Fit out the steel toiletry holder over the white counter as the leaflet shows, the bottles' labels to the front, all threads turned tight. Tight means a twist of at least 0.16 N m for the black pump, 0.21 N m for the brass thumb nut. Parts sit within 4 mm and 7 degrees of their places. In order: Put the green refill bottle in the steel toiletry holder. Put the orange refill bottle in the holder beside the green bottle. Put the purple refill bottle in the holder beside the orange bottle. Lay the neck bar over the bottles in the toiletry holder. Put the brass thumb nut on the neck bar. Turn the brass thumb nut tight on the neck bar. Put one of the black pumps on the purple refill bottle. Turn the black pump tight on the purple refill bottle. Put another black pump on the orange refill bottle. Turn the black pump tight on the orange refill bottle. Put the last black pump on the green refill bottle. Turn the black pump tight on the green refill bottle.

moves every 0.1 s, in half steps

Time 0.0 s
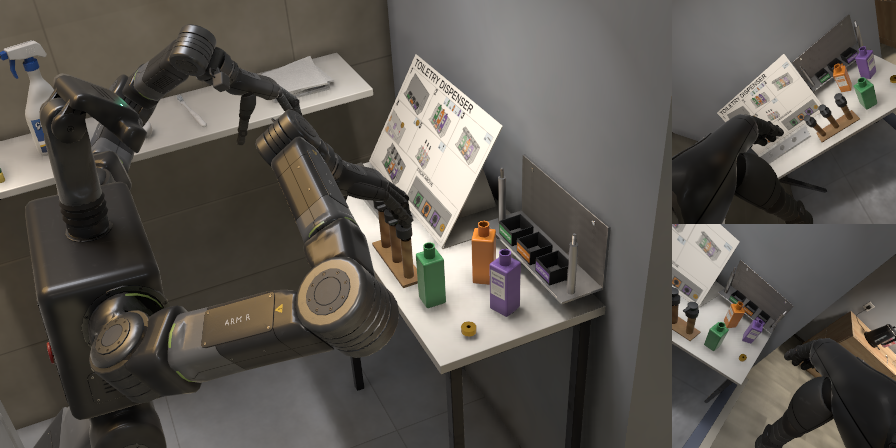C535 R486694515501600499593500536096t515488623i521606624m504606625r487607622l472604602e483664425 L442694602502600503407502463096t515512623i521394624m504394625r487393622l472396602e369686629

R499502496 L499500496
B504501495
R501502496 B514502483
B527504467
B540506452
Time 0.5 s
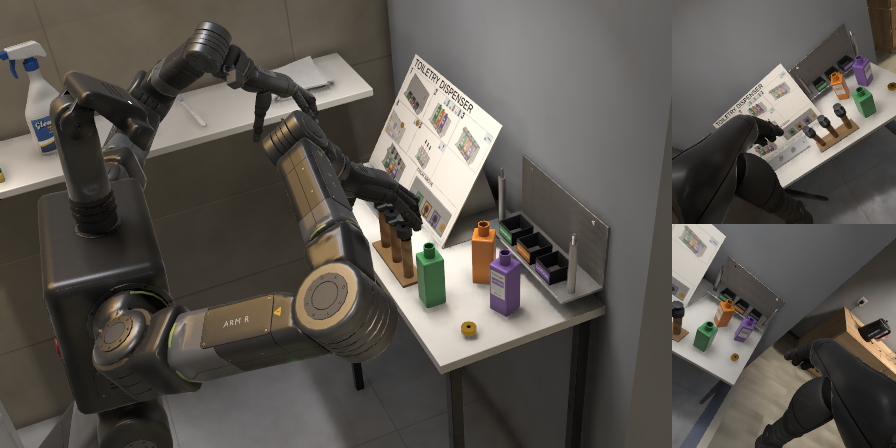C535 R490693512501600499595499532096t515488623i521606624m504606625r487607622l472604602e485664423 L450693601502600502406503467096t515512623i521394624m504394625r487393622l472396602e380686633

B550507441
B556508434
B556508433
B553507435
B548506442
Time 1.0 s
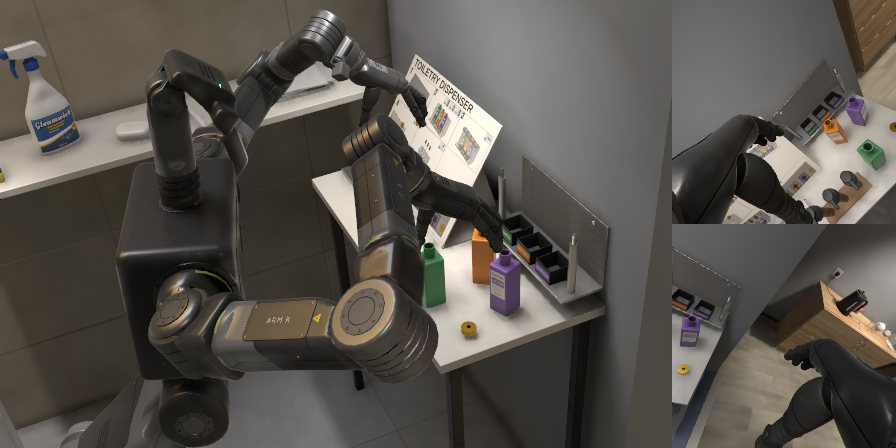C535 R521695497500600499600500507096t515488623i521606624m504606625r487607622l472604602e491664413 L506694594502600502400502492096t515512623i521394624m504394625r487393622l472396602e438686641

L494496491 B538505454
B525503471
B511501487
hold
hold
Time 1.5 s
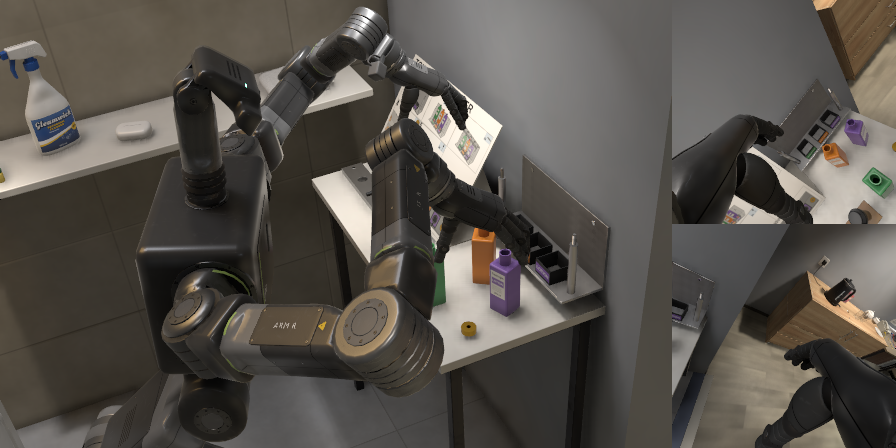C535 R527694491501600499600499499096t515488623i521606624m504606625r487607622l472604602e493664409 L519694588502600502400502500096t515512623i521394624m504394625r487393622l472396602e462686641

hold
hold
hold
hold
hold
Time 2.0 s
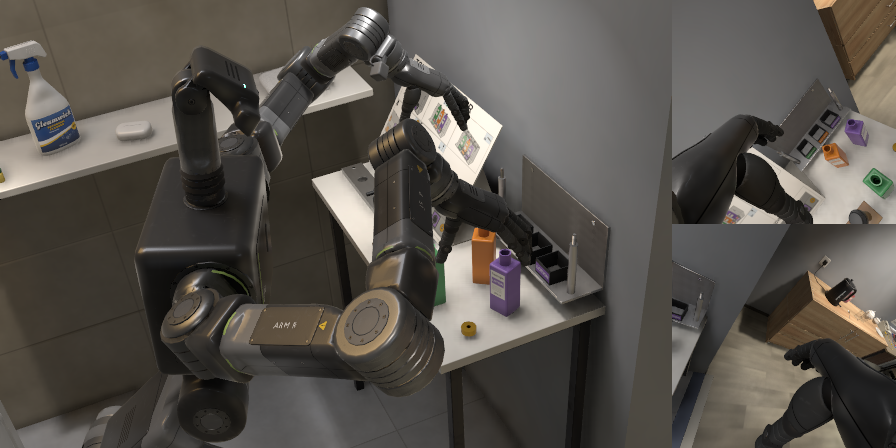C535 R529694491500600499600500499096t515488623i521606624m504606625r487607622l472604602e494664410 L520694588502600501400502500096t515512623i521394624m504394625r487393622l472396602e462686641

hold
hold
hold
R503504497 L503502497
Lr500501500
Li501500500m501500500r500518501l500505503
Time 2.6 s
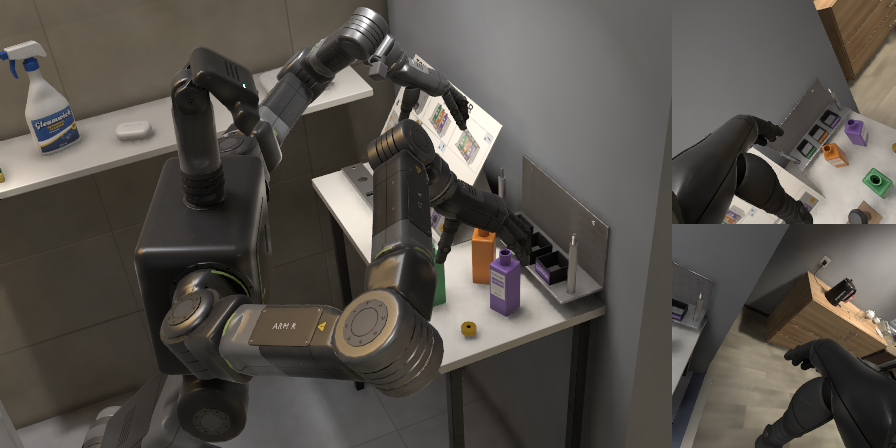C535 R528694491500600499600500499096t515488623i521606624m504606625r487607622l472604602e494664410 L520694588502600501400502500096t515512623i521394624m504394625r487393622l472396602e462686641

Li502500500r500547490l503533506
Li502500500m502500500r502563461l507560489
Lr503544450l507557460
Lr502518458l502530455
Ll501505469
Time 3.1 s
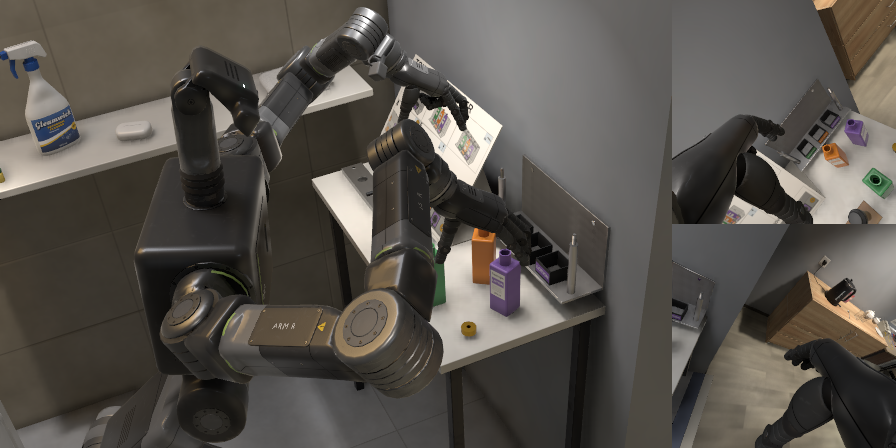C535 R528694491500600499600500499096t515488623i521606624m504606625r487607622l472604602e494664409 L519694588502600501400502500096t515512623i523394624m506394625r490459571l478462567e462686641

L503502495l501499489
R502502493 Lt500498501i501501501m500502500r500500497l501500496
R502502475 L502506491500512500500t500496501i500503501r500500497l501500498
R503502448 L501512487500524502500t500499500i500504501r500500499l500500499
R506504416 L500522484500540502500t500497501i500503501
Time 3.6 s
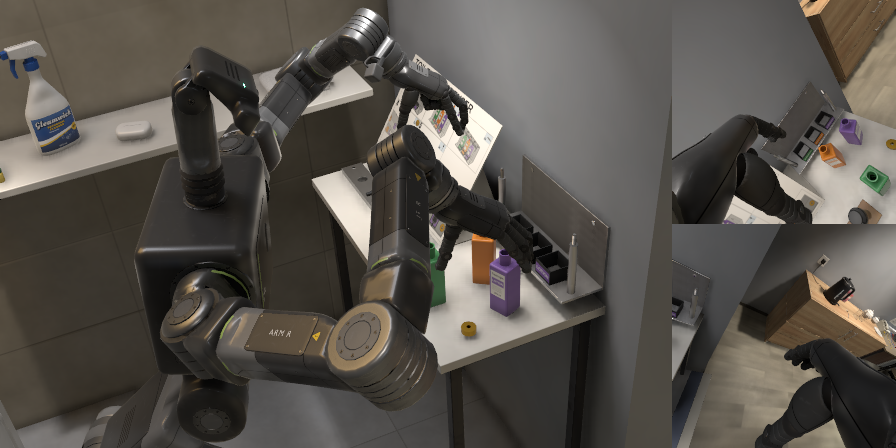C535 R528694485501600499600499499096t515488623i521606624m504606625r487607622l472604602e492666406 L519695587502600501401502510096t515510624i523401626m506396625r490460566l479461560e461687641

R506504393 L499530480500554502500t500490502i500501500m500504500r500500499l500500499
R506504383 L499538480499564504500t500496501i500496499m500502500r500499500l501500500
R506502381e445518444 L499542480499568504500t500496500i500501499m500505500r500499500l501500500
R508504383e442514450 L499544480499570504500t500499499i500503499m500505500r500500501
R507504389 L499544480499572502500t500497499m500505500
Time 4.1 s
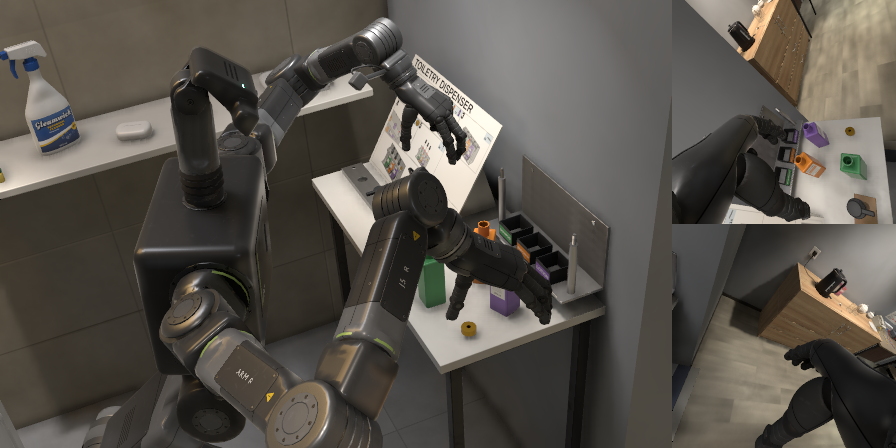C535 R529694457501600499600499499096t515488623i521606624m504606625r487607622l472604602e475674387 L518704583500600501421499561085t515502625i523403625m506402625r490460566l479461560e455691644

R505504406 L499546480499572502500t500497500i500504500m500505500
R505504429 L499546480497572503500t500495500i500506500m500505500
R504502458 L499546480497572505500t500494500m500505500
R504504483 L499544480497572503500i500506500m500507500
L499546480499574502500t499495500i500505500
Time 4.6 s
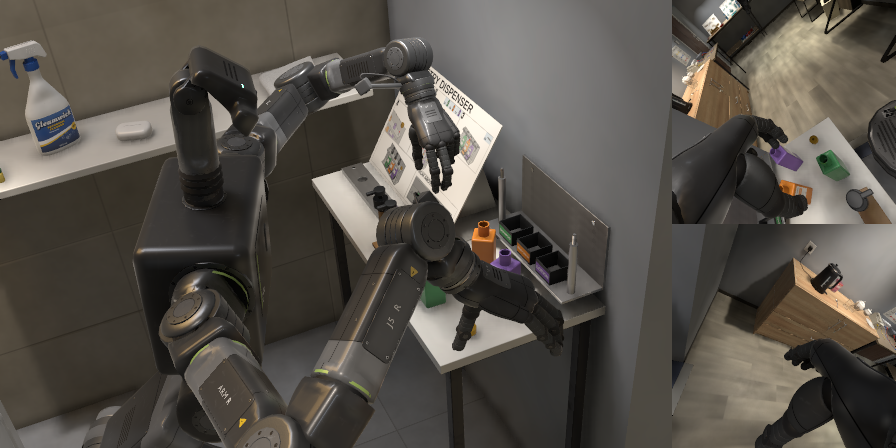C535 R529694445500600499600500499096t515488623i521606624m504606625r487607622l472604602e465679380 L517715578498600499471500596070t516495624i523410625m506410625r490460567l479461560e459695642

L499546480499574502500t499495500i500505500m500505500
L499544478497572503500t500498500i500501500m500501500e522516490
L499544478497572503500t501491500i500504500m500505500r500500498l500500499
L499544480496572501500t500499500i501502500m500502500r500500499l499500500
L499546480497572503500t500496500i500503500m500503500
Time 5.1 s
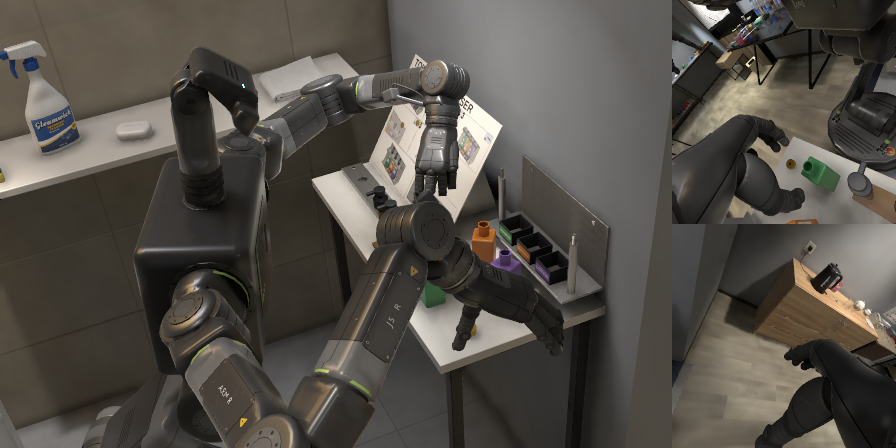C535 R529694445501600499600499499096t515488623i521606624m504606625r487607622l472604602e465679380 L516724574496600499526502596058t515488624i523415625m506415625r490460565l479461559e471700636

L500546482497570503500t500503500i500501500m501500500r500500501l500500501
L497544480496572501500t500502500
L497544480494572501500e529520476
L500544482494570501500e527510477
L500542484496566501500m499500500e522496482
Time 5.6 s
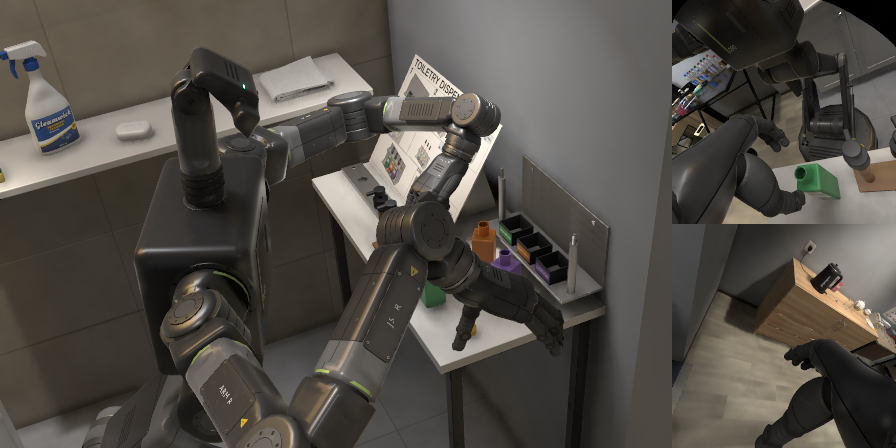C535 R529694445501600499600499499096t515488623i521606624m504606625r487607622l472604602e465679380 L514736570493600497580507560060t515490624i523416625m507416625r490460566l479461560e484706627

L500538484496560501500e517484487
L499532488496548501500e509480496
L502522491496534501500e499480504
L501514496498520500500e490488511
hold
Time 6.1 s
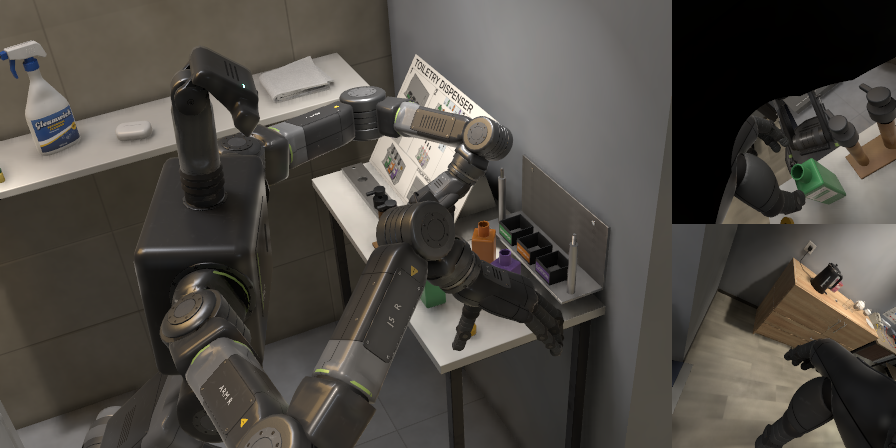C535 R529694445501600499600499499096t515488623i521606624m504606625r487607622l472604602e465679380 L514741568492600497595509531060t515491624i523416625m506416625r490460566l479461560e490702621

R503504497
L503502497
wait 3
R505506495 L505504497
R507506494
L505504497
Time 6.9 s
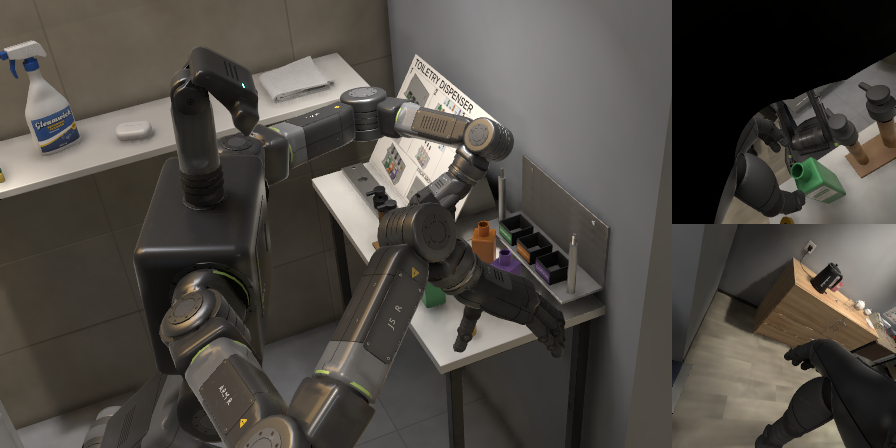C535 R530694444500600499600500499096t515488623i521606624m504606625r487607622l472604602e465679380 L514742568492600497595509531060t515491624i523416625m506416625r490460566l479461560e490702621

hold
hold
hold
L501522498e481496521
L501542498e481496521
L502558500e479506522
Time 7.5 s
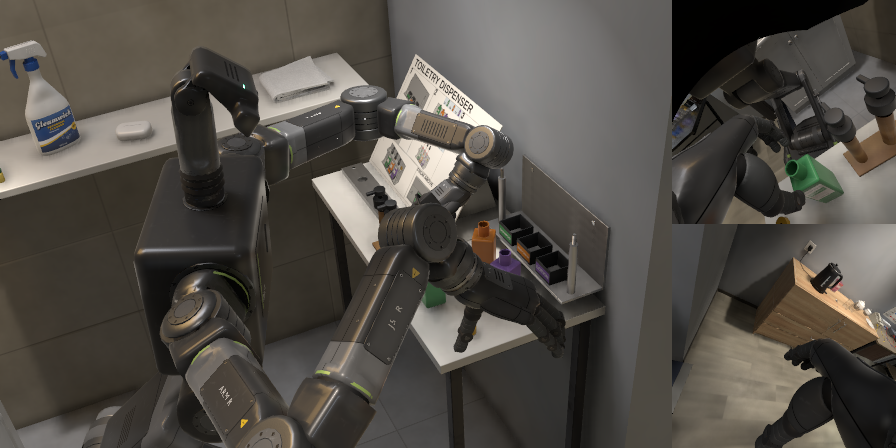C535 R530695444500600499600500499096t515488623i521606624m504606625r487607622l472604602e465679380 L514745568491600497595509531060t515491624i523416625m506416625r490460566l479461560e490702621

L502560501t500497500i500503500m500503500
L502556500t500496500i500502500m500502500r500500499l500500499
R503504497 L501544498t500490499i500505500m500505499r500500497l500500498
L503526497t500497500m500504500r499500500l501500500
L503512497502498500500t500493500i500509500m500509500r500500501l500500501
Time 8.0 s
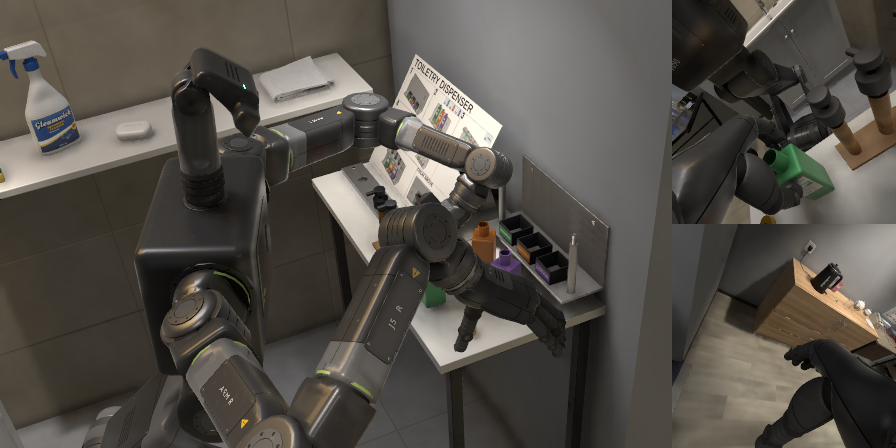C535 R530694444501600499600499499096t515488623i521606624m504606625r487607622l472604602e465679380 L514757568491600497595509531048t515484624i523421625m506421625r490460565l479461559e490706621

Lt500497500i500505500m500509500l500500501
L501502498500500500500i500505500m500505500
Li500501500m501500500
Lt500489498i500505499m500503499r500500498l501500498
Lt501481496i499508498m500507497r500500497
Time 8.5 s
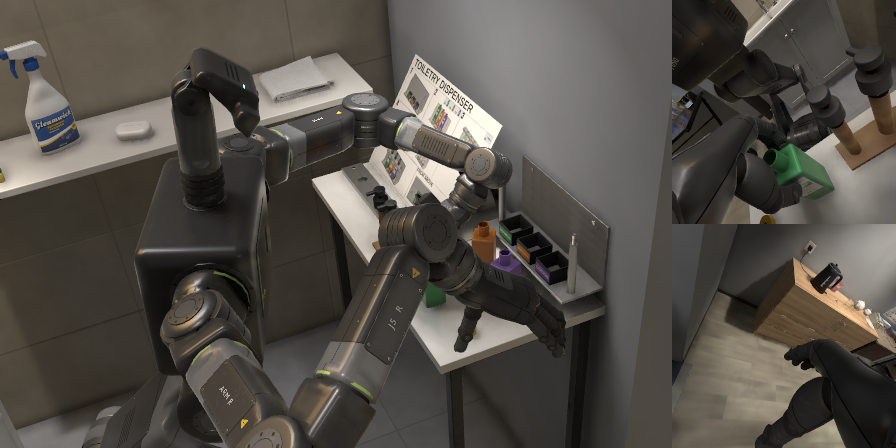C535 R530695444500600499600500499096t515488623i521606624m504606625r487607622l472604602e465679380 L514757568492600497595509531041t515482624i524426625m506425625r490460566l479461559e490706621

Lt502479495i499510498m500510497l501500497
Lt502479495i499511498m500511497r500500497
L503492497500496500500r500500497l501500497
L504474499502490500500r500500497
L504454501504474499500r500500497l500500498
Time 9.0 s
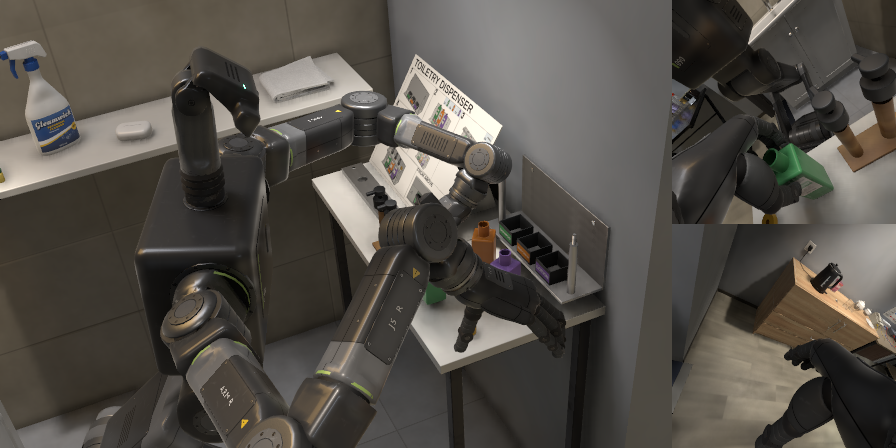C535 R530695444500600499600500499096t515488623i521606624m504606625r487607622l472604602e465679380 L514755568492600498594508534039t515480624i524427625m507426625r490460561l479461555e489705622

L507442504504454499500r500500497l500500498
L511438512506438499500e442468556
L518434516506430499500r500499498l500499498e436464557
L524434521506426499500e435466553
L531436523503426497500e434472549
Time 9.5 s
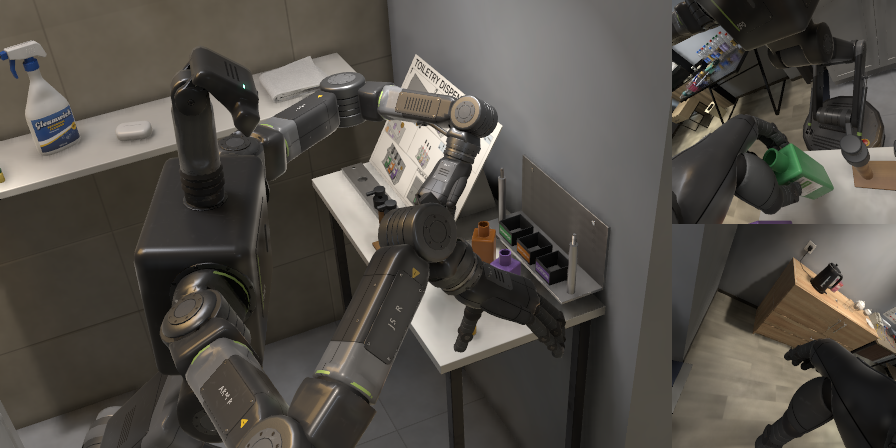C535 R530695444500600499600500499096t515488623i521606624m504606625r487607622l472604602e465679380 L518737572495600499560504580039t515480624i524427625m507426625r491459558l479460552e481697630

L535440526503426497500r499499499l500499499
L540444529503426497500
L545448530503424497500
L549452531503424497500r500499499l500499499
L551456531503426497500
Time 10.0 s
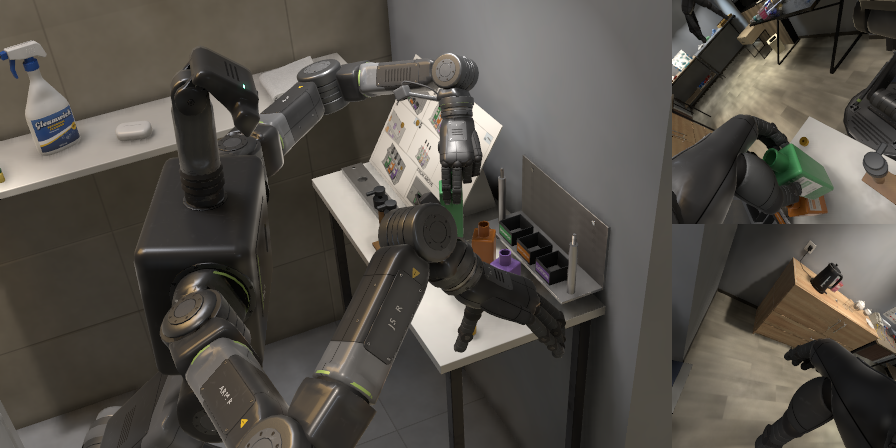C535 R530695444500600499600500499096t515488623i521606624m504606625r487607622l472604602e465679380 L528723580498600499500501600039t515480624i524427625m507426625r490458556l478459551e470692637

L553460532503426495500
L556464534503426495500e454484522
L558468535503424495500
L563476536501424496500
L564484536501426496500
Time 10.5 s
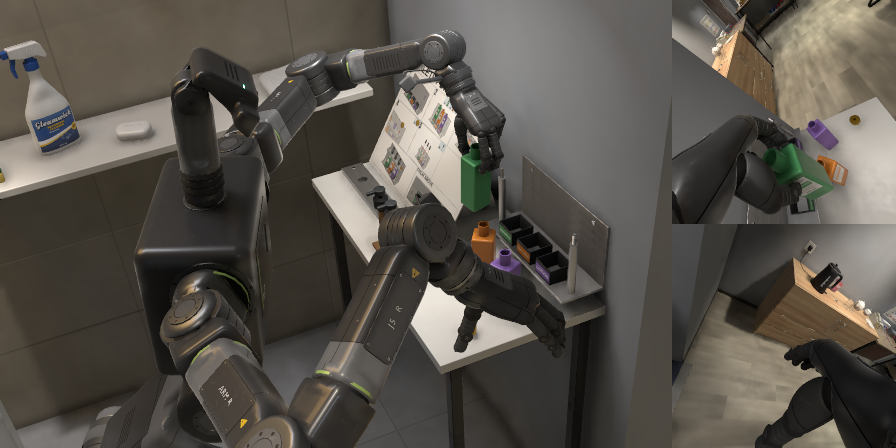C535 R530695444500600499600499499096t515488623i521606624m504606625r487607622l472604602e465679380 L542715589502600501440500580039t515480624i524427625m507426625r490458556l478458551e465688639

L567494537501426496500
L566504535501426496500t503479495r500499500
L564520534499426494500
L559536529499426494500
L551552524499424494500e493506504
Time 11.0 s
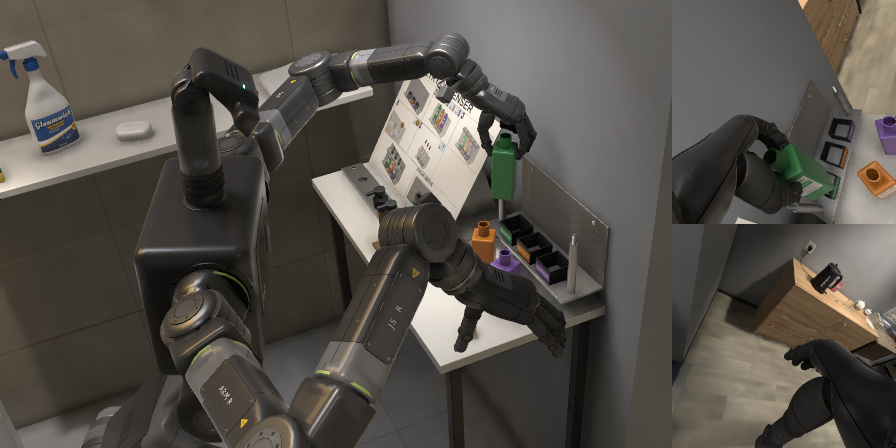C535 R530695444501600499600499499096t515488623i521606624m504606625r487607622l472604602e465679380 L557718599505600501404504529039t516480624i524427625m507427625r490457556l478458551e467688639

L542564518499424494500
L530568511499428494500
L518568506499436496500
L511560501499446496500
L506550499499456496500
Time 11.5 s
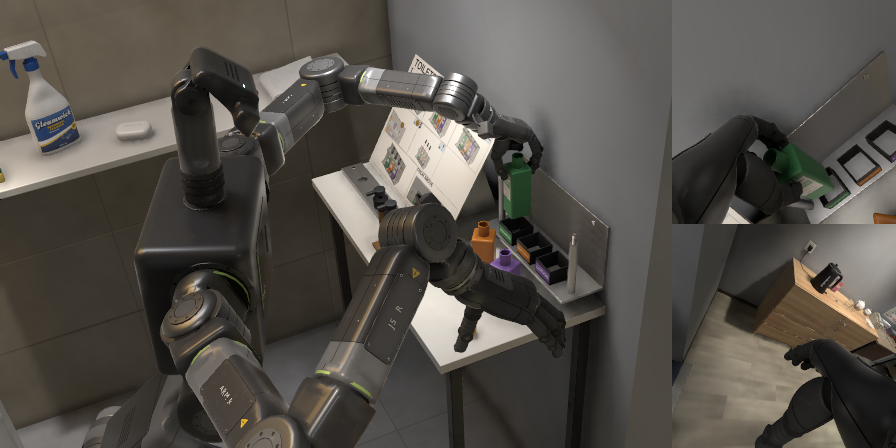C535 R530695444500600499600500499096t515488623i521606624m504606625r487607622l472604602e465679380 L563732602508600503404509475039t516480624i524427625m507427625r490457556l478458551e471691637

L503536497500470498500
L503520497500484500500
hold
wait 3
L501504496
Lt501479495
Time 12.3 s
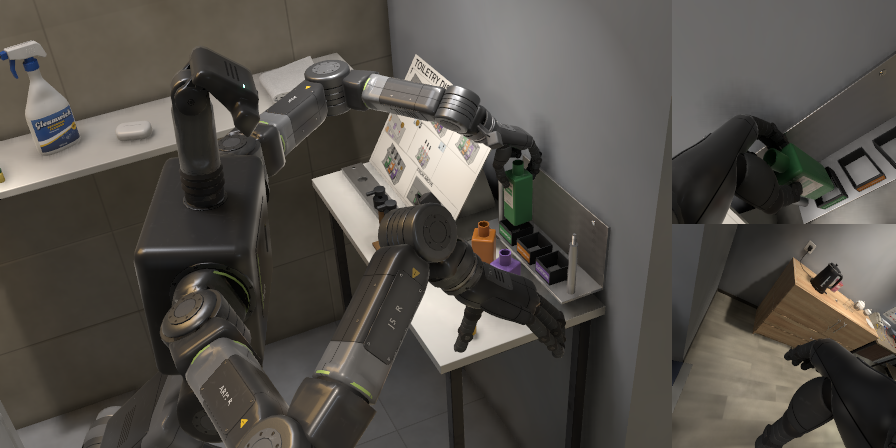C535 R530695444501600499600499499096t515488623i521606624m504606625r487607622l472604602e465679380 L563735602509600503407509465039t516480624i524427625m507427625r490457556l478458551e473692635

hold
L501504498
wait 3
L501510498499502502500
L500518498497502503500
L500528498497502503500
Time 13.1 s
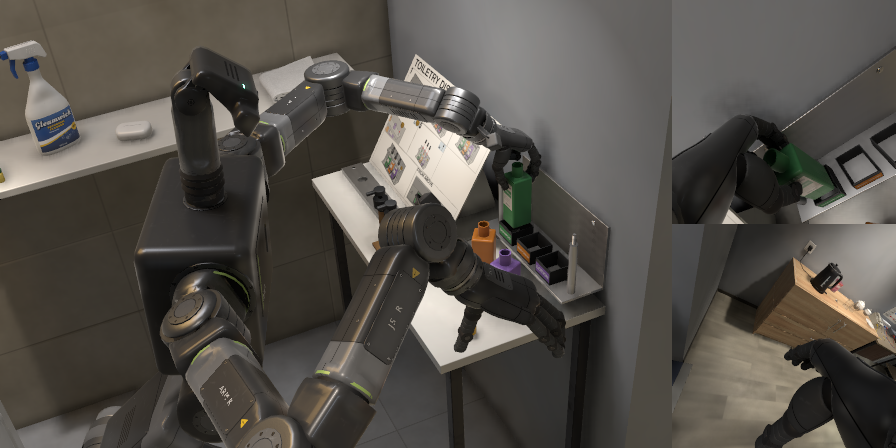C535 R530695444500600499600500499096t515488623i521606624m504606625r487607622l472604602e465679380 L562737602508600502406508466039t516480624i524427625m507427625r490457556l478458551e473693636

L501532498
L503536497
L503536497
L503534497e480504511
L501528498
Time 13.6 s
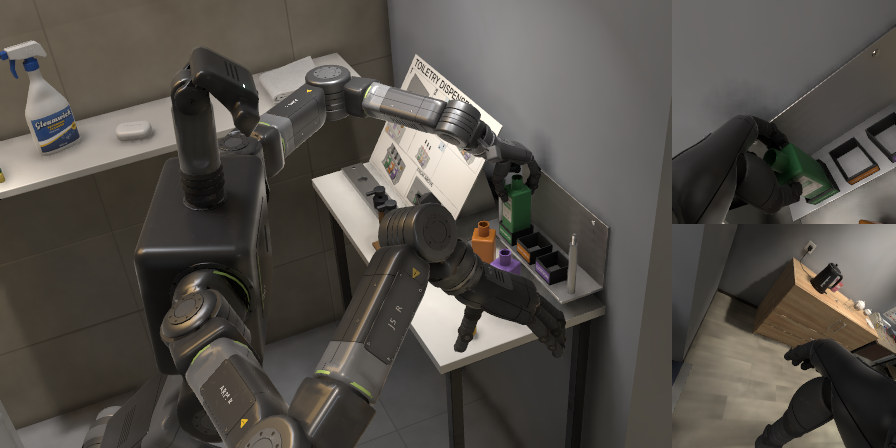C535 R530695444500600499600500499096t515488623i521606624m504606625r487607622l472604602e465679380 L562745602507600501406507466039t516480624i524427625m507427625r490457556l478458551e473695636

L501520498
hold
Lt500479495
hold
hold
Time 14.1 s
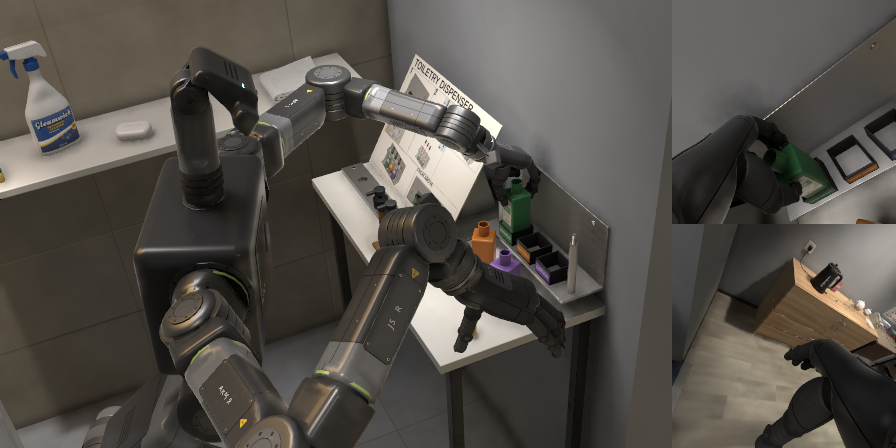C535 R530695444501600499600499499096t515488623i521606624m504606625r487607622l472604602e465679380 L562747602507600501406508466039t516480624i524427625m507427625r490457556l478458551e473695636

Lt500489498i500505499m499505499
Lt501500500i500500501m500501500
Lt500501500i500499500m500499500
L501504498t500501500i500498500m500498500
L499504496t500501500i500498500m500498500
L499500496t500499500i500500499m500500499
L499480496t500504500i500496500m500496500r500501501l500501501
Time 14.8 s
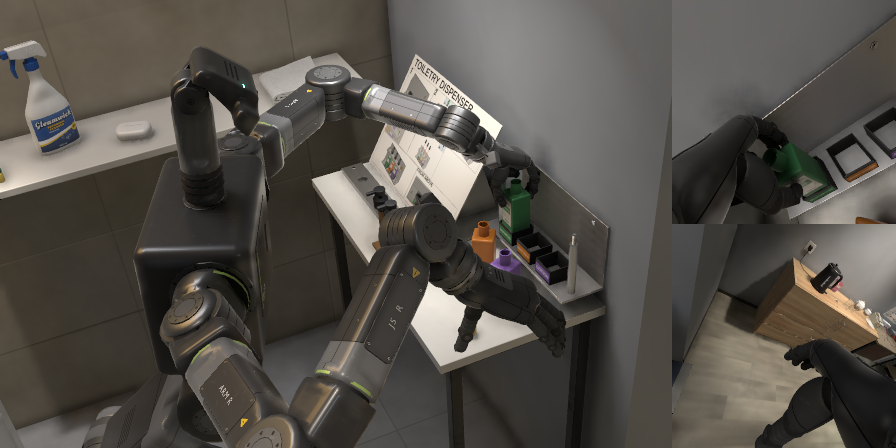C535 R530695444500600499600500499096t515488623i521606624m504606625r487607622l472604602e465679380 L562747602507600501406507466044t516483624i524424625m506424625r490457556l478458551e473695636

L501456496500502500500r500502504
L501436489500514500500t499504500r500501504l501502505
L498430482502528500500i500498500m500498500r500501507l501501504
L489442464502536500500t499503500i500497500m500497500
L476464446500536500500t500502500r500501505l501501503
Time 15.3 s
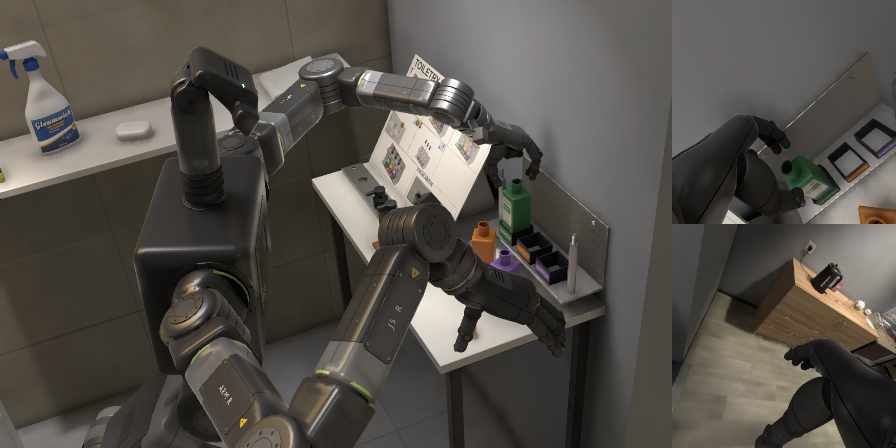C535 R530694444501600499600499499096t515488623i521606624m504606625r487607622l472604602e465679380 L560732597508600501402508484054t515488624i524419625m506419625r490459564l479460555e471691637

L460496430500540500500t500504500i500496500m500496500r500500502
L445520427500546500500r500500502l500501503
L436542440500546500500t500502500
L437550456500542500500
L450550471500534500500l500499501
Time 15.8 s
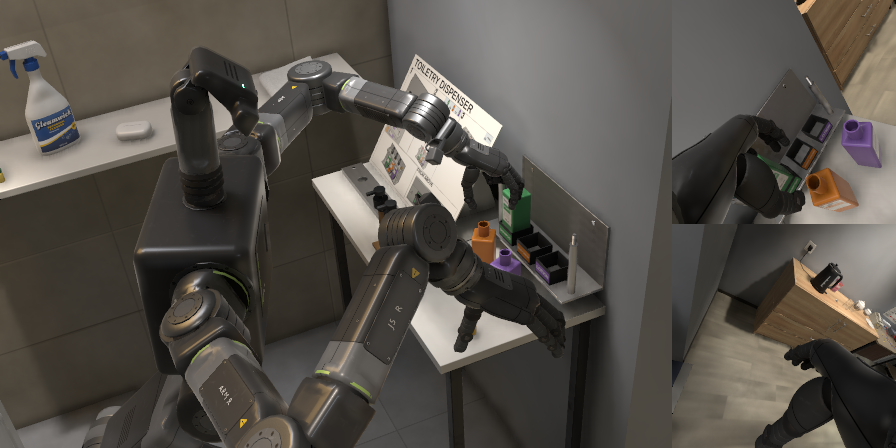C535 R530695444500600499600500499096t515488623i521606624m504606625r487607622l472604602e465679380 L546738583509600499402509520060t515491624i524416625m506416625r490460566l479462559e464693640

L467540482500524500500
L483524490500514502500
hold
hold
hold
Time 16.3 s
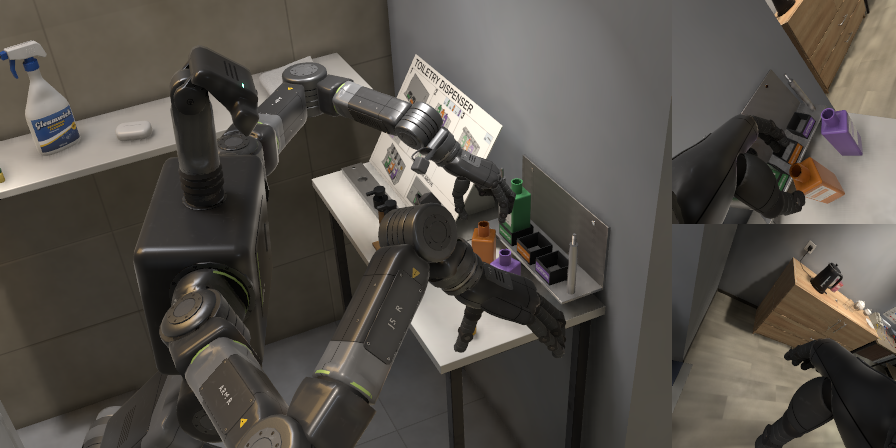C535 R530695444500600499600500499096t515488623i521606624m504606625r487607622l472604602e465679380 L542742582508600498404508528060t515491624i524416625m506416625r490460566l479461559e461695641

L503522497
L503542497e474502511
L503560497
L503560497t500496500i500503500m500503500
L501556498i500502500m500501500
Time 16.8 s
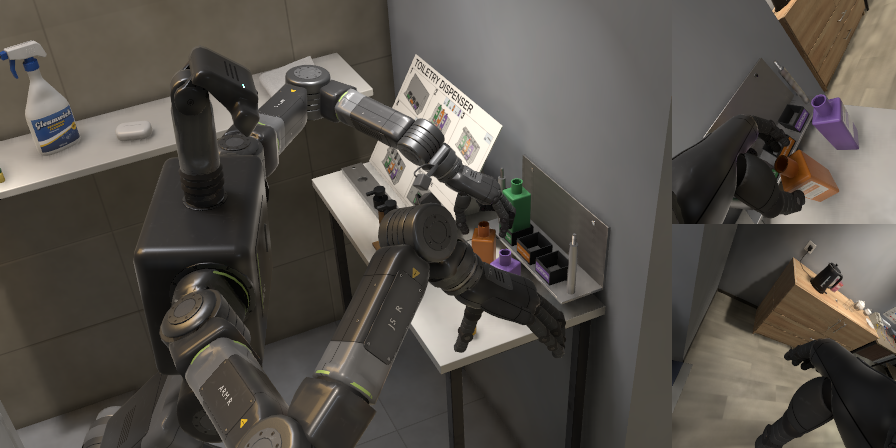C535 R530695444500600499600500499096t515488623i521606624m504606625r487607622l472604602e465679380 L543753582508600498404508528057t515489624i524417625m506417625r490460566l479461559e461696641

L501546498t500490500i499505500m500504500r500500498l500500498
L501528498t500496500i500504500m500504500r499500500l501500500
Lt500492500i500509500m500509500l500500501
Lt500497500i500505500m500510500r500500501
Lt500497500i500505500m500505500
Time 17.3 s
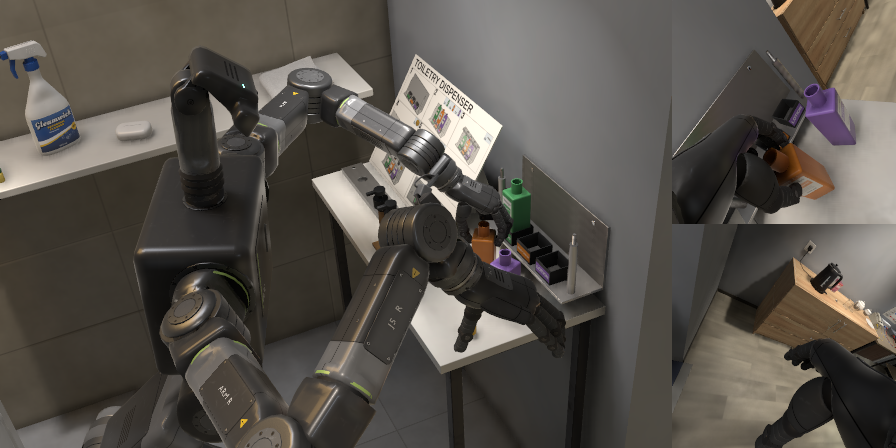C535 R530695444501600499600499499096t515488623i521606624m504606625r487607622l472604602e465679380 L542757582508600498404508528042t515482624i524425625m506425625r490460566l478461560e461698641

Li500502500m500500499
Lt501489498i500505499m500503499r500500498l501500498
Lt501481496i499508498m500507498r500500497
Lt502479495i499510498m499509498l501500497
Lt502479495i499512498m499511497r500500497l501500497
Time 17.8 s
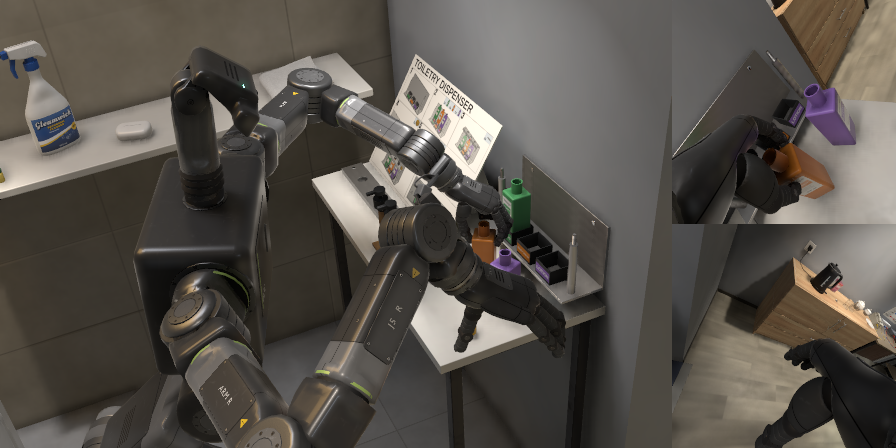C535 R530695444500600499600500499096t515488623i521606624m504606625r487607622l472604602e465679380 L542757582508600498404508528039t515480624i524426625m506425625r490460564l479461557e461698641

L503490495500498500500r500500497
L502468493500492500500r500500497l500500498
L515442492500480500500r500500497l500500498
L533424492500464502500
L558416494500452502500r500499497l500499498e537474485
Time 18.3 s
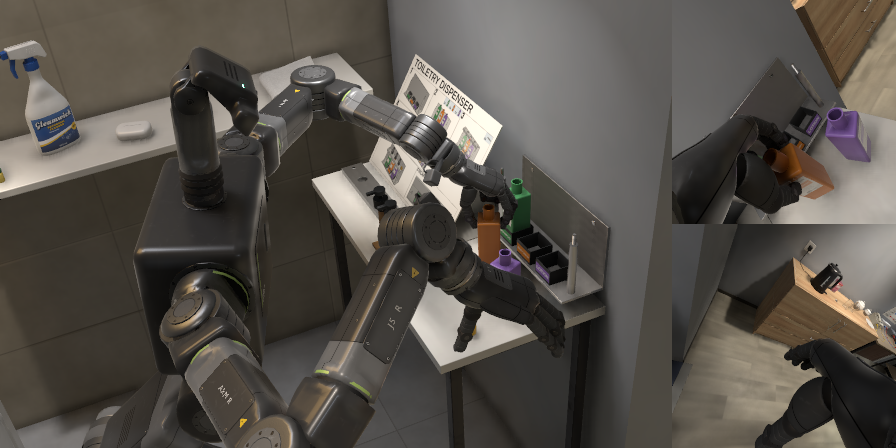C535 R530694444501600499600499499096t515488623i521606624m504606625r487607622l472604602e465679380 L545747581508600499402508515039t515480624i524427625m506426625r490460560l479460554e465696640

L581418501500446502500
L592434506500446500500
L589460509500452500500r500499498l500499498
L577490512502460500500
L556516511502470500500
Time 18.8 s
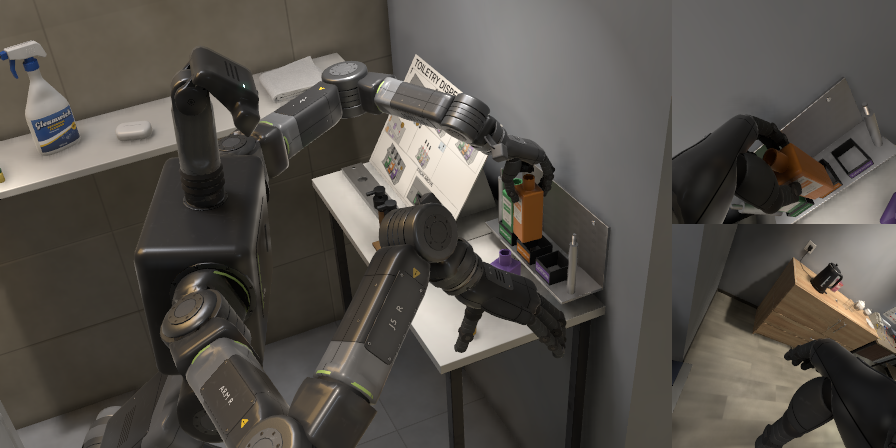C535 R530695444500600499600500499096t515488623i521606624m504606625r487607622l472604602e465679380 L566733584507600502405508471039t515480624i524427625m506426625r490458556l478459551e483691629

L534526506502480500500r499499499
hold
L506508499
hold
hold
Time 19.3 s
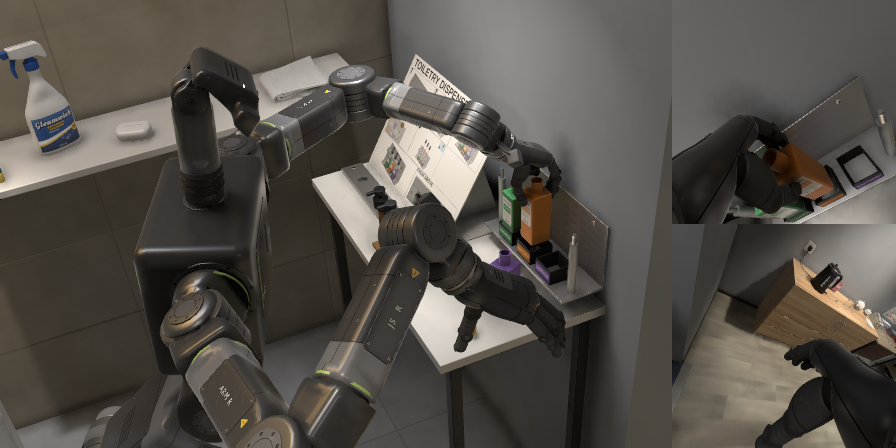C535 R530694444501600499600499499096t515488623i521606624m504606625r487607622l472604602e465679380 L569736585508600503407508465039t515480624i524427625m506426625r490458556l478459551e486692626

L501510498
L501520498
L501528498
L503532497498500500500e480506517
L503534497
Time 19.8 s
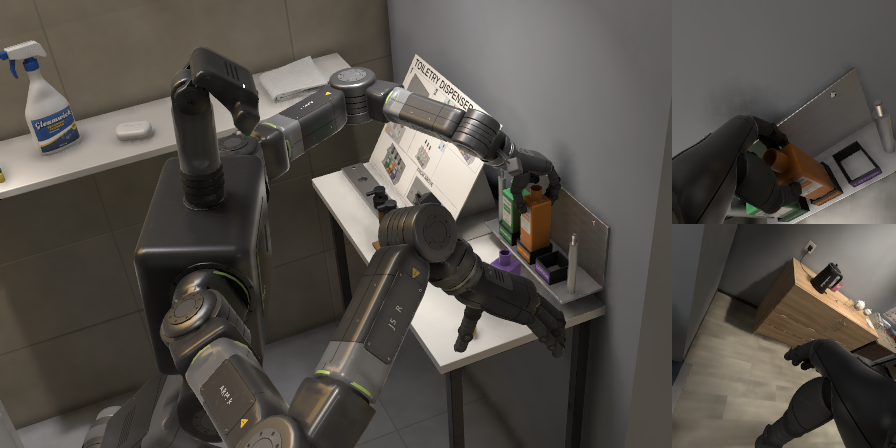C535 R530695444500600499600500499096t515488623i521606624m504606625r487607622l472604602e465679380 L568741585507600502406508465039t515480624i524427625m506426625r490458556l478459551e486694626

L501534498
L501534498
L501530498
L503520497
hold
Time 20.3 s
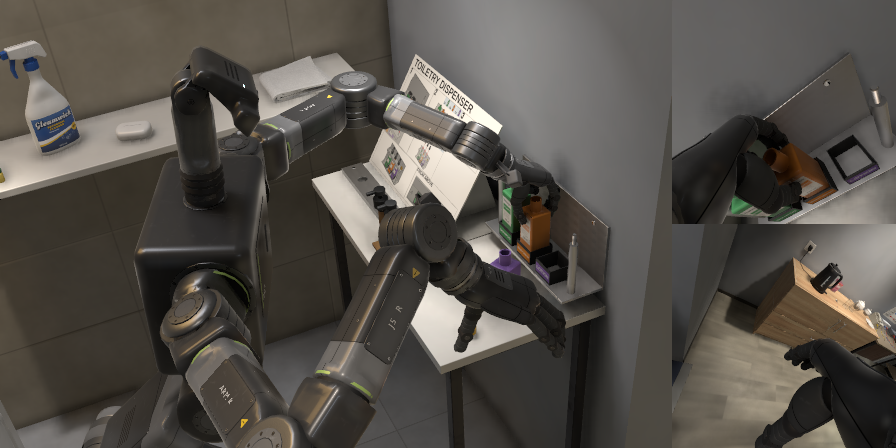C535 R530695444500600499600499499096t515488623i521606624m504606625r487607622l472604602e465679380 L568747585508600502406508465039t515480624i524427625m506426625r490458556l478459551e486696626

hold
Lt501484497i499508499m500507499r500499500
Lt500495499i500503499m500502499r500499500
L501506498t500501500i500499500m500499500r500501500
Lt500501500i500499500m500499500r500501500
L499504496t500502500i500498500m500498500
L499500496t500501500i500499500m500499500
L501480496t500503500i500497500m500497500
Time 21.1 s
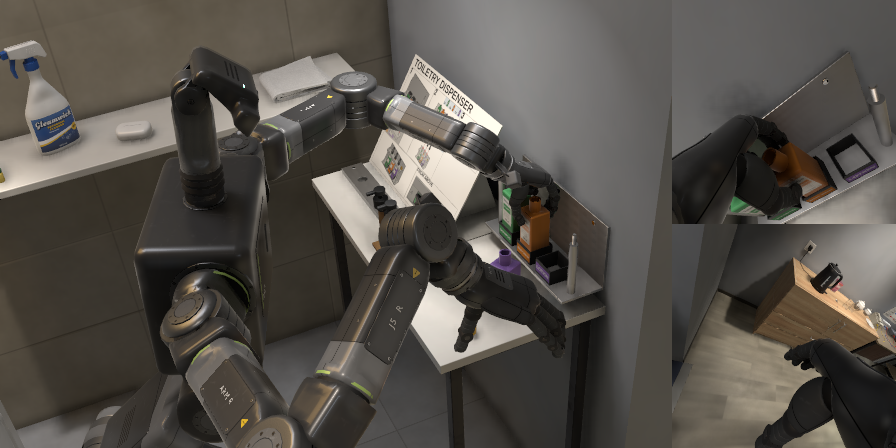C535 R530695444500600499600500499096t515488623i521606624m504606625r487607622l472604602e465679380 L568747584507600502406508465044t515483624i524424625m506424625r490458556l478459551e485696626

L501454496500498500500t500504500i500496500m500496500r500502502l501502502
L500432490500492500500r500501506l501502505
L495424481502484501500r500500505l501502505
L486440460502480501500t500503500i500497500m500497500r500500504e508470492
L477466440500478500500m500498500l500500502
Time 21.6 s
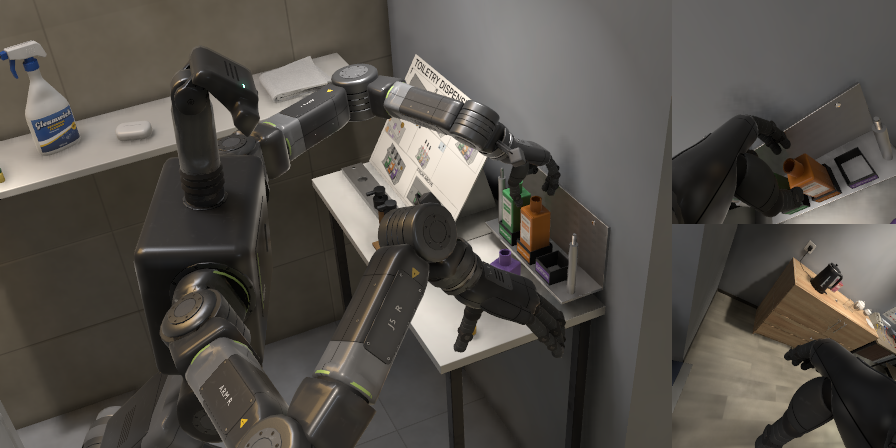C535 R530694444501600499600499499096t515488623i521606624m504606625r487607622l472604602e465679380 L567733582508600503409508459051t515486624i524420625m506420625r490459561l479461556e488690624

L463502418500476500500t500504500i500496500m500496500r500500502l500500502
L452526407500472500500r500500502
L445546411502472501500r500500502l500500502
L444552425502474501500r500500502e523520469
L454548449502480501500r500500502
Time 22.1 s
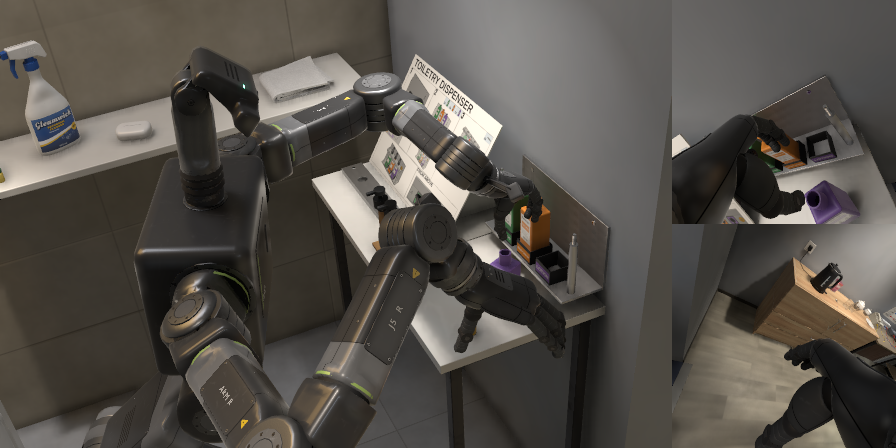C535 R530695444500600499600500499096t515488623i521606624m504606625r487607622l472604602e465679380 L554737561507600505422509439060t515491624i524416625m506416625r490460565l478461559e499692611

L465538467500486500500
L480524484
hold
hold
hold
hold
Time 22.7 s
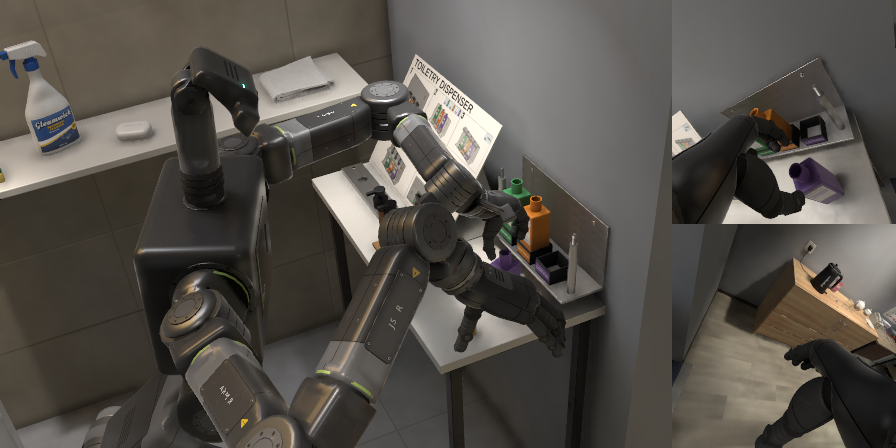C535 R530695444500600499600500499096t515488623i521606624m504606625r487607622l472604602e465679380 L549742557507600506426509434060t515491624i524416625m506415625r490460566l478461559e501695608

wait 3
L504502499
hold
L503502497
hold
L503506497
L503522497
L503542497500498502500
L501556498
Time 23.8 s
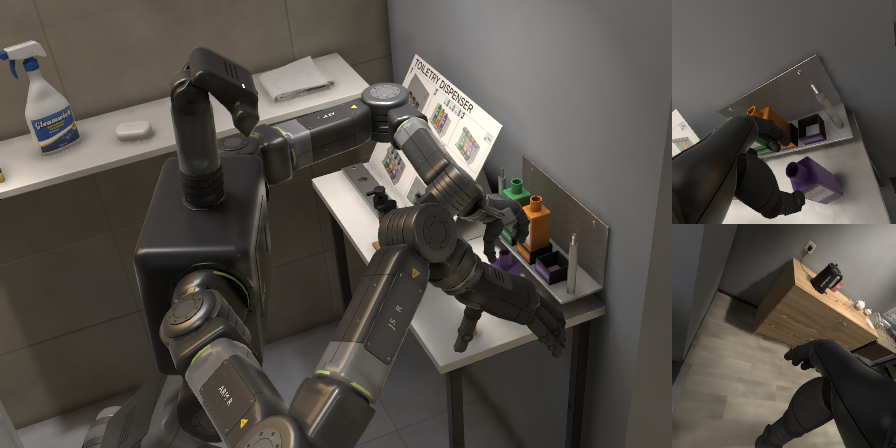C535 R530695444501600499600499499096t515488623i521606624m504606625r487607622l472604602e465679380 L549745557506600506426509434060t515491624i524416625m506415625r490460566l478461559e501697608

L501562498t500497500i500503500m500503500
L503556497t500496500i499502500m500501500e483520525
L503546497t501490500i499505500m500504500r500500498l501500499
L503526497t500496500i500504500m500504500r500500501l500500501
Lt500492500i500509500m500509500r500500501
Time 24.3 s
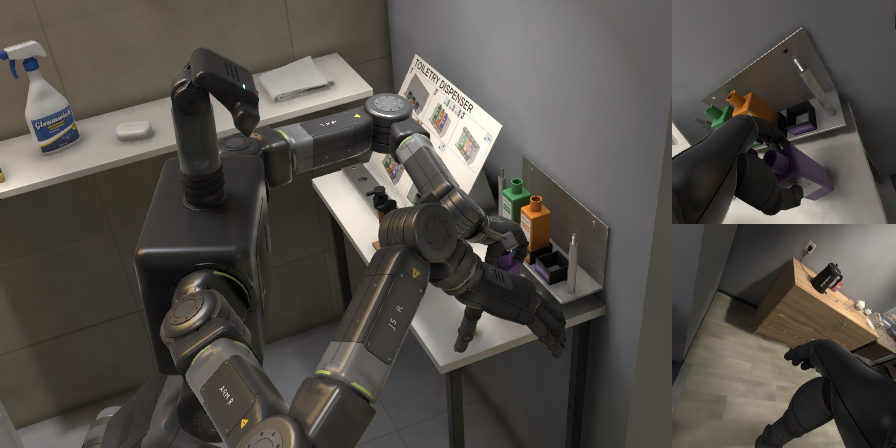C535 R530695444500600499600500499096t515488623i521606624m504606625r487607622l472604602e465679380 L549757557506600506426508433051t515484624i523419625m506418625r490460565l479461559e501702607

Lt499497500i500505500m500510500r500500501l500500501
Lt500497500i500505500m500505500
Lt500499500i500501500m500499500
Lt501490499i500504499m500502499r500500498l500500498
Lt501482497i499508499m500507498r500500497l501500497
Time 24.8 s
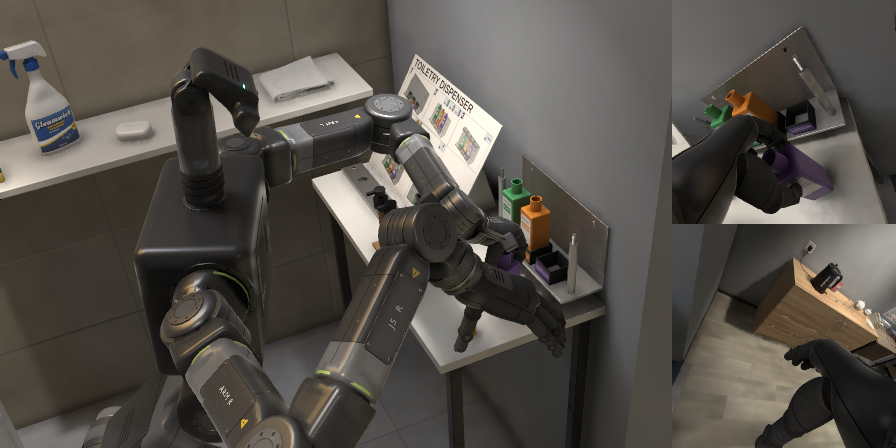C535 R530695444500600499600499499096t515488623i521606624m504606625r487607622l472604602e465679380 L549757557506600506426509433041t515482624i524425625m506425625r490460566l479461559e501702607

Lt502479495i499510498m500510497r500500497
Lr500500497l501499497
L504492499500502500500t502479495i499513498m500512497r500500497
L504470499500504500500r500500497l500500498
L515444502500512500500t501479495r500500497l500500498
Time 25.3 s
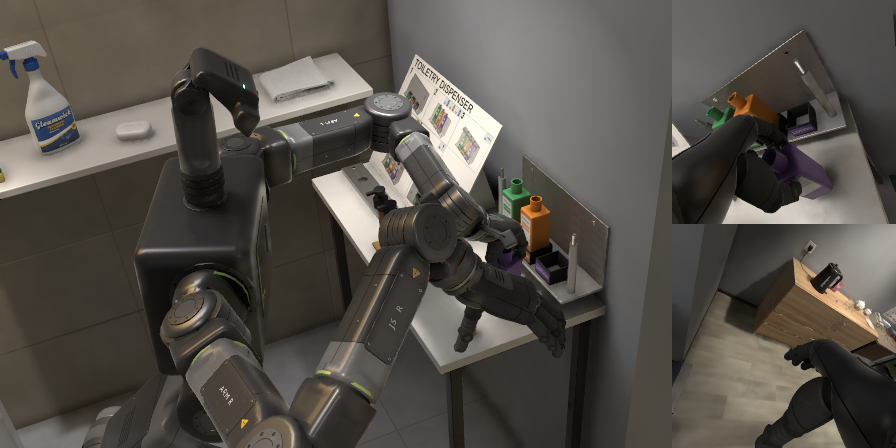C535 R530695444500600499600500499096t515488623i521606624m504606625r487607622l472604602e465679380 L549754558506600506425509434039t515480624i524426626m507426625r490460561l479460555e501701608

L533426510500520500500
L559418520500528500500i499511497m499510497r500499497l500499498e467450551
L577418528500532500500e466452547
L586436530500532500500e467466543
L586458530500528500500t502479495i499511498r500499498l500499498
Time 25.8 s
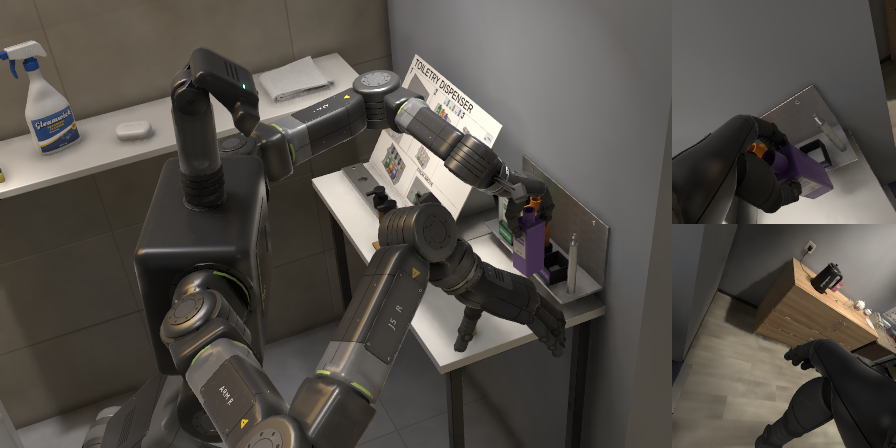C535 R530694444501600499600499499096t515488623i521606624m504606625r487607622l472604602e465679380 L561737562507600505414508450039t515480624i524426625m506426625r490459558l479460553e498690613

L576488524500524500500
L556514517500518500500
L535524510500512498500m500511497r499498499l500499500
hold
hold
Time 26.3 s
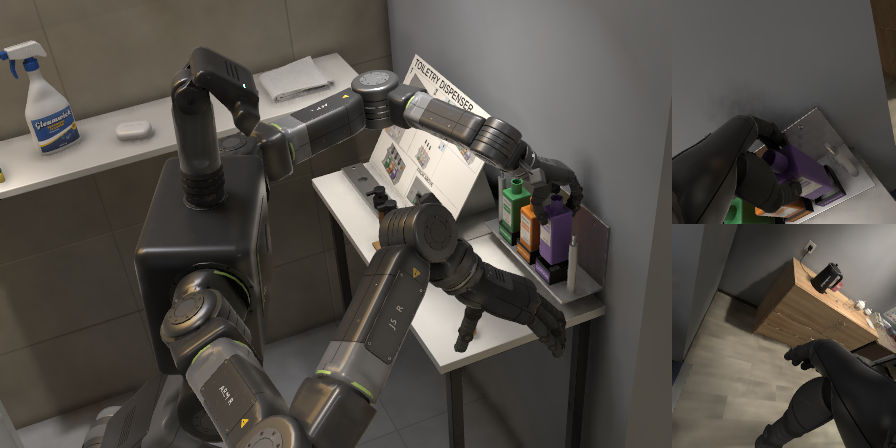C535 R530695444500600499600500499096t515488623i521606624m504606625r487607622l472604602e465679380 L575736568508600503407508465039t515480624i524426625m507426625r490457556l478458551e497691614

L501504498
hold
hold
L503504497
hold
L503504497
L503504497
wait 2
L503510497500500502500
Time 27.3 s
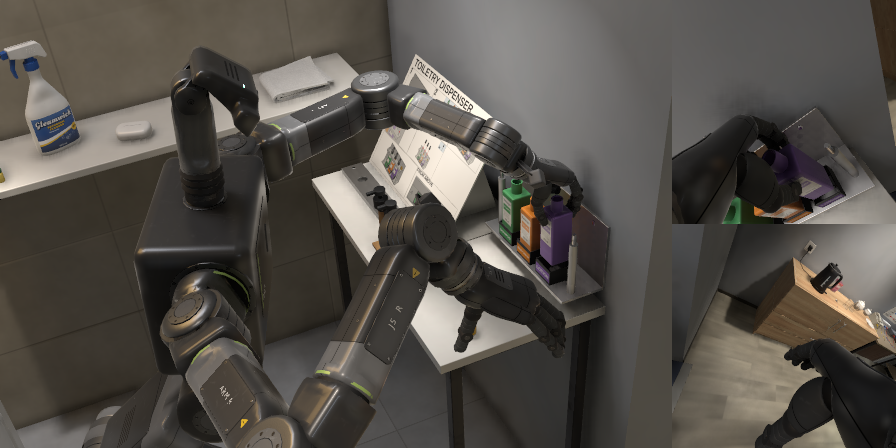C535 R530695444500600499600500499096t515488623i521606624m504606625r487607622l472604602e465679380 L575736567508600503407509465039t515480624i524426625m507426625r490457556l478458551e497691614

L503518497
L503528497500498502500
L501532498
L501534498
L503534497
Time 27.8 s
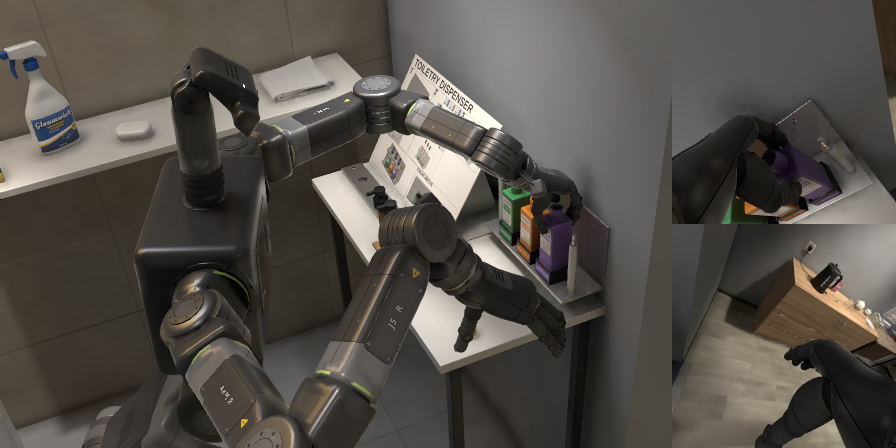C535 R530695444500600499600500499096t515488623i521606624m504606625r487607622l472604602e465679380 L575741567507600503407508464039t515480624i524426625m507426625r490457556l478458551e497694613

L503534497
L503532497e484506520
L501520498e483502523
hold
hold
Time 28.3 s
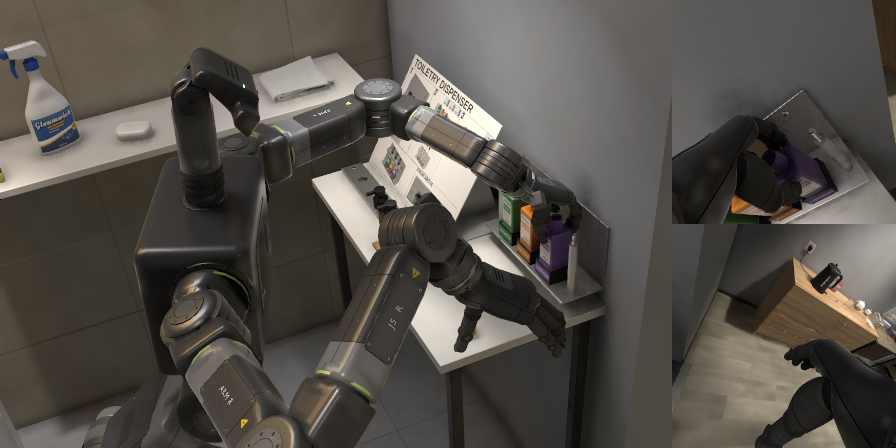C535 R530695444500600499600500499096t515488623i521606624m504606625r487607622l472604602e465679380 L575747567507600503407508464039t515480624i524426625m507426625r490457556l478458551e497696613

L503506497500502502500t501489498i499506499m500505499
Lt499500500i500501500m500501500
Lt500501500i500499500m500499500
L501506498500498500500t500501500i500498500m500498500
L499504496t500501500i500498500m500498500
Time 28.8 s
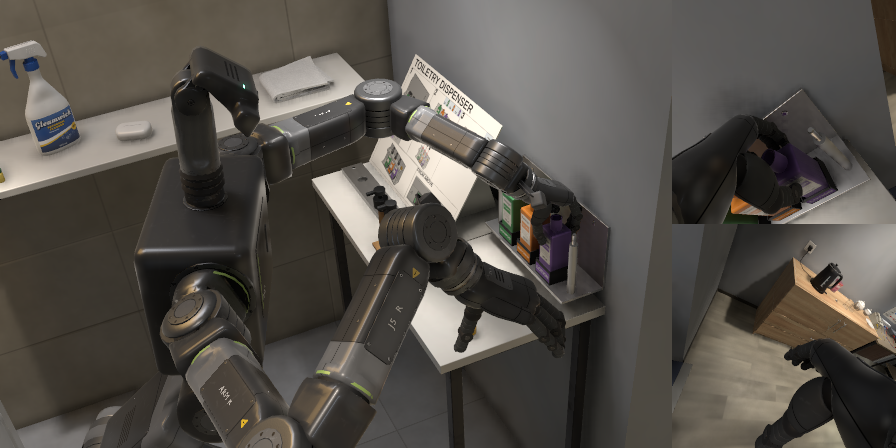C535 R530695444500600499600500499096t515488623i521606624m504606625r487607622l472604602e465679380 L575747567507600503407508464043t515482624i524424625m507424625r490457556l478458551e497696613

L499500496t500500499i500499500m500499500
L501478498t500505500i500496500m500496500r500501502l500501501
L502450500r500502504l501502503
L495422505r501504505l501502506
L485412516r500501506l500501503
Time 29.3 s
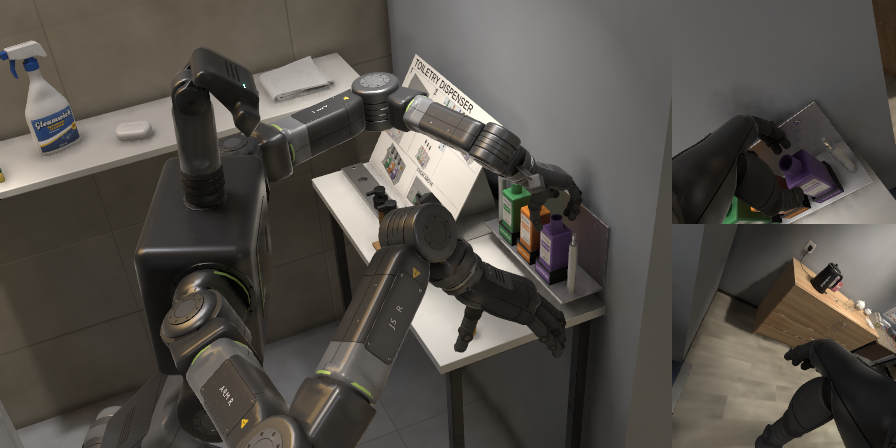C535 R530695444500600499600500499096t515488623i521606624m504606625r487607622l472604602e465679380 L573736568507600503407508464052t515487624i524420625m507420625r490460560l479460555e497692614

L465422540500502502500r500500504l500500502e446464563
L446442563t500502500i500498500m499498500r500499503l500500502
L426474584499500504500r500500502
L414496595t500502500i500497500m500498500r500500502
L410518601t500503500i500497500m500497500l500500501
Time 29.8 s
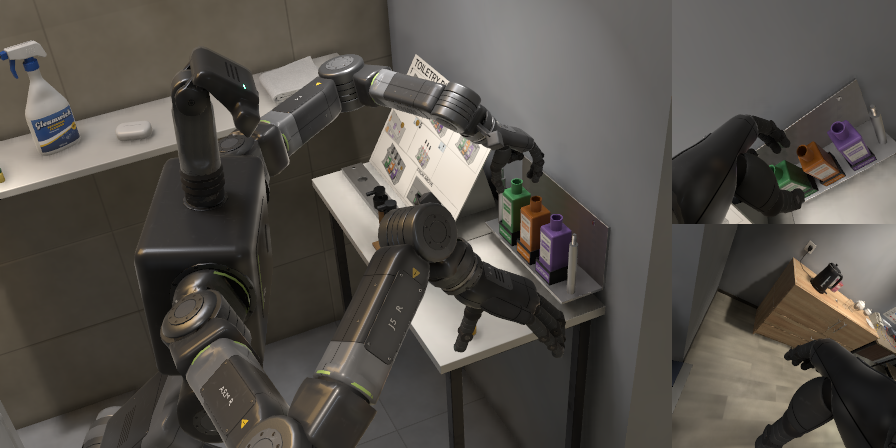C535 R530694444500600499600500499096t515488623i521606624m504606625r487607622l472604602e465679380 L559726584506600503407506464055t515489624i524418625m506418625r490459565l478460558e482688629

L412528600r500500501l500500501
L411536598499500504500t500504500i500497500m500496500
L413540598
L413544598499500504500t500502500
L413544598t500502500i500497500m500498500l501501501
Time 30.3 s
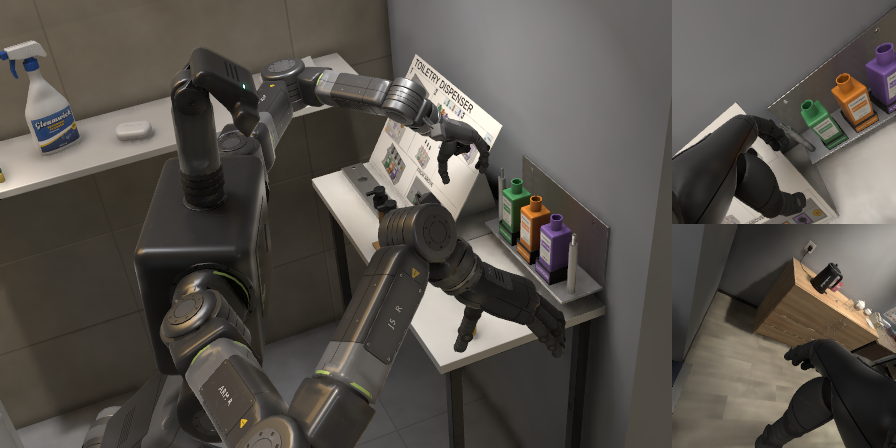C535 R530695444500600499600500499096t515488623i521606624m504606625r487607622l472604602e465679380 L534735612504600502407505465064t515493624i524414625m506413625r490459565l478460559e451692645

L415546597t500502500
L415550597499500504500t500502500m500498500
L415552597t500503500i500497500m500497500e346502493
L416552595e355504482
L419552596499500502500e370504475
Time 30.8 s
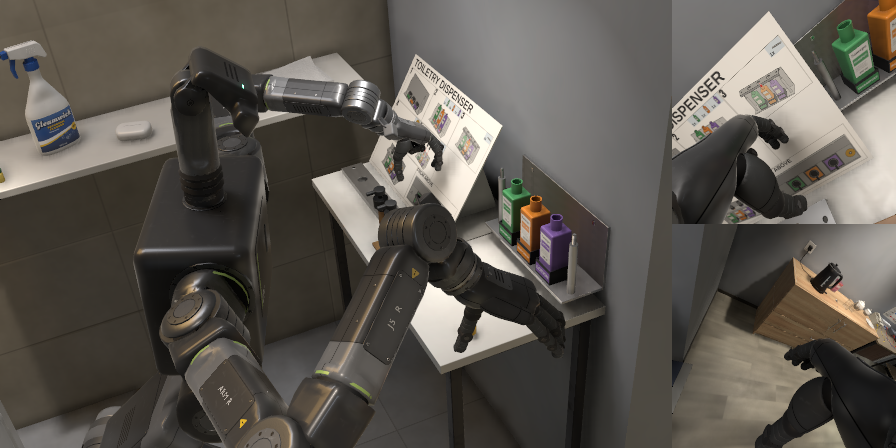C535 R530695444501600499600499499096t515488623i521606624m504606625r487607622l472604602e465679380 L512747636503600501406503465071t515496624i524410625m506410625r490459566l479461559e417693646

L419556596
L421560596
L424562593500500502500
L431564587e452496479
L445564576499500504500
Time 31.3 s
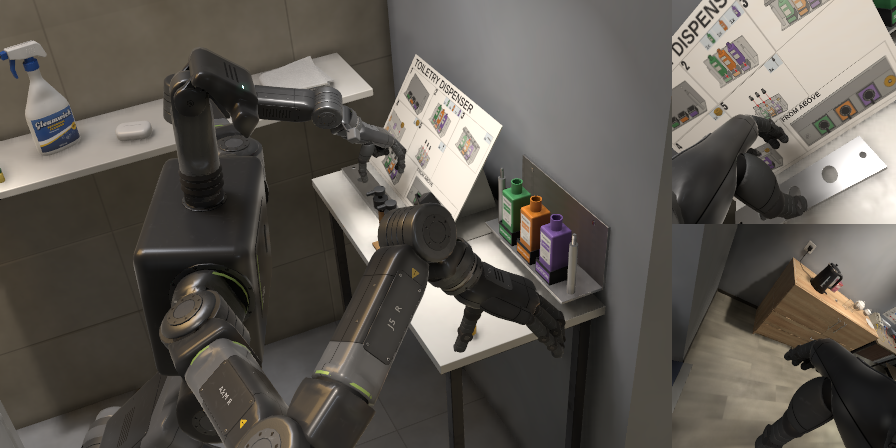C535 R530694444501600499600499499096t515488623i521606624m504606625r487607622l472604602e465679380 L495760658501600501406501465072t515496624i524410625m506410625r490459566l479461559e397691639

L462558555
L478548534
L491528515
hold
hold
hold
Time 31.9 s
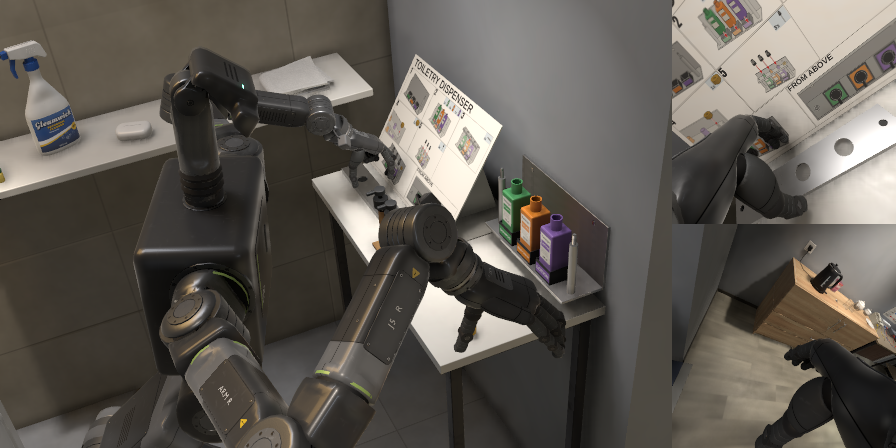C535 R530695444500600499600500499096t515488623i521606624m504606625r487607622l472604602e465679380 L488769667500600500406500465072t515496624i524410625m506410625r490459566l479461559e396691639

L504516491500502500500
L504530491
L503542489
L503544489t500497500i500503500m500503500e514514507
L503540489t500496500i499501500m500502500
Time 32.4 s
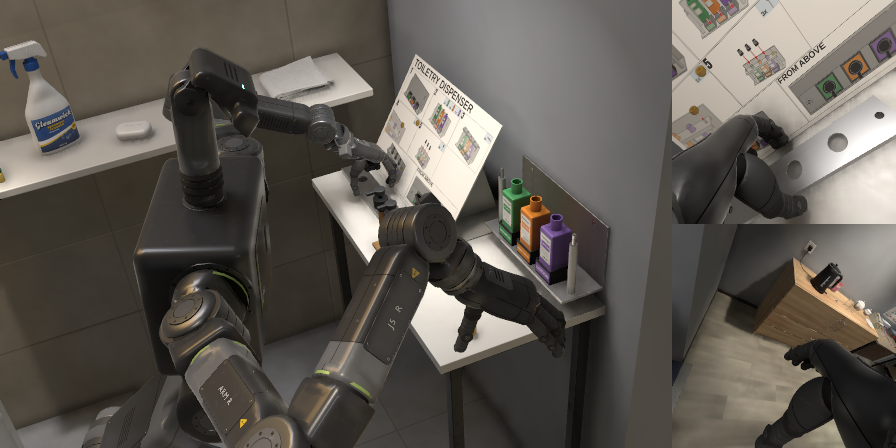C535 R530695444500600499600499499096t515488623i521606624m504606625r487607622l472604602e465679380 L488774667500600500406500466072t515496624i524410625m506410625r490459566l479461559e398693640

L504532491t500488500i499505500m500505500r500500498l500500498
L504520491t500496500i500504500m500504500r500500501l500500501
Lt500493500i500509500m500508500l500500501
Lt500497500i500511500m500510500r500500501
Li500505500m500505500
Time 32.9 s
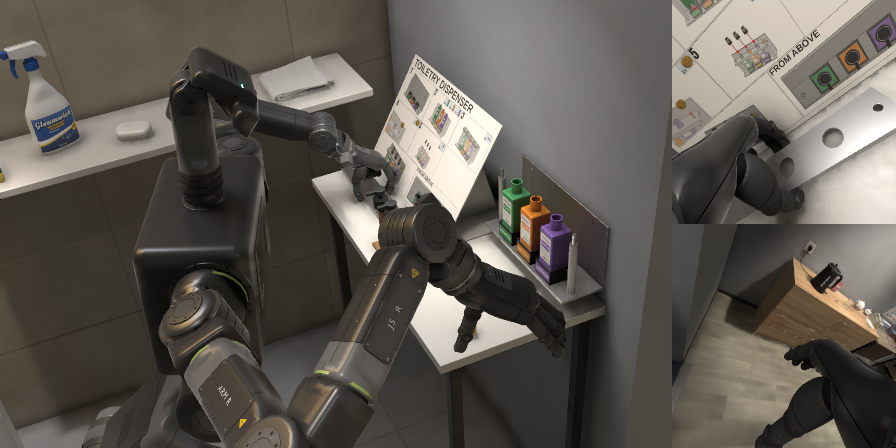C535 R530695444500600499600499499096t515488623i521606624m504606625r487607622l472604602e465679380 L489779667500600500406500466053t515488624i524420626m506420625r490459566l479461560e399694641

Lt500501500i500501500m500501500
Lt501487499i500504500m500504499r500500498l500500498
Lt502475495i499511498m500510497r500500497l501500497
Lt502467492i499515497m500515496r500500497
Lt502469493r500500497l501499497
Lt502469493i499518497m499517496r500500497
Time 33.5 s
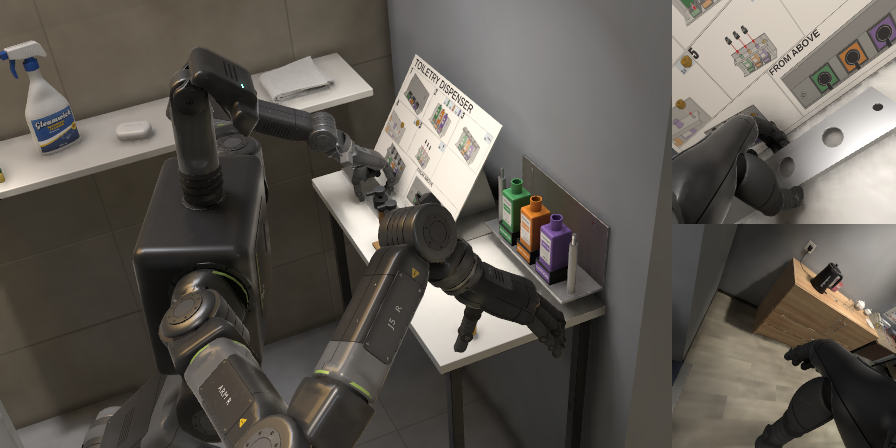C535 R530695444500600499600500499096t515488623i521606624m504606625r487607622l472604602e465679380 L489779667500600500406500466049t515485624i524421625m507421625r490460563l479461557e399694641

Lt502470493i498517497r500500497l500500498
L501500489t502472494i498516498m499515497r500500497l500500498
Lt502474495i499514498m500513497l500500498
Lt501476495i499513498r500499497l500499498
Lt501478496i499512498m500512497l500499498
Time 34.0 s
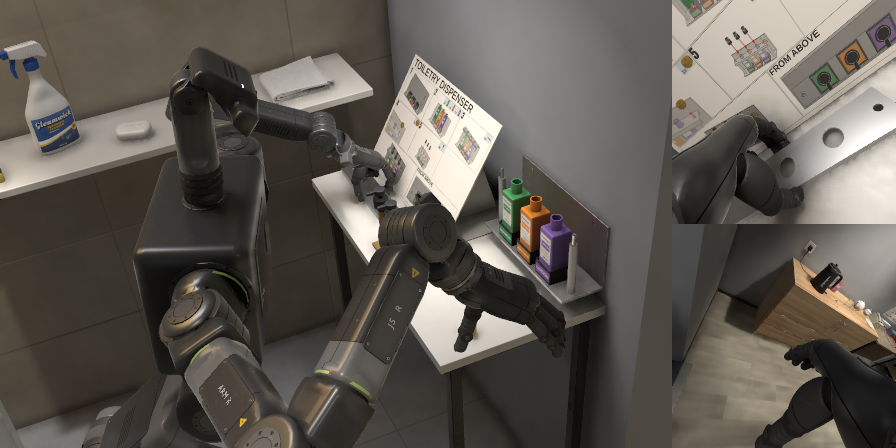C535 R530695444500600499600500499096t515488623i521606624m504606625r487607622l472604602e465679380 L488779666500600500406500465049t515486624i524422626m506422625r490460559l479460553e399694640

Lt501479496i499511498m499511497
Lt501480497r499499498l500499499
L504490491i499510499m499510498l500499499
L505466486t501479497
L513442470t501477496i499511498m500511497r500499499
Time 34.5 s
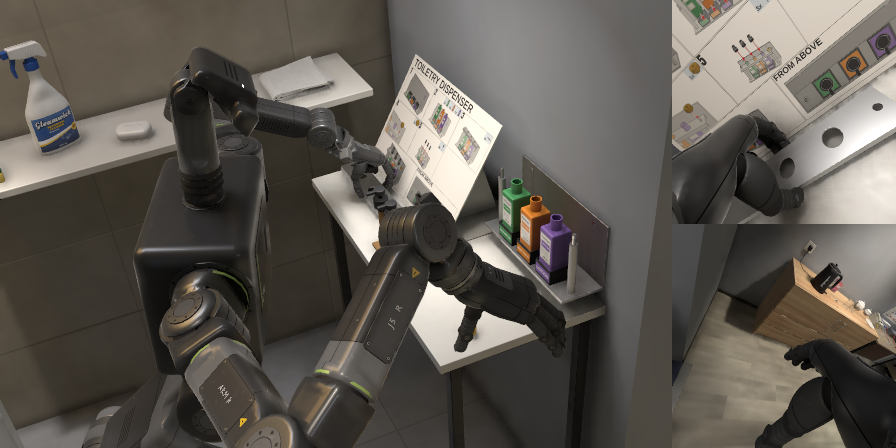C535 R530695444500600499600500499096t515488623i521606624m504606625r487607622l472604602e465679380 L489777666500600500406500465050t515487624i524422626m506422625r490458556l478458551e398693640

L528426448t501477496
L543418425e496498499
L552416411r500499500e509504504
L558416403t501476495e525504510
L562420402e539504515
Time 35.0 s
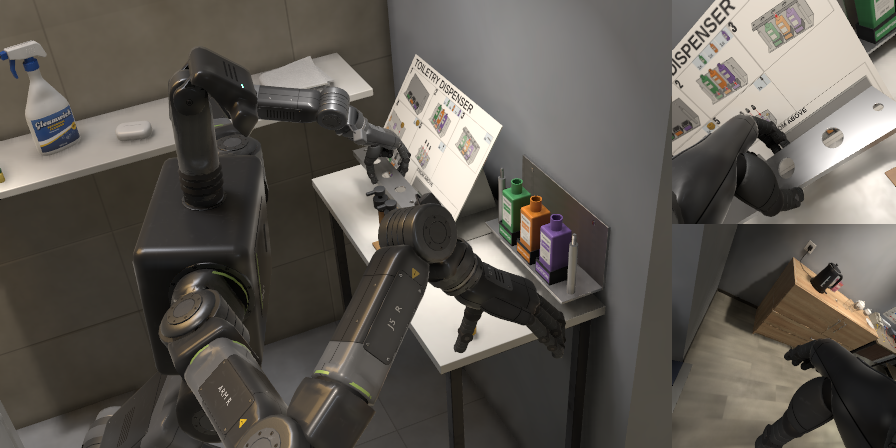C535 R530694444500600499600500499096t515488623i521606624m504606625r487607622l472604602e465679380 L500754647500600500406500465049t515487624i524422625m506422625r490457556l478458551e399693641

L568422399e554502519
L568426401e567506520
L572426400e579504520
L574430401
L577434403
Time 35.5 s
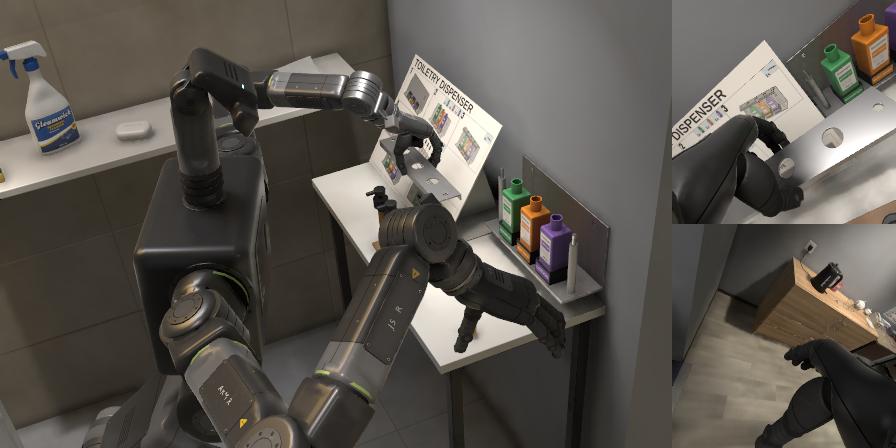C535 R530695444500600499600500499096t515488623i521606624m504606625r487607622l472604602e465679380 L516736624500600500406500465049t515486624i524422625m506422625r490457556l478458551e421693646

L579432404
L583434403
L586440405
L590444406
L594448407e607472465
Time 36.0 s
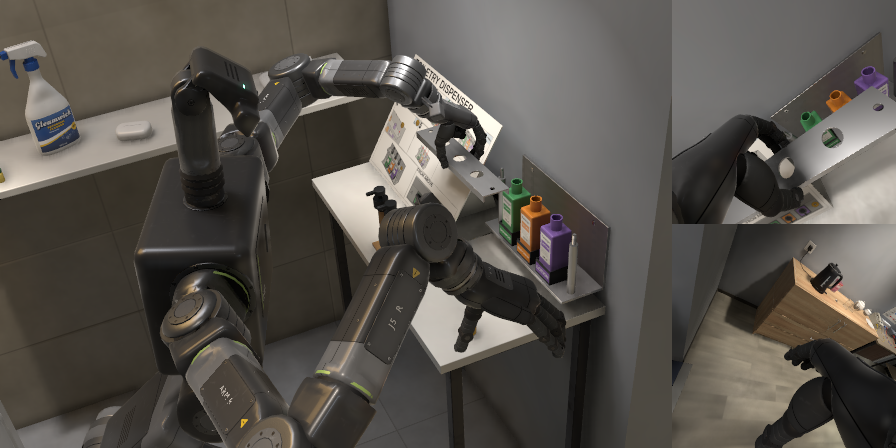C535 R530695444500600499600500499096t515488623i521606624m504606625r487607622l472604602e465679380 L534722604500600500406500465049t515486624i524422625m506422625r490457556l478458551e456690643

L599456407
L603468410
L604490421
L600512438
L583540463
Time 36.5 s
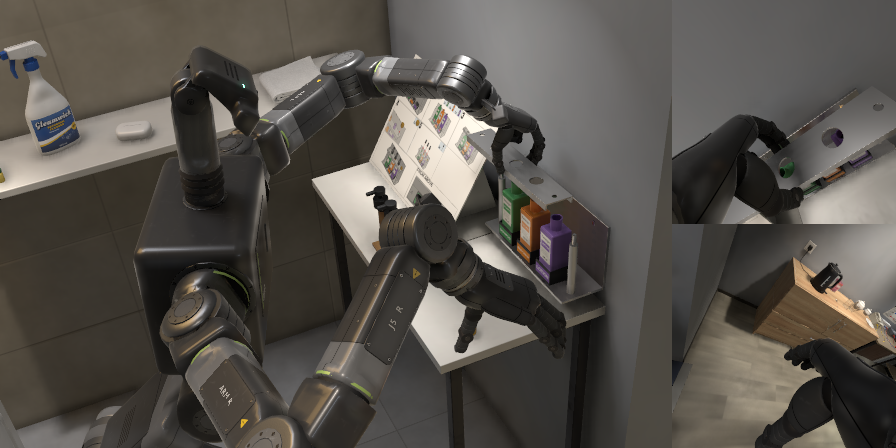C535 R530695444500600499600500499096t515488623i521606624m504606625r487607622l472604602e465679380 L559716584499600500406499466049t515486624i524422625m506422625r490457556l478458551e484685627

L565568486
L544576503e492530510
L526572512e479526522
L511548512
Lt502476496i499512498m500512497
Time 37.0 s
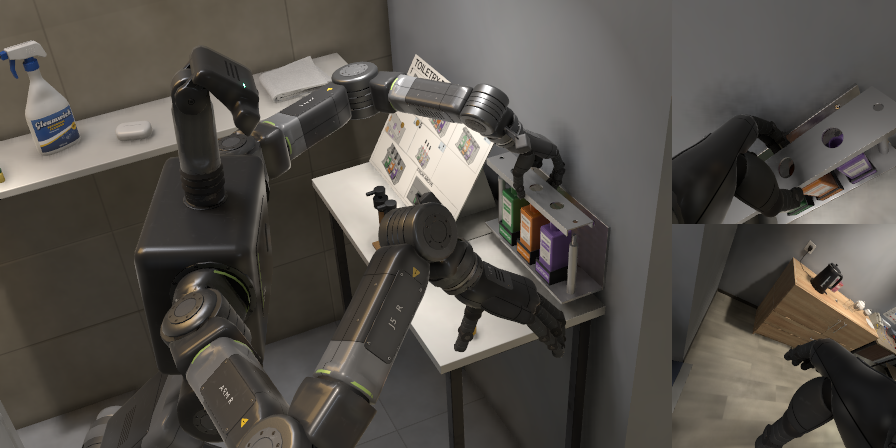C535 R530694444501600499600499499096t515488623i521606624m504606625r487607622l472604602e465679380 L569731584500600500406500466049t515486624i524422625m506422625r490457556l478458551e488690624

L502508500
hold
hold
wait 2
L502502500
hold
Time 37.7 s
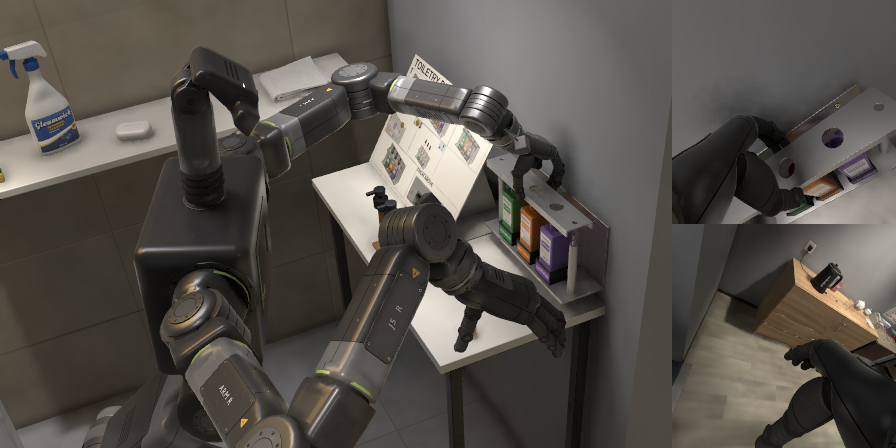C535 R530695444500600499600500499096t515488623i521606624m504606625r487607622l472604602e465679380 L569732584500600500406500466049t515487624i524422625m507422625r490457556l478458551e488690624

L504502499
hold
hold
hold
L501504498
L503508497502500501500
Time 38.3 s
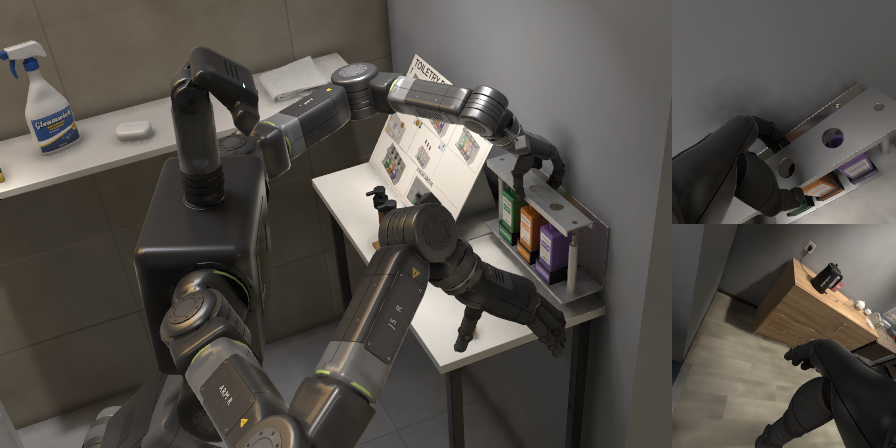C535 R530695444500600499600500499096t515488623i521606624m504606625r487607622l472604602e465679380 L569732584500600500406500466049t515487624i524422625m507422625r490457556l478458551e488691624

L503512497504500501500
L503514497505500503500
L503516497502500501500
L503514497
L501514498
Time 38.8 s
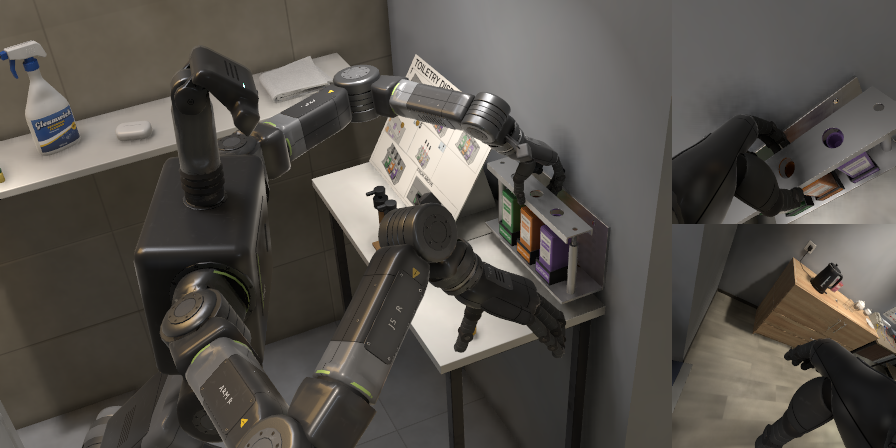C535 R530695444500600499600500499096t515488623i521606624m504606625r487607622l472604602e465679380 L569735584499600502406500466049t515487624i524422625m507422625r490457556l478458551e488691624

L501514498
L501516498
L504516499
L504514499
L502514500
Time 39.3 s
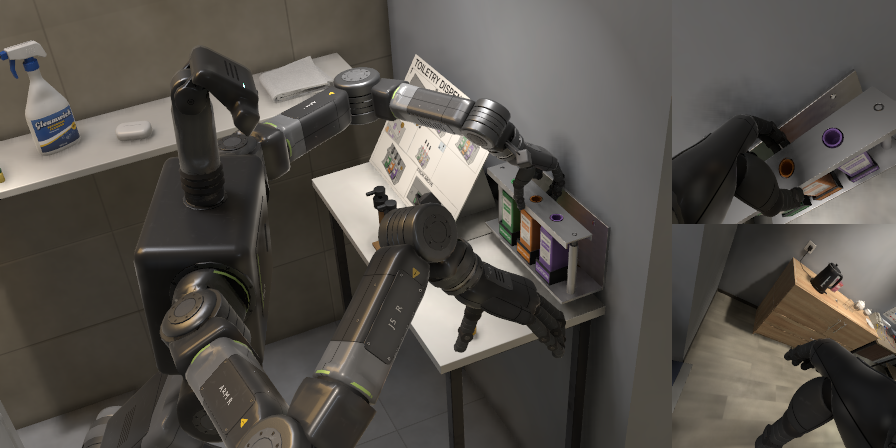C535 R530695444500600499600500499096t515488623i521606624m504606625r487607622l472604602e465679380 L569738584499600502406500466049t515487624i524422625m507422625r490457556l478458551e488693624

L501514498
L501514498t503476496m499512497
L503514497
L503514497
L503514497
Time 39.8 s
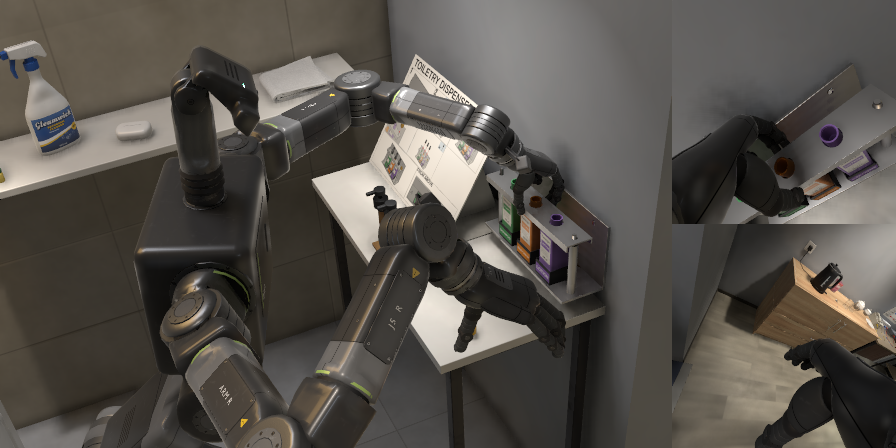C535 R530695444500600499600500499096t515488623i521606624m504606625r487607622l472604602e465679380 L569741584499600502406500466049t516487624i524422625m506422625r490457556l478458551e488694624

L503514497
L501514498
L501512498
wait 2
Lt502477496i499510499m500510497
L504506499t501490499i500505500m500505499
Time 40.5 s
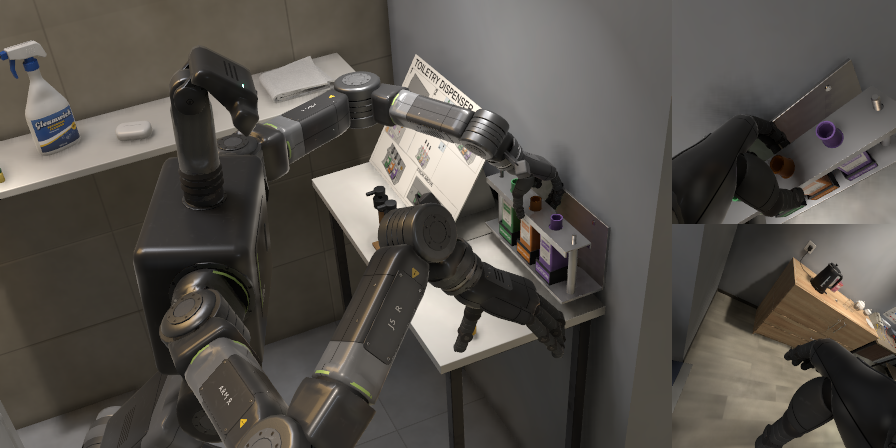C535 R530695444501600499600499499096t515488623i521606624m504606625r487607622l472604602e465679380 L569743584500600503406501466049t515487624i524422625m506422625r490457556l478458551e488695624

Lt500501500i500499500m500499500
L501506498t500501500
Lt500501500i500498500m500498500
L501502498m500499500
L501480498t500502500i500498500m500497500
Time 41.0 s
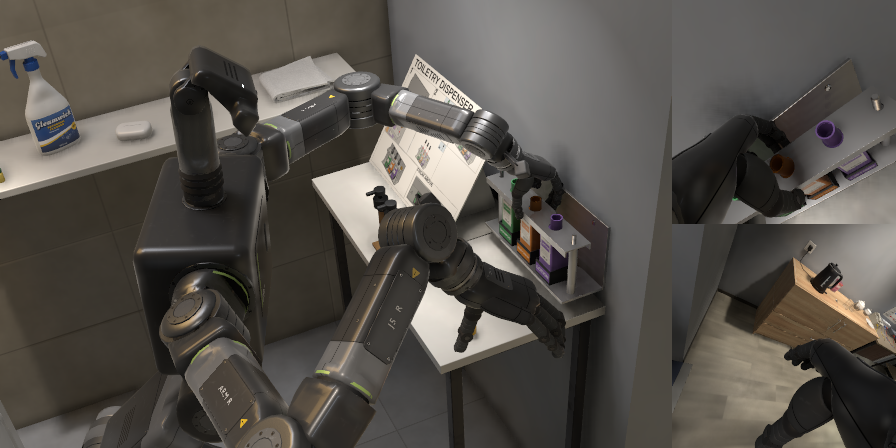C535 R530695444500600499600500499096t515488623i521606624m504606625r487607622l472604602e465679380 L569743584500600503406501466054t515489624i524420625m506421626r490457556l478458551e488695624

L499456494500498502500t500504500i500496500m500494500r500501502l500501501
L487440483500494500500t500502500m500494500r500502506l500501503
L473442466498492500500t500499500i500499500m500499500r500501504l500501503e488474511
L453464442498488500500t500497500i500501500m500502500r500503504l501502506e493478506
L435492421500486502500t500496500i500503500r500501506l501502506
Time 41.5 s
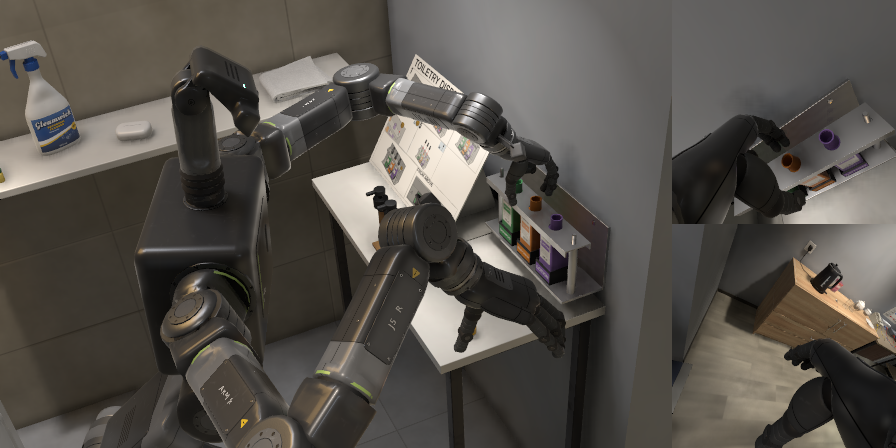C535 R530695444500600499600500499096t515488623i521606624m504606625r487607622l472604602e465679380 L563731579500600502408500460059t515490624i524417625m506416626r490459561l478460555e489690623

L425524405500486502500t500496500i500502500r500501505
L424548399500484500500t500490500i500505500m500504499r500499502l500500501
L425570399498482500500t500496500m500505500r500500501l500500501
L431582406498482500500t500497500i500504500m500505500e525536469
L436594417499482502500t500494499i500504499m500504499l501500500
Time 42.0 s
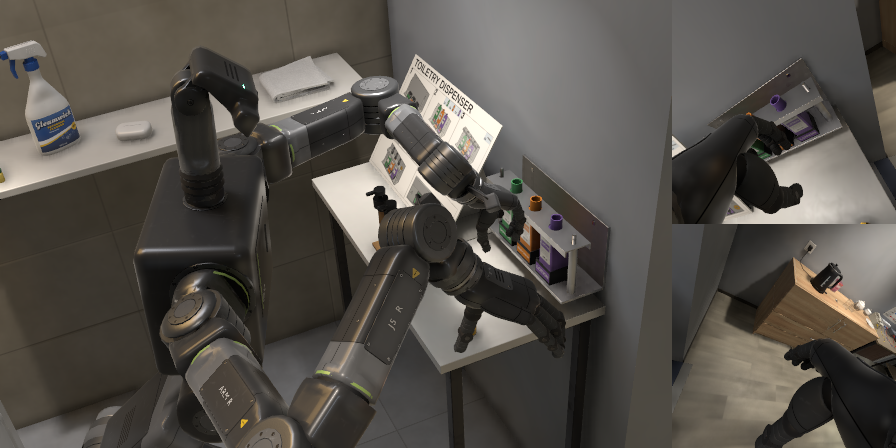C535 R530695444500600499600500499096t515488623i521606624m504606625r487607622l472604602e465679380 L546740558500600501414501449046t515483624i524422625m506421625r490460565l478461559e498695613

L439602427500482502500t501485497i499508499m500507498r500500497l501499498
L444604440500484502500t500498500i500502500m500502500r500499500l500499500e513548470
L450596455500486500500t499506501i500498501m500499501r500500501l500500501e507534480
L460578471498488500500e500526492
L471560482498492500500
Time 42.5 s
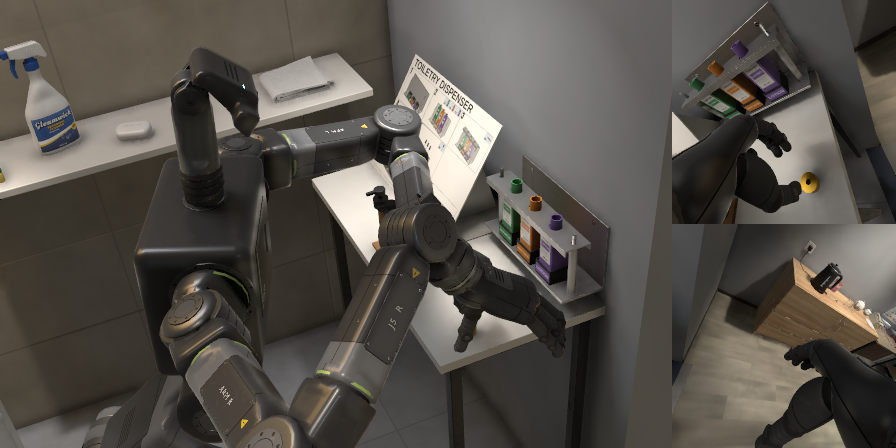C535 R530695444500600499600500499096t515488623i521606624m504606625r487607622l472604602e465679380 L531765543500600501422500437041t515481624i524425626m506424625r490460566l479461560e504706600

L487532491
L495516495
hold
hold
hold
L503516497
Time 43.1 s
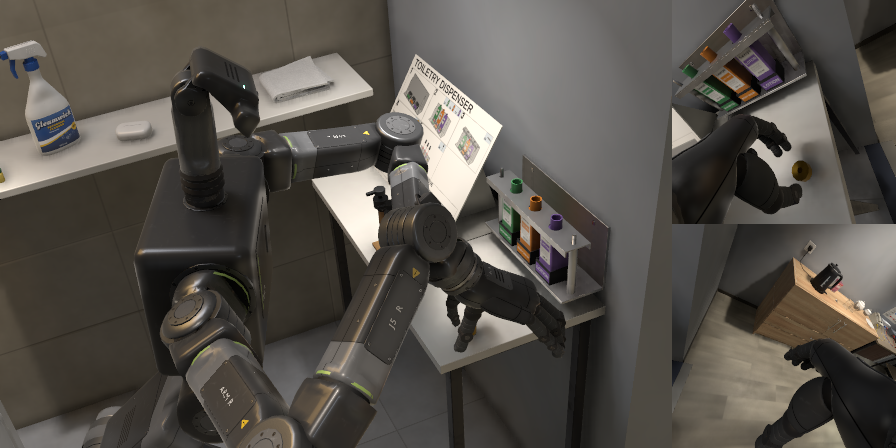C535 R530694444501600499600499499096t515488623i521606624m504606625r487607622l472604602e465679380 L528769542500600500423500436043t515483624i524424626m506424625r490460566l479461560e504709599

L503528497
L503540497
L504542499500498500500t500497500i500503500m500503500
L504538499t501495500m500502500l500500499
L501530498t500497500
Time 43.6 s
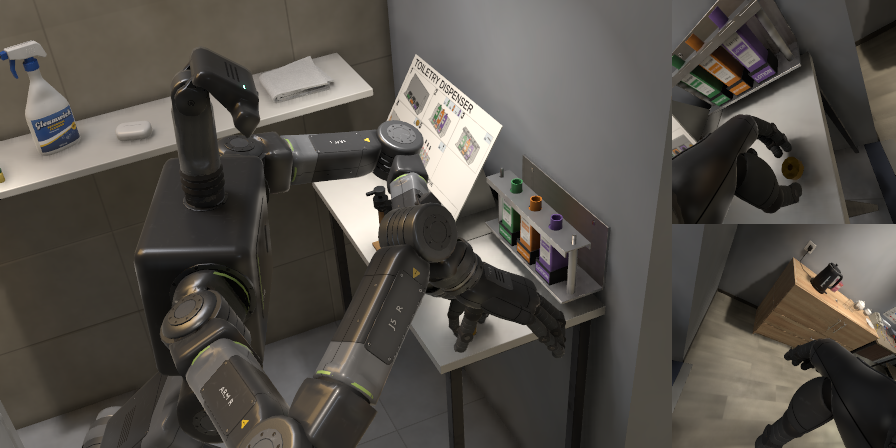C535 R530695444500600499600500499096t515488623i521606624m504606625r487607622l472604602e465679380 L529777542500600500424500435039t515480624i524426626m506426625r490460566l479461560e504713598

L501518498t500495500i500506500m500505500
L501510498t500496500
Lt500496500i500506500m500505500
Lt500496500i500505500m500505500
Lt500496500m500505500
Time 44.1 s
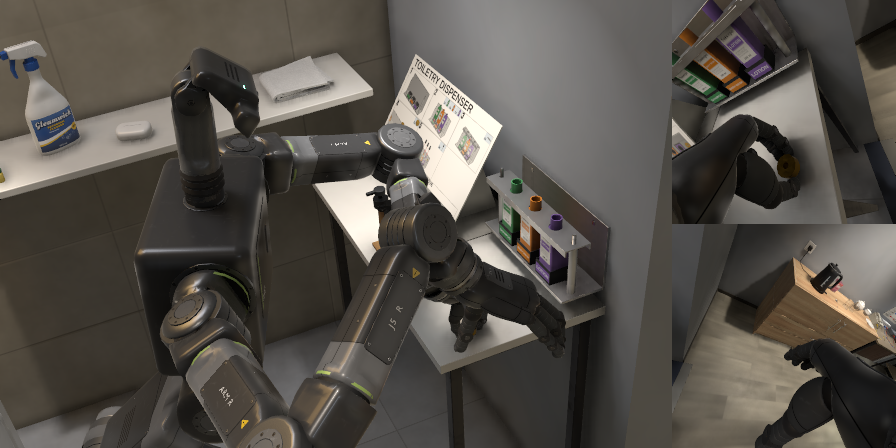C535 R530695444500600499600500499096t515488623i521606624m504606625r487607622l472604602e465679380 L529779542500600500424500435028t515475624i524433626m506431625r490460566l479461559e503714598

Lt500498499i500502499m500501499
Lt501492498i499505499m500502499r500500498l500500499
Lt501486496i499507498m500504498r500500497l501500497
Lt501485496i499508498m500505498
L503490497i499509497r500500497l501499497
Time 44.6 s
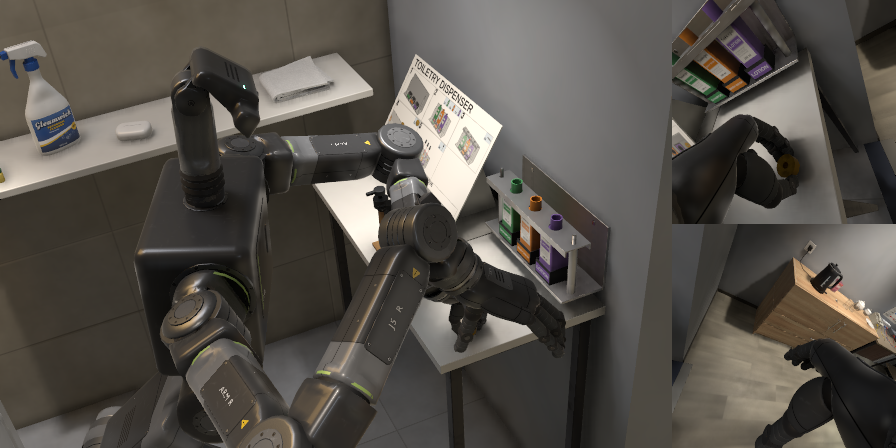C535 R530695444500600499600500499096t515488623i521606624m504606625r487607622l472604602e465679380 L529779542500600500424500435022t515471624i524434626m506435624r490460564l479461557e503714598

L503470497502498500500t502486496i499511497m500507498r500500497e496476524
L508442498500492500500i499510497l500500498e503448520
L514420499500486500500m499506498r500500497l500500498e508414517
L525404502500482502500t502486497i498509498l500500498e508386517
L541394506500480502500t502487497i498508498m499504499r500499497l500499498e502370510
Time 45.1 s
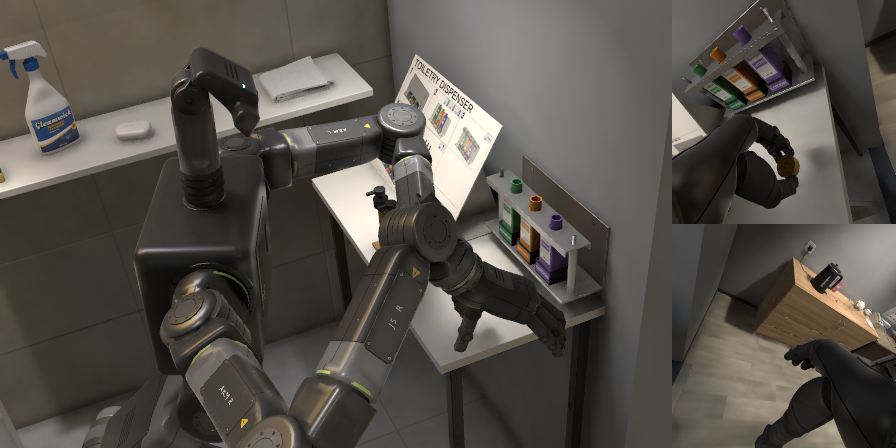C535 R530694444501600499600499499096t515488623i521606624m504606625r487607622l472604602e465679380 L531763542500600500429500429021t514472624i524435625m506436624r490460559l479460554e507700597

L559396512500478502500t502488497l500499498e493370512
L576402514500478500500t502490497i499507498m500503499e486390510
L591416517502478500500t502491498r499499499l500499499e486428510
L602428520502478500500t502492498i499506498m501502499r499499499e489458507
L609442522500478500500t502493498l500499499e494476501
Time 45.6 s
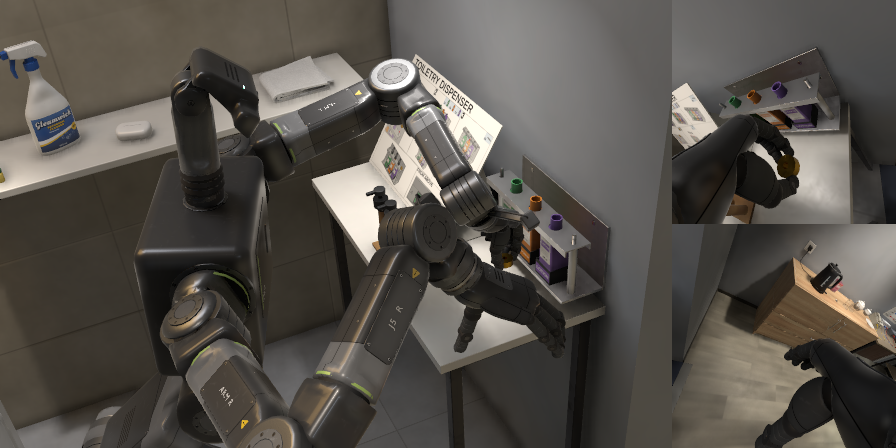C535 R530695444500600499600500499096t515488623i521606624m504606625r487607622l472604602e465679380 L549741546500600500444500417022t515472624i524435626m506436624r490459557l478459551e507677592

L617450522500478500500r500499499
L614464521500480500500t501492498
L606476519501482498500t501489498i499507498m500503499r500498499
L586488516501486498500t501487497i499508498
L569500512501488498500m500504499
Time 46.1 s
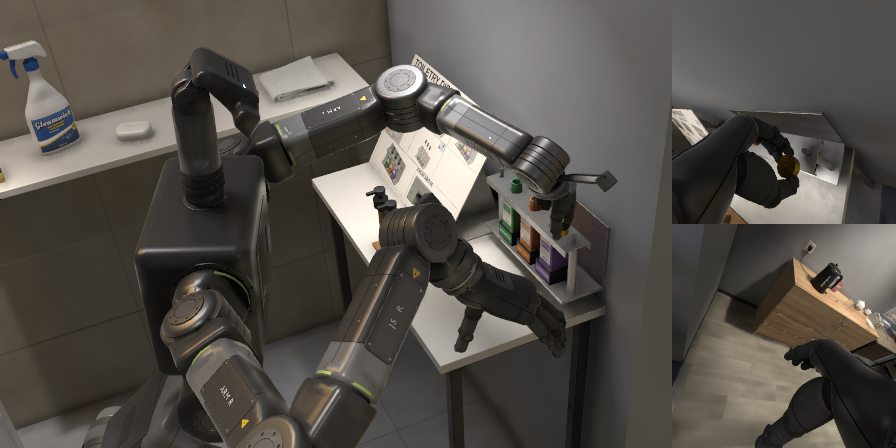C535 R530695444500600499600500499096t515488623i521606624m504606625r487607622l472604602e465679380 L574731552499600500458500409022t515472624i524435625m507436624r490457556l478458551e510677581

L545506507t502488497
L523508502t502490498m500503499
Lt502491498i498507498
hold
Lt501492498i499506498m500502499
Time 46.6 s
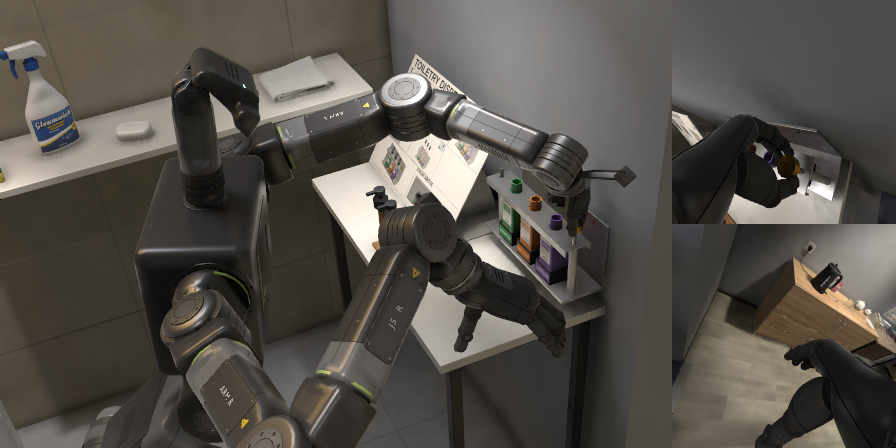C535 R530695444500600499600500499096t515488623i521606624m504606625r487607622l472604602e465679380 L579732553500600500461500408022t515472624i524435625m507436625r490457556l478458551e511678577

L505502497500498500500
hold
L505506497i499506499
L504510499502500501500t501491498
L504514501
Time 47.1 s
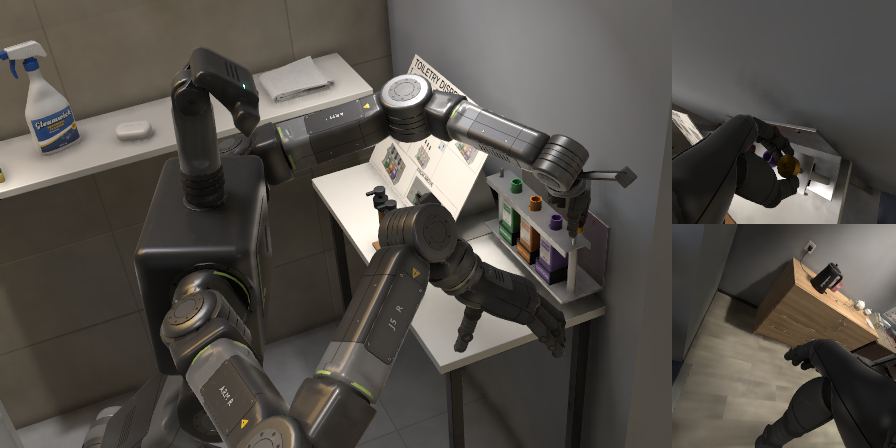C535 R530695444500600499600500499096t515488623i521606624m504606625r487607622l472604602e465679380 L580732553500600500461500408022t515472624i524435626m507436624r490457556l478458551e511679577

L506514499502500501500
L506516499
L503516497t501492498
L503516497t502493498e498498525
L503516497e496494526
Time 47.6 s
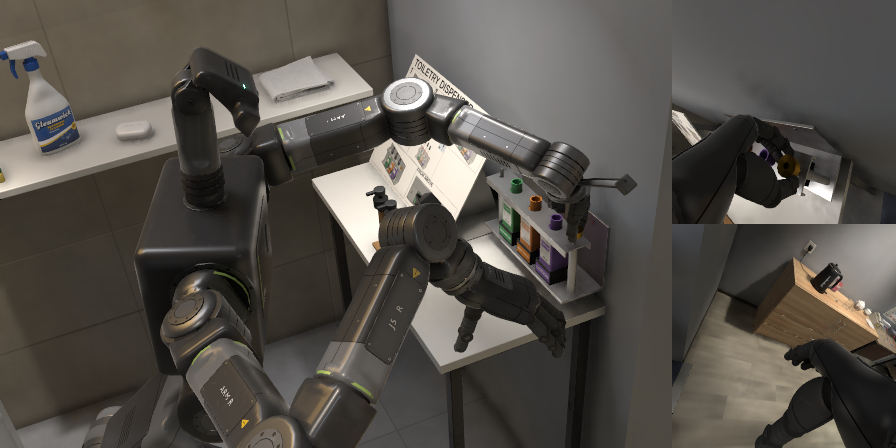C535 R530695444500600499600500499096t515488623i521606624m504606625r487607622l472604602e465679380 L580736553499600501461501408022t515472624i524435626m507436624r490457556l478458551e511680576

L505514497e495498528
L503514497t501491498
L503514497t501490498i498507498m499503499
hold
L505506497m500503499
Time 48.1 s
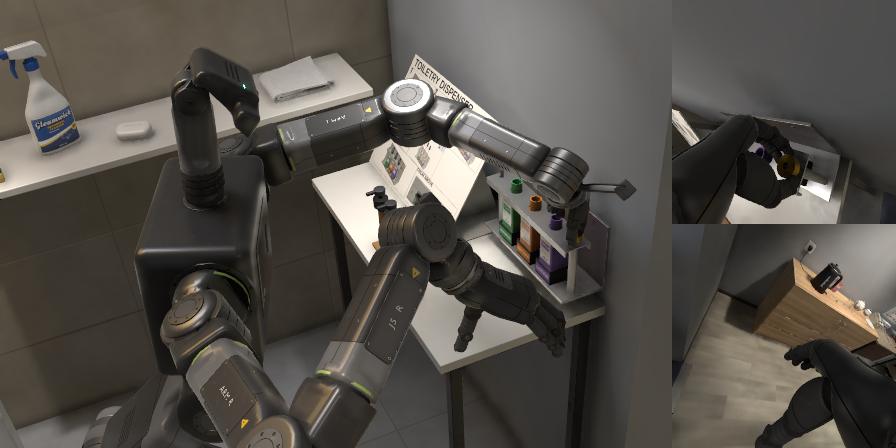C535 R530694444501600499600499499096t515488623i521606624m504606625r487607622l472604602e465679380 L580738553500600501461501408022t515472624i524435626m506436624r490457556l478458551e512681576

R503504495 L503502497i499507498
hold
hold
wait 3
L506504499500546502500
L506504499500592502500t501493498i499506498m500502499
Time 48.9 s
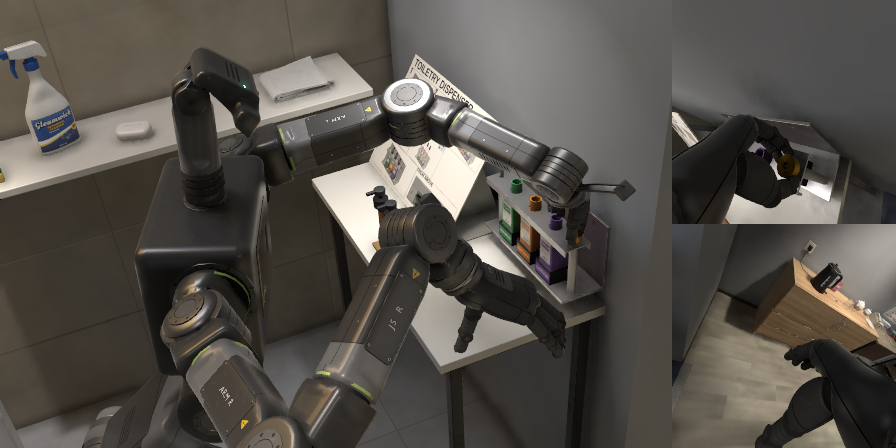C535 R530695444500600499600500499096t515488623i521606624m504606625r487607622l472604602e465679380 L580738553499600501460501408022t515472624i524435626m506436624r490457556l478458551e511681579

L504502499498618500500t501494499e455482643
L504504499498622500500i500505499m500501500l500500501
L503504497498620500500t501492499r500500501
L503502497498616500500t501492498e446514608
L503504497498606499500t501493498e451510586
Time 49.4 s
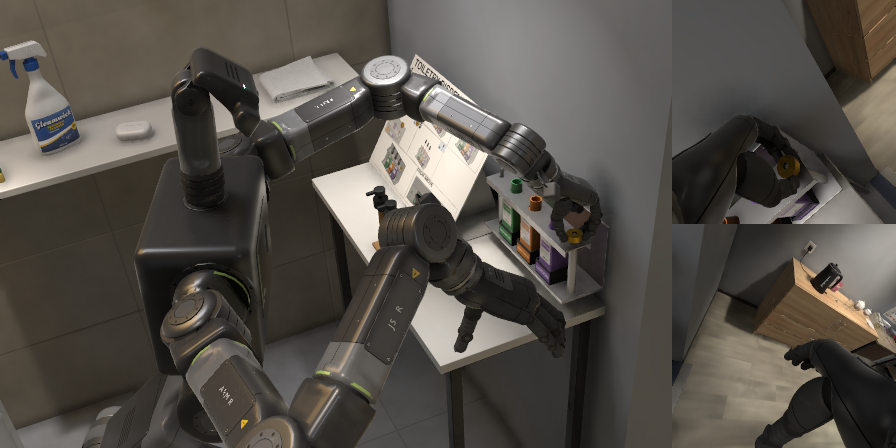C535 R530695444500600499600500499096t515488623i521606624m504606625r487607622l472604602e465679380 L580738554499600501400500492022t515472624i524435626m506436625r490457557l478458551e502680604

L503504497500594498500t501495499i499505499
L504504499500586500500t500496499r500501501l501501501
L504504499500584500500m500501499
L504502499498584500500r500501501l501501501
L504502499498578500500t500497499i499503499
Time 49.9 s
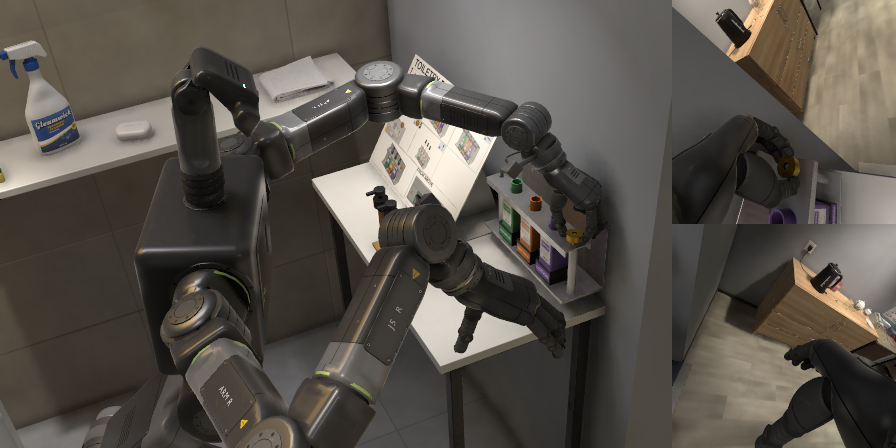C535 R530695444500600499600500499096t515488623i521606624m504606625r487607622l472604602e465679380 L580738554500600500422500563023t515473624i524435626m506436624r490458558l478459552e500686610

L502504500500550500500t500499500i500501500m500500501e500540506
L501504498500514502500t500501500i500499500m500499501r500499499l500499499
L500502498500466502500i500499500m500498500
L500502498500434502500t500502500i500498500m500498500
L501502498500418500500t500503500i500497500m500497500
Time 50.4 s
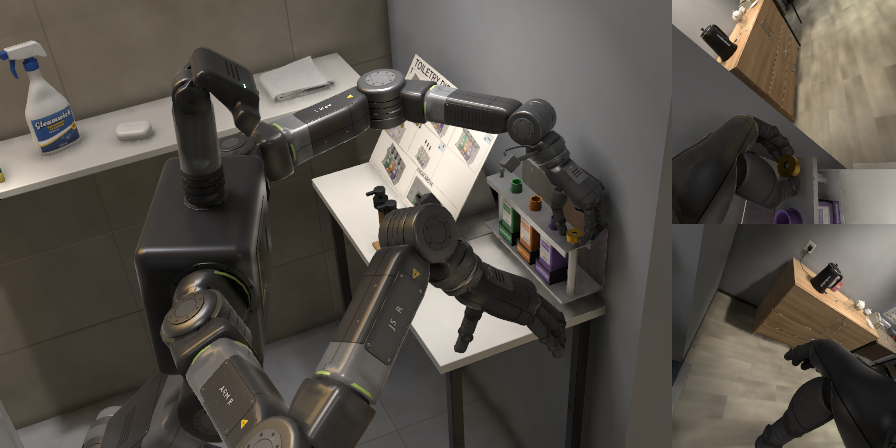C535 R530695444500600499600500499096t515488623i521606624m504606625r487607622l472604602e465679380 L580738554499600500422500562026t516474624i524433626m506433625r490457557l478458552e500688610

L501504496502414500500t500505500i500493500m500495500r500501502l500501501
L503504495502412500500t500503500i500495499m500495500r500502503l500502503e497498505
L503504495500406500500r500501503l500501502e505514495
L503504495500394502500i500500499r500503504l501501505
L505502495500382502500i500501500r500502504
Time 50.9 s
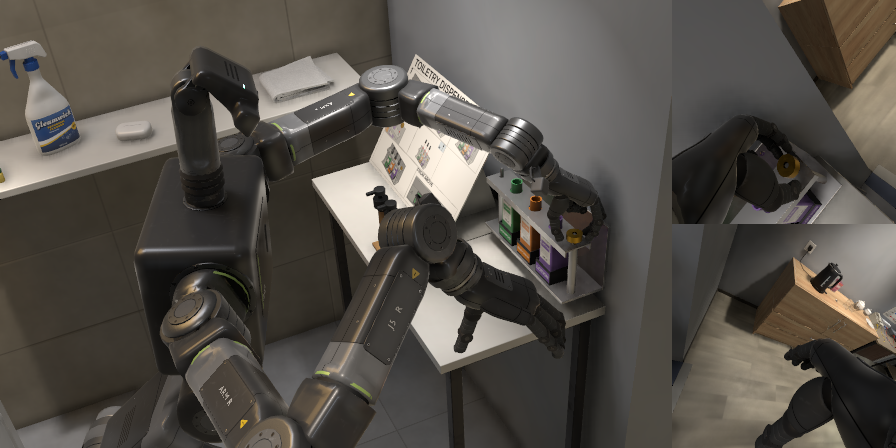C535 R530695444500600499600500499096t515488623i521606624m504606625r487607622l472604602e465679380 L580738554499600500401499489036t515478624i524427625m506428625r490459561l478460555e502686605

L505502495502378500500l501501504
L505504497502378500500t500495500i500504500m500504500r500499504l500500503e535500417
L503506497502376501500i500504500l500500502
L503504495502400501500i500504500m500504500r500499502
L501504496502446501500t500501500i500504500m500504500
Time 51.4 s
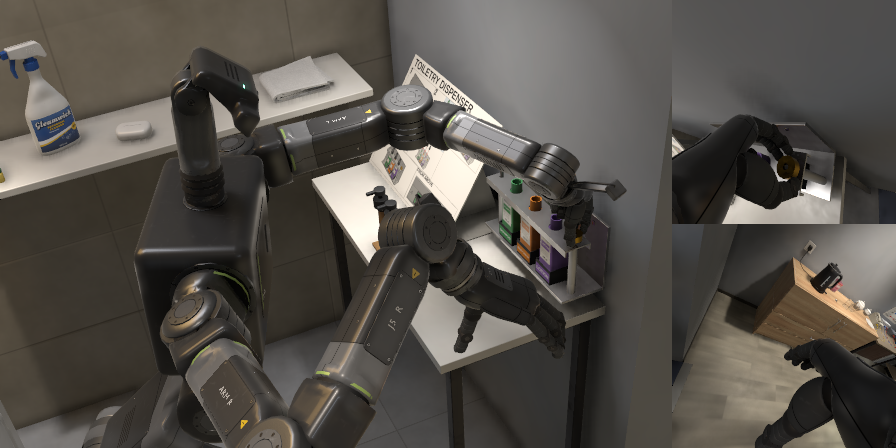C535 R530695444500600499600499499096t515488623i521606624m504606625r487607622l472604602e465679380 L580738553500600499449500414029t515475624i524431625m506431625r490460566l479461560e511687581

L503504497500508502500t500499500i500499500m500500501e490492535
L502506500500568502500t500494499i499501500m500502500r500500499l500500499e476484595
L502504500500604502500t501488497i499504499m500504498r500500497l500500497
L500504500500620502500t501483495i499508498m500508497l501500497
L502502500498622500500r500500497
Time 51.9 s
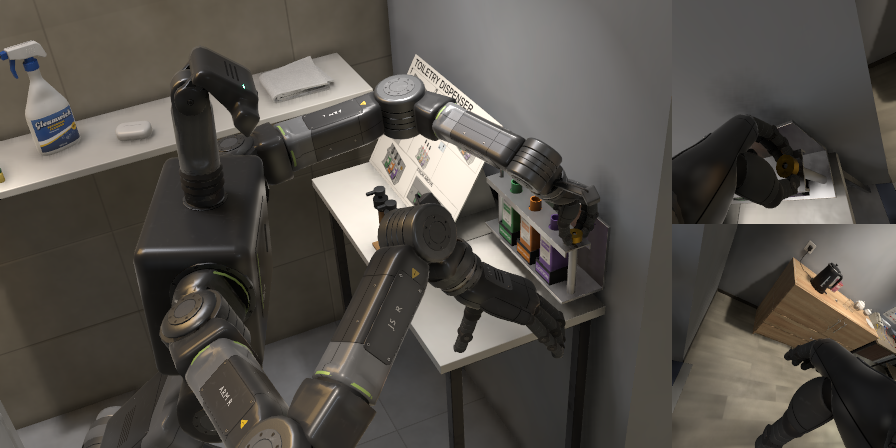C535 R530694444501600499600499499096t515488623i521606624m504606625r487607622l472604602e465679380 L580738553499600501417500445023t516472624i523434625m506434625r490460564l479461557e507685594

R503504497 L502502500498624500500t500484496i499507498r500500497l501499498e443510617
L504502499498618500500t500485496l500500498e449506593
L504500499498604499500r500500497l500500498
L504500499498594499500t500486496r500500497l500500498
L504502499498590499500
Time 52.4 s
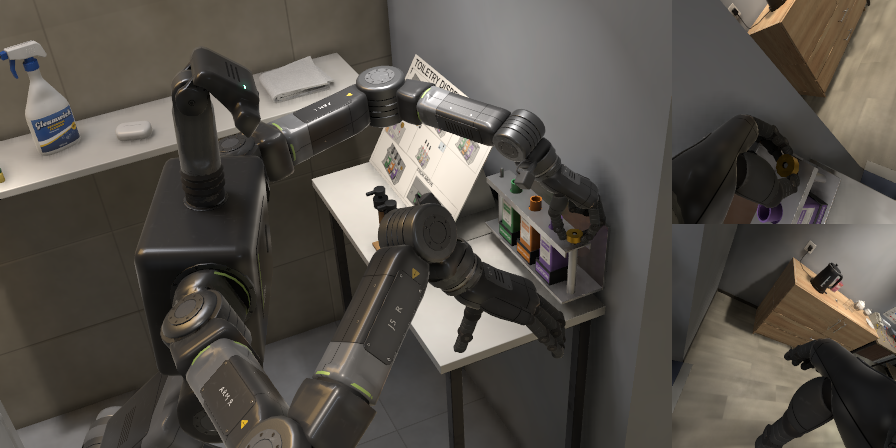C535 R530695444500600499600500499096t515488623i521606624m504606625r487607622l472604602e465679380 L580738554499600501406499534022t517471624i523433625m506434625r490460560l479460554e500688610

L506502499498590500500t499488496m500506498r500499497l500499498
L504500499498582500500t499491498i500505499m500504499r500499498e499526502
L504502499498554499500t500497500i500502500m500501500r500500501l501500500
L504502499500518498500t500501500i500499500m500499500l500501501
L503502497500472500500i500499500m500499500
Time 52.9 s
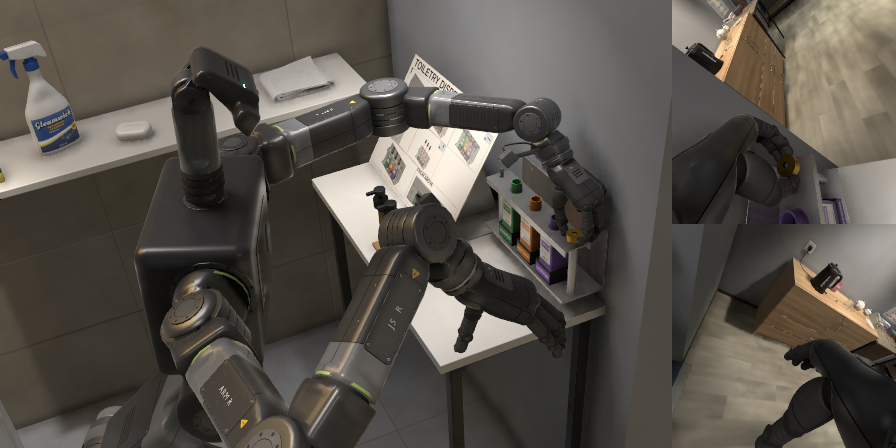C535 R530695444500600499600500499096t515488623i521606624m504606625r487607622l472604602e465679380 L580738554500600500437500577024t517472624i524433625m506434625r491460559l479460553e501693608

L501502498500436502500t500501500i500498500m500498500
L501502496500416500500t500502500i500498500m500497500
L501504496500412500500t500503500i500496500m500496500e485484522
L502504493500412500500i500498500e496510507
L503504495500404502500t499503500m500498500r500500502l500500502e508522490
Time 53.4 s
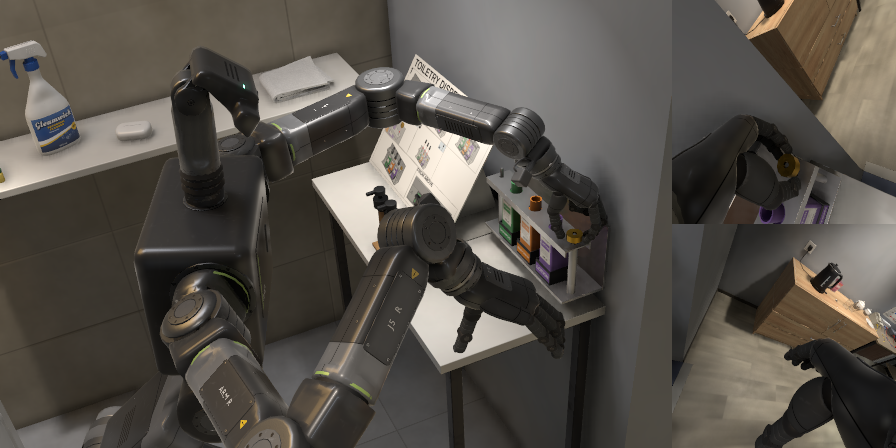C535 R530695444500600499600500499096t515488623i521606624m504606625r487607622l472604602e465679380 L580738554500600500403500525031t516476624i524429625m506429625r491460559l478460554e500689610

L505504495500390502500t499503500r500500504l501501503
L505504495502380500500i500499500m500499500
L505504495502376500500r499499503l501501502
L503502497502376501500t499495500i500504500m500505500r499500503l500500503e535496417
L503504497502378501500m500505500
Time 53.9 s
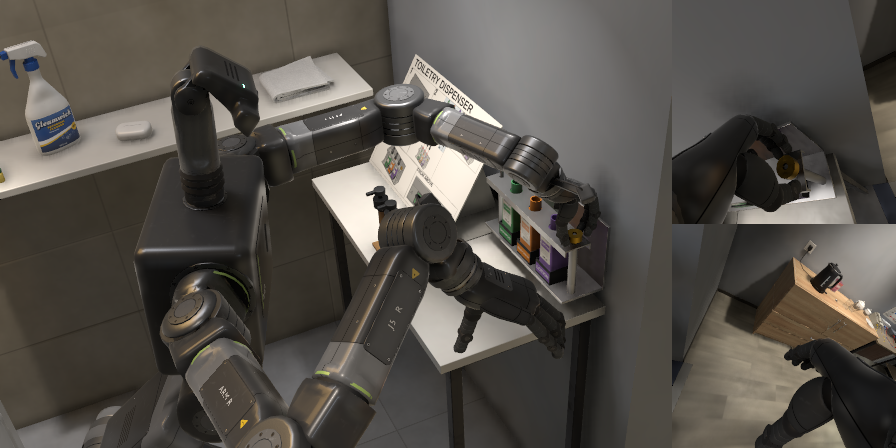C535 R530695444500600499600500499096t515488623i521606624m504606625r487607622l472604602e465679380 L580738553500600499426499433033t515477624i524429625m506429625r490459564l479462558e509691591

L503502495502404501500m500505500
L503504495502448501500t501500500i500499500m499500500
L502504500500508502500t501495499i500502500m500502499
L502506500500566502500t501489497i499505499m500506498r500500497l500499498e476492595
L502504500500604502500t501483495i499509498m500508497l501500497
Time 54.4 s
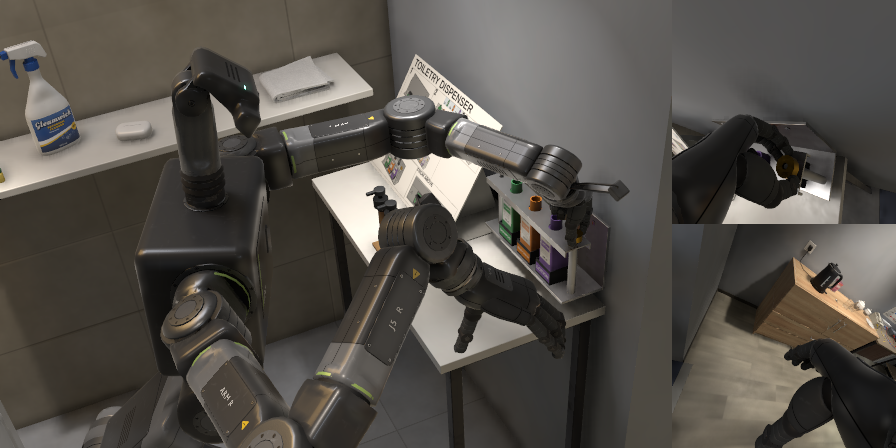C535 R530695444500600499600500499096t515488623i521606624m504606625r487607622l472604602e465679380 L580738553500600500452500413025t516473624i524433625m506433625r490460566l479461559e511691584

L502504500500620502500t500485496i499506498r500500497l501499497
L502504500498622500500t500485496i500506499m500507498r500500497l501499498e445506629
L502502501498624500500t499485496l501499498
L502502501498618500500r500500497l500500498e449508593
L502502501498608500500t499486496l500500498
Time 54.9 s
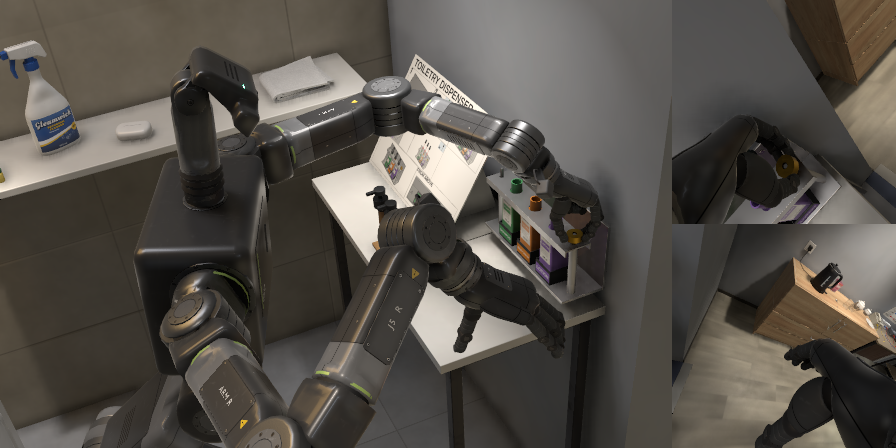C535 R530695444500600499600500499096t515488623i521606624m504606625r487607622l472604602e465679380 L580738553499600501400499503021t517471624i524435625m507434625r490460561l479460555e502691607

L504502501498598499500t499489497i499504499m499506498r500499497l500500498e467512551
L504504501498594499500t498491498i499503499r500499497l500499498
L504504501498592499500t498492498m500505499l500499498
L506502500498582500500t499495499i500502499m500503499r500500499l500500499
L506502500498550500500t500499500i500501500m500501500r500500501l500501501
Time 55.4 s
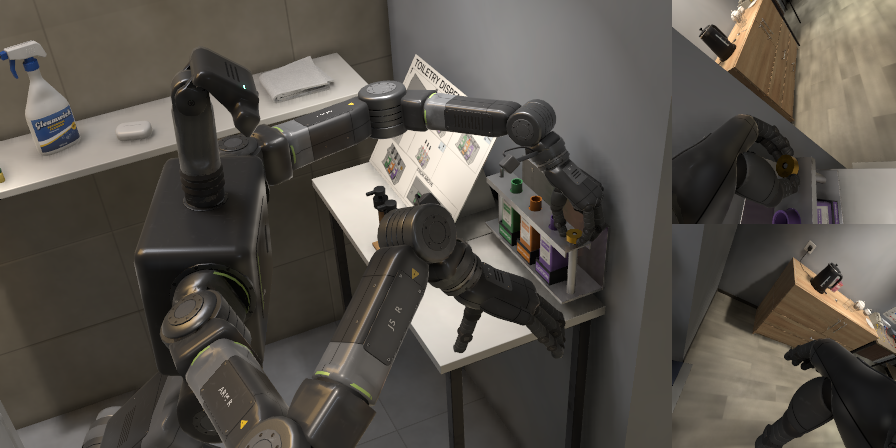C535 R530694444501600499600499499096t515488623i521606624m504606625r487607622l472604602e465679380 L580738554499600500431499572022t517471624i524434625m506434625r490459557l478459552e501695609

L506502499500510500500t500501500i500499500m500499500
L504504499500462500500t499501500m500498500
L502504500500430500500t499501500i500498500m500498500
L501504498500412500500t499502500i500498500m500497500
L501502496500406500500t499505500i500495500m500496500r500500502l501500502e488498517
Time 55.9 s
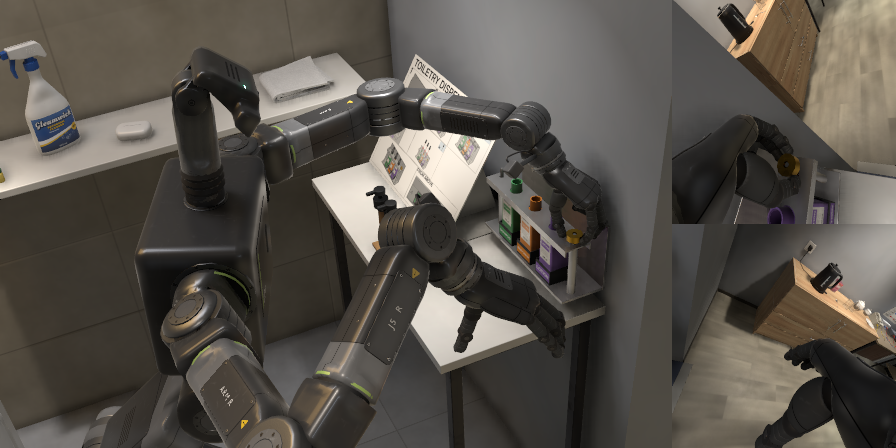C535 R530695444500600499600500499096t515488623i521606624m504606625r487607622l472604602e465679380 L580738554499600500416499555026t517473624i524432625m506432625r490459558l478460553e499693610

L502502493500402500500r500500503l501501502
L504504493500392500500t498504500r500500504l501501505
L505504495502384500500r500500504
L505504495502378501500
L505502495502378501500t500496500i500503500m500503500r500501503l500500502e535494423
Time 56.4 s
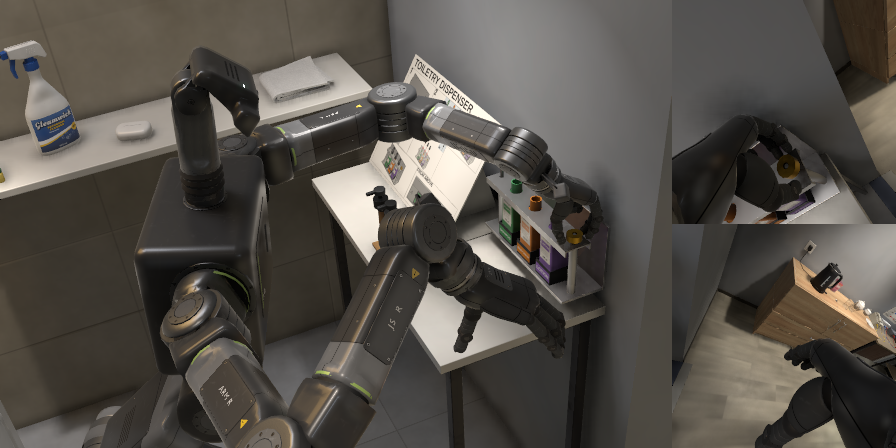C535 R530695444500600499600500499096t515488623i521606624m504606625r487607622l472604602e465679380 L580738554500600500405500469036t515478624i524427625m506428625r490459563l479461558e506693599

L503504495502378501500t500495500i500505500m500505500
L503502495502384501500t500495500i500505500m500505500
L503504495502424501500t500496500i500505500m500504500r500500501
L503504495500466502500i499502500m500501500
Lt500491498i499504499m500504498r500499498l500499499
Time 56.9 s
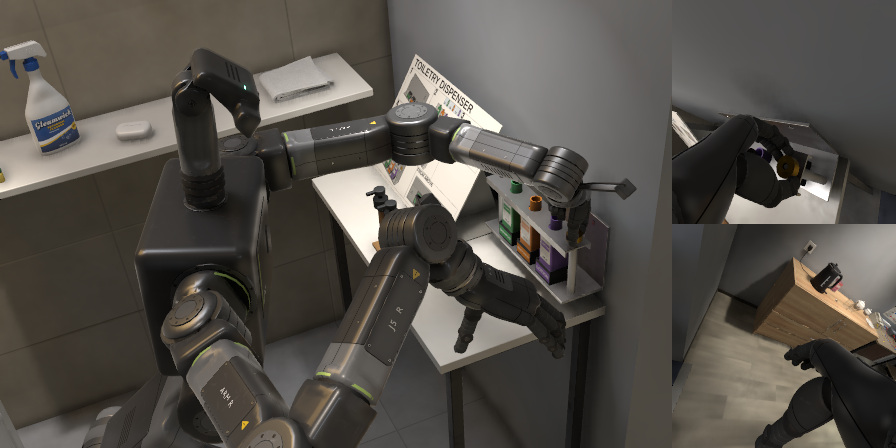C535 R530695444500600499600500499096t515488623i521606624m504606625r487607622l472604602e465679380 L580738553500600500461500408025t515473625i524433626m506433626r490460566l479461559e512693578

Lt501489497i499504499m500505498r500500497l501500497
L503504497t501491497
Lt501491498i500505499m500505499r500500497l501499497
Lr500500497l501500497
L503504497500526500500r500500497
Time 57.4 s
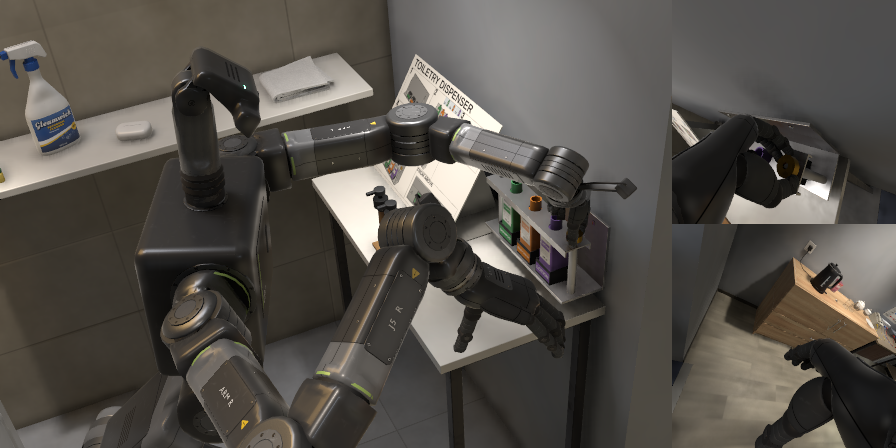C535 R530694444500600499600499499096t515488623i521606624m504606625r487607622l472604602e465679380 L580738553499600500461500408022t515472624i524434625m506434625r490460562l479460555e512693578

L503504497500570500500i499505499r500500497l500500498e476492601
L502504500500604500500
L502504500500618500500t500492498i499504499m500504499r500499497l500499498
L502504500500622500500e445508627
L502504500498624500500
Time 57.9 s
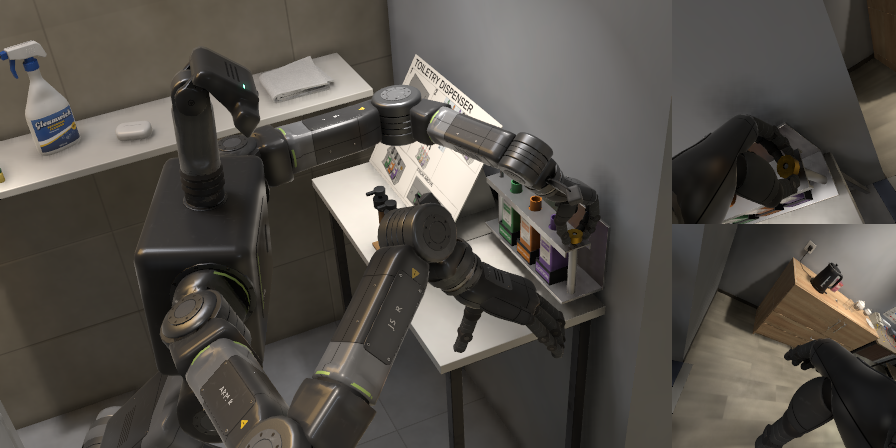C535 R530695444500600499600500499096t515488623i521606624m504606625r487607622l472604602e465679380 L580738553500600501407500463022t516472624i524434625m506435625r491459558l479460552e506692600

L502504500498618500500t499492498m500503499r499499499l500499499e447506594
L502504500498606500500t498493498i499504499
L504504499500598500500r499498499
L504504499498594500500l500499500
L504504501498594500500
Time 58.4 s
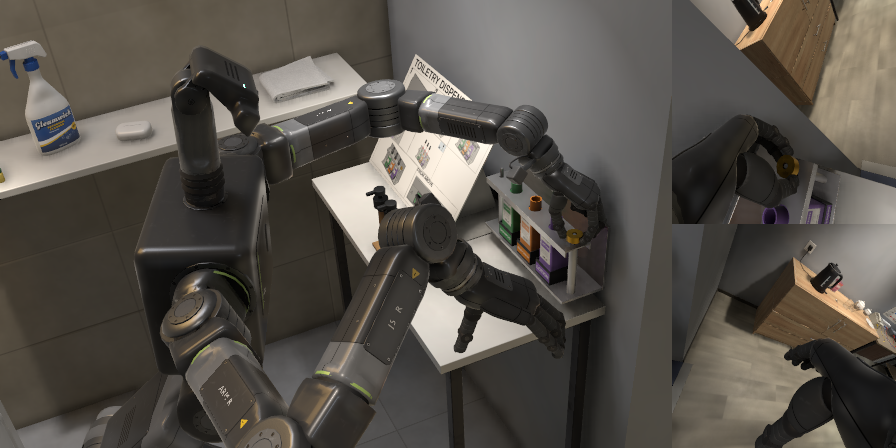C535 R530695444500600499600500499096t515488623i521606624m504606625r487607622l472604602e465679380 L580738553500600501410499544023t516471624i524434625m506434625r490458556l479459551e500695610

L504504501498580500500t499496499i500503499m500502499e499518502
L504504499498546500500t500499500i500501500m500501500r500501500l500501500
L504504499498504500500t500501500i500499500m500499500
L504504499500458502500t500502500i500498500m500498500
L502504500500426502500t500502500i500498500m500497500
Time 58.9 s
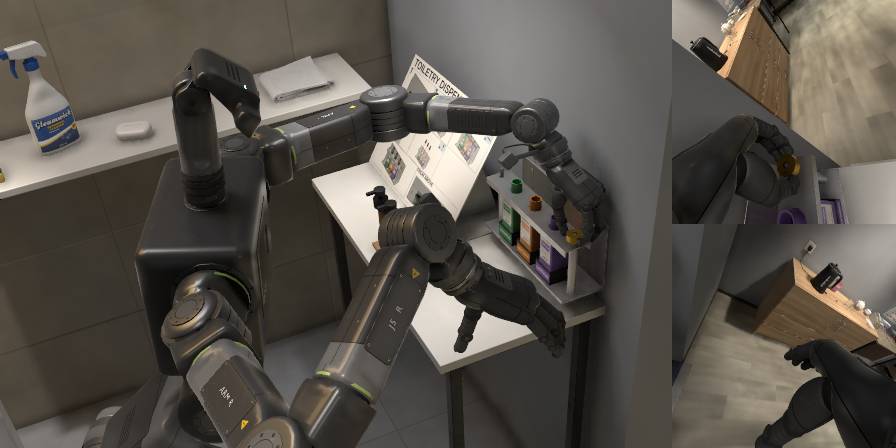C535 R530694444500600499600500499096t515488623i521606624m504606625r487607622l472604602e465679380 L580738554500600500429499571025t516473624i524432626m506433625r490458557l478459551e500696609

L501502496500412500500t500503500i500498500m500497500
L500502494500406500500t500505500i500496500m500496500r500500502l501500502
L502504493500402500500r500501504l501501503
L505504495500392500500
L505504495500384500500r500501506l500501505
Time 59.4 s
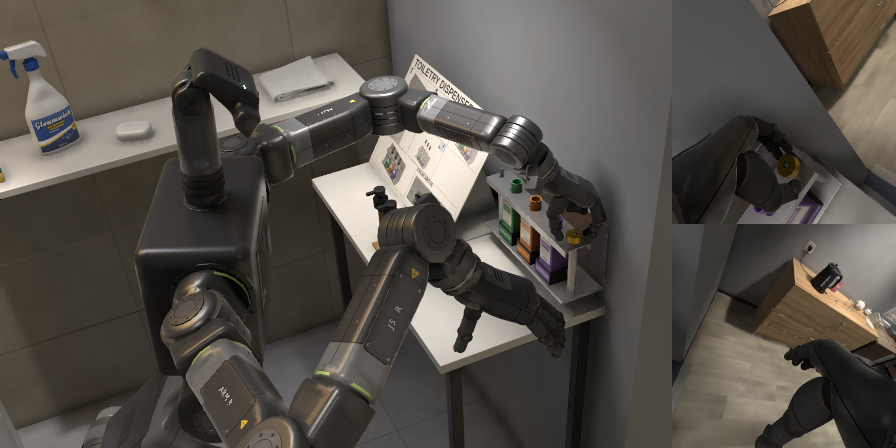C535 R530694444500600499600500499096t515488623i521606624m504606625r487607622l472604602e465679380 L580738554500600500400500497035t515478624i524427625m506428625r490459560l479460554e502692607

L505504495502378500500m501499500
L505504495502376501500t500497500i500504500m501503500r500500505l500500505e534496421
L505504497502376501500t500496500i500506500m500505500
L503502495502388501500m500505500
L501504496500428502500t499497500i499505500m500505500
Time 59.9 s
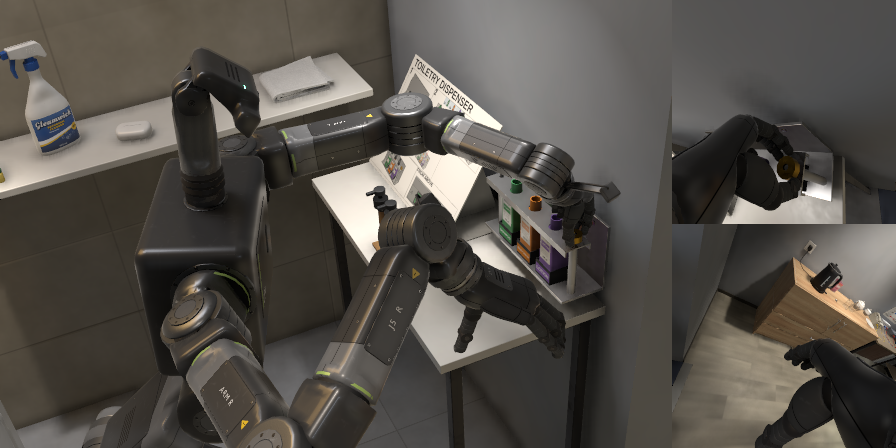C535 R530695444500600499600500499096t515488623i521606624m504606625r487607622l472604602e465679380 L580738553500600500449500414028t515475624i524432626m506432625r490460566l478461560e511692583

L501504498500480502500t500498500i499502500m500501500l501500500
L502506500500544502500t500493499i499504499m500504499r500500498l501500498e481494575
L502506500500592502500t501487497i499506498m500506497r500500497
L502504500500616502500t501486496i499506498l501500497
L502504500500622500500t500486496i499506498m500505498r500500497e446502633
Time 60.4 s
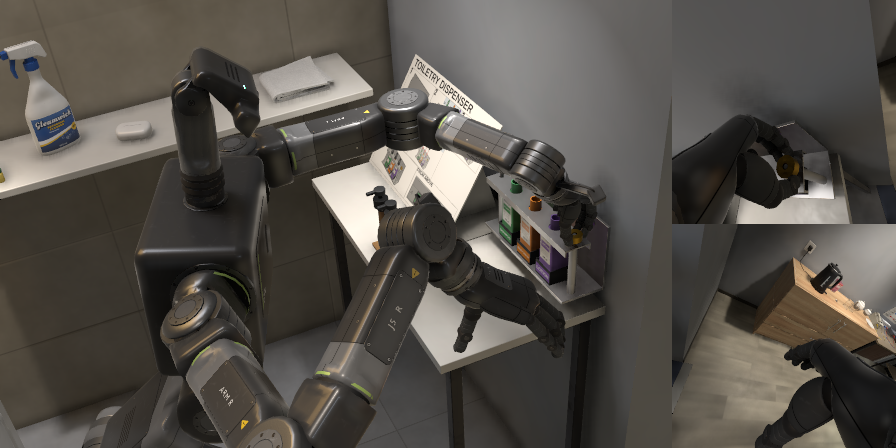C535 R530694444501600499600499499096t515488623i521606624m504606625r487607622l472604602e465679380 L580738553499600500421500439022t516473624i523435625m507435625r490460564l479460558e508691593

L502504500500624500500t499487496r500500497l500500498
L502502500498620500500l500500498
L502502500498612500500r500500497l500500498e452506580
L502502501498602500500i500507498m499506498l500499498
L504502501500596500500
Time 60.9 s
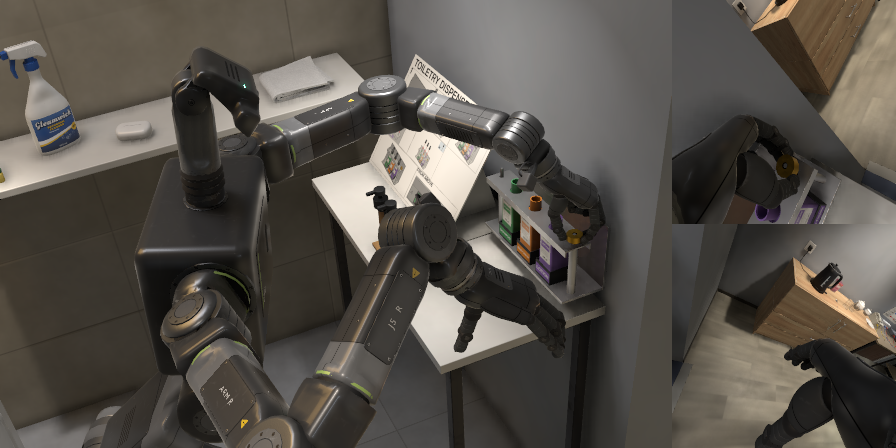C535 R530694444500600499600500499096t515488623i521606624m504606625r487607622l472604602e465679380 L580738553499600501405499530022t516472624i523435625m506434625r490460560l479460554e500692610

L504502501498592500500t498487497r500499497l500499498
L504502501498590499500t499489497i499506498m500505498r500500498
L504502501498562499500t499495499i499502499m500502499r500500499l500500499
Lt500501500i499500500m500499500r500500502l500500501
L504502499500480500500t500501500i500499500m500499500r500500502
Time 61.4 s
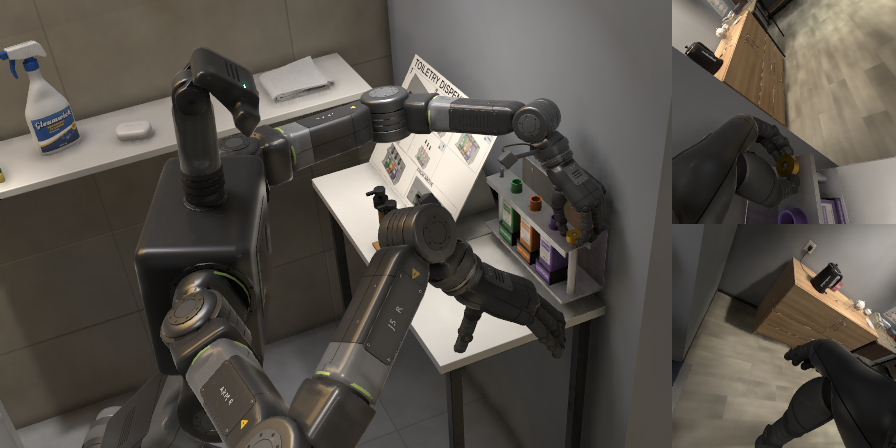C535 R530695444500600499600500499096t515488623i521606624m504606625r487607622l472604602e465679380 L580738554500600500437500578024t517472624i524434625m506434625r490460558l478459553e501697608

L504502499500440500500t500502500i500499500m500498500e475480539
L503502497500416500500t500502500i500498500m500498500
L501504496500408500500t500503500i500497500m500497500
L503504495500404500500
L502504493500396500500
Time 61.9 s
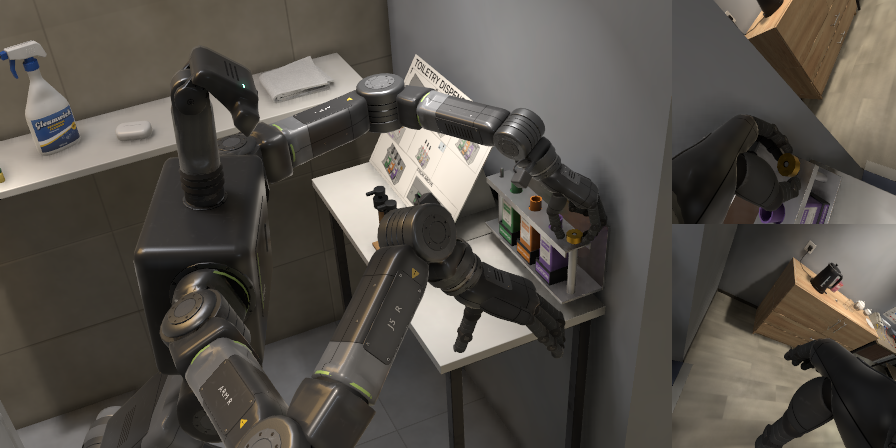C535 R530695444500600499600499499096t515488623i521606624m504606625r487607622l472604602e465679380 L580738554500600501405499532030t516475624i524430625m506430625r490460559l478459554e500691610

L504502493500388500500t499502500i500499500m500498500r500500502l501501502
L504502493500382500500i500499500r500500504l501501504
L505502495500378500500m501500500r500500504
L503504497502376501500t499496500i500504500m500504500r500500505l500501504
L503504497502376501500t499497500e532502405
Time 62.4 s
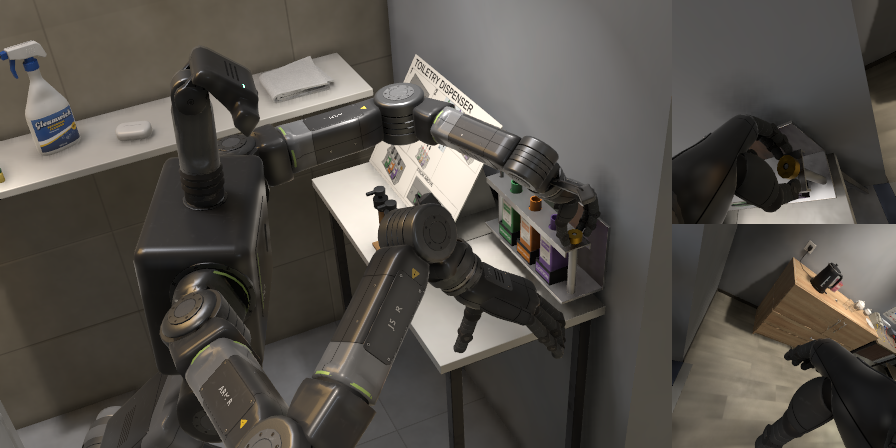C535 R530695444500600499600500499096t515488623i521606624m504606625r487607622l472604602e465679380 L580738554500600500427500432032t515477624i524429625m506430625r490460564l479460558e509690591

L503504495502406501500t500497500i500504500m500504500
Lt500497500i500504500m500504500
L503504497500514502500t500498500i500501500m500501500r500500499
L501504498500572502500t501492498i499504499m500503498r500500498l500499498
L501504498500608502500t501486496i499506498m500506497r500500497l501500497e461494631
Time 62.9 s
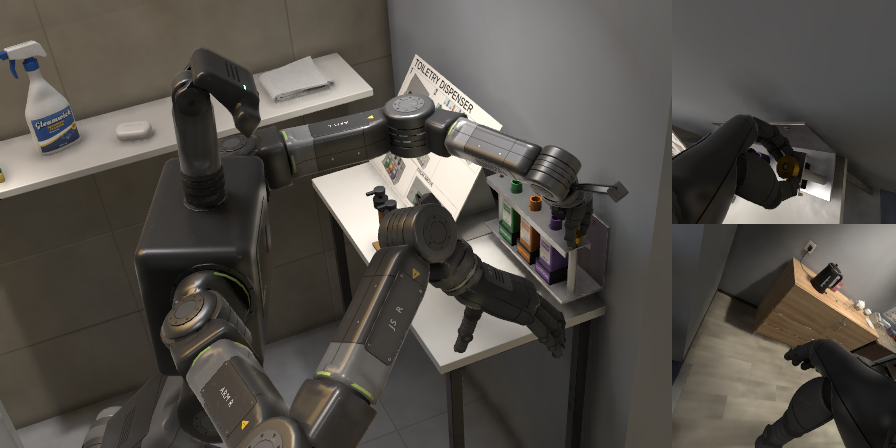C535 R530695444500600499600500499096t515488623i521606624m504606625r487607622l472604602e465679380 L580738553500600500443500418024t516473624i524434625m506434625r490460565l479461559e511690585

L500504500498620500500t501485496i499506498m500506498r500500497l501500497
L502502500498622500500t499486496i499507498m500507498r500500497l501499497
L502502500498622500500r500500497l501500498e443510611
L502502500500618500500r500500497l500500498
L502502501500606500500r500500497l500500498e457504568
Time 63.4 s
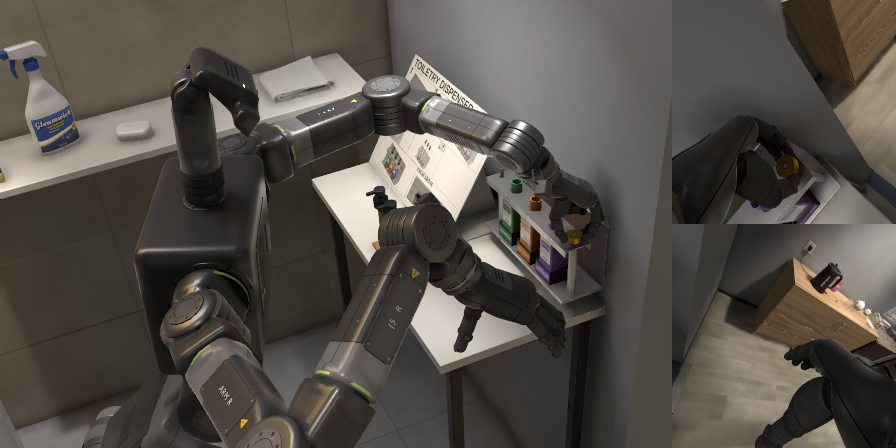C535 R530694444501600499600499499096t515488623i521606624m504606625r487607622l472604602e465679380 L580738553499600501400499505021t517471623i524435625m506434624r491460561l479460555e501691607

L504502501498598500500l500500498
L504502501498594500500t498487497r500499497l500499498
L504502501498592500500
L504502501498578499500t499492498i499504499m500504499r500500499
L504502499498546499500t500499500i500501500m500501500r500501501l500501501
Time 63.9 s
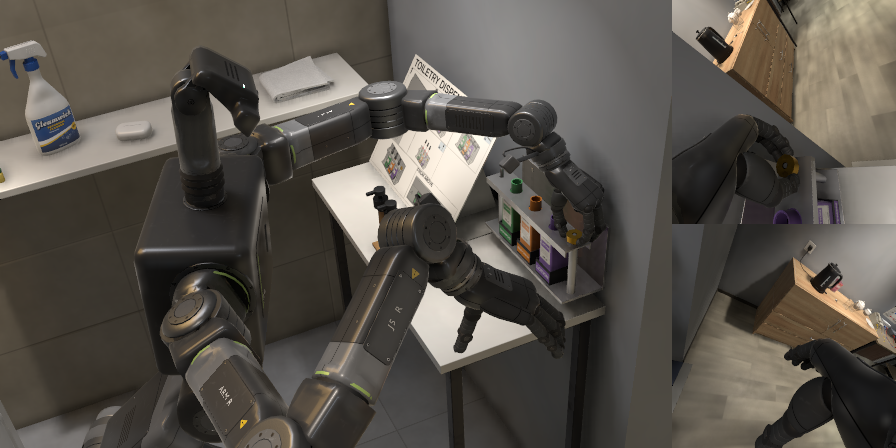C535 R530695444501600499600499499096t515488623i521606624m504606625r487607622l472604602e465679380 L580738554500600501432499574021t517471624i524435625m506434625r491459557l479459552e501695608

L504502499498504500500t500501500i500499500m500499500
L504502499500458502500t500502500i500499500m500499500r500500501e478486534
L504504499500426502500i500498500m500498500
L501504498500412500500t499503500i500498500m500498500e479486532
L501504496500406500500i500498499m500497499e488506517
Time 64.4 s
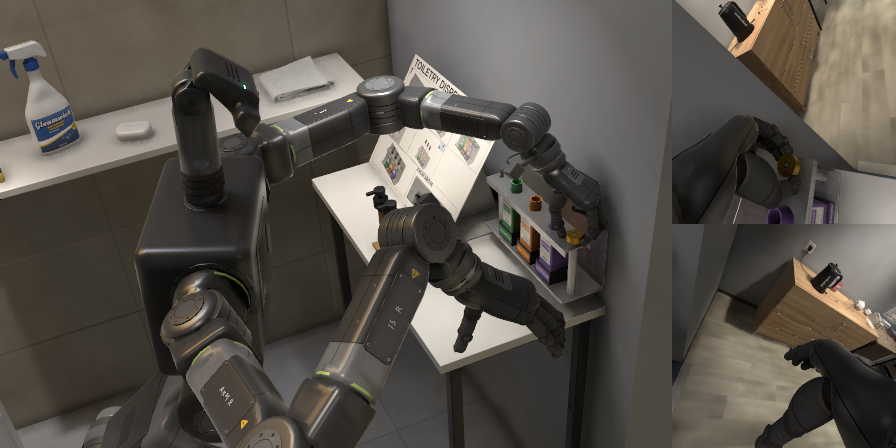C535 R530694444500600499600500499096t515488623i521606624m504606625r487607622l472604602e465679380 L580738554499600501412499547027t517474624i524431625m506432625r491460559l479461553e499692611

L502502493500400500500
L504504493500392500500i500499500m500499500
L505502495502384500500t499502500i500499501m500499501r500500503l500500503
L505502495502380500500t499503500i500498501m500499501r500500504
L505502495502376500500t499497500i500502500m500502500r499500507l500500506e534492421
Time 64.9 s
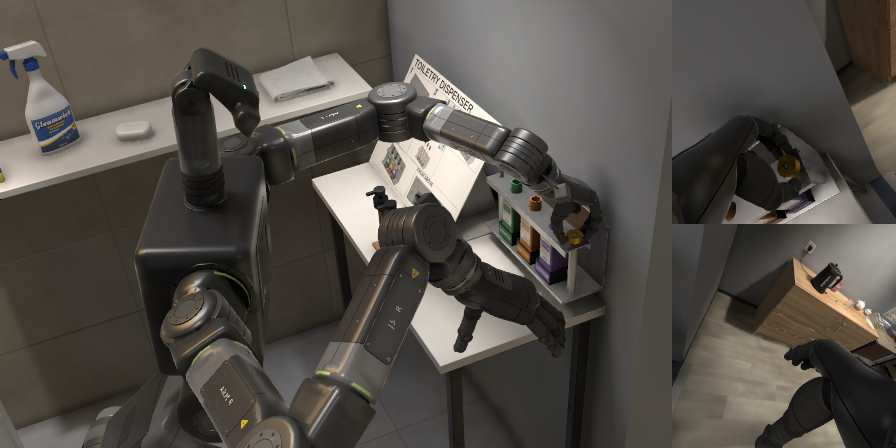C535 R530694444500600499600500499096t515488623i521606624m504606625r487607622l472604602e465679380 L580738554500600500409500458033t516477624i524429625m506429625r491460561l478461555e506692599

L505504495502378501500i500505500m500505500
L503504495502388501500
L501506496500428502500t499501500i500504500m500504500
Lt500497500i499500500m500500499l501500500
Lt501490498i499503499m500503499r500500497l501500498
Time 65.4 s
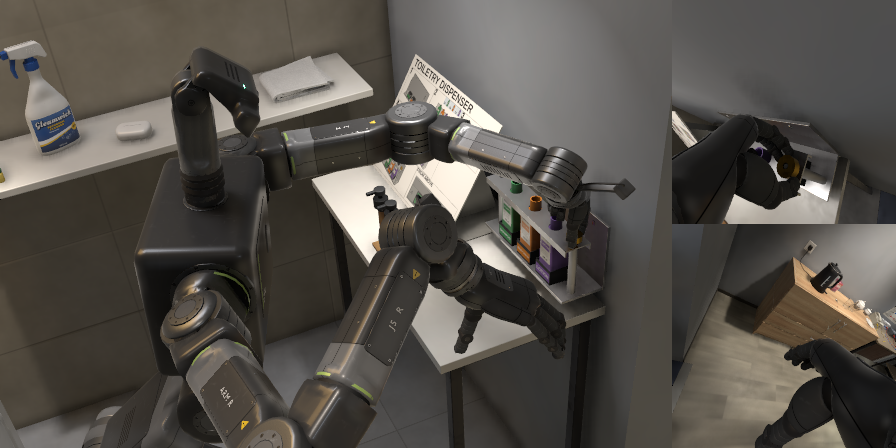C535 R530695444500600499600500499096t515488623i521606624m504606625r487607622l472604602e465679380 L580738553500600500461500408026t515474624i524434625m506434625r490460566l478461560e512693579

Lt501489498m500503499
Lt500493498i500502499m500501499r500500497l501500497
Lt500491498i500505499m500504499r500500497
Lt500490498i499506499r500500497l501500498
Lm500505499r500500497l500500498
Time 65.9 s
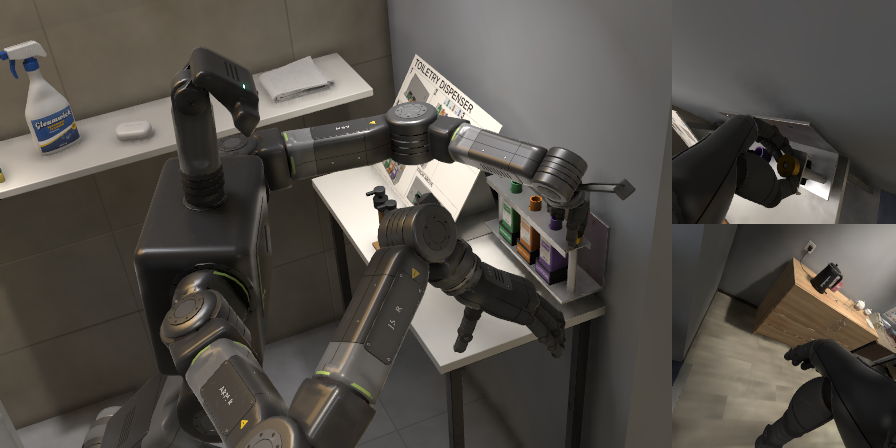C535 R530694444500600499600499499096t515488623i521606624m504606625r487607622l472604602e465679380 L580738553500600500460500408022t515472624i524434625m506435625r490460561l479461556e512693579

L505502497500510500500t501489497i499506499r500500497l500500498
L505502497500550500500l500500498e482494579
L506504499500592500500t501491498r500499497l500499498
L504504499500618500500i500505499l500499498
L502504500500624500500m500503499l500499498e448502632
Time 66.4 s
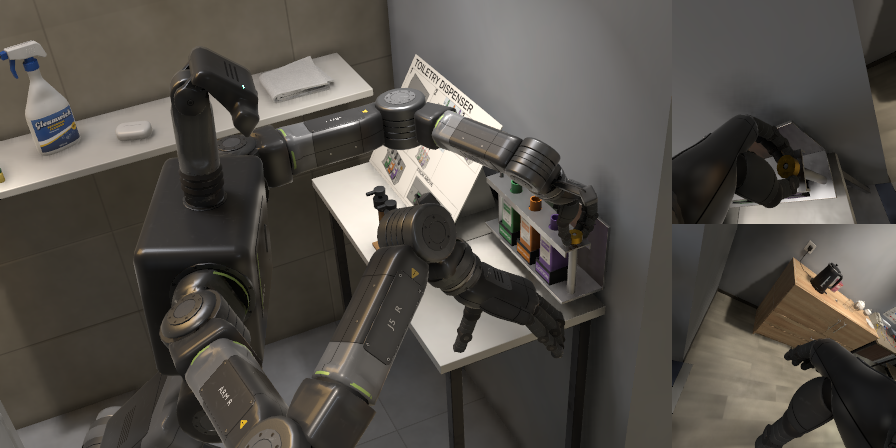C535 R530694444501600499600499499096t515488623i521606624m504606625r487607622l472604602e465679380 L580738553500600500415500447022t515472624i524435625m506435624r490460558l478460552e508692593

L501504498500624500500i500504499r500499499
L501504498500620500500t500491498i499503499m500502500l500499499
L503502497498612500500t500492498r500498499e453506578
L504502499498602500500t500493498
L504502499498596500500t500494499m500502499
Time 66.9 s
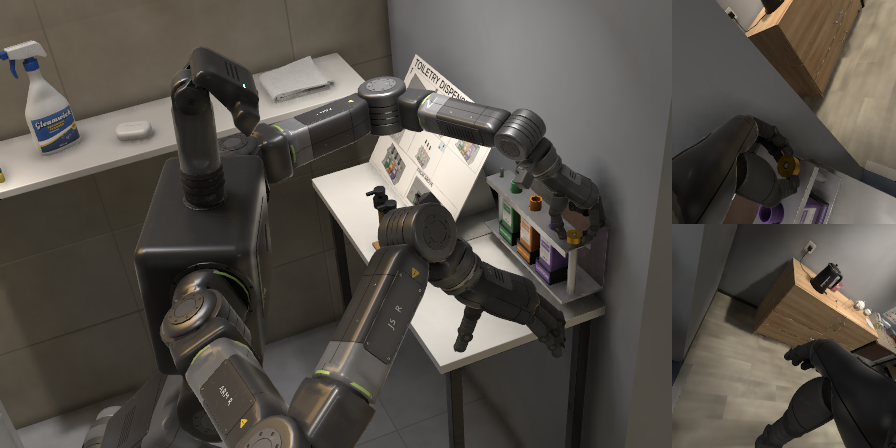C535 R530694444501600499600499499096t515488623i521606624m504606625r487607622l472604602e465679380 L580738554499600501407499538023t516472624i523434625m506435625r490458556l478458551e500693609

L504504499498592499500r499500501l501500501
L504504499498588499500t500495499i500503499l500500501
L504502499498564499500t500498499i500501500m500501500r500500501
L503502497500528500500t500501500i499500500m500500501r501500499l500500499
L501504498500478500500i500499500m500499500l500500499e484490529
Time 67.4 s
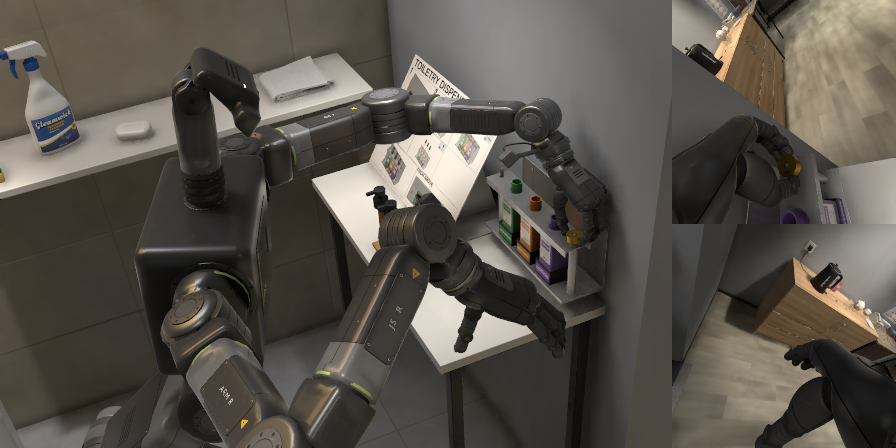C535 R530695444500600499600500499096t515488623i521606624m504606625r487607622l472604602e465679380 L580738554500600500437500577024t516473624i523433626m506434625r490458557l478458552e501697608

L501504498502440501500t500502500i500498500m500498500r500500499
L500504498500416500500t500502500i500497500m500497500
L501502496500408500500t500505500i500496500m500495500e483488525
L503504495500404500500m500495500r500501502l500500503
L504504493500396500500r500501506
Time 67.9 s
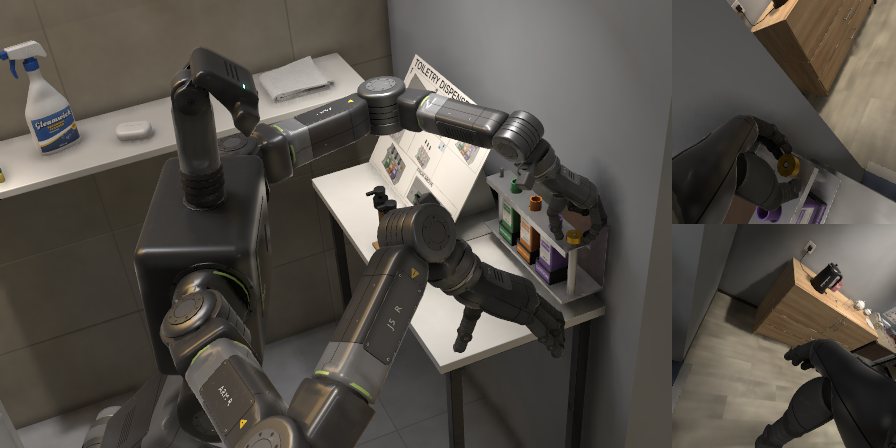C535 R530694444501600499600499499096t515488623i521606624m504606625r487607622l472604602e465679380 L580738554499600500401499516034t516478624i523428626m507429625r490459558l478459553e500693610

L505504495500388500500t499501500r500501505l501501503
L505502495502380500500l502503504e528488448
L505502495502376500500t499499500i500501500m500501500r500501505l501502505
L505502495502376501500t500494500i500505500m500505500
L503504497502378501500e529502408
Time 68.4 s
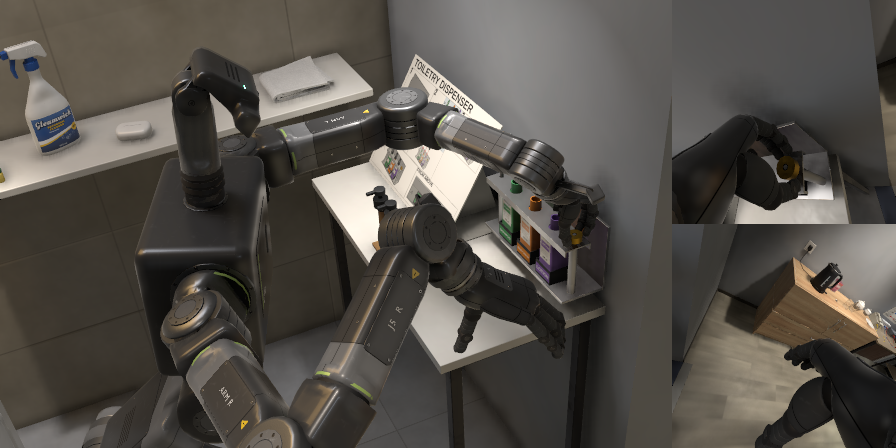C535 R530695444500600499600500499096t515488623i521606624m504606625r487607622l472604602e465679380 L580738553500600499434500424030t515475625i523431626m507431625r490460566l479461559e509691591

L501504498502408501500t500495500i500506500m500505500l500500501
L501504498502452501500t500498500i500501500m500500499
L503504497500514502500t501493498i500502499m500502499r500499499l500500499
L504504499500572502500t501489497i499504498m500504498r500500497l501500497
L502504501500608502500t501495498i500502499m500502499e461494633
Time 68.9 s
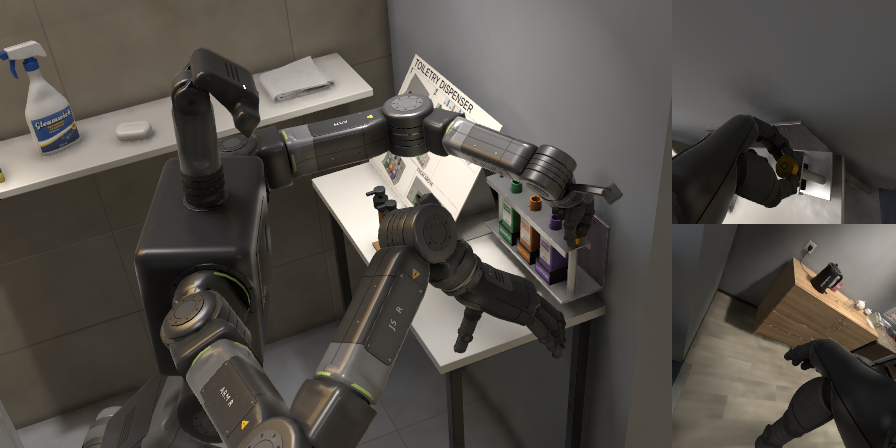C535 R530695444500600499600500499096t515488623i521606624m504606625r487607622l472604602e465679380 L580738553500600500443500418023t516472624i523434625m506433625r490460565l479461558e511691584

L500502502500622500500t499493498i500502499m500503499r500500497l501499497
L500502500500622500500t499490497i500502499r500500497
L502502500498622500500t498488497i499504499m500504499l500500498e443510611
L504502501500616500500t498487496i499505499m499505498r500500497l500500498
L504502501498606500500l500500498e457504568
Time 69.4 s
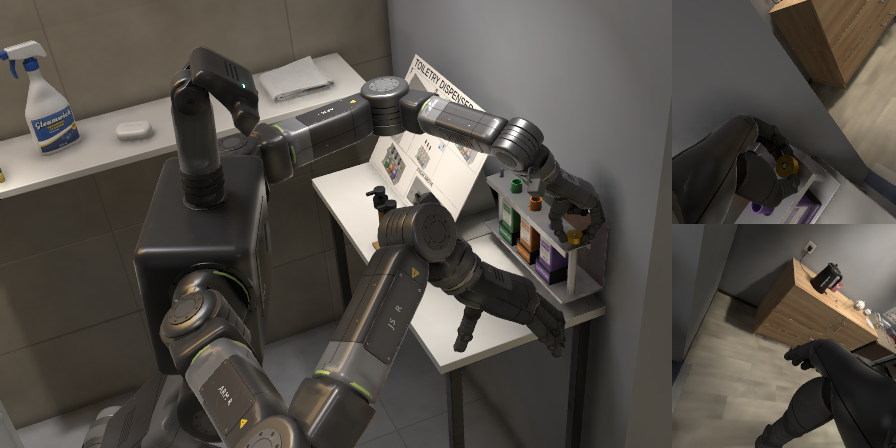C535 R530694444501600499600499499096t515488623i521606624m504606625r487607622l472604602e465679380 L579738553499600501401499514022t517471624i523435624m506434624r491460560l479460554e502692607

L504502501498598500500t498486496i499507499m500507498r500500497l500499498
L507502502498594500500r499499498l500499498
L507502502498592499500r499499498
L507502502498578499500t499491498i500504499m500504499r500500499
L506502500500546498500t500498500i500500499m499500500r501501501l500501501
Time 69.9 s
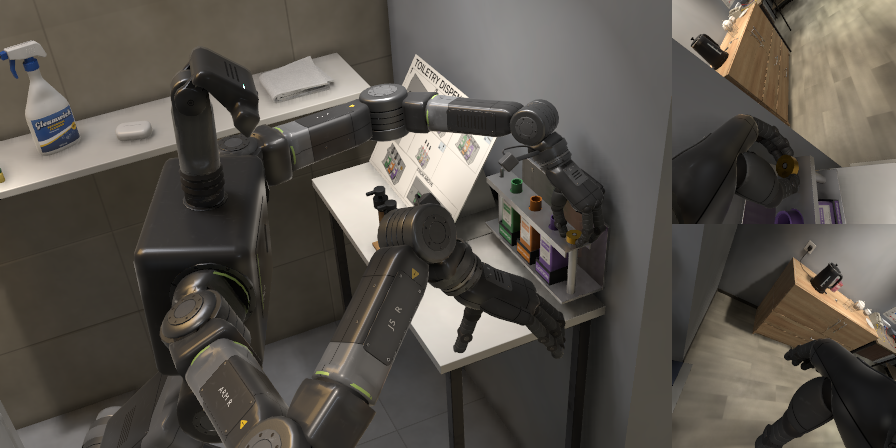C535 R530695444501600499600499499096t515488623i521606624m504606625r487607622l472604602e465679380 L580738553499600500432499573021t517471624i523435625m507434624r490459557l479459552e501696608

L506502500500504500500t500501500i500499500m499499500
L504502501500458500500t499501500i500498500m500498500r500500501e476486537
L504502499500426500500t499501499i500498500m500497499
L501504496500412500500t499502500i499498500m500497500e479488532
L501504496500406500500t500503500i499498500m500497500e488506517
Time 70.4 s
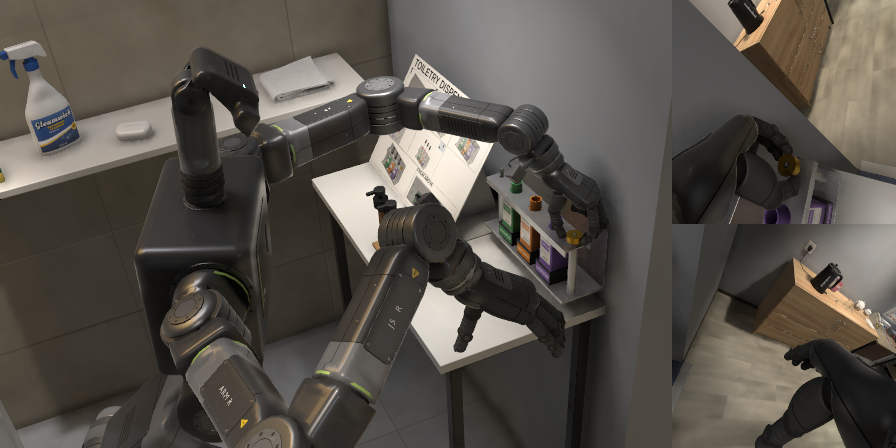C535 R530695444500600499600500499096t515488623i521606624m504606625r487607622l472604602e465679380 L580738554499600501408499540028t517474624i523431625m506431624r491460559l478460553e499693610

L503504495500402500500m500499500
L505502495500392500500t500502500r500500501l500500501
L504502493500382500500t499502500i500499500m500499500r500500503l501500503
L504502493502378500500t499502500i501498500m500498501r500500504l500501504
L505502495502378500500t498498500i501502500m500501501r499500506l500501506e535494423
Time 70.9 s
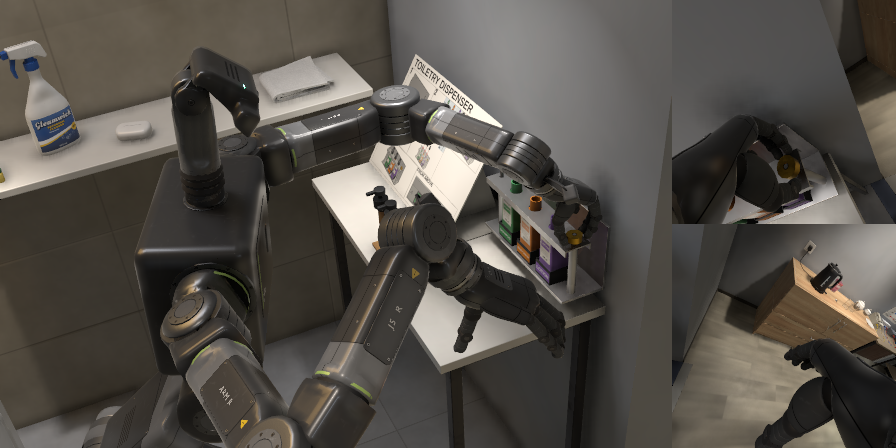C535 R530695444500600499600499499096t515488623i521606624m504606625r487607622l472604602e465679380 L580738553500600500414500449033t516477624i523429625m506428625r491460562l479461556e506693599

L505504495502378501500t499496500i501504500m500503501
L503504495500388502500i500504500m500504500
L501504496500426502500t500501500i500504500m500505500
L501504498502480501500t500498500i500501500m500501500l501500500
L502504500502546501500t501492498i499503499m500503498r500499498l501499498e483494572
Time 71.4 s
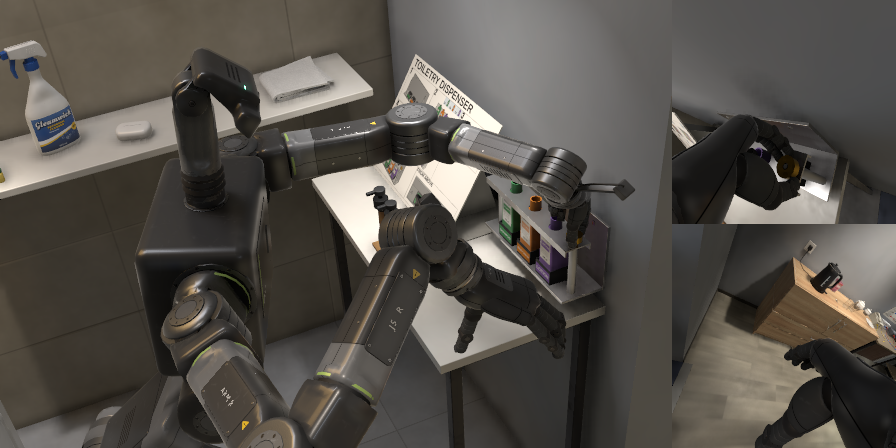C535 R530695444500600499600500499096t515488623i521606624m504606625r487607622l472604602e465679380 L580738553500600500459500409026t515475624i524433625m506433625r490460566l478461560e512693579

L502504500500592502500t501485496i499506498m500506497r500500497l501500497
L502502500499618502500t501485496i499507498m500507497l501500497
L502504500500622502500r500500497l501500497e446502633
L502502500500624500500t498486497m500506499r500500497
L502502500498622500500t498486496l500500498
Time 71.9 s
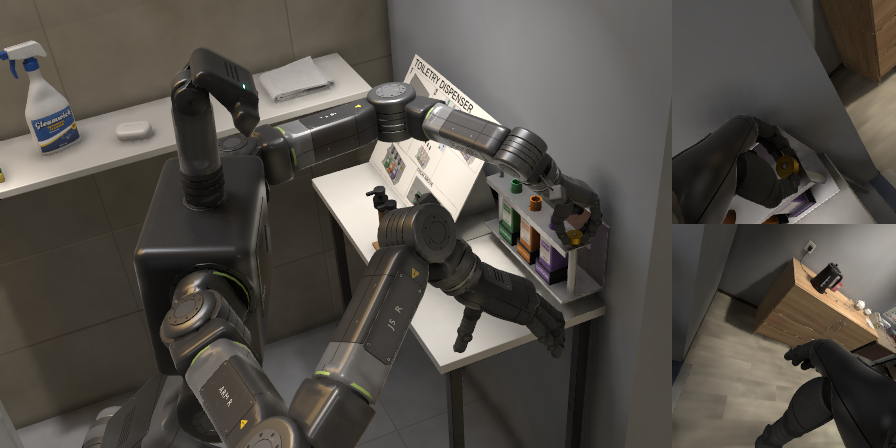C535 R530695444501600499600499499096t515488623i521606624m504606625r487607622l472604602e465679380 L580738553499600501401500485021t517471624i524436624m506434624r490460561l479461555e504693602

L502502501498612500500r500499497l500500498e450506582
L504502501498602500500t497487496m500506498l500500498
L504502501498596499500t497489497i499505499r500499497l500499498
L504502501498594499500m500505498l500499498
L505502503498590499500t498491498i499504500m500504499
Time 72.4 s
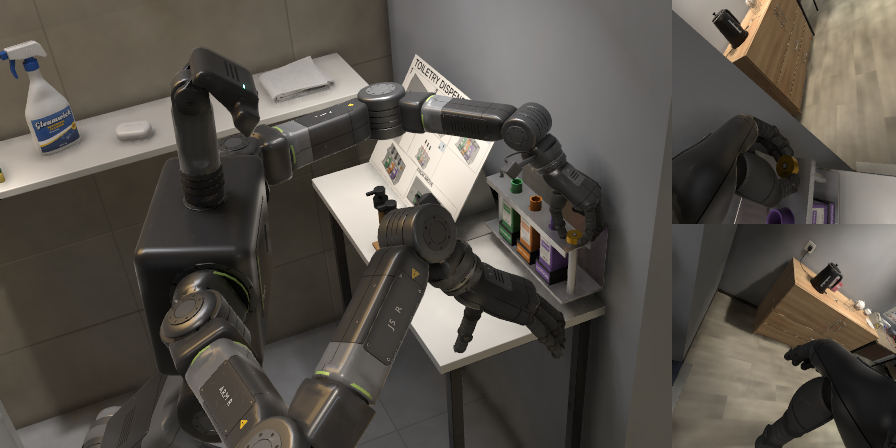C535 R530695444501600499600499499096t515488623i521606624m504606625r487607622l472604602e465679380 L579738553500600501424499564021t517471624i523435625m506434625r490459557l478460552e500696610

L506502500500562500500t499497499i500502499m500502499r500500501l500501500
L506502500500524500500t500501500i500500499m499500500l500501501
L504504501500476500500i500499500m500499500e479492532
L504504499500438500500t499501500i500498500m500498500
L501504498500416500500t499502500i500498500m500497500
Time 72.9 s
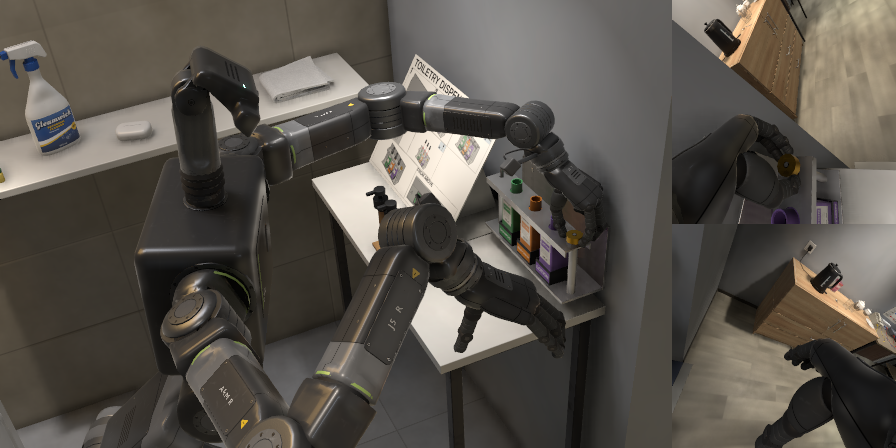C535 R530695444500600499600500499096t515488623i521606624m504606625r487607622l472604602e465679380 L580738554500600501419499559026t517473624i524432625m506432625r490459559l478461553e500695610

L501504496500406500500t500504500i500498500m500496500
L503502495500402500500i500497500m500497500
L502502493500396500500i500498500
L505502495500388500500t499502500r500500502l501500502
L505504495500380500500i500499500m500499500r500502503l501501503
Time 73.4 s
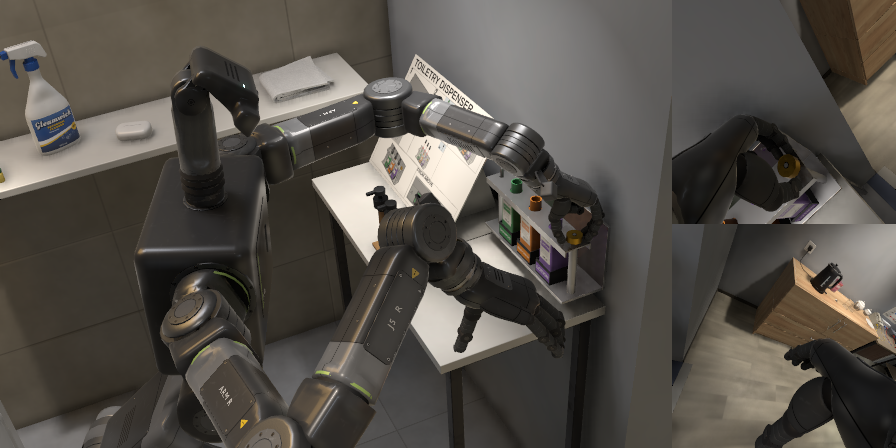C535 R530694444500600499600499499096t515488623i521606624m504606625r487607622l472604602e465679380 L580738554500600500403500476033t517477624i524429625m506429625r490459560l478461554e503692605

L505504495500376500500t498500500m500500501r500501507l501500506
L505504495502376500500t498496500i500503500m500504500r500500506
L503504495502378501500e530500406
L503504495500410502500i500504500m500505500l500500501
L503502495500456502500t500501500i500504500m500504500
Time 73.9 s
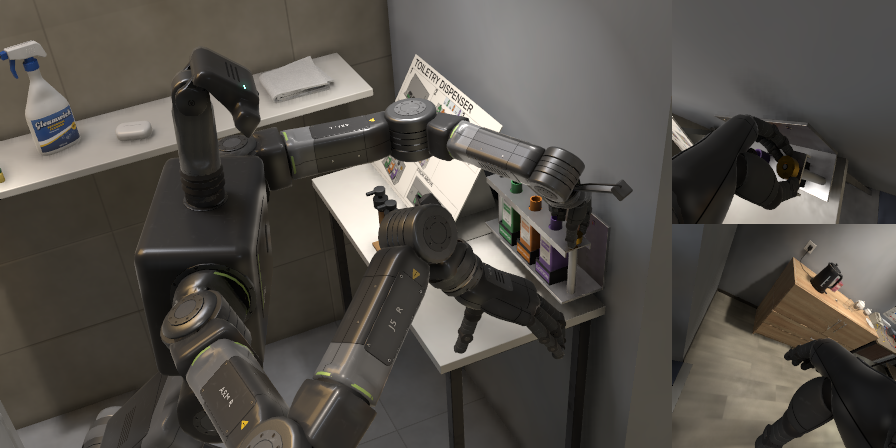C535 R530695444500600499600500499096t515488623i521606624m504606625r487607622l472604602e465679380 L580738553501600500459500409026t514474624i524433625m506433625r490460566l479461559e512692580

Lt501499500i500499500m501500500
Lt501493499i499501500m500502499r500500498l500500498
Lr500500497l501500497
Lt501492498i499503499m500503499
L503504497m500504499r500500497l501499497
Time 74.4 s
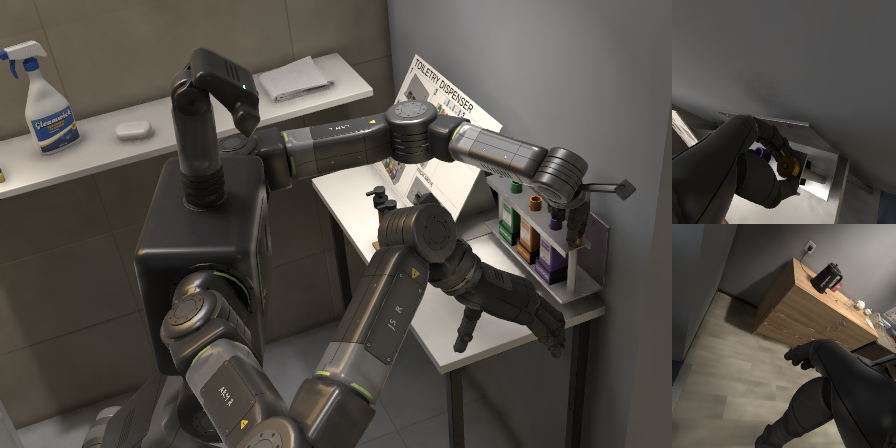C535 R530694444501600499600499499096t515488623i521606624m504606625r487607622l472604602e465679380 L580738553500600500461500408023t515472624i523434625m506434625r490460563l479461557e512692578

L503504497500514500500t501491498i500504499m500505499r500500497
L504504499500554500500t501489497i500505499m500505498l500500498
L504504499500596500500t501490498r500500497l500500498
L502504500500618502500t501488497m500505498l500500498e454498637
L502504500500622502500t501486497i499505499m500506498r500499497l500499498
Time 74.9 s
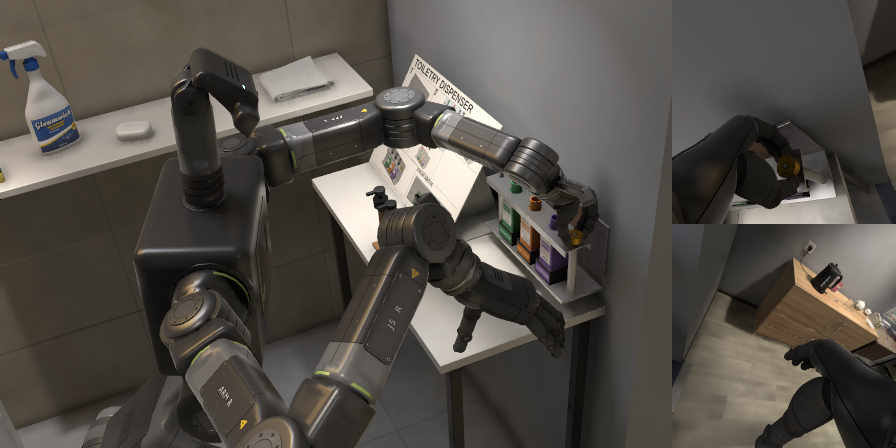C535 R530694444501600499600499499096t515488623i521606624m504606625r487607622l472604602e465679380 L580738553499600501414500449022t516472624i524434625m506435624r490460559l479460553e508692594

L502504500498622500500t500484496i499506499l500499498
L502504500498620500500t500485496r500499498e443510603
L504504499498610500500t500487496l500499499e455502575
L504504499500600500500t499489497r499499499l500499499
L504504499498594499500t499490497i499506498m500505498
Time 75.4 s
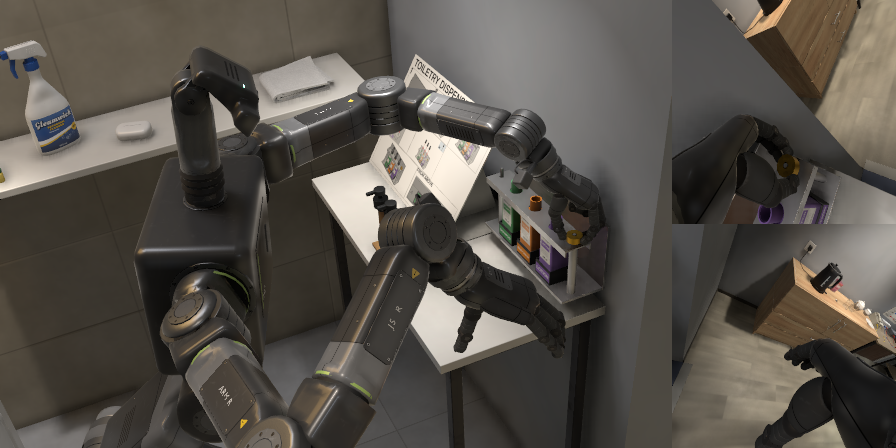C535 R530695444500600499600500499096t515488623i521606624m504606625r487607622l472604602e465679380 L580738554499600501408499539022t516471624i523434625m506435625r490459557l478458551e500693610

L504504499498592499500i499505499r499499499
L504504499498586500500t499493498i500504499m500504499
L504504499498560500500t500497500i500501500m500501500
L504504499498522500500t500501500i500499500m500499500r500500501
L504504499500474500500t500501500e481490532
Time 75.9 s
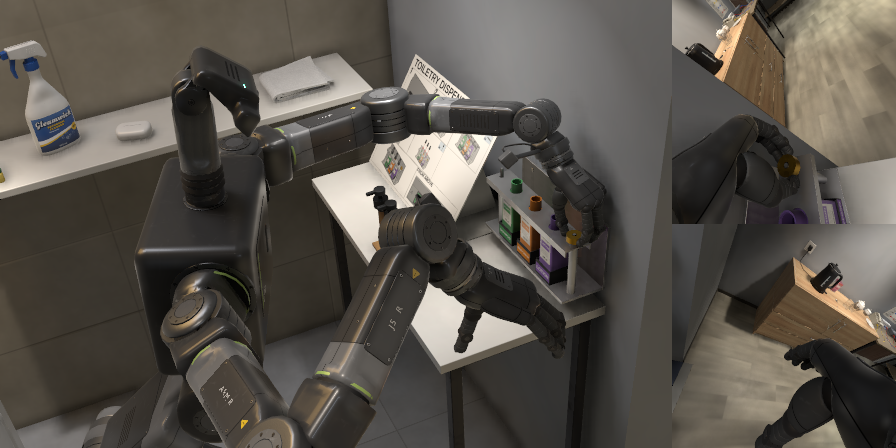C535 R530695444500600499600500499096t515488623i521606624m504606625r487607622l472604602e465679380 L580738554500600500436500577024t516473624i524432625m506434625r490458557l478458551e501697608

L501504498500436502500t500502500i500498500m500498500
L501502496500416500500t500502500i500498500m500497500
L500502494500408500500t500504500i500496500m500496500e486488520
L503504495500404500500t500504500r500501501l500501501
L502504493500396500500i500498500m500498500r500500502l501502502
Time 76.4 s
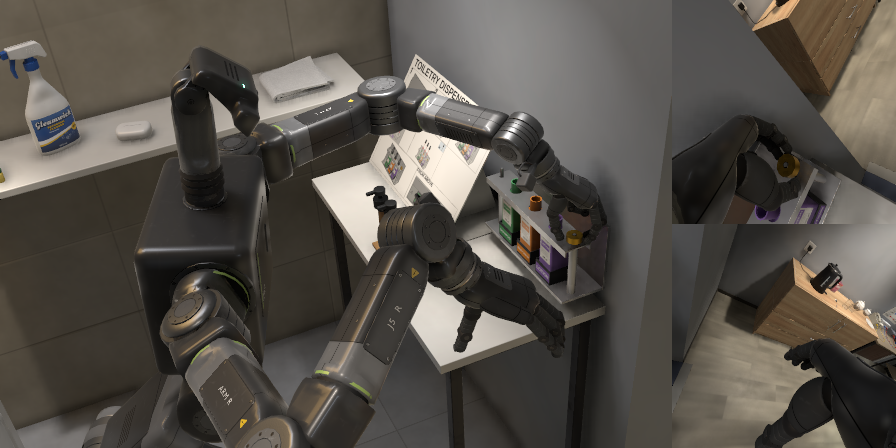C535 R530694444501600499600499499096t515488623i521606624m504606625r487607622l472604602e465679380 L580738554499600500403499522032t515476624i524428625m506430625r490458557l478459551e500693609

L503504495502386500500t500502500m500498500r500500504l501502505
L505502495502378500500r500501503e530486445
L505502495502376500500t500499500i500501500m500501500r500501507l500501506
L505504497500378502500t500495500i500505500m500504500
L505504495500378502500e528502406
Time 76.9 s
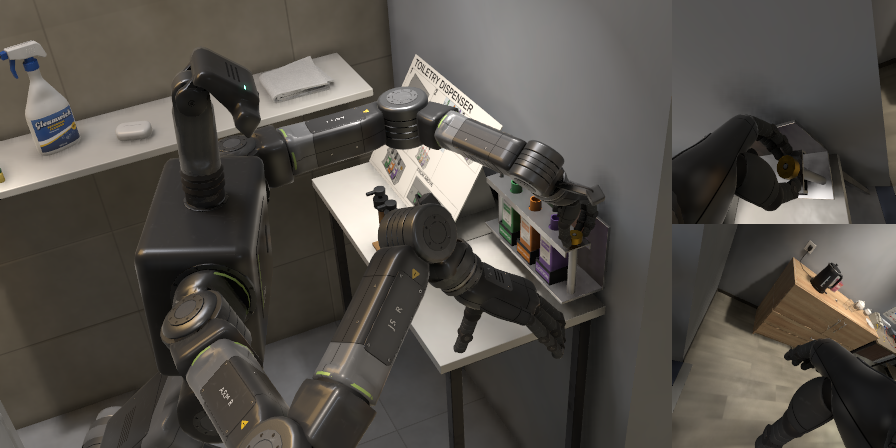C535 R530694444500600499600500499096t515488623i521606624m504606625r487607622l472604602e465679380 L580739553500600499435500424030t515475624i524431625m506431625r490460566l478461559e509691591

L503504495502410501500i500505500m500504500
L503502495502456501500t499500500i500501500m500499500
L502504500500522502500t500495499i500502499m500502499r500500499
L502504500500576502500t501489497i499505498m500505498r500500497l501499498
L502504500500610502500t501483496i499508498m499508498e458496636
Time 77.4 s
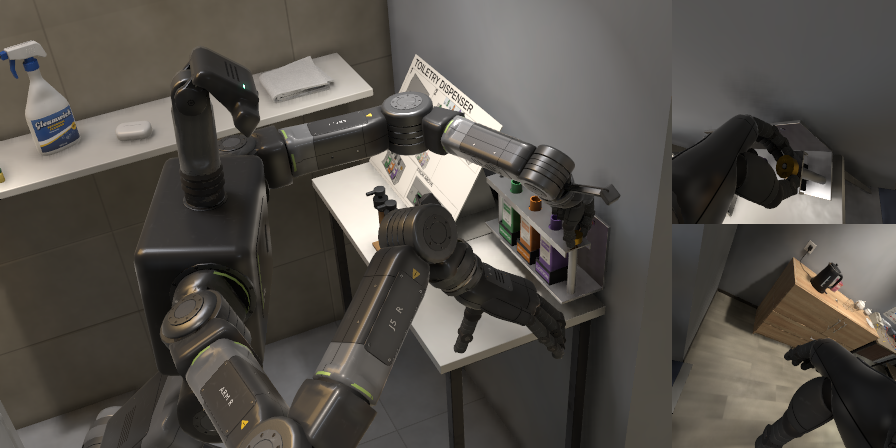C535 R530695444500600499600500499096t515488623i521606624m504606625r487607622l472604602e465679380 L580739553500600500441500419023t516472624i524435625m506433624r490460565l479461559e511691585

L502504500500620500500r500500497l501499497
L500502500498624500500r500500497
L500504502500624500500t499486496l500500498e445510611
L502504501500616500500t499488496r500500497l500500498e450504589
L504504501500606500500t498490497i499505499m500505499l500500498
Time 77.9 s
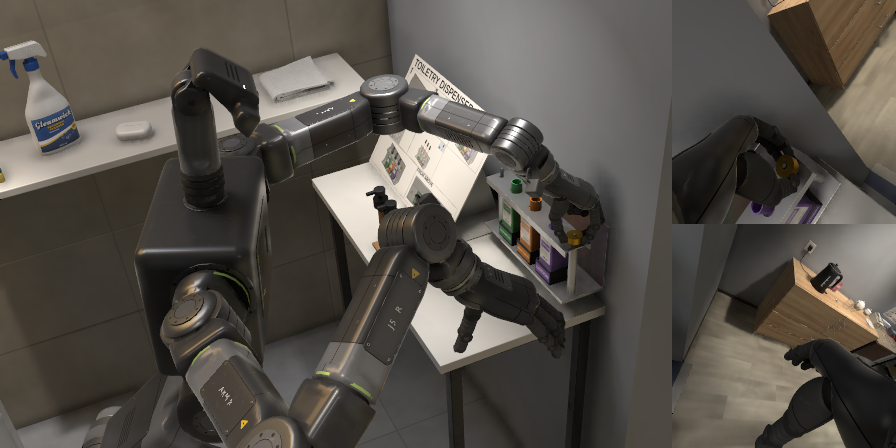C535 R530695444500600499600500499096t515488623i521606624m504606625r487607622l472604602e465679380 L579739553499600501401499516021t517471624i524435625m506434625r490460560l479460555e501691607

L504502501498596500500t498491497m501504499r500499497l500499498
L505504503498594500500i499504499r500499497l500499498
L505504503498592500500t498491498l500499498
L504504501498576499500t499495499i500502499m500502499r500500499l500500499e499518502
L506502500498542499500t500499500i500501500m499500500r500501501l500501501
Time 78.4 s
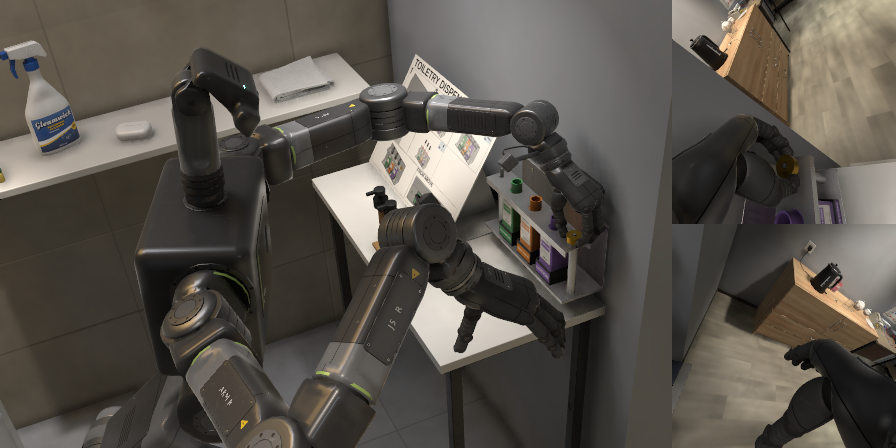C535 R530694444501600499600499499096t515488623i521606624m504606625r487607622l472604602e465679380 L580739553500600500433499574022t516471624i523435625m507434625r490459557l478459552e501696609

L506504500500500500500t500501500i500499500m499499500
L504504499500454502500t499501500i500499500m500498500
L502504500500424500500t499502500i500498500m500498500r500500501
L501502496500410500500t499503500i500498500m500497500e481492530
L501502496500406500500t499505500i499496500m500496500r500500502l501500502e489508515
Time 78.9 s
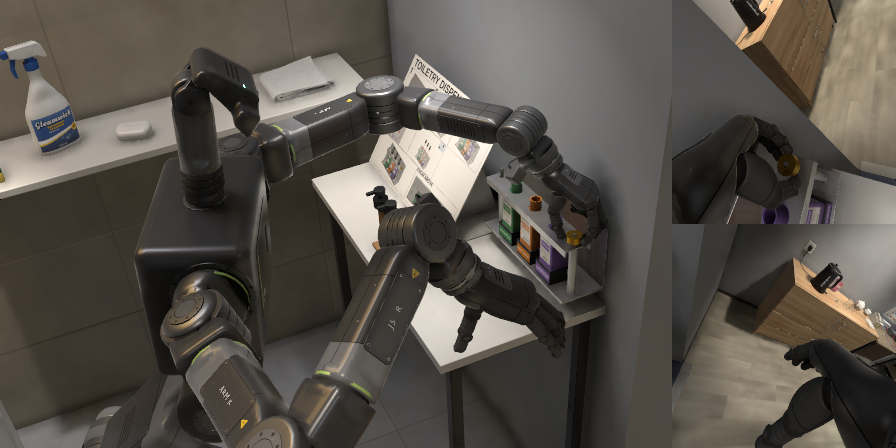C535 R530695444500600499600500499096t515488623i521606624m504606625r487607622l472604602e465679380 L580739554500600500407499538029t516475624i524431625m506431625r490460559l478460553e499693611

L502504493500402500500i499496500r500500504l501501504
L505504495500392500500t499503500i500497500r500500504
L505504495500382500500r500500504l500500504
L505502495502378500500l500500502e532490437
L505502495502378501500t499496500i500504500m500503500r500500503l500500502
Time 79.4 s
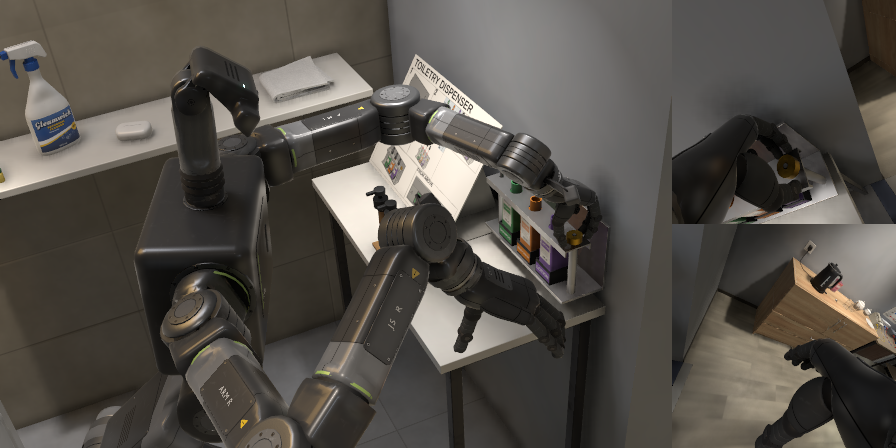C535 R530695444500600499600500499096t515488623i521606624m504606625r487607622l472604602e465679380 L580739554500600499410500456036t516478624i524427625m506428625r490460564l479461559e506693599

L505502495502378501500i500505500m500504500
L503504495500390502500t500496500m500504500
L501506496500432502500t500496500i500505500m500504500
L501506498500486502500t500498500i500501500m500501500e497496513
L501504498502550501500t501493498i500503499m500503499r500500498l500500499
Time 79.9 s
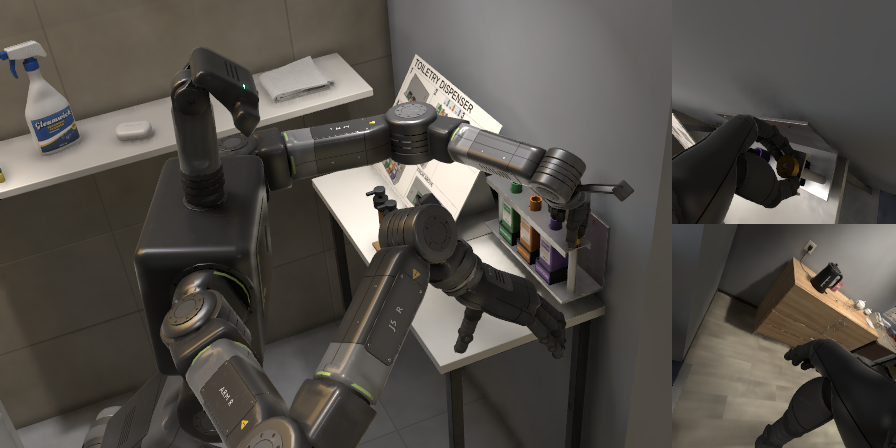C535 R530695444500600499600500499096t515488623i521606624m504606625r487607622l472604602e465679380 L580739553500600500455500411025t515473624i524433625m506433625r490460566l479461559e512693580

L504504499500596502500t501487496i499506498m500505498r500500497l501500497
L502504500500618502500t501485496i499508498m500507498e454498637
L502502500500622500500t499486496r500500497l501499497
L500502500500622500500t499486496m500506498r500500497l501500497
L502502501498620500500t498486496m500507498r500500497l500500498e446512600
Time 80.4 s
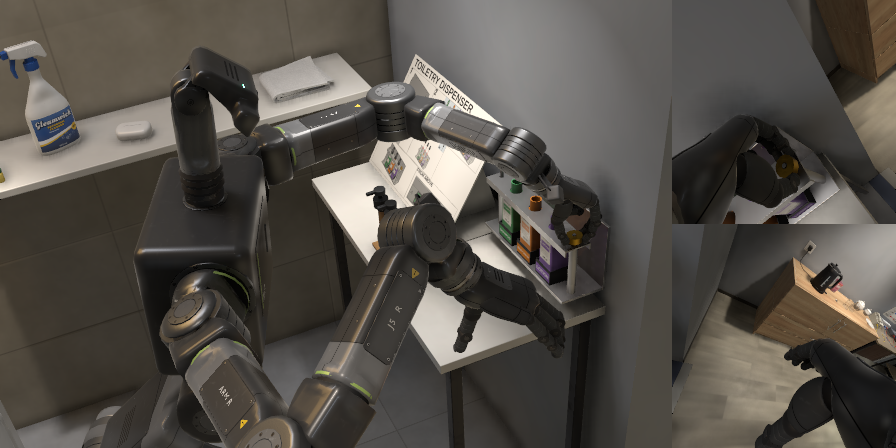C535 R530695444500600499600500499096t515488623i521606624m504606625r487607622l472604602e465679380 L580739553499600501401500487021t517470624i523435625m506434625r490460561l479461555e504693603

L502502501498610500500r500500497l500500498e453502578
L504502501498600500500t497488497r500500497l500500498
L504502501500594500500m500506498l500499498
L504502501498592499500t497489497i499505499r500499498l500499498
L505502503498588499500t498492498i500503499m500504498
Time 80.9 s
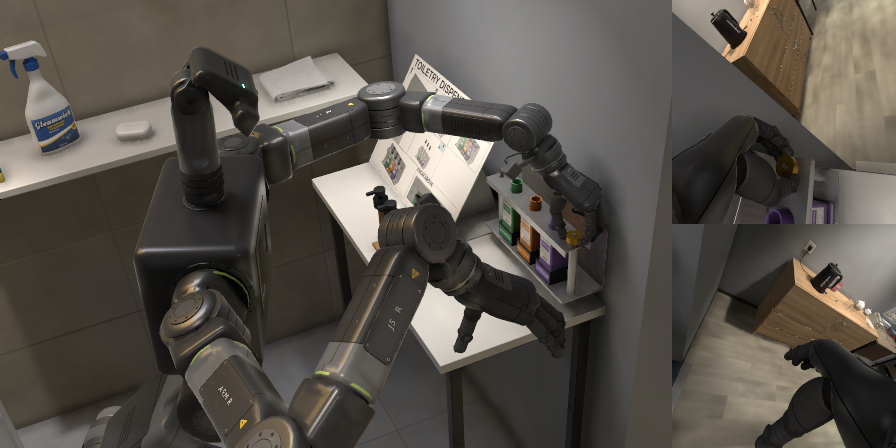C535 R530695444500600499600499499096t515488623i521606624m504606625r487607622l472604602e465679380 L579739553499600501419499559021t517471624i523435625m506434625r491460558l479460552e500695610

L506502500498560500500t499497499i500501499m500502499r499500500l500501500
L506502500500524500500t500501500i500500499m499500500r500501501l500501501
L504502499500476500500t500501500i500499500m500499500
L504502499500438500500t499502500i500498500m500498500e473480542
L501504498500414500500t499502500i500498500m500498500
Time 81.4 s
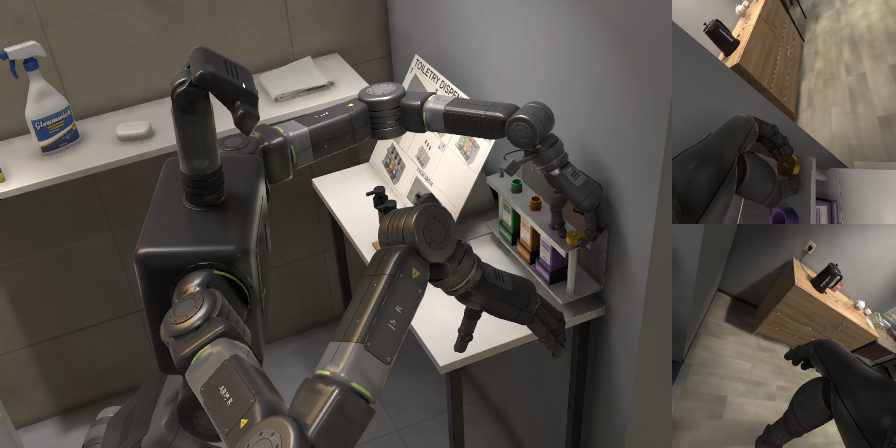C535 R530695444500600499600500499096t515488623i521606624m504606625r487607622l472604602e465679380 L580739554500600501419499559026t517473624i524432625m506432625r491460559l478461553e500696610

L503504497500406500500t500505500i499496500m500496500r500500501l501500501e483484525
L503504495498402500500t499505500i499496500r500500502l500500502
L502504493500396500500r499499505l500499504
L502502493500386500500t499502500l500500504
L504502493502380500500t499501500l500500503e531488443
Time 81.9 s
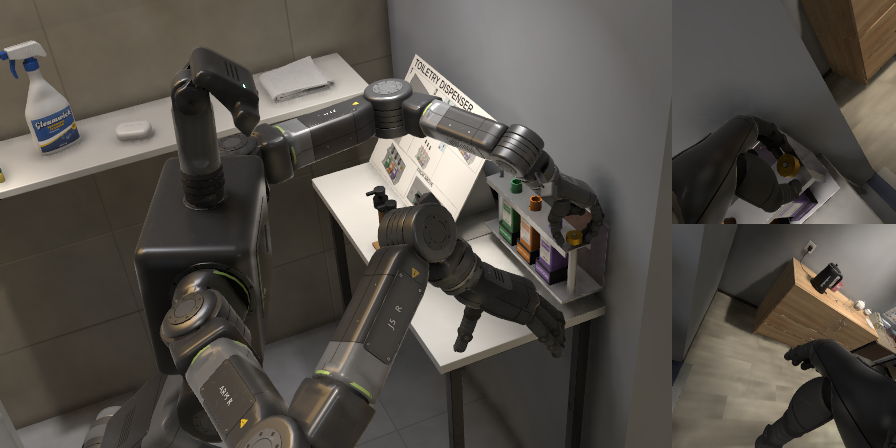C535 R530694444500600499600500499096t515488623i521606624m504606625r487607622l472604602e465679380 L580739554500600500403500475035t516478624i523428625m506428625r490460563l478460557e503692605

L505502495502378500500t499499500m500501500r500500503l501501503
L505502497502378501500t499496500i501503500m500505500
L505504497500378502500e529502408
L503504495500410502500t500496500m500505500
Lt500497500i500503500m500503500
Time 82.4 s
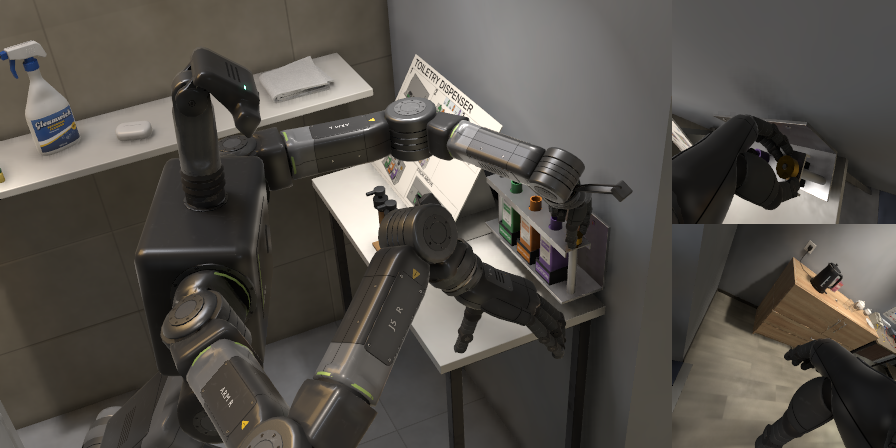C535 R530695444500600499600500499096t515488623i521606624m504606625r487607622l472604602e465679380 L580739553500600500459500409027t515474624i524430625m506433625r490460566l479461559e512691580

L501504498500488502500t500497500
Lt500502500i500503501m501500500
Li500503501
Lt500496499i499500500m500502499
Lt501490498i499502499m499505499r500500497l500500498
Lt501487497i499503498m499506498
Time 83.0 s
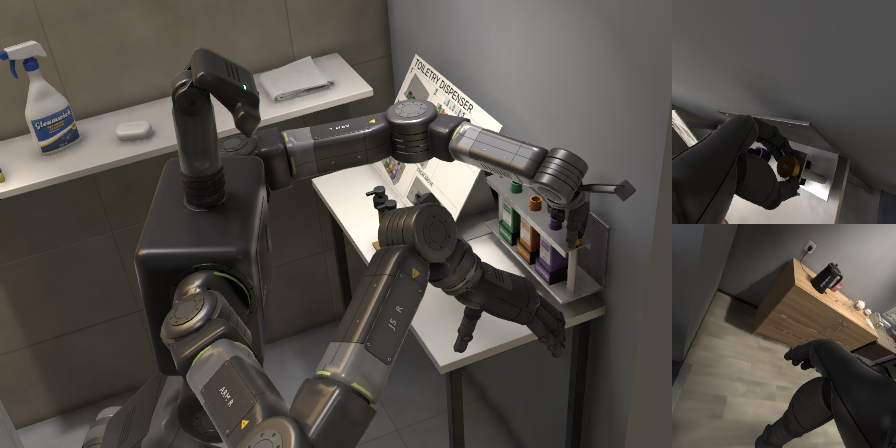C535 R530694444500600499600499499096t515488623i521606624m504606625r487607622l472604602e465679380 L580739553500600500461500408025t515474624i524433625m507434625r490460566l479461559e512692579

L503502497500502500500m500506498r500500497l501500497
L503502497500532500500t501488498i500504499m500506498r500500497l501499497
L503502497500578500500t501488497m500507498
L504502499500610500500t501487497i499505499r500500497l500500498e461496631
L504502499500620500500t501488497r500500497l500500498
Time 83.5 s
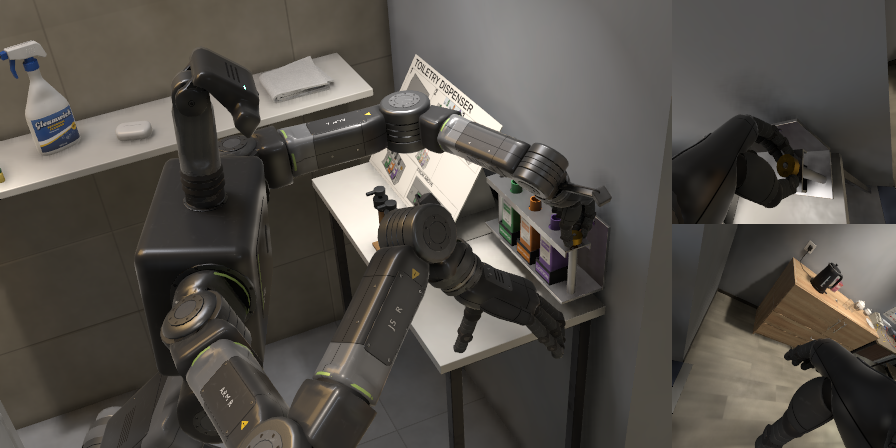C535 R530694444500600499600500499096t515488623i521606624m504606625r487607622l472604602e465679380 L580739553500600500426500433022t515471624i524434625m506435625r490460561l479460555e509691591

L503502497500622500500l500500498
L503502497500622500500t500489497r500499497l500499498e443510609
L503502497498616500500t499490497i500504499m500506498l500499498e448504589
L503502497498604500500t499491498m500505498
L503502497498596500500i500503499r500499499l500499499
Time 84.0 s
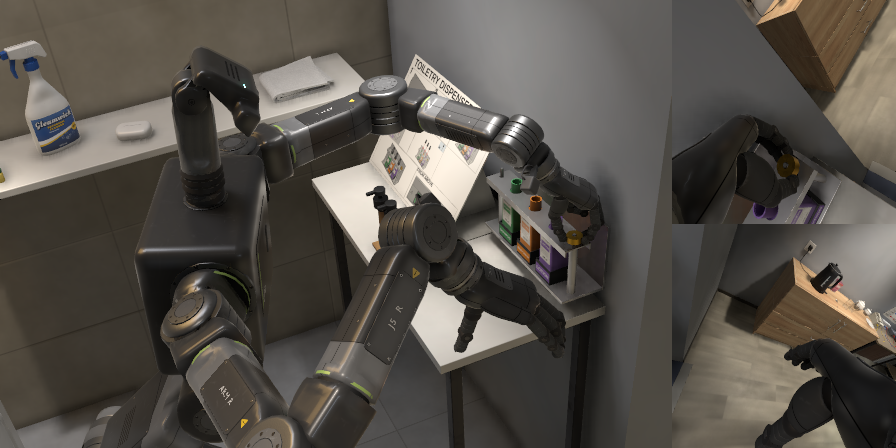C535 R530695444500600499600500499096t515488623i521606624m504606625r487607622l472604602e465679380 L580739554499600501401499516022t516471624i523434625m506435625r490459557l479459552e500692609

L504502499498592500500t499492498e480520528
L504502499498590499500m500505498r500498499
L504502499500576498500t500496499i500502500m500503499r500499500
L503502497500544498500t500499500i500501500m500501500r500501500
L501502498500498500500t500501500i500499500m500499500
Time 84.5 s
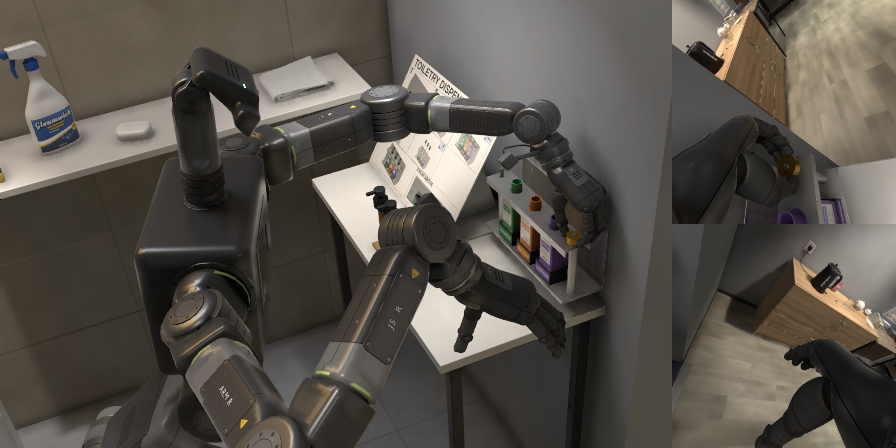C535 R530695444500600499600500499096t515488623i521606624m504606625r487607622l472604602e465679380 L580739554500600500438500578023t515472624i524433625m506435625r490458556l478459551e501696608

L501504498500454502500t500501500i500498500m500498500
L501504498502424501500t500502500i500497500m500497500
L501504496500410500500t500503500i500497500m500497500e481488530
L501502496500404498500t500505500i500496500m500495500r500500503l501502502e491502515
L503504495500400500500i500498500r500501503l501503503
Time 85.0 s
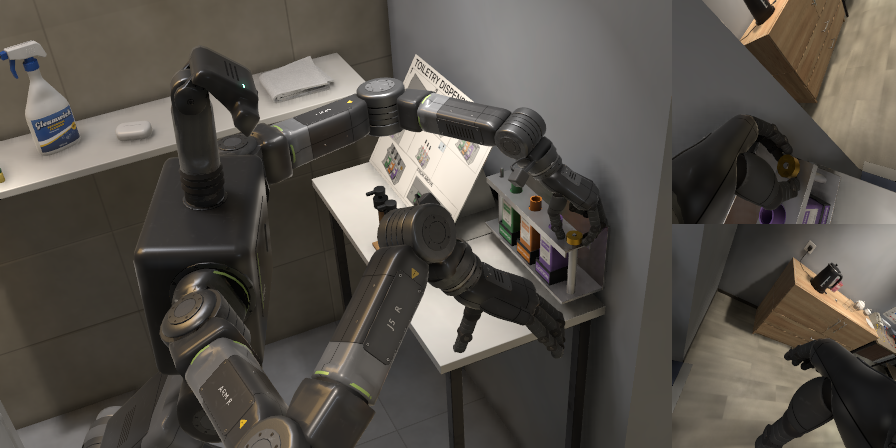C535 R530694444501600499600499499096t515488623i521606624m504606625r487607622l472604602e465679380 L580739554500600500405500531031t515476624i524429625m506431625r490459557l478459552e500694610

L503506495500390500500m500497500r500501507l500501505
L505504495500382500500l500500504
L505504495502378500500l500500503e532492437
L505502497502378501500t500495500i500503500m500505500r500499503l500500504
L505502497502378501500i500504500
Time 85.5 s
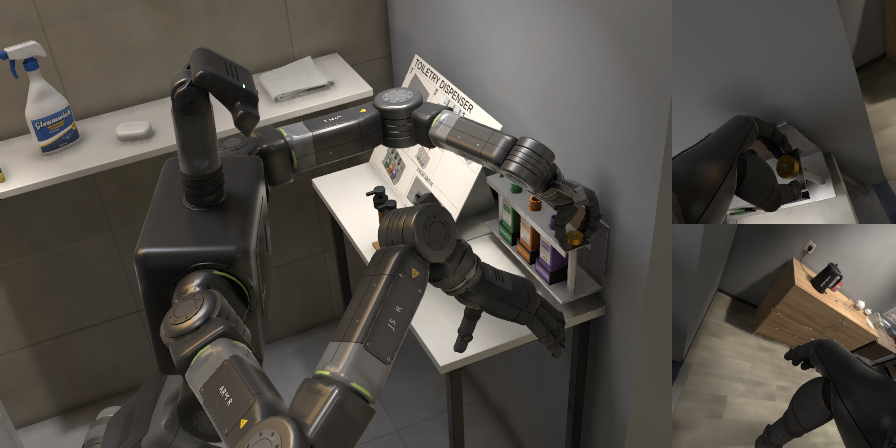C535 R530695444500600499600500499096t515488623i521606624m504606625r487607622l472604602e465679380 L580739553500600500421500438034t515478624i524429625m506429626r490460564l478461558e508693593

L503504495502392501500t500495500m500506500
L501504496502432501500t500496500i500504500m500504500
L501504498500488502500t500499500i500499501m500501500e498496515
L502504500500552502500t501494498i500502499m500504498r500500499l501500499
L502504500500596502500t501489497i499504499m500507497r499500497l501500497
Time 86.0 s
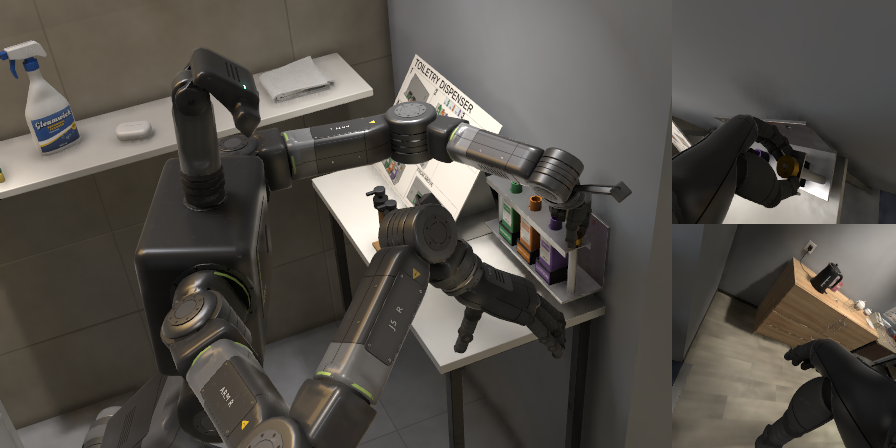C535 R530695444500600499600500499096t515488623i521606624m504606625r487607622l472604602e465679380 L580739553500600500448500414025t515473624i524432625m506433626r491459566l478461560e511693583

L502504500500616500500t501487496i499506498e454498637
L502504500500622500500t499485496i499505499m500507498r500500497l501500497
L502502500500624500500t499485495m499507497r500500497l501500498
L502502500500620502500t499484495i500506498m499509497l501500498e446510598
L504502501498610500500t499485496r500500497l500500498e453502578
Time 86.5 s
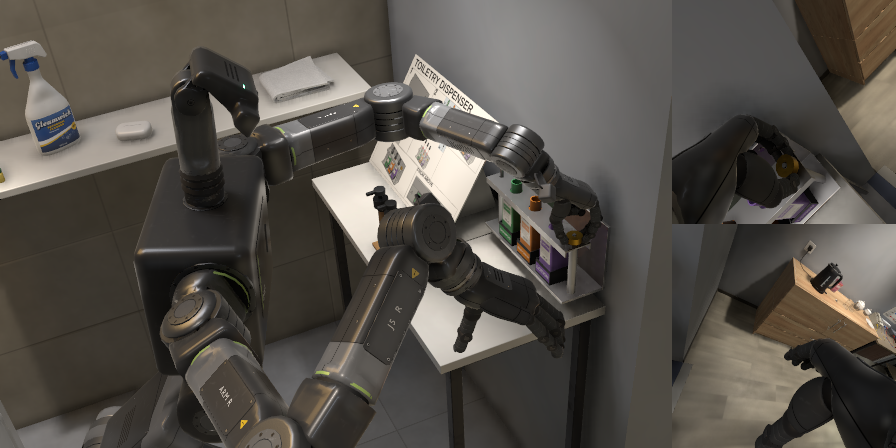C535 R530695444500600499600500499096t515488623i521606624m504606625r487607622l472604602e465679380 L579739553499600501400499498021t517470623i523434625m506434625r490460561l479461556e502694606

L504502501498600500500t498486496l500500498
L504502501498596500500i499505499m500508497r500499497l500500498
L504502501498592500500t497486496l500499498
L506502500498588499500t498490497i499504499m500506498
L506502500498560499500t499496499i500502499m500502499r500501500l501500500
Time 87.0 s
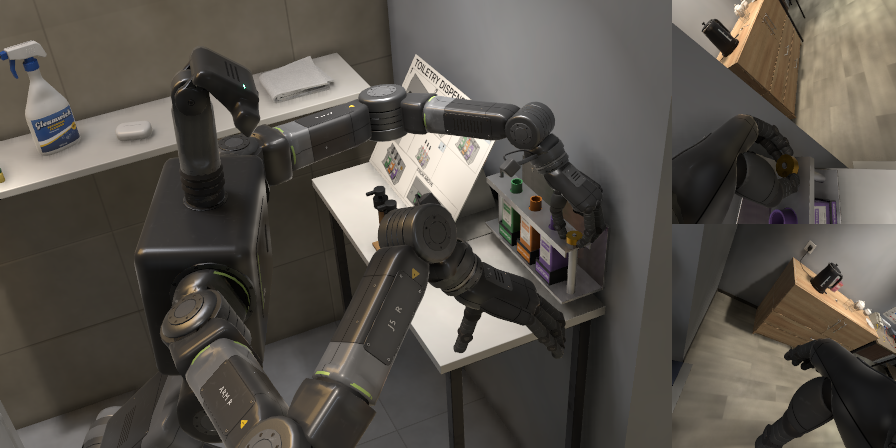C535 R530695444500600499600499499096t515488623i521606624m504606625r487607622l472604602e465679380 L579739554499600501429499570021t517471624i523434625m506435625r490459558l479460552e500697609

L506502499500524498500t500501500i501500500m500499500r500501501l500501501
L504502499500474500500i500499500
L503502497500438500500t498501500i500498500m500498500r500500501e477480539
L501502498500422500500t498502500i500498500m500497500
L503502495500438500500t499504500i500497500m500496500
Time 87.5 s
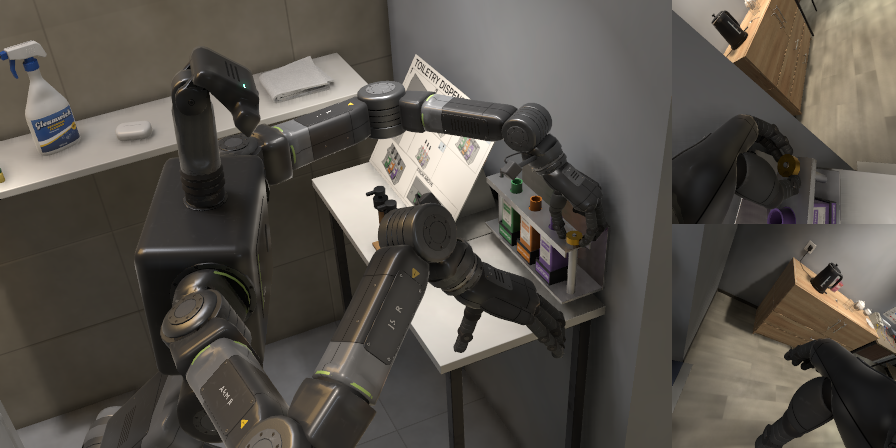C535 R530695444500600499600500499096t515488623i521606624m504606625r487607622l472604602e465679380 L580739554500600501419500559026t517473624i524432625m506433625r490460559l478461553e499695610

L503504495498454500500
L503504497498466500500i500498500m500498500l501500501
L501504498500468500500t499502500m500498500r500500503l501500502
L503502497500468500500t499502500r500500504l501501503
L503502495500468500500i500499500m501499500r500500504l500500502
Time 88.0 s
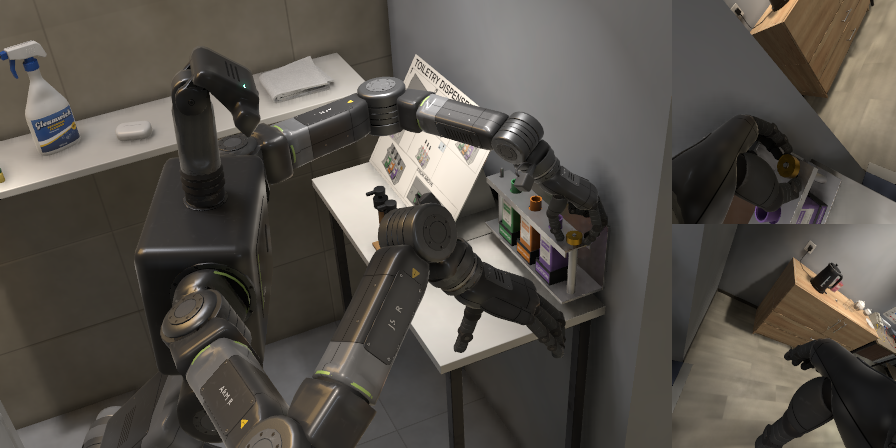C535 R530695444500600499600500499096t515488623i521606624m504606625r487607622l472604602e465679380 L580739554500600500403500526033t516477624i524429625m506428625r491460561l479461555e500693610

L503502497500466500500t499501500r499499503l500500502
L501504496502444501500r500500502l500500502
L503506495502412501500r500500502
L503504495500388502500r500500502l500500502
L505502495500378500500i500499500m500501500
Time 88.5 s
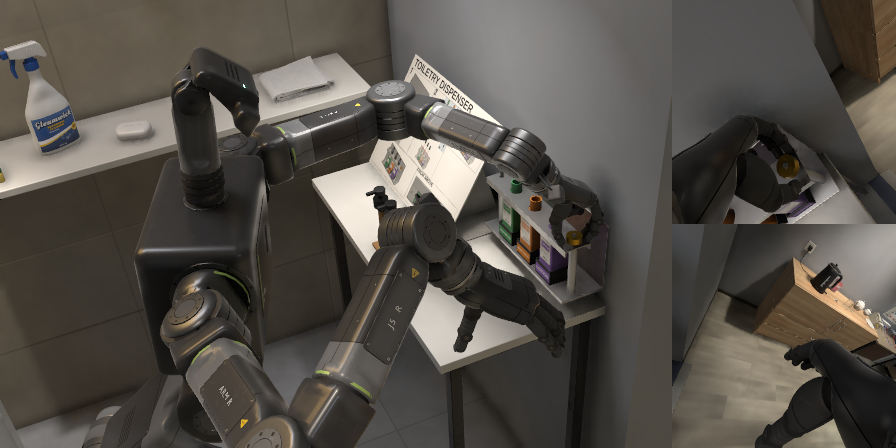C535 R530694444500600499600500499096t515488623i521606624m504606625r487607622l472604602e465679380 L580739553500600500403500475035t515478624i524428625m507428625r490460565l479461558e505692601

L505502497502378500500t500496500i500503500m500505500e533498418
L505504495502378500500
L503504497502410501500m500505500
Lt499497501i500503501m500504500
L502504500500522502500i500503501m500501500
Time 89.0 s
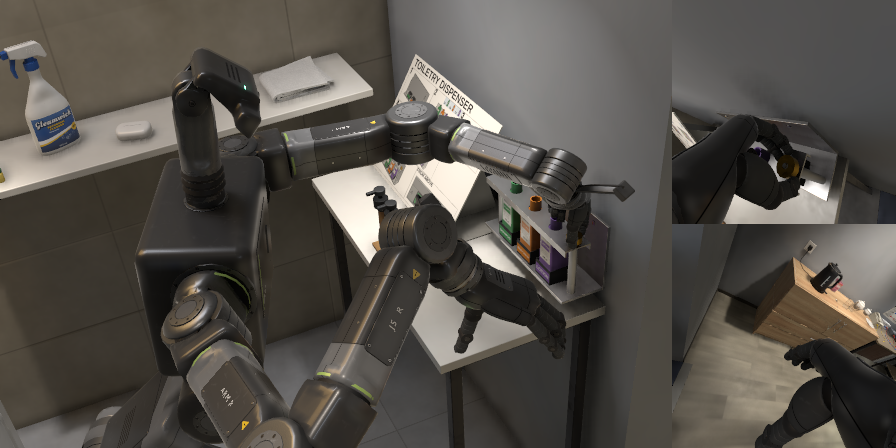C535 R530695444500600499600500499096t515488623i521606624m504606625r487607622l472604602e465679380 L580739553500600500460500408027t515474624i524431625m507432626r490459566l479461559e512693579

L502504500500576500500t500497500i500504500e473492606
L502504500500610500500i499500499m500503499
L502504500500622502500t501493498i499501499m500505498r500500497l500499498
L502504500500622502500t500491497i499502499m500505498l501500497e446506623
L503502497500624500500t500490497i500504499m500504499r500500497l501499497
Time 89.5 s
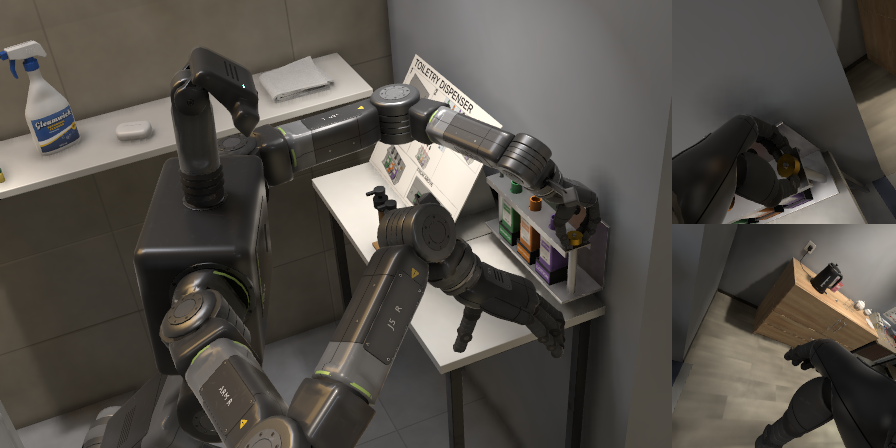C535 R530695444500600499600500499096t515488623i521606624m504606625r487607622l472604602e465679380 L580739554499600501405499468023t517472624i523433625m506435624r490459564l479461558e505692601

L503502495498616499500t499490497i500506499r500500497l501499498e451504586
L503502495498604499500t498489497i499507499m500504499r500500497l501500498
L504500499500590498500t496490497i499505499m500506498l500500498
L504500501500566500500t496489497m500507497r500500497l500500498
L505502503498546500500t494490497l500500498
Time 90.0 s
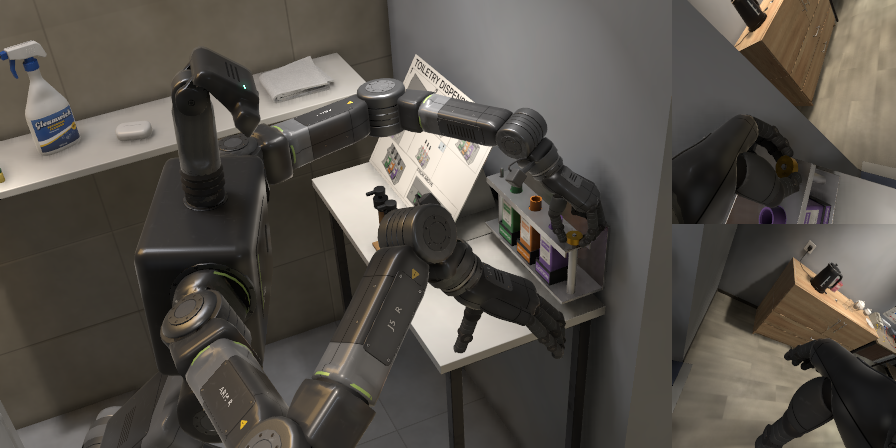C535 R530695444501600499600499499096t515488623i521606624m504606625r487607622l472604602e465679380 L580739553500600501410500544021t520471624i523435625m506434625r490460560l479460554e500694610

L505502503498534500500t492490497m500506498r500499497l500499498
L504502501500530500500t491491497i500503499m500505498l500499498e488506517
R501504496 L501502498500496500500
Lt489491497r500499499l500499499
hold
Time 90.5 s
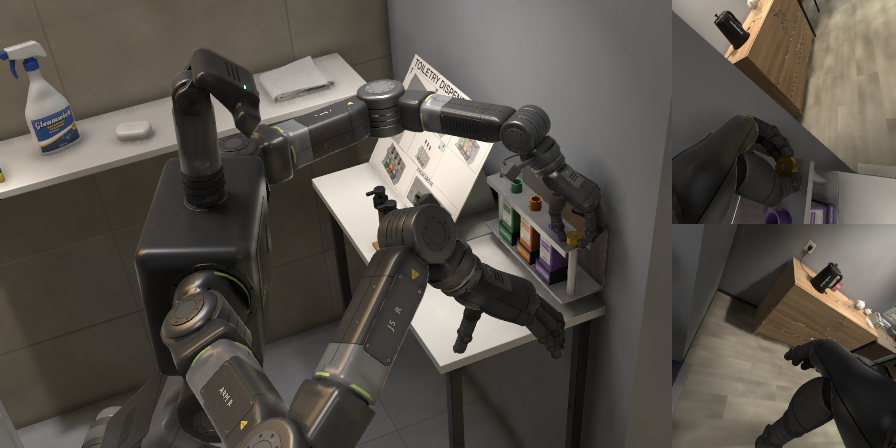C535 R530695444500600499600500499096t515488623i521606624m504606625r487607622l472604602e465679380 L579739553501600500419501558021t520471624i524435625m506435625r490459557l479459552e499695611

hold
Lr499499499
Lt493494498i500502499m501505498
L505502503502500501500t498498500i500501500m500502500r500500499
L505500505t500501500i500499500m500499500r501501500
L505500505i500499500
L505502503500494502500t499501500i500498500m500498500
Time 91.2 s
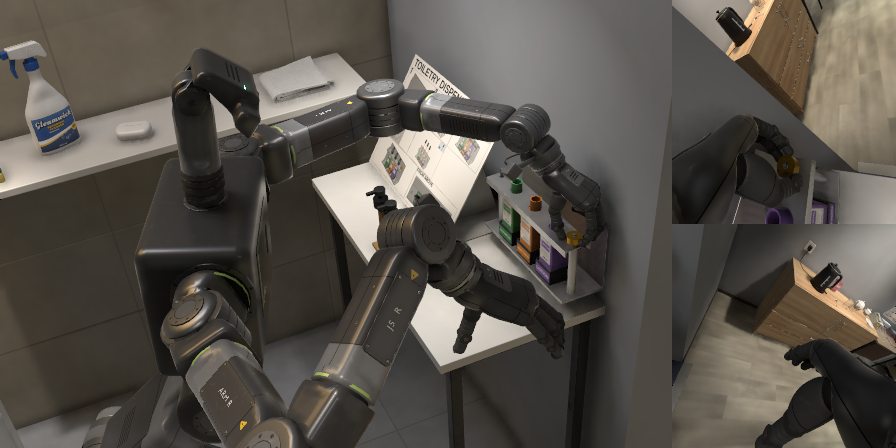C535 R529695444501600499600499499096t515488623i521606624m504606625r487607622l472604602e465679380 L580739554500600501417500556025t520473624i524433625m506433625r491458556l478458551e499694611

L504506499500464502500t499502500i500498500m500497500e486516518
L501506496500432502500t499503500i499497500m500496500e489534513
R503504497 L500504494500406500500t496501500i500499500m501505500r499501510l501503508e498536500
L503504495502392500500t496501500i500499500m501505500
L505502495502410500500i500499500m500505500l500502507
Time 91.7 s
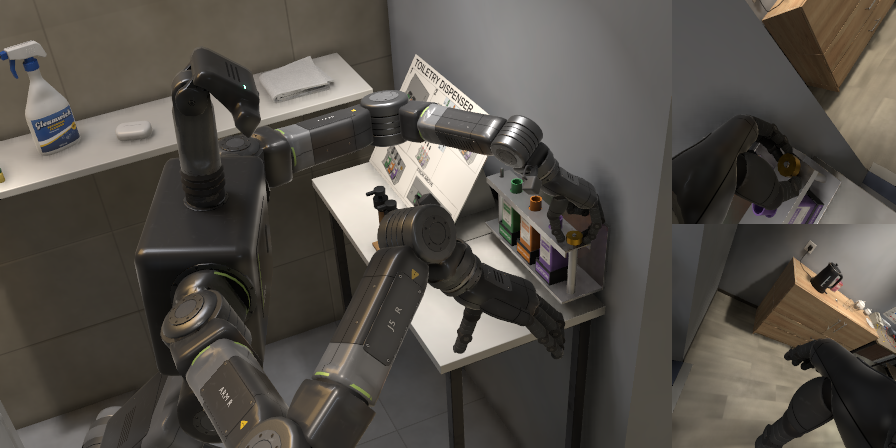C535 R530695444500600499600500499096t515488623i521606624m504606625r487607622l472604602e465680380 L580739554499600500400499502028t516475624i524430625m507433626r490460564l479461557e502699607

L503502495502450500500t499495499i500501500m500502499r500500502l500500502
Lt501485496i499507499m499506497r500500498l500499499
Lt502475492i499512497m499511495r500500497l501500497
Lt501482495i499508498m500508496r500500497l501500497
Lm500509497r500500497l501500497
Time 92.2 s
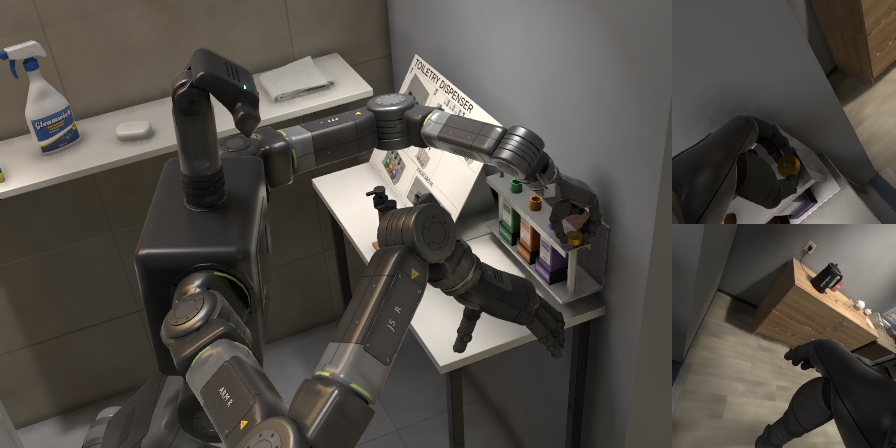C535 R530695444500600499600499499096t515488623i521606624m504606625r487607622l472604602e465679380 L579739554500600500402500480021t516471623i524434624m506436624r490460563l479461557e504699603

Lr500500497
Lm500508497r500500497l500500498
L503502497500504500500r500500497l500500498
L503502497500510500500
L503502497500528500500r500499497l500499498
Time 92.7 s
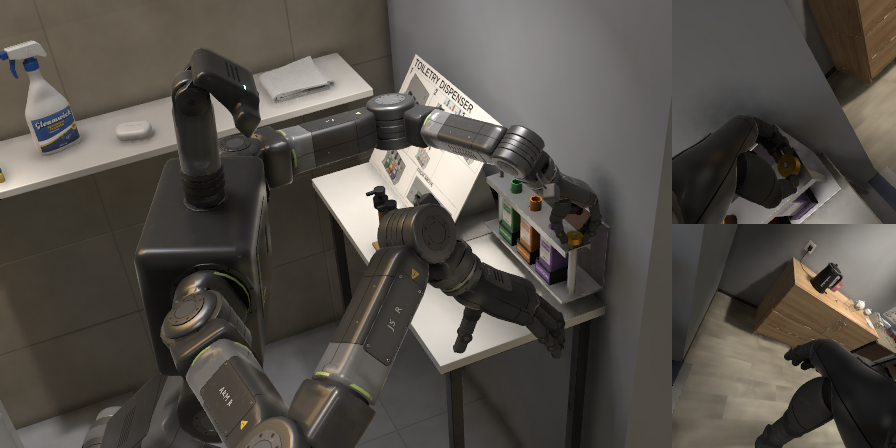C535 R530695444500600499600500499096t515488623i521606624m504606625r487607622l472604602e465679380 L580739554500600501401500483021t516471624i523434624m506436625r490460559l479461554e503699604

L503502497500548500500
L503502497500560500500t500481494i499508498m500509497
L503502497498560500500t498478492i499510497m500509496r500499499l500499499
L503502495498550500500t496476491i499513497m500510496
L502502493498540500500t494476491m500509496l500499499e477500532
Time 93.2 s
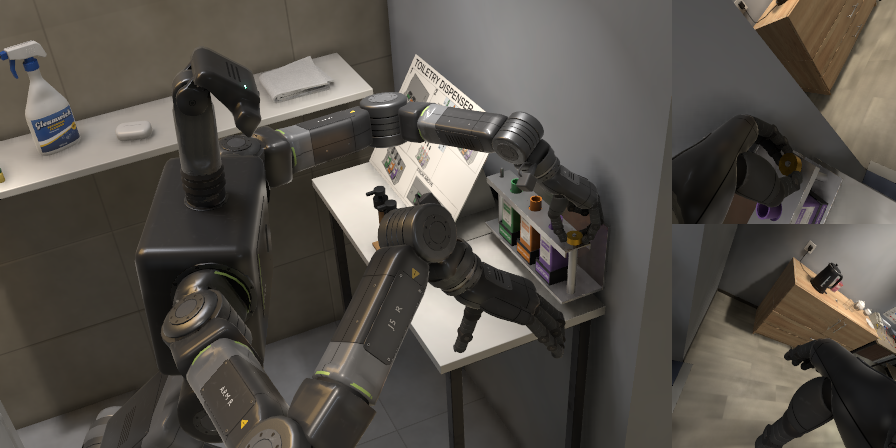C535 R530695444500600499600500499096t515488623i521606624m504606625r487607622l472604602e465679380 L580739554500600500403499525019t522470623i523432625m506439624r490458557l478459552e500700609

L502502493500526500500t492477491r499499499
L502502493500518500500t491478492m500507497
L502502493500512500500t490479492i498512496
L502502493500512500500t489481493i499511497m501505498
L502502493500512500500t488482493i499510497r500499500
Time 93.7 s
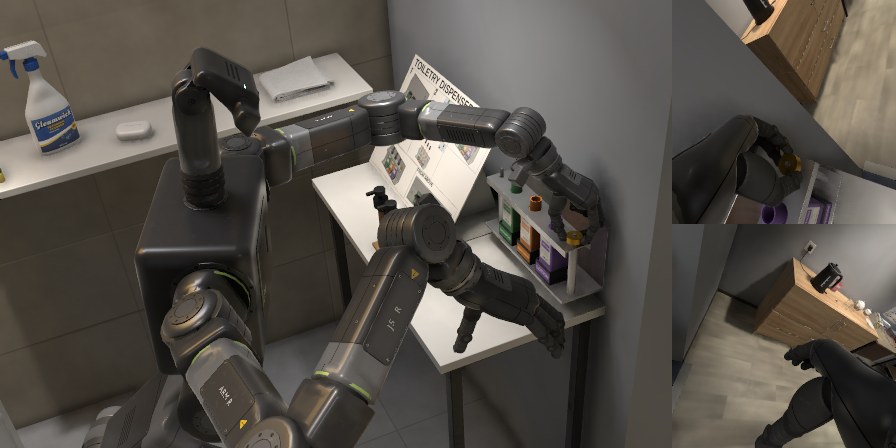C535 R530695444500600499600500499096t515488623i521606624m504606625r487607622l472604602e465679380 L580739554500600501408500540019t522470623i524433625m505439624r490458556l478459551e500700610

L502502493500512500500i499509497m501504498
R503504495 L501502498500498500500t488483494
Lt488483494
hold
Lt489483494
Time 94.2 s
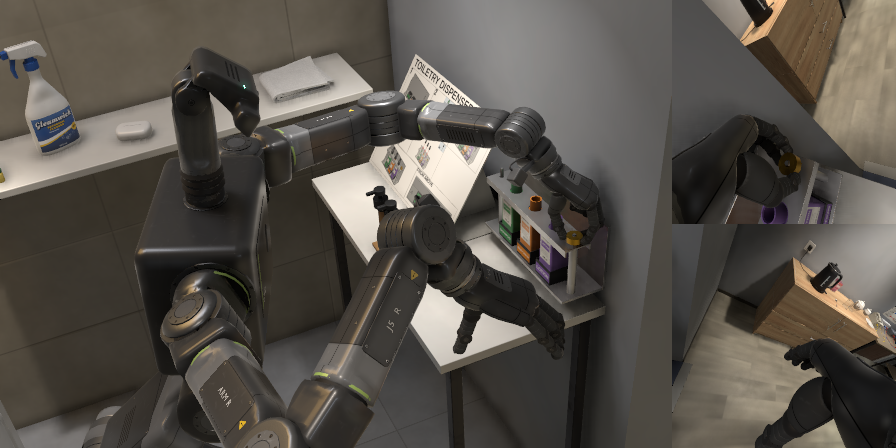C535 R530695444500600499600499499096t515488623i521606624m504606625r487607622l472604602e464679380 L580739554500600501408500540020t519470624i524432625m505438624r490457556l478459551e499700610

L503502495
Lt502491498i499508499m501504499
L500502490t504500501i500501500m500501500
L499502488499500502500t505503501i500499500m500499500
Lt504503501i500498500m499498500
L499504488499486502500t503503500i500497500m500497500
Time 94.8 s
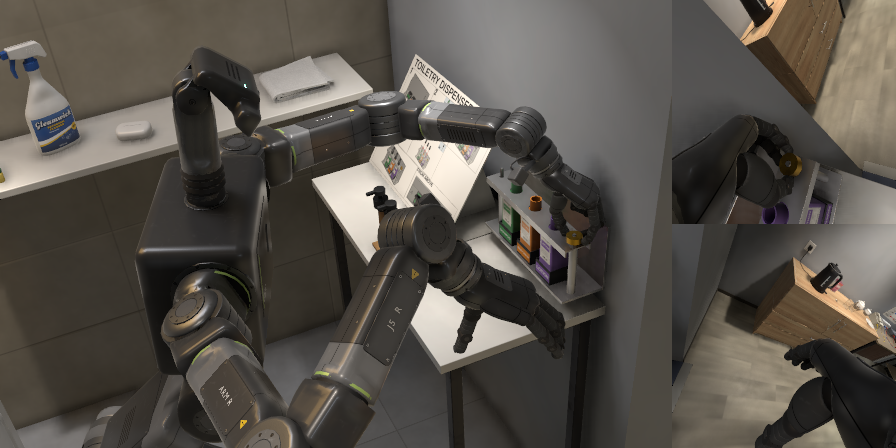C535 R530695444500600499600500499096t515488623i521606624m504606625r487607622l472604602e465679380 L580739554500600500409500540020t509470623i525431625m505438624r490457556l478459551e499700610

L499504488500450502500t502502500i500497500m500497500e493518506
L500504490500412502500t505501501i499503500m502498501r500503510l501502509
L502504491500390500500t505502501m502499500
R503504497 L503504495500392500500m501499500
L503506497502428500500i500504501
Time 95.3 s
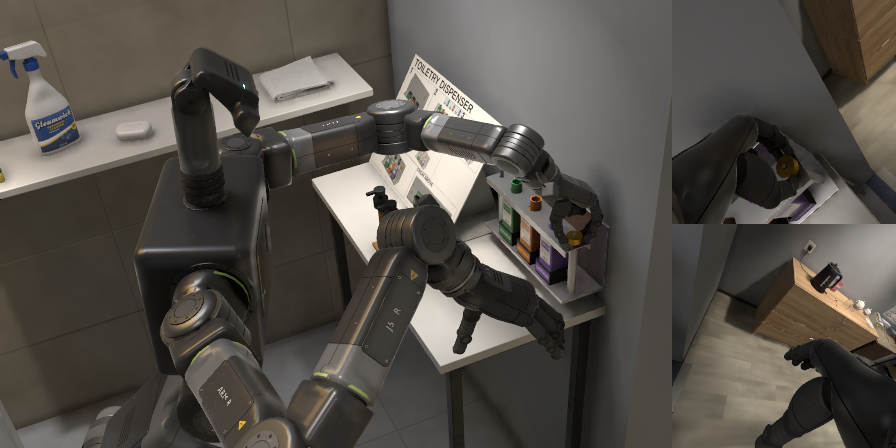C535 R529695444501600499600499499096t515488623i521606624m504606625r487607622l472604602e464679380 L580738553500600499403499476026t514474624i524433625m506432625r490460566l479461559e504702602

Li500504500
Lt500499500i500499500
L502504500t501489497i499504498m500506498r500500498l500500498
Lt502479494i498509497m500510497r500500497
Lt502482495l501500497
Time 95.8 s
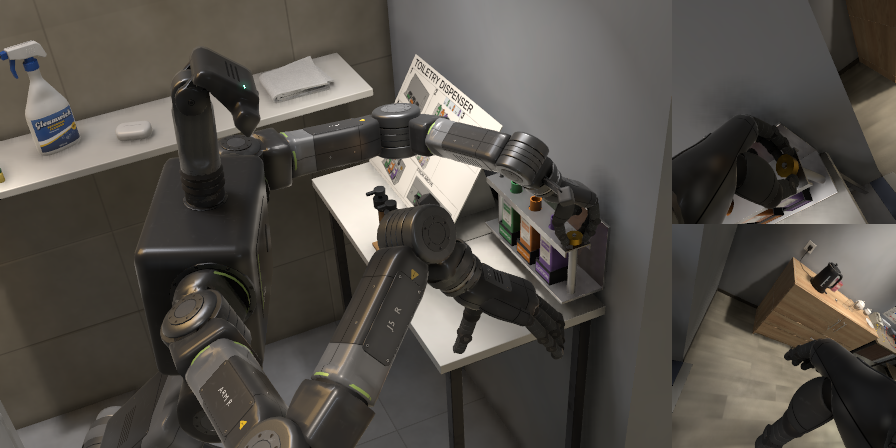C535 R530695444500600499600500499096t515488623i521606624m504606625r487607622l472604602e465679380 L580739553500600500407500463022t515471623i524434625m506433625r490460564l479461558e505702599

Lt501483495r500500497
L502502500500502500500t501482495m500510497r500500497l501499497
L502502500500506500500i499510497
L502502501500522500500t501482494r500500497l500500498
L504502501500542500500t501481494m499510496r500499497l500500498
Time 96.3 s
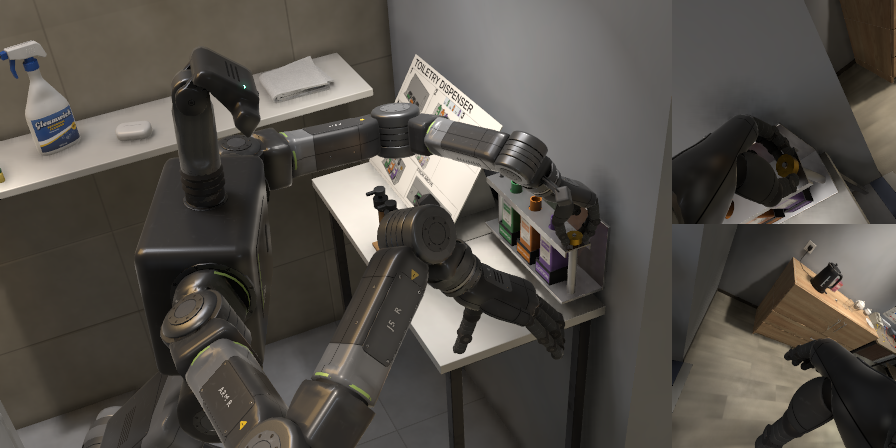C535 R530695444500600499600500499096t515488623i521606624m504606625r487607622l472604602e465679380 L579739553500600500405500468021t516470624i524435625m507434625r490460561l479460555e505702600

L504502499500556500500l500500498e466500562
L504502499500560500500t498479493r500499497l500499498
L503502497500554500500t495480493r500499498l500499498
L503502497498544500500t493480493i499511497m501506497
L503502495498530500500
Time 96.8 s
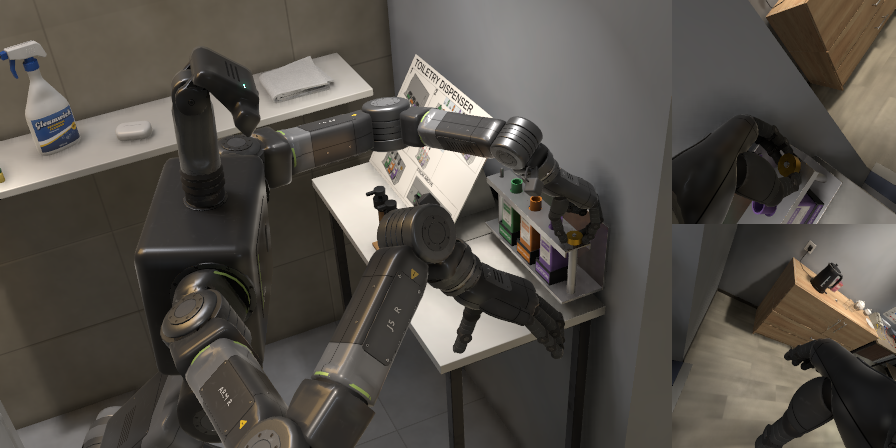C535 R530695444500600499600500499096t515488623i521606624m504606625r487607622l472604602e465679380 L580739554500600501400500508020t519470624i523433625m505437624r490459557l478459552e501702607

L502502493500520498500t494481493m501504498r500499499l500499499
L502502493500514498500
L502502493500512500500t493482494r500499499
L502502493500512502500
L502502493500512500500
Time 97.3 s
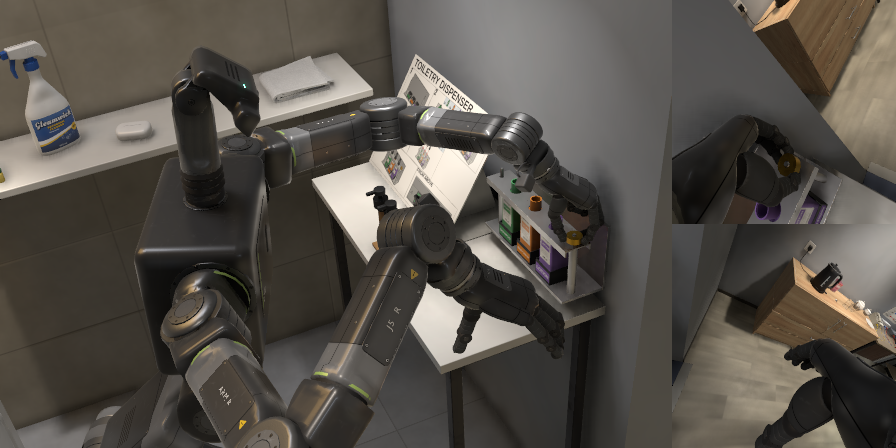C535 R529695444501600499600499499096t515488623i521606624m504606625r487607622l472604602e465679380 L580739554500600500403500524020t519470624i524433625m506437624r490458556l478458551e500702609

L502502493498512500500t492482494
L502502493498512500500
L502502493500512500500
L502502493500512500500t491483494m501503499
L502502493500512500500
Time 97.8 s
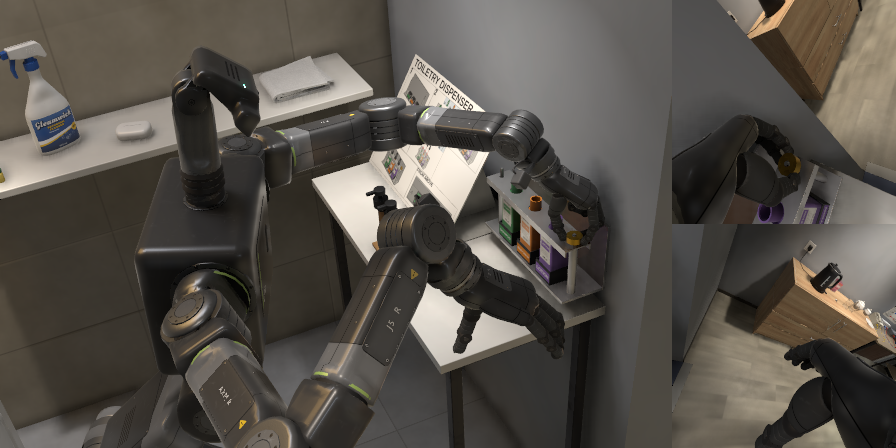C535 R529695444500600499600500499096t515488623i521606624m504606625r487607622l472604602e465679380 L580739554500600500405500532020t518470624i524433625m505437624r490457556l478458551e500703609

L502502493500512500500
R503504495 L501502498500500500500
hold
hold
hold
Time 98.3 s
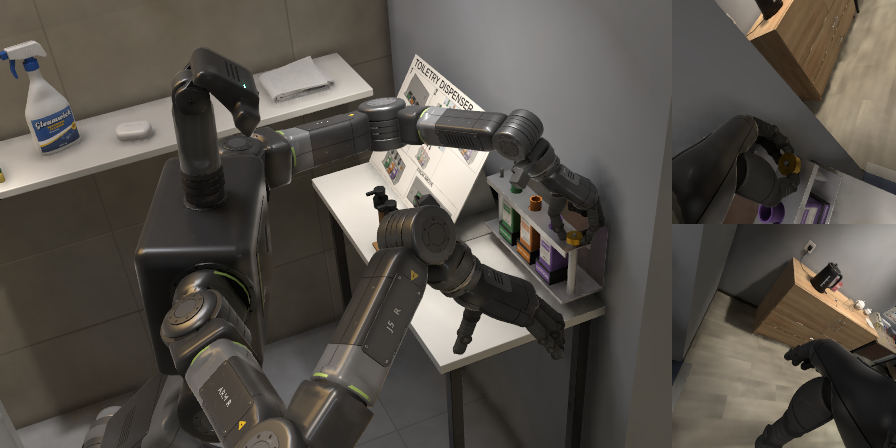C535 R529695443500600499600500499096t515488623i521606624m504606625r487607622l472604602e464679380 L580739554501600500406501533020t517470624i525433625m506437624r490457556l478458551e499703610

hold
Lt495486495i498511497
Lt496493498i499505499m500501500
Lt500501500i500499500m500499500
hold
Lt500501500i500499500m500498500
L503500495t499500500i500501500m501500500
L503482495t499501500i500499500m500498500
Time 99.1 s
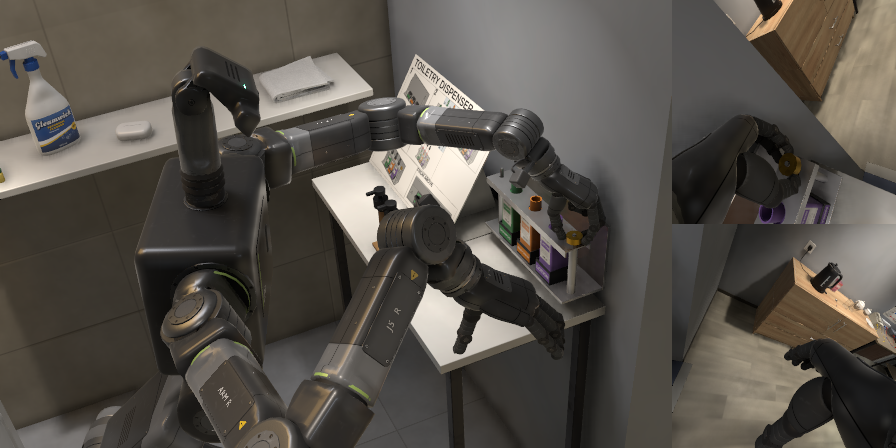C535 R529695444500600499600500499096t515488623i521606624m504606625r487607622l472604602e464679380 L580739554501600500406500534025t517472624i525431626m505434624r490457556l478458551e499703610

L500460498500506500500t499508500i500494500m501492500r500501502l500501502
L485446506500520500500t498509500i499494500m501491500r500501503l500501503
L465448517500534502500t498503500i499500500m501497501r500502507l501502506
L439458529500546502500t499504500i499498500m500496501r500501506l500501503
L417472537500554502500l501502503
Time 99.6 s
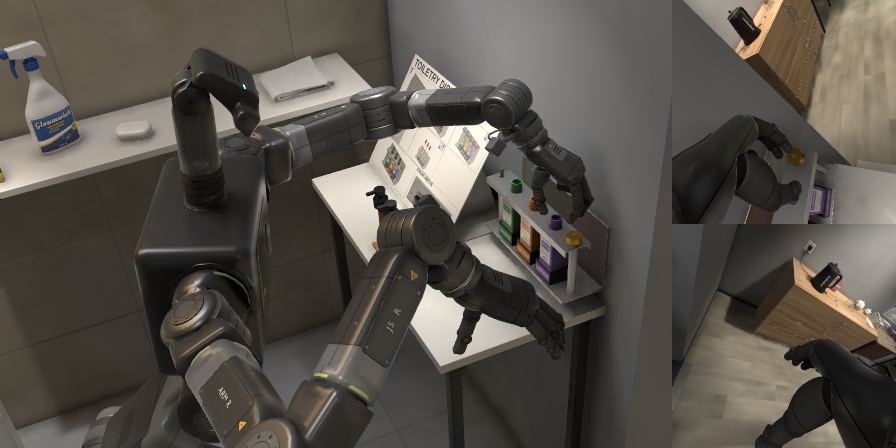C535 R529695444500600499600500499096t515488623i521606624m504606625r487607622l472604602e464679380 L571726558500600500417500556039t515480624i524426626m506426625r490460563l478460556e496699615

L403488543500558500500m500497500r500500502l501501503
L400498544500560500500r500500502l501501503e415508583
L400508544500562502500r500500502e415508575
L398512544500562502500t500502500i500498500m500498500r500500502l500500501e415508566
L398518544501562504500l500500501e416510560
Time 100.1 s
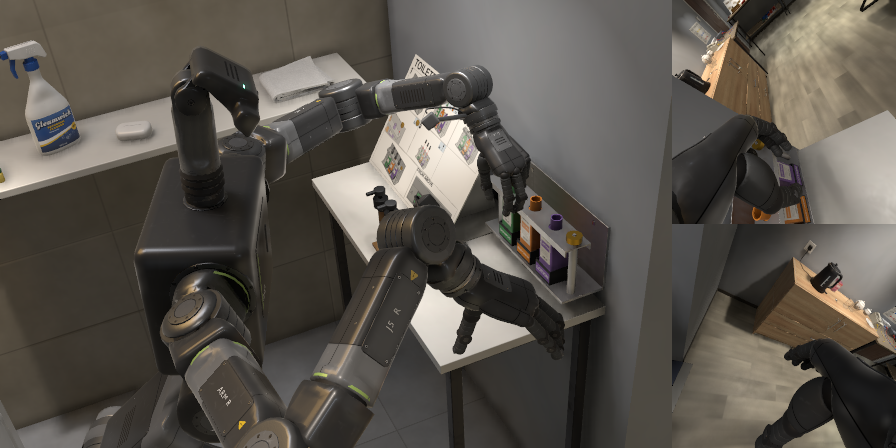C535 R529695444500600499600500499096t515488623i521606624m504606625r487607622l472604602e464679380 L545726569501600500455500589044t515483624i524423626m506423625r490460566l479461559e481701630

L400520544500560502500t500502500e416506554
L401524543501562504500e416504550
L400526544501562504500
L400530544501562504500
L403530541499560502500
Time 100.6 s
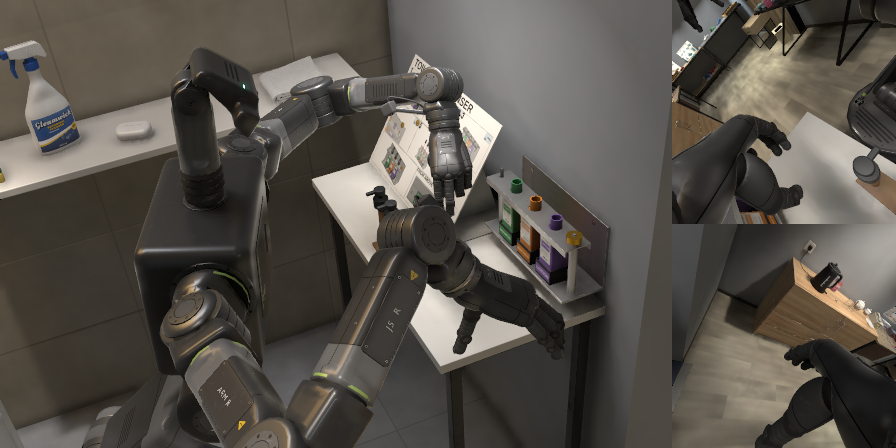C535 R529695444500600499600500499096t515488623i521606624m504606625r487607622l472604602e464680380 L520731580501600500505500600047t515484624i524423626m506422626r490460566l479461560e465702639

L411530539499556502500
L422528534501548504500
L438524526501538504500
R503504497 L457520519501528504500
L478512510500516502500
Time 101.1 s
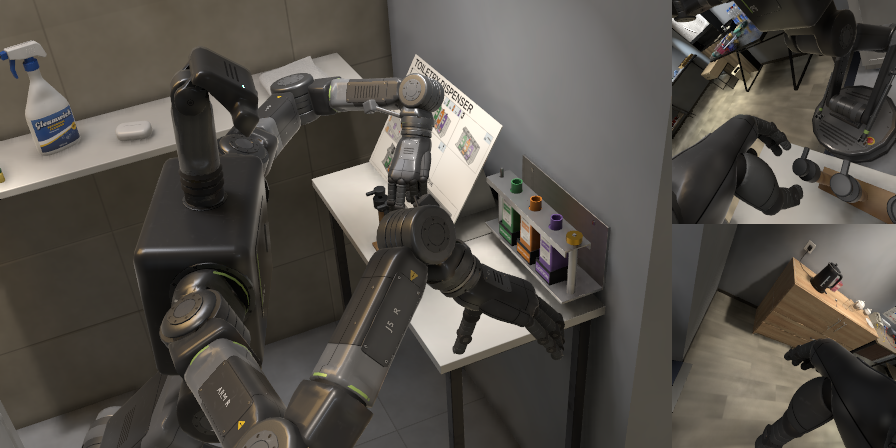C535 R529695444501600499600499499096t515488623i521606624m504606625r487607622l472604602e464680380 L505736587500600499537500593047t515484624i524423626m506422626r490460566l479461560e454701643

hold
L501504498
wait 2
L503518495
L503534495
L501548496502500501500
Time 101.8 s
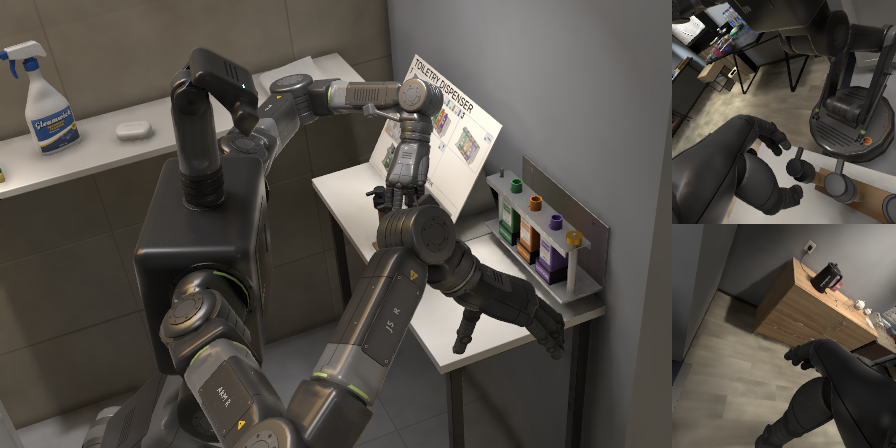C535 R529695444500600499600500499096t515488623i521606624m504606625r487607622l472604602e464680380 L503740588500600500539500592047t515484624i524423626m506422626r490460566l479461560e454701643

L501552496t500497500i500503500m500503500
L501548496t500495500
L501538498t500498500i500503500
L503522497t500494500i500507500m500505500
L503510497500498500500t500496500m500505500
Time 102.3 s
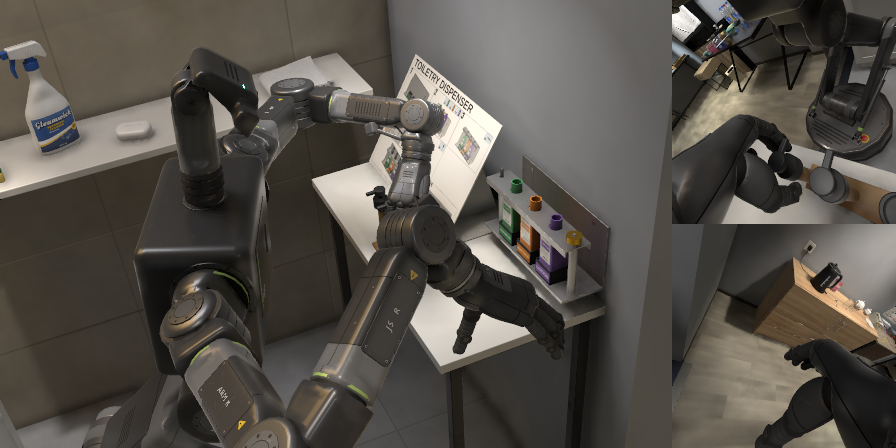C535 R529695444500600499600500499096t515488623i521606624m504606625r487607622l472604602e464680380 L503749588499600501539500592039t515480624i524427626m506426625r490460566l479461560e453703643

Lt500496500i500507500m500505500
L501502498500500500500t500496500m500505500
Lt500496500m500504500
Lt500497499i500504499m500501499
Lt500492498i499507498m500503498r500500498l500499498
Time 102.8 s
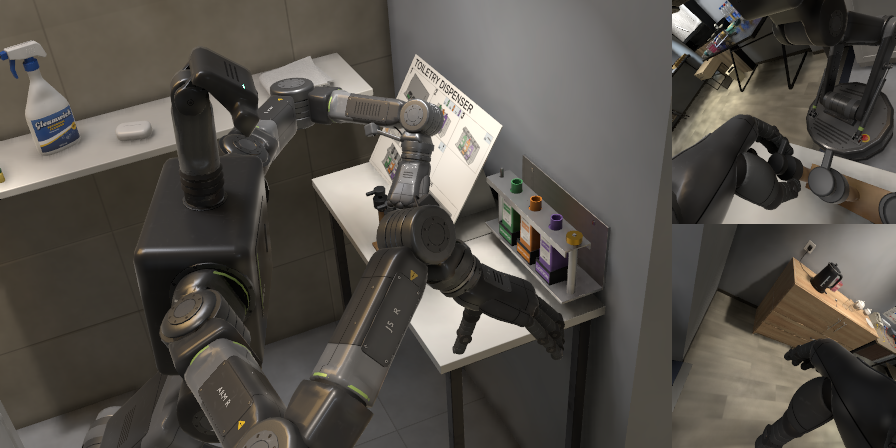C535 R529695444501600499600499499096t515488623i521606624m504606625r487607622l472604602e464680380 L503749588500600500539500592029t515476625i524432626m506432626r490460566l479461560e453703644

Lt501487497i499508498m500505498r500500497l501500497
Ll501500497
L503488497t502487497i499508498r500500497l501500497
L503464497t502486497i499509498m500506498r500500497
L503438495t502487497l500500498
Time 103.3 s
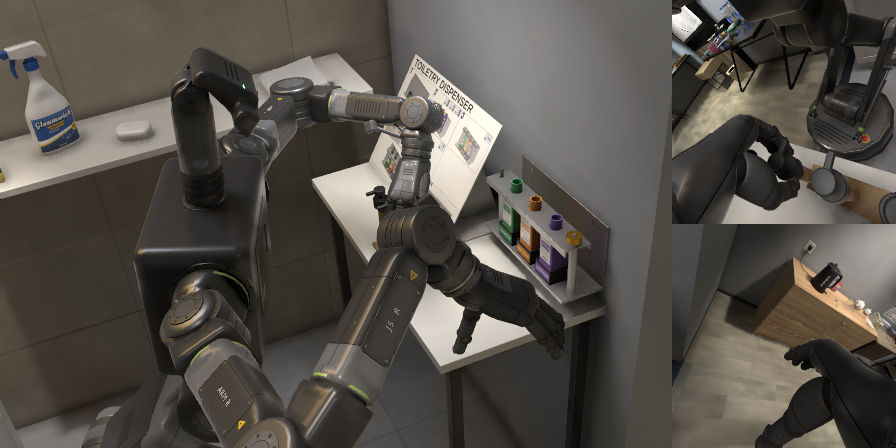C535 R529695444500600499600500499096t515488623i521606624m504606625r487607622l472604602e464680380 L503746588500600500539500592027t515475624i524434626m506433625r491460562l479461555e453702644

L503422495r500500497l500500498
L503412495e491474504
L503406497t501488498i498508498m500505499r500500497l500499498e495474503
L507410496500492502500e493478504
L511418495500476502500t501487497r499499498l500499498e483478506
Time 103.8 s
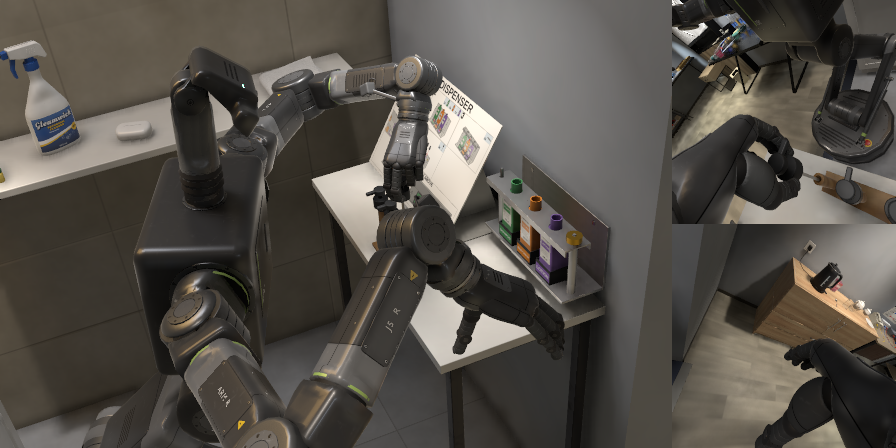C535 R529695444500600499600500499096t515488623i521606624m504606625r487607622l472604602e464680380 L503725587500600500538500593027t515476624i524434626m507433625r491460558l479460553e457699643

L523430492500458500500
L536448487500442500500t501489497i499507498m500504498l500499499
L550464484500432500500t501491498m500503499r500499499
L555474482500428500500i499506498
L559480481500428498500t501490498r500498499
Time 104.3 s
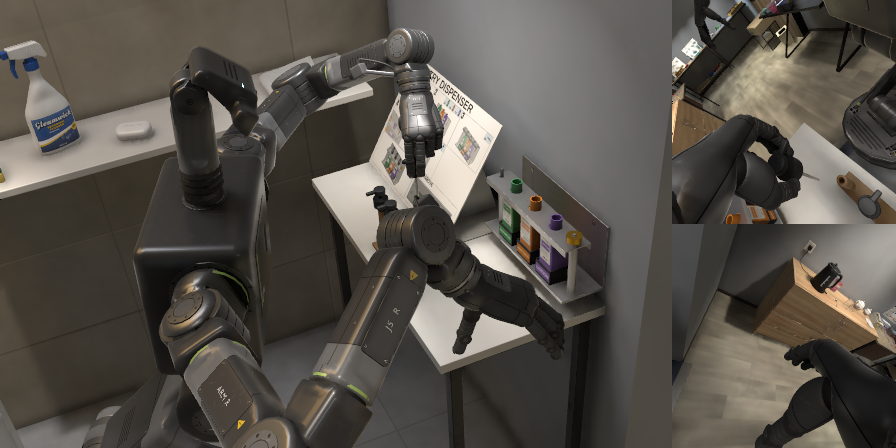C535 R529695444500600499600500499096t515488623i521606624m504606625r487607622l472604602e464679380 L512712585499600500490500599027t515476624i524434626m507433625r490458556l478459551e457695643

L561484481500428498500t501489498i499507499m499504499
L563486480500426498500t501488497i499507498
L561488479500428500500i499508498
L561490479500428500500
L563492478500428500500i499507498
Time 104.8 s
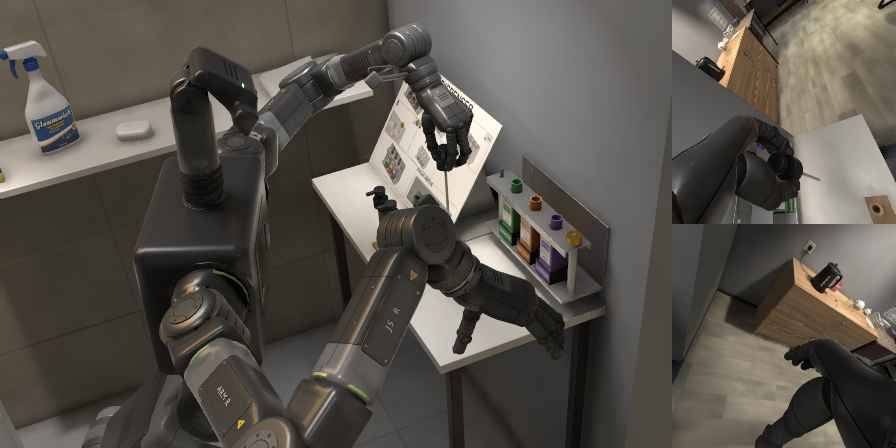C535 R529695444500600499600499499096t515488623i521606624m504606625r487607622l472604602e464679380 L526708581500600500434500575027t515475624i524434626m506433625r490457556l478459551e462694641

L563492480500426498500e511488495
L563494480500426498500e518486491
L563494478500428500500
L563496478500428500500
L563496478502428500500
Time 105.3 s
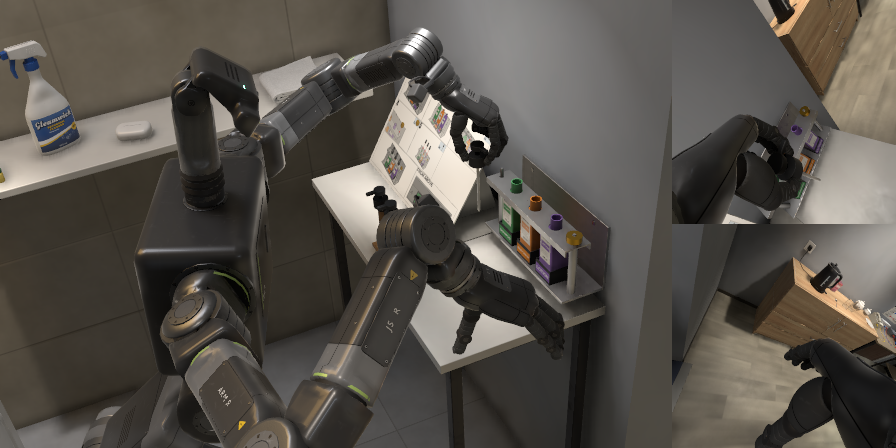C535 R529695444501600499600499499096t515488623i521606624m504606625r487607622l472604602e465680380 L541705577500600499403501523027t515475624i524434626m506433625r490457556l478459551e475691634

L563498480502426500500t501488497i499508498m500505498
L563496480500426500500
L565498480500426500500
L565498478500428500500e546478452
L563500478500428502500e537460452
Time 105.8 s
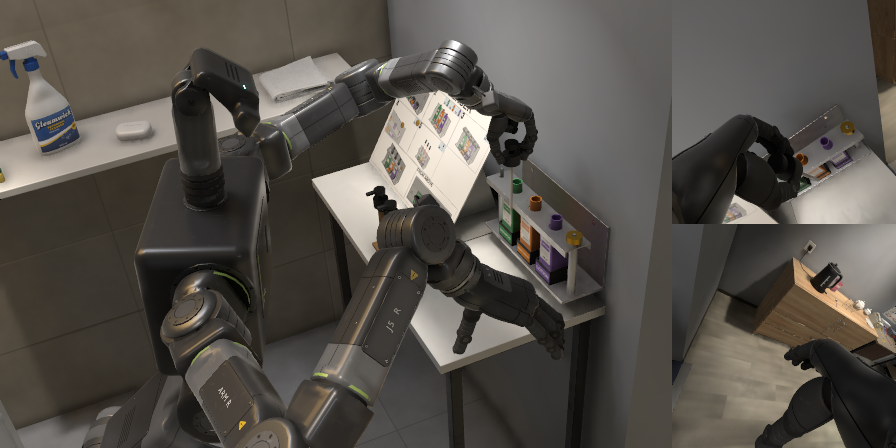C535 R529695444500600499600500499096t515488623i521606624m504606625r487607622l472604602e465680380 L556704572501600499408500462026t515475624i524434626m506433625r490457556l478459551e493687619

L563498478500428502500e532440447
L563500480500428500500e529434441
L561500481502430500500e524442440
L555502482502436500500e521452435
L548504484500446500500e513460445
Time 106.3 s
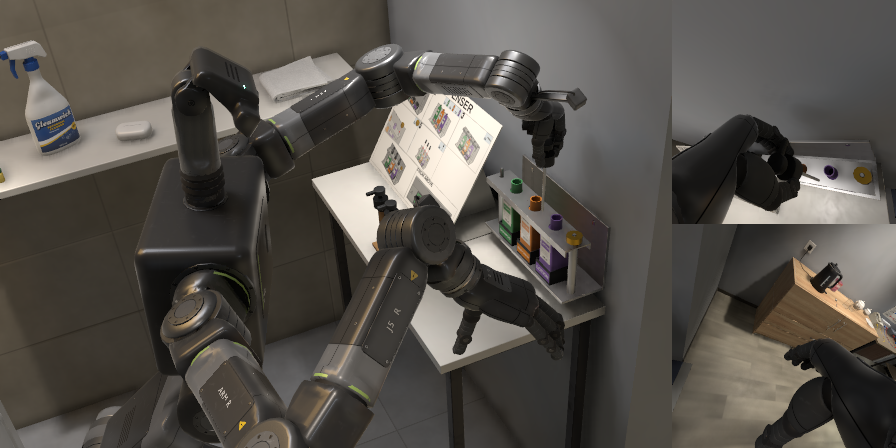C535 R529695443500600499600500499096t515488623i521606624m504606625r487607622l472604602e465679380 L570703568501600499445500416026t515475624i524434626m506433625r490457556l478459551e503672598

L536506489500458498500e505470464
L525506494500474498500e499484488
hold
hold
L503502497502500500500
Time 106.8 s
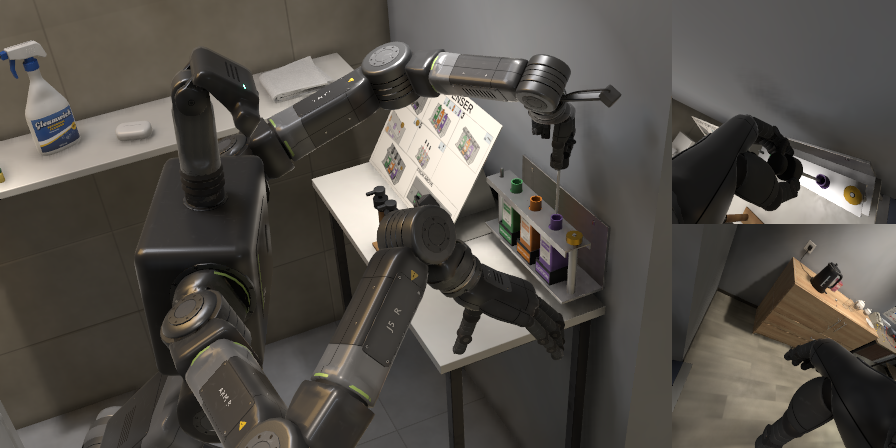C535 R529695444500600499600500499096t515488623i521606624m504606625r487607622l472604602e465679380 L575704567501600499464500407026t515475624i524434626m506433625r490457556l478459551e506667588

hold
L503504497500500500500
L504510499
L505518503e486498536
L506536500e486500536
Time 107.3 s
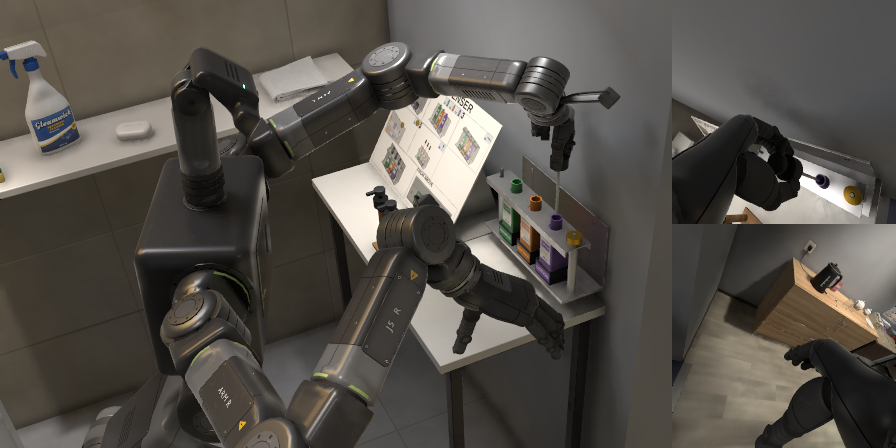C535 R529695444500600499600500499096t515488623i521606624m504606625r487607622l472604602e465679380 L575705567502600499464500407026t515475624i524434626m506433625r490457556l478459551e505668589

L504552501e487508540
L503570497500500500500
L504580499
L503584497
L504582499
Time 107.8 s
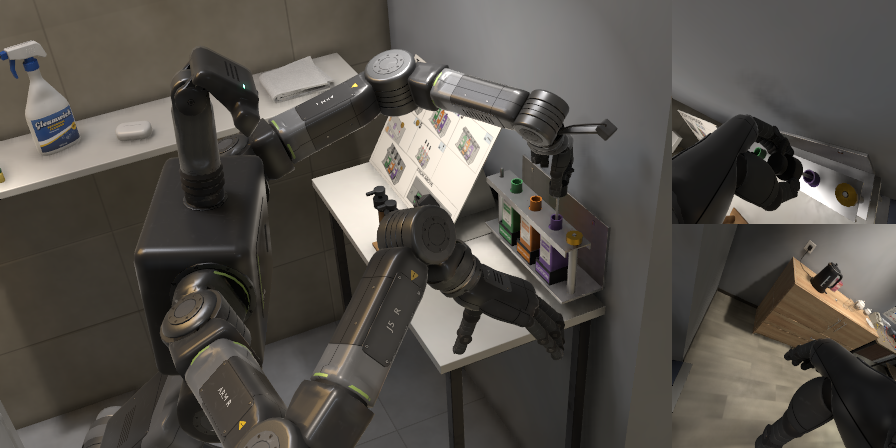C535 R529695444500600499600500499096t515488623i521606624m504606625r487607622l472604602e464679380 L575721567502600499464500407026t515475624i524434626m506433625r490457556l478459551e506673592

L503570497
L503554497
L503530497
hold
hold
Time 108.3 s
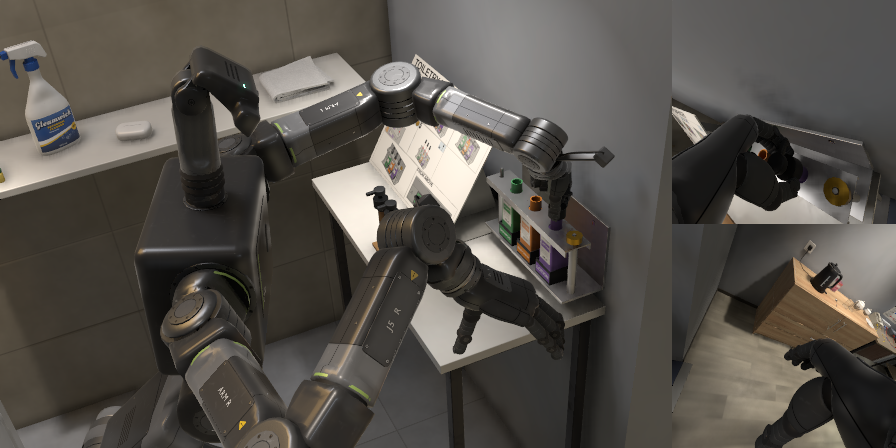C535 R529695444500600499600500499096t515488623i521606624m504606625r487607622l472604602e464679380 L575732567502600499464500407026t515475624i524434626m506433625r490457556l478459551e507679593

L503502497t501487497i498509498m501504499
hold
L503506497
L503508497498500500500
L504512499
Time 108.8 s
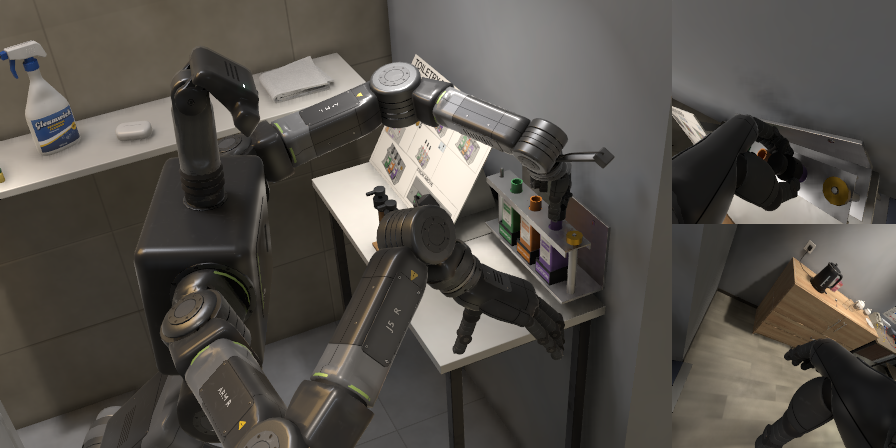C535 R529695444500600499600500499096t515488623i521606624m504606625r487607622l472604602e464679380 L575733567502600498464499407027t515475624i524434626m507433625r490457556l478459551e507680593

L504514499t502489498i499508498
L503516497
L503516497m500504499
L503514497t501489498m500503499
L503510497t501490498i499507498
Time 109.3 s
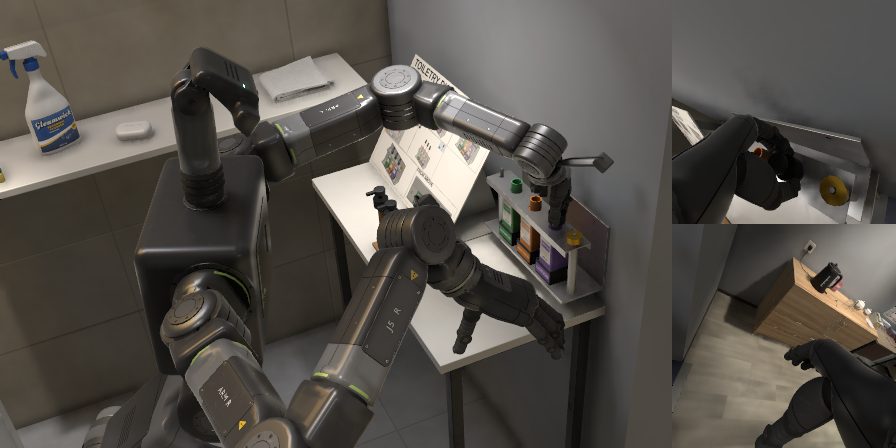C535 R529695444500600499600499499096t515488623i521606624m504606625r487607622l472604602e464679380 L575735567502600498464499407027t515476624i524434626m507433625r490457556l478459551e507681593

hold
L503506497500500500500
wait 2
L504506499500540500500e474492560
L504508499500580500500t501491498i499506498m500502499
L504508499500604500500t501492499e443496611
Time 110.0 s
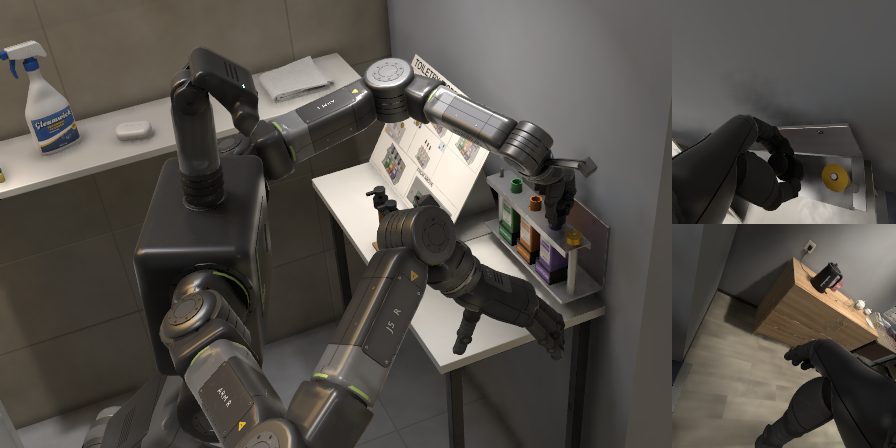C535 R529695443500600499600500499096t515488623i521606624m504606625r487607622l472604602e465679380 L575735567502600498442499418027t516476624i524435626m507434625r490457556l478459551e504680599

L503506497500606500500m500501500e440506606
L503506497500608500500t500489498m500502500
L503506497500606500500i499506499e438516590
L503506497500604500500
L503506495500598500500t500490498
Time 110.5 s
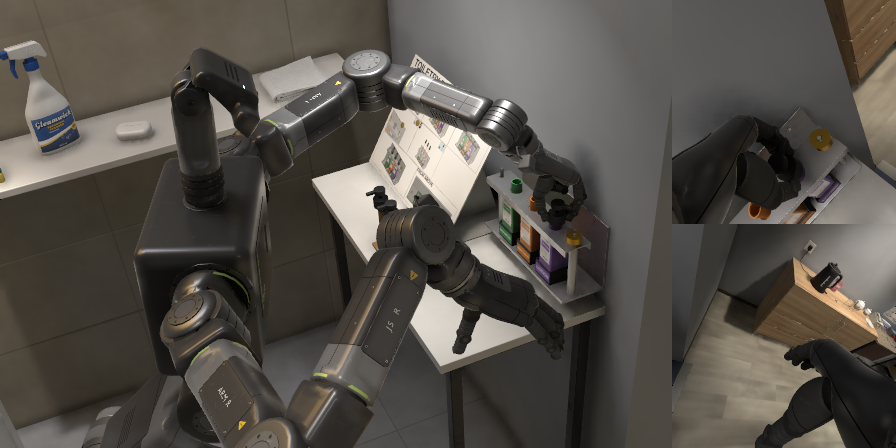C535 R529695444500600499600500499096t515488623i521606624m504606625r487607622l472604602e465680380 L575735567499600498400499493027t516476624i524434626m507433625r490457556l478459551e494682616

L503506497498594499500t500491498
L503506497498592499500t500492498i499506498
L504506499498590499500t500496499i499503499m500501500
L503506497500592500500t500499500i500501500m500501500
L501506498500586498500t500501500i500499500m500499500
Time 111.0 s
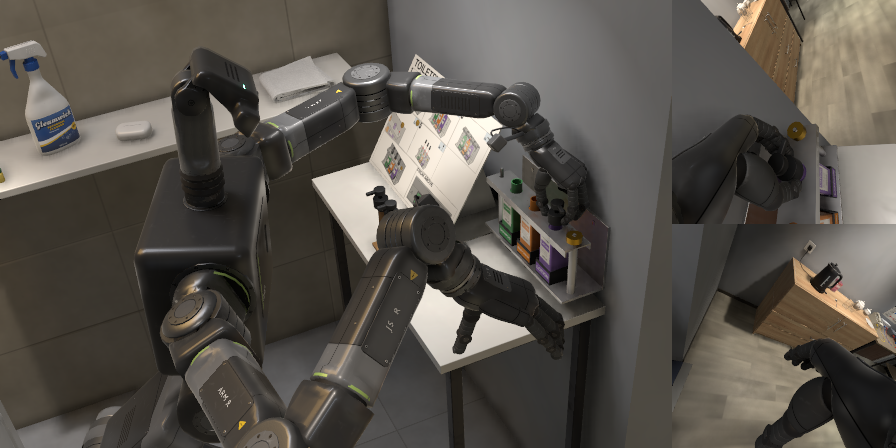C535 R529695444501600499600499499096t515488623i521606624m504606625r487607622l472604602e465680380 L575736567497600499429498571029t516477624i524434626m506433625r490457556l478459551e494689618

L500500498501554496500i500498500m500498500
L498494500500514494500t499501500i500497500m500497500
L499492502501466496500t499502500i500497500m500497500
L500496500502432500500t499507500i500490500m500492500r500501502l500501502
L501500496500416500500t500504500i500494500m500496500l501502503
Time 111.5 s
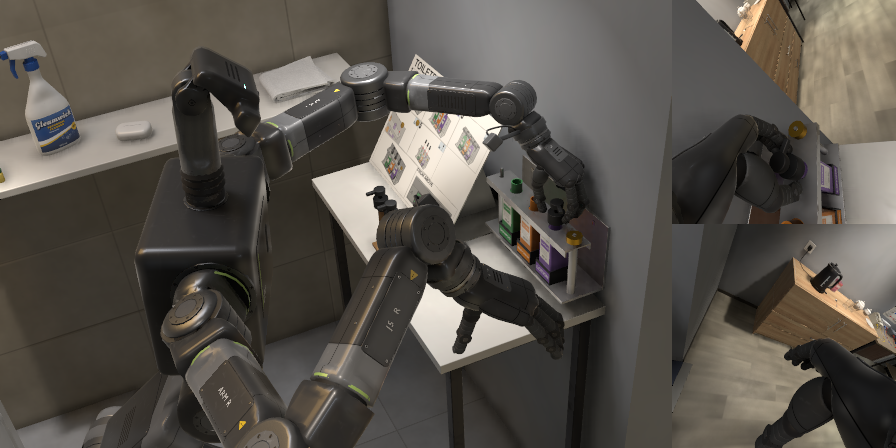C535 R529694444501600499600499499096t515488623i521606624m504606625r487607622l472604602e464680380 L575734568500600500420500560040t515482624i524426626m507427625r490458557l478459552e492689620

L502502493500412500500t499500500i500497500r500502506l500502505
L503504495500410500500t500497500r500501504l500501503e487504514
L503504495500402502500t500498500l500500502e502524500
L503504497500390500500t500498500i500502500m500501500r500501505l501500504
L503504495500382500500t500495500i500506500m500505500
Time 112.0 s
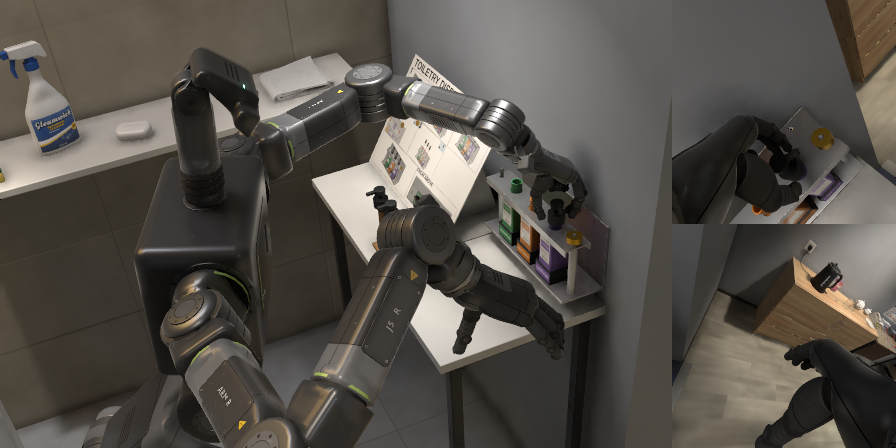C535 R529695444500600499600500499096t515488623i521606624m504606625r487607622l472604602e464680380 L575734568500600500402500481038t515480624i524426626m506427625r490460564l479461558e495689617

L505504495500380500500i500506500
L503504495502412501500t500495500i500506500m500505500l500500501
L503506497502458501500t500499500i500502500m500501500
L502506500500520502500t501490497i499506498m500505498r500499499l500500499e476498537
L502506500500576502500t502481495i499509497m499509497r500500497l501500497
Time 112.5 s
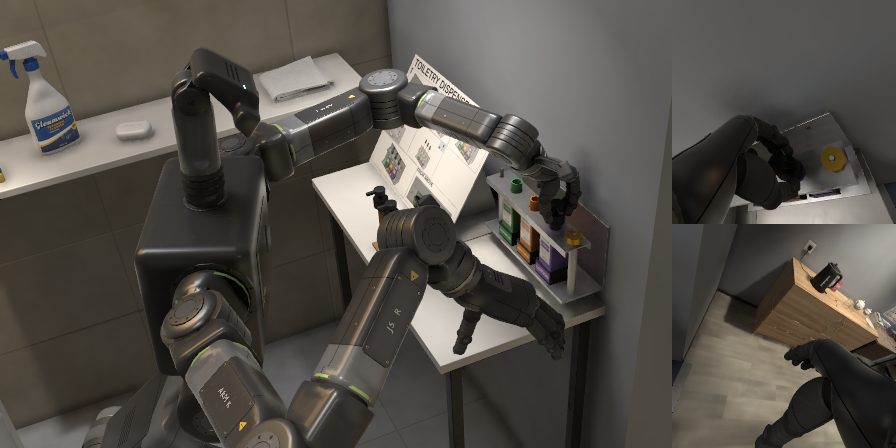C535 R529695443500600499600500499096t515488623i521606624m504606625r487607622l472604602e465679380 L575734567500600500418500442029t515476624i524433626m507431625r490460566l479461560e501688607

L500504500500608502500
L500504500500616500500t501482495i499509498m500509497r500500497l501499497e436514584
L502504500500610500500t500483495r500500497l501500497e443504568
L504504499500602498500t500484496r500500497
L504504499498596499500t499488497i499506498m500506498l500500499
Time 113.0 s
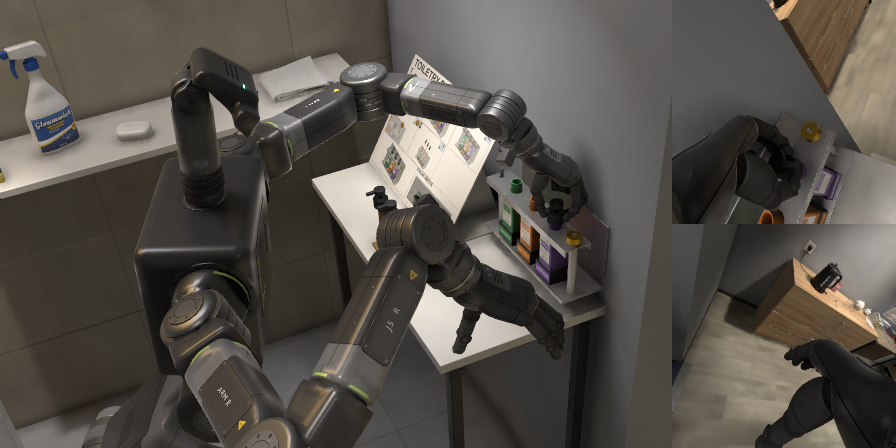C535 R529694444501600499600499499096t515488623i521606624m504606625r487607622l472604602e464679380 L575735567500600501406499535026t516474624i524433625m507432625r490460561l480461555e492689620

L504504499498596500500t500496499i500502499m500502499r500500501l500500501
L504504501498594500500t500501500i500499500m500499500
L504504499498578499500t500501500i500499500m500499500
L503504497498544499500t499501500i500498500m500498500
L503504497500500500500t499501500i500497500m500497500
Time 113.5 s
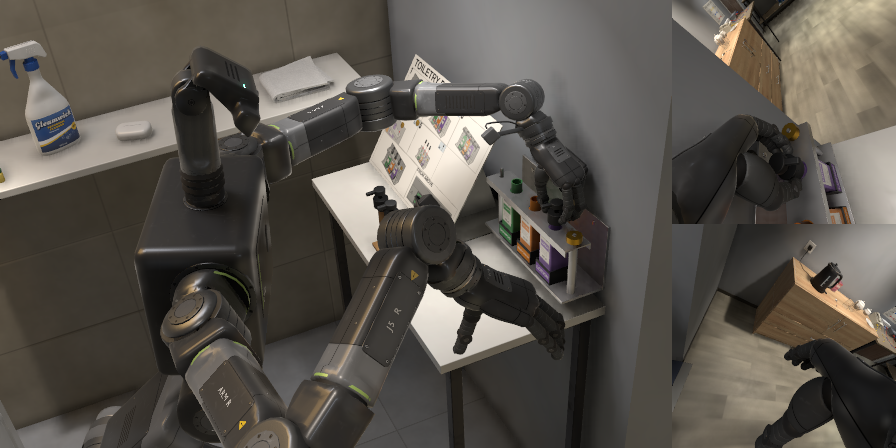C535 R530695444500600499600500499096t515488623i521606624m504606625r487607622l472604602e464679380 L575735568500600500441500581031t517477624i524431625m507431625r491460562l479461556e494694617

L501500496500454502500t499505500i500493500m500494500r500500501l500500501
L501500498500422502500t499509500i500491500m500492500r500500502l500500502e465476540
L501500496500408500500t499507500i500493500
L500502494500408500500r500500502l500500502e479486522
L502502493500404500500l500500502e494516508
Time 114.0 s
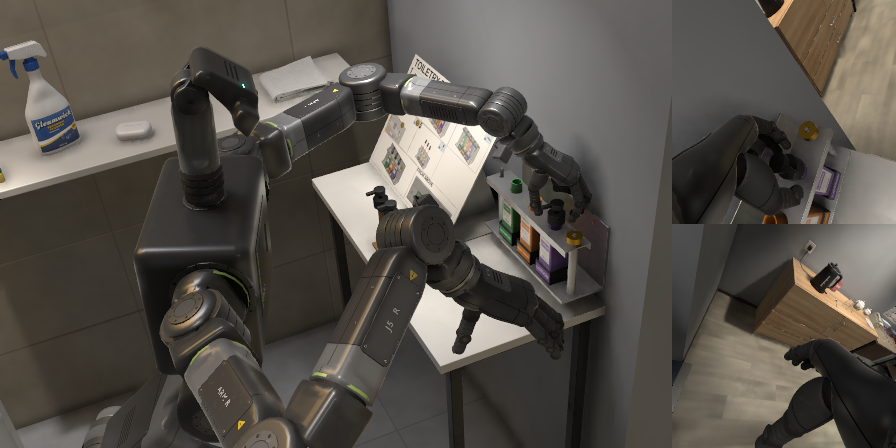C535 R529695443501600499600499499096t515488623i521606624m504606625r487607622l472604602e464679380 L574734568500600500404500528048t515484624i524422625m507422625r491460564l479461558e492690620

L503504495500394500500r500500502
L505504497500384500500
L505502495500378500500
L505502495500378500500t500496500i500504500m500503500
L505504495502378501500t500490500i500510500m500509500
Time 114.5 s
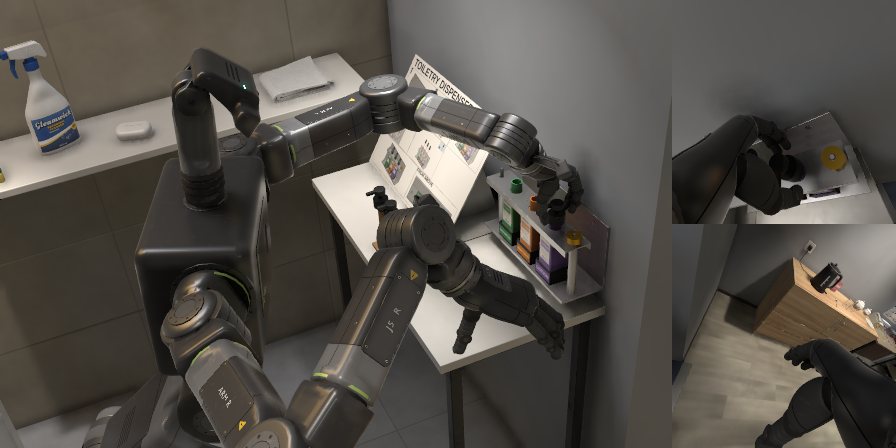C535 R529695443501600499600499499096t515488623i521606624m504606625r487607622l472604602e465680380 L575734567501600499424500435044t515483624i524423625m507423625r491460566l479461559e501691608

L503506497502392501500t500498500i500503500m500503500e536500431
L501506498502434501500t500491498i499504499m499504499r499499499l500500499
L502504500500474502500t500499500i500503500m500502500r499500500l500500501
Lt500497500m500504500
L503504497500512502500t500499501i500503501m500503501r500500501l500500501
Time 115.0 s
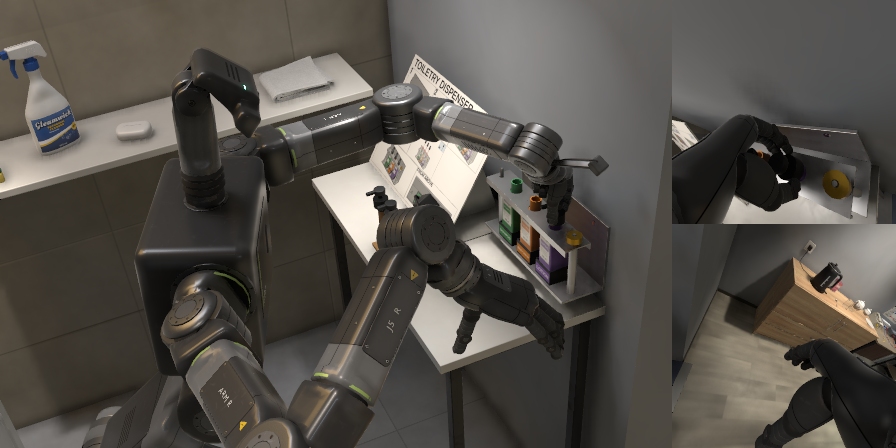C535 R529695444500600499600499499096t515488623i521606624m504606625r487607622l472604602e465680380 L575735567500600500454500411031t515476624i524431625m506430625r490460566l478461560e507691596

L503504495500554502500t500497500i500503500m500504500
L501504498500594500500t500496500m500500501
L500504500500618500500t500491498i499505499m500504499r500500499l501500499e431504620
L502504500500622500500t501482495i498509498m500508497r500500497l501500497
L502504500500620500500t501480494i498510497m500511496
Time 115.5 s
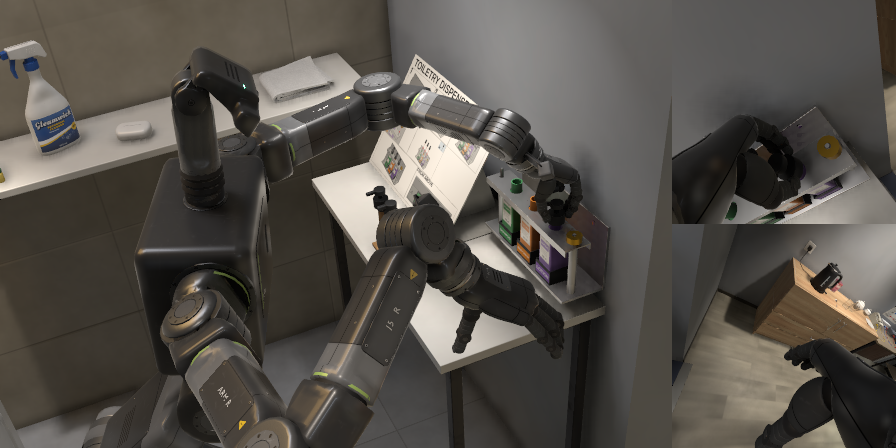C535 R529694444501600499600499499096t515488623i521606624m504606625r487607622l472604602e465679380 L575735567499600501404500474027t516474624i523433625m506432625r490460564l479461558e499691612

L502504500498614500500t500481495i499511497r500500497l501500497e437510578
L502502500498606500500t499484496i499510498r500500497l501500497
L504502499498598499500i499509498m499509497
L504502499498594499500t500492498i499504499m500504499r500500499l500500499e479516524
L504502501498594499500t501499500i500499500m500499500r500500502l500500502
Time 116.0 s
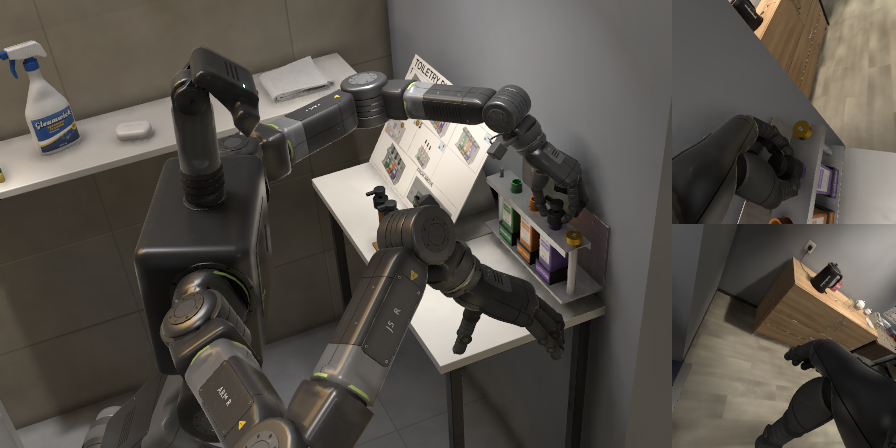C535 R529695444500600499600500499096t515488623i521606624m504606625r487607622l472604602e464679380 L574735567500600501413499550027t516474624i523433625m506432625r490460561l479461555e492694620

L504502499498590500500t501500500i500499500r500500502l500500502
L503502497498562500500t500501500i500498500m500498500
L503504497498524500500t499502500i500498500m500498500
L503502497500474500500t498502500i500497500m500497500
L501502498500436500500t498503500i500497500m500496500
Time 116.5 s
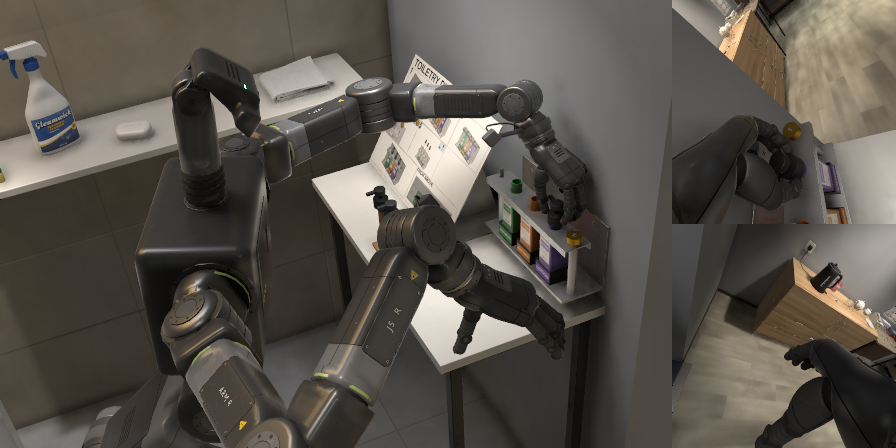C535 R530695444500600499600500499096t515488623i521606624m504606625r487607622l472604602e464680380 L575735568500600500436500577033t517477624i524429626m506429625r490460563l479461557e494696618

L501500496500414500500e465476540
L501502496500408500500i500498500r500500502l500500501e472486530
L502502493500406500500t499501500l500500502e487512514
L503504495500400500500
L503504497500392500500t499499500i500501500m500501500r500499502l500500502
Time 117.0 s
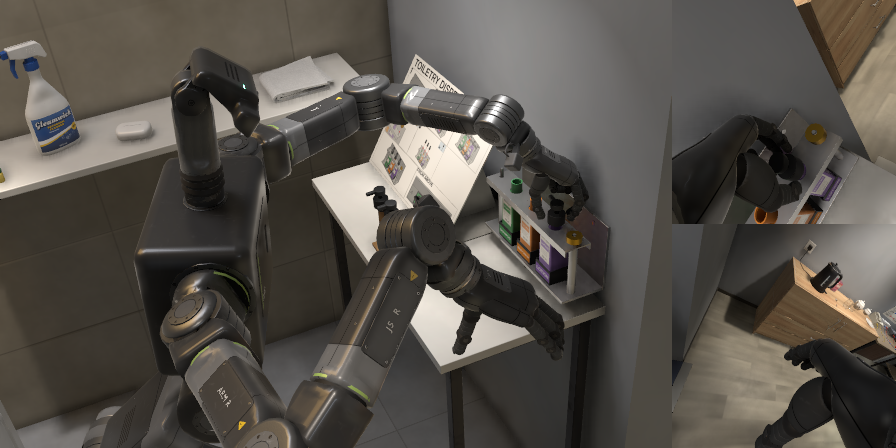C535 R529695444500600499600500499096t515488623i521606624m504606625r487607622l472604602e464680380 L575735568500600500400500502038t515480624i524427626m506426625r490460565l479461559e493695619

L505502497500386500500t500494500i500506500m500505500
L505506495500382502500
L503506495500408502500t500495500i500505500m500505500
L503504495502452501500t500495499i500503499m500502499r500500499
L502504500t501486496i499506498m500506497r500500497l500500498
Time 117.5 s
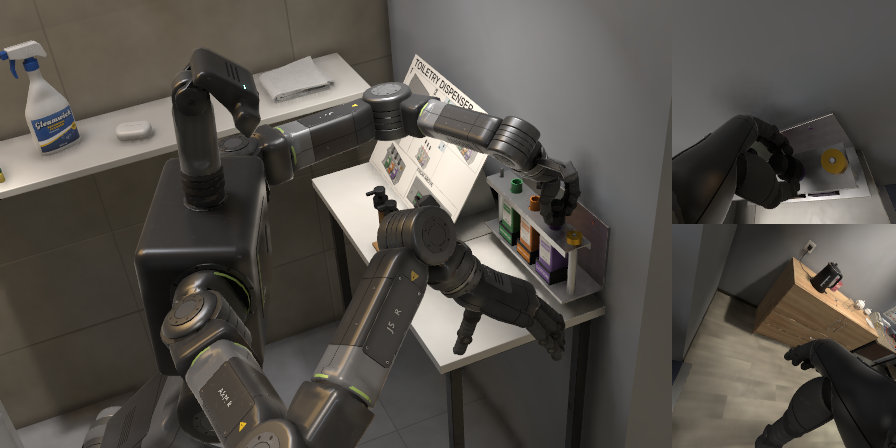C535 R529695443500600499600500499096t515488623i521606624m504606625r487607622l472604602e465679380 L575735567500600500422500437028t514475624i524432625m506430625r490460566l478461560e502694606

Lt503480494i499509497m499509496l501500497
Lt503483495i499508498m499508497r500500497
Li499509498m500509498r500500497l501499497
Lr500500497
L503504497500510500500r500500497l500500498
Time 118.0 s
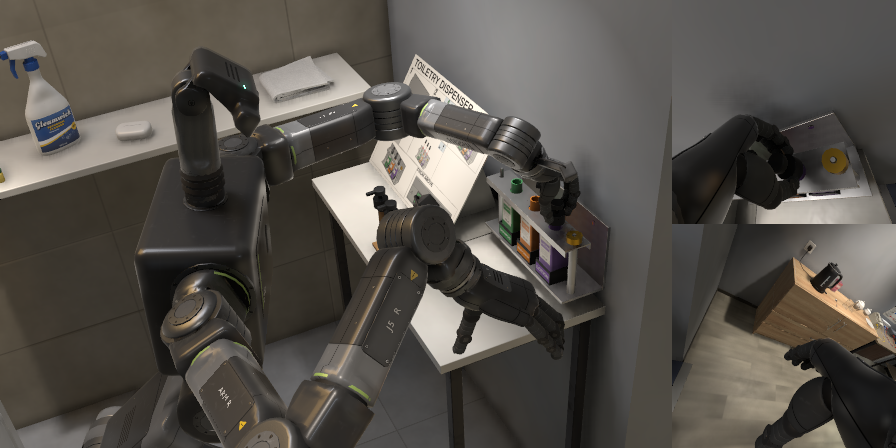C535 R529695444501600499600499499096t515488623i521606624m504606625r487607622l472604602e465679380 L575735567500600500422500437026t515473624i524433625m507431625r490460561l479460555e503694605

L503504497500550500500t502485496r500500497l500500498
L502506500500592500500t501486496i498508498m499507497l500500498
L500506502500612500500t500486497m499506498r500499497l500499498e434508591
L502504500500616500500t500487497i499507498l500499498
L504504499500608500500e450502558
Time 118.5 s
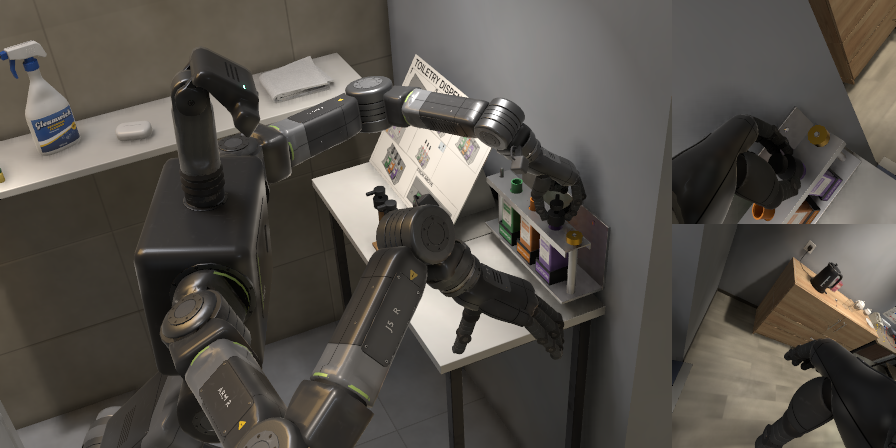C535 R529695444500600499600500499096t515488623i521606624m504606625r487607622l472604602e465680380 L575735567500600501401499511026t517474624i524433625m505432625r491459557l478459552e494695617

L504504499498602500500t499487497r499499499l500499498
L504504501498598500500t500493498i499503499m500503499r500499500l500500499
L504504501498598500500t500499500i499500500m500501500r500500501l500500501
L504504499498592499500t500501500i500499500m500499500
L503504497498560499500t499501500i500499500m500498500r500501500
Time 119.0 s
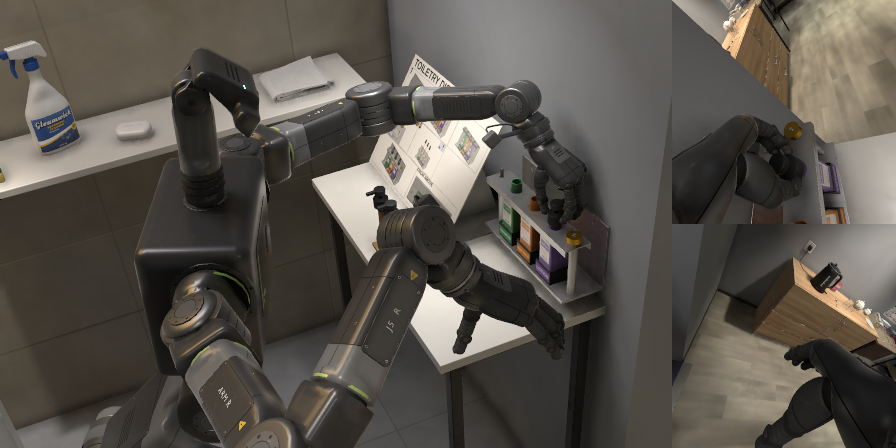C535 R529695444500600499600499499096t515488623i521606624m504606625r487607622l472604602e465680380 L575735568500600500438500578029t518476624i524431625m505432625r490459558l478459552e494698618

L503504497498520500500t499502500i500498500m500497500
L501502498500468500500t499502500i500497500m500497500
L501500498500430500500t499509500i500491500m500492500r500500502l501501502e462484545
L501500496500410500500t499508500r500499504l501502503
L500500494500404500500t499506500m501494500r500501505l500501502
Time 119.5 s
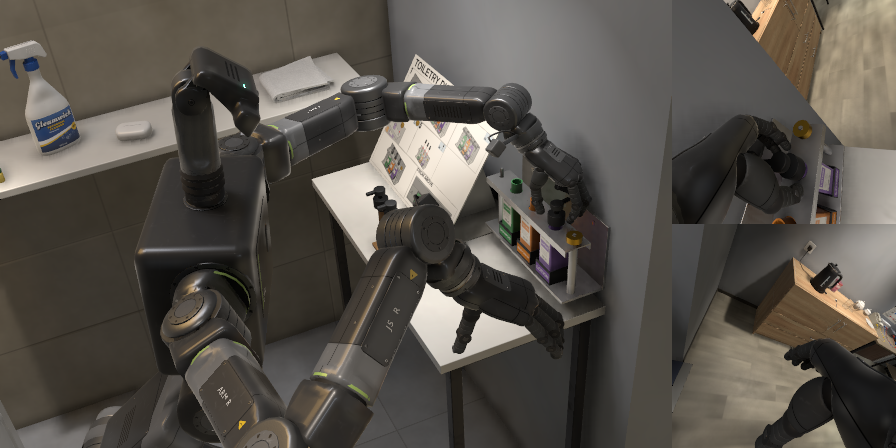C535 R529694444501600499600499499096t515488623i521606624m504606625r487607622l472604602e464679380 L575735568500600500412500547046t516484624i524422625m505423625r491459560l479460555e492696620

L502504493500402500500t499502500l501502503
L503504495500396500500r499500502l501501503
L503504495500390502500r500500502
L503504495500384502500r500500502l500500502
L505502495500380500500t500497500i500502500m500502500r500500503l500499502
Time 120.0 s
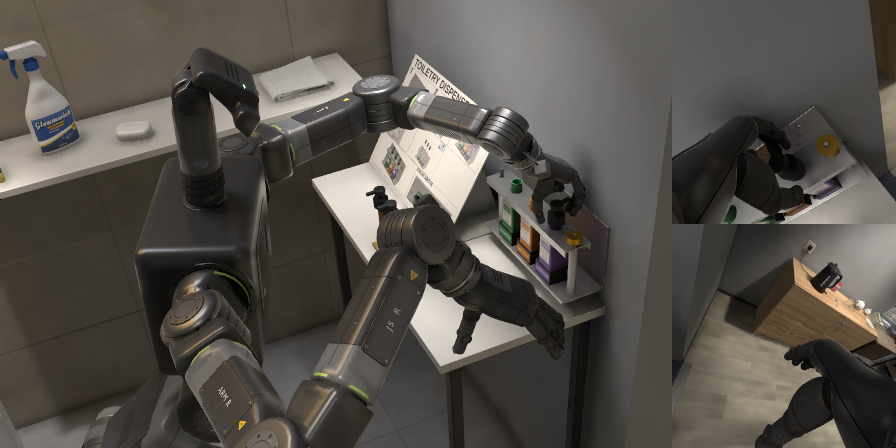C535 R529695444500600499600500499096t515488623i521606624m504606625r487607622l472604602e464679380 L575735567500600499409500458048t515485624i524422625m506421625r490460564l479462558e498693613

L505504497500378500500t500491500i500508500m500508500
L505506497502382501500t500488500i500512500m500512500
L503506497503420503500t500494499i500502500m500502500
Lt501486497i499506499m500505498r500500497l500500498
L501506498500492502500t502477492i499510497m499508496
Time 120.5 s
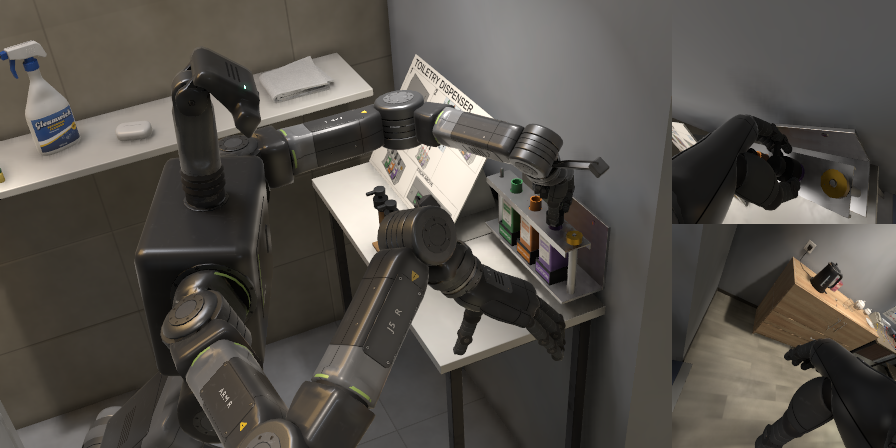C535 R530695443500600499600500499096t515488623i521606624m504606625r487607622l472604602e465679380 L575735567500600500454500411029t515474624i524429625m506430624r490460565l479461558e507694595

L501504498500504500500t502482495i499510498m499508498r500500497l501500497e487496530
L502504500500540500500t501482495i499509498m500507498r500500497e472494563
L502504500500584502500t501480494i498509498m500508498r500500497l501500498
L500504502500612502500t501478493m500508497r500500497l500500498
L500504502500620500500t501477492r500500497l500500498e429508612
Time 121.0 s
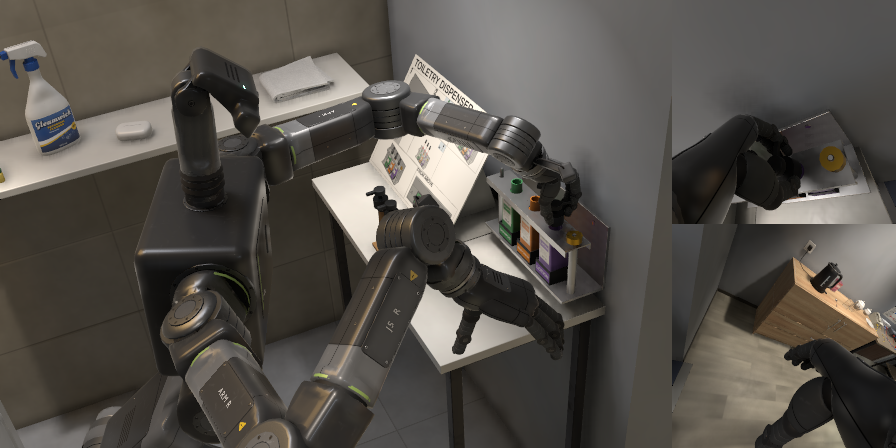C535 R529695443501600499600499499096t515488623i521606624m504606625r487607622l472604602e465679380 L575735567499600500414499449026t517474624i523432624m506432624r490460560l479461555e502693606

L500504502500620498500l500500498
L502504501500618498500t499478493r500499497l500499498
L505504503500612498500e446504565
L505504505500604498500
L505504505498598499500t499487496i500505499m500504498
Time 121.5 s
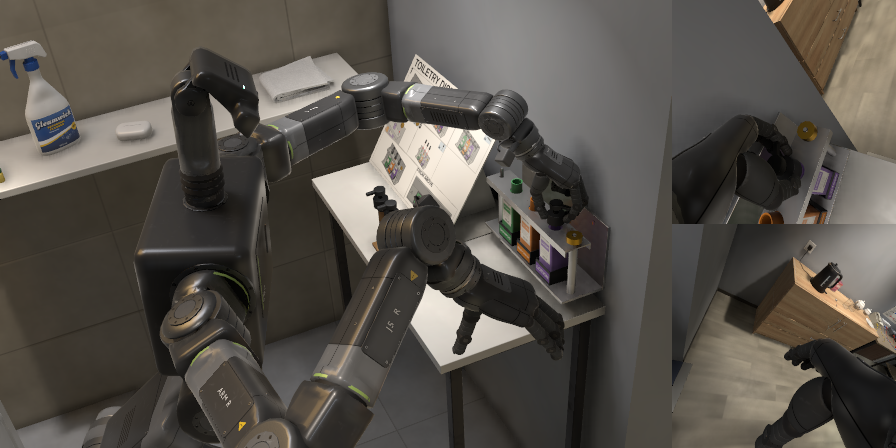C535 R529695443500600499600500499096t515488623i521606624m504606625r487607622l472604602e465680380 L574735567498600501408498539026t517473624i523432624m506432624r490459557l479460552e493694619

L505504503498598499500t500498500i500501500m500501500r500500501
L507504502497596497500t500501500i500499500m500499500
L506504500497568497500t499501500i499499500m500499500
Lt498501500i500499500m500498500
L504502499500480500500t498502500i500499500m500497500
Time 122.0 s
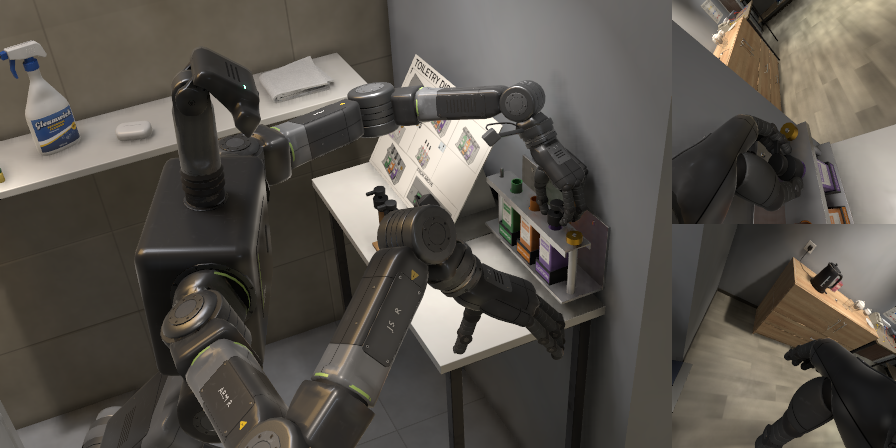C535 R530695444500600499600500499096t515488623i521606624m504606625r487607622l472604602e465680380 L575736568500600500440500580032t519477624i523429624m506430624r491459558l479460553e495698616

L502500500500436500500t497508500i500493501m500492501r500500502l500501502e465484542
L501498498500412500500t497503500i500497501m500499501
L500500494498406500500t498501500i500499500m500500501e472494530
L502504491498404500500i500503500r500501504l500500503e488522511
L503504495500396500500m500499500r500501505l500500503e503524495
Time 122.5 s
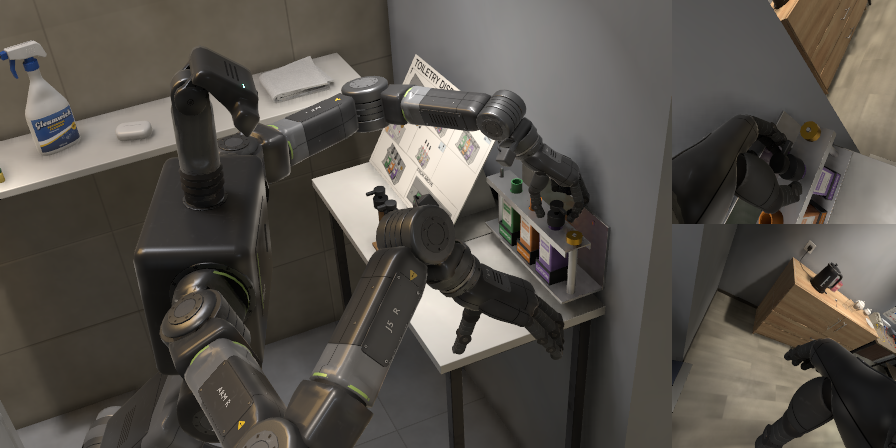C535 R529695444501600499600499499096t515488623i521606624m504606625r487607622l472604602e464679380 L574735568499600500402499519038t516480624i523426625m506427625r491460562l479461556e492696620

L503504497500388500500t499498500m500502500r499500505l500500505
L505504495500384500500t499496500i500504500m500504500
L505506495502392500500
L503504495502428501500t500496500i500504500m500504500
L503504497502476501500t500497500i500504500m500503500
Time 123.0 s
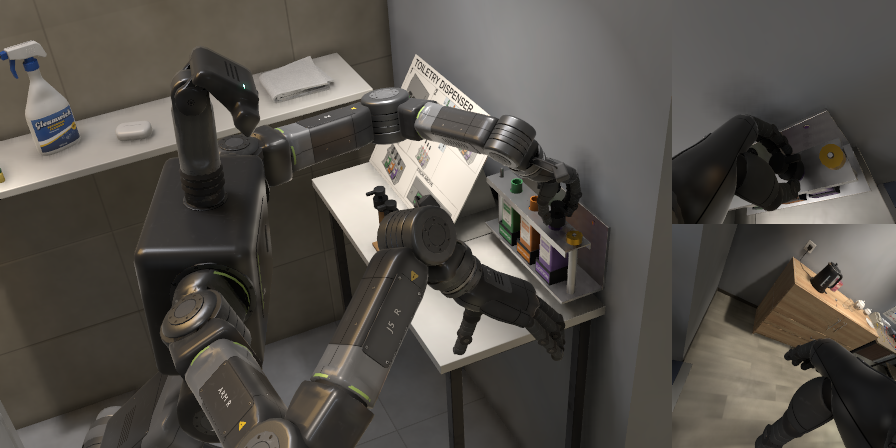C535 R530695443500600499600500499096t515488623i521606624m504606625r487607622l472604602e464679380 L575735567500600500417500444030t515476624i523431625m506431625r490459566l478461560e501697607

L502504500500536502500t500500501e469496549
L502506500500584502500t501491498i500503499m500503499r500500499l501500499
L500504500500610502500t502480495i499507498m500507497r500500497l501500497
L502502500500616500500t502476493i499509498m500509497
L504502499498610499500t501481494m500508497r500500497l501500497e452502555
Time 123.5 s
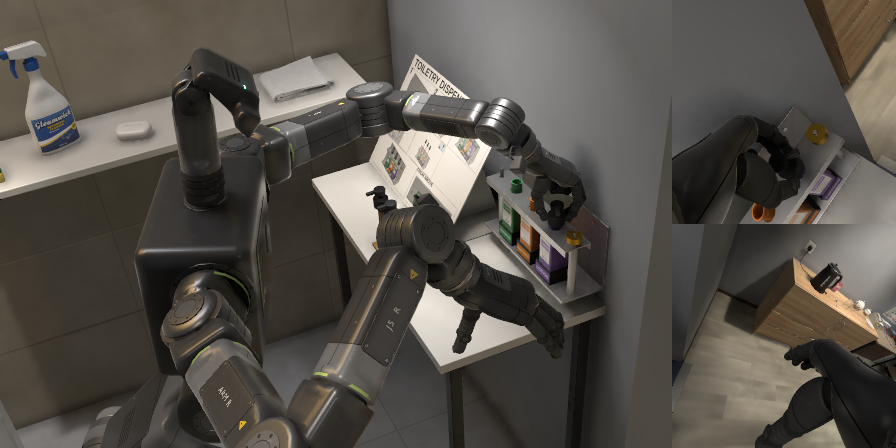C535 R529694444501600499600499499096t515488623i521606624m504606625r487607622l472604602e465680380 L575736568499600501401499514026t516473624i524432625m506433625r490460563l479460557e494698617

L504502499498602499500t500483495i499510498m500509497
L504502499498598499500t500492498i499505499m500505499
L503504497498598500500t500501500i500500499m500500499r500500501l500500501
L503502497498586500500t500501500i500499500m500499500
L503502497500552500500t500501500i500498500m500498500
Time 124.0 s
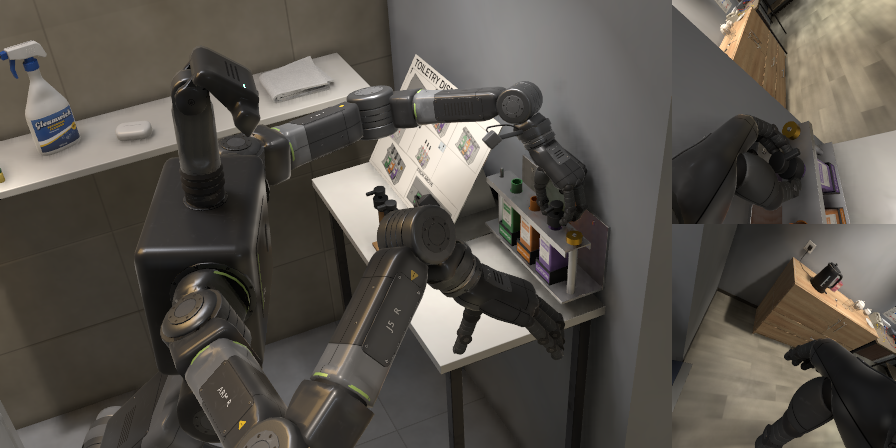C535 R530695444500600499600500499096t515488623i521606624m504606625r487607622l472604602e464679380 L575736568499600500439500579030t517476624i524430625m506431625r490460563l479460557e494700617

L503500497500508498500t499501500i500497500m500497500
L501500498500458500500t499503500i500496500m500496500e470492536
L500500498500422500500t499509500i500492500m500492500r500500501l500500501
L501500496500406500500t499508500i500494500r500500502l500500502
L501504496500402500500r500500502
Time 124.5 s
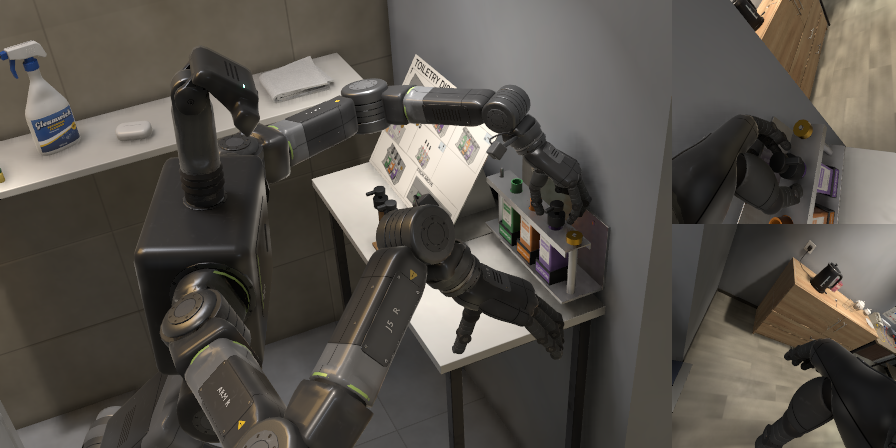C535 R529694444501600499600499499096t515488623i521606624m504606625r487607622l472604602e464679380 L575735568500600500409500542046t515484624i524422625m506423625r490460565l478460558e492697620

L503504495500400500500m501498500
L503504495500398500500r500500501
L505502495500396500500e521488476
L505502495500394502500
L505504495500396502500
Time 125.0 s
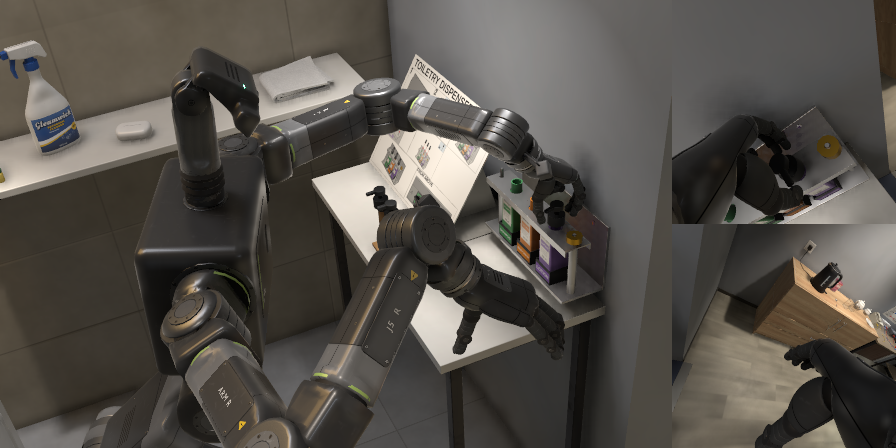C535 R529695444500600499600500499096t515488623i521606624m504606625r487607622l472604602e464680380 L575735567500600499406500466048t515485624i524422625m507422625r490460566l478460559e498694613

L503504495500396502500t500497500i500502500m500502500
L503506497500394502500t500491500i500508500m500508500e536496436
L503506497502400501500t500488500i500511500m500511500
L503506497502434501500t501494499i500501500m500501500
Lt501484496i499507498m499507498r500500497l501500498
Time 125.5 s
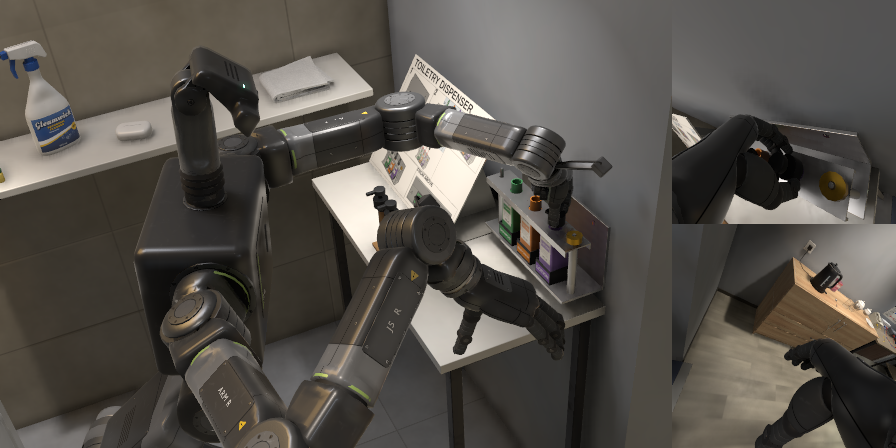C535 R529695443500600499600500499096t515488623i521606624m504606625r487607622l472604602e464679380 L575735567501600500459500409031t515476624i524430625m507430625r490460566l478460559e508694594

Lt502475492i498512497m499511496
Lt502474492i499514497m499514496r500500497l501500497
Lr500500497
Li499512497l500500498
Lt502477492i498511497r500500497l500500498
Lt502479493i498510497m500511496r500500497l500500498
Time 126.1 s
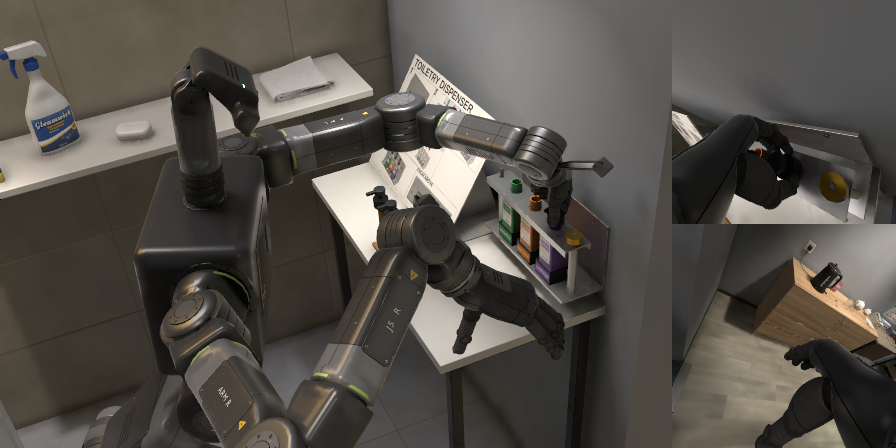C535 R529695444500600499600500499096t515488623i521606624m504606625r487607622l472604602e464679380 L575736567500600500461500408026t515472624i524432625m506431625r490460561l479460555e508694593

Lt502481494i498509498m500510497l500499498
L503504497500520500500t501483495i499508498m500509497r500499497l500499498
L501504498500558500500t501484495l500499498
L502504500500590502500i499508498m500508497l500499498
L500504502500604502500t500485496i499507498r500499499e439500612
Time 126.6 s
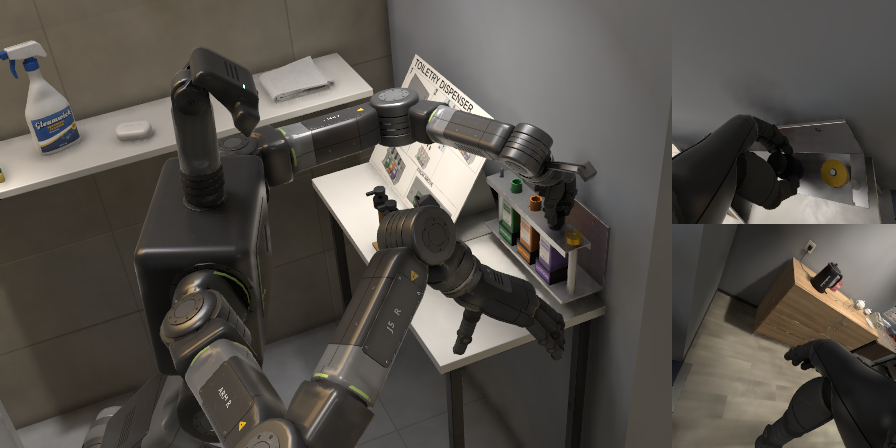C535 R529695443500600499600500499096t515488623i521606624m504606625r487607622l472604602e464679380 L575736567500600500433500426026t516472624i524432625m506431625r490459557l478459552e505694601

L502504500500604500500
L502504500498606500500
L502504500498606500500t500483495i499508498r499498499
L502502500498604500500e443508570
L504502499498602499500
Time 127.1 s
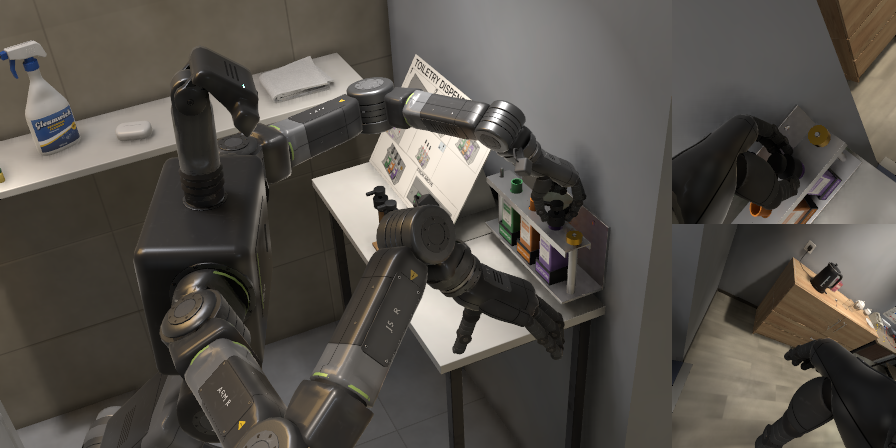C535 R529695444501600499600499499096t515488623i521606624m504606625r487607622l472604602e464679380 L574736567499600500400499496026t516473624i524432625m506431624r490458556l478458551e494696618

L504502501498602499500
L504504501498602499500t500490498i499504499m500505499
L506504500500600498500t500499500i500501500m500501500
L506502499498586499500t500501500i500499500m500499500
L506502499498550499500t499501500i500498500m500498500
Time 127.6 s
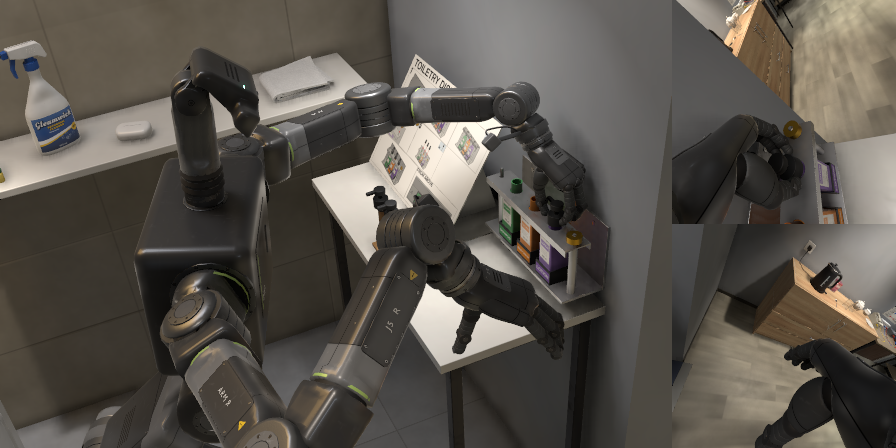C535 R529694444501600499600499499096t515488623i521606624m504606625r487607622l472604602e464680380 L574736568500600501431499572028t517475624i524431625m506431625r490457556l478458551e494699617

L503502497498504500500t499501500i500498500m500497500
L501502498500454502500t499502500i500498500m500497500
L501500496500420502500t499509500i500493500m500492500r500501502l500501501e465482542
L501500496500406500500t499508500i500493500m500494500r500502506l501502505
L500502494500404500500r500501504l500501504e482508519
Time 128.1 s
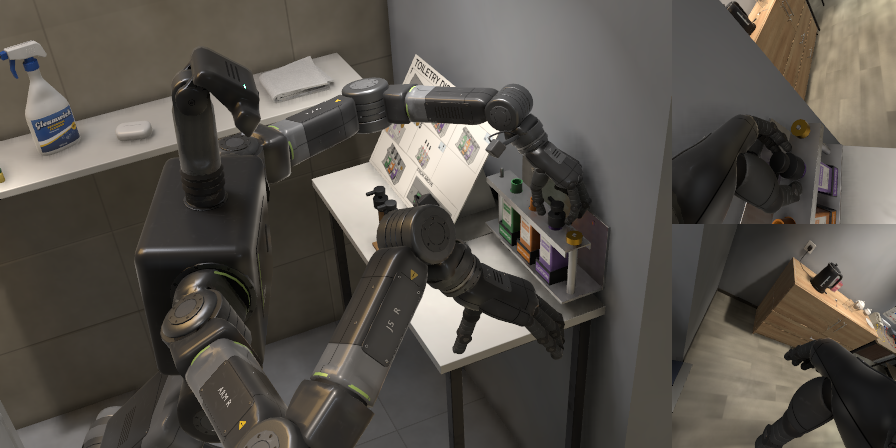C535 R529694444501600499600499499096t515488623i521606624m504606625r487607622l472604602e464679380 L575735568499600500412499548044t515482624i524424625m506423625r490458558l478460553e492696620

L501504496500398500500r501503504l500501503e498528500
L505504495500390500500t500501500r501502504l500500502
L505504495500384500500t500494500i500505500m501505500r500501505l501501505
L505506495500382502500t500489500i500511500m501510500
L503506495502406501500t500496500i499501500m500501500l501500502
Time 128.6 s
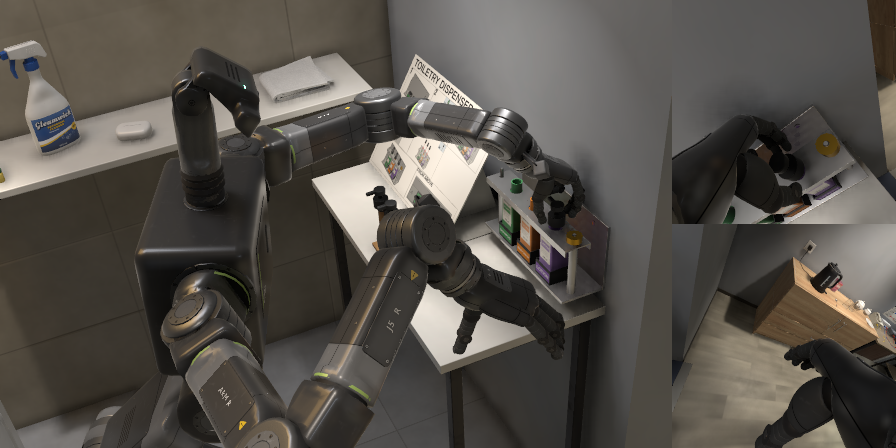C535 R529695444500600499600500499096t515488623i521606624m504606625r487607622l472604602e465680380 L575736567500600499409500459037t515479624i524427625m506427625r490460565l479461559e499699611

L503504497502450501500t501488498i499505499m500504499r500499499l500500499
Lt500498500i500503500m500503500r500500501l501500500
L502504500500498502500t500498500i500503500m500504500r500500501l500500501
L503504497500522500500t499504501i500498501m500503501l500500501
L503506497500566500500t500491498i499502499m500502499r500500499l500500499e455500569
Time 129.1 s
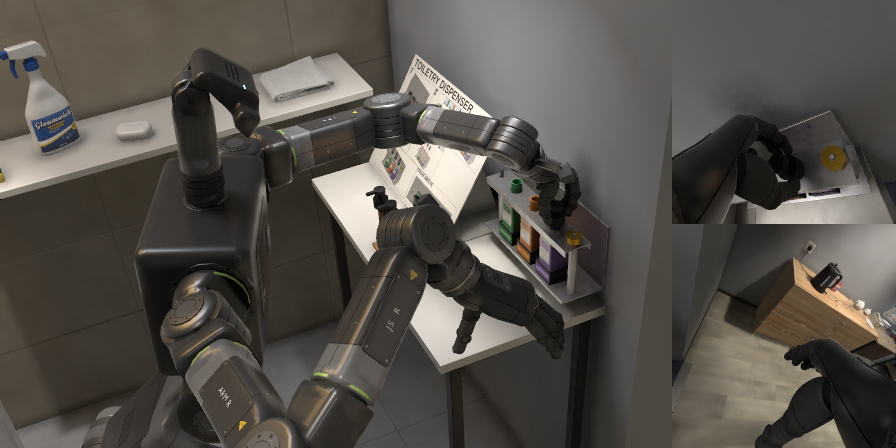C535 R529695444500600499600499499096t515488623i521606624m504606625r487607622l472604602e465679380 L575736567500600500417500444030t515476624i524430625m506431625r490460566l479461560e502699607

L502506500500602502500t502480494i499508498m500506497r500500497l500500497
L500504502500616500500t502475492i499511498m500508497l501500497
L502502500500614500500t502476492i499511498m499509497r500500497e443504568
L504502499498608499500t501478493i499511497r500500497l501499497
L504500499498602499500t500484496i499509498m500508498r500500498l500500498
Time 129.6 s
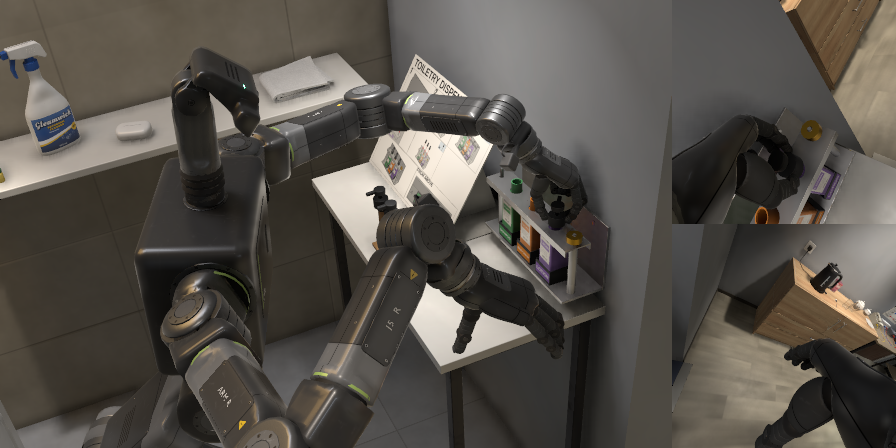C535 R529694444501600499600499499096t515488623i521606624m504606625r487607622l472604602e464679380 L574736568499600501404499529026t516472624i524430625m506431624r490460562l479461556e493700619

L504502499498600499500t500496499i500503499m501502499r500500501l500500501
L503502497498598500500t500501500i500499500m501499500
L505502495498572500500t500501500i500498500m500498500e506506490
L503502497t500501500i500498500m500498500
L502500500500482500500t499502500i500497500m500497500
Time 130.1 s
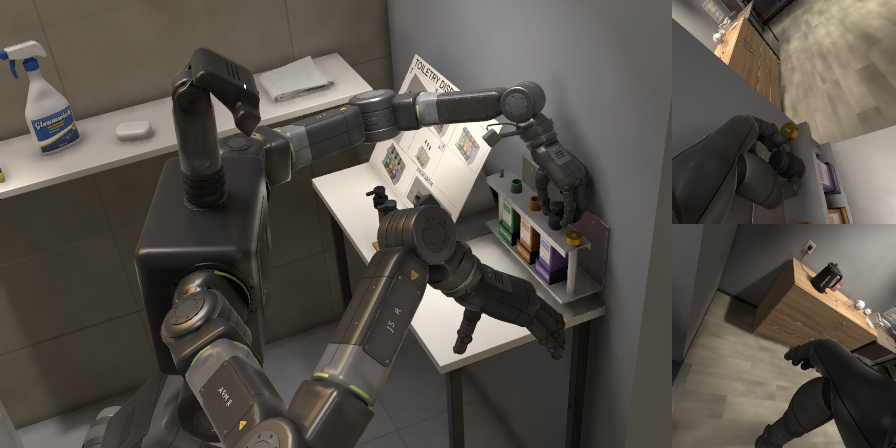C535 R530695444500600499600500499096t515488623i521606624m504606625r487607622l472604602e464679380 L575736568500600500441500581030t517474624i524429625m506430625r490460563l479461557e495701616

L500502498502436500500t499507500i500494500m500493500r500500501
L501500496502410500500t499509500i500494500m500493500r500500502l500500501
L500502494500402500500l500500502e474502529
L503502495500400500500
L503504495500396500500t500502500r500500501
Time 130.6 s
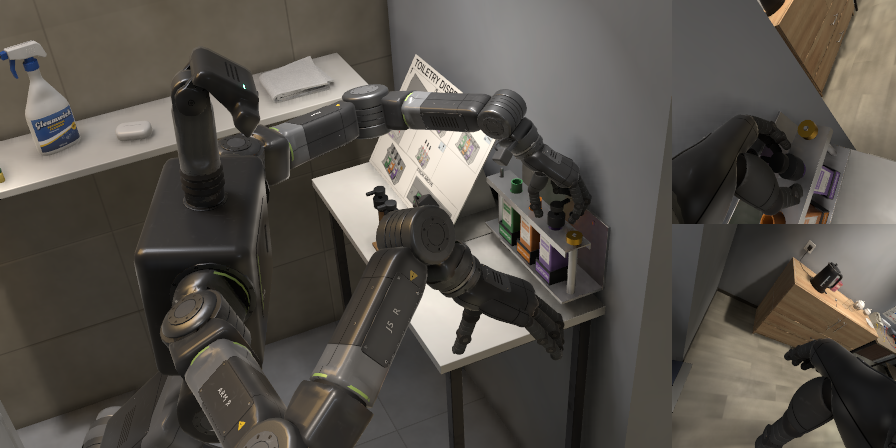C535 R529695443500600499600500499096t515488623i521606624m504606625r487607622l472604602e464680380 L574736568500600500403499526047t515483624i524422625m506422625r490460565l479461559e493700619

L505502495500392500500
L505504495500390500500l500500501
L505504495500390502500e535486452
L503504497502390501500
L503502497502390501500t500496500i500504500m500503500
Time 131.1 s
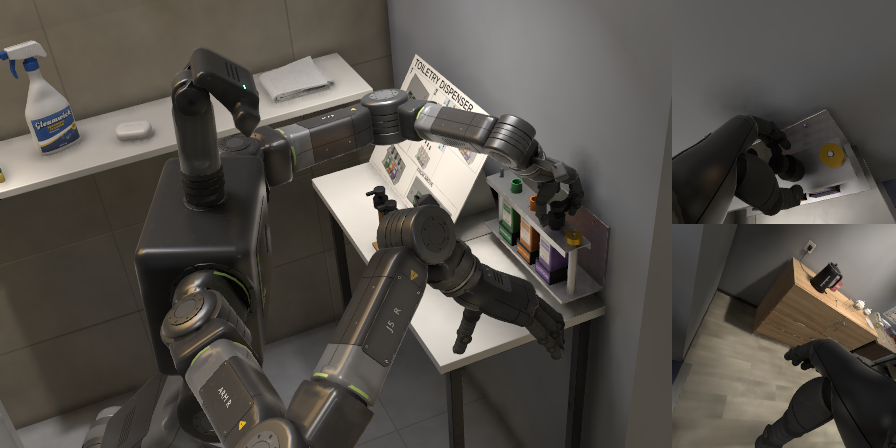C535 R529695444501600499600499499096t515488623i521606624m504606625r487607622l472604602e464679380 L575735567500600499421500439048t515484624i524422625m506421625r490460566l478461560e502698606

L503508495500390502500t500490500i500510500m500509500e536490429
L503508495500406502500t499489500i500511500m500511500e527472442
L503504497502444501500t500498500i500501500m500500501e510470475
Lt500491498i499503499m500502499r500499498l501500498
Lt502481494i499508498m500507497r500500497e492488525
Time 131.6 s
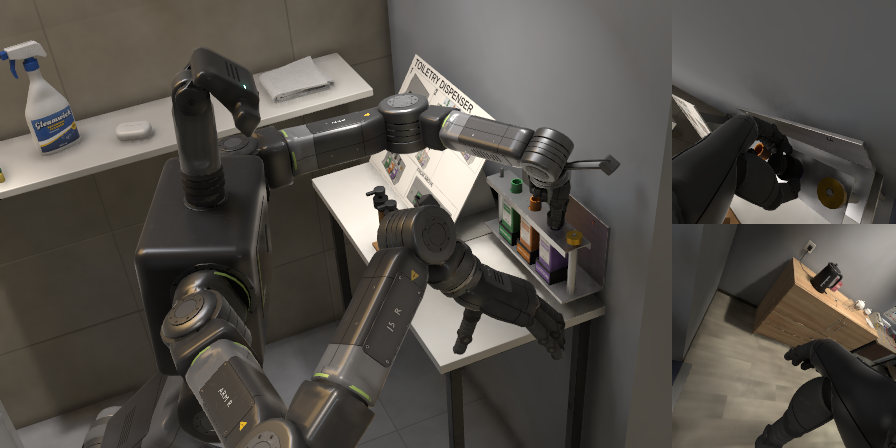C535 R529695444501600499600499499096t515488623i521606624m504606625r487607622l472604602e465679380 L575736567500600500471500404032t515475624i524429625m506428625r490460565l479461559e509693590

Lt503472491i498514496m499514495r500500497l501500497
Lt502476492r500500497
Li498513496r500500497l500500498
Li499513497r500500497l500500498
Lt502477492r500500497l500500498
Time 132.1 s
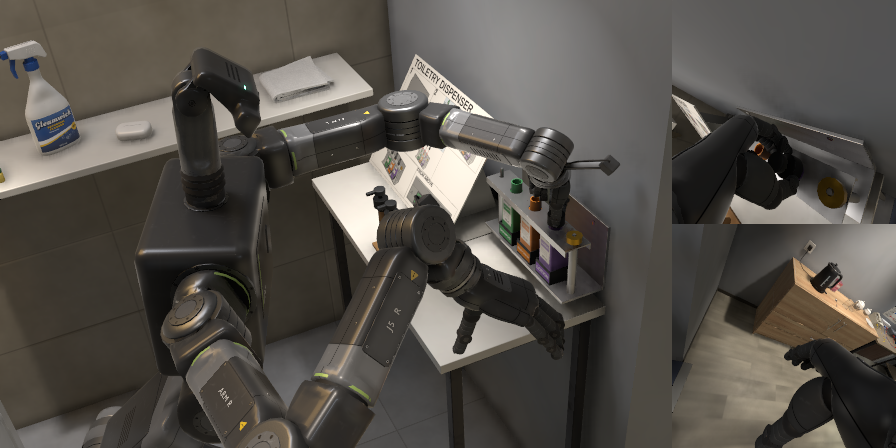C535 R529695444500600499600500499096t515488623i521606624m504606625r487607622l472604602e465680380 L575736567500600500471500404025t515472623i523432624m505431624r490460561l479461556e509692591

L503504497500502500500t502479493i499512497m501510497r500500497l501499498
L501504498500534500500t502480494i498511498l501499498
L502504500500574500500t501481495i498510498m500509498r500499498l500499498e462494594
L502504501500600502500t501483495i499509498m500508498l500500498
L502506500500608502500t501484495i499508498m500507498l500499498
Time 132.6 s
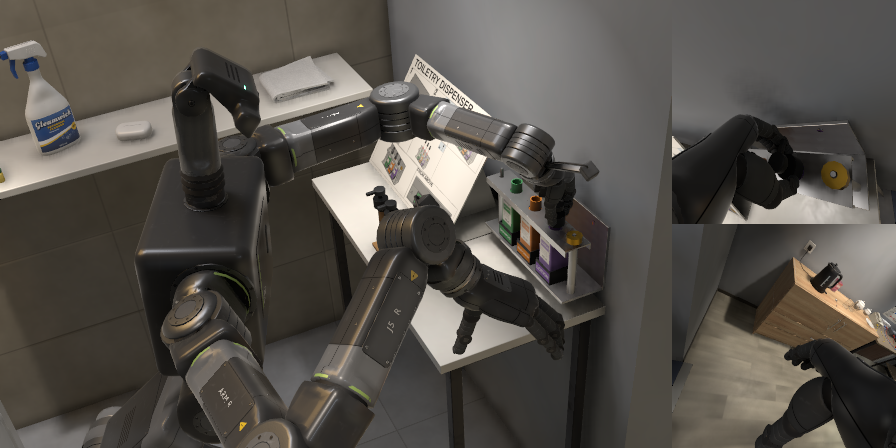C535 R529695444501600499600499499096t515488623i521606624m504606625r487607622l472604602e465680380 L575736567500600500436500423026t515472624i524432625m506431625r491459557l479459552e505691601

L502506500500610500500t501485496i499507498m500506498r499499499l500499499e432506610
L502506500498610500500t501487496
L502506500498610500500r499499499
L502506500498610500500t500486496r500498499
L504504499500604498500t500484496
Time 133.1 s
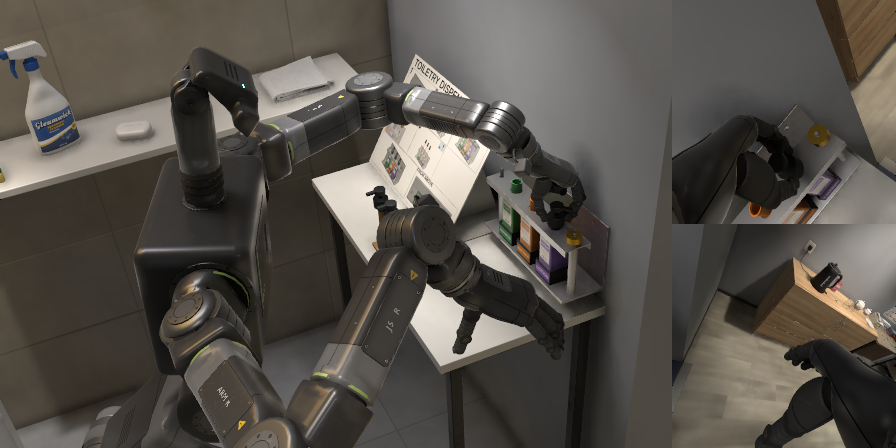C535 R529695444500600499600500499096t515488623i521606624m504606625r487607622l472604602e464679380 L574736567499600501400499506026t516473624i524432625m506431625r490458556l478458551e494693618

L504504499498600499500t500483495i499508498m500507498
L504504499498596500500t500491498i500504499m500503499
L504504501498596500500t501500500i500501500m500501500r500501500e497516503
L506504499498584499500t500501500i500499500m500499500
L506504499498552499500t500502500i500498500m500498500
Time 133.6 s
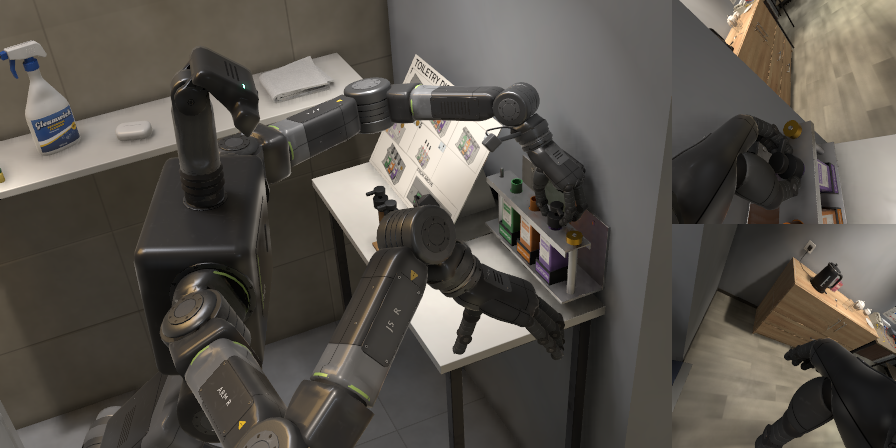C535 R529695444500600499600500499096t515488623i521606624m504606625r487607622l472604602e464679380 L575736568500600500435500576029t516474624i524431625m506430625r490458556l478458551e494697618

L503504497500510500500t499502500i500498500m500497500
L501502498502460501500t499502500i500497500m500497500
L500500498500426502500t499502500m500499500
L501500496500410500500t500502500r500500502l500501501
L501502496500408500500t500503500m500499500r500501502l500501504
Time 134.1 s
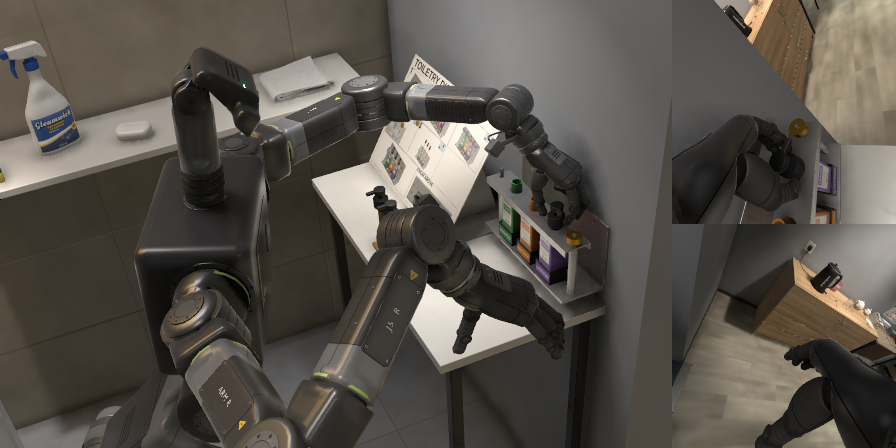C535 R529694444501600499600499499096t515488623i521606624m504606625r487607622l472604602e464679380 L574736568499600500414499552035t516477624i524427625m506427625r490458556l478459551e492695620

L502504493500404500500i500499500r500501506l500501503e494500508
L503504495500396500500r500501504l501501506
L505504495500390500500
L505504495502388500500r500500502
L503504495502406500500r500500502
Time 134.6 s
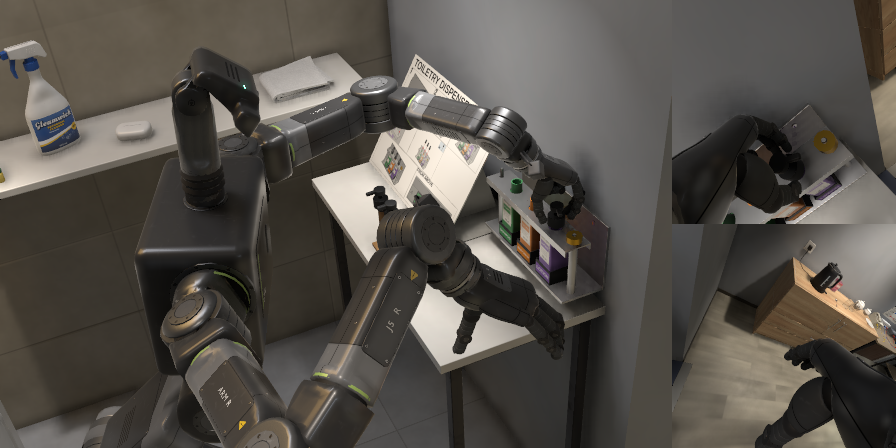C535 R529695444500600499600500499096t515488623i521606624m504606625r487607622l472604602e464680380 L575736567500600499406500467038t515479624i524426625m506426625r490459562l479460558e498694613

L503504495502446500500r500500502l500501501
Lr500500502
Lr500500502
L502504500500500502500r500500502
L501504498500496502500
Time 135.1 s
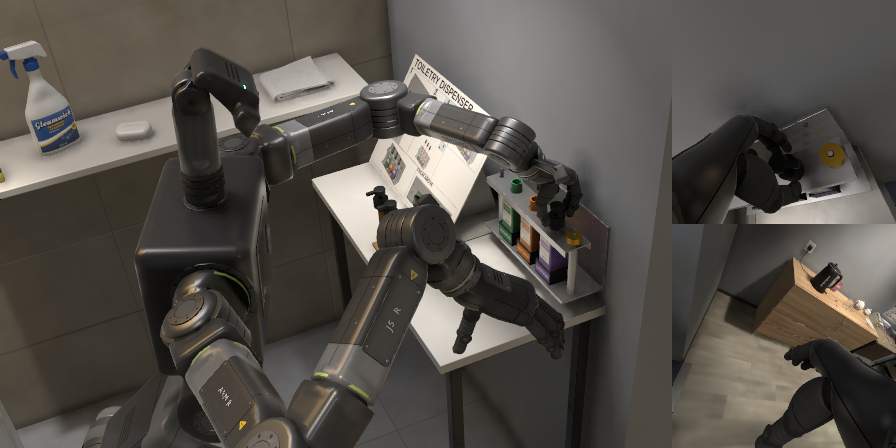C535 R529695444500600499600500499096t515488623i521606624m504606625r487607622l472604602e465679380 L575736567500600500416500445038t515479624i524426625m506426625r490460565l479461559e501694608

L503504497500468502500e501494498
L505504497500440502500t500499500i500502500m500501500
L505502495500448502500t500493500i500507500m500507500
L503502495t500499500i500501500m501500500
Lt500490498i499504499m500504499r500500499l500499499
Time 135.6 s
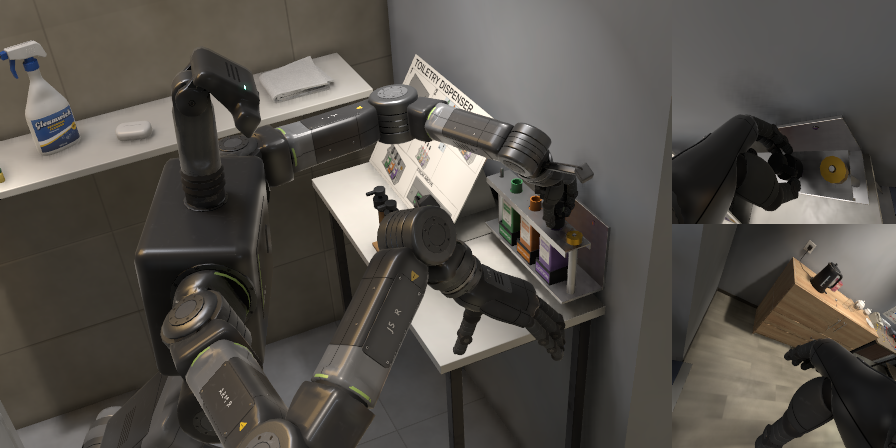C535 R530695443500600499600500499096t515488623i521606624m504606625r487607622l472604602e465680380 L575736567499600500436499423031t516476624i524431625m506430625r490460566l479461559e505693601

L502504500500500500500t501481495i499508498m500508497r500500497l501500498
Lt502473492i498514497m499514496l501500497
L503502497500504500500t502476492r500500497l501499497
L503504497500538500500t502476492i498514497m500513496r500500497l501500497
L504504499500578500500i499514496l500500498
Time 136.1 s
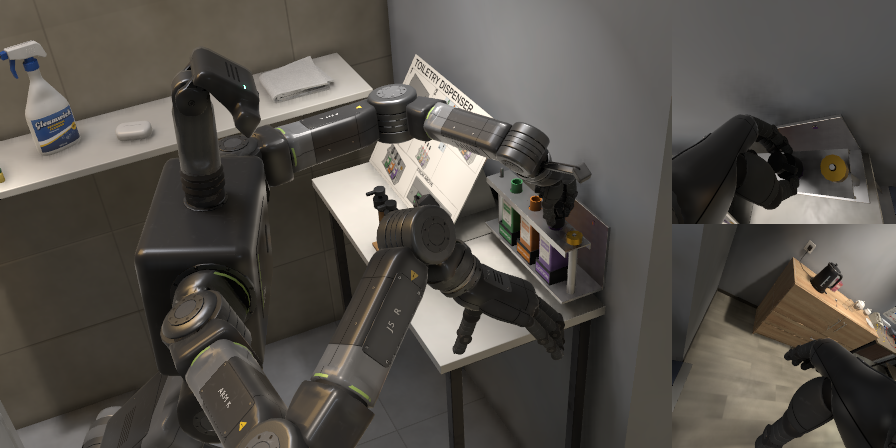C535 R529695443500600499600500499096t515488623i521606624m504606625r487607622l472604602e465680380 L575736567499600500430499428025t516472623i523432625m505431625r490460562l479460556e504693603

L502504501500602500500r500500497l500500498e436502600
L500504502500608500500t501475491i499513496l500500498
L502504500500610500500r499500497l500499498
L502504500498608500500
L504504499498590499500
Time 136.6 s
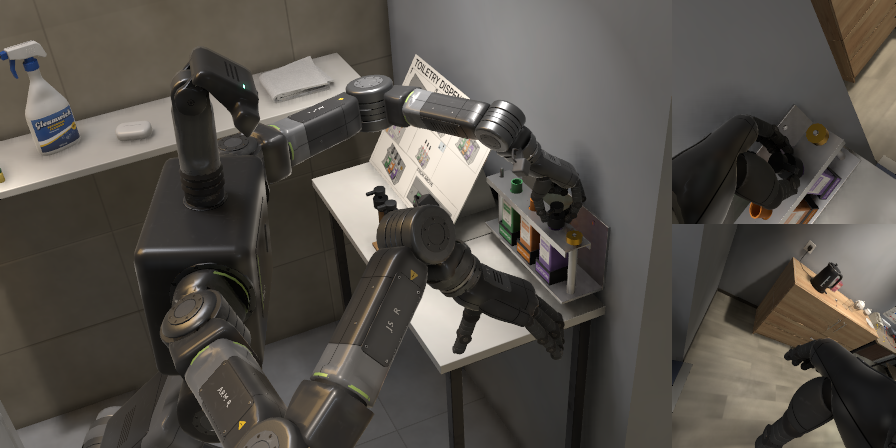C535 R529695444500600499600500499096t515488623i521606624m504606625r487607622l472604602e464679380 L574736568498600501400498509025t517472624i524432625m506432625r490460558l479460553e494695618

L504504499498570499500r500499499l500499499
L503504497500552498500
L503504497500544500500t496475491m500510496r500499499l500499499e482504519
L503504497498540500500
L503504497498540500500t493476491r500499499
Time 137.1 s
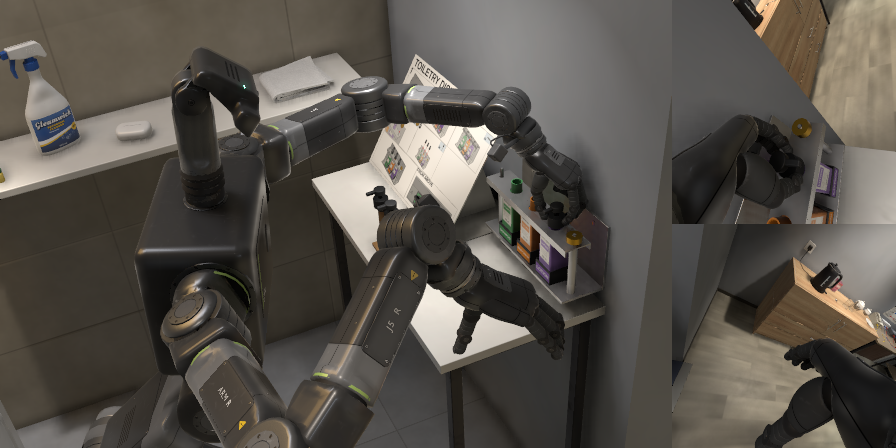C535 R529695444500600499600500499096t515488623i521606624m504606625r487607622l472604602e464680380 L575736568499600501413499549024t521472624i524432625m505433624r490459557l478459551e492696620

L503504495498540500500
L501502496500540500500
L501502496500540500500t491476491r500499499
L501504498500540500500
L504504499500528500500
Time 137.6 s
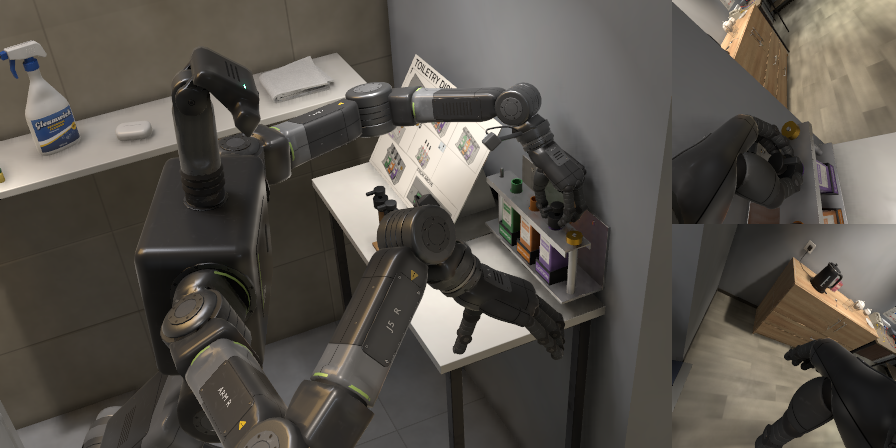C535 R529695444500600499600500499096t515488623i521606624m504606625r487607622l472604602e464680380 L574736567499600500433499575023t521471623i524433625m505433624r490458556l478459551e494698617

Lt489477492i498511497m501511496
hold
hold
L503504497500500500500t487477491
hold
hold
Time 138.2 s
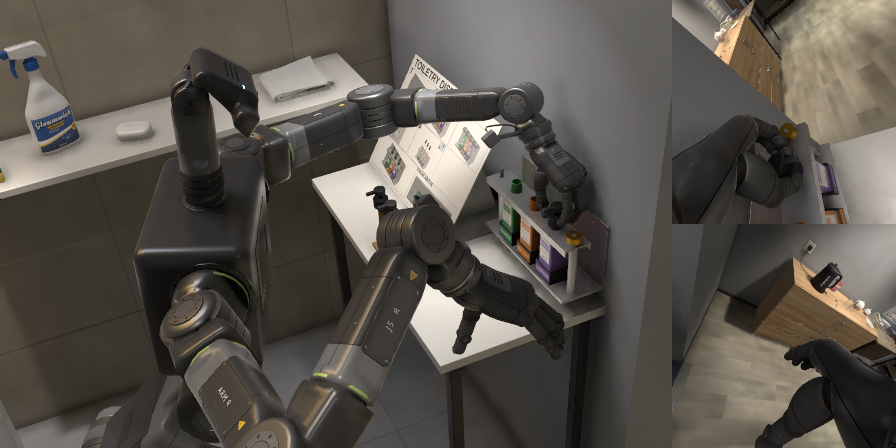C535 R529695444501600499600499499096t515488623i521606624m504606625r487607622l472604602e465679380 L574736567499600499440500580023t521471624i524434625m505433624r490457556l478459551e495699617

L504504499t486476491
Lt494485495i499506498m501507497
L504504501502502500500t498496499i500501499m500502499
L507504502t500501500i500499500m500499500
Lt499502500i500499500m500499500
L504504501t498502500i500498500m500498500
Lt498502500i500498500m500497500
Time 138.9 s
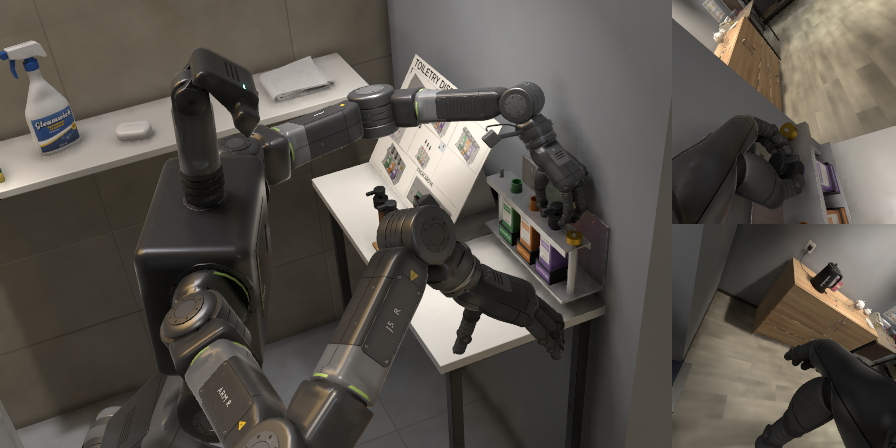C535 R529695444500600499600500499096t515488623i521606624m504606625r487607622l472604602e465679380 L575736567500600500440500580028t522474624i524432625m505431624r490457556l478459551e495699616

L502496500t498504500i500496500m500496500r500500501
L504472499t495510500i500490500m500492500r500503503l500501504
L500448500500502500500t495509501m501494501r500502506l500501503
L490436502500508500500i500495501r500501504l501502506
L471442509500518502500t498502501r500500503
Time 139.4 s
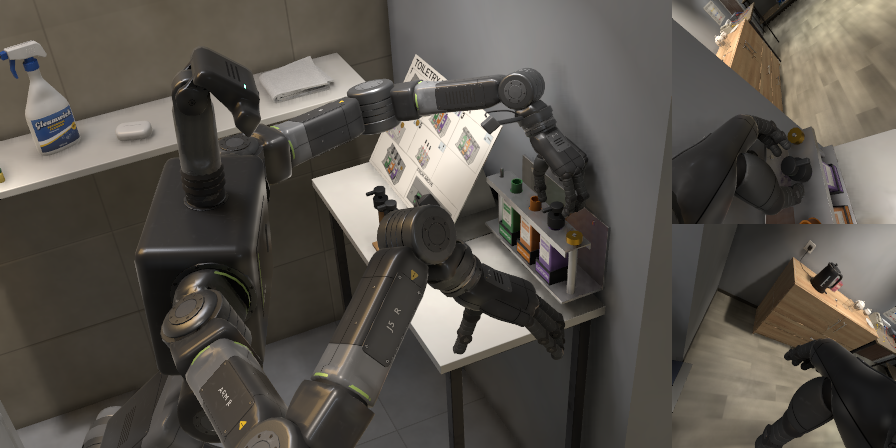C535 R529695444500600499600500499096t515488623i521606624m504606625r487607622l472604602e464680380 L574728568500600500442500581047t517484625i524421625m506423625r490459561l478460555e495695616

L442458523500528502500t498500500r500500502l500500503
L412480534500536502500r500500502l500500502e433498570
L388498546500542500500r500500502l500500502
L379510551500544500500r500500502
L375520552499546502500r500500502
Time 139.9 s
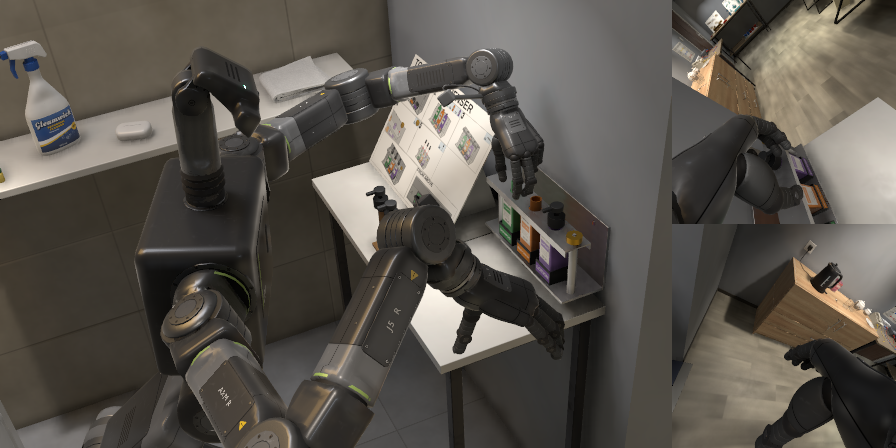C535 R529695444500600499600500499096t515488623i521606624m504606625r487607622l472604602e464680380 L552722578501600500469500595047t515484625i524422626m506422625r490460564l478461559e482695629

L377526551499546504500r500500502
L377532551501548504500
L379534551500548502500
L379538553500548502500
L381538552499546502500
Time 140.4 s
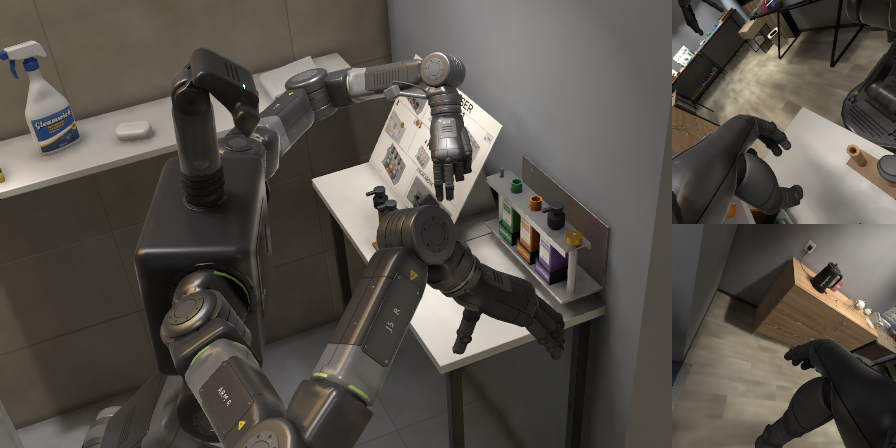C535 R529695444500600499600500499096t515488623i521606624m504606625r487607622l472604602e464680380 L521729591501600500508500600047t515484625i524422626m506422625r490460566l478461559e461698641

L389536550499544502500
L401534543501538504500
L424528533501530504500
L450522523500522502500
L476512510
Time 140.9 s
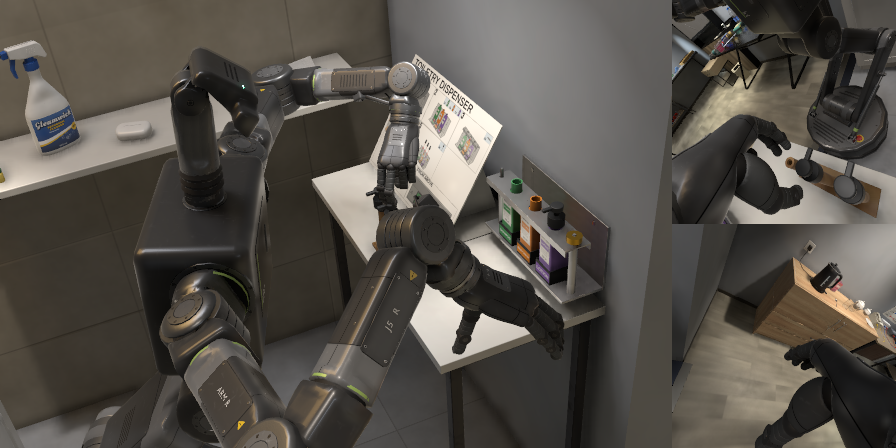C535 R529695444501600499600499499096t515488623i521606624m504606625r487607622l472604602e464680380 L499736601500600500536500593047t515484625i524422626m506422625r490460566l478461559e443695646

L494506501500504502500
hold
hold
L503520497
L503536497500502502500
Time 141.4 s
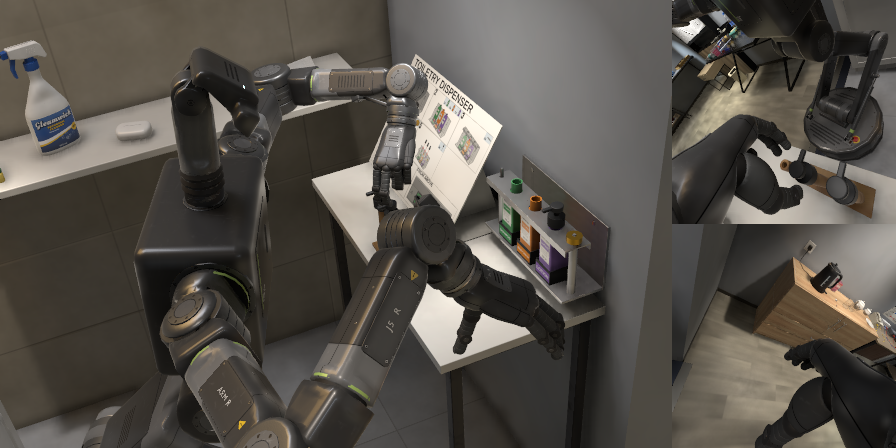C535 R529695444500600499600500499096t515488623i521606624m504606625r487607622l472604602e465680380 L498737601500600500538500592047t515484625i524422626m506422625r490460566l478461559e442695646

L501550498
L503552497t500497500i500503500m500503500
L501548498t500495499m500502499
L501536498t500498500m500502500
L503520497t500494500i500506500m500505500
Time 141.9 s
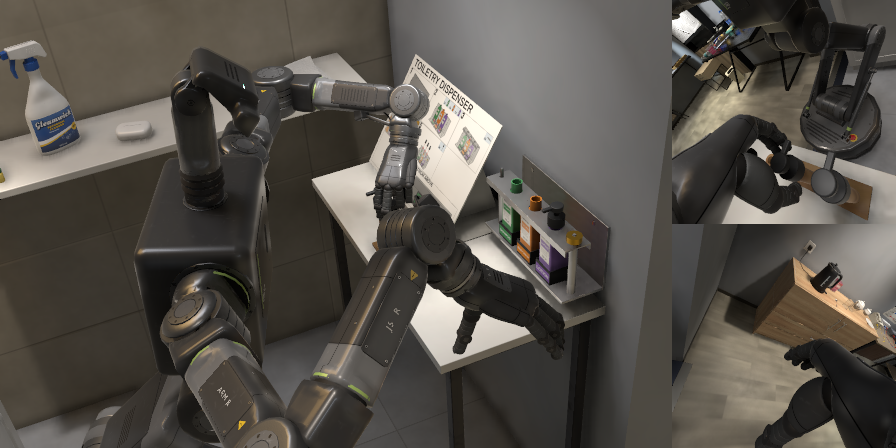C535 R529695444500600499600500499096t515488623i521606624m504606625r487607622l472604602e465680380 L498748602499600500539500592041t515481624i524424626m506425625r490460566l478461559e442696646

L503510497t500492500i500506499m500509500
Lt500496500i500506500m500505500
Lt500496500i500505500m500505500
Li500501500m500501500
Lt501492498i499503499m500503499r500500498l501500498
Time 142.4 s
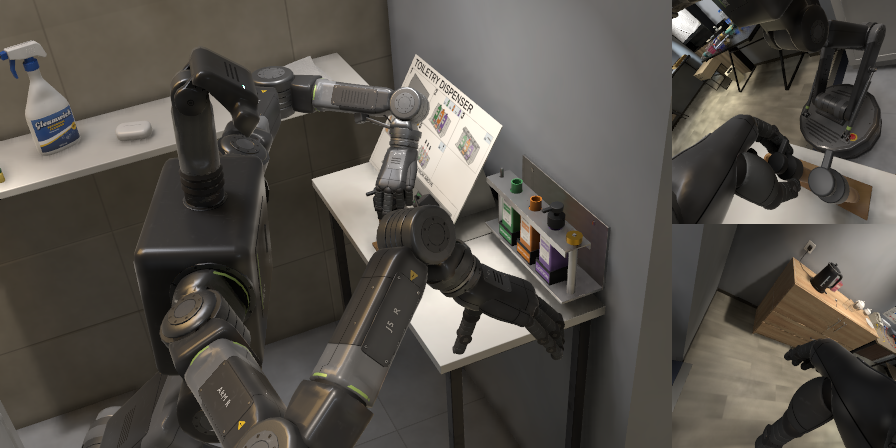C535 R529695444501600499600499499096t515488623i521606624m504606625r487607622l472604602e464680380 L498749602499600500539500592029t515476625i524432626m506432625r490460566l478461559e442696646

Lt501486496i499505498m500505498r500500497
Lt501486496l501500497
Li499506499m500507498r500500497
Li499507498m500507497r500500497l500500498
Lt501485496i499509498m500509497l500500498
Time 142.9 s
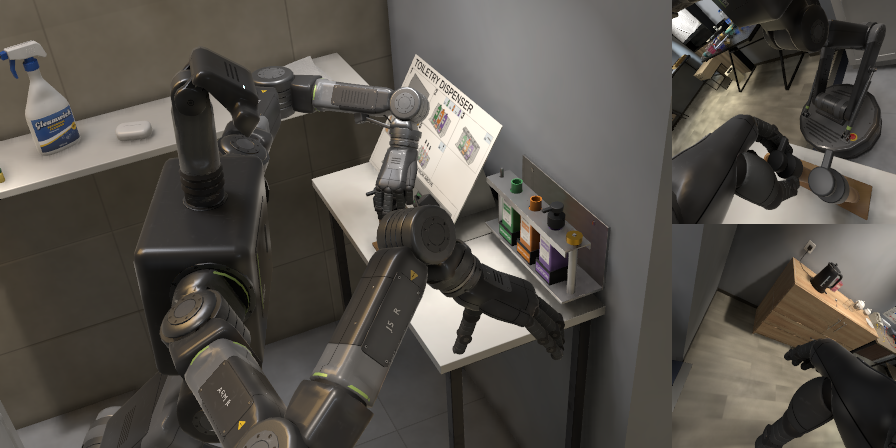C535 R529695444500600499600500499096t515488623i521606624m504606625r487607622l472604602e465680380 L498749602499600500539500592026t515473624i524432625m506432625r490460561l479461556e442696646

L501500496r500500497l500500498
Lt501484496l500499498
Lr500499497l500499498
hold
Ll500499498
L503502497r499499498
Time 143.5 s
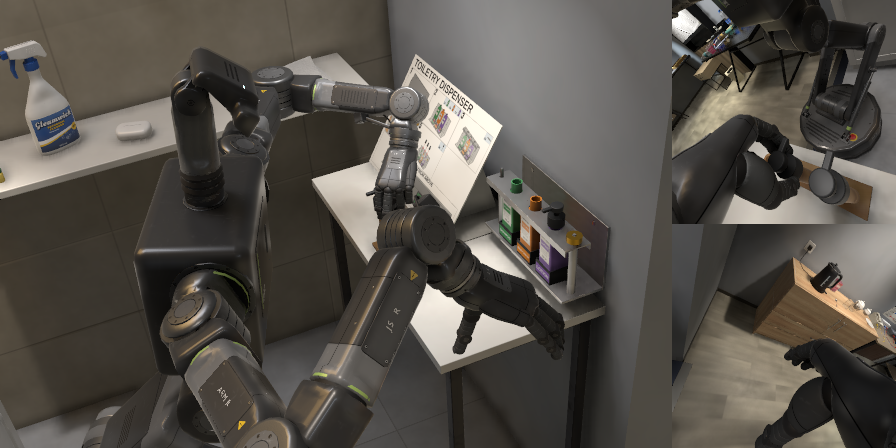C535 R529695444500600499600500499096t515488623i521606624m504606625r487607622l472604602e465680380 L498749601499600500539500592026t515474624i524432625m506432625r491459558l479459552e442696646

L503488497
L503466497t501483495m500509497r499499499l500499499
L503440497r500498499
L503420495
L503410495
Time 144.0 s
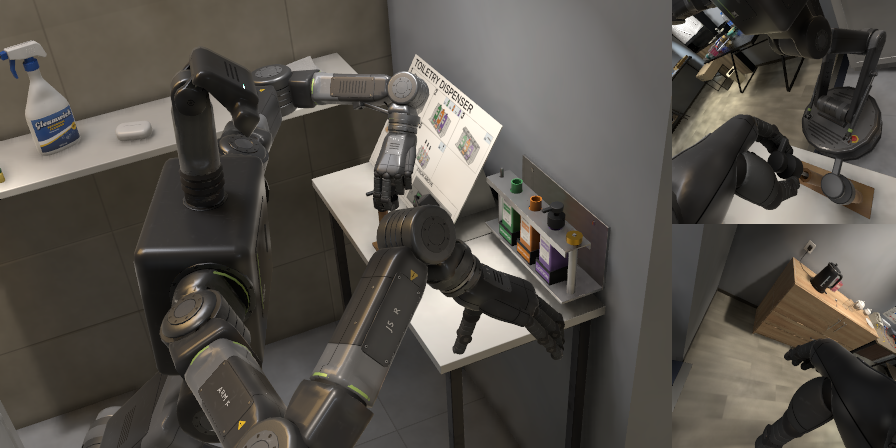C535 R529695444500600499600500499096t515488623i521606624m504606625r487607622l472604602e465680380 L498739601499600500539500592026t515473624i524432625m506432625r490457556l478458551e443695646

L503406495
L505410497500492500500
L511418495500476500500
L521432493500458500500
L536448489500442500500
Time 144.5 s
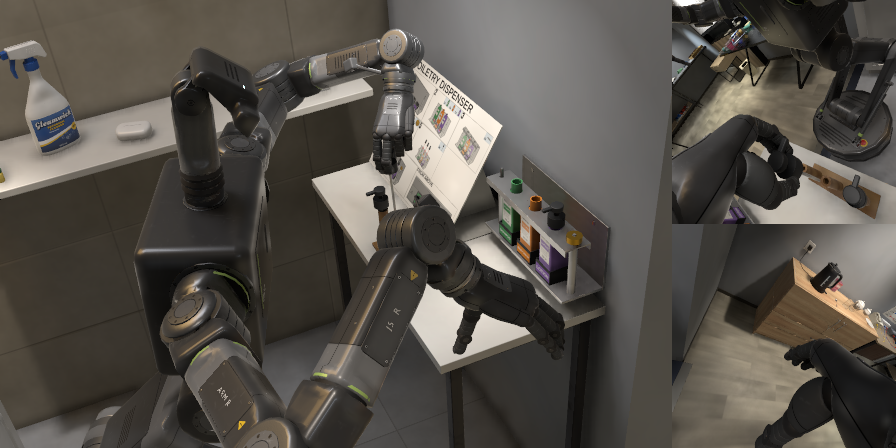C535 R529695444500600499600500499096t515488623i521606624m504606625r487607622l472604602e465680380 L499717601500600500525500597026t515473624i524432625m506432625r490457556l478458551e445694646

L548462486500432500500
L556472484500426500500
L558480484500426500500
L560484483500428500500
L562486483500428500500e479490505
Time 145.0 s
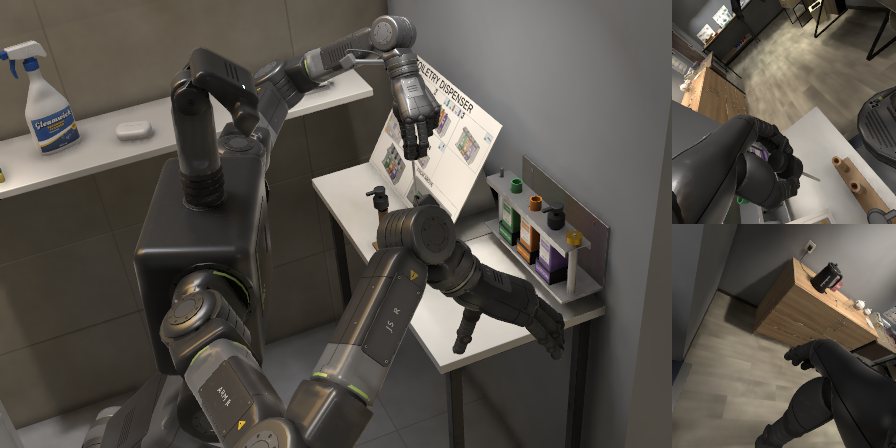C535 R529695444500600499600500499096t515488623i521606624m504606625r487607622l472604602e465680380 L512710598499600500465500594026t515473624i524432625m506432625r490457556l478458551e445693646

L562488483500428498500e484490504
L562488483501428498500e491490504
L561492481502428500500e500492502
L563492480500428500500e510494498
L563494480500426500500
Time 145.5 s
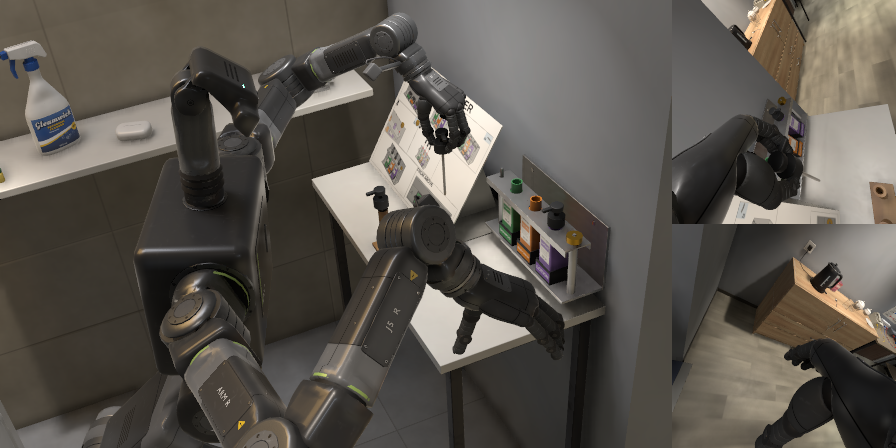C535 R529695444500600499600499499096t515488623i521606624m504606625r487607622l472604602e464680380 L526706595500600500418500557026t515473624i524432625m506432625r490457556l478458551e452691644

L564494482500426498500
L562494483501428498500
L561496481502428500500
L563496480500428500500
L563498480500426500500
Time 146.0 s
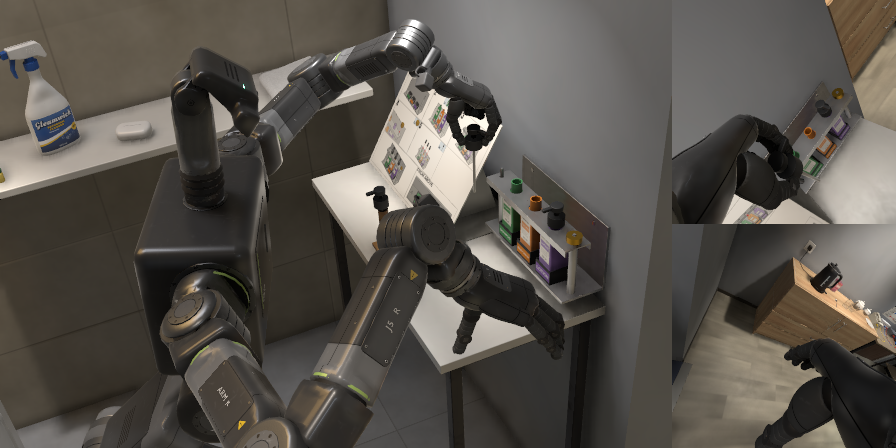C535 R529695444501600499600499499096t515488623i521606624m504606625r487607622l472604602e465680380 L541704591501600499400501498026t515473624i524432625m506432625r490457556l478458551e469690638

L564498482500426500500
L564500482500426500500e556484461
L564500482500426500500
L564498482502428500500e552476452
L562500483500428500500e545462450
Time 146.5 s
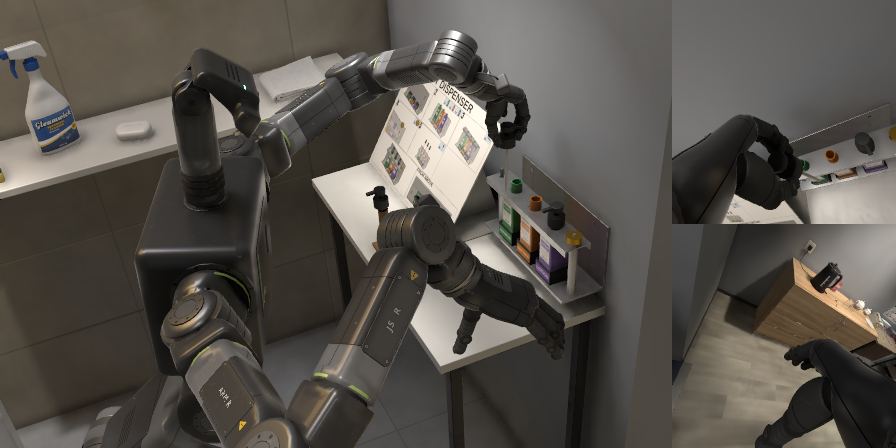C535 R529695444500600499600499499096t515488623i521606624m504606625r487607622l472604602e465680380 L556703587502600499420501440026t515473624i524432625m506432625r490457556l478458551e489685623

L560502483500430500500e535446450
L556504484500436500500e529450452
L546504486500448500500e523460459
L534506489500460500500e511472470
L523504494500474500500e500478490
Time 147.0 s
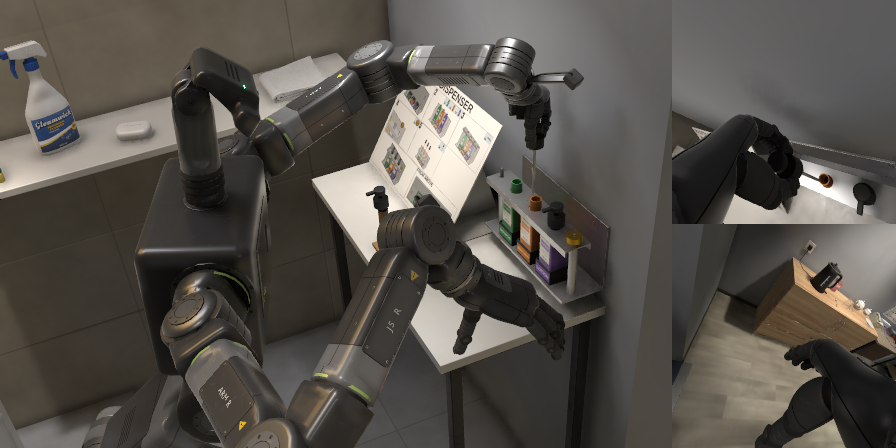C535 R529695443500600499600500499096t515488623i521606624m504606625r487607622l472604602e464679380 L567703584502600499456500410026t515473624i524432625m506432625r490457556l478458551e499673606

Le496496507
L505504497500496500500
hold
hold
hold
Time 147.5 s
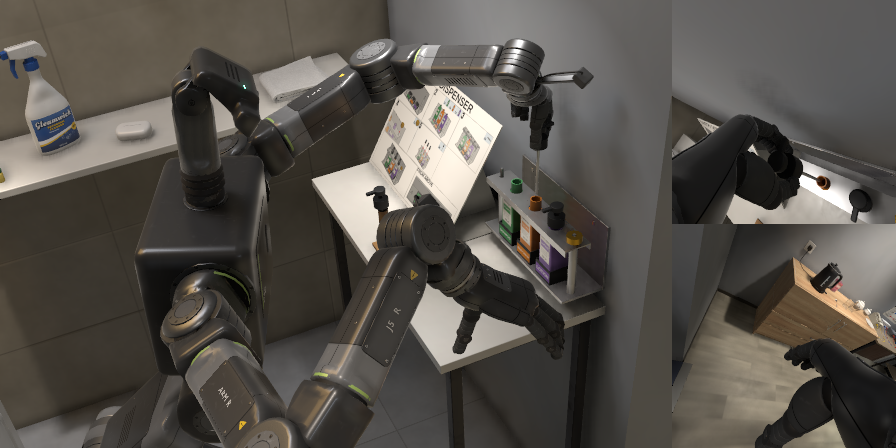C535 R529695444501600499600499499096t515488623i521606624m504606625r487607622l472604602e465679380 L569703584502600500464500407026t515473624i524432625m506432625r490457556l478458551e500672604

hold
L506502499
L506504499
hold
hold
Lt500483496
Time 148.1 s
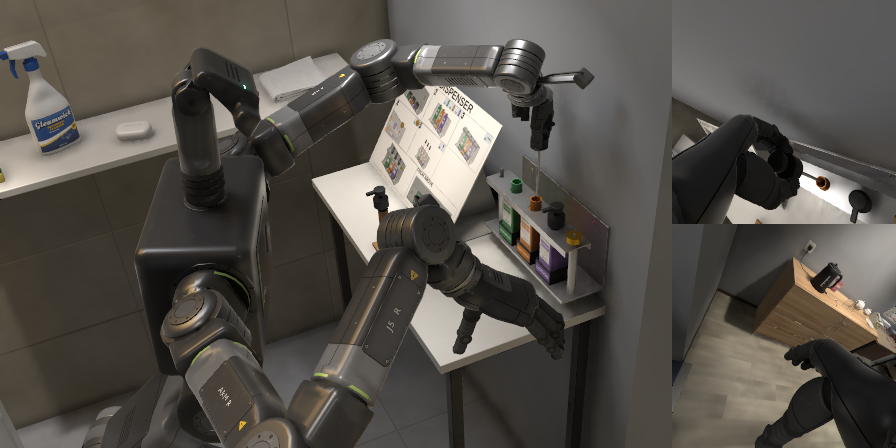C535 R529695444500600499600500499096t515488623i521606624m504606625r487607622l472604602e464679380 L569703584502600500464500407026t515473624i524432625m506432625r490457556l478458551e500672604

hold
hold
L501508498502502500500e479500532
L497518497501504498500t501485495i499507498e478500536
L499536496t501486496m500508497e475500539
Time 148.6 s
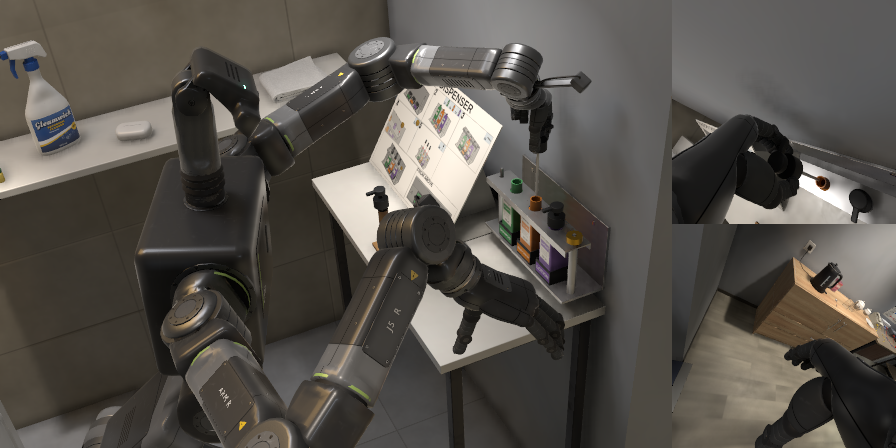C535 R529695444500600499600500499096t515488623i521606624m504606625r487607622l472604602e464680380 L569705584503600500463501407026t515474624i524432625m506432625r490457556l478458551e499671605

L501554498e480508536
L504568499t501485496e482510533
L504582499t501483496m500509497e486522534
L503584497
L503582497
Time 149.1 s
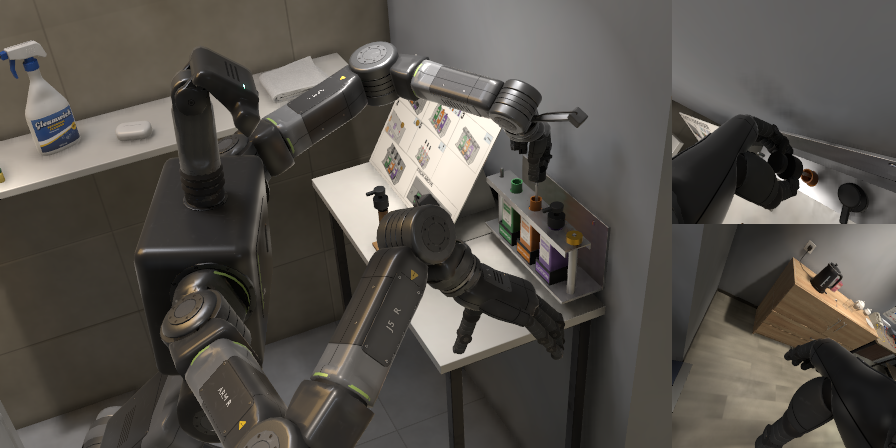C535 R529695444500600499600499499096t515488623i521606624m504606625r487607622l472604602e464679380 L569723584503600500462501407026t515474624i524433625m507432625r490457556l478458551e499675608

L501570498m499509497
L502554500t501484496
L502530500
L503514497t501485496i499506499m500508497
hold
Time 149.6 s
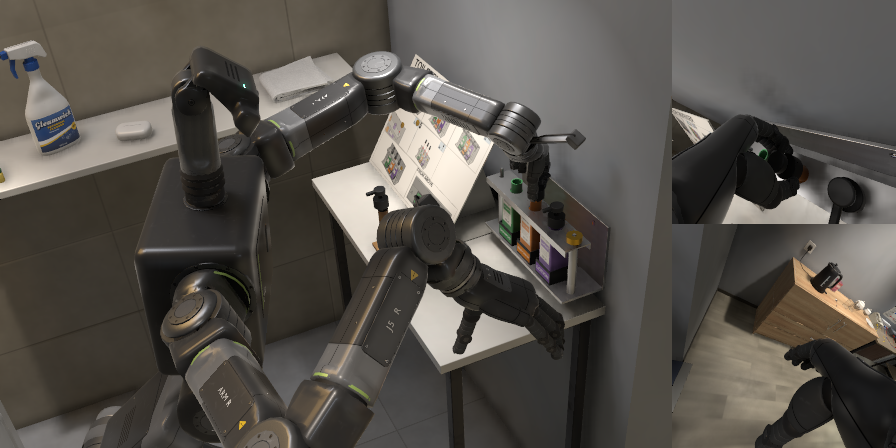C535 R529695444500600499600500499096t515488623i521606624m504606625r487607622l472604602e464679380 L568732584503600500462501407026t515474624i524432625m506433625r490457556l478458551e499680609

hold
Lt501486497
Lt501487497m500507498
L504506499496498501500
L504510499i499505499
L504514499496498501500t502488497
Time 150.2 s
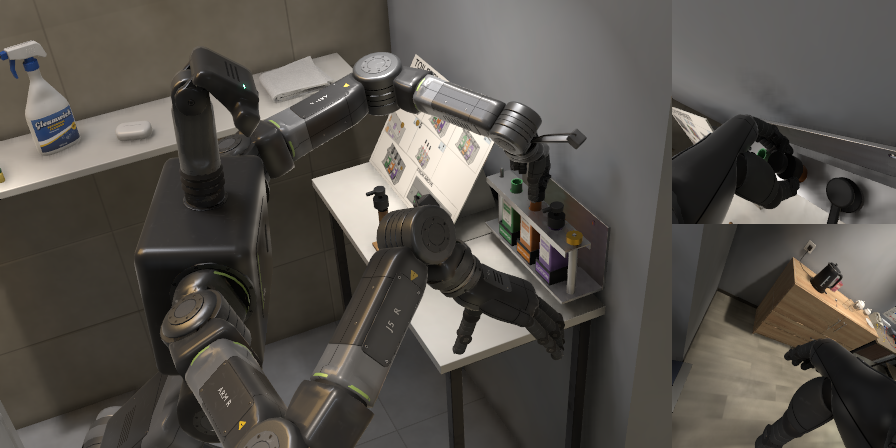C535 R529695444500600499600500499096t515488623i521606624m504606625r487607622l472604602e464679380 L569733584503600498463500407026t515474624i524432625m506432625r490457556l478458551e499681609

L503514497
L501516498t501488497
L501514498m500506498
L501512498
L503506497
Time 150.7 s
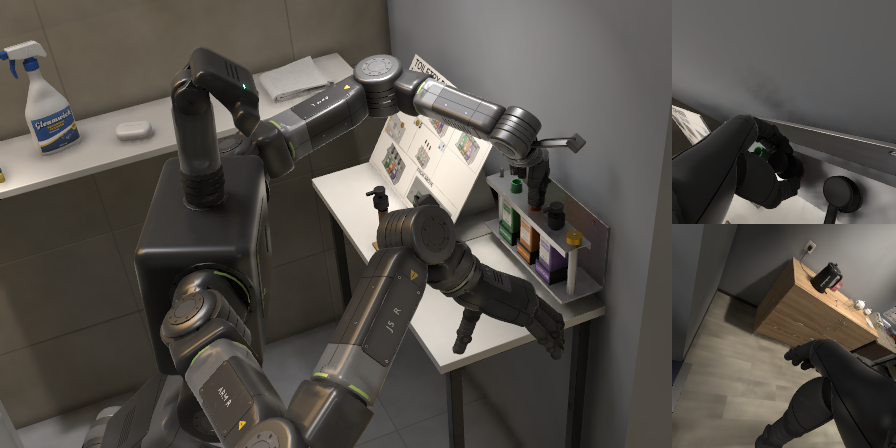C535 R529695444501600499600499499096t515488623i521606624m504606625r487607622l472604602e464679380 L568735584503600498463499407027t516474624i524432625m506433625r490457556l478458551e499682609

hold
R503504497 L503502497
hold
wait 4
L504504499500540500500
L504504499500580500500t500489497i499505499
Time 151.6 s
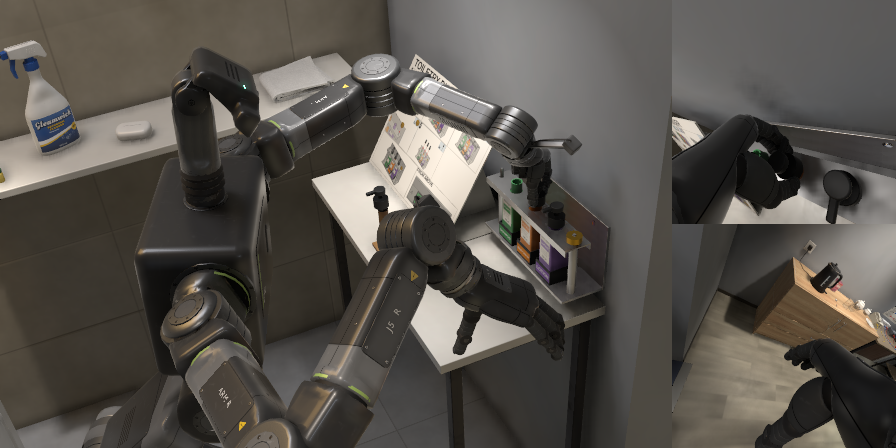C535 R529695443500600499600500499096t515488623i521606624m504606625r487607622l472604602e464679380 L569735584503600497449499414027t516474624i524432625m506433625r490457556l478458551e498682611

L502504501500602500500t499490497m500505498e423508595
L502504500500604500500i500504499
L502504500500606500500
L501504498500604500500t499488497i499505499m500506498e430520567
R503504495 L504502499500600500500t500486497i499506499m500507498
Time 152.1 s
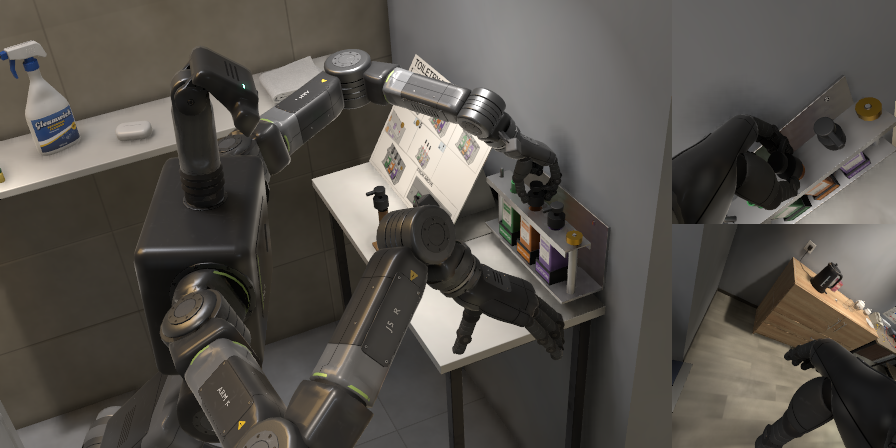C535 R529695444500600499600500499096t515488623i521606624m504606625r487607622l472604602e464679380 L568735584499600497401499485027t515474624i524432625m506433625r490457556l478458551e485684626

L504502499498596500500
L504504499498592500500
L504504499498588500500t500487497
L504504499500588500500t500492498i499504499m500504499
L506502499500592500500t500499500i500501500m500501500
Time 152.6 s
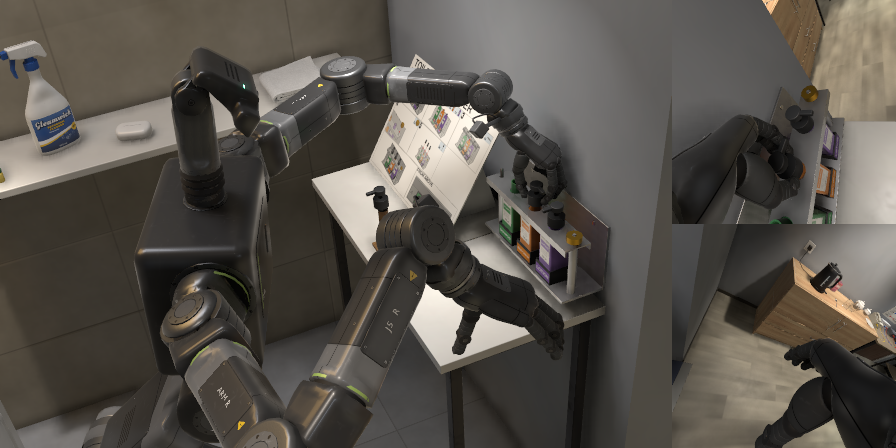C535 R529695443501600499600499499096t515488623i521606624m504606625r487607622l472604602e464680380 L568735585497600499419498558027t516474624i524432625m506432625r490457556l478458551e482689629

L503502497500588498500t500501500i500499500m500499500
L501500498501556496500t499501500i500498500m500498500
L500498498502514493500t499501500i500498500m500497500
L500498498503466495500t499502500i500497500m500497500
L499498496501430498500t500507500i500493500m500493500r500502502l500501502
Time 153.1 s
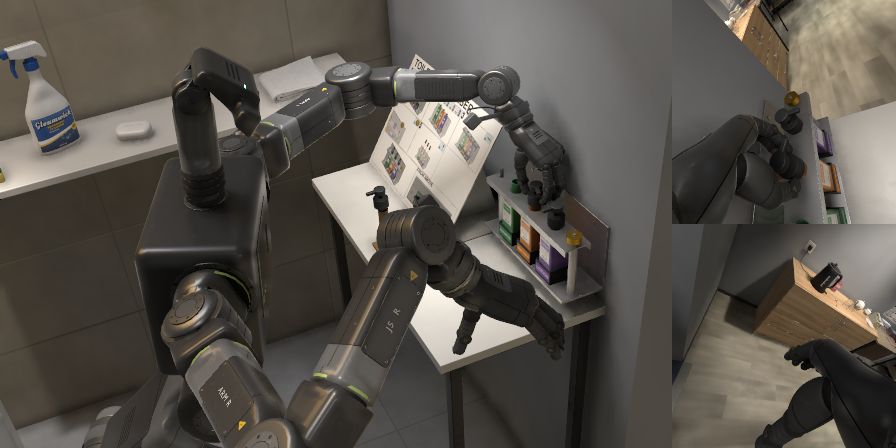C535 R529695443500600499600500499096t515488623i521606624m504606625r487607622l472604602e464680380 L569735585500600500434500575032t515476625i524429626m506429625r490457556l478458551e484691627

L501500496500412500500t500504500i500497500m500497500r500502504l501502502
L501502496500408500500r500501504l500501503
L503504495500406500500r500501502l500500503
L503504495500402500500r500501505l500501504e497516503
L502504493500396500500t500498500i500502500r500501507l501502506
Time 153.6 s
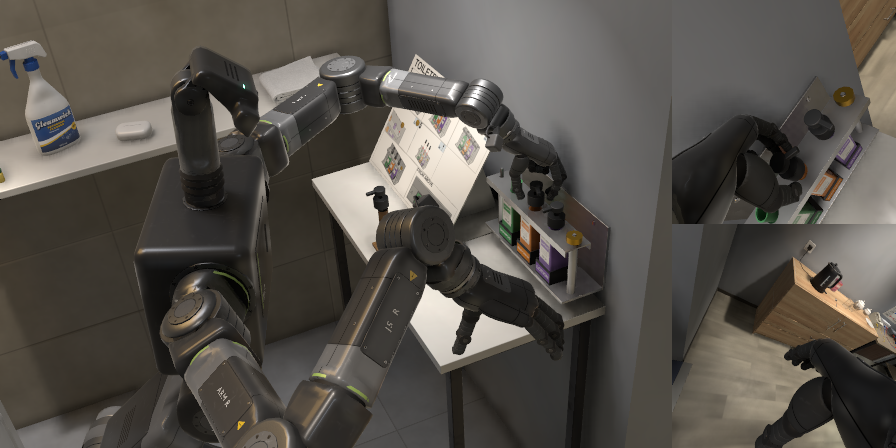C535 R529695443500600499600500499096t515488623i521606624m504606625r487607622l472604602e464680380 L568734585500600500400500508039t515481625i524426626m506426625r490459561l478460555e482688629

L503504495500390500500t500494500i500506500m501504500
L505504495500384500500r500500503
L505504495500412500500t500495500i500506500m500504500
Lt500497500m500504500
L502506500502522501500t500493498i499504499m500503499r500500499l500500499
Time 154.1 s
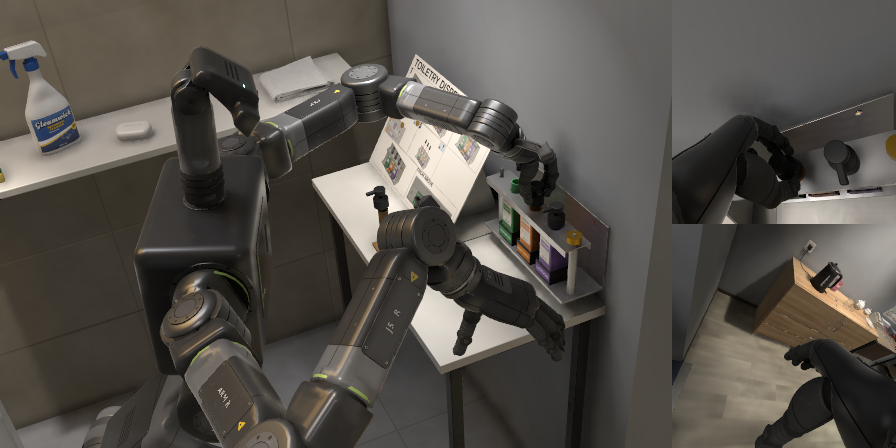C535 R529695443500600499600500499096t515488623i521606624m504606625r487607622l472604602e464679380 L569734584501600500421501438029t515476625i524433626m506431625r490460566l479461560e492690619

L500506500502576501500t501485496i499507498m500506498r500500497l501500497
L500506502500604502500t502481494i499508497m500507497
L500504500500608502500t501484496m500506498r500500497l501499497e427504563
L502504500500606500500i499509498m500507498r500500497l501500497
L504504499500600500500t500485496r500500497
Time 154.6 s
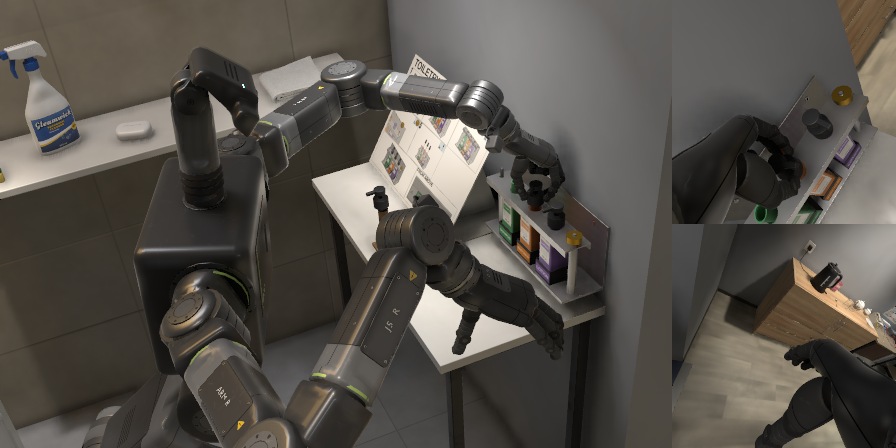C535 R529695443500600499600500499096t515488623i521606624m504606625r487607622l472604602e464679380 L568735584500600501401499517026t516473624i524433625m507431625r490460562l480461556e482691629

L504504501498596500500t500487497i499508499m499506499l500500498
L504504501498596500500t500494499i499503499m500502499r500500501l500499500
L504504499498598499500t500501500i500499500m500499500l500500501
L504504499500584498500
L503504497500550498500t499501500i500498500m500498500l500500501
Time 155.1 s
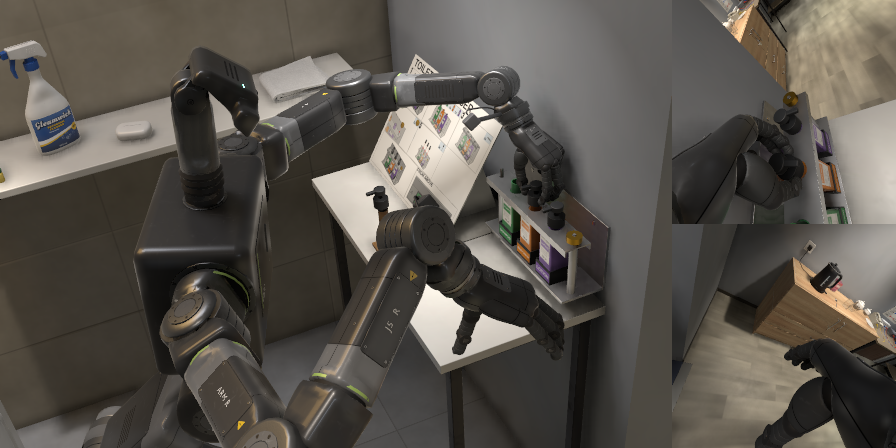C535 R529695443500600499600499499096t515488623i521606624m504606625r487607622l472604602e464679380 L568735585501600501439500579030t517476624i525431626m506431625r490460562l479461556e485695627

L503502497500506500500t499501500i500498500m500497500
L501500496498456500500t499504500i500495500m500495500
L501500498498420500500t499509499i500491499m500492500r500500502l500500502
L499500496500406500500t499508500i499492500m500494501
L500502494500404500500t499505500i499496500r500500502
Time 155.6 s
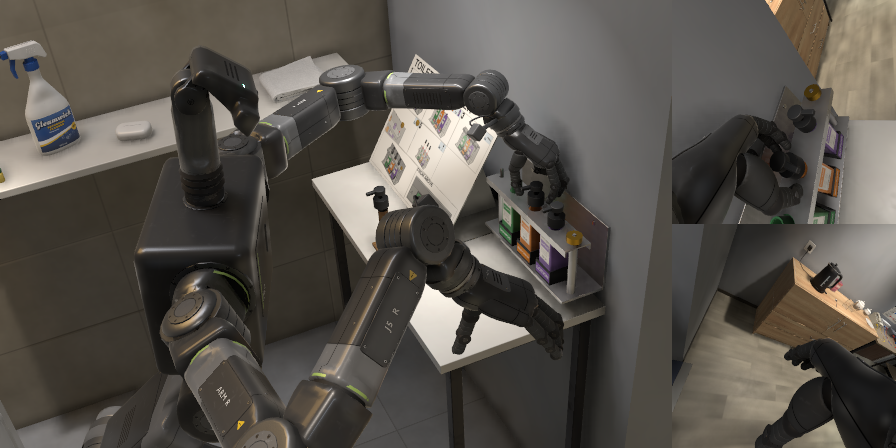C535 R529694443501600499600499499096t515488623i521606624m504606625r487607622l472604602e464679380 L568734585500600501409500542047t516484624i524422625m507422625r490460564l479461558e481693630

L502502493500402500500m500499500r500500502l500500502e491518506
L503504495498394500500
L505504495500386500500
L505502497500382500500
L505502495500378500500t500496500i500504500m500504500
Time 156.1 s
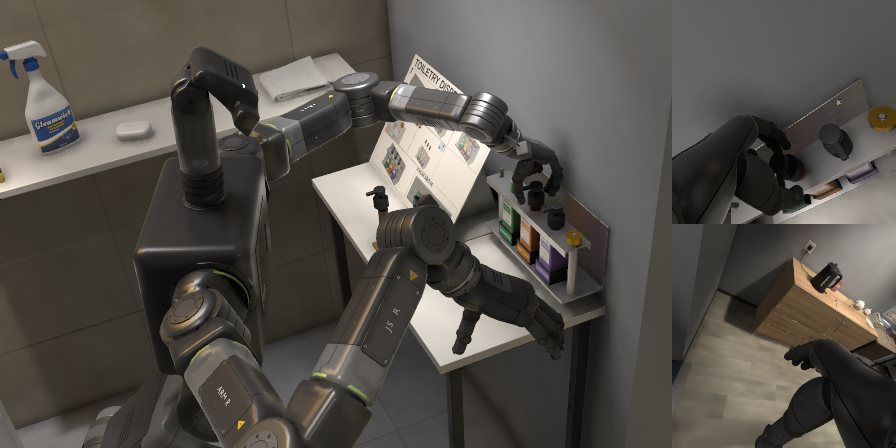C535 R529695443500600499600500499096t515488623i521606624m504606625r487607622l472604602e464679380 L568734584500600500412500452048t515485624i524422625m507422625r490460566l479461559e488695624

L505504497500378500500t500490500i500510500m500509500e557496438
L503506495502392501500t500495500i500505500m500506500
L503506497502434501500t500491499i500504499m500503499r500500499l500500499
Lt500499500i500503500m500502500r500500501l501500500
L502504500500496502500t499497500i500504500m500504500
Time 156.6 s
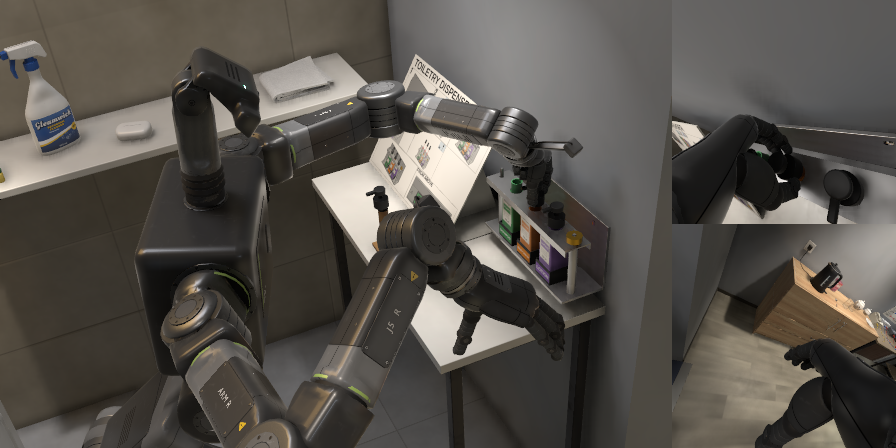C535 R529695443500600499600500499096t515488623i521606624m504606625r487607622l472604602e464680380 L569735584501600501454501411031t515476624i524431625m507429625r490460566l479461559e500695610

L500504498500512502500t500503501l500500501
L501504498500554502500t500498500i500501500m499500500
L502504500500594502500t501486497i499505499m500504499r500500498l500500499e428500590
L500504500500616502500t502476493i499510497m500508497r500500497l501500497
L500502498500620500500i499511497m500510496
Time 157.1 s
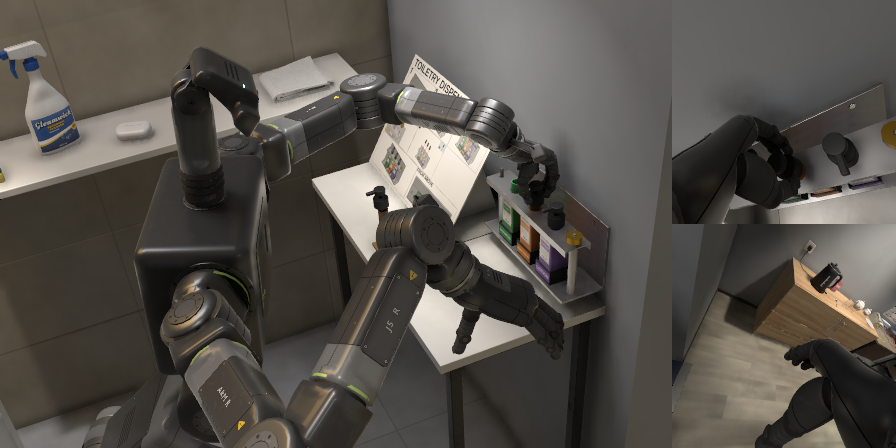C535 R529694443501600499600499499096t515488623i521606624m504606625r487607622l472604602e464679380 L568735584500600501411500454026t516473624i524432625m506431625r491460564l479461558e491695621

L501502498500620500500t500481494i499512496m499512496r500500497l501500497
L502502500500616500500t500483495i499511497m499511497r500500497e432498558
L504502499498608500500t499484495m500510497l500500498
L504502501498602500500t499484496i499508498m500508498r500500498l500500498
L504502501498600499500t500492498i499504499m500504499r500500499l500500499
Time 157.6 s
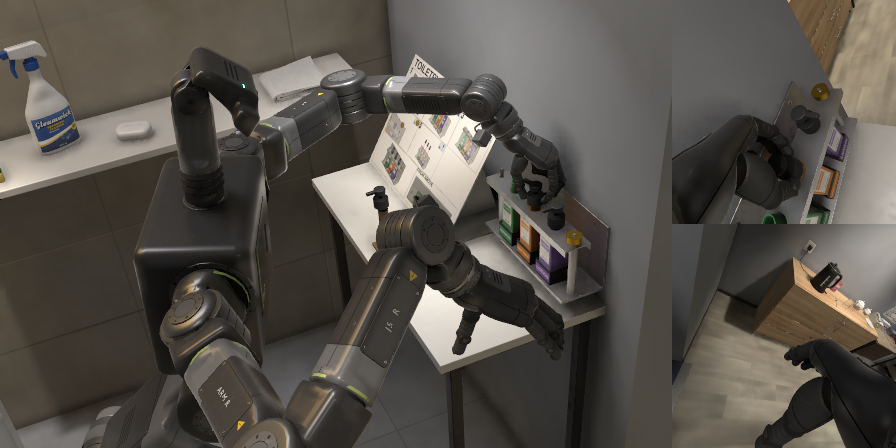C535 R529695443501600499600499499096t515488623i521606624m504606625r487607622l472604602e464679380 L568735584500600501410499544026t516474624i524434625m506432625r491460561l479461554e482695630

L504502501498598499500t500499500i500499500m499500500r500500501l500500501
L504502499498588500500t500501500i500499500m500499500
L503502497498556500500t499501500i500499500m500498500
L503502497498516500500t499502500i500498500m500498500e490496509
L501500498500464500500t499502500i500497500m500496500
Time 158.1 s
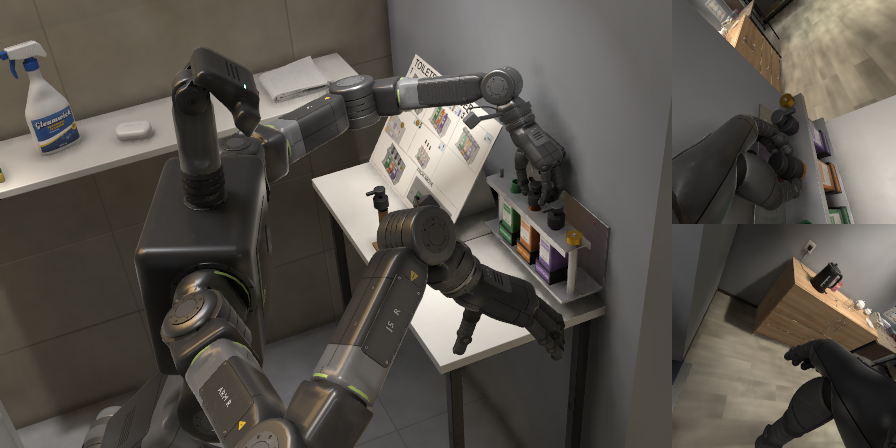C535 R529695443500600499600500499096t515488623i521606624m504606625r487607622l472604602e464680380 L569735585500600500441500580031t517477624i524431625m506430625r491460562l479461556e486697626

L501500498500426500500t499503500i500497500m500497500
L501500496500408500500r500500501
L501500496500406500500l500500501
L502502493500402500500i500499500r500500502l500500502e486512510
L502504493500394500500t499501500m500499500e505528495
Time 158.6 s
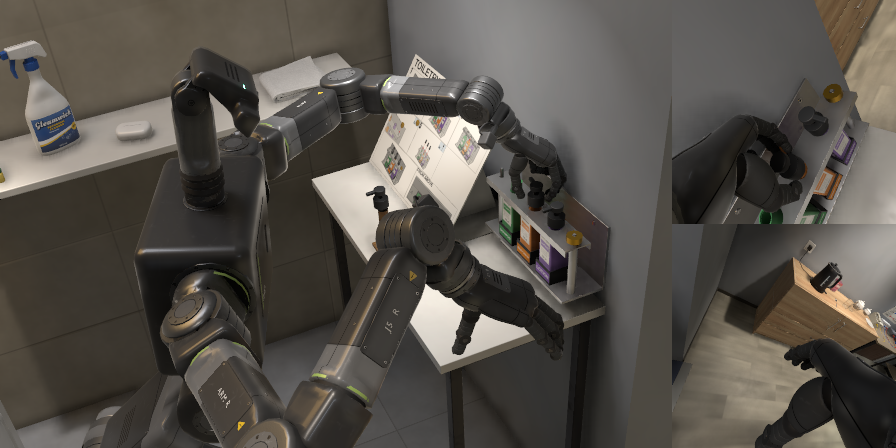C535 R529694443501600499600499499096t515488623i521606624m504606625r487607622l472604602e464680380 L568734585500600501401500513037t516480624i524428625m506427625r491460563l479461557e482695630

L505506495498386500500t499496500i500503500m501503500r499499503l500500503
L505506497500382500500t499495500i500504500m501505500
L505504495500388500500i500504500
L503504495502428500500t500499500i499500500m499500500
Lt501492498i499503499m499503499r500500499l500500499
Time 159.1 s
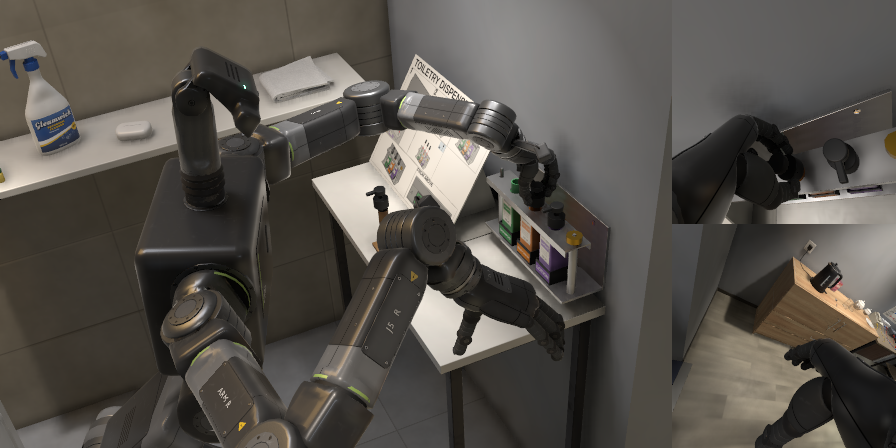C535 R529695443500600499600500499096t515488623i521606624m504606625r487607622l472604602e464680380 L569735584501600500421501439030t515476624i524431625m507431625r490459566l479461560e493698619

L502504500500494502500t502482495i499508498m499508497r500500497l500500497
Lt502476492i499512497m500511496l501500497
Lt502478493r500500497
Lt503478493i498512497m500511496r500500497l501499498
Lt503479494i498511497l501499498
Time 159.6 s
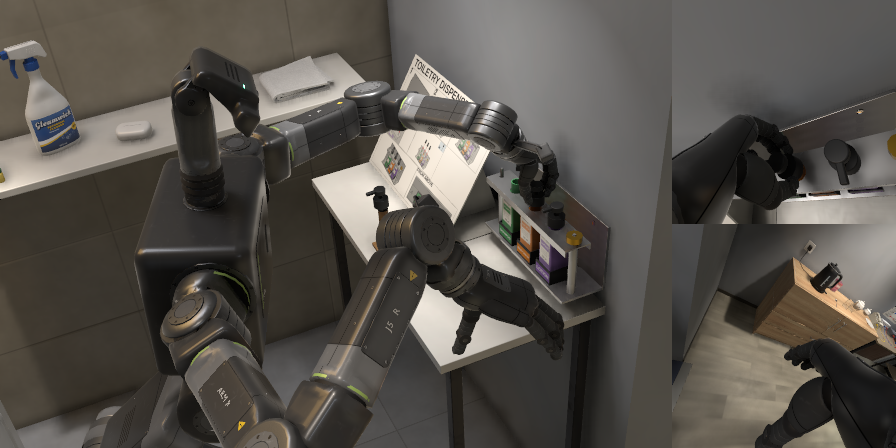C535 R529695443501600499600499499096t515488623i521606624m504606625r487607622l472604602e464680380 L568735584501600500423501437026t515473624i524432625m506432625r490460562l479460556e493698619

L501504498500530502500t503480495i498510498m500510497r500500497l500500498
L501504498500574502500t503481495m500509497l500500498
L500504500500606502500t502482495i499509498m500508497r500499497l500500498e425500572
L500504500500614500500t500484496i499509498m500507498l500499498
L502504500500612500500t499487496i499507498m500506498r500499498l500499498e437492553
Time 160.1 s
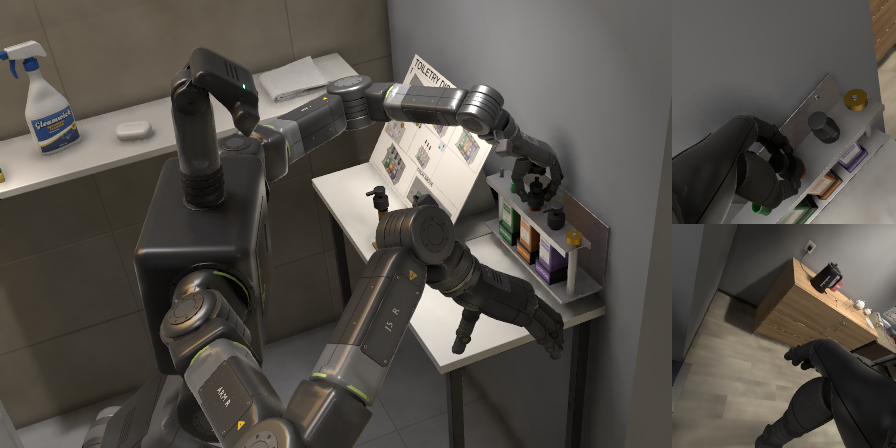C535 R529694443501600499600499499096t515488623i521606624m504606625r487607622l472604602e464680380 L568735584499600501400499492026t517473624i524432625m506432625r490459558l479460553e485698627

L504504499498608500500t499488497m500505499r500499498
L504504499498604500500t499492498i499505499m500503499r500499499
L504504499498600499500t500497500i500501500m500501500r500500501l500500501
L504504499498600499500t500501500i500499500m500499500
L504504499498574500500t500501500i500499500m500499500
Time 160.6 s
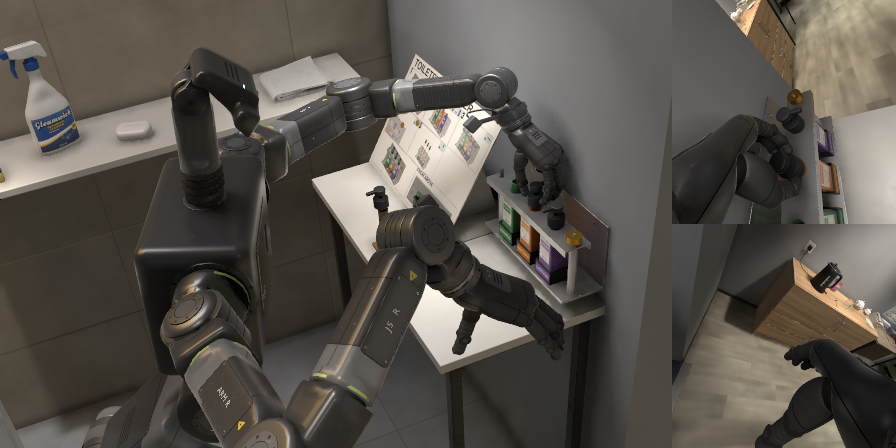C535 R529695443500600499600499499096t515488623i521606624m504606625r487607622l472604602e464680380 L569735585500600500435500576029t517475624i524430625m506431625r490459558l478459552e484699627

Lt500502500i500498500m500498500
L501502496500482500500t500502500i500498500m500497500
L499500496502438500500t499507500i500494500m500494500r500501502l500501501
L500500498502412500500t499508500i500493500m500492500r500501504l501501503
L501500496500402500500t498507500r500501504l500500503
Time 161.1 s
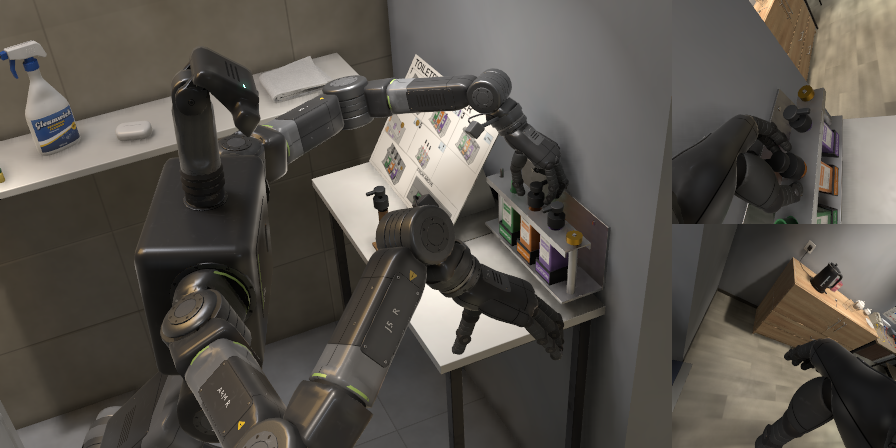C535 R529694443501600499600499499096t515488623i521606624m504606625r487607622l472604602e464680380 L568735585500600501413499550044t516482625i524423625m506424625r490460561l478460555e482698629

L502502493500400500500r500500504l500500503
L502504493500396500500r500499503l500500503
L502504493500392500500r500500502l500500502
L503504495500390500500r500500502
L505502495500390500500l500500501
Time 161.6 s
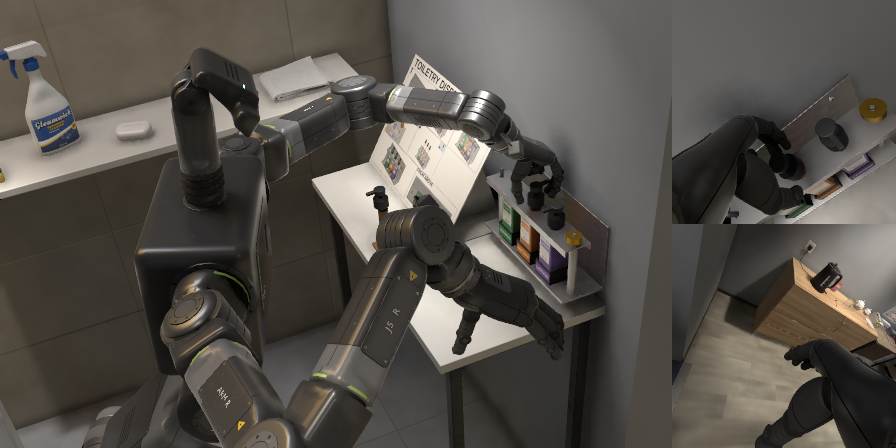C535 R529695443500600499600500499096t515488623i521606624m504606625r487607622l472604602e464680380 L568735584500600500407500463048t515485624i524422625m506422625r490460565l478460558e487697625

L505502495500390500500l501501502e546496454
L505504497502390501500t500495500i500504500m501504500r500500501
L503506497502390501500t500489500i500510500m501510500e545494441
L503506495500406502500t500497500i500501500m500501500e535484450
L501504498500444502500t501489498i499505499m500504499r500500498l500500499
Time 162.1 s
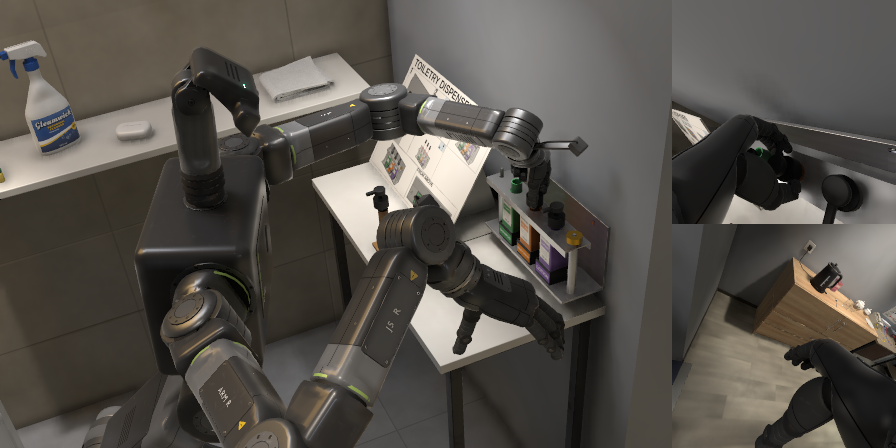C535 R529695443500600499600500499096t515488623i521606624m504606625r487607622l472604602e464679380 L569735584501600500467500406036t515478625i524427625m506427625r490460566l479461560e501695608

Lt500498500i500504500m500503500r499500500l500501500e496482507
Lt500497500i500504500
L503502497500516502500t499503501i500503501m500501501r500500501e481486532
L503504497500554502500t500493498i499502499m500502499l500500499
L501504498500588500500t501482495i499507498m499506497r500500497l501499498
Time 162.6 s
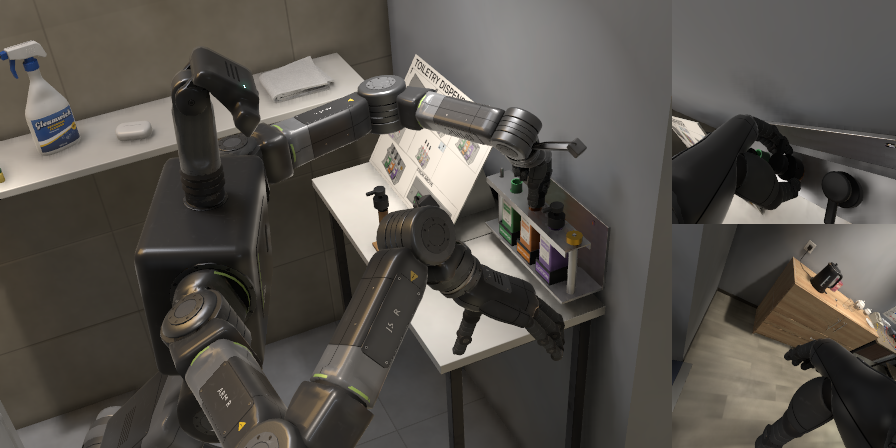C535 R529695443500600499600500499096t515488623i521606624m504606625r487607622l472604602e464679380 L569735584500600500457500410030t515476624i523431626m507430625r490460566l479461560e500692609

L500504500500606500500t502476493i499510497m499511496l501500497
L500502500500610500500i499511497r500500497l501499497
L501502498500610500500i499512497m500511496r500500497
L501502498500608500500t501479494m500510497r500500497l501500498
L502502500500608500500t501480494i499511497r500500497l500500498
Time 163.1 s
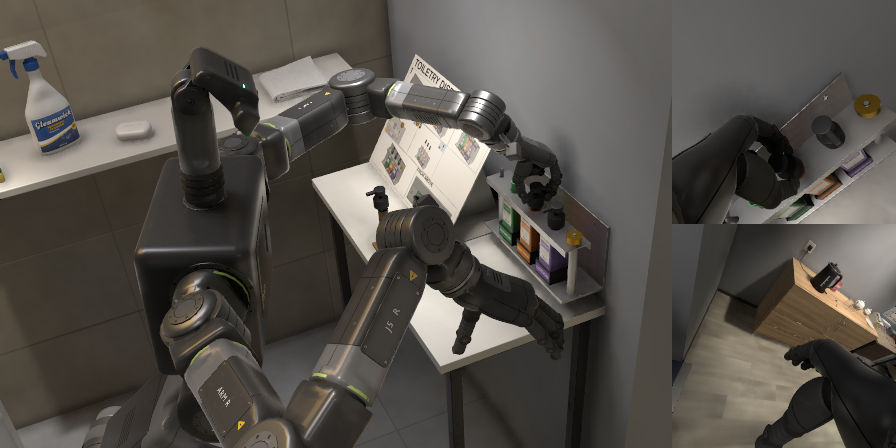C535 R529695443501600499600499499096t515488623i521606624m504606625r487607622l472604602e464679380 L568735584499600501401499487026t516473624i524432625m506432625r490460561l479461555e486694626

L502502501498606500500t501482495i499509498m500509498r500500497l500500498e445506545
L504502501498600499500t501483495m500508497l500500498
L504502501498596499500t500487497i499507499m500506498r500500498
L504502499498598499500t500495499i499503499m500503499r500499500l501500500
L506502499498598500500t500501500i500500499m500499500r500500501l500500501
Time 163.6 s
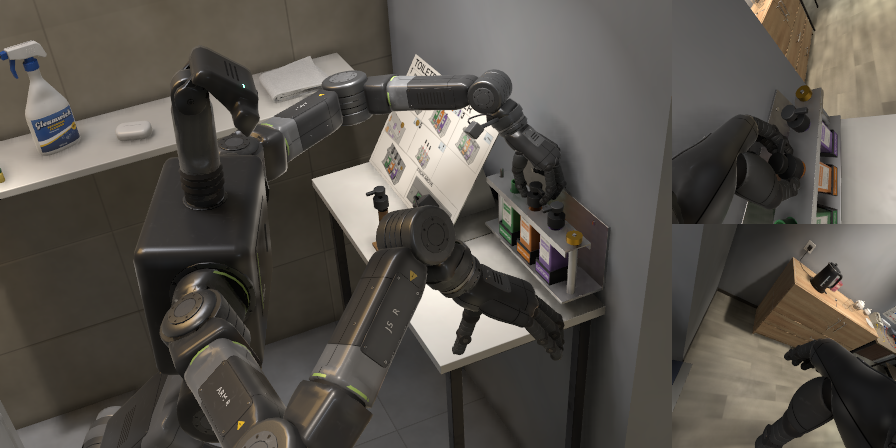C535 R529695443501600499600499499096t515488623i521606624m504606625r487607622l472604602e464679380 L568735585500600501424499565028t516474624i524432625m506431625r490460559l479460553e482696629

L505502497498574500500i500499500
Lt500501500i500498500m500498500
L501502498500484500500t499501500i500497500m500497500
L500500498502438500500t499503500i500496500m500497500
L500500498502412500500e450482541
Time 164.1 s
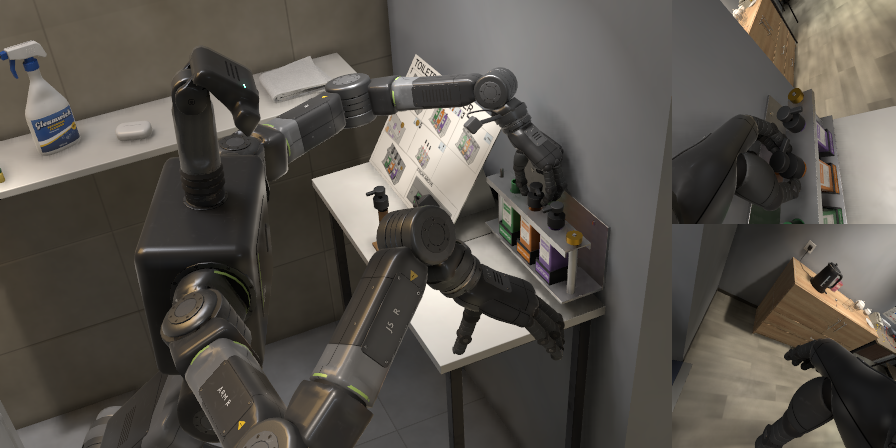C535 R529695443500600499600500499096t515488623i521606624m504606625r487607622l472604602e464679380 L568735585500600501423499564035t516477624i524428625m506428625r490460560l478460554e484697628

L500500494500406500500t500503500i500499500r500500501l500500501
L502502493500404500500t500502500r500500503l500500502e476500518
L502504493500398500500m500499500r500499503l500500503e495524503
L503506495500390500500t500497500i500501500m500502500r500500505l501500505
L505504495500386500500t500495500i500504500m500504500
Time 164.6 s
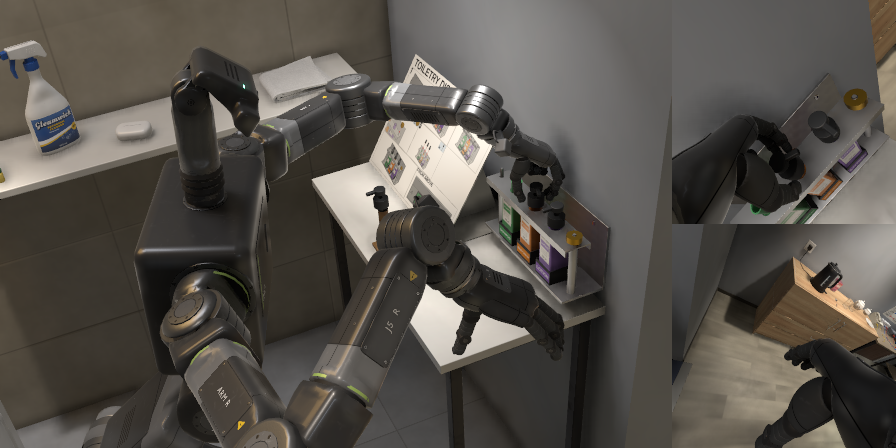C535 R529695443500600499600500499096t515488623i521606624m504606625r487607622l472604602e464680380 L568735584500600500402500483035t515478624i524428625m506428625r490460564l479461558e484697628

L505504495500390500500
L503504495502424500500t500496500i500503500m500504500
Lt500501500i500503500m500504500
L502504500500492502500t500496499i499501500m500502499
Lt501485496i499505499m500506498r500499498l500500498
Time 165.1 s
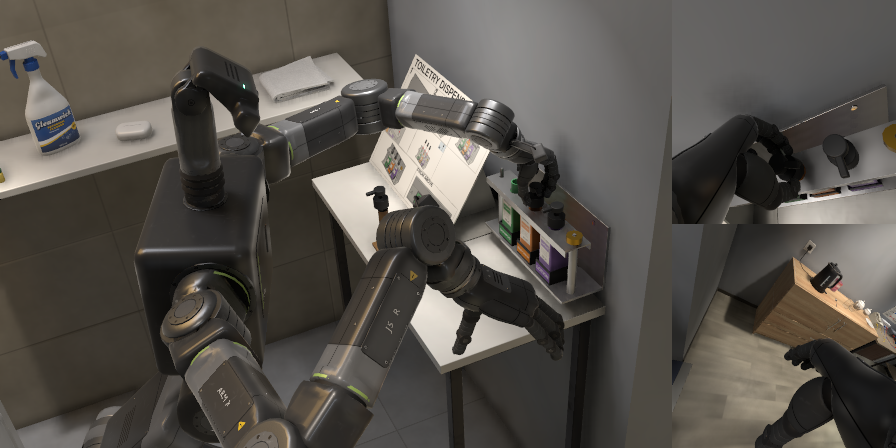C535 R529695443500600499600500499096t515488623i521606624m504606625r487607622l472604602e464680380 L568735584500600500418500443029t515476624i524432625m506431625r490460566l479461560e492697620

Lt502475492i499509497m500509496r500500497
Li499510497m500510496l500500497
Lt502478493m499511496r500500497
Lt502479494r500500497l501500498
L503504497500504500500t502480495i499509498l501499498
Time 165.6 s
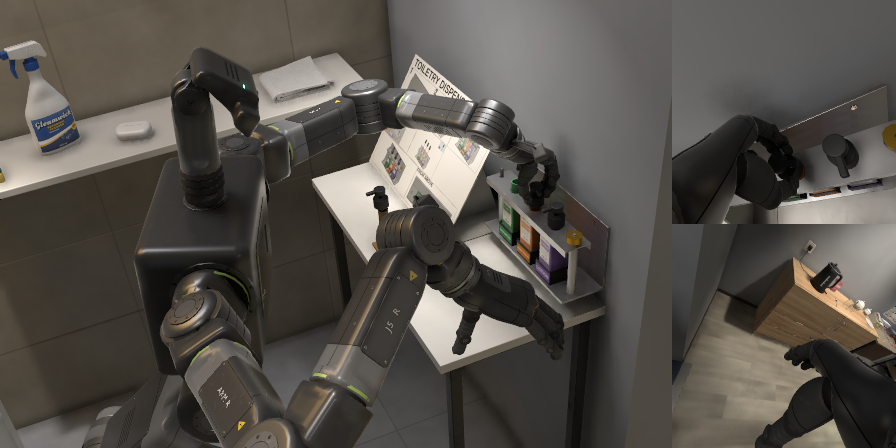C535 R529695443501600499600499499096t515488623i521606624m504606625r487607622l472604602e464680380 L568735584500600500418500443026t515473624i524432625m506431625r491460561l479460556e492698620

L501504498500540500500t502481495m500510497r500500497l501499498
L502506500500582502500t502482495i499508498l500500498
L500506502500606502500t501484495m500509497r499500497l500500498
L502504500500610500500t500485496i499507499m500507498r499499498l500500498e435502555
L502504500500606498500t500486496l500499498
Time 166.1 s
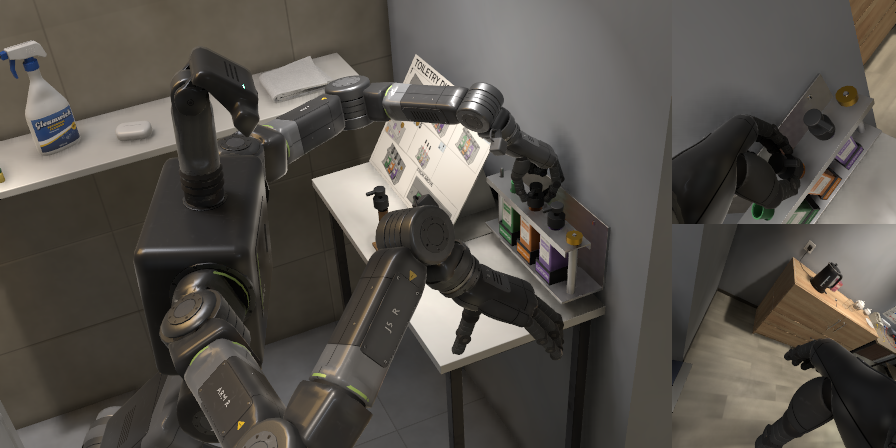C535 R529695443500600499600500499096t515488623i521606624m504606625r487607622l472604602e464680380 L568735584499600501401499511026t516473624i524432625m506432625r490460558l479460553e484698628

L504504499500604498500r500499499
L504506501498602500500t500493498i499504499m500504499
L504504501498600500500t499500500i500500499m500501500r500501500l500501501
L504504499498590500500t500501500i500499500m500499500r500501501
L503504497498556499500t499501500i500498500m500498500
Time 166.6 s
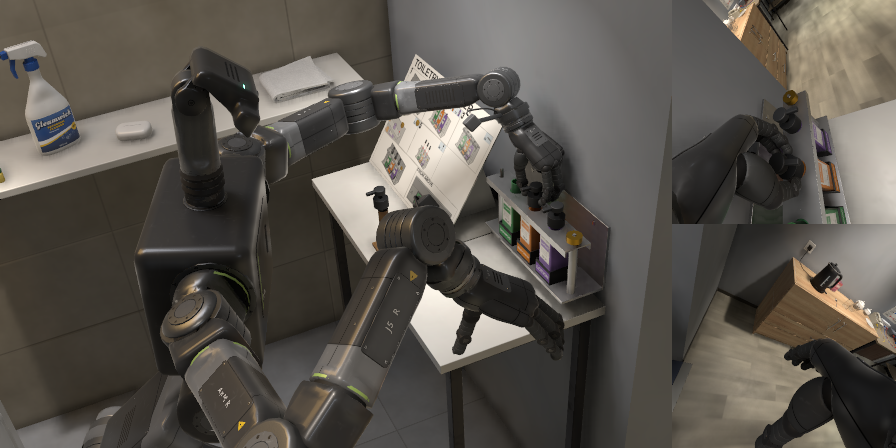C535 R529695443500600499600499499096t515488623i521606624m504606625r487607622l472604602e464680380 L568735585500600501439499579030t517475624i524430625m506431625r490460558l478460553e485700626

L503504495498510500500t499501500i500498500m500497500
L501502498500458500500t500502500i500498500m500497500
L499500496502422501500t500509500i500492500m500492500r500500502l501500502e450486541
L499500496500406500500t499509500l500500502
L500500494500402500500i500495500r500499505e469496524
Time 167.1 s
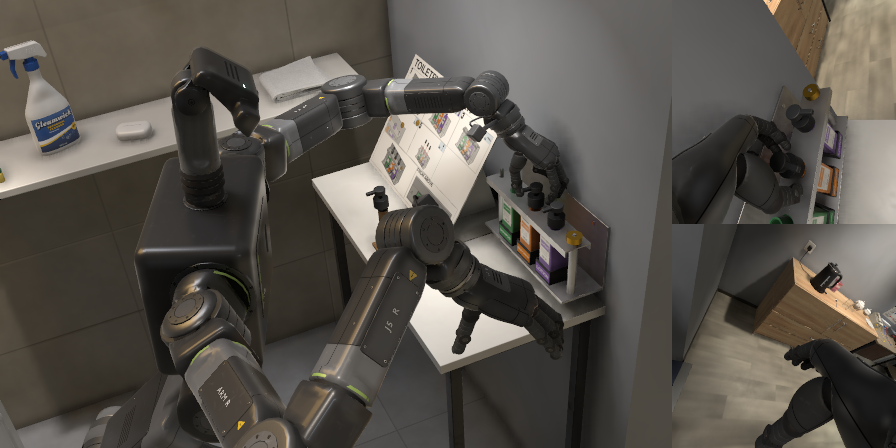C535 R529694443501600499600499499096t515488623i521606624m504606625r487607622l472604602e464680380 L568735585500600501409500542046t516483624i524422625m506422625r490460560l478460555e482698629

L503504495500398500500r500500504l500500502
L505504495500394500500r500501503
L505504495500392500500r500500502
L504502493500390500500r500500502l500500502
L505502495500390500500e543496458
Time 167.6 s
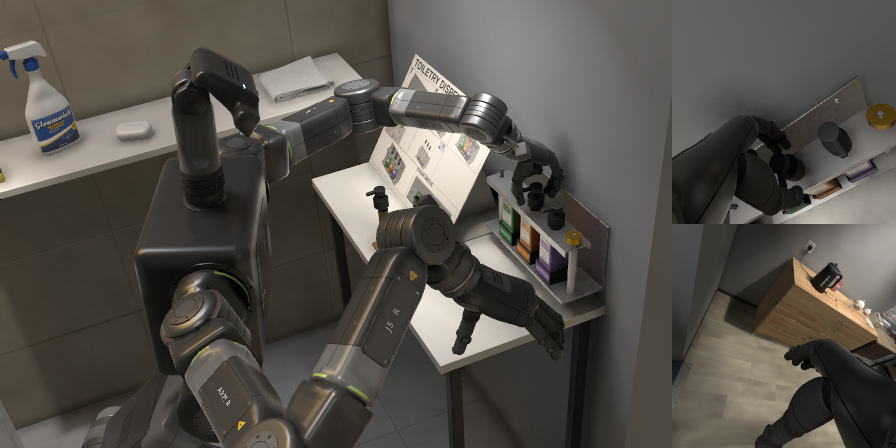C535 R529695443500600499600500499096t515488623i521606624m504606625r487607622l472604602e464680380 L568735584500600500411500455048t515485624i524422625m506422625r490460565l478460557e488699624

L503504495502390500500t500498500i500501500m501501500r500500502l501501503
L503504497502390501500t500492500i500507500m501507500
L503506495500392502500t500488500i500512500m500512500e548488437
L503506495500424502500t500494499i500502500m500502499e526476463
L501504498500464502500t500501500i500500501m500501500
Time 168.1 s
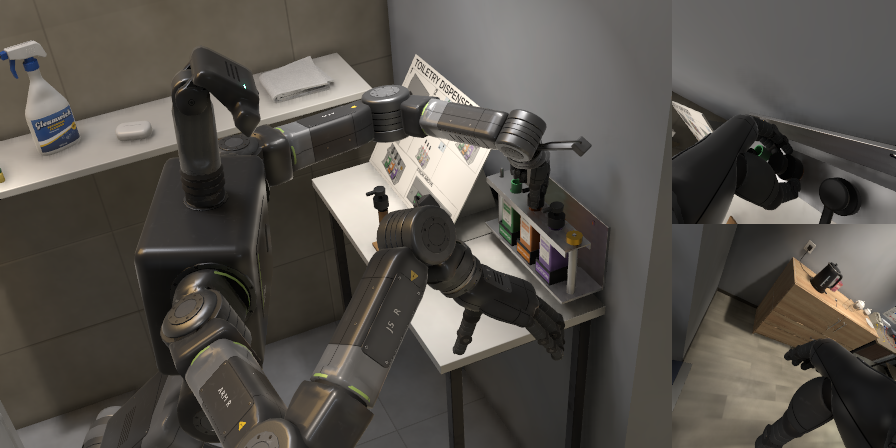C535 R529695443500600499600500499096t515488623i521606624m504606625r487607622l472604602e464679380 L569735584501600500469501405032t515476624i524429625m506429625r490460566l479461560e502696607

Lt500502500i500503500m500504500e490486517
L501504498500502502500t500492499i499506499m500506499r500500499l500500499
L503502497500534502500t500500501i500503499m500501500r500499500l500499500e469488549
L503504497500574502500t500499500i500501500m500501500
L502504500500600500500t501490498i499507499m500506499r500500498l500500499
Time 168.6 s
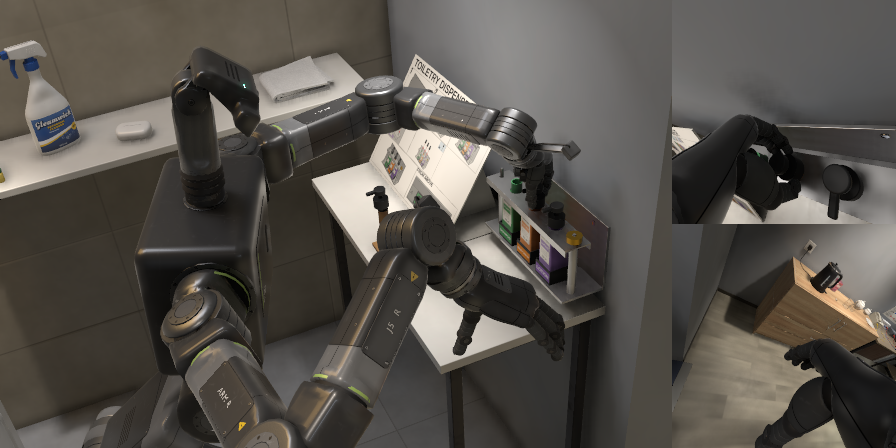C535 R529695443500600499600500499096t515488623i521606624m504606625r487607622l472604602e464679380 L569736584500600500443500418030t515477625i524432625m506432625r490459566l479460559e499693611

L500502500500608500500t502478494i499511498m499511497r500500497l500500497
L500502498500610500500t501476493i499512497m499511496
L501502498500610500500t501478494r500500497l501500497
L501502498498608500500t500482495m500509497r500500497l501499498
L502502500498606500500t500485496i498509498m500508498l501499498
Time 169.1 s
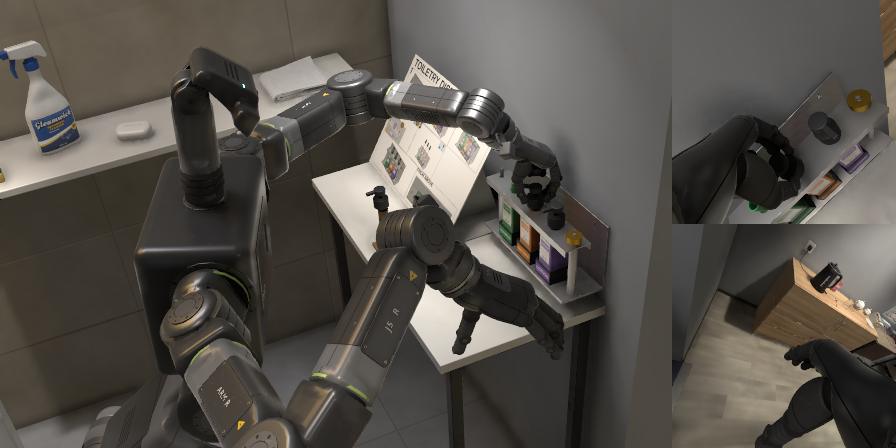C535 R529695443501600499600499499096t515488623i521606624m504606625r487607622l472604602e464679380 L568736584499600501400499495026t516475624i524433625m506434625r490460561l479460555e485695627

L504502499498602500500t499487497i499508498m501506498r500500497l500500498
L504502501500600498500t499489497i499507498l500500498
L504502501500598498500t500493499i500504499m500503499r500500499l500500499
L504502499498598500500t500499500i499500500m499501500r500500501l500500501
L503502497498588500500t501500500i500499500m499499500e519510485
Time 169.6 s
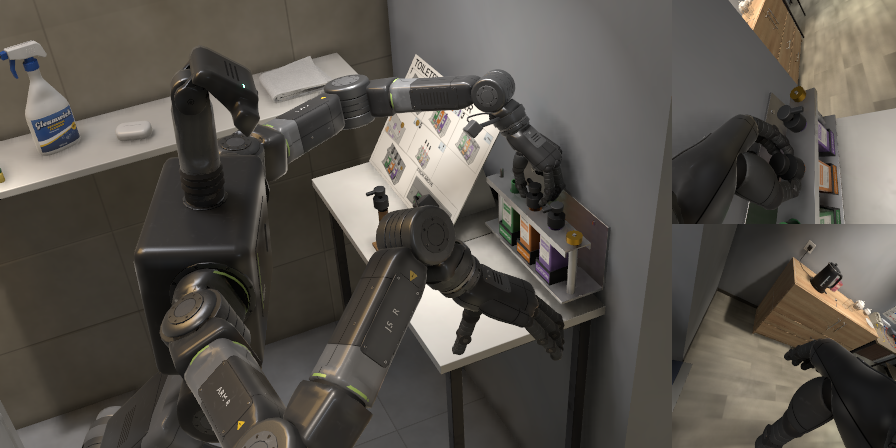C535 R529695443501600499600499499096t515488623i521606624m504606625r487607622l472604602e464679380 L568736585500600501424499565028t516476625i524433625m506433625r491460560l479460553e483698628

L503502497498554500500t500501500i500498500m500498500
L501502498500510500500t499501500i500498500m500498500r500500501
L501500498500460500500t499502500i500498500m500497500
L500500498500422500500t499504500i500496500m500495500r500500502l500500502
L501500496500406500500t499503500i500496500l500500503
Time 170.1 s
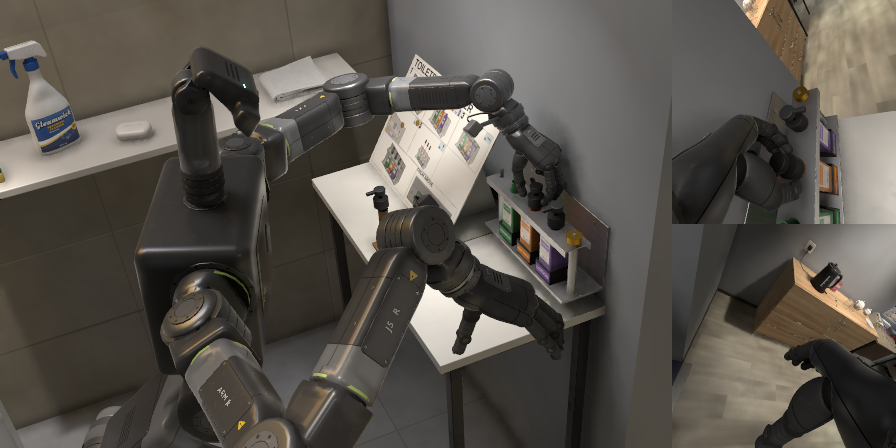C535 R529695443500600499600500499096t515488623i521606624m504606625r487607622l472604602e464680380 L568735585500600501423500563035t516479625i524429625m506429625r491460561l479460555e483697629

L500502494500406500500m501497500r500500502
L502502493500404500500r500500502e488510509
L503504495500394500500l500500502e505522495
L505506495500386500500t500493500i500505500m500505500r499500503l500501502
L505504495500382500500t500494500
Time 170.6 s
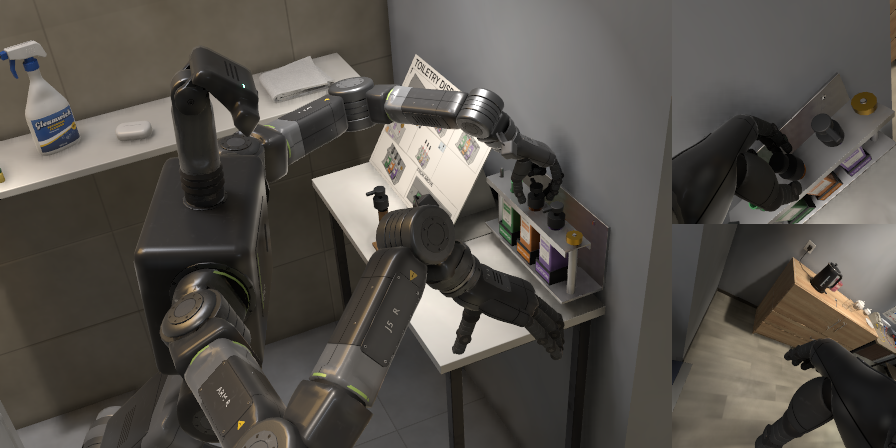C535 R529694443501600499600499499096t515488623i521606624m504606625r487607622l472604602e464679380 L568735584500600500404500473034t515478625i524429626m506429625r490460565l478461559e485698626

L503506495500398500500t500494500i500505500m500505500
L503504497502440500500t500496499m500502499
Lt501488497i499505499m500505498r500499498l501500499
L502504500500496502500t503481495i498509498m500508497r500500497l501500497
hold
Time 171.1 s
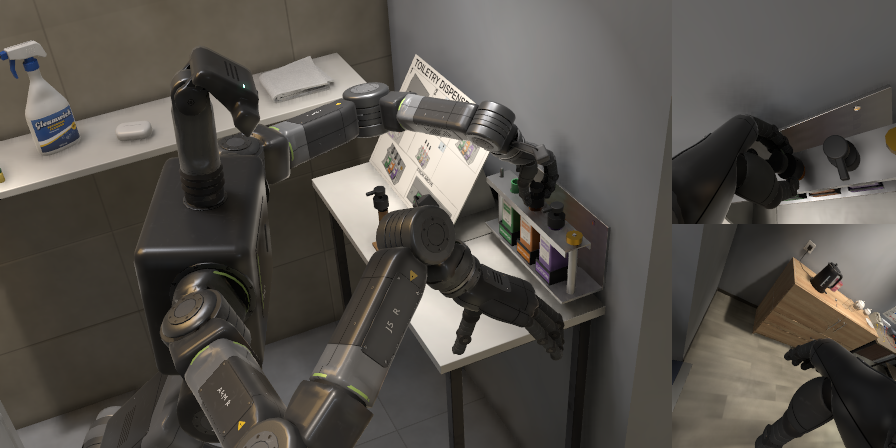C535 R529695443500600499600500499096t515488623i521606624m504606625r487607622l472604602e464679380 L568736584501600500420501440027t514474624i524431626m507431625r490460564l479461558e492699619

Lm499509498r500500497l501500497
Lt502486496i499508498m499507498r500500497
Lt502490498i500506499m500505499l501499498
Lt502491498i500505499r500500497l500500498
Lm500504499l500500498
L501504498t501492498r500499497l500500498
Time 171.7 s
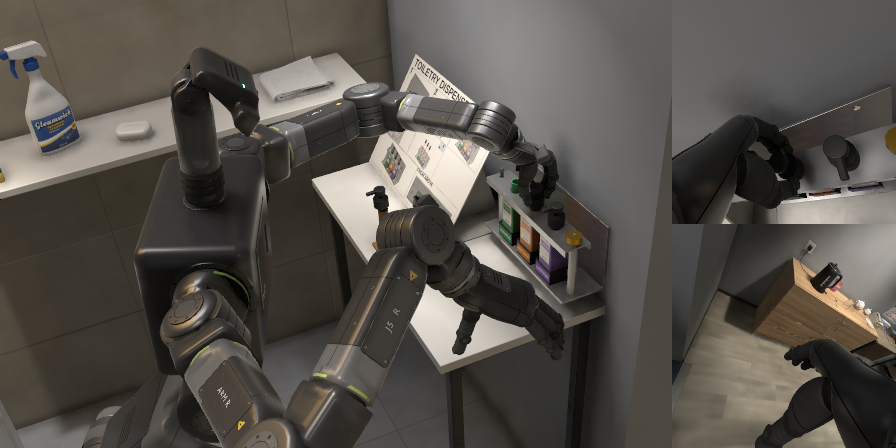C535 R529695443501600499600499499096t515488623i521606624m504606625r487607622l472604602e464679380 L568736584500600500420500440027t515474624i524431626m506432625r490460560l479460554e492699619

Li499504499l500499498
Lm500503499
Lr500499499l500499499
Lm500504499r500498499
L501504498500502500500t501491498i499505499l500499499
L503504497500536502500
L503504497500580502500r499499499e437498563
L502504500500606502500t501490498
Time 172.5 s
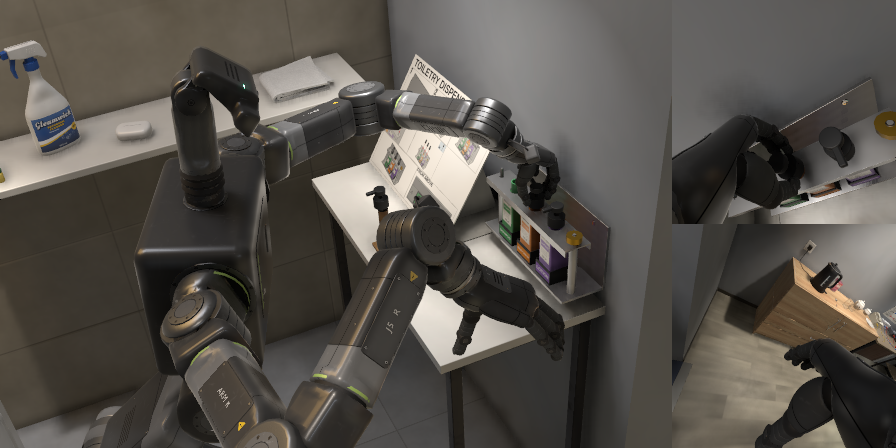C535 R529695443500600499600500499096t515488623i521606624m504606625r487607622l472604602e464680380 L568736584499600501408500460028t516474624i524431626m506432625r490457557l478459551e489699623

L500504500498614500500t500489497i499506498m500505498
L502504500498610500500t500487497i499507498
L504504499498604499500
L504504499498600499500t500492498i500504499m500503499
L504504499498600499500t500499500i500501500m500501500
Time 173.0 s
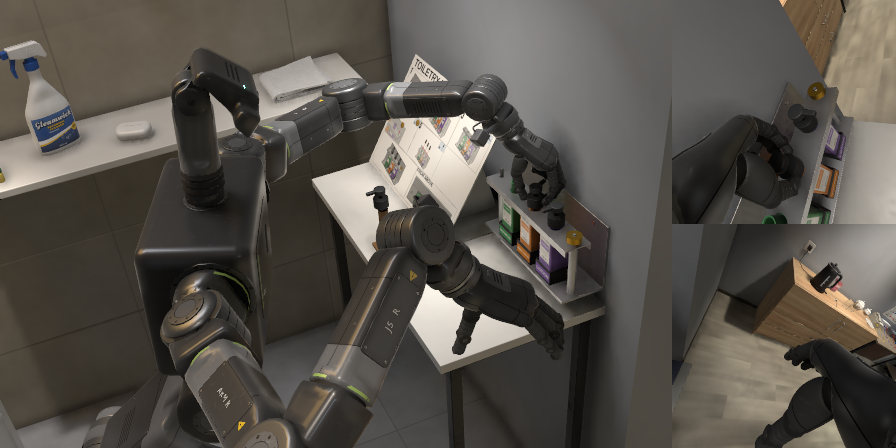C535 R529695443501600499600499499096t515488623i521606624m504606625r487607622l472604602e464680380 L568736585499600501412499548027t517474624i524431625m506432625r489457556l478458551e482700629

L504504499498594500500t500501500i500499500m500499500
L503504497500564500500t499502500i500498500m500498500
L503502497500522500500t499502500i500498500m500497500e493500504
L501500498500468500500t500503500i500497500m500497500
L500498498500426500500t500507500i500493500m500493500r500501502l500501502
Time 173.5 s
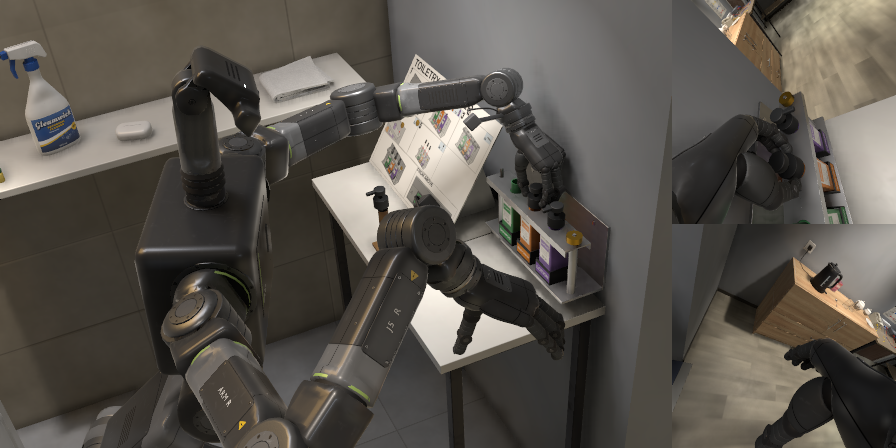C535 R529694443501600499600499499096t515488623i521606624m504606625r487607622l472604602e464679380 L569736585500600500435500576033t516477624i524428625m506429625r489457556l478458551e485701626

L499502496500406500500t499508500m500493500r501503504l500501503
L500502494500402500500r500502507l501503504
L502504493500398500500l501501505e484504512
L505502495500394500500r500500504
L505504495500392500500l500500503
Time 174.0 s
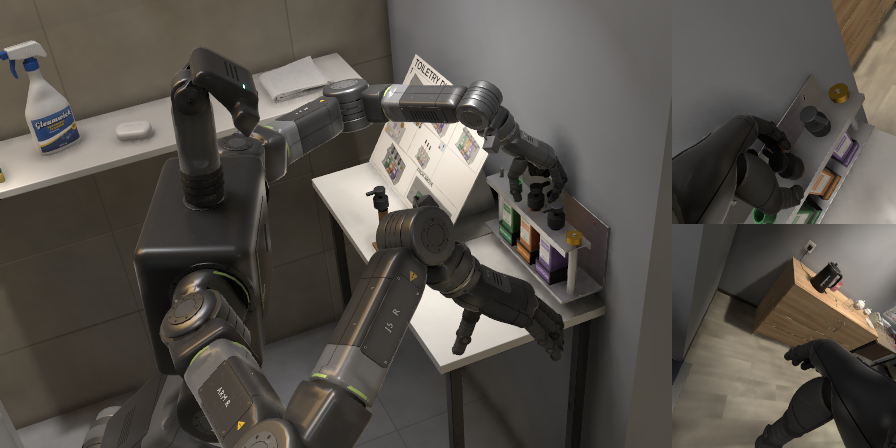C535 R529695443500600499600500499096t515488623i521606624m504606625r487607622l472604602e464680380 L568736584500600500401500512047t516485624i524422625m506422625r490459563l479461556e483700628

L505502495502392500500r500500502
L503504495502390500500r500500502l500500502e542494461
L503502495500390502500t500499500
L503504497500390502500t500493500i500506500m500506500e546494445
L505506497500390502500t500488500i500512500m500511500e547490439
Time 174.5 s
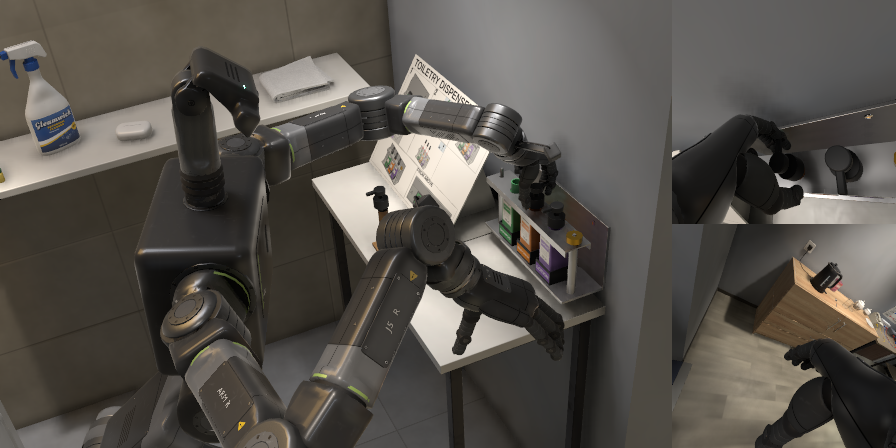C535 R529695443501600499600499499096t515488623i521606624m504606625r487607622l472604602e464680380 L568736584500600499438500422045t515483624i524423625m506423625r490460566l478461559e497699614

L503506497502416501500t500495499i500502500m500501500l501500500e531480457
Lt501487497i499506499m500505499r500500498l501500498
L501502498t499498500i500503500m500503500r500501500l501500500e491484515
Lt499499501m500504500r500500501e485486524
L503502497500524502500t500497500i500502500m500501500r500500501
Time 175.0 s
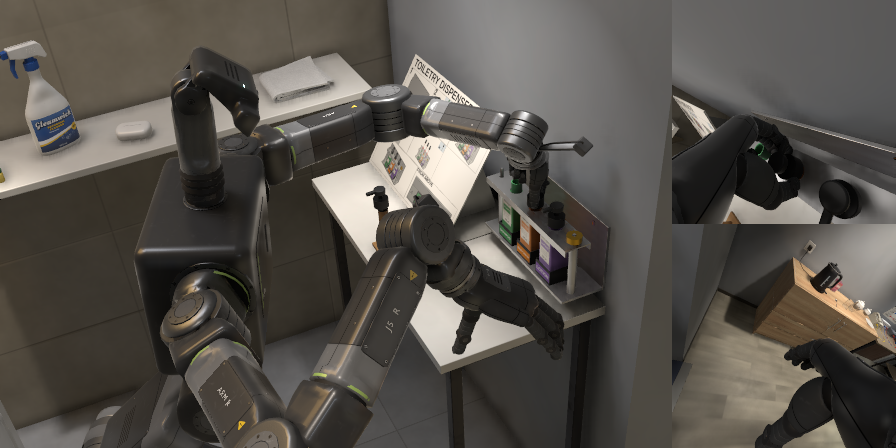C535 R529694443501600499600499499096t515488623i521606624m504606625r487607622l472604602e464679380 L568736584500600500470501405029t515475624i524431626m506431625r490460566l479461559e502695606

L503504497500564502500t502484495i499505498m500504498r500499498l500500498
L502504500500596502500t502476492i498509497m500508497r500500497e431498595
L500504500498608500500t501481494r500500497
L500502500498610500500t501480494i499511498m500510497r500500497l501500497
L502502500498610500500r500500497
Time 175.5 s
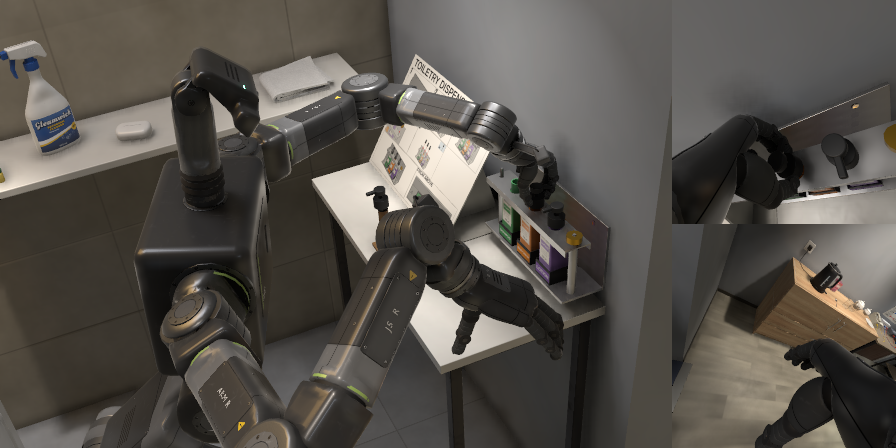C535 R529695443501600499600499499096t515488623i521606624m504606625r487607622l472604602e464680380 L568736584499600500419500441026t516472623i523431625m506431625r490460563l479461557e491695621

L502502500500610500500r500500497
L502502500500608498500t500481494m500509497r500500497l500500498
L502502500498604499500t500484495i498509498m500508498l500500498
L504502499498600500500t500485496i499508498m500507498r500499497l500500498
L504504499498596500500t500490498i499505499m500505499r500500499
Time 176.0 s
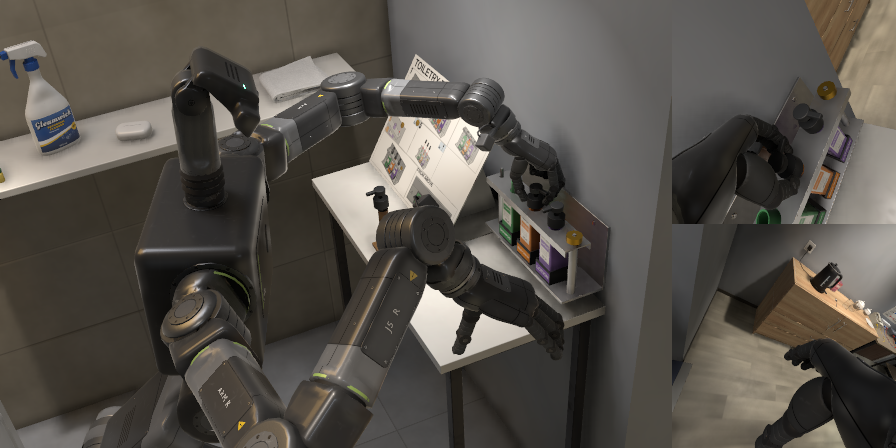C535 R529695443501600499600499499096t515488623i521606624m504606625r487607622l472604602e464680380 L568736585499600501406499534026t516472624i524431625m506431625r490460559l479460553e481697630

L506504499498598500500t500498500i500501500m500501500r500500501l500500501
L504502499498592500500t500501500i500499500m500499500
L503502497498562500500i500499500m500498500
L503502497500520498500t499501500i500498500m500498500
L501502498500468500500t499502500i500498500m500497500e469494526
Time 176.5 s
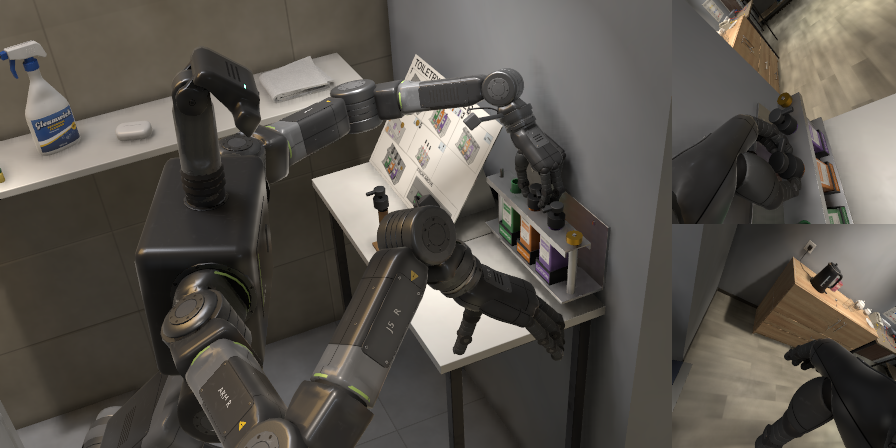C535 R529695443500600499600500499096t515488623i521606624m504606625r487607622l472604602e464680380 L569736585500600500441500581030t517475624i524430626m506429625r490460559l479460554e486700626

L500502498502428500500t499503500i500496500
L499500496500408500500i500497500m500499500
L500502494500406500500t500503500r500500502l500500502
L503502495500402500500t499502500m500499500r500500504l500500503e484508512
L503504495500394500500t499502500r500500504l500500503
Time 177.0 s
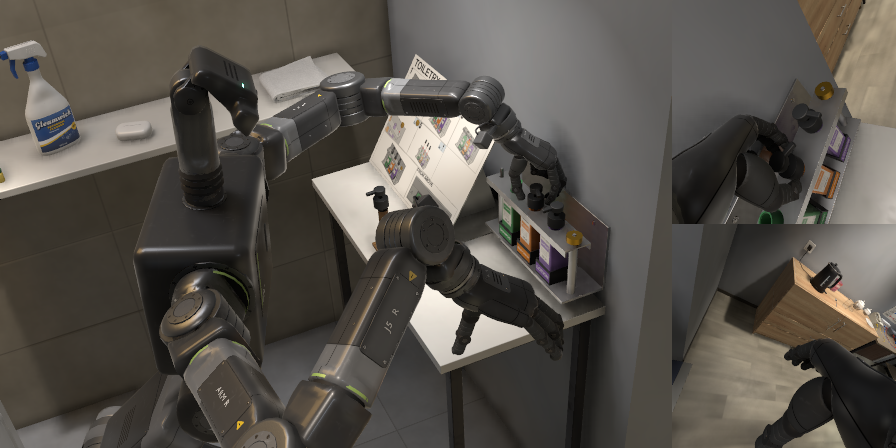C535 R529695443500600499600500499096t515488623i521606624m504606625r487607622l472604602e464679380 L568736585500600501403500523037t516479624i524426626m506427625r490460561l478461556e481697630

L505504495500388500500m501499500r500499503l500500503
L505504495500384500500r500500502
L503504495500396500500r500500502l500500502
L503504495502434500500
hold
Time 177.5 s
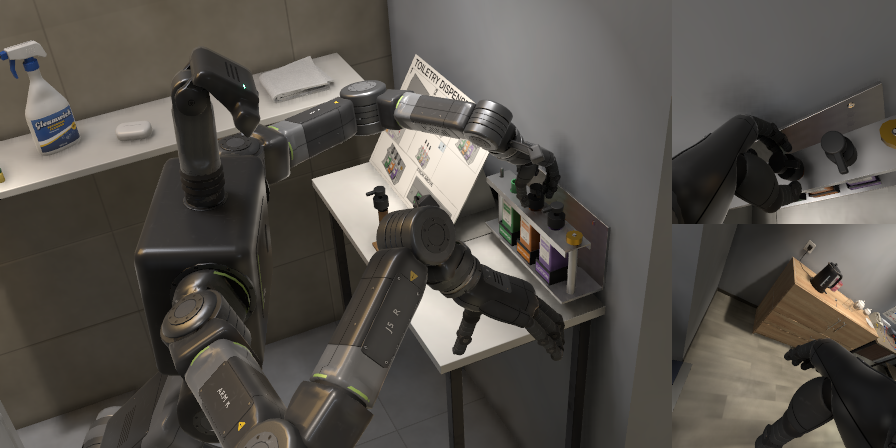C535 R529695443500600499600500499096t515488623i521606624m504606625r487607622l472604602e464680380 L568736584501600499416500445038t515480624i524426626m507426625r491460565l478461559e492699620

hold
L501504498500500502500
hold
L503504497499480502500
L503504497499456502500t500499500i500502500m500501500
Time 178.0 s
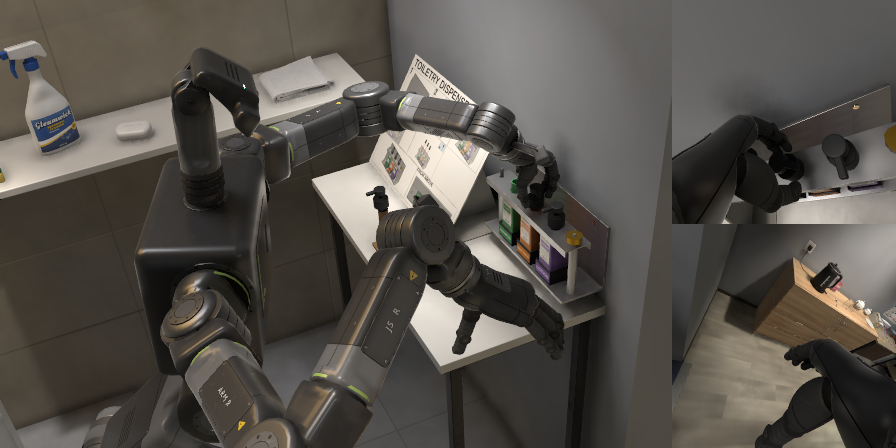C535 R529695443501600499600499499096t515488623i521606624m504606625r487607622l472604602e464680380 L568736584500600500422500438038t515480624i524426626m507426625r490460566l478461559e493699619

L503504495500456502500t500496500i500506500m500505500
hold
Lt500496500i500506500m500505500
L502502500500498500500t500496500i500506500m500505500
Lt499500500i500503500m500501500
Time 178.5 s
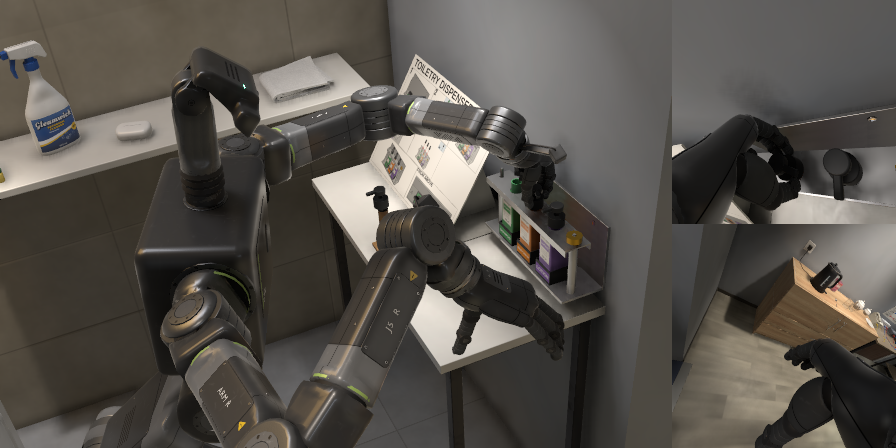C535 R529695443500600499600500499096t515488623i521606624m504606625r487607622l472604602e464680380 L568736584500600500435500424029t515476624i524433626m507432625r490460566l478461559e496699615

L503504497500502500500t501489497i499506498m499505498r500500499l501500499
L503504497500530500500t502478493i498510496m499509496r500500497l501500497
L502504500500570502500t503472491i498513496m499512495e441498568
L500502500500598502500i498513496r500500497
L500502500498606500500i498515495m500513495r499500497l500500498
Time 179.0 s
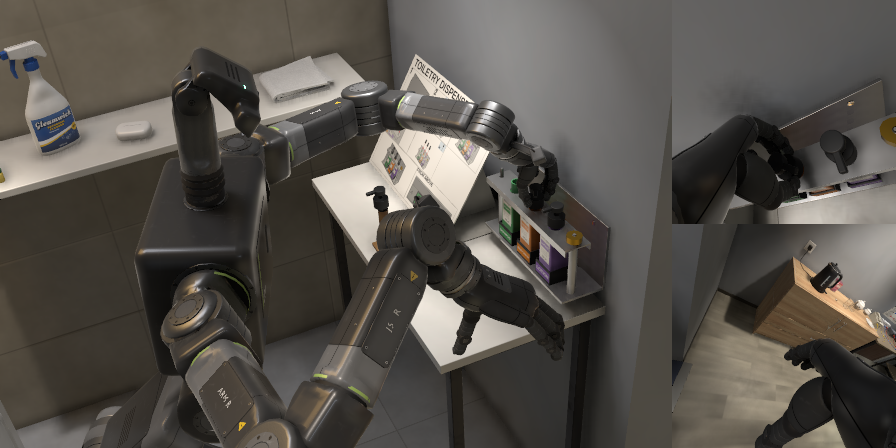C535 R529695443500600499600500499096t515488623i521606624m504606625r487607622l472604602e464680380 L568736584499600501412499453025t516473624i524433625m505433625r491460563l479461556e490698622

L501502498498606499500t501474491l500500498
L502502500498606499500r500500497l501499498
L504502499498594499500t500475492i498514496m500512496r500499497l501499498e455500536
L504502499498574499500
L503502497498554499500t498476492m500510496r500499498l500500498
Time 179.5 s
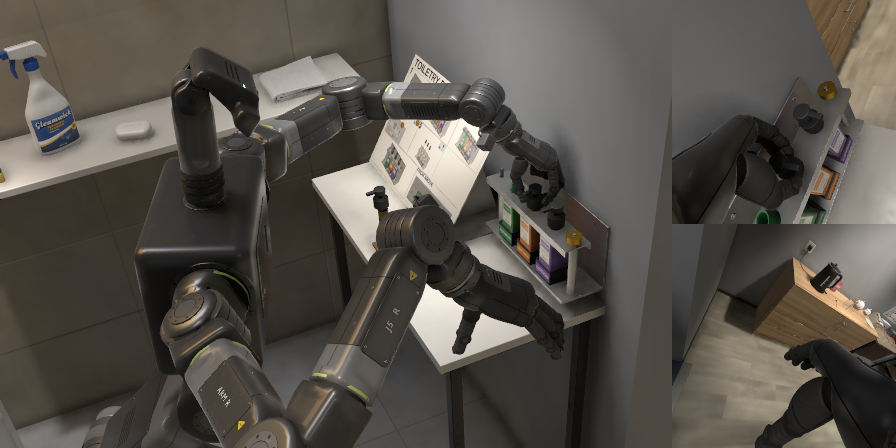C535 R529694443501600499600499499096t515488623i521606624m504606625r487607622l472604602e464680380 L568736585499600500405499531025t519474624i524433625m505434625r490459558l479459553e482699629

L501502498500544500500t496477492i498513496r500499498l500500498
L501502498500540500500t494478493m501508497
L501502498500540500500t493479493l500499499
L501502498498540500500t492479493r499499499
L501502496500540500500
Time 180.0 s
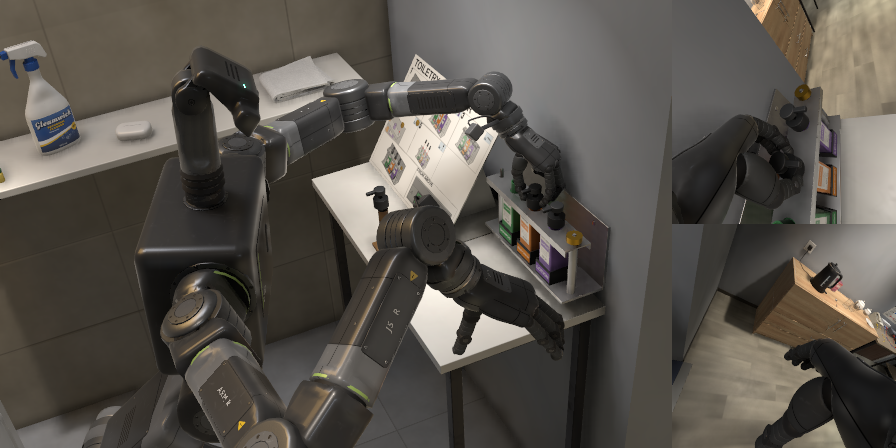C535 R529695443500600499600500499096t515488623i521606624m504606625r487607622l472604602e464680380 L568736585500600500421500561025t521473624i524433625m506434625r490458556l479459551e483700628

L501502496500540500500t491480493
L501502498500540500500
L504502499500530500500t491479493i498511497m500510496
hold
Lt489478493m500511496
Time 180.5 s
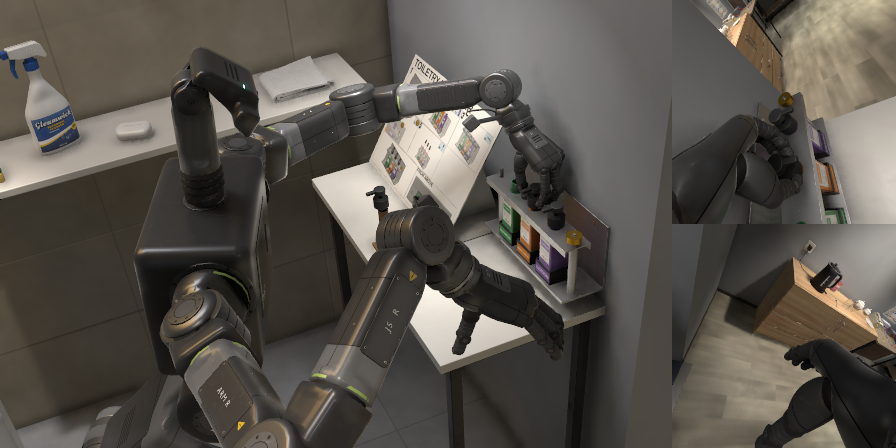C535 R529695443501600499600499499096t515488623i521606624m504606625r487607622l472604602e464680380 L568736584500600500439500579024t521473624i524435625m506433625r490458556l478459551e486702626

L504502499500502502500
hold
Lt487479492
Lt495487496i499507498m501507497
Lt498497499i500502499m500502499
Lt500501500i500499500m500499500
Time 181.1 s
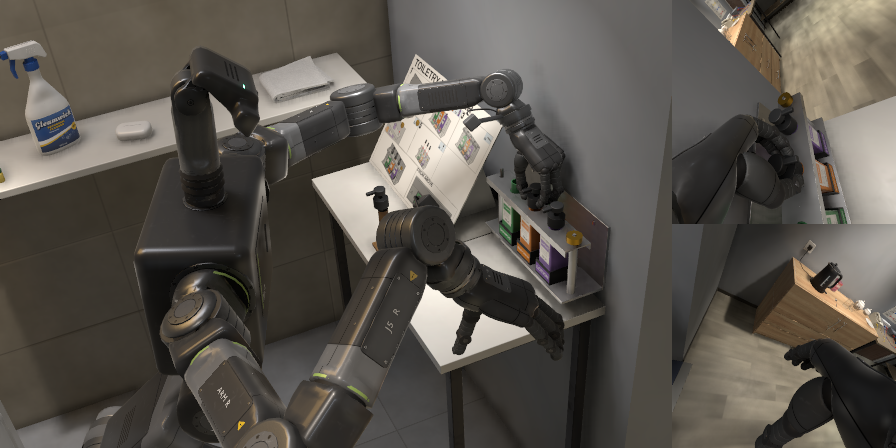C535 R529695443500600499600500499096t515488623i521606624m504606625r487607622l472604602e464680380 L568736584499600500440500580025t522474624i524434625m505433625r490458556l478459551e486702625

Lt499501500i500499500m500498500
Lt498502500i500498500m500498500
Lt498502500i500498500m500497500
L502496500t498504500i500496500m500496500
L501472498t496509500i500490500m500492500r500500503l500500503
L500450498500502500500t496508500m501493500r500501504l500501503
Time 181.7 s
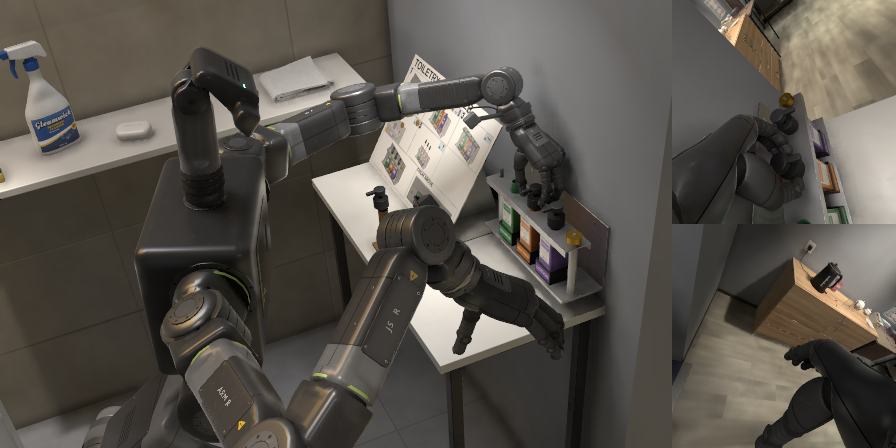C535 R529695443500600499600500499096t515488623i521606624m504606625r487607622l472604602e464680380 L568734585499600500440500580037t520479624i524428625m505427625r490458557l478459552e486701625

L492438500500508500500t496505500r500502507l501502506e489472513
L473442507500516500500r500500504l501502504
L441458519500528500500t498500500r500499503l500500503
L411476530500536502500r500500502l500500502
L390496540500542502500r500500502
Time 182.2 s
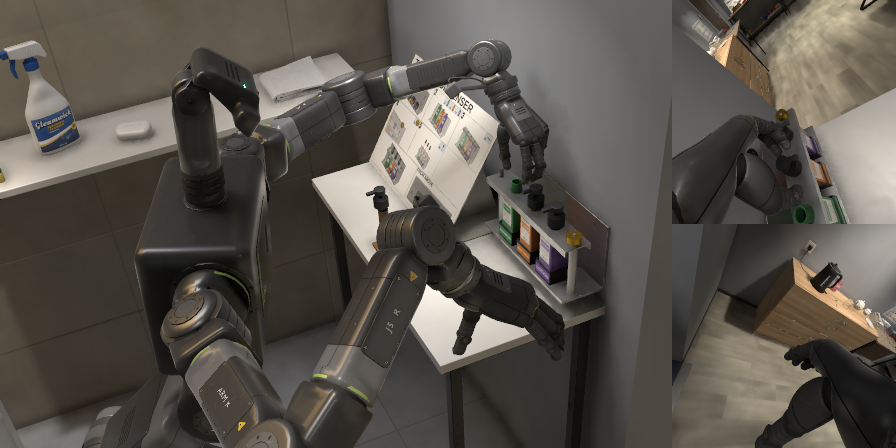C535 R529695443500600499600500499096t515488623i521606624m504606625r487607622l472604602e464680380 L560722587500600500452500588047t516484624i524422625m506422625r490458563l478460557e481696630

L381508544500546502500
L376518547500548502500r500501501l501500501
L376524547500548502500r500501501e392498554
L378530547499548502500
L378534547499548502500
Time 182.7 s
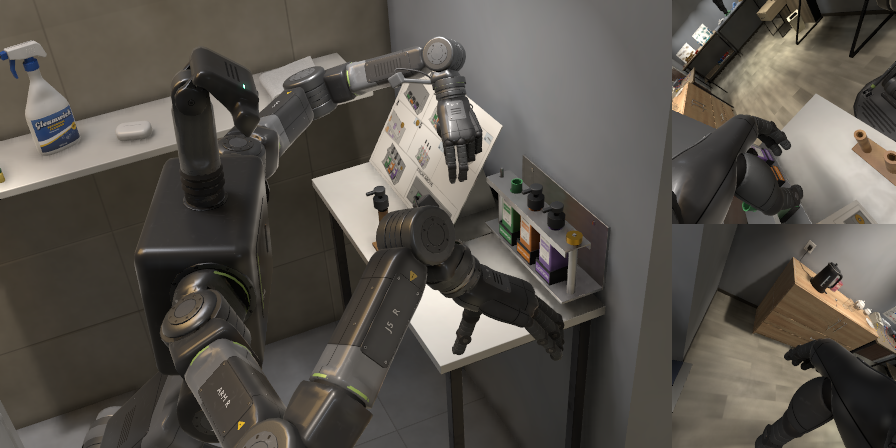C535 R529695443500600499600500499096t515488623i521606624m504606625r487607622l472604602e464680380 L527725600500600500492500600047t515484624i524422625m506422625r490460565l479461559e460697642

L380536548500548502500
L383538550500546502500
L392538547501544504500
L405536542499538504500
L430530532499530502500
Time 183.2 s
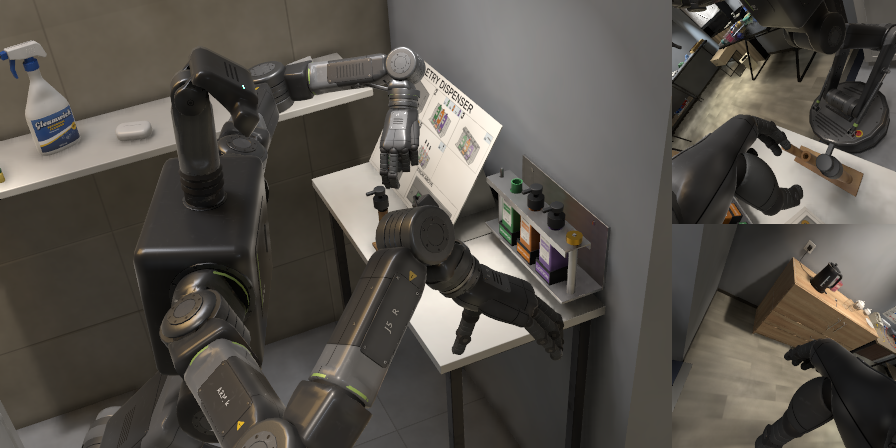C535 R529695443501600499600499499096t515488623i521606624m504606625r487607622l472604602e464680380 L499734612500600500529500596047t515484624i524422625m506422625r490460566l479461559e439693647

L452524522500522502500
L476514512
hold
hold
hold
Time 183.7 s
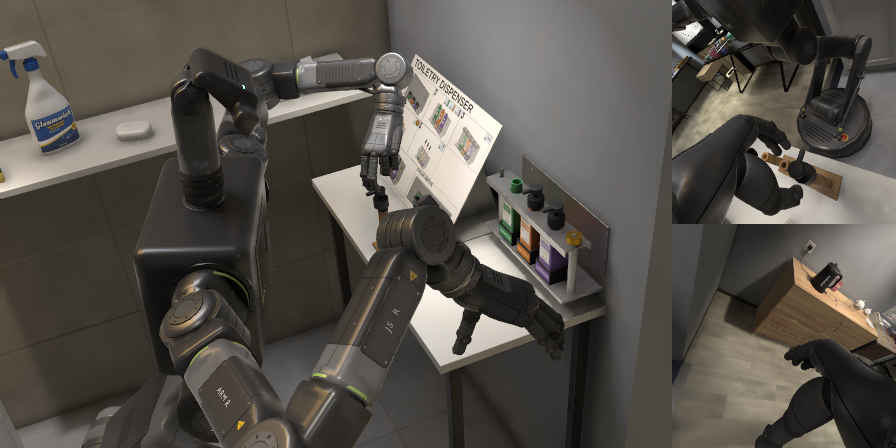C535 R529695443500600499600500499096t515488623i521606624m504606625r487607622l472604602e464680380 L493736616500600500538500592047t515484624i524422625m506422625r490460566l479461559e433692647

hold
hold
L503500495
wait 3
L505518497
L505534497500502500500
L503548495
L503552495t500498500i500503500m500502500
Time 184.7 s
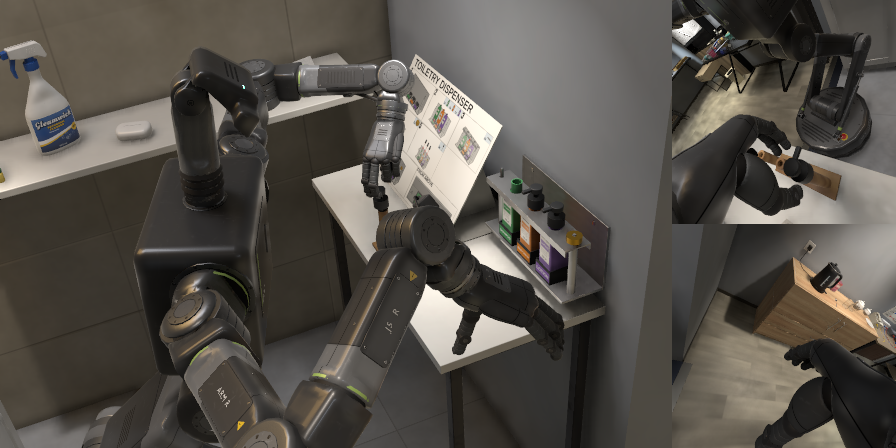C535 R529695443501600499600499499096t515488623i521606624m504606625r487607622l472604602e464680380 L493741615500600500539500592047t515484624i524422625m506422625r490460566l479461559e434692647

L501548498t500496500i500502500m500501500
L503536497t500491499i499504500m500504499r500500498l500500498
L503522497t500496500i500504500m500504500r500500501l500501500
Lt500497500i500509500m500509500r500500501l500500501
Lt500498501i500504500m500509501
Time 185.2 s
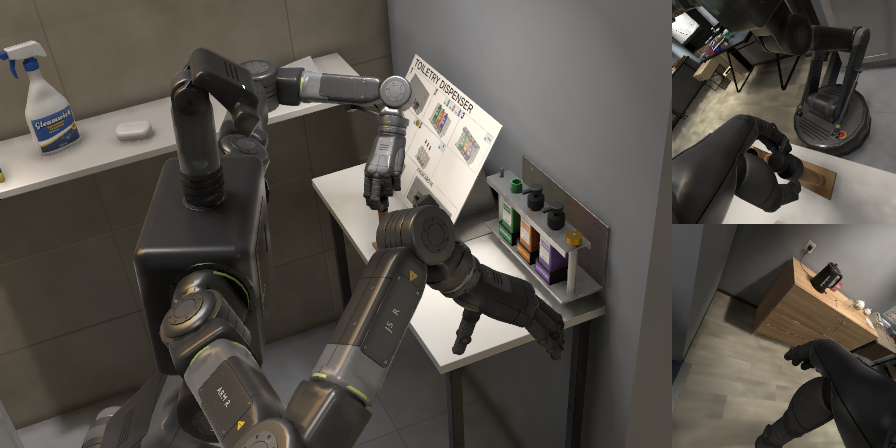C535 R529695443500600499600500499096t515488623i521606624m504606625r487607622l472604602e464680380 L493749615500600500539500592035t515478624i524428625m506428625r490460566l479461559e434692647

Li500505500m500504500
Lt500497500i500503500m500503500
Lt500496499i500502500m500502499l500500499
Lt500491498i499504499m500505499r500500497l500500497
Lt501485496i499506498m500507497l501500497
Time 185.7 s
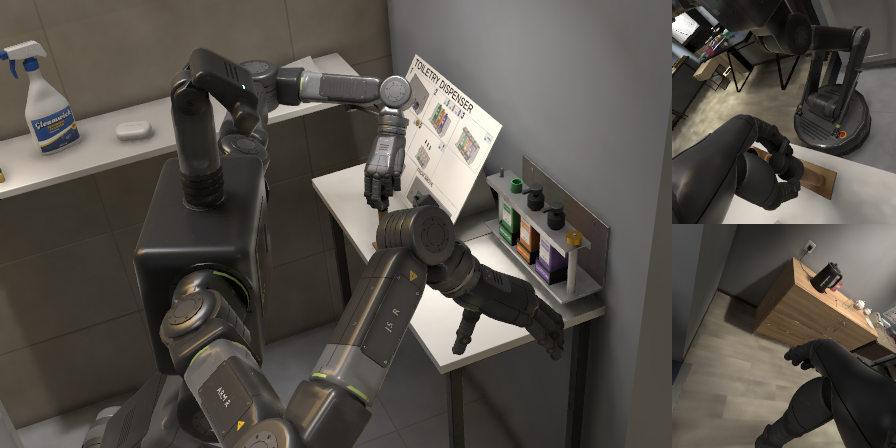C535 R529695443500600499600499499096t515488623i521606624m504606625r487607622l472604602e464680380 L493749615500600500539500592028t515476624i524432625m506433625r490460566l478461559e434692647

Lr500500497
L501488498t501485496i499508498m500508497r500500497l501499498
L501466498l501500498
L503440497t501484496m500509497r500500497l500500498
L503420495r500500497l500500498
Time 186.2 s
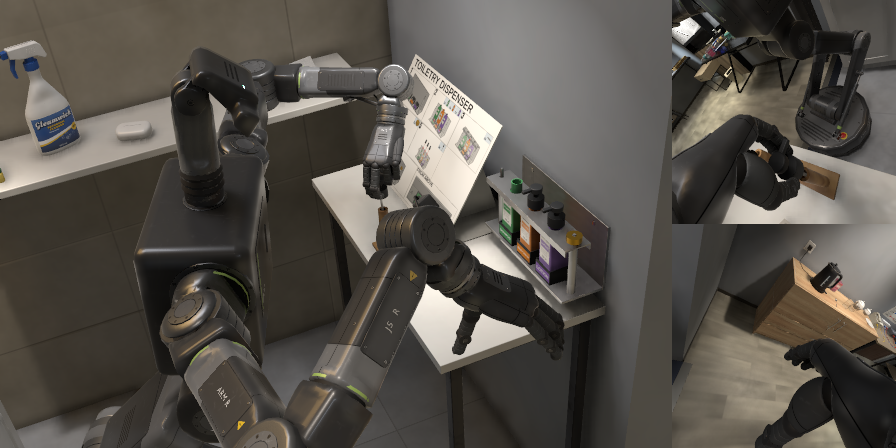C535 R529695443500600499600500499096t515488623i521606624m504606625r487607622l472604602e464680380 L493741616500600500539500592026t515475624i524433625m506434625r490460561l479460555e433692647

L503410495i499508498l500500498
L503406497t501483495i499509498r500499497l500499498
L505410497499492502500t501481495m500510497l500499498
L511418495498476500500t501482495r500499498
L521432493500458500500m499509497r500499499l500499499
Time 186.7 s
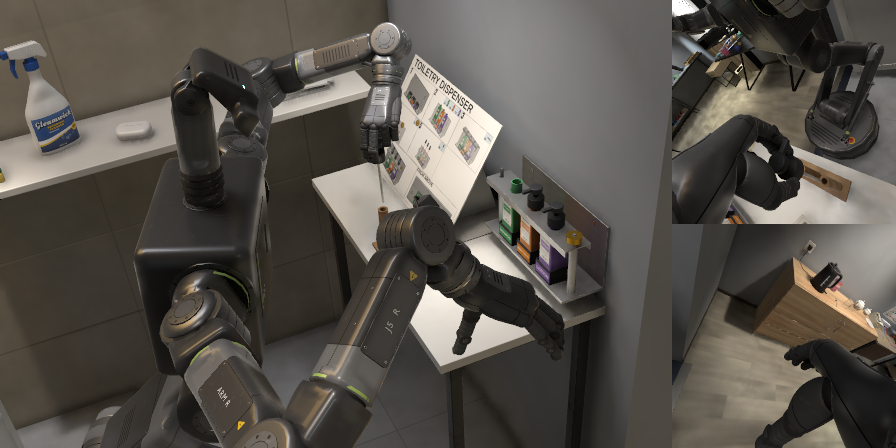C535 R529695443500600499600500499096t515488623i521606624m504606625r487607622l472604602e464680380 L494719615500600499530501596026t515475624i524433625m507434625r490459557l478459552e435692647

L535448491502442500500t501484496i499508498m499509497r500499499l500499499
L547462488500432502500t501485496m499508497r500499499
L554472486500426500500i499507498r500499499
L558478486500426500500t501486496
L558482486500428500500t501486497
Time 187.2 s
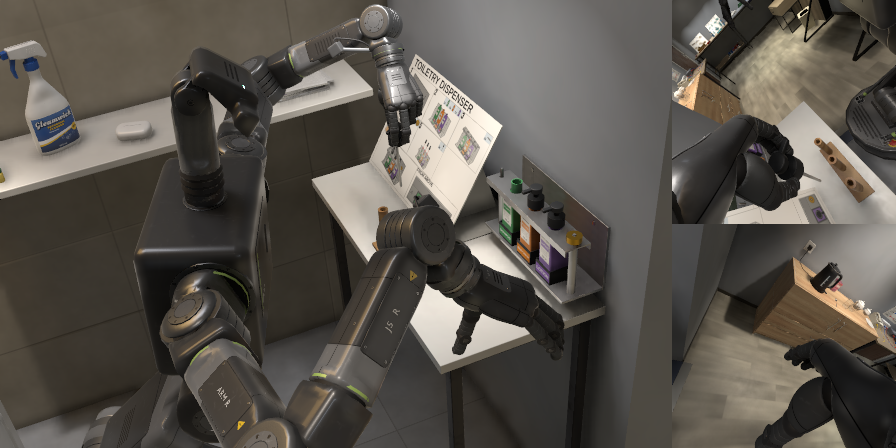C535 R529695443500600499600500499096t515488623i521606624m504606625r487607622l472604602e464680380 L505710613500600500472500596026t515475624i524433625m506434625r490457556l478458551e435691647

L560486483500428500500
L560488483500428500500
L560490485502428500500
L562490485501428498500
L562490483501428498500m500507498
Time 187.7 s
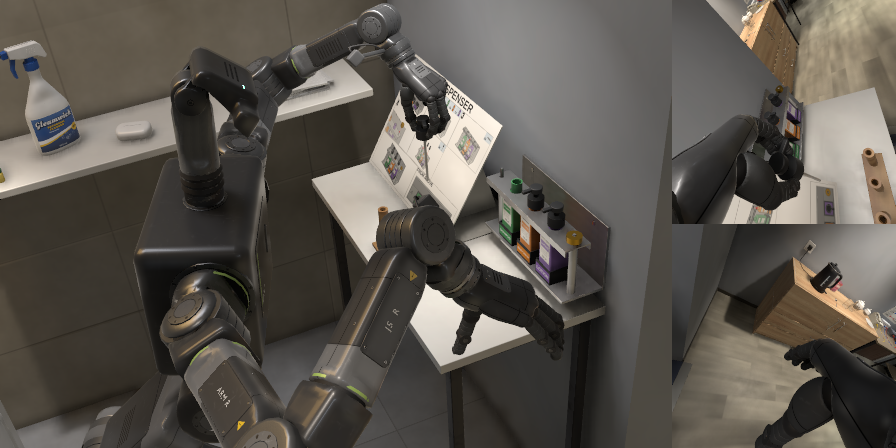C535 R529695443500600499600499499096t515488623i521606624m504606625r487607622l472604602e464680380 L519706610501600500421500562026t515475624i524434625m506434625r490457556l478458551e438692647

L562492483500428500500t501486497i499506499
L562494483500426500500e520500499
L562494483500428500500t501487497e530496497
L562494483500428500500t501488497m501506498e537496493
L562496483500428500500t501489497i499506498
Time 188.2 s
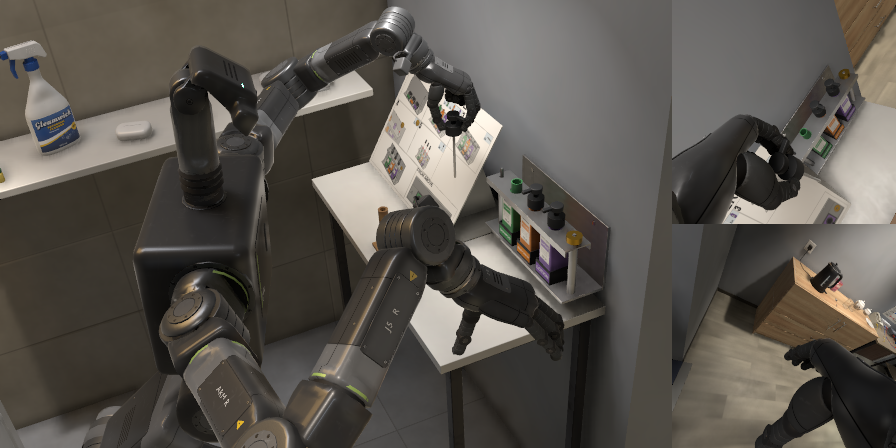C535 R529695443500600499600500499096t515488623i521606624m504606625r487607622l472604602e464679380 L534704607501600499400501504027t515475624i524433625m506434625r490457556l478458551e452693644

L562498485500426500500
L562498485502426500500t501489498i499505499
L562498485502426500500t501488498i499505499
L562498483500428500500t501486497i499506499m499507498
L562500483500428502500e566490459
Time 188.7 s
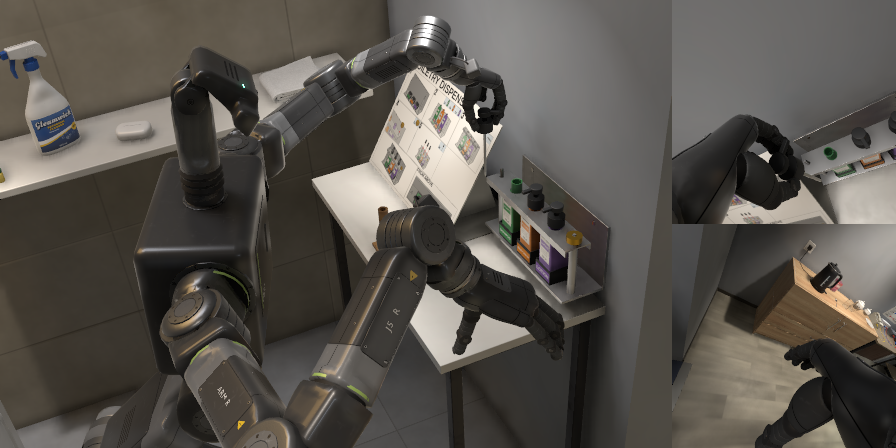C535 R529695443500600499600499499096t515488623i521606624m504606625r487607622l472604602e464679380 L548702604502600499416501445027t516475624i524433625m506434625r490457556l478458551e475692634

L562502483500428502500t501487497e556470459
L558502486500430502500t501489497i499505498m500506497e548458459
L554502486500434500500m500505498e538456462
L545504489500446500500t500490498e522458472
L535506491502458500500t500488497m500506498e512462481
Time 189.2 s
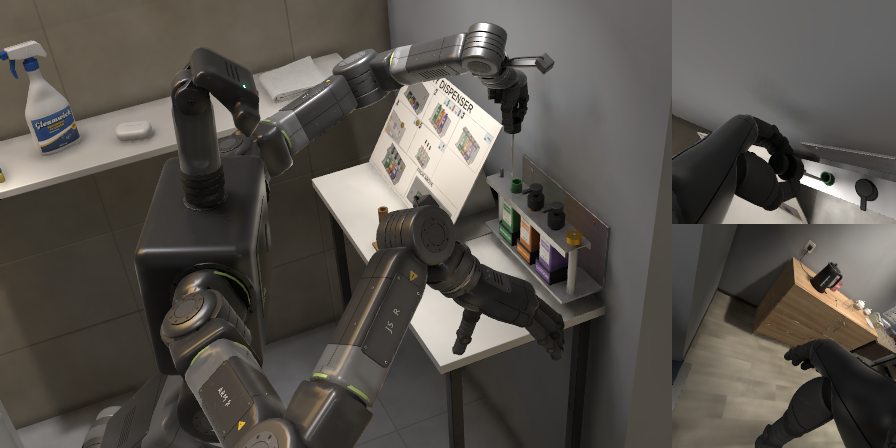C535 R529694443501600499600499499096t515488623i521606624m504606625r487607622l472604602e464680380 L561702601501600500456500410027t516476624i524433625m506434625r490457556l478458551e491682620

L521506495502474500500t501484496i499507498m500507497e499476496
L511506495500488500500m500508497
Lt501483496i499508498
hold
hold
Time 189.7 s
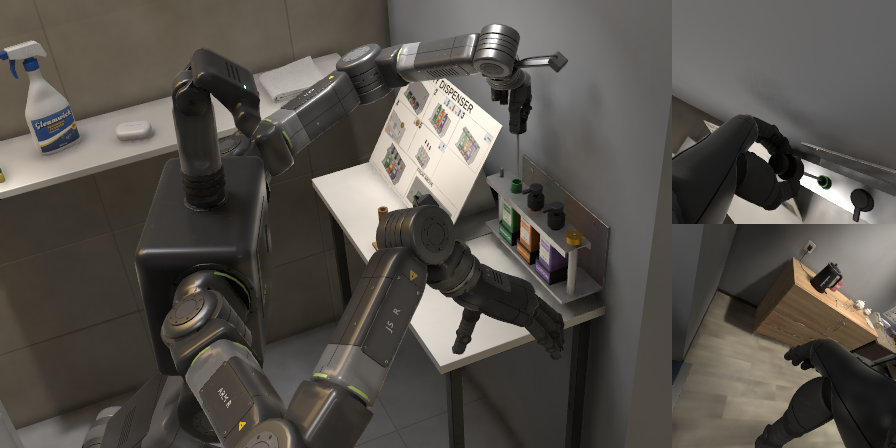C535 R529694443501600499600499499096t515488623i521606624m504606625r487607622l472604602e464680380 L562703601502600500464500407026t516475624i524433625m506434625r490457556l478458551e493678617

L504510499500504502500
L504520499501508504500e480506526
L504538499t500485496e473506531
L504552499e473504531
L504570499e471512534
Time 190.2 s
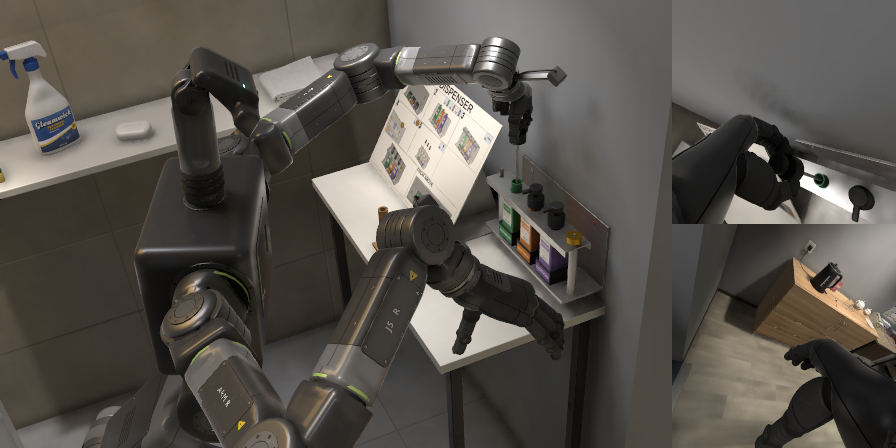C535 R529695443500600499600499499096t515488623i521606624m504606625r487607622l472604602e464679380 L562709601500600500461500408026t515475624i524434625m506434625r490457556l478458551e492679619

L503580497i499507499m500507498e473524533
L503586497e479536530
L503582497e480538528
L501570498t501486497e480530526
L501554498t501487497i499506498e481524523
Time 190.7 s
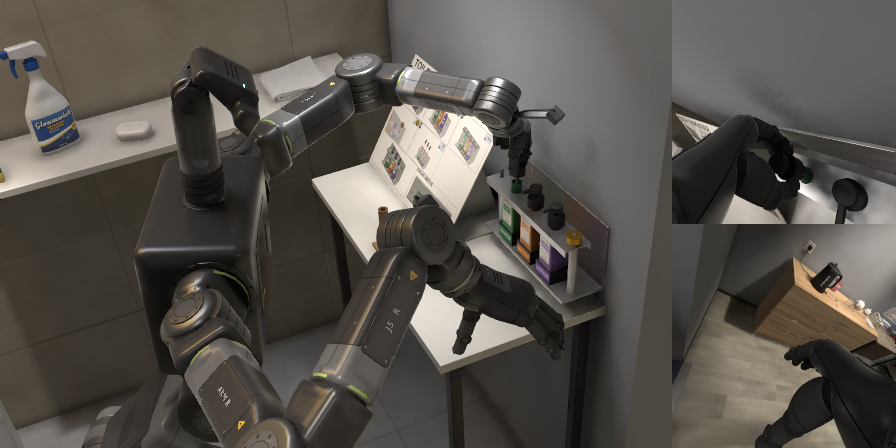C535 R529695443500600499600500499096t515488623i521606624m504606625r487607622l472604602e464679380 L562729601500600500461500408026t515475624i524433625m506434625r490457556l478458551e491685621

L501530498t501488497
Lt501489498m500506498
Li499505499
Lt501488498
hold
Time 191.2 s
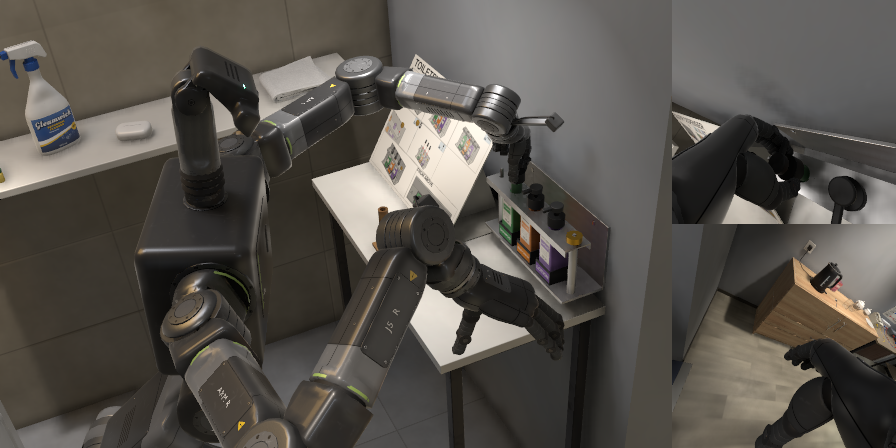C535 R529695443501600499600499499096t515488623i521606624m504606625r487607622l472604602e464680380 L562732601500600500461500408027t515475624i524433625m506434625r490457556l478458551e490686621

L504504499
L504508499500498500500
L504512499500496500500t501490498
L503514497i499505499m500505498
L503514497t501491498i499504499
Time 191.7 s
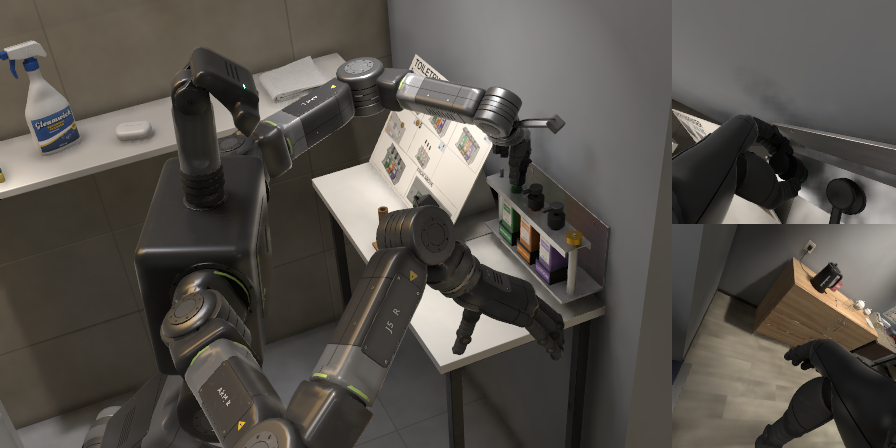C535 R529695443500600499600500499096t515488623i521606624m504606625r487607622l472604602e464680380 L562733601500600500462500407027t516475625i524433625m506434625r490457556l478458551e491687621

L501516498t500491498
L501514498
L501510498
L503506497t500490498
Lt500489498i499505499
R503504495 L503502497t500489497
Lm500506498
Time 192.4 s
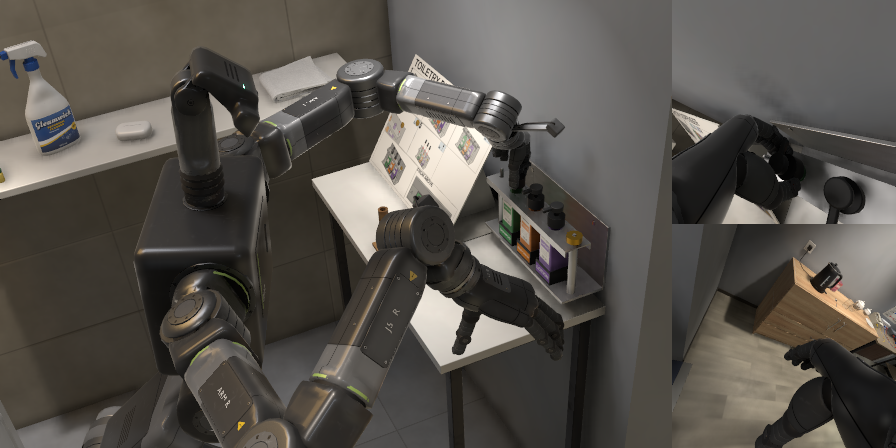C535 R529695443501600499600499499096t515488623i521606624m504606625r487607622l472604602e464680380 L562735601500600500462500407027t516476625i523433625m506434625r490457556l478458551e491688621

hold
hold
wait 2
L504502499499540502500t500488497i499506498
L504504499499580502500
L502504500500602500500i500505499
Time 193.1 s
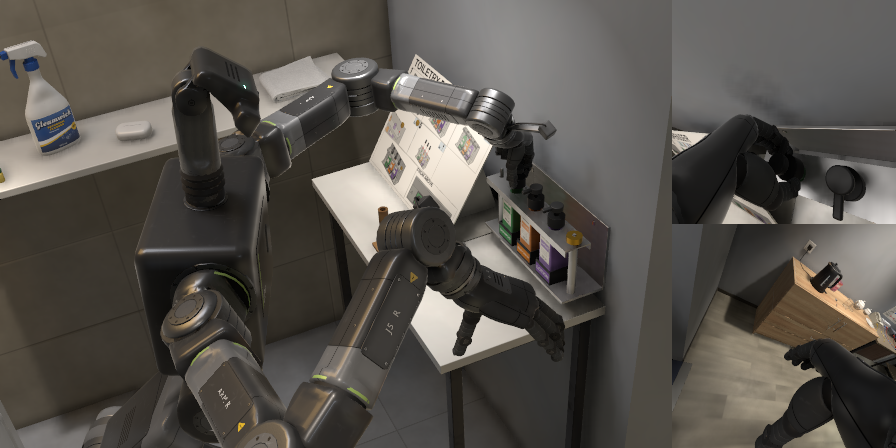C535 R529695443500600499600500499096t515488623i521606624m504606625r487607622l472604602e464680380 L563735601499600500441499419027t516476624i523433625m506434625r490457556l478458551e486688626

L500504498500604498500e410510570
L501504498500606500500
L501502498498606500500
R503504497 L504504499498602499500
L504504499498598499500
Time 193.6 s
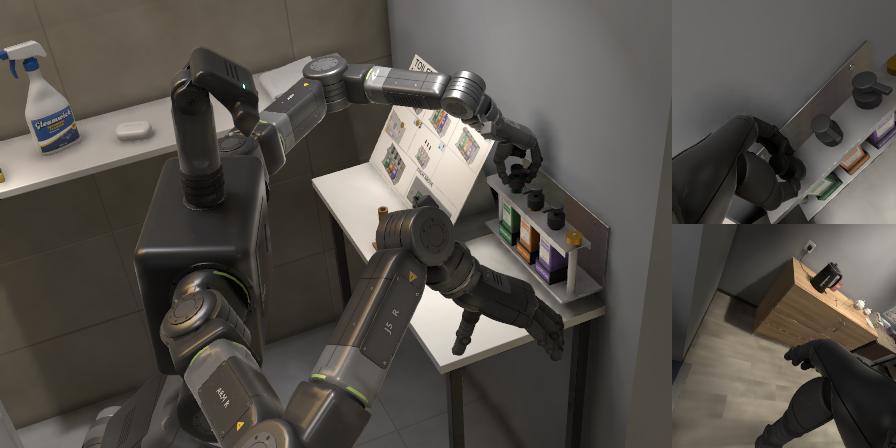C535 R529695443501600499600499499096t515488623i521606624m504606625r487607622l472604602e464680380 L562735601499600500401499486027t516475624i524433625m506434625r490457556l478458551e472690636

L504502499498594499500
L502502500498592500500e485508508
L502502500498594500500t500494499i499503499m500503499
L503504497500598500500t499500500i500501500m500501500
L503502497498582499500t500501500i500499500m500499500
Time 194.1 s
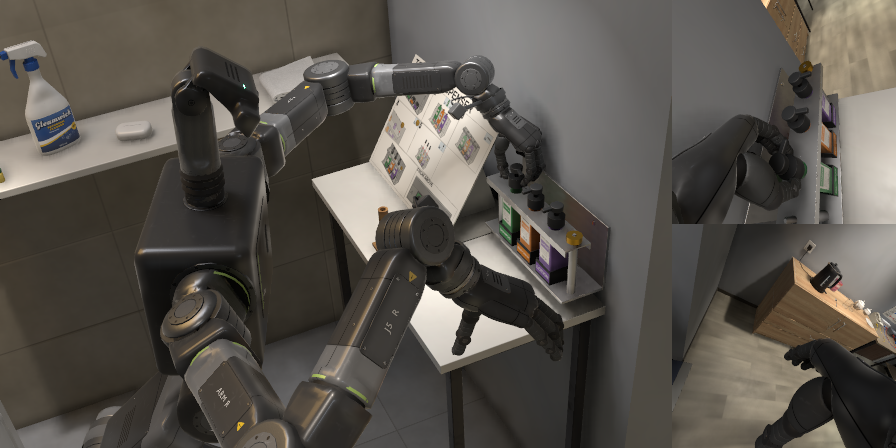C535 R529695443501600499600499499096t515488623i521606624m504606625r487607622l472604602e464680380 L562735602499600500421499561027t516476624i524433625m506434625r490457556l478458551e474693635

L501502496500548498500t499501500i500498500m500498500
L500500498500500500500t500502500i500497500m500497500
L497500497502452501500t500503500i500497500m500497500
L499498496500418502500t500502500m500496500r500501502l500501501
L499500496500408500500t500502500i500497500m500495500e448484530
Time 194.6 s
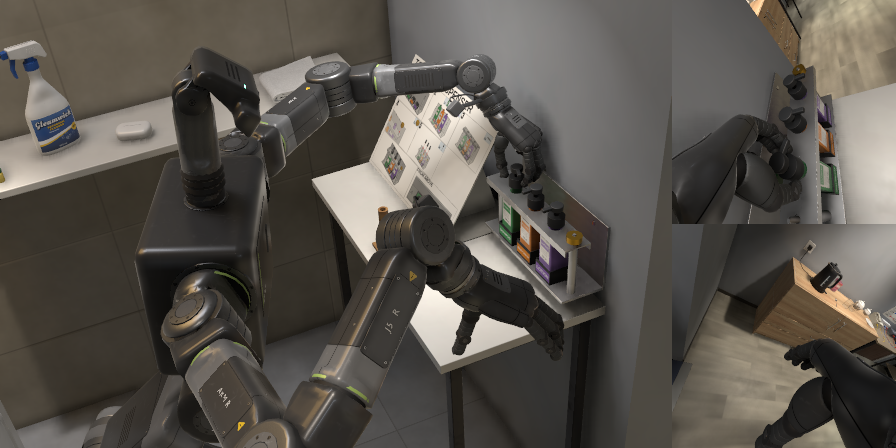C535 R529695443500600499600500499096t515488623i521606624m504606625r487607622l472604602e464680380 L562735602499600500426499568034t516479624i524429625m506430625r490457556l478458551e473693636

L503502495500408500500m500497500l500500501
L503504495500406500500t499501500m500498500r500501504l500500503
L502506493500404500500r500501504l500501503
L502502493500400500500t499497500i500503500m500502500r500501508l501502507e509508496
L503502495500392502500t500495500i500505500m500505500
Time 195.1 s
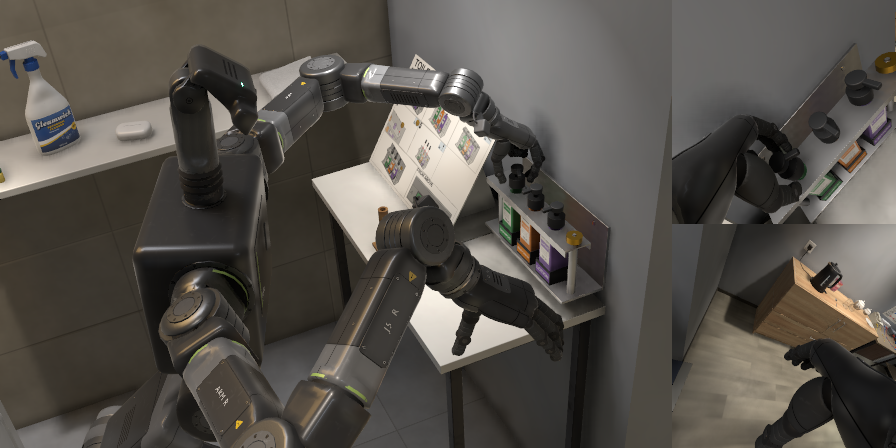C535 R529695443500600499600500499096t515488623i521606624m504606625r487607622l472604602e464679380 L562734601500600500401499486038t515480624i524427625m506427625r490460562l478460556e472690636

L503506495502390501500t500495500i500505500m500505500
L505504497502422500500t500496500i500505500m500505500
L503504497502470500500i499502499m500502499
L502504500500532502500t501488497i499506498m500506498r500500498l500500498
L500504500500582502500t502478493i498509497m500509496r500500497l501500497
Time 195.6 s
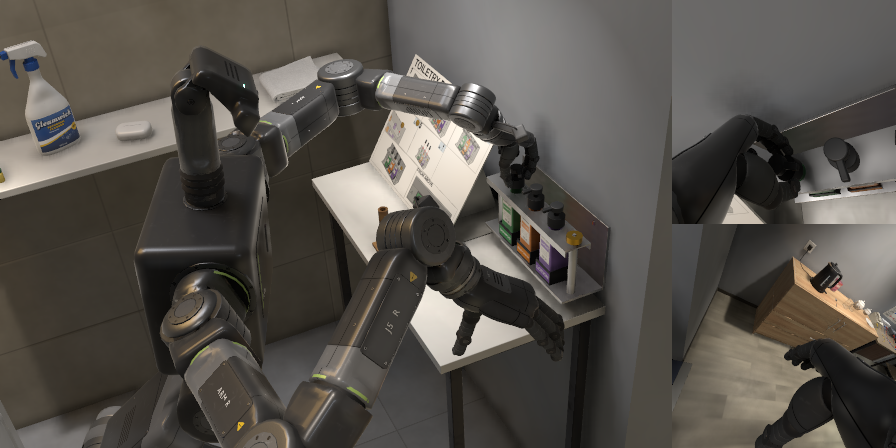C535 R529695443500600499600500499096t515488623i521606624m504606625r487607622l472604602e464679380 L562735601500600500420500440029t515476625i524433625m506431625r490460566l479461560e480691631

L500504500500604502500t502479494i499509498e420506551
L500502500500608500500i499510498m500510497r500500497l501499497
L502502500498602500500t500482495r500500497
L504504499498598499500t500483495l500500498
L504504499498594499500t500487497i499507499m499507498r500500498l500500498
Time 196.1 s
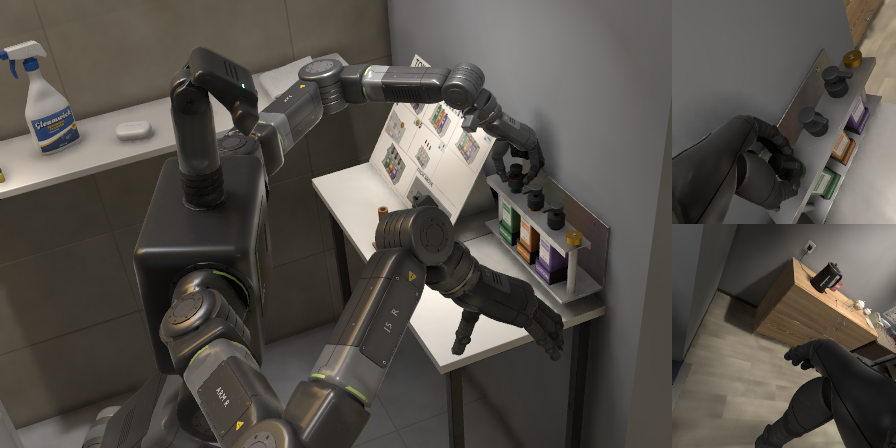C535 R529694443501600499600499499096t515488623i521606624m504606625r487607622l472604602e464680380 L562735601499600500404499527026t516474624i524433625m507432625r491460561l479460555e470692637

L504504499498596499500t500495499i500502499m500503499r500500501l501500500
L504502499498598500500t500501500i500499500m500499500l500500501
L504502499498580500500i500499500
L503504497498544499500t499501500i500498500m500498500
L501502498500494500500t499502500i500498500m500497500
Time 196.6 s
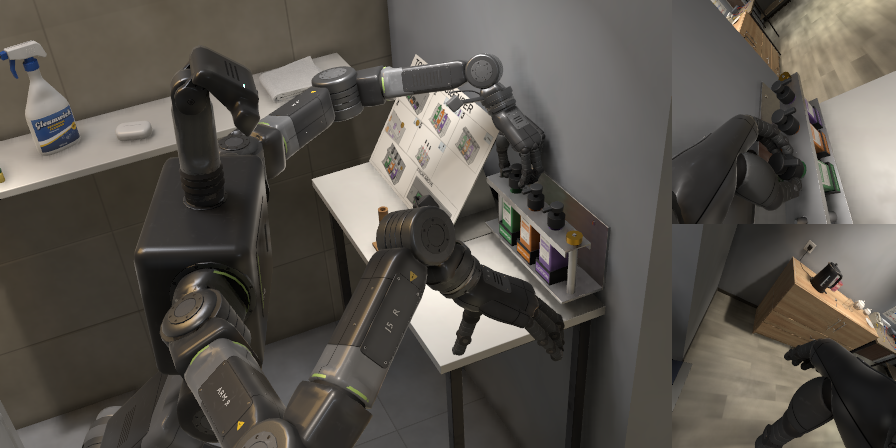C535 R529695443500600499600500499096t515488623i521606624m504606625r487607622l472604602e464680380 L562735602499600500440500580030t517476624i524431625m507431625r491460562l479460555e477695633

L501500496500446500500t499505500i500495500m500495500l500500501
L501498496502414500500t499509500i500491500m500492500r500500502l500500502
L501500496500404500500t499507500i500493500
L500502494500402500500r500500502l500500502
L502504493500402500500r499500502l500500502
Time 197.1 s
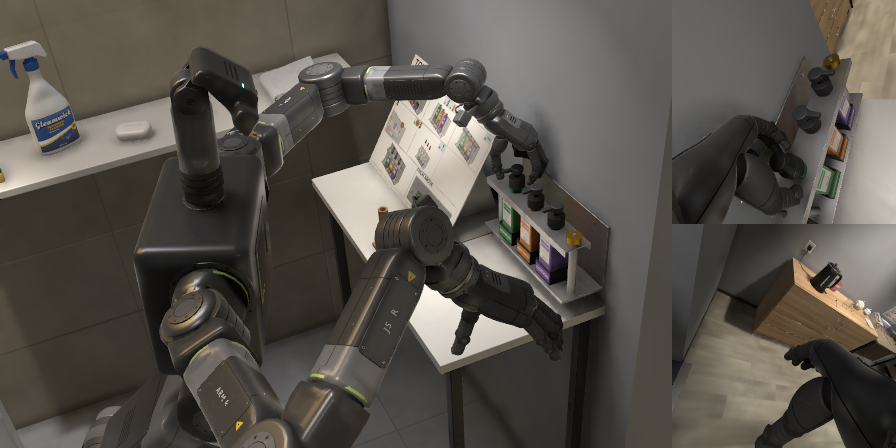C535 R529694443501600499600499499096t515488623i521606624m504606625r487607622l472604602e464680380 L562735602499600500405499530047t515484624i524422625m507422625r491460564l479460557e470693637

L502502493500400500500e500508500
L505504495500396502500
L503504495500390502500
L505502495500382502500t500496500i500504500m500504500l501501501
L503504497502380501500t500490500i500510500m500510500
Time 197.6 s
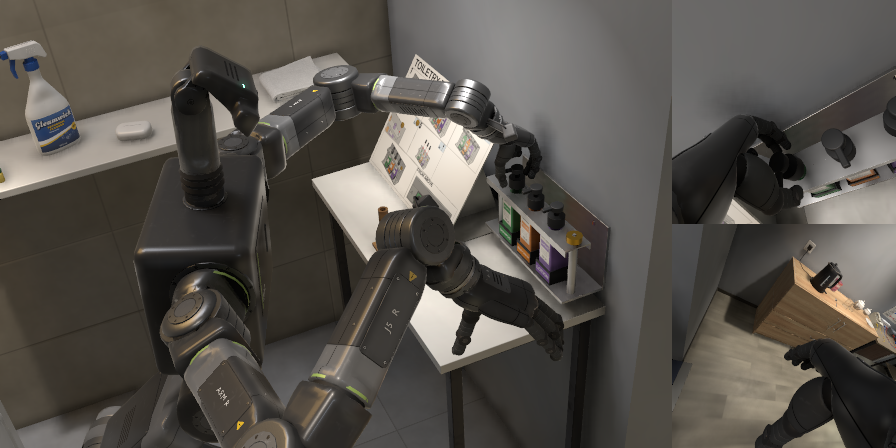C535 R529695443500600499600500499096t515488623i521606624m504606625r487607622l472604602e464680380 L562734601500600499417499444047t515484624i524423625m507422625r490460566l479461559e480694631

L505506497502392501500t500498500i499501500m500501500e556500453
L503506497502434501500t500490499i499504499m500504499r500500499l500500499
L501504498t500499500i500504500m500503500r501500500l500499500
Lt500497500i500505500l500499500
L501504498500512502500t500498500i500504500m500504500r500500501l500500501
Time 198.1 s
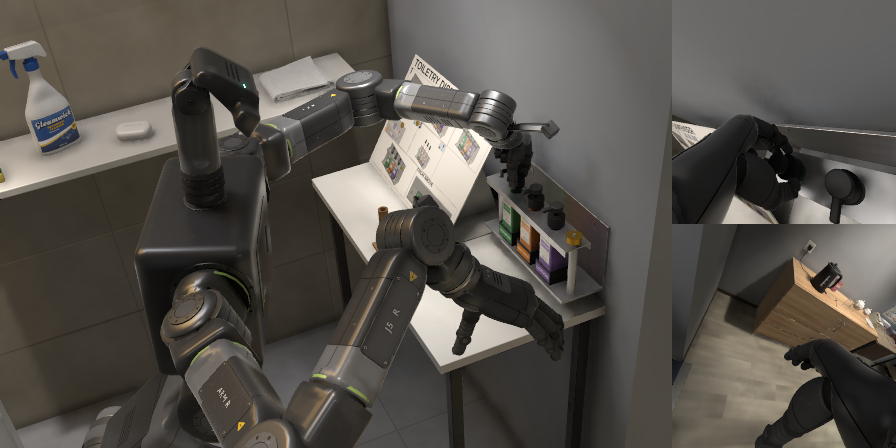C535 R529695443500600499600500499096t515488623i521606624m504606625r487607622l472604602e464680380 L562735601500600500454500411031t515476624i524430625m507429625r490460566l479461559e489694623

L503504497500554502500t500495499
L501504498499594502500t501484496i499506498m499506497r500500498l500500498
L500504500498618500500t502475492i499511497m499510496r500500497l501500497e400502578
L500502500498620499500t501477493
L501502498500612498500i499512497m500511497r500500497l501499497
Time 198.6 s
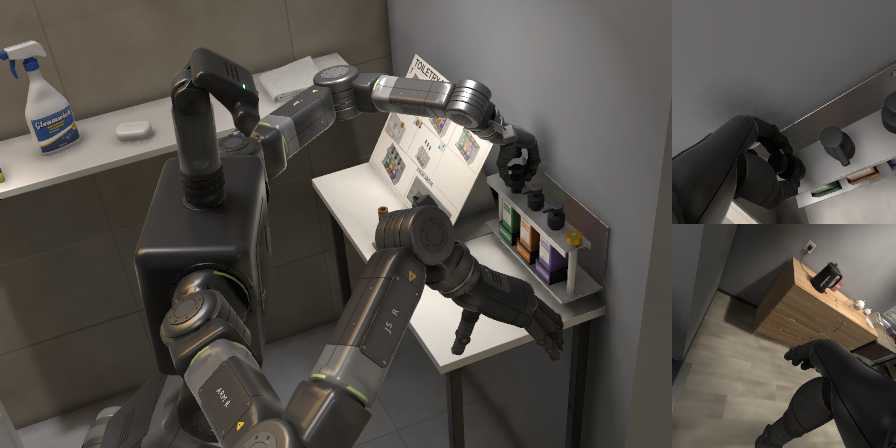C535 R529695443501600499600499499096t515488623i521606624m504606625r487607622l472604602e464680380 L562735601499600500407499464026t516473624i524432625m506432624r490460564l479461557e476694633

L501502498500606498500t500480494r500500497
L504502499498602499500t500481494i498511497m500510497r500500497l500500498
L504502501498600499500t500483495i498509498m500508497r500500497l500500498
L504502499498598499500t500489498i499505499m500505499r500500499l500500499
L503502497498598500500t500498500i500501500m500501500r500500501l500500501e514510490
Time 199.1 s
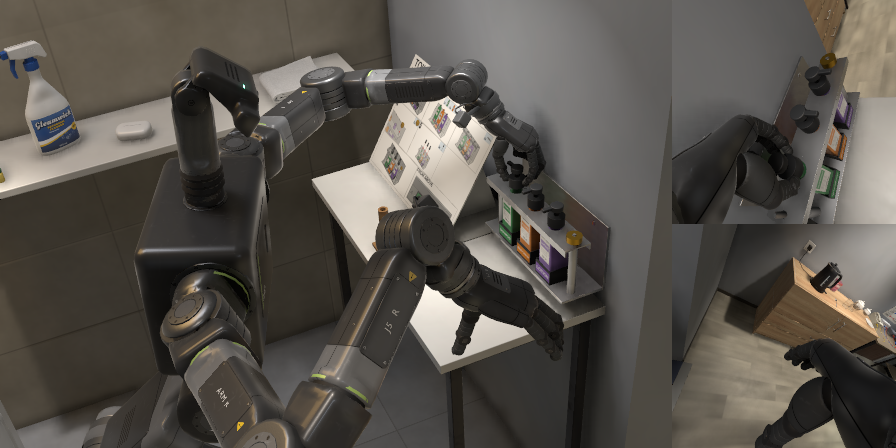C535 R529695443501600499600499499096t515488623i521606624m504606625r487607622l472604602e464680380 L562735602499600501412499547026t516473624i524432625m506432625r491460560l479460554e472696636

L503502497498596500500t500501500i501500500m500499500
L503502497498566499500t500501500i500499500m500499500
L503504497498526499500t499501500i500498500m500498500
L501502498500472500500t499502500i500497500m500497500
L500500498502430501500t499503500i500497500m500496500
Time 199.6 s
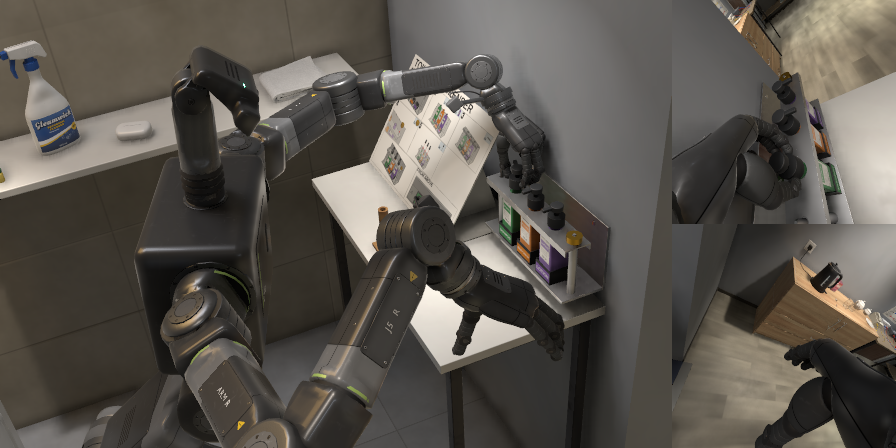C535 R529695443500600499600500499096t515488623i521606624m504606625r487607622l472604602e464680380 L563735602500600499440501580031t516476624i524430625m506430625r491460561l479460555e476697633

L499500496502408501500m500498500e443484535
L500500494500404500500t500502500m500499500r500500502l500500501
L502502493500404500500t500502500i500499500m501499500r500500503l500500502
L503504495500402500500t499502500r500499503l501501503
L503502495500400500500t499499500i500501500m501500500r499499503l500501503e507510496
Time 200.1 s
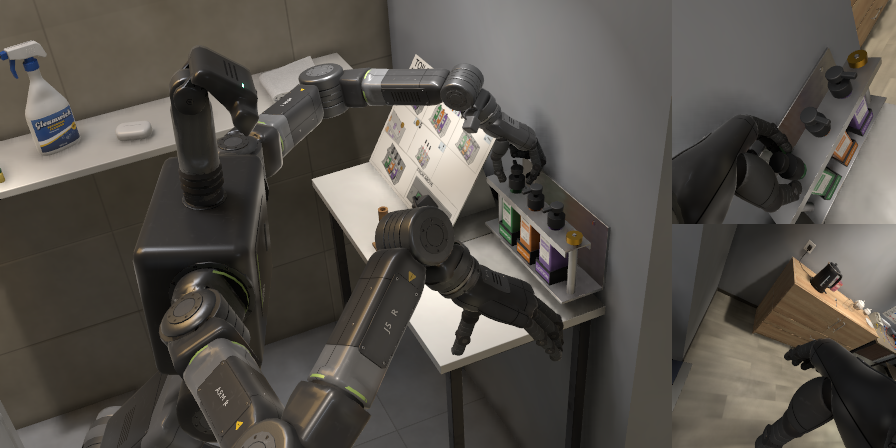C535 R529695443501600499600499499096t515488623i521606624m504606625r487607622l472604602e464679380 L562735601499600500400499507038t516479624i524427625m506427625r491460564l479460557e471694637

L503504495500394500500t499495500i500505500m500505500
L505506495500388502500l500500501
L505504495502412501500t500495500i500505500m500505500
L503504495502452501500t501495499i499503499m500502499
Lt502485496i499507498m500507497r500500498l500500498
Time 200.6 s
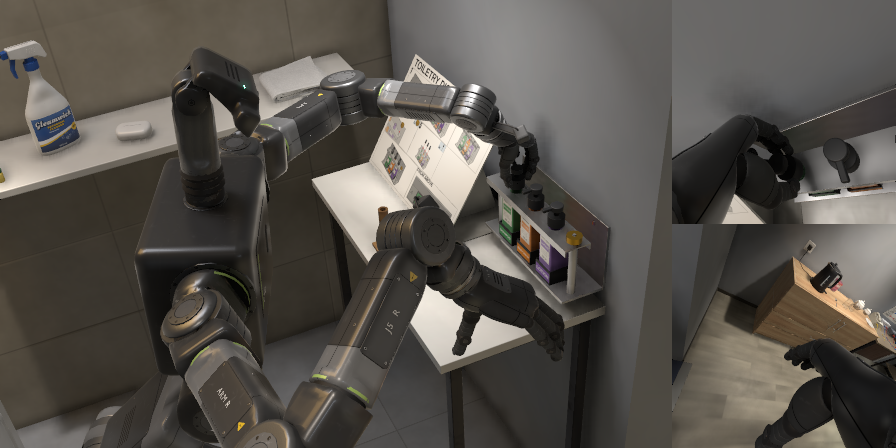C535 R529695443500600499600500499096t515488623i521606624m504606625r487607622l472604602e464680380 L562735601500600500421500439029t514476625i524432626m506431626r490460566l479461559e482696630

Lt503476492i498510497m499511495r500500497l501500497
Lt502479494i499509498m499510497
Lt501487497i499507499m499508498r500500497l501499497
Lt501488497r500500497
Lt501488497i499506499m500507498l500500498
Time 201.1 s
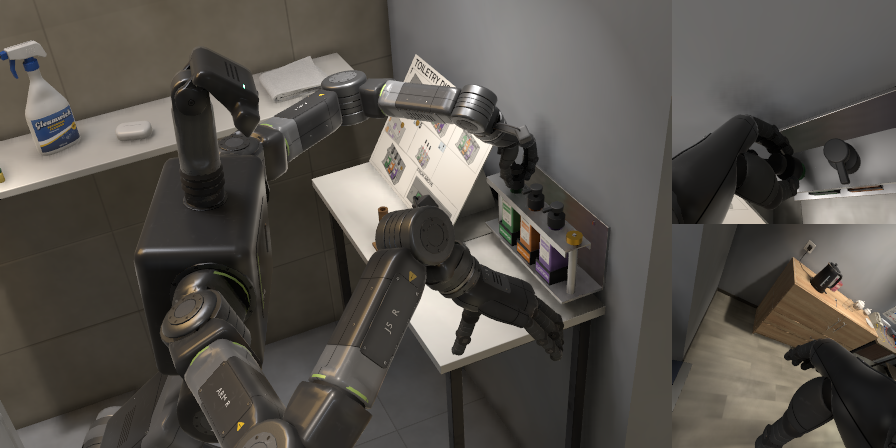C535 R529695443501600499600499499096t515488623i521606624m504606625r487607622l472604602e464680380 L562735601499600500422500437026t515474624i524433625m506431625r490460561l479460555e482696629

Lt501489498i499505499r500499497l500500498
Lt501490498m500506498l500500498
L502506500t501491498i499504499m500505498r500499497l500499498
Lt501491498l500499498
Lt501492498i500503499m500504499r500499498
L501504498500500500500t501491498i500504499m500505499l500499499
Lt501489498r500499499l500499499
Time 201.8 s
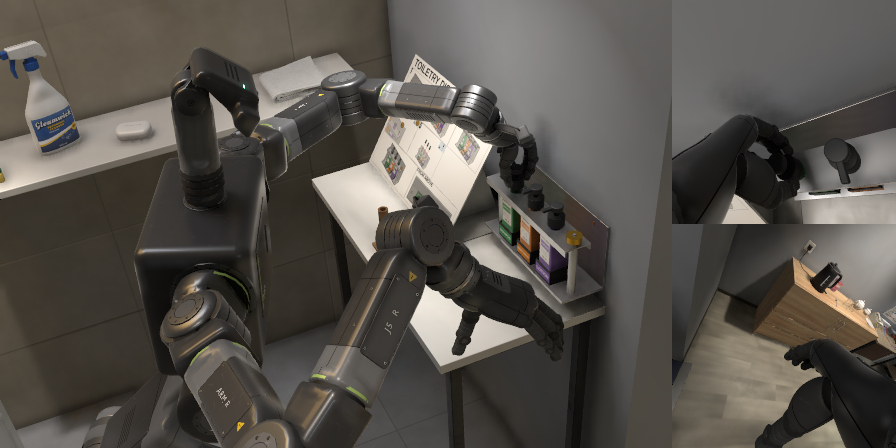C535 R529695443500600499600500499096t515488623i521606624m504606625r487607622l472604602e464680380 L562735601500600500422500437027t515474624i524433625m506431625r490458557l478459551e482696629

L501504498500510500500t501486497i499506499m500507498r500499499
L502506500500550500500
L502506500499592502500i499507498m500508497e422498552
L500506502498610500500t500487497m500508498
L502504500498608499500t500488497m500507498
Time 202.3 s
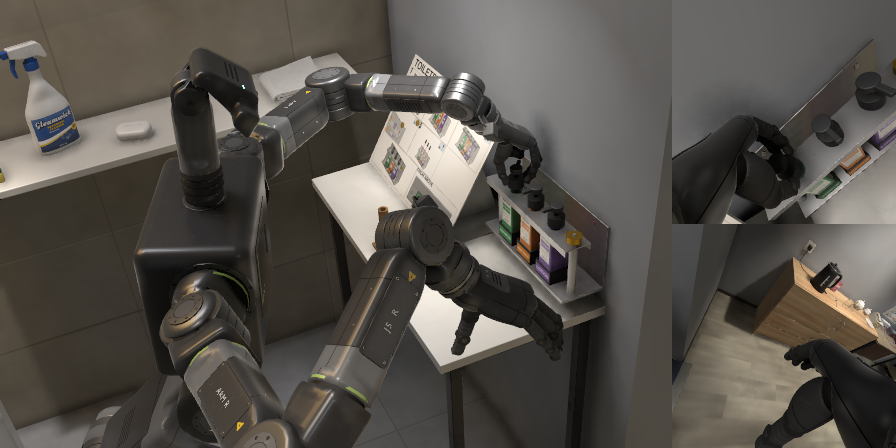C535 R529694443501600499600499499096t515488623i521606624m504606625r487607622l472604602e464680380 L562735601499600500400499491026t516474624i524433625m507432625r490457556l478458551e474696635

L502504500500602498500t499488497i499506499
L504504501500598498500
L504504501500600498500t499493498i499503499m500504499
L504504501498600500500t500499500i500501500m500501500
L504506499498596500500t500501500i500499500m500499500
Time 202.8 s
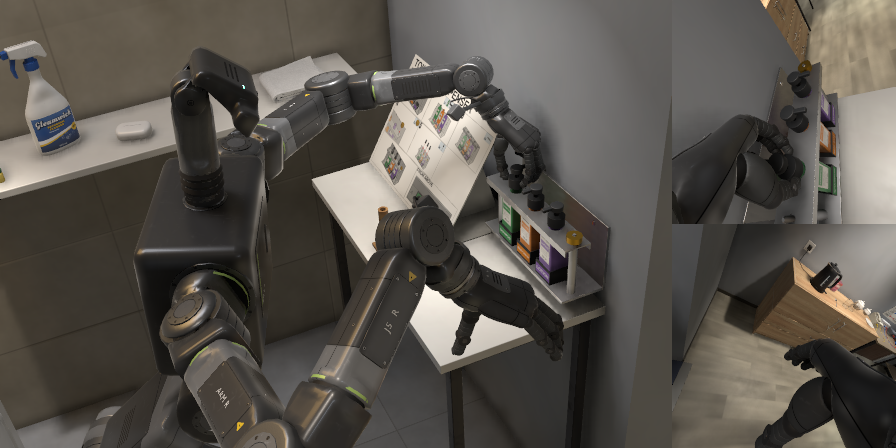C535 R529695443501600499600499499096t515488623i521606624m504606625r487607622l472604602e464680380 L562735602499600500426499568028t517475624i524432625m507431625r490457556l478458551e473698635

L503504497498566499500t500502500i500499500m500499500e521504486
L503504497500526498500t499502500i500499500m500498500
L501500498500472500500t499502500i500498500m500497500
L499500496500428502500t499507500i500492500m500493500r500501502l500501502
L499500496500406502500t499508500i500491500m500493500r500501504l500501503
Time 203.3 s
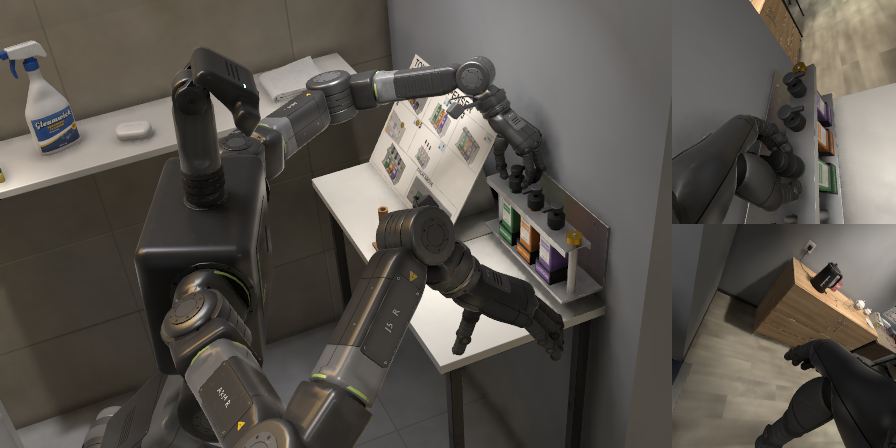C535 R529695443500600499600500499096t515488623i521606624m504606625r487607622l472604602e464680380 L562735602499600500420499560040t516480625i524426626m507425625r490458557l478459552e474697635

L501500496500404500500i500494500r500503505l501502506
L502502493500404500500r500501506l501501504
L504502493500402500500l500500503
L504502493500400500500r500499503l500500502e507492496
L505502495502396500500i499500500r500500502
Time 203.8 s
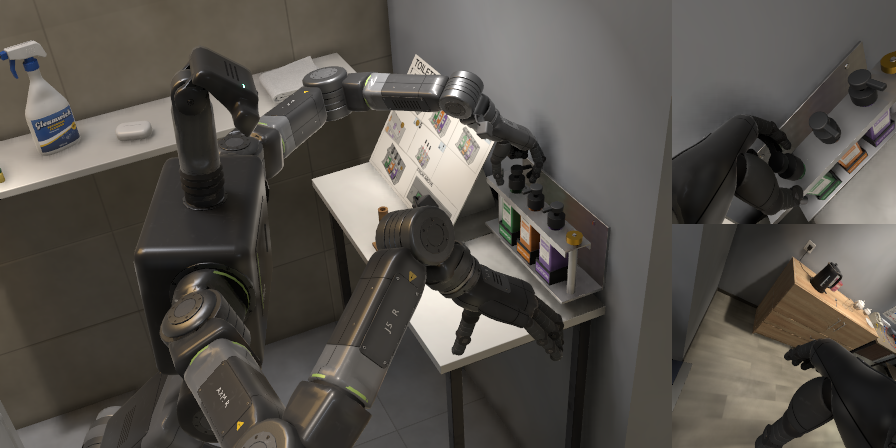C535 R529695443500600499600500499096t515488623i521606624m504606625r487607622l472604602e464680380 L562735601499600499402499481048t515485624i524422625m507422625r490459564l478460558e472696636

L503502497502392501500r500500502
L503504495500390502500l501500501
L505504497500390502500t500495500i500505500m500505500r500500501l501501502e555498457
L505506497502390501500t500489500i500510500m500510500
L503504497502406501500t500497500i500501500m500501500
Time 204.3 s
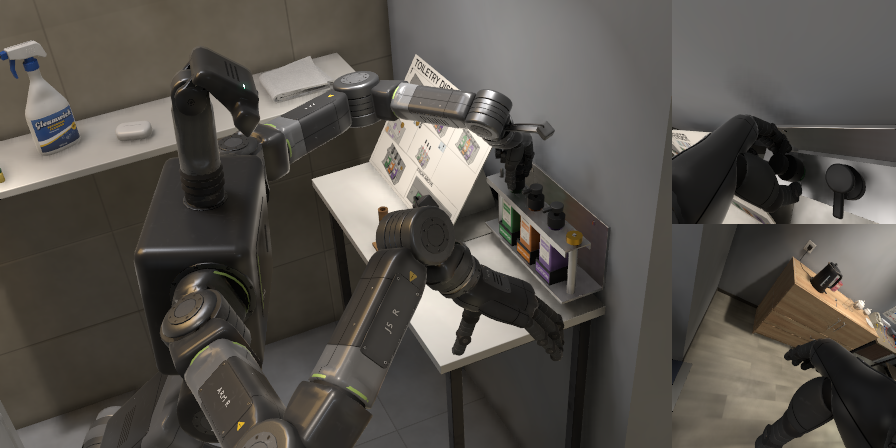C535 R529695443500600499600500499096t515488623i521606624m504606625r487607622l472604602e464680380 L562735601500600499448500415039t515481625i523427626m507427625r490460566l479461560e488695624

L501506496500444502500t501488498i500505499m499505499r500500498l500500498
Lt500498500i500504500m500504500r499500500l500500499
Lt500497500i500505500m500505500r500500501l500500501
L501502498500516502500i500499500m500501500r500500501l500500501
L503504497500554502500t501486497i500503499m500503498r500500498l500500499
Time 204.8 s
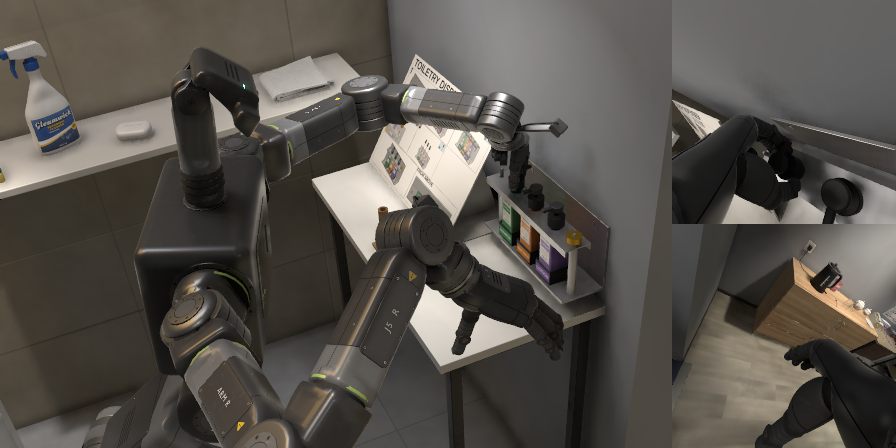C535 R529695443501600499600499499096t515488623i521606624m504606625r487607622l472604602e464680380 L562735601500600500463499407030t515476624i524430625m506431625r490460566l479461560e492696620

L502504500500588500500t502477493i499508498m500508497r500500497l501500497e425496572
L500504500500604500500t502477493i499511497m500509497r500500497
L500502500500610500500t501478493i499513497m500510497r500500497l501499497
L501502498500610500500t500480494r500500497
L503502497498610499500t500481494i498512497r500500497l500500498
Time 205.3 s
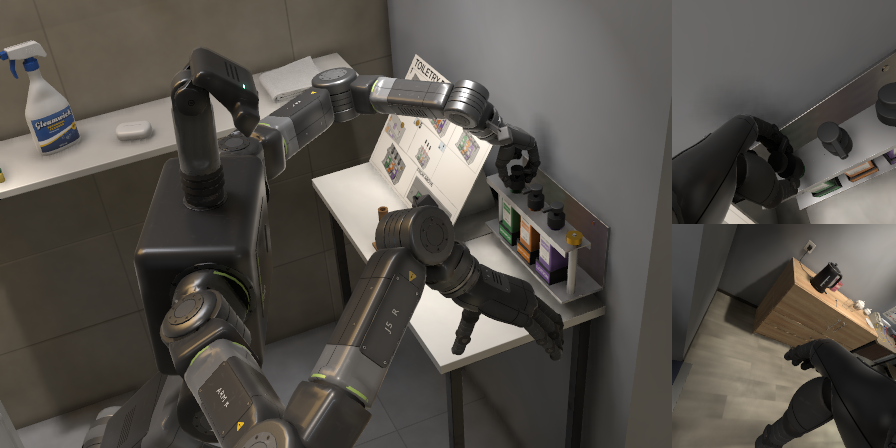C535 R529694443501600499600499499096t515488623i521606624m504606625r487607622l472604602e464680380 L562736601499600501405499469026t516473624i525431625m506432625r490460561l479460555e477696633

L504502499498606499500t500482495i498510498m500508498r500500497l500500498e433502539
L502502500498602499500t500483495i498509498m500507498l500500498
L502502500498598499500t500484495r500499497l500499498
L504502499498596499500t500487496i499507498m500505498
L504502499498598500500t500495499i500503500m500502500r499500500
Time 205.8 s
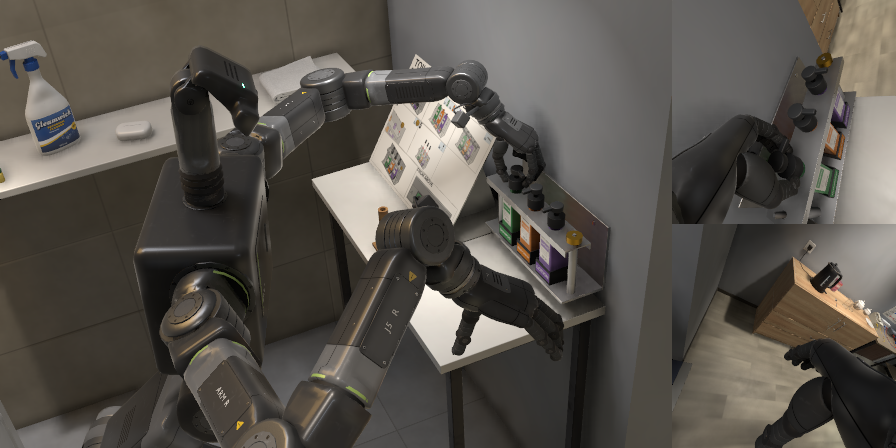C535 R529695443500600499600500499096t515488623i521606624m504606625r487607622l472604602e464680380 L562736602499600500414499550027t516473624i524431625m506432625r490459557l479460552e471697637

L504502499498602500500t500501500i500499500m500499500r500501502l500501501
L503502497498578499500i500499500m500499500
Lt499501500i500498500m500498500
L501502496502482500500t499502500i500498500m500498500e473496517
L500500498502436501500t500504500i500496500m500496500
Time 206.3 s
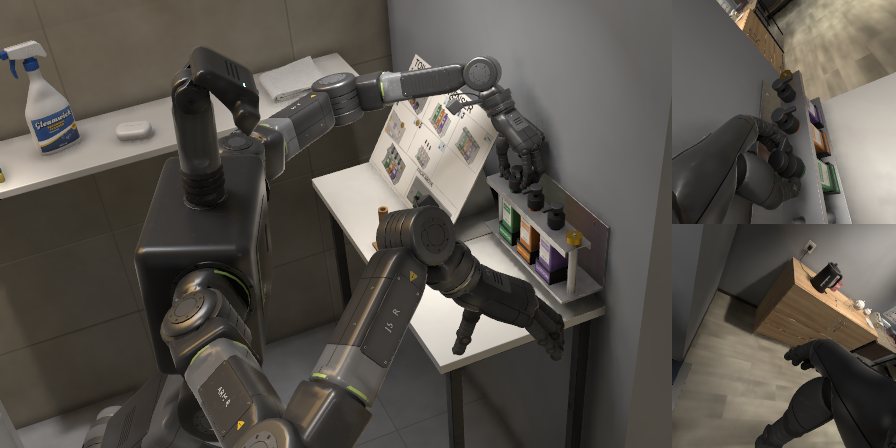C535 R529694443500600499600500499096t515488623i521606624m504606625r487607622l472604602e464679380 L562736602500600500433500574032t516476624i524428626m506429625r490460559l478461554e477698633

L500498498502410501500i500498500
L501502496500404500500t500503500m500498500r500500502l501500502
L502504493500404500500t499502500r500499504l501501502
L502502493500402500500r500500504l501501503e482488511
L502502493500400500500t499497500i499503500m500502500r500500505l500500505
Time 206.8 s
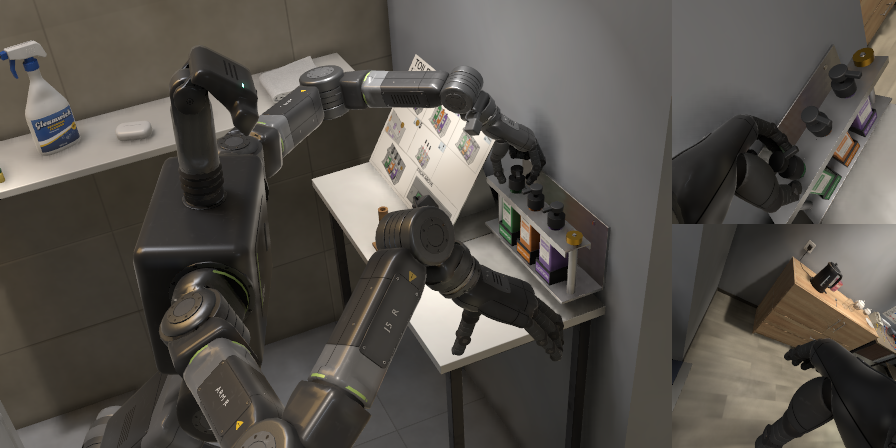C535 R529695443500600499600500499096t515488623i521606624m504606625r487607622l472604602e464679380 L562735602499600500400499502038t516479624i524426626m506426625r491460563l479462556e471695637

L503504495500396500500t499496500i499506500m500505500
L503506495500400500500t499496500
L505504495500432500500t500496500i500505500m500505500
L503504497500470502500i500503499m500501499
Lt502486497i499507498m500506498r500500498l500500498
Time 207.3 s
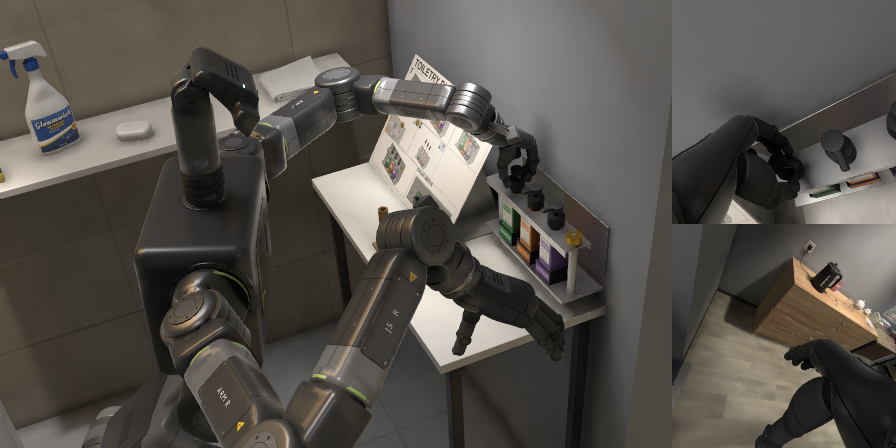C535 R529695443500600499600500499096t515488623i521606624m504606625r487607622l472604602e464680380 L562736601500600500414500449030t514476624i524432626m506431625r490460566l479461560e479695632

Lt503477493i499511497m499510496r500500497
Li499510497l501500497
Lt502482495i499510498r500500497l501499497
Lt502487497i499508498m500507498r500500497
L503502497500524500500t502488497i499507498l500500498
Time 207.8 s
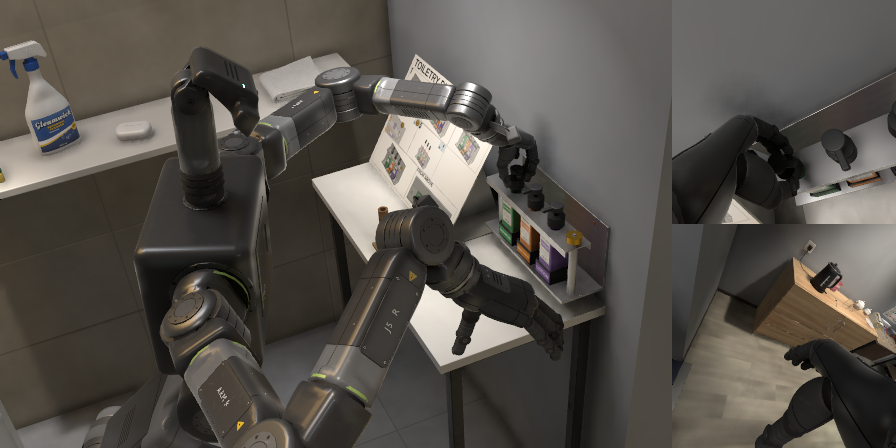C535 R529695443501600499600499499096t515488623i521606624m504606625r487607622l472604602e464680380 L562736601500600500414499449027t515474624i524432625m506432625r491460562l479460556e479695632

L503504497500564500500t501489498m500506499r500500497l500500498
L502502500502592500500i499507499l500500498e434498541
L502502500500602500500t500487497r500500497l500499498
L501502498500600500500t501485496i499508498m500506498r499499498l500499498
L504504499498598499500t500487497i499507498r499499498l500499498
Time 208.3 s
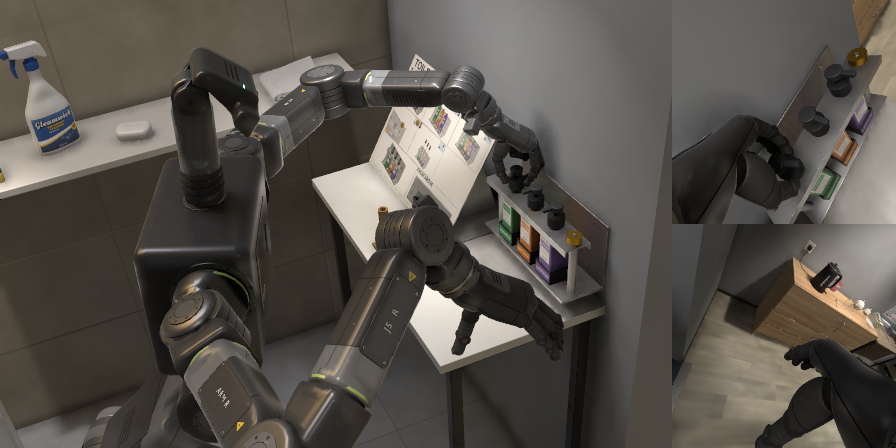C535 R529695443501600499600499499096t515488623i521606624m504606625r487607622l472604602e464680380 L562736601499600501403499523027t516474624i524432625m506432625r490460558l479459553e471695637

L504504499498596499500t500491498i499505499m500504499
L504504499498598500500t500497500i500502500m500501500r501500500l500500501
L503502497500598500500t500501500i500499500m500499500r501501501
L503502497498570499500t500501500i500499500m500499500
Lt499502500i500498500m500498500
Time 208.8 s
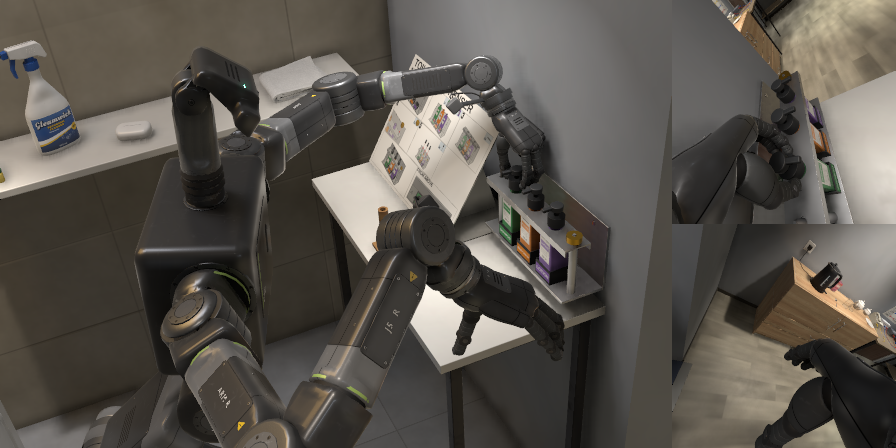C535 R529695443500600499600500499096t515488623i521606624m504606625r487607622l472604602e464680380 L562736602500600500439500580030t516476625i524431626m506431625r491460558l478459553e477698633

L500502498500476500500t499502500i500498500m500497500e470494520
L499500496502432501500t499505500i500494500m500494500r500500501l500501501
L499500496502406501500t500508500i500492500m500492500r500500502l501502503
L500502494500402500500r499499505l500501504
L502502493500402500500t500504500r499500505l500501504
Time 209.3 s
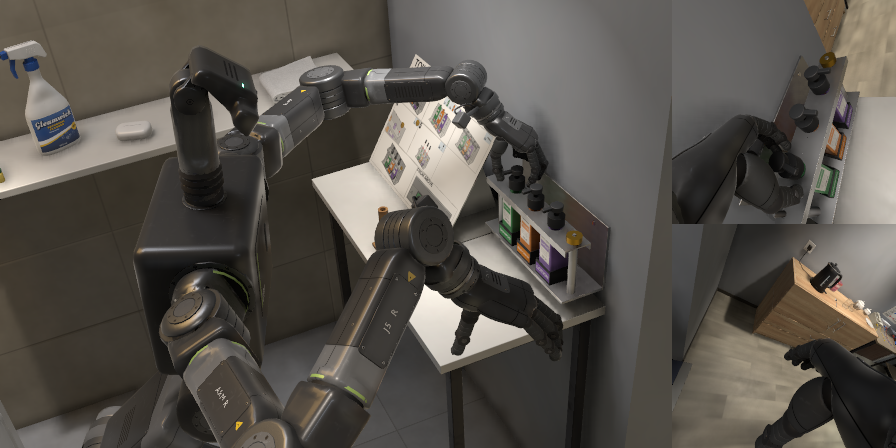C535 R529694443501600499600499499096t515488623i521606624m504606625r487607622l472604602e464680379 L562735602499600501408499540046t515484625i524422626m506423625r491460561l479461556e471695637

L503502495500402500500r499500503l500500503
L503504495500402500500r500500502
L503504495500398500500r500500502l501500501e520494489
L505502495500392500500
L505502495502392500500l500500501
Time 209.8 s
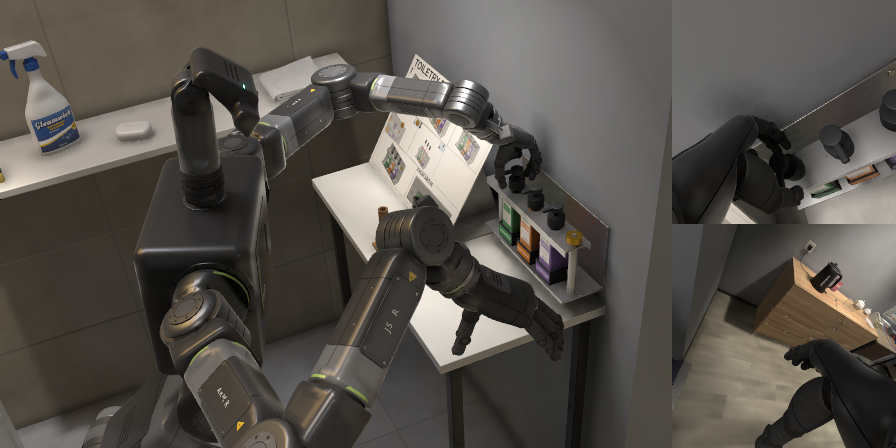C535 R529695443500600499600500499096t515488623i521606624m504606625r487607622l472604602e464680380 L562735601500600499414500449048t515485625i524422626m506422625r490460565l479461559e477694633

L505504495502392501500t500495500i500505500m500505500e552498460
L503506497500392502500t500489500i500511500m500510500
L503504497500408502500t500496499i500502499m500501499
L501506496500446502500t500488498i499506499m500505499r500499499l501500498
Lt500498500i500505500m500504500r500500501l501500500
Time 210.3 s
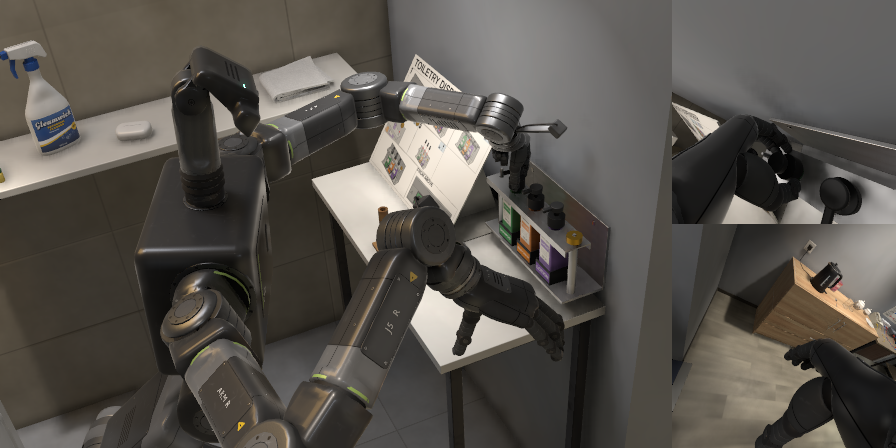C535 R529695443500600499600500499096t515488623i521606624m504606625r487607622l472604602e464680380 L562736601501600500467500406031t515475624i523429625m506429625r490460565l479461559e492694620

Lt500498500i500504500m500504500r500500501
L502504500500516502500i500501500m501500500l500500501
L503504497500552502500t501487497i499504499m500503499r500499498l500500499
L502504500500586502500t502477493i499509497m500508497r500500497l500500497e421498573
L500502500500604500500t502476492i499511496m499510496r500500497
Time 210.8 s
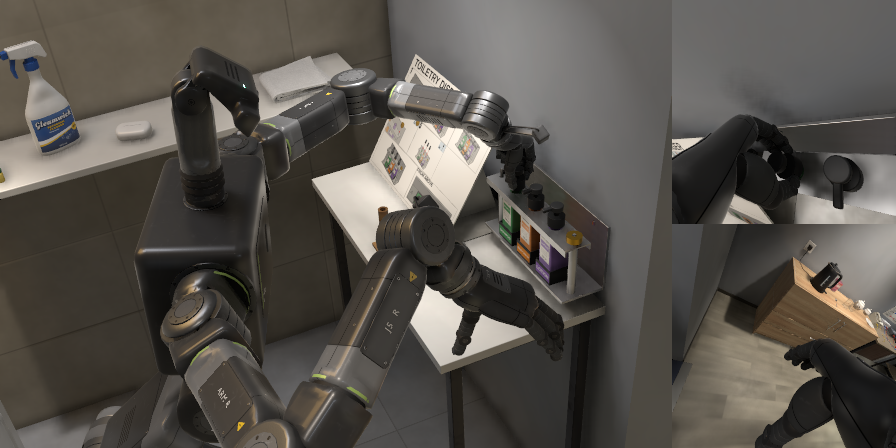C535 R529695443500600499600500499096t515488623i521606624m504606625r487607622l472604602e464680380 L562736601499600500434500425026t516472624i524432625m506431625r490460564l479461558e487694625

L500502500500608500500t501478493i499512497m500511496r500500497l501500497
L501502498500610500500r500500497
L503502497500608500500t500480494r500500497l501499498
L504502499498604499500t500480494i498511497m500510497r500500497l500500498e433500539
L504502499498600499500t500482495i498509498m500509498l500500498
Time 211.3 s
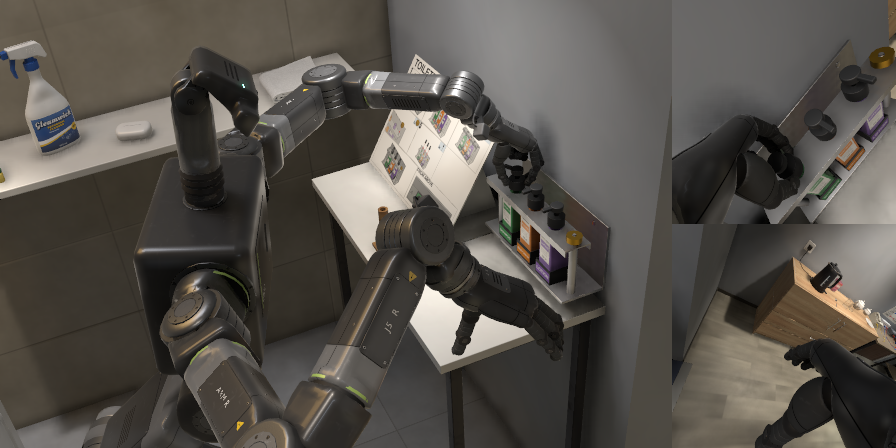C535 R529695443500600499600500499096t515488623i521606624m504606625r487607622l472604602e464680380 L562736601499600501400499506026t516473624i524432625m506431624r490460560l479461554e472694636

L502502500498596499500t500483495m500508498r500499497l500500498
L504502499498594500500t499486496i499507498m500506498r500500498
L504502499498596500500t500494499i500503499m500503499r499500500
L503502497498600500500t500501500i501500500m500500499r500500502l500500501
L503502497498576499500t500501500i500499500m500499500
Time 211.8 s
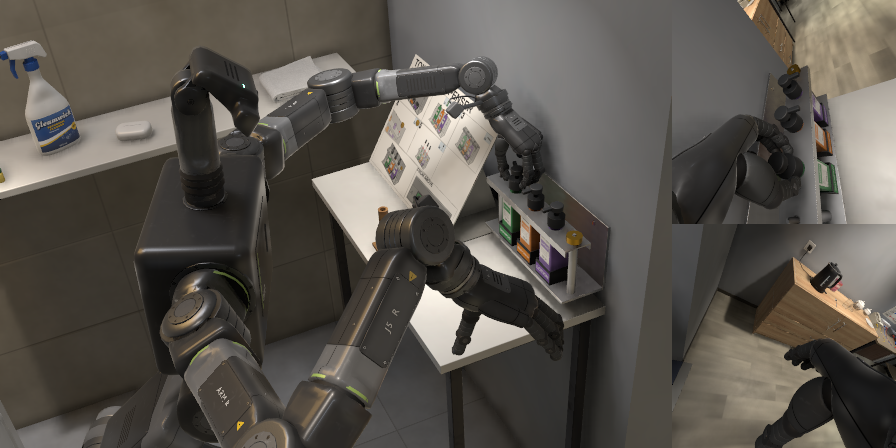C535 R529695443501600499600499499096t515488623i521606624m504606625r487607622l472604602e464680380 L562736602499600500435499576029t517474624i525431625m506431625r490460559l479460553e475696634

Lt500501500i500498500m500498500r500500501
L501502498500482500500t499501500i499498500m500497500
L499500496502438501500t499503500i500497500m500496500
L500500498502412501500m500498500e445484534
L501500496500406500500t500503500
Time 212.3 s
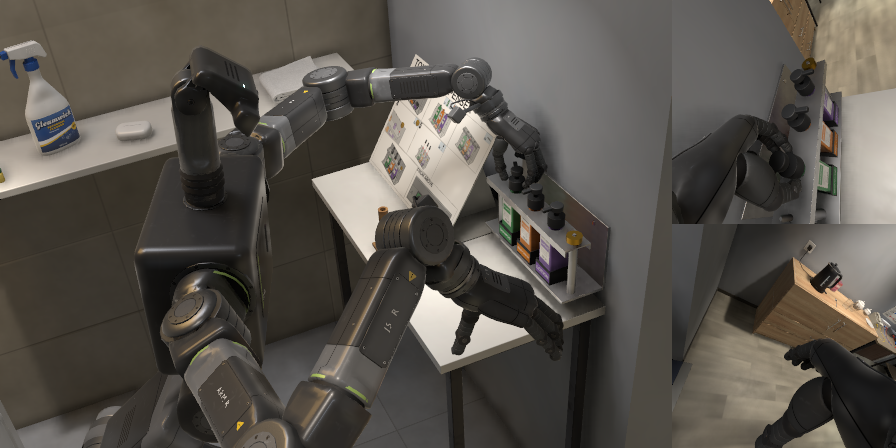C535 R529694443501600499600499499096t515488623i521606624m504606625r487607622l472604602e464680380 L562736602499600501418499557035t516477624i524428625m506427625r490460560l479460554e472696636

L503502495500406498500t500502500i500499500r500500502l500500502
L502504493500402500500t499502500r500499503
L502504493500400500500r500500504e500510500
L504502493500396500500t499496500i499505500m500504500r500500505l501500504
L505504495500390500500
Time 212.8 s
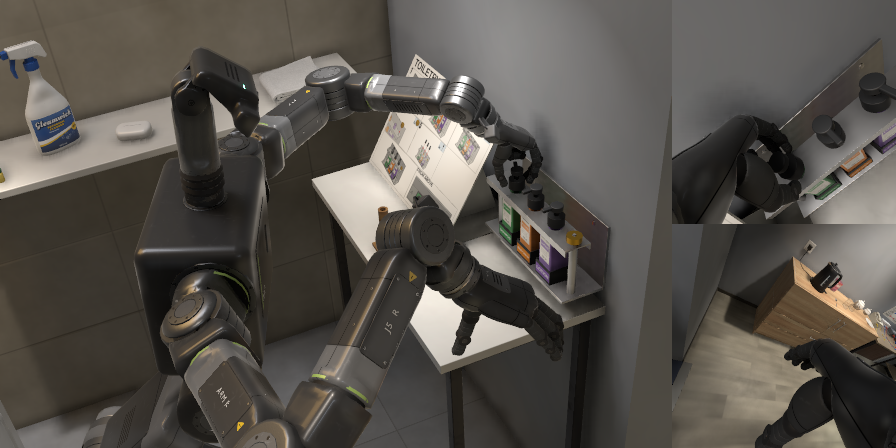C535 R529695443500600499600500499096t515488623i521606624m504606625r487607622l472604602e464680380 L562736601500600500405500468033t515477624i524429625m506429625r490460565l479461557e474695635

L505504497500408500500i500505500
L503504497502450500500t500496500i500504500m500504500l500500501
Lt501491498i500504499m500503499r500500499
L500504498500498502500t502481495i499508498m500508498r500500497l500500498
L501504498t503476492i498510497m499510496
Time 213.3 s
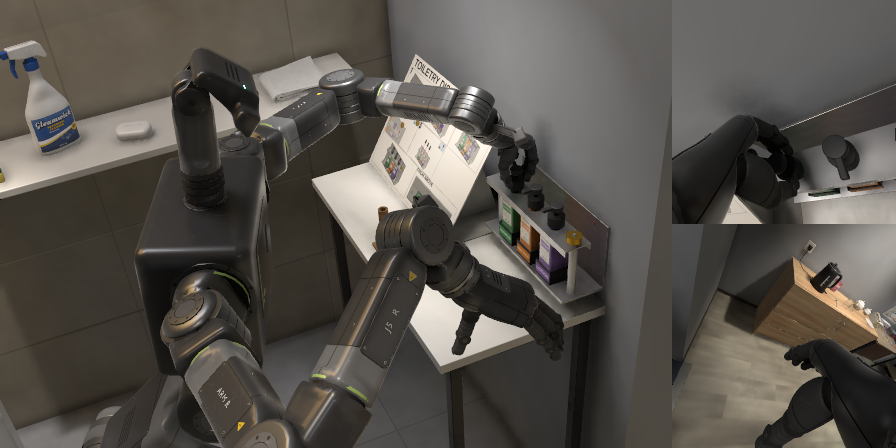C535 R529695443501600499600499499096t515488623i521606624m504606625r487607622l472604602e464680380 L562736601500600500420500440026t515473624i524433625m507431625r490460564l479461558e481696630

Lt502480494r500500497l501500497
Li499511497m499511496r500500497
L501504498500508502500t502482495i499510497r500500497l501499498
L501504498500544502500t501483495m500510497r500500497l500500498
L502504500500586502500t501484496i499509498m500509498r500500497l500500498e429498546
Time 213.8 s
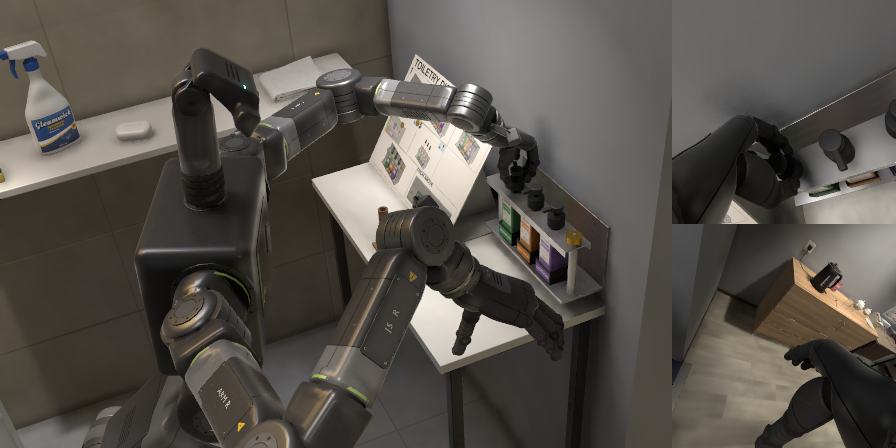C535 R529695443500600499600500499096t515488623i521606624m504606625r487607622l472604602e464680380 L562736601499600500414500449026t516473624i524433625m506432624r490460561l479460555e479696631

L500504502500606500500i499508498l500500498
L500504502498606500500t500485496m500508498r500499497l500499498
L502504500498602500500t499486496m500507497l500499498
L504504499498600500500t499487497i499507499m500507498
L504504499498598499500t499492498i500504499m500504499
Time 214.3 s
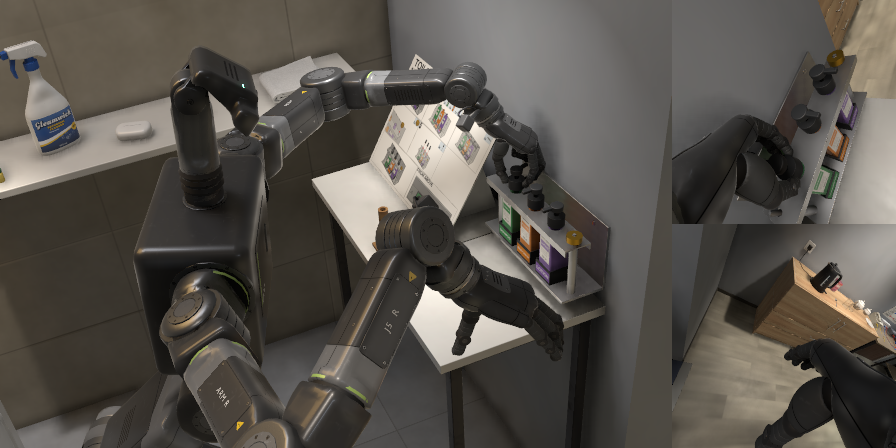C535 R529695443500600499600500499096t515488623i521606624m504606625r487607622l472604602e464680380 L562736601499600501409498540026t516474624i524433625m506432625r491459557l479459552e471696637

L504504499498600499500t500498500i500501500m500501500r500500501l500500501
L504504499500596498500t500501500i500499500m500499500
L503504497500564498500t500501500i500499500m500498500e521506486
L503504497500522500500t499501500i500498500m500498500
L501502498500466502500t499502500i500497500m500497500
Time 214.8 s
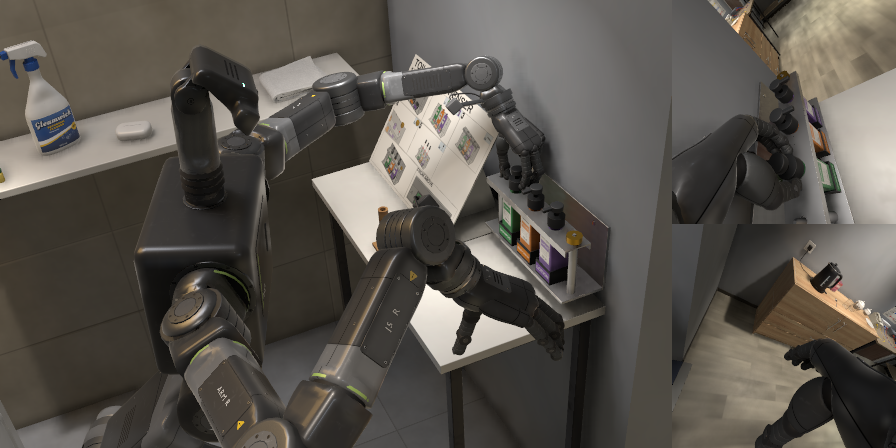C535 R529695443500600499600500499096t515488623i521606624m504606625r487607622l472604602e464679380 L562736602500600501439500579032t517477625i524430625m506430625r491459558l478459553e477698633

L500500498500424502500t498507500i500492500m500493500r500500502l500500502
L499500496500406500500t499509500i500492500m500493500r500500504
L500500494500404498500t499506500r500501503l501502503
L502502493500404500500l501502503
L502502493500402500500r499500502l500501504e489488507
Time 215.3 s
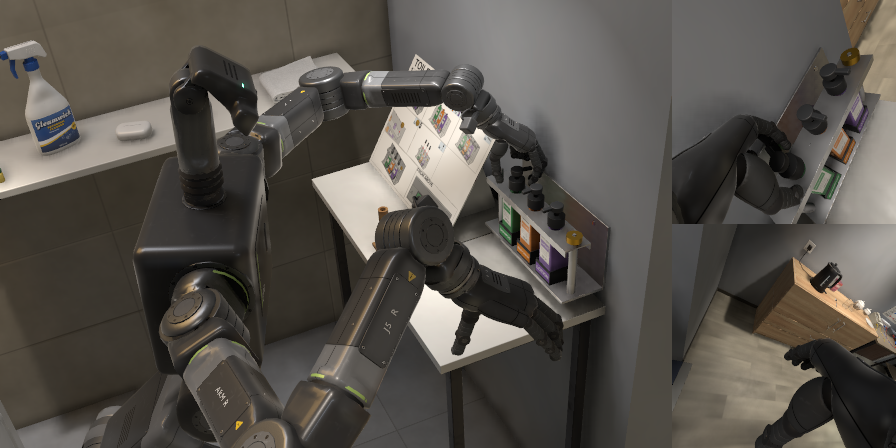C535 R529694443501600499600499499096t515488623i521606624m504606625r487607622l472604602e464679380 L562736602499600501401499513047t515484624i524422625m506422625r491460562l479461556e470696637

L504504493500400500500r500500502
L505504495500396500500r500500502l500500502
L505502495500392500500r500500502
L503502497500388500500r500500502
L503504497500388502500t500495500i500505500m501505500r500500502l500500501e559498454
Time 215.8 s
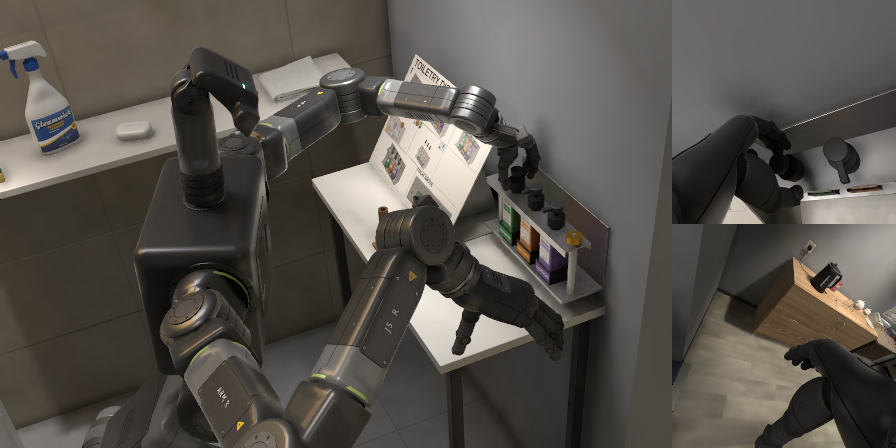C535 R529695443501600499600499499096t515488623i521606624m504606625r487607622l472604602e464680380 L562735601501600499428500430047t515484624i524422625m506422625r490460565l479461559e481695630

L503506497500390502500t500489500i500511500m501510500
L503506495502410501500t500496500i500502500m500501500
L503506495502450501500t500488498i499506499m500505499r500499498l500500498
Lt500498500i500504500m500504500r499500500l501500500
L502504500500498502500t500497500i500505500m500504500r500500501
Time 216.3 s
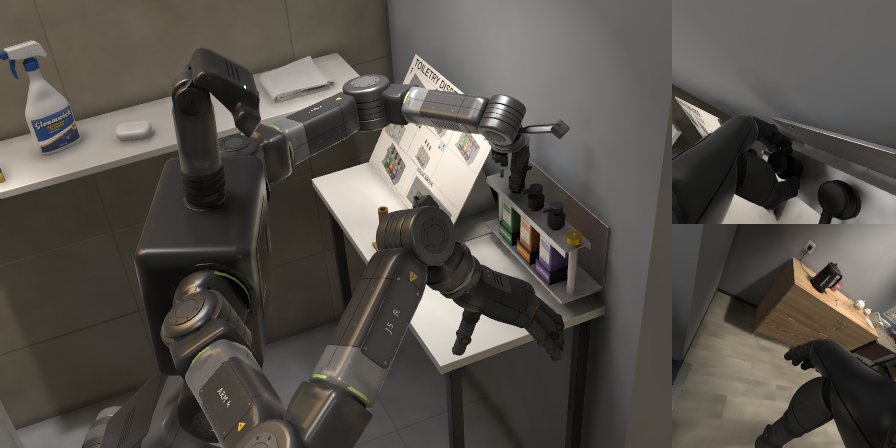C535 R529695443500600499600500499096t515488623i521606624m504606625r487607622l472604602e464680380 L562736601501600500470501405029t515474624i524430625m507429625r490460565l479461559e493695619

L501504498500518502500t500497500i500501500m500501500r500500501
L501504498499556502500t501484496i499504498m499504498r500499498l500499498e446496555
L500504500499590502500t502476492i499509497m499509496r500500497l500500497
L500504500500606500500t501480494m500509497r500500497
L500504498500612500500t500481494i499511498m500510497r500500497l501500497
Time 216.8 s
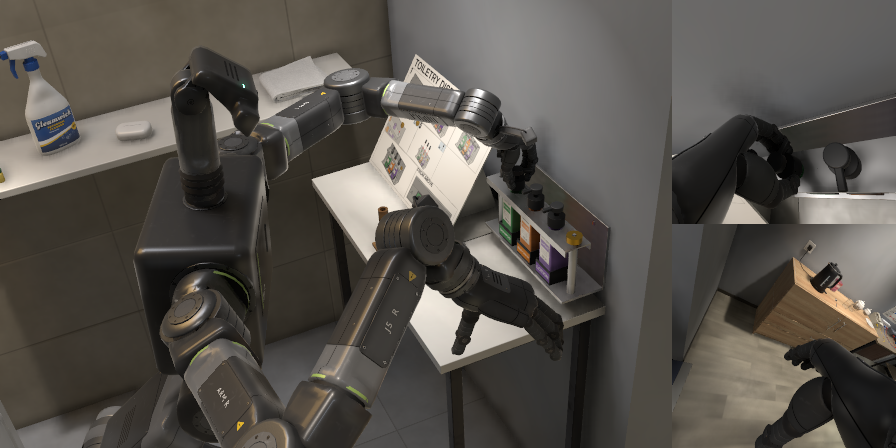C535 R529694443501600499600499499096t515488623i521606624m504606625r487607622l472604602e464679380 L562736601500600500422500438026t517472624i524431625m506430625r490460563l479461557e483695628

L501502498500610500500r500500497
L502502500498608500500i498510498r500500497l501499498e420498551
L502502501498606500500t500483495m500509498r500500497l500500498
L502502501498600499500t499484496i499508498m500508498l500500498
L504504499498598499500t499485496r500499497l500500498
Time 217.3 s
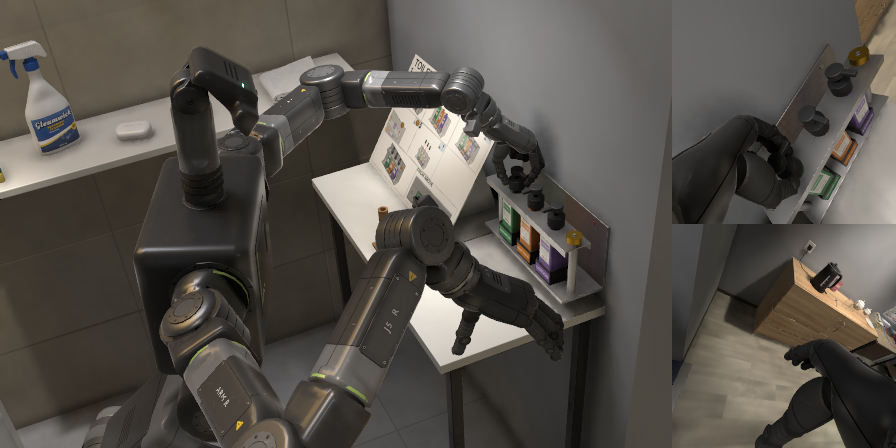C535 R529695443500600499600500499096t515488623i521606624m504606625r487607622l472604602e464679380 L562736601499600501402499522026t516473624i524432625m506431625r490460559l479460553e471695637

L504504499498596499500t499488497i499506499m500506498r500499498
L504504499500598500500t500495499i499502500m500502500r499500500l501500500
L504504499500598500500t500500499i500499500m500499500r500501502l500500501
L506502499498574500500t500501500i500499500m500499500
Lt499501500i500498500m500498500
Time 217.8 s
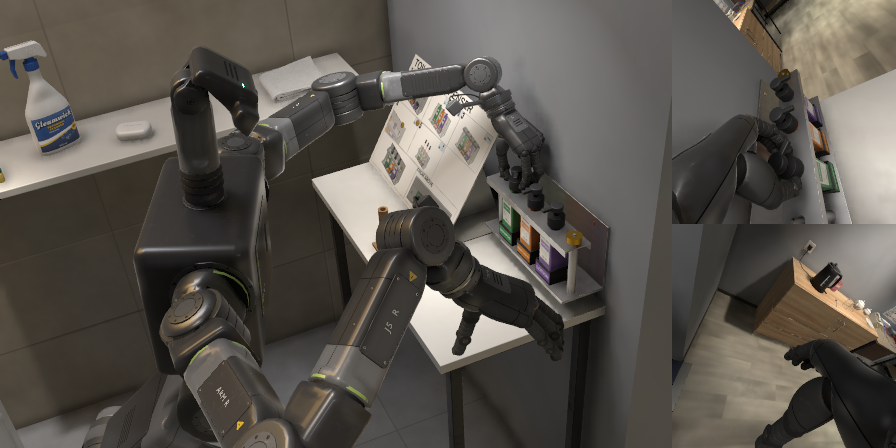C535 R529695443500600499600500499096t515488623i521606624m504606625r487607622l472604602e464679380 L562736602500600501441499581030t517475624i524430626m506430625r491460559l479460553e477698633

L503502497498482500500t499501500i500497500m500497500
L499500496500436500500t499505500i500495500m500494500l500500501e449492533
L499500496500410500500t499504500i500497500m500497500r500500501
L500498494500404500500i500499500m500499500r500500502l500500502
L502502493500402500500m500501500l500500503
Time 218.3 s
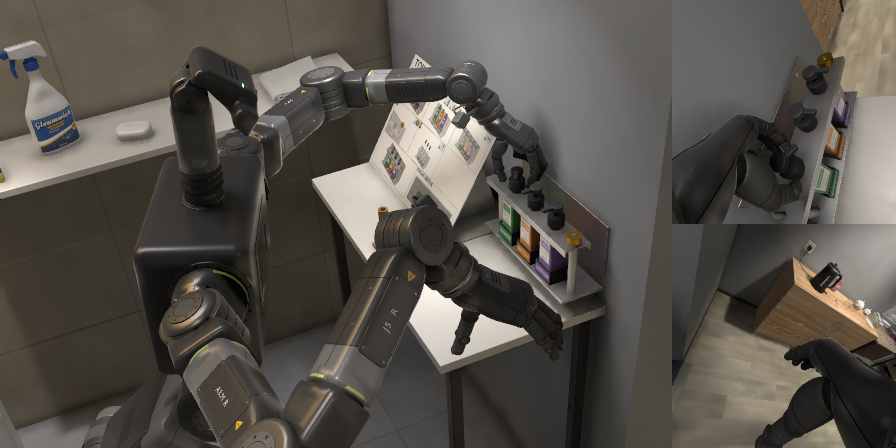C535 R529694443501600499600499499096t515488623i521606624m504606625r487607622l472604602e464679379 L562736601499600500406499535039t516479624i524426626m506426625r491460561l478460555e471696637

L503504495500400500500t499501500r500500502
L503504495500400500500r500500502l500500503
L503504495500396500500r500500502
L503506495500388500500r500500502
L503506495502402500500r500500502l501500501
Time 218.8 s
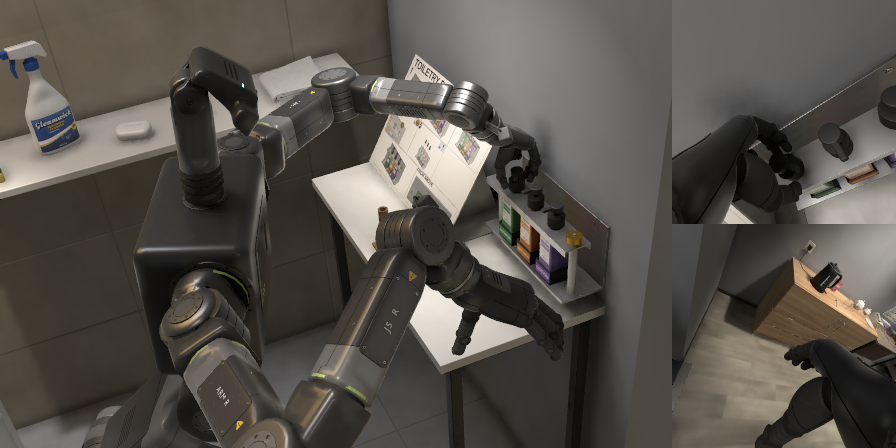C535 R529695443500600499600500499096t515488623i521606624m504606625r487607622l472604602e464679380 L562736601500600499414500450039t515480624i524426626m506426625r491460564l478460558e477695633

L503504497502442501500
L504504499500478502500r500500502
L502502500500496502500
hold
R503504497
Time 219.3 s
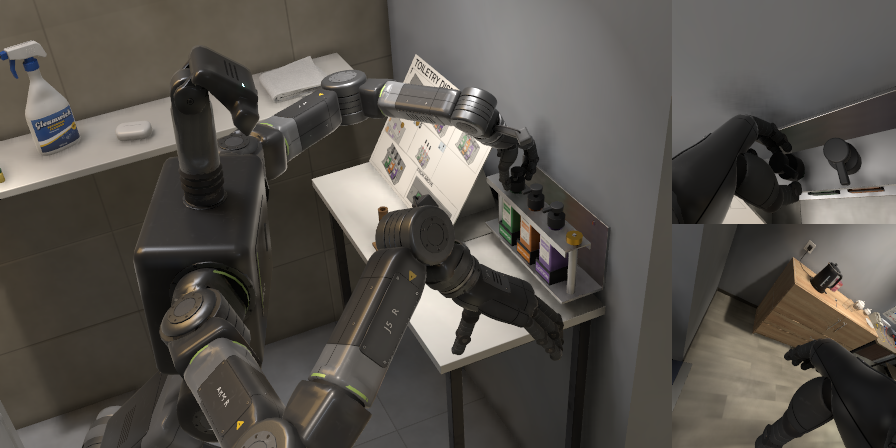C535 R529695443501600499600499499096t515488623i521606624m504606625r487607622l472604602e464679380 L562736601500600500423500436039t515480624i524426626m506426625r491460566l479460559e482696629

Lt500498500i500503500m500502500
L503504497t500495500i500506500m500508500
L503504497500502500500m500507500
Lt500496500i500506500
Lt499500500i500501500m501500500
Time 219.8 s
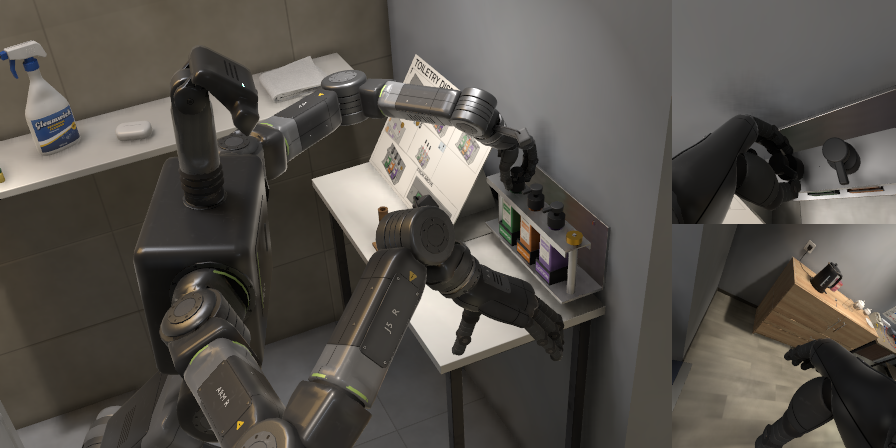C535 R529695443500600499600500499096t515488623i521606624m504606625r487607622l472604602e464679380 L562736601500600500423500437030t515477625i524432626m506432625r491460566l479460559e482696629

Lt500490498i499505499m500504499r499499499
L503504495500504502500t502479494i499509497m500509496r500500497l500500497
L503504497500530502500t503472491i498514496m499513495
L501504498500560500500r500500497
L500504500498578500500t502473491i498515496m500513495r500500497l501500498
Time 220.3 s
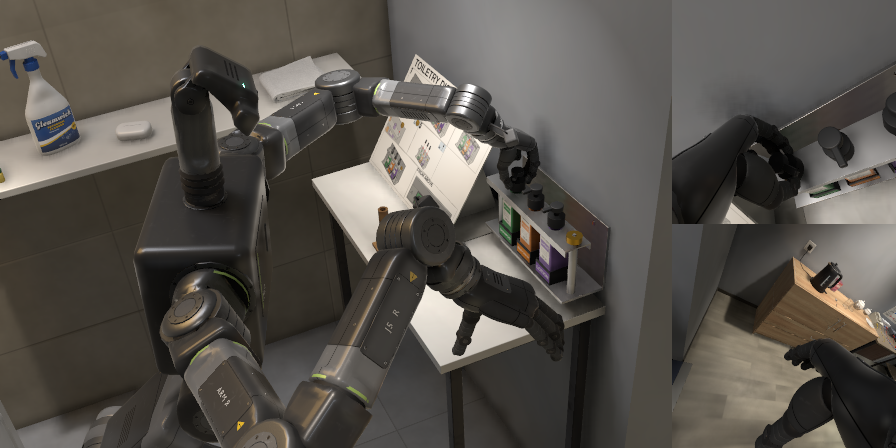C535 R529695443500600499600500499096t515488623i521606624m504606625r487607622l472604602e464679380 L562736601500600501409500458026t516474624i524432625m505434625r490460562l479460556e478696632

L502504500498584500500l501499498
L504504499500586500500r500500497l500499498
L501504498500584500500
L501502498498574500500t500475492i498514496m499512496r500500497l500500498
L503502497498560499500
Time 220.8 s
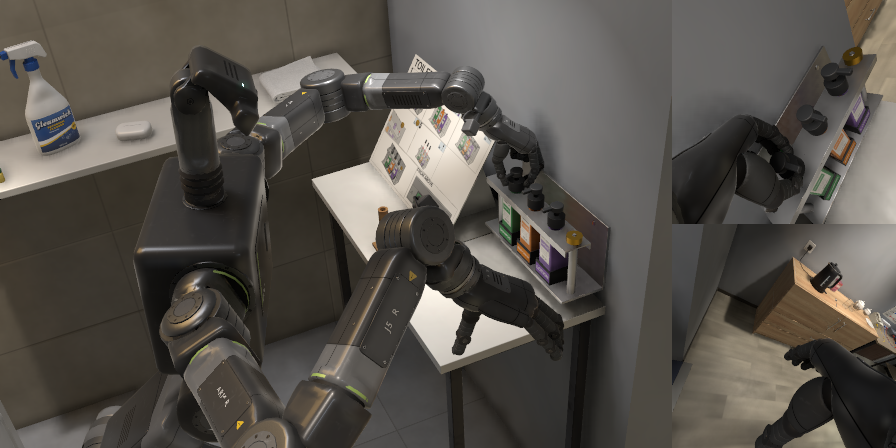C535 R529695443501600499600499499096t515488623i521606624m504606625r487607622l472604602e464679380 L562736601499600500402499519025t520474624i524432626m506435624r491460559l479459554e471697637

L503504497500550498500t496477493i498514496m500510497r500499498l500499498e482498511
L501504498500542500500t494478493i498513496m501508497
L501502498500532500500t492479493l500499499
L501502496500522500500t491480493i499513496r499499499
L501502496500516500500i499512496m501507497l500500499
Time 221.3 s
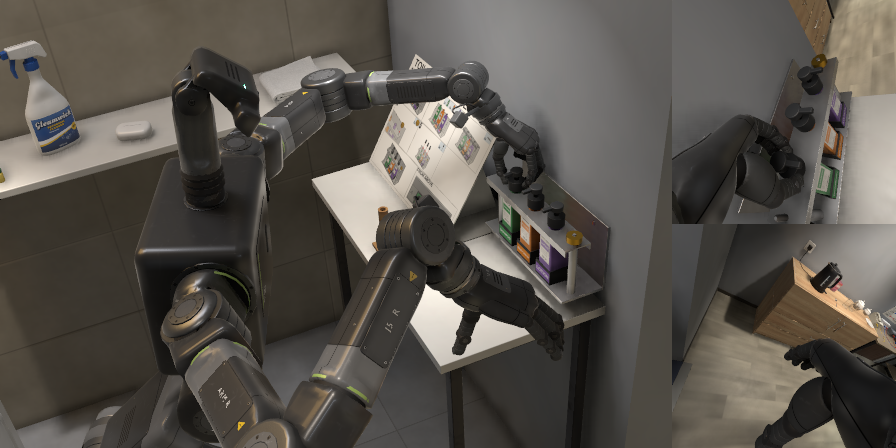C535 R529695443500600499600500499096t515488623i521606624m504606625r487607622l472604602e464680380 L562736602500600500413500549025t521474624i524432625m505435625r490459557l478458551e471697637

R501504496 L501502498500496500500t490480493r499499499
Lt490480494i499512497r500498499
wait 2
Lt491481494
Lt495487496i499508498m500505498
Lt499497500i500502500m500501500
Lt500501500i500499500m500499500
L501502496t500501500i500498500m500498500
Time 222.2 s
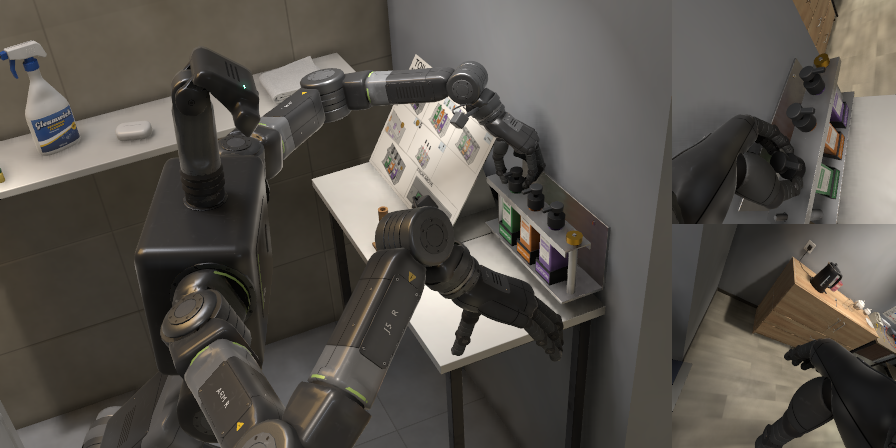C535 R529695443500600499600499499096t515488623i521606624m504606625r487607622l472604602e464680379 L562736602501600500411500546028t519476625i525431626m505434625r490457556l478458551e471697637

Lt500501500i500498500m500498500
Lt500502500i500498500m500497500
L501496498t499507500i500494500m500492500r500501502l500501501
L501474498t497508500i499493500m501491500r500503503l501503503
L499448496t497502500i499498500m501497500r500502506l501502505
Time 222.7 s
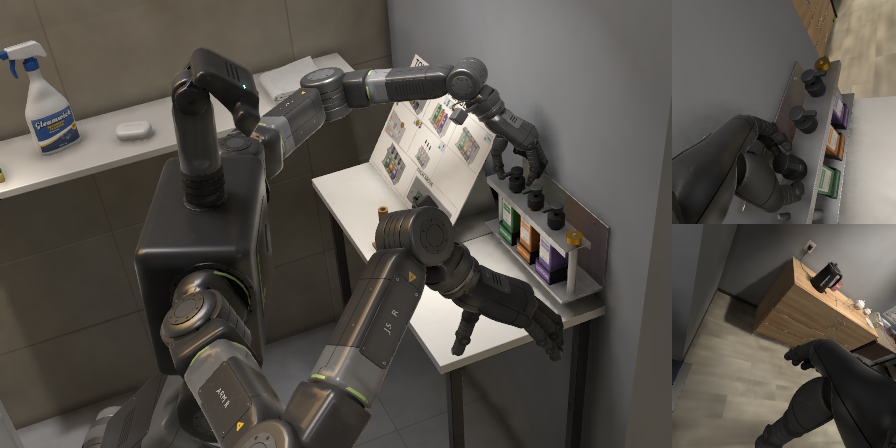C535 R529695443500600499600500499096t515488623i521606624m504606625r487607622l472604602e464680379 L562733602501600500412500547043t518482625i524424626m506425625r490459558l478461553e471696637

L490426494t497504500i499496500m501495500r500501504
L471418491t498502500i500498500m500497500r500500503l500500503
L436420485t499508500i500492500m500492500r500500502
L406430480t499502500i500498500m500498500r500500502l500500502
L385444477t500506500i500494500m500494500r500500502
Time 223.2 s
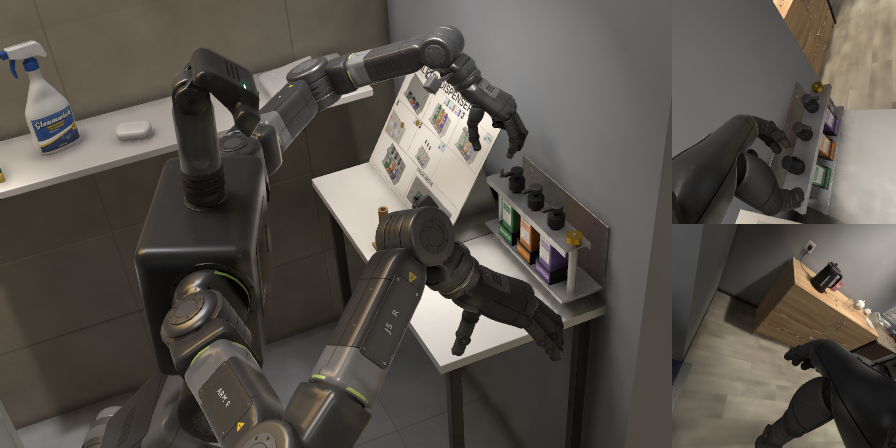C535 R529695443500600499600500499096t515488623i521606624m504606625r487607622l472604602e464680379 L548714599501600500411501546053t515487625i524419626m506419625r490459563l478461557e465692640

L377458477t500508500i500492500m500492500r500500502l501500502
L380472480t500508500r500500502
L393482485499500504500r500500502l500500502
L417490490l500500501
L442496492
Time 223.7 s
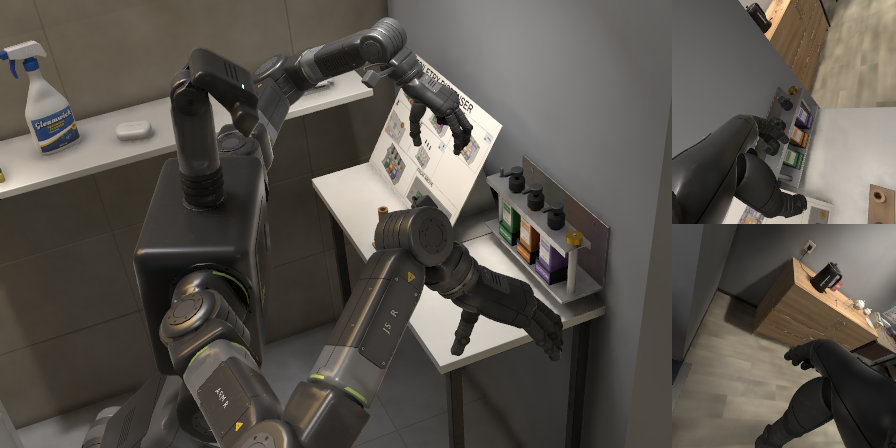C535 R529695443501600499600499499096t515488623i521606624m504606625r487607622l472604602e464680380 L522707596501600500411501546069t515495625i524411626m506411625r490460566l479461559e447691646

L472500495
hold
hold
hold
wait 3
L505500495
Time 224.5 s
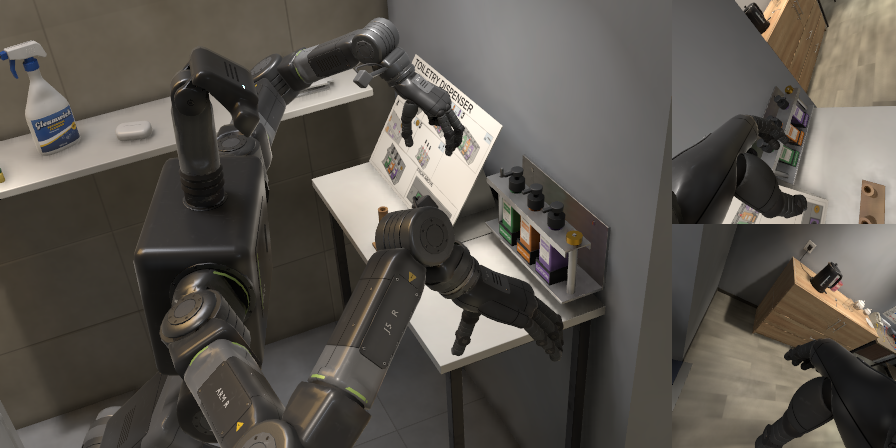C535 R529695443500600499600500499096t515488623i521606624m504606625r487607622l472604602e464680380 L519707596500600500411500546069t515495625i524411626m506411625r490460566l479461559e444691646

hold
hold
hold
hold
hold
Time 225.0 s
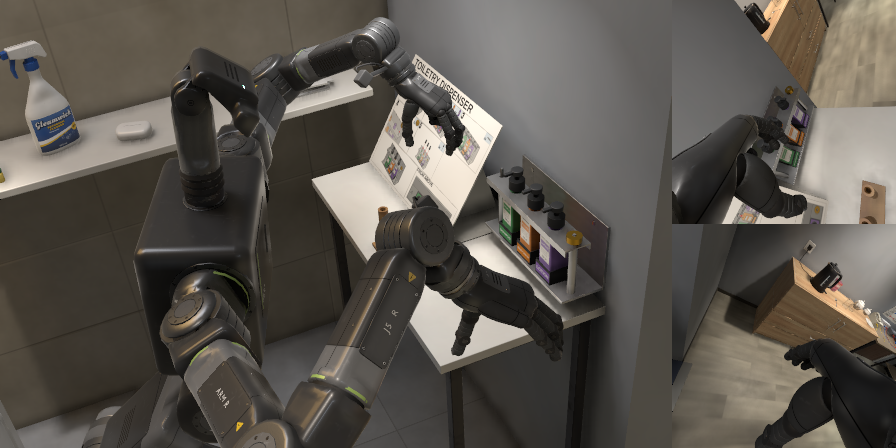C535 R529695443500600499600499499096t515488623i521606624m504606625r487607622l472604602e464680380 L519707596500600500411500546069t515495625i524411626m506411625r490460566l479461559e444691646

hold
hold
hold
hold
hold
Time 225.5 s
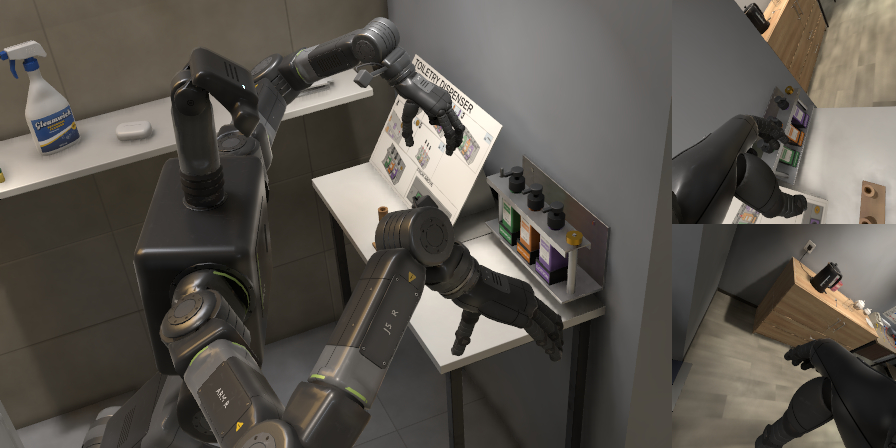C535 R529695443500600499600499499096t515488623i521606624m504606625r487607622l472604602e464680380 L519707596500600500411500546069t515495625i524411626m506411625r490460566l479461559e444691646

done
